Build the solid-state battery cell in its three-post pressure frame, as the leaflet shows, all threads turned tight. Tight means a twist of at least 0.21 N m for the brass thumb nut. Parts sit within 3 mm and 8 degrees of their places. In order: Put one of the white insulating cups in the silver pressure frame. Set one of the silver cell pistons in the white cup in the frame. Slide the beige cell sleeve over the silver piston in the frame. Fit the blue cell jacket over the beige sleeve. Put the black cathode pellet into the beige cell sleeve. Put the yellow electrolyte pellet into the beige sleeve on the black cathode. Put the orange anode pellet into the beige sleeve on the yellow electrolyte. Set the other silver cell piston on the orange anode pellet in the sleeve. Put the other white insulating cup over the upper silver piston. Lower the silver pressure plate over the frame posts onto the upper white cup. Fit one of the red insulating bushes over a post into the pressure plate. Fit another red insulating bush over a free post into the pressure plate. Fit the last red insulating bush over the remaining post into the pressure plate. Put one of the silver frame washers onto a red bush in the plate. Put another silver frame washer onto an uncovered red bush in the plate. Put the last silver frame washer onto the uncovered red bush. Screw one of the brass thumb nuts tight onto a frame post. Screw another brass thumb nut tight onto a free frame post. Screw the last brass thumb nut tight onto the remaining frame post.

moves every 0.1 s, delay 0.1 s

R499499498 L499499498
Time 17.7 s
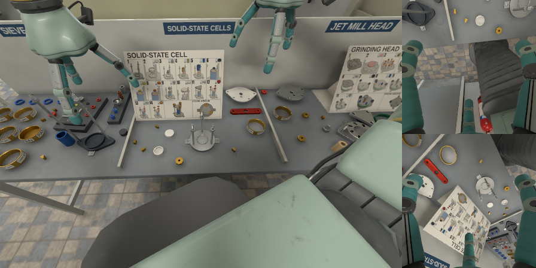C553 R540544350500600500409500458142t500418647i571541647m429541647e595489305 L443553320500600500590500543142t500582647i571459647m429459647e394508271

L496499495
L491500491
R500498498 L480502481
L468504471
L457506461
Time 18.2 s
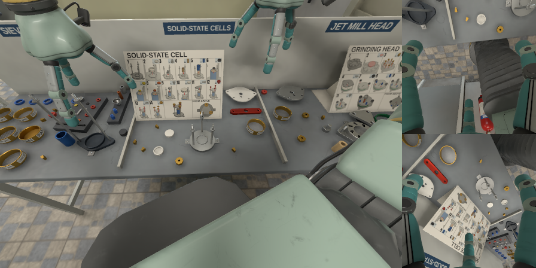C553 R539545350500600500409500458142t500418647i571541647m429541647e595489305 L440554319500600500590500543142t500582647i571459647m429459647e392508269

R499498498 L450508455
L447508452
L447509451
L447508451
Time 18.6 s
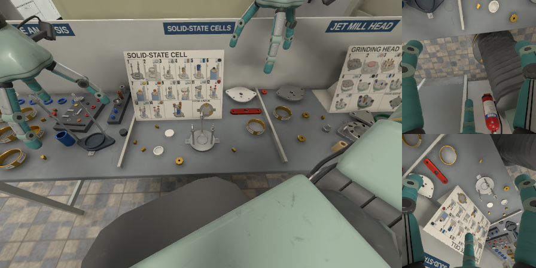C553 R540544350500600500409500458142t500418647i571541647m429541647e595489305 L426556306500600500590499543142t500582647i571459647m429459647e379511255

L447509452
L447508452
L447509452
L447508452
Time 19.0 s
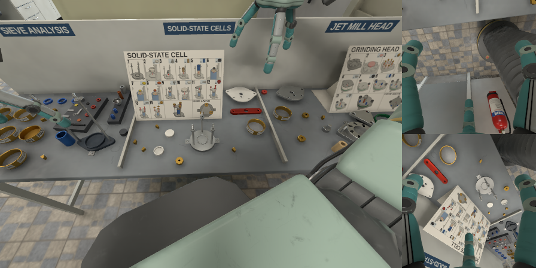C553 R540544350500600500409500458142t500418647i571541647m429541647e595489305 L409559292500600500590499543142t500582647i571459647m429459647e368516236

L448508452
L451507456
L457507461
L467505469
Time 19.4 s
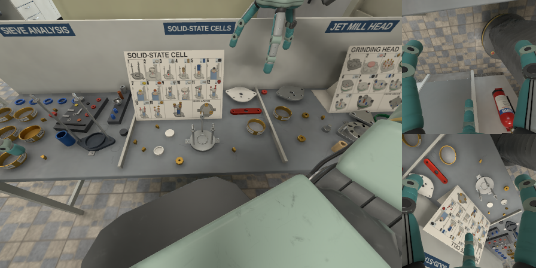C553 R540544350500600500409500458142t500418647i571541647m429541647e595489306 L394562279501600500590499543142t500582647i571459647m429459647e363521216

L477503478
L487501487
L494500493
hold
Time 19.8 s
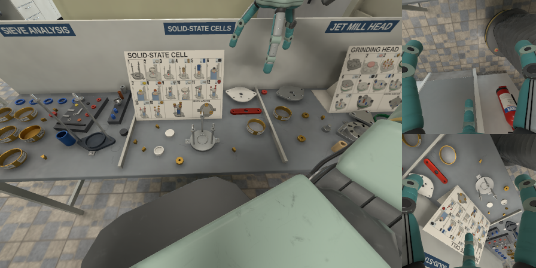C553 R540544350500600500409500458142t500418647i571541647m429541647e595489306 L384564270501600500590499543142t500582647i571459647m429459647e362525206

hold
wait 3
L501498499
L501497498
hold
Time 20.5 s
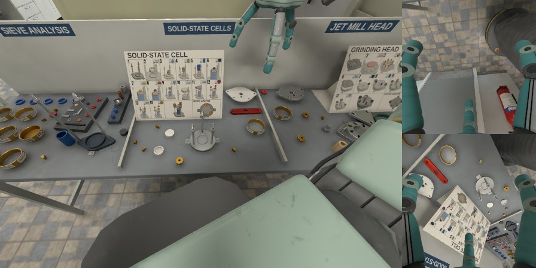C553 R540544350500600500409500458142t500418647i571541647m429541647e595489306 L382564269500600500590500543142t500582647i571459647m429459647e361526205

hold
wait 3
R503499499500501500500
R508499498500502501500
R513499498500504501500
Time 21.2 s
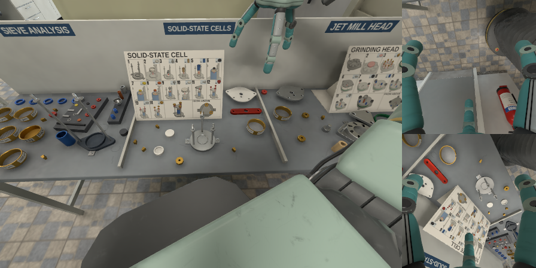C553 R540544350500600500409500458142t500418647i571541647m429541647e595489306 L382564268500600500590500543142t500582647i571459647m429459647e362525205

R519499497501505502500
R524500497501507503500
R529501496500509504500
R533503495499510505500
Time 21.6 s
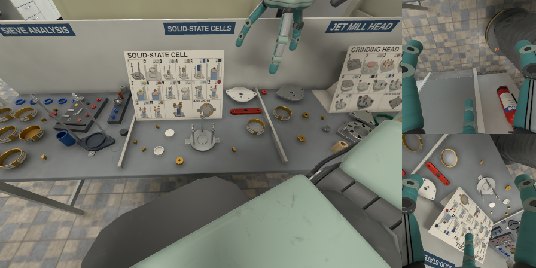C553 R544544350498600501407499462142t500418647i571541647m429541647e599491304 L382564268500600500590500543142t500582647i571459647m429459647e362526205

R535506494499511505500e529518485
R537509492498512506500e531522484
R537513491498512507500e533527484
R536516490497512508500e535534485 L501499499
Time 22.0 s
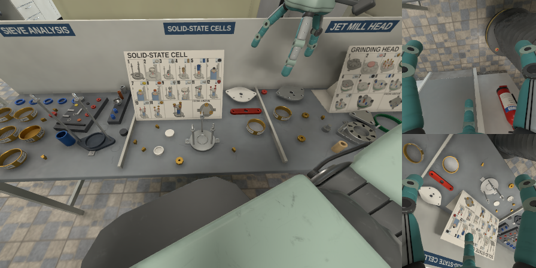C553 R554546348492600500404493473142t500418647i571541647m429541647e609497299 L382564268500600500590500543142t500582647i571459647m429459647e361525205

R532521489496512509500e534539487
R528526488495511510500e532544490
R521530487494510511500
R514533487493508511500
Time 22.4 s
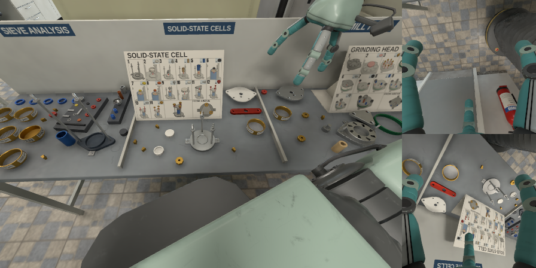C553 R565552345482598498402482487142t500418647i571541647m429541647e620509294 L382564269500600500590500543142t500582647i571459647m429459647e361526205

R505536488492505511500
R496537489492503511500e515560509 L500499499
R487537490492500511500e509562515
R477535490492498510500e502562522
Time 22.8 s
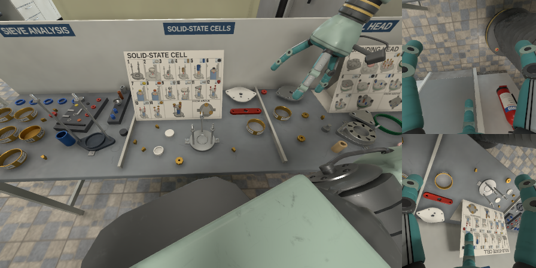C553 R567564342470595493405469496142t500418647i571541647m429541647e628526293 L382564269500600500590500543142t500582647i571459647m429459647e361526205

R469533491493495509500e494559528
R461529490493493508500e487556534 Le500500500
R454524490495491507500e479551540
R448519489496488505500e473546543
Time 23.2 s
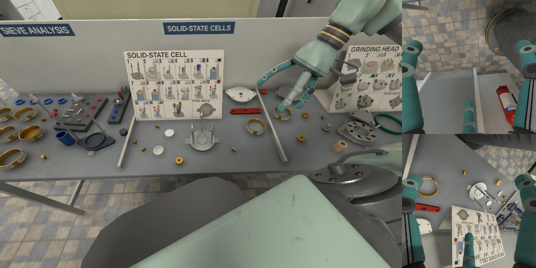C553 R559574339460590484409459496142t500418647i571541647m429541647e628545300 L382563269500600500590500543142t500582647i571459647m429459647e361525205

R443514489498486503500e464539549
R442508488499484501500e459529550
R443503487501484499500e452518551
R444498485503484497500e450508549
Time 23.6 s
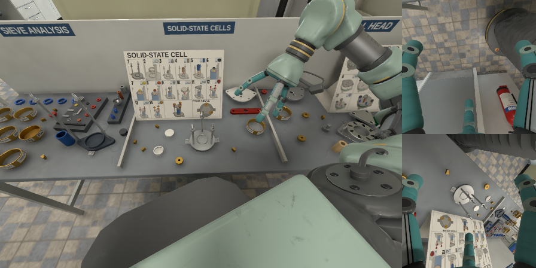C553 R542580336459588475412455485142t500418647i571541647m429541647e618558314 L382563269500600500590500543142t500582647i571459647m429459647e361525205

R447495484505484495500e447498547
R451492483507484494500e448492543
R455491483509484493500e448484539
R460490483510486492500e449478534
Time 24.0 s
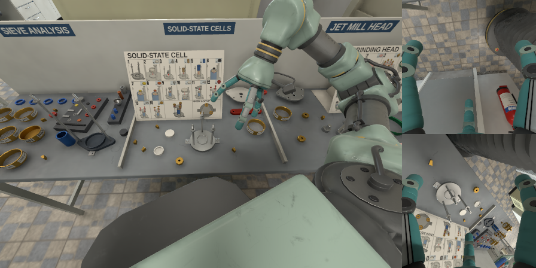C553 R525580331468590472414460468142t500418647i571541647m429541647e603560329 L382564268500600500590500543142t500582647i571459647m429459647e361526204

R465489485511487491500e450473530
R469489485511488491500e452470525 Le500500502
R474490486512489491500e455469520
R478490487512491491500e458469516
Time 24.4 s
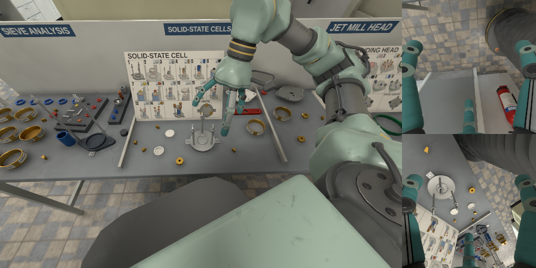C553 R513577327481596478417472451142t500418647i571541647m429541647e588552339 L383564268500600500590500543142t500582647i571459647m429459647e362526204

R482490489512492492500e463467511
R486491491511493492500
R489492492510494493500
R492493493509496494500
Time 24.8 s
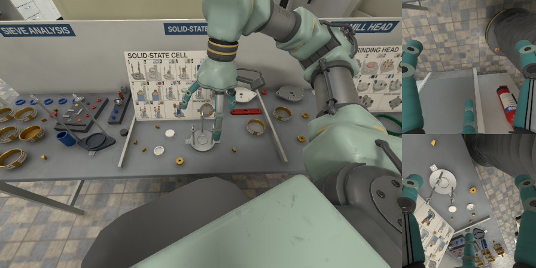C553 R508575324491599488420486442142t500418647i571541647m429541647e575542344 L383564268500600500590500543142t500582647i571459647m429459647e362526204

R494493495507497495500
R496495496506498496500e486484501
R498496497504498497500e491487500
hold
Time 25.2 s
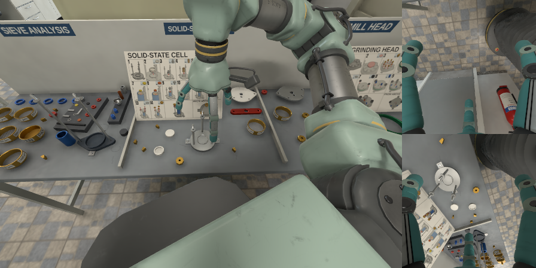C553 R505573323499600498423498437142t500418647i571541647m429541647e568535345 L383564268500600500590500543142t500582647i571459647m429459647e362526205

hold
R501499499
hold
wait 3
R502498498
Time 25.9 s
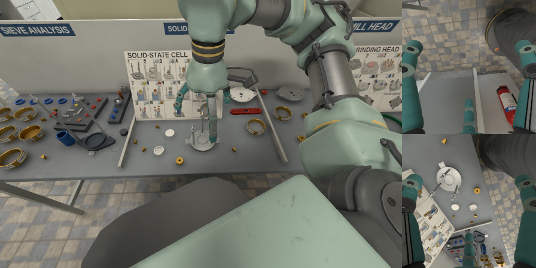C553 R504572322500600500423500436142t500418647i571541647m429541647e567533345 L383564268500600500590500543142t500582647i571459647m429459647e362526204

hold
hold
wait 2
R498501500t500508500i493496500m507496500
R495504501t500512500i490494500m510494500
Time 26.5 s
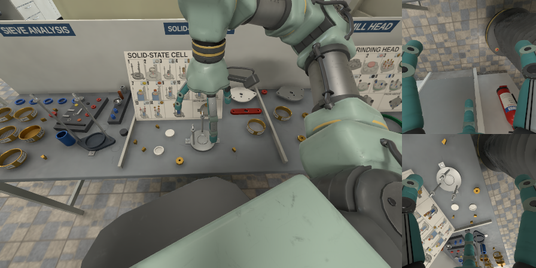C553 R504572322500600500423500436142t500418647i571541647m429541647e567533345 L383564268500600500590500543142t500582647i571459647m429459647e362526205

R487511503t500511500i490494500m510494500
R480517504t500509499i491495499m509495499
R472524506t500506500i491495500m509495500
R466528507t500505500i491495500m509495500
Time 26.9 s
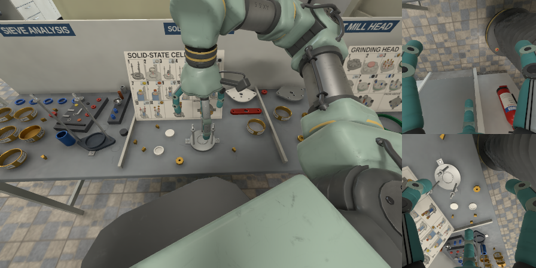C553 R500576323500600500423500436118t500432647i558533647m442533647e564535346 L383564268500600500590500543142t500582647i571459647m429459647e362526205

R463531508t500505500i490494500m510494500
R462532508t500507500i490494500m510494500
R462532509t500508500i490494500m510494500
R462532509t500508500i490494500m510494500
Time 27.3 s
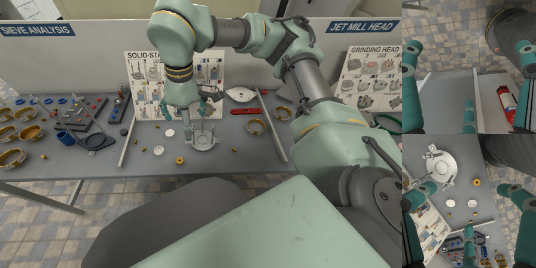C553 R490584326501600500423500436099t500438647i548528647m452528647e554540348 L383564268500600500590500543142t500582647i571459647m429459647e362526204

R462532509t500508500i490494500m510494500
R462532508t500508500i490494500m510494500
R462532508t500509500i490494500m510495500
R463533508t500510500i495497500m505497500
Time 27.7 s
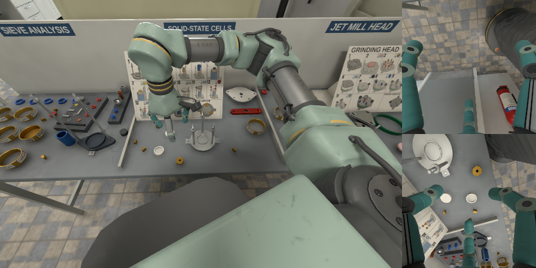C553 R476596329501600499423500436072t500449647i535520647m465520647e543547348 L383564268500600500590500543142t500582647i571459647m429459647e362526204

R465535508501500501500t500512500i496498500m504498500
R468537507t500512500
R472540506t500511498i484491495m516490495
R477543505t500503500i499499500m501499500
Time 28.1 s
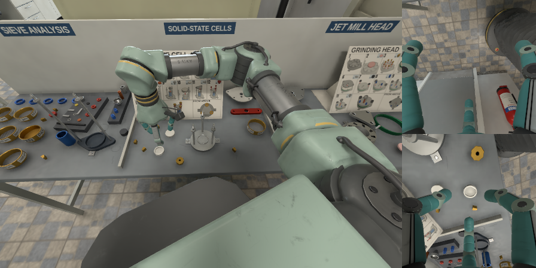C553 R464608332501600500423500436056t500463647i531518647m469518647e533553347 L383564268500600500590500543142t500582647i571459647m429459647e362525204

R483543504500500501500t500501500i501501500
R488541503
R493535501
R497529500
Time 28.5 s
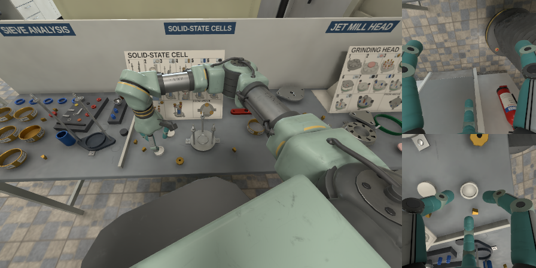C553 R458621333500600500423500436051t500465646i529517646m471516647e528562345 L383564268500600500590500543142t500582647i571459647m429459647e362525204

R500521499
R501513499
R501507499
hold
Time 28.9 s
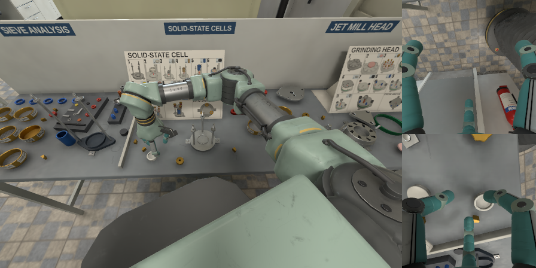C553 R458628333500600500423500436052t500465646i529517646m470517647e527568344 L383564268500600500590500543142t500582647i571459647m429459647e362525204

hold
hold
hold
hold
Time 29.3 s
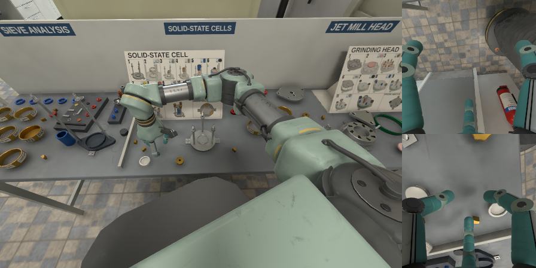C553 R457629333500600500423500436052t500465646i529517646m470517647e527568344 L383564268500600500590500543142t500582647i571459647m429459647e362525204

R498498496
R493498492
R485498483
R478499477
R475499473
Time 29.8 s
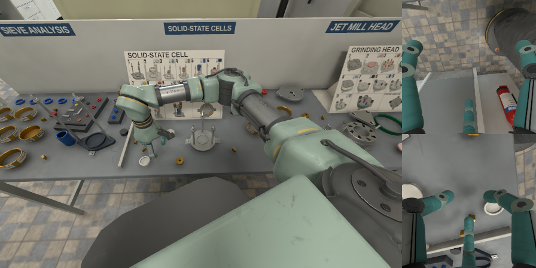C553 R455629332500600500423500436052t500465646i529517646m470517647e525568344 L383564268500600500590500543142t500582647i571459647m429459647e362525204

R476499475
R482498480
R488498486
R494499492
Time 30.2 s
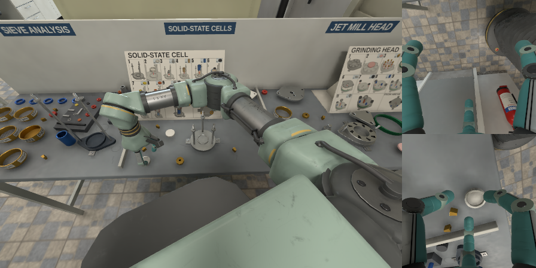C553 R447629323500600500423500436052t500465646i529517646m470517647e516569341 L383564268500600500590500543142t500582647i571459647m429459647e362525205

R498499496
hold
hold
R500503498
R500508496
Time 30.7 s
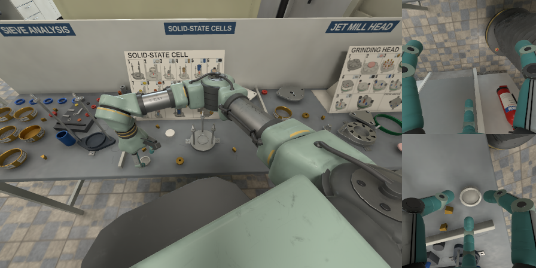C553 R446629322500600500423500436052t500465646i529517646m470517647e514569340 L383564268500600500590500543142t500582647i571459647m429459647e362525205

R500514496
R500516497
R501515499
R501512500
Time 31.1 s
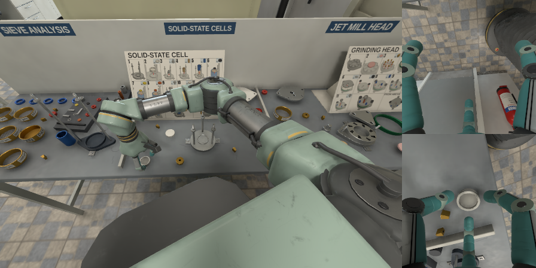C553 R445633321500600500423500436052t500465646i529517646m470517647e513572339 L383564268500600500590500543142t500582647i571459647m429459647e362525205

hold
hold
hold
R501499499
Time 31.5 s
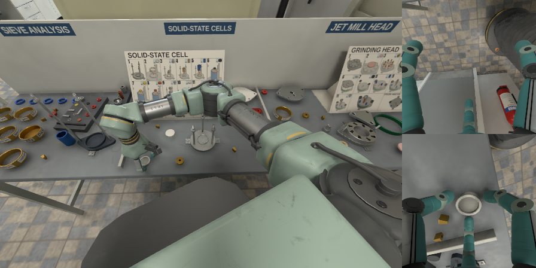C553 R445636321500600500423500436052t500465646i529517646m470517647e514574338 L383564268500600500590500543142t500582647i571459647m429459647e362525205

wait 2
Rt500505500i496498500m505497500
hold
Rt500505500i496498500
Rt500505500i496497500m505497500
Rt500505500i496498500m505497500
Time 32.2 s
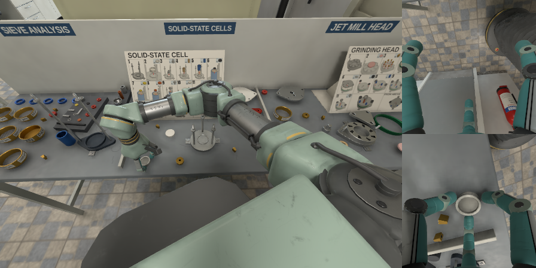C553 R445636321500600500423500436043t500470646i526515646m475514647e513574338 L383564268500600500590500543142t500582647i571459647m429459647e362525205

Rt500505500i496498500m505497500
Rt500501500i499499500m502499499
Rt500505498i494496498m507496497
Rt500509496i489493495m512493494
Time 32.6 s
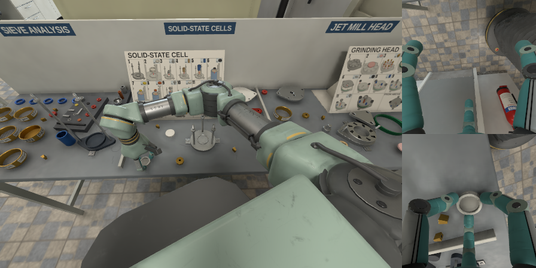C553 R445636321500600500423500436038t500473647i524514647m477513648e513574338 L383564268500600500590500543142t500582647i571459647m429459647e362525205

Rt500511495i486492493m515492493
R502495500
R502487500m513492494
R504473501i487493495
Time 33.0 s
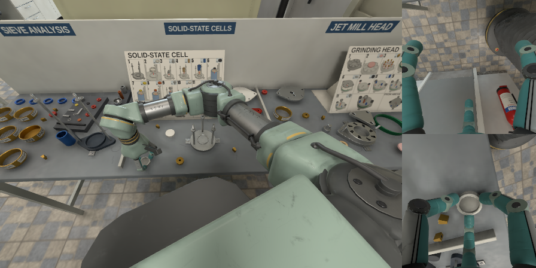C553 R445636321500600500423500436036t500474646i523513646m478513646e514574338 L383564268500600500590500543142t500582647i571459647m429459647e362525205

R509456503500499501500
R518445506500497500500
R530440511500495500500
R542445517500494500500
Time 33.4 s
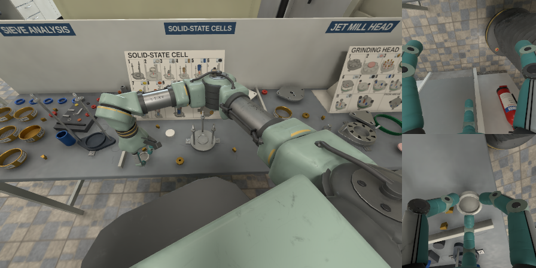C553 R447625322499600500424500435036t500474646i523513646m478513646e515567341 L383564268500600500590500543142t500582647i571459647m429459647e362525205

R552453522500492500500
R558461525500491500500
R562466526500490500500
R563468527500490499500
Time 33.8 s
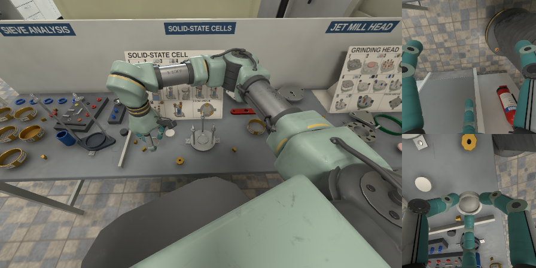C553 R459611327499600500428500430036t500474646i523513646m478513646e529555346 L383564268500600500590500543142t500582647i571459647m429459647e362525205

R564469527500490499500
R564469527500491499500
R564469526499491500500
R560471525499491500500
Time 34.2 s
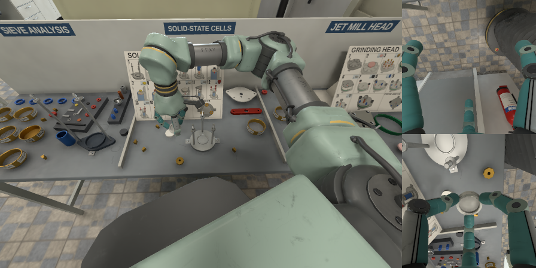C553 R481600337499600500437500422036t500474646i523513646m478513646e550547348 L383564268500600500590500543142t500582647i571459647m429459647e362526204

R554475522500492500500i486494494m512491494
R544485518500493499500
R532499513500495499500
R520510508
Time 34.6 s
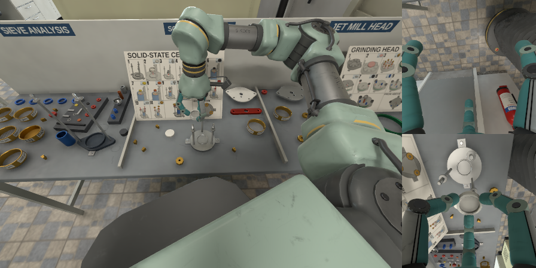C553 R498592344499600500445499417036t500474646i523514646m478512646e568541346 L383564268500600500590500543142t500582647i571459647m429459647e362526204

R511516504
R505514501
hold
hold
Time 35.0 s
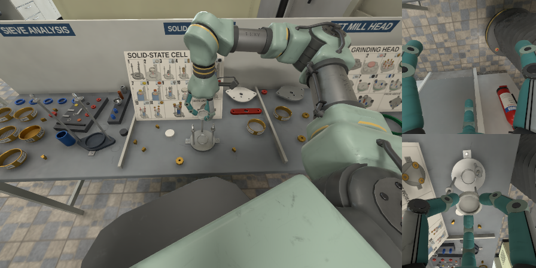C553 R503595346500600500447500415036t500474646i523514646m478512646e573543345 L383564268500600500590500543142t500582647i571459647m429459647e362526204

hold
hold
R500507499t500510497i487492495m514493495
R499516500501500500500
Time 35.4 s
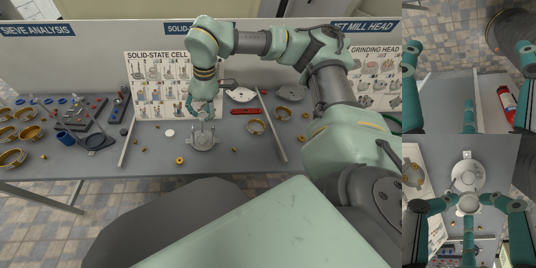C553 R503597346500600500447500415036t500474646i523514646m478512646e573544345 L383564268500600500590500543142t500582647i571459647m429459647e362526204

R500531500
R500542500
R501551499
R501554499500500501500
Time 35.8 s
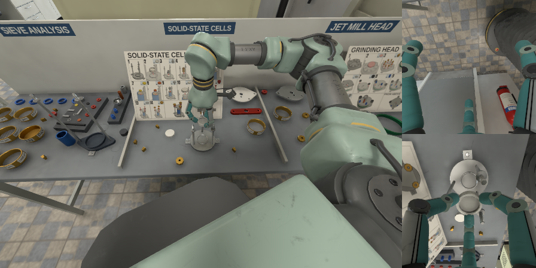C553 R503607347500600500447500415036t500474646i523513646m478513647e573548345 L383564268500600500590500543142t500582647i571459647m429459647e362526204

R501553499
R501549499
R501539499i486493494m513491494
R501527499
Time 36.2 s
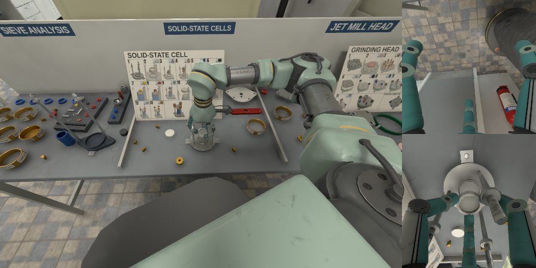C553 R503622347500600500447500415036t500474646i523513646m478513647e573559344 L383564268500600500590500543142t500582647i571459647m429459647e362526204

R501515499
hold
hold
hold
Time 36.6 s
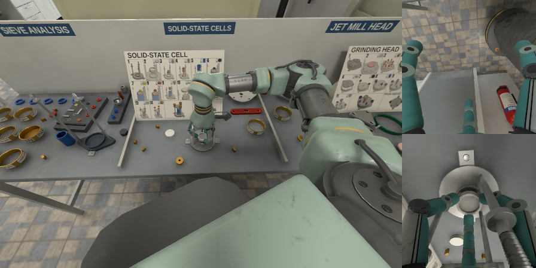C553 R503629347500600500447500415036t500474646i523513646m478512647e573563344 L383564268500600500590500543142t500582647i571459647m429459647e362526204

hold
R501499499
R501500499
R501502499
R501503499
R501503500
R501503500
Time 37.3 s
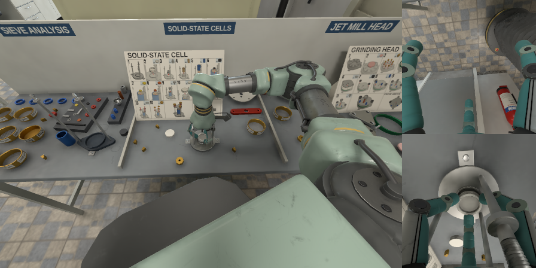C553 R503630346500600500447500415036t500474646i523513646m478512647e573564344 L383564268500600500590500543142t500582647i571459647m429459647e362526204

R501502500
R501503499
R501502499
R501503499
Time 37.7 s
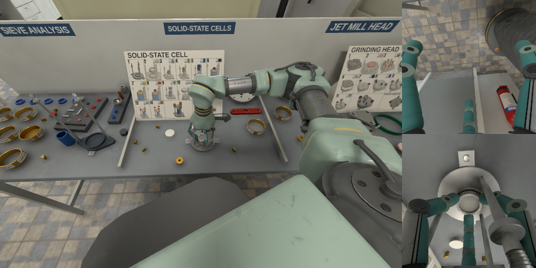C553 R503631347500600500447500415036t500474646i523513646m478512647e573564344 L383564268500600500590500543142t500582647i571459647m429459647e362526204

R501502499
hold
hold
Rt500508497i490495496m510494496
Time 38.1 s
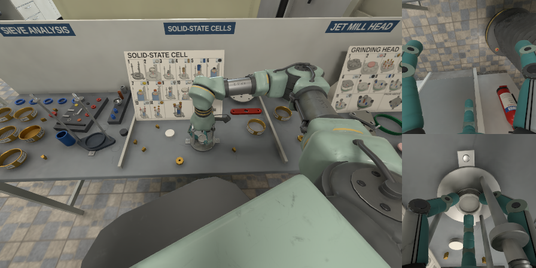C553 R503632347499600500447500415035t500474646i523513646m478512646e573565344 L383564268500600500590500543142t500582647i571459647m429459647e362526204

R501499499t500503499i497498499m503498499
Rt500499500i501500500m499501500
R501497499t500498500i502501500m498501500
R501491500t500497500i502502500m497502500
R501481500t500496500i503502500m497502500
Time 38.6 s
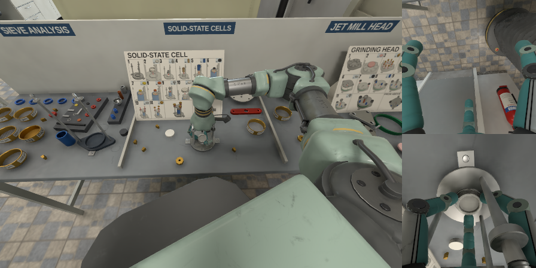C553 R503632346499600500447500415039t500472647i525514646m476513647e573565344 L383564268500600500590500543142t500582647i571459647m429459647e362526204

R501465500t500495500i503502500m495503500
R501450499i503502500
R501438499m497502500
R502432500
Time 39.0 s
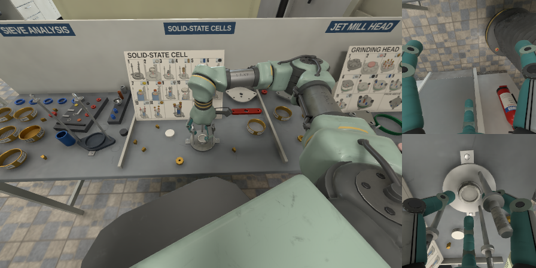C553 R503621347499600500447500415049t500467647i528516646m472516647e573560344 L383564268500600500590500543142t500582647i571459647m429459647e362526204

R507433503500499499500
R514440508500498499500
R526455516499497499500
R537472523499496500500
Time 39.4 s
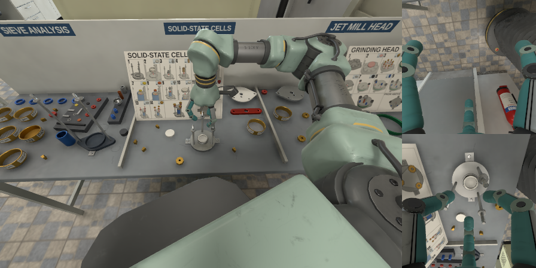C553 R505601348500600501448501415051t500466647i529517646m471516647e575548344 L383564268500600500590500543142t500582647i571459647m429459647e362526204

R548491530499494500500
R554505534500493500500
R557515536500493500500
R558519537501493500500
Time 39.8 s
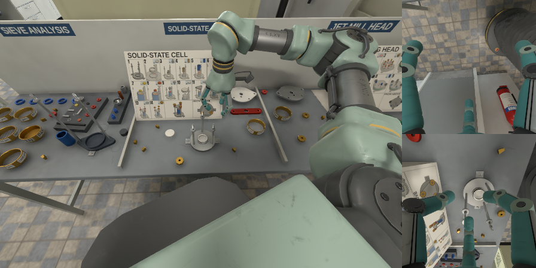C553 R519598357500600500453500412051t500466647i529517646m471516647e585544340 L383564268500600500590500543142t500582647i571459647m429459647e362526204

R558520537501494500500
R558520537501493500500
R558520537500493500500
R558520537500493500500
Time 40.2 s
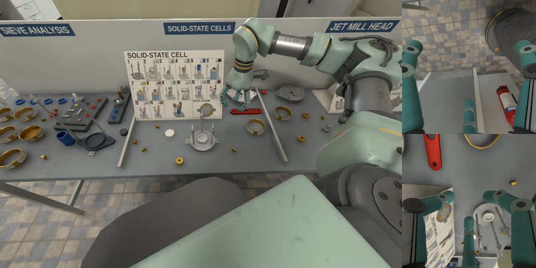C553 R535604368500600500459500409051t500466647i529517646m471516647e597546334 L383564268500600500590500543142t500582647i571459647m429459647e362526204

R558520537501493500500
R556519536501493500500
R552518532501494499500
R544515528501495499500
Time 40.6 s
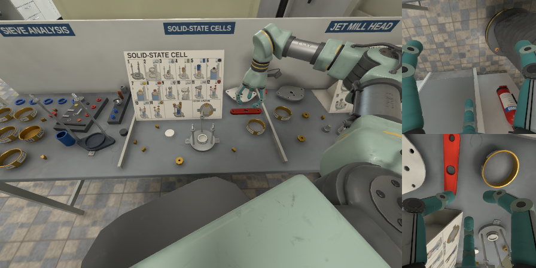C553 R555611381499600500467499406051t500466647i529517646m471516647e603549330 L383564268500600500590500543142t500582647i571459647m429459647e361526204

R533511520501496499500
R522507514
R512503507
hold
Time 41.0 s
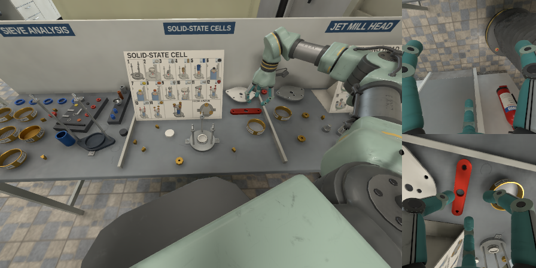C553 R565615387500600500471500404051t500466647i529517646m471516647e604550329 L382564268500600500590500543142t500582647i571459647m429459647e361526204

R501498500500500500500
R500498499
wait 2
B501500496
B502500485
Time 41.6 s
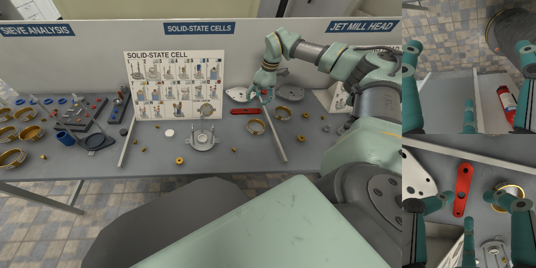C553 R567615389500600500471500404051t500466647i529517646m471516647e604550329 L383564268500600500590500543142t500582647i571459647m429459647e361526204

B505500468
B507501451
B509501438
B510501429
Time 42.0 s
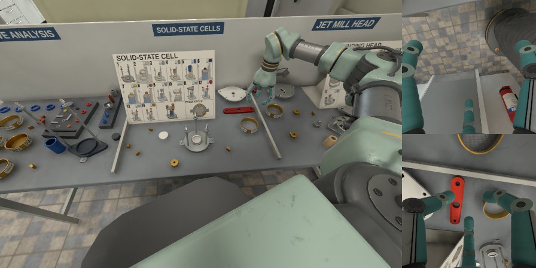C553 R566615389500600500471500404051t500466647i529517646m471516647e604550330 L382564269500600500590500543142t500582647i571459647m429459647e361526205

B511500425
B511500426
B510500432
B508500442
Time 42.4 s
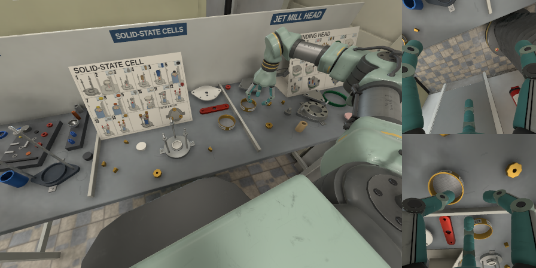C553 R567615389500600500471500404051t500466647i529517646m471516647e607550327 L383564268500600500590500543142t500582647i571459647m429459647e361526208

B506500456
B504500473
hold
hold
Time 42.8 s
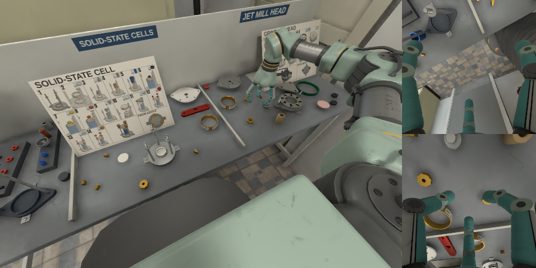C553 R567616388500600500471500404051t500466647i529517646m471516647e605550328 L383564268500600500590500543142t500582647i571459647m429459647e361525205

R499498498
hold
hold
hold
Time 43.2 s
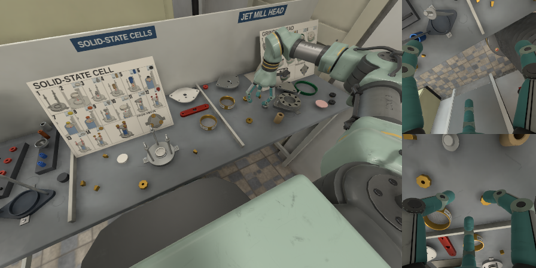C553 R567615389500600500471500404051t500466647i529517646m471516647e604550329 L383564268500600500590500543142t500582647i571459647m429459647e362526205

R506502503500499500500t500507500i495497500m506497500
R514505509500498500500t500504500i498499500m502499500
R528511518500496500500t500504499i495497499m506497498
R540516527500495500500t500503500i498499500m503498500
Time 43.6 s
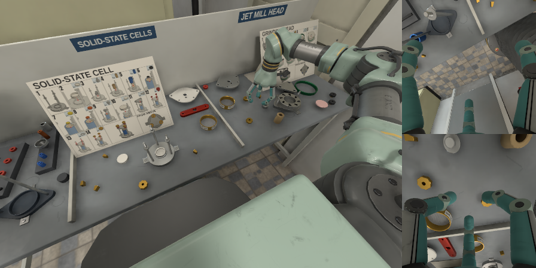C553 R568616389500600500472500404044t500471647i526515646m474515647e604551329 L383564268500600500590500543142t500582647i571459647m429459647e361526204

R545519530500494500500t500505500i496498500m504498500
R544518529501494500500t500504501
R534513522t500504500i497498500m504498500
R524509515501497500500i497498500
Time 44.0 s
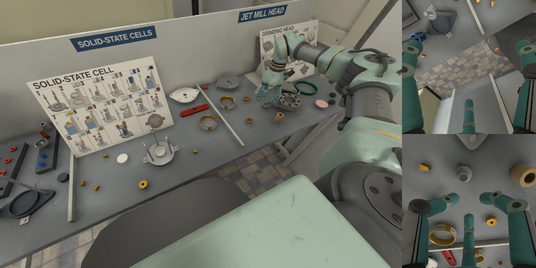C553 R579621397500600499477499403037t500474646i524514646m477513646e600553331 L383564268500600500590500543142t500582647i571459647m429459647e361526204

R513503508t500504499i496498499m505497499
R506501503t500501500i498499500m501499500
Rt500503499i497498499m503498499
Rt500499501i500500501m499501501
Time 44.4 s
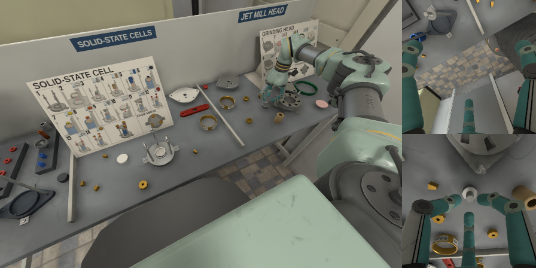C553 R587624402500600500480500402028t500478646i520511646m481511646e598555333 L383564268500600500590500543142t500582647i571459647m429459647e361526204

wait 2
Rm499500500
R499498498
hold
R499497498
hold
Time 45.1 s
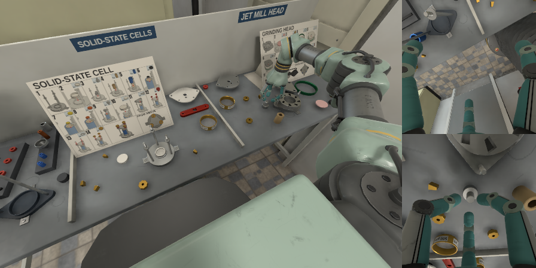C553 R587625402500600500480500402029t500477647i520511647m480511647e598555333 L383564268500600500590500543142t500582647i571459647m429459647e361526204

hold
hold
R500504497
R500509496
R500515496
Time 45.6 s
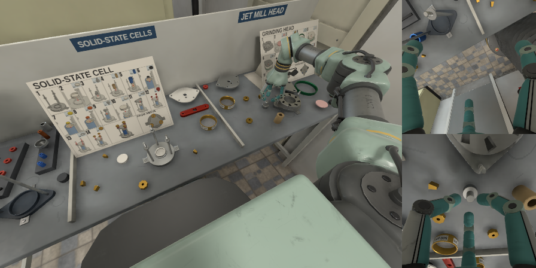C553 R586624402500600500480500402029t500477647i520511647m480511647e598554333 L383564268500600500590500543142t500582647i571459647m429459647e361526204

R500517497
R500516498
R500512498
R500507499
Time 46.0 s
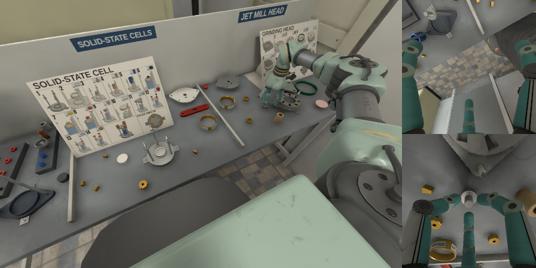C553 R586629402500600500480500402029t500477647i520511647m480511647e598557333 L383564268500600500590500543142t500582647i571459647m429459647e361526204

hold
hold
hold
Rt500506499i496498500m504498500
Ri495497500
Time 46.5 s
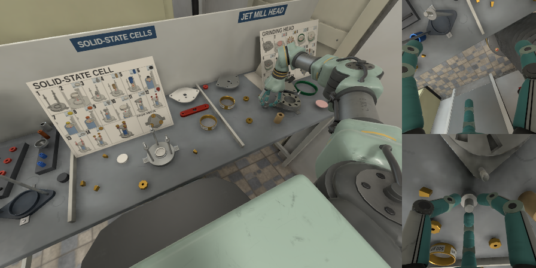C553 R587632402500600500480500402029t500477647i520511647m480511647e597558333 L383564268500600500590500543142t500582647i571459647m429459647e361526204

Rt500506500m504498500
Rt500505500i495497500m505498500
Rt500504500i495497500m504498500
Rt500505500i495497500m504497500
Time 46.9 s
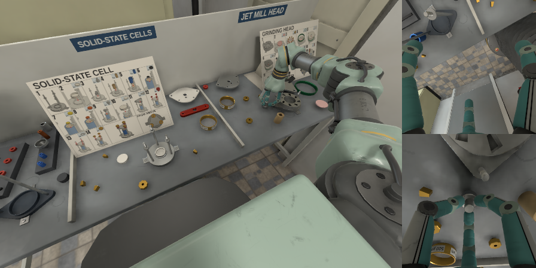C553 R587632402500600500480500402018t500484647i515509647m484509647e597558333 L383564268500600500590500543142t500582647i571459647m429459647e361526204

Rt500501500i495497500m505497500
Rt500502499i496498498m503498498
Rt500506497i492495495m508495495
Rt500511494i487493491m513493492
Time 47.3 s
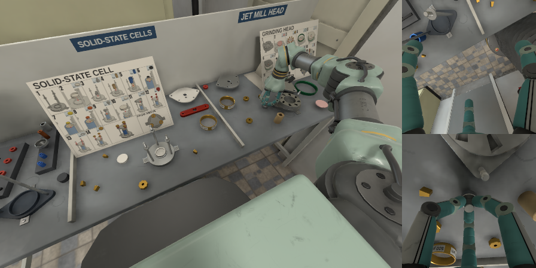C553 R587632402500600500480500402013t500485647i512507648m487507648e597558333 L383564268500600500590500543142t500582647i571459647m429459647e361526204

R499497498t500512494i487492492m514493492
R499490498i487493492
R498481498t500510495
R494464496m513492492
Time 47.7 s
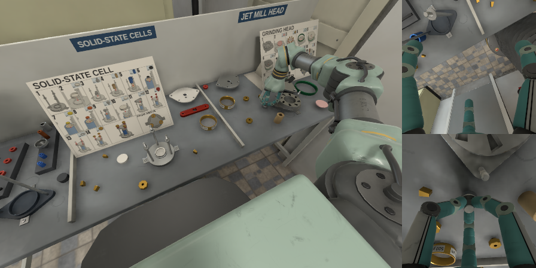C553 R586632402500600500480500402010t500487646i511506646m488507646e597558333 L383564268500600500590500543142t500582647i571459647m429459647e361526204

R487452493
R473447487
R459452482
R446464477
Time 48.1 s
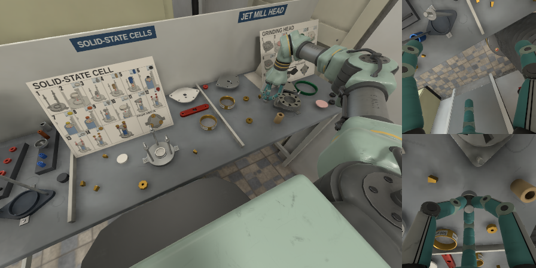C553 R583620400500600500480500402010t500487646i511506646m488507646e600552332 L383564268500600500590500543142t500582647i571459647m429459647e361526204

R438476474
R434486472
R432490471
R432492470499499500500
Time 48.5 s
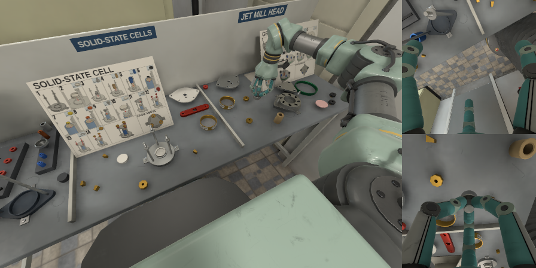C553 R565611394500600500480500402010t500487646i511506646m488507646e600548332 L383564268500600500590500543142t500582647i571459647m429459647e361526204

R432492470
R432491470
R432491471
R432492471
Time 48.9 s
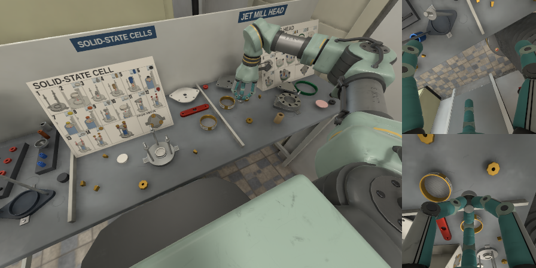C553 R544608385500600500481500402010t500487646i511506646m488507646e594548335 L383564268500600500590500543142t500582647i571459647m429459647e361526204

R432492471
R433492471e457495518
R433492470e455496517
R433491469
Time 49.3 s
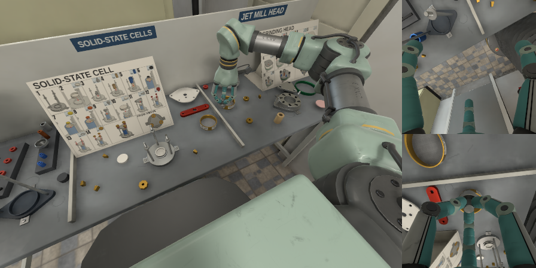C553 R522606376500600500481500402010t500487646i511506646m488507646e583547341 L383564268500600500590500543142t500582647i571459647m429459647e362525204

R434491468
R435492465
R438492463
R440492459500499500500
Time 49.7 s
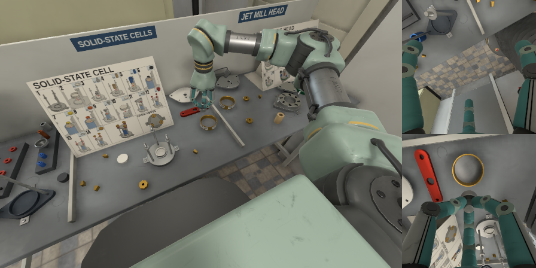C553 R501604367500600500481500402010t500487646i511506646m488507646e568546346 L383564268500600500590500543142t500582647i571459647m429459647e362525204

R442492456
R444492452
R447492450
R450492447
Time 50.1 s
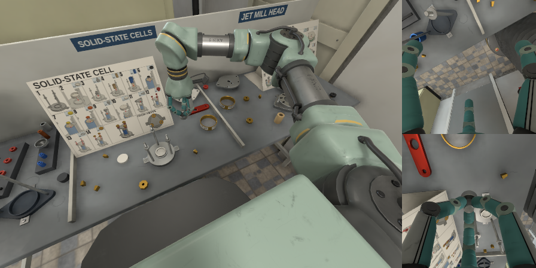C553 R484602356501600500482500402010t500487646i511506646m488507646e552546348 L383564268500600500590500543142t500582647i571459647m429459647e362526204

R454493447
R460500451i488492493
R469509458
R479527470
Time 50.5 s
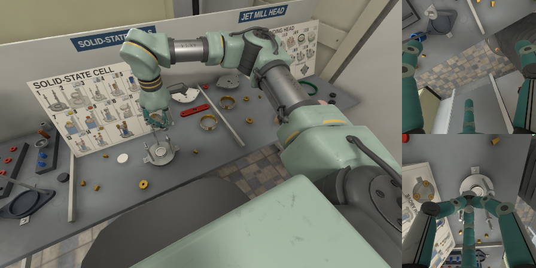C553 R466600338501600500482500402010t500487646i511506646m488507646e535546347 L383564268500600500590500543142t500582647i571459647m429459647e362525204

R488542482
R496550491
R499550496
R501539498
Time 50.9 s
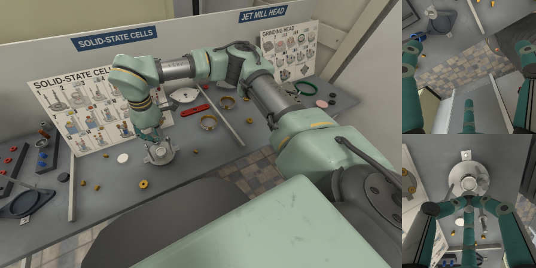C553 R460611330501600500482500402010t500487646i511506646m488507646e528554346 L383564268500600500590500543142t500582647i571459647m429459647e362525205

R502528499
hold
hold
R502501499
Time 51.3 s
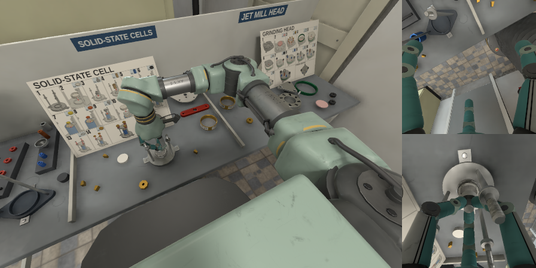C553 R460623330501600499482500402010t500487646i511506646m488507646e528561346 L383564268500600500590500543142t500582647i571459647m429459647e362525204

hold
hold
R501498500
R502499500
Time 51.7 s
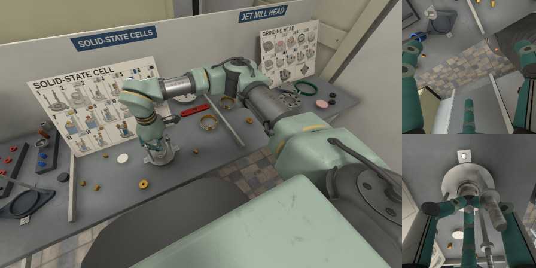C553 R460623330500600500482500402010t500487646i511506646m488507646e528562346 L383564268500600500590500543142t500582647i571459647m429459647e362525204

R503500501501500501500
R504501501
R504502501
R503502500
R502502500
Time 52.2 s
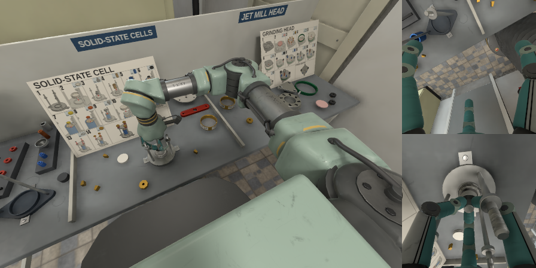C553 R461624330500600500482500402010t500487646i511506646m488507646e529562346 L383564268500600500590500543142t500582647i571459647m429459647e362525204

R501502499
R501502499
R501502499
R502502499
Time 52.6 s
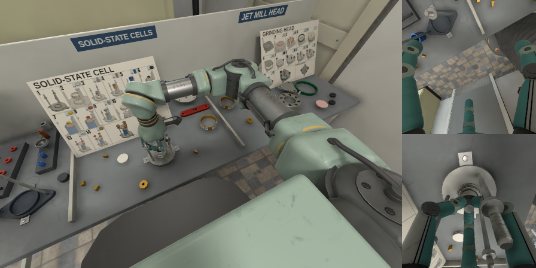C553 R461625330500600500482500402010t500487646i511506646m488507646e530563346 L383564268500600500590500543142t500582647i571459647m429459647e362525204

R501503500
R501504500
R501503500
R501502499
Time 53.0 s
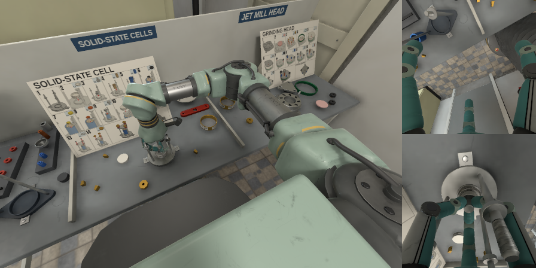C553 R461627330500600500482500402010t500487646i511506646m488507646e529564346 L383564268500600500590500543142t500582647i571459647m429459647e362525204

Ri488493493m512492493
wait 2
Rt500505498i494496497m506496497
Rt500501500i499500500m501500500
Rt500498500i501501500m499501500
Rt500497500i502501500m498501500
Rt500496499i503502499m497502499
Rt500492500i508505500m493504500
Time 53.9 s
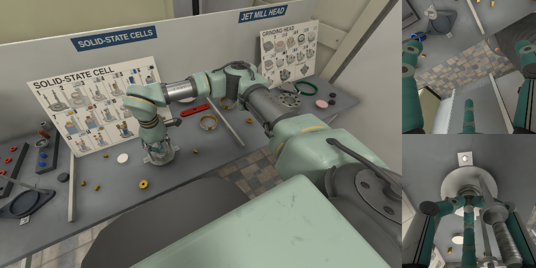C553 R461627330500600500482500402015t500484647i513507647m486508646e529564346 L383564268500600500590500543142t500582647i571459647m429459647e362525205

Rt500487500i513508500m488507500
hold
Ri507504500
Rt500497500
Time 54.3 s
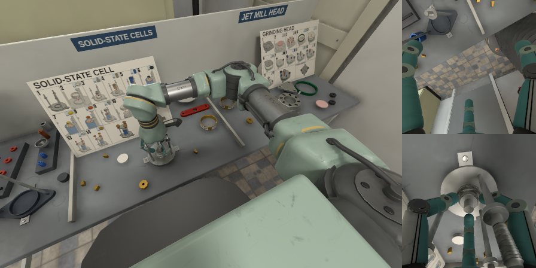C553 R461627330500600500482500402040t500472647i524514647m476514646e529564345 L383564268500600500590500543142t500582647i571459647m429459647e362525204

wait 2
R501498500
hold
R501493499
R502486499
R502471499
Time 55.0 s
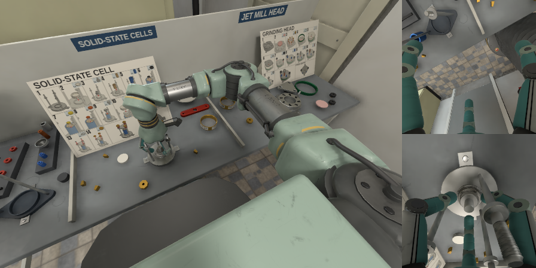C553 R461627330500600500482500402044t500470647i526515647m474515646e529564345 L383564268500600500590500543142t500582647i571459647m429459647e362525204

R502454500
R502440500
R503432501
R510434507
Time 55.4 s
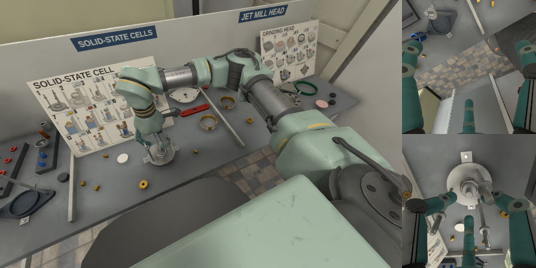C553 R461613330499600501482500402044t500470647i526515647m474515646e529556346 L383564268500600500590500543142t500582647i571459647m429459647e362525204

R520442516
R533455527
R545467537
R554477542e554486503
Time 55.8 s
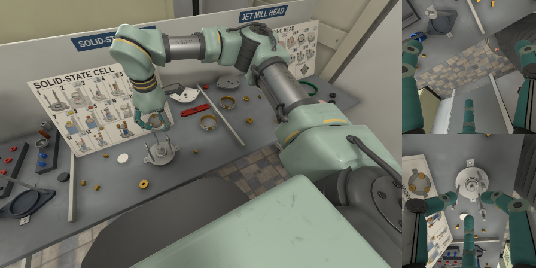C553 R465597334500600501482501402044t500470647i526515647m474515646e535543347 L383564268500600500590500543142t500582647i571459647m429459647e362525205

R560484543e559491501
R563490540e560495498
R566494537e561497495
R568499533
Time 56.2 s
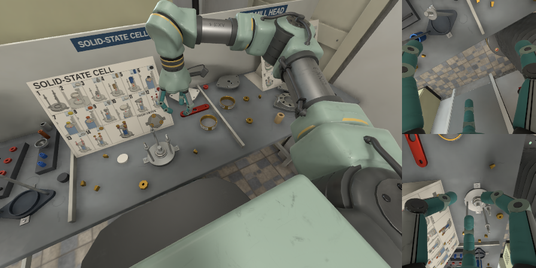C553 R482591347499600500482500402044t500470647i526515647m474515646e553539347 L383564268500600500590500543142t500582647i571459647m429459647e362526204

R570504529
R571509525
R571514521
R571518518
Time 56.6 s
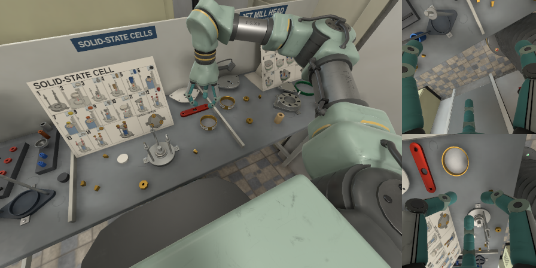C553 R504592357499600500482500402044t500470647i526515647m474515646e573540344 L383564268500600500590500543142t500582647i571459647m429459647e362526204

R571520515
R571522514500501500500
R571522513
R571523513
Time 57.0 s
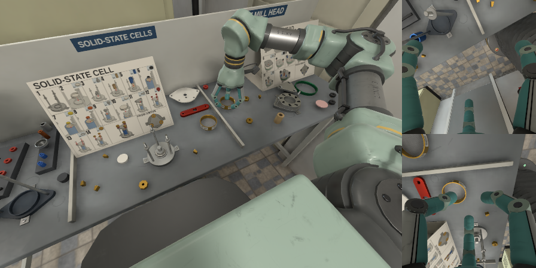C553 R529599364499600500481500402044t500470647i526515647m474515646e592543337 L383564268500600500590500543142t500582647i571459647m429459647e362526204

R571523512
R571523513
R570522513
R570522513
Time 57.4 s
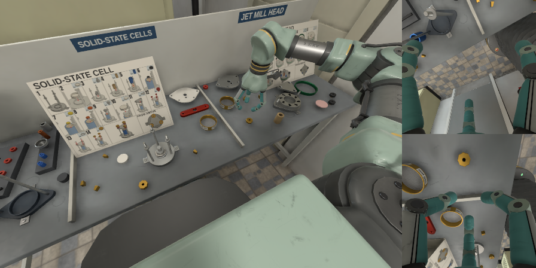C553 R548606367499600500481500402044t500470647i526515647m474515646e606547327 L383564268500600500590500543142t500582647i571459647m429459647e361526204

R570522513
R570522512
R570522512
R566521511501501499500
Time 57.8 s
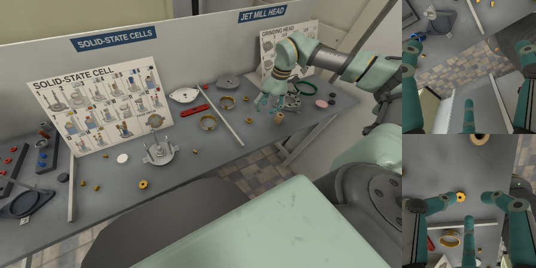C553 R570613372499600500481500402044t500470647i526515647m474515646e616550318 L382564268500600500590500543142t500582647i571459647m429459647e361526204

R560519510
R548515508
R535510506
R521505503
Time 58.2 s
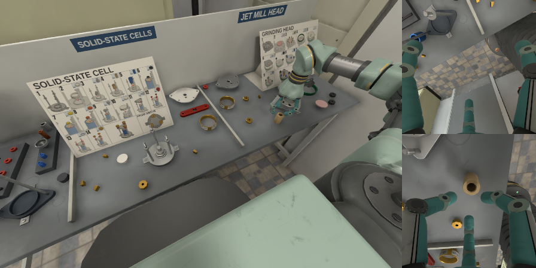C553 R590620375500600500480500402044t500470647i526515647m474515646e620552312 L382564268500600500590500543142t500582647i571459647m429459647e361526205

R511502501
hold
R501499499500500500500
hold
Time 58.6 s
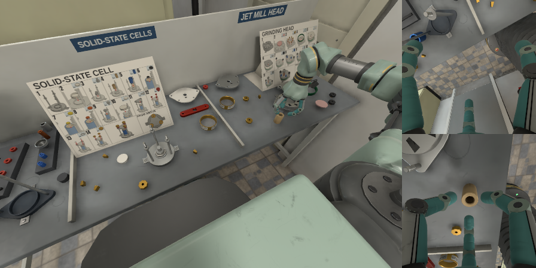C553 R595622376500600500480500402044t500470647i526515647m474515646e621552311 L382564269500600500590500543142t500582647i571459647m429459647e361526205

hold
R498505498
R498512497
R498519497
R498522497
R499520498
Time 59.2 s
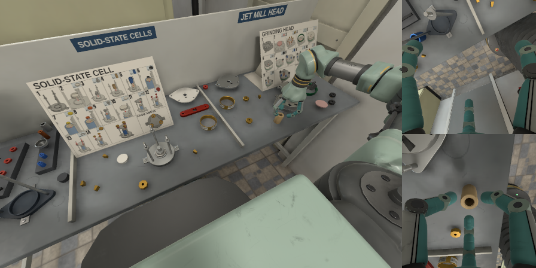C553 R595624376500600500480500402044t500470647i526515647m474515646e621553311 L382564269500600500590500543142t500582647i571459647m429459647e361526205

R499516499
R500509499500500500500
hold
hold
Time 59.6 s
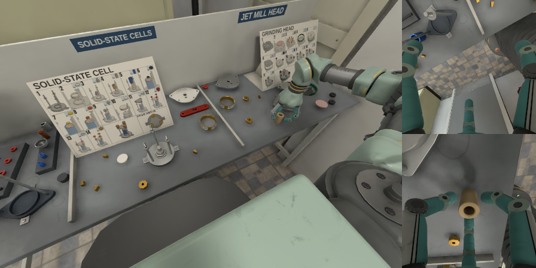C553 R595631376500600500480500402044t500470647i526515647m474515646e620554312 L382564268500600500590500543142t500582647i571459647m429459647e361526205

hold
Rt500504500i497498500m503498500
Rt500505500i496498500m504498500
Rt500505500i496498500
Rt500505500i496498500m504498500
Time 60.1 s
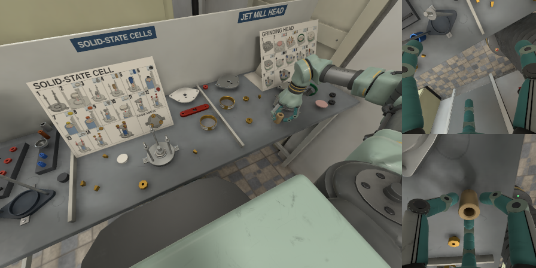C553 R595631376500600500480500402037t500474647i523513647m476514646e620554312 L382564268500600500590500543142t500582647i571459647m429459647e361526205

Rt500505500i496498500m504498500
Rt500505500i496498500m504498500
Rt500505500i496497500m504498500
Rt500503499i496498499m503498499
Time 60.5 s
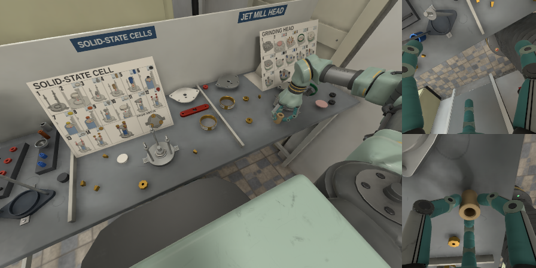C553 R595631376500600500480500402029t500479647i520512647m479512647e620554312 L382564268500600500590500543142t500582647i571459647m429459647e361526205

Rt500510495i487492493m513492493
Rt500517491i479488487m521487487
R500498499t500519490i476486485m524486486
R499491499m522486487
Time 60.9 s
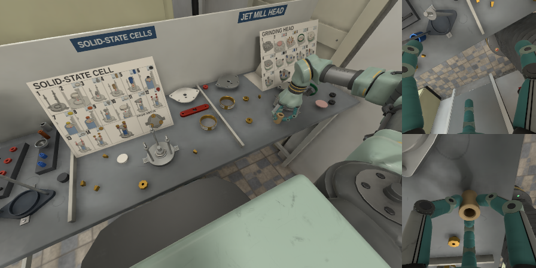C553 R595631376500600500480500402026t500480646i518510646m481511646e620554312 L382564268500600500590500543142t500582647i571459647m429459647e361526205

R498480499i478488487
R493463498
R484450496
R469447492
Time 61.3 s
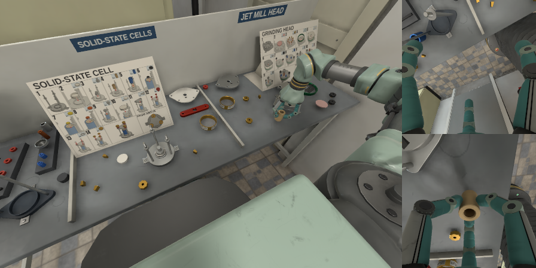C553 R594625376500600500480500402025t500481646i518510646m481511646e621553312 L382564268500600500590500543142t500582647i571459647m429459647e361526204

R454452489
R441465487e486490518 Le500500502
R432476486
R428484485
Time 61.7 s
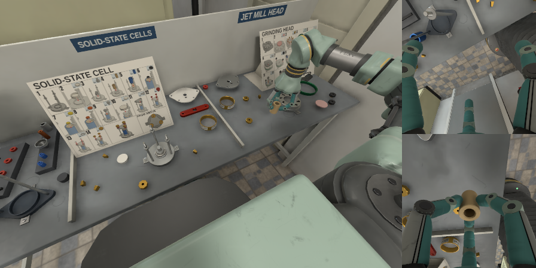C553 R580611373500600500480500402025t500481646i518510646m481511646e619551313 L382564269500600500590500543142t500582647i571459647m429459647e361526205

R426488484
R426489484
R426490484
R427490483500501500500
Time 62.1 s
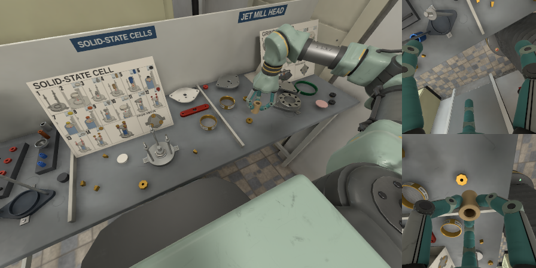C553 R557607369500600500480500402025t500481646i518510646m481511646e612548322 L382564268500600500590500543142t500582647i571459647m429459647e361526205

R427490483
R426490484
R426490484e446493533
R426490484e443493531
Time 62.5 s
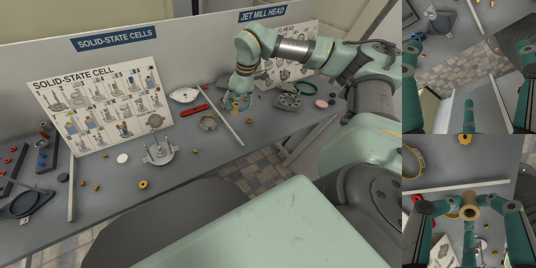C553 R533604364501600500480501402025t500481646i518510646m481511646e599548333 L383564268500600500590500543142t500582647i571459647m429459647e361526204

R427490483e441494528
R428489481
R428489479
R430490475
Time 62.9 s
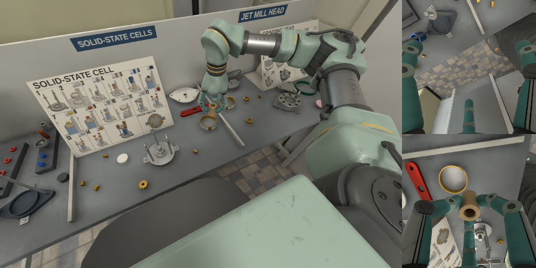C553 R510601359500600500479500402025t500481646i518510646m481511646e581545342 L383563268500600500590500543142t500582647i571459647m429459647e362525204

R431490471
R433490467500501501500
R435490463
R438490460
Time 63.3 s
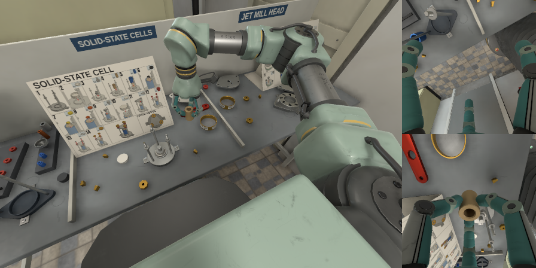C553 R488599351500600500479500402025t500481646i518510646m481511646e561544347 L383564268500600500590500543142t500582647i571459647m429459647e362525204

R440491457
R445493456
R452499458
R464513466
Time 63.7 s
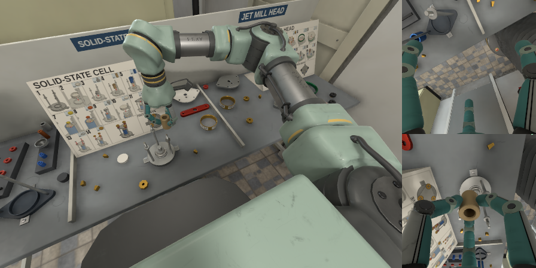C553 R469596338500600500479500402025t500481646i518510646m481511646e540543348 L383564268500600500590500543142t500582647i571459647m429459647e362525204

R476528476499500500500
R487540486
R495545494
R500539497
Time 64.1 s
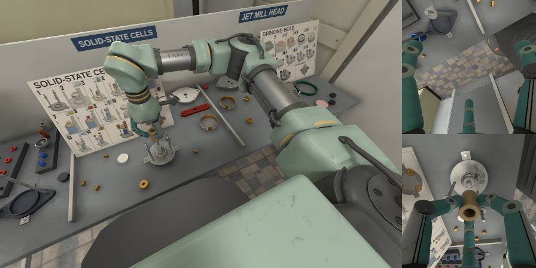C553 R460605330500600500479500402025t500481646i518510646m481511646e529548347 L383564268500600500590500543142t500582647i571459647m429459647e362525205

R502529499
R502516499
Rm522485486
hold
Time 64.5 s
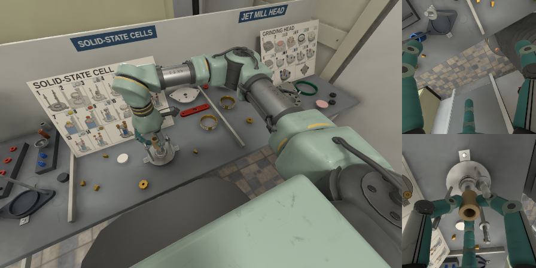C553 R460614330500600499479500402025t500481646i518510646m481511646e528556346 L383564268500600500590500543142t500582647i571459647m429459647e362525204

hold
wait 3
R503498500
hold
hold
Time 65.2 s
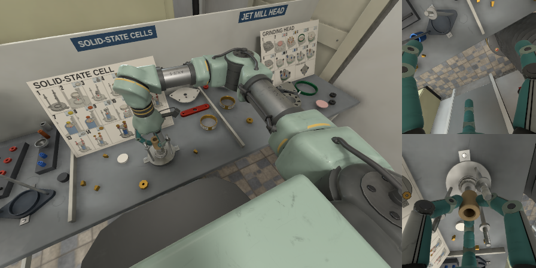C553 R460615330500600500479500402025t500480646i518511646m481511646e529556346 L383564268500600500590500543142t500582647i571459647m429459647e362525204

R502499500
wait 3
R502499500
R503500500
R503501501501500500500
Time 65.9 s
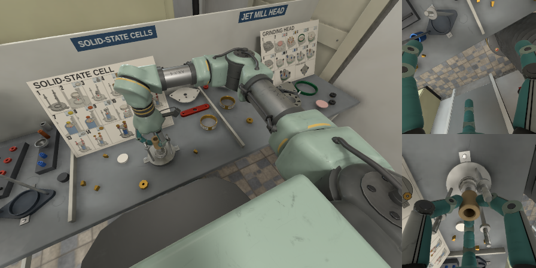C553 R461615330500600500479500402025t500480646i518511646m481511646e529556346 L383564268500600500590500543142t500582647i571459647m429459647e362525204

R503502500
R502503500
R502503500
R502503500
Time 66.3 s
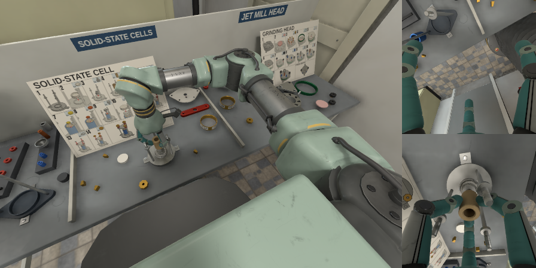C553 R461616331500600500479500402025t500480646i518511646m481511646e529557346 L383564268500600500590500543142t500582647i571459647m429459647e362525204

R501502500500500501500
R501502499
R501503499
R501504499
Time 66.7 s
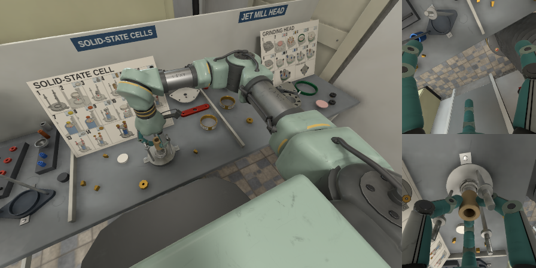C553 R461617331500600500479500402025t500480646i518511646m481511646e530558346 L383564268500600500590500543142t500582647i571459647m429459647e362525204

R502505499
R501505499
R502506499
R501507500
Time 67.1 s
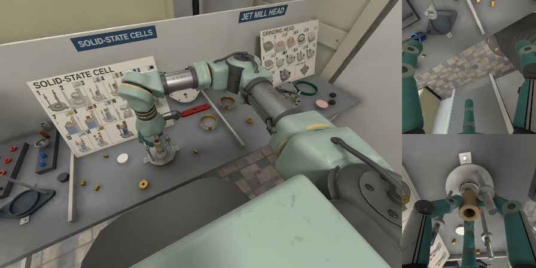C553 R461619331500600500479500402025t500480646i518510646m481511646e530559346 L383564268500600500590500543142t500582647i571459647m429459647e362525205

R501508500
R501508500
R501509499
R501509499
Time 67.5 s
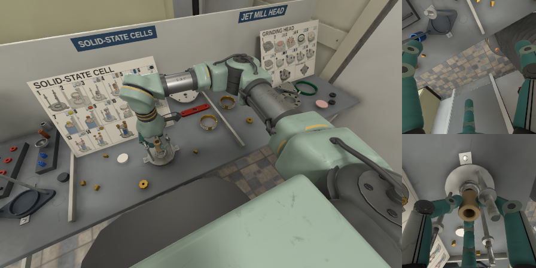C553 R461620331500600500479500402025t500480646i517510645m481511645e530560346 L383564268500600500590500543142t500582647i571459647m429459647e362525205

R502510499
R502509499i479489488m522485487
R502508499
hold
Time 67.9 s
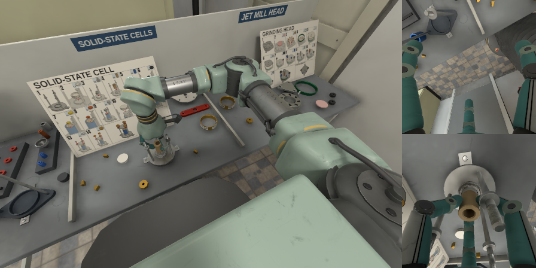C553 R461623331499600500479500402025t500481646i517511645m481511645e530561346 L383564268500600500590500543142t500582647i571459647m429459647e362525205

hold
hold
R502502499t500514493i483490491m518488490 L496498503500498500500t500497500i497502500m503502500
R502500499t500506498i493496497m507495497 L490498506500496500500t500488500i490506500m510506500
R502499499t500499500i501500500m499500500 L479497513500492499500t500488500i490506500m510506500
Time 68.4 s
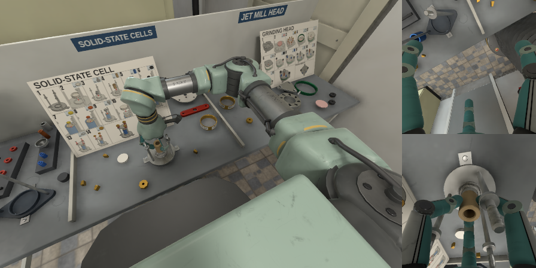C553 R461623331499600501479500402025t500481646i517511645m481511645e529562346 L382564269500600500590500543142t500581647i570459647m430459647e362525205

R501498500t500498500i502501500m499501500 L469496518501489499500t500490500i490505500m510505500
R501492499t500497500i502502500m498501500 L458497523501485498500t500493500i491505500m509505500
R501483499t500497500i503502500m497502500 L451500523501483498500t500494500i490506500m510506500
R502465499t500497500 L447505521501481498500t500495500i491506500m510506500
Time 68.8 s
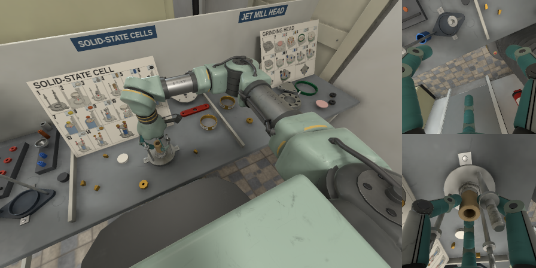C553 R461622331500600500479500402030t500478646i520512646m479512646e530561346 L374563274502600501585498552119t500568647i558466647m442466647e362525207

R504450500t500497500 L445511516501481499500t500494500i491506500m509506500
R512439501t500497500i502501500 L446519509501481499500t500493500i490506500m510506500
R521436502 L448525502500482499500t500492500i490505500m510506500
R534440505i502500501 L452532495500483498500t500492500i490505500m510506500
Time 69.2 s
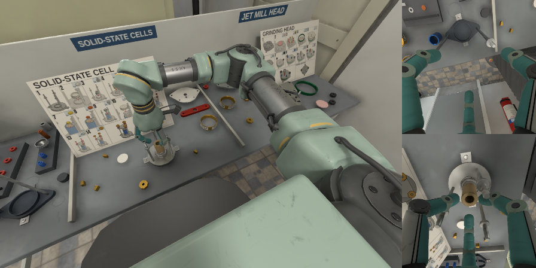C553 R461612331500600500479500402036t500475646i522513646m476514646e530552347 L359565279504600502575496567100t500562647i549472647m452472647e362526211

R546447507m500500501 L456536489500484498500t500492500i490506500m510506500
R557457509t500499501i501500501 L459540485500485499500t500492500i490506500m511506500
R563465510e558481500 L462542483500487499500t500492500i496503500m505502500
R567471510t500499500e563486497 L466545483500488500500t500489500i495503500m505503500
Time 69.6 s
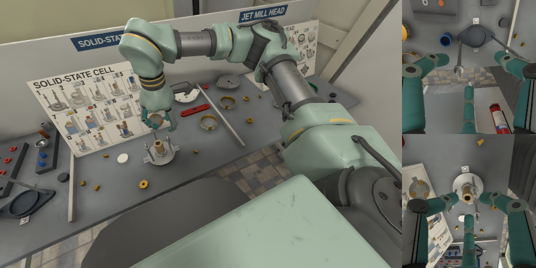C553 R474592333499600501479500402039t500473646i524514647m476514647e543541348 L342577278507600502559494581072t500551647i536480647m465480647e361532210

R567473511 L469548484500490499500t500488500
R568475510 L475552486500491500500t500496499i493504498m507504498
R567474511 L480554488500493499500t500481494i474515489m526515489
R568474510 L486555492501495500500t500496499i495503499m504502499
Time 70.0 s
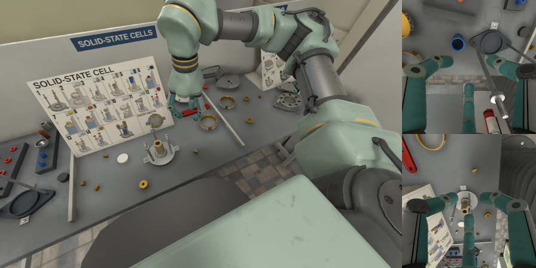C553 R494584336499600501479500402039t500472646i524514647m476514647e563536346 L331593273508600503549494587057t500539647i531483647m470483647e359539209

R568474511 L492554495501497500500t500480494i482510492m518510492
R568474510 L497548497t500505503i514492505m486492505
R568475510 L500540498
R567475510 L501528499
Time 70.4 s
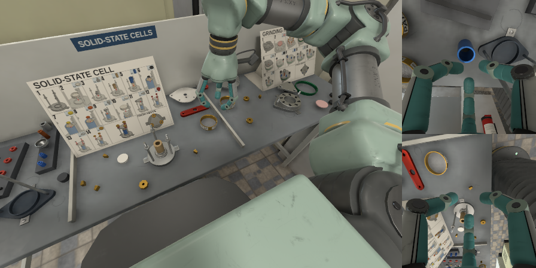C553 R515576340499600500479500402039t500472646i524514647m476514647e584532339 L327610271508600504545493589024t500524643i515491641m485491642e358546208

R566475510 L501519499
R559477509
R551480508 L501504499t500501500
R538485506
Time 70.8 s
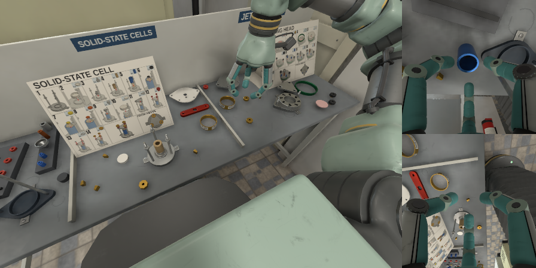C553 R536568343499600500479500402039t500472646i524514647m476514647e602530328 L326618271508600504544493589053t500534647i530483647m471483647e358549209

R526490504
R515494502
hold
hold
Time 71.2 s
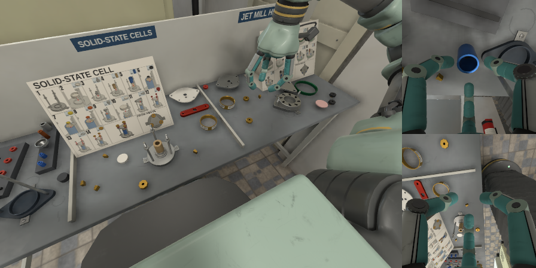C553 R545564345499600500479500402039t500472646i524514647m476514647e608530323 L326619271508600504544493589053t500535647i530483647m470483647e358549209

hold
hold
L501505500
L501513500
L502521501499499500500
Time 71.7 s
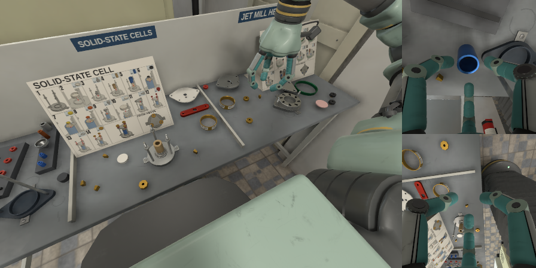C553 R546564345500600500479500402039t500472646i524514647m476514647e608530322 L326619271508600504545493589053t500535647i530483647m470483647e358549209

L501524500
L501522500
L501517499
L501510499
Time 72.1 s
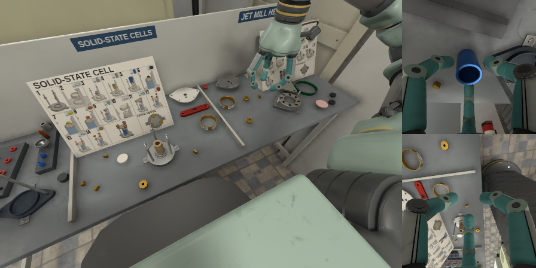C553 R546564345500600500479500402039t500472646i524514647m476514647e608530322 L326626271508600503544494590053t500535647i530483647m470483647e358552211

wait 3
R501499499
hold
Lt500495500i496502500m504502500
hold
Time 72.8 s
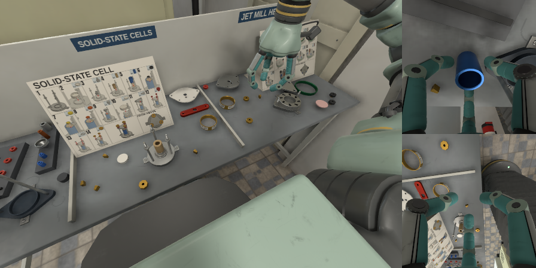C553 R546564345500600500479500402039t500472646i524514647m476514647e608530322 L326629271508600503544494590053t500535647i530483647m470483647e358553211

Lt500495500i496502500m504502500
Lt500495500i496502500m504503500
Lt500495500i496502500m504503500
Lt500495500i496502500m504503500
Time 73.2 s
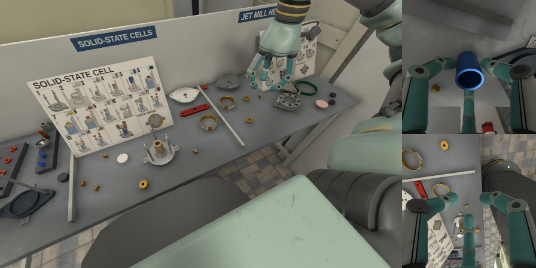C553 R546564345500600500479500402039t500472646i524514647m476514647e608530322 L326629271508600503544494590042t500528647i526485647m475486647e358553211

Lt500497500i496502500m502501500
Lt500497499i497502499m503502499
Lt500493497i492505496m509505496
Lt500489496i487508494m514508494
L501495499t500489496i486508494m515508494
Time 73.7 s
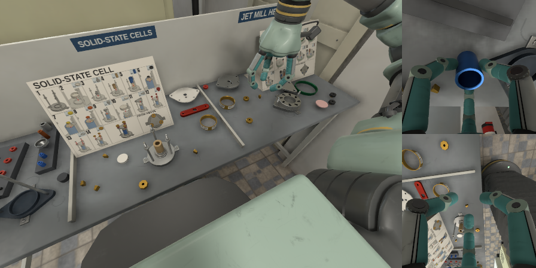C553 R546564345500600500479500402039t500472646i524514647m476514647e608530322 L326629271508600503544494590038t500526647i524486647m476487647e358553211

L501487499m514508494
L501472499
L501455500
L502440500
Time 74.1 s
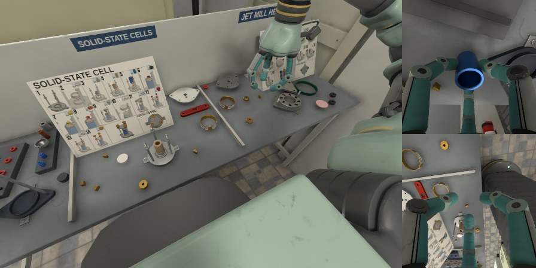C553 R546564345500600500479500402039t500472646i524514647m476514647e608530322 L326627271508600503544494590036t500525646i523487646m478487646e358552210

L502431500
L502427499
L501425499e502469505
L501425499e503467508
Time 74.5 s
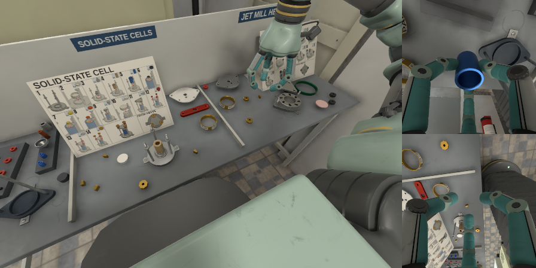C553 R546564345500600500479500402039t500472646i524514647m476514647e608530322 L326607271508600503544494590036t500525646i523487646m478487646e358545209

L501424500e505465510
L502424500e506464513
L503424500500500500500
L509428503500501500500i486506494m512509494
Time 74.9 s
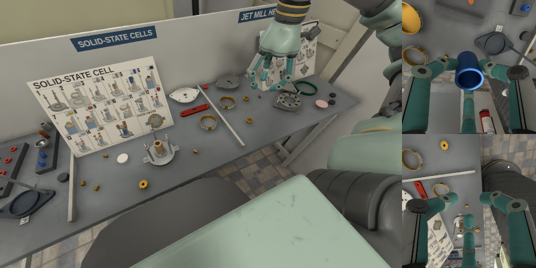C553 R546564345500600500479500402039t500472646i524514647m476514647e608530322 L326584271508600503544493590036t500525646i523487646m478487646e359535210

L519434507500502500500
L533445513500503500500
L547459519500505500500
L558474524500506500500
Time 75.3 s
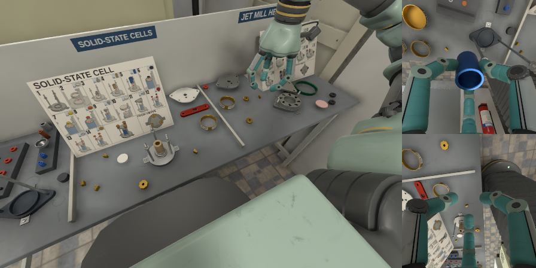C553 R546564345500600500479500402039t500472646i524514647m476514647e608530322 L331563273508600504545493589036t500525647i523486646m477487646e362524214

L564485527500507500500
L567493528500507500500
L568498529500507500500
L568501529500507500500
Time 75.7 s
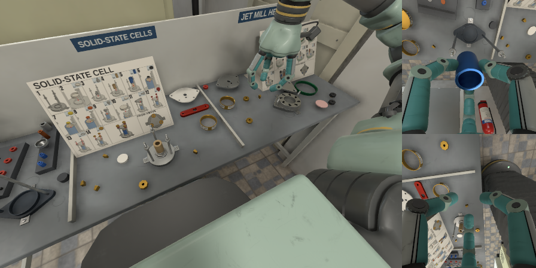C553 R546564345500600500479500402039t500472646i524514647m476514647e608530322 L349557282508600503551493586036t500525647i523486646m477487646e363521215

L568503529500507500500
L568504529500507499500t500489496i488507495m514508494
L568505528500507499500
L567507528500506499500
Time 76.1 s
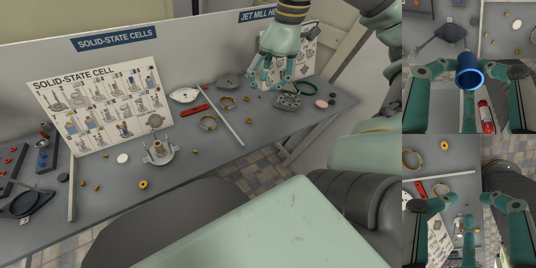C553 R546564345500600500479500402039t500472646i524514647m476514647e608530322 L370558291507600502558494581036t500525647i523486646m477487646e364521223

L567509528500506500500
L566511528500507500500
L567513528500507499500
L566515528501507499500
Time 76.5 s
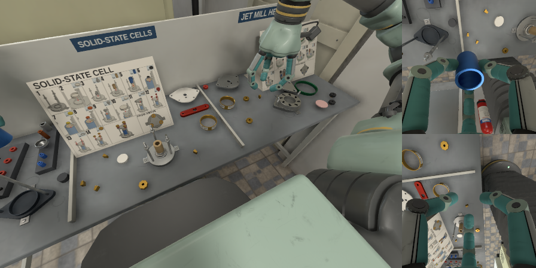C553 R546564345500600500479500402039t500472646i524514647m476514647e608530322 L389560299508600501563494578036t500525646i523487646m477487646e366521235

L566516528501507499500
L564518527501507499500
L564519527500507499500
L564522527500506499500
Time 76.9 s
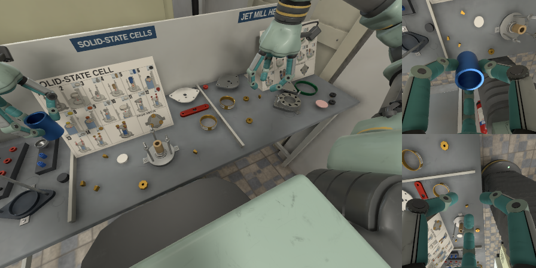C553 R546564345500600500479500402039t500472646i524514647m476514647e608530322 L412566309508600501569494572036t500525646i523487646m477487646e371523250

L563523527500506500500
L563525526501506500500e534519552
L562526526501506500500
L560529525501506499500
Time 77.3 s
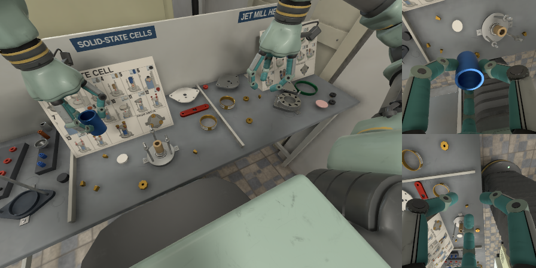C553 R546564344500600500479500402039t500472646i524514647m476514647e608530322 L432573318508600500574494567036t500525646i523487646m477487646e381527267

L558533524500506499500
L551541521500506499500
L544549518501505500500
L532554513501503500500
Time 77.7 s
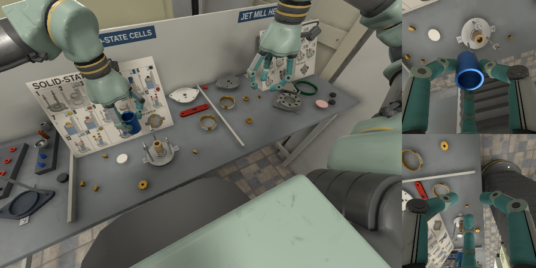C553 R546564344500600500479500402039t500472646i524514647m476514647e608530322 L451584326508600499578494562036t500525646i523487646m477487646e393534281

L520553507501502500500
L510545503
L504534500
L501520498
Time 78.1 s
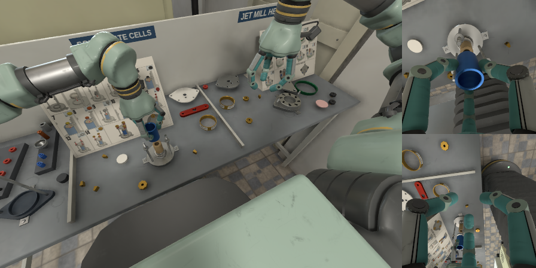C553 R546564344500600500479500402039t500472646i524514647m476514647e608530322 L459601330508600499580494560036t500525646i523487646m477487646e399545287

L500510498
hold
hold
hold
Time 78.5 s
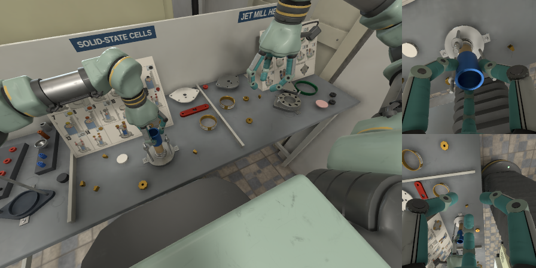C553 R546564344500600500479500402039t500472646i524514647m476514647e608530322 L460606330508600499580494560036t500525646i523487646m477487646e399548287

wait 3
L499498498
hold
hold
L499499498
L499500498
L499501498
L499502498
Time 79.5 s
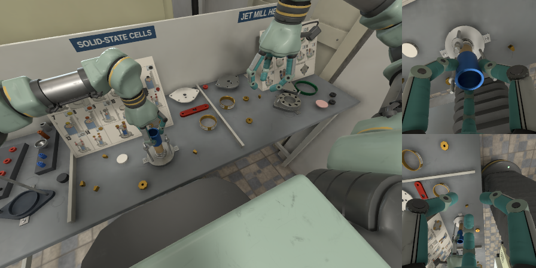C553 R546564344500600500479500402039t500472646i524514647m476514647e608530322 L460606330508600499580494560036t500525646i523487646m477487646e399548287

L499502498
L499502498
L499502498
L499503498
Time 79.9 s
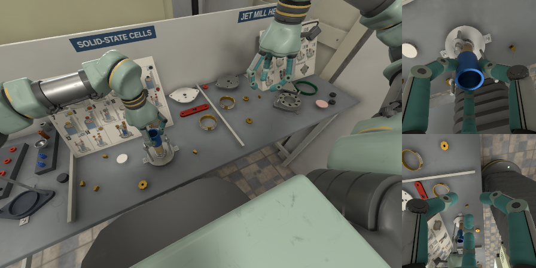C553 R546564344500600500479500402039t500472646i524514647m476514647e608530322 L459607330508600499580494560036t500525646i523487646m477487646e399549287

L500503498
L500503498
L500503498
L500504498
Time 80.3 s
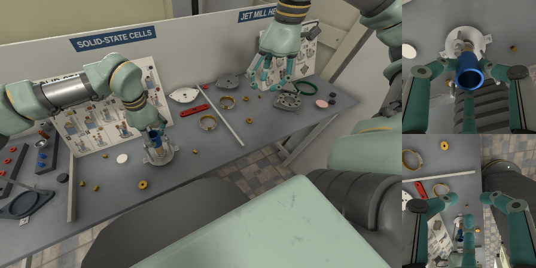C553 R546564344500600500479500402039t500472646i524514647m476514647e608530322 L459609330508600499580494560036t500525646i523487646m477487646e399550287

L499505498
L499506498
L499506499
L499506499
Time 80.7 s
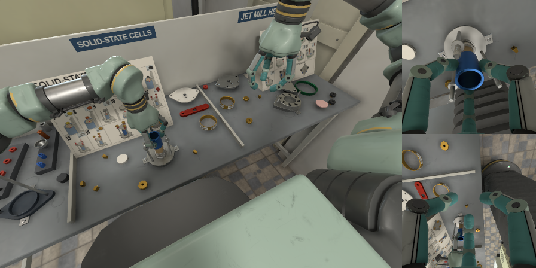C553 R546564344500600500479500402039t500472646i524514647m476514647e608530322 L459611329508600499580494560036t500525646i523487646m477487646e398551287

L500506499
L500506498
L500506498
L500506498e501511500
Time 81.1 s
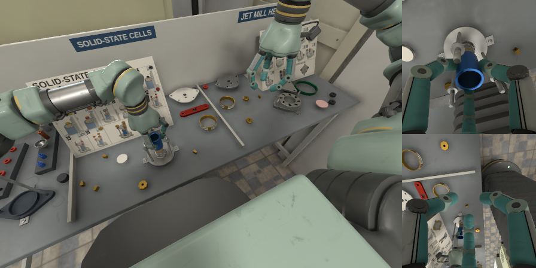C553 R546564344500600500479500402039t500472646i524514647m476514647e608530322 L459613330508600499580494560036t500525646i523487646m477487646e399553287

L499506498e501511500
L499506498e501510500
L499506499e502506501
L500506499
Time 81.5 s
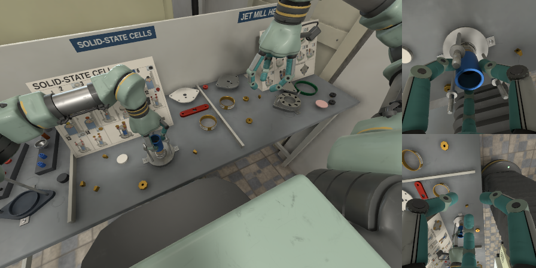C553 R546564344500600500479500402039t500472646i524514647m476514647e608530322 L459615330508600499580494560036t500525646i523487646m477487646e399556287

L500506499
L500505498
L500505498
L499505498
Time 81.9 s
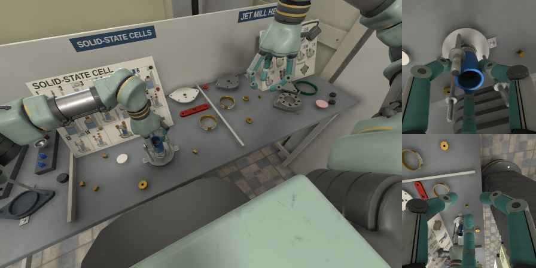C553 R546564344500600500479500402039t500472646i524514647m476514647e608530322 L459618330508600499580494560036t500525646i523487646m477487646e399557287

L499506498
L499506499
L500506499
L500506499
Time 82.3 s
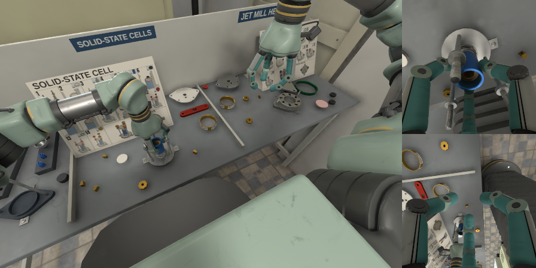C553 R546564344500600500479500402039t500472646i524514647m476514647e608530322 L459620329508600499580494560036t500525647i523487646m477487646e399558287

L500506498
L499505498
L499504499
hold
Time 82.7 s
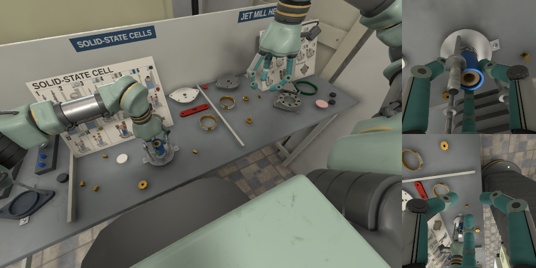C553 R546564344500600500479500402039t500472646i524514647m476514647e608530322 L459622330508600499580494560036t500525647i523487646m477487646e399560287

L500500499
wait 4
L500499498
hold
hold
Lt500494498i494503498m507504498
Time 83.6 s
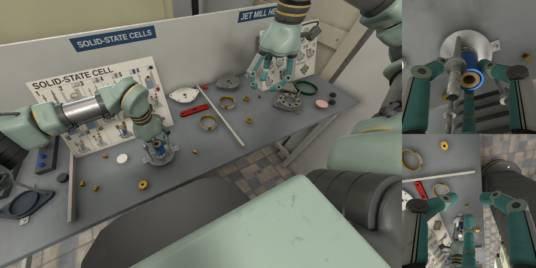C553 R546564344500600500479500402039t500472646i524514647m476514647e608530322 L459623330508600499580494560036t500525646i523487646m477487646e399560287

Lt500499500i499500500m501500500
Lt500502500i501499500m499499500
Lt500503500i502499500m497499500
Lt500504500i503498500m497499500
Lt500506500i505497500m495498500
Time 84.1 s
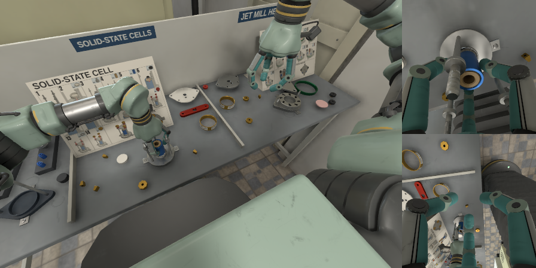C553 R546564344500600500479500402039t500472646i524514647m476514647e608530322 L459623330508600499580494560040t500527647i525486646m476486647e399560287

Li504498500m496498500
Li502499500
hold
hold
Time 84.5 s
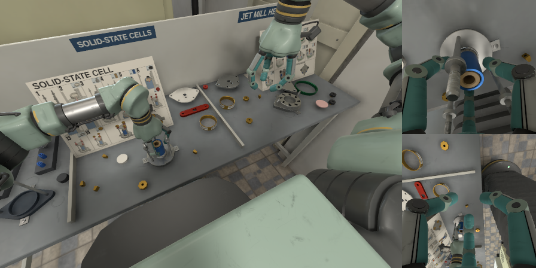C553 R546564344500600500479500402039t500472646i524514647m476514647e608530322 L459623329508600499580494560051t500533647i529483646m471484647e399561287

hold
L500498499
L500494499
L500488499
L499475499
L498459498
L493445496
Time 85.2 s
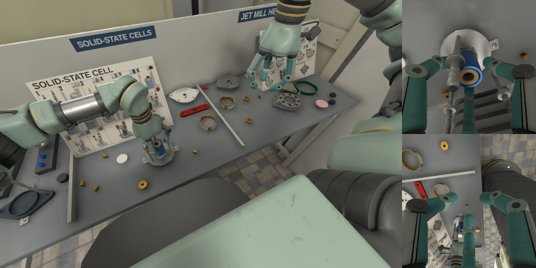C553 R546564344500600500479500402039t500472646i524514647m476514647e608530322 L460620330508600499580494560051t500533647i529483646m471484647e399559287

L486438492
L474441487
L460450482500499500500
L449463477
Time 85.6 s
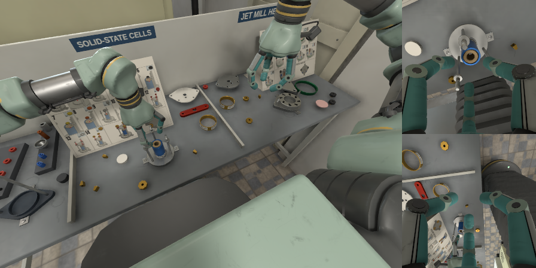C553 R546564344500600500479500402039t500472646i524514647m476514647e608530322 L457605329508600500580493559051t500533647i529483646m471484647e396547285

L441474474500498501500
L437481473e460489458
L436486472500498502500e462492456
L436487472
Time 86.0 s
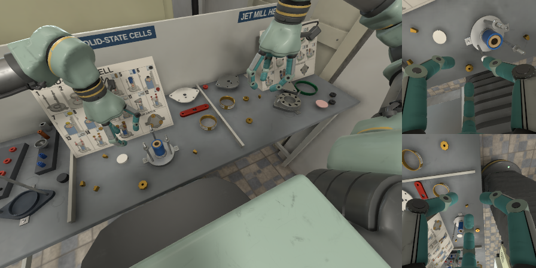C553 R546564344500600500479500402039t500472646i524514647m476514647e608530322 L439593321508600500579494561051t500533647i529483646m471484647e383539273

L436488472
L436487472499499501500
L436487472499498501500
L440488473499498502500
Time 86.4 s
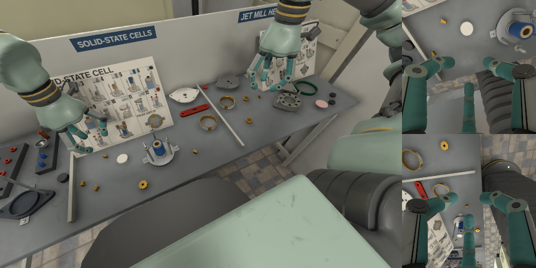C553 R546564344500600500479500402039t500472646i524514647m476514647e608530322 L419589313507600500579495562051t500533647i529483646m471484647e372537258

L447490476
L458492481
L470494487
L481496492
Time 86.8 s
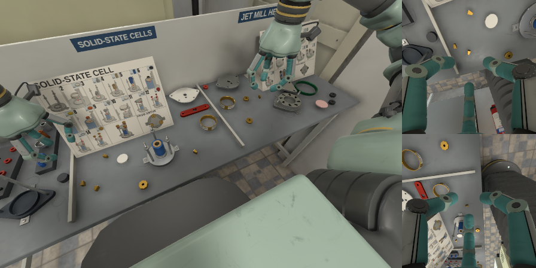C553 R546564345500600500479500402039t500472646i524514647m476514647e608530322 L401586306505600500577496563051t500533647i529483646m471484647e366535244

L491497495
hold
hold
hold
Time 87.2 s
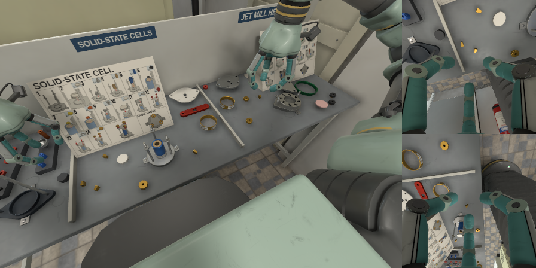C553 R546564345500600500479500402039t500472646i524514647m476514647e608530322 L397586304505600500578497563051t500533647i529483646m471484647e364534241

B500503498
B499511491
B499523480
B499535469
B499547460
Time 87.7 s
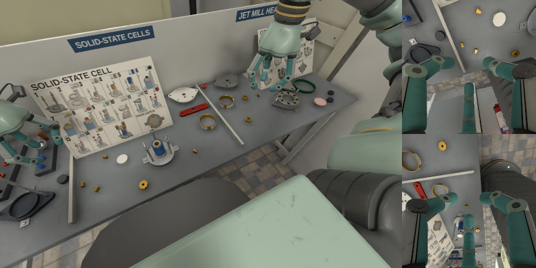C553 R546565344499600500479500402039t500472646i524514647m476514647e606530321 L396585304504600499578497563051t500533647i529483646m471484647e362534239

B499556453
B499564447
B500567443
B500569441
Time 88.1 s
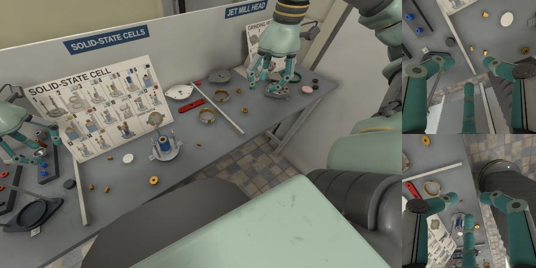C553 R545564344500600500479500402039t500472646i524514647m476514647e607530323 L396586304505600500577496563051t500533647i529483646m471484647e364534240

B500568442
B500565444
B500559449
B500551456
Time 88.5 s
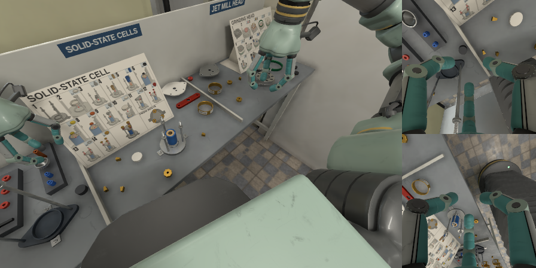C553 R546564345500600500479500402039t500472646i524514647m476514647e608530323 L397586305505600500578497563051t500533647i529483646m471484647e365534241

B499542465
B499530475
B499517485
hold
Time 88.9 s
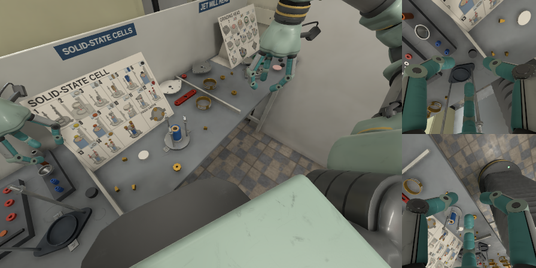C553 R546564345500600500479500402039t500472646i524514647m476514647e610530323 L397586305505600500578496563051t500533647i529483646m471484647e366534242

hold
hold
hold
hold
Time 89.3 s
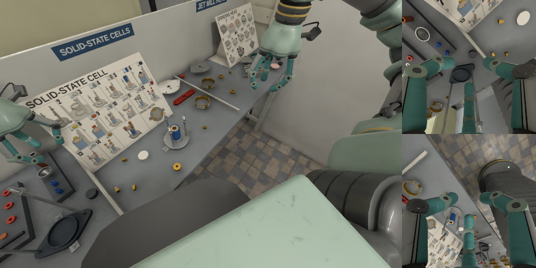C553 R546565345499600500478500402039t500472646i524514647m476514647e608530322 L397585304505600499578497563051t500533647i529483646m471484647e364534241

hold
Lt500502501i502499501m498499501
Lt500513503i511494503m489493503
Lt500529504i526485504m474485504
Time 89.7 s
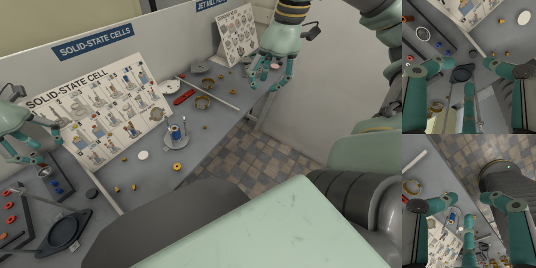C553 R546564345500600500479500402039t500472646i524514647m476514647e608530322 L397586304505600500578496563051t500533647i529483647m471484647e365534241

Lt500538501i536479500m464479500
Lt500534497i533481497m468481497
Lt500523496
Lt500512497i509495497
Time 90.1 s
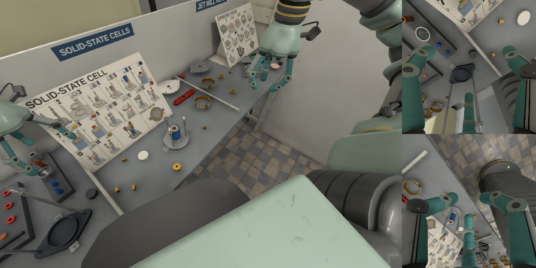C553 R546564345500600500479500402039t500472646i524514647m476514647e608530322 L397585304505600499578497563115t500565651i557467650m443467651e364534241

hold
hold
hold
L498500498t500489500i493504500m506504500
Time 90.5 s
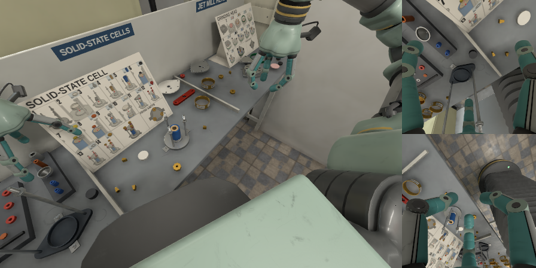C553 R546564345500600500479500402039t500472646i524514647m476514647e608530322 L397586304505600500578497563142t500582647i571459647m430459647e364534241

L494501496t500487500i489506500m510506500
L488504493i490506500
L481506490t500493499i491505499m508505499
L473509487500499501500t500494500i490506500m509505500
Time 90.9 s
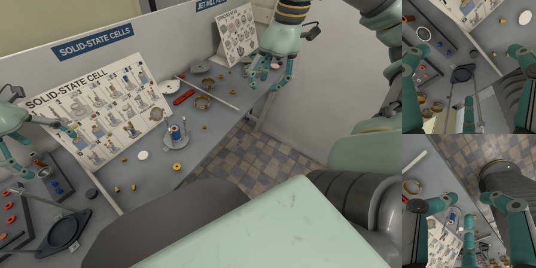C553 R546564345500600500479500402039t500472646i524514647m476514647e608530322 L396586304505600500578497563128t500571647i562464647m437464647e364534240

L467511484t500495500i490506500m509505500
L463513483t500494500i489506500m510505500
L462514482500499501500t500493500i490506500m509505500
L461514482t500492500i490506500m509505500
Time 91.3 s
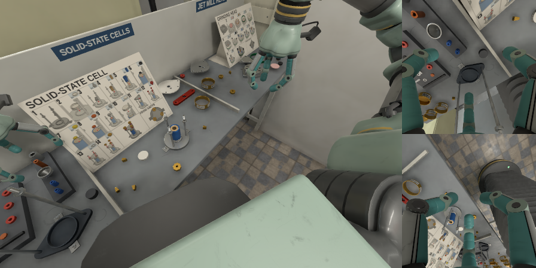C553 R546564345500600500479500402039t500472646i524514647m476514647e608530322 L388589300504600499577497564107t500564647i551470647m447469647e362536233

L461514481500498501500t500492500i490506498m510506500
L461514481t500492500i490506494m510506498
L461514481500498501500t500492500i490506491m510506494
L461514482t500492500i489506488m510506489
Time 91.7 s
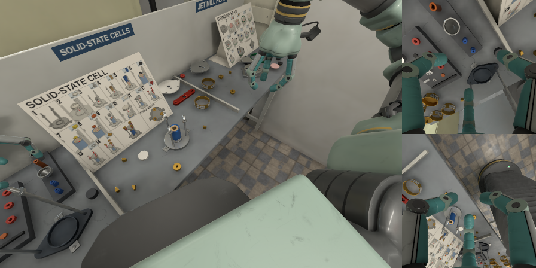C553 R546564345500600500479500402039t500472646i524514647m476514647e608530322 L374594294504600499576498565080t500554647i538478645m459476647e360539225

L461514482t500490496i490506491m511506487
L461514481500499501500t500488492i490505495m510506491
L461514481t500488489i491505498m509506495
L461514481501499502500t500487489i495503499m509505498
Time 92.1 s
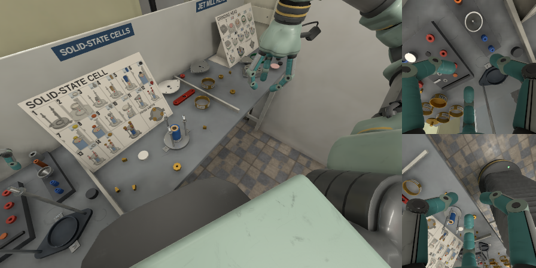C553 R546564345500600500479500402039t500472646i524514647m476514647e608530322 L361599289503600499575498566053t500542643i525485633m473484634e359541219

L461514482t500489493i495503500m505503500
L462515482500498502500t500492496i497502500m504502500
L463517483t500494499m503502500
L465522483t500495500m502501500
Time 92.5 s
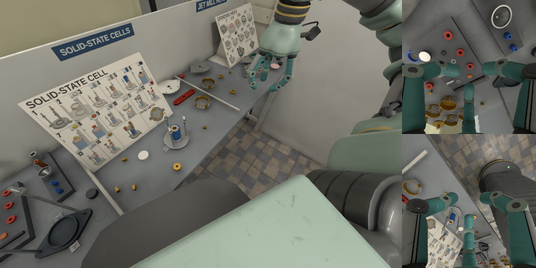C553 R546564345500600500479500402039t500472646i524514647m476514647e608530322 L350604284502600500575499566034t500529633i519489633m480488633e358544214

L468526485500499501500t500496500
L473531487i499501499
L478533489t500496499i496502498m504502498
L485534492t500499499i499501499m501501499
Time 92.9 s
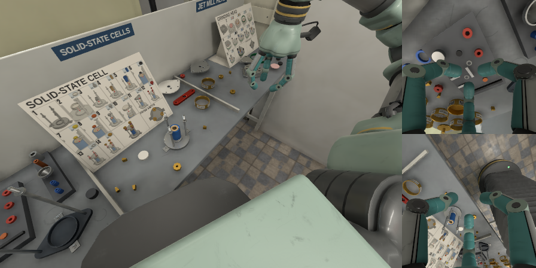C553 R546564345500600500479500402039t500472646i524514647m476514647e608530322 L338612279501600500574500568027t500523633i518490633m482489633e358547212

L490531494t500497499i496502498m505503498
L495527497t500500501i502499501m498499501
L498521498m498499501
L500515499
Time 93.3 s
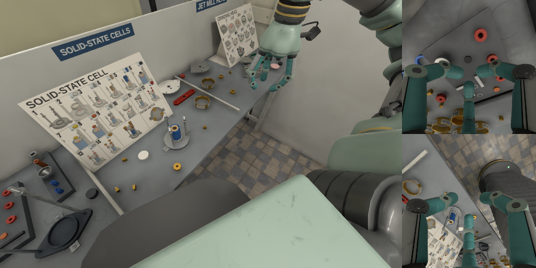C553 R546564345500600500479500402039t500472646i524514647m476514647e608530322 L333623277501600500573500568020t500520632i515492631m485491631e358551212

L500510499
hold
hold
hold
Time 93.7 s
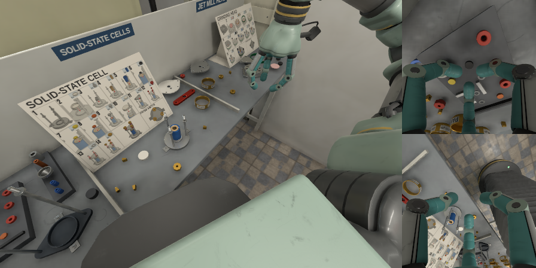C553 R546564345500600500479500402039t500472646i524514647m476514647e608530322 L333627277501600500573500568025t500521633i517490632m482490632e358553213

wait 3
L502498500
hold
hold
L502498500
hold
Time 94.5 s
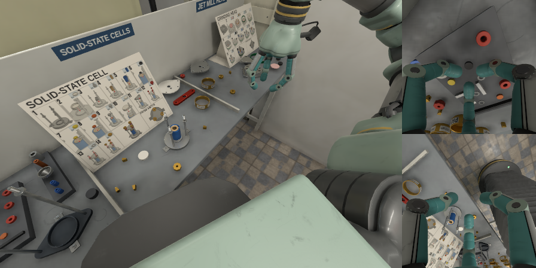C553 R546564345500600500479500402039t500472646i524514647m476514647e608530322 L333627277500600500573500568025t500521633i517490632m482490632e358553213

hold
hold
L500503498501500501500
L500508498
L500514498
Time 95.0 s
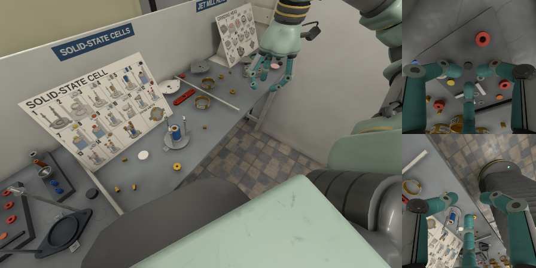C553 R546564345500600500479500402039t500472646i524514647m476514647e608530322 L333628277500600500573500568025t500521633i517490632m482490632e358553213

L501517498
L501516499500499500500
L501513499
L501508500
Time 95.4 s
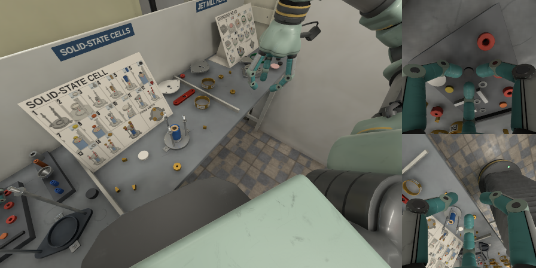C553 R546564345500600500479500402039t500472646i524514647m476514647e608530322 L333633277500600500573500568025t500521633i517490632m482490632e358555213

L501506499
hold
hold
hold
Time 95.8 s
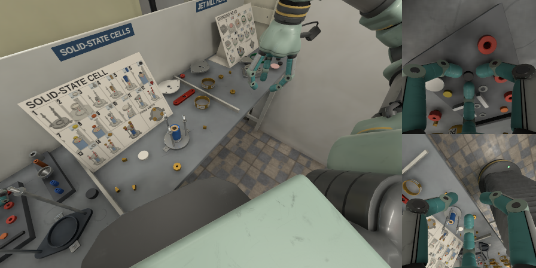C553 R546564345500600500479500402039t500472646i524514647m476514647e608530322 L333635277500600500573500569025t500520632i517490632m482490632e358556214

hold
Lt500496500i497502500m503502500
Lt500495500i496502500m504502500
hold
Lt500496500i496502500m504502500
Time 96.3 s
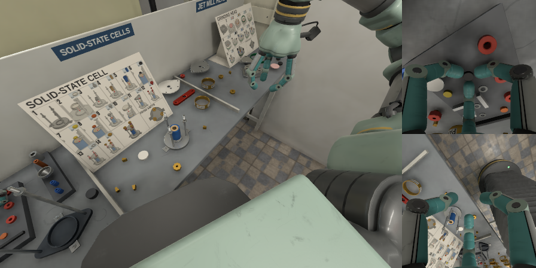C553 R546564345500600500479500402039t500472646i524514647m476514647e608530322 L333635277500600501573500569020t500518632i515491632m484491632e358556214

Lt500497501i496502501m504502501
Lt500497501
Lt500499500i501500500m499500500
Lt500499499i498501498m502501498
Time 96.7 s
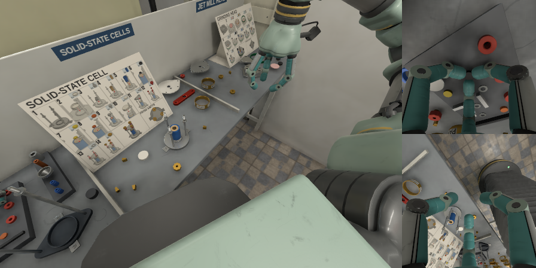C553 R546564345500600500479500402039t500472646i524514647m476514647e608530322 L333635277500600501573500569012t500514633i512493633m488493633e358556214

Lt500498497i496503496m504503496
L500497499t500498498m504503497
L500493499m504503498
L501489499i496502498
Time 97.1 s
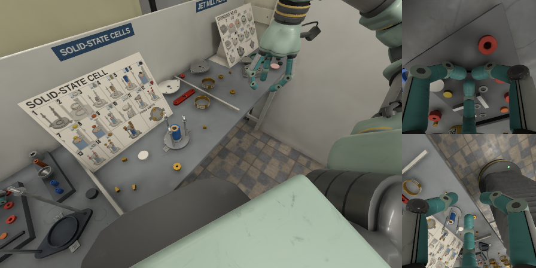C553 R546564345500600500479500402039t500472646i524514647m476514647e608530322 L333635277500600500573500569011t500513631i511494631m488493631e358556214

L501487499
L501489499
hold
L501496499
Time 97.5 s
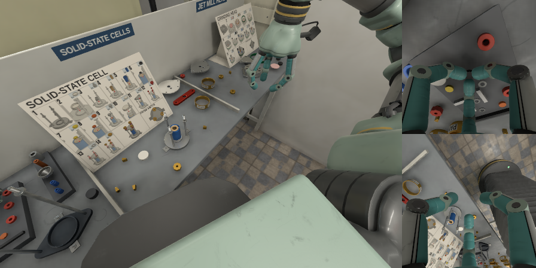C553 R546564345500600500479500402039t500472646i524514647m476514647e608530322 L333632277500600500573500569011t500514632i511494631m488494632e358555213

hold
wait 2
L501491499
L502481500
L507464503
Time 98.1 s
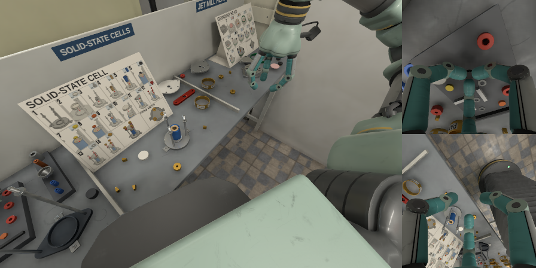C553 R546564345500600500479500402039t500472646i524514647m476514647e608530322 L333631277500600500573500569011t500514632i511494631m488494632e358555213

L515451507
L528446513500499500500
L539448519500498500500
L550457524500497500500
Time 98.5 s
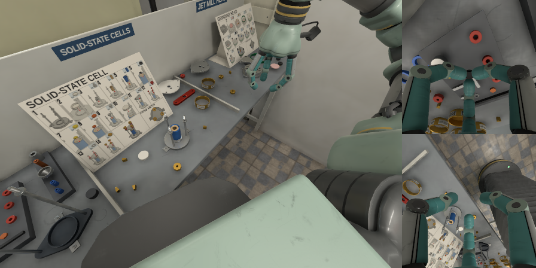C553 R546564345500600500479500402039t500472646i524514647m476514647e608530322 L337619279500600501573500569011t500514632i511494631m488494632e358550212

L557465529500497500500
L562472531500497500500
L564476532500497500500i497502499e503488532
L564478531500497500500e505486538
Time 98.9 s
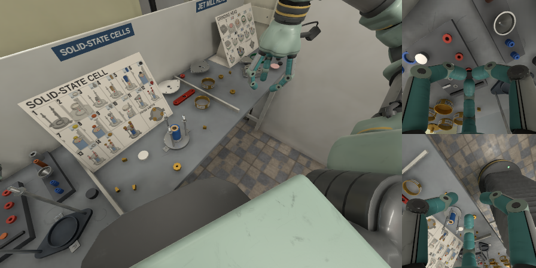C553 R546564345500600500479500402039t500472646i524514647m476514647e608530322 L353607287499600501571500571011t500514632i511494631m488494632e358546216

L564479532500496500500e507486542
L564481531e509491546
L565483532500496499500e511493548
L565485532500497499500
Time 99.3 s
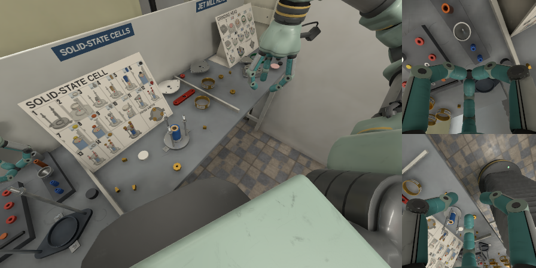C553 R546564345500600500479500402039t500472646i524514647m476514647e608530322 L371601296499600500568500573011t500514632i511494632m488494632e360541228

L566487532500497499500
L566488532500497500500
L566489532500497500500
L566491532500496500500
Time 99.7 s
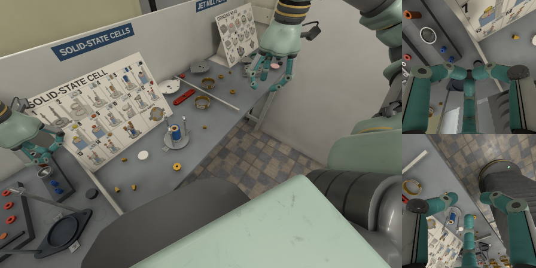C553 R546564345500600500479500402039t500472646i524514647m476514647e608530322 L391597306499600500566500575010t500514632i511494632m488494632e365539244

L565492533
L565494533501496499500
L565495533501497499500
L566498532500496500500
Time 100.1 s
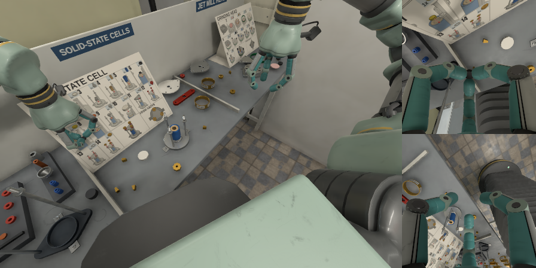C553 R546564344500600500479500402039t500472646i524514647m476514647e608530322 L414594318499600500562501578010t500514632i511494632m488494632e374538261

L566499532500497500500
L566500532500496500500
L565501532
L565503532501496500500
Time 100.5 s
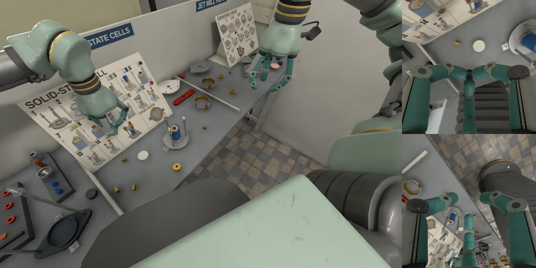C553 R546564344500600500479500402039t500472646i524514647m476514647e608530322 L435594329499600499559501581010t500514632i511494632m488494632e388537277

L564505532501497500500e558509540
L564509532501497500500
L562515530501497499500
L555527526501497499500
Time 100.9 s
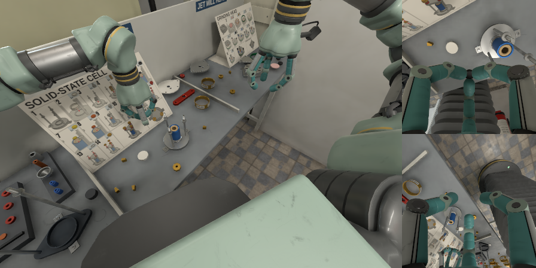C553 R546564344500600500479500402039t500472646i524514647m476514647e608530322 L456595339499600499556501583010t500514632i511494632m488494632e406539290

L545539521
L530547514501498500500
L518547508
L507538503
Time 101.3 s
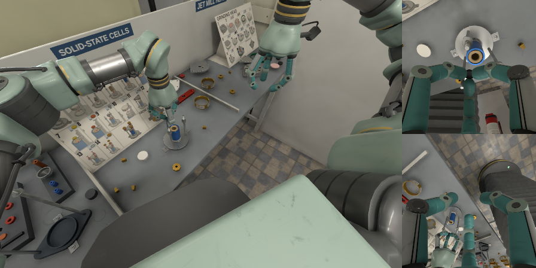C553 R546564344500600500479500402039t500472646i524514647m476514647e607530322 L471606347500600499554501584010t500514632i511494632m488494632e421547298

L503527500i498503498
L500515498
hold
hold
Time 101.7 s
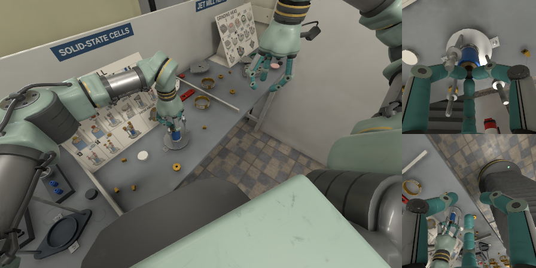C553 R546564344500600500479500402039t500472646i524514647m476514647e607530322 L474616348500600500553500585010t500514632i511494632m489494632e424554298

hold
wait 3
L498498498
hold
hold
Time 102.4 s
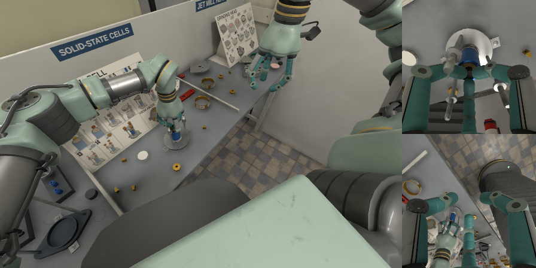C553 R546564344500600500479500402039t500472646i524514647m476514647e607530322 L474617348500600500553500585010t500514632i511494632m489494632e424554298

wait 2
L499499498
L499500498
L499502498
L499502498500500499500
L500502498
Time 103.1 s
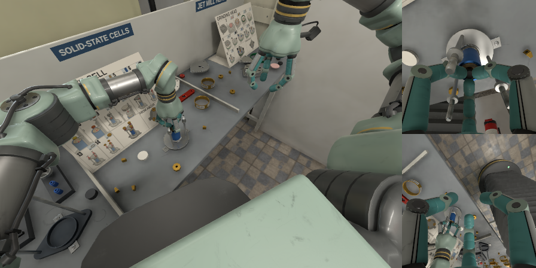C553 R546564344500600500479500402039t500472646i524514647m476514647e607530322 L473618348500600500553500585010t500514632i511494632m489494632e423554298

L500502499
L500502498
L500502499
L499502498i496502497m502503498
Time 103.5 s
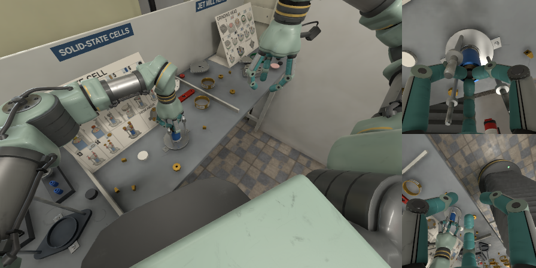C553 R546564344500600500479500402039t500472646i524514647m476514647e608530322 L473619348500600500553500585010t500514632i511494632m489494632e423555298

L499502498
hold
hold
hold
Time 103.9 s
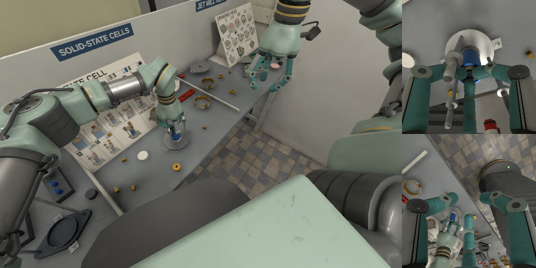C553 R546564344500600500479500402039t500472646i524514647m476514647e607530322 L473620348500600500553500585011t500514632i511494632m488494632e423556298

Lt500499499i499501499m502501499
Lt500499500i499500500m500499500
Lt500502500i501499500m499499500
Lt500503500i503498500m497498500
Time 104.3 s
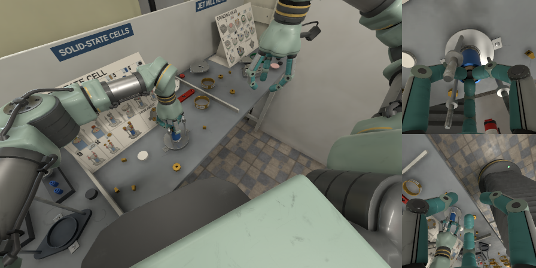C553 R546564344500600500479500402039t500472646i524514647m476514647e607530322 L473620348500600500553500585011t500514632i511494632m488494632e423556298

Lt500505500i504498500m496498500
Lt500505500i504498500m496498500
Lt500504500i503498500m496498500
Lt500503500i503498500
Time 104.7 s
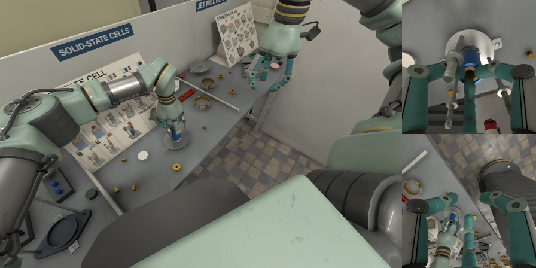C553 R546564344500600500479500402039t500472646i524514647m476514647e607530322 L473620348500600500553500585019t500519631i514492631m485492632e423556298

Lt500502501m499499501
Li501500501
hold
L500498499
L500494499
L500487499
L500472498t500499500i500499500
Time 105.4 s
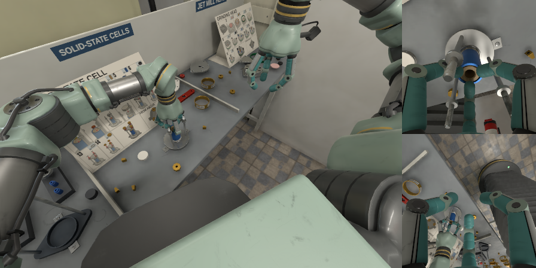C553 R546564344500600500479500402039t500472646i524514647m476514647e607530322 L473620348500600500553500585023t500521632i516491632m483491632e423556298

L499454498i501499500m500499500e501474501
L495442496
L488441491
L475449483500499500500
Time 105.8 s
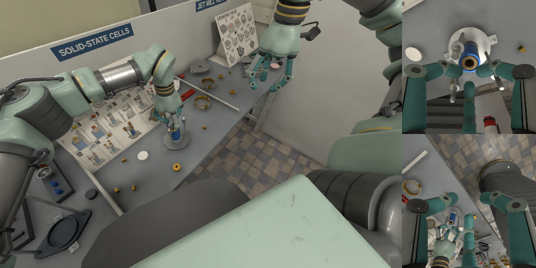C553 R546565344500600500479500402039t500472646i524514647m476514647e608530322 L473609348500600500553500585023t500520632i517491632m483491632e423549298

L461462473499498500500
L448472466499497500500
L440481461499497500500
L437486458500497500500
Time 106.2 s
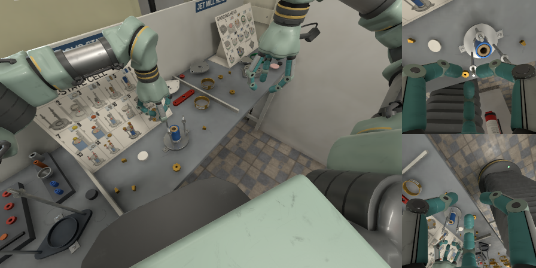C553 R546565344499600500479500402039t500472646i524514647m476514647e607530322 L463595342500600500552500585023t500520632i517490632m483490632e411540293

L436490457500497500500e441498460
L437494457500497500500e444502457
L437497458499497500500
L436500458499497500500
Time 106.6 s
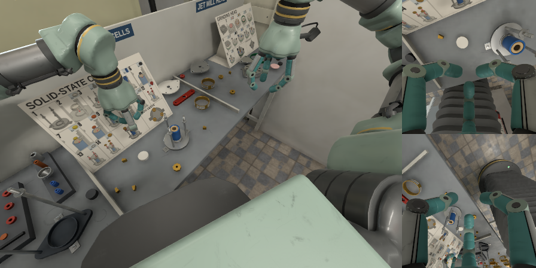C553 R546565344500600500479500402039t500472646i524514647m476514647e608530322 L443592330500600501549499587023t500520632i517490632m483490632e392538281

L436503458499497500500
L436507458499497500500
L437510458500497500500
L437513458500496500500
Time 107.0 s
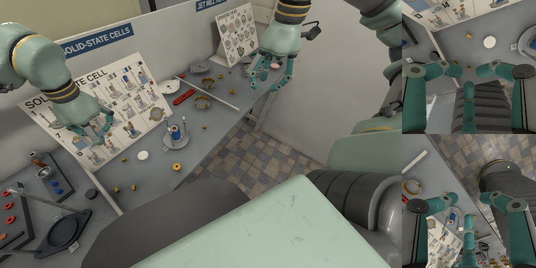C553 R546564344500600500479500402039t500472646i524514647m476514647e608530322 L423592317501600500546500589023t500520632i517490632m483490632e376539265

L438516459
L438518459500497500500
L438520459499497500500
L438520459499497501500
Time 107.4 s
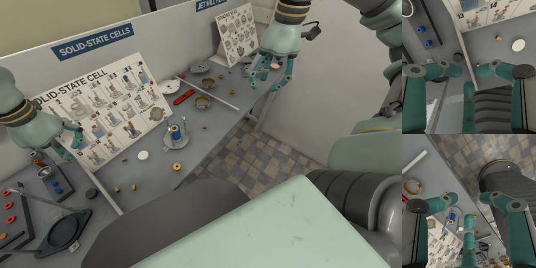C553 R546564345500600500479500402039t500472646i524514647m476514647e608530322 L404597305501600500543499590023t500520632i517490632m483490632e365542245

L439520460500497501500
L439519460500497501500
L439519460500497500500
L439519459500497500500
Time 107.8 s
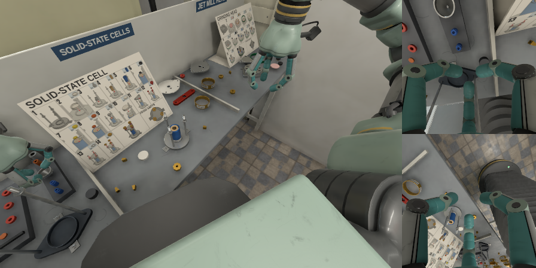C553 R546564345500600500479500402039t500472646i524514647m476514647e608530322 L387603294500600500540500592023t500520632i517490632m483490632e359545226

L439520459500497500500
L439520459500497500500
L439519460500496501500
L439519460
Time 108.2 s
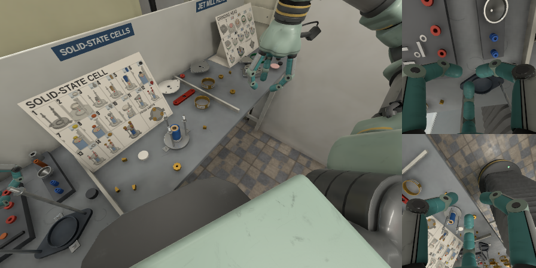C553 R546564345500600500479500402039t500472646i524514647m476514647e608530322 L365610280501600500537500593023t500520632i517490632m483490632e358548210

L439519460500497501500
L439519460500497500500
L439519460500497500500
L443518462500497500500
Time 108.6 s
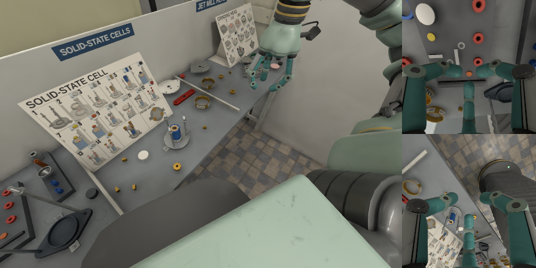C553 R546564345500600500479500402039t500472646i524514647m476514647e608530322 L345617268501600500534500594023t500520632i517490632m483490632e359551199

L449516465500497501500
L459513472
L470508479
L482504487500499501500
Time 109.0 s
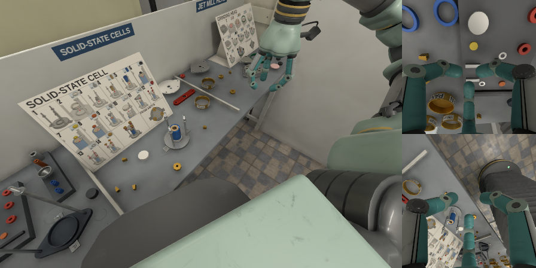C553 R546564345500600500479500402039t500472646i524514647m476514647e608530323 L328622257501600500530500595023t500520632i517490632m483490632e359552195

L491501493
hold
hold
hold
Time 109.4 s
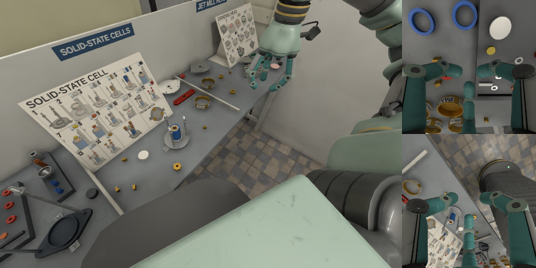C553 R546564345500600500479500402039t500472646i524514647m476514647e608530323 L323624254500600500530500595023t500520632i517490632m483490632e359553195

hold
hold
L502499500
L503499501
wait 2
L502498500
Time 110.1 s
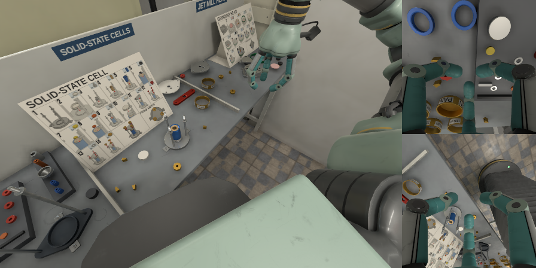C553 R546564345500600500479500402039t500472646i524514647m476514647e608530323 L323624254500600500530500596023t500520632i517490632m483490632e359553195

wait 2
Lt500502500i502498500m497498500
Lt500511500i510494500m490494500
Lt500515505i517490509m483490509
Lt500519512i520489514m480489514
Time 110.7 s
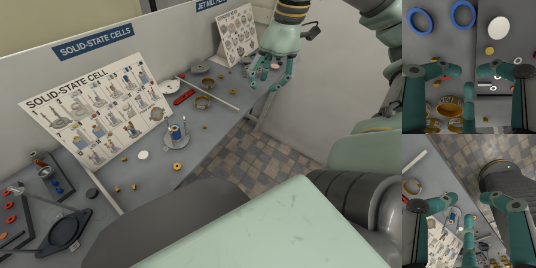C553 R546564345500600500479500402039t500472646i524514647m476514647e608530323 L323624254500600500530500596029t500523632i519489632m481489632e359553195

Lt500516513
hold
hold
hold
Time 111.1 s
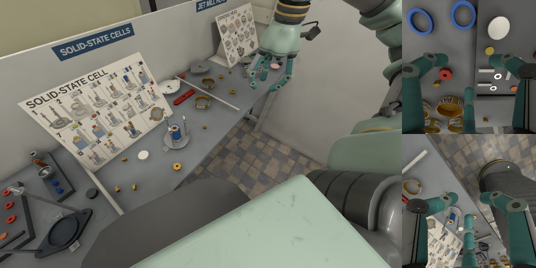C553 R546564345500600500479500402039t500472646i524514647m476514647e608530323 L323624254500600500530500596073t500543645i539478646m461478646e359553195

hold
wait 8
L501499499
L501500499
L501502499
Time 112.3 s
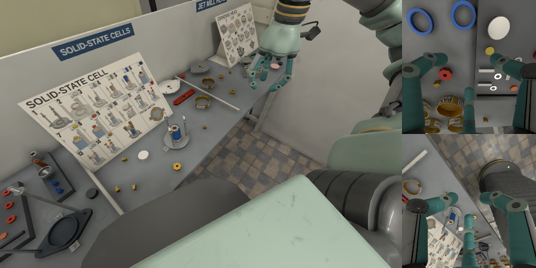C553 R546564345500600500479500402039t500472646i524514647m476514647e608530323 L323624254500600500530500596074t500545646i539478646m461478646e359553195

L500504499
L500505499
L501506499
L501505500
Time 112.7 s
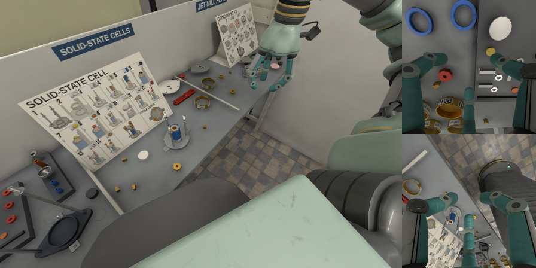C553 R546564345500600500479500402039t500472646i524514647m476514647e608530323 L323625254500600500530500596074t500545646i539478646m461478646e359553195

L501505500
L501505500
L501505499
L501505499
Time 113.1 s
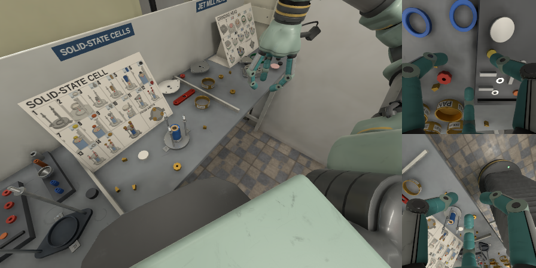C553 R546564345500600500479500402039t500472646i524514647m476514647e608530323 L323628254500600500530500595074t500545646i539478646m461478646e359554196

L501505499
L501504499
L501503499
L502501501
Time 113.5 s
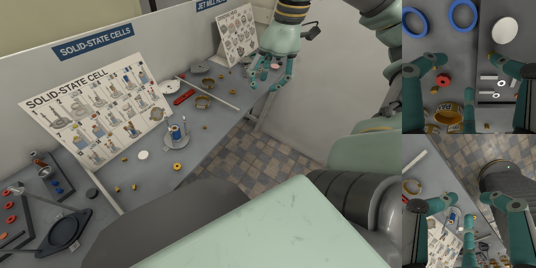C553 R546564345500600500479500402039t500472646i524514647m476514647e608530323 L323629254500600500530500596074t500545646i539478646m461478646e359554196

L504500502
L506499505
L507499507
L508499508
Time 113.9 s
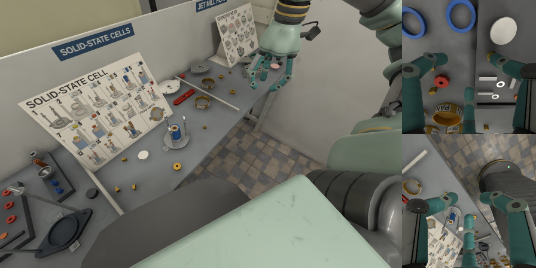C553 R546564345500600500479500402039t500472646i524514647m476514647e608530323 L324630255500600500530500596074t500544646i539478646m461478646e359554196

L509499509t500501501
L508499507
L506498505
L504497503
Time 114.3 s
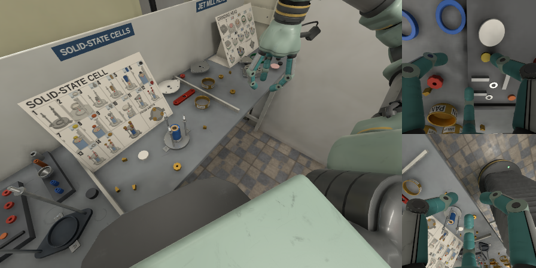C553 R546564345500600500479500402039t500472646i524514647m476514647e608530322 L326630258500600500530500595075t500545647i539478646m461478646e359554197

L503495501
L502492501
L501489500
L501487499
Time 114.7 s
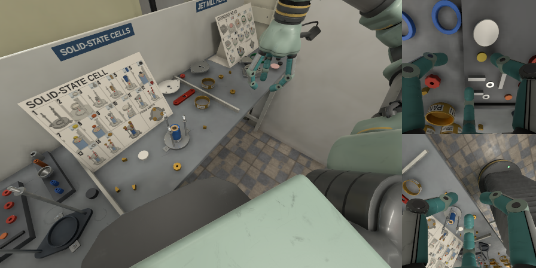C553 R546564345500600500479500402039t500472646i524514647m476514647e608530323 L327630259500600500530500596075t500545647i539478646m461478646e359554198

L501487499
L501489499
hold
L500495499
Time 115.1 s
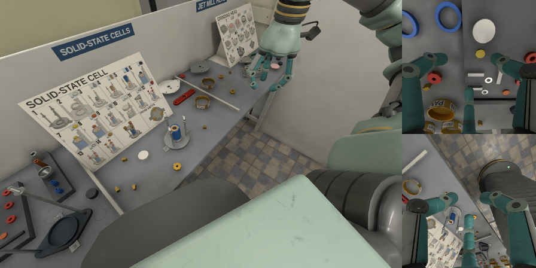C553 R546564345500600500479500402039t500472646i524514647m476514647e608530323 L327626259500600500530500595075t500545647i539478646m461478646e359553197

hold
hold
hold
L502499502500498500500t500497497i496502497m502501499
L502499504500496500500t500491492i489506487m509505489
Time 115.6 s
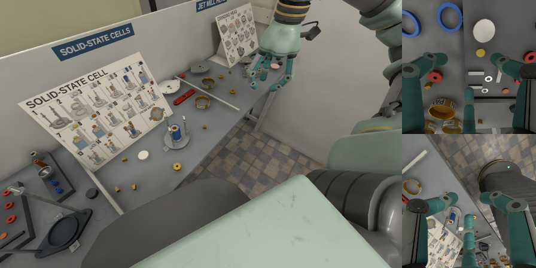C553 R546564345500600500479500402039t500472646i524514647m476514647e608530323 L327625259500600500530500595075t500545647i539478646m461478646e359553197

L504500509500493500500t500488488i489506486m512506486
L505501513500490500500t500488488i490505489m510506488
L506502517500487500500t500490492i491505496m510505494
L506503519500485500500i490506500m510506499
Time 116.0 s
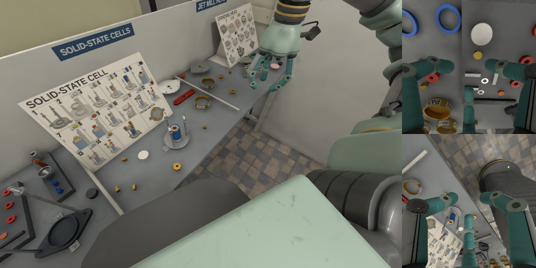C553 R546564345500600500479500402039t500472646i524514647m476514647e608530323 L327626260500600500525500597052t500535638i528484634m471483636e359553199

L506503518500486500500t500497499i496503500m505503500
L505502515500488500500t500498500i496503500m504503500
L504501510500492500500t500495500i498501500m503502500
L503500507500494501500t500496500i499500500m501500500
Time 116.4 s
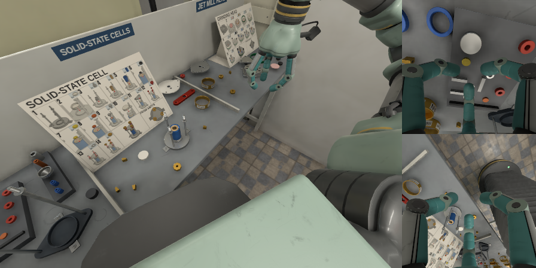C553 R546564345500600500479500402039t500472646i524514647m476514647e608530322 L329627266501600500510500599034t500527632i520488633m479488633e358554204

Lt500497499i497501498m503501498
Lt500498500i499501500m501500500
Lt500499500i498502499m503502499
Lt500498499i496503498m504503498
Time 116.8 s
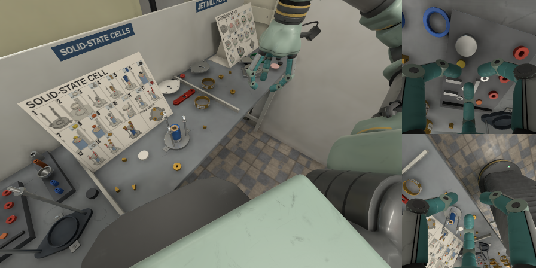C553 R546564345500600500479500402039t500472646i524514647m476514647e608530322 L330627269500600500503500600027t500523632i518490632m482489632e358555205

Lt500499500i499500500m501501500
Li501499501m499499501
L501498499t500508501i510494502m490494502
L503497500501499499500t500513504i517490508m483490508
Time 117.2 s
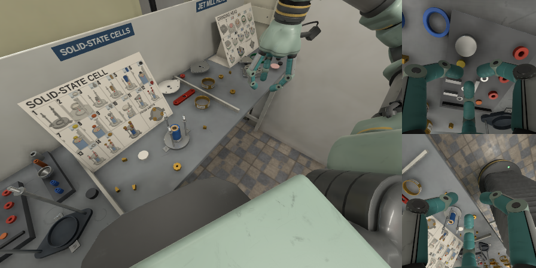C553 R546564345500600500479500402039t500472646i524514647m476514647e608530322 L330627269500600500503500600023t500521632i516491632m484491632e358555205

L505495501502498499500t500518511i521488514m479488514
L509493503503497498500t500517513
L511492504503496498500
L514490505504496498500
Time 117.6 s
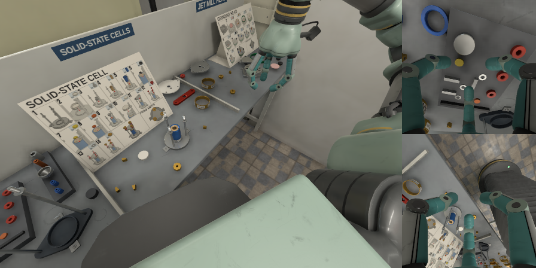C553 R546564345500600500479500402039t500472646i524514647m476514647e608530322 L330627269501600501502499600060t500536639i534481642m467481642e358555205

L514490505504496498500
L512491505504496498500
L510493504t500501500
L507495503502498499500
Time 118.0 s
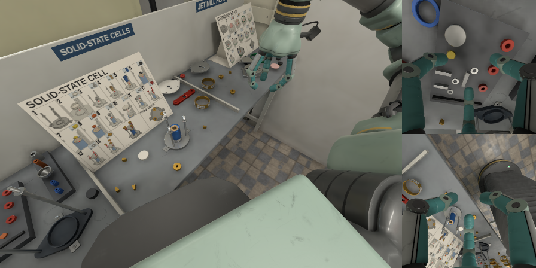C553 R546564345500600500479500402039t500472646i524514647m476514647e608530322 L335624271503600505497495600074t500544646i539478646m461477646e358554203

hold
hold
hold
L501498499
hold
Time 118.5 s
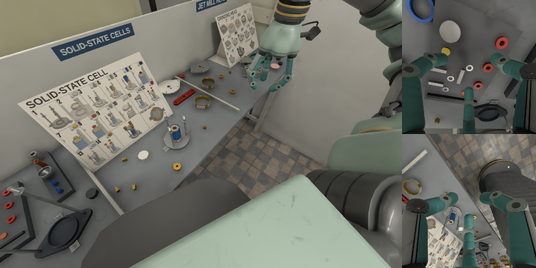C553 R546564345500600500479500402039t500472646i524514647m476514647e608530322 L336623272504600507496493600074t500545647i539478646m461477646e358554202

hold
L501503499500499500500
L502507499e500500502
L502512499e500500503
L502514499500499500500
L501513499
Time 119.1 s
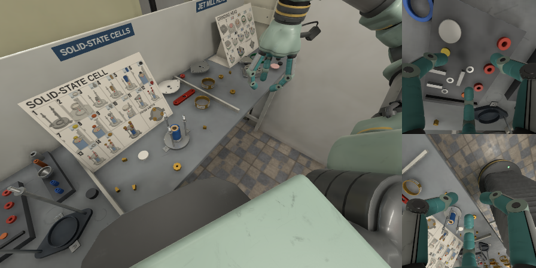C553 R546564345500600500479500402039t500472646i524514647m476514647e608530322 L336626272504600507495493600074t500545647i539478646m461477646e358554202

L501512499
L502508500
L504504502
L506501505
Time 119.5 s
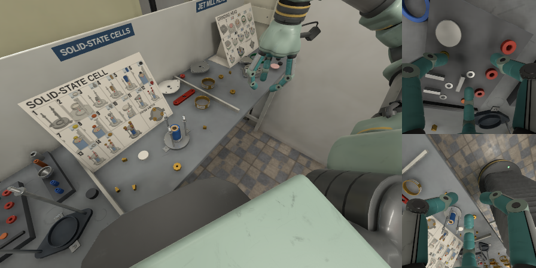C553 R546564345500600500479500402039t500472646i524514647m476514647e608530322 L336629272504600507494493600074t500545647i539477646m461477646e358555203

L508501507
L507501506i500500501
L506500505
L504499502
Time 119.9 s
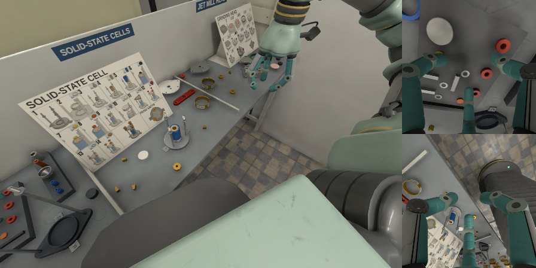C553 R546564345500600500479500402039t500472646i524514647m476514647e608530323 L338629274503600507494493600074t500545647i538478646m461477646e358555204

L503497501i501500501
L501492499
L501488499
L501487499
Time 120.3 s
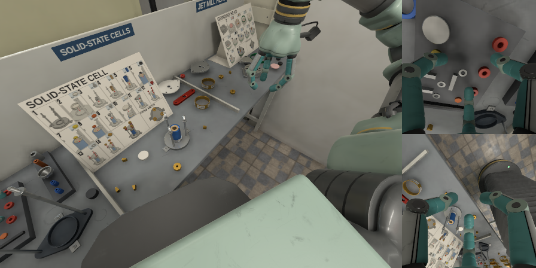C553 R546564345500600500479500402039t500472646i524514647m476514647e608530322 L339629274504600507494493600074t500545647i539478647m461477646e358555205

L501488500
L501490500
L501492500
hold
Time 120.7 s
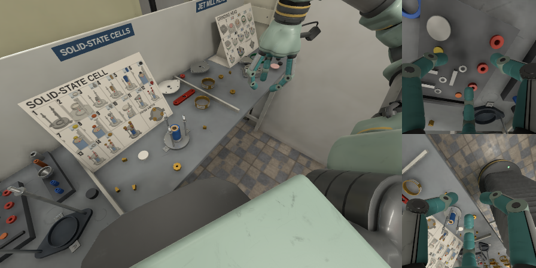C553 R546564345500600500479500402039t500472646i524514647m476514647e608530322 L339626275504600507494493600074t500545647i539478647m461477646e358554204

L501497499
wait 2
L499499498t500493494i492504491m508505490
L496500496499500500500t500489490i489506487m511507487
L491501493498500501500t500487487i490506487m510506488
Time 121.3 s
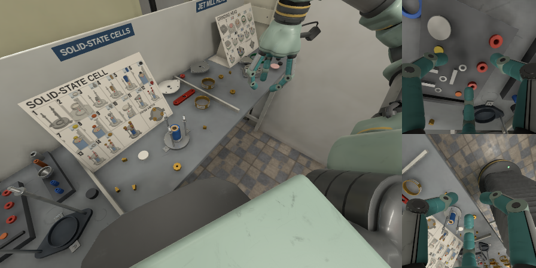C553 R546564345500600500479500402039t500472646i524514647m476514647e608530322 L339625275504600507494493600071t500544646i537479646m463478645e358554204

L487502490497500502500t500489490i491505492m509505493
L484503488497500502500t500493495i491505497m509505498
L482503486496500502500i491505499m509505499
L483503487496500502500t500497500i495503500m505503500
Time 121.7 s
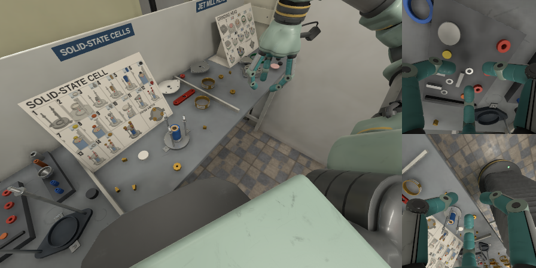C553 R546564345500600500479500402039t500472646i524514647m476514647e608530322 L335626272503600505494496600041t500529633i524486633m476486633e358554204

L485503489t500495500i496502500m504502500
L489502492498500502500t500494500m502501500
L493501494t500497499i498501499m502501499
L497499496499500501500t500496498i496503497m504503497
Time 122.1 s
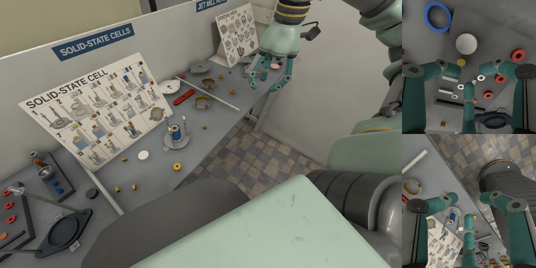C553 R546564345500600500479500402039t500472646i524514647m476514647e608530322 L330627269501600501494499600030t500525633i519489633m481489633e358554205

Lt500500499i499501499m501501499
Lt500499500i497502499m503502499
Lt500499501i502499501m498499501
hold
Li502499501m498498501
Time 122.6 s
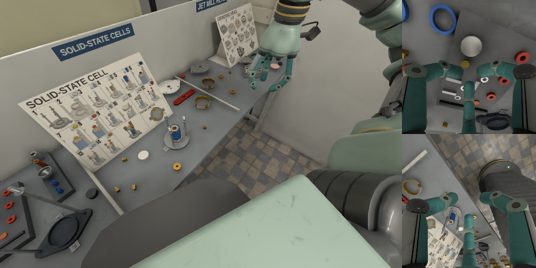C553 R546564345500600500479500402039t500472646i524514647m476514647e608530322 L329627268500600500494500600023t500521632i516491631m484491631e358554205

L500501499m499499501
L498505498500501500500
L497511498
L498516498
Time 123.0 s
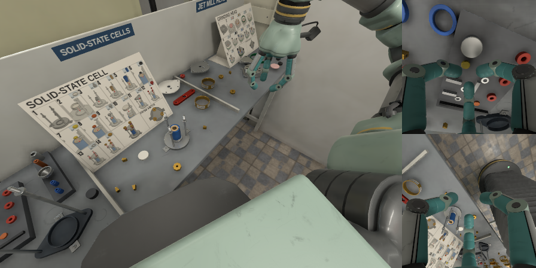C553 R546564345500600500479500402039t500472646i524514647m476514647e608530322 L329628268500600500494500600025t500520632i518490632m482490632e358554205

L499517499
L500515499
L501510499
L501507499
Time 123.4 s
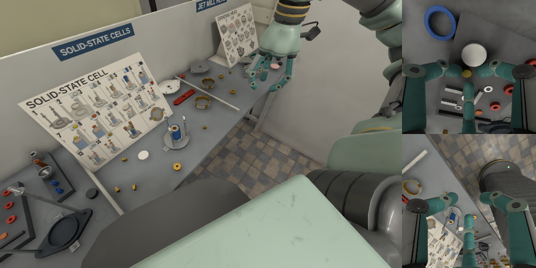C553 R546564345500600500479500402039t500472646i524514647m476514647e608530322 L328634267500600500495500600025t500520632i518490632m482490633e358556206

L501504499
hold
hold
hold
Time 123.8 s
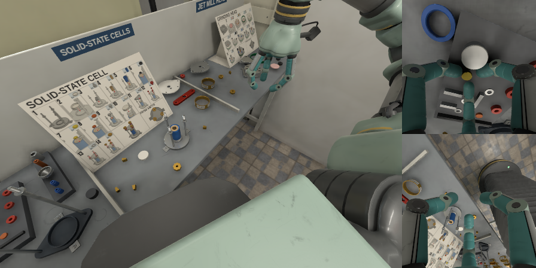C553 R546564345500600500479500402039t500472646i524514647m476514647e608530323 L328635267500600500495500600025t500520632i518490632m483490632e358557206

Lt500496501i497502501m503502501
Lt500495500i496502500m504502500
hold
L501501499t500496500i496502500m504503500
Lt500497500i496502500m504502500
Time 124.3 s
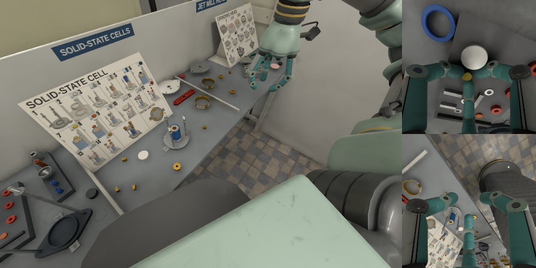C553 R546564345500600500479500402039t500472646i524514647m476514647e608530323 L328635267500600500495500600017t500516632i514492632m486492632e358557206

Lt500497501m504502501
Lt500496500i501499500m499499500
Lt500501500i499500500m501500500
Lt500499499i496502498m503502498
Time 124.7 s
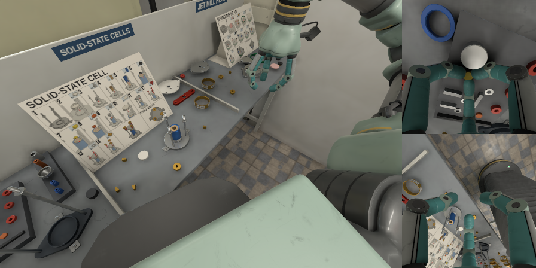C553 R546564345500600500479500402039t500472646i524514647m476514647e608530323 L328635268500600500495500600012t500513633i513493633m488493633e358557207

Lt500499498i494503497m505503497
hold
L501497499
L501493499
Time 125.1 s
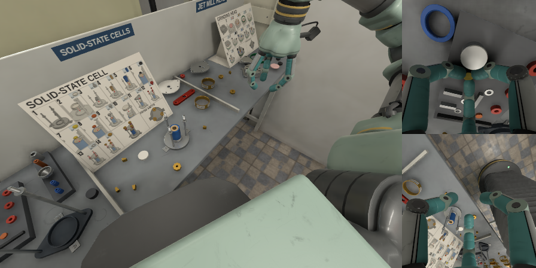C553 R546564345500600500479500402039t500472646i524514647m476514647e608530323 L328635268500600500495500600011t500513632i512493632m488493632e358557207

L501489499
L500487499i496502498m504502498
L500489499
hold
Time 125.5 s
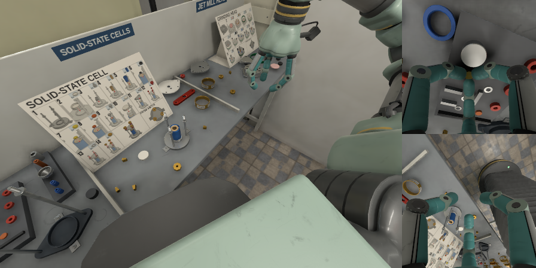C553 R546564345500600500479500402039t500472646i524514647m476514647e608530322 L328633267500600500495500600011t500513632i511493632m488493632e358556206

L501496499
hold
hold
hold
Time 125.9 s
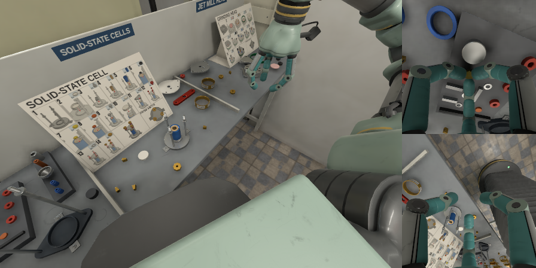C553 R546564345500600500479500402039t500472646i524514647m476514647e608530322 L328632267500600500495500600011t500513632i511493632m488493632e358556206

L502491499
L503482500
L507465503
L514453507
L526446514
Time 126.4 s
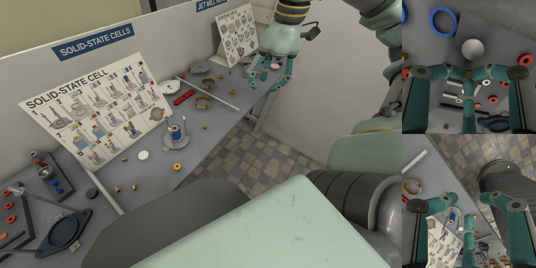C553 R546564345500600500479500402039t500472646i524514647m476514647e608530322 L329628268500600500495500600011t500513632i511493632m488493632e358554205

L538448520
L549457526500499500500
L556466530
L560473533
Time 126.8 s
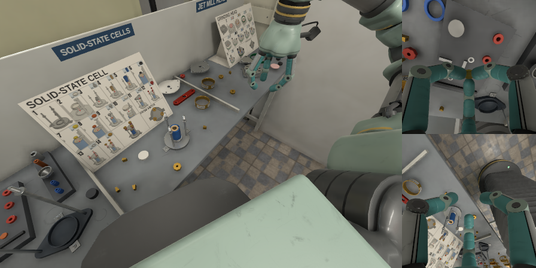C553 R546564345500600500479500402039t500472646i524514647m476514647e608530323 L338612273500600500495500600011t500513632i511493632m488493632e358550205

L561477534500499499500
L562480534500499499500e501489536
L562481534i497503498m503503498e502490539
L563482533500499500500
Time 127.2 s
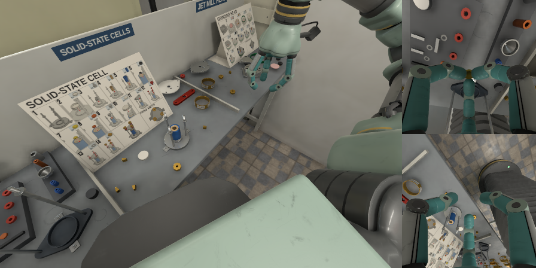C553 R546564345500600500479500402039t500472646i524514647m476514647e608530322 L357604284500600500494500600011t500513632i511493632m488493632e358547213

L563483533500498500500
L563485534
L563486534
L564488534
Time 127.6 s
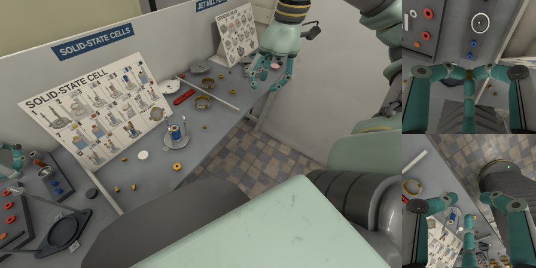C553 R546564345500600500479500402039t500472646i524514647m476514647e608530322 L374599293500600500492500600011t500514632i511494632m488494632e359544226

L564489534500499500500
L564490534
L564491535
L564492535501499500500
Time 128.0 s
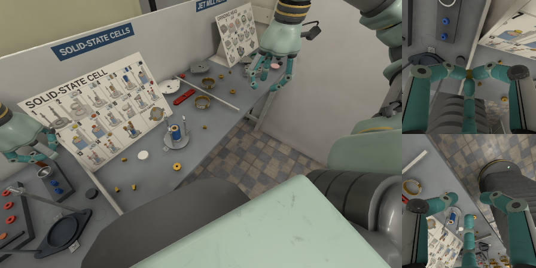C553 R546564345500600500479500402039t500472646i524514647m476514647e608530322 L397596305500600500491500600011t500514632i511494632m488494632e364542243

L563494535
L563495534500498499500
L563497534
L564498534
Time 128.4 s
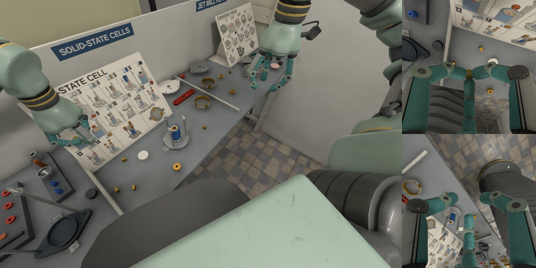C553 R546564345500600500479500402039t500472646i524514647m476514647e608530322 L414594315500600500490500600011t500514632i511494632m488494632e374541261

L564500534501499500500
L563501534
L563502534501499500500
L563503534
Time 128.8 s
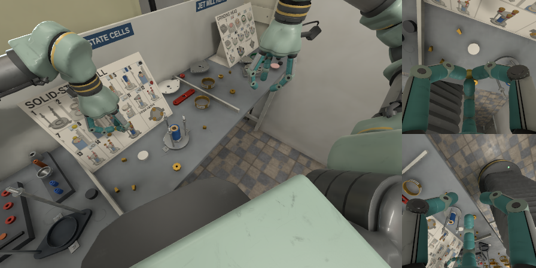C553 R546564344500600500479500402039t500472646i524514647m476514647e608530322 L437594328500600500489500599011t500514632i511494632m488494632e388541278

L563505534500499500500
L562509533501499500500e563510538
L560516532
L552528528501499500500t500497498i498503498
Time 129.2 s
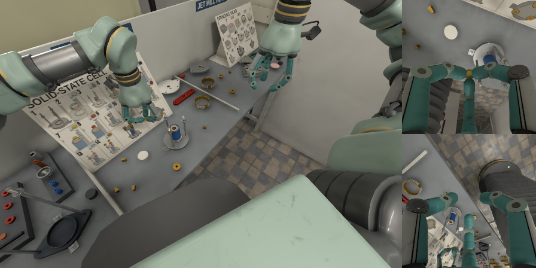C553 R546564344500600500479500402039t500472646i524514647m476514647e608530322 L457595339500600499488501599011t500514632i511494632m488494632e406542291

L543539523
L528546515
L517546508
L507537502
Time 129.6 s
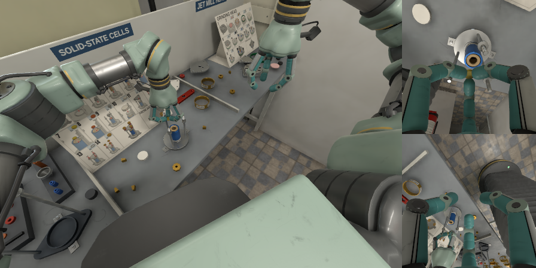C553 R546564344500600500479500402039t500472646i524514647m476514647e607530322 L472606347499600499487501599011t500513632i512495632m488494632e422549298

L502527500
L500514498
L500506498
hold
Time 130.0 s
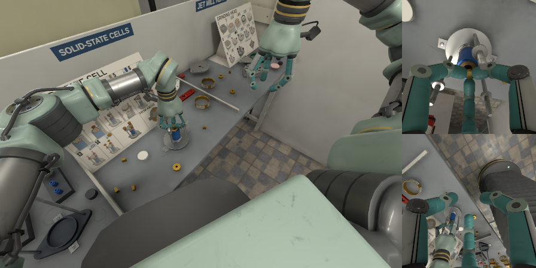C553 R546564344500600500479500402039t500472646i524514647m476514647e607530322 L474617348500600500487500599011t500514632i512495632m488494632e424556298

hold
hold
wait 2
L498498497
L497498497
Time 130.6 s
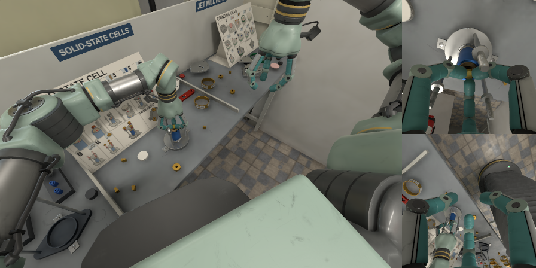C553 R546564344500600500479500402039t500472646i524514647m476514647e608530322 L474618348500600500487500599011t500514632i512495632m488494632e424557298

hold
hold
hold
Li497501498m503503498
hold
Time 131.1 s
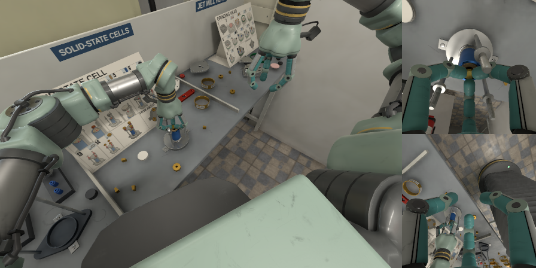C553 R546564344500600500479500402039t500472646i524514647m476514647e608530322 L473618348500600500487500599011t500514632i512495632m488494632e423557298

L500499499
L500500499
L501502499
L501503499
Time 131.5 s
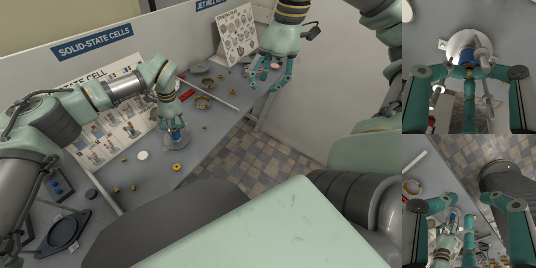C553 R546564344500600500479500402039t500472646i524514647m476514647e607530322 L473618348500600500487500599011t500513632i512495632m488494632e423557298

L500504498
L500504498
L499504498
hold
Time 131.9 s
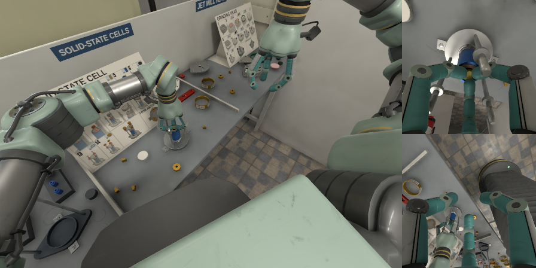C553 R546564344500600500479500402039t500472646i524514647m476514647e607530322 L474619348500600500487500599011t500513632i512495632m488494632e424558298

hold
hold
Lt500498499i498500499m502502498
Lt500499500i499500500m501500500
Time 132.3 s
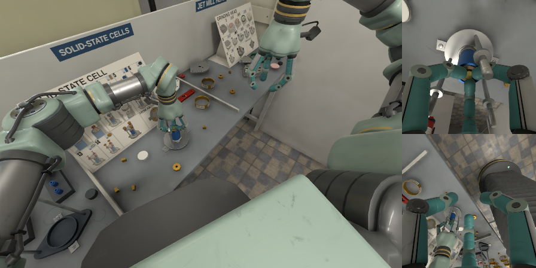C553 R546564344500600500479500402039t500472646i524514647m476514647e607530322 L474620348500600500487500599011t500513632i512495632m488494632e424558298

Lt500501500i501499500m499499500
Lt500503500i503499500m498499500
Lt500505500i504498500m496498500
Lt500505500i505498500m495497500
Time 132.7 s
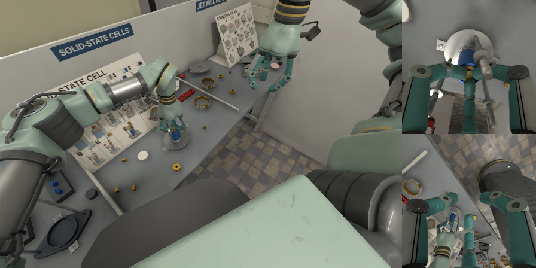C553 R546564344500600500479500402039t500472646i524514647m476514647e607530322 L473620348500600500487500599012t500514632i512494632m488494632e424558298

L500498498t500505500i504498500m495497501
Li503498500m496498501
hold
Lm498499501
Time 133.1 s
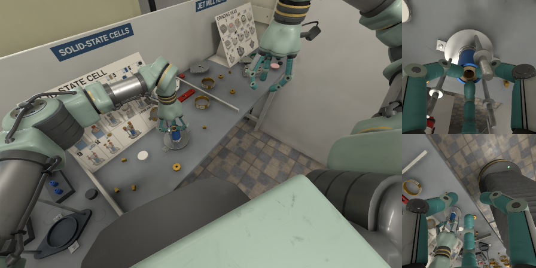C553 R546564344500600500479500402039t500472646i524514647m476514647e607530322 L473620348500600500487500599021t500519632i517492632m484492632e424558298

Lt500499500
Li499500500
L500496499
L500489499
L499476498
L496459496t500500501i500500501m501500500
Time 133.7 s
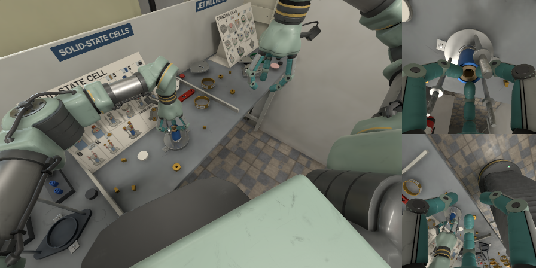C553 R546564344500600500479500402039t500472646i524514647m476514647e607530322 L474619348500600500487500599023t500519632i517491632m482491632e424558298

L490446492500499499500i500499501
L480442484500498499500t500501501m501499500
L468447475i500499500e464471486
L456460466500497500500
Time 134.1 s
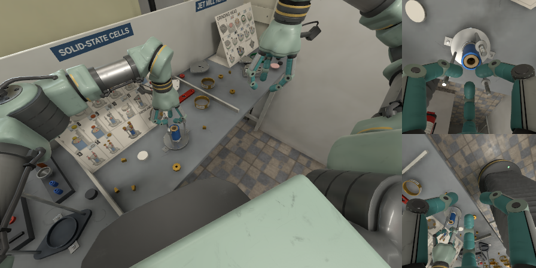C553 R546564344500600500479500402039t500472646i524514647m476514647e607530322 L472607347500600500486500599023t500519632i517491632m482491632e420548297

L448473460500496500500
L443483457500496500500
L441489455499496500500
L440493454499496500500
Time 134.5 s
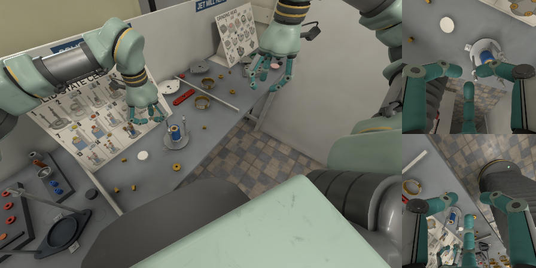C553 R546564344500600500479500402039t500472646i524514647m476514647e608530322 L457595336500600501482499598024t500520633i517490632m483490632e403543290

L440496454499496500500
L440498454499496500500
L440500454500496500500e451504448
L441502454500496500500e455506446
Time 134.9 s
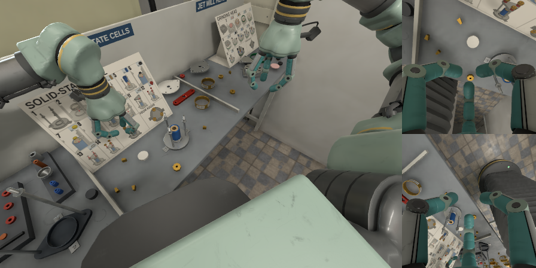C553 R546564344500600500479500402039t500472646i524514647m476514647e608530322 L438593322500600501478500598024t500520633i517490632m483490632e385542276

L441504455500496500500e458507443
L441506455499496500500e462507441
L441508455499495500500
L441511455499496500500
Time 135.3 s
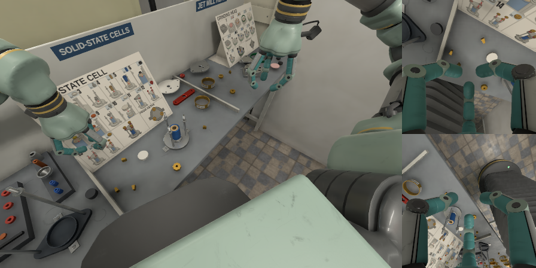C553 R546564344500600500479500402039t500472646i524514647m476514647e608530322 L422594310501600501474499597024t500520633i517490632m483490632e371544258

L441513455499496500500
L441515455500496500500
L442517456500496501500
L443519456500496501500
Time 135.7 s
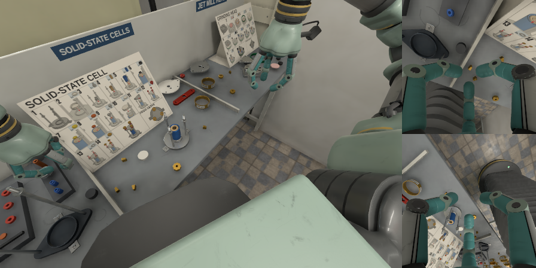C553 R546564345500600500479500402039t500472646i524514647m476514647e608530322 L403597297501600500470500595024t500520633i517490632m483490632e362546237

L444521457500496501500
L444523457500496500500
L445525458500496500500
L446527459500496500500
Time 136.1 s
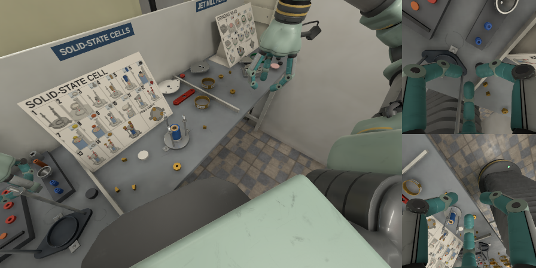C553 R546564345500600500479500402039t500472646i524514647m476514647e608530322 L382605282500600500465500594024t500520633i517490632m483490632e358549216

L452531463
L463536471500497501500
L476537481
L487531490
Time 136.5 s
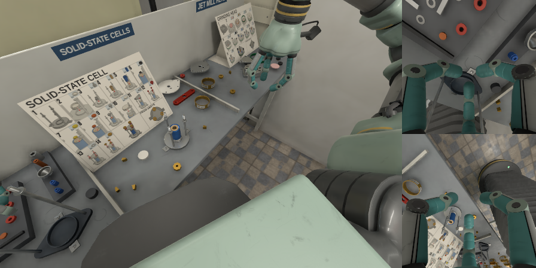C553 R546564345500600500479500402039t500472646i524514647m476514647e608530323 L366615271501600500462500592024t500520633i517490632m483490632e359552200

L495522495
L499511498500500500500
hold
L501500499
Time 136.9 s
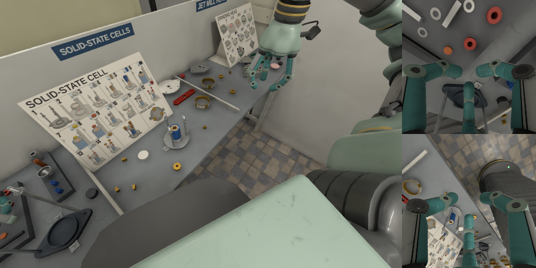C553 R546564345500600500479500402039t500472646i524514647m476514647e608530323 L363623268500600500461500592024t500520633i517490632m483490632e359555198

hold
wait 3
L502499500
hold
L502499500
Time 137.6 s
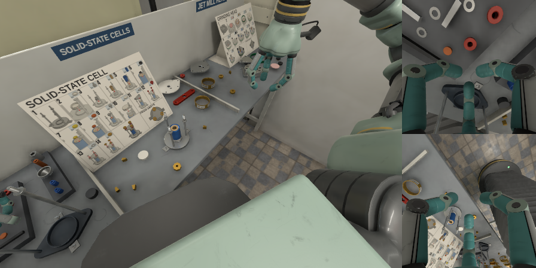C553 R546564345500600500479500402039t500472646i524514647m476514647e608530322 L363624268500600500461500592024t500520633i517490632m483490632e359555198

hold
hold
Lt500507500i506496500m494497500
Lt500513502i514492504m487492504
Lt500516508i520489514m480489514
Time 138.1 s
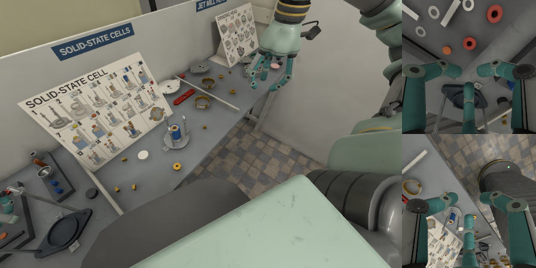C553 R546564345500600500479500402039t500472646i524514647m476514647e608530322 L363624268500600500461500592029t500523633i519489632m480489633e359555198

Lt500518513i518490514m483490514
Lm489494509
Lt500507506
hold
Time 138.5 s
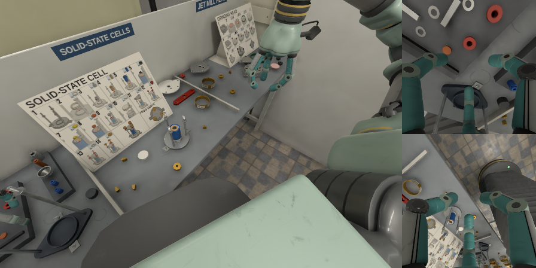C553 R546564345500600500479500402039t500472646i524514647m476514647e608530322 L363624268500600500461500592072t500543645i539478647m462478646e359555198

hold
Lt500502500
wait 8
L500500500
L500501499
L500503499
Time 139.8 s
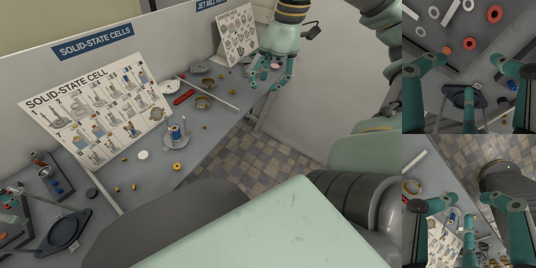C553 R546564345500600500479500402039t500472646i524514647m476514647e608530322 L363624268500600500461500592074t500545647i540477647m461478646e359555199

L500505499
L500506499
L501506499
L501506499
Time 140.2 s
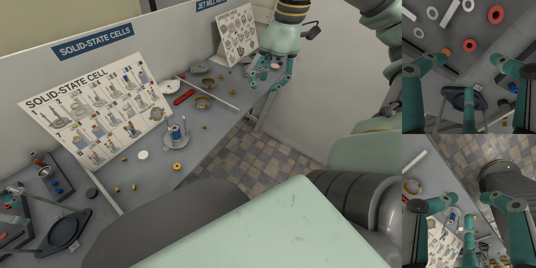C553 R546564345500600500479500402039t500472646i524514647m476514647e608530322 L363625268500600500461500592074t500545647i540477647m461478646e359555199

L501506499
L501506499
L500505499
L500505499
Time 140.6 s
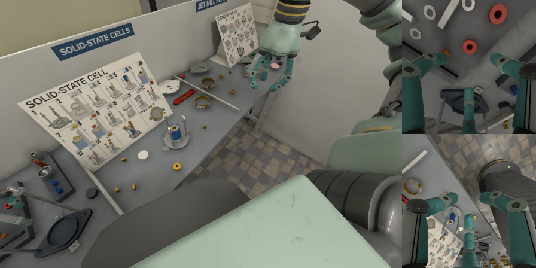C553 R546564345500600500479500402039t500472646i524514647m476514647e608530322 L363628268500600500461500592074t500545647i540477647m461478646e359556199

L500504499
L501504499
L500502500
L498501501
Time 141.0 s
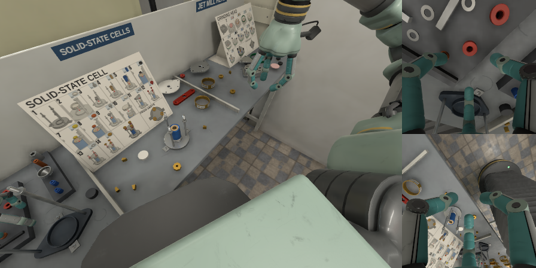C553 R546564345500600500479500402039t500472646i524514647m476514647e608530322 L363630268500600500461500592074t500545647i540477647m461478646e359557199

L496501503i499500500
L493500505i499501500
L492500507
L492500506
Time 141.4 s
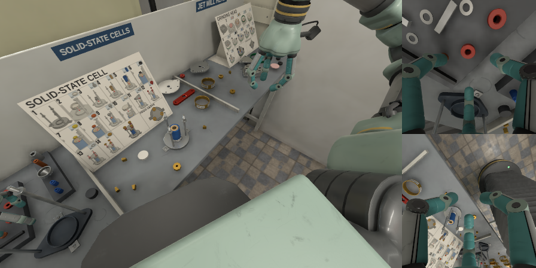C553 R546564345500600500479500402039t500472646i524514647m476514647e608530323 L361630270500600500461500592074t500545647i538477646m461478646e358557200

L494500504
L497498501i501501500
L499496500
L500492499
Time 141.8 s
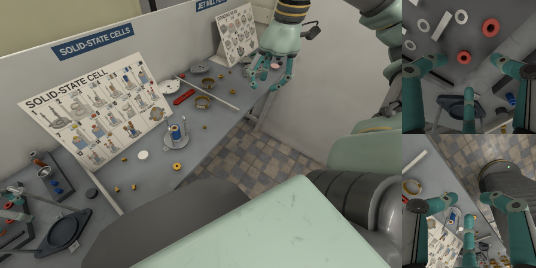C553 R546564345500600500479500402039t500472646i524514647m476514647e608530322 L360630271500600500461500592073t500545647i538477646m461478646e358557202

L500488499
L501487499
L501488500i500499500
L501491500
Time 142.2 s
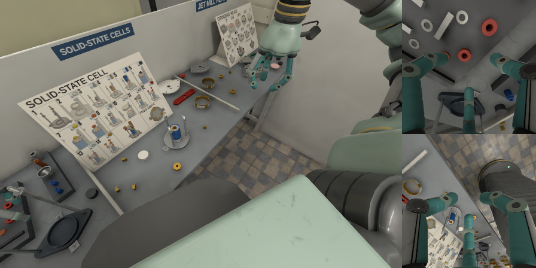C553 R546564345500600500479500402039t500472646i524514647m476514647e608530322 L360627271500600500461500592074t500545647i539478646m461478646e359556201

L500493500
hold
hold
hold
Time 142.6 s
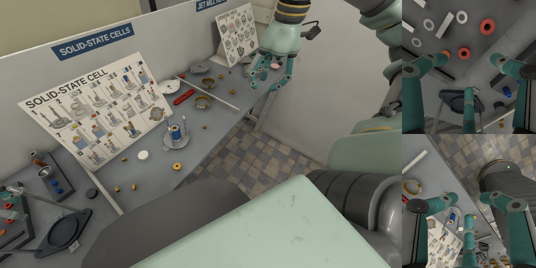C553 R546564345500600500479500402039t500472646i524514647m476514647e608530322 L360625271500600500461500592074t500545647i539477646m461478646e359556201

L500499497500498501500t500497498i497502497m503502497
L498500494500496501500t500492492i490506487m510506487
L495501490500491500500t500488489i489507487m511506487
L493502486500486500500t500489488i490506490m510505490
L490502482500482500500t500490493i491505496m509505496
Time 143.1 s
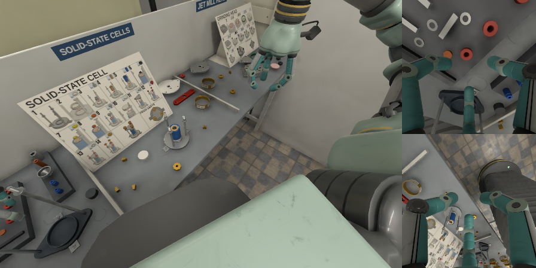C553 R546564345500600500479500402039t500472646i524514647m476514647e608530322 L359625270500600500458500591055t500537640i530483637m470483637e359556200

L489503480500480500500i491505499m509505499
L490502482500482500500i495503499m505503499
L491502484500485500500t500497499i495503500m505503500
L494501488500489500500t500495499
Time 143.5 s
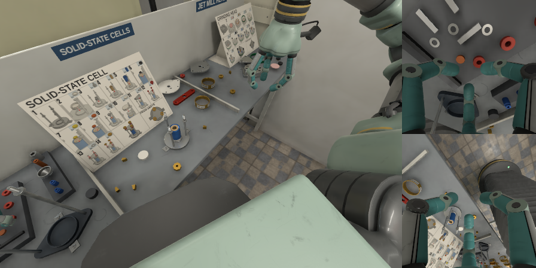C553 R546564345500600500479500402039t500472646i524514647m476514647e608530322 L356626265500600500443500582035t500528634i521488633m479488633e359555195

L496500492500492500500t500497499i500500499m500500499
Lt500496499i498501498m502501498
L500499498t500498500i499500500m501500500
Lt500499499i497501499m502502499
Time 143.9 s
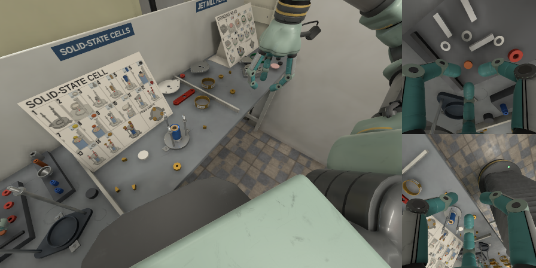C553 R546564345500600500479500402039t500472646i524514647m476514647e608530323 L354627262500600500433500574029t500524632i519489632m481489632e360555193

Lt500498499i495503498m505503498
Lt500498500i500500501m500500501
Lt500498500i499501500m501501500
L501500499500499500500t500499501i503499502m497499502
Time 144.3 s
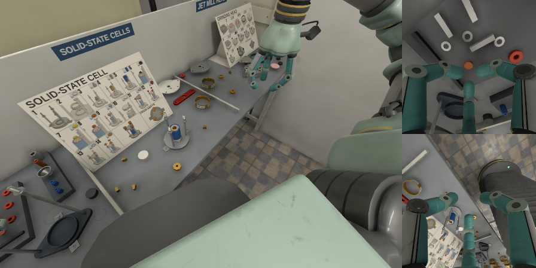C553 R546564345500600500479500402039t500472646i524514647m476514647e608530323 L354627262500600500432500573022t500521632i515491631m484491631e360555192

L501502499500496500500t500500501m498499501
L501506499500494500500
L501511499500492500500
L501514498
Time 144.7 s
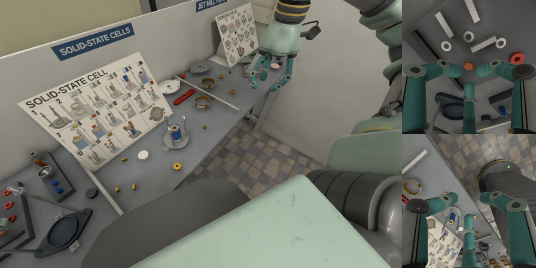C553 R546564345500600500479500402039t500472646i524514647m476514647e608530323 L354628261500600500430500571024t500520633i517490633m482490633e360555193

L501516499500496501500
L501515499
L501513499
L500508499
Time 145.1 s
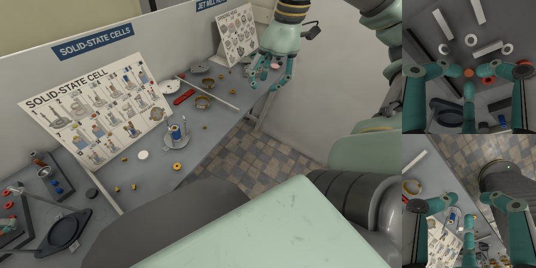C553 R546564345500600500479500402039t500472646i524514647m476514647e608530323 L354634261500600500426500567025t500520633i518490633m482490633e360557193

hold
hold
hold
hold
Lt500496500i496502500m503502500
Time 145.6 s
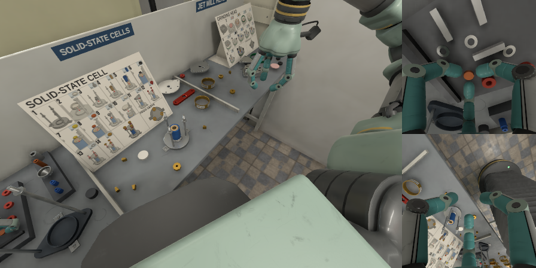C553 R546564345500600500479500402039t500472646i524514647m476514647e608530323 L354635262499600500426500567025t500520633i518490633m482490632e360557194

Lt500495500m504502500
Lt500495500i496502500
Lt500496500i496502500m504502500
Lt500497501i496502501m504502501
Lt500497501
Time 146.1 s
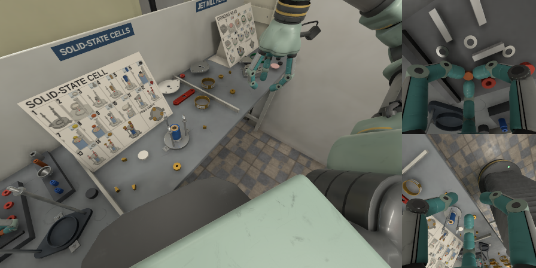C553 R546564345500600500479500402039t500472646i524514647m476514647e608530323 L354635262499600500426500567015t500515632i513492632m486492632e360557194

Lt500501500i499500500m499500500
Lt500499498i497501497m502501497
Lt500498497i496502496m504502496
L501497499
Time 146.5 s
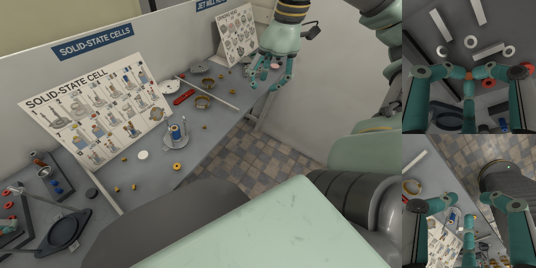C553 R546564345500600500479500402039t500472646i524514647m476514647e608530323 L354635262499600500426500567012t500514632i512493632m487493632e360557194

L501493499t500498499i496502498m504502498
L501489499m504502499
L501487499i497502499
L501489499
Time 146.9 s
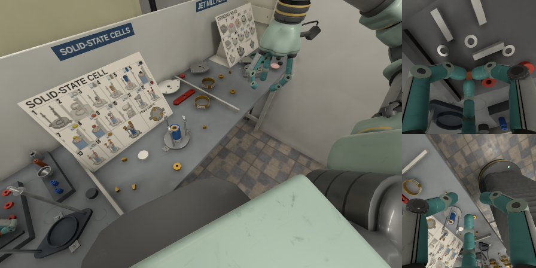C553 R546564345500600500479500402039t500472646i524514647m476514647e608530323 L354634261499600500426500567011t500513631i511494631m488493631e360557193

hold
L500496499
hold
hold
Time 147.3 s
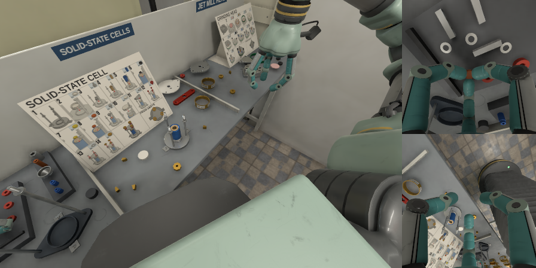C553 R546564345500600500479500402039t500472646i524514647m476514647e608530323 L354631261499600500426500567011t500513632i511494632m488493632e360556193

hold
L501491500
L502481501
L507464504500499500500
L514451509500498500500e497486506
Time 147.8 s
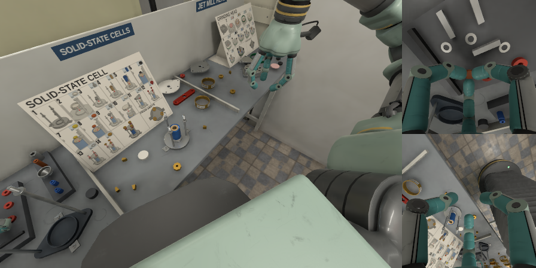C553 R546564345500600500479500402039t500472646i524514647m476514647e608530323 L354630261499600500426500567011t500513632i511494632m488493632e360556193

L526445517500496500500e497487515
L537447526500494500500
L547456533500492500500
L552464538500491500500
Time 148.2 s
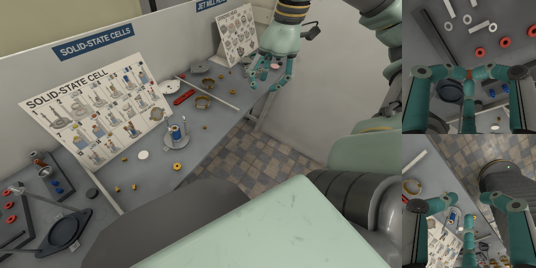C553 R546564345500600500479500402039t500472646i524514647m476514647e608530323 L358617265499600500424499565011t500513632i511494632m488493632e359552196

L556471540500491500500
L558474541500490500500
L559477541500490499500
L559479542500490499500i497502498m503503497
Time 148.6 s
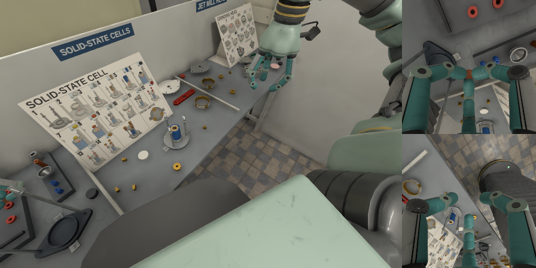C553 R546564345500600500479500402039t500472646i524514647m476514647e608530322 L374605277499600500418499558011t500513632i511494632m488493632e358551211

L559481542500490499500
L560483542500490500500
L560485542500490500500
L560486543501490500500
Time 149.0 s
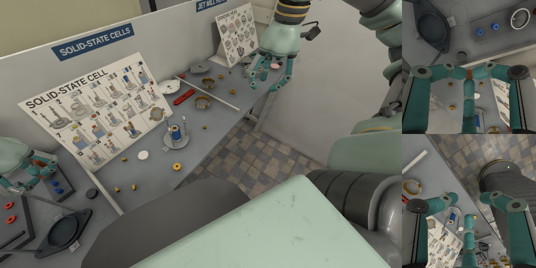C553 R546564345500600500479500402039t500472646i524514647m476514647e608530322 L395598292500600500412500547011t500514632i511494632m488494632e360550232

L560488543501490500500
L560490543501490500500
L561492542500490499500
L561494543500490499500
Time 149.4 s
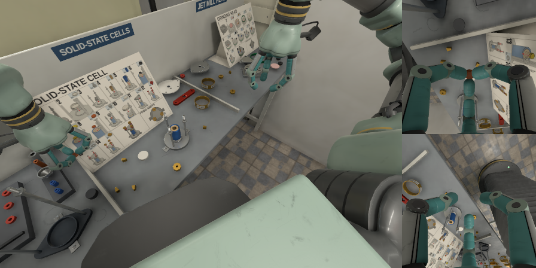C553 R546564345500600500479500402039t500472646i524514647m476514647e608530322 L414595305499600500407499537011t500514632i511494632m488494632e369549254

L561496543501490499500
L560497543501490500500
L560499542501490500500
L560501542501490500500
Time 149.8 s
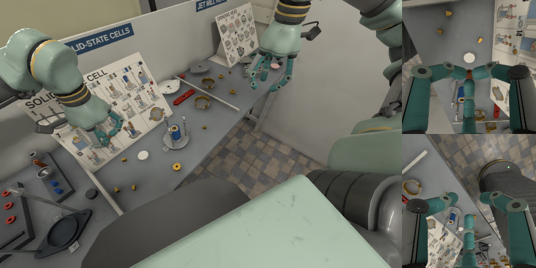C553 R546564344500600500479500402039t500472646i524514647m476514647e608530322 L434593319500600500404500527011t500514632i511494632m488494632e382549273

L560503542501490500500
L559505542501490500500
L559509542501490500500
L557515540501491500500
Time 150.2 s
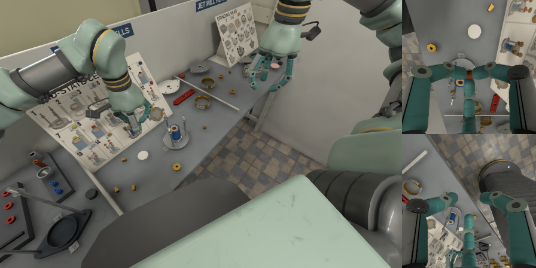C553 R546564344500600500479500402039t500472646i524514647m476514647e608530322 L453594333500600500401500516011t500514632i511494632m488494632e400549288

L551527536501492500500
L542539529501493499500
L528547519501495499500
L516548511
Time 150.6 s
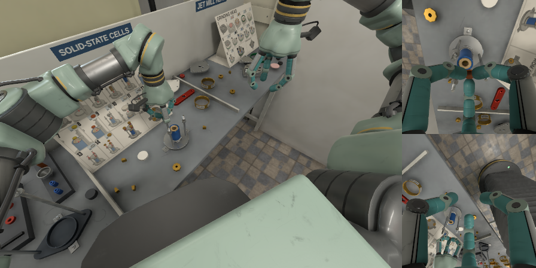C553 R546564344500600500479500402039t500472646i524514647m476514647e607530322 L469602345499600499400499506011t500514632i511494632m488494632e419553297

L507539504
L502528500
L500515499
L500506498
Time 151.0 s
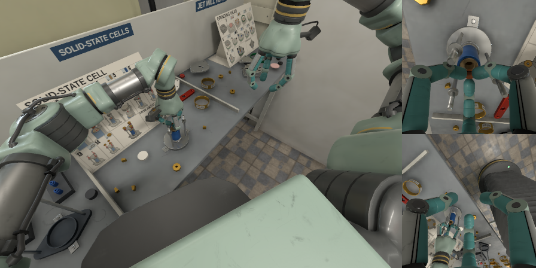C553 R546564344500600500479500402039t500472646i524514647m476514647e607530322 L474615348500600500400500504011t500514632i511494632m488494632e424562298

hold
hold
hold
Lt500497499i498503498m502503498
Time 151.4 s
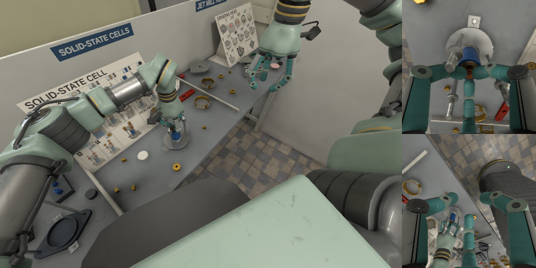C553 R546564344500600500479500402039t500472646i524514647m476514647e607530322 L474617348500600500400500504011t500514632i511494632m488494632e424563298

hold
hold
L498498498
hold
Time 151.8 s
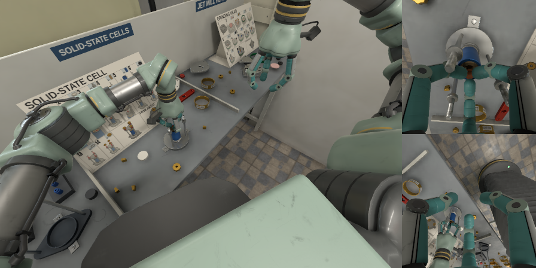C553 R546564344500600500479500402039t500472646i524514647m476514647e607530322 L474617348500600500400500504011t500514633i511495632m488494632e424563298

hold
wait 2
L499499498
L499500497
L499501497
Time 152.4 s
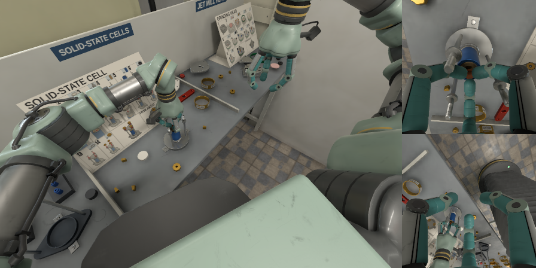C553 R546564344500600500479500402039t500472646i524514647m476514647e607530322 L473617348500600500400500504011t500514633i511495632m488494632e424563298

L500502497
L500502498
L500502498
L500502498
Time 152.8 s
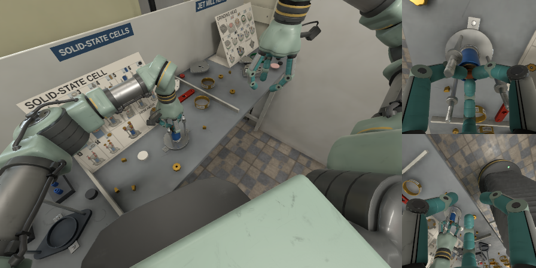C553 R546564344500600500479500402039t500472646i524514647m476514647e607530322 L474618348500600500400500504011t500514633i511495632m488495632e424564297

L499502498
L499502498
L499502498
hold
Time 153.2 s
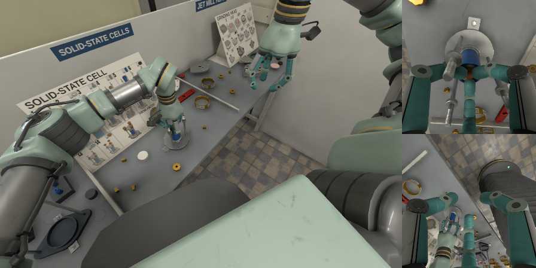C553 R546564344500600500479500402039t500472646i524514647m476514647e607530322 L473619348500600500400500504011t500514633i511495632m488494632e424565297

hold
hold
Lt500498498i498501499m503501499
Lt500499500i499500500m501500500
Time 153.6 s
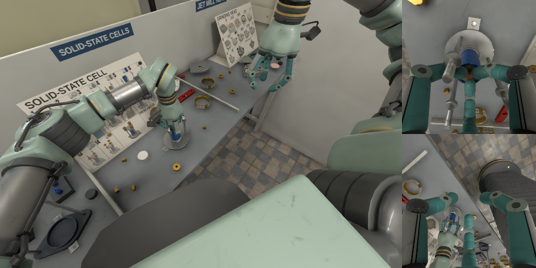C553 R546564344500600500479500402039t500472646i524514647m476514647e607530322 L473620348500600500400500504011t500513632i512495632m487495632e424565297

L500498498t500501500i501500500m499500500
L500497498t500503501i502499500m498499500
L500490498t500504500i504498500m497498500
L499481499t500505500i505497500m496497500
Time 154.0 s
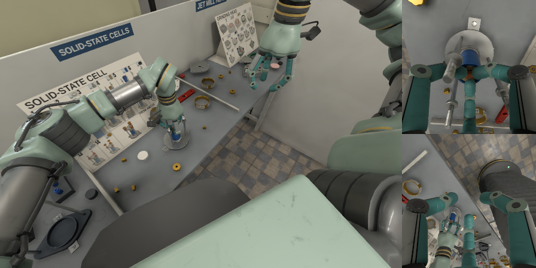C553 R546564344500600500479500402039t500472646i524514647m476514647e607530322 L474620348500600500400500504013t500515633i513495632m486494632e424565297

L496464498t500504500i504497500
L492450495t500503500i503497500m498498500
L481444489e482466497
L469446482m500499501e471468492
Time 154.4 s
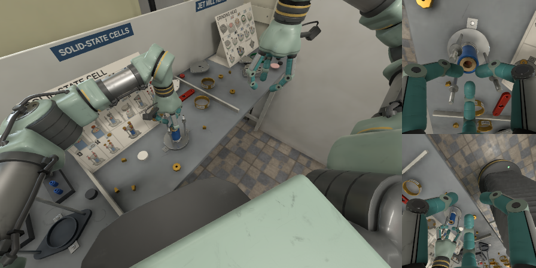C553 R546564344500600500479500402039t500472646i524514647m476514647e607530322 L473611347500600500400500504022t500519632i517492632m483492632e423559298

L455459475e457478484
L445471471e449486478
L438483468i500499501m500499500
L435489466
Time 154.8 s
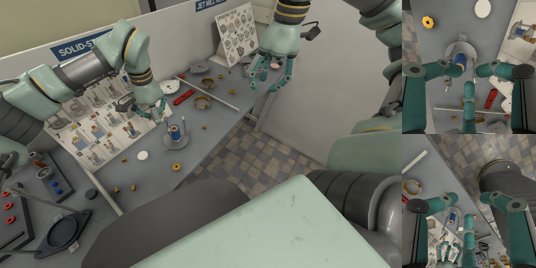C553 R546564344500600500479500402039t500472646i524514647m476514647e607530322 L459596340500600501400500504024t500520632i518491632m483491633e410551294

L434493465
L434496465499500501500
L434497465
L434499465
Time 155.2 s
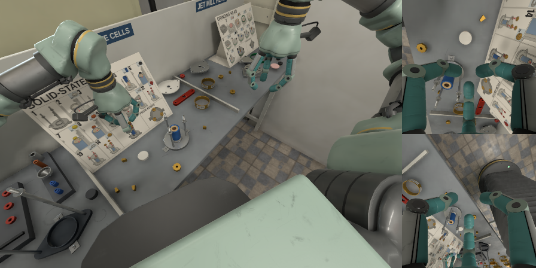C553 R546565344500600500479500402039t500472646i524514647m476514647e608530322 L438594330500600501400500504024t500520632i518490633m483490633e392550282

L434500465
L434501466
L434502466
L435503466
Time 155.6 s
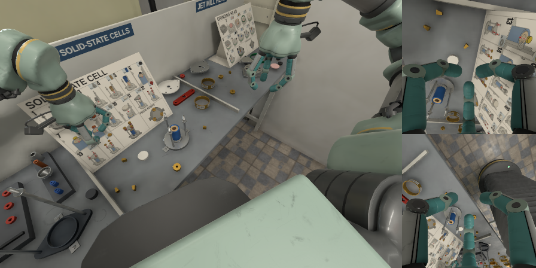C553 R546565344500600500479500402039t500472646i524514647m476514647e608530322 L420595321500600500400500504024t500520632i518490633m483490633e377549267

L435505465
L435507465
L435508465
L435509466
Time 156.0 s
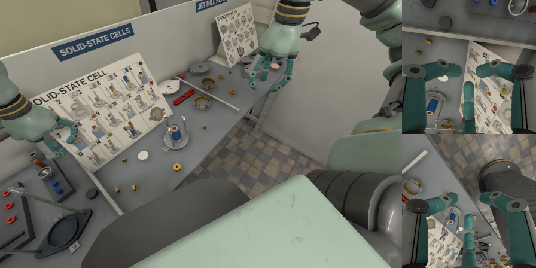C553 R546565344500600500479500402039t500472646i524514647m476514647e608530322 L397597310500600500400500504024t500520632i518490633m483490633e366549250

L435510466
L435512466500499500500
L436513466
L436514467
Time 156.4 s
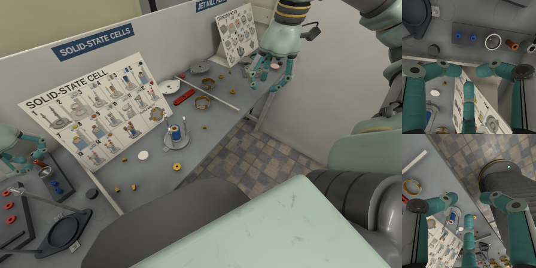C553 R546564345500600500479500402039t500472646i524514647m476514647e608530322 L376600300500600500400500504024t500520632i518490633m483490633e361550233

L436515467
L437516467
L437518467
L438518467
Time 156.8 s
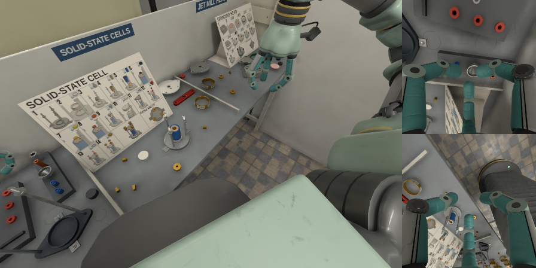C553 R546564345500600500479500402039t500472646i524514647m476514647e608530322 L356606290500600500400500503024t500520632i518490633m483490633e358551221

L438519467
L438521467
L440524468
L444527470
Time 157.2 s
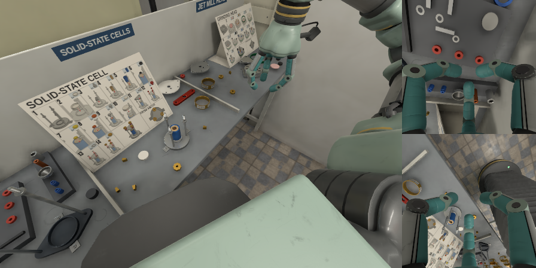C553 R546564345500600500479500402039t500472646i524514647m476514647e608530322 L336612280500600500400500503024t500520632i518490633m483490633e358553213

L456532476
L469535483
L484531490
L493524495
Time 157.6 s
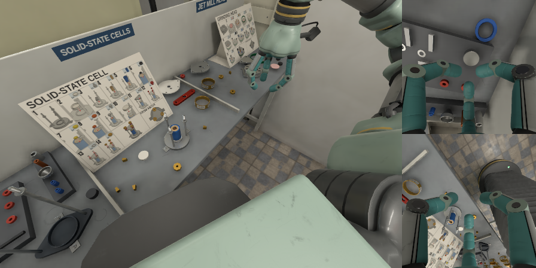C553 R546564345500600500479500402039t500472646i524514647m476514647e609530322 L322623273500600500400500503024t500520632i518490633m483490633e358556212

L498513498
hold
hold
hold
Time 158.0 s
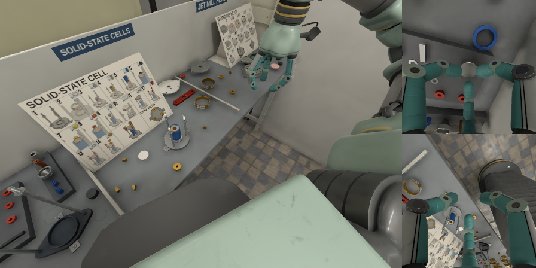C553 R546564345500600500479500402039t500472646i524514647m476514647e608530322 L320628272500600500400500503024t500520632i518490633m483490633e358559213

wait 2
L502498500
L503498500
hold
L502498500
hold
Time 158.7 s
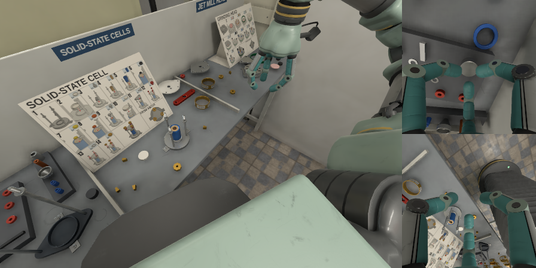C553 R546564345500600500479500402039t500472646i524514647m476514647e608530322 L321628272500600500400500503024t500520632i518490633m483490633e358559213

hold
L501501500t500508500i507496500m492496500
L501505500500501500500t500510500i508495500m491495500
L501509500i507496500
L501513499t500504500m496498500
L501513499
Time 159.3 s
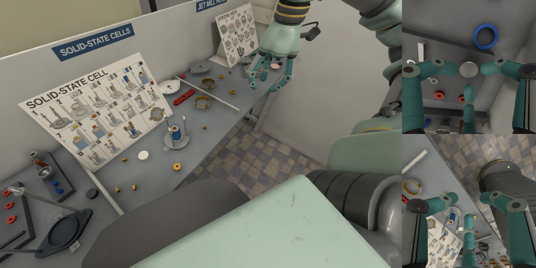C553 R546564345500600500479500402039t500472646i524514647m476514647e608530322 L321629273500600500400500503038t500528632i523486633m477487633e358560213

L501512499
L501509500
L501506499
L501503499
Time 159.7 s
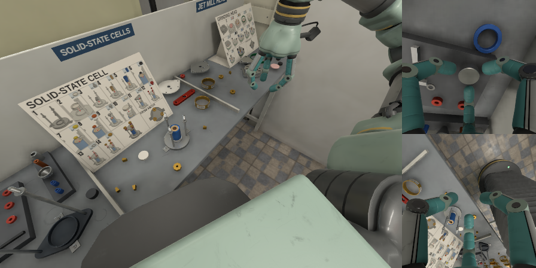C553 R546564345500600500479500402039t500472646i524514647m476514647e608530322 L321633273500600500400500504043t500530632i525485633m474485633e359561214

hold
hold
hold
Lt500494500i495503500m505502500
hold
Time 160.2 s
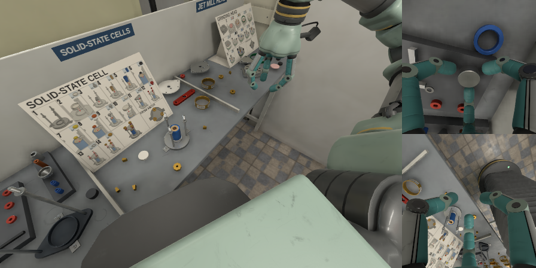C553 R546564345500600500479500402039t500472646i524514647m476514647e608530322 L321634273500600500400500504043t500530632i525485633m474485633e359562214

Lm505503500
Lt500496500i495503500m504503500
Li495503500m504503500
Li495503500m505503500
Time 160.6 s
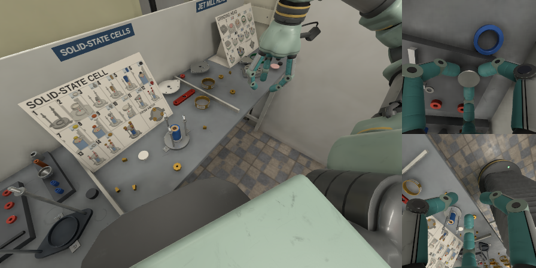C553 R546564345500600500479500402039t500472646i524514647m476514647e608530322 L321635273500600500400500504032t500524633i520488633m479488633e359562214

Lt500501500i498501499m501501499
Lt500497497i493504495m507504495
Lt500492494i487507490m513507490
Lt500489493i484509488m516509488
L501494500m515508490
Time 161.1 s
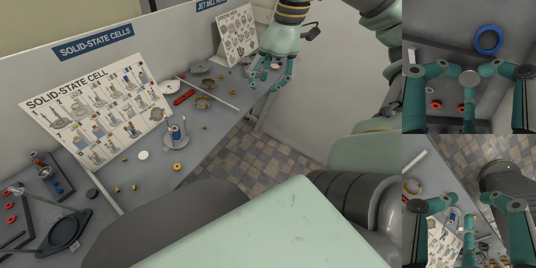C553 R546564345500600500479500402039t500472646i524514647m476514647e608530322 L321635273500600500400500504027t500522632i518490632m481490632e359562214

L501486499500500500500t500490495
L502472500
L504454501
L511442504
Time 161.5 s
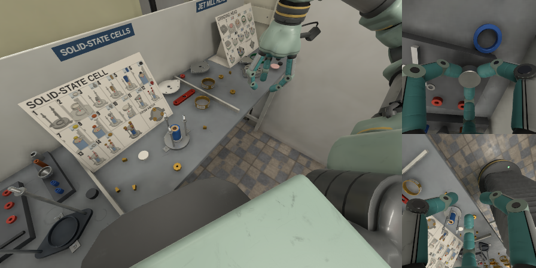C553 R546564345500600500479500402039t500472646i524514647m476514647e609530322 L321632273500600500400500504026t500522631i518490632m481490632e359561214

L522435509
L535440516
L548450523
L557463528
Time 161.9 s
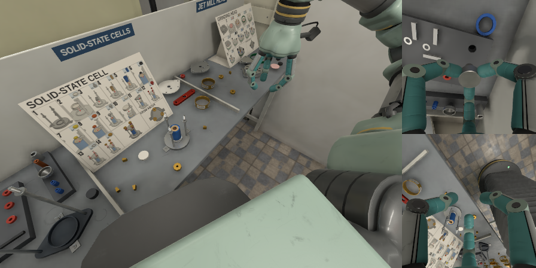C553 R546564345500600500479500402039t500472646i524514647m476514647e609530322 L326614275500600500400500504026t500522631i518490632m481490632e358554212

L563472531
L565478532
L566480532
L566482531
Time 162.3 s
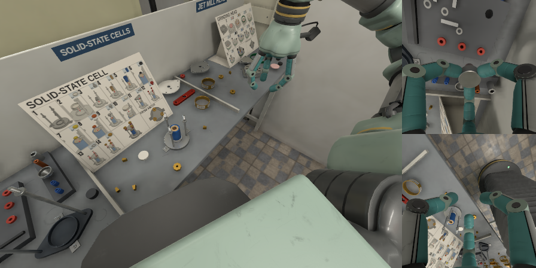C553 R546564345500600500479500402039t500472646i524514647m476514647e608530322 L344604284499600500400499504026t500522631i518490632m481490632e358550215

L567483532
L567485532
L567486532
L567487532
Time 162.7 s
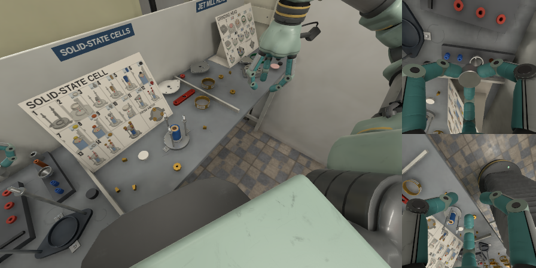C553 R546564345500600500479500402039t500472646i524514647m476514647e608530322 L365599295499600500400499504026t500522631i518490632m481490632e359549225

L567489532
L567490533
L568492533
L568493532
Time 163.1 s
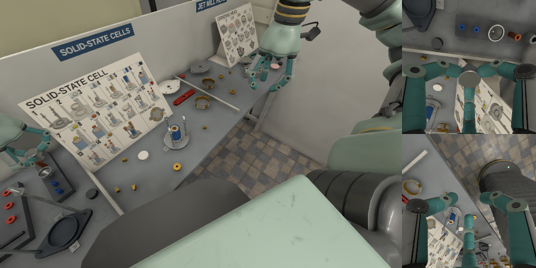C553 R546565345500600500479500402039t500472646i524514647m476514647e608530322 L383596304500600500400500504026t500522631i518490632m481490632e363549240

L568494532
L567496532
L567497532
L567499532
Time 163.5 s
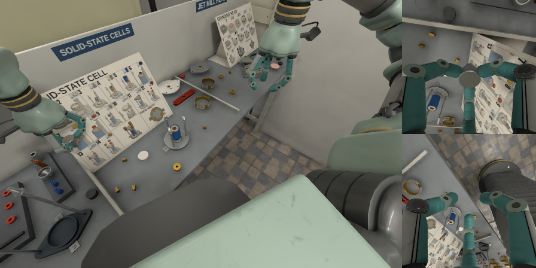C553 R546565344500600500479500402039t500472646i524514647m476514647e608530322 L407594316500600500400500504026t500522631i518490632m481490632e371549257

L567500532
L567501532
L567502532
L567503532
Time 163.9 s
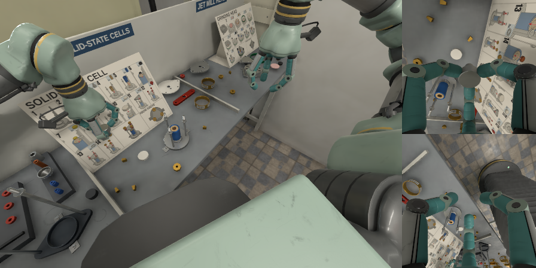C553 R546565344500600500479500402039t500472646i524514647m476514647e608530322 L426594325500600499400500504026t500522631i518490632m481490632e383549274

L566505532
L566506532
L566507532e563507537
L563510530
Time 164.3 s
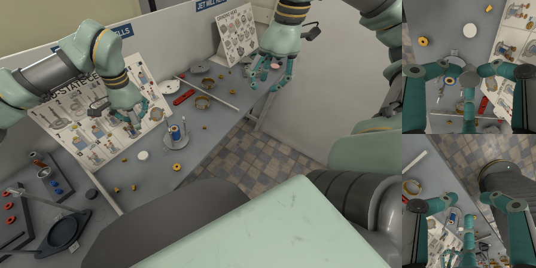C553 R546565344500600500479500402039t500472646i524514647m476514647e608530322 L450596337500600499400500504026t500522631i518490632m481490632e401549288

L559515528
L548523522
L534532515
L519535508
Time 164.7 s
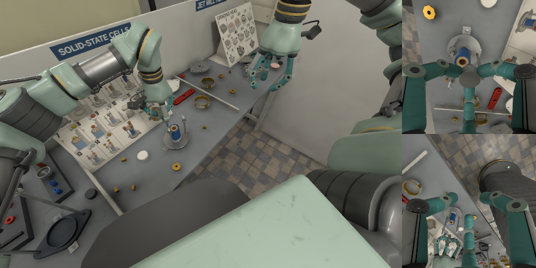C553 R546564344500600500479500402039t500472646i524514647m476514647e607530322 L469600346500600499400500504026t500522631i518490632m481490632e420552297

L508530503
L502520500
hold
hold
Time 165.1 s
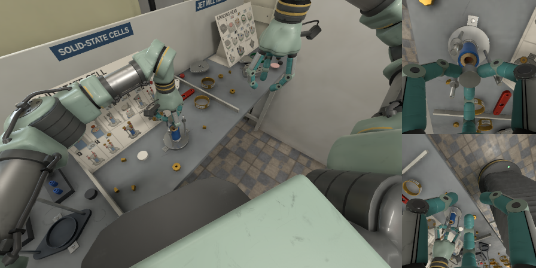C553 R546564344500600500479500402039t500472646i524514647m476514647e607530322 L474609349500600499400500504026t500522631i518490632m481490632e425558298

hold
hold
hold
hold
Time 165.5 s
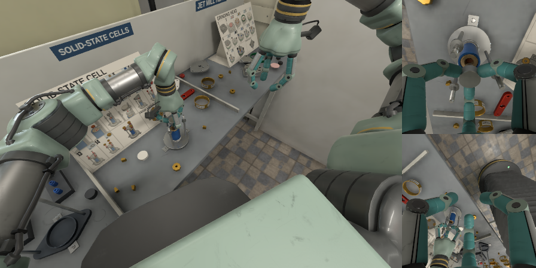C553 R546564344500600500479500402039t500472646i524514647m476514647e607530322 L474611349500600500400500504026t500522631i518490632m481490632e425559298

hold
L498498498
L498498497
hold
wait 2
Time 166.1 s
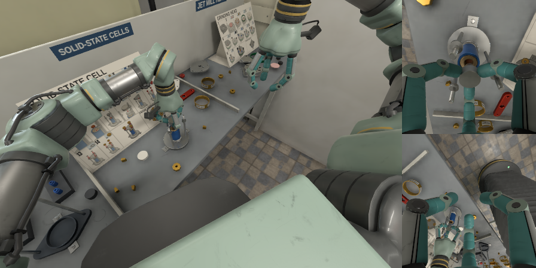C553 R546564344500600500479500402039t500472646i524514647m476514647e607530322 L474611348500600500400500504026t500522631i518490632m481490632e424559298

L499499498
hold
L499500497
L499500497
L499501496
L499501497
L500502497
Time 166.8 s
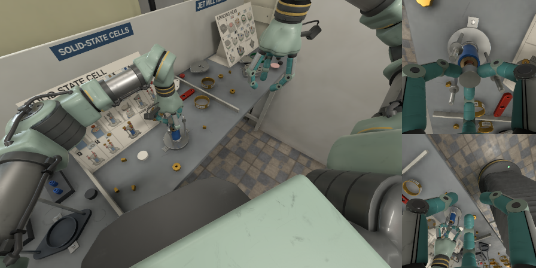C553 R546564344500600500479500402039t500472646i524514647m476514647e607530322 L473612348500600500400500504026t500522631i518490632m481490632e424560298

L500502498
L500502498
L500502498
L499502498
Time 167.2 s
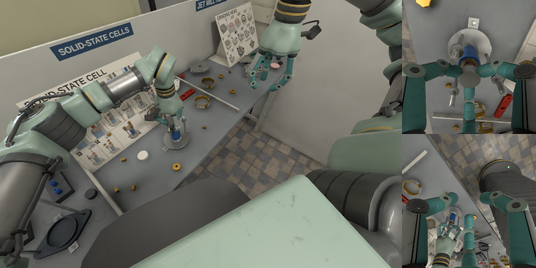C553 R546564344500600500479500402039t500472646i524514647m476514647e607530322 L474613348500600500400500504026t500522631i518490632m481490632e424561298

L499502498
L499503499
L499504499
L499505499
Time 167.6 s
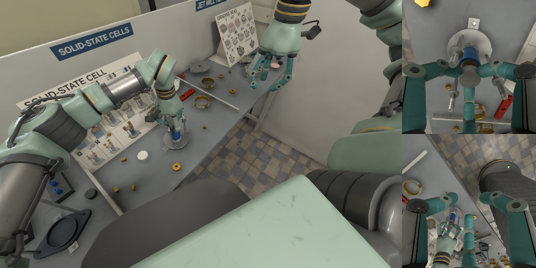C553 R546564344500600500479500402039t500472646i524514647m476514647e607530322 L473614347500600500400500504026t500522631i518490632m481490632e424561298

L499506498i486509490m514509490
L499507498
L499507498
L499509498
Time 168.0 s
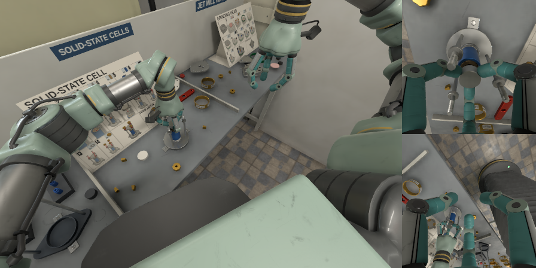C553 R546564344500600500479500402039t500472646i524514647m476514647e607530322 L473615348500600500400500504026t500522631i518490632m481490631e424562298

L499509498
L499510498
hold
hold
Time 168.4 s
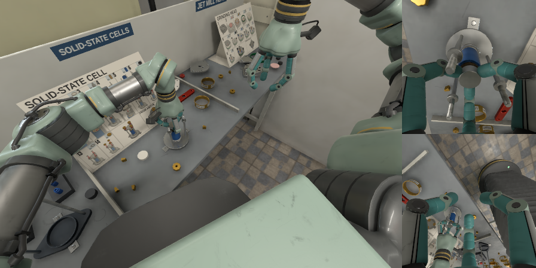C553 R546564344500600500479500402039t500472646i524514647m476514647e607530322 L473617348500600500400500504026t500522631i518490631m481490631e424563298

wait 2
L499502498t500492496i489507494m512507494
L499500498t500497499i495503498m505503498
L499499498t500501500i501500500m499500500
L499498498t500502500i502499500m498499500
L499493498t500503500i503498500m497498500
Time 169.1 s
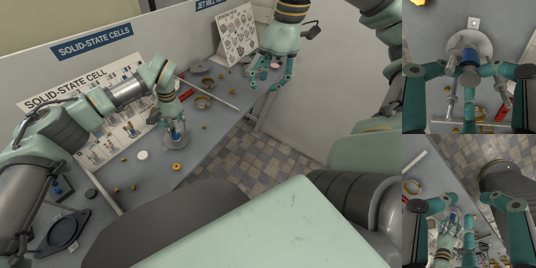C553 R546564344500600500479500402039t500472646i524514647m476514647e607530322 L473617348500600500400500504027t500523631i518490632m481490632e424563298

L499486497t500504500i503498500m497498500
L498472497
L494461495t500501500i503498500
L486454492501499500500t500501501m499499501
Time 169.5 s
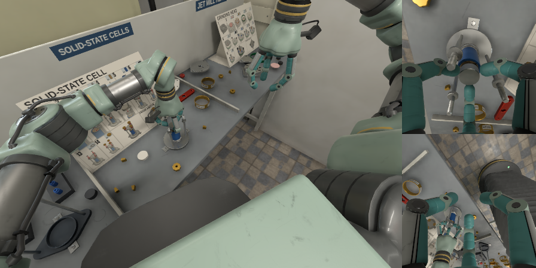C553 R546564344500600500479500402039t500472646i524514647m476514647e607530322 L473614347500600500400500504035t500527631i521488632m478488632e424561298

L475454487500498500500m499499501
L465460482i501499501m499498501
L457467479500498500500
L458475479500498500500
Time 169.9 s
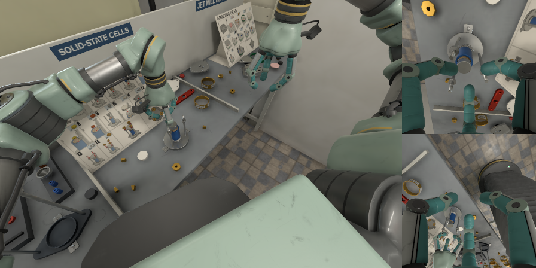C553 R546564344500600500479500402039t500472646i524514647m476514647e607530322 L467600345500600500400500502038t500528632i523487632m477487632e417552296

L463481481
L473486486500498500500
L482491490
L490494494
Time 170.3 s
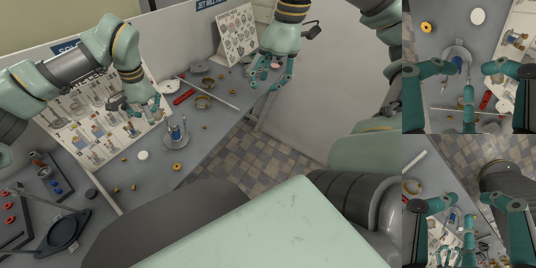C553 R546564344500600500479500402039t500472646i524514647m476514647e608530322 L455594339500600501400500501039t500528632i524487633m476486633e406548291

hold
hold
hold
hold
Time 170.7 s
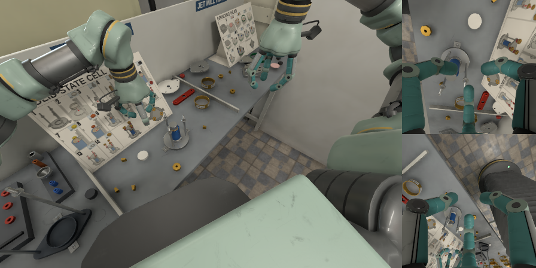C553 R546564344500600500479500402039t500472646i524514647m476514647e608530322 L453593338500600500400500500039t500528632i524487633m476486633e403547290

B500498501
B501493504
B502486509
B504479514
B505471519
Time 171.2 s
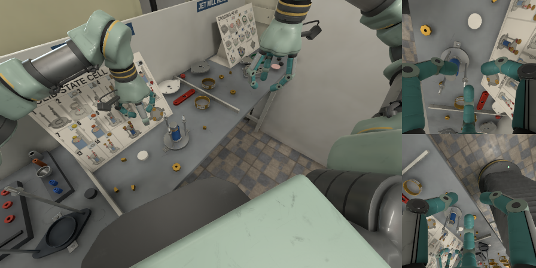C553 R546564345500600500479500402039t500472646i524514647m476514647e609530323 L453592339500600501400500500039t500528632i524487633m476486633e404547291

B506464524
B507458529
B508453533
B509447536
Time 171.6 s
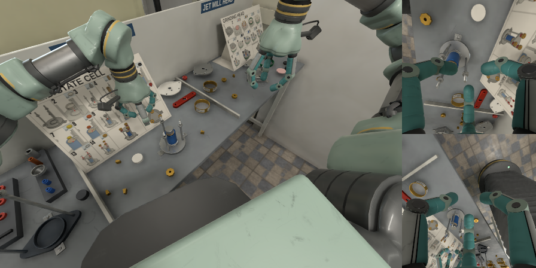C553 R546564345500600500479500402039t500472646i524514647m476514647e608530322 L453593339500600500400500500039t500528632i524487633m476486633e404547290

B510442539
B512439541
B512436543
B513434545
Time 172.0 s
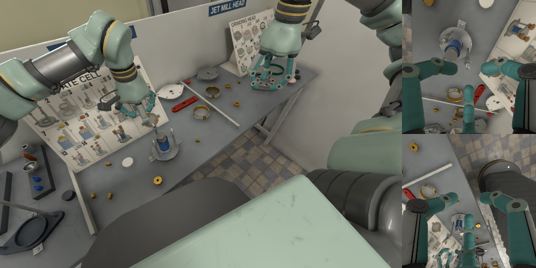C553 R546564345500600500479500402039t500472646i524514647m476514647e608530323 L453592339500600501400500500039t500528632i524487633m476486633e404547291

B513432546
B513432546
B512433545
B512435545
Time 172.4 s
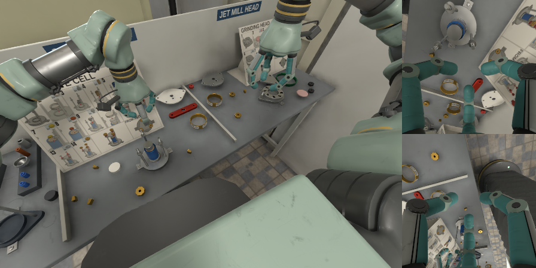C553 R546564345500600500479500402039t500472646i524514647m476514647e609530326 L453593339500600500400500500039t500528632i524487633m476486633e405547290

B512437543
B511439541
B511443539
B510447536
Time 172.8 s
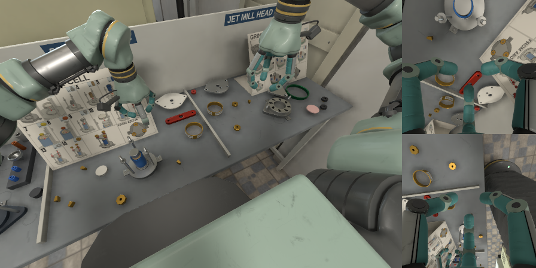C553 R546564344500600500479500402039t500472646i524514647m476514647e607530322 L452593338500600500400500500039t500528632i524487633m476486633e403547290

B509453532
B507459528
B506466524
B504472519
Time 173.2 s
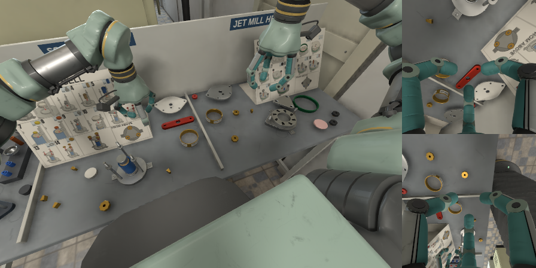C553 R545564344499600500479500402039t500472646i524514647m476514647e606529321 L452593338500600500400500500039t500528632i524487633m476486633e402547289

B503479514
B502487509
hold
hold
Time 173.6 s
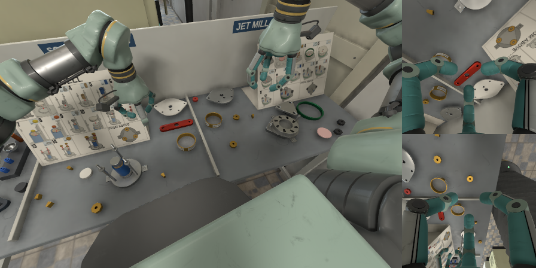C553 R545564344500600500479500402039t500472646i524514647m476514647e607529322 L452593338500600500400500500039t500528632i524487633m476486633e402547289

hold
hold
hold
hold
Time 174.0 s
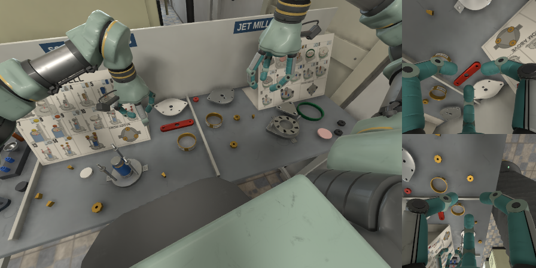C553 R546564344500600500479500402039t500472646i524514647m476514647e608530322 L453593338500600500400500500039t500528632i524487633m476486633e403547290

hold
hold
hold
hold
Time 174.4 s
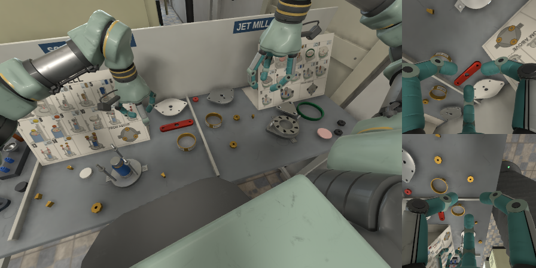C553 R546564344499600500479500402039t500472646i524514647m476514647e607530322 L453593338500600500400500500039t500528632i524487633m476486633e403547290

hold
hold
hold
L494500495t500504501i504497501m496498501
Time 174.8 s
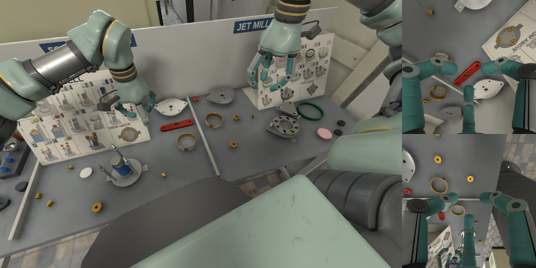C553 R546564344500600500479500402039t500472646i524514647m476514647e608530322 L453593338500600500400500500039t500528632i524487633m476486633e403547290

L486502491
L471506484500499500500t500504501
L458509478500498500500i502499500m498499500
L447512473500497500500
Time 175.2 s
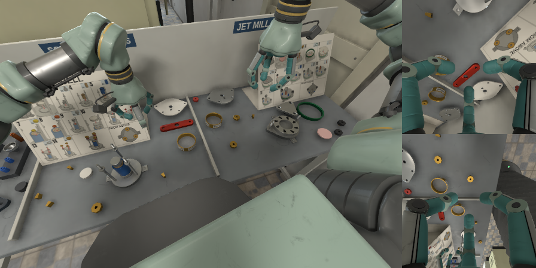C553 R546564344500600500479500402039t500472646i524514647m476514647e607530322 L449593337500600500400500500047t500532633i527484634m473484633e400547288

L441513470500497500500
L439514469500497500500
L439513469500497500500
L439514468
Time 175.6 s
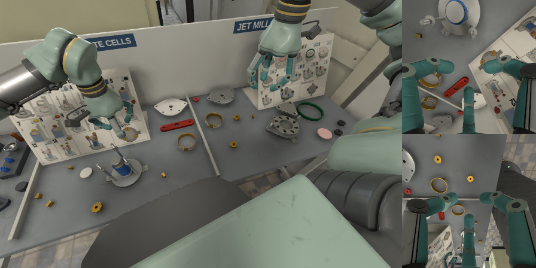C553 R546564344500600500479500402039t500472646i524514647m476514647e608530322 L435597330500600501400500497049t500532633i528484633m472484633e386551277

L439514468499497500500
L438515468
L439518469500497500500
L443526471500497500500
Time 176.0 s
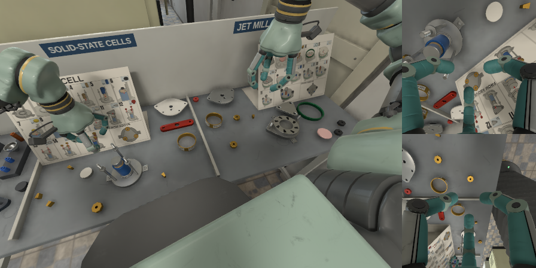C553 R546564344500600500479500402039t500472646i524514647m476514647e608530322 L413602319500600500400500494049t500532633i528484633m472484633e373553262

L450535474
L461546479
L472554485500499500500
L484554491
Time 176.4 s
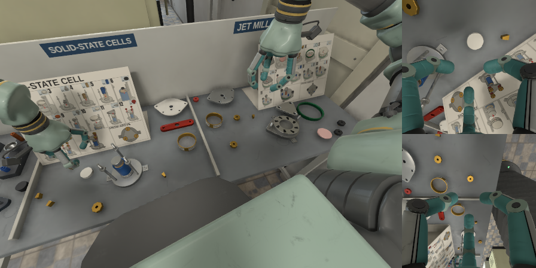C553 R546564345500600500479500402039t500472646i524514647m476514647e608530322 L396612311500600500400500491049t500532633i528484633m472484633e366559248

L493549495
L498537498
L500525499
L500513499
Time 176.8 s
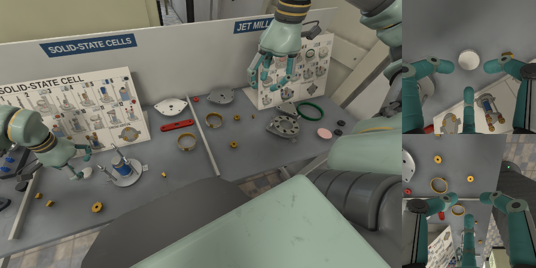C553 R546564345500600500479500402039t500472646i524514647m476514647e608530322 L392629309500600500400500491049t500532633i528484633m472484633e366568244

hold
hold
hold
hold
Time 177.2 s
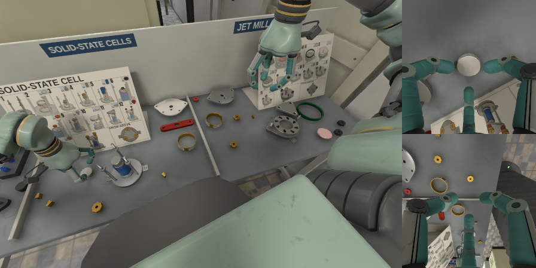C553 R546564345500600500479500402039t500472646i524514647m476514647e608530322 L392632309500600500400500491049t500532633i528484633m472484633e366570244

L501504498
L500509498
L500514498
L500516499
L500515499
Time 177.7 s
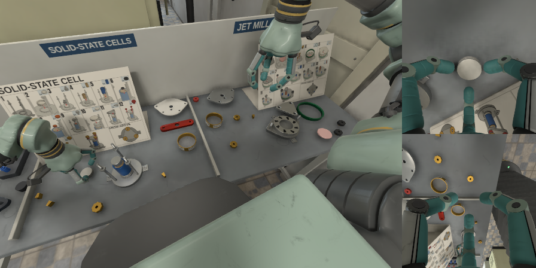C553 R546564345500600500479500402039t500472646i524514647m476514647e608530322 L392635309500600500400500491049t500532633i528484633m472484633e366571243

L500512499
L500507499500500501500
hold
hold
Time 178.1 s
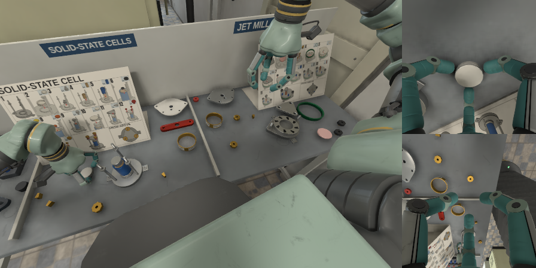C553 R546564345500600500479500402039t500472646i524514647m476514647e608530322 L392639309500600500400500490049t500532633i528484633m472484633e367574243

hold
hold
Lt500495499i496502499m504502499
hold
hold
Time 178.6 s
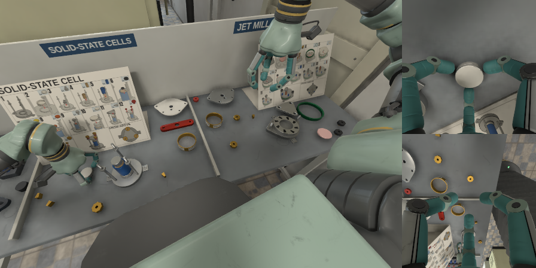C553 R546564345500600500479500402039t500472646i524514647m476514647e608530322 L392640309499600500400499491045t500530633i527484633m473484633e367574244

Lt500496500i495503500m504503500
Lt500493500m504503500
Lt500498500i500501500m500501500
Lt500496498i496502497m504502497
Lt500495496i492505495m508504495
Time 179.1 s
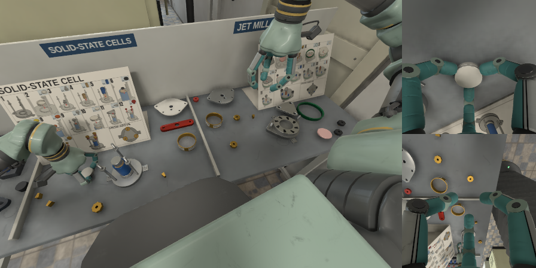C553 R546564345500600500479500402039t500472646i524514647m476514647e608530322 L392639309499600500400499491038t500526634i524486634m476486633e367574244

Lt500493496i490506494m510506494
hold
L500495499m508505496
L500488499
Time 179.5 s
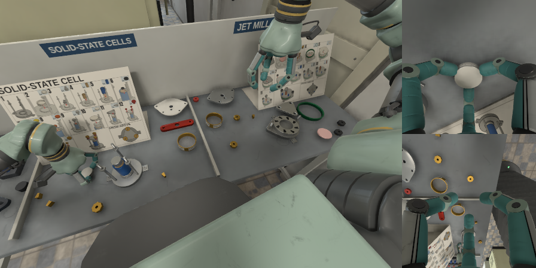C553 R546564345500600500479500402039t500472646i524514647m476514647e608530322 L392640309499600500400499491037t500525632i523486632m477486632e367574244

L500473499i492505496
L501456499
L505442499
L513434499
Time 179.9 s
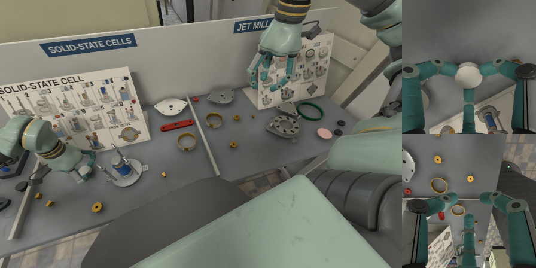C553 R546564345500600500479500402039t500472646i524514647m476514647e608530322 L392635309499600500400499491037t500525632i523486632m477486632e366570244

L524433499
L536437499
L547445500
L555452500499500499500
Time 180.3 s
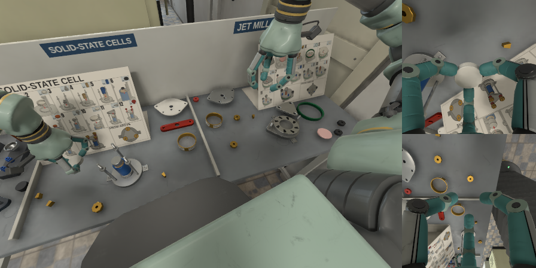C553 R546564345500600500479500402039t500472646i524514647m476514647e608530322 L398613309499600501400499490037t500525632i523486632m477486632e366559247

L559460500
L560468499
L556481499
L549498499e520509531
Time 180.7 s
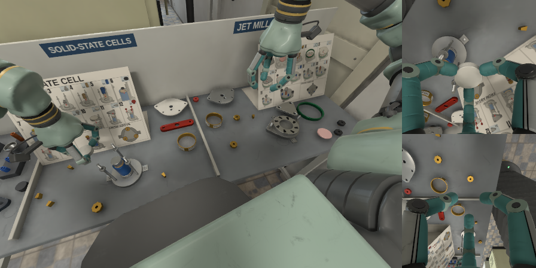C553 R546564345500600500479500402039t500472646i524514647m476514647e608530322 L416600309500600500400500490037t500525632i523486632m477486632e370553257

L536516499
L523532499
L512536498
L505531498
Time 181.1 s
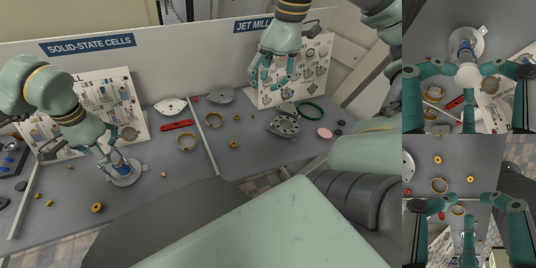C553 R546563345500600500479500402039t500472646i524514647m476514647e608529322 L429601309500600499400500490037t500525632i523486632m477486632e376556266

L502520498
hold
hold
L500500499
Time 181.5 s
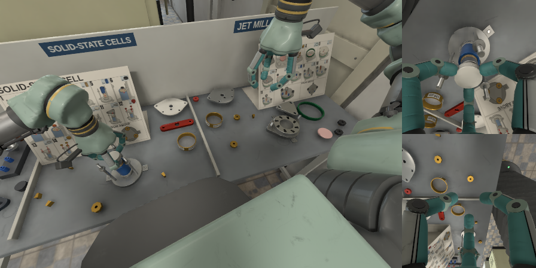C553 R546563344500600500479500402039t500472646i524514647m476514647e608529322 L431610309500600499400500490037t500525632i523486632m477486632e377562266

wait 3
L499499498
L498500498501500501500
L498500498501500502500
L498501498502500503500
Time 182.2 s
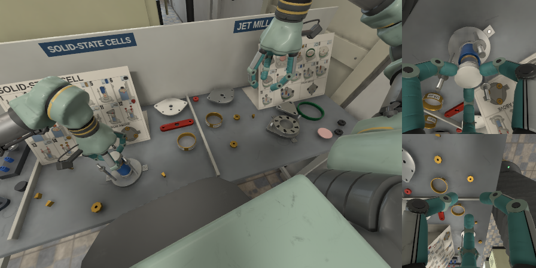C553 R546563344500600500479500402039t500472646i524514647m476514647e608529322 L431610309500600499400500491037t500525632i523486632m477486632e377562266

L498501499502500503500
L498502498
L499502499t500493496m508504496
L499502498
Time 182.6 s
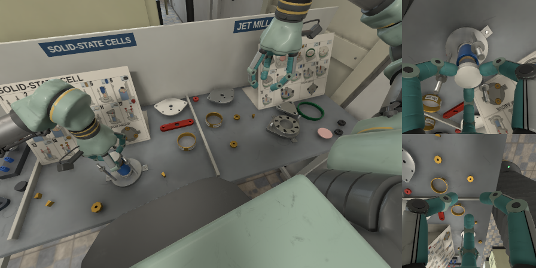C553 R546563345500600500479500402039t500472646i524514647m476514647e608529322 L430611309497600501400497490037t500525632i523486632m477486632e377562266

L499502498
L500502498
L500503498
L500503499
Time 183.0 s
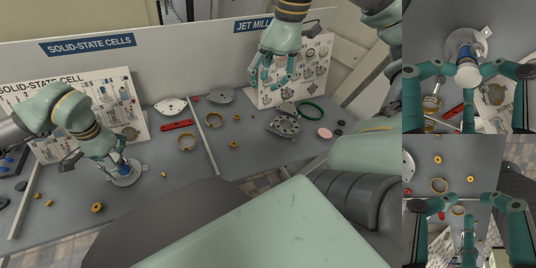C553 R546563345500600500479500402039t500472646i524514647m476514647e608529322 L430612309497600502401497490037t500525632i523486632m477486632e377562265

L500503499
L500503499
L500503499
L500502498
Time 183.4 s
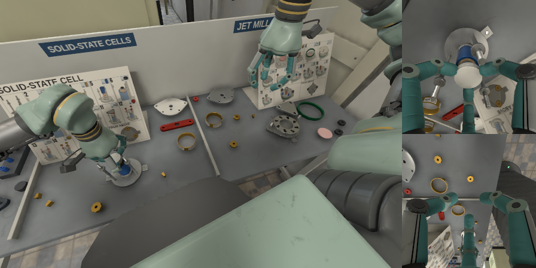C553 R546563345500600500479500402039t500472646i524514647m476514647e608529322 L430613309497600502401497490037t500525632i523486632m477486632e377563265

L500501498
hold
hold
R505502502500498500500t500496500i504502500m496502500 Lt500495497i494504497m506503497
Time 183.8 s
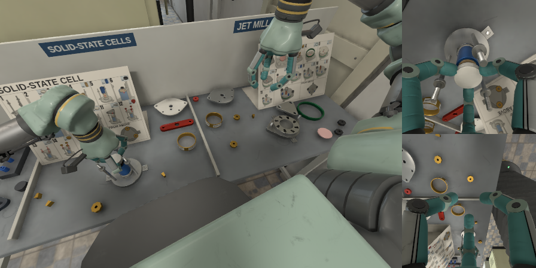C553 R546563345500600500479500402039t500472646i524514647m476514647e608529322 L430614309497600502401497490037t500525632i523486632m477486632e377564265

R512506507500496500500t500488500i511506500m489506500 L499499499t500498499i498501499m502501499
R524515517500493500500t500481500i517510500m483510500 Lt500501500i501500500m499500500
R535522525500490500500 L500497499t500502500i502499500m498499500
R545528532500488500500 L500491499t500504500i503499500m497498500
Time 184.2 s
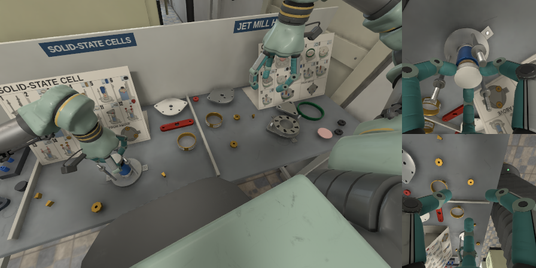C553 R550566348499600500483500401066t500458647i535520647m465520647e610531321 L430614309497600502400497490039t500526632i524486632m476485632e377564265

R550531535501486500500 L499481498t500504500i503498501m497498501
R552532537501485500500 L495463495
R552533537501485499500 L490449490t500503501
R552532537501485499500 L480440482
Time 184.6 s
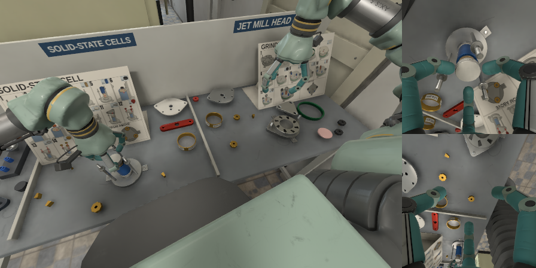C553 R566576359499600500498500400079t500453646i541524647m459524647e616537315 L429608309497600502401497490046t500530632i527484633m473484633e376561265

R552533536501485499500 L472440474i501500500m499500500
R552532537501485500500 L462447465499499499500t500501500
R552532536500485500500 L456454459
R552532537501485500500 L451461456
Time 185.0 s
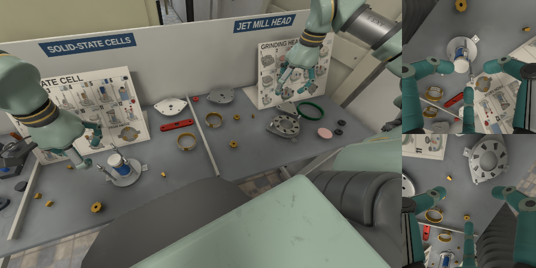C553 R580586370499600500512500401079t500452646i541524647m459524647e619542312 L422591303497600502400497490048t500532633i528484633m473483633e371548258

R552533537501485499500e492501510 L450463454499500499500
R551535537501485499500 L449465454
R549537535501486499500 L450465454499500499500
R543544531501488500500 L450465454
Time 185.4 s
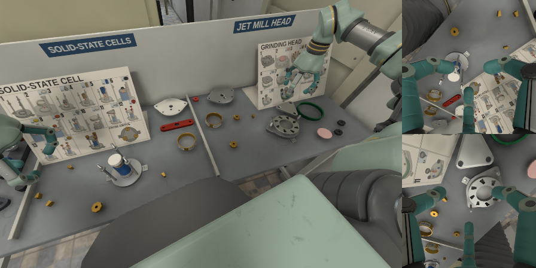C553 R597597382499600499528499404079t500452646i541524647m459524647e618544315 L407580289498600501401498490049t500532633i528484633m472483633e362541239

R536551526501490500500 L451466455499500499500
R525553518501493500500 L454468458500500499500
R516549511501495499500 L460473464500500499500
R507538505 L470479472500500499500
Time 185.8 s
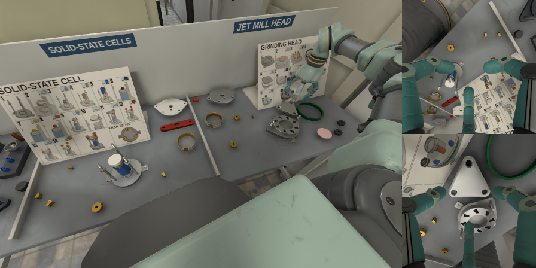C553 R611615392499600499540499409079t500452646i541524647m459524647e612547321 L389568274499600501400500490049t500532633i528484633m472483633e359535218

R503526502 L479486480
R500514500 L489492488
R500506499
hold
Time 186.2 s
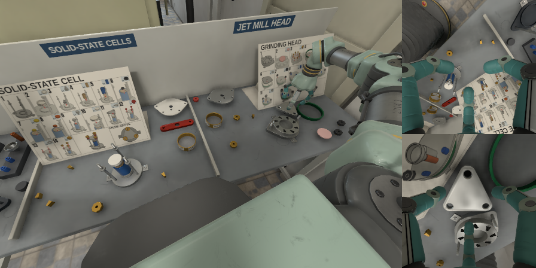C553 R612624393500600500542499409079t500452646i541524647m459524647e610551324 L383564268500600501400500490049t500532633i528484633m472483633e359533208

hold
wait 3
R499498498
R498498498
hold
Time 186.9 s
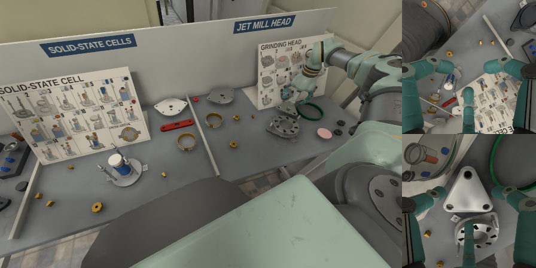C553 R612624393500600500542500409079t500452646i541524647m459524647e610551323 L383564268500600500400500490049t500532633i528484633m472483633e359533208

R498498498
hold
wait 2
R499503498t500497500i503502500m497502500
R499508498
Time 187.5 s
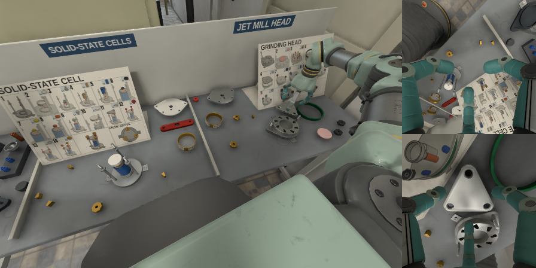C553 R612624393500600500542500409079t500452646i541524647m459524647e610551323 L383564268500600500400500490049t500532633i528484633m472483633e359533208

R499514498t500497500
R499516499
R499515499
R499512499
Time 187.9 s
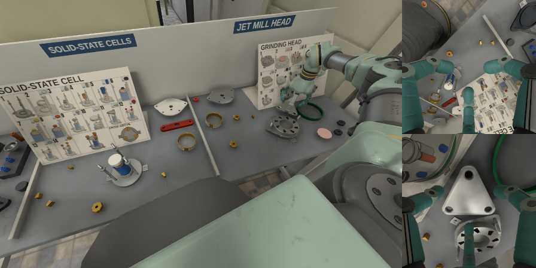C553 R611628392500600500542500409085t500449646i544525647m456525647e610553324 L383564268500600500400500490049t500532633i528484633m472483633e359533208

R500507499
hold
R500500499501500501500
hold
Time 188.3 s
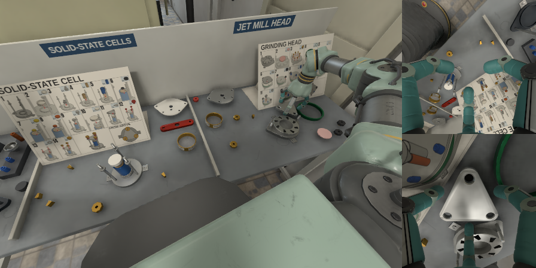C553 R611632392500600500542500409085t500449646i544525647m456526647e609554324 L383564268500600500400500490049t500532633i528484633m472483633e359533208

hold
hold
Rt500505500i496497500m504498500 L499499499
hold
Rt500505500m504497500
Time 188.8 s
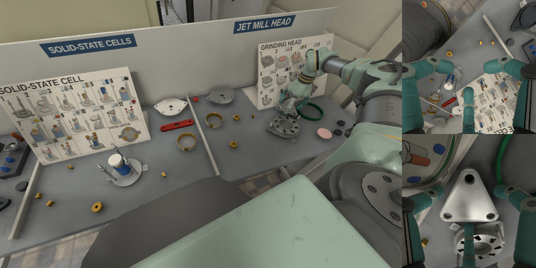C553 R611632393499600500542501409085t500449646i544525647m456526647e609555324 L383564268500600500400500490049t500532633i528484633m472483633e359533208

Rt500505500i496498500m504497500
Rt500505500i496498500m504497500
Rt500505500i495498500m505497500
Rt500505500i495498500m505498500
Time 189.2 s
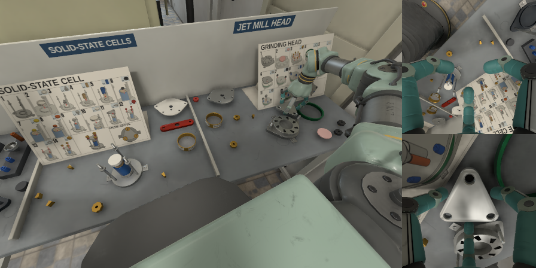C553 R611632393499600500542501409074t500456646i539522647m461523647e609555324 L383564268500600500401500490049t500532633i528484633m472483633e359533208

Rt500499500i499500500m501500500
Rt500506499i492495498m509495498
Rt500513497i483490495m518490495
Rt500520495i476486492m524486492
hold
R499493498t500518495 L500499498
R499486498i478487493
R496472497
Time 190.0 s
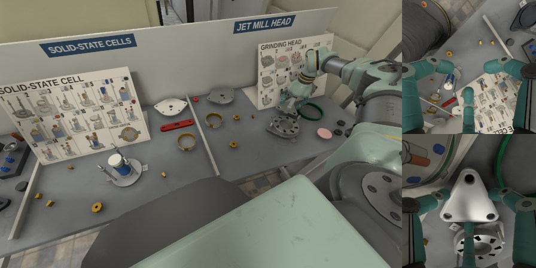C553 R611632392499600500542501409066t500460646i536521646m464521647e609555324 L383564268500600500400500490049t500532633i528484633m472483633e359533208

R491454494500499500500
R479443489500497500500
R465443482500495500500
R452453476500493500500
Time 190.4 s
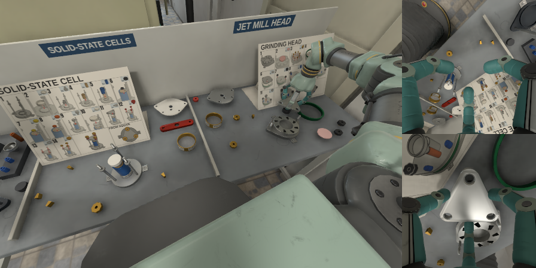C553 R609622391499600500543500410066t500460646i536521646m464521647e612550321 L383564268500600500400500490049t500532633i528484633m472483633e359533207

R442467471500492499500
R437478469500491499500
R433484468500490500500
R433486467500490500500e495493505
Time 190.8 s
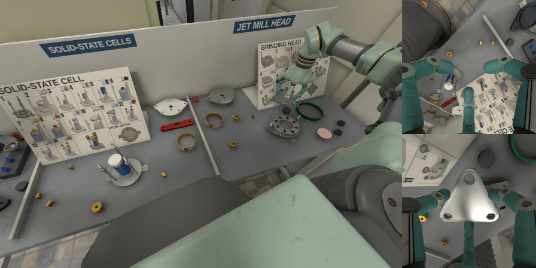C553 R593610384500600500550500413066t500460646i536521646m464521647e616547317 L383564268500600500400500490049t500532633i528484633m472483633e359533208

R432487466500490501500e492491508
R432487466500490500500e488490512
R432487466500490501500
R432487467499490500500
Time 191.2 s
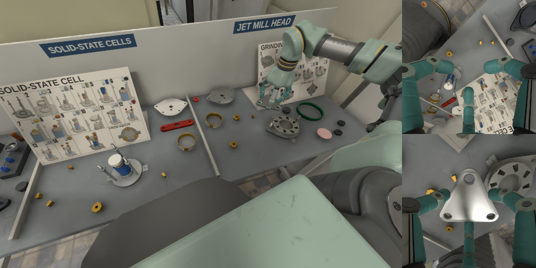C553 R571607374500600501559501419066t500460646i536521646m464521647e615545318 L383564268500600500400500490049t500532633i528484633m472483633e359533208

R433487467499490500500
R433488467499490500500
R433488467500490501500
R433488467500490501500
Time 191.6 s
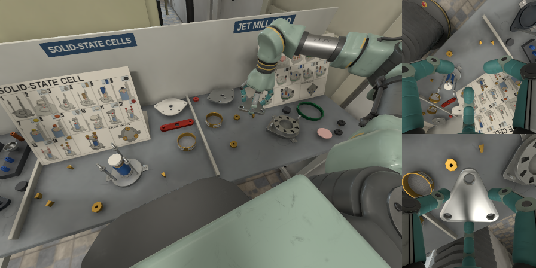C553 R550603364500600500568500426066t500460646i536521646m464521647e608542325 L383564268500600500400500490049t500532633i528484633m472483633e359533208

R433487467500490501500
R433487467500490500500
R433487467500491500500
R433488467500491500500
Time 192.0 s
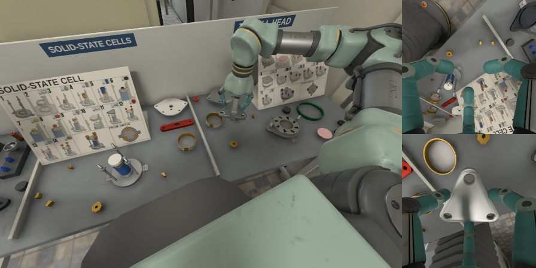C553 R529600355500600501575500434066t500460646i536521646m464521647e596539334 L383564268500600500400500490049t500532633i528484633m472483633e359533208

R433488467500490500500
R434488467499490500500e435490523
R434487467500490501500m522486492e433490519
R434487467500490501500e431490515
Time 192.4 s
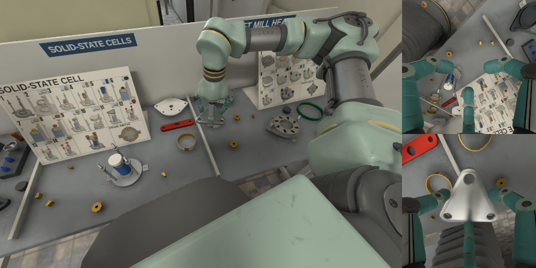C553 R507597345501600501582500442066t500460646i536521646m464521647e577536342 L383564268500600500400500490049t500532633i528484633m472483633e360533207

R434488467500490501500e427490510
R434488467500490500500
R434488468500490500500
R434487467500490501500
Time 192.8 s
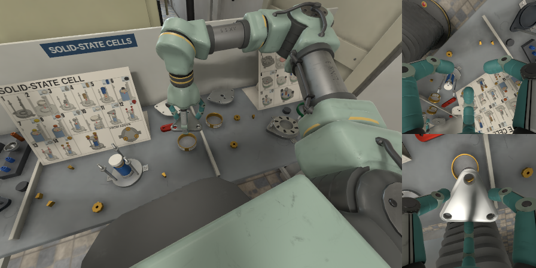C553 R486594335500600500588500452066t500460646i536521646m464520646e555533346 L383564268500600500400500490049t500532633i528484633m472483633e360533207

R434488467500490501500
R434487467500490501500
R435487467500490500500
R435487468500490500500
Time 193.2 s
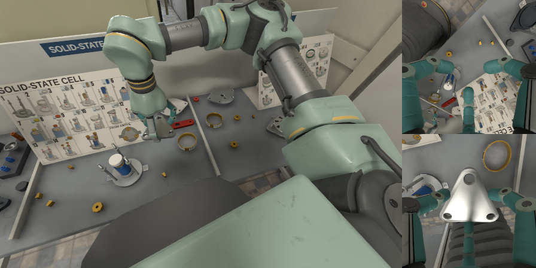C553 R468591326500600500592500460066t500460646i536521646m464520646e532530345 L383564268500600500401500490049t500532633i528484633m472483633e360533207

R435488468500490501500
R438491470500491501500
R444497472500492501500
R456508477500493501500
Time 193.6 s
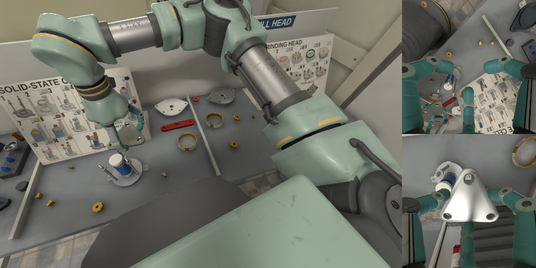C553 R444588315501600500596500472066t500460646i536521646m464520646e511527337 L383564268500600501401500490049t500532633i528484633m472483633e360533208

R470522484
R483528490500497501500
R494526495
R499517498
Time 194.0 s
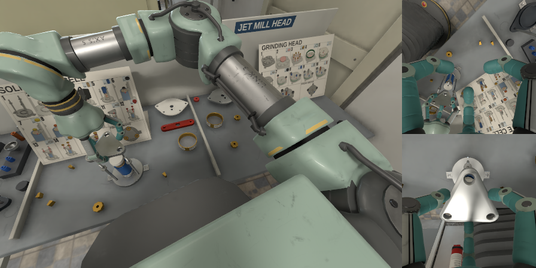C553 R432593310500600500598500478066t500460646i536521646m464520646e499531332 L383564268500600501400500490049t500532633i528484633m472483633e361533208

hold
R501502499
hold
hold
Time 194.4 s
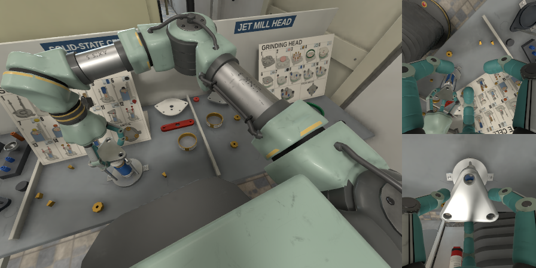C553 R431598309500600500598500478066t500460646i536521646m464520646e498534331 L383564268500600500400500490049t500532633i528484633m472483633e360533208

hold
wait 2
R503497500
R504497500
hold
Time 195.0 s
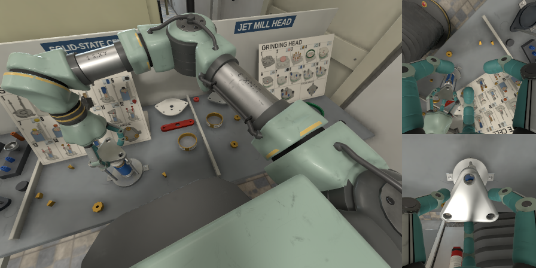C553 R431599309500600500598500478066t500460646i536521646m464520646e498534331 L383564268500600501401500490049t500532633i528484633m472483633e360533208

R504497500
hold
hold
hold
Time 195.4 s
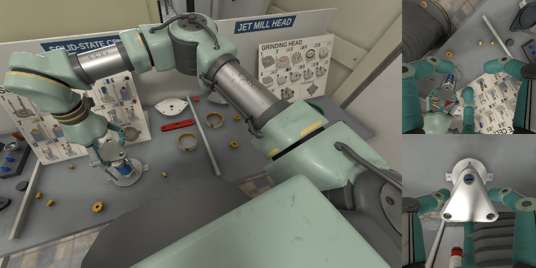C553 R431598309500600500598500478066t500460646i536521646m464520646e498534332 L383564268500600501400500490049t500532633i528484633m472483633e360533208

hold
R501498500
R501499500
R501500500
R502501500
R502501500
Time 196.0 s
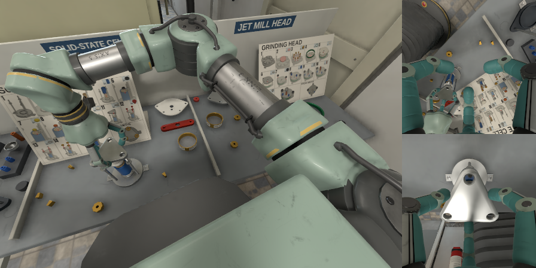C553 R431599310500600500598500478066t500460646i536521646m464520646e498535332 L383564268500600501400500490049t500532633i528484633m472483633e360533208

R502501500
R502501500
hold
R502501499
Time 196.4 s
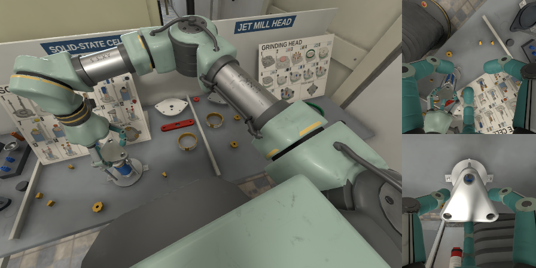C553 R431600310500600500598500478066t500460646i536521646m464520646e498535332 L383564268500600501400500490049t500532633i528484633m472483633e360533208

R502501499
R502501499
R501501499
R501502499
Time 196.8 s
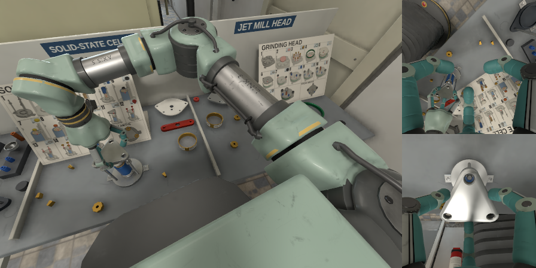C553 R431601310500600500598500478066t500460646i536521646m464520646e498536332 L383564268500600501400500490049t500532633i528484633m472483633e360533208

R501503499
R502504499
R502504500
R502504500
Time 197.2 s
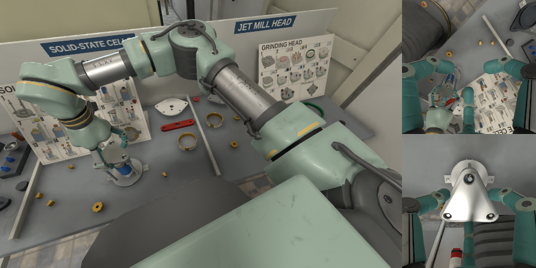C553 R431603310500600500598500478066t500460646i536521646m464520646e498537332 L383564268500600501400500490049t500532633i528484633m472483633e360533208

R502504500
R502504499
R502504499
R502504499
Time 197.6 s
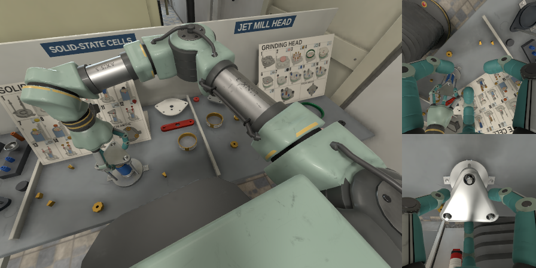C553 R431605310500600500598500478066t500460646i536521646m464520646e498539332 L383564268500600501400500490049t500532633i528484633m472483633e360533208

R501503499
R501502499
hold
hold
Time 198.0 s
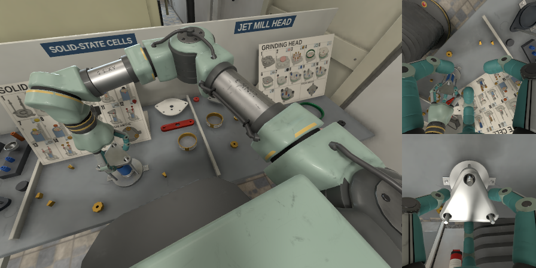C553 R431607310500600500598500478066t500460646i536521646m464520646e498540332 L383564268500600501400500490049t500532633i528484633m472483633e360533208

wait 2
R502498499
R503499499499500500500
R503501499
R503501499
R502501499
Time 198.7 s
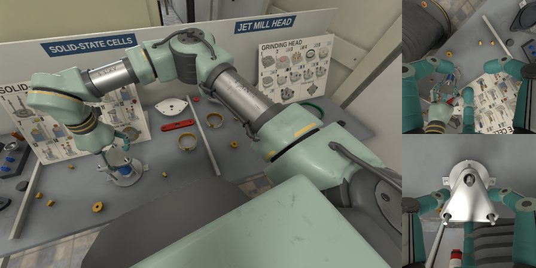C553 R431608310500600500598500478066t500460646i536521646m464520646e498541333 L383564268500600501400500490049t500532633i528484633m472483633e360533208

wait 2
Rt500513497i485490496m516490496
R501499499t500504499i495497499m505497499
R501498499t500499500i501500500m499500500
R501497499t500498500i502501500m498501500
R502491500t500497500i503502500m497501500
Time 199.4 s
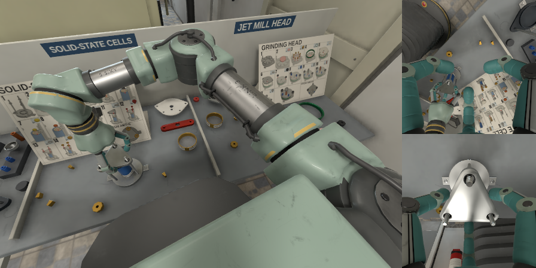C553 R431608310500600499598500478068t500459646i537521646m463521647e498541333 L383564268500600501401500490049t500532633i528484633m472483633e360533208

R503482500t500496500i503502500m497502500
R507466501t500494500i505503500m495503500e506482501
R514453503i504502500m497502500e512474503
R527447507
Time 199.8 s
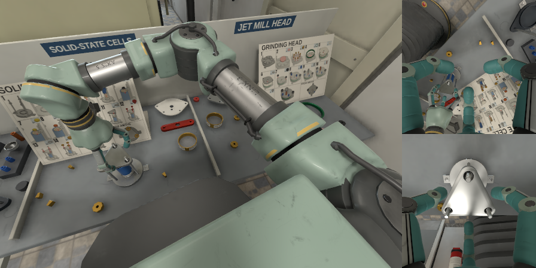C553 R432602310500600499598500478078t500453646i541524646m459523647e499538333 L383564268500600501400500490049t500532633i528484633m472483633e360533208

R541450511
R554460515
R562470518
R566478519
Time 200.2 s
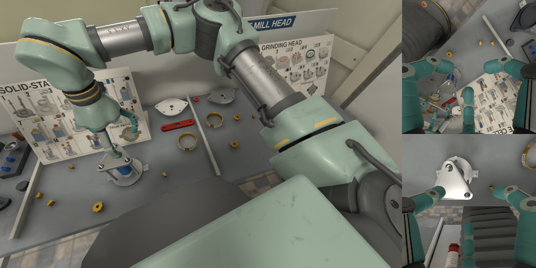C553 R444587314500600500598500478081t500451646i542524646m458524647e509528337 L383564268500600501400500490049t500532633i528484633m472483633e360533208

R567482520
R568483520
R569484519
R569484519
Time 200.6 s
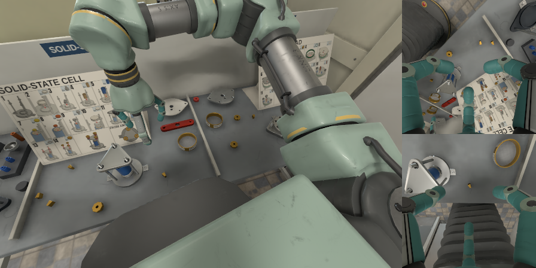C553 R465582320499600499598500478081t500451646i542524646m458524647e529524342 L383564268500600501400500490049t500532633i528484633m472483633e360533208

R569484519
R568484520
R568484520
R568485520
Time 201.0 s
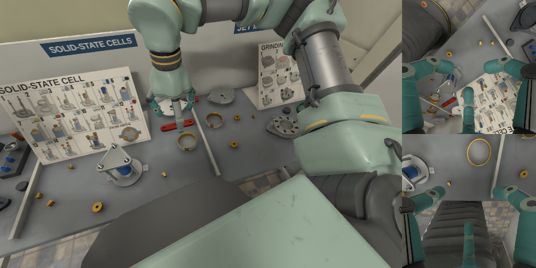C553 R486577326499600499598500478081t500451646i542524646m458524647e552521344 L383564268500600501401500490049t500532633i528484633m472483633e360533208

R568484519
R569484519
R569484519
R569484519
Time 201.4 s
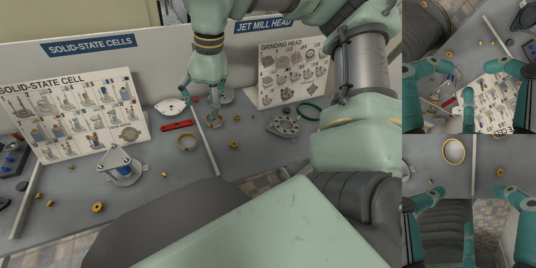C553 R507572332500600499598500478081t500451646i542524646m458524647e574520339 L383564268500600501401500490049t500532633i528484633m472483633e360533208

R568484519
R567485519
R565485519
R559486517
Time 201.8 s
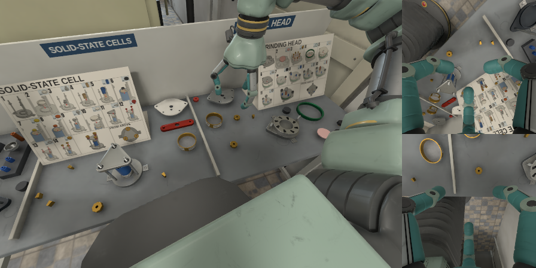C553 R528568339499600499598500478081t500451646i542524646m458524647e595522330 L383564268500600501401500490049t500532633i528484633m472483633e360533208

R551488514
R538491510
R526493507
R515496503
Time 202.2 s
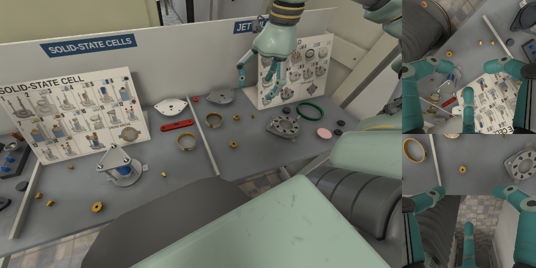C553 R544564343499600499598500478081t500451646i542524646m458524647e607525321 L383564268500600501400500490049t500532633i528484633m472483633e359533208

R507497501
hold
hold
hold
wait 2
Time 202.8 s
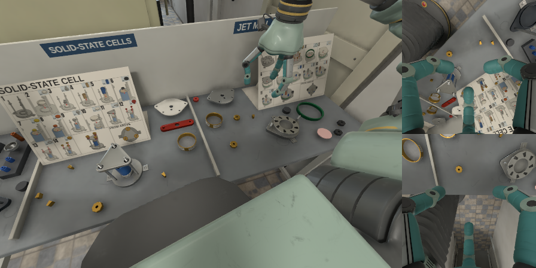C553 R547564344500600499598500478081t500451646i542524646m458524647e609525320 L383564268500600500400500490049t500532633i528484633m472483633e359533208

R499499498
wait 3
R500499499
hold
hold
B500502499
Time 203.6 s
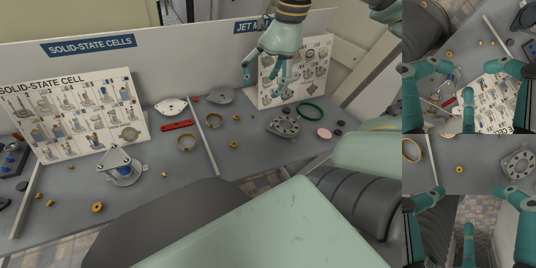C553 R546564344500600499598500478081t500451646i542524646m458524647e609525320 L383564268500600501400500490049t500532633i528484633m472483633e359533208

B499508494
B498516488
B496526480
B496535474
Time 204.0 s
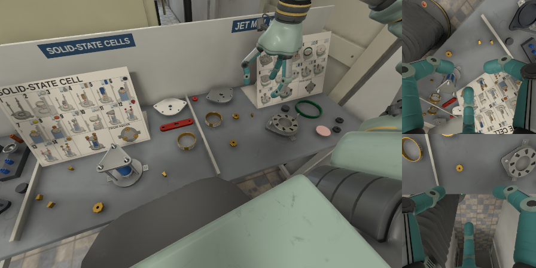C553 R546564344500600499598500478081t500451646i542524646m458524647e608525319 L383564268500600500401500490049t500532633i528484633m472483633e358533207

B495544468
B494551463
B493557458
B494563454
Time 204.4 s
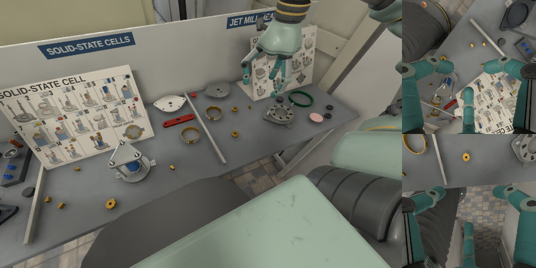C553 R546564344500600499598500478081t500451646i542524646m458524647e609525323 L382564268500600501401500490049t500532633i528484633m472483633e362533207

B494567451
B493570448
B493572446
B493573446
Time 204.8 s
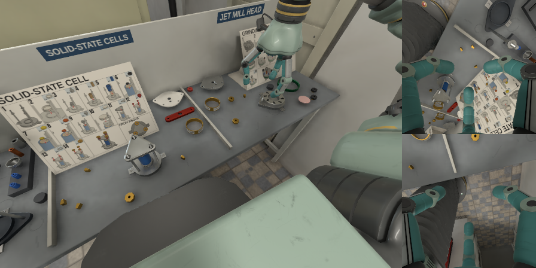C553 R546564344500600499598500478081t500451646i542524646m458524647e610525324 L383564268500600500400500490049t500532633i528484633m472483633e362533207

B493573446
B493571448
B494568450
B494564453
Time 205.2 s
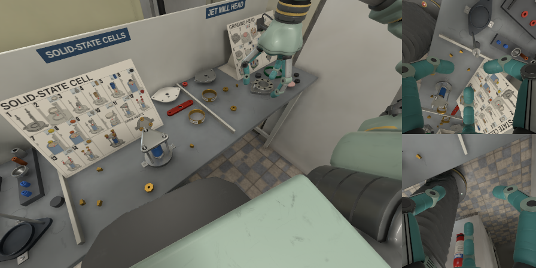C553 R546564344500600499598500478081t500451646i542524646m458524647e610525324 L383564268500600501400500490049t500532633i528484633m472483633e363533208

B494559456
B494553461
B495545466
B495537472
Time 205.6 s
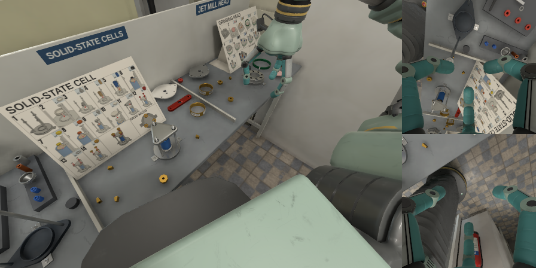C553 R546564344500600499598500478081t500451646i542524646m458524647e611525323 L383564268500600501401500490049t500532633i528484633m472483633e362533208

B496529479
B497520486
B499511492
hold
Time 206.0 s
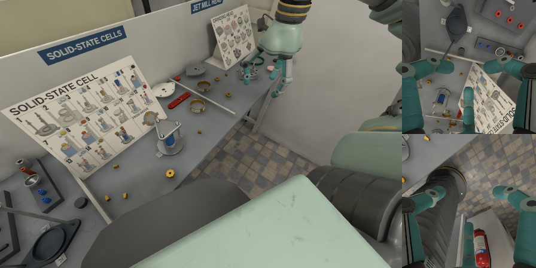C553 R547564344500600500598500478081t500451646i542524646m458524647e610525321 L383564269500600501400500490049t500532633i528484633m472483633e360533209

hold
hold
hold
hold
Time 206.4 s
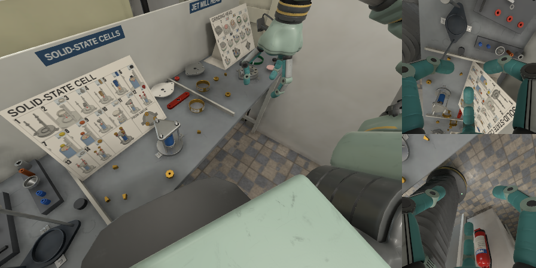C553 R546564344500600499598500478081t500451646i542524646m458524647e609525320 L383564268500600500400500490049t500532633i528484633m472483633e359533208

hold
hold
hold
hold
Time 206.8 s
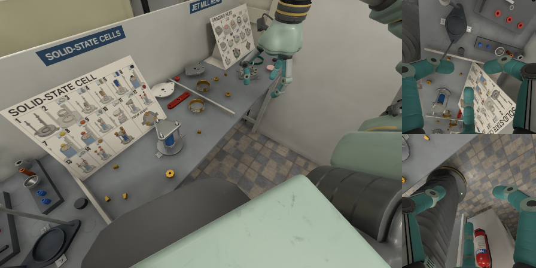C553 R546564344500600499598500478081t500451646i542524646m458524647e609525320 L383564268500600501401500490049t500532633i528484633m472483633e360533208

L500500499i499501500m500501500
L496505498500502500500t500495500i496503500m504503500
L490513496500503500500
L479527494500507500500t500496500i495503500m505503500
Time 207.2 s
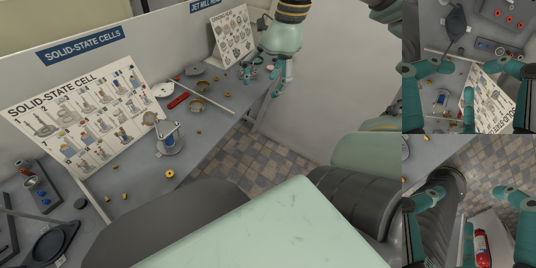C553 R546564344500600499598500478081t500451646i542524646m458524647e609525320 L382564268500600500400500490047t500532633i527484633m473484633e359533208

L469540492500510500500t500497500i496502500m504502500
L462551491500513500500t500497499i498501499m502501499
L458556490500514500500t500494498i495502497m504503497
L456558489500514501500t500499499i498501499m502501499
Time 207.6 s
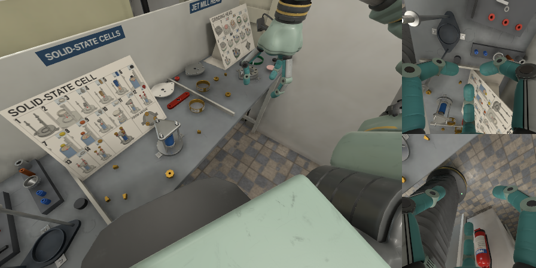C553 R546564344500600499598500478081t500451646i542524646m458524647e609525320 L373577266501600500400501502035t500526633i522487633m478487632e359539202

L456559489500514501500t500498499i495503498m505503498
L458560489500514501500t500502501i501499501m499499501
L461561490500513501500t500501501
L466564491500511501500t500501501m498499502
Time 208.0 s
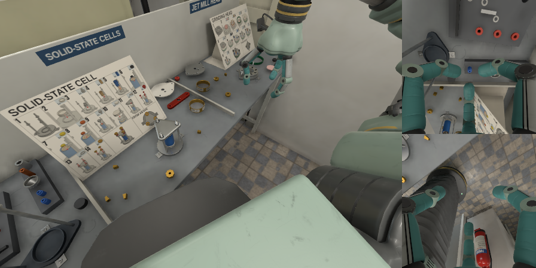C553 R546564344500600499598500478081t500451646i542524646m458524647e609525320 L359597263500600500401500517030t500524632i519489631m481489631e359546194

L472565493501509501500
L481562494501507500500i501500501
L488555496
L494542497
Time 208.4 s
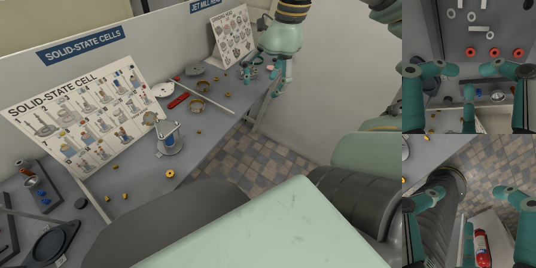C553 R546564344500600499598500478081t500451646i542524646m458524647e609525320 L350617261500600500404500527033t500525633i521488632m479488633e360551192

L498529499500501501500
L500515499
hold
hold
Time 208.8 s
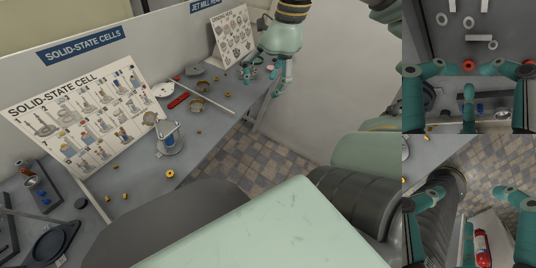C553 R546564344500600499598500478081t500451646i542524646m458524647e609525320 L349627261500600500404500528033t500525633i522488633m479488633e360554193

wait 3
L501499500
hold
L502499501
hold
hold
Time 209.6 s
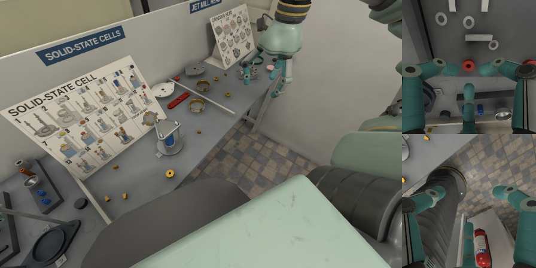C553 R546564344500600499598500478081t500451646i542524646m458524647e609525320 L349627261500600500404500528033t500525633i522488633m479488633e360554193

L501498499
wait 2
L500503498
L500508497501500499500
L499514497
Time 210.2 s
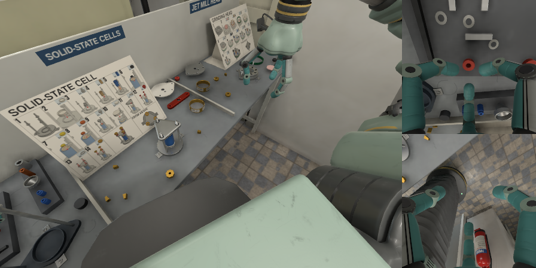C553 R546564344500600499598500478081t500451646i542524646m458524647e609525320 L349627261500600500404500528033t500525633i522488633m479488633e360554193

L500517498
L500515499
L501512499
L501508499
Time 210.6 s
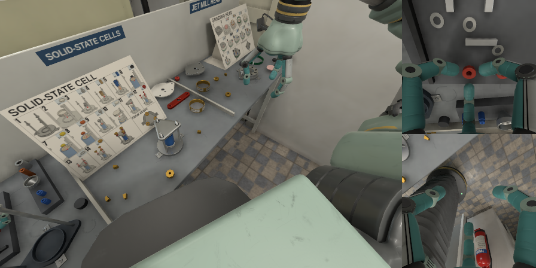C553 R546564344500600499598500478081t500451646i542524646m458524647e609525320 L349633261501600501404500528033t500525633i522488633m479488633e360555193

L501506499
hold
hold
hold
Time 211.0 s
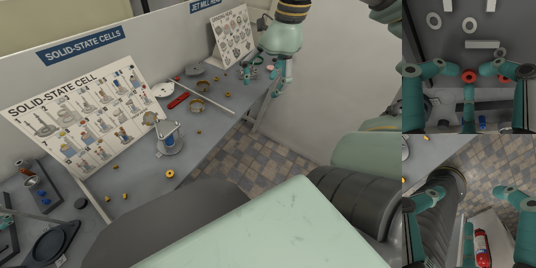C553 R546564344500600499598500478081t500451646i542524646m458524647e609525320 L349635261501600501404500528033t500525633i521488632m479488633e360556194

hold
Lt500495500i496502500m504502500
hold
Li496502500m504502500
Lt500497500i496502500m504502500
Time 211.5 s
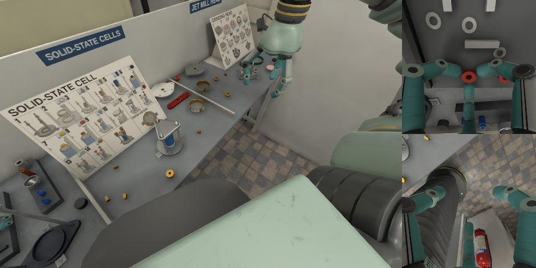C553 R546564344500600499598500478081t500451646i542524646m458524647e609525320 L349635261501600501404500528027t500521632i519489632m482489632e360556194

Lt500497500i496502500m504502500
Lm504502500
Lt500497500i496502500m500500501
Lt500496500i501500500m499500500
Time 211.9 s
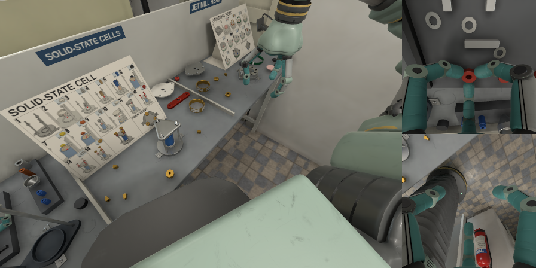C553 R546564344500600499598500478081t500451646i542524646m458524647e609525320 L349635261500600501404500528019t500518632i515491632m485491632e360556194

Lt500499499i498501498m503502498
Lt500498498i495503497m506504496
Lt500497497i492505495m509505494
L501496499
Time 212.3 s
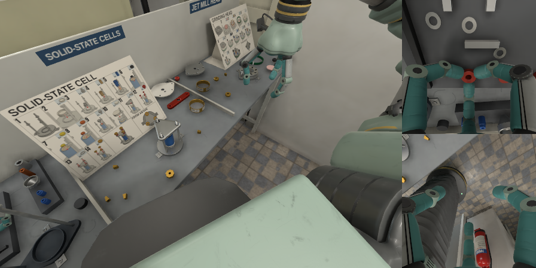C553 R546564344500600499598500478081t500451646i542524646m458524647e609525320 L349635261501600501404500528017t500517632i514492631m486492632e360556194

L500491499t500496498m507504496
L501479499m507503497
L502467501i493503496
L508452505
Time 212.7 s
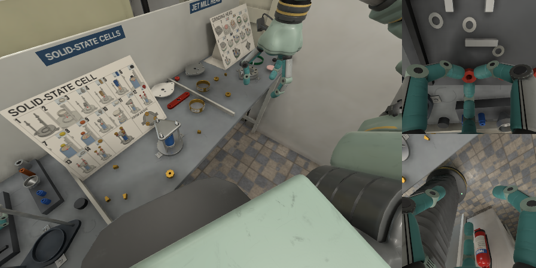C553 R546564344500600499598500478081t500451646i542524646m458524647e609525320 L349632261501600501404500528016t500517632i514492631m486492631e360556193

Re499500501 L515441511e498485506
L526439520
L536443528
L545452535
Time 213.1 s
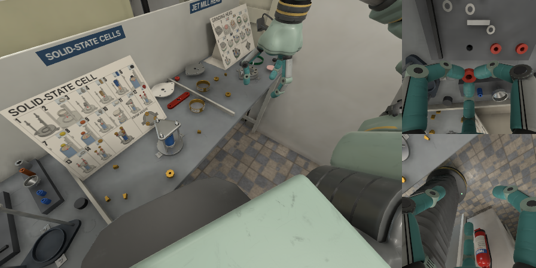C553 R546564344500600499598500478081t500451646i542524646m458524647e609525320 L352617264500600501404500528016t500517632i514492631m487492632e360552193

L550460539
L553466542
L555470543
L556473544
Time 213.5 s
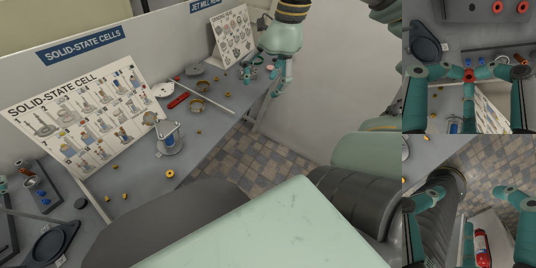C553 R546564344500600499598500478081t500451646i542524646m458524647e609525320 L369602277500600501404500528016t500517632i514492631m487492632e358548205

L557474544500500500500
L557476544
L558478544
L558480544500499500500e517485567
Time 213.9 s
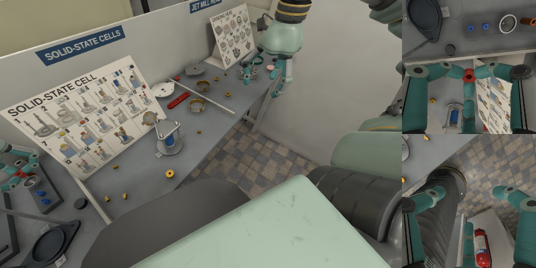C553 R546564344500600499598500478081t500451646i542524646m458524647e609525320 L387594291500600500404500528016t500517632i514492631m487492632e359544224

L558482545e523486570
L558483545
L558485545
L558487545
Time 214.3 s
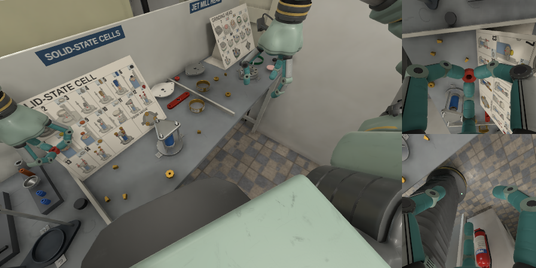C553 R546564344500600499598500478081t500451646i542524646m458524647e609525320 L405589305500600500404500527016t500517632i514492631m487492632e365540245

L558489546
L559492546500500500500
L559493546
L559495546
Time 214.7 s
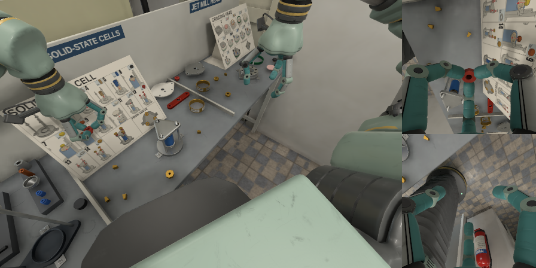C553 R546564344500600499598500478081t500451646i542524646m458524647e609525319 L423586320500600499404500527016t500517632i514492631m487492632e377537265

L559497545
L558499545
L557502545
L553507542
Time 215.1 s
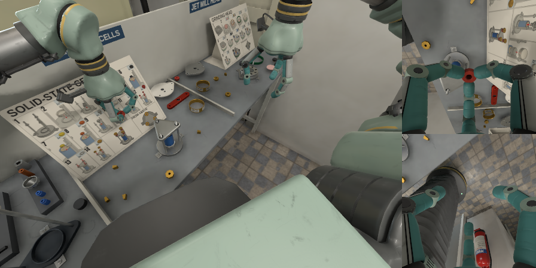C553 R546564344500600499598500478081t500451646i542524646m458524647e609525319 L442585335500600499404500527016t500517632i514492631m487492632e393536282

L548514537
L536525527
L524532517
L511532508
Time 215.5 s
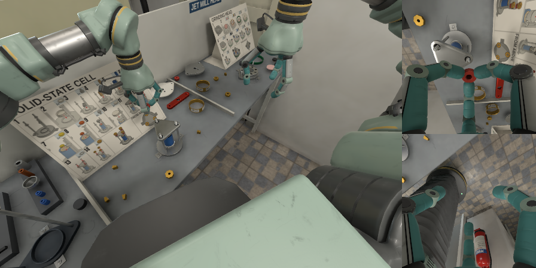C553 R546564344500600499598500478081t500451646i542524646m458524647e608525319 L457590347500600499404500527016t500517632i514492631m487492632e410537292

L504525502
L500514499
L500506499
hold
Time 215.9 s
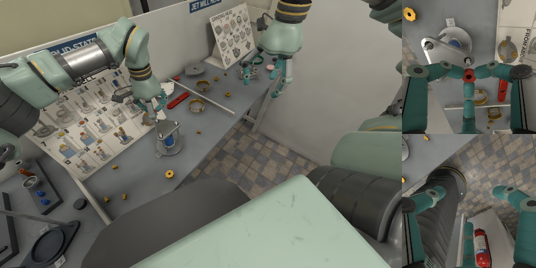C553 R546564343500600499598500478081t500451646i542524646m458524647e609525319 L459598348500600499404500527016t500517632i514492631m487492632e413543295

hold
L500499498
hold
L499499497500500501500
L500500497499500502500
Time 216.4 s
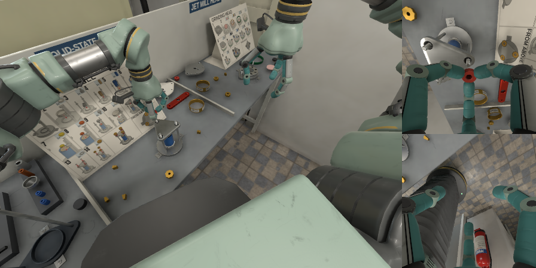C553 R546564344500600499598500478081t500451646i542524646m458524647e608525319 L459599348500600500404500527016t500517632i514492631m487492632e413544295

L500500497498500503500
L501501497498500503500
L500502497
L500502497
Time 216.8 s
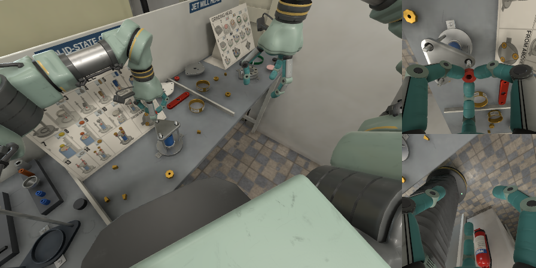C553 R546564344500600499598500478081t500451646i542524646m458524647e609525319 L459599348497600498404498527016t500517632i514492631m487492632e415543295

L499502498
L499503498
L499503498
L500503498
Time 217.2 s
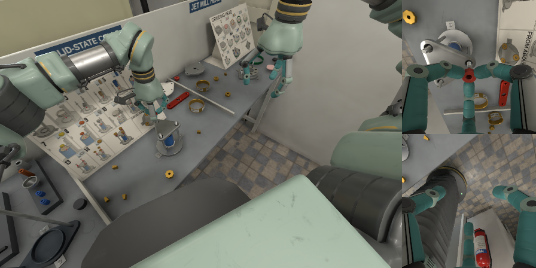C553 R546564344500600499598500478081t500451646i542524646m458524647e608525319 L459600348496600497404497527016t500517632i514492631m487492632e415544295

L500503498
L500503498
L500503498
L499502498
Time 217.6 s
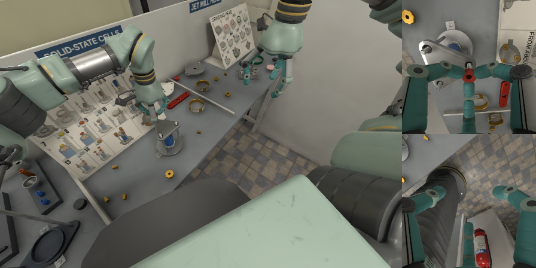C553 R546564344500600499598500478081t500451646i542524646m458524647e608525319 L459602348496600497404497527016t500517632i514492631m487492632e415545295

L499503498
L499503498
L500505498
L500505498
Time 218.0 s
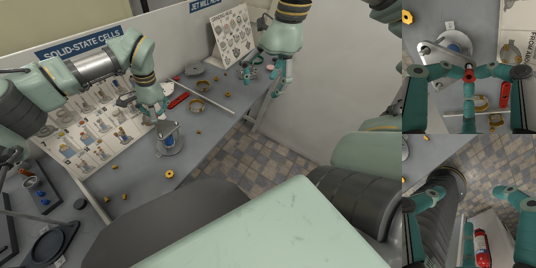C553 R546564344500600499598500478081t500451646i542524646m458524647e608525319 L459603348497600498404497527016t500517632i514492631m487492632e415545295

L500506498
L499506498
L499507498
L499507498
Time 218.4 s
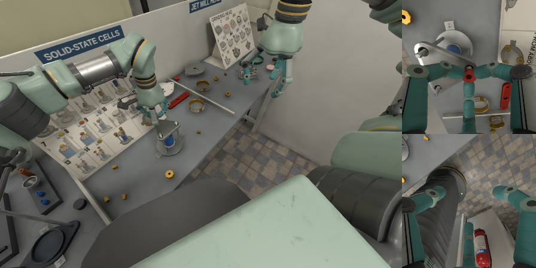C553 R546564344500600499598500478081t500451646i542524646m458524647e608525319 L459605348496600497404497527016t500517632i514492631m487492632e415547295

L500507498
L500506498
L500506498
L499505498
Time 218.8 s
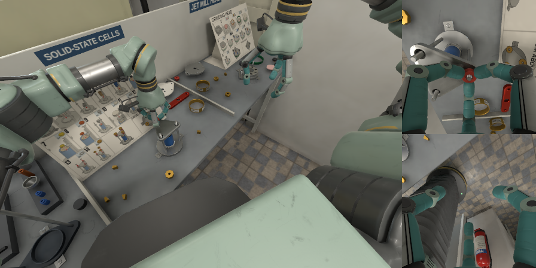C553 R546564343500600499598500478081t500451646i542524646m458524647e608525319 L459608348497600497404497527016t500517632i514492631m487492632e415549295

L499505498
Lt500495497i494504497
hold
L499499498
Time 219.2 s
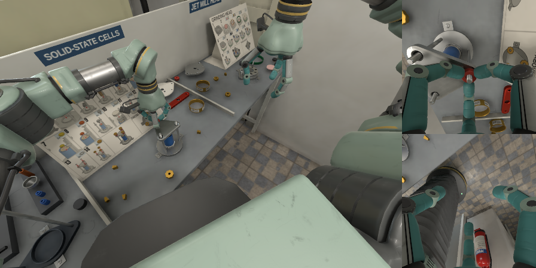C553 R546564343500600499598500478081t500451646i542524646m458524647e608525319 L459609348496600497404497527016t500517632i514492631m487492631e415550295

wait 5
Lt500497498i495503497m504503498
L500498498t500499499i498501499m502501499
Lt500501500i501500500m499500500
Lt500502500i502499500m498499500
Lt500503500i503498500m497498500
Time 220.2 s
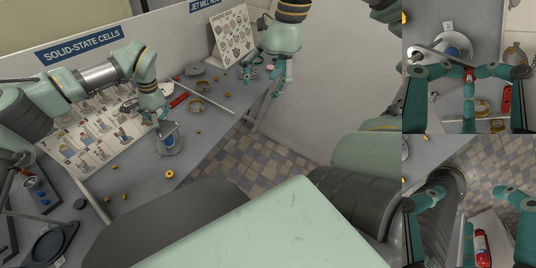C553 R546564344500600499598500478081t500451646i542524646m458524647e608525319 L459609348497600497404497527017t500517632i515492632m486492632e415550295

Lt500504500i504498500m497498500
Li503498500m497498500
Lm497498500
Lt500501500i502499500
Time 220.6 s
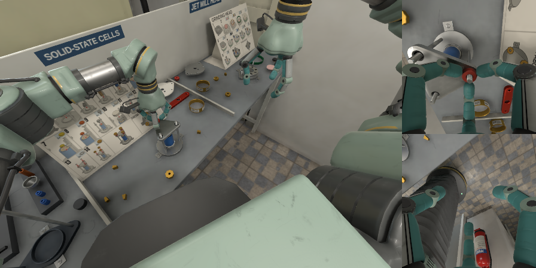C553 R546564344500600499598500478081t500451646i542524646m458524647e608525319 L459609348496600497404497527026t500522632i518490632m483490632e415550295

Lm498499501
Lt500501501
L499498498
L499497498m499499501
L499491498i500499500
L499482498
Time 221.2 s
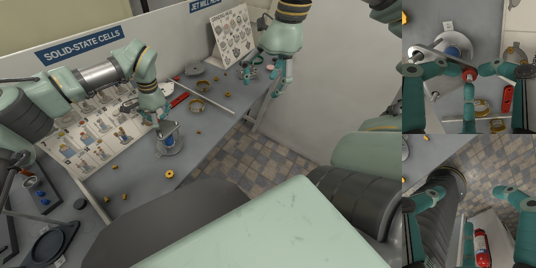C553 R546564344500600499598500478081t500451646i542524646m458524647e608525319 L459609348496600497404497527030t500523633i520489632m480489632e415549295

L496468496
L491457493
L479457485
L466463476
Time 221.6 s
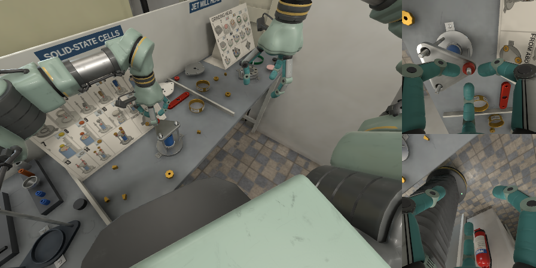C553 R546564344500600499598500478081t500451646i542524646m458524647e608525319 L458603347496600498404497527031t500523633i520488632m480488633e414544295

L453475468
L445483462
L441488460500500499500
L440491459
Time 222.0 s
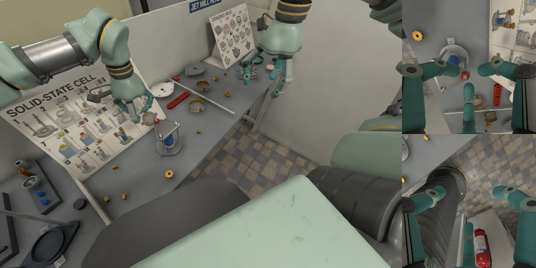C553 R546564344500600499598500478081t500451646i542524646m458524647e608525319 L446592339496600498404497527031t500523633i520488632m480488633e401538287

L439493459
L439495458
L439497458500500500500
L439499458
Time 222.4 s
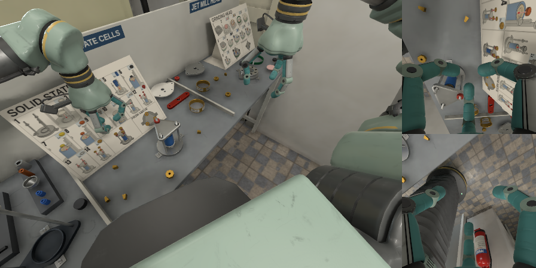C553 R546564344500600499598500478081t500451646i542524646m458524647e609525319 L429590329497600498404498527031t500523633i520488632m480488633e384536273

L439501459500500499500
L439503459
L439505459
L439506458
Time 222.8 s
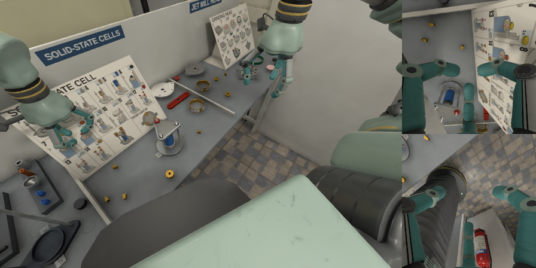C553 R546564344500600499598500478081t500451646i542524646m458524647e609525319 L408590315498600499404498527031t500523633i520488632m480488633e371537256

L440508458500500500500
L440509459
L440512459501500500500
L440513460
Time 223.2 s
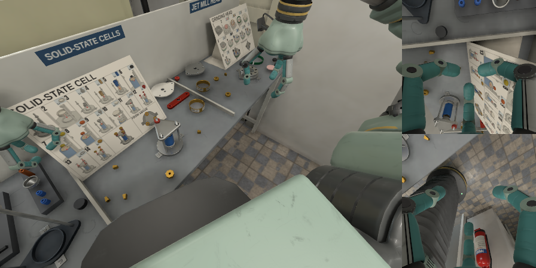C553 R546564344500600499598500478081t500451646i542524646m458524647e609525319 L389593302499600499404499527031t500523633i520488632m480488633e363539238

L441515460
L441517460500500499500
L442518460
L442520460
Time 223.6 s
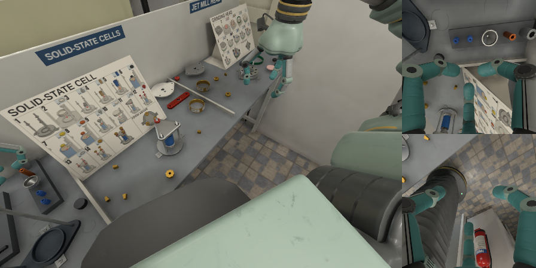C553 R546564344500600499598500478081t500451646i542524646m458524647e609525320 L370597290499600500404499527031t500523633i520488632m480488633e359542221

L444523461500501500500
L446528463
L452537467
L459545472501500500500
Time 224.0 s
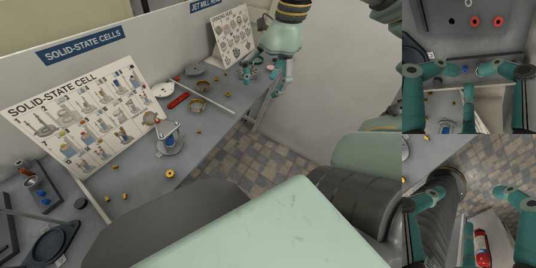C553 R546564344500600499598500478081t500451646i542524646m458524647e609525320 L351605278500600500404500528031t500523633i520488632m480488633e358546208

L471549480
L482547486
L492537493
L497526496
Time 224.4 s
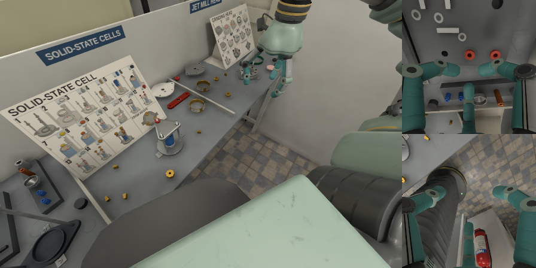C553 R546564344500600499598500478081t500451646i542524646m458524647e609525320 L341618272501600500404501528031t500523633i520488632m480488633e358551204

L500514498
hold
hold
hold
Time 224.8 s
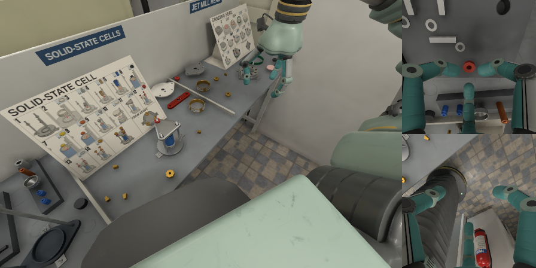C553 R546564344500600499598500478081t500451646i542524646m458524647e609525320 L339627270500600500404500528031t500523633i520488632m480488633e358553203

hold
L501503501t500501500i501499500m499500500
L502507502
L502513502
L502516501
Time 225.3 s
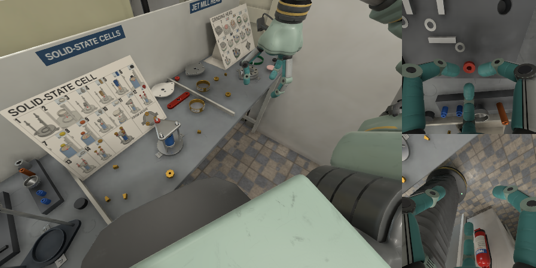C553 R546564344500600499598500478081t500451646i542524646m458524647e609525320 L339628270500600500404500528031t500523633i520488632m480488633e358554204

L501516500
L501513499
L501508499
L501506499
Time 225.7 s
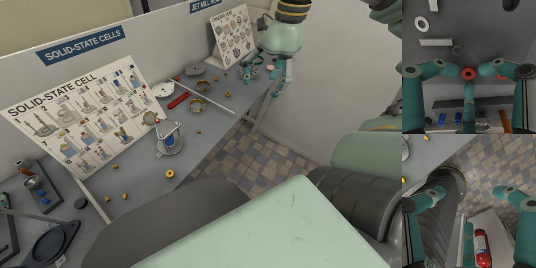C553 R546564344500600499598500478081t500451646i542524646m458524647e609525320 L339633271500600500404500528032t500524633i521487632m479488633e358556205

hold
hold
Lm499499500
L500501499499501500500t500501500
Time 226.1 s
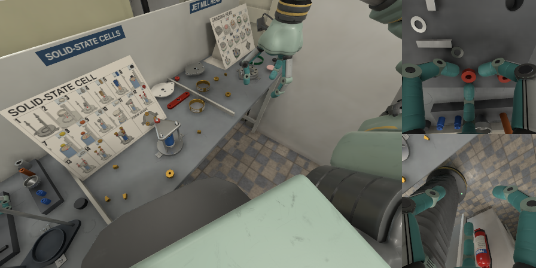C553 R546564344500600499598500478081t500451646i542524646m458524647e609525320 L339635271500600501404500528032t500524632i521487632m479488632e358556205

hold
L501500499i501501501
Lm499499501
Lt500501501
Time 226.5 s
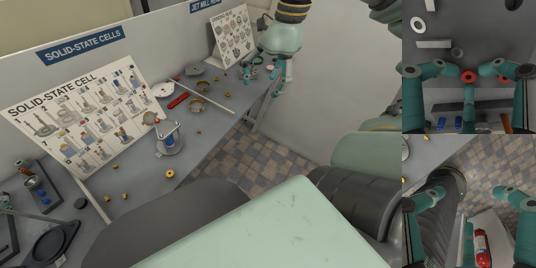C553 R546564344500600499598500478081t500451646i542524646m458524647e609525320 L339635271500600500404500529032t500524632i521488632m479488632e358556206

Lt500496501i496502501m503502501
hold
Lt500495500i496502500m504502500
Lt500496500i496503500m504502500
Li496503500m504502500
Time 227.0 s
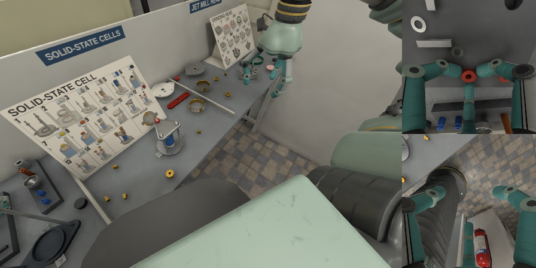C553 R546564344500600499598500478081t500451646i542524646m458524647e609525320 L339635271500600500404500529025t500520633i518490632m482489632e358556206

Lt500497500i496502500m504502500
Lt500497500i496502500m504502500
Lt500501500i499500500m500501500
Lt500499499i496502498m503502498
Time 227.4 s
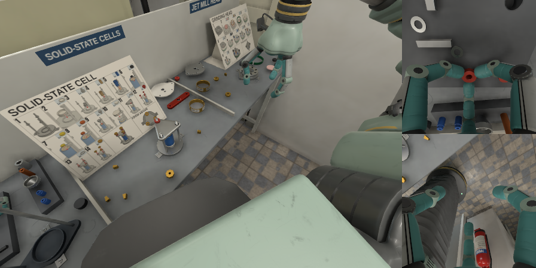C553 R546564344500600499598500478081t500451646i542524646m458524647e609525320 L339635271500600500404500529018t500517633i515492633m485491632e358556206

Lt500497497i494504495m506504495
Lt500495497i492504495m508504495
L500500499
L500498499i493504496m506503497
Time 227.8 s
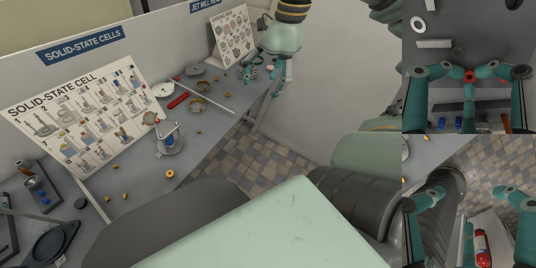C553 R546564344500600499598500478081t500451646i542524646m458524647e609525320 L339635271500600500404500529017t500517631i514492631m486492631e358556206

L500494499
L501486499
L501474500
L505459502
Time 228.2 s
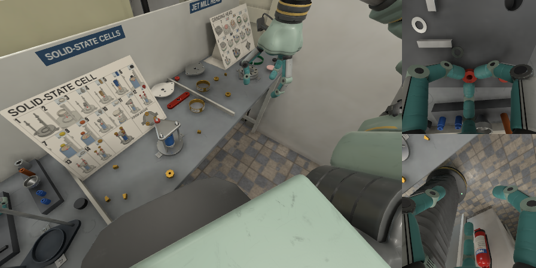C553 R546564344500600499598500478081t500451646i542524646m458524647e609525320 L339634271500600499404500529017t500517632i513492632m486492631e358556206

L512445505
L524439510
L536440516
L547448521499499500500
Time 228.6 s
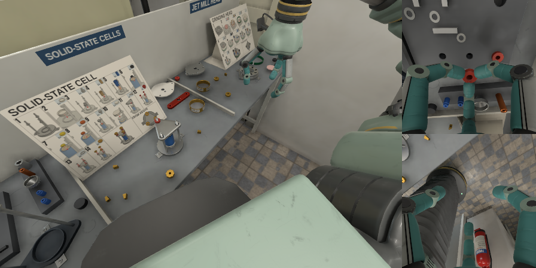C553 R546564344500600499598500478081t500451646i542524646m458524647e609525320 L342620272500600500404500529016t500517632i513492632m486492631e358551204

L555456525e499484524
L559464527e500483529
L562468529500500500500
L564472529
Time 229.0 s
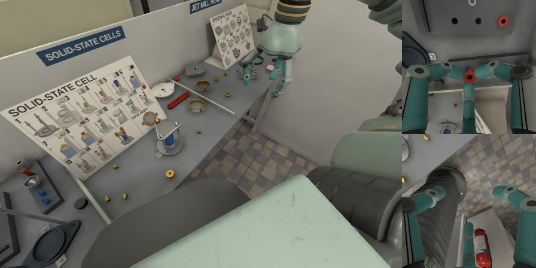C553 R546564344500600499598500478081t500451646i542524646m458524647e609525320 L358605280500600499404500528016t500517632i513492632m486492631e358547209

L565473529
L565474529
L565476530
L566479530
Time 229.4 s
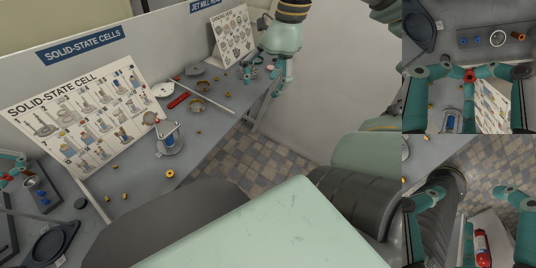C553 R546564344500600499598500478081t500451646i542524646m458524647e609525320 L375597288499600499404500528016t500517632i513492632m486492631e359542222

L567481530
L567483530500499500500
L567484530i494505496
L567486531
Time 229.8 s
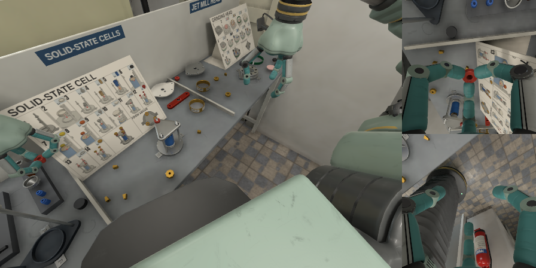C553 R546564344500600499598500478081t500451646i542524646m458524647e609525320 L399590299499600499404499528016t500517632i513492632m486492631e363539239

L568488531
L568491531
L568493531501500499500
L567495530
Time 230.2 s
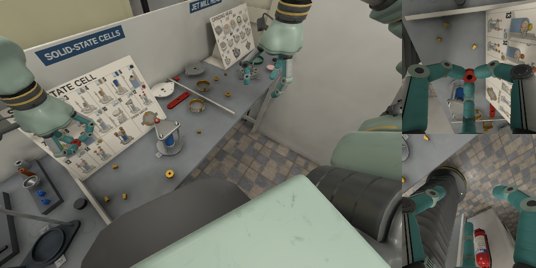C553 R546564344500600499598500478081t500451646i542524646m458524647e609525319 L420586309499600499404499527016t500517632i514493632m486492631e372536259

L567496531
L567498530
L568500531501499500500
L565504529
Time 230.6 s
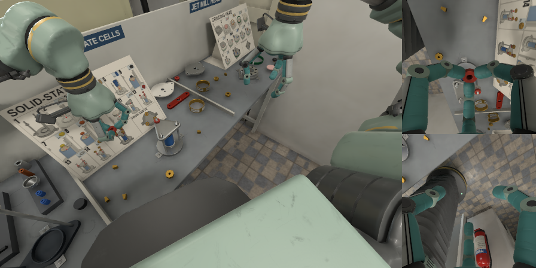C553 R546564344500600499598500478081t500451646i542524646m458524647e609525319 L441585319500600499404500527016t500517632i514493632m486492631e387535276

L560509527
L548519521
L533529514
L519533507
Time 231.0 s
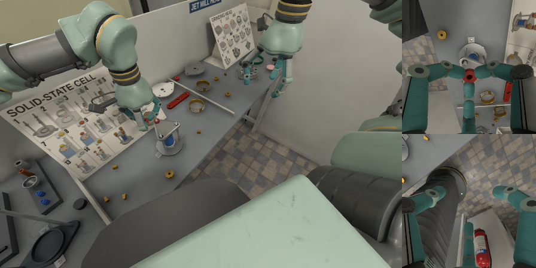C553 R546564344500600499598500478081t500451646i542524646m458524647e608525319 L459587327499600499404499526016t500517632i514493632m486492631e403537289

L508530502
L503520500
hold
hold
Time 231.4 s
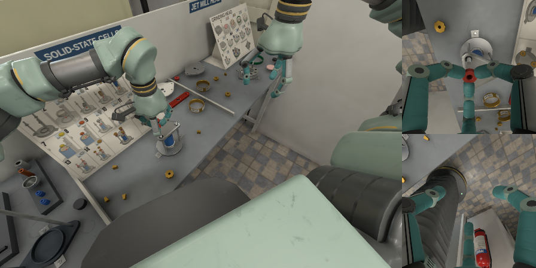C553 R546564344500600499598500478081t500451646i542524646m458524647e608525319 L466598330499600500403499526016t500517632i514493632m486492631e407543292

hold
hold
hold
hold
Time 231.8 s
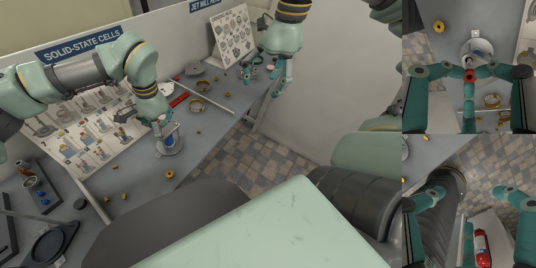C553 R546564344500600499598500478081t500451646i542524646m458524647e608525319 L466599330499600500404499526016t500517632i514493632m486492631e407544292

hold
L498499498
Lm505504497
L498499498
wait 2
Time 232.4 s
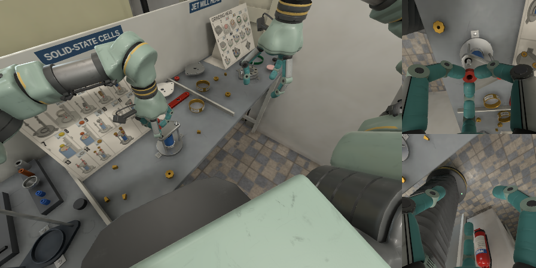C553 R546564344500600499598500478081t500451646i542524646m458524647e608525319 L466599330500600500404500526016t500517632i514493632m486493631e407544292

L499499498
L500500498
L500501497
L500502497500500499500
L500502498
L499502498
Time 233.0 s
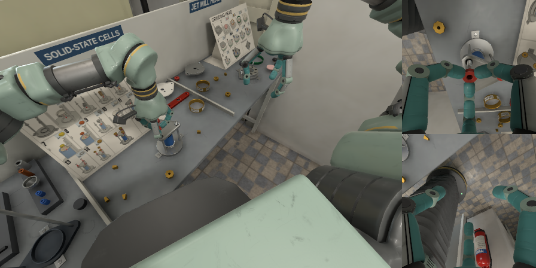C553 R546564344500600499598500478081t500451646i542524646m458524647e608525319 L465599330500600500404500526016t500517632i514493632m486493631e407545292

L499502499
L499503498
L500503498
L500503498
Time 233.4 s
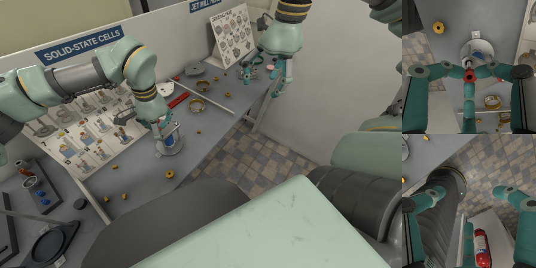C553 R546564344500600499598500478081t500451646i542524646m458524647e608525319 L465601330500600500404500526016t500517632i514493632m486493631e406546291

L500503499
L500503499
L500503499
L500502498
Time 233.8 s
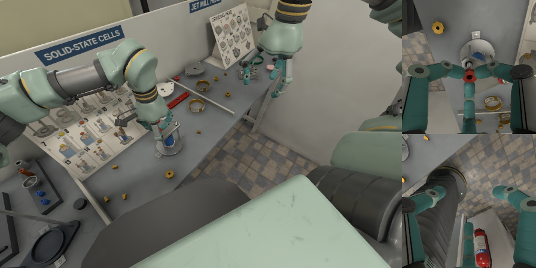C553 R546564344500600499598500478081t500451646i542524646m458524647e608525319 L466602330500600500404500526016t500517632i514493632m486493631e406547292

L499502498
L499502498
L499503498
L500504498
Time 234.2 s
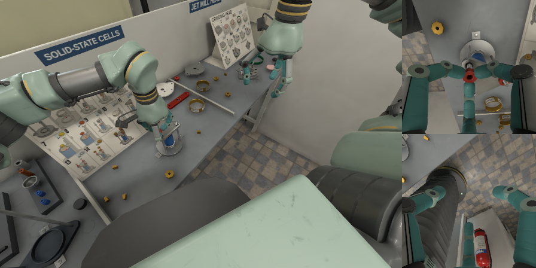C553 R546564344500600499598500478081t500451646i542524646m458524647e608525319 L465603330500600500404500526016t500517632i514493632m486493631e406547291

L500505498
L499506498
L499506498
L499506498
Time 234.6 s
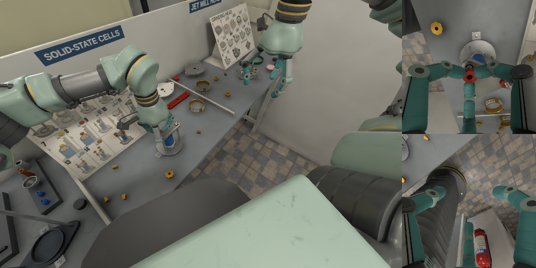C553 R546564344500600499598500478081t500451646i542524646m458524647e608525319 L466605330500600500404500526016t500517632i513493632m486493631e406549291

L499506498
L499506498
L499506498
L499506498
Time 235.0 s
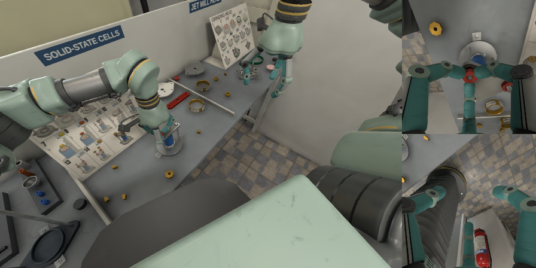C553 R546564344500600499598500478081t500451646i542524646m458524647e608525319 L465607330500600500404500526016t500517632i513493632m486493631e406550291

L499506498
L499506499
hold
hold
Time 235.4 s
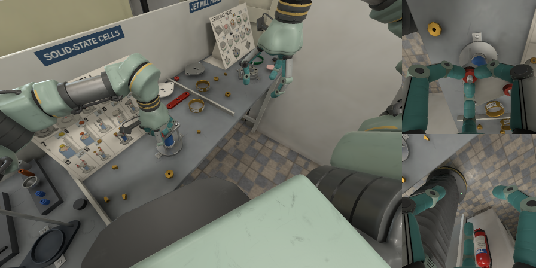C553 R546564344500600499598500478081t500451646i542524646m458524647e608525319 L466609330500600500404500526016t500517632i513493632m486493632e406552291

L499499498
Li495506496m506503497
hold
hold
hold
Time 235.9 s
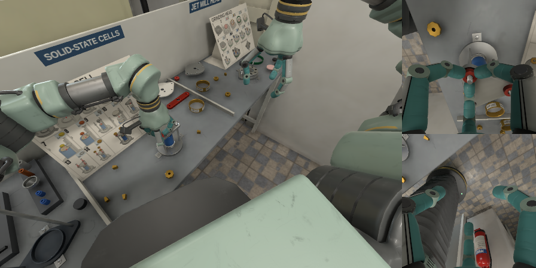C553 R546564344500600499598500478081t500451646i542524646m458524647e608525319 L466609330500600500404500526016t500517632i514493632m486492632e406552292

hold
Li495505496
Lt500498499i497502498m503502499
L499498498t500501500i500500501m500500501
Lt500502500i501499500m499499500
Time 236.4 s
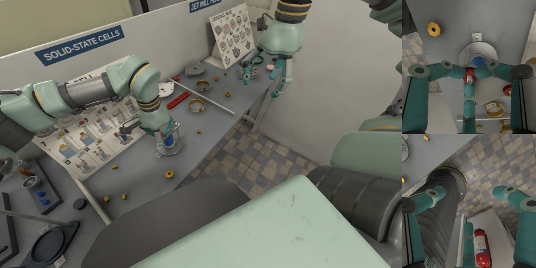C553 R546564344500600499598500478081t500451646i542524646m458524647e608525319 L465609330500600500404500526017t500518632i514493632m486492632e406552291

Lt500503500i503499500m497498500
Lt500504499i504498499m497498499
Lt500504500m497498500
Lt500502500m498499500
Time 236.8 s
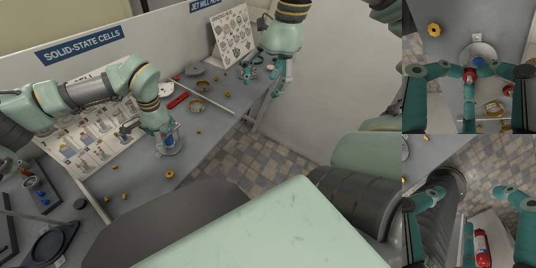C553 R546564344500600499598500478081t500451646i542524646m458524647e608525319 L465609330500600500403500526024t500521631i517491632m483490632e406552291

Li503498501m498499501
Lt500500501
Li502498501
Lm499499500
hold
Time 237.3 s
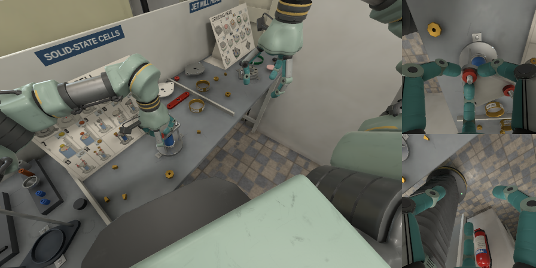C553 R546564344500600499598500478081t500451646i542524646m458524647e608525319 L465609330500600500404500526029t500523632i520489632m481489632e406552292

L499494499m499499500
L500487499
L498472498
L496456496
L488447491
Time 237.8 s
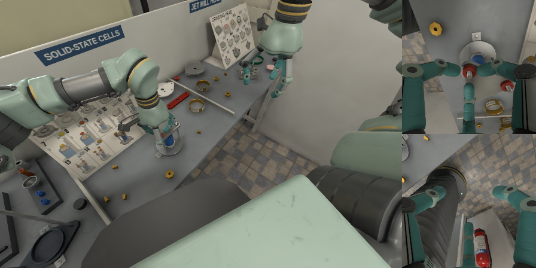C553 R546564344500600499598500478081t500451646i542524646m458524647e609525319 L465606330500600500404500526030t500523633i520489632m480489632e406550291

L478447485
L465459477
L453472469500499500500
L444486464
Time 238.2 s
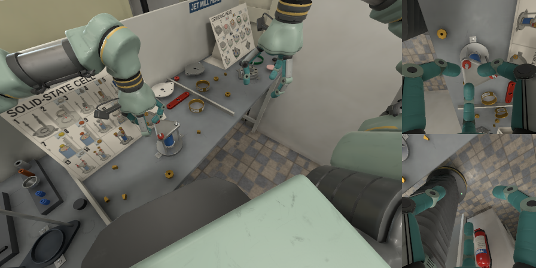C553 R546564344500600499598500478081t500451646i542524646m458524647e608525319 L458590325500600500404500526030t500523633i520489632m480488632e401539288

L440495462
L439501462499499500500
L438504463
L438507464
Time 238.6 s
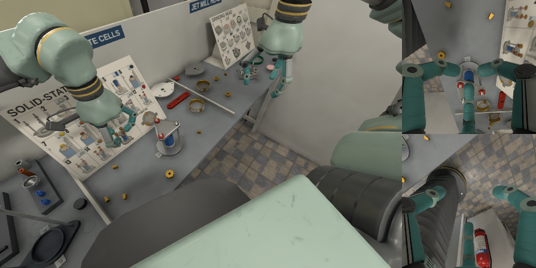C553 R546564344500600499598500478081t500451646i542524646m458524647e609525319 L442588316501600500403500525030t500523633i520489632m480488632e385537275

L437508466500499500500
L436510467
L435512468
L435513469
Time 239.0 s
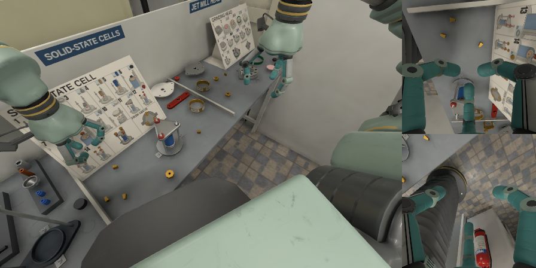C553 R546564344500600499598500478081t500451646i542524646m458524647e609525319 L423590305501600500403501524030t500523633i520489632m480488632e371539257

L435515471500499501500
L436516473
L436518475
L436520476499499500500
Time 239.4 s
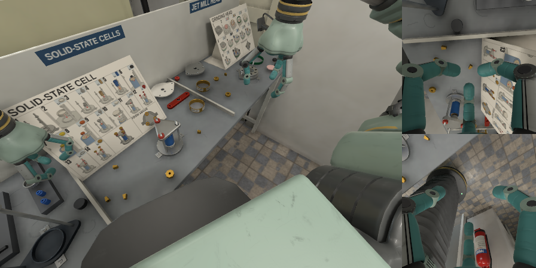C553 R546564344500600499598500478081t500451646i542524646m458524647e609525320 L400596296500600500403500523030t500523633i520489632m480488632e362542239

L435522478
L435523479
L435524481500499501500
L436526482
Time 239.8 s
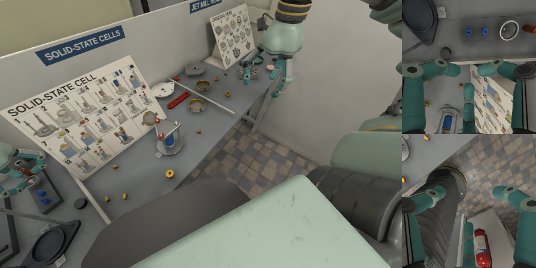C553 R546564344500600499598500478081t500451646i542524646m458524647e609525320 L382602290501600500403501523030t500523633i520489632m480488632e359545224

L436527484500498501500
L436529485
L436529487
L437530489
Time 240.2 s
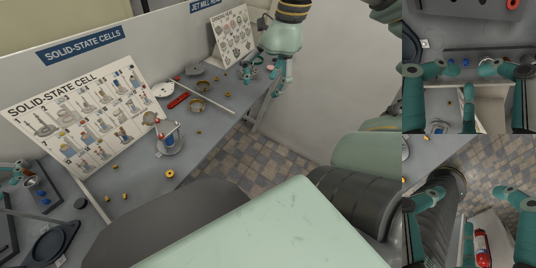C553 R546564344500600499598500478081t500451646i542524646m458524647e609525320 L359612285501600499402501521030t500523633i520489632m480488632e358549215

L438531489
L443529490501499501500
L449526491
L460519492
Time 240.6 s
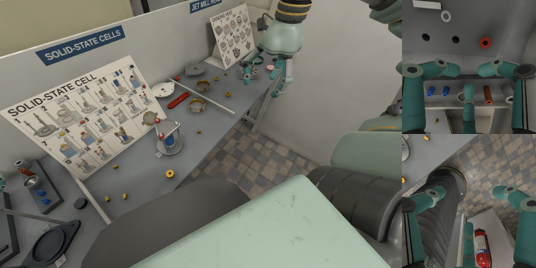C553 R546564344500600499598500478081t500451646i542524646m458524647e609525320 L341621282501600499402501521030t500523633i520489632m480488632e358553215

L472513494
L484507496
hold
L498500499
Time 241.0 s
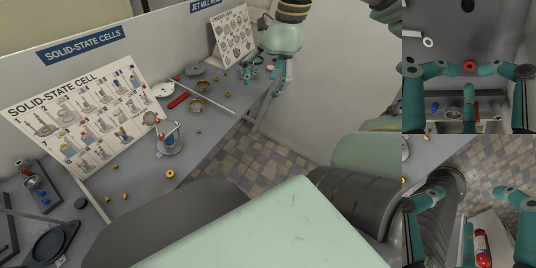C553 R546564344500600499598500478081t500451646i542524646m458524647e609525320 L330627280500600500402500520030t500523633i520489632m480488632e358555217

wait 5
L502498500
L503498500
hold
hold
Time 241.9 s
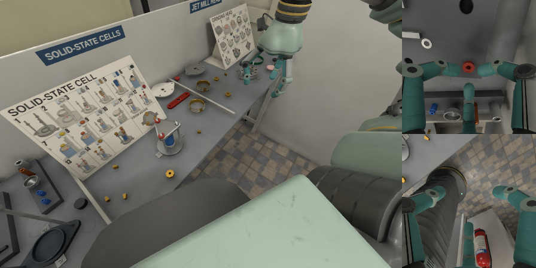C553 R546564344500600499598500478081t500451646i542524646m458524647e609525320 L329627280500600500402500520030t500523633i520489632m480488632e358555217

hold
L501503500t500502500i501499500m499499500
L501508500500499499500
L502514500
L501517500
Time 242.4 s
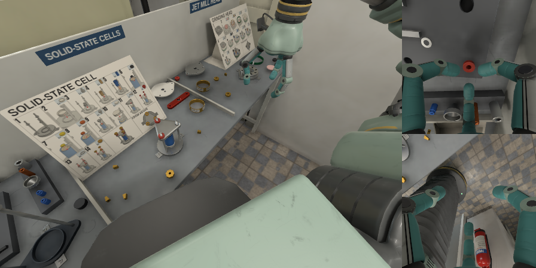C553 R546564344500600499598500478081t500451646i542524646m458524647e609525320 L330628281500600500402500520032t500524633i521488633m480488632e358556217

L501515500
L501512499
L501508499
L501506499
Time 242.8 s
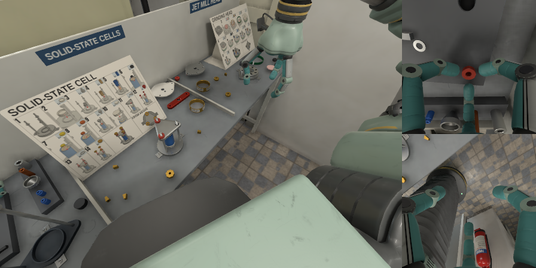C553 R546564344500600499598500478081t500451646i542524646m458524647e609525320 L330633281501600500402501519033t500525633i521488633m479488632e359558218

hold
hold
hold
hold
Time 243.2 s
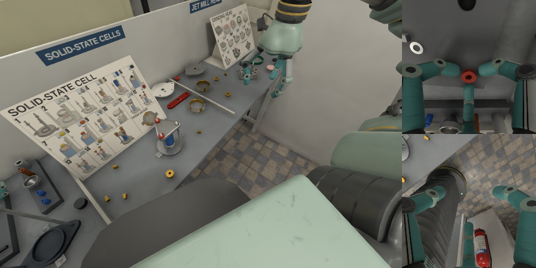C553 R546564344500600499598500478081t500451646i542524646m458524647e609525320 L330635281501600500402501519033t500525632i521488632m479488632e358559219

Lt500495500i496502500m504503500
hold
hold
Lt500497501i496502501m504502501
Lt500497501i496502501m504502501
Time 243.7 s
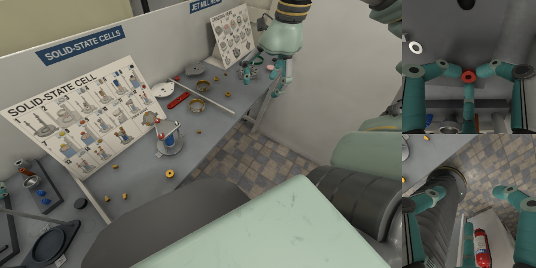C553 R546564344500600499598500478081t500451646i542524646m458524647e609525320 L330635281501600500402501519025t500520632i518489632m482490632e358559219

Li496502501
Lt500496500i496503500m504502500
Lt500500499i498501498m502501498
Lt500498497i495503496m505503496
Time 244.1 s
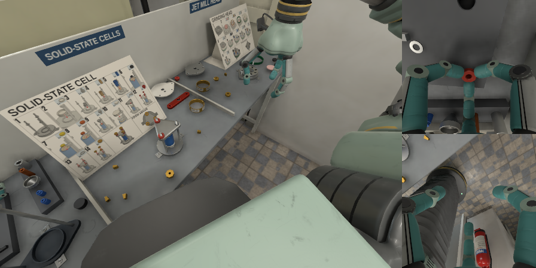C553 R546564344500600499598500478081t500451646i542524646m458524647e609525320 L330634281501600500402501519018t500517633i515491633m486492633e358559219

Lt500496496i492504494m508504494
L501499498
L501495498i493504496
L501487499
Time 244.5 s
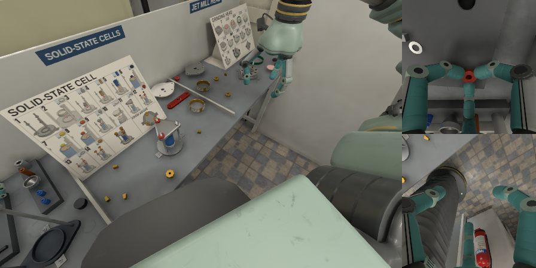C553 R546564344500600499598500478081t500451646i542524646m458524647e609525320 L330635281501600500402501519016t500517631i514492631m486493631e359559218

L501476499
L504463501t500496498
L511449504
L522441509
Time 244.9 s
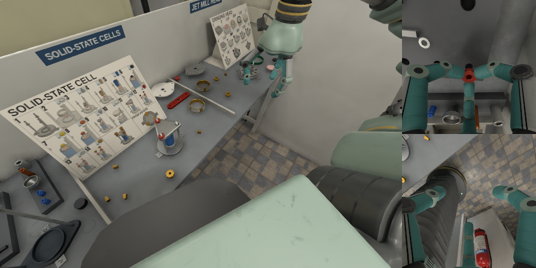C553 R546564344500600499598500478081t500451646i542524646m458524647e609525320 L331628281501600500402501519016t500517631i514492631m487493631e358556217

L534441514
L546448519
L555458523
L561465526e502484521
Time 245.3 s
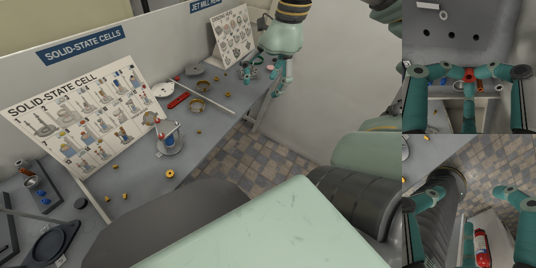C553 R546564344500600499598500478081t500451646i542524646m458524647e609525320 L341610286500600500402500519016t500517631i514492631m487493631e358549217

L563470527e503485525
L565473527
L565475527
L566477527500500500500
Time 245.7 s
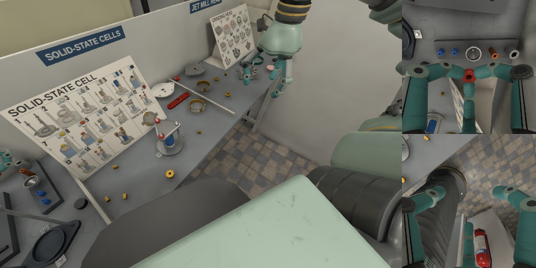C553 R546564344500600499598500478081t500451646i542524646m458524647e609525320 L358602293500600500402500519016t500517631i514492631m487493631e359545222

L566478528
L567479528
L567480528
L567482528
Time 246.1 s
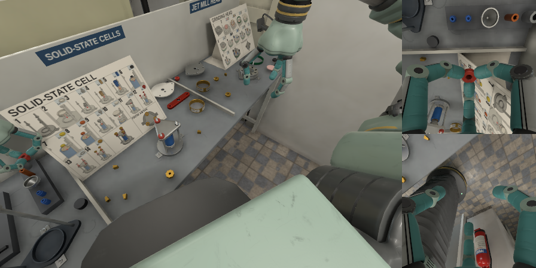C553 R546564344500600499598500478081t500451646i542524646m458524647e609525320 L381595303500600500402500519016t500517631i514492631m487493631e361542234

L567484528500501500500
L567485528
L568486528m506503497
L568488528
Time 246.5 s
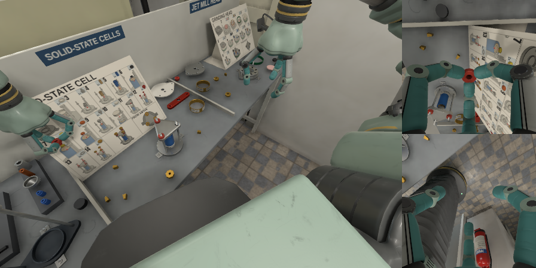C553 R546564344500600499598500478081t500451646i542524646m458524647e609525319 L402590312500600500402500520016t500517631i514492631m487493631e367539249

L568490528
L568491528
L568492528
L567494529
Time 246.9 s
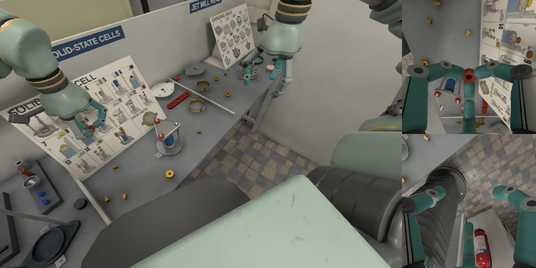C553 R546564344500600499598500478081t500451646i542524646m458524647e609525319 L424587321500600499402500520016t500517631i514492631m486493632e378537266

L567495529
L567497528
L568498528
L568499528
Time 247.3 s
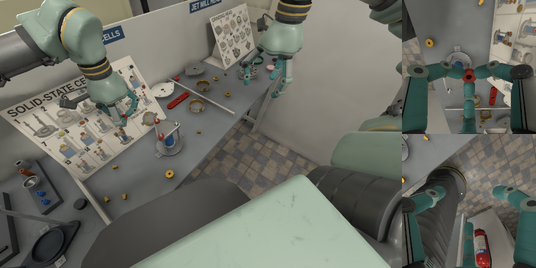C553 R546564344500600499598500478081t500451646i542524646m458524647e609525319 L445585331500600499402500520016t500517631i514492631m486493632e393536281

L568500528
L565504527
L559510524
L547519519501500500500
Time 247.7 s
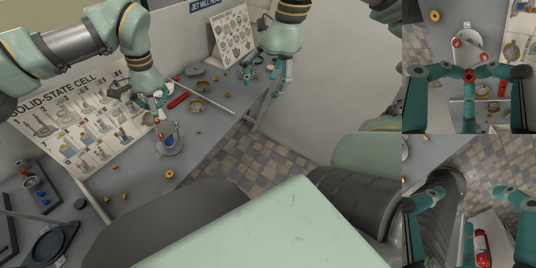C553 R546564344500600499598500478081t500451646i542524646m458524647e608525319 L467586340500600499402500520016t500517631i514492631m486493632e412535293

L533529513
L519532507
L508529502
L502520499
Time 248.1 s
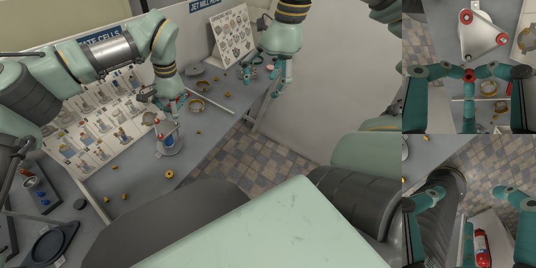C553 R546564344500600499598500478081t500451646i542524646m458524647e608525319 L477595345499600499402500520016t500517631i514492631m486493632e424540298

hold
L500503498
hold
hold
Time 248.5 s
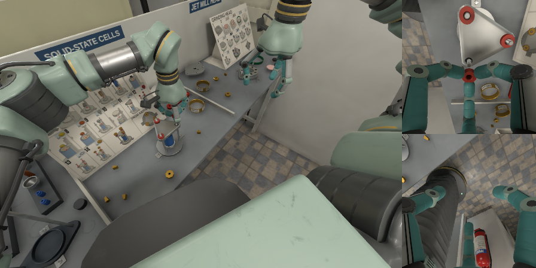C553 R546564344500600499598500478081t500451646i542524646m458524647e608525319 L478599345500600500402500520016t500517631i514492631m486493632e425544299

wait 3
L498499498
hold
L498499498
hold
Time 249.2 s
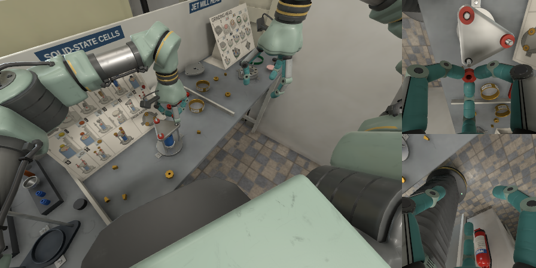C553 R546564344500600499598500478081t500451646i542524646m458524647e608525319 L478599345500600500402500520016t500517631i514492631m486493632e425544298

hold
L499499498
hold
L499501497
hold
L500503498
L500503498
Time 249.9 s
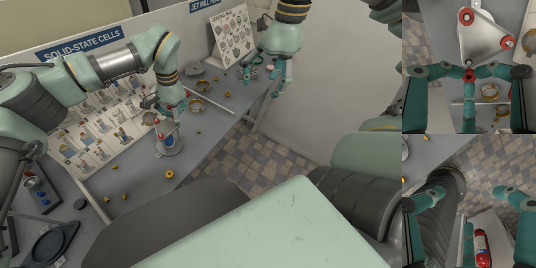C553 R546564344500600499598500478081t500451646i542524646m458524647e608525319 L477600344500600500402500520016t500517631i514492631m486493632e424544298

L500503499
L499502498
L499502498
L499502498
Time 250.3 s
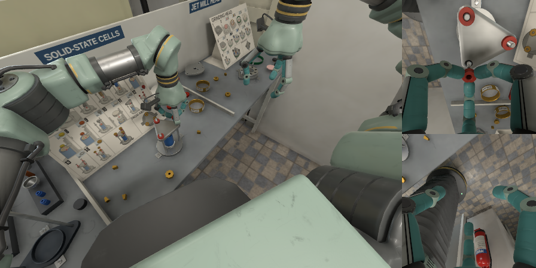C553 R546564344500600499598500478081t500451646i542524646m458524647e608525319 L477601344500600500402500520016t500517631i514492631m486493632e424545298

L499503498
L500503499
L500503499
L500503498
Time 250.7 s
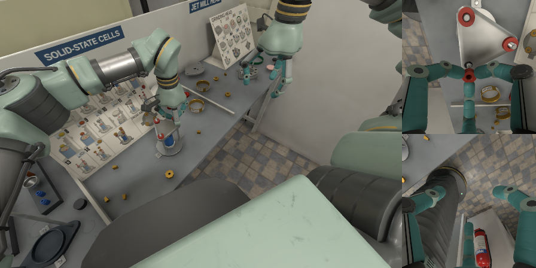C553 R546564344500600499598500478081t500451646i542524646m458524647e608525319 L477602344500600500402500520016t500517631i514492631m486493632e424546298

L499503498
L499504498i493505496m507503496
L499505498
L499506498
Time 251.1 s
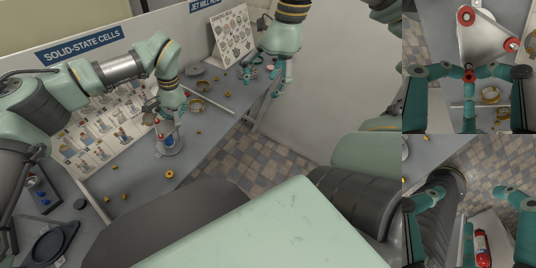C553 R546564344500600499598500478081t500451646i542524646m458524647e608525319 L477604344500600500402500520016t500517631i514492632m487493631e424547298

L499506498
L499506498
L499506498
L499506498
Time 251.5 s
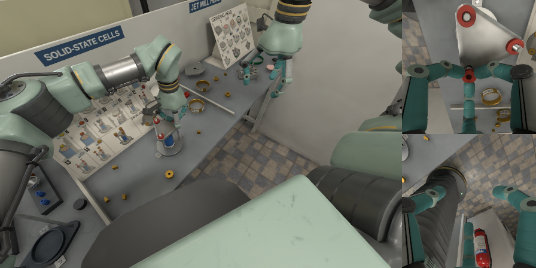C553 R546564344500600499598500478081t500451646i542524646m458524647e608525319 L477606344500600500402500520016t500517631i514493632m487493631e424548298

L499498498
hold
hold
hold
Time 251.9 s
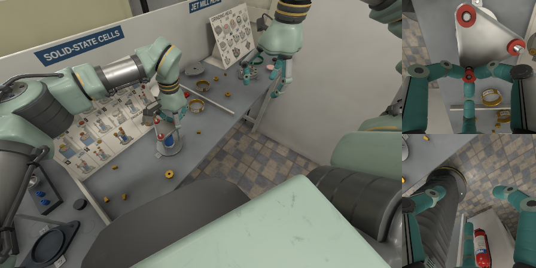C553 R546564343500600499598500478081t500451646i542524646m458524647e608525319 L477606344500600500402500520016t500517631i514493632m487493631e424549298

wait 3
L499499498
L499501499
L499503499
L499504499
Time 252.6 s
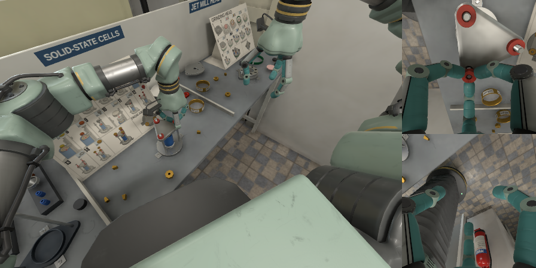C553 R546564343500600499598500478081t500451646i542524646m458524647e608525319 L477606344500600500402500520016t500517631i514493632m487493631e424549298

L499505498
L499506498
L499506498
L499505498
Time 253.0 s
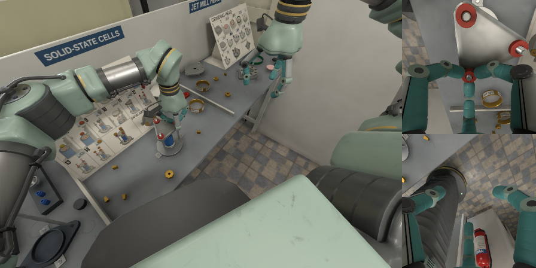C553 R546564344500600499598500478081t500451646i542524646m458524647e608525319 L477608345500600500402500520016t500517631i514493632m487493631e424550299

L499503498
hold
hold
L499499498t500497499i493503496m505502498
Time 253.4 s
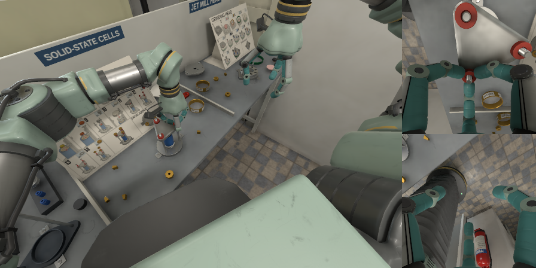C553 R546564344500600499598500478081t500451646i542524646m458524647e608525319 L477610345500600500402500520016t500517631i514493632m487493631e424551299

L499498498t500499499i497501498m502501499
Lt500501500i501500500m499500500
L499496498t500502500i502499500m499499500
L499490499t500503500i503499500m498499500
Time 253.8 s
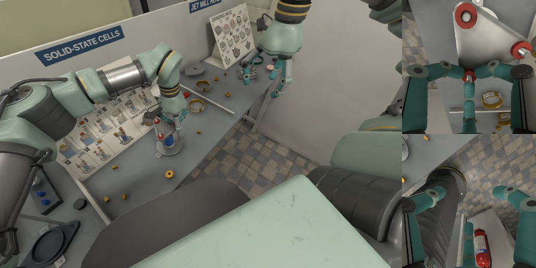C553 R546564344500600499598500478081t500451646i542524646m458524647e608525319 L477610344500600500402500520018t500518632i515492632m485492632e424551299

L499482498t500504500i504498500m497498500
L496468497m497498499
L491459493500499500500i503498500m497498500
L479457486500498500500m497498500
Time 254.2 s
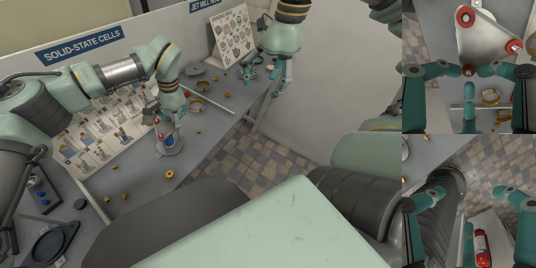C553 R546564344500600499598500478081t500451646i542524646m458524647e608525319 L477605344500600500402500520025t500522632i518490632m483491632e424548298

L467464478500496500500t500501501i501499501
L454475471500495499500m499499501
L445483466500494499500
L440489463500494500500
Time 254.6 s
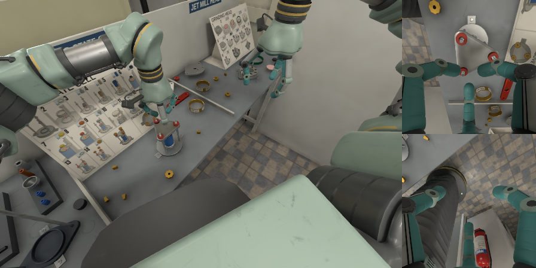C553 R546564344500600499598500478081t500451646i542524646m458524647e608525319 L467593338500600500401500516030t500523632i520489633m480489632e414540295

L438491462500494500500
L438493462500494500500
L438494462499493500500
L438496461499493500500
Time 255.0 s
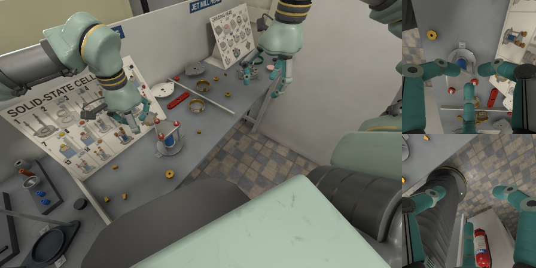C553 R546564344500600499598500478081t500451646i542524646m458524647e609525319 L448591327500600501400500509030t500523633i520489633m480489633e396539284

L438497461499493500500e453503453
L438498461500494500500e455504449
L438500462500494500500e459505448
L438501462500493501500e462504445
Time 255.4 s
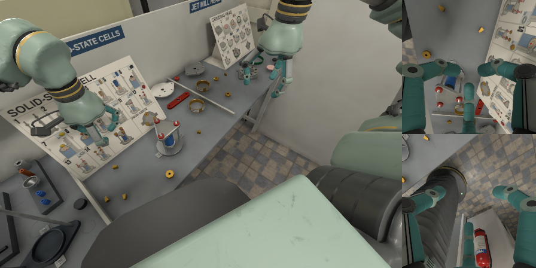C553 R546564344500600499598500478081t500451646i542524646m458524647e609525319 L430590317500600500400500503030t500523633i520489633m480489633e379539269

L438502462499493501500
L438504462499493500500
L438505462499494500500
L438506462500494500500
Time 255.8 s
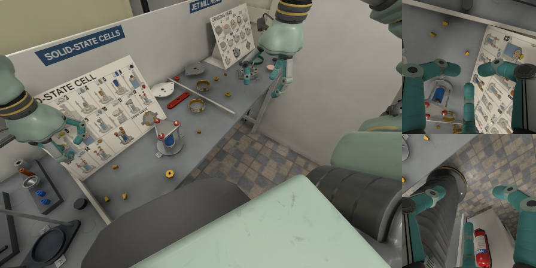C553 R546564344500600499598500478081t500451646i542524646m458524647e609525319 L408591304500600500400500494030t500523633i520489633m480489633e368540251

L438507462500494500500
L439509462500493500500
L439511462500493500500
L439512463500493501500
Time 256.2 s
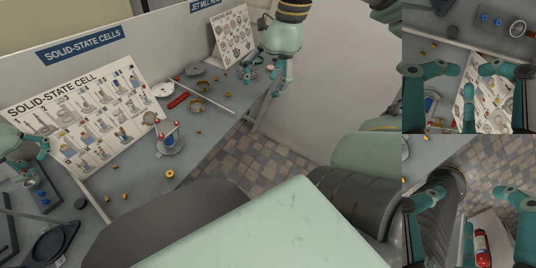C553 R546564344500600499598500478081t500451646i542524646m458524647e609525320 L389593293501600500401501488030t500523633i520489633m480489633e360542231

L439513463500493501500
L439514463500494501500
L440515463500494500500
L441517463500494500500
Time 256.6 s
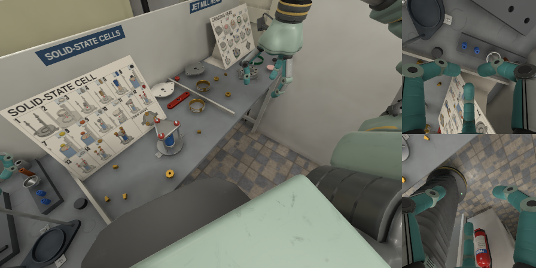C553 R546564344500600499598500478081t500451646i542524646m458524647e609525320 L369598282500600500402500480030t500523633i520489633m480489633e358545214

L441518463500493500500
L442521464500493501500
L444526465500494501500
L450535469500495501500
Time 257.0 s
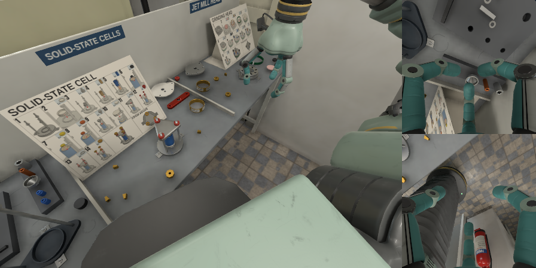C553 R546564344500600499598500478081t500451646i542524646m458524647e609525320 L350604271501600500404501473030t500523633i520489633m480489633e358548202

L458543474500496501500
L470547481500497501500
L481546487
L491537493
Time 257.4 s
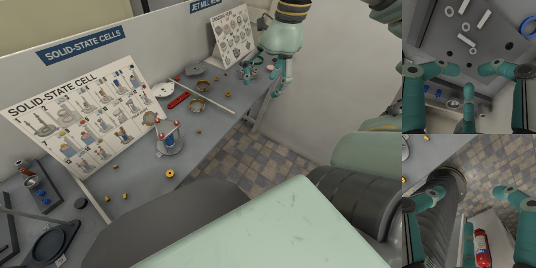C553 R546564344500600499598500478081t500451646i542524646m458524647e609525320 L337618263500600500405500469030t500523633i520489633m480489633e359552197

L497526497500499500500
L500513499
hold
hold
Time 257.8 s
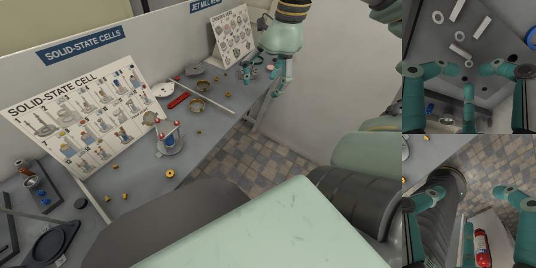C553 R546564344500600499598500478081t500451646i542524646m458524647e609525320 L335627262500600500405500468030t500523633i520489633m480489633e359554197

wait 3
L502499500
hold
L503498500
L502498500
hold
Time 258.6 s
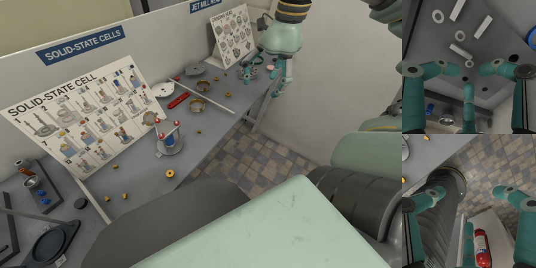C553 R546564344500600499598500478081t500451646i542524646m458524647e609525320 L336627262500600500405500468030t500523633i520489633m480489633e359554197

hold
L501503500t500496500i497501500m503502500
L500508500500500501500t500497499i497502498m503502498
L500515500t500497500i497501500m503501500e499501506
L500518500t500499499i497502498m503501498
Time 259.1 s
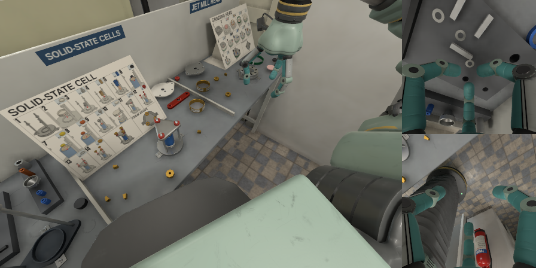C553 R546564344500600499598500478081t500451646i542524646m458524647e609525320 L336628263500600500405500468026t500520632i518490633m482490633e359555197

L501516500t500499501i500500501m501500501
L501512500t500499499i498501499m502502499
L501509499t500501501i501500501m499500501
L501506499t500501500
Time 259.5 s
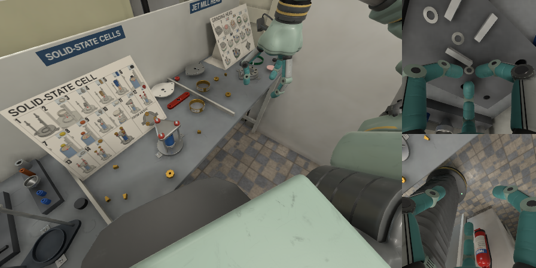C553 R546564344500600499598500478081t500451646i542524646m458524647e609525320 L336633263500600500405500468022t500519632i516491632m484490632e359556199

Lt500500501
hold
hold
Li501499501
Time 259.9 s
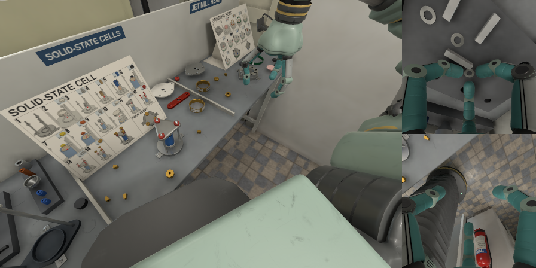C553 R546564344500600499598500478081t500451646i542524646m458524647e609525320 L336635263499600500405499468022t500520632i516491632m484491632e359556199

Lm499499501
hold
Lt500495501i496502501m504502501
Lt500495500
hold
Lt500496500i496502500m504502500
Lt500496500i496502500m504502500
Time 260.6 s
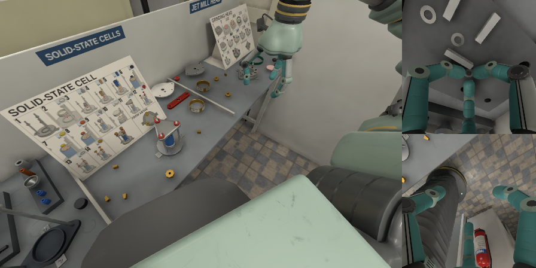C553 R546564344500600499598500478081t500451646i542524646m458524647e609525320 L336635263499600500405500468014t500514632i513493633m487492633e359556199

Lt500496500i496502500m504502500
Lt500501500i499500500m501500500
Lt500498498i496502497m503502497
Lt500497497i495503496m505503496
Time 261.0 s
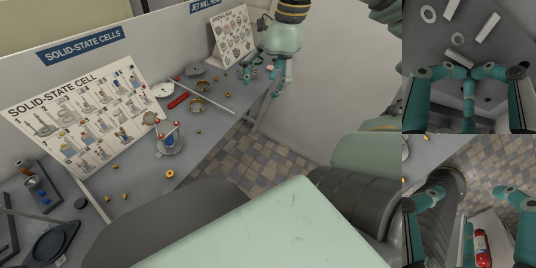C553 R546564344500600499598500478081t500451646i542524646m458524647e609525320 L336635263499600500405500468010t500513633i511494633m489493633e359556199

hold
L500499499t500497498m504503497
L500496499
L500492499
L501488499
L501487499
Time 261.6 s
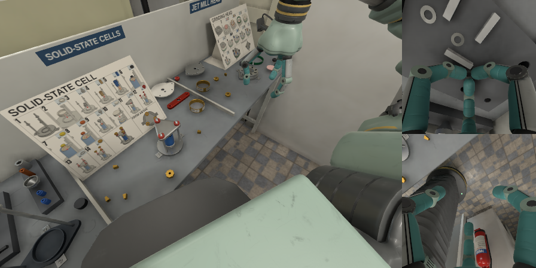C553 R546564344500600499598500478081t500451646i542524646m458524647e609525320 L336634263500600500405500468010t500513632i511494632m489494632e359556199

L501490499
hold
hold
hold
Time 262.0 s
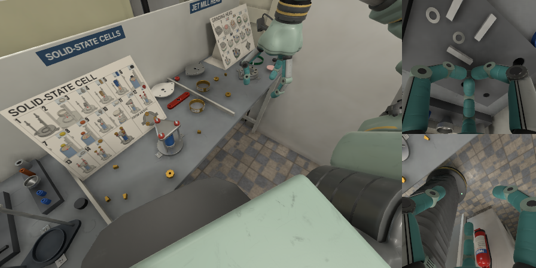C553 R546564344500600499598500478081t500451646i542524646m458524647e609525320 L336631263500600500405500468010t500513632i511494632m489494632e359555198

hold
L502491500
L503481501
L507464504
L513450508
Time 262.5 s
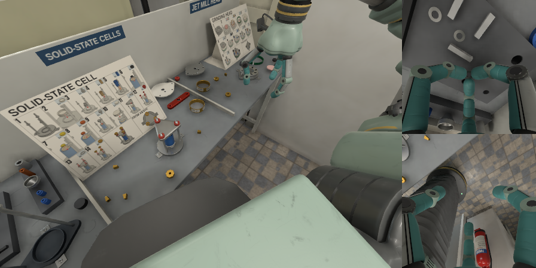C553 R546564344500600499598500478081t500451646i542524646m458524647e609525320 L336629263500600500405500468010t500513632i511494632m489494632e359555198

L525444516
L535445523
L546454531
L552462535
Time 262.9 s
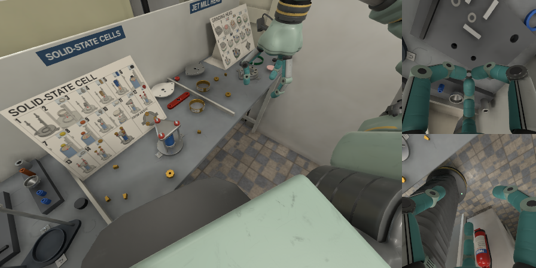C553 R546564344500600499598500478081t500451646i542524646m458524647e609525320 L343612268499600500405499468010t500513632i511494632m489494632e359551198

L556469538
L558473539
L559475540e500488546
L560476540
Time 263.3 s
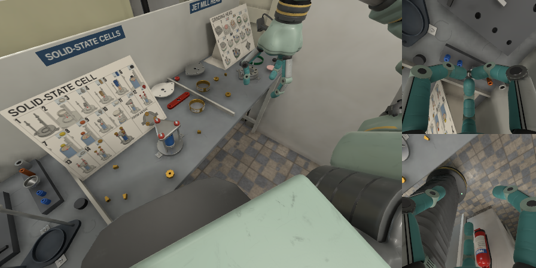C553 R546564344500600499598500478081t500451646i542524646m458524647e609525320 L361602280499600500405499468010t500513632i511494632m489494632e358548208

L560478540
L560480540
L560482541
L560483541
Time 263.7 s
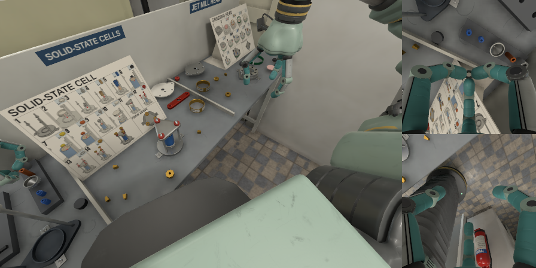C553 R546564344500600499598500478081t500451646i542524646m458524647e609525320 L379596293499600500405499468010t500513632i511494632m489494632e359544224

L561485541
L561486541
L561488541
L561490541
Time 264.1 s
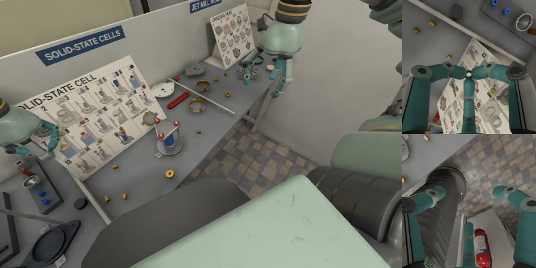C553 R546564344500600499598500478081t500451646i542524646m458524647e609525320 L398591306499600500405499468010t500513632i511494632m489494632e364542243

L561492541
L561493541
L561495541
L561497541
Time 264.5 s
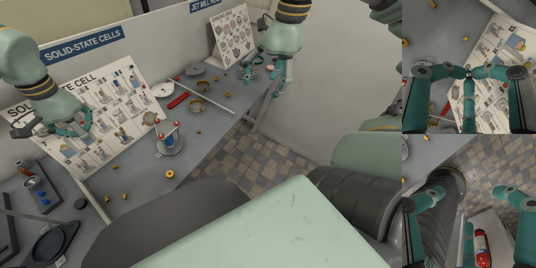C553 R546564344500600499598500478081t500451646i542524646m458524647e609525319 L418589319499600499405499468010t500513632i511494632m489494632e374540262

L561499541
L561500541
L561501541
L560504540
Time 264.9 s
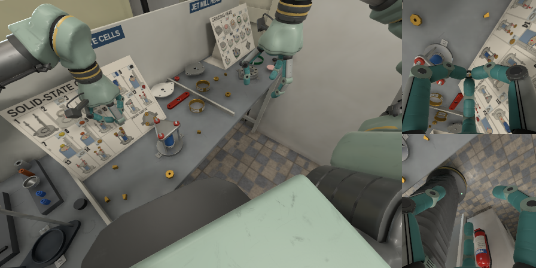C553 R546564344500600499598500478081t500451646i542524646m458524647e609525319 L437589333500600499405499468010t500513632i511494632m489494632e389539279

L555509538
L549516533
L536526524
L524533515
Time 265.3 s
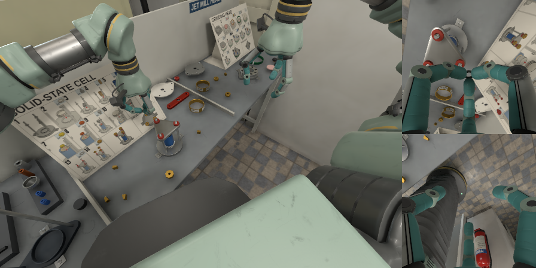C553 R546564344500600499598500478081t500451646i542524646m458524647e608525319 L454592345500600499405499468010t500513632i511494632m489494632e407540291

L511532506
L504525502
L500514499
hold
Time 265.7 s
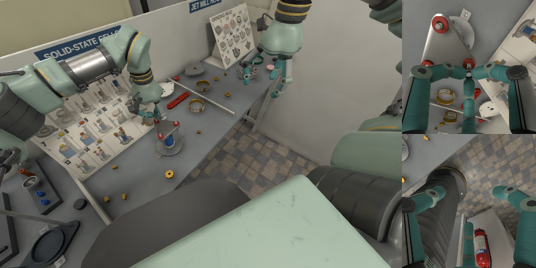C553 R546564343500600499598500478081t500451646i542524646m458524647e608525319 L459602348500600499405499468010t500513632i511494632m489494632e413547295

L500501498501500500500
hold
hold
hold
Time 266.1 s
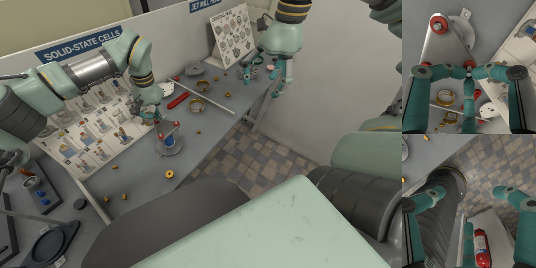C553 R546564344500600499598500478081t500451646i542524646m458524647e608525319 L459603348500600500405500468010t500513632i511494632m489494632e413548295

Li496503497m505502497
L499500498
L499501498
L498502498
L498502498
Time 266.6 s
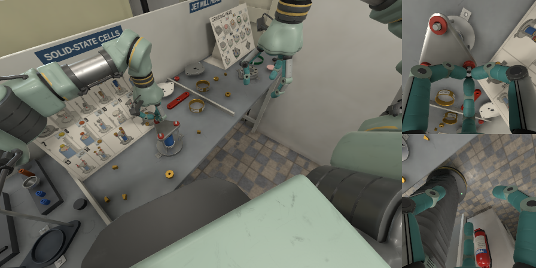C553 R546564344500600499598500478081t500451646i542524646m458524647e609525319 L459604348500600500405500468010t500513632i511494632m489493632e413548295

L499503498
L499503498
L500503498
L500503498
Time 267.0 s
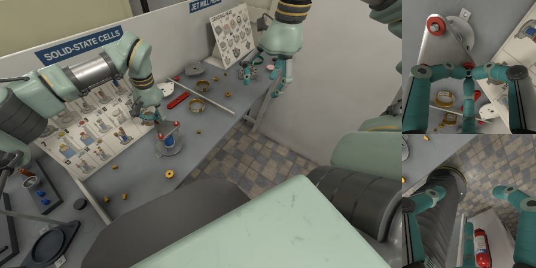C553 R546564344500600499598500478081t500451646i542524646m458524647e609525319 L459605348500600500405500468010t500513632i511494632m489493632e413549294

L500504498
L500505498
L499505498
L499504498
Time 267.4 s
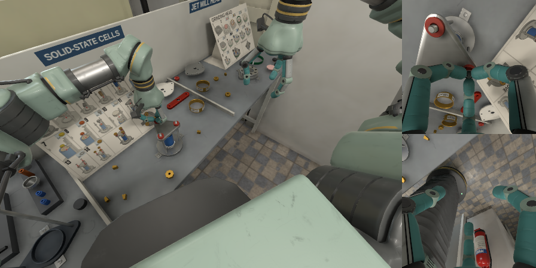C553 R546564344500600499598500478081t500451646i542524646m458524647e608525319 L459607348500600500405500468010t500513632i511494632m489493632e412550294

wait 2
Lt500498499i497503498m503502498
L500499499t500499499i499501499m501501499
L500498499t500501500i501500500m499500500
L500497498t500502500i502499500m498499500
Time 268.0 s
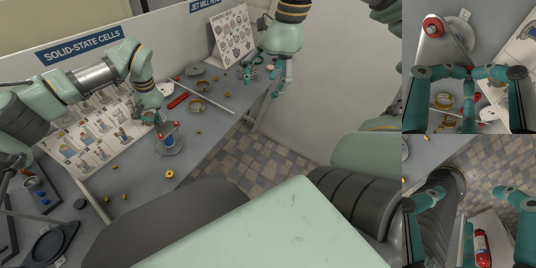C553 R546564344500600499598500478081t500451646i542524646m458524647e608525319 L459607348500600500405500468010t500513632i511494632m489494632e412551295

L500492498t500504500i503498500m497498500
L500486498t500506500i505497500m495497500
L499476496t500505500i504497500
L499468492500499499500
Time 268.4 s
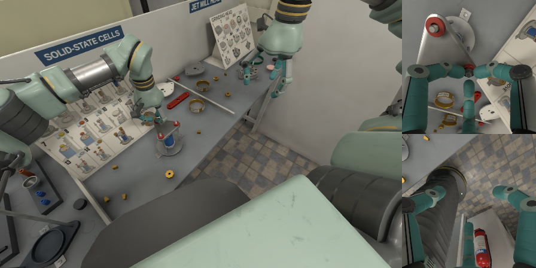C553 R546564344500600499598500478081t500451646i542524646m458524647e608525319 L459606348500600500405500468016t500516632i514492632m486492632e413550294

L498468481500497499500
L498472471500495499500t500501500m499499500
L498479464500494500500
L497484464500494500500
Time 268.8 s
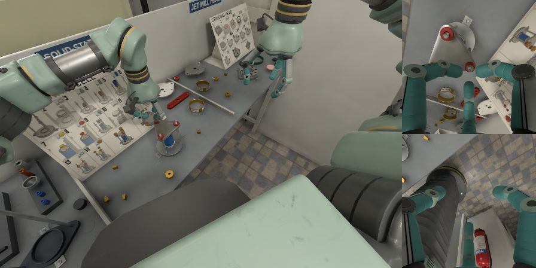C553 R546564344500600499598500478081t500451646i542524646m458524647e608525319 L458596342501600500406501465023t500520632i517490632m483490632e409545293

L497488470499495500500
L498492478
L499495487
hold
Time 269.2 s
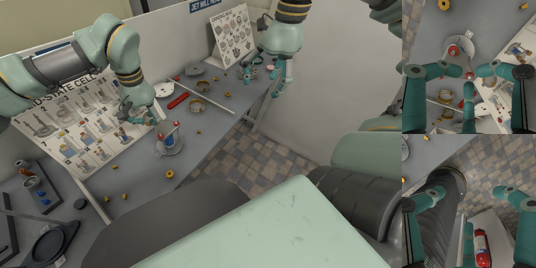C553 R546564344500600499598500478081t500451646i542524646m458524647e609525319 L458593334500600500408500460024t500520632i517490632m483490632e404543290

hold
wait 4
L498499498
hold
hold
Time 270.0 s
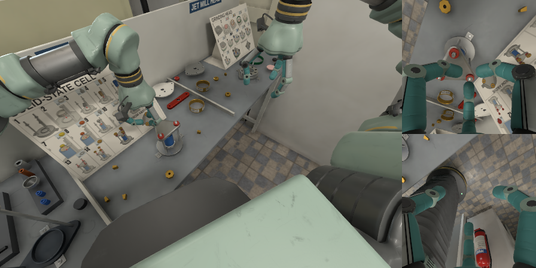C553 R546564344500600499598500478081t500451646i542524646m458524647e609525319 L458592333500600499408500460024t500520632i517490632m483490632e403543289

hold
hold
B501497502
B505487509
B511472520
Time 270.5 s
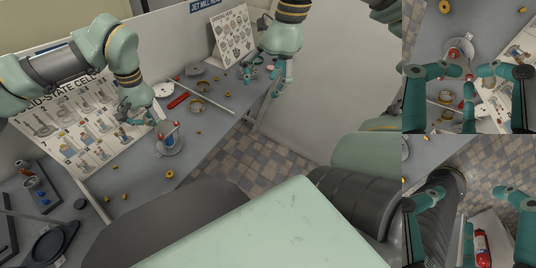C553 R546564344500600499598500478081t500451646i542524646m458524647e609525319 L458592333501600499408500460024t500520632i517490632m483490632e403543290

L502500501 B517459530
B520451535
B521449536
B520451534
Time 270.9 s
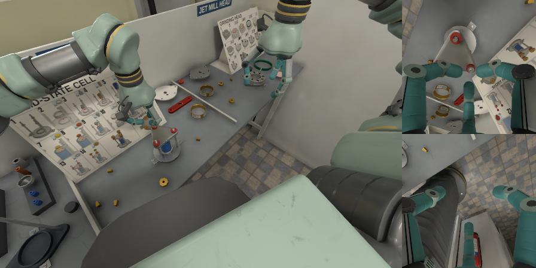C553 R546564345500600499598500478081t500451646i542524646m458524647e608525317 L458593334501600499408500460024t500520632i517490632m483490632e402543289

B517460529
B511473520
L495497494501499499500 B505488509
L496498494
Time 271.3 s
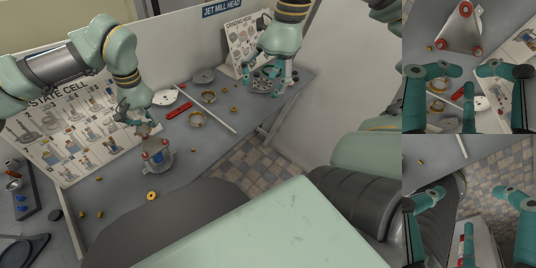C553 R545564343500600499598500478081t500451646i542524646m458524647e606524317 L456593331500600499408500460024t500520632i517490632m483490632e400543286

hold
hold
hold
hold
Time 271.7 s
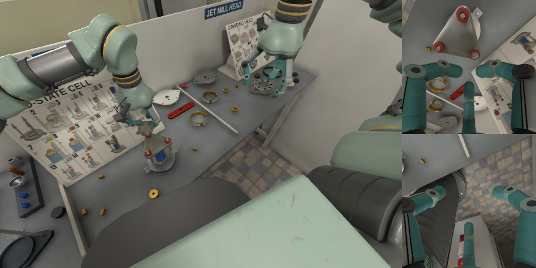C553 R546563344500600500598500478081t500451646i542524646m458524647e609525320 L458592333501600500409501460024t500520632i517490632m483490632e403543290

hold
hold
hold
hold
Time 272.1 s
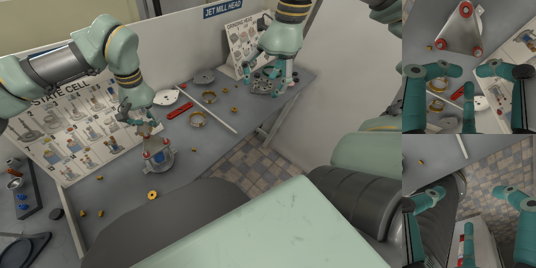C553 R546564344500600499598500478081t500451646i542524646m458524647e608525319 L457593332501600499409500460024t500520632i517490632m483490632e402543289

hold
hold
hold
L493498495500499500500t500508500i508496500m493496500
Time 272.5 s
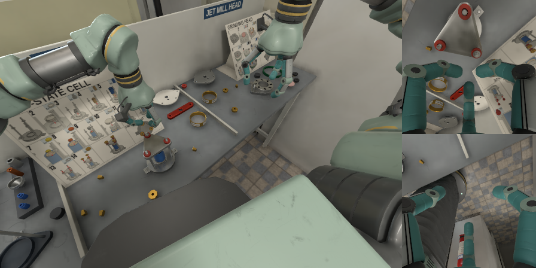C553 R546564344500600499598500478081t500451646i542524646m458524647e609525319 L458593333501600500409501460024t500520632i517490632m483490632e403543289

L484496490500498500500t500514503i515491506m485492506
L468492482500496500500t500518510i521488514m479488514
L455490476500494499500t500517513
L444488471499492499500
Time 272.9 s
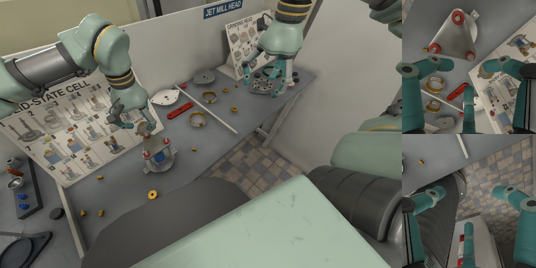C553 R546564344500600499598500478081t500451646i542524646m458524647e608525319 L452592330501600500410500457058t500535639i533481642m467481642e399543287

L439487467499491499500
L437487465499491500500
L437488464499491500500
L437490463499491500500t500502500
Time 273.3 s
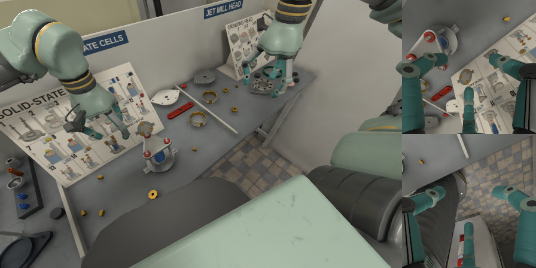C553 R546564344500600499598500478081t500451646i542524646m458524647e609525319 L433588320502600499414501449073t500543646i539478646m461477646e384541275

L437491462498491500500
L437492460498491500500
L438493460499491500500
L438495459499491500500
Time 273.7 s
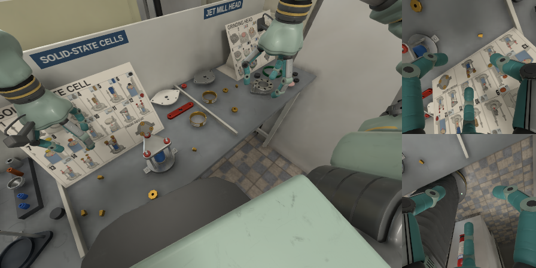C553 R546564344500600499598500478081t500451646i542524646m458524647e609525319 L413586309502600498420500441074t500545646i539478646m461477646e371540258

L439497458499491500500
L440498456498491500500
L441499456499491500500
L442501455499491500500
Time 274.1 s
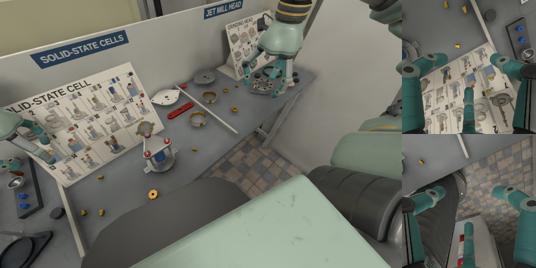C553 R546564344500600499598500478081t500451646i542524646m458524647e609525320 L394585296503600497426500433074t500545646i539478646m461477646e363540239

L443503454499491500500
L444504453499491500500
L445505452498491500500
L446507451498491500500
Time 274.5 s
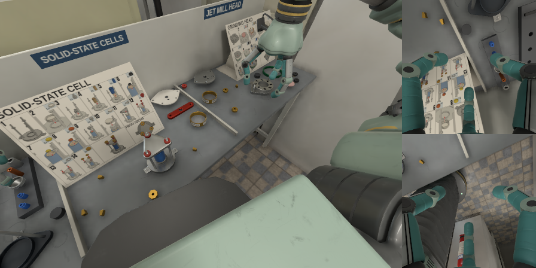C553 R546564344500600499598500478081t500451646i542524646m458524647e609525320 L376586282503600497433500426074t500545646i539478646m461477646e359541219

L446508451498491501500
L447509450499491501500
L448510450499491501500
L450512449499491500500
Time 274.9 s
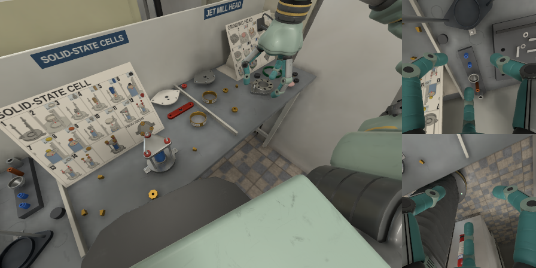C553 R546564344500600499598500478081t500451646i542524646m458524647e609525320 L361588269504600495439498420074t500545646i539478646m461477646e359543203

L451513448499491500500
L452515447499491500500
L453518447498491501500
L456525450498492501500
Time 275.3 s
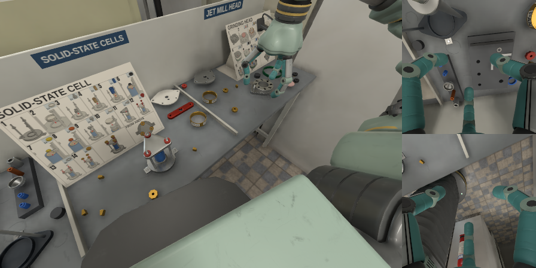C553 R546564344500600499598500478081t500451646i542524646m458524647e609525320 L343593251505600495449498414074t500545646i539478646m461477646e361546190

L460534455498493501500
L468546463499494501500
L477555473
L487557483500497501500
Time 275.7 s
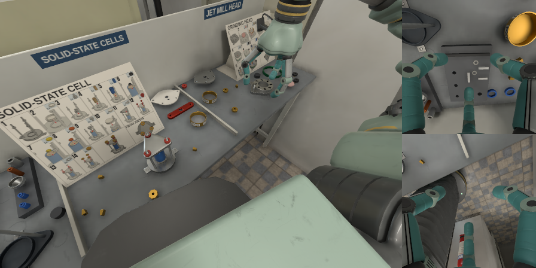C553 R546564344500600499598500478081t500451646i542524646m458524647e609525320 L330605238505600493455496411074t500545646i539478646m461477646e363549182

L495552492
L499539497
L501527499
hold
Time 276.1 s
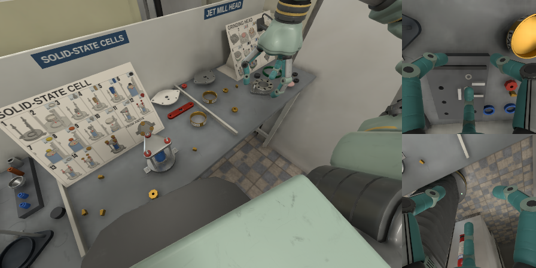C553 R546564344500600499598500478081t500451646i542524646m458524647e609525320 L327620235505600493457496410074t500545646i539478646m461477646e363551181

hold
L502501499
hold
R501499499
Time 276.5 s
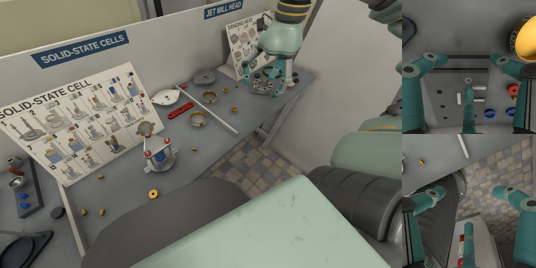C553 R546564344500600499598500478081t500451646i542524646m458524647e609525320 L327624235504600494457496410074t500545646i539478646m461477646e363552181

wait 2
L501498500
L502497500
hold
L502498501
hold
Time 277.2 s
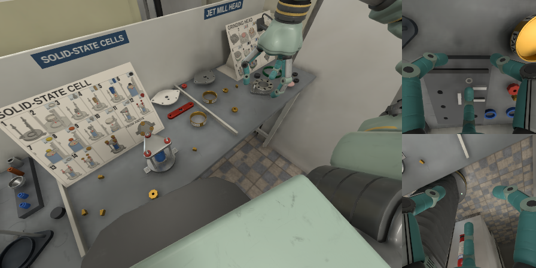C553 R546564344500600499598500478081t500451646i542524646m458524647e609525320 L328624235504600494457496410074t500545646i539478646m461477646e363552181

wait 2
L501502498
L500506498
L500511498
L500513499
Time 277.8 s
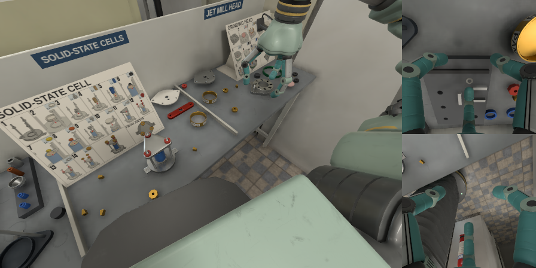C553 R546564344500600499598500478081t500451646i542524646m458524647e609525320 L328625235504600494457496410074t500545646i539478646m461477646e363552181

L501513499
L502511500500501500500
L503507502
L504503505
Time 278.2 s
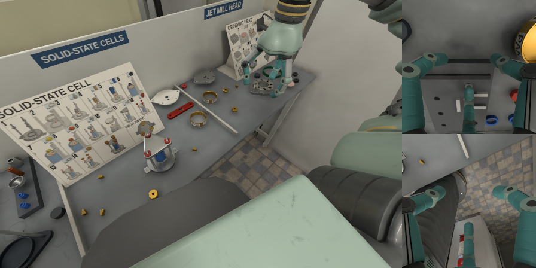C553 R546564344500600499598500478081t500451646i542524646m458524647e609525320 L328629235504600493457496410074t500545646i539478646m461477646e363553182

L506501508
L508500510
L509500512m499499501
L509500512
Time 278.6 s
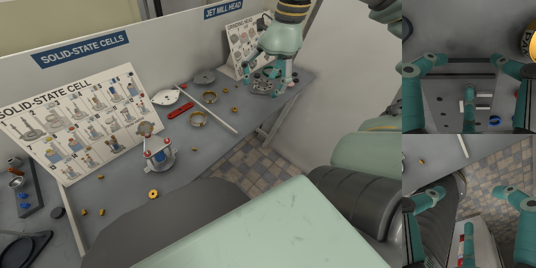C553 R546564344500600499598500478081t500451646i542524646m458524647e609525320 L329630237504600494457496410073t500545646i539478646m462479646e362553183

L509500513m499498501
L509500512
L510500513m498498501
L509500512
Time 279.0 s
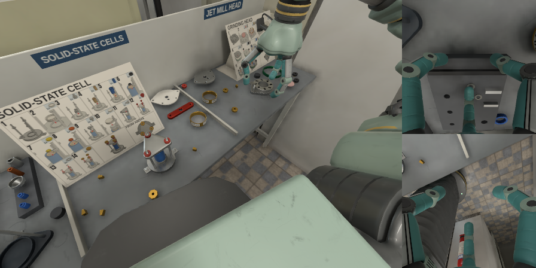C553 R546564344500600499598500478081t500451646i542524646m458524647e609525320 L331630241504600494457496410073t500545646i539478646m462478646e362553185

L508500510
L506500507m498498501
L504499504
L503497501
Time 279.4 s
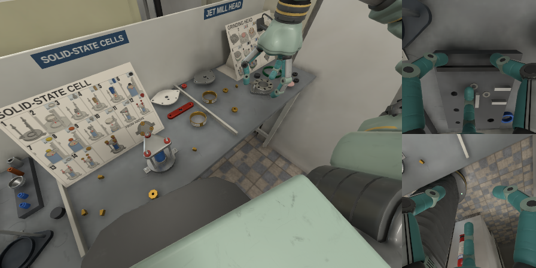C553 R546564344500600499598500478081t500451646i542524646m458524647e609525320 L333630245504600494457496410073t500545646i539478646m461478646e361553187

L502494500m498498501
L502490499
L501488500m500499500
L501487499m501501499
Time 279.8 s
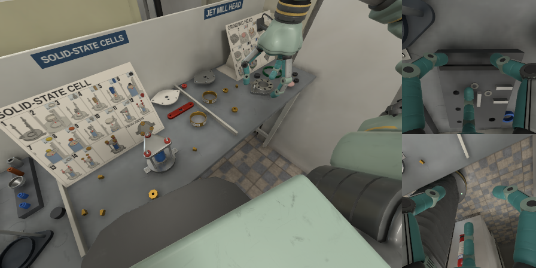C553 R546564344500600499598500478081t500451646i542524646m458524647e609525320 L334629245504600494457496410075t500545646i539478646m460476647e361553187

L501489499
hold
L501495500
hold
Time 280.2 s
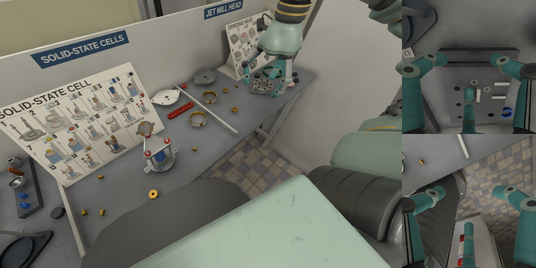C553 R546564344500600499598500478081t500451646i542524646m458524647e609525320 L334626245504600493457496410074t500545646i539478646m461477647e361552187

hold
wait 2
L499499500t500493494i492505490m507504492
L498499502501500500500t500489490i489506486m510506488
L494500507502500501500t500488487i489506488m511507487
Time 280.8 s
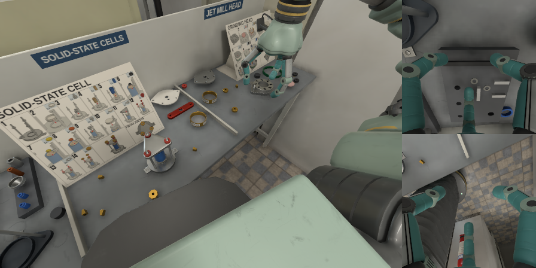C553 R546564344500600499598500478081t500451646i542524646m458524647e609525320 L334625245504600493457496410074t500545646i539478646m461477646e361552187

L492501511503500502500t500489491i491505494m510506492e496498511
L489502514503500502500i490506498m510506496e495498514
L488502515503500503500i490506499m509505499e496497515
L489502514503500502500t500497500i495503500m505503500
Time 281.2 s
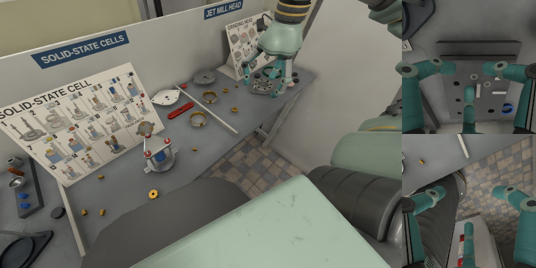C553 R546564344500600499598500478081t500451646i542524646m458524647e609525320 L332626248503600496457498410040t500529633i524486633m476486633e361552189

L490501512503500503500t500495500i496502500m504502500
L493501508t500494500m503502500
L496500505502500501500t500497499i498501499m502501499
Lt500497498i496503497m504502497
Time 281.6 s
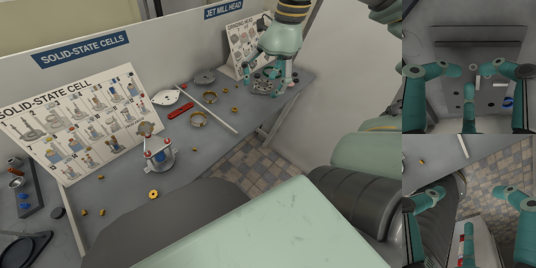C553 R546564344500600499598500478081t500451646i542524646m458524647e609525320 L328627252501600498457499410029t500525633i518490633m481489633e360552192

Lt500500499i499501500m501500500
Lt500498499i497502499m503502499
Lt500498501i502499501m499500501
Lt500499500i499500499m501501499
Lt500499501i502499501m498499501
L501499499500501500500m499499501
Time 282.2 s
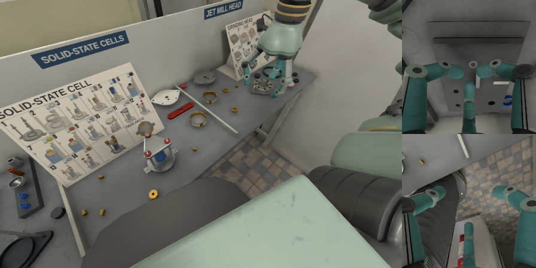C553 R546564344500600499598500478081t500451646i542524646m458524647e609525320 L327627254501600500457500410021t500520632i515491632m484491631e360552193

L500499499500503500500
L500499498500507501500
L499498497500512501500
L499498496500516501500
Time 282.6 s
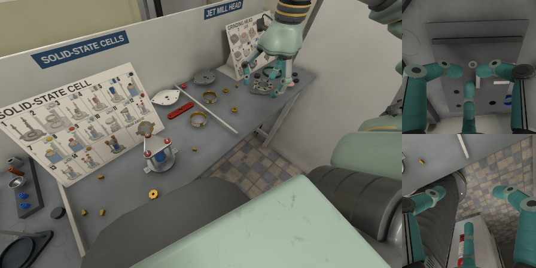C553 R546564344500600499598500478081t500451646i542524646m458524647e609525320 L327627253500600500453500412023t500520633i516491632m483490632e360552193

L499498496500517500500
L500499497500514500500
L500499497501510500500
L501499498501506500500
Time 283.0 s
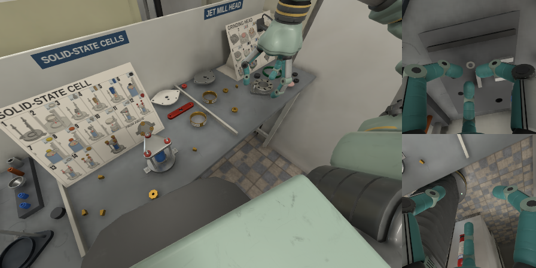C553 R546564344500600499598500478081t500451646i542524646m458524647e609525320 L327627253500600500439500421023t500520633i516491632m483490632e360552192

hold
L501498499
L501498499500501501500
hold
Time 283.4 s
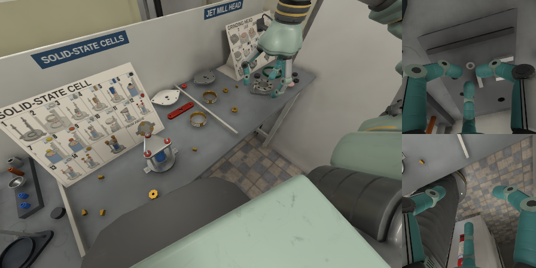C553 R546564344500600499598500478081t500451646i542524646m458524647e609525320 L327627252500600501436500423023t500520633i516491632m483490632e360552192

hold
L501498500500500500500
L501499500
L501503500
L501508500
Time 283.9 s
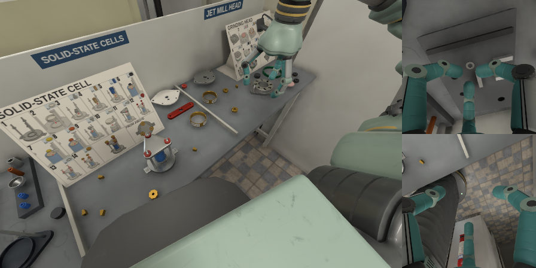C553 R546564344500600499598500478081t500451646i542524646m458524647e609525320 L327627252500600500435500424023t500520633i516491632m483490632e360552192

L500513499499500500500
L500516499
L501515499
L501512500
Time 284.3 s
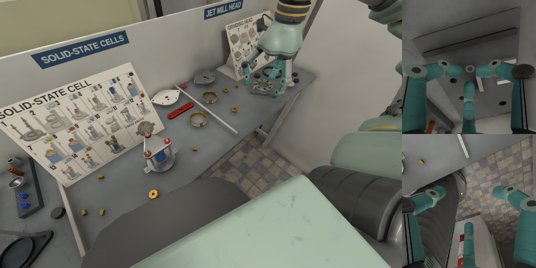C553 R546564344500600499598500478081t500451646i542524646m458524647e609525320 L326631252500600500435500424023t500520633i516491632m483490632e360553193

L501508500
L501506499
hold
hold
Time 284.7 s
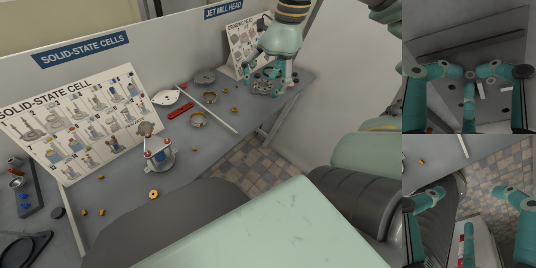C553 R546564344500600499598500478081t500451646i542524646m458524647e609525320 L326635252500600499435499424023t500520633i516491632m483490632e360554194

Li501499500
hold
Li501499501
hold
L501500499t500495501i496502501m504502501
Lt500495500
hold
Lt500496500i496502500m499500500
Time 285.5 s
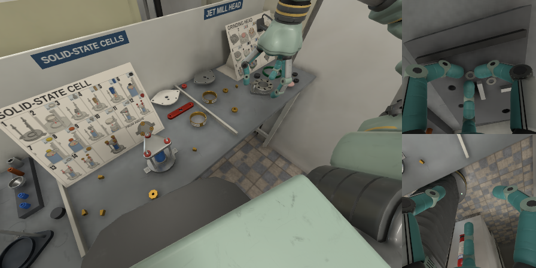C553 R546564344500600499598500478081t500451646i542524646m458524647e609525320 L326635252500600500435499424017t500516633i515492633m486492633e359554194

Lt500496500i496502500m499499500
Lt500496500i496502500
Lt500496500i496502500
Lt500501500i501500500
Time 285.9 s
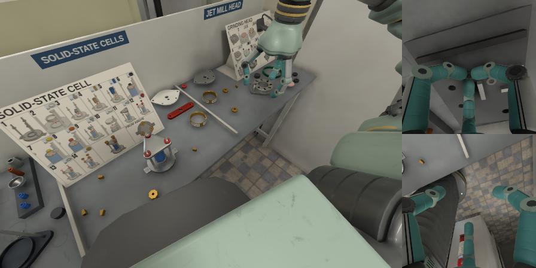C553 R546564344500600499598500478081t500451646i542524646m458524647e609525320 L326635252500600500435499424010t500512632i510494632m486492632e359554194

Lt500499499i498502498m503502498
Lt500498498i496503497m505504497
L501498499m505503497
L501495499m504503498
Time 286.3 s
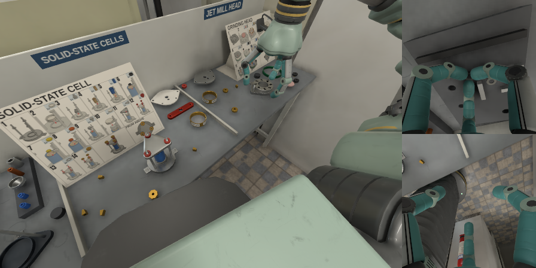C553 R546564344500600499598500478081t500451646i542524646m458524647e609525320 L326635252500600500435499424010t500512632i510494632m486492632e359554194

L501491499
L500487499i496502497
L501487499
hold
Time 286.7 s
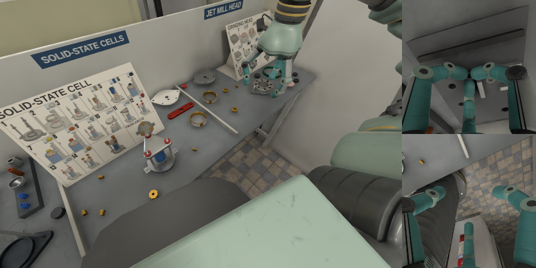C553 R546564344500600499598500478081t500451646i542524646m458524647e609525320 L327633252500600499435499424010t500512632i510495632m486492632e360554194

hold
hold
hold
L501491500
L502481501
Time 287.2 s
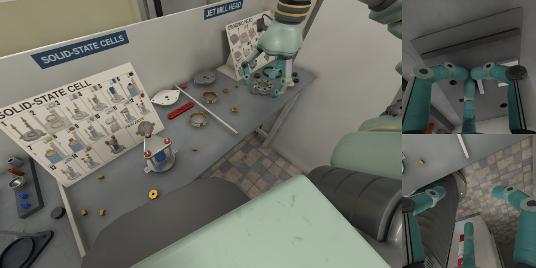C553 R546564344500600499598500478081t500451646i542524646m458524647e609525320 L327632252500600499435499424010t500512632i510495632m486492632e360553193

L507464504500501500500
L513451507500503500500
L525445514500505500500
L535446521500507500500
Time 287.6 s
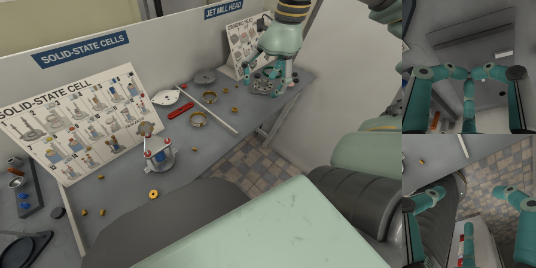C553 R546564344500600499598500478081t500451646i542524646m458524647e609525320 L328623253500600500435500424010t500512632i510495632m486492632e360552192

L546455528500510500500
L552462533500511500500
L556469535500512499500e497487524
L558472536500513499500
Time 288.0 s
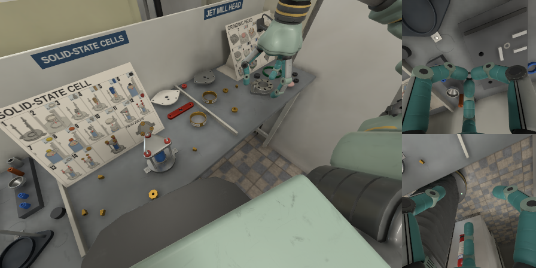C553 R546564344500600499598500478081t500451646i542524646m458524647e609525320 L342607263499600500427499432010t500512632i510495632m486492632e360549193

L558473536500513499500
L559473536500513500500
L559473536500512500500
L559473536500512500500
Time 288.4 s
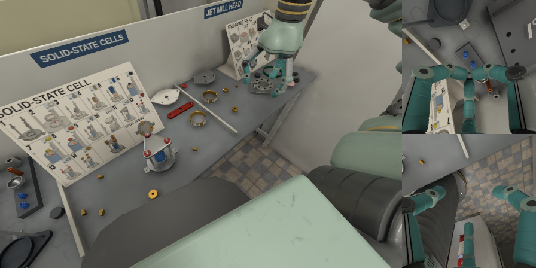C553 R546563344500600499598500478081t500451646i542524646m458524647e609525320 L358599273500600500419500441010t500512632i510495632m486492632e359543202

L559473536500512499500
L558473536500513499500
L558474536500513499500
L558474535500513499500
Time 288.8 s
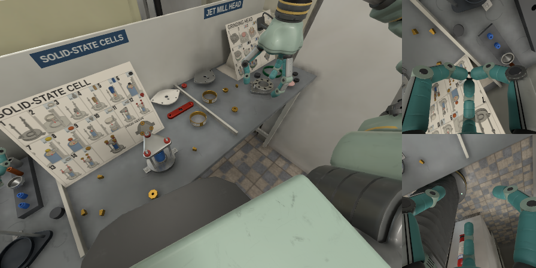C553 R546563344500600499598500478081t500451646i542524646m458524647e609525320 L379590286500600500411500455010t500512632i510495632m486492632e359538217

L559474535500513500500
L560475535500513500500
L561477533501513500500
L563480531501513499500
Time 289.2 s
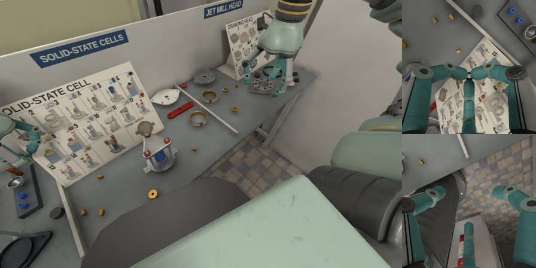C553 R546563344500600499598500478081t500451646i542524646m458524647e609525320 L397582297500600499405499468010t500512632i510495632m486492632e363533234

L565484528501513499500e527485556
L567489525500513499500
L569494521500513500500
L570498517500513500500
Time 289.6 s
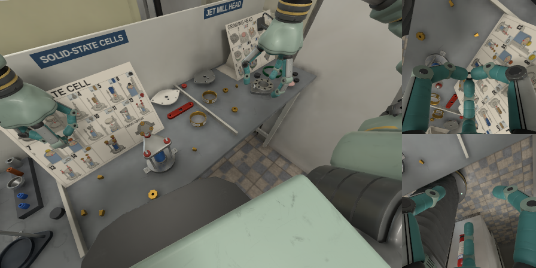C553 R546564344500600499598500478081t500451646i542524646m458524647e609525319 L415578305500600500402500480010t500512632i510495632m486492632e371528252

L571503513501513499500i497502498m505502497
L571508510501513499500
L568514506500512499500
L563521503500511500500
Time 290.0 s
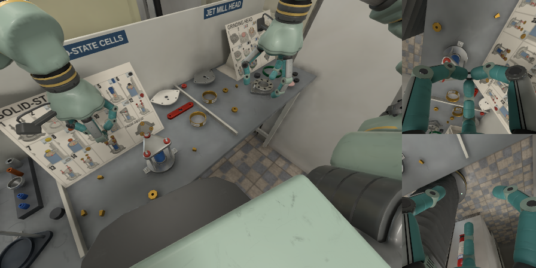C553 R546564344500600499598500478081t500451646i542524646m458524647e609525319 L437579310500600500400500494010t500512632i510495632m486492632e382527268

L549532501500509499500
L534542499501506499500
L518548499
L507548498
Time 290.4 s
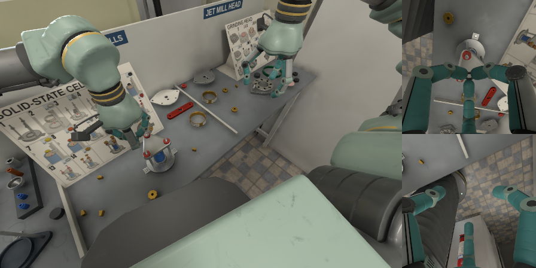C553 R546564344500600499598500478081t500451646i542524646m458524647e608525319 L456590312500600500400500505010t500512632i510495632m486492632e392533280

L502539498500501500500
L500527498
L500514498
L500506499
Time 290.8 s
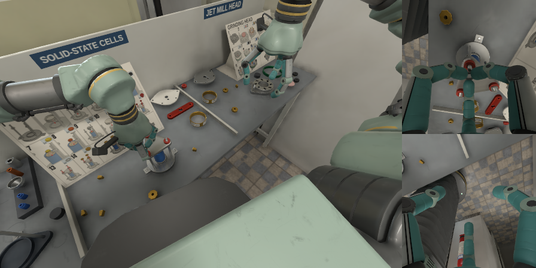C553 R546564344500600499598500478081t500451646i542524646m458524647e609525319 L457602311500600499400500506010t500512632i510495632m486492632e393542283

hold
hold
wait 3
L499499498
L498499498
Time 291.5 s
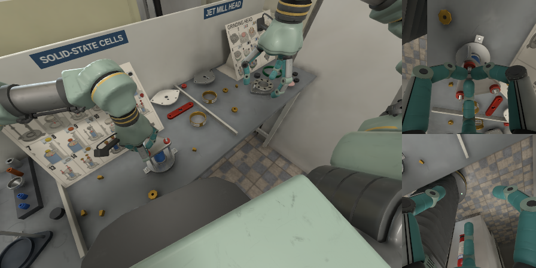C553 R546564344500600499598500478081t500451646i542524646m458524647e609525319 L457603312500600500400500506010t500512632i510495632m486492632e393543283

hold
hold
L499499498
hold
hold
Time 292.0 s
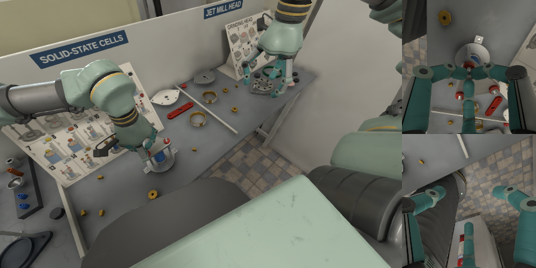C553 R546564344500600499598500478081t500451646i542524646m458524647e609525319 L457603311500600500400500506010t500512632i510495632m486492632e393543283

L500499498
L500500498
L500501497501500500500
L500502497
L500503498
L499503498
L499503499
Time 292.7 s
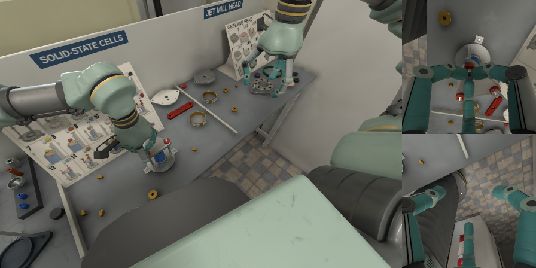C553 R546564344500600499598500478081t500451646i542524646m458524647e609525319 L457604311500600500400500506010t500512632i510495632m486492632e393544282

L499503499
L500504499
L500505498
L499499498
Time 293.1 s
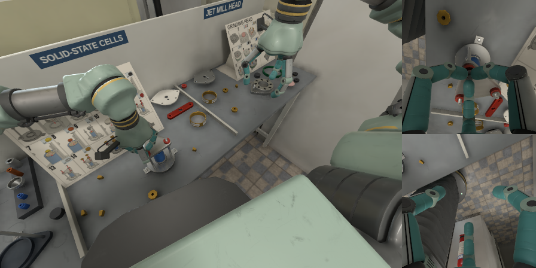C553 R546564344500600499598500478081t500451646i542524646m458524647e609525319 L457605311500600500400500506010t500512632i510495632m486492632e392545282

L499496498i497502498m504502498
hold
hold
hold
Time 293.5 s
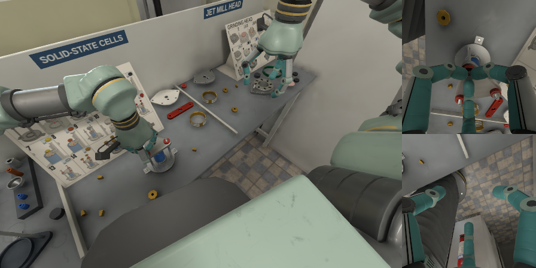C553 R546564344500600499598500478081t500451646i542524646m458524647e609525319 L457605311500600500400500506010t500512632i510495632m486492632e392545282

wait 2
L500499498
L500500499
L500502499
L500504499
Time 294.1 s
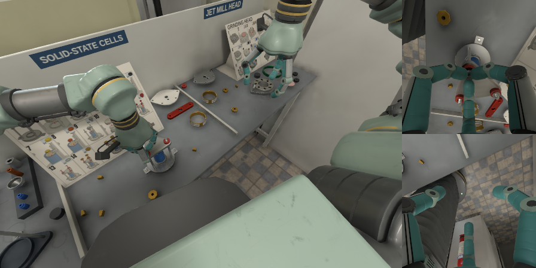C553 R546564344500600499598500478081t500451646i542524646m458524647e609525319 L457605311500600500400500506010t500512632i510495632m486492632e393545282

L500505499
L500505499
L500504499
hold
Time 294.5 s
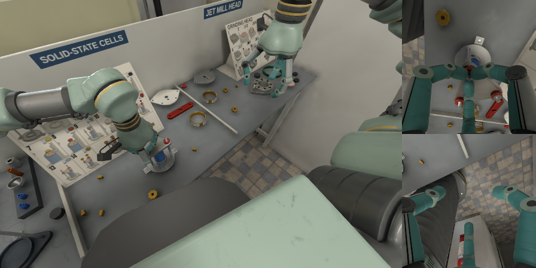C553 R546564344500600499598500478081t500451646i542524646m458524647e609525319 L457607311500600500400500506010t500512632i510495632m486492632e393546283

hold
L500499498
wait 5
Lt500499499i498501499m502501499
L499498498t500499500i499500500m501500500
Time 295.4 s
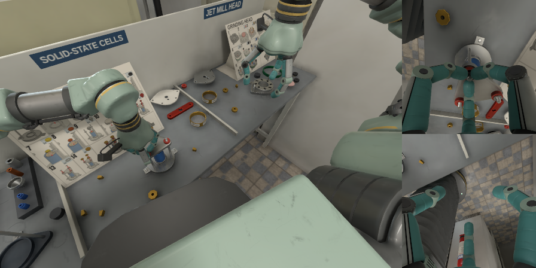C553 R546564344500600499598500478081t500451646i542524646m458524647e609525319 L457607311500600500400500506010t500512632i510495632m486492632e393546283

Lt500502500i501499500m499499500
Lt500503500i503498500m497498500
Lt500505500i504498500m496498500
Lt500507500i507496500m496498500
L500499499m499499500
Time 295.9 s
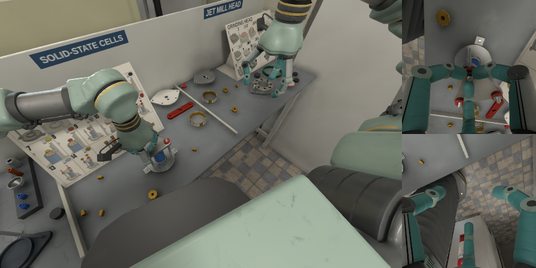C553 R546564344500600499598500478081t500451646i542524646m458524647e609525319 L457607311500600500400500506014t500514632i511494632m485491632e393546283

hold
hold
hold
hold
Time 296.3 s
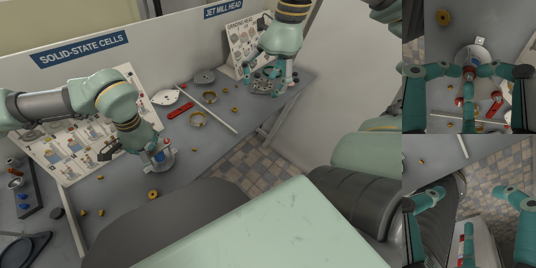C553 R546564344500600499598500478081t500451646i542524646m458524647e609525319 L457607311500600500400500506024t500520632i517490632m483490632e393546283

hold
L499494499
L499487499
L499475499
L498461498
L491455495
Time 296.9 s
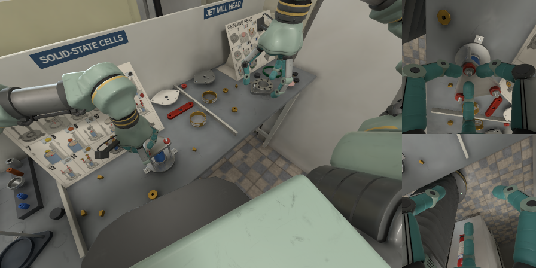C553 R546564344500600499598500478081t500451646i542524646m458524647e609525319 L457604311500600500400500506024t500520632i517490632m483490632e393544283

L481456491500501500500
L466464486500503500500
L451471481501504500500
L440476478501505500500
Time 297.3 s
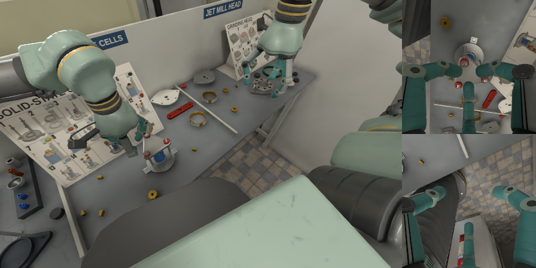C553 R546564344500600499598500478081t500451646i542524646m458524647e608525319 L452591310500600500400500507024t500520632i517490632m483490632e389535278

L435480476501505500500
L433484475501505500500
L433488474501505500500
L433492474501505500500
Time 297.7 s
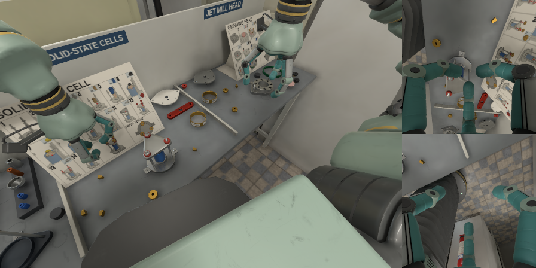C553 R546564344500600499598500478081t500451646i542524646m458524647e609525319 L433585303500600502401500513024t500520632i517490632m483490632e376531262

L432497474501505501500
L432501474501505501500
L431504475501505501500
L432508475501505501500
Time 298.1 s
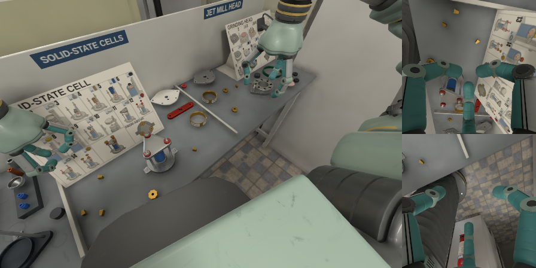C553 R546564344500600499598500478081t500451646i542524646m458524647e609525320 L409583295500600503402500519024t500520632i517490632m483490632e365531242

L433511475501505501500
L434514475501506501500
L434515475501506501500
L434516475501505501500
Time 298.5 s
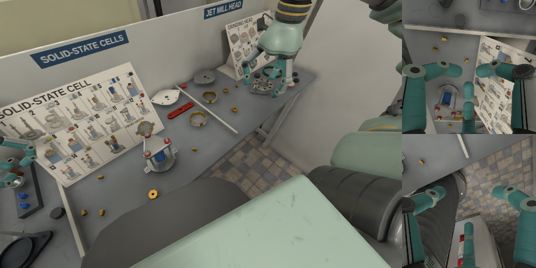C553 R546564344500600499598500478081t500451646i542524646m458524647e609525320 L388587288500600504403499524024t500520632i517490632m483490632e360535223

L434516475501505501500
L434517475501505501500
L434517475501505501500
L434517475501505501500
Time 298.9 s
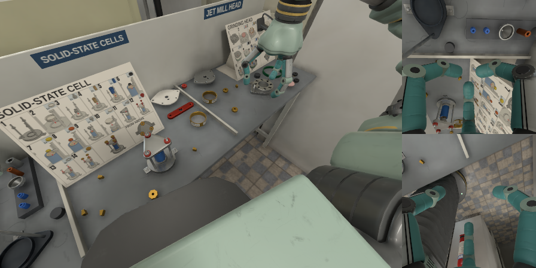C553 R546564344500600499598500478081t500451646i542524646m458524647e609525320 L367593281500600506405499530024t500520632i517490632m483490632e359539209

L434516475501505501500
L434516476501505501500
L435516476501506501500
L435518476501505501500e500503497
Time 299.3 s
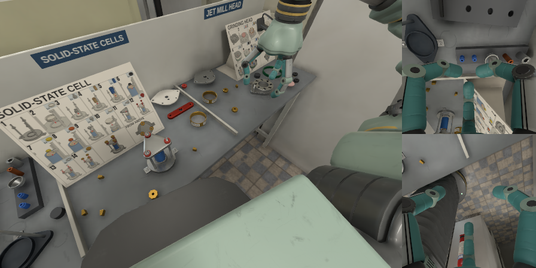C553 R546564344500600499598500478081t500451646i542524646m458524647e609525320 L345598274500600507406498535024t500520632i517490632m483490632e359543201

L436520476501505501500
L440526477501505501500
L447536480
L459544484500504501500
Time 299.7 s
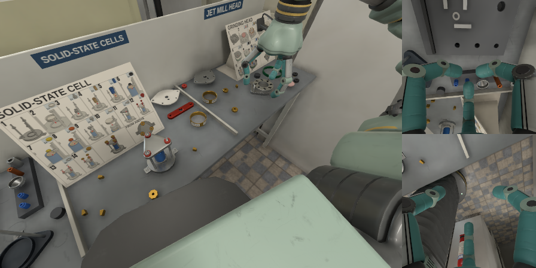C553 R546564344500600499598500478081t500451646i542524646m458524647e609525320 L325606267501600508408498540024t500520632i517490632m483490632e359545200

L472547489
L485541494
L494531496
L499518498501500501500
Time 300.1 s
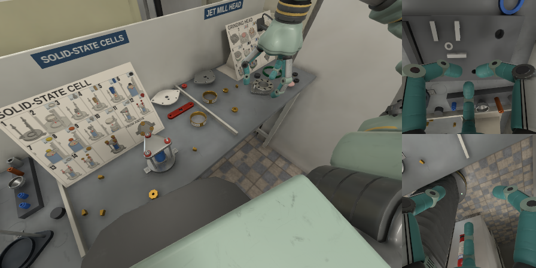C553 R546564344500600499598500478081t500451646i542524646m458524647e609525320 L316620263501600507410498543024t500520632i517490632m483490632e358549203

L501508499
hold
hold
hold
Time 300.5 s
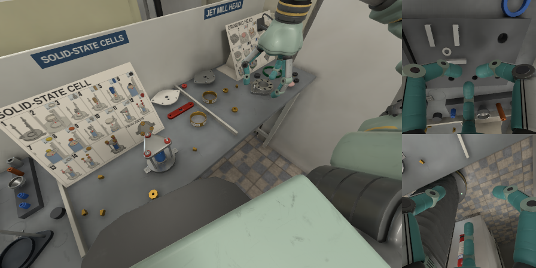C553 R546564344500600499598500478081t500451646i542524646m458524647e609525320 L316624263500600508410497543024t500520632i517490632m483490632e358551204

hold
hold
hold
L503498500
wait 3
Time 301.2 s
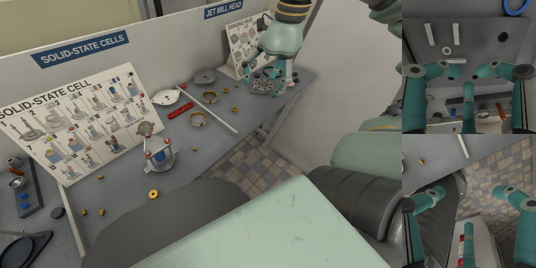C553 R546564344500600499598500478081t500451646i542524646m458524647e609525320 L316624263500600508410497543024t500520632i517490632m483490632e358551203

hold
Lt500508500i507496500m492496500
Lt500514503i514491506m485492506
Lt500518510i521488514m479488514
Lt500519513
hold
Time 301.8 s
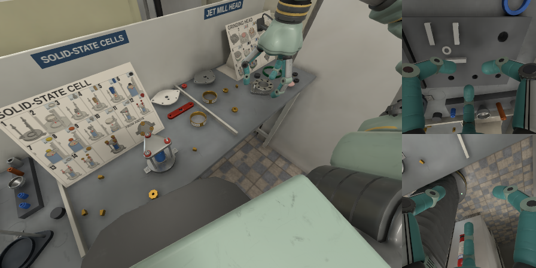C553 R546564344500600499598500478081t500451646i542524646m458524647e609525320 L316624263500600508410497543050t500532636i529483638m471483638e358551203

hold
Lt500502502
hold
hold
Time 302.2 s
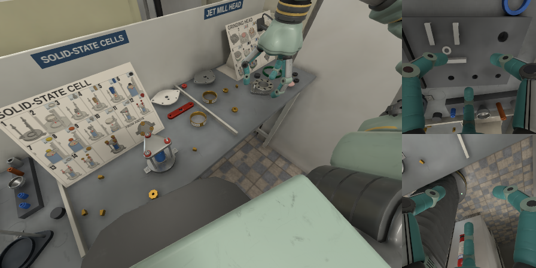C553 R546564344500600499598500478081t500451646i542524646m458524647e609525320 L316624263500600508410497543074t500545647i539478646m461477646e358551203

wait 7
L501499499
L501500500
L501502500500500501500
L501503500
L501505500
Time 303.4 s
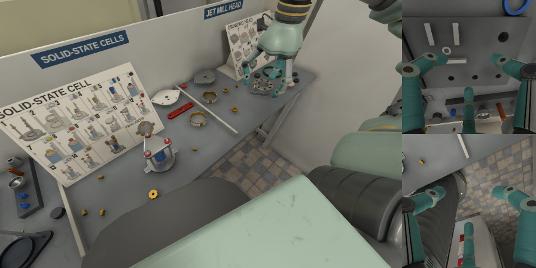C553 R546564344500600499598500478081t500451646i542524646m458524647e609525320 L316624263500600508410496543075t500545647i539478646m461477646e358551204

L501505500
L501506500
L501505499
L501505499
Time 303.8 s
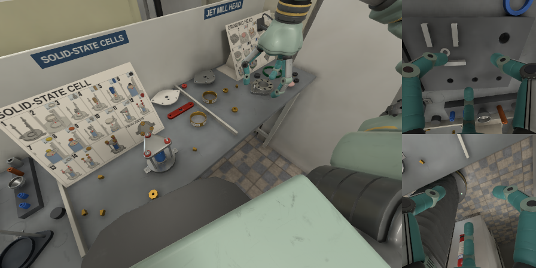C553 R546564344500600499598500478081t500451646i542524646m458524647e609525320 L316626264499600508410496543075t500545647i539478646m461477646e358552204

L501505499
L501505500
L501505500
L501505499
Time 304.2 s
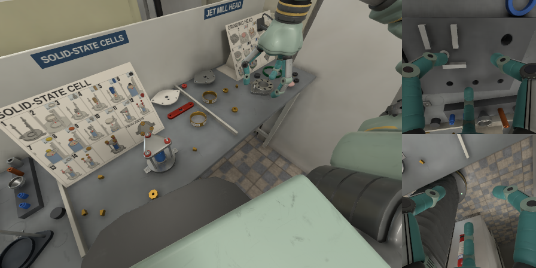C553 R546564344500600499598500478081t500451646i542524646m458524647e609525320 L316628264499600508410496543075t500545647i539478646m461477646e358552204

L501503499
L502502498
L504500497
L507500495
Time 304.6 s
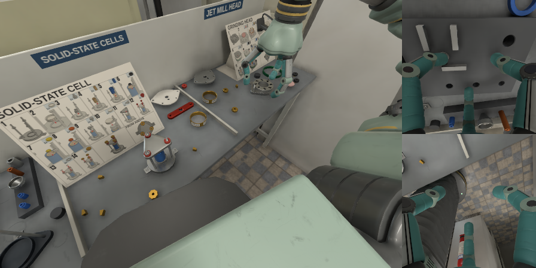C553 R546564344500600499598500478081t500451646i542524646m458524647e609525320 L316630264499600508410496543074t500545647i539478646m461477646e358553205

L509500492
L511500491i500498501
L512500492
L513500496i501497501
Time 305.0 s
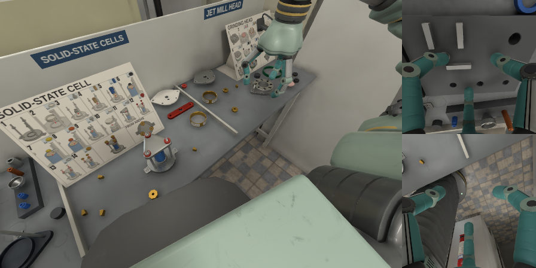C553 R546564344500600499598500478081t500451646i542524646m458524647e609525320 L318630262499600508410496543073t500545647i538479646m461477646e358553202

L514500500
L514500504i502496501
L514500506
L513500507i502496502
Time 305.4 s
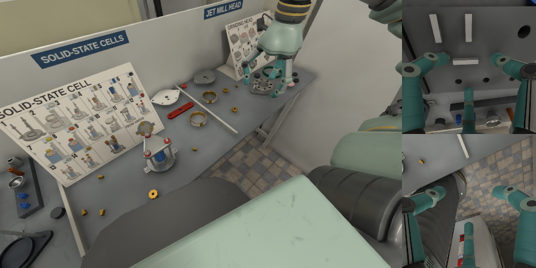C553 R546564344500600499598500478081t500451646i542524646m458524647e609525320 L322630262499600508410496543074t500545647i538479646m461477646e359553199

L513500509
L511501508
L508501507
L506501505
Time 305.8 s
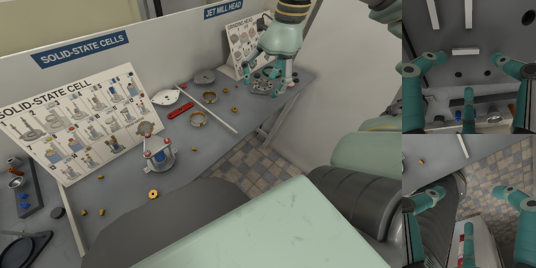C553 R546564344500600499598500478081t500451646i542524646m458524647e609525320 L325630264499600507410496543076t500545647i540477647m461477646e358552200

L503499502i499499500
L502496501
L501492499i498500500
L501489499
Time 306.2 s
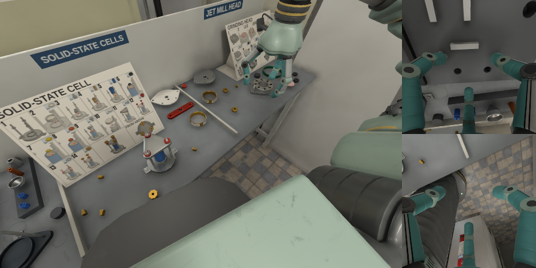C553 R546564344500600499598500478081t500451646i542524646m458524647e609525320 L327629266499600507410496543076t500545647i540476647m461477646e358552201

L501487499i499501499
L501489499i500502499
L501491499
L501494499
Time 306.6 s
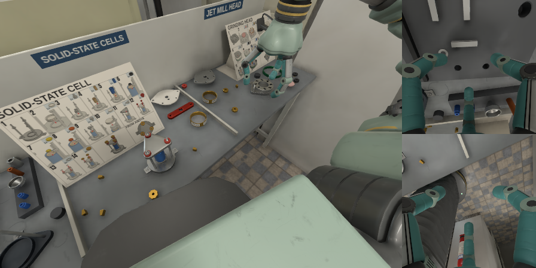C553 R546564344500600499598500478081t500451646i542524646m458524647e609525320 L327626266499600508410496543075t500545647i539477647m461477646e359552200

hold
hold
hold
L501498498499502500500t500496497i496502497m505503495
L501499496499505500500t500491492i490506487m511507486
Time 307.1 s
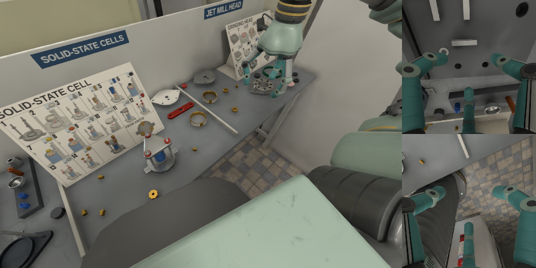C553 R546564344500600499598500478081t500451646i542524646m458524647e609525320 L327625266499600508410496543074t500545647i539478646m461477646e359551199

L501500491498511501500t500488488i489506487m511507487
L501501487498516501500t500488489i490505490m509506491
L501501483497520501500t500491493i491505496m509505497
L501501482497522501500t500494497i491505499m509505499
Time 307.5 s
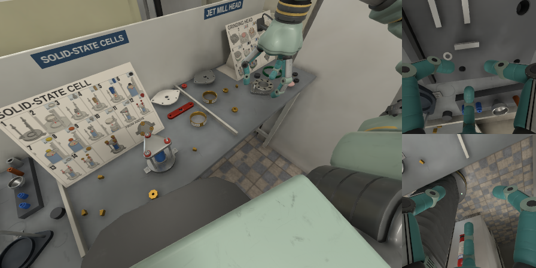C553 R546564344500600499598500478081t500451646i542524646m458524647e609525320 L327626263499600506415496553046t500532634i527484634m474485633e359551198

L502501482496523501500i495503499m505503500
L502501482497523500500t500496500i495503500m505503500
L502501484497521500500t500495500i496502500
L501500486497518500500t500493500
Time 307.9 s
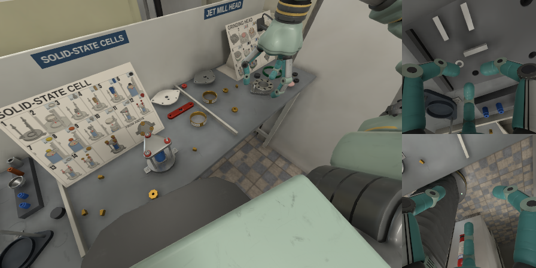C553 R546564344500600499598500478081t500451646i542524646m458524647e609525320 L327627257500600503431498572031t500526633i520489633m481489633e359551195

L501500489498513500500t500497499i498501499m502501499
L501499492499509500500t500496498i496503497m505502497
Lt500501499i499501499m501500499
Lt500499499i497502498m503502498
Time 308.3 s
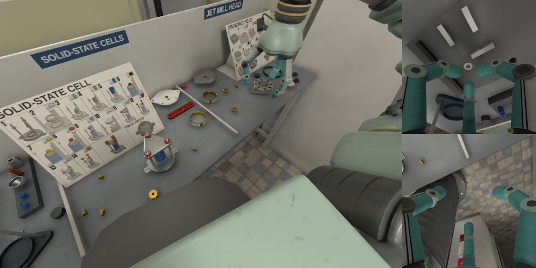C553 R546564344500600499598500478081t500451646i542524646m458524647e609525320 L327627254500600500442500582022t500521632i516491632m485491631e360551193

Lt500499501i502499501m498499501
Lt500499500i499501500m501501500
Lt500499501i502499502m498499502
hold
L502501500
L503505500499500500500i501499500
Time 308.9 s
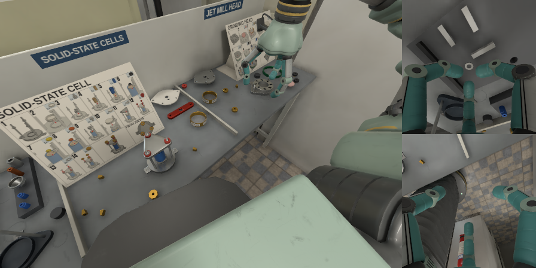C553 R546564344500600499598500478081t500451646i542524646m458524647e609525320 L327627254500600500443500582022t500520632i516491633m484491632e360551193

L504511500
L504516500
L503517499e498501507
L501514499
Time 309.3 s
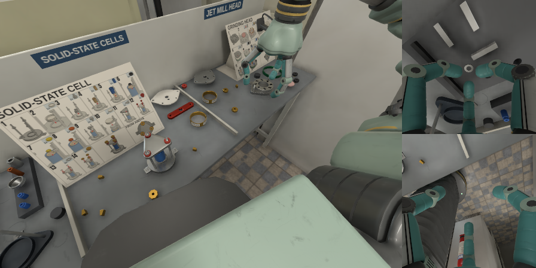C553 R546564344500600499598500478081t500451646i542524646m458524647e609525320 L328631254500600499443501582023t500520632i517490633m484491633e360552194

L501510499
L501507500
L501505499
hold
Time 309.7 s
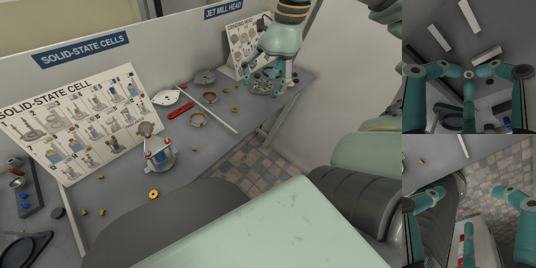C553 R546564344500600499598500478081t500451646i542524646m458524647e609525320 L328635254500600500443501582023t500520632i517490633m484491633e359553195

hold
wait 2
Lt500495500i496502500m504502500
hold
hold
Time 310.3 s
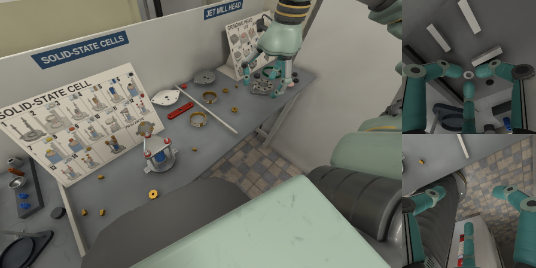C553 R546564344500600499598500478081t500451646i542524646m458524647e609525320 L328635254500600500443500582022t500519632i517490632m484491632e359553196

Lt500496501i496502501m504502501
Li496502501m503502501
Lt500497501i496502501m504502501
Li498501500m502501500
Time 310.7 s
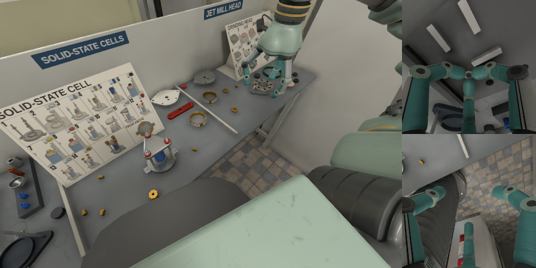C553 R546564344500600499598500478081t500451646i542524646m458524647e609525320 L328635254500600500443500582010t500513632i512493632m489493632e359553196

Lt500499499i497502498m503502498
Lt500497497i495503496m505503496
hold
L501499499
L501496499i496503497
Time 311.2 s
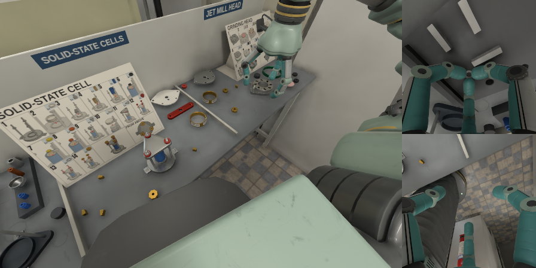C553 R546564344500600499598500478081t500451646i542524646m458524647e609525320 L328635254500600500443500582010t500513632i511493633m489494633e359553196

L501492499
L501488499
L501487499
hold
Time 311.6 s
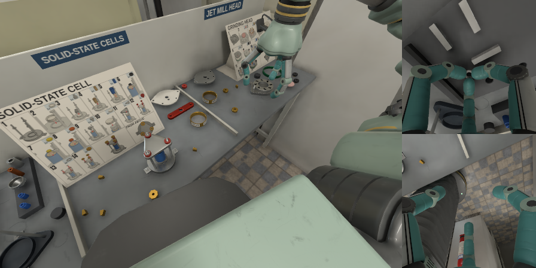C553 R546564344500600499598500478081t500451646i542524646m458524647e609525320 L328633254500600500443501582010t500513632i511493633m489494633e360552195

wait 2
L501498500
hold
L502497500
L505492502
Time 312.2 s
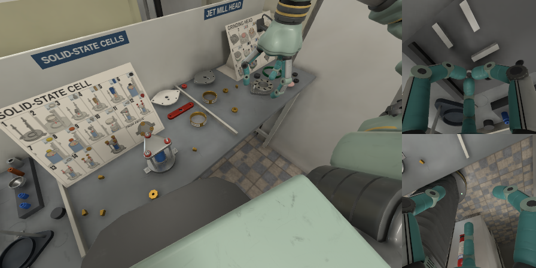C553 R546564344500600499598500478081t500451646i542524646m458524647e609525320 L328632254500600500443501582010t500513632i511493633m489494633e360552194

L511485504
L521472510
L532461515
L541452519
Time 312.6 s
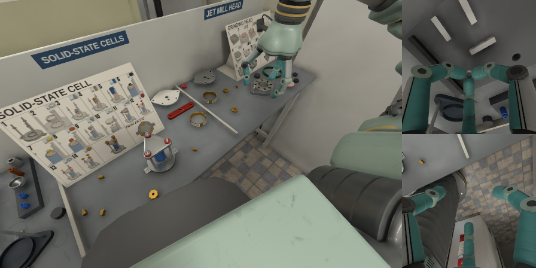C553 R546564344500600499598500478081t500451646i542524646m458524647e609525320 L331628255500600500443500582010t500513632i511493633m489494633e360551194

L546449522
L550449523
L552451525
L554454526
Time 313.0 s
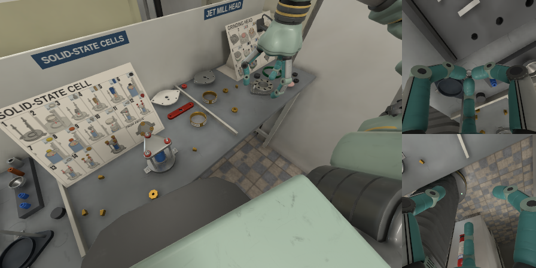C553 R546564344500600499598500478081t500451646i542524646m458524647e609525320 L344614262500600500443500582010t500513632i511493633m489494633e360548194

L555456527e497482527
L557460528e498478532
L559463528e499477538
L561467528
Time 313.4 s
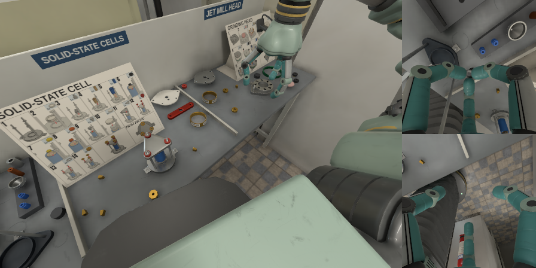C553 R546564344500600499598500478081t500451646i542524646m458524647e609525320 L361600271500600500443500582010t500513632i511493633m489494633e359543200

L562469529
L563473530500500500500
L564476530
L565480531
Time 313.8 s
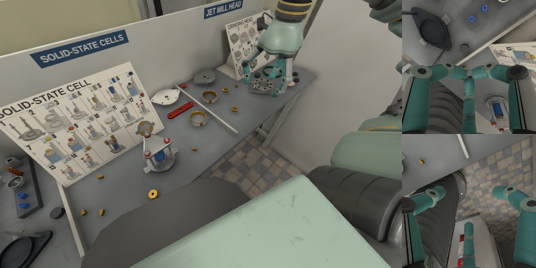C553 R546563344500600499598500478081t500451646i542524646m458524647e609525320 L377590279500600500443500582010t500513632i511493633m489494633e359536213

L565483531
L566487532
L566490532
L567494532
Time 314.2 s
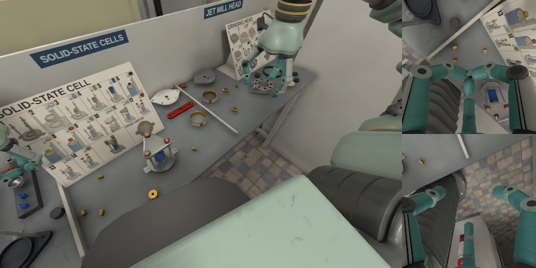C553 R546563344500600499598500478081t500451646i542524646m458524647e609525320 L398584289499600499443500582010t500513632i511493633m489494633e362531232

L567496532
L567498532
L567499531
L567500531
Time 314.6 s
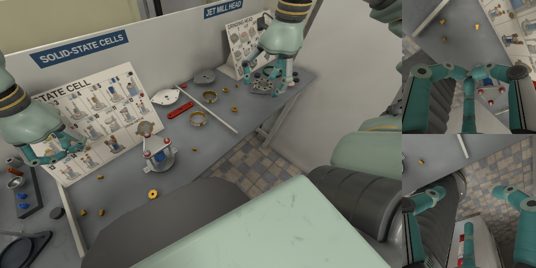C553 R546563344500600499598500478081t500451646i542524646m458524647e609525320 L421582300499600499443500582010t500513632i511493633m489494633e371529253

L567500531
L566500532
L566500532501500500500
L565503531
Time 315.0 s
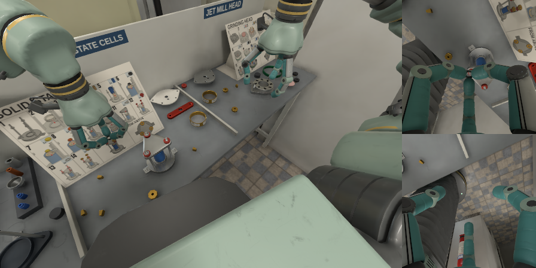C553 R546564344500600499598500478081t500451646i542524646m458524647e609525319 L440582309499600499443501582010t500513632i511493633m489494633e385528272

L564509530
L557521527
L547534522
L532543514
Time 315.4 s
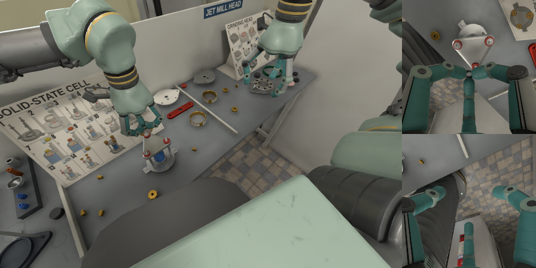C553 R546564344500600499598500478081t500451646i542524646m458524647e608525319 L463585320499600499443500582010t500513632i511493633m489494633e402529286

L518546508
L508538503
L502527500
L501515498
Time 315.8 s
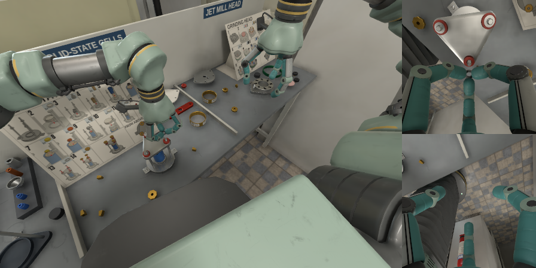C553 R546563344500600499598500478081t500451646i542524646m458524647e608525319 L471599325499600499443500582010t500513632i511493633m489494633e409538292

L500506498
hold
hold
hold
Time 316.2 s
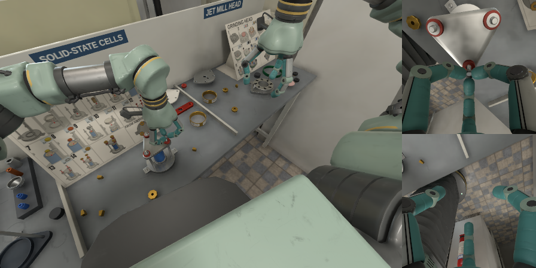C553 R546563344500600499598500478081t500451646i542524646m458524647e608525319 L472603325499600499443500582010t500513632i511493633m489494633e410541293

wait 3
L498499498
hold
hold
L499499498
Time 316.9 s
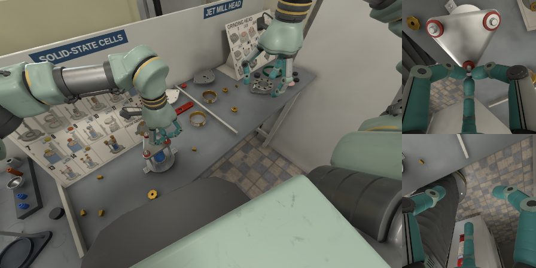C553 R546563344500600499598500478081t500451646i542524646m458524647e608525319 L471603325499600500443500582010t500513632i511493633m489494633e409541293

L499499498
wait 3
L500500498
L500501498501500499500
L500502498
L500503498
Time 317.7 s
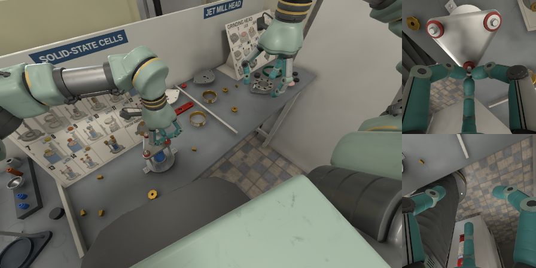C553 R546563344500600499598500478081t500451646i542524646m458524647e608525319 L471603325500600500443500582010t500513632i511493633m489494633e409542292

L500503498
L499503498
L499503498
L499503499
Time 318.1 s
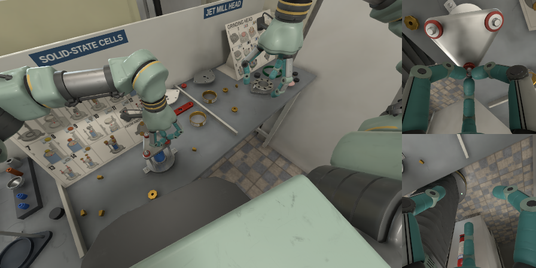C553 R546563344500600499598500478081t500451646i542524646m458524647e608525319 L471605324500600500443500582010t500513632i511493633m489494633e409543292

L499504498
L500505498
L500505498
L500504498
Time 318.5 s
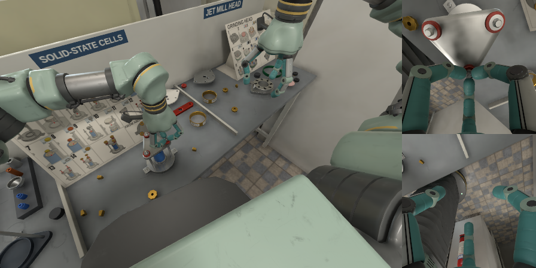C553 R546563344500600499598500478081t500451646i542524646m458524647e608525319 L471606324500600500443500582010t500513632i511493633m489494633e408544292

hold
hold
L499499498
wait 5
Lt500498499i498501498m503501498
L500498498t500499500i499500500m501500500
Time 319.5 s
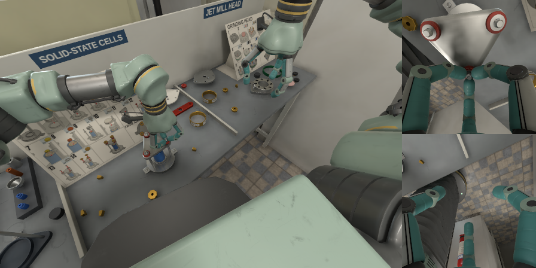C553 R546564344500600499598500478081t500451646i542524646m458524647e608525319 L471607324500600500443500582010t500513632i511494633m489494633e408544292

Lt500502500i501499500m499499500
Lt500503500i503498500m497498500
Lt500505500i504498500m496498500
Lt500510500i509495500m490495500
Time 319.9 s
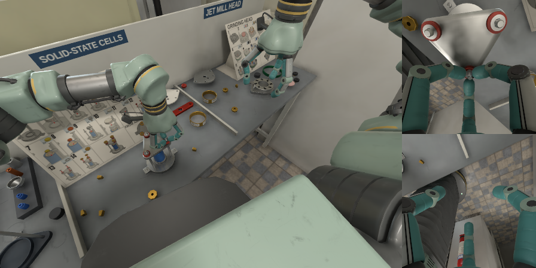C553 R546563344500600499598500478081t500451646i542524646m458524647e608525319 L471607324500600500443500582012t500514633i512493632m488493633e408544292

Lt500513500i512493500m488493500
hold
L499499499
hold
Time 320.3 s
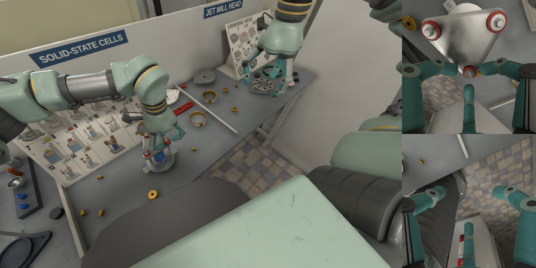C553 R546563344500600499598500478081t500451646i542524646m458524647e608525319 L471607324500600500443500582037t500527633i522487632m478487633e408544292

hold
L499498499
L500495499
L500489498
L500481497
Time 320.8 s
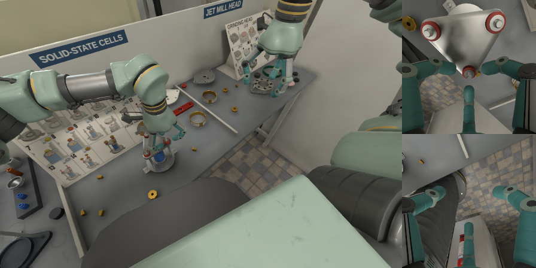C553 R546563344500600499598500478081t500451646i542524646m458524647e608525319 L471606324500600500443500582042t500529633i525485632m475486633e408544292

L499474495500499500500
L497474488500497500500
L495481479500494500500
L494491470500492500500
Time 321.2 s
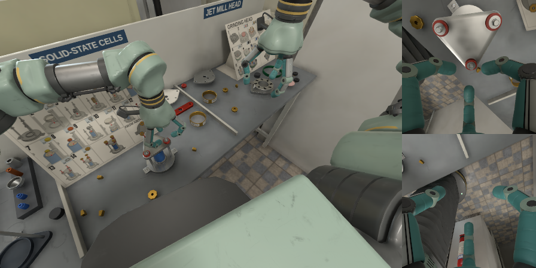C553 R546564344500600499598500478081t500451646i542524646m458524647e608525319 L471599323500600500442500581042t500529633i525485632m475486633e408540292

L493499464500491500500
L494503466500492500500
L495504472500493500500
L496503482
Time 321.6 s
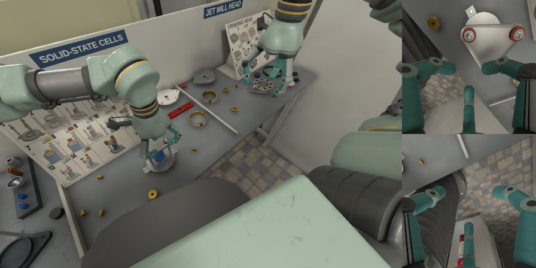C553 R546563344500600499598500478081t500451646i542524646m458524647e608525319 L469599313500600501435500576042t500529633i525485632m475486633e403540289

L498501490
hold
hold
hold
B500499501
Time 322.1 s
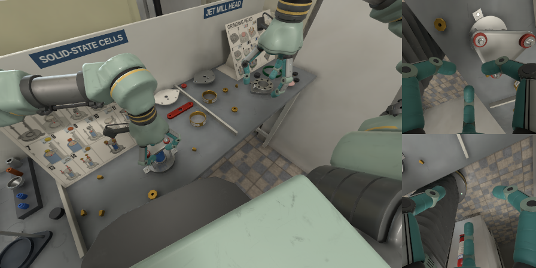C553 R546564344500600499598500478081t500451646i542524646m458524647e608525319 L469600310500600500433500574042t500529633i525485632m475486633e402541288

B499494507
B498484518
B497471533
B497459546
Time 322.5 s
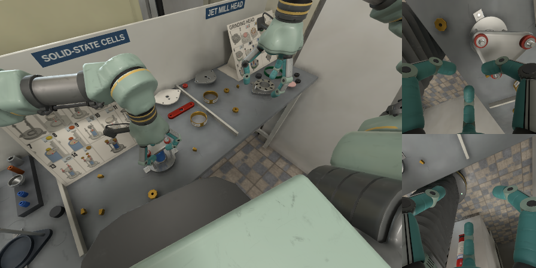C553 R546563344500600499598500478081t500451646i542524646m458524647e610525320 L469600310500600500433500574042t500529633i525485632m475486633e403541289

B496450556
B496443563
B496440567
B496439568
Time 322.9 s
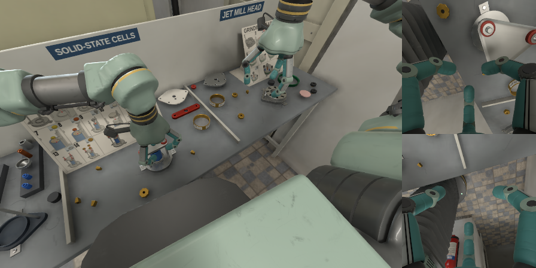C553 R546563344500600499598500478081t500451646i542524646m458524647e609525320 L469600310500600500433500574042t500529633i525485632m475486633e402541289

B496443565
B497448559
B497456551
B497465539
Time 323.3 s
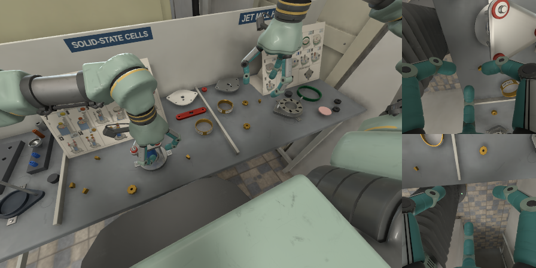C553 R545564344500600499598500478081t500451646i542524646m458524647e607524320 L468600310500600500433500574042t500529633i525485632m475486633e400541288

B498477526
hold
hold
hold
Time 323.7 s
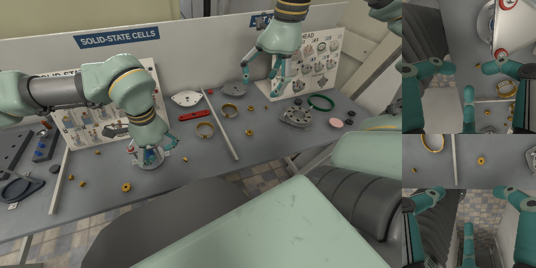C553 R545564343500600499598500478081t500451646i542524646m458524647e606524319 L468600309500600500433500574042t500529633i525485632m475486633e399541287

hold
L502499499
hold
hold
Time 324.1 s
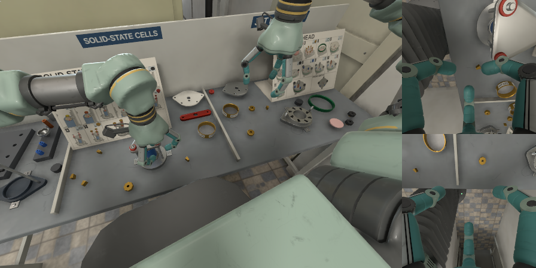C553 R546563344500600499598500479081t500451646i542524646m458524647e609525320 L469600310501600500433500574042t500529633i525485632m475486633e403541289

hold
hold
hold
hold
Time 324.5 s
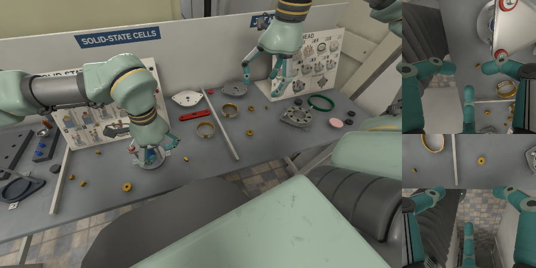C553 R546564344500600499598500478081t500451646i542524646m458524647e608525319 L468600310500600500433500574042t500529633i525485632m475486633e401541288

hold
hold
hold
L493500496500498500500
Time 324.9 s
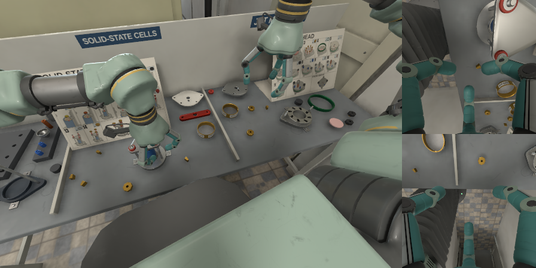C553 R546563344500600499598500478081t500451646i542524646m458524647e609525319 L469600310500600500433500574042t500529633i525485632m475486633e402541289

L485502492500495500500
L470505485500490500500
L457509479500485500500
L446512474500481500500
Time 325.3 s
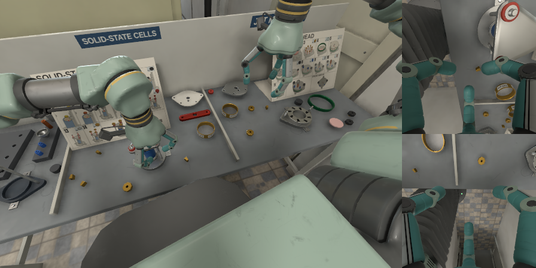C553 R546563344500600499598500478081t500451646i542524646m458524647e608525319 L465600308500600500430500571042t500529633i525485632m475486633e398542286

L441515471500479500500
L442523472500480500500
L447533474500482500500
L459546480500486500500
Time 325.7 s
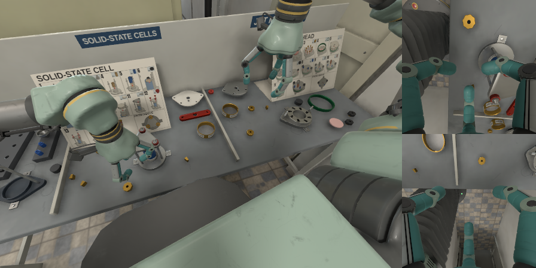C553 R546563344500600499598500478081t500451646i542524646m458524647e609525319 L450604302500600500418500557042t500529633i525485632m475486633e383547274

L471554485500490500500
L484555490500494501500
L492549494
L497537497
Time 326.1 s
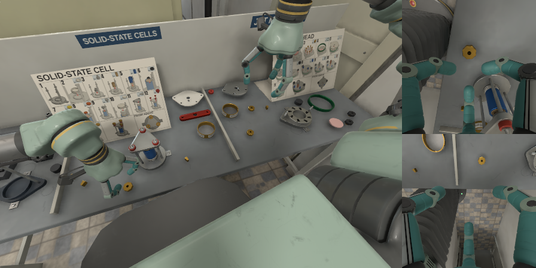C553 R546563344500600499598500478081t500451646i542524646m458524647e609525320 L437621296500600500410500543042t500529633i525485632m475486633e375558263

L499525499
L500514499500500500500
L500506499
hold
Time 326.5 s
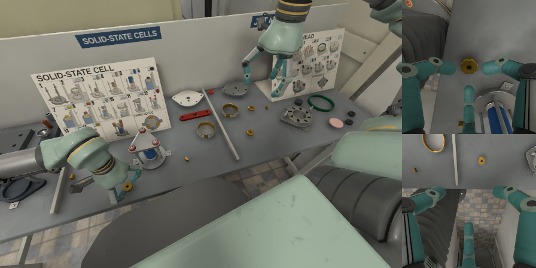C553 R546564344500600499598500478081t500451646i542524646m458524647e609525319 L436631295499600500409500542042t500529633i525485632m475486633e375564262

hold
hold
L499503498
L499508498500500499500
L498513498
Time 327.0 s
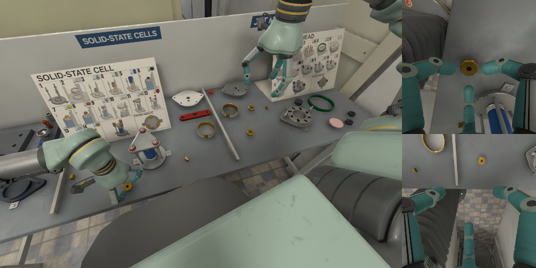C553 R546564344500600499598500478081t500451646i542524646m458524647e609525319 L436632295500600500409500542042t500529633i525485632m475486633e375565262

L499515498
L499514499
L500511499
hold
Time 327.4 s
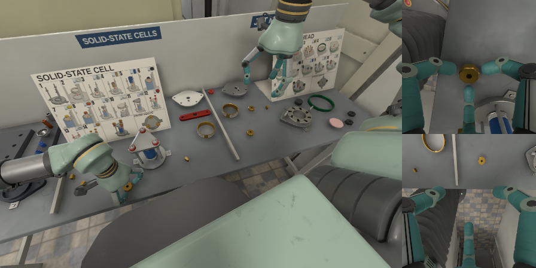C553 R546563344500600499598500478081t500451646i542524646m458524647e609525319 L436637295500600500409501542042t500529633i525485632m475486633e375568261

hold
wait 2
L499499499t500493500i496503500m504502500
hold
Lm504502500
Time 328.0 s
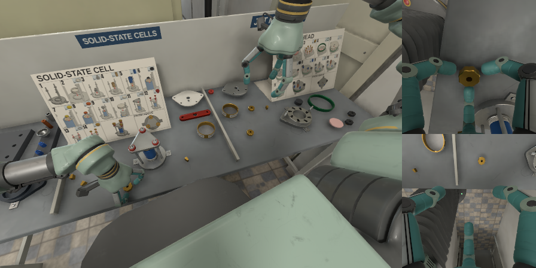C553 R546564344500600499598500478081t500451646i542524646m458524647e609525319 L436638295500600500409500542042t500529633i525485632m475486633e375569261

Lt500497500i496502500m504503500
Lt500498500i496502500m504503500
Lt500498500i496502500m504503500
Lt500500499i499500500m501500500
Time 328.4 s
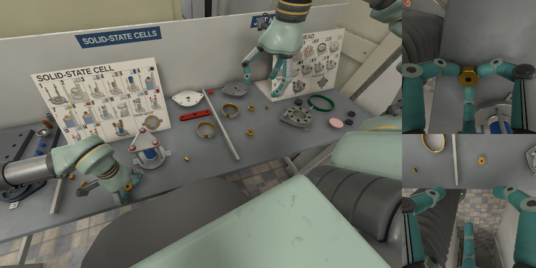C553 R546564344500600499598500478081t500451646i542524646m458524647e609525319 L436638295500600500409500542029t500522633i520488633m480489633e375569261

Lt500499499i497502498m503502498
Lt500497497i493504495m507503495
Lt500494497i491505494m510505494
L500495499t500495497
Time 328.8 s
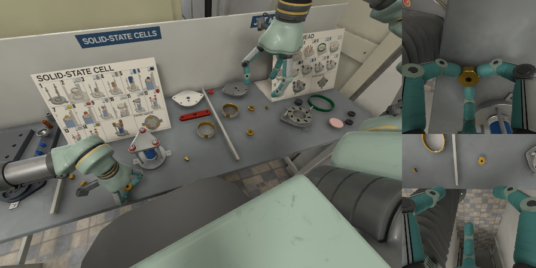C553 R546564344500600499598500478081t500451646i542524646m458524647e609525319 L436638295500600500409500542027t500521632i519489632m481490632e375569261

L500488498i492504496m508504495
L500473499
L500456499
L500442501500499500500
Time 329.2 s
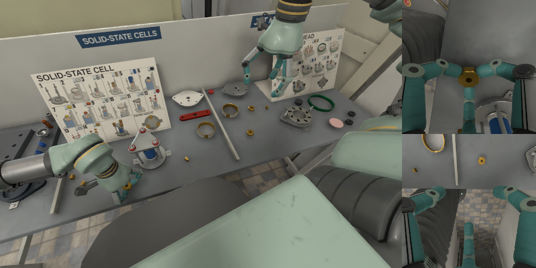C553 R546564344500600499598500478081t500451646i542524646m458524647e609525319 L436636295500600500409500542026t500521632i518490631m482490632e375568261

L502432505500497500500
L504432513500493500500
L508435525500488500500
L511444536500482500500
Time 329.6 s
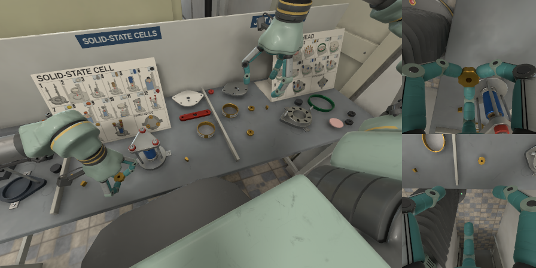C553 R546563344500600499598500478081t500451646i542524646m458524647e609525319 L436620296500600500409500540026t500521632i518490632m482490632e374556263

L514454545500478500500
L515464549500476500500
L515470551500475500500
L515474551501475501500
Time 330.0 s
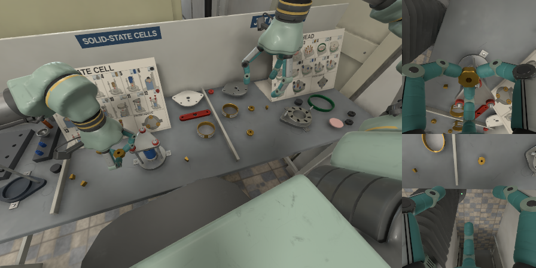C553 R546564344500600499598500478081t500451646i542524646m458524647e609525319 L440601310500600500402500519026t500521632i518490632m482490632e381546272

L515476551501475501500
L514481547501477501500
L512489542501479500500
L510502533501484500500
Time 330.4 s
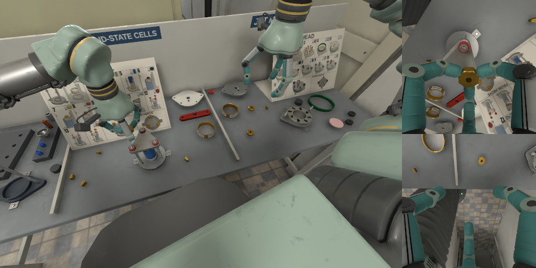C553 R546564344500600499598500478081t500451646i542524646m458524647e609525319 L445594326500600500400499492026t500521632i518490632m482490632e392541281

L507517523501488500500
L504525513501493500500
L501525506
L500518501501496500500
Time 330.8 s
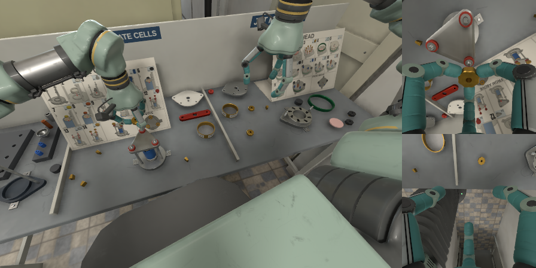C553 R546564344500600499598500478081t500451646i542524646m458524647e608525319 L448597335499600500403499477026t500521632i518490632m482490632e398544286

L499509499501492500500
L500503498500483500500m507505496
L500500498500473500500
L500499499500463500500
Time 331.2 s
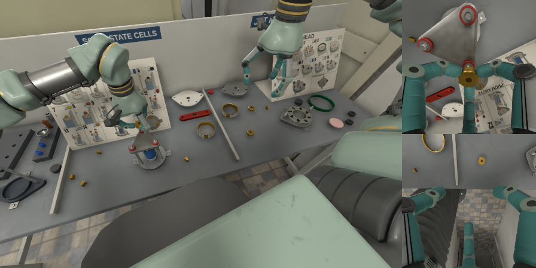C553 R546563344500600499598500478081t500451646i542524646m458524647e609525319 L448602336499600500405500469026t500521632i518490632m482490632e398548287

L500498499501454500500
L500498499501451500500
L500498498500454500500
L499499498500465500500
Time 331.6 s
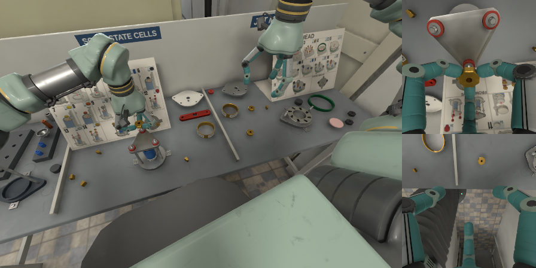C553 R546563344500600499598500478081t500451646i542524646m458524647e609525319 L448602336499600500428500431026t500521632i518490631m481491632e398550287

L499499498500479500500
hold
hold
hold
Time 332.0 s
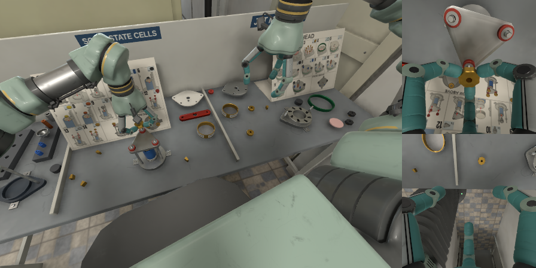C553 R546563344500600499598500478081t500451646i542524646m458524647e609525319 L448602336499600500452499412026t500521632i518490631m481491632e399553287

hold
L500499498
L500500498500500499500
L501501498
L501501498
L500501498
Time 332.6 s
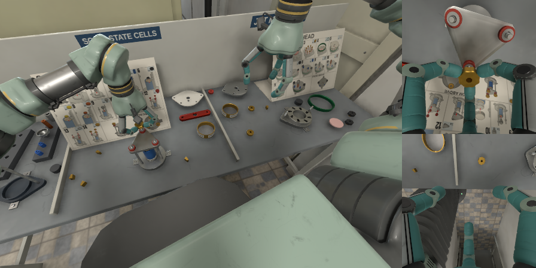C553 R546563344500600499598500478081t500451646i542524646m458524647e609525319 L448602336500600500452500412026t500521632i518490631m481491632e399553287

L500502498
L500502498
L500502498
L500502499
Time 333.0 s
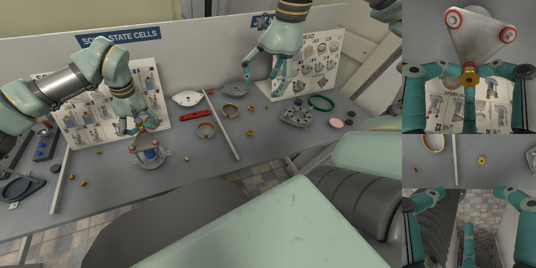C553 R546563344500600499598500478081t500451646i542524646m458524647e609525319 L448603336500600500452500412026t500521632i518490631m481491632e399554287

L499503499
hold
hold
L500500498
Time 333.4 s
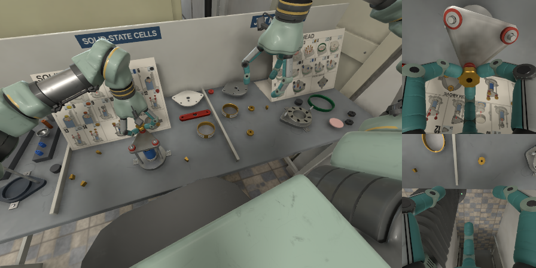C553 R546563344500600499598500478081t500451646i542524646m458524647e609525319 L448604336500600500452500412026t500521632i518491631m481491632e399555287

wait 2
L500500498501507500500
L500499498501515500500
L499499498500528500500
L499500498500539500500
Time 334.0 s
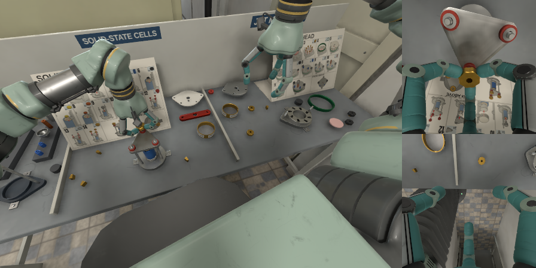C553 R546563344500600499598500478081t500451646i542524646m458524647e609525319 L448604336500600500448500415025t500521632i517490631m481491632e398554287

L499500499500552500500i494504497m509503495
L499500499500562499500
L499500499500569500500
L499499498499572500500
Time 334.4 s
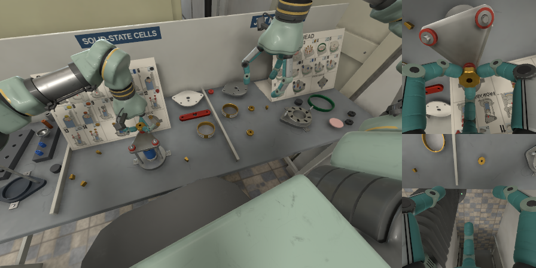C553 R546563344500600499598500478081t500451646i542524646m458524647e609525319 L448604336500600500409500458025t500521631i518491631m481491632e398551287

L499499498500573500500
L499499499499573500500
L499500499500573500500
L499499498500573500500
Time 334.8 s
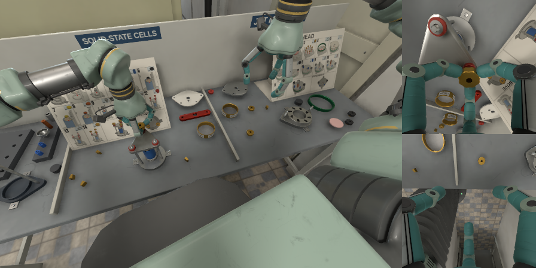C553 R546564344500600499598500478081t500451646i542524646m458524647e609525319 L448604336500600499406500535025t500521631i518491631m481491632e398545286

L499500498500573500500
L500500498500573500500
L500500498500573500500
L500499498500573500500
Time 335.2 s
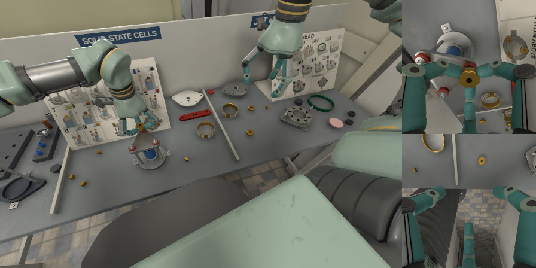C553 R546563344500600499598500478081t500451646i542524646m458524647e608525319 L448604336500600500450500587025t500521631i518491631m481491631e398540286

L500499498499573500500
L500499498499573500500
L500500498499573500500
L500500498500573499500e502494500
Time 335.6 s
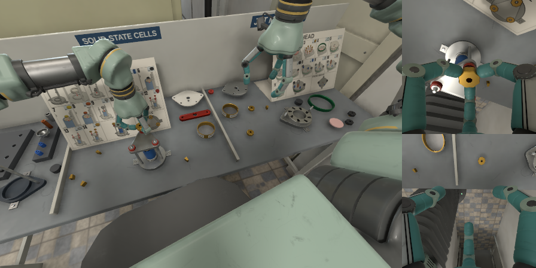C553 R546564344500600499598500478081t500451646i542524646m458524647e609525319 L448604336499600499527501596025t500521631i518491631m482491631e400536286

L499499498500573499500
L499499498500573499500
L499499498500573500500
L499500498500573500500
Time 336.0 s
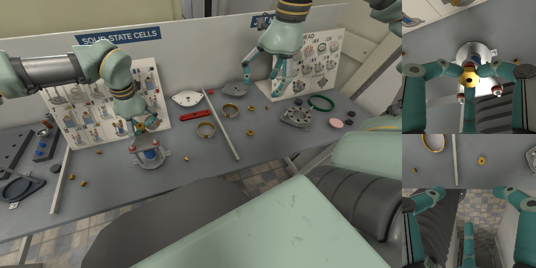C553 R546564344500600499598500478081t500451646i542524646m458524647e609525319 L448605336500600500592500540025t500521631i518491631m482491631e400533286

L499500498500573500500
L499500498500573500500
L499499498500573500500
L499499498500573500500
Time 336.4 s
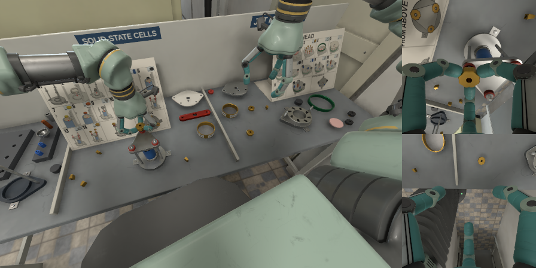C553 R546564344500600499598500478081t500451646i542524646m458524647e608525319 L448605336500600500593500462025t500521631i518491631m482491631e401530286

L499499498500572500500
L499500498500571500500
L499499498500564500500
L499500498500553500500
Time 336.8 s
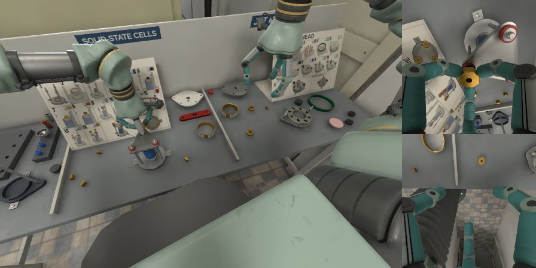C553 R546564344500600499598500478081t500451646i542524646m458524647e608525319 L448605336500600501539501408025t500521631i518491631m482491631e401528285

L499499498500535500500
L499499498500519500500
hold
hold
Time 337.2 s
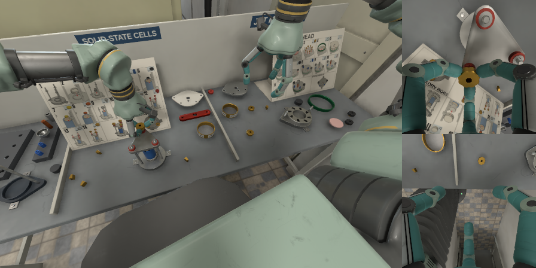C553 R546564344500600499598500478081t500451646i542524646m458524647e608525319 L448605336500600501501501400025t500521631i518491631m482491631e402527285

hold
hold
L499499498500493500500t500498499i496502498m504503498
L499499498500485500500t500500499i499500500m501500500
L499499498500472500500t500502500i501499500m499499500
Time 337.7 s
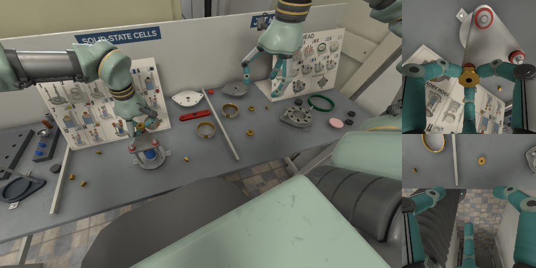C553 R546564344500600499598500478081t500451646i542524646m458524647e608525319 L448605336500600500500500400026t500521631i518491631m482491632e402527285

L499499498500460500500t500503500i502498500m497499500
L499499498500448500500t500503500i502498500e499509502
L499499499501438500500
L499498499501432500500
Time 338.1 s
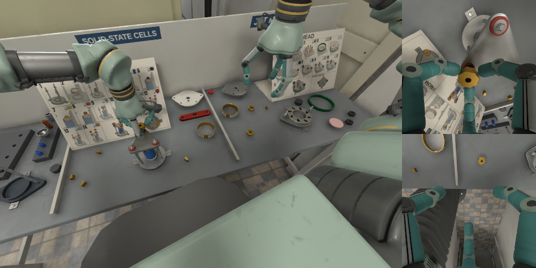C553 R546564344500600499598500478081t500451646i542524646m458524647e608525319 L448605336500600500536500407032t500524631i522489632m479489632e401527285

L500498499501429500500m499499500
L500498499500429500500t500501501i501499500
L500499498500429500500m499498500
L500498499501429500500i501499501
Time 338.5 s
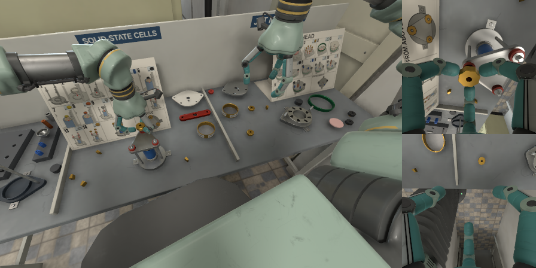C553 R546563344500600499598500478081t500451646i542524646m458524647e609525319 L448604336500600500590500456034t500525631i522488632m478489632e401530286

L499499498501428500500m499499501
L499499498501428500500
L500499498500428500500
L500499498500429500500
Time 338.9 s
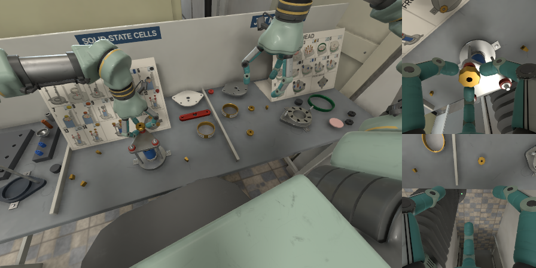C553 R546563344500600499598500478081t500451646i542524646m458524647e608525319 L448604336500600500595500532036t500526632i523488633m477487633e400532286

L500499499500429500500
L500498499500429500500e499513502
L500499498500428500500
L500499498500428500500
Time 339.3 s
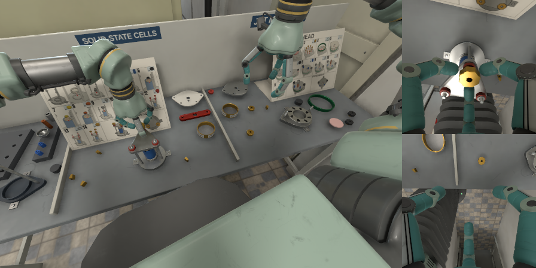C553 R546563344500600499598500478081t500451646i542524646m458524647e608525319 L448604336500600499545501589036t500526632i523487633m477487633e399535286

L499499498501428500500
L500499498501429500500
L499499499500429501500
L500499499500429500500
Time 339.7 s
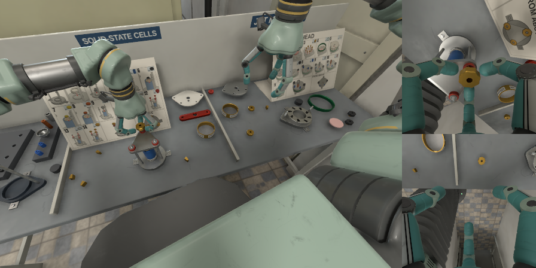C553 R546563344500600499598500478081t500451646i542524646m458524647e609525319 L448605336500600499479501598036t500526632i523487633m477487633e398539286

L500499499500428500500
L500498498501428500500e500518502
L499498498500428500500
L499499498500429500500
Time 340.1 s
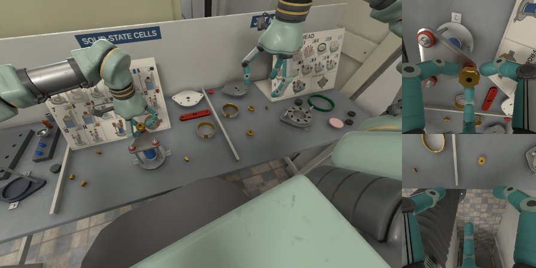C553 R546563344500600499598500478081t500451646i542524646m458524647e609525319 L448604336500600500411500546036t500526632i523487633m477487633e398543286

L499499498500429500500
L500499498500429500500
L500499498500430500500
L500499498500437500500
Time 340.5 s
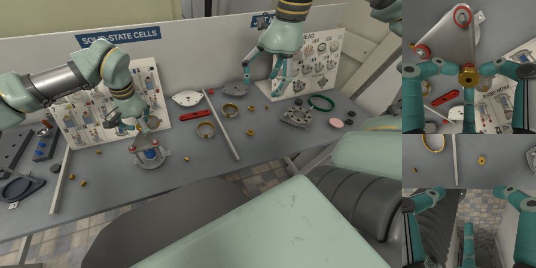C553 R546563344500600499598500478081t500451646i542524646m458524647e609525319 L448604336500600500404500471036t500526632i523487633m477487633e398548286

L500499499500447500500
L500499499501465500500
hold
hold
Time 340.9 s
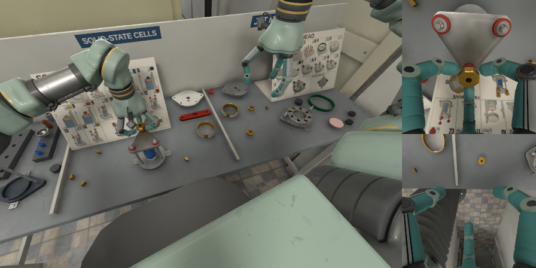C553 R546563344500600499598500478081t500451646i542524646m458524647e608525319 L448604336500600500436500424036t500526632i523487633m477487633e398552287

L499498498
hold
hold
L499499498500501500500t500495501i495502500m505502500
L499499499500503500500
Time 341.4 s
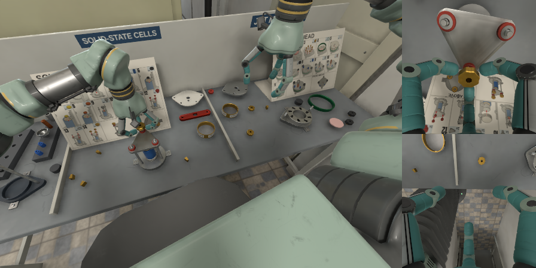C553 R546563344500600499598500478081t500451646i542524646m458524647e608525319 L448604336500600501444501417036t500526632i523487633m477487633e398553286

L500499499500506500500t500495500i495502500m505503500
L500499499500509500500t500496500i499500500m505503500
L500499498500515500500t500500498i497501498m502501498
L499499498500521500500t500498497i494503496m505502496
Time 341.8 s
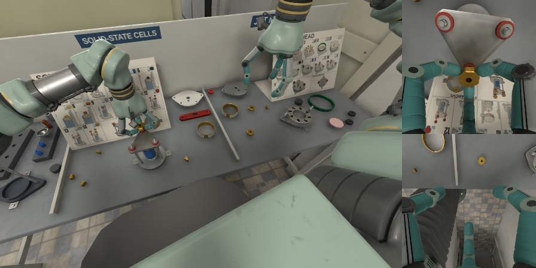C553 R546563344500600499598500478081t500451646i542524646m458524647e608525319 L448604336500600500440501420028t500521633i519489633m481489634e398552286

L499499498500532500500t500497497i493505496m507503495
L500498499500543500500
L499498499500556500500i495504497
L499498498500565500500
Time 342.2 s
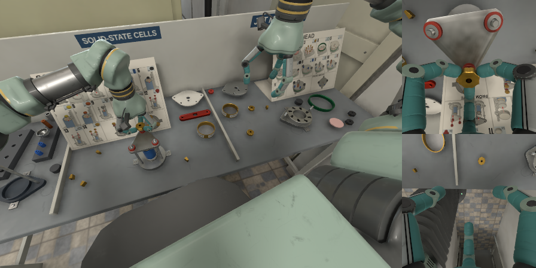C553 R546563344500600499598500478081t500451646i542524646m458524647e608525319 L448605336500600500419500441026t500521632i518489632m481490632e398550286

L499498498500572500500
L499498498500574500500
L500498498500576500500i494504496
L500498498500576500500t500496498i493505496m508503496
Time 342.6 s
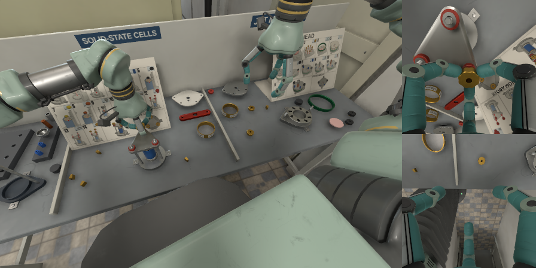C553 R546563344500600499598500478081t500451646i542524646m458524647e608525319 L448604336500600500400500501026t500521632i518489632m481490632e398545286

L500498498500576500500i493505495m509503495
L500498498500576500500t500495497i492505495
L499498498499576500500e504489501
L499498498500576500500
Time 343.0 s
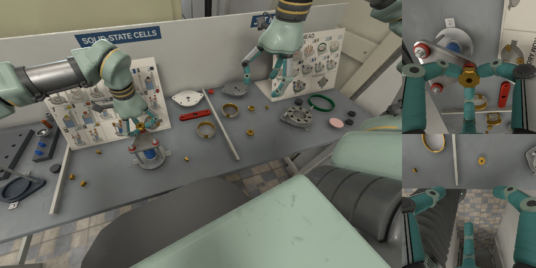C553 R546563343500600499598500478081t500451646i542524646m458524647e609525319 L448605336500600500440500580026t500521632i518490632m482490632e398540286

L500498498500576500500
L500498498500576500500
L500498498500576500500
L500498498499576500500
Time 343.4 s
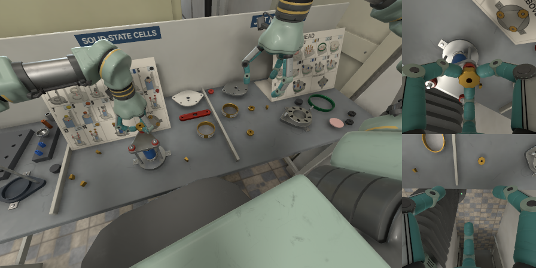C553 R546563343500600499598500478081t500451646i542524646m458524647e609525319 L448605336500600500519500598026t500521632i518490632m482490632e399536286

L500498498500576500500
L499498498500576500500
L499498498500576500500
L499498498500576500500
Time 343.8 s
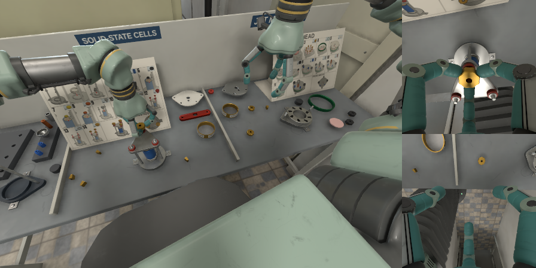C553 R546563343500600499598500478081t500451646i542524646m458524647e609525319 L448605336499600500579501561026t500521632i518490632m482490632e400533286

L499498498500576500500
L499498498500576500500
L499498498499576500500
L499498498499576500500
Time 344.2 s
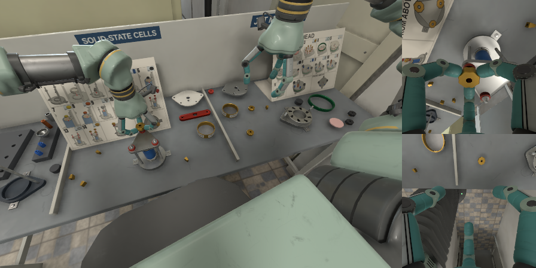C553 R546563343500600499598500478081t500451646i542524646m458524647e608525319 L448605336499600500596501474026t500521632i518490632m482490632e401530285

L499498498499576500500
L499498498500575500500
L499498498500567500500
L499498498500556500500
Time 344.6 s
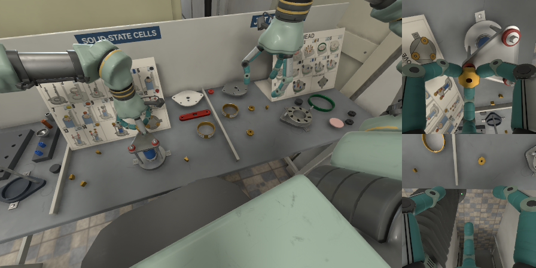C553 R546563343500600499598500478081t500451646i542524646m458524647e608524319 L448605336500600500546500411026t500521632i518490632m482490632e402527285

L499498498500537500500
hold
hold
hold
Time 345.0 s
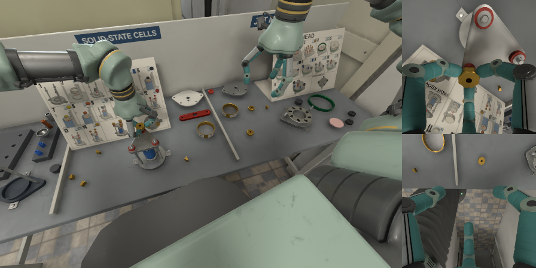C553 R546563343500600499598500478081t500451646i542524646m458524647e608524319 L448605336500600500500500400026t500521631i518490632m482490632e402526285

hold
hold
L499498498500493500500t500498499i496503497m505502497
L499498498500485500500t500501500i499500500m501500500
L499498498500472500500t500502500i501499500m499499500
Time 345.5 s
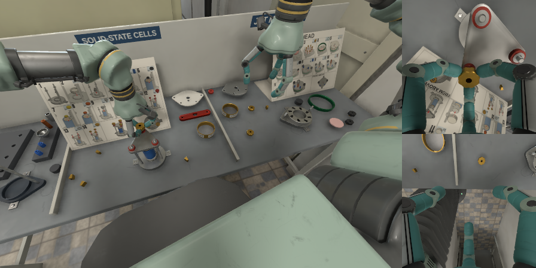C553 R546563343500600499598500478081t500451646i542524646m458524647e608524319 L448605336500600500497500400026t500521632i519490632m482490632e402526285

L499498498501461500500t500503500i502498500m497499500
L499498498501448500500t500503500m497499500
L499499498501438500500e498510502
L500499499501432499500
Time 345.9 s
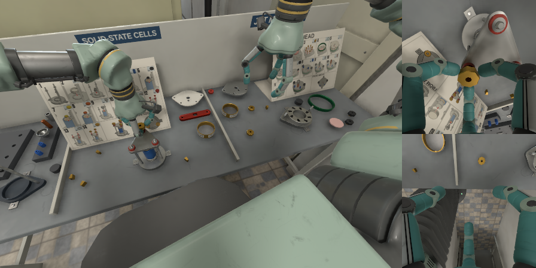C553 R546563344500600499598500478081t500451646i542524646m458524647e608524319 L448604336499600500533501406032t500524632i521489633m480488632e402527285

L500499499500429499500i501499500m499499500
L500499499501428500500m499499500
L500499498500428500500
L500499498500428500500t500501501m499500500
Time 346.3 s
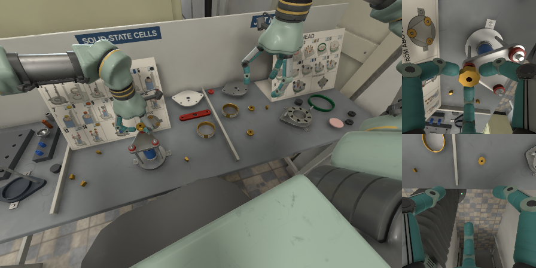C553 R546563344500600499598500478081t500451646i542524646m458524647e609525319 L448605336500600500588500453034t500525632i522488632m479487633e401530286

L500498498501428500500
L499498498500428500500
L499499498501428500500
L499499499500428500500
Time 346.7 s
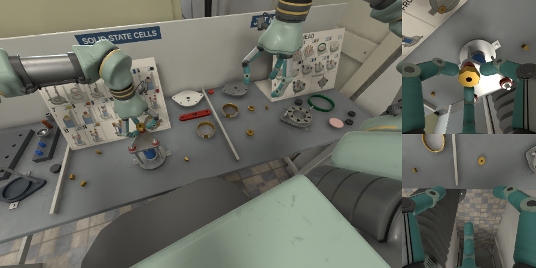C553 R546563344500600499598500478081t500451646i542524646m458524647e608525319 L448605336500600500596501529036t500526633i522488632m478487633e400532286

L500499499500428500500
L500499499500428500500
L500499498500428500500
L500499498501428500500e498516502
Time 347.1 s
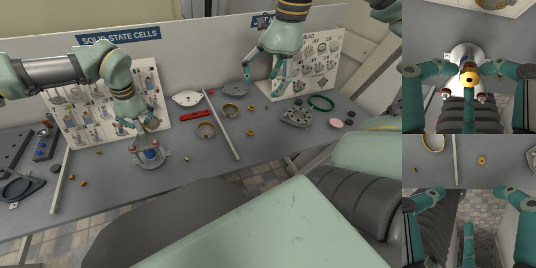C553 R546563344500600499598500478081t500451646i542524646m458524647e609525319 L448605336500600499547501588036t500526633i522488632m478487633e400535286

L500498498501428500500
L500499498500428500500
L499499498500428500500
L499499499500428500500
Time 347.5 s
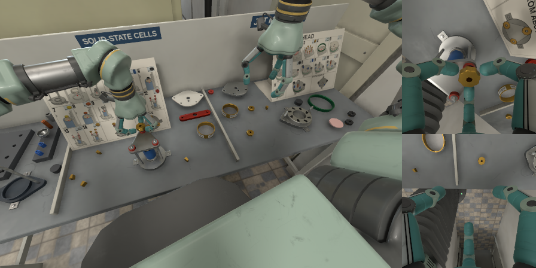C553 R546564344500600499598500478081t500451646i542524646m458524647e609525319 L448605336500600500471500596036t500526633i522488632m478487633e398539286

L499499499500428500500
L500499499500428500500
L500499498500428500500
L500498498500428500500
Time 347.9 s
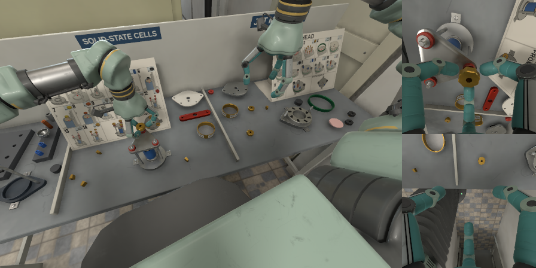C553 R546564344500600499598500478081t500451646i542524646m458524647e609525319 L448605336501600500412501547036t500526633i522488632m478487633e398544286

L500499498500428500500
L499499499500428500500
L499499498500430500500
L499499498500437501500
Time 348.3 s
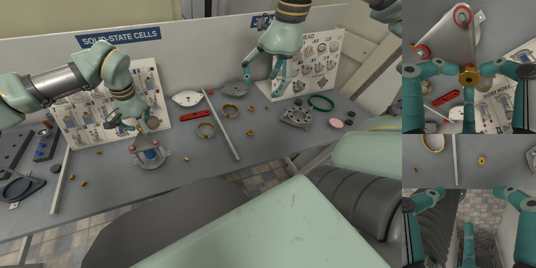C553 R546564344500600499598500478081t500451646i542524646m458524647e609525319 L448605336501600500404501471036t500526633i522488632m478487633e398548286

L500498498500448501500
L500499499500465500500
hold
hold
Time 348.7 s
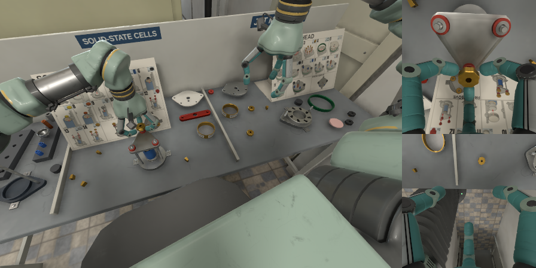C553 R546564344500600499598500478081t500451646i542524646m458524647e609525319 L448605336500600500438500421036t500526633i522488632m478487633e398552287

hold
hold
hold
L500498498501501500500t500494500i496502500m504502500
L500498498501503500500
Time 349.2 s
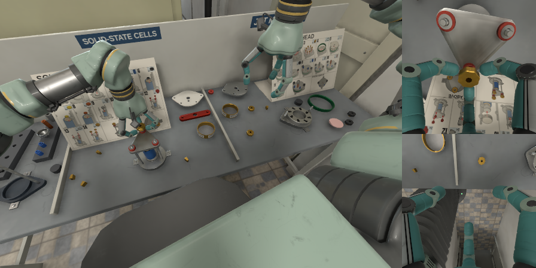C553 R546564344500600499598500478081t500451646i542524646m458524647e609525319 L448605336501600500443500418036t500526633i522488632m478487633e398553286

L500498498500506500500i496502500m504502500
L499499498500509500500t500497500i496502500m505503500
L499499499500515500500t500500499i497502498m503502498
L499499499500521500500t500497497i494504496m507504496
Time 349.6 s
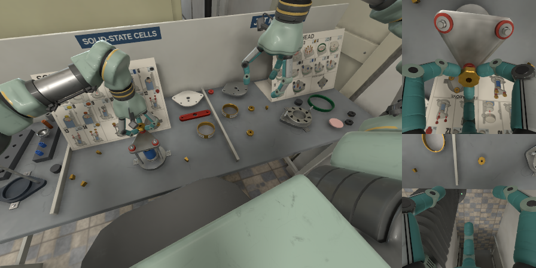C553 R546564344500600499598500478081t500451646i542524646m458524647e609525319 L448605336501600500438501421028t500521633i519489633m481489633e398552286

L499499498500532500500t500495495i491506493m509505493
L499499498500543500500t500494496i492505494m509504494
L499498498500556500500t500495497i492505495
L499498498500565500500
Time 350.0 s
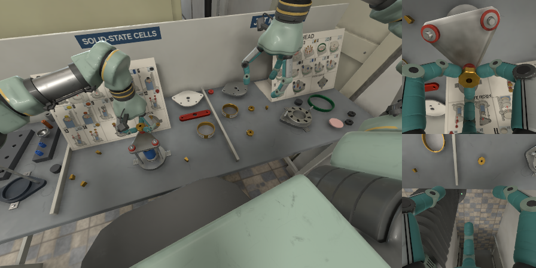C553 R546564344500600499598500478081t500451646i542524646m458524647e608525319 L448605336501600500415501448026t500521631i518490632m482490632e397550286

L499498498500571500500
L499498498500574500500
L499498499500576500500e503488501
L499498499500576500500
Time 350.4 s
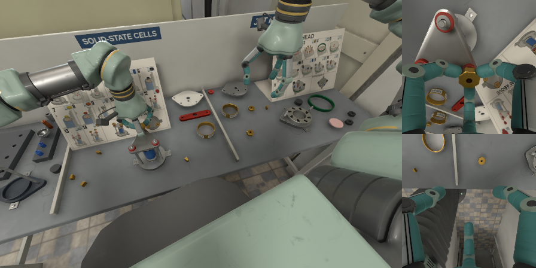C553 R546564343500600499598500478081t500451646i542524646m458524647e608525319 L448605336500600500402500521026t500521632i518489632m482490632e398545286

L500498499500576500500
L500498498500576500500
L500498498500576500500
L500498498500576500500
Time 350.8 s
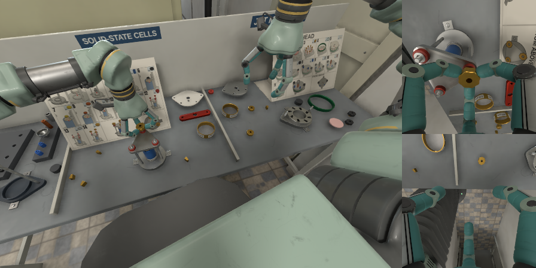C553 R546563344500600499598500478081t500451646i542524646m458524647e609525319 L448605336500600499449500586026t500521632i518490632m482490632e398541286

L500498498500576500500
L500498498500576500500
L500498498500577500500
L500498498499577500500
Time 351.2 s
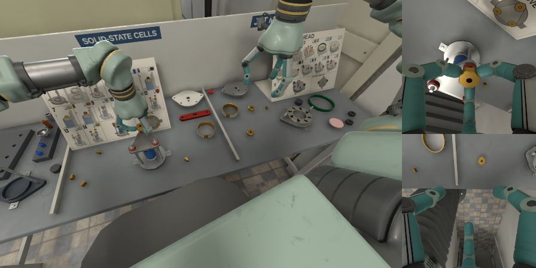C553 R546564343500600499598500478081t500451646i542524646m458524647e609525319 L448605336500600500529500596026t500521632i518490632m482490632e399536286

L500498498499576500500
L499498498499576500500
L499498498500576500500i493506496m508503496
L499498498500576500500
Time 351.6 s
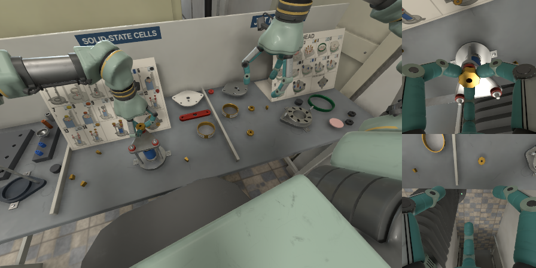C553 R546564343500600499598500478081t500451646i542524646m458524647e609525319 L448605336499600499585501552026t500521632i518490632m482490632e401532286

L499498498500576499500
L499498498500576500500
L499498498500576500500
L499498498500576500500
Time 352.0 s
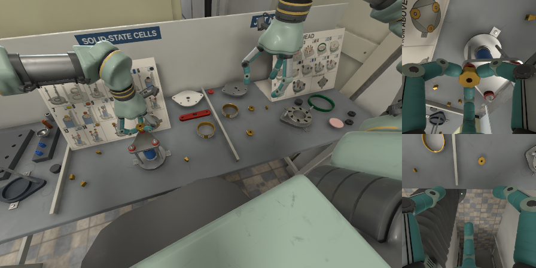C553 R546564343500600499598500478081t500451646i542524646m458524647e609525319 L448605336500600500593501463026t500521632i519491632m482490632e401530286

L499498498499576500500
L499498498499575500500
L499498498500567500500
L499498498500556500500
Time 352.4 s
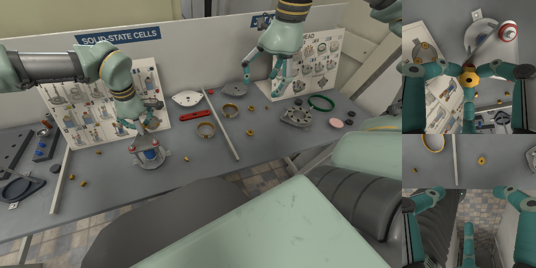C553 R546564343500600499598500478081t500451646i542524646m458524647e608525319 L448605336500600500536500407026t500521632i519491632m482490632e402527285

L499498498500537500500
hold
Lt500496498i492504495
hold
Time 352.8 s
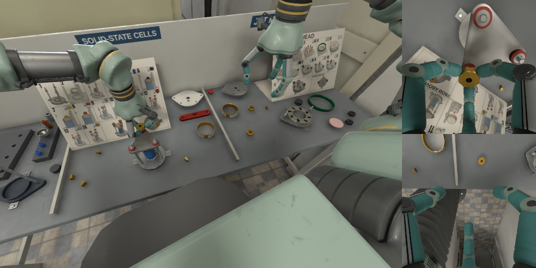C553 R546564343500600499598500478081t500451646i542524646m458524647e608525319 L448605336500600500496500400026t500521632i519491632m482490632e402526285

hold
hold
L499498498500493500500t500498499i496503498m504502498
L499498498500485500500t500501500i499500500m501500500
L499498498500472500500t500502500i501499500m499499500
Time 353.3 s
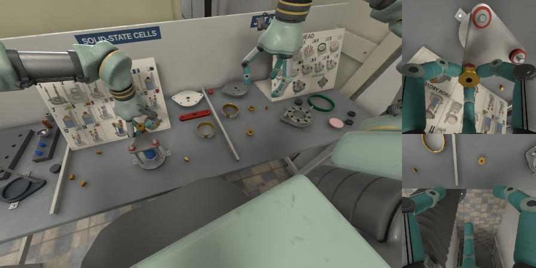C553 R546564343500600499598500478081t500451646i542524646m458524647e608525319 L448605336500600500498500400026t500521632i519490632m482490632e402526285

L499498498501460500500t500503500i502498500m497499500
L499499498501447500500t500503500i502498500e498508501
L500499498501438500500m497499500
L500499498500432500500
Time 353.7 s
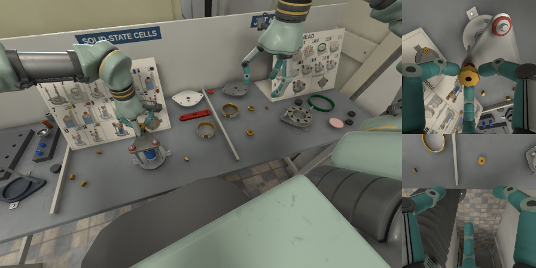C553 R546563344500600499598500478081t500451646i542524646m458524647e608525319 L448605336500600500540500408032t500524632i522488632m480488632e402527285

L500499499500429500500t500501500
L500499499501428500500i500499500
L500499499501428500500m499500500
L499499498501428500500
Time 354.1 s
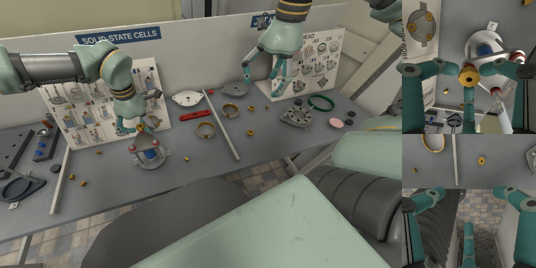C553 R546563344500600499598500478081t500451646i542524646m458524647e608525319 L448605336499600500588500453035t500525632i522488633m478487633e401529286

L499499498500428500500
L499498498501428500500t500500501
L500498498501428500500
L500499498501428500500e498513502
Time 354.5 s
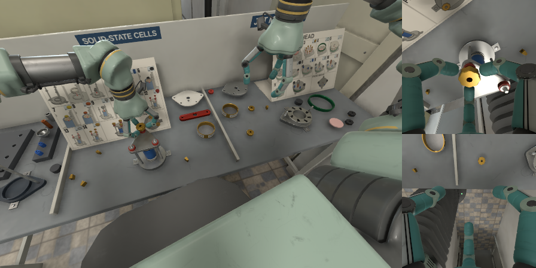C553 R546563344500600499598500478081t500451646i542524646m458524647e609525319 L448605336499600500596501529035t500526632i522487633m478487633e401531286

L500499499500428500500
L500499498500428500500
L500499499500428500500
L500499498501428500500
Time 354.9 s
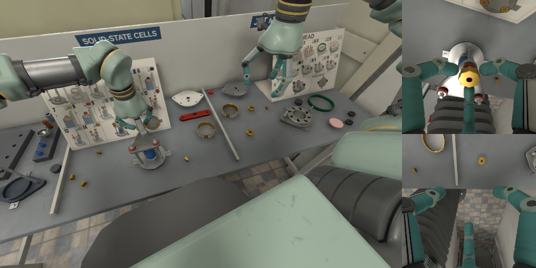C553 R546564344500600499598500478081t500451646i542524646m458524647e609525319 L448605336500600499539501592035t500526633i522487633m478487633e400535286

L500499498501428500500
L499499498501428500500
L499499498500428500500
L499498499500428500500
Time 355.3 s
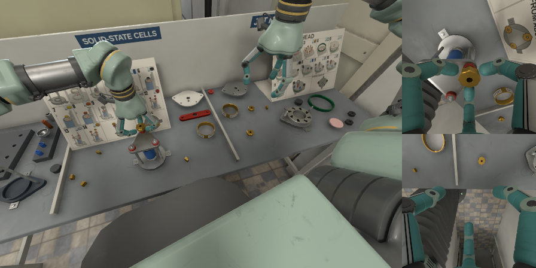C553 R546564344500600499598500478081t500451646i542524646m458524647e609525319 L448605336500600500471500596035t500526633i522487633m478487633e399538286

L500499499500428500500
L500499498500428500500
L500499498500428500500e499520501
L499499498500428500500
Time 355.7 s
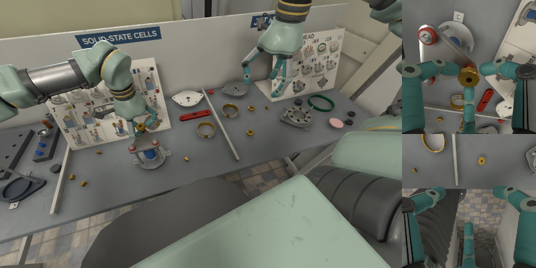C553 R546564344500600499598500478081t500451646i542524646m458524647e609525319 L448605336500600499408500539035t500526633i522487633m478487633e398542286

L499499498500427500500
L499499499501427500500
L500499499501429500500
L500498499501437500500
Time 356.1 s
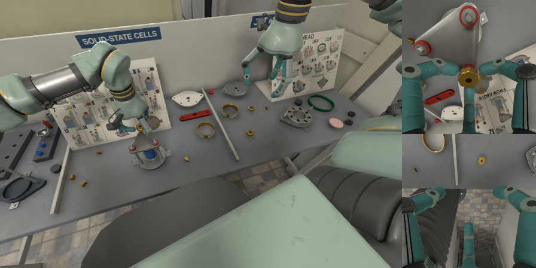C553 R546564344500600499598500478081t500451646i542524646m458524647e609525319 L448605336501600500408500462035t500526633i522487633m478487633e398548286

L500499498500448500500
L500498498500465500500
hold
hold
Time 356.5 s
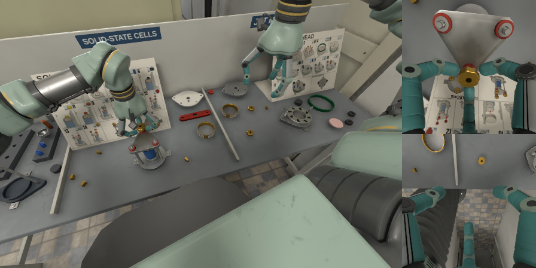C553 R546564344500600499598500478081t500451646i542524646m458524647e609525319 L448605336500600500441500419035t500526633i522487633m478487633e398552286

hold
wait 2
L499499499500502500500t500495500i496502500m505502500
L499499499500503500500
L499499499500505500500t500495500i496502500
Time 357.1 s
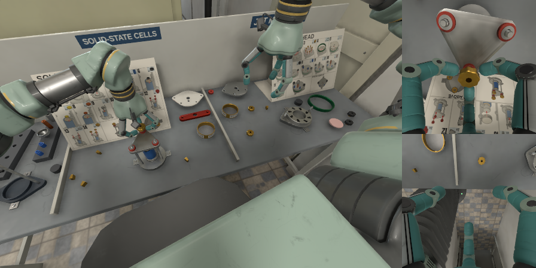C553 R546564344500600499598500478081t500451646i542524646m458524647e609525319 L448605336500600500443500418034t500525633i522488633m478488633e398553286

L500499498500508500500t500496500i498501500m500500499
L500499498500514500500t500500499i497502498m503502498
L500499498500520500500t500498497i494504496m506504496
L499499498500530500500t500496496i492506495m509505495
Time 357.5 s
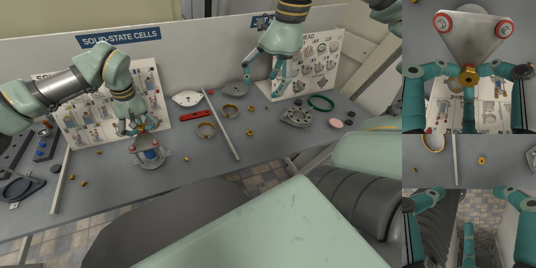C553 R546564344500600499598500478081t500451646i542524646m458524647e609525319 L448605336500600500437500422028t500521633i519488633m480489633e398552286

L499499498500540500500t500497497i495504496m507503496
L499498498500552500500t500497498i495504497m507503497
L499498498500561500500
L499498498500567500500t500496498i494505496m507504496
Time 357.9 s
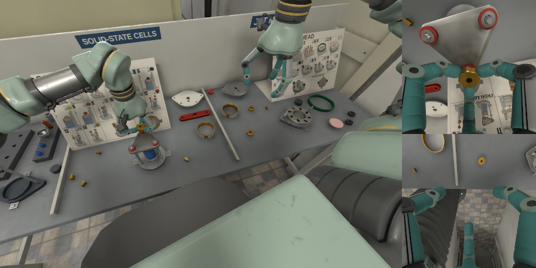C553 R546564343500600499598500478081t500451646i542524646m458524647e608525319 L448606336500600500413500452026t500521632i518489632m482490632e398549286

L499498498500570500500m508504496
L499498498500570500500t500495497i493506495m509504495
L499498498500571500500
L499498498500571500500
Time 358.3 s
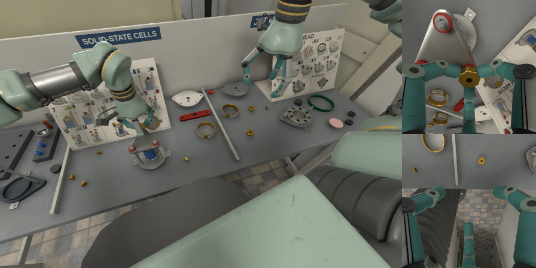C553 R546564343500600499598500478081t500451646i542524646m458524647e608525319 L448606336500600500401500514026t500521632i518489632m482490632e398544286

L499498498500571500500
L499498499499571500500
L499498499499571500500
L499498499500571500500
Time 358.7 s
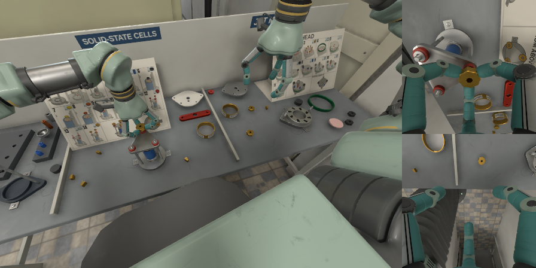C553 R546564343500600499598500478081t500451646i542524646m458524647e608525319 L448606336500600500446500584026t500521632i518490632m482490632e398540286

L499498498500571499500
L499498498500571499500
L499498498500571500500
L500498499500571500500
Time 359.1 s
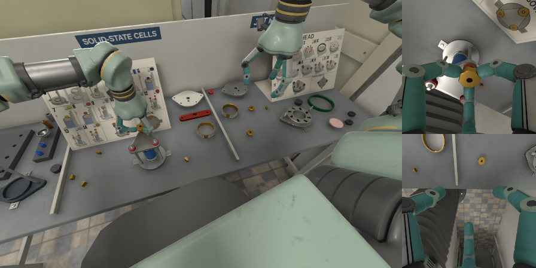C553 R546564344500600499598500478081t500451646i542524646m458524647e608525319 L448606336500600499520501598026t500521632i518490632m482490632e399536286

L500498499500571500500
L500498498500571500500
L500498498500571500500e503497501
L500498498500571500500
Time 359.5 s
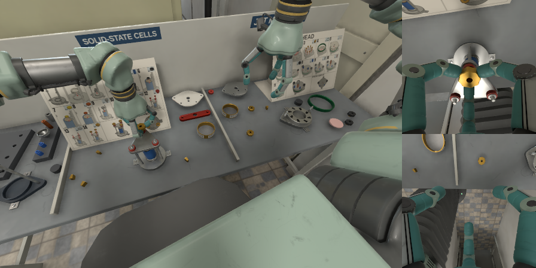C553 R546564344500600499598500478081t500451646i542524646m458524647e609525319 L448606336499600500583501556026t500521632i518490632m482490632e400532286

L500498498500571500500t500496498i494505496m506504496
L500498498500571500500t500497499i495504497m505504497
L500498498500571500500m504503498
L500498498499571500500i496504497
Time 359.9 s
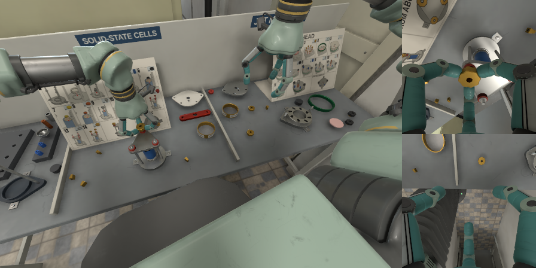C553 R546564344500600499598500478081t500451646i542524646m458524647e609525319 L448605336499600500600501492026t500521632i518490632m482490632e401531286

L500498498499571500500t500496498i494505496m506504497
L500498498499571500500t500495498m507504496
L499498498500570500500t500495497i492506495m508505495
L499498497500563500500
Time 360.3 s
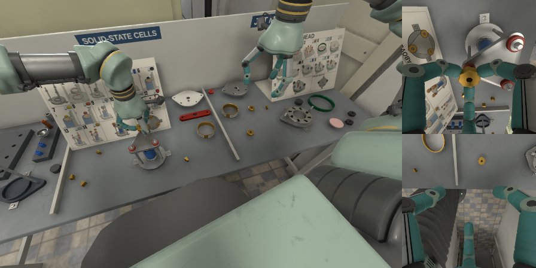C553 R546563343500600499598500478081t500451646i542524646m458524647e609525319 L448605336500600500566500425026t500521632i518490632m482490632e402528286

L499498497500552500500
L499498497500534500500
L499498497500518500500
hold
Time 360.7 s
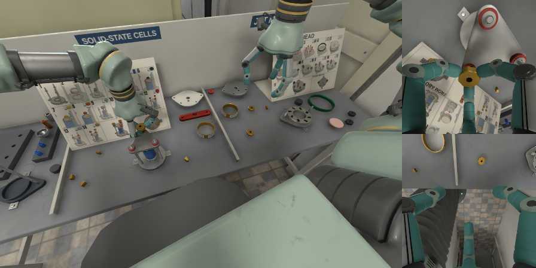C553 R546564343500600499598500478081t500451646i542524646m458524647e608525319 L448605336500600500501500400026t500521632i518490632m482490632e402527285

hold
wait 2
L499499498500500500500
hold
hold
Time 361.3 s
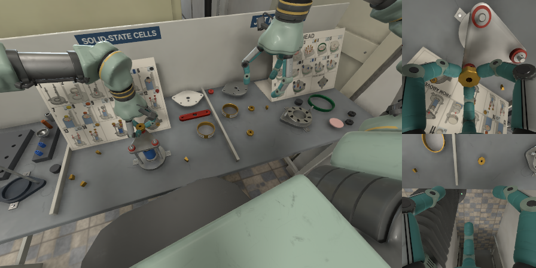C553 R546564343500600499598500478081t500451646i542524646m458524647e608525319 L448605336500600500495500400026t500521632i518490632m482490632e402527285

hold
L499498497500492500500t500497498i496504497m504503497
L499498497500484500500t500499500i499501500m501501500
L499498497500471500500t500501500i501499500m499499500
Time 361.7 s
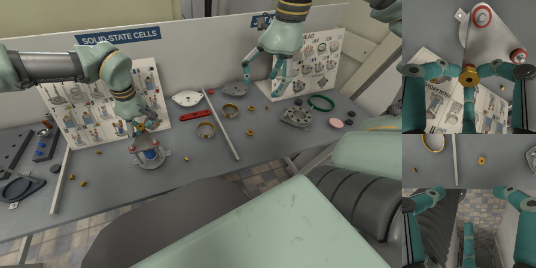C553 R546564343500600499598500478081t500451646i542524646m458524647e608525319 L448605336500600500497500400026t500521632i519490632m482490632e402527285

L499498497500459500500t500503500i502498500m498499500
L499499498501446500500t500504500i502498500m497499500
L500499498501437500500t500503500
L500499499501431500500m498500500
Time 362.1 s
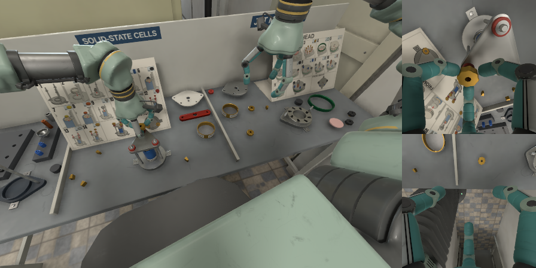C553 R546563343500600499598500478081t500451646i542524646m458524647e608525319 L448605336500600500541500409032t500524632i521488633m480488633e402527286

L500499499501428500500
L499499499501426500500
L499499499501426500500m499499500
L499499498501426500500
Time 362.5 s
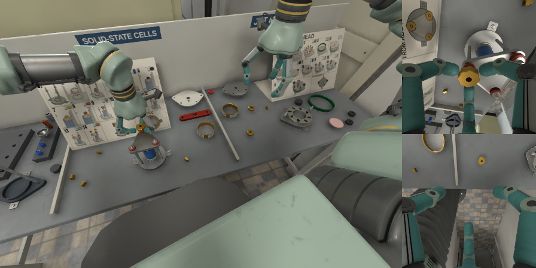C553 R546564344500600499598500478081t500451646i542524646m458524647e608525319 L448605336499600500593501463034t500525632i522488633m479488633e401529286

L499499498500427500500i501499500
L499498498500427500500
L500498499501427500500
L500499498501426500500t500501501
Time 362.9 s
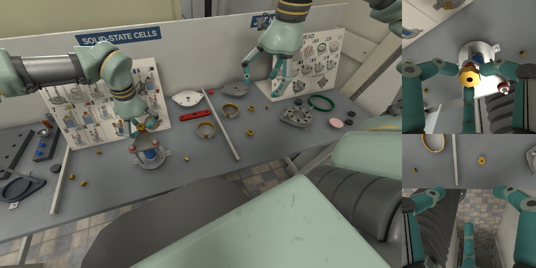C553 R546563344500600499598500478081t500451646i542524646m458524647e609525319 L448605336499600499591501541035t500525632i522487633m478487633e401531286

L500499498501426500500
L500499498500426500500
L500499499500427500500
L500499499500427500500e499514502
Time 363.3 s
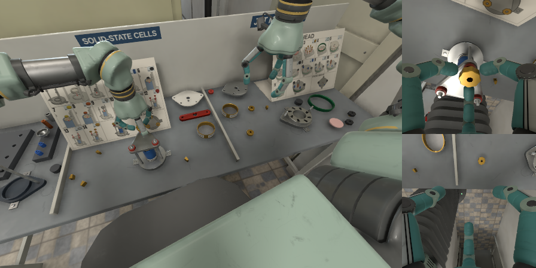C553 R546563344500600499598500478081t500451646i542524646m458524647e609525319 L448605336500600499534501594036t500526633i523487633m478487633e400534286

L500499498501427500500
L499499498501427500500
L499499498501427500500
L499499498500426500500
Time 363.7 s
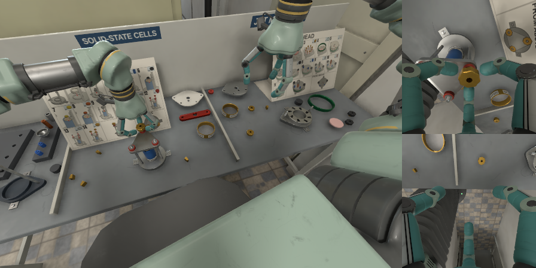C553 R546563344500600499598500478081t500451646i542524646m458524647e609525319 L448605336500600500457500590036t500526633i523487633m478487633e399538286

L500498499500426500500
L500499499500426500500
L500498499500427500500
L500499498500427500500
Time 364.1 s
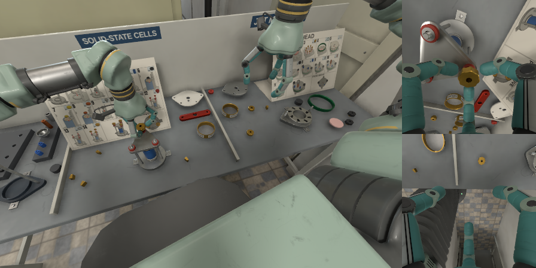C553 R546563344500600499598500478081t500451646i542524646m458524647e609525319 L448605336500600500409500541036t500526633i523487633m478487633e398542286

L499499498501428500500e499520501
L499499498501435500500
L499499498500446500500
L500499498500465500500
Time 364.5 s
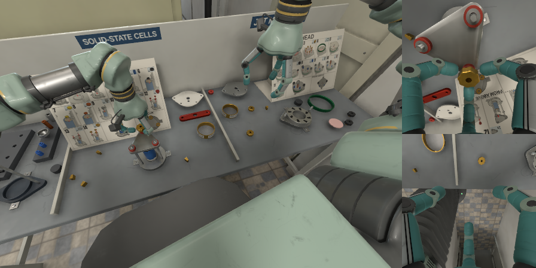C553 R546564344500600499598500478081t500451646i542524646m458524647e609525319 L448606336500600500406500465036t500526633i523487633m478487633e397547286

L500499498500481500500
hold
hold
hold
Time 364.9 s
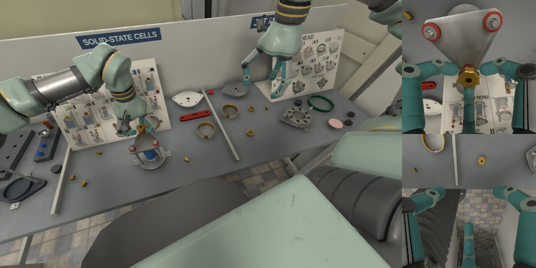C553 R546564344500600499598500478081t500451646i542524646m458524647e609525319 L448606336500600500422500438036t500526633i523487633m478487633e397550286

hold
L499499499500502500500t500494500i496503500m504503500
L500499499500503500500
L500499499500506500500i496503500m504503500
L500498498500509500500t500496500i499500500m502501500
L499498498500514500500t500498498i495502497m505502497
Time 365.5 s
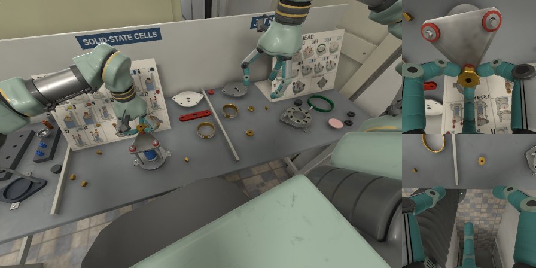C553 R546564344500600499598500478081t500451646i542524646m458524647e609525319 L448606336500600500420500439028t500521633i520489633m481489633e398550286

L499499498500521500500t500491493i486508490m515507490
L500499499500532500500t500486489i479512483m522512482
L500498499500543500500t500490493i484510489m518509488
L500497499500555500500i485508490
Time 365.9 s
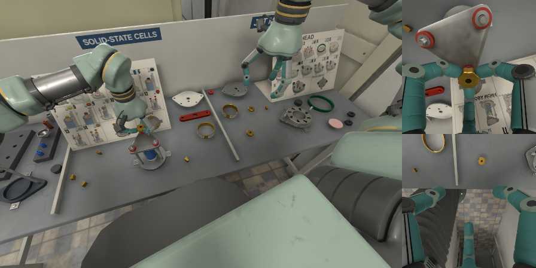C553 R546564344500600499598500478081t500451646i542524646m458524647e609525319 L448607336500600500410500457024t500519631i518490631m482490632e398549286

L500497499500565500500t500490494i485508490m518509488
L500497499500571500500i484508489
L500497498500574500500t500489493m518509487
L500497498500575500500t500488492i482509488m519510486
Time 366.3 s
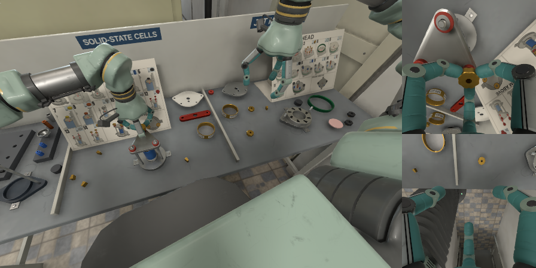C553 R546564344500600499598500478081t500451646i542524646m458524647e609525319 L448607336500600500400500510024t500520631i518491631m482490632e398544286

L500497498500576500500t500487491i481509486m521511484
L500497498499576500500t500485490i479511484m523512482
L500497498499576500500
L500497498499576500500
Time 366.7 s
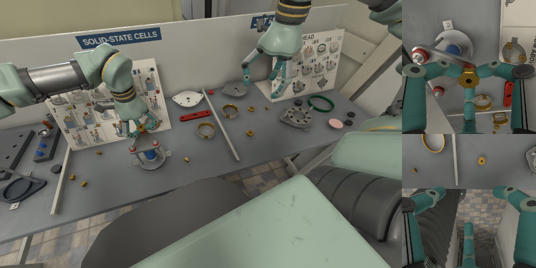C553 R546564343500600499598500478081t500451646i542524646m458524647e609525319 L448607336500600500447500585024t500519631i517491631m482491631e399539286

L500497498500574500500
L500497497500567499500
L500497497500557499500
L499497497500547500500
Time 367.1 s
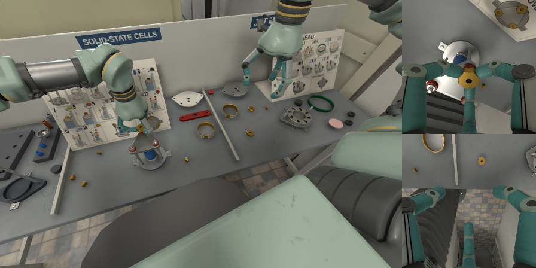C553 R546564343500600499598500478081t500451646i542524646m458524647e609525319 L448607336499600499516501599024t500519631i517491631m482491631e400535286

L499497497500541500500
L499497497500537500500
L499497497500536500500
L499497497500535500500
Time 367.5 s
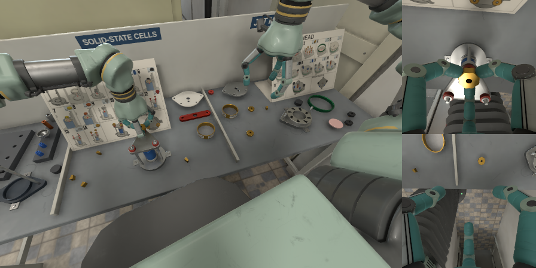C553 R546564343500600499598500478081t500451646i542524646m458524647e609525319 L448607336500600500567500574023t500519631i517491631m482491631e400533286

L499497497500535500500
L499497497500535500500
L499497497500535500500
L499497497500535500500
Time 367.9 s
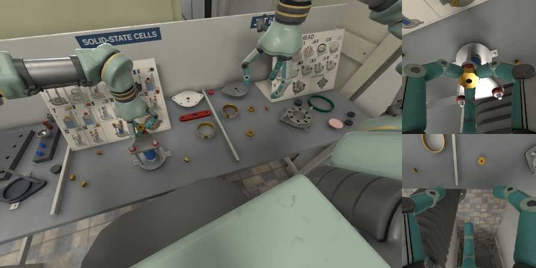C553 R546564343500600499598500478081t500451646i542524646m458524647e609525319 L448607336500600500590500543024t500519631i517491631m482491631e401532286

L499497497500535500500e502502501
L499497497500535500500
L498497497500535500500
L498497497500535500500
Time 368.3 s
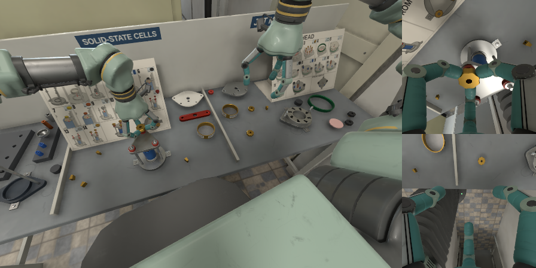C553 R546564343500600499598500478081t500451646i542524646m458524647e609525319 L448606336500600500600500507024t500519631i516490631m481492632e401531286

L498497496500534500500i481512485m525509481
L498497496500529500500
L498497496500522500500
L498497498500516500500i482516484m525506482
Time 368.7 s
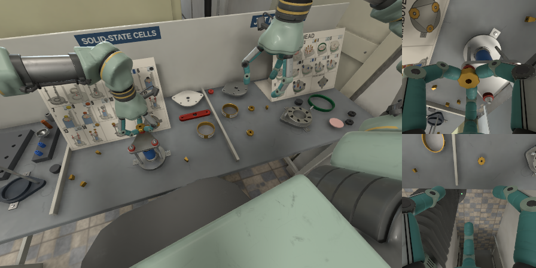C553 R546563343500600499598500478081t500451646i542524646m458524647e608525319 L448606336500600500596500471023t500519631i515487631m481495631e401530285

L499497499500513500500
L499497499500512500500i482518483m524503482
L499497499500513500500
L499497499500519500500i484520484m525501483
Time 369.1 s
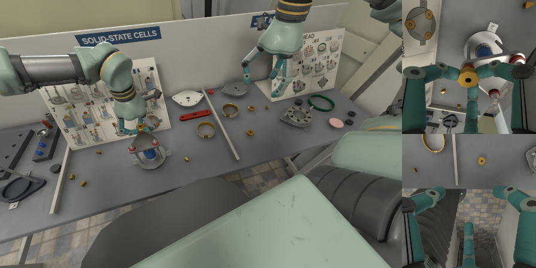C553 R546563343500600499598500478081t500451646i542524646m458524647e608525319 L448606336500600500590500456023t500519631i515486631m482497631e401530286

L499497499500525500500
L499497499500525500500i485522483m526499483
L499497499500521500500
L499497499500516500500
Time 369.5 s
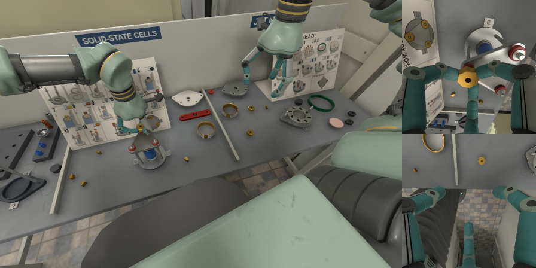C553 R546563344500600499598500478081t500451646i542524646m458524647e608525319 L448606336500600500580500440023t500519631i515485631m482497631e401529286

L500499498500498500500i485524483m526498483
hold
Li486525482m526496483
hold
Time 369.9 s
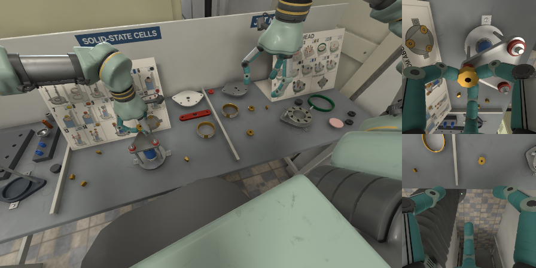C553 R546563344500600499598500478081t500451646i542524646m458524647e609525319 L448606336500600500574500433022t500519631i515486631m483497631e401529286

L500499499
R500500499t500504500i496498500m504498500 Lt500489493i485519486m521500487
R501505500500498500500t500512500i489494500m511494500 L500498499t500496498i494507497m507501497
R502514501500496500500 Lt500501500i499500500m499500500
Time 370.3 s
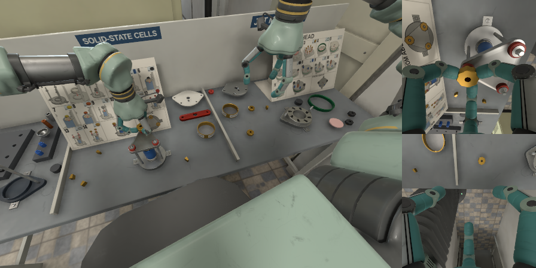C553 R546564344500600499598500478080t500452646i542524646m458524647e609525319 L448606336500600500576500435023t500519631i517487632m483496631e401529286

R505529504500491500500t500512500i490494500m511494500 Lt500502500i501499500m499499500
R507544507500487500500t500507500i493496500 L500497499t500503500i503499500m498497500
R510555509500483500500t500504499i494496498m506496498 L500490498t500504499i504499499m498497499
R510562510501481500500t500502500i498499500m502499500 L499480497500500500500t500506500i507500500m494493500
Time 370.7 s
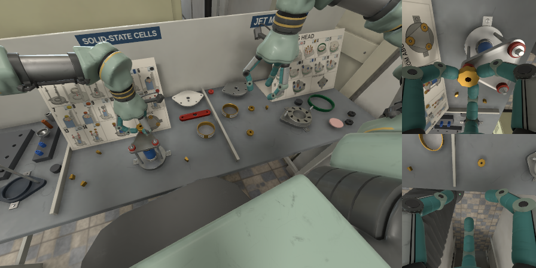C553 R547571345500600499599500486053t500466646i531518646m470517647e610529319 L448606336500600500576500435028t500522631i517484632m480496632e401529286

R511565510501481500500i498499500m502499500 L495464493500498500500t500504501i505501500m494492500
R511566510501480501500t500507499i491495498m509495498 L489450487500495500500t500503501m497492501
R511566510501480501500t500502501i498499501m502499501 L478445476500490500500t500501501m500496501
R511566510501480501500t500504499i496497499m505497499 L468448465500485500500i501501501
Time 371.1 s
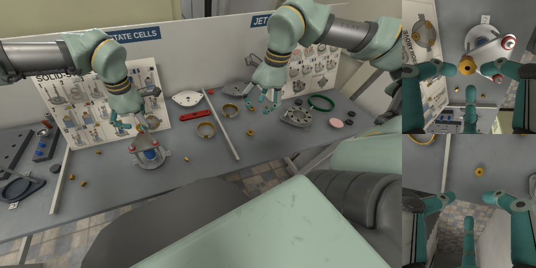C553 R551592349500600499600500506045t500468646i527515646m474515646e613538318 L447597334500600500577500436039t500527632i523485632m475488632e400523283

R511565511501480500500t500509497i489494496m511494496 L459459456500481500500
R511563510500481500500t500500501i501501501m498501501 L453468450500478500500i500501500
R510557510501483500500e497512504 L451476447500477500500
R508549508501485500500t500494502 L449479445499476500500
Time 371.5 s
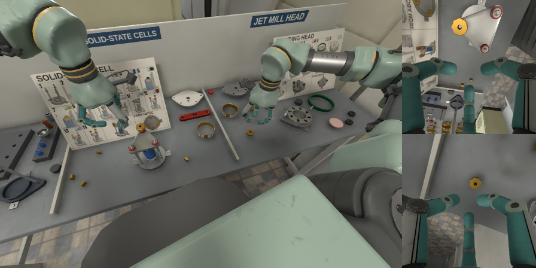C553 R554613353500600500596500528027t500476644i518511644m482510644e615545318 L436583323500600501587501451040t500528632i524486633m476487632e389514270

R506536506501489500500i504502501 L450481445499476500500
R504524503500492500500t500499500 L449481445499476500500
R502512501 L449481445500476500500
L449481445500476500500
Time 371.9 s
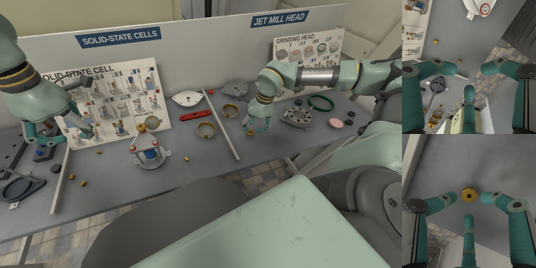C553 R557626355500600500591500540042t500470646i525515647m475514647e614548319 L422577309500600500596500472039t500528632i524486632m476487632e377511251

R500500499 L449480445499476500500
L450481445499477500500
L450481445499477500500
L451481446500477500500
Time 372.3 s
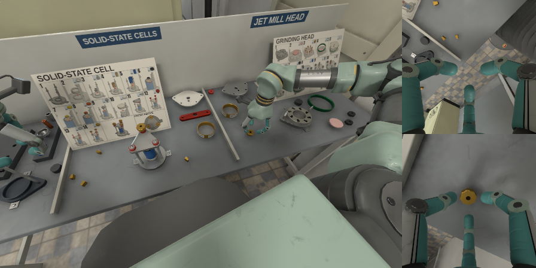C553 R557628356500600500590500543043t500470647i525515647m475514647e614548320 L404571290500600500600500501039t500528632i524486632m476487632e368512229

L455483451500479500500
L460485457499481500500
L470488468499486500500
L479491478499490500500
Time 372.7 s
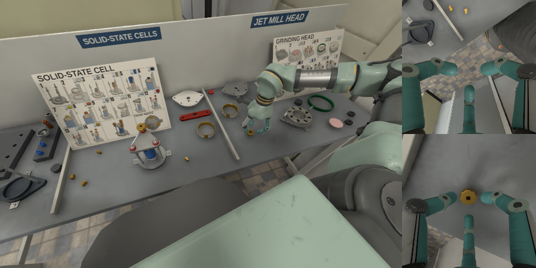C553 R557628356500600500590500543043t500470647i525515647m475514647e614548320 L389566275501600501597499524039t500527632i524486632m476487632e364517209

L489495487
hold
hold
hold
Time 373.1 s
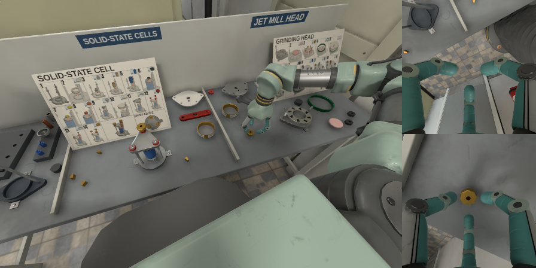C553 R557628356500600500590500543043t500470647i525515647m475514647e614548320 L383564269501600500594499533039t500527632i524486632m476487632e364519203

hold
hold
hold
L501499499
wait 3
R499503499501500500500
R498508498
R498512498
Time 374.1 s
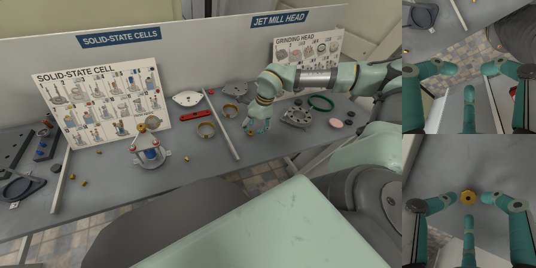C553 R557628356500600500590500543043t500470647i525515647m475514647e614548320 L383564269501600500594500533039t500527632i524486632m476487632e364519203

R499514498
R500513499
R501511499
hold
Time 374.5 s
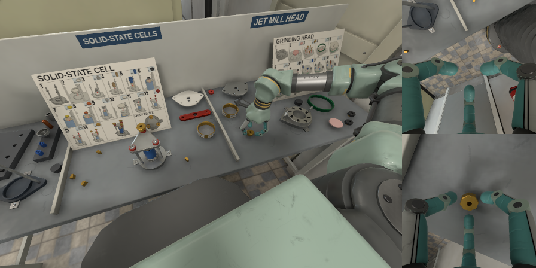C553 R557633356500600500590500543043t500470647i526515647m475514647e613550321 L383564269501600500594500533039t500527632i524486632m476487632e364519203

hold
R500500499
hold
hold
hold
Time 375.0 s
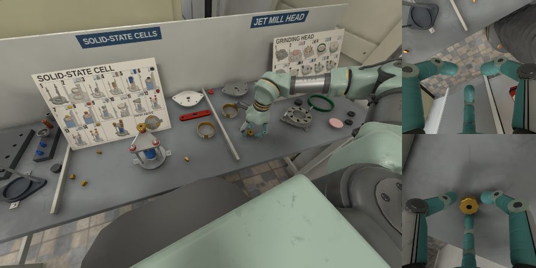C553 R557635356500600500590500543043t500470647i526515647m475514647e613550321 L383564269501600500594500533039t500527632i524486632m476487632e364519203

Rt500505500i496497500m505497500
hold
Rt500505500i496497500m505497500
Rt500505500i495498500m505497500
Rt500505500i495498500m505497500
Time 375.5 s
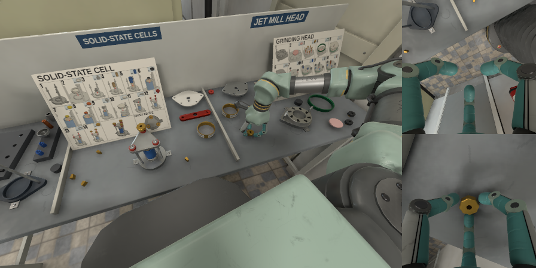C553 R557635356500600500590500543033t500475647i522512647m479512647e613550321 L383564269501600500594500533039t500527632i524486632m476487632e364519203

Rt500505500i495498500m506497499
Rt500501500i499499500m502499499
Rt500504498i494496497m507496497
Rt500509496i489493494m512493494
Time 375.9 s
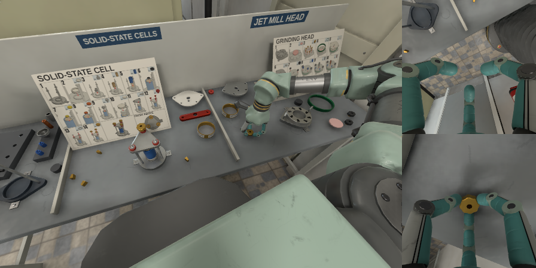C553 R557635356500600500590500543027t500478647i519511647m482511648e613550321 L383564269501600500594500533039t500527632i524486632m476487632e364519203

Rt500512494i485492492m515491492
R500495499t500511495
R500487499i486493493
R497474498
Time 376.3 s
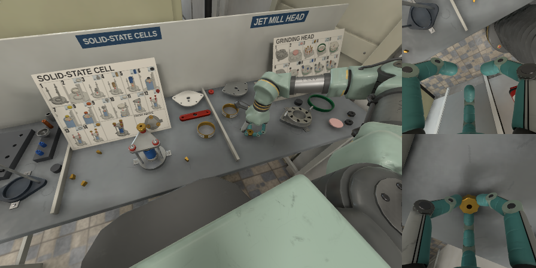C553 R557635356500600500590500543025t500480646i518511646m483510647e613550321 L383564269501600500594500533039t500527632i524486632m476487632e364519203

R493458497500498500500
R483448493500494500500
R470445488500489500500
R456451484500484500500 L500499499
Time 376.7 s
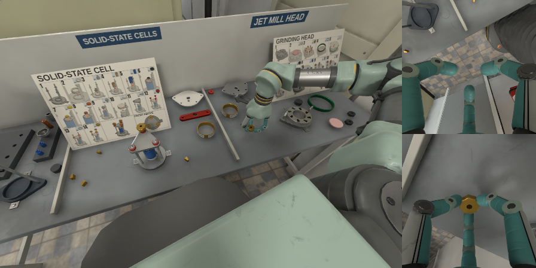C553 R555625355500600501590500544025t500480646i518511646m483509647e613548320 L383564269501600500594500533039t500527632i524486632m476487632e364519203

R446461480500480500500e465476528
R439470478500477500500
R436477477500476500500
R435480476500476500500
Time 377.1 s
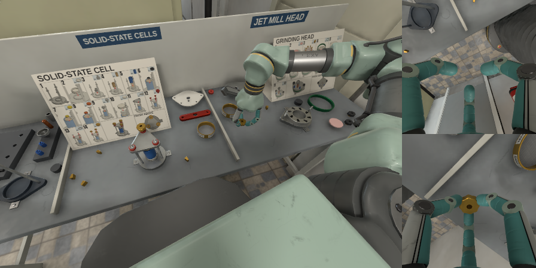C553 R540611350500600501579500561025t500480646i518511646m483509647e605541327 L383564269501600500594500533039t500527632i524486632m476487632e364519203

R434481476500476500500
R434481475500475500500
R434481476499475500500
R435481476499475500500
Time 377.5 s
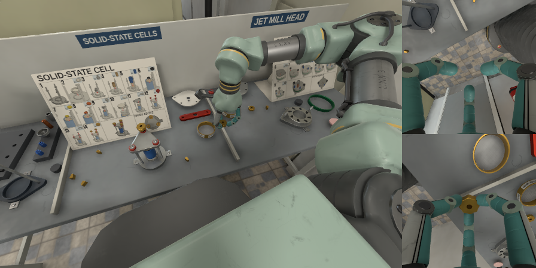C553 R519605343500600501561499580025t500480646i518511646m483509647e588534337 L384564269501600500594500533039t500527632i524486632m476487632e364519203

R435481476499476500500
R435482476500476501500i487492493m514493493
R434481476500476501500
R435481476500476501500
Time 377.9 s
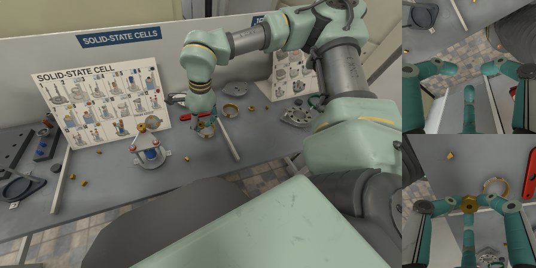C553 R498600336501600500537500593025t500480646i518511646m483510647e567529344 L384564269501600500594500533039t500527632i524486632m476487632e364519203

R435481476500475500500
R435481476500475501500
R435481476500475501500
R436481476500476501500
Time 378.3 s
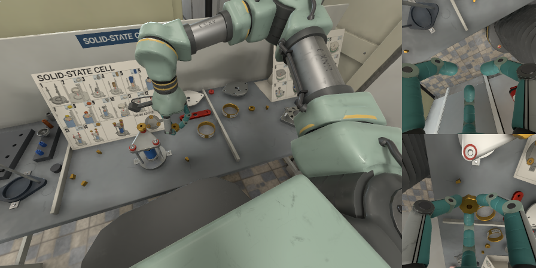C553 R477594329501600500511500599025t500480646i519510646m483510647e544524344 L384564269501600500594500533039t500527632i524486632m476487632e364519203

R437481477500476500500
R441486478500478500500
R448494481500480501500
R460506484499484501500
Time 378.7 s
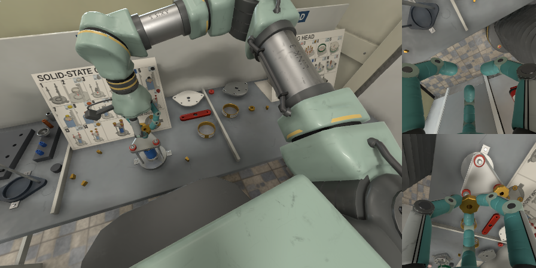C553 R457589322501600500484500599025t500480646i519510646m483510647e524520340 L384564269501600500594499533039t500527632i524486632m476487632e364519203

R473520489500489501500
R485527494
R494526497500497501500
R499517499500496500500
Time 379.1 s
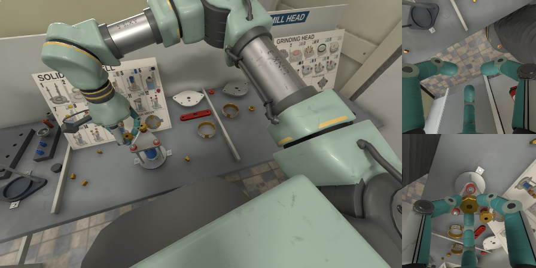C553 R445593318500600500470500595025t500480646i519510646m483510647e513523337 L384564269501600500594499533039t500527632i524486632m476487632e365519203

R501509499500490500500
R501502499500482500500
R502500499500473501500
R502499499500473501500
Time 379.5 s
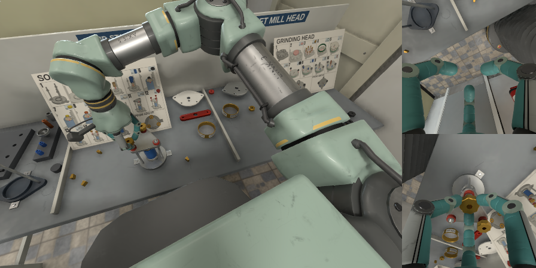C553 R444598318500600500462500592025t500480646i519510646m483510647e511526337 L384564269501600500594499533039t500527632i524486632m476487632e365519203

R502499500500480501500
R502498500500490500500
hold
hold
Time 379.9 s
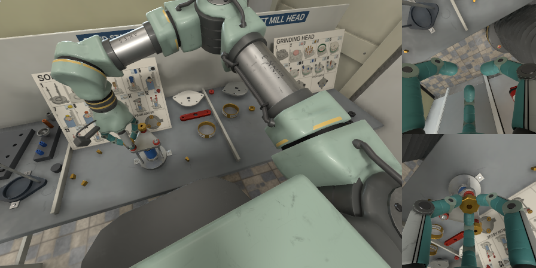C553 R445598318500600500441500581025t500480646i519510646m483510647e511525337 L384564269501600500594499533039t500527632i524486632m476487632e365519203

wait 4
R502499500
hold
hold
hold
R503500500
R503501500
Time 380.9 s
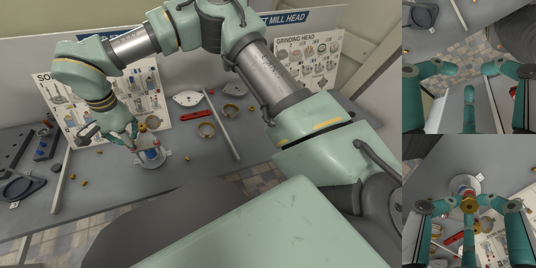C553 R445598318500600500440500580025t500480646i519510646m483510647e511525337 L384564269501600500594499533039t500527632i524486632m476487632e365519203

R503502500
R502502500
R502502500
R502502500
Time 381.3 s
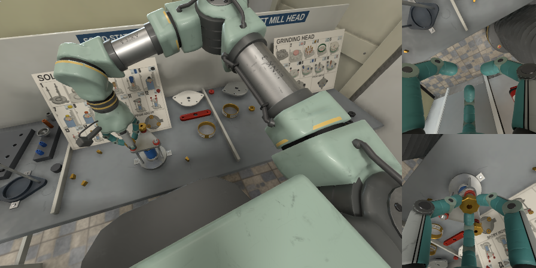C553 R445599318500600500440500580025t500480646i519510646m483510647e512525337 L384564269501600500594499533039t500527632i524486632m476487632e365519203

R502502499
R502503499
R501503499
hold
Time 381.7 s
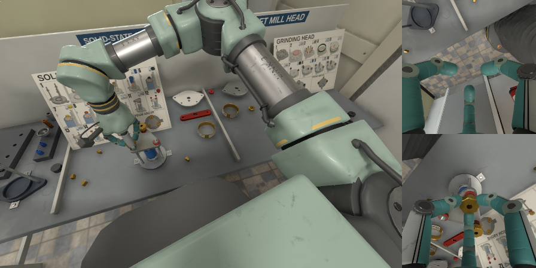C553 R445600318500600500440500580025t500480646i519511646m483510647e512526337 L384564269501600500594499533039t500527632i524486632m476487632e365519203

R501501499
R502500499
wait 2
R501500499500506500500
R501500499500514500500
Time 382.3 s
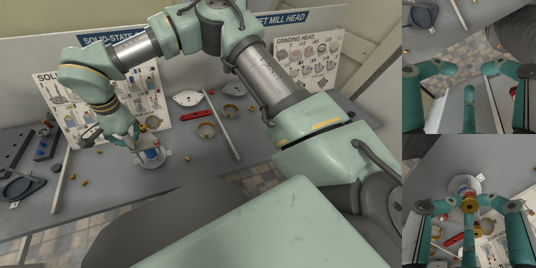C553 R445600318500600500440500580024t500480646i519511646m483510646e511526337 L384564269501600500594499533039t500527632i524486632m476487632e365519203

R501500499500527500500
R501500499500539500500
R500500499500552500500
R500500499500562500500
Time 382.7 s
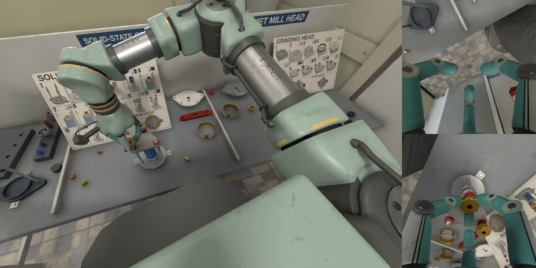C553 R445601318500600500465500594024t500480646i519511646m483510646e511527338 L384564269501600500594499533039t500527632i524486632m476487632e364519203

R500500499501568500500
R500500499501570500500
R500500499501571500500
R500500499500572500500i486492493m514494493e499515503
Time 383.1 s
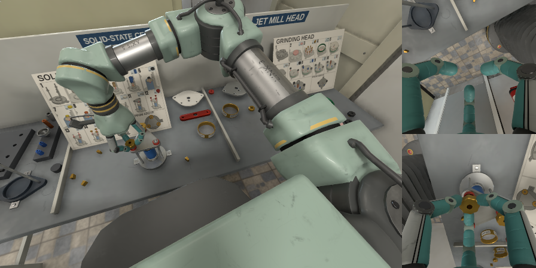C553 R445601318500600500535500594024t500480646i519511646m483510646e511529338 L384564269501600500594499533039t500527632i524486632m476487632e364519203

R500500500500572500500
R500500500500572501500
R501500500501572500500
R501500500501572500500
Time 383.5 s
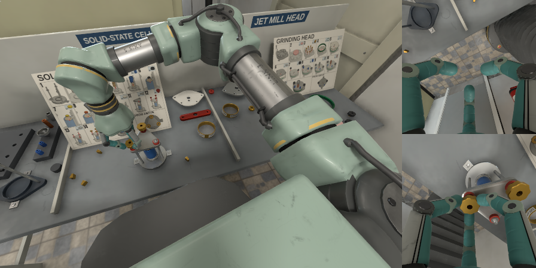C553 R445600318500600500591500542025t500480646i519511646m483510646e511533339 L384563269501600500594499533039t500527632i524486632m476487632e364519203

R501500500501572500500
R501500500500572500500
R502500500500572500500e500518503
R502500500500572500500
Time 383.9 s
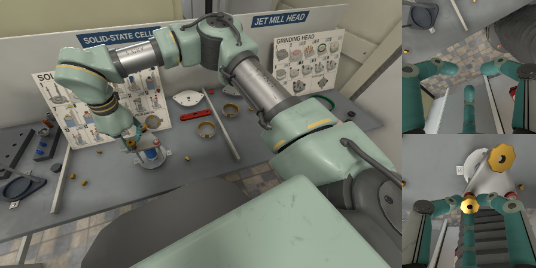C553 R444600318500600500594500467025t500480646i519510646m484510646e511536340 L384563269501600500594499533039t500527632i524486632m476487632e365518203

R502500500500572500500
R502500500500572500500t501509496i485493493
R503500500500571500500
R503500499500571500500
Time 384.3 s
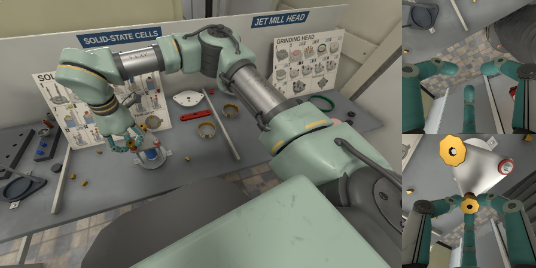C553 R444601318500600500553500415025t500480646i519510646m484510646e511542340 L384564269501600500594499533039t500527632i524486632m476487632e365519203

R503500499500571499500e497522500
R503500499500571499500
R503500499500571499500
R503500498500571500500
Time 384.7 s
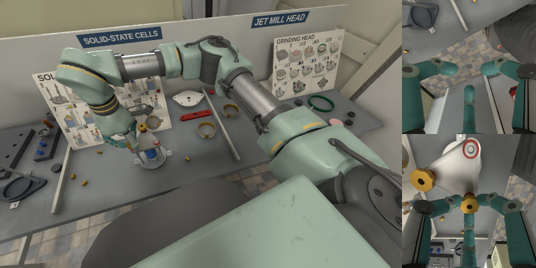C553 R445601318500600500479500402025t500480646i519510646m483510646e511547341 L384564269501600500594499533039t500527632i524486632m476487632e365519203

R502500498500571500500 L502498499
R502500498500570500500
R502500498500563500500
R502500497500552500500
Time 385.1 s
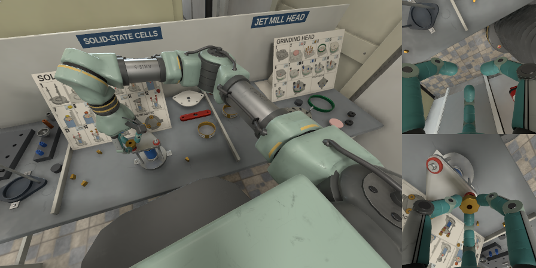C553 R445601318500600500417500444025t500480646i519510646m483510646e511553340 L384564269501600500594499533039t500527632i524486632m476487632e365519203

R502500497500534500500
R502500497500518500500
hold
R501500497499502500500
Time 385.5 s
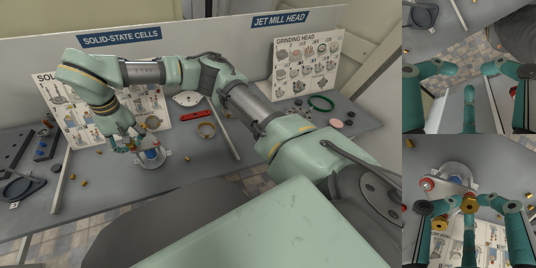C553 R445601318500600500401500489025t500480646i519511646m483510646e510557340 L384564269501600500594499533039t500527632i524486632m476487632e365519202

hold
Rt501509497i485493493m513493494
hold
R501498499500500500500
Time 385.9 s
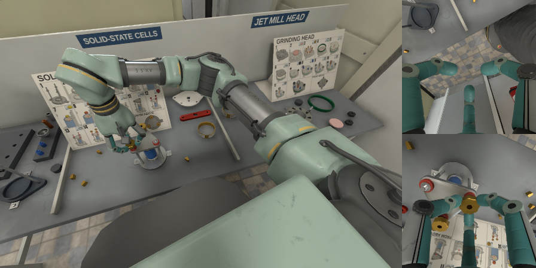C553 R445601318500600500400500490025t500480646i518511646m483509646e510557340 L384564269501600500594499533039t500527632i524486632m476487632e364519202

hold
hold
hold
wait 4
R501499498500493500500t501507497i489494495m510496496
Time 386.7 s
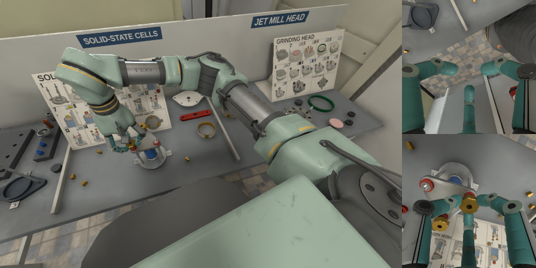C553 R445601318500600500400500490025t500479646i518511646m483509646e510557340 L384564269501600500594499533039t500527632i524486632m476487632e364519203

R501500498500485500500t500502499i497498499m503499499
R501500497500472500500t500499500i501500500m499500500
R501500498500461500500t500498500i502501500m499502500
R502500498500448501500t500497500i504502500m498503500
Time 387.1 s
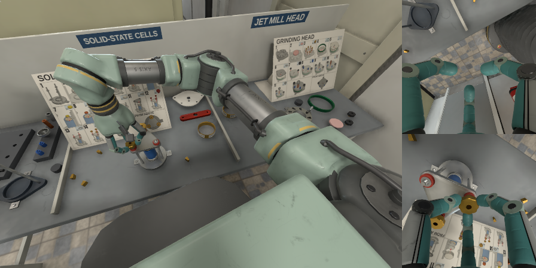C553 R444601318500600500404500473027t500478646i518512646m480508647e510556340 L384564269501600500594499533039t500527632i524486632m476487632e364519203

R502499499500439501500
R502499500500433501500t500498500i502501500
R501498500500431500500
R501499500500430500500i499499500
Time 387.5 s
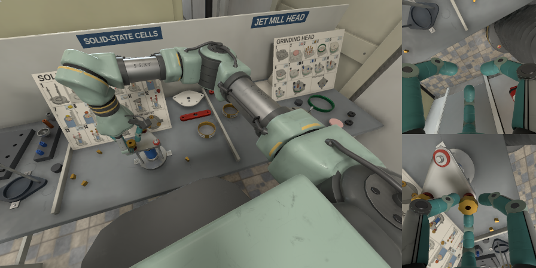C553 R445601318500600500440500420033t500475647i521513646m479511647e511551341 L384564269501600500594499533039t500527632i524486632m476487632e365519203

R501498500500429500500i500499500m499501500
R502498500500429500500e500484499
R502498500500429500500i501500501m499501500
R502499499500429500500
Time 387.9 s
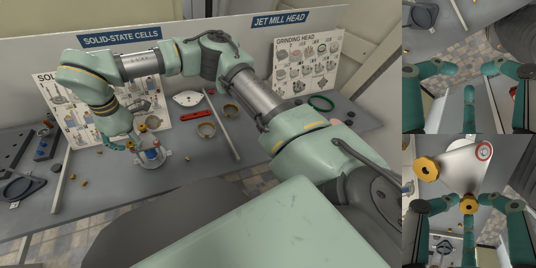C553 R444601318500600500503500400034t500475647i521512646m478512647e511544340 L384564269501600500594499533039t500527632i524486632m476487632e365519203

R502499499500429500500
R502499499500429500500m500501500
R501499499500429500500
R501499499500429500500
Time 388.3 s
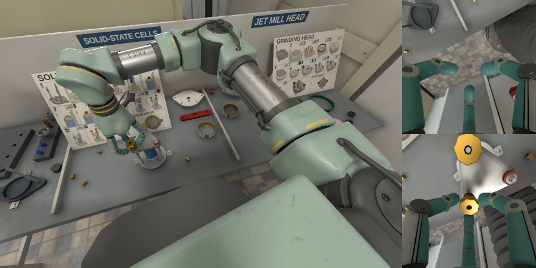C553 R445601318500600500578500438035t500475647i522513647m478513647e511539340 L384563269501600500594499533039t500527632i524486632m476487632e365519203

R501498499499429500500
R502498500499429500500e499491498
R502498500500429500500
R502499500500429500500
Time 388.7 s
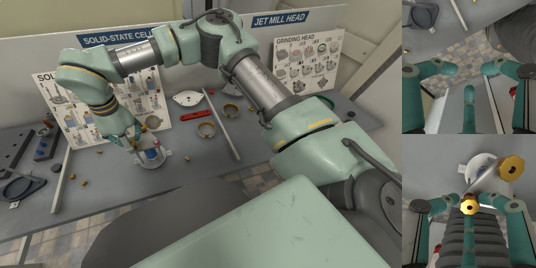C553 R445601318500600500600500500035t500475647i522513647m478513647e511534339 L384564269501600500594499533039t500527632i524486632m476487632e365519203

R502499499500429501500
R501499499500429500500
R501498499500429500500
R501499499500429500500
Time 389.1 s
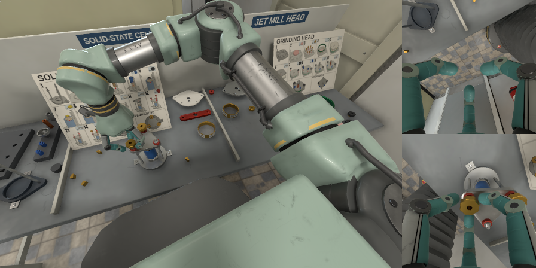C553 R445601318500600500564500577035t500475647i522513647m478513647e511531338 L384564269501600500594499533039t500527632i524486632m476487632e365519203

R502499500499429500500
R502499500499429500500
R502499500499429500500
R501498500500429501500
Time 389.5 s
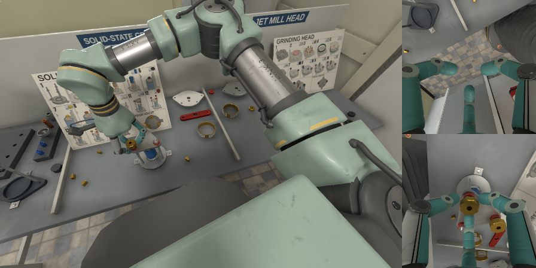C553 R445601318500600500493500600035t500475647i522513647m478513647e511528338 L384564269501600500594499533039t500527632i524486632m476487632e365519203

R501498499500431500500
R501498499500438500500
R502499499500448500500
R502499500500466500500
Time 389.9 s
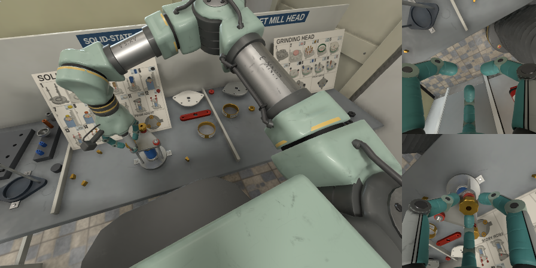C553 R445601318500600500428500569035t500475647i522513647m478513647e510525337 L384564269501600500594499533039t500527632i524486632m476487632e365519203

hold
R502499499500493500500
hold
hold
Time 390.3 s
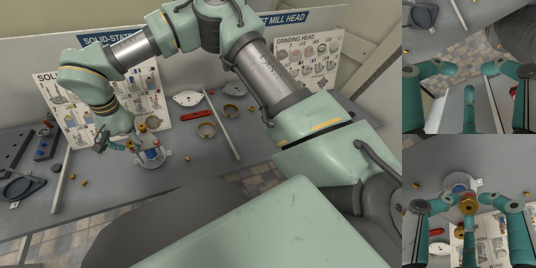C553 R445601318500600500414500551035t500475647i522513647m478513647e510524336 L384564269501600500594499533039t500527632i524486632m476487632e365519203

hold
R501499500500502500500t500505500i495497500m505497500
R502499500500503500500
R502499500500506500500t500505500i495497500
R502499499500509500500t500500499i495497500m500500499
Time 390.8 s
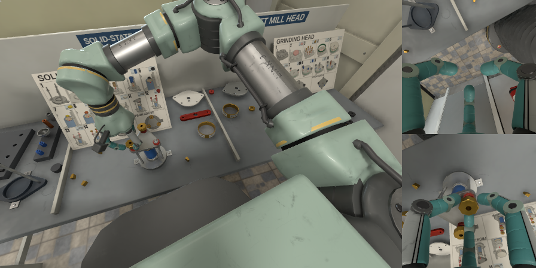C553 R445601318500600500414500552031t500477647i520512647m479512647e510524336 L384564269501600500594499533039t500527632i524486632m476487632e365519203

R501499499500515500500t500503499i496498498m505497498
R501499499500521500500t500507497i491495495m510493495e500507502
R501499499500531501500t500509497i489495494m512492495
R502498499500542501500
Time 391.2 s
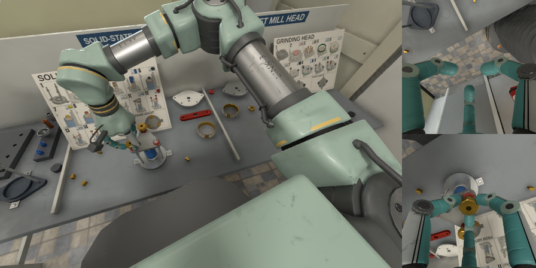C553 R445601318500600500420500561027t500478646i518510647m480512647e510525336 L384564269501600500594499533039t500527632i524486632m476487632e365519203

R502498499500555500500
R501498499500564500500
R501498499501571500500
R501498499501573500500
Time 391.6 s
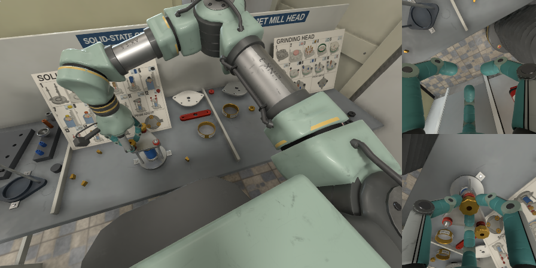C553 R445601318500600500464500593026t500479646i518510647m482512647e511527337 L384564269501600500594499533039t500527632i524486632m476487632e365519203

R502498499501575500500
R501498499500575500500
R502498499500575500500e501514504
R502498499500575500500
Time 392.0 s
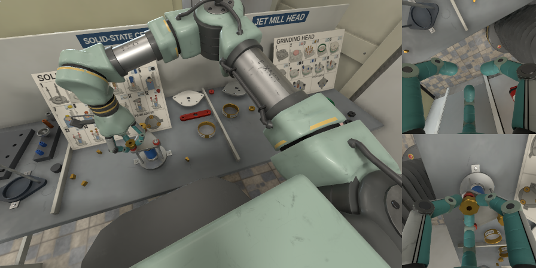C553 R445601318500600500542500591026t500479646i518510647m482512647e511529338 L384564269501600500594499533039t500527632i524486632m476487632e365519203

R502498499501575500500i488495495m510491495
R502499499501575500500
R501498499501575500500
R502498499500575500500
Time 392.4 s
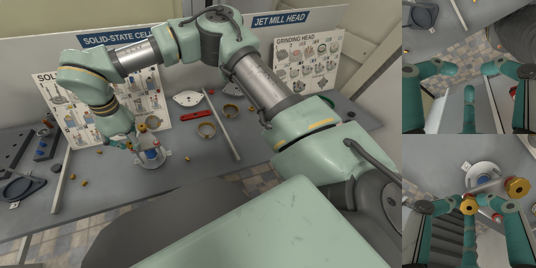C553 R445601318501600500595499532026t500479646i518510647m482511647e511533339 L384564269501600500594499533039t500527632i524486632m476487632e365519203

R502499499500575500500
R502499499500575500500t500509496i486494493m512492494e498518502
R501499499501574500500t500510496i485494493m513492494
R501498499501574500500t500507497i488496495m510494495
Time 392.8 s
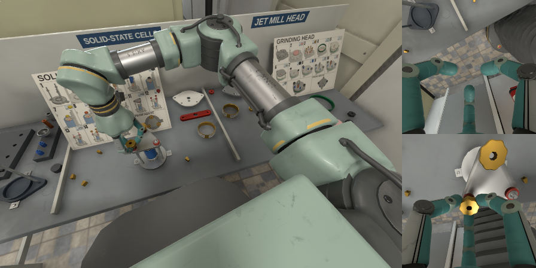C553 R445601318500600500588499453025t500479646i518510647m482510647e511537340 L384564269501600500594499533039t500527632i524486632m476487632e365519203

R501498498500575500500t500508497i487495494m511493495
R501498498500575500500t500507497i488496495m509494495
R501498498500575500500t500508497i487495494m511493495
R501498499500575500500t500510496i485494493m512493494e497521500
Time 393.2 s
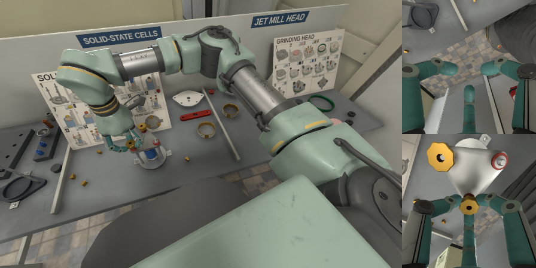C553 R445601318500600500526500404025t500479646i518510647m482510647e511543340 L384564269501600500594499533039t500527632i524486632m476487632e365519203

R501499499500575500500t500511495i484494492m514492493
R501498499500575500500
R501498498500574500500
R501498498500573500500
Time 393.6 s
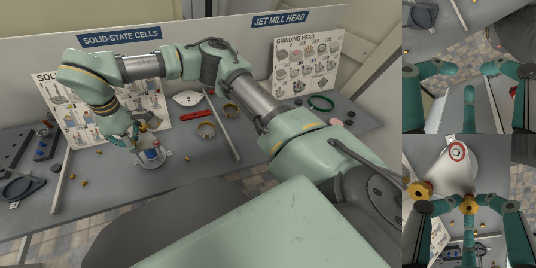C553 R445601318500600500448500415025t500479646i518510647m482510647e511549341 L384563269501600500594499533039t500527632i524486632m476487632e365519203

R501498498500565500500
R501498499500555500500
R501498499500536500500
hold
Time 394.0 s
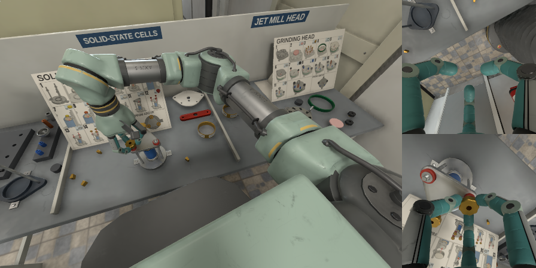C553 R445601318500600500404500472025t500479646i518510646m482510647e510554340 L384563269501600500594499533039t500527632i524486632m476487632e365519202

R501498499500507500500
hold
hold
hold
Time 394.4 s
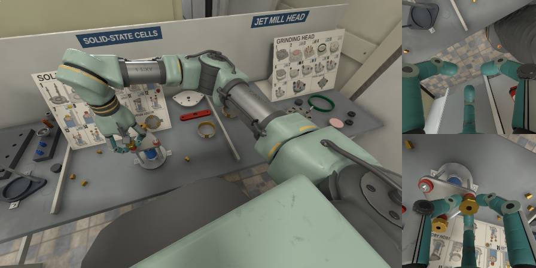C553 R445601318500600500401500488025t500479646i518510646m482510647e510556340 L384563269501600500594499533039t500527632i524486632m476487632e365519203

R501498499500494500500t500505498i492497497m507496497
R501498499500486500500t500501500i499500500m501500500
R501498499500473500500t500498500i501501500m499501500
R501498499500461501500t500497500i503501500m498502500
R501499499500448501500t500497499i503501499m498503499
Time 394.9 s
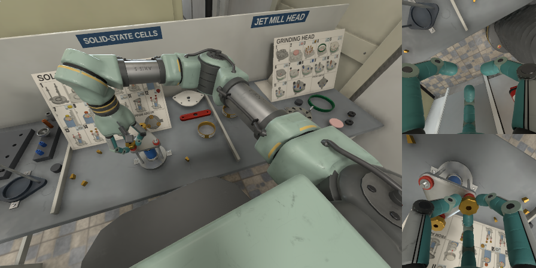C553 R445601318500600500402500481027t500478647i518510647m480510647e510554340 L384563269501600500594499533039t500527632i524486632m476487632e365519203

R502499499500439500500e501487501
R502499500500433500500t500499500i503502500m498501500
R502499500500430500500m499501500
R501499500500429500500
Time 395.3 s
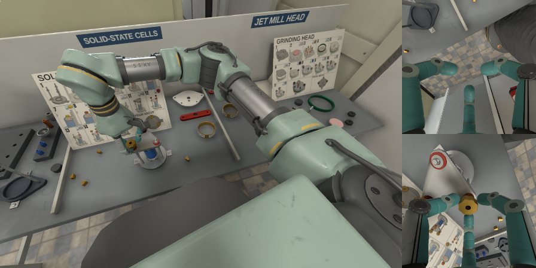C553 R445601318500600500433500425033t500475646i521512646m478512646e511550341 L384564269501600500594499533039t500527632i524486632m476487632e365519203

R501499499500429500500
R502498499500429500500t500499500
R502498499500429500500
R502498499500429501500
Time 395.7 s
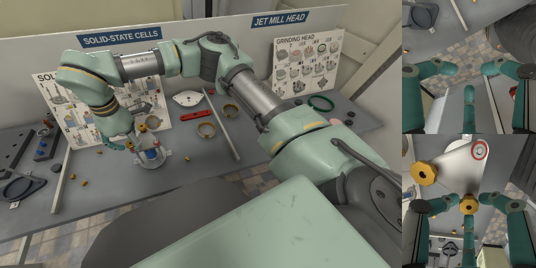C553 R445602318501600500504500400035t500475646i523513647m478513646e511544340 L384564269501600500594499533039t500527632i524486632m476487632e365519203

R501499500499429501500
R501499500499429500500
R501499500500429500500
R501498499500429500500e497489497
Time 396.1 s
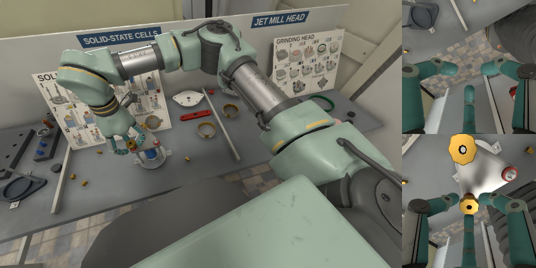C553 R445601318500600500573500432036t500474646i523513647m478513646e511539340 L384564269501600500594499533039t500527632i524486632m476487632e365519203

R502498499500429501500
R502499499500429500500
R502499500500429500500
R502499500500429500500
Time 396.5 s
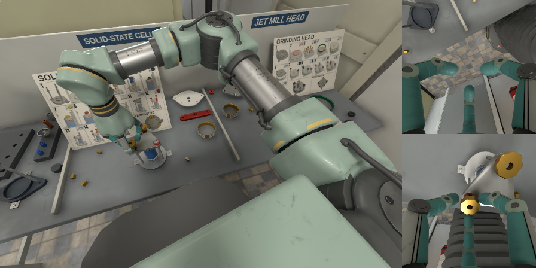C553 R445602318500600500600500502036t500474646i523513647m478513646e511535339 L384564269501600500594499533039t500527632i524486632m476487632e365519203

R502499499500429500500
R501498499499429500500
R502498499499429500500
R501498500499429500500
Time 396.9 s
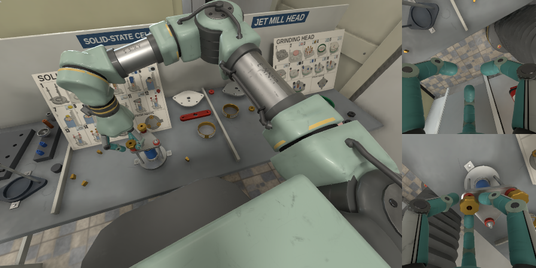C553 R445602318500600501577499564036t500474646i523513647m478513646e511531338 L384564269501600500594499533039t500527632i524486632m476487632e365519203

R502499500500429501500
R501499499500429501500
R502499499500429501500
R502498500500429500500e498497498
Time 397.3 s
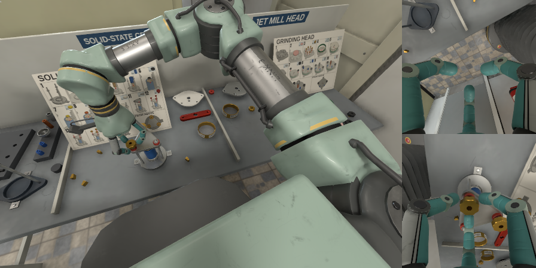C553 R445602318500600500500500600036t500474646i523513647m478513646e511528337 L384564269501600500594499533039t500527632i524486632m476487632e365519203

R502499500500430500500
R502499500500437500500
R501499499500448500500
R501499499500466500500
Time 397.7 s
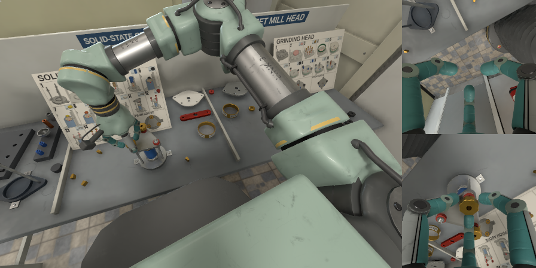C553 R445601318500600500432500573036t500474646i523513647m478513646e511526337 L384564269501600500594499533039t500527632i524486632m476487632e365519203

R501499499500482500500
hold
hold
hold
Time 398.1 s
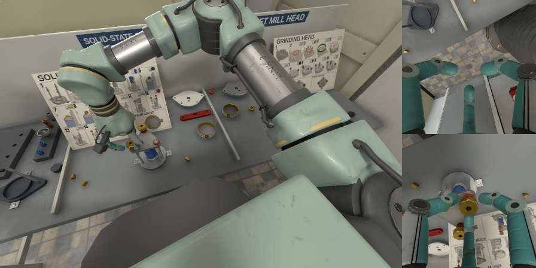C553 R445601318500600500413500550036t500474646i523513647m478513646e511525337 L384564269501600500594499533039t500527632i524486632m476487632e365519203

hold
R502498499500501500500t500504500i496498500m504498500
R502498499500503500500
R502498499500506500500t500504500i496498500m504498500
R501499499500509500500t500504500i496498500m499500500
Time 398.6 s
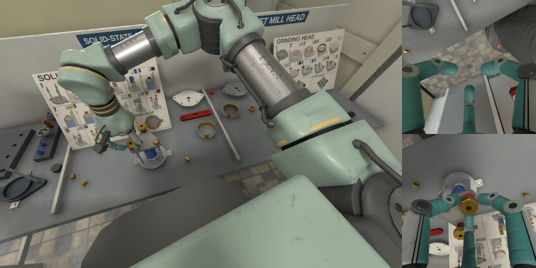C553 R445601318500600500414500551030t500477646i520511647m480512647e511525337 L384564269501600500594499533039t500527632i524486632m476487632e365519203

R501499499500514500500t500504500i496498500m499500500
R501499499500521500500t500501500i499500500m501499500
R501499500500531500500t500504498i495497497m507496497
R501499500500542500500t500507496i490495495m512493495
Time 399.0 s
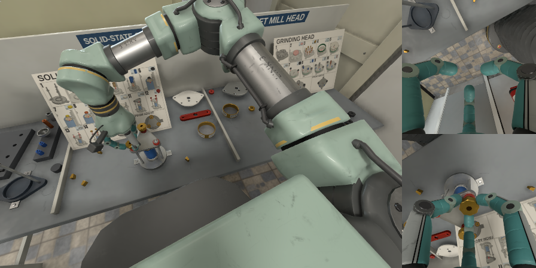C553 R445601318500600500423500564028t500478647i518510647m479512647e510525337 L384564269501600500594499533039t500527632i524486632m476487632e364519203

R501499500500555500500t500507497i492495496m509495496
R502499500501565500500t500507497i490497496m509494496
R502499500501571500500
R502498499501574500500m508493496
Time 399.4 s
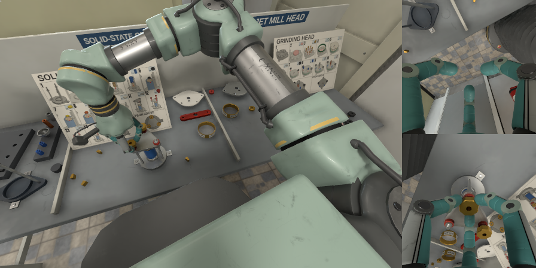C553 R444601318500600500462500593025t500479646i518508646m482512646e511527337 L384564269501600500594499533039t500527632i524486632m476487632e365519203

R502498499500575500500
R502498499500575500500e499513503
R502499499500575500500
R502498499501575500500i490498496m507492496
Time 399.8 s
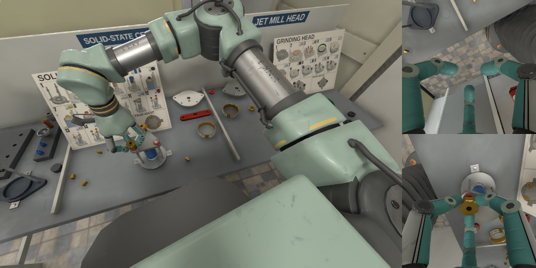C553 R445601318500600500550500587025t500479646i518509646m482512646e511529338 L384564269501600500594499533039t500527632i524486632m476487632e365519203

R502498499501575500500t500507497i489498495m508491496
R502498498501575500500t500508497i488497495m509491496
R502499498500575500500t500510496i486496494m511490494
R502499498500575500500
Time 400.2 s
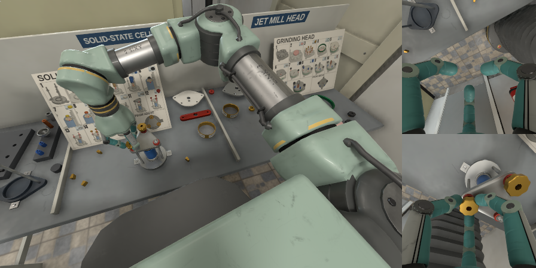C553 R445602318501600500594499533025t500479646i518509646m481511646e511533339 L384564269501600500594499533039t500527632i524486632m476487632e365519203

R502499498500575500500e499519503
R502498498500575500500m511490494
R501498497500575500500
R501498497500575500500
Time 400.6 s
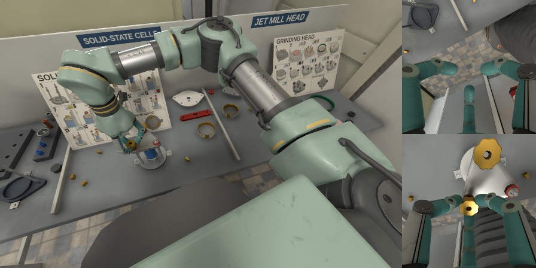C553 R445602318500600500584500445025t500480646i517509646m481511646e511538340 L384564269501600500594499533039t500527632i524486632m476487632e365519202

R501499497501575500500
R501498498501575500500
R500498498500575500500
R500498498500575500500
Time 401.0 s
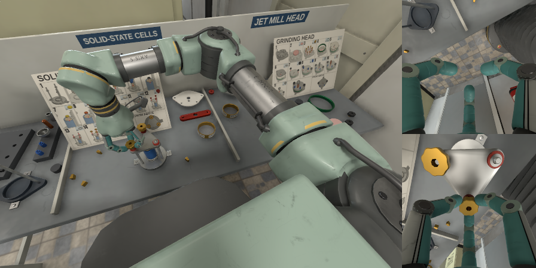C553 R445602318500600500517500402025t500479646i517509646m481511646e511542340 L384564269501600500594499533039t500527632i524486632m476487632e364519202

R500498498500575500500
R500498499500575500500e496522500
R500499499500575500500
R500499499501573500500i486497494m511489494
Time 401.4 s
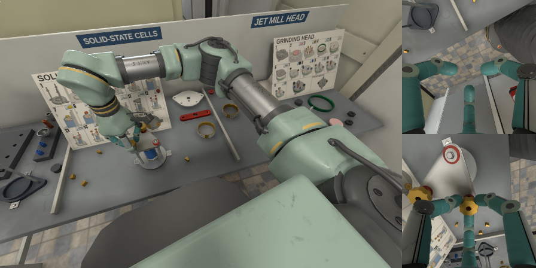C553 R445602318500600499440500420025t500479646i517508646m481511646e511548341 L384564269501600500594499533039t500527632i524486632m476487632e364519203

R500498499501566500500
R500498499501555500500
R500498500500536501500
R500498500500519501500
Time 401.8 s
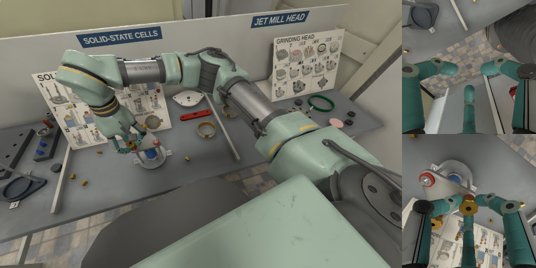C553 R445602318500600500403500477025t500479646i517509646m481510646e510554340 L384563269501600500594499533039t500527632i524486632m476487632e365519203

hold
hold
hold
hold
R501498500500493500500t500505498i493498497m506495497
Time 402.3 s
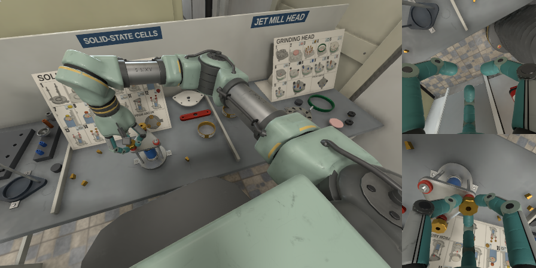C553 R445602318500600500401500488025t500479646i517509646m481510646e510555340 L384563269501600500594499533039t500527632i524486632m476487632e364519203

R501498500500485500500t500501500i499500500m501500500
R501498500500472500500t500498500i501501500m499501500
R501499500500461500500t500497500i503501500m498501500
R501499500500448501500i503502500m497502500
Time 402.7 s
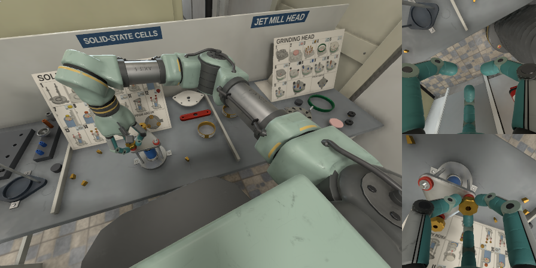C553 R445601318500600500403500477028t500478647i518509646m479510647e510554340 L384563269501600500594499533039t500527632i524486632m476487632e365519203

R501499500500438500500t500498500
R502498499500432500500t500499500m499501500
R502498499500430500500
R502498499500429500500e499485499
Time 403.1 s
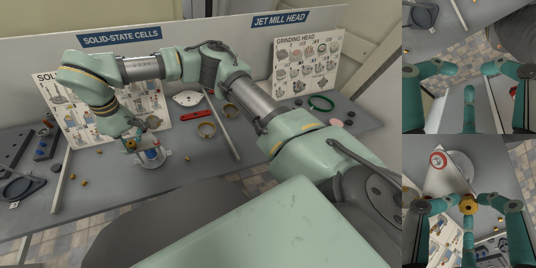C553 R445602318500600500434500425034t500475647i521511647m477512647e511549340 L384564269501600500594499533039t500527632i524486632m476487632e365519203

R501499500500429501500i501501500
R501499500500429500500i502501500m500501500
R502499500499429500500t500499500
R502499499500429500500i501501500
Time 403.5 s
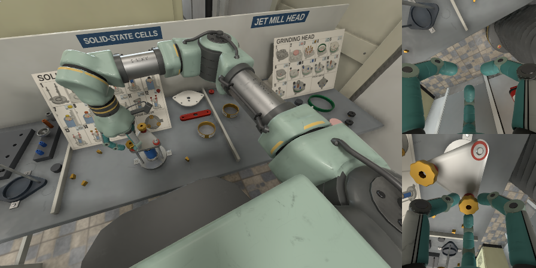C553 R444601318500600500505500400034t500475647i521512647m477512647e511544340 L384563269501600500594499533039t500527632i524486632m476487632e365519203

R502499499499429500500
R502499499500429500500
R501498499500429500500
R501498499500429501500
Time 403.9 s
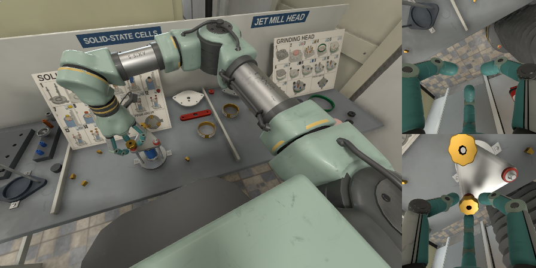C553 R445602318501600500573499432036t500474647i522513647m477513647e511538340 L384564269501600500594499533039t500527632i524486632m476487632e365519203

R501498499500429501500
R502499500499429500500
R502499500500429500500
R502499500500428500500e498493498
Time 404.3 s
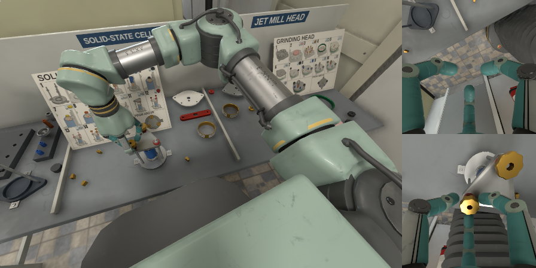C553 R445601318500600500600500493036t500474647i522513647m477513647e511534339 L384564269501600500594499533039t500527632i524486632m476487632e365519203

R501498499500428500500
R502498499500428500500
R501499499500429500500
R501499500500429500500
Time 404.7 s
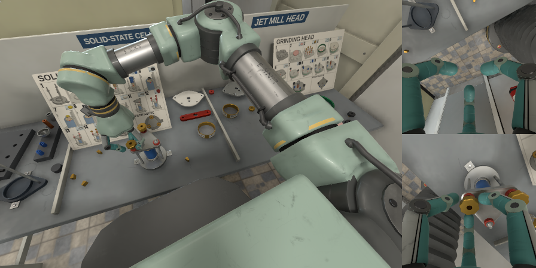C553 R445602318500600500569499572036t500474647i522513647m477513647e511531338 L384564269501600500594499533039t500527632i524486632m476487632e365519203

R502499499499429500500
R502498500499429500500
R502499499499429500500
R501499500500429500500
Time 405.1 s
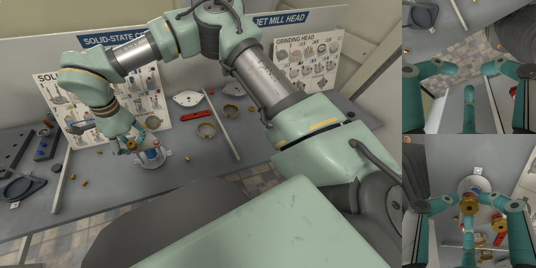C553 R445602318500600500499500600036t500474647i522513647m477513647e511528337 L384564269501600500594499533039t500527632i524486632m476487632e365519203

R501499499500430501500
R502499500500437500500
R502498499500448500500
R502498500500466500500
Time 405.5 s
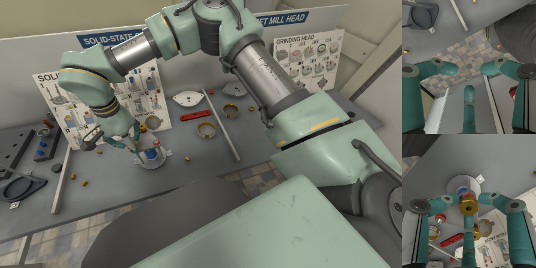C553 R445602318500600500431500572036t500474647i522513647m477513647e510525337 L384564269501600500594499533039t500527632i524486632m476487632e365519203

R501498499500482500500
R501499499
R501499499500498500500
hold
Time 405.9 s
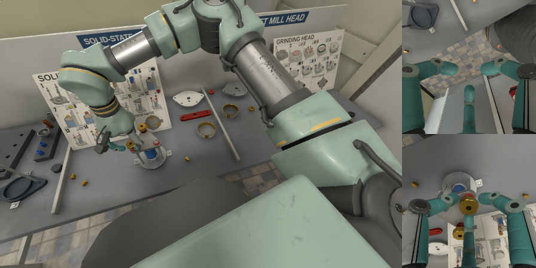C553 R445602318500600500413500548036t500474647i522513647m477513647e510524336 L384564269501600500594499533039t500527632i524486632m476487632e365519203

hold
R502499500500501500500t500505500i496498500m505497500
R502499500500503500500
R502499500500506500500t500505500i496498500
R502499499500509500500t500500499i496497500m505497500
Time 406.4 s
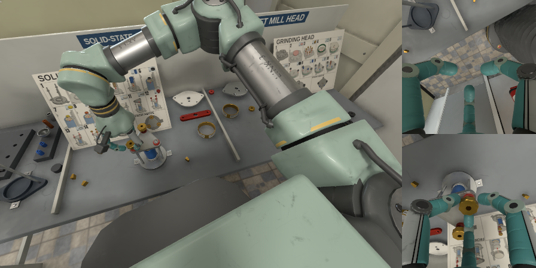C553 R445602318500600500413500549030t500477647i520512647m480511647e510525336 L384564269501600500594499533039t500527632i524486632m476487632e365519203

R501499499500514501500i496497500m501500500
R501499499500521501500t500504498i496498498m505497497
R502499499500532500500t500509498i491496496m510494495
R502499499500543500500t500511497i489495494m513491493e499508502
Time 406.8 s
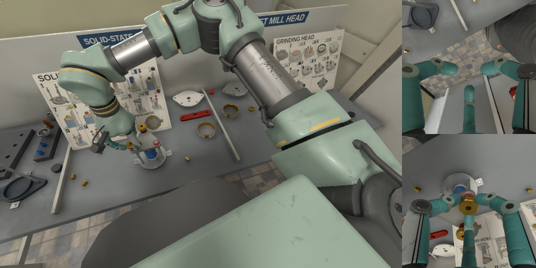C553 R444602318500600500420500560028t500477646i518509647m481511647e510525336 L384564269501600500594499533039t500527632i524486632m476487632e365519203

R502498500500555500500t500508498i490497496m510492495
R502499500500564500500m510491495
R502499500500571500500
R502499499501574500500i490498495
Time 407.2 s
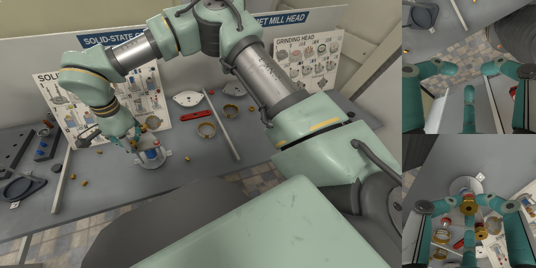C553 R445602318500600500461500592025t500480646i518509646m482512647e511527337 L384564269501600500594499533039t500527632i524486632m476487632e365519203

R502499499501575500500
R502499499501575500500t500508496i487497494m511489493
R502499499500575500500t500507497i489497495m510489494e500513503
R502498499500575500500t500508497i487497495m511489494
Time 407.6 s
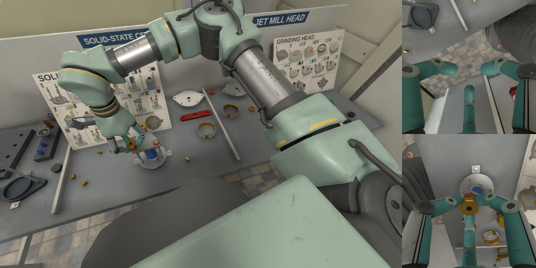C553 R445602318500600500539500592025t500480646i518509646m482512647e511529338 L384564269501600500594499533039t500527632i524486632m476487632e365519203

R502498499500575500500t500509497i486496494m512488493
R502498498500575500500t500510496i485496493m513488492
R502498498500576500500
R502498498500576500500e500516503
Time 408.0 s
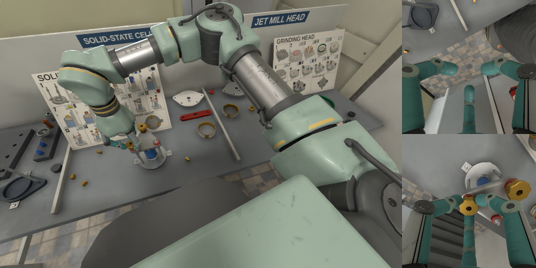C553 R445602318500600500590500544025t500480646i518509646m482511647e511533339 L384564269501600500594499533039t500527632i524486632m476487632e365519203

R502498498501575500500m513488492
R501499498500575500500
R501498497500575500500
R501498497500575500500
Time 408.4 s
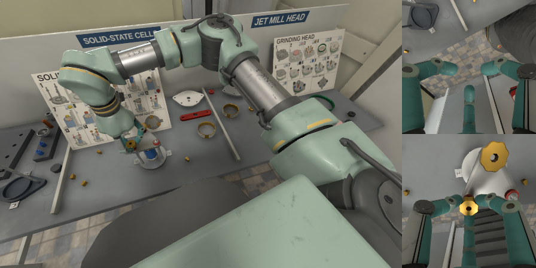C553 R445602318500600500589500455025t500480646i517509646m482511647e512537340 L384564269501600500594499533039t500527632i524486632m476487632e365519202

R501498498500575500500
R500498498500575500500i485497494m513488492
R500498498500575500500e498521501
R500498498500575500500
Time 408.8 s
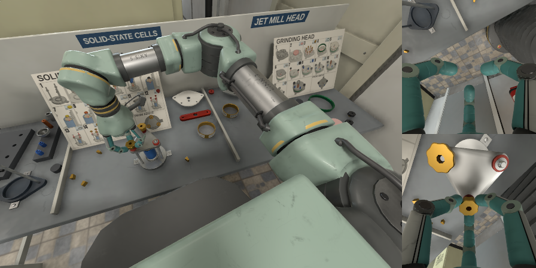C553 R445602318500600500538500407025t500480646i517509646m482511647e511542340 L384564269501600500594499533039t500527632i524486632m476487632e364519202

R500498498500575500500
R500498499500575500500
R500499499500575500500
R500498499500574500500
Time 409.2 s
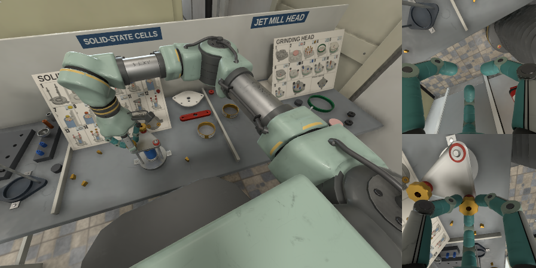C553 R445602318500600500449500414025t500480646i517510646m481511647e511548341 L384564269501600500594499533039t500527632i524486632m476487632e364519203

R500498499500566500500
R500498500500555500500
R500498500500536501500t500508497i488499495m511489494
Rt500507497i490500495m510490494
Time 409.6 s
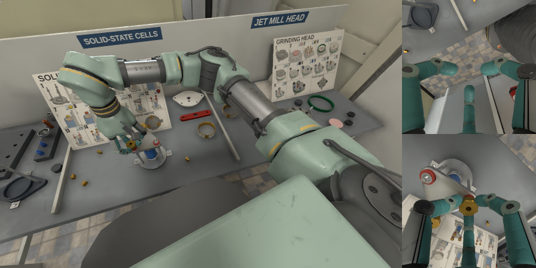C553 R445602318501600499404500471025t500480646i517510646m481510647e510554340 L384564269501600500594499533039t500527632i524486632m476487632e364519203

Rt500508497i488499495m512489494
R501498500501502500500t500510496i487497494m514489492
hold
Rm515489492
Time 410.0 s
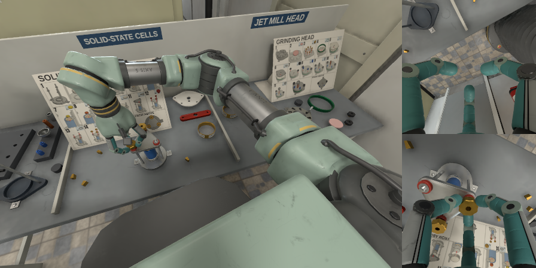C553 R445602318500600499401500487025t500479646i516510646m481510647e510555340 L384564269501600500594499533039t500527632i524486632m476487632e364519203

hold
R501498500500496501500t500505498i493498497m508494496
R501498500500489501500t500501500i499500500m500499500
R501498500500479501500t500498500i501501500m499501500
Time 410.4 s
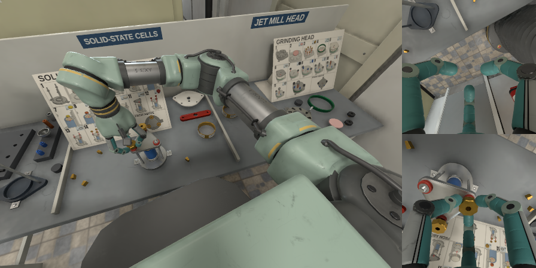C553 R445602318500600500401500487025t500479647i516510646m480510647e510555340 L384564269501600500594499533039t500527632i524486632m476487632e364519203

R501499500500467500500t500497500i503501500m498501500
R501499500500454500500t500496500i503502500m497502500
R501499500500442500500
R501498499500434500500i502501500
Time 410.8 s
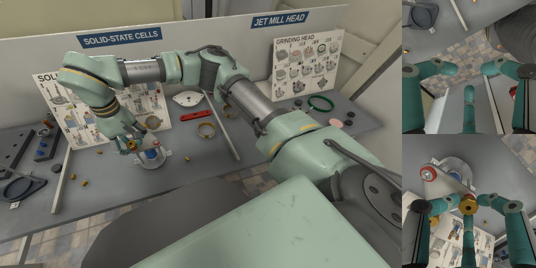C553 R445602318500600500412500453032t500475647i519512646m478511647e511553340 L384564269501600500594499533039t500527632i524486632m476487632e364519203

R502498499500431500500i502501500m500501499e501484500
R502498499500429500500
R502499500499429500500i502500500
R502499500499429500500
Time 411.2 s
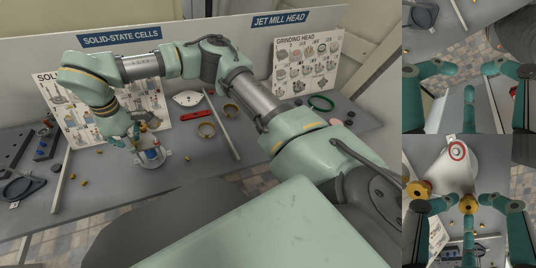C553 R445602318500600500458500409035t500474647i521513646m477513647e511547341 L384564269501600500594499533039t500527632i524486632m476487632e365519203

R501498500499429500500
R501499499500429500500
R501498499500428501500
R502499499500428501500
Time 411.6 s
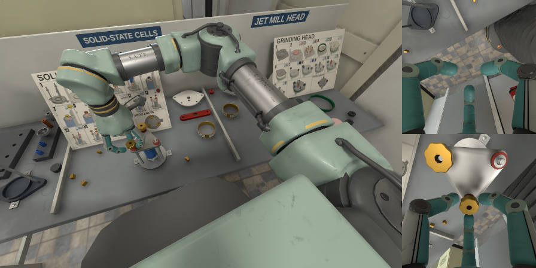C553 R445601318501600500543499410035t500474647i522513646m477513646e511541340 L384563269501600500594499533039t500527632i524486632m476487632e365518203

R502499499500429500500
R502499499500429500500
R501498499500429500500
R501499500500428500500e498492498
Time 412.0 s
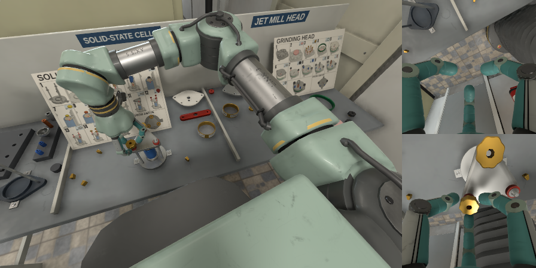C553 R445602318501600500594500466035t500474647i522513646m477513646e511536339 L384563269501600500594499533039t500527632i524486632m476487632e365518203

R501498500500429500500
R502499499500429500500
R502499499499429500500
R502499499499428500500
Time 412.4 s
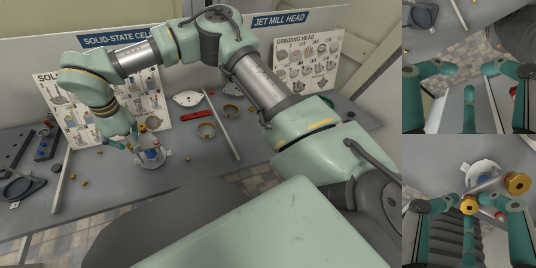C553 R444602318500600500591499541036t500474647i522513646m477513646e511533339 L384564269501600500594499533039t500527632i524486632m476487632e365519203

R502499500499428500500
R501498500500428501500
R501498500500429501500
R502498499500429501500
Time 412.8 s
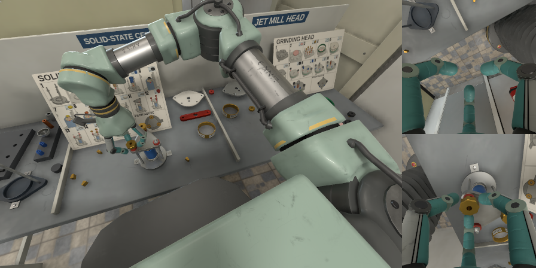C553 R445602318500600500544500590036t500474647i522513646m477513646e511529338 L384564269501600500594499533039t500527632i524486632m476487632e365519203

R502499499500429500500
R502499499500429500500
R501499499500428500500
R501499500500433500500
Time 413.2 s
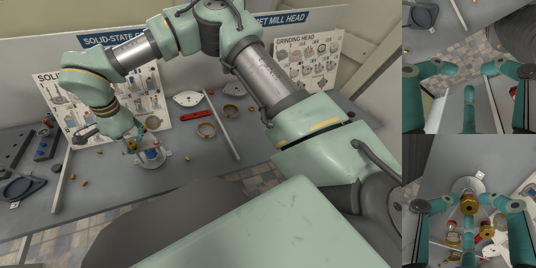C553 R445602318500600500460500592036t500474647i522513646m477513646e511526337 L384564269501600500594499533039t500527632i524486632m476487632e365519203

R501499500500441500500
R502498500500457500500
R502499499500474500500
hold
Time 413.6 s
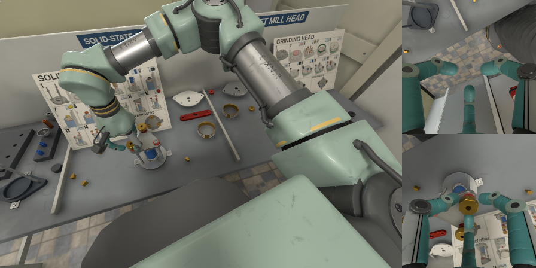C553 R445602318500600500415500552036t500474647i522513646m477513646e510525336 L384564269501600500594499533039t500527632i524486632m476487632e365519203

R502499499
hold
hold
R501498500500502500500t500505499i497498500m503499500
R501499500500503500500t500506499i496498500m504498500
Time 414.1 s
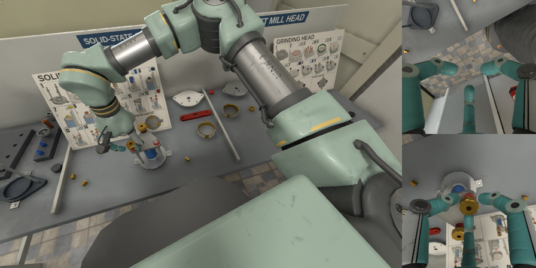C553 R445602318500600500411500546036t500474647i522513646m477513646e510524336 L384564269501600500594499533039t500527632i524486632m476487632e365519203

R501499499500506500500
R501499499500509500500t500499500i496498500m504498500
R501499499500514500500t500499500i496498500m501499500
R501499499500521500500t500501500i499500500
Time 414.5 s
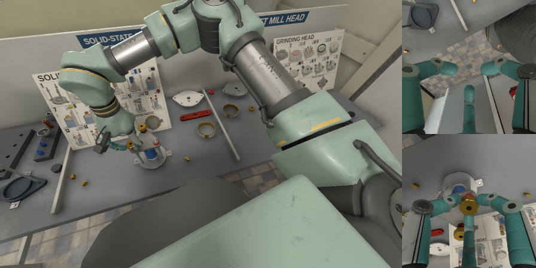C553 R444602318500600500415500552029t500477647i519511647m480511647e510524336 L384564269501600500594499533039t500527632i524486632m476487632e364519203

R502499499500531500500t500513495i486492493m514492493e500507502
R502499499500542500500t500523489i475486483m526485483
R502499500500555500500
R502498500501565500500t500519490m524484484
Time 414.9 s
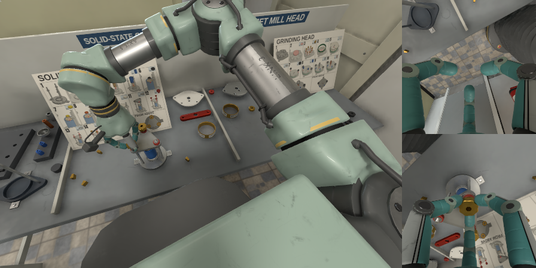C553 R445602318500600500437500578024t500480646i517508646m483512646e510526337 L384564269501600500594499533039t500527632i524486632m476487632e365519203

R502498500501571500500t500518491i475489485
R502498499501574500500i475490485m523483485
R502498499500575500500
R502497499500575501500t500521489i472488482m526481482
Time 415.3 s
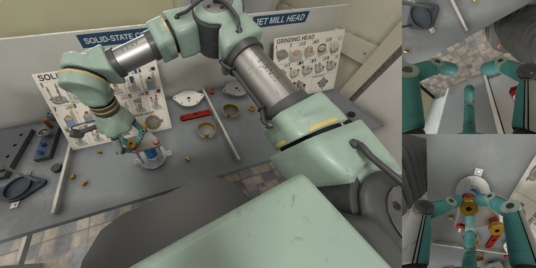C553 R445602318500600500508500600023t500481645i517508645m483512646e511527337 L384564269501600500594499533039t500527632i524486632m476487632e365519203

R503497499500575501500t500523487i469486479m529479478e501513504
R503498499501575500500t500526485i466485475m532478475
R502498498500575500500
R502497498500575500500
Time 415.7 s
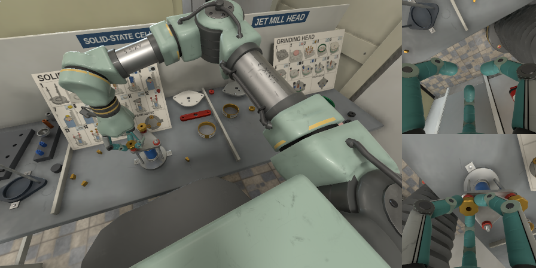C553 R445602318500600500571500570023t500481645i517508645m483512646e511531338 L384564269501600500594499533039t500527632i524486632m476487632e365519203

R502497498500575500500
R502497498500575500500
R502497497500575500500
R502497497500573500500
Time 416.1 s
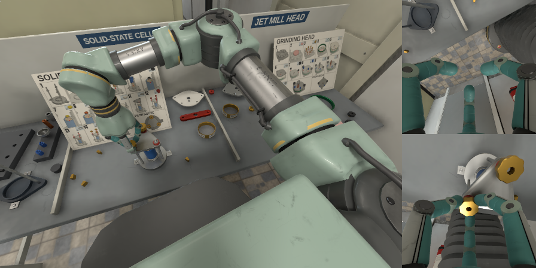C553 R445602318500600500599500486023t500481645i517508645m483512646e511534339 L384564269501600500594499533039t500527632i524486632m476487632e365519202

R501497497500566500500i466487475m531477475e497514501
R501497497500556500500
R501497497500547500500
R500497497500540500500
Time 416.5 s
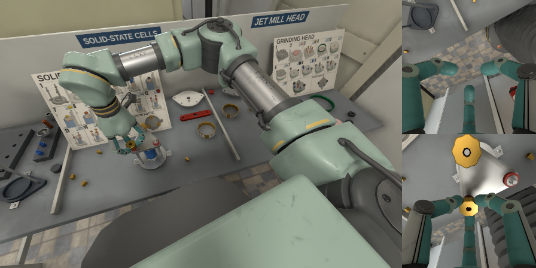C553 R445603318500600500571500430023t500481645i517508645m483511646e512538340 L384564269501600500594499533039t500527632i524486632m476487632e365519202

R500497497500537500500
R500497498500535500500
R500497498500535500500
R500497498500535500500
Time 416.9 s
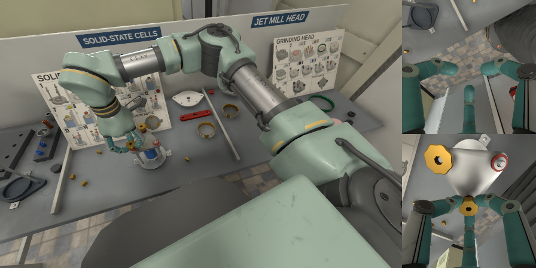C553 R445603318500600500531500405023t500481645i517508645m483511646e511541340 L384564269501600500594499533039t500527632i524486632m476487632e364519202

R500497498500535500500i465488476
R500497498500535500500
R500497498500535501500
R500497498500535501500e498512500
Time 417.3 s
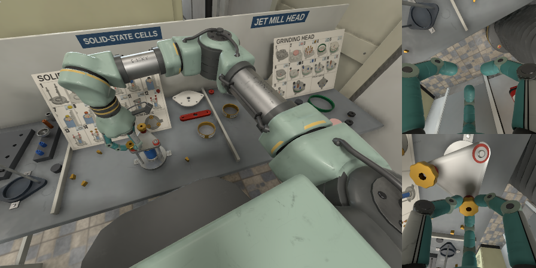C553 R445603318501600500498500400023t500481645i517509645m483511646e511543340 L384564269501600500594499533039t500527632i524486632m476487632e364519202

R500497498500535501500
R500497498500535500500
R499497499500535500500
R499497499500535500500
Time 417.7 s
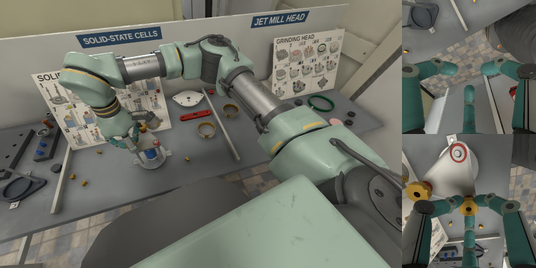C553 R445603318500600500460500408023t500481645i516509645m482511646e511547341 L384564269501600500594499533039t500527632i524486632m476487632e364519202

R500497499500535500500
R500497499500535500500i464489476
R500497499500536501500
R500497499500535501500
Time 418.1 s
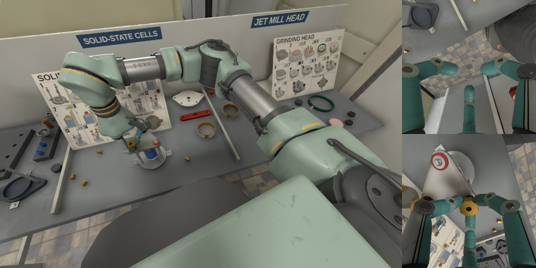C553 R445603318501600500426500433023t500481645i517508645m483513645e511549341 L384564269501600500594499533039t500527632i524486632m476487632e364519203

R500497499501529501500i463491475m530475475
R500497499500522500500
R500497499500516500500i462494475m528472474
R500497499500513500500
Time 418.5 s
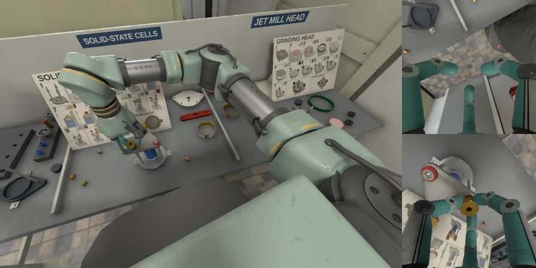C553 R445603318500600500409500458023t500481645i518506645m485515645e511552341 L384564269501600500594499533039t500527632i524486632m476487632e364519203

R500497499500512501500
R500497500501512501500t501525485i461495475m528470474
R502499499500497500500
Rt501525485i461496475m527470474
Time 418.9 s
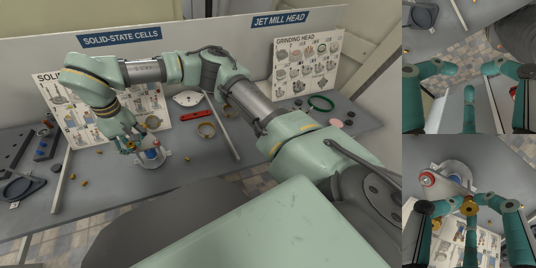C553 R445603318500600500405500470023t500482645i518506645m485515645e511553341 L384564269501600500594499533039t500527632i524486632m476487632e364519203

hold
hold
Rt501524486i462496475m527470474
R501498500t500514493i476494487m518481488
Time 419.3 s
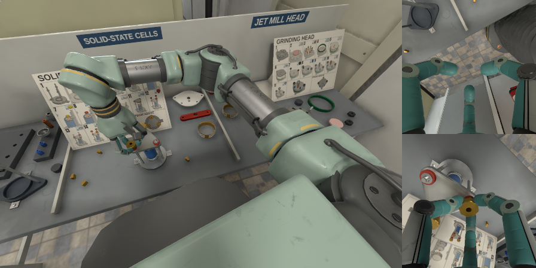C553 R445603318501600500407500462023t500482645i517507645m483514646e511552341 L384564269501600500594499533039t500527632i524486632m476487632e365519203

Rt500501499i498499499m502498499
Rt500499500i501500500m500501500
Rt500498500i502502500m498501500
Rt500497500i502503500m497501500
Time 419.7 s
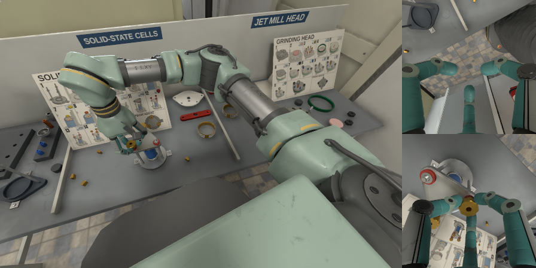C553 R445603318501600500407500462026t500480645i519507646m483515646e511552341 L384564269501600500594499533039t500527632i524486632m476487632e365519203

Rt500497500i502503500m497501500
Rm497501500
Rm499500500
Rt500498500i502502500m498499500
Rt500497501i502503501m498498501
hold
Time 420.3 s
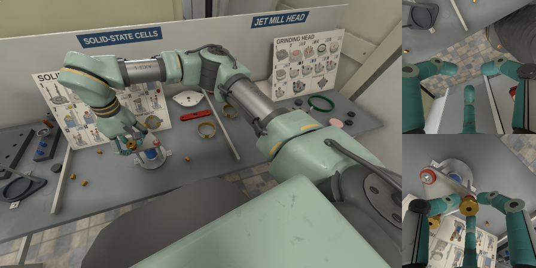C553 R445602318501600500407500463033t500476645i522510646m479516646e511552341 L384564269501600500594499533039t500527632i524486632m476487632e365519203

R502498499t500498501i501503501
R502494499m499499500
R502488499t500499500
R503477501
R506466503500499500500
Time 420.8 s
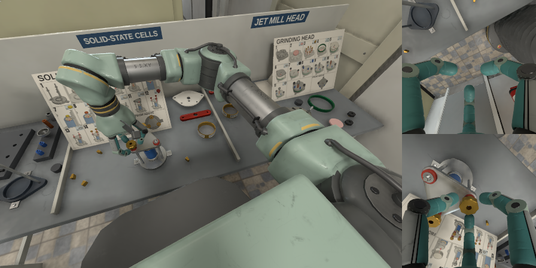C553 R445601318501600500407500463038t500473646i523514647m477514647e511551341 L384564269501600500594499533039t500527632i524486632m476487632e365519203

R514461508500496500500
R525468514500491500500
R538480522500486500500
R549494530500482500500
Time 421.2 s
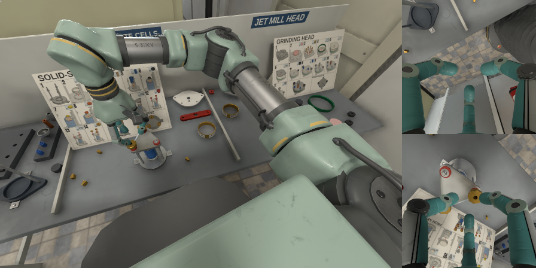C553 R449590321501600500409500458038t500473646i523514647m477514647e514544342 L384564269501600500594499533039t500527632i524486632m476487632e365519203

R557504535500479500500
R561509538500477500500
R562511538500477500500
R562510538500477500500
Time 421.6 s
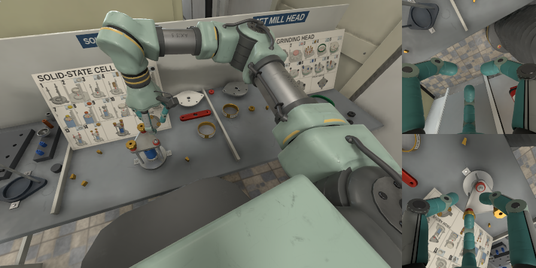C553 R466591332500600500421500439038t500473646i523514647m476514647e531542346 L384564269501600500594499533039t500527632i524486632m476487632e364519203

R562510538500477500500
R562510538500476500500
R562511538500476500500
R562511538500476500500
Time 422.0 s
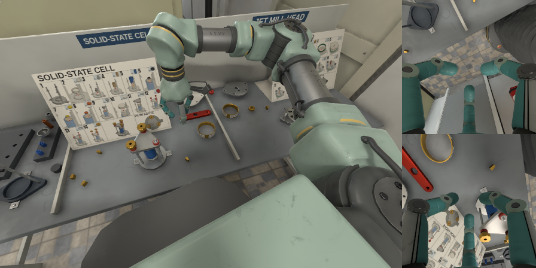C553 R483594342500600500436500423038t500473646i523514647m476514647e553542348 L384564269501600500594499533039t500527632i524486632m476487632e364519203

R562511539500477500500
R562510539500477500500
R562510538500477500500
R562511538500476500500
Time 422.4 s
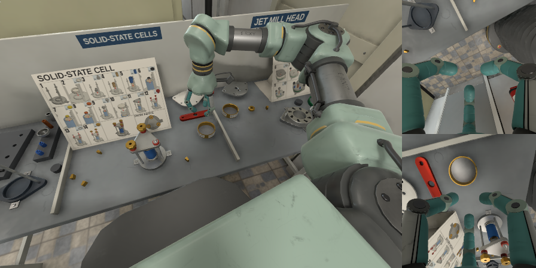C553 R505599356500600499461500408038t500473646i523514647m476514647e572542345 L384564269501600500594499533039t500527632i524486632m476487632e364519202

R562511538500476500500
R561511538500476500500
R561510538501477500500
R561510538501477500500
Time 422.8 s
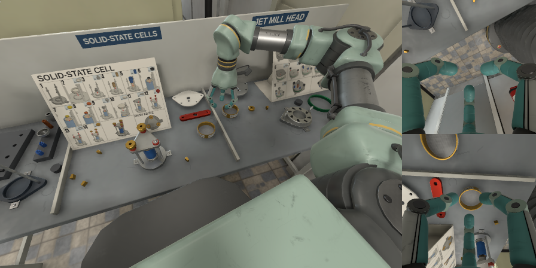C553 R521602367500600499483499402038t500473646i523514647m476514647e586542339 L384564269501600500594499533039t500527632i524486632m476487632e364519203

R561510538501476500500
R561510538500476500500
R561512538500476500500
R561513537501477500500
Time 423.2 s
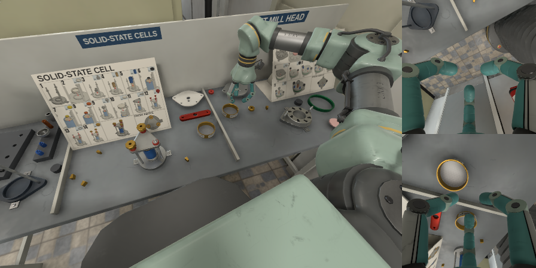C553 R543606381500600499511499401038t500473646i523514647m476514647e595543335 L384564269501600500594500533039t500527632i524486632m476487632e364519203

R558520536501478500500
R552530532501480500500
R542540525501483499500
R529545517501488499500
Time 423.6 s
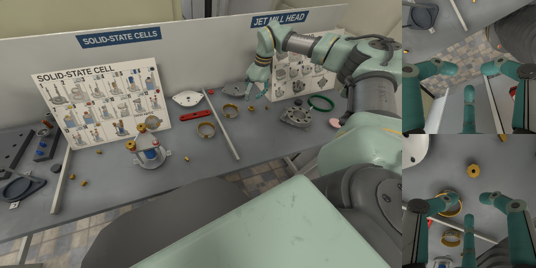C553 R559612391499600499532499405038t500473646i523514647m476514647e598546333 L384564269501600500594500533039t500527632i524486632m476487632e364519203

R517542510
R508532504501497500500
R503520501
R501510499
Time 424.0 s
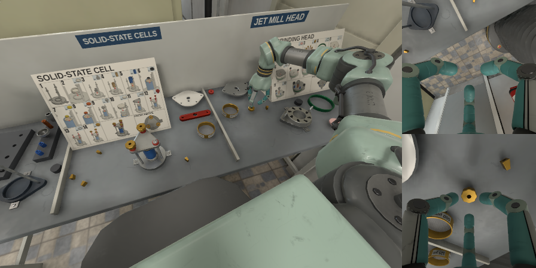C553 R567626396500600500542499409038t500473646i523514647m476514647e597552334 L384564269501600500594500533039t500527632i524486632m476487632e364519202

hold
hold
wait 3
R499498498
R498498498
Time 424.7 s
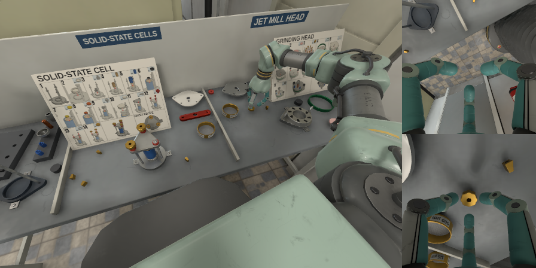C553 R567628396500600500542500409038t500473646i523514647m476514647e597553334 L384564269501600500594500533039t500527632i524486632m476487632e364519203

hold
hold
hold
hold
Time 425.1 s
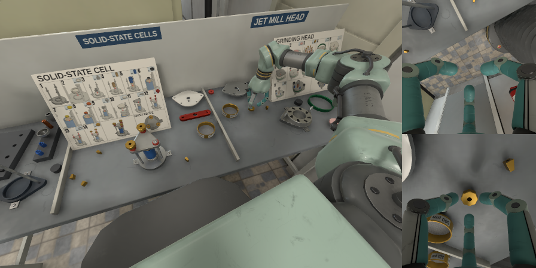C553 R566628396500600500542500409038t500473646i523514647m476514647e597553334 L384564269501600500594500533039t500527632i524486632m476487632e364519203

R500500499500497500500t500498500i502501500m498501500
R500502498500494500500
R500504498500489500500i502501500
R501507498500486500500
R501509498500487500500
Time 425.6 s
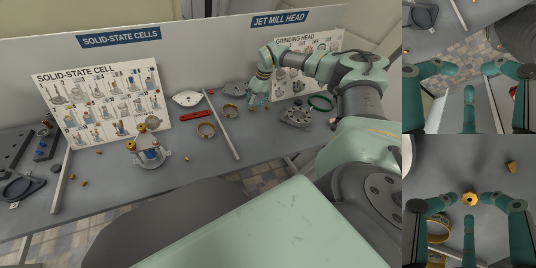C553 R566629395500600500546500411042t500471646i525515647m475515647e597553334 L384564269501600500594500533039t500527632i524486632m476487632e364519203

R501510498500489500500
R500511498
R500510499
R500508499
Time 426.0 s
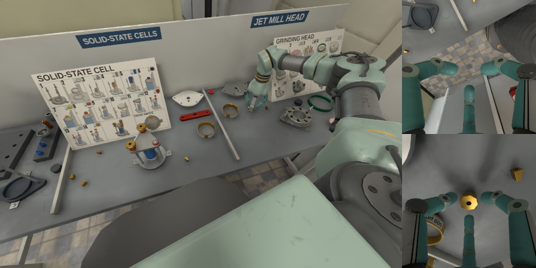C553 R567633395500600500557500418042t500471646i525515647m475515647e597555334 L384564269501600500594500533039t500527632i524486632m476487632e364519203

hold
hold
hold
hold
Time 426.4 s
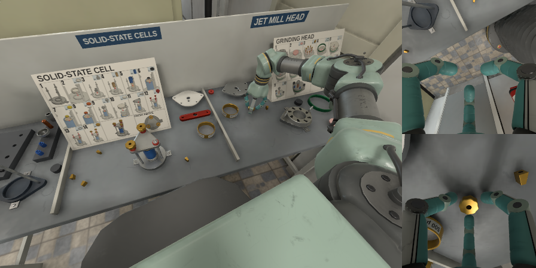C553 R567635395500600500558500418042t500471646i525515647m475515647e596556334 L384564269501600500594500533039t500527632i524486632m476487632e364519203

Rt500505500i495497500m505497500
hold
hold
Rt500505500i495497500m505497500
Rt500504500i495497500m505497500
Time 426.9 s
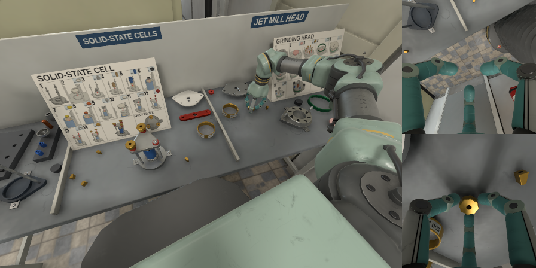C553 R567635395500600500558500418032t500476646i521512647m479512647e596556334 L384564269501600500594500533039t500527632i524486632m476487632e364519203

Rt500504500i495497500m505497500
Rt500501500i498499499m502499499
Rt500504498i493496496m507496496
Rt500509496i488493494m512493494
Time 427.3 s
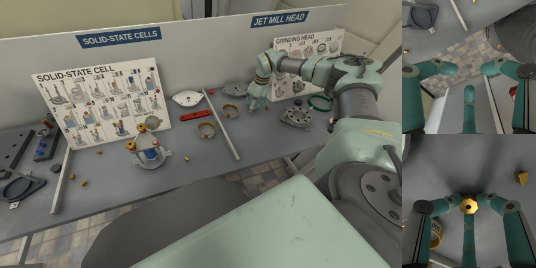C553 R567635395500600500558500418028t500478647i519511647m481511647e596556334 L384564269501600500594500533039t500527632i524486632m476487632e364519203

Rt500511495i485492492m514492492
R500494499i486492493
R500487498m513492493
R497473497500499500500
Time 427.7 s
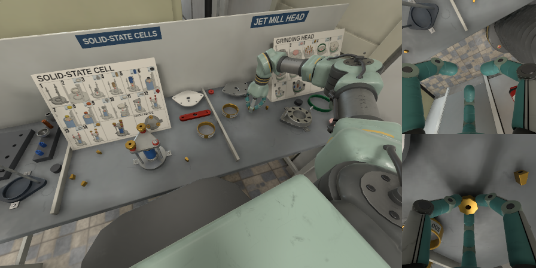C553 R567635395500600500558500418025t500479646i517510646m483510646e596556334 L384564269501600500594500533039t500527632i524486632m476487632e364519202

R493458494500497500500m512492494
R484447488500493500500
R473445480500488500500
R462451472500483500500
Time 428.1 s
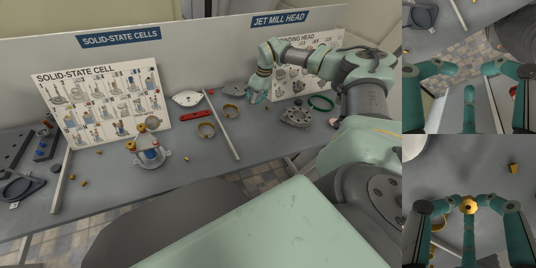C553 R564622393500600500561500421025t500479646i517510646m483510646e598551333 L384564269501600500594500533039t500527632i524486632m476487632e364519202

R453462466499479500500
R448472462499477500500
R445479460499475500500
R445481460500475500500
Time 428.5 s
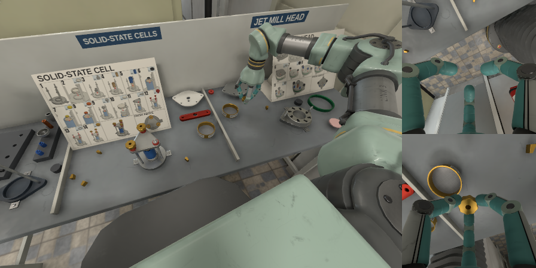C553 R552612385500600500575500434025t500479646i517510646m483510646e598545333 L384564269501600500594500533039t500527632i524486632m476487632e364519203

R445482460500475500500e478487512
R445482460500475500500e477487512
R445482460500475500500e471486514
R445483460499475501500e467488515
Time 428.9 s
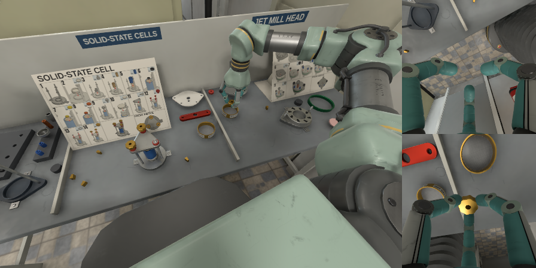C553 R532606371501600500592499460025t500479646i517510646m483510646e593541336 L384564269501600500594500533039t500527632i524486632m476487632e364519203

R445483460499475501500e464487515
R445483460499475501500
R445482460500475501500
R445482460500476500500
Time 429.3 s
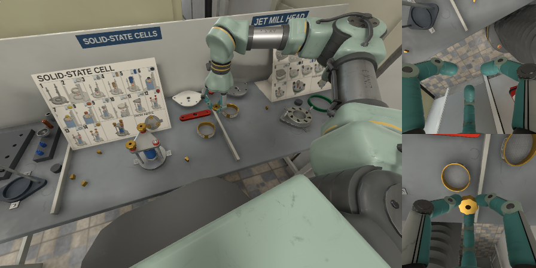C553 R514600359500600500599500486025t500479646i517510646m483510646e583537340 L384564269501600500594500533039t500527632i524486632m476487632e364519203

R445483460500476500500
R445483460500475500500
R445483460500475501500
R446482460500475501500t500511495i488492493m511492494
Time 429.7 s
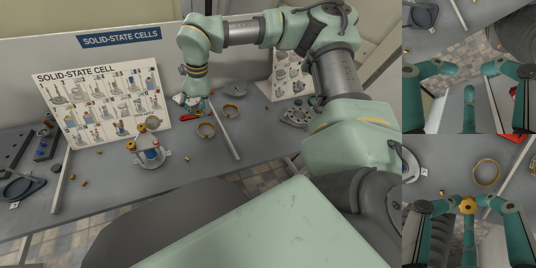C553 R496595347501600500599499513025t500479646i517510646m483510646e568532344 L384564269501600500594500533039t500527632i524486632m476487632e364519203

R446482460500475501500
R446483461500475500500
R447483461500476500500
R450488463499477500500
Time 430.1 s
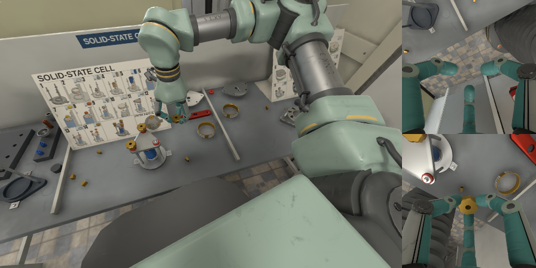C553 R479590335500600500592499540025t500479646i517510646m482510646e550528346 L384564269501600500594500533039t500527632i524486632m476487632e364519203

R456495467499480501500
R466507474499484501500
R477520482500489501500
R488527490
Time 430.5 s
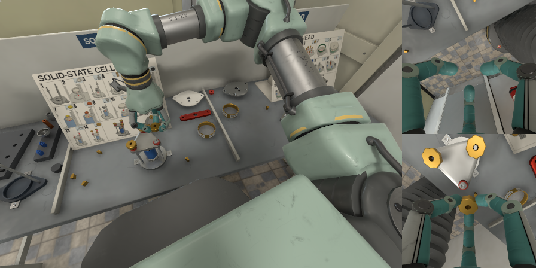C553 R465590325500600500581500559025t500479646i517510646m482510646e534525344 L384564269501600500594499533039t500527632i524486632m476487632e365519203

R495526495500497500500
R499518498500496500500
R501509499500491500500
R502503499500482501500
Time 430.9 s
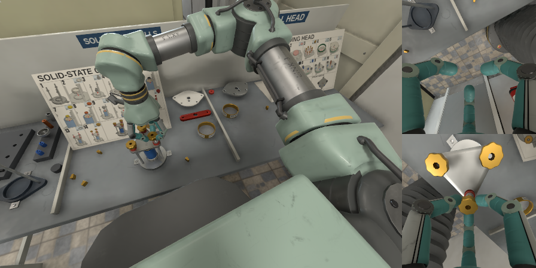C553 R462597323501600500578500563025t500479646i517510646m482510646e529530344 L384564269501600500594500533039t500527632i524486632m476487632e364519203

R502500499500472501500
R502499499500461501500
R502498500500451500500i489492494
R501498500500444500500
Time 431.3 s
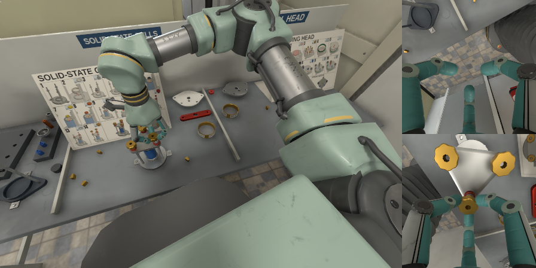C553 R462598323500600500555500583025t500479646i517510646m482510646e529530344 L384564269501600500594499533039t500527632i524486632m476487632e364519203

R501498499500440500500
R501498499500438500500
R502499499500438500500
R502499499500442500500
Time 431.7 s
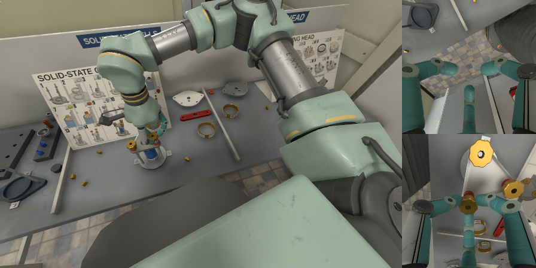C553 R462598323500600500494500600025t500479646i517510646m482510646e529526343 L384564269501600500594499533039t500527632i524486632m476487632e364519203

R502499499500450500500
R501498499500462500500
hold
hold
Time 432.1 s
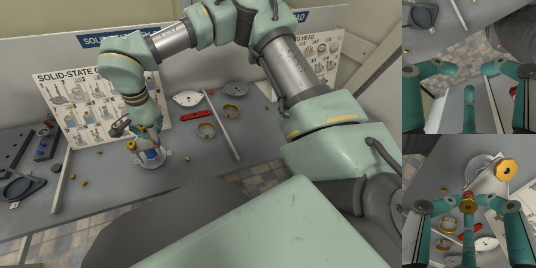C553 R462598323500600500447500585025t500479646i517510646m482510646e528524342 L384564269501600500594499533039t500527632i524486632m476487632e364519203

hold
R502499500
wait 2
R502500500
R502501500499500501500
R502502500
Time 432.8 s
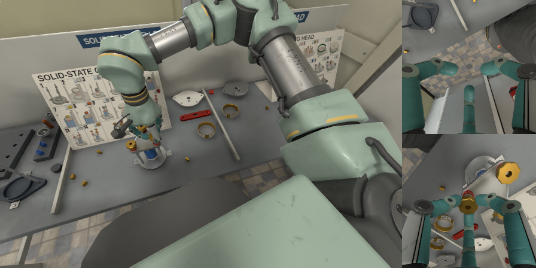C553 R462598323500600500440500580025t500479646i517510646m482510646e528524342 L384564269501600500594499533039t500527632i524486632m476487632e364519203

R502502500
R502502500
R502502500
R502503500
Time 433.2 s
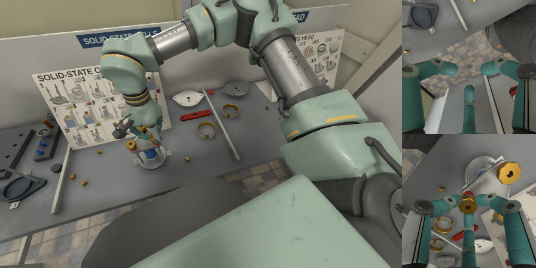C553 R462599324500600499440500580025t500479646i517510646m482510646e529525343 L384564269501600500594499533039t500527632i524486632m476487632e364519203

R501503499t500512495i489492495m511491495
R501503499
R501503499
hold
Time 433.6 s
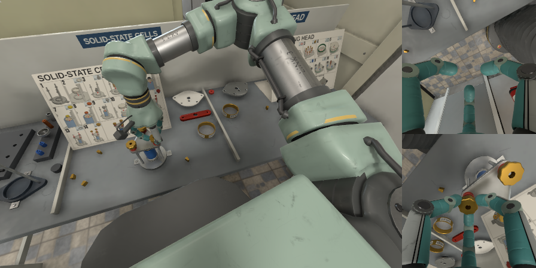C553 R462600324500600499440500580025t500479646i518510646m482510646e529526343 L384564269501600500594499533039t500527632i524486632m476487632e364519203

R501499499
hold
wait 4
R501499499501506500500
R501499499501514500500
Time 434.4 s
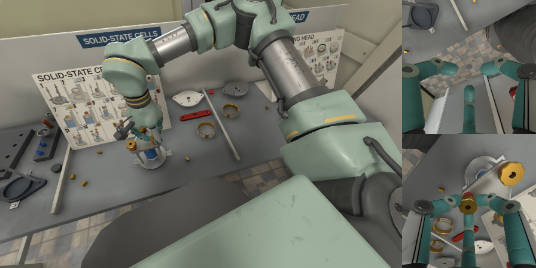C553 R462601324500600499440500580025t500479646i517510646m482510647e528526343 L384564269501600500594499533039t500527632i524486632m476487632e364519203

R501499499501527500500
R501499498501538500500
R501499498500551500500
R501499498500561500500
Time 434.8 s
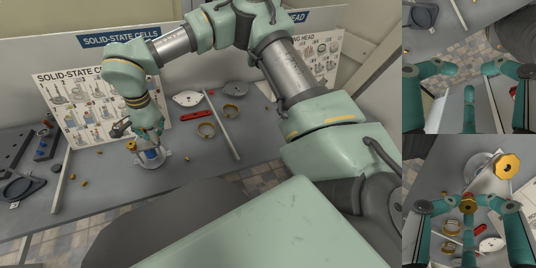C553 R462601324500600500459500591025t500479646i517510646m482510647e528526343 L384564269501600500594499533039t500527632i524486632m476487632e364519203

R501499498500567500500
R501499498500570500500
R501499498500571500500
R501499498500571501500
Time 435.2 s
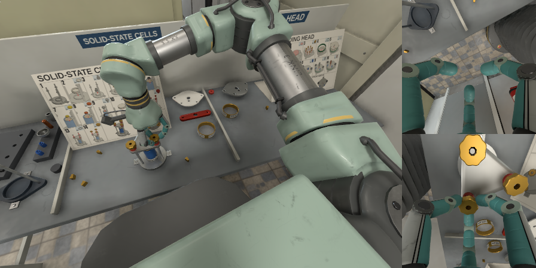C553 R462601324501600500526499597025t500479646i517510647m482511647e528529343 L384564269501600500594499533039t500527632i524486632m476487632e364519202

R501499498500571501500
R501499498500571500500
R501499498500572500500e499518503
R500499498500572500500
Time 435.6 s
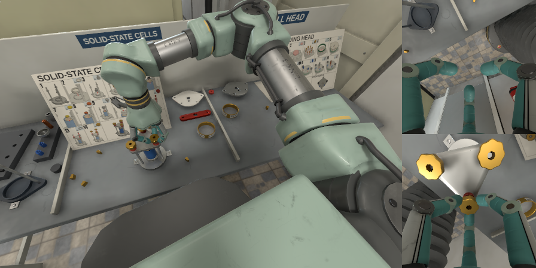C553 R462601323500600500586500552025t500480646i518511647m482511647e529532344 L384564269501600500594499533039t500527632i524486632m476487632e364519202

R500499498501572500500
R500499498500571500500
R500499499500571500500
R500499499500571500500
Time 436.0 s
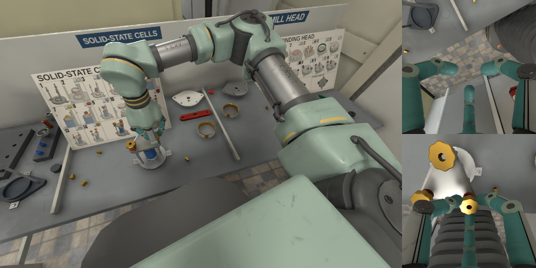C553 R462601323501600500597499477025t500480646i519510647m483511647e528537345 L384564269501600500594499533039t500527632i524486632m476487632e364519202

R501499499500571500500t500511495m509488494
R501499499500571500500e500521502
R501499499501571500500
R501499499501572500500i486492494
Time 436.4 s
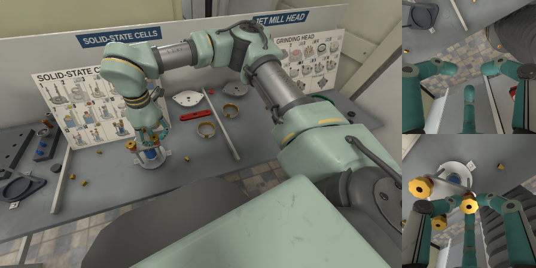C553 R463601323501600499554499416025t500479646i519509647m483511647e529542346 L384564269501600500594499533039t500527632i524486632m476487632e364519203

R501499499501572500500
R501499499500571501500
R500499499500571501500
R501499499500571500500
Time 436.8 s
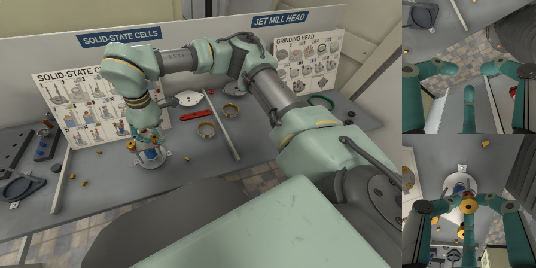C553 R463601323500600500480500402025t500479646i518509647m483510647e528548346 L384564269501600500594499533039t500527632i524486632m476487632e364519203

R501499499500571500500e495524498
R501499499500570500500
R501499499500563500500
R501499499500552500500i488494494
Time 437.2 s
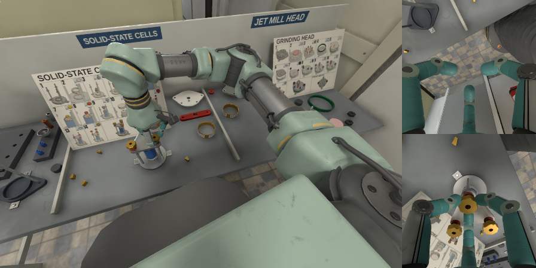C553 R462601323500600500417500444025t500478646i518509647m482509647e528555346 L384564269501600500594499533039t500527632i524486632m476487632e364519203

R501499499500534500500
hold
hold
Ri490492494m511491494
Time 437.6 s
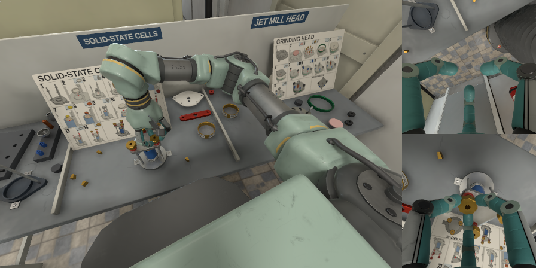C553 R462601323500600500401500487025t500478646i517510647m482509647e527560345 L384564269501600500594499533039t500527632i524486632m476487632e364519203

hold
hold
R502499499500493500500t500506497i495496497m506496497
R502499499500485500500t500501500i499500500m500500501
R502499499500472500500t500499500i501501500m499501500
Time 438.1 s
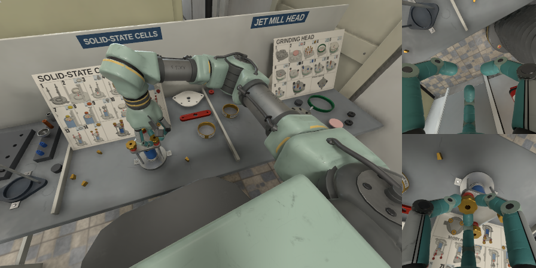C553 R462601323500600500401500487025t500478646i517510646m481509647e527560345 L384564269501600500594499533039t500527632i524486632m476487632e364519203

R502499500500459500500t500497500i503501500m498501500
R501499500500445500500t500496500i504501500m498502499
R501498500500435501500i503501500
R501498500500429501500
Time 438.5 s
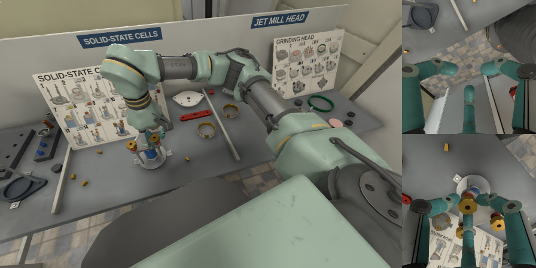C553 R463601323500600500413500451031t500475646i519511647m479510647e527556346 L384564269501600500594499533039t500527632i524486632m476487632e364519203

R502498500500426500500t500501500i502501500m498502500
R502498500500425500500
R502499499500425500500t500501500m499501500e502481500
R501499499499425500500m500501500
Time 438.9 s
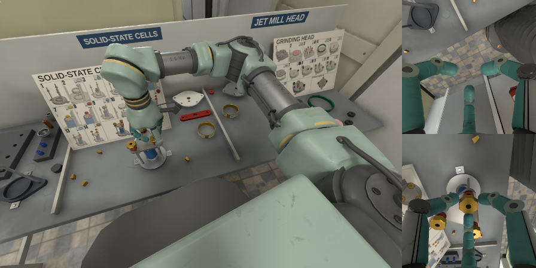C553 R462601323500600500473500404035t500474647i522512647m477512647e529549346 L384564269501600500594499533039t500527632i524486632m476487632e364519203

R501499499499425500500
R501498499500424500500
R501498499500424500500
R502499499500424501500
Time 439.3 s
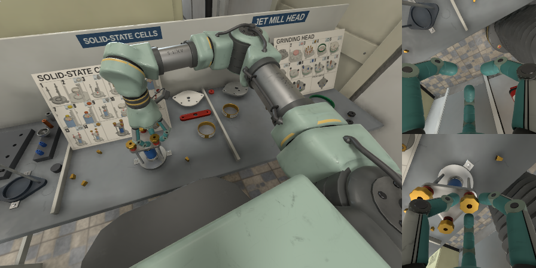C553 R462601323501600499552499414035t500474647i522513647m477513647e529542346 L384564269501600500594499533039t500527632i524486632m476487632e364519203

R502499499500424500500
R502499500500425500500
R501498500500425500500e499487498
R501499500499425500500
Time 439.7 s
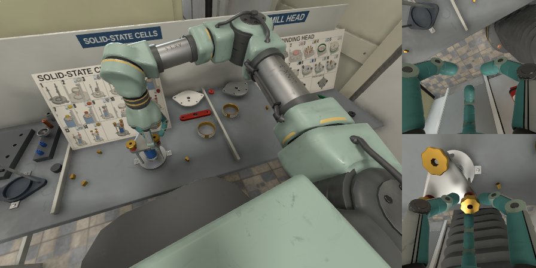C553 R462601323501600500595499470035t500474647i522513647m477513647e529536345 L384564269501600500594499533039t500527632i524486632m476487632e364519203

R501499499499424500500
R502499499499424500500
R502499499500424501500
R502498500500425501500
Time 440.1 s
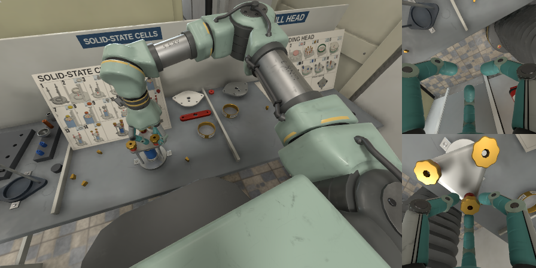C553 R462601323501600500587499549035t500474647i522513647m477513647e528532344 L384564269501600500594499533039t500527632i524486632m476487632e364519203

R502499500500425501500
R502498500500425500500
R501499499500424500500
R501499499500424500500
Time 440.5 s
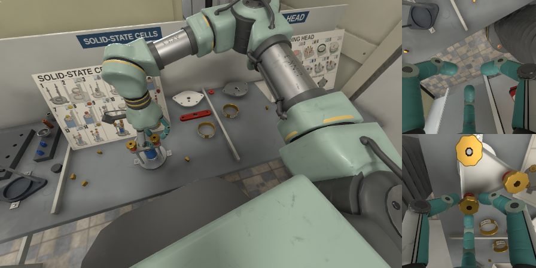C553 R463601324500600500513500599035t500474647i522513647m477513647e529528344 L384564269501600500594499533039t500527632i524486632m476487632e364519203

R501499499500426500500
R501499499500433500500
R502498500500445500500
R502499500500463500500
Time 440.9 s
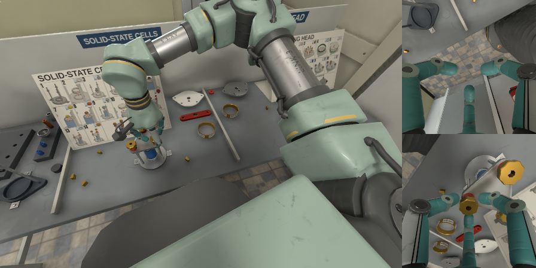C553 R463601323500600500445500583035t500474647i522513647m477513647e528524342 L384564269501600500594499533039t500527632i524486632m476487632e364519203

R502499500
hold
hold
hold
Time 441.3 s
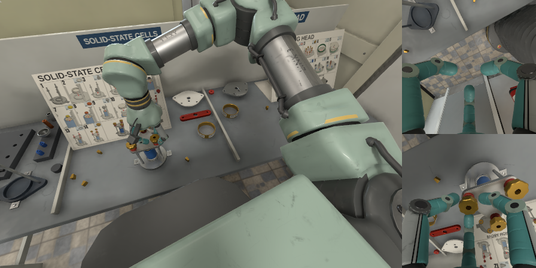C553 R463601324500600500416500555035t500474647i522513647m477513647e528523342 L384564269501600500594499533039t500527632i524486632m476487632e364519203

hold
hold
hold
R503499499
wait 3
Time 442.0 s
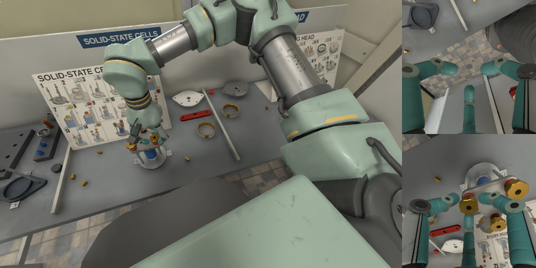C553 R463601323500600500416500554035t500474647i522513647m477513647e528523342 L384564269501600500594499533039t500527632i524486632m476487632e364519203

hold
R501499500500501500500t500505500i495497500m505498500
R501499500500503500500
R501499500500506500500t500505500m505497500
R502499499500509500500t500505500i499500500m505497500
R502499499500514500500t500503499i495498498m504498498
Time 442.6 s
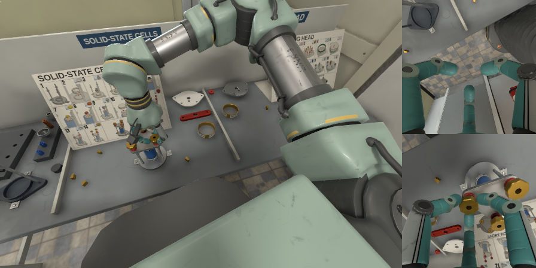C553 R463601324500600500417500556028t500478647i520511647m481512647e528523342 L384564269501600500594499533039t500527632i524486632m476487632e364519203

R502499499500520500500t500506497i490495496m508495496
R501499499500531500500t500507496i488493494m509493494
R501499499500542500500
R502498499500554500500i489494495e500511503
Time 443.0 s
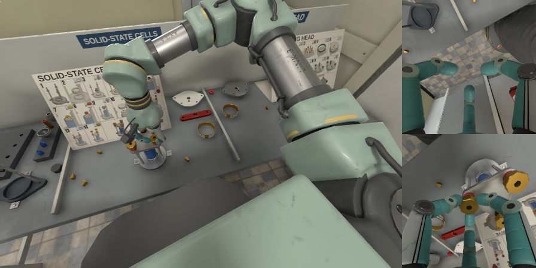C553 R463601324500600500427500568026t500480646i519511647m482512647e528524342 L384564269501600500594499533039t500527632i524486632m476487632e364519203

R502498499500563500500i490495495m508493496
R502498499500570500500
R502498499500573500500
R502498499501574500500
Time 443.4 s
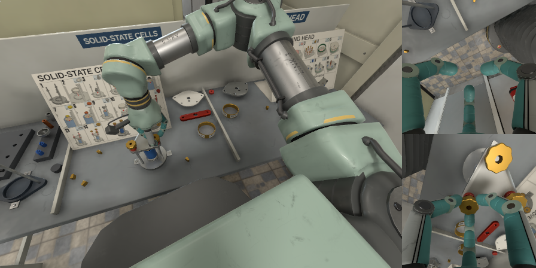C553 R463601324500600500485500599026t500480646i519510647m482511646e529527343 L384564269501600500594499533039t500527632i524486632m476487632e365519203

R502498499501574500500t500508497i488494495m509492495
R502498499501574500500t500507497i489495495m508493496
R502498499500574500500t500508497i488494495m509492496
R502498499500574500500t500507497i489495495m508493496
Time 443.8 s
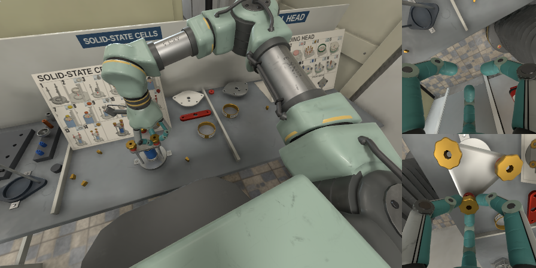C553 R463601324501600500561499579026t500479646i519510646m482511646e529530344 L384564269501600500594499533039t500527632i524486632m476487632e365519203

R502498499500574500500t500508497i488494495m509492496e499517503
R501498499501574500500t500507497i489495496m507493496
R501498499501574500500t500508497i489495495m508492495
R501498499501574500500t500507497m507493496
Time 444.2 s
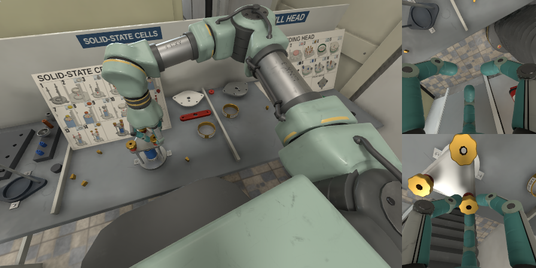C553 R463601324501600500599499511025t500479646i518510647m482511646e529535345 L384564269501600500594499533039t500527632i524486632m476487632e364519203

R501499499500574500500i490495495
R501498499500574500500
R501498499500574500500
R501498499500574500500e500522502
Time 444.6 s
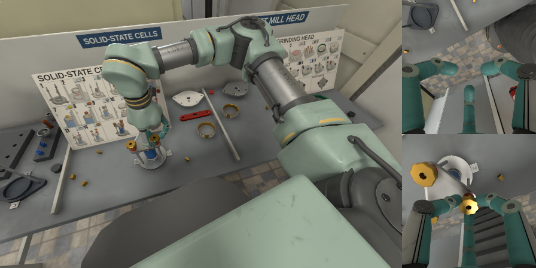C553 R463601324501600500583499444025t500479646i518510647m482511646e529540346 L384564269501600500594499533039t500527632i524486632m476487632e364519203

R501498499501574500500
R501498499501574500500t500508496i490494495m508493495
R501498499501574500500
R501499499500574500500
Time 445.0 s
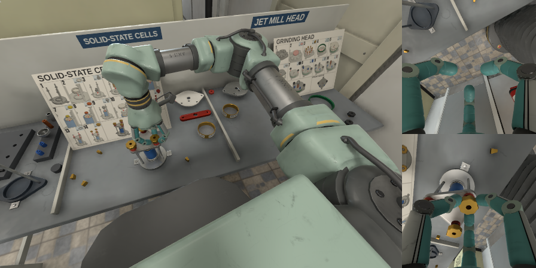C553 R463601324500600500508500400025t500479646i518510646m482511646e529547346 L384564269501600500594499533039t500527632i524486632m476487632e364519203

R502498499500574500500
R502498499500574500500
R502498499500573500500t500508497i491495496m507493496
R502498499500565500500
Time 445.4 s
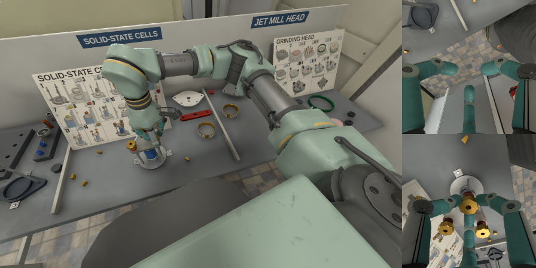C553 R463601323500600500434500425025t500479646i518510646m482511646e529553346 L384564269501600500594499533039t500527632i524486632m476487632e364519203

R502498499500554500500
R502498499500536500500
hold
hold
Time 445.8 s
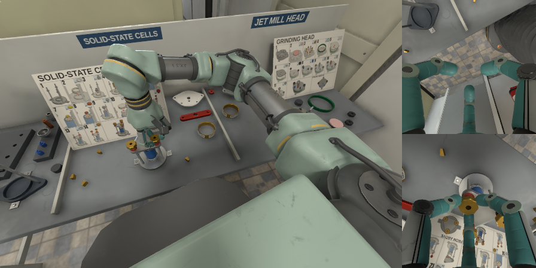C553 R463601323500600500402500479026t500479646i518510646m482510646e528558346 L384564269501600500594499533039t500527632i524486632m476487632e365519203

Rt500509497i490493495m510492495
Rt500510496i489492494m511492494
Rt500511496i487492494m512491494
R502498499500496500500t500505498i494496497m506495497
R502498499500490500500t500499500i500500501m500499500
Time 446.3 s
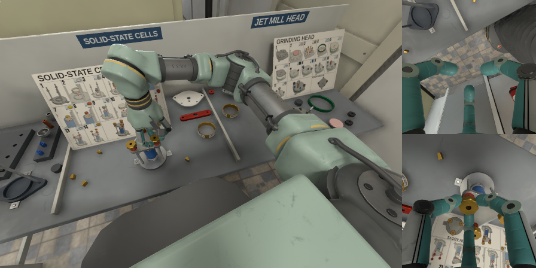C553 R463601323500600500401500486025t500479646i518510646m482511646e528558346 L384564269501600500594499533039t500527632i524486632m476487632e365519202

R502498500500478500500t500498500i502501500m499501500
R502498500500466500500t500497500i503501500m498502500
R502499500500452500500t500497500m498502500e501488501
R501499500500440501500t500498500
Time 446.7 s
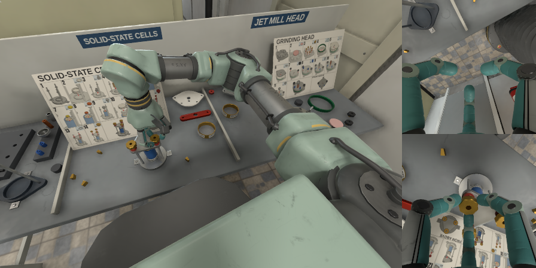C553 R463601324500600500405500468030t500477646i519512647m480511647e528557346 L384564269501600500594499533039t500527632i524486632m476487632e364519203

R501499500500431501500i502501500
R501498500500427501500t500499500
R501498499500425500500
R502499499500425500500
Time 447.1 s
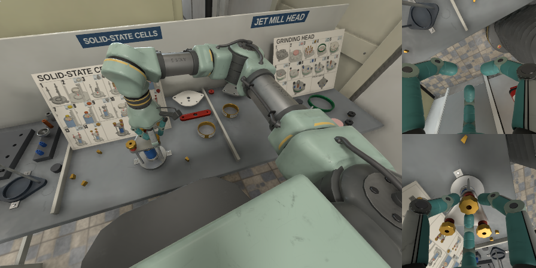C553 R463601324500600500447500415034t500475646i521512647m478513647e529551346 L384564269501600500594499533039t500527632i524486632m476487632e364519203

R502499499500424500500i501500500
R502499499500424500500m499500500
R501499499500424500500e500484499
R501499499500425500500
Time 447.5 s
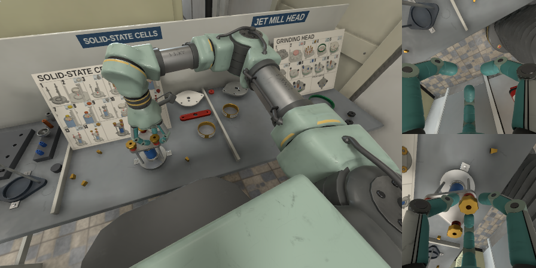C553 R463601324500600500526500404035t500474646i522513647m478513647e529544346 L384564269501600500594499533039t500527632i524486632m476487632e364519203

R501499499499425500500
R501499500499424500500
R502498500500424500500
R502498499500424501500
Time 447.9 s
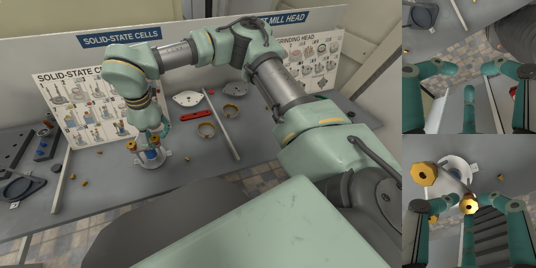C553 R463601324501600500589499453035t500474646i523513647m477513647e529539346 L384564269501600500594499533039t500527632i524486632m476487632e364519203

R502498499500425501500
R502499499499425500500
R501499500500424500500
R501499500500424500500
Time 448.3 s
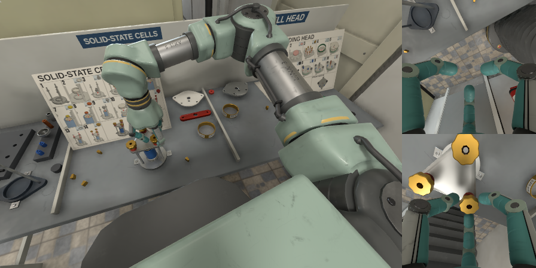C553 R463601323500600500594499533035t500474646i523513647m477513647e529533345 L384564269501600500594499533039t500527632i524486632m476487632e364519203

R501499500500424500500
R502498499500424500500
R502499499499425500500
R502499499499424500500
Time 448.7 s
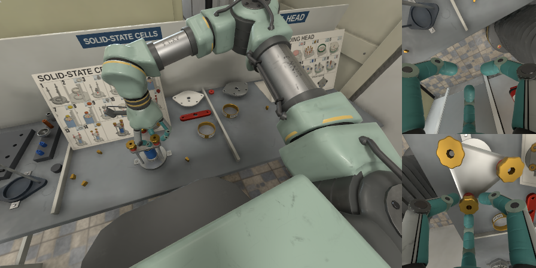C553 R463601324501600501539499592035t500474646i523513647m477513647e529528344 L384564269501600500594499533039t500527632i524486632m476487632e364519203

R501499499499425500500
R501499500500424500500
R501498500500429501500
R501498500500438501500
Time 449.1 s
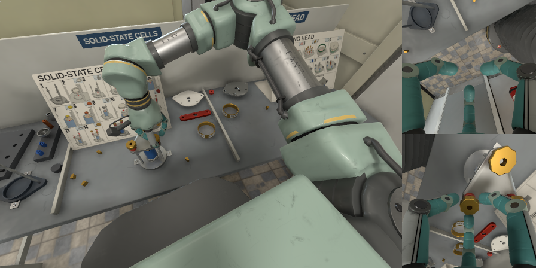C553 R463601323500600500460500591035t500474646i523513647m477513647e528525343 L384564269501600500594499533039t500527632i524486632m476487632e364519203

R502499499500454500500
R502499499500473500500
R502499499500487500500
hold
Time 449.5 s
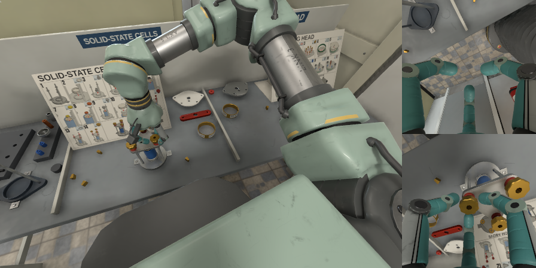C553 R463601324500600500416500555035t500474646i523513647m477513647e528523342 L384564269501600500594499533039t500527632i524486632m476487632e364519203

hold
hold
R501499500500502500500t500504500i496498500m504498500
R501499500500503500500i495498500m505498500
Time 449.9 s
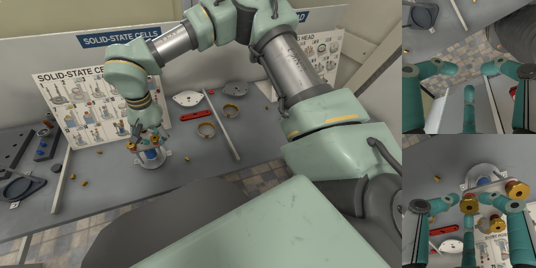C553 R463601324500600500414500551035t500474646i523513647m477513647e528523342 L384564269501600500594499533039t500527632i524486632m476487632e364519203

R501499499500506500500t500505500i495498500
R501499499500509500500t500505500i498499500m505498500
R502499499500514500500t500501500i498499499m501499499
R502499499500521500500t500504498i493496497m507496497e500507502
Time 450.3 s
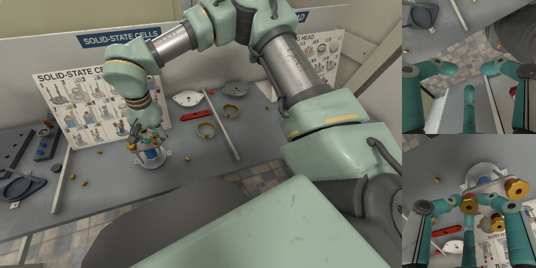C553 R463601324500600500418500557028t500479647i520511647m481512647e528523342 L384564269501600500594499533039t500527632i524486632m476487632e364519203

R502499499500531500500t500507496i488494494m511493494
R501499499500542500500i489494495m510492495
R502498499500554500500t500506497i489495495
R502498499501564500500
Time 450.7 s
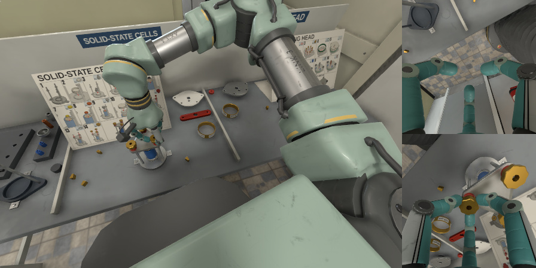C553 R463601323500600500442500581026t500480646i519510646m482512646e528525342 L384564269501600500594499533039t500527632i524486632m476487632e365519203

R502498499501571500500i490496496
R502498499501574500500m508492496
R502498499500574500500t500507497i488495495m509491495
R502498499500574500500t500509497i487494494m511490494
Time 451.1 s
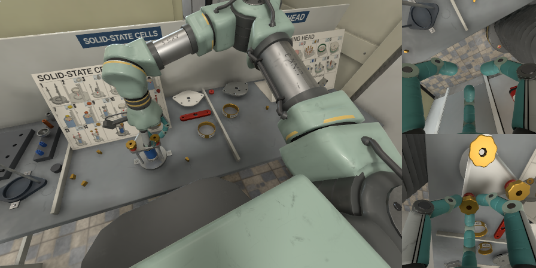C553 R463601324501600501513499599026t500479646i519510646m483511646e529527343 L384564269501600500594499533039t500527632i524486632m476487632e365519203

R502498499500574500500t500510496i486493493m512490493
R502498499500575500500
R501498499501575500500e500517504
R501498499501575500500t500509496i487495494m510490494
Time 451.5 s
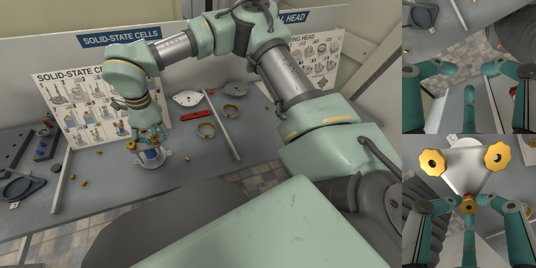C553 R463601324501600500580500559025t500479646i518510646m483511646e529531344 L384564269501600500594499533039t500527632i524486632m476487632e365519202

R501498499501574500500t500510496i486494494m511490494
R501498499500574500500
R501498499500574500500t500509496i488494494m510490494
R501498499500575500500t500506497i491496496m508492495
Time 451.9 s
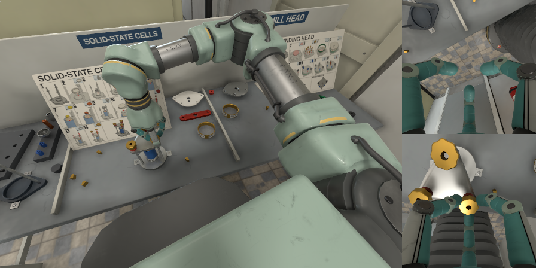C553 R463602324501600500600499493025t500479646i518510646m482511646e529536345 L384564269501600500594499533039t500527632i524486632m476487632e364519202

R501498499501575500500
R501498499501575500500t500507497i490495496
R501498499501574500500
R501498499500574500500i491496496
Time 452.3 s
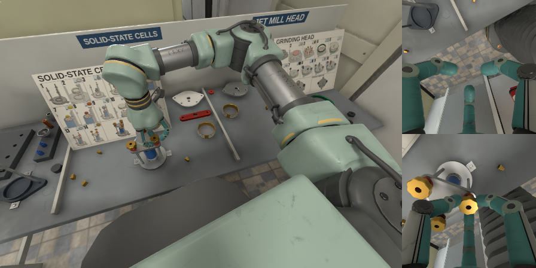C553 R463602324500600500555499417025t500479646i518510646m482510646e529541346 L384564269501600500594499533039t500527632i524486632m476487632e364519203

R501498499500574500500e498524501
R501498499500575500500
R501498499500575500500
R502498500501575500500
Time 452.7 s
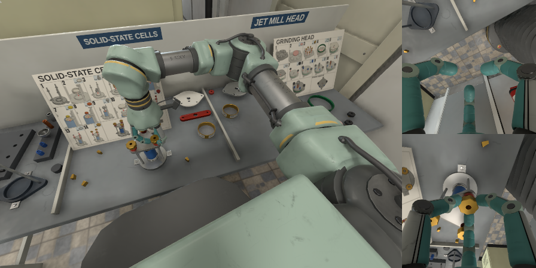C553 R463602323500600499488499401025t500479646i518510646m482510646e529548346 L384564269501600500594499533039t500527632i524486632m476487632e364519203

R502498499501574500500
R502498499500573500500
R502498499500565500500
R502498500500555500500i492495496
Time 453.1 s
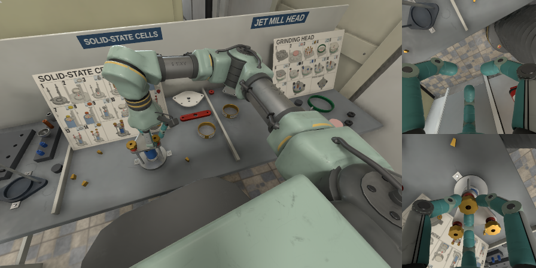C553 R463602323500600500420500440025t500479646i517511646m482510646e528555346 L384564269501600500594499533039t500527632i524486632m476487632e364519203

R502498500500536500500
hold
hold
Rt500508497i491494496m510491495
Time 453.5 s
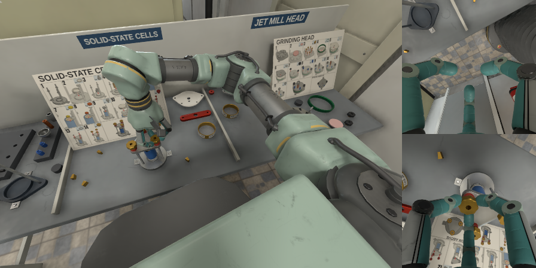C553 R463602324500600500401500485025t500479646i517511646m482510646e528559346 L384564269501600500594499533039t500527632i524486632m476487632e365519203

R502498499t500510496i490493495m511490494
Ri489492494m512489493
R502498499500497500500t500505498i494496497m506495497
R502498499500490500500t500499500i500501500m500501500
R502498499500479500500t500498500i501501500m499501500
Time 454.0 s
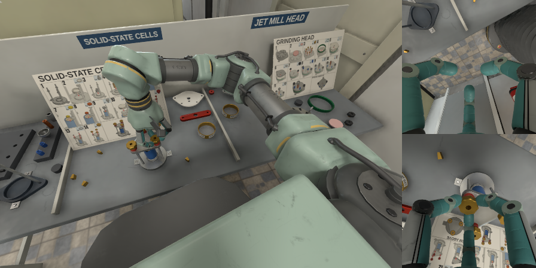C553 R463602323500600500401500486025t500479646i517511646m482510646e528559346 L384564269501600500594499533039t500527632i524486632m476487632e365519203

R502498500500465500500t500497500i503501500m498501500
R502499500500452500500t500497500m498501500
R501499500500439500500t500498500i502500500
R501499499500431500500i502501500m498501500
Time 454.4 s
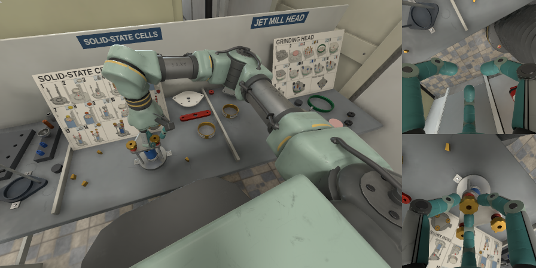C553 R463602324500600500414500449032t500475646i520512646m479512647e528556346 L384564269501600500594499533039t500527632i524486632m476487632e364519203

R501498499500427501500
R502498499500425501500m499501500
R502499499500425501500t500499500i501500500
R502499499500424500500e500482499
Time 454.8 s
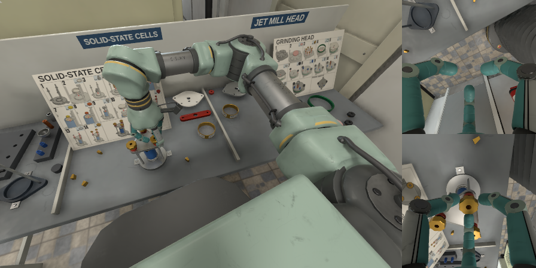C553 R463602324500600500475500403034t500475646i521513646m478513647e529549346 L384564269501600500594499533039t500527632i524486632m476487632e364519203

R501499500500425500500i501500500
R501499500500424500500
R501498500500424500500
R501498499500424500500
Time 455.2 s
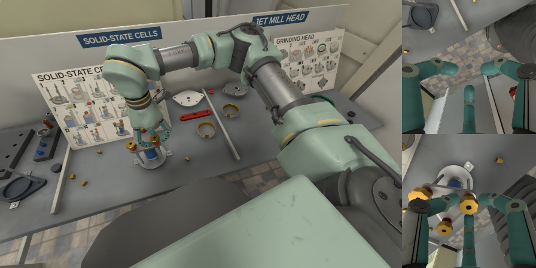C553 R463601324500600500554500416035t500474646i522513646m478513647e529542346 L384564269501600500594499533039t500527632i524486632m476487632e364519203

R502499499500425500500
R502499499500425500500
R502499499500425500500
R501499499499424500500
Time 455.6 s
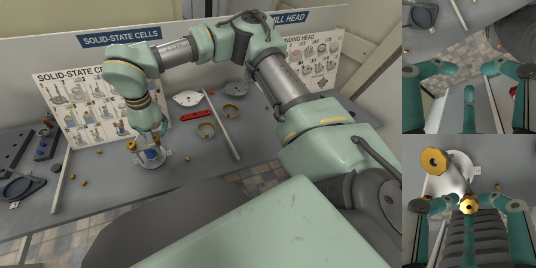C553 R463601324501600500596499472035t500474646i522513646m478513647e529536345 L384564269501600500594499533039t500527632i524486632m476487632e364519203

R501498499499424500500
R501499500499424500500
R502498500500424501500
R502499500500424501500
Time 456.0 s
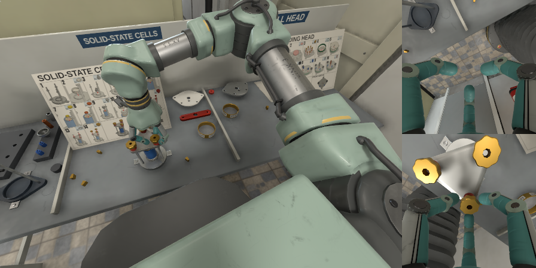C553 R463601323501600500586499552035t500474646i522513646m478513647e529531344 L384564269501600500594499533039t500527632i524486632m476487632e364519203

R502499499500424500500
R502499499500425500500e498493498
R501499499500425500500
R501498499500425500500
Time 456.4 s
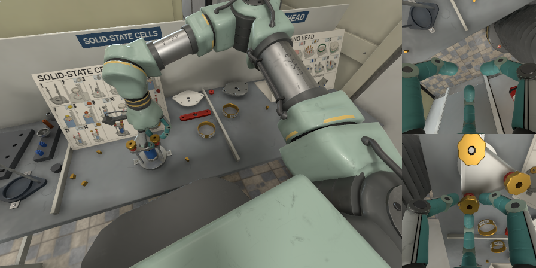C553 R463601324500600501510499599035t500474646i522513646m478513647e528527343 L384564269501600500594499533039t500527632i524486632m476487632e364519203

R501499500500424500500
R502499500500429500500
R502499500500438500500
R502499499500454500500
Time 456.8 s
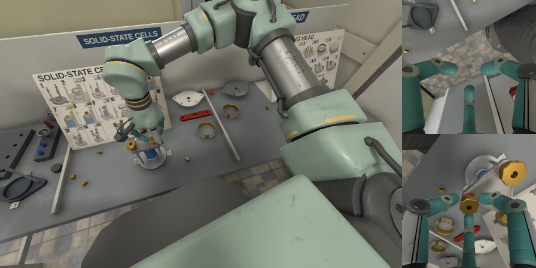C553 R463602324500600501443500582035t500474646i522513646m478513647e528525343 L384564269501600500594499533039t500527632i524486632m476487632e364519203

R502499499500472500500
hold
hold
hold
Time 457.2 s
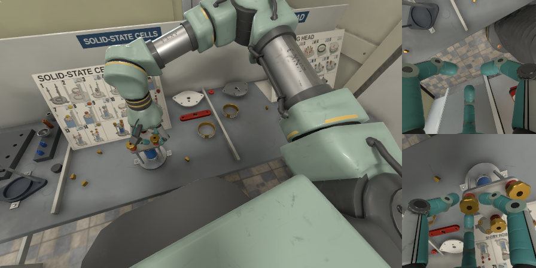C553 R463602324500600501415500552035t500474646i522513646m478513647e528523342 L384564269501600500594499533039t500527632i524486632m476487632e364519203

hold
R501498500500502500500t500503500i497498500m504498500
R501498499500503500500t500504500i496498500
R501499499500506500500i496498500m504497500
R501499499500509500500t500504500i496498500m505497500
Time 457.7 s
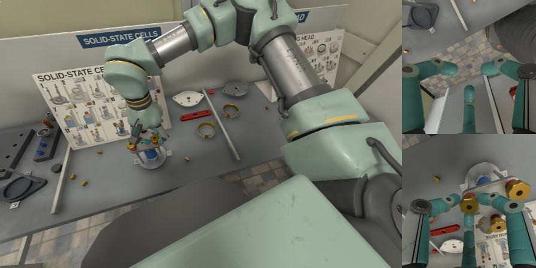C553 R463601324500600501415500553030t500477646i520512647m480511647e528523342 L384564269501600500594499533039t500527632i524486632m476487632e364519203

R502499499500514500500t500504501i501500500m501500500
R502499499500521500500t500502501i501500500
R502499499500531500500t500503499i494497498m506496497
R501499499500542500500t500506496i488494495m512491494
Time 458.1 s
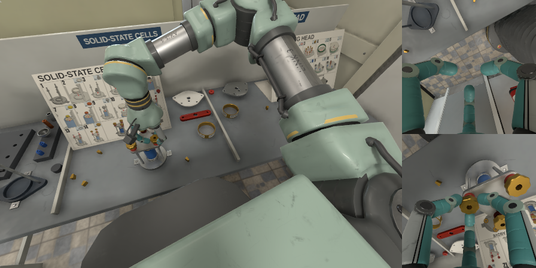C553 R463601324500600501425500566029t500479647i521512647m481513647e528524342 L384564269501600500594499533039t500527632i524486632m476487632e364519203

R501499499500554500500t500508495i487493494m513489493
R501499499500564500500t500506497i491495496m510491495
R502499499500570501500t500507497i491495496
R502498499500573501500t500508497i490495496m512491494
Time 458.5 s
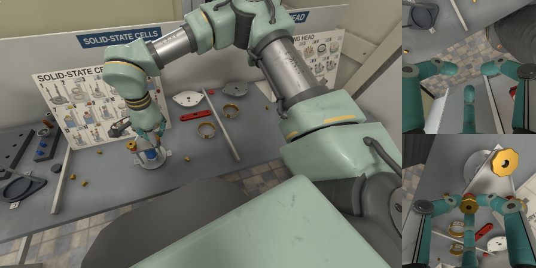C553 R463602324501600500473500596025t500479646i518510646m482511647e528525343 L384564269501600500594499533039t500527632i524486632m476487632e364519202

R502498499500574500500t500509496i489494495m512490493
R501499499500575500500i488494495m513490493
R501498499500575500500t500510496i487494494m513489493e498516503
R501498499501575500500
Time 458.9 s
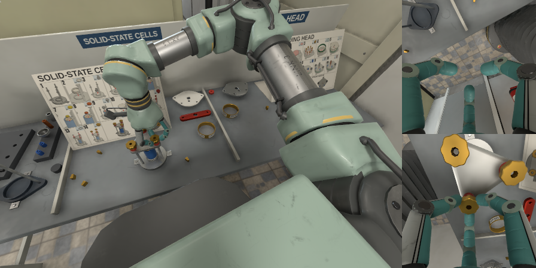C553 R463602324500600500542500591025t500479646i518510646m483511647e529529344 L384564269501600500594499533039t500527632i524486632m476487632e364519202

R501498499501574500500
R501498499500574500500
R501499499500574500500
R501498499500574500500
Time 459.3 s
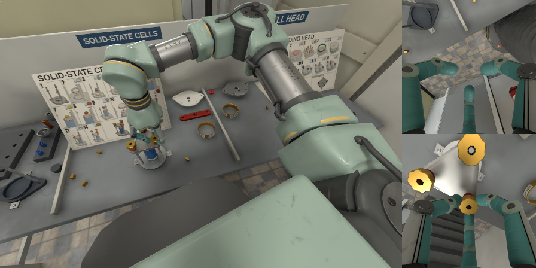C553 R463602324501600500597499523025t500479646i518510646m483511647e529533345 L384564269501600500594499533039t500527632i524486632m476487632e364519203

R501499499501575500500
R501498499501575500500m512488492
R501499499501575500500
R501498499500574500500
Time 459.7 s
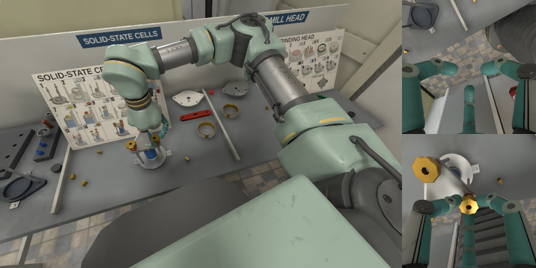C553 R463602324501600500589499454025t500479646i518510646m482511647e529538346 L384564269501600500594499533039t500527632i524486632m476487632e364519203

R501498499500574500500e499522502
R501498500500574500500
R502499500500574500500
R502498500500574500500
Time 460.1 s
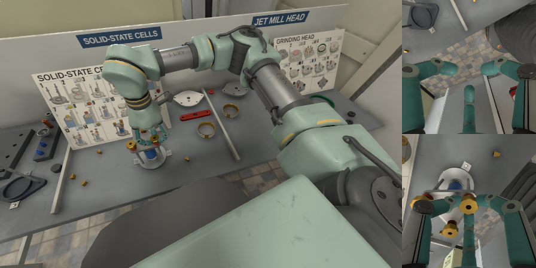C553 R463602323500600499518499402025t500479646i518510646m482510646e529544346 L384564269501600500594499533039t500527632i524486632m476487632e364519203

R502498499501575500500
R502499499500575500500t500511495i489493494m512489493
R502499499500575500500
R502499500500573500500
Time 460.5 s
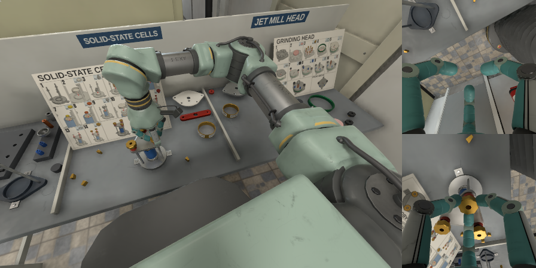C553 R463602324500600500441500419025t500479646i517510646m482510646e529550347 L384564269501600500594499533039t500527632i524486632m476487632e365519203

R502498499500565500500
R502498499500554500500
R502498499500536500500
hold
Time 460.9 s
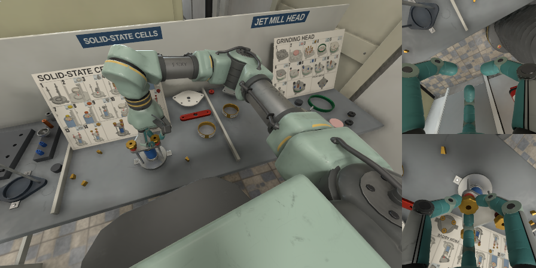C553 R463602324499600500405499469025t500479646i517510646m482510646e529556346 L384564269501600500594499533039t500527632i524486632m476487632e365519203

hold
Ri490492495
hold
hold
R502498499500493500500t500506498i495496498m506494497
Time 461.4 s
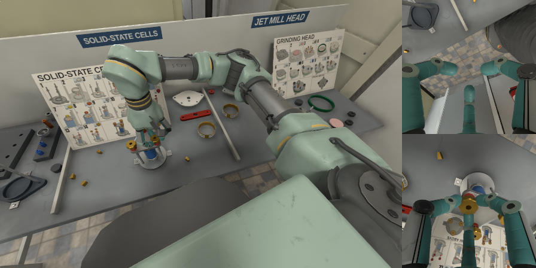C553 R463602323500600500401500486025t500479646i517510646m482510646e528557346 L384564269501600500594499533039t500527632i524486632m476487632e365519203

R502498499500484500500t500500499i499500500m501500500
R502498499500470500500t500498500i501501500m499501500
R502499500500458500500t500497500i503501500m498502500
R502499500500445500500t500497500m498502499e502488501
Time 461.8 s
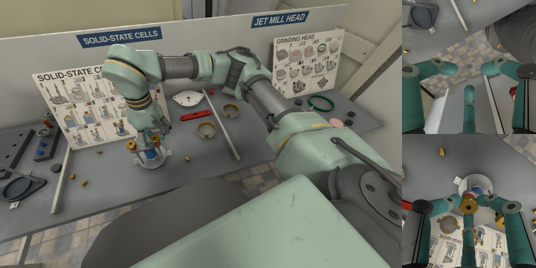C553 R463602323500600500404500473028t500478646i518512647m480510647e528556346 L384564269501600500594499533039t500527632i524486632m476487632e365519203

R501499500500435500500
R501499499500428500500i502501500m498501500
R501499500500425500500
R502499499500424500500t500499500i502501500
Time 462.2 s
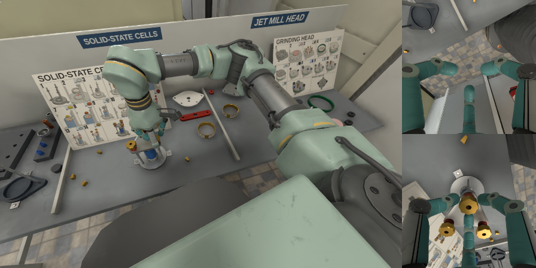C553 R463602324500600500439500421033t500475646i520512646m478512646e529552346 L384564269501600500594499533039t500527632i524486632m476487632e364519203

R502498499500424500500
R502498499500424500500
R501499499499424500500
R501499500499424500500
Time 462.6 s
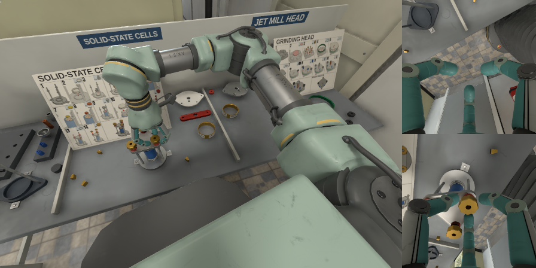C553 R463602324500600500517500401035t500474646i522513646m477512647e529544346 L384564269501600500594499533039t500527632i524486632m476487632e364519203

R501499500499424500500m500501500
R501498499500424501500
R502498499500424501500
R502499499500424501500
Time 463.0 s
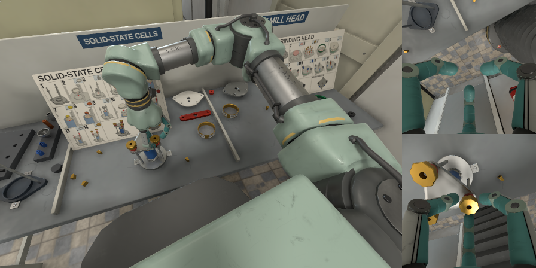C553 R463602324501600500584499446036t500474646i522513646m478513647e529538346 L384564269501600500594499533039t500527632i524486632m476487632e364519203

R502499499500424500500e500488498
R501499499500424500500
R501499499500424500500
R501498500500424500500
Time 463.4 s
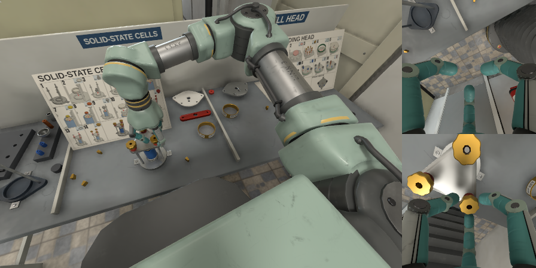C553 R463602323501600500594499535036t500474646i522513646m478513647e529533345 L384564269501600500594499533039t500527632i524486632m476487632e364519203

R502498500500424500500
R502499500499424500500
R502499499499424500500
R502499500500424500500
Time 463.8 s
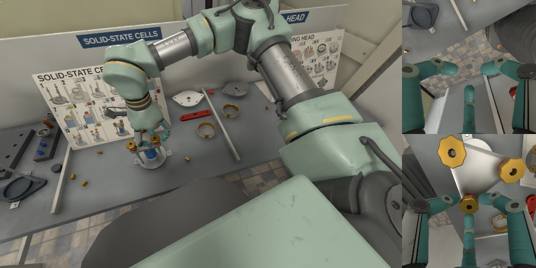C553 R463602324500600501547499588036t500474646i522513646m478513647e529529344 L384564269501600500594499533039t500527632i524486632m476487632e364519203

R501498499500424500500
R501499499500424500500
R501499499500426500500
R501499500500433500500
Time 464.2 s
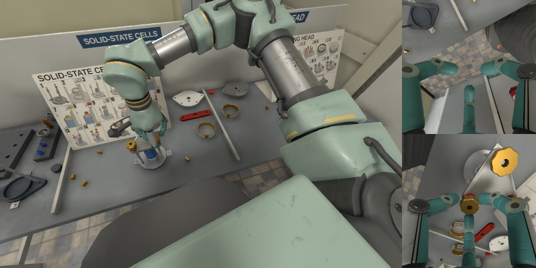C553 R463602323500600501467500594036t500474646i522513646m478513647e528525343 L384564269501600500594499533039t500527632i524486632m476487632e364519203

R502499500500444500500
R502499499500463500500
hold
hold
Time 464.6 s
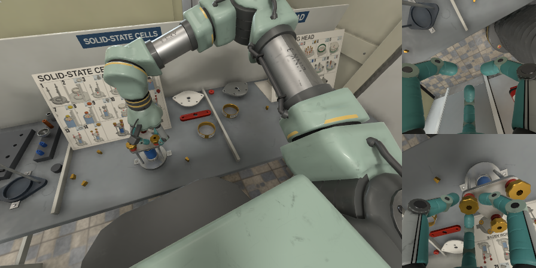C553 R463602324500600501415500552036t500474646i522513646m478513647e528523342 L384564269501600500594499533039t500527632i524486632m476487632e364519203

hold
R501498500
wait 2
R502499499500501500500t500504500i496497500m504497500
R502499499500503500500
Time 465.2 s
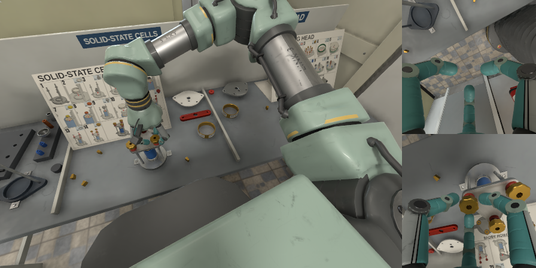C553 R463602324500600501413500549036t500474646i522513646m478513647e528523342 L384564269501600500594499533039t500527632i524486632m476487632e364519203

R502499499500505500500t500504500m504497500
R501499499500508500500t500504500m505497500
R502499500500513500500t500504501i500500499m501500500
R502499499500520500500t500499500i498499499m502499499
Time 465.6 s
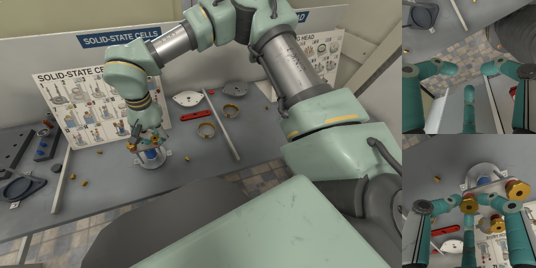C553 R463602324500600501416500554028t500479646i520511647m481511647e528523342 L384564269501600500594499533039t500527632i524486632m476487632e364519203

R502499499500530501500t500510495i485492493m515490492
R501499499500540501500t500521488i472484483m528482481
R501499499500551500500t500528483i465481474m535477472
R501499499500560500500
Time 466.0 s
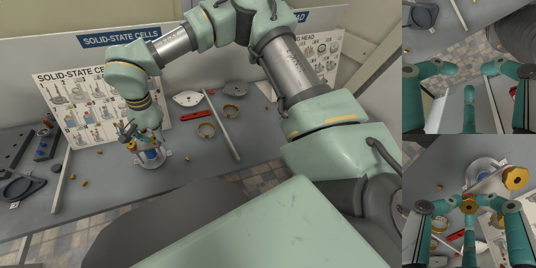C553 R463602324500600501438499579024t500480646i518510646m483511646e528524342 L384564269501600500594499533039t500527632i524486632m476487632e364519203

R502498499500567500500t500522488i473485482m527481480e501513504
R502498499500570500500t500519491i477486486m524483484
R502498499500570500500t500520490i475485484m525482482
R502498499500570500500t500519490i476486485m523482483
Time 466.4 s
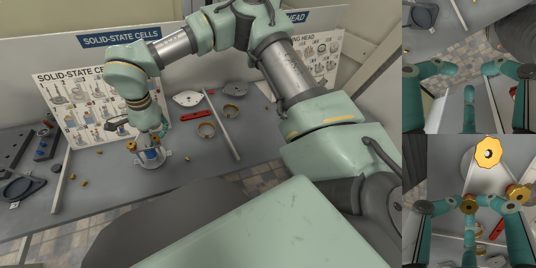C553 R463602324500600500504500600024t500480646i517510646m483511646e528527343 L384564269501600500594499533039t500527632i524486632m476487632e364519203

R501498499501570500500t500522488i473485482m526481480
R501498499501571500500t500521489i474486484m525481482
R501498499501571500500t500520490i476486485m524482483
R501498499500571500500t500519490m523482484
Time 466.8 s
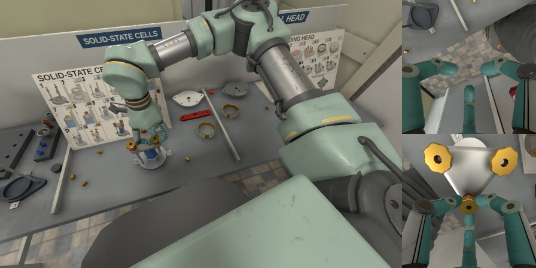C553 R463602324501600500572499569024t500480646i517510646m483511646e529530344 L384564269501600500594499533039t500527632i524486632m476487632e364519203

R501498499500570501500t500522488i473485482m526480480
R501498499500570500500t500519490i476487485m523482484
R501498499501570500500t500522488i473485482m526480480
R501498499500571500500t500521489i475485484m525481482
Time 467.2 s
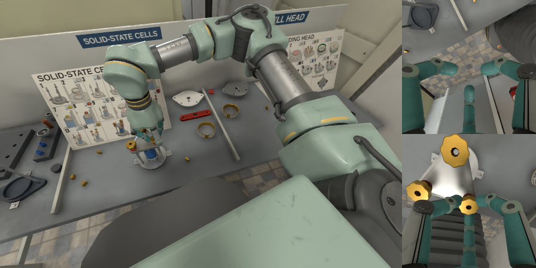C553 R463602324500600500600500500024t500480646i517510646m483511646e529534345 L384564269501600500594499533039t500527632i524486632m476487632e364519203

R501498499501571500500t500519490i477486486m523482484
R501498499500569500500t500522488i474484482m526480480e501520503
R501498499500562500500t500525486i470483479m529478477
R501498499500553500500t500520490i476486486m523481484
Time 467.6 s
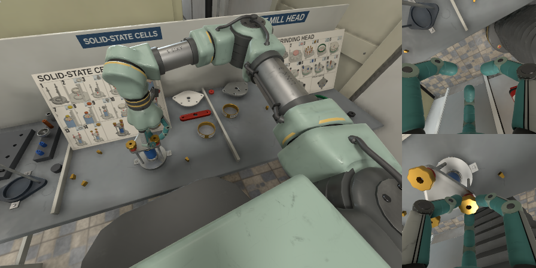C553 R463602324500600500572499431024t500480646i517510646m483511646e529539346 L384564269501600500594499533039t500527632i524486632m476487632e364519203

R501498499500545500500t500522488i473485483m526480481
R501498499500539500500t500521489i475485484m525480482
R501498499500537500500t500520490i477486486m523481484
R501498499500536500500t500522487i474485482m526480480
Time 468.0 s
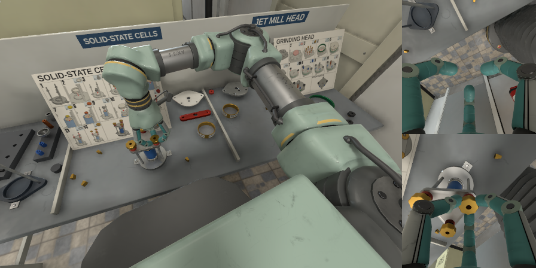C553 R463602323500600499530499405024t500480646i517510646m483510646e529543346 L384564269501600500594499533039t500527632i524486632m476487632e364519203

R501498499500535500500t500520490i477486486m523481484
R502498500501535500500m522481484
R502498500500535500500t500523488i474485483m525479481
R502498500500535500500t500525485i470484479m528478477
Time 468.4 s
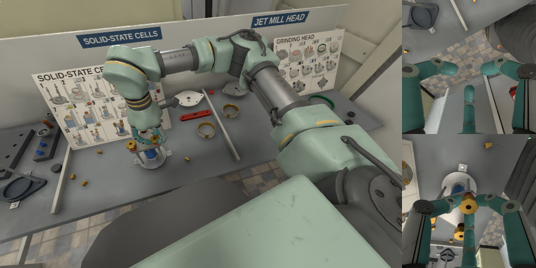C553 R463602323500600499497499400024t500480646i517509646m483510646e529546346 L384564269501600500594499533039t500527632i524486632m476487632e364519203

R502498500500535500500t500528483i468482475m531476473
R502498500500535500500i468482476
R502498499500536500500
R502498499500536500500m530475474
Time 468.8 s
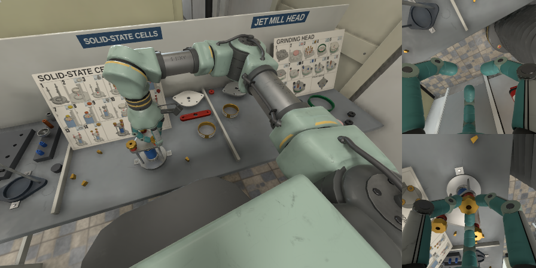C553 R463602324500600499456499410023t500480645i517509646m484511646e529549347 L384564269501600500594499533039t500527632i524486632m476487632e365519203

R502498499500536500500
R502498499500534500500
R502498499500528500500
R503498499500522500500i466485476m528473475
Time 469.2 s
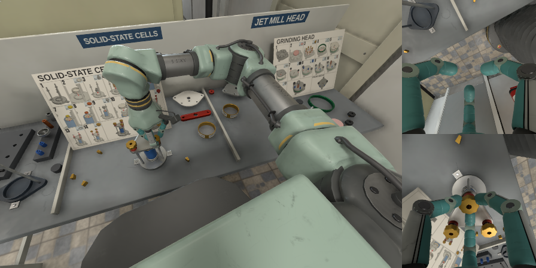C553 R463602324499600500426499433024t500480646i519507646m485511646e529552346 L384564269501600500594499533039t500527632i524486632m476487632e365519203

R503498498500516500500
R503498497500514500500i462487475m528481477
R503498497500513500500m529484478
R503498497500512499500
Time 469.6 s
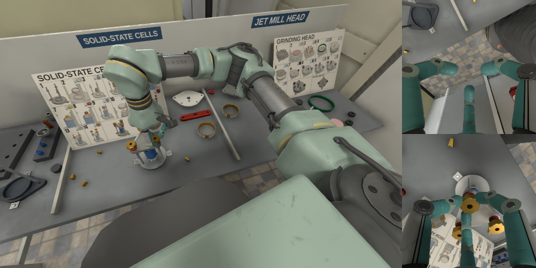C553 R463602324499600500415499448023t500481645i520507646m483504645e529554346 L384564269501600500594499533039t500527632i524486632m476487632e365519202

R502498497500512499500
R502499499500499500500
hold
hold
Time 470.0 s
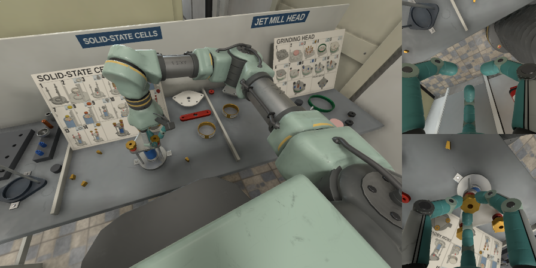C553 R463602324499600500411499454023t500481645i521507646m484506645e529554346 L384564268501600500594499533039t500527632i524486632m476487632e365519202

Ri461487474m530484478
hold
Rt500520489i469489482m524488485
R501498498t500507497i488496496m509495496
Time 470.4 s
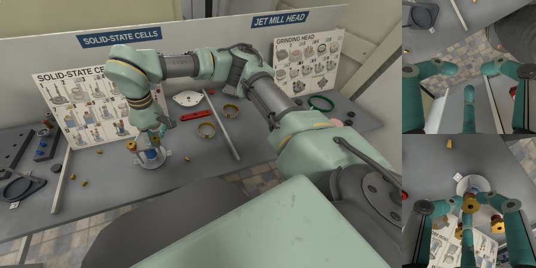C553 R463602324499600500413499451022t500481645i521508646m484506645e529554346 L384564269501600500594499533039t500527632i524486632m476487632e364519202

Rt500499500i500500501m499500500
Rt500498500i501501500m498500500
Rt500497500i502502500m497501500
Rt500497499i503502499m497501499
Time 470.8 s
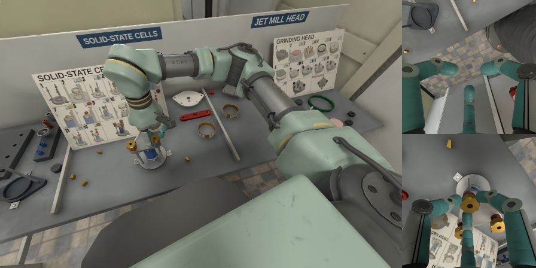C553 R463602324499600500413499451028t500478646i523508647m481507646e529554346 L384564269501600500594499533039t500527632i524486632m476487632e364519202

hold
Rt500498500
Ri501502500m497503500
Rt500498501i500503500m497504501
R502497500t500498501i499503500m498505501
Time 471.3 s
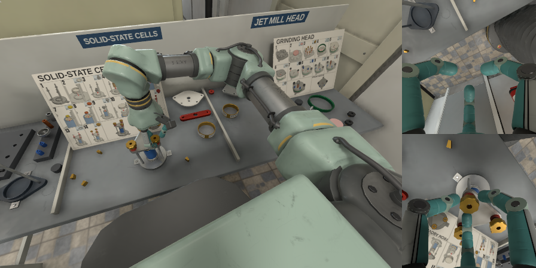C553 R463602324499600500413499451034t500475645i525510646m479508645e529554346 L384564269501600500594499533039t500527632i524486632m476487632e364519203

R502491499
R503483499i499502500
R506469496t500499501
R512457491m499501501
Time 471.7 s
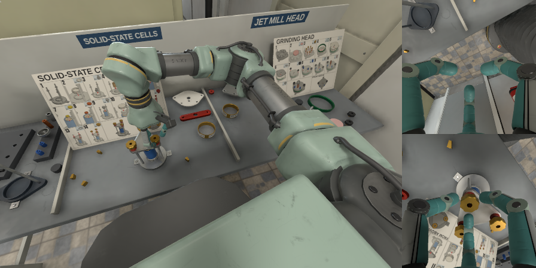C553 R463601324499600500413499451037t500474646i525513646m477512646e529553346 L384564269501600500594499533039t500527632i524486632m476487632e364519203

R522450484
R531449477
R538453471
R540456469
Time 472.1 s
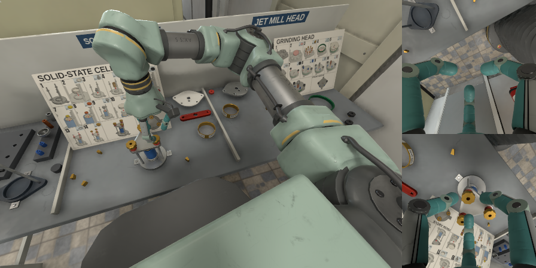C553 R468586320499600500413499451039t500473647i524514646m476513647e531544347 L384564269501600500594499533039t500527632i524486632m476487632e365519203

R538462471
R533468476
R525476482
R517484488
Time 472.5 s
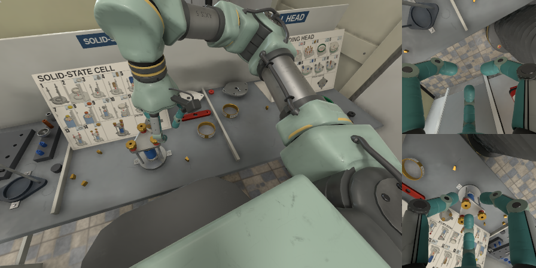C553 R479574311499600500413499451039t500473647i524514646m476514647e536536347 L384564269501600500594499533039t500527632i524486632m476487632e364519203

R510491493
hold
hold
hold
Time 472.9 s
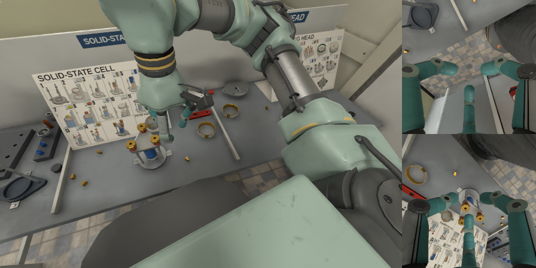C553 R483570308499600500413499451039t500473647i524514646m476514647e537534346 L384564269501600500594499533039t500527632i524486632m476487632e364519203

hold
hold
hold
hold
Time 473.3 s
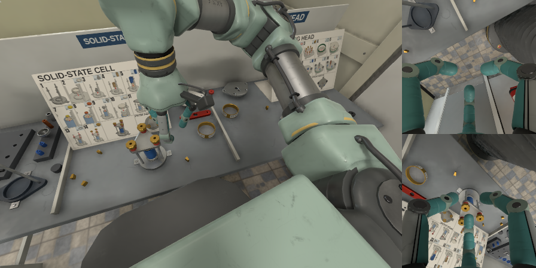C553 R483570308499600500413499451039t500473647i524514646m476514647e537534346 L384564269501600500594499533039t500527632i524486632m476487632e364519203

hold
hold
hold
hold
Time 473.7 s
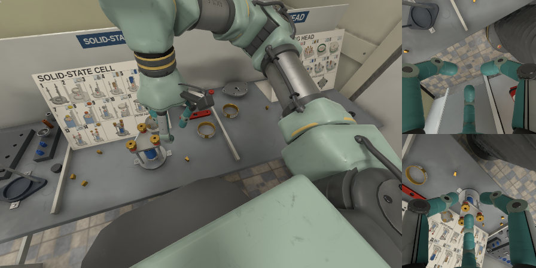C553 R483570308499600500413499451039t500473647i524514646m476514647e537534346 L384564269501600500594499533039t500527632i524486632m476487632e364519203

done
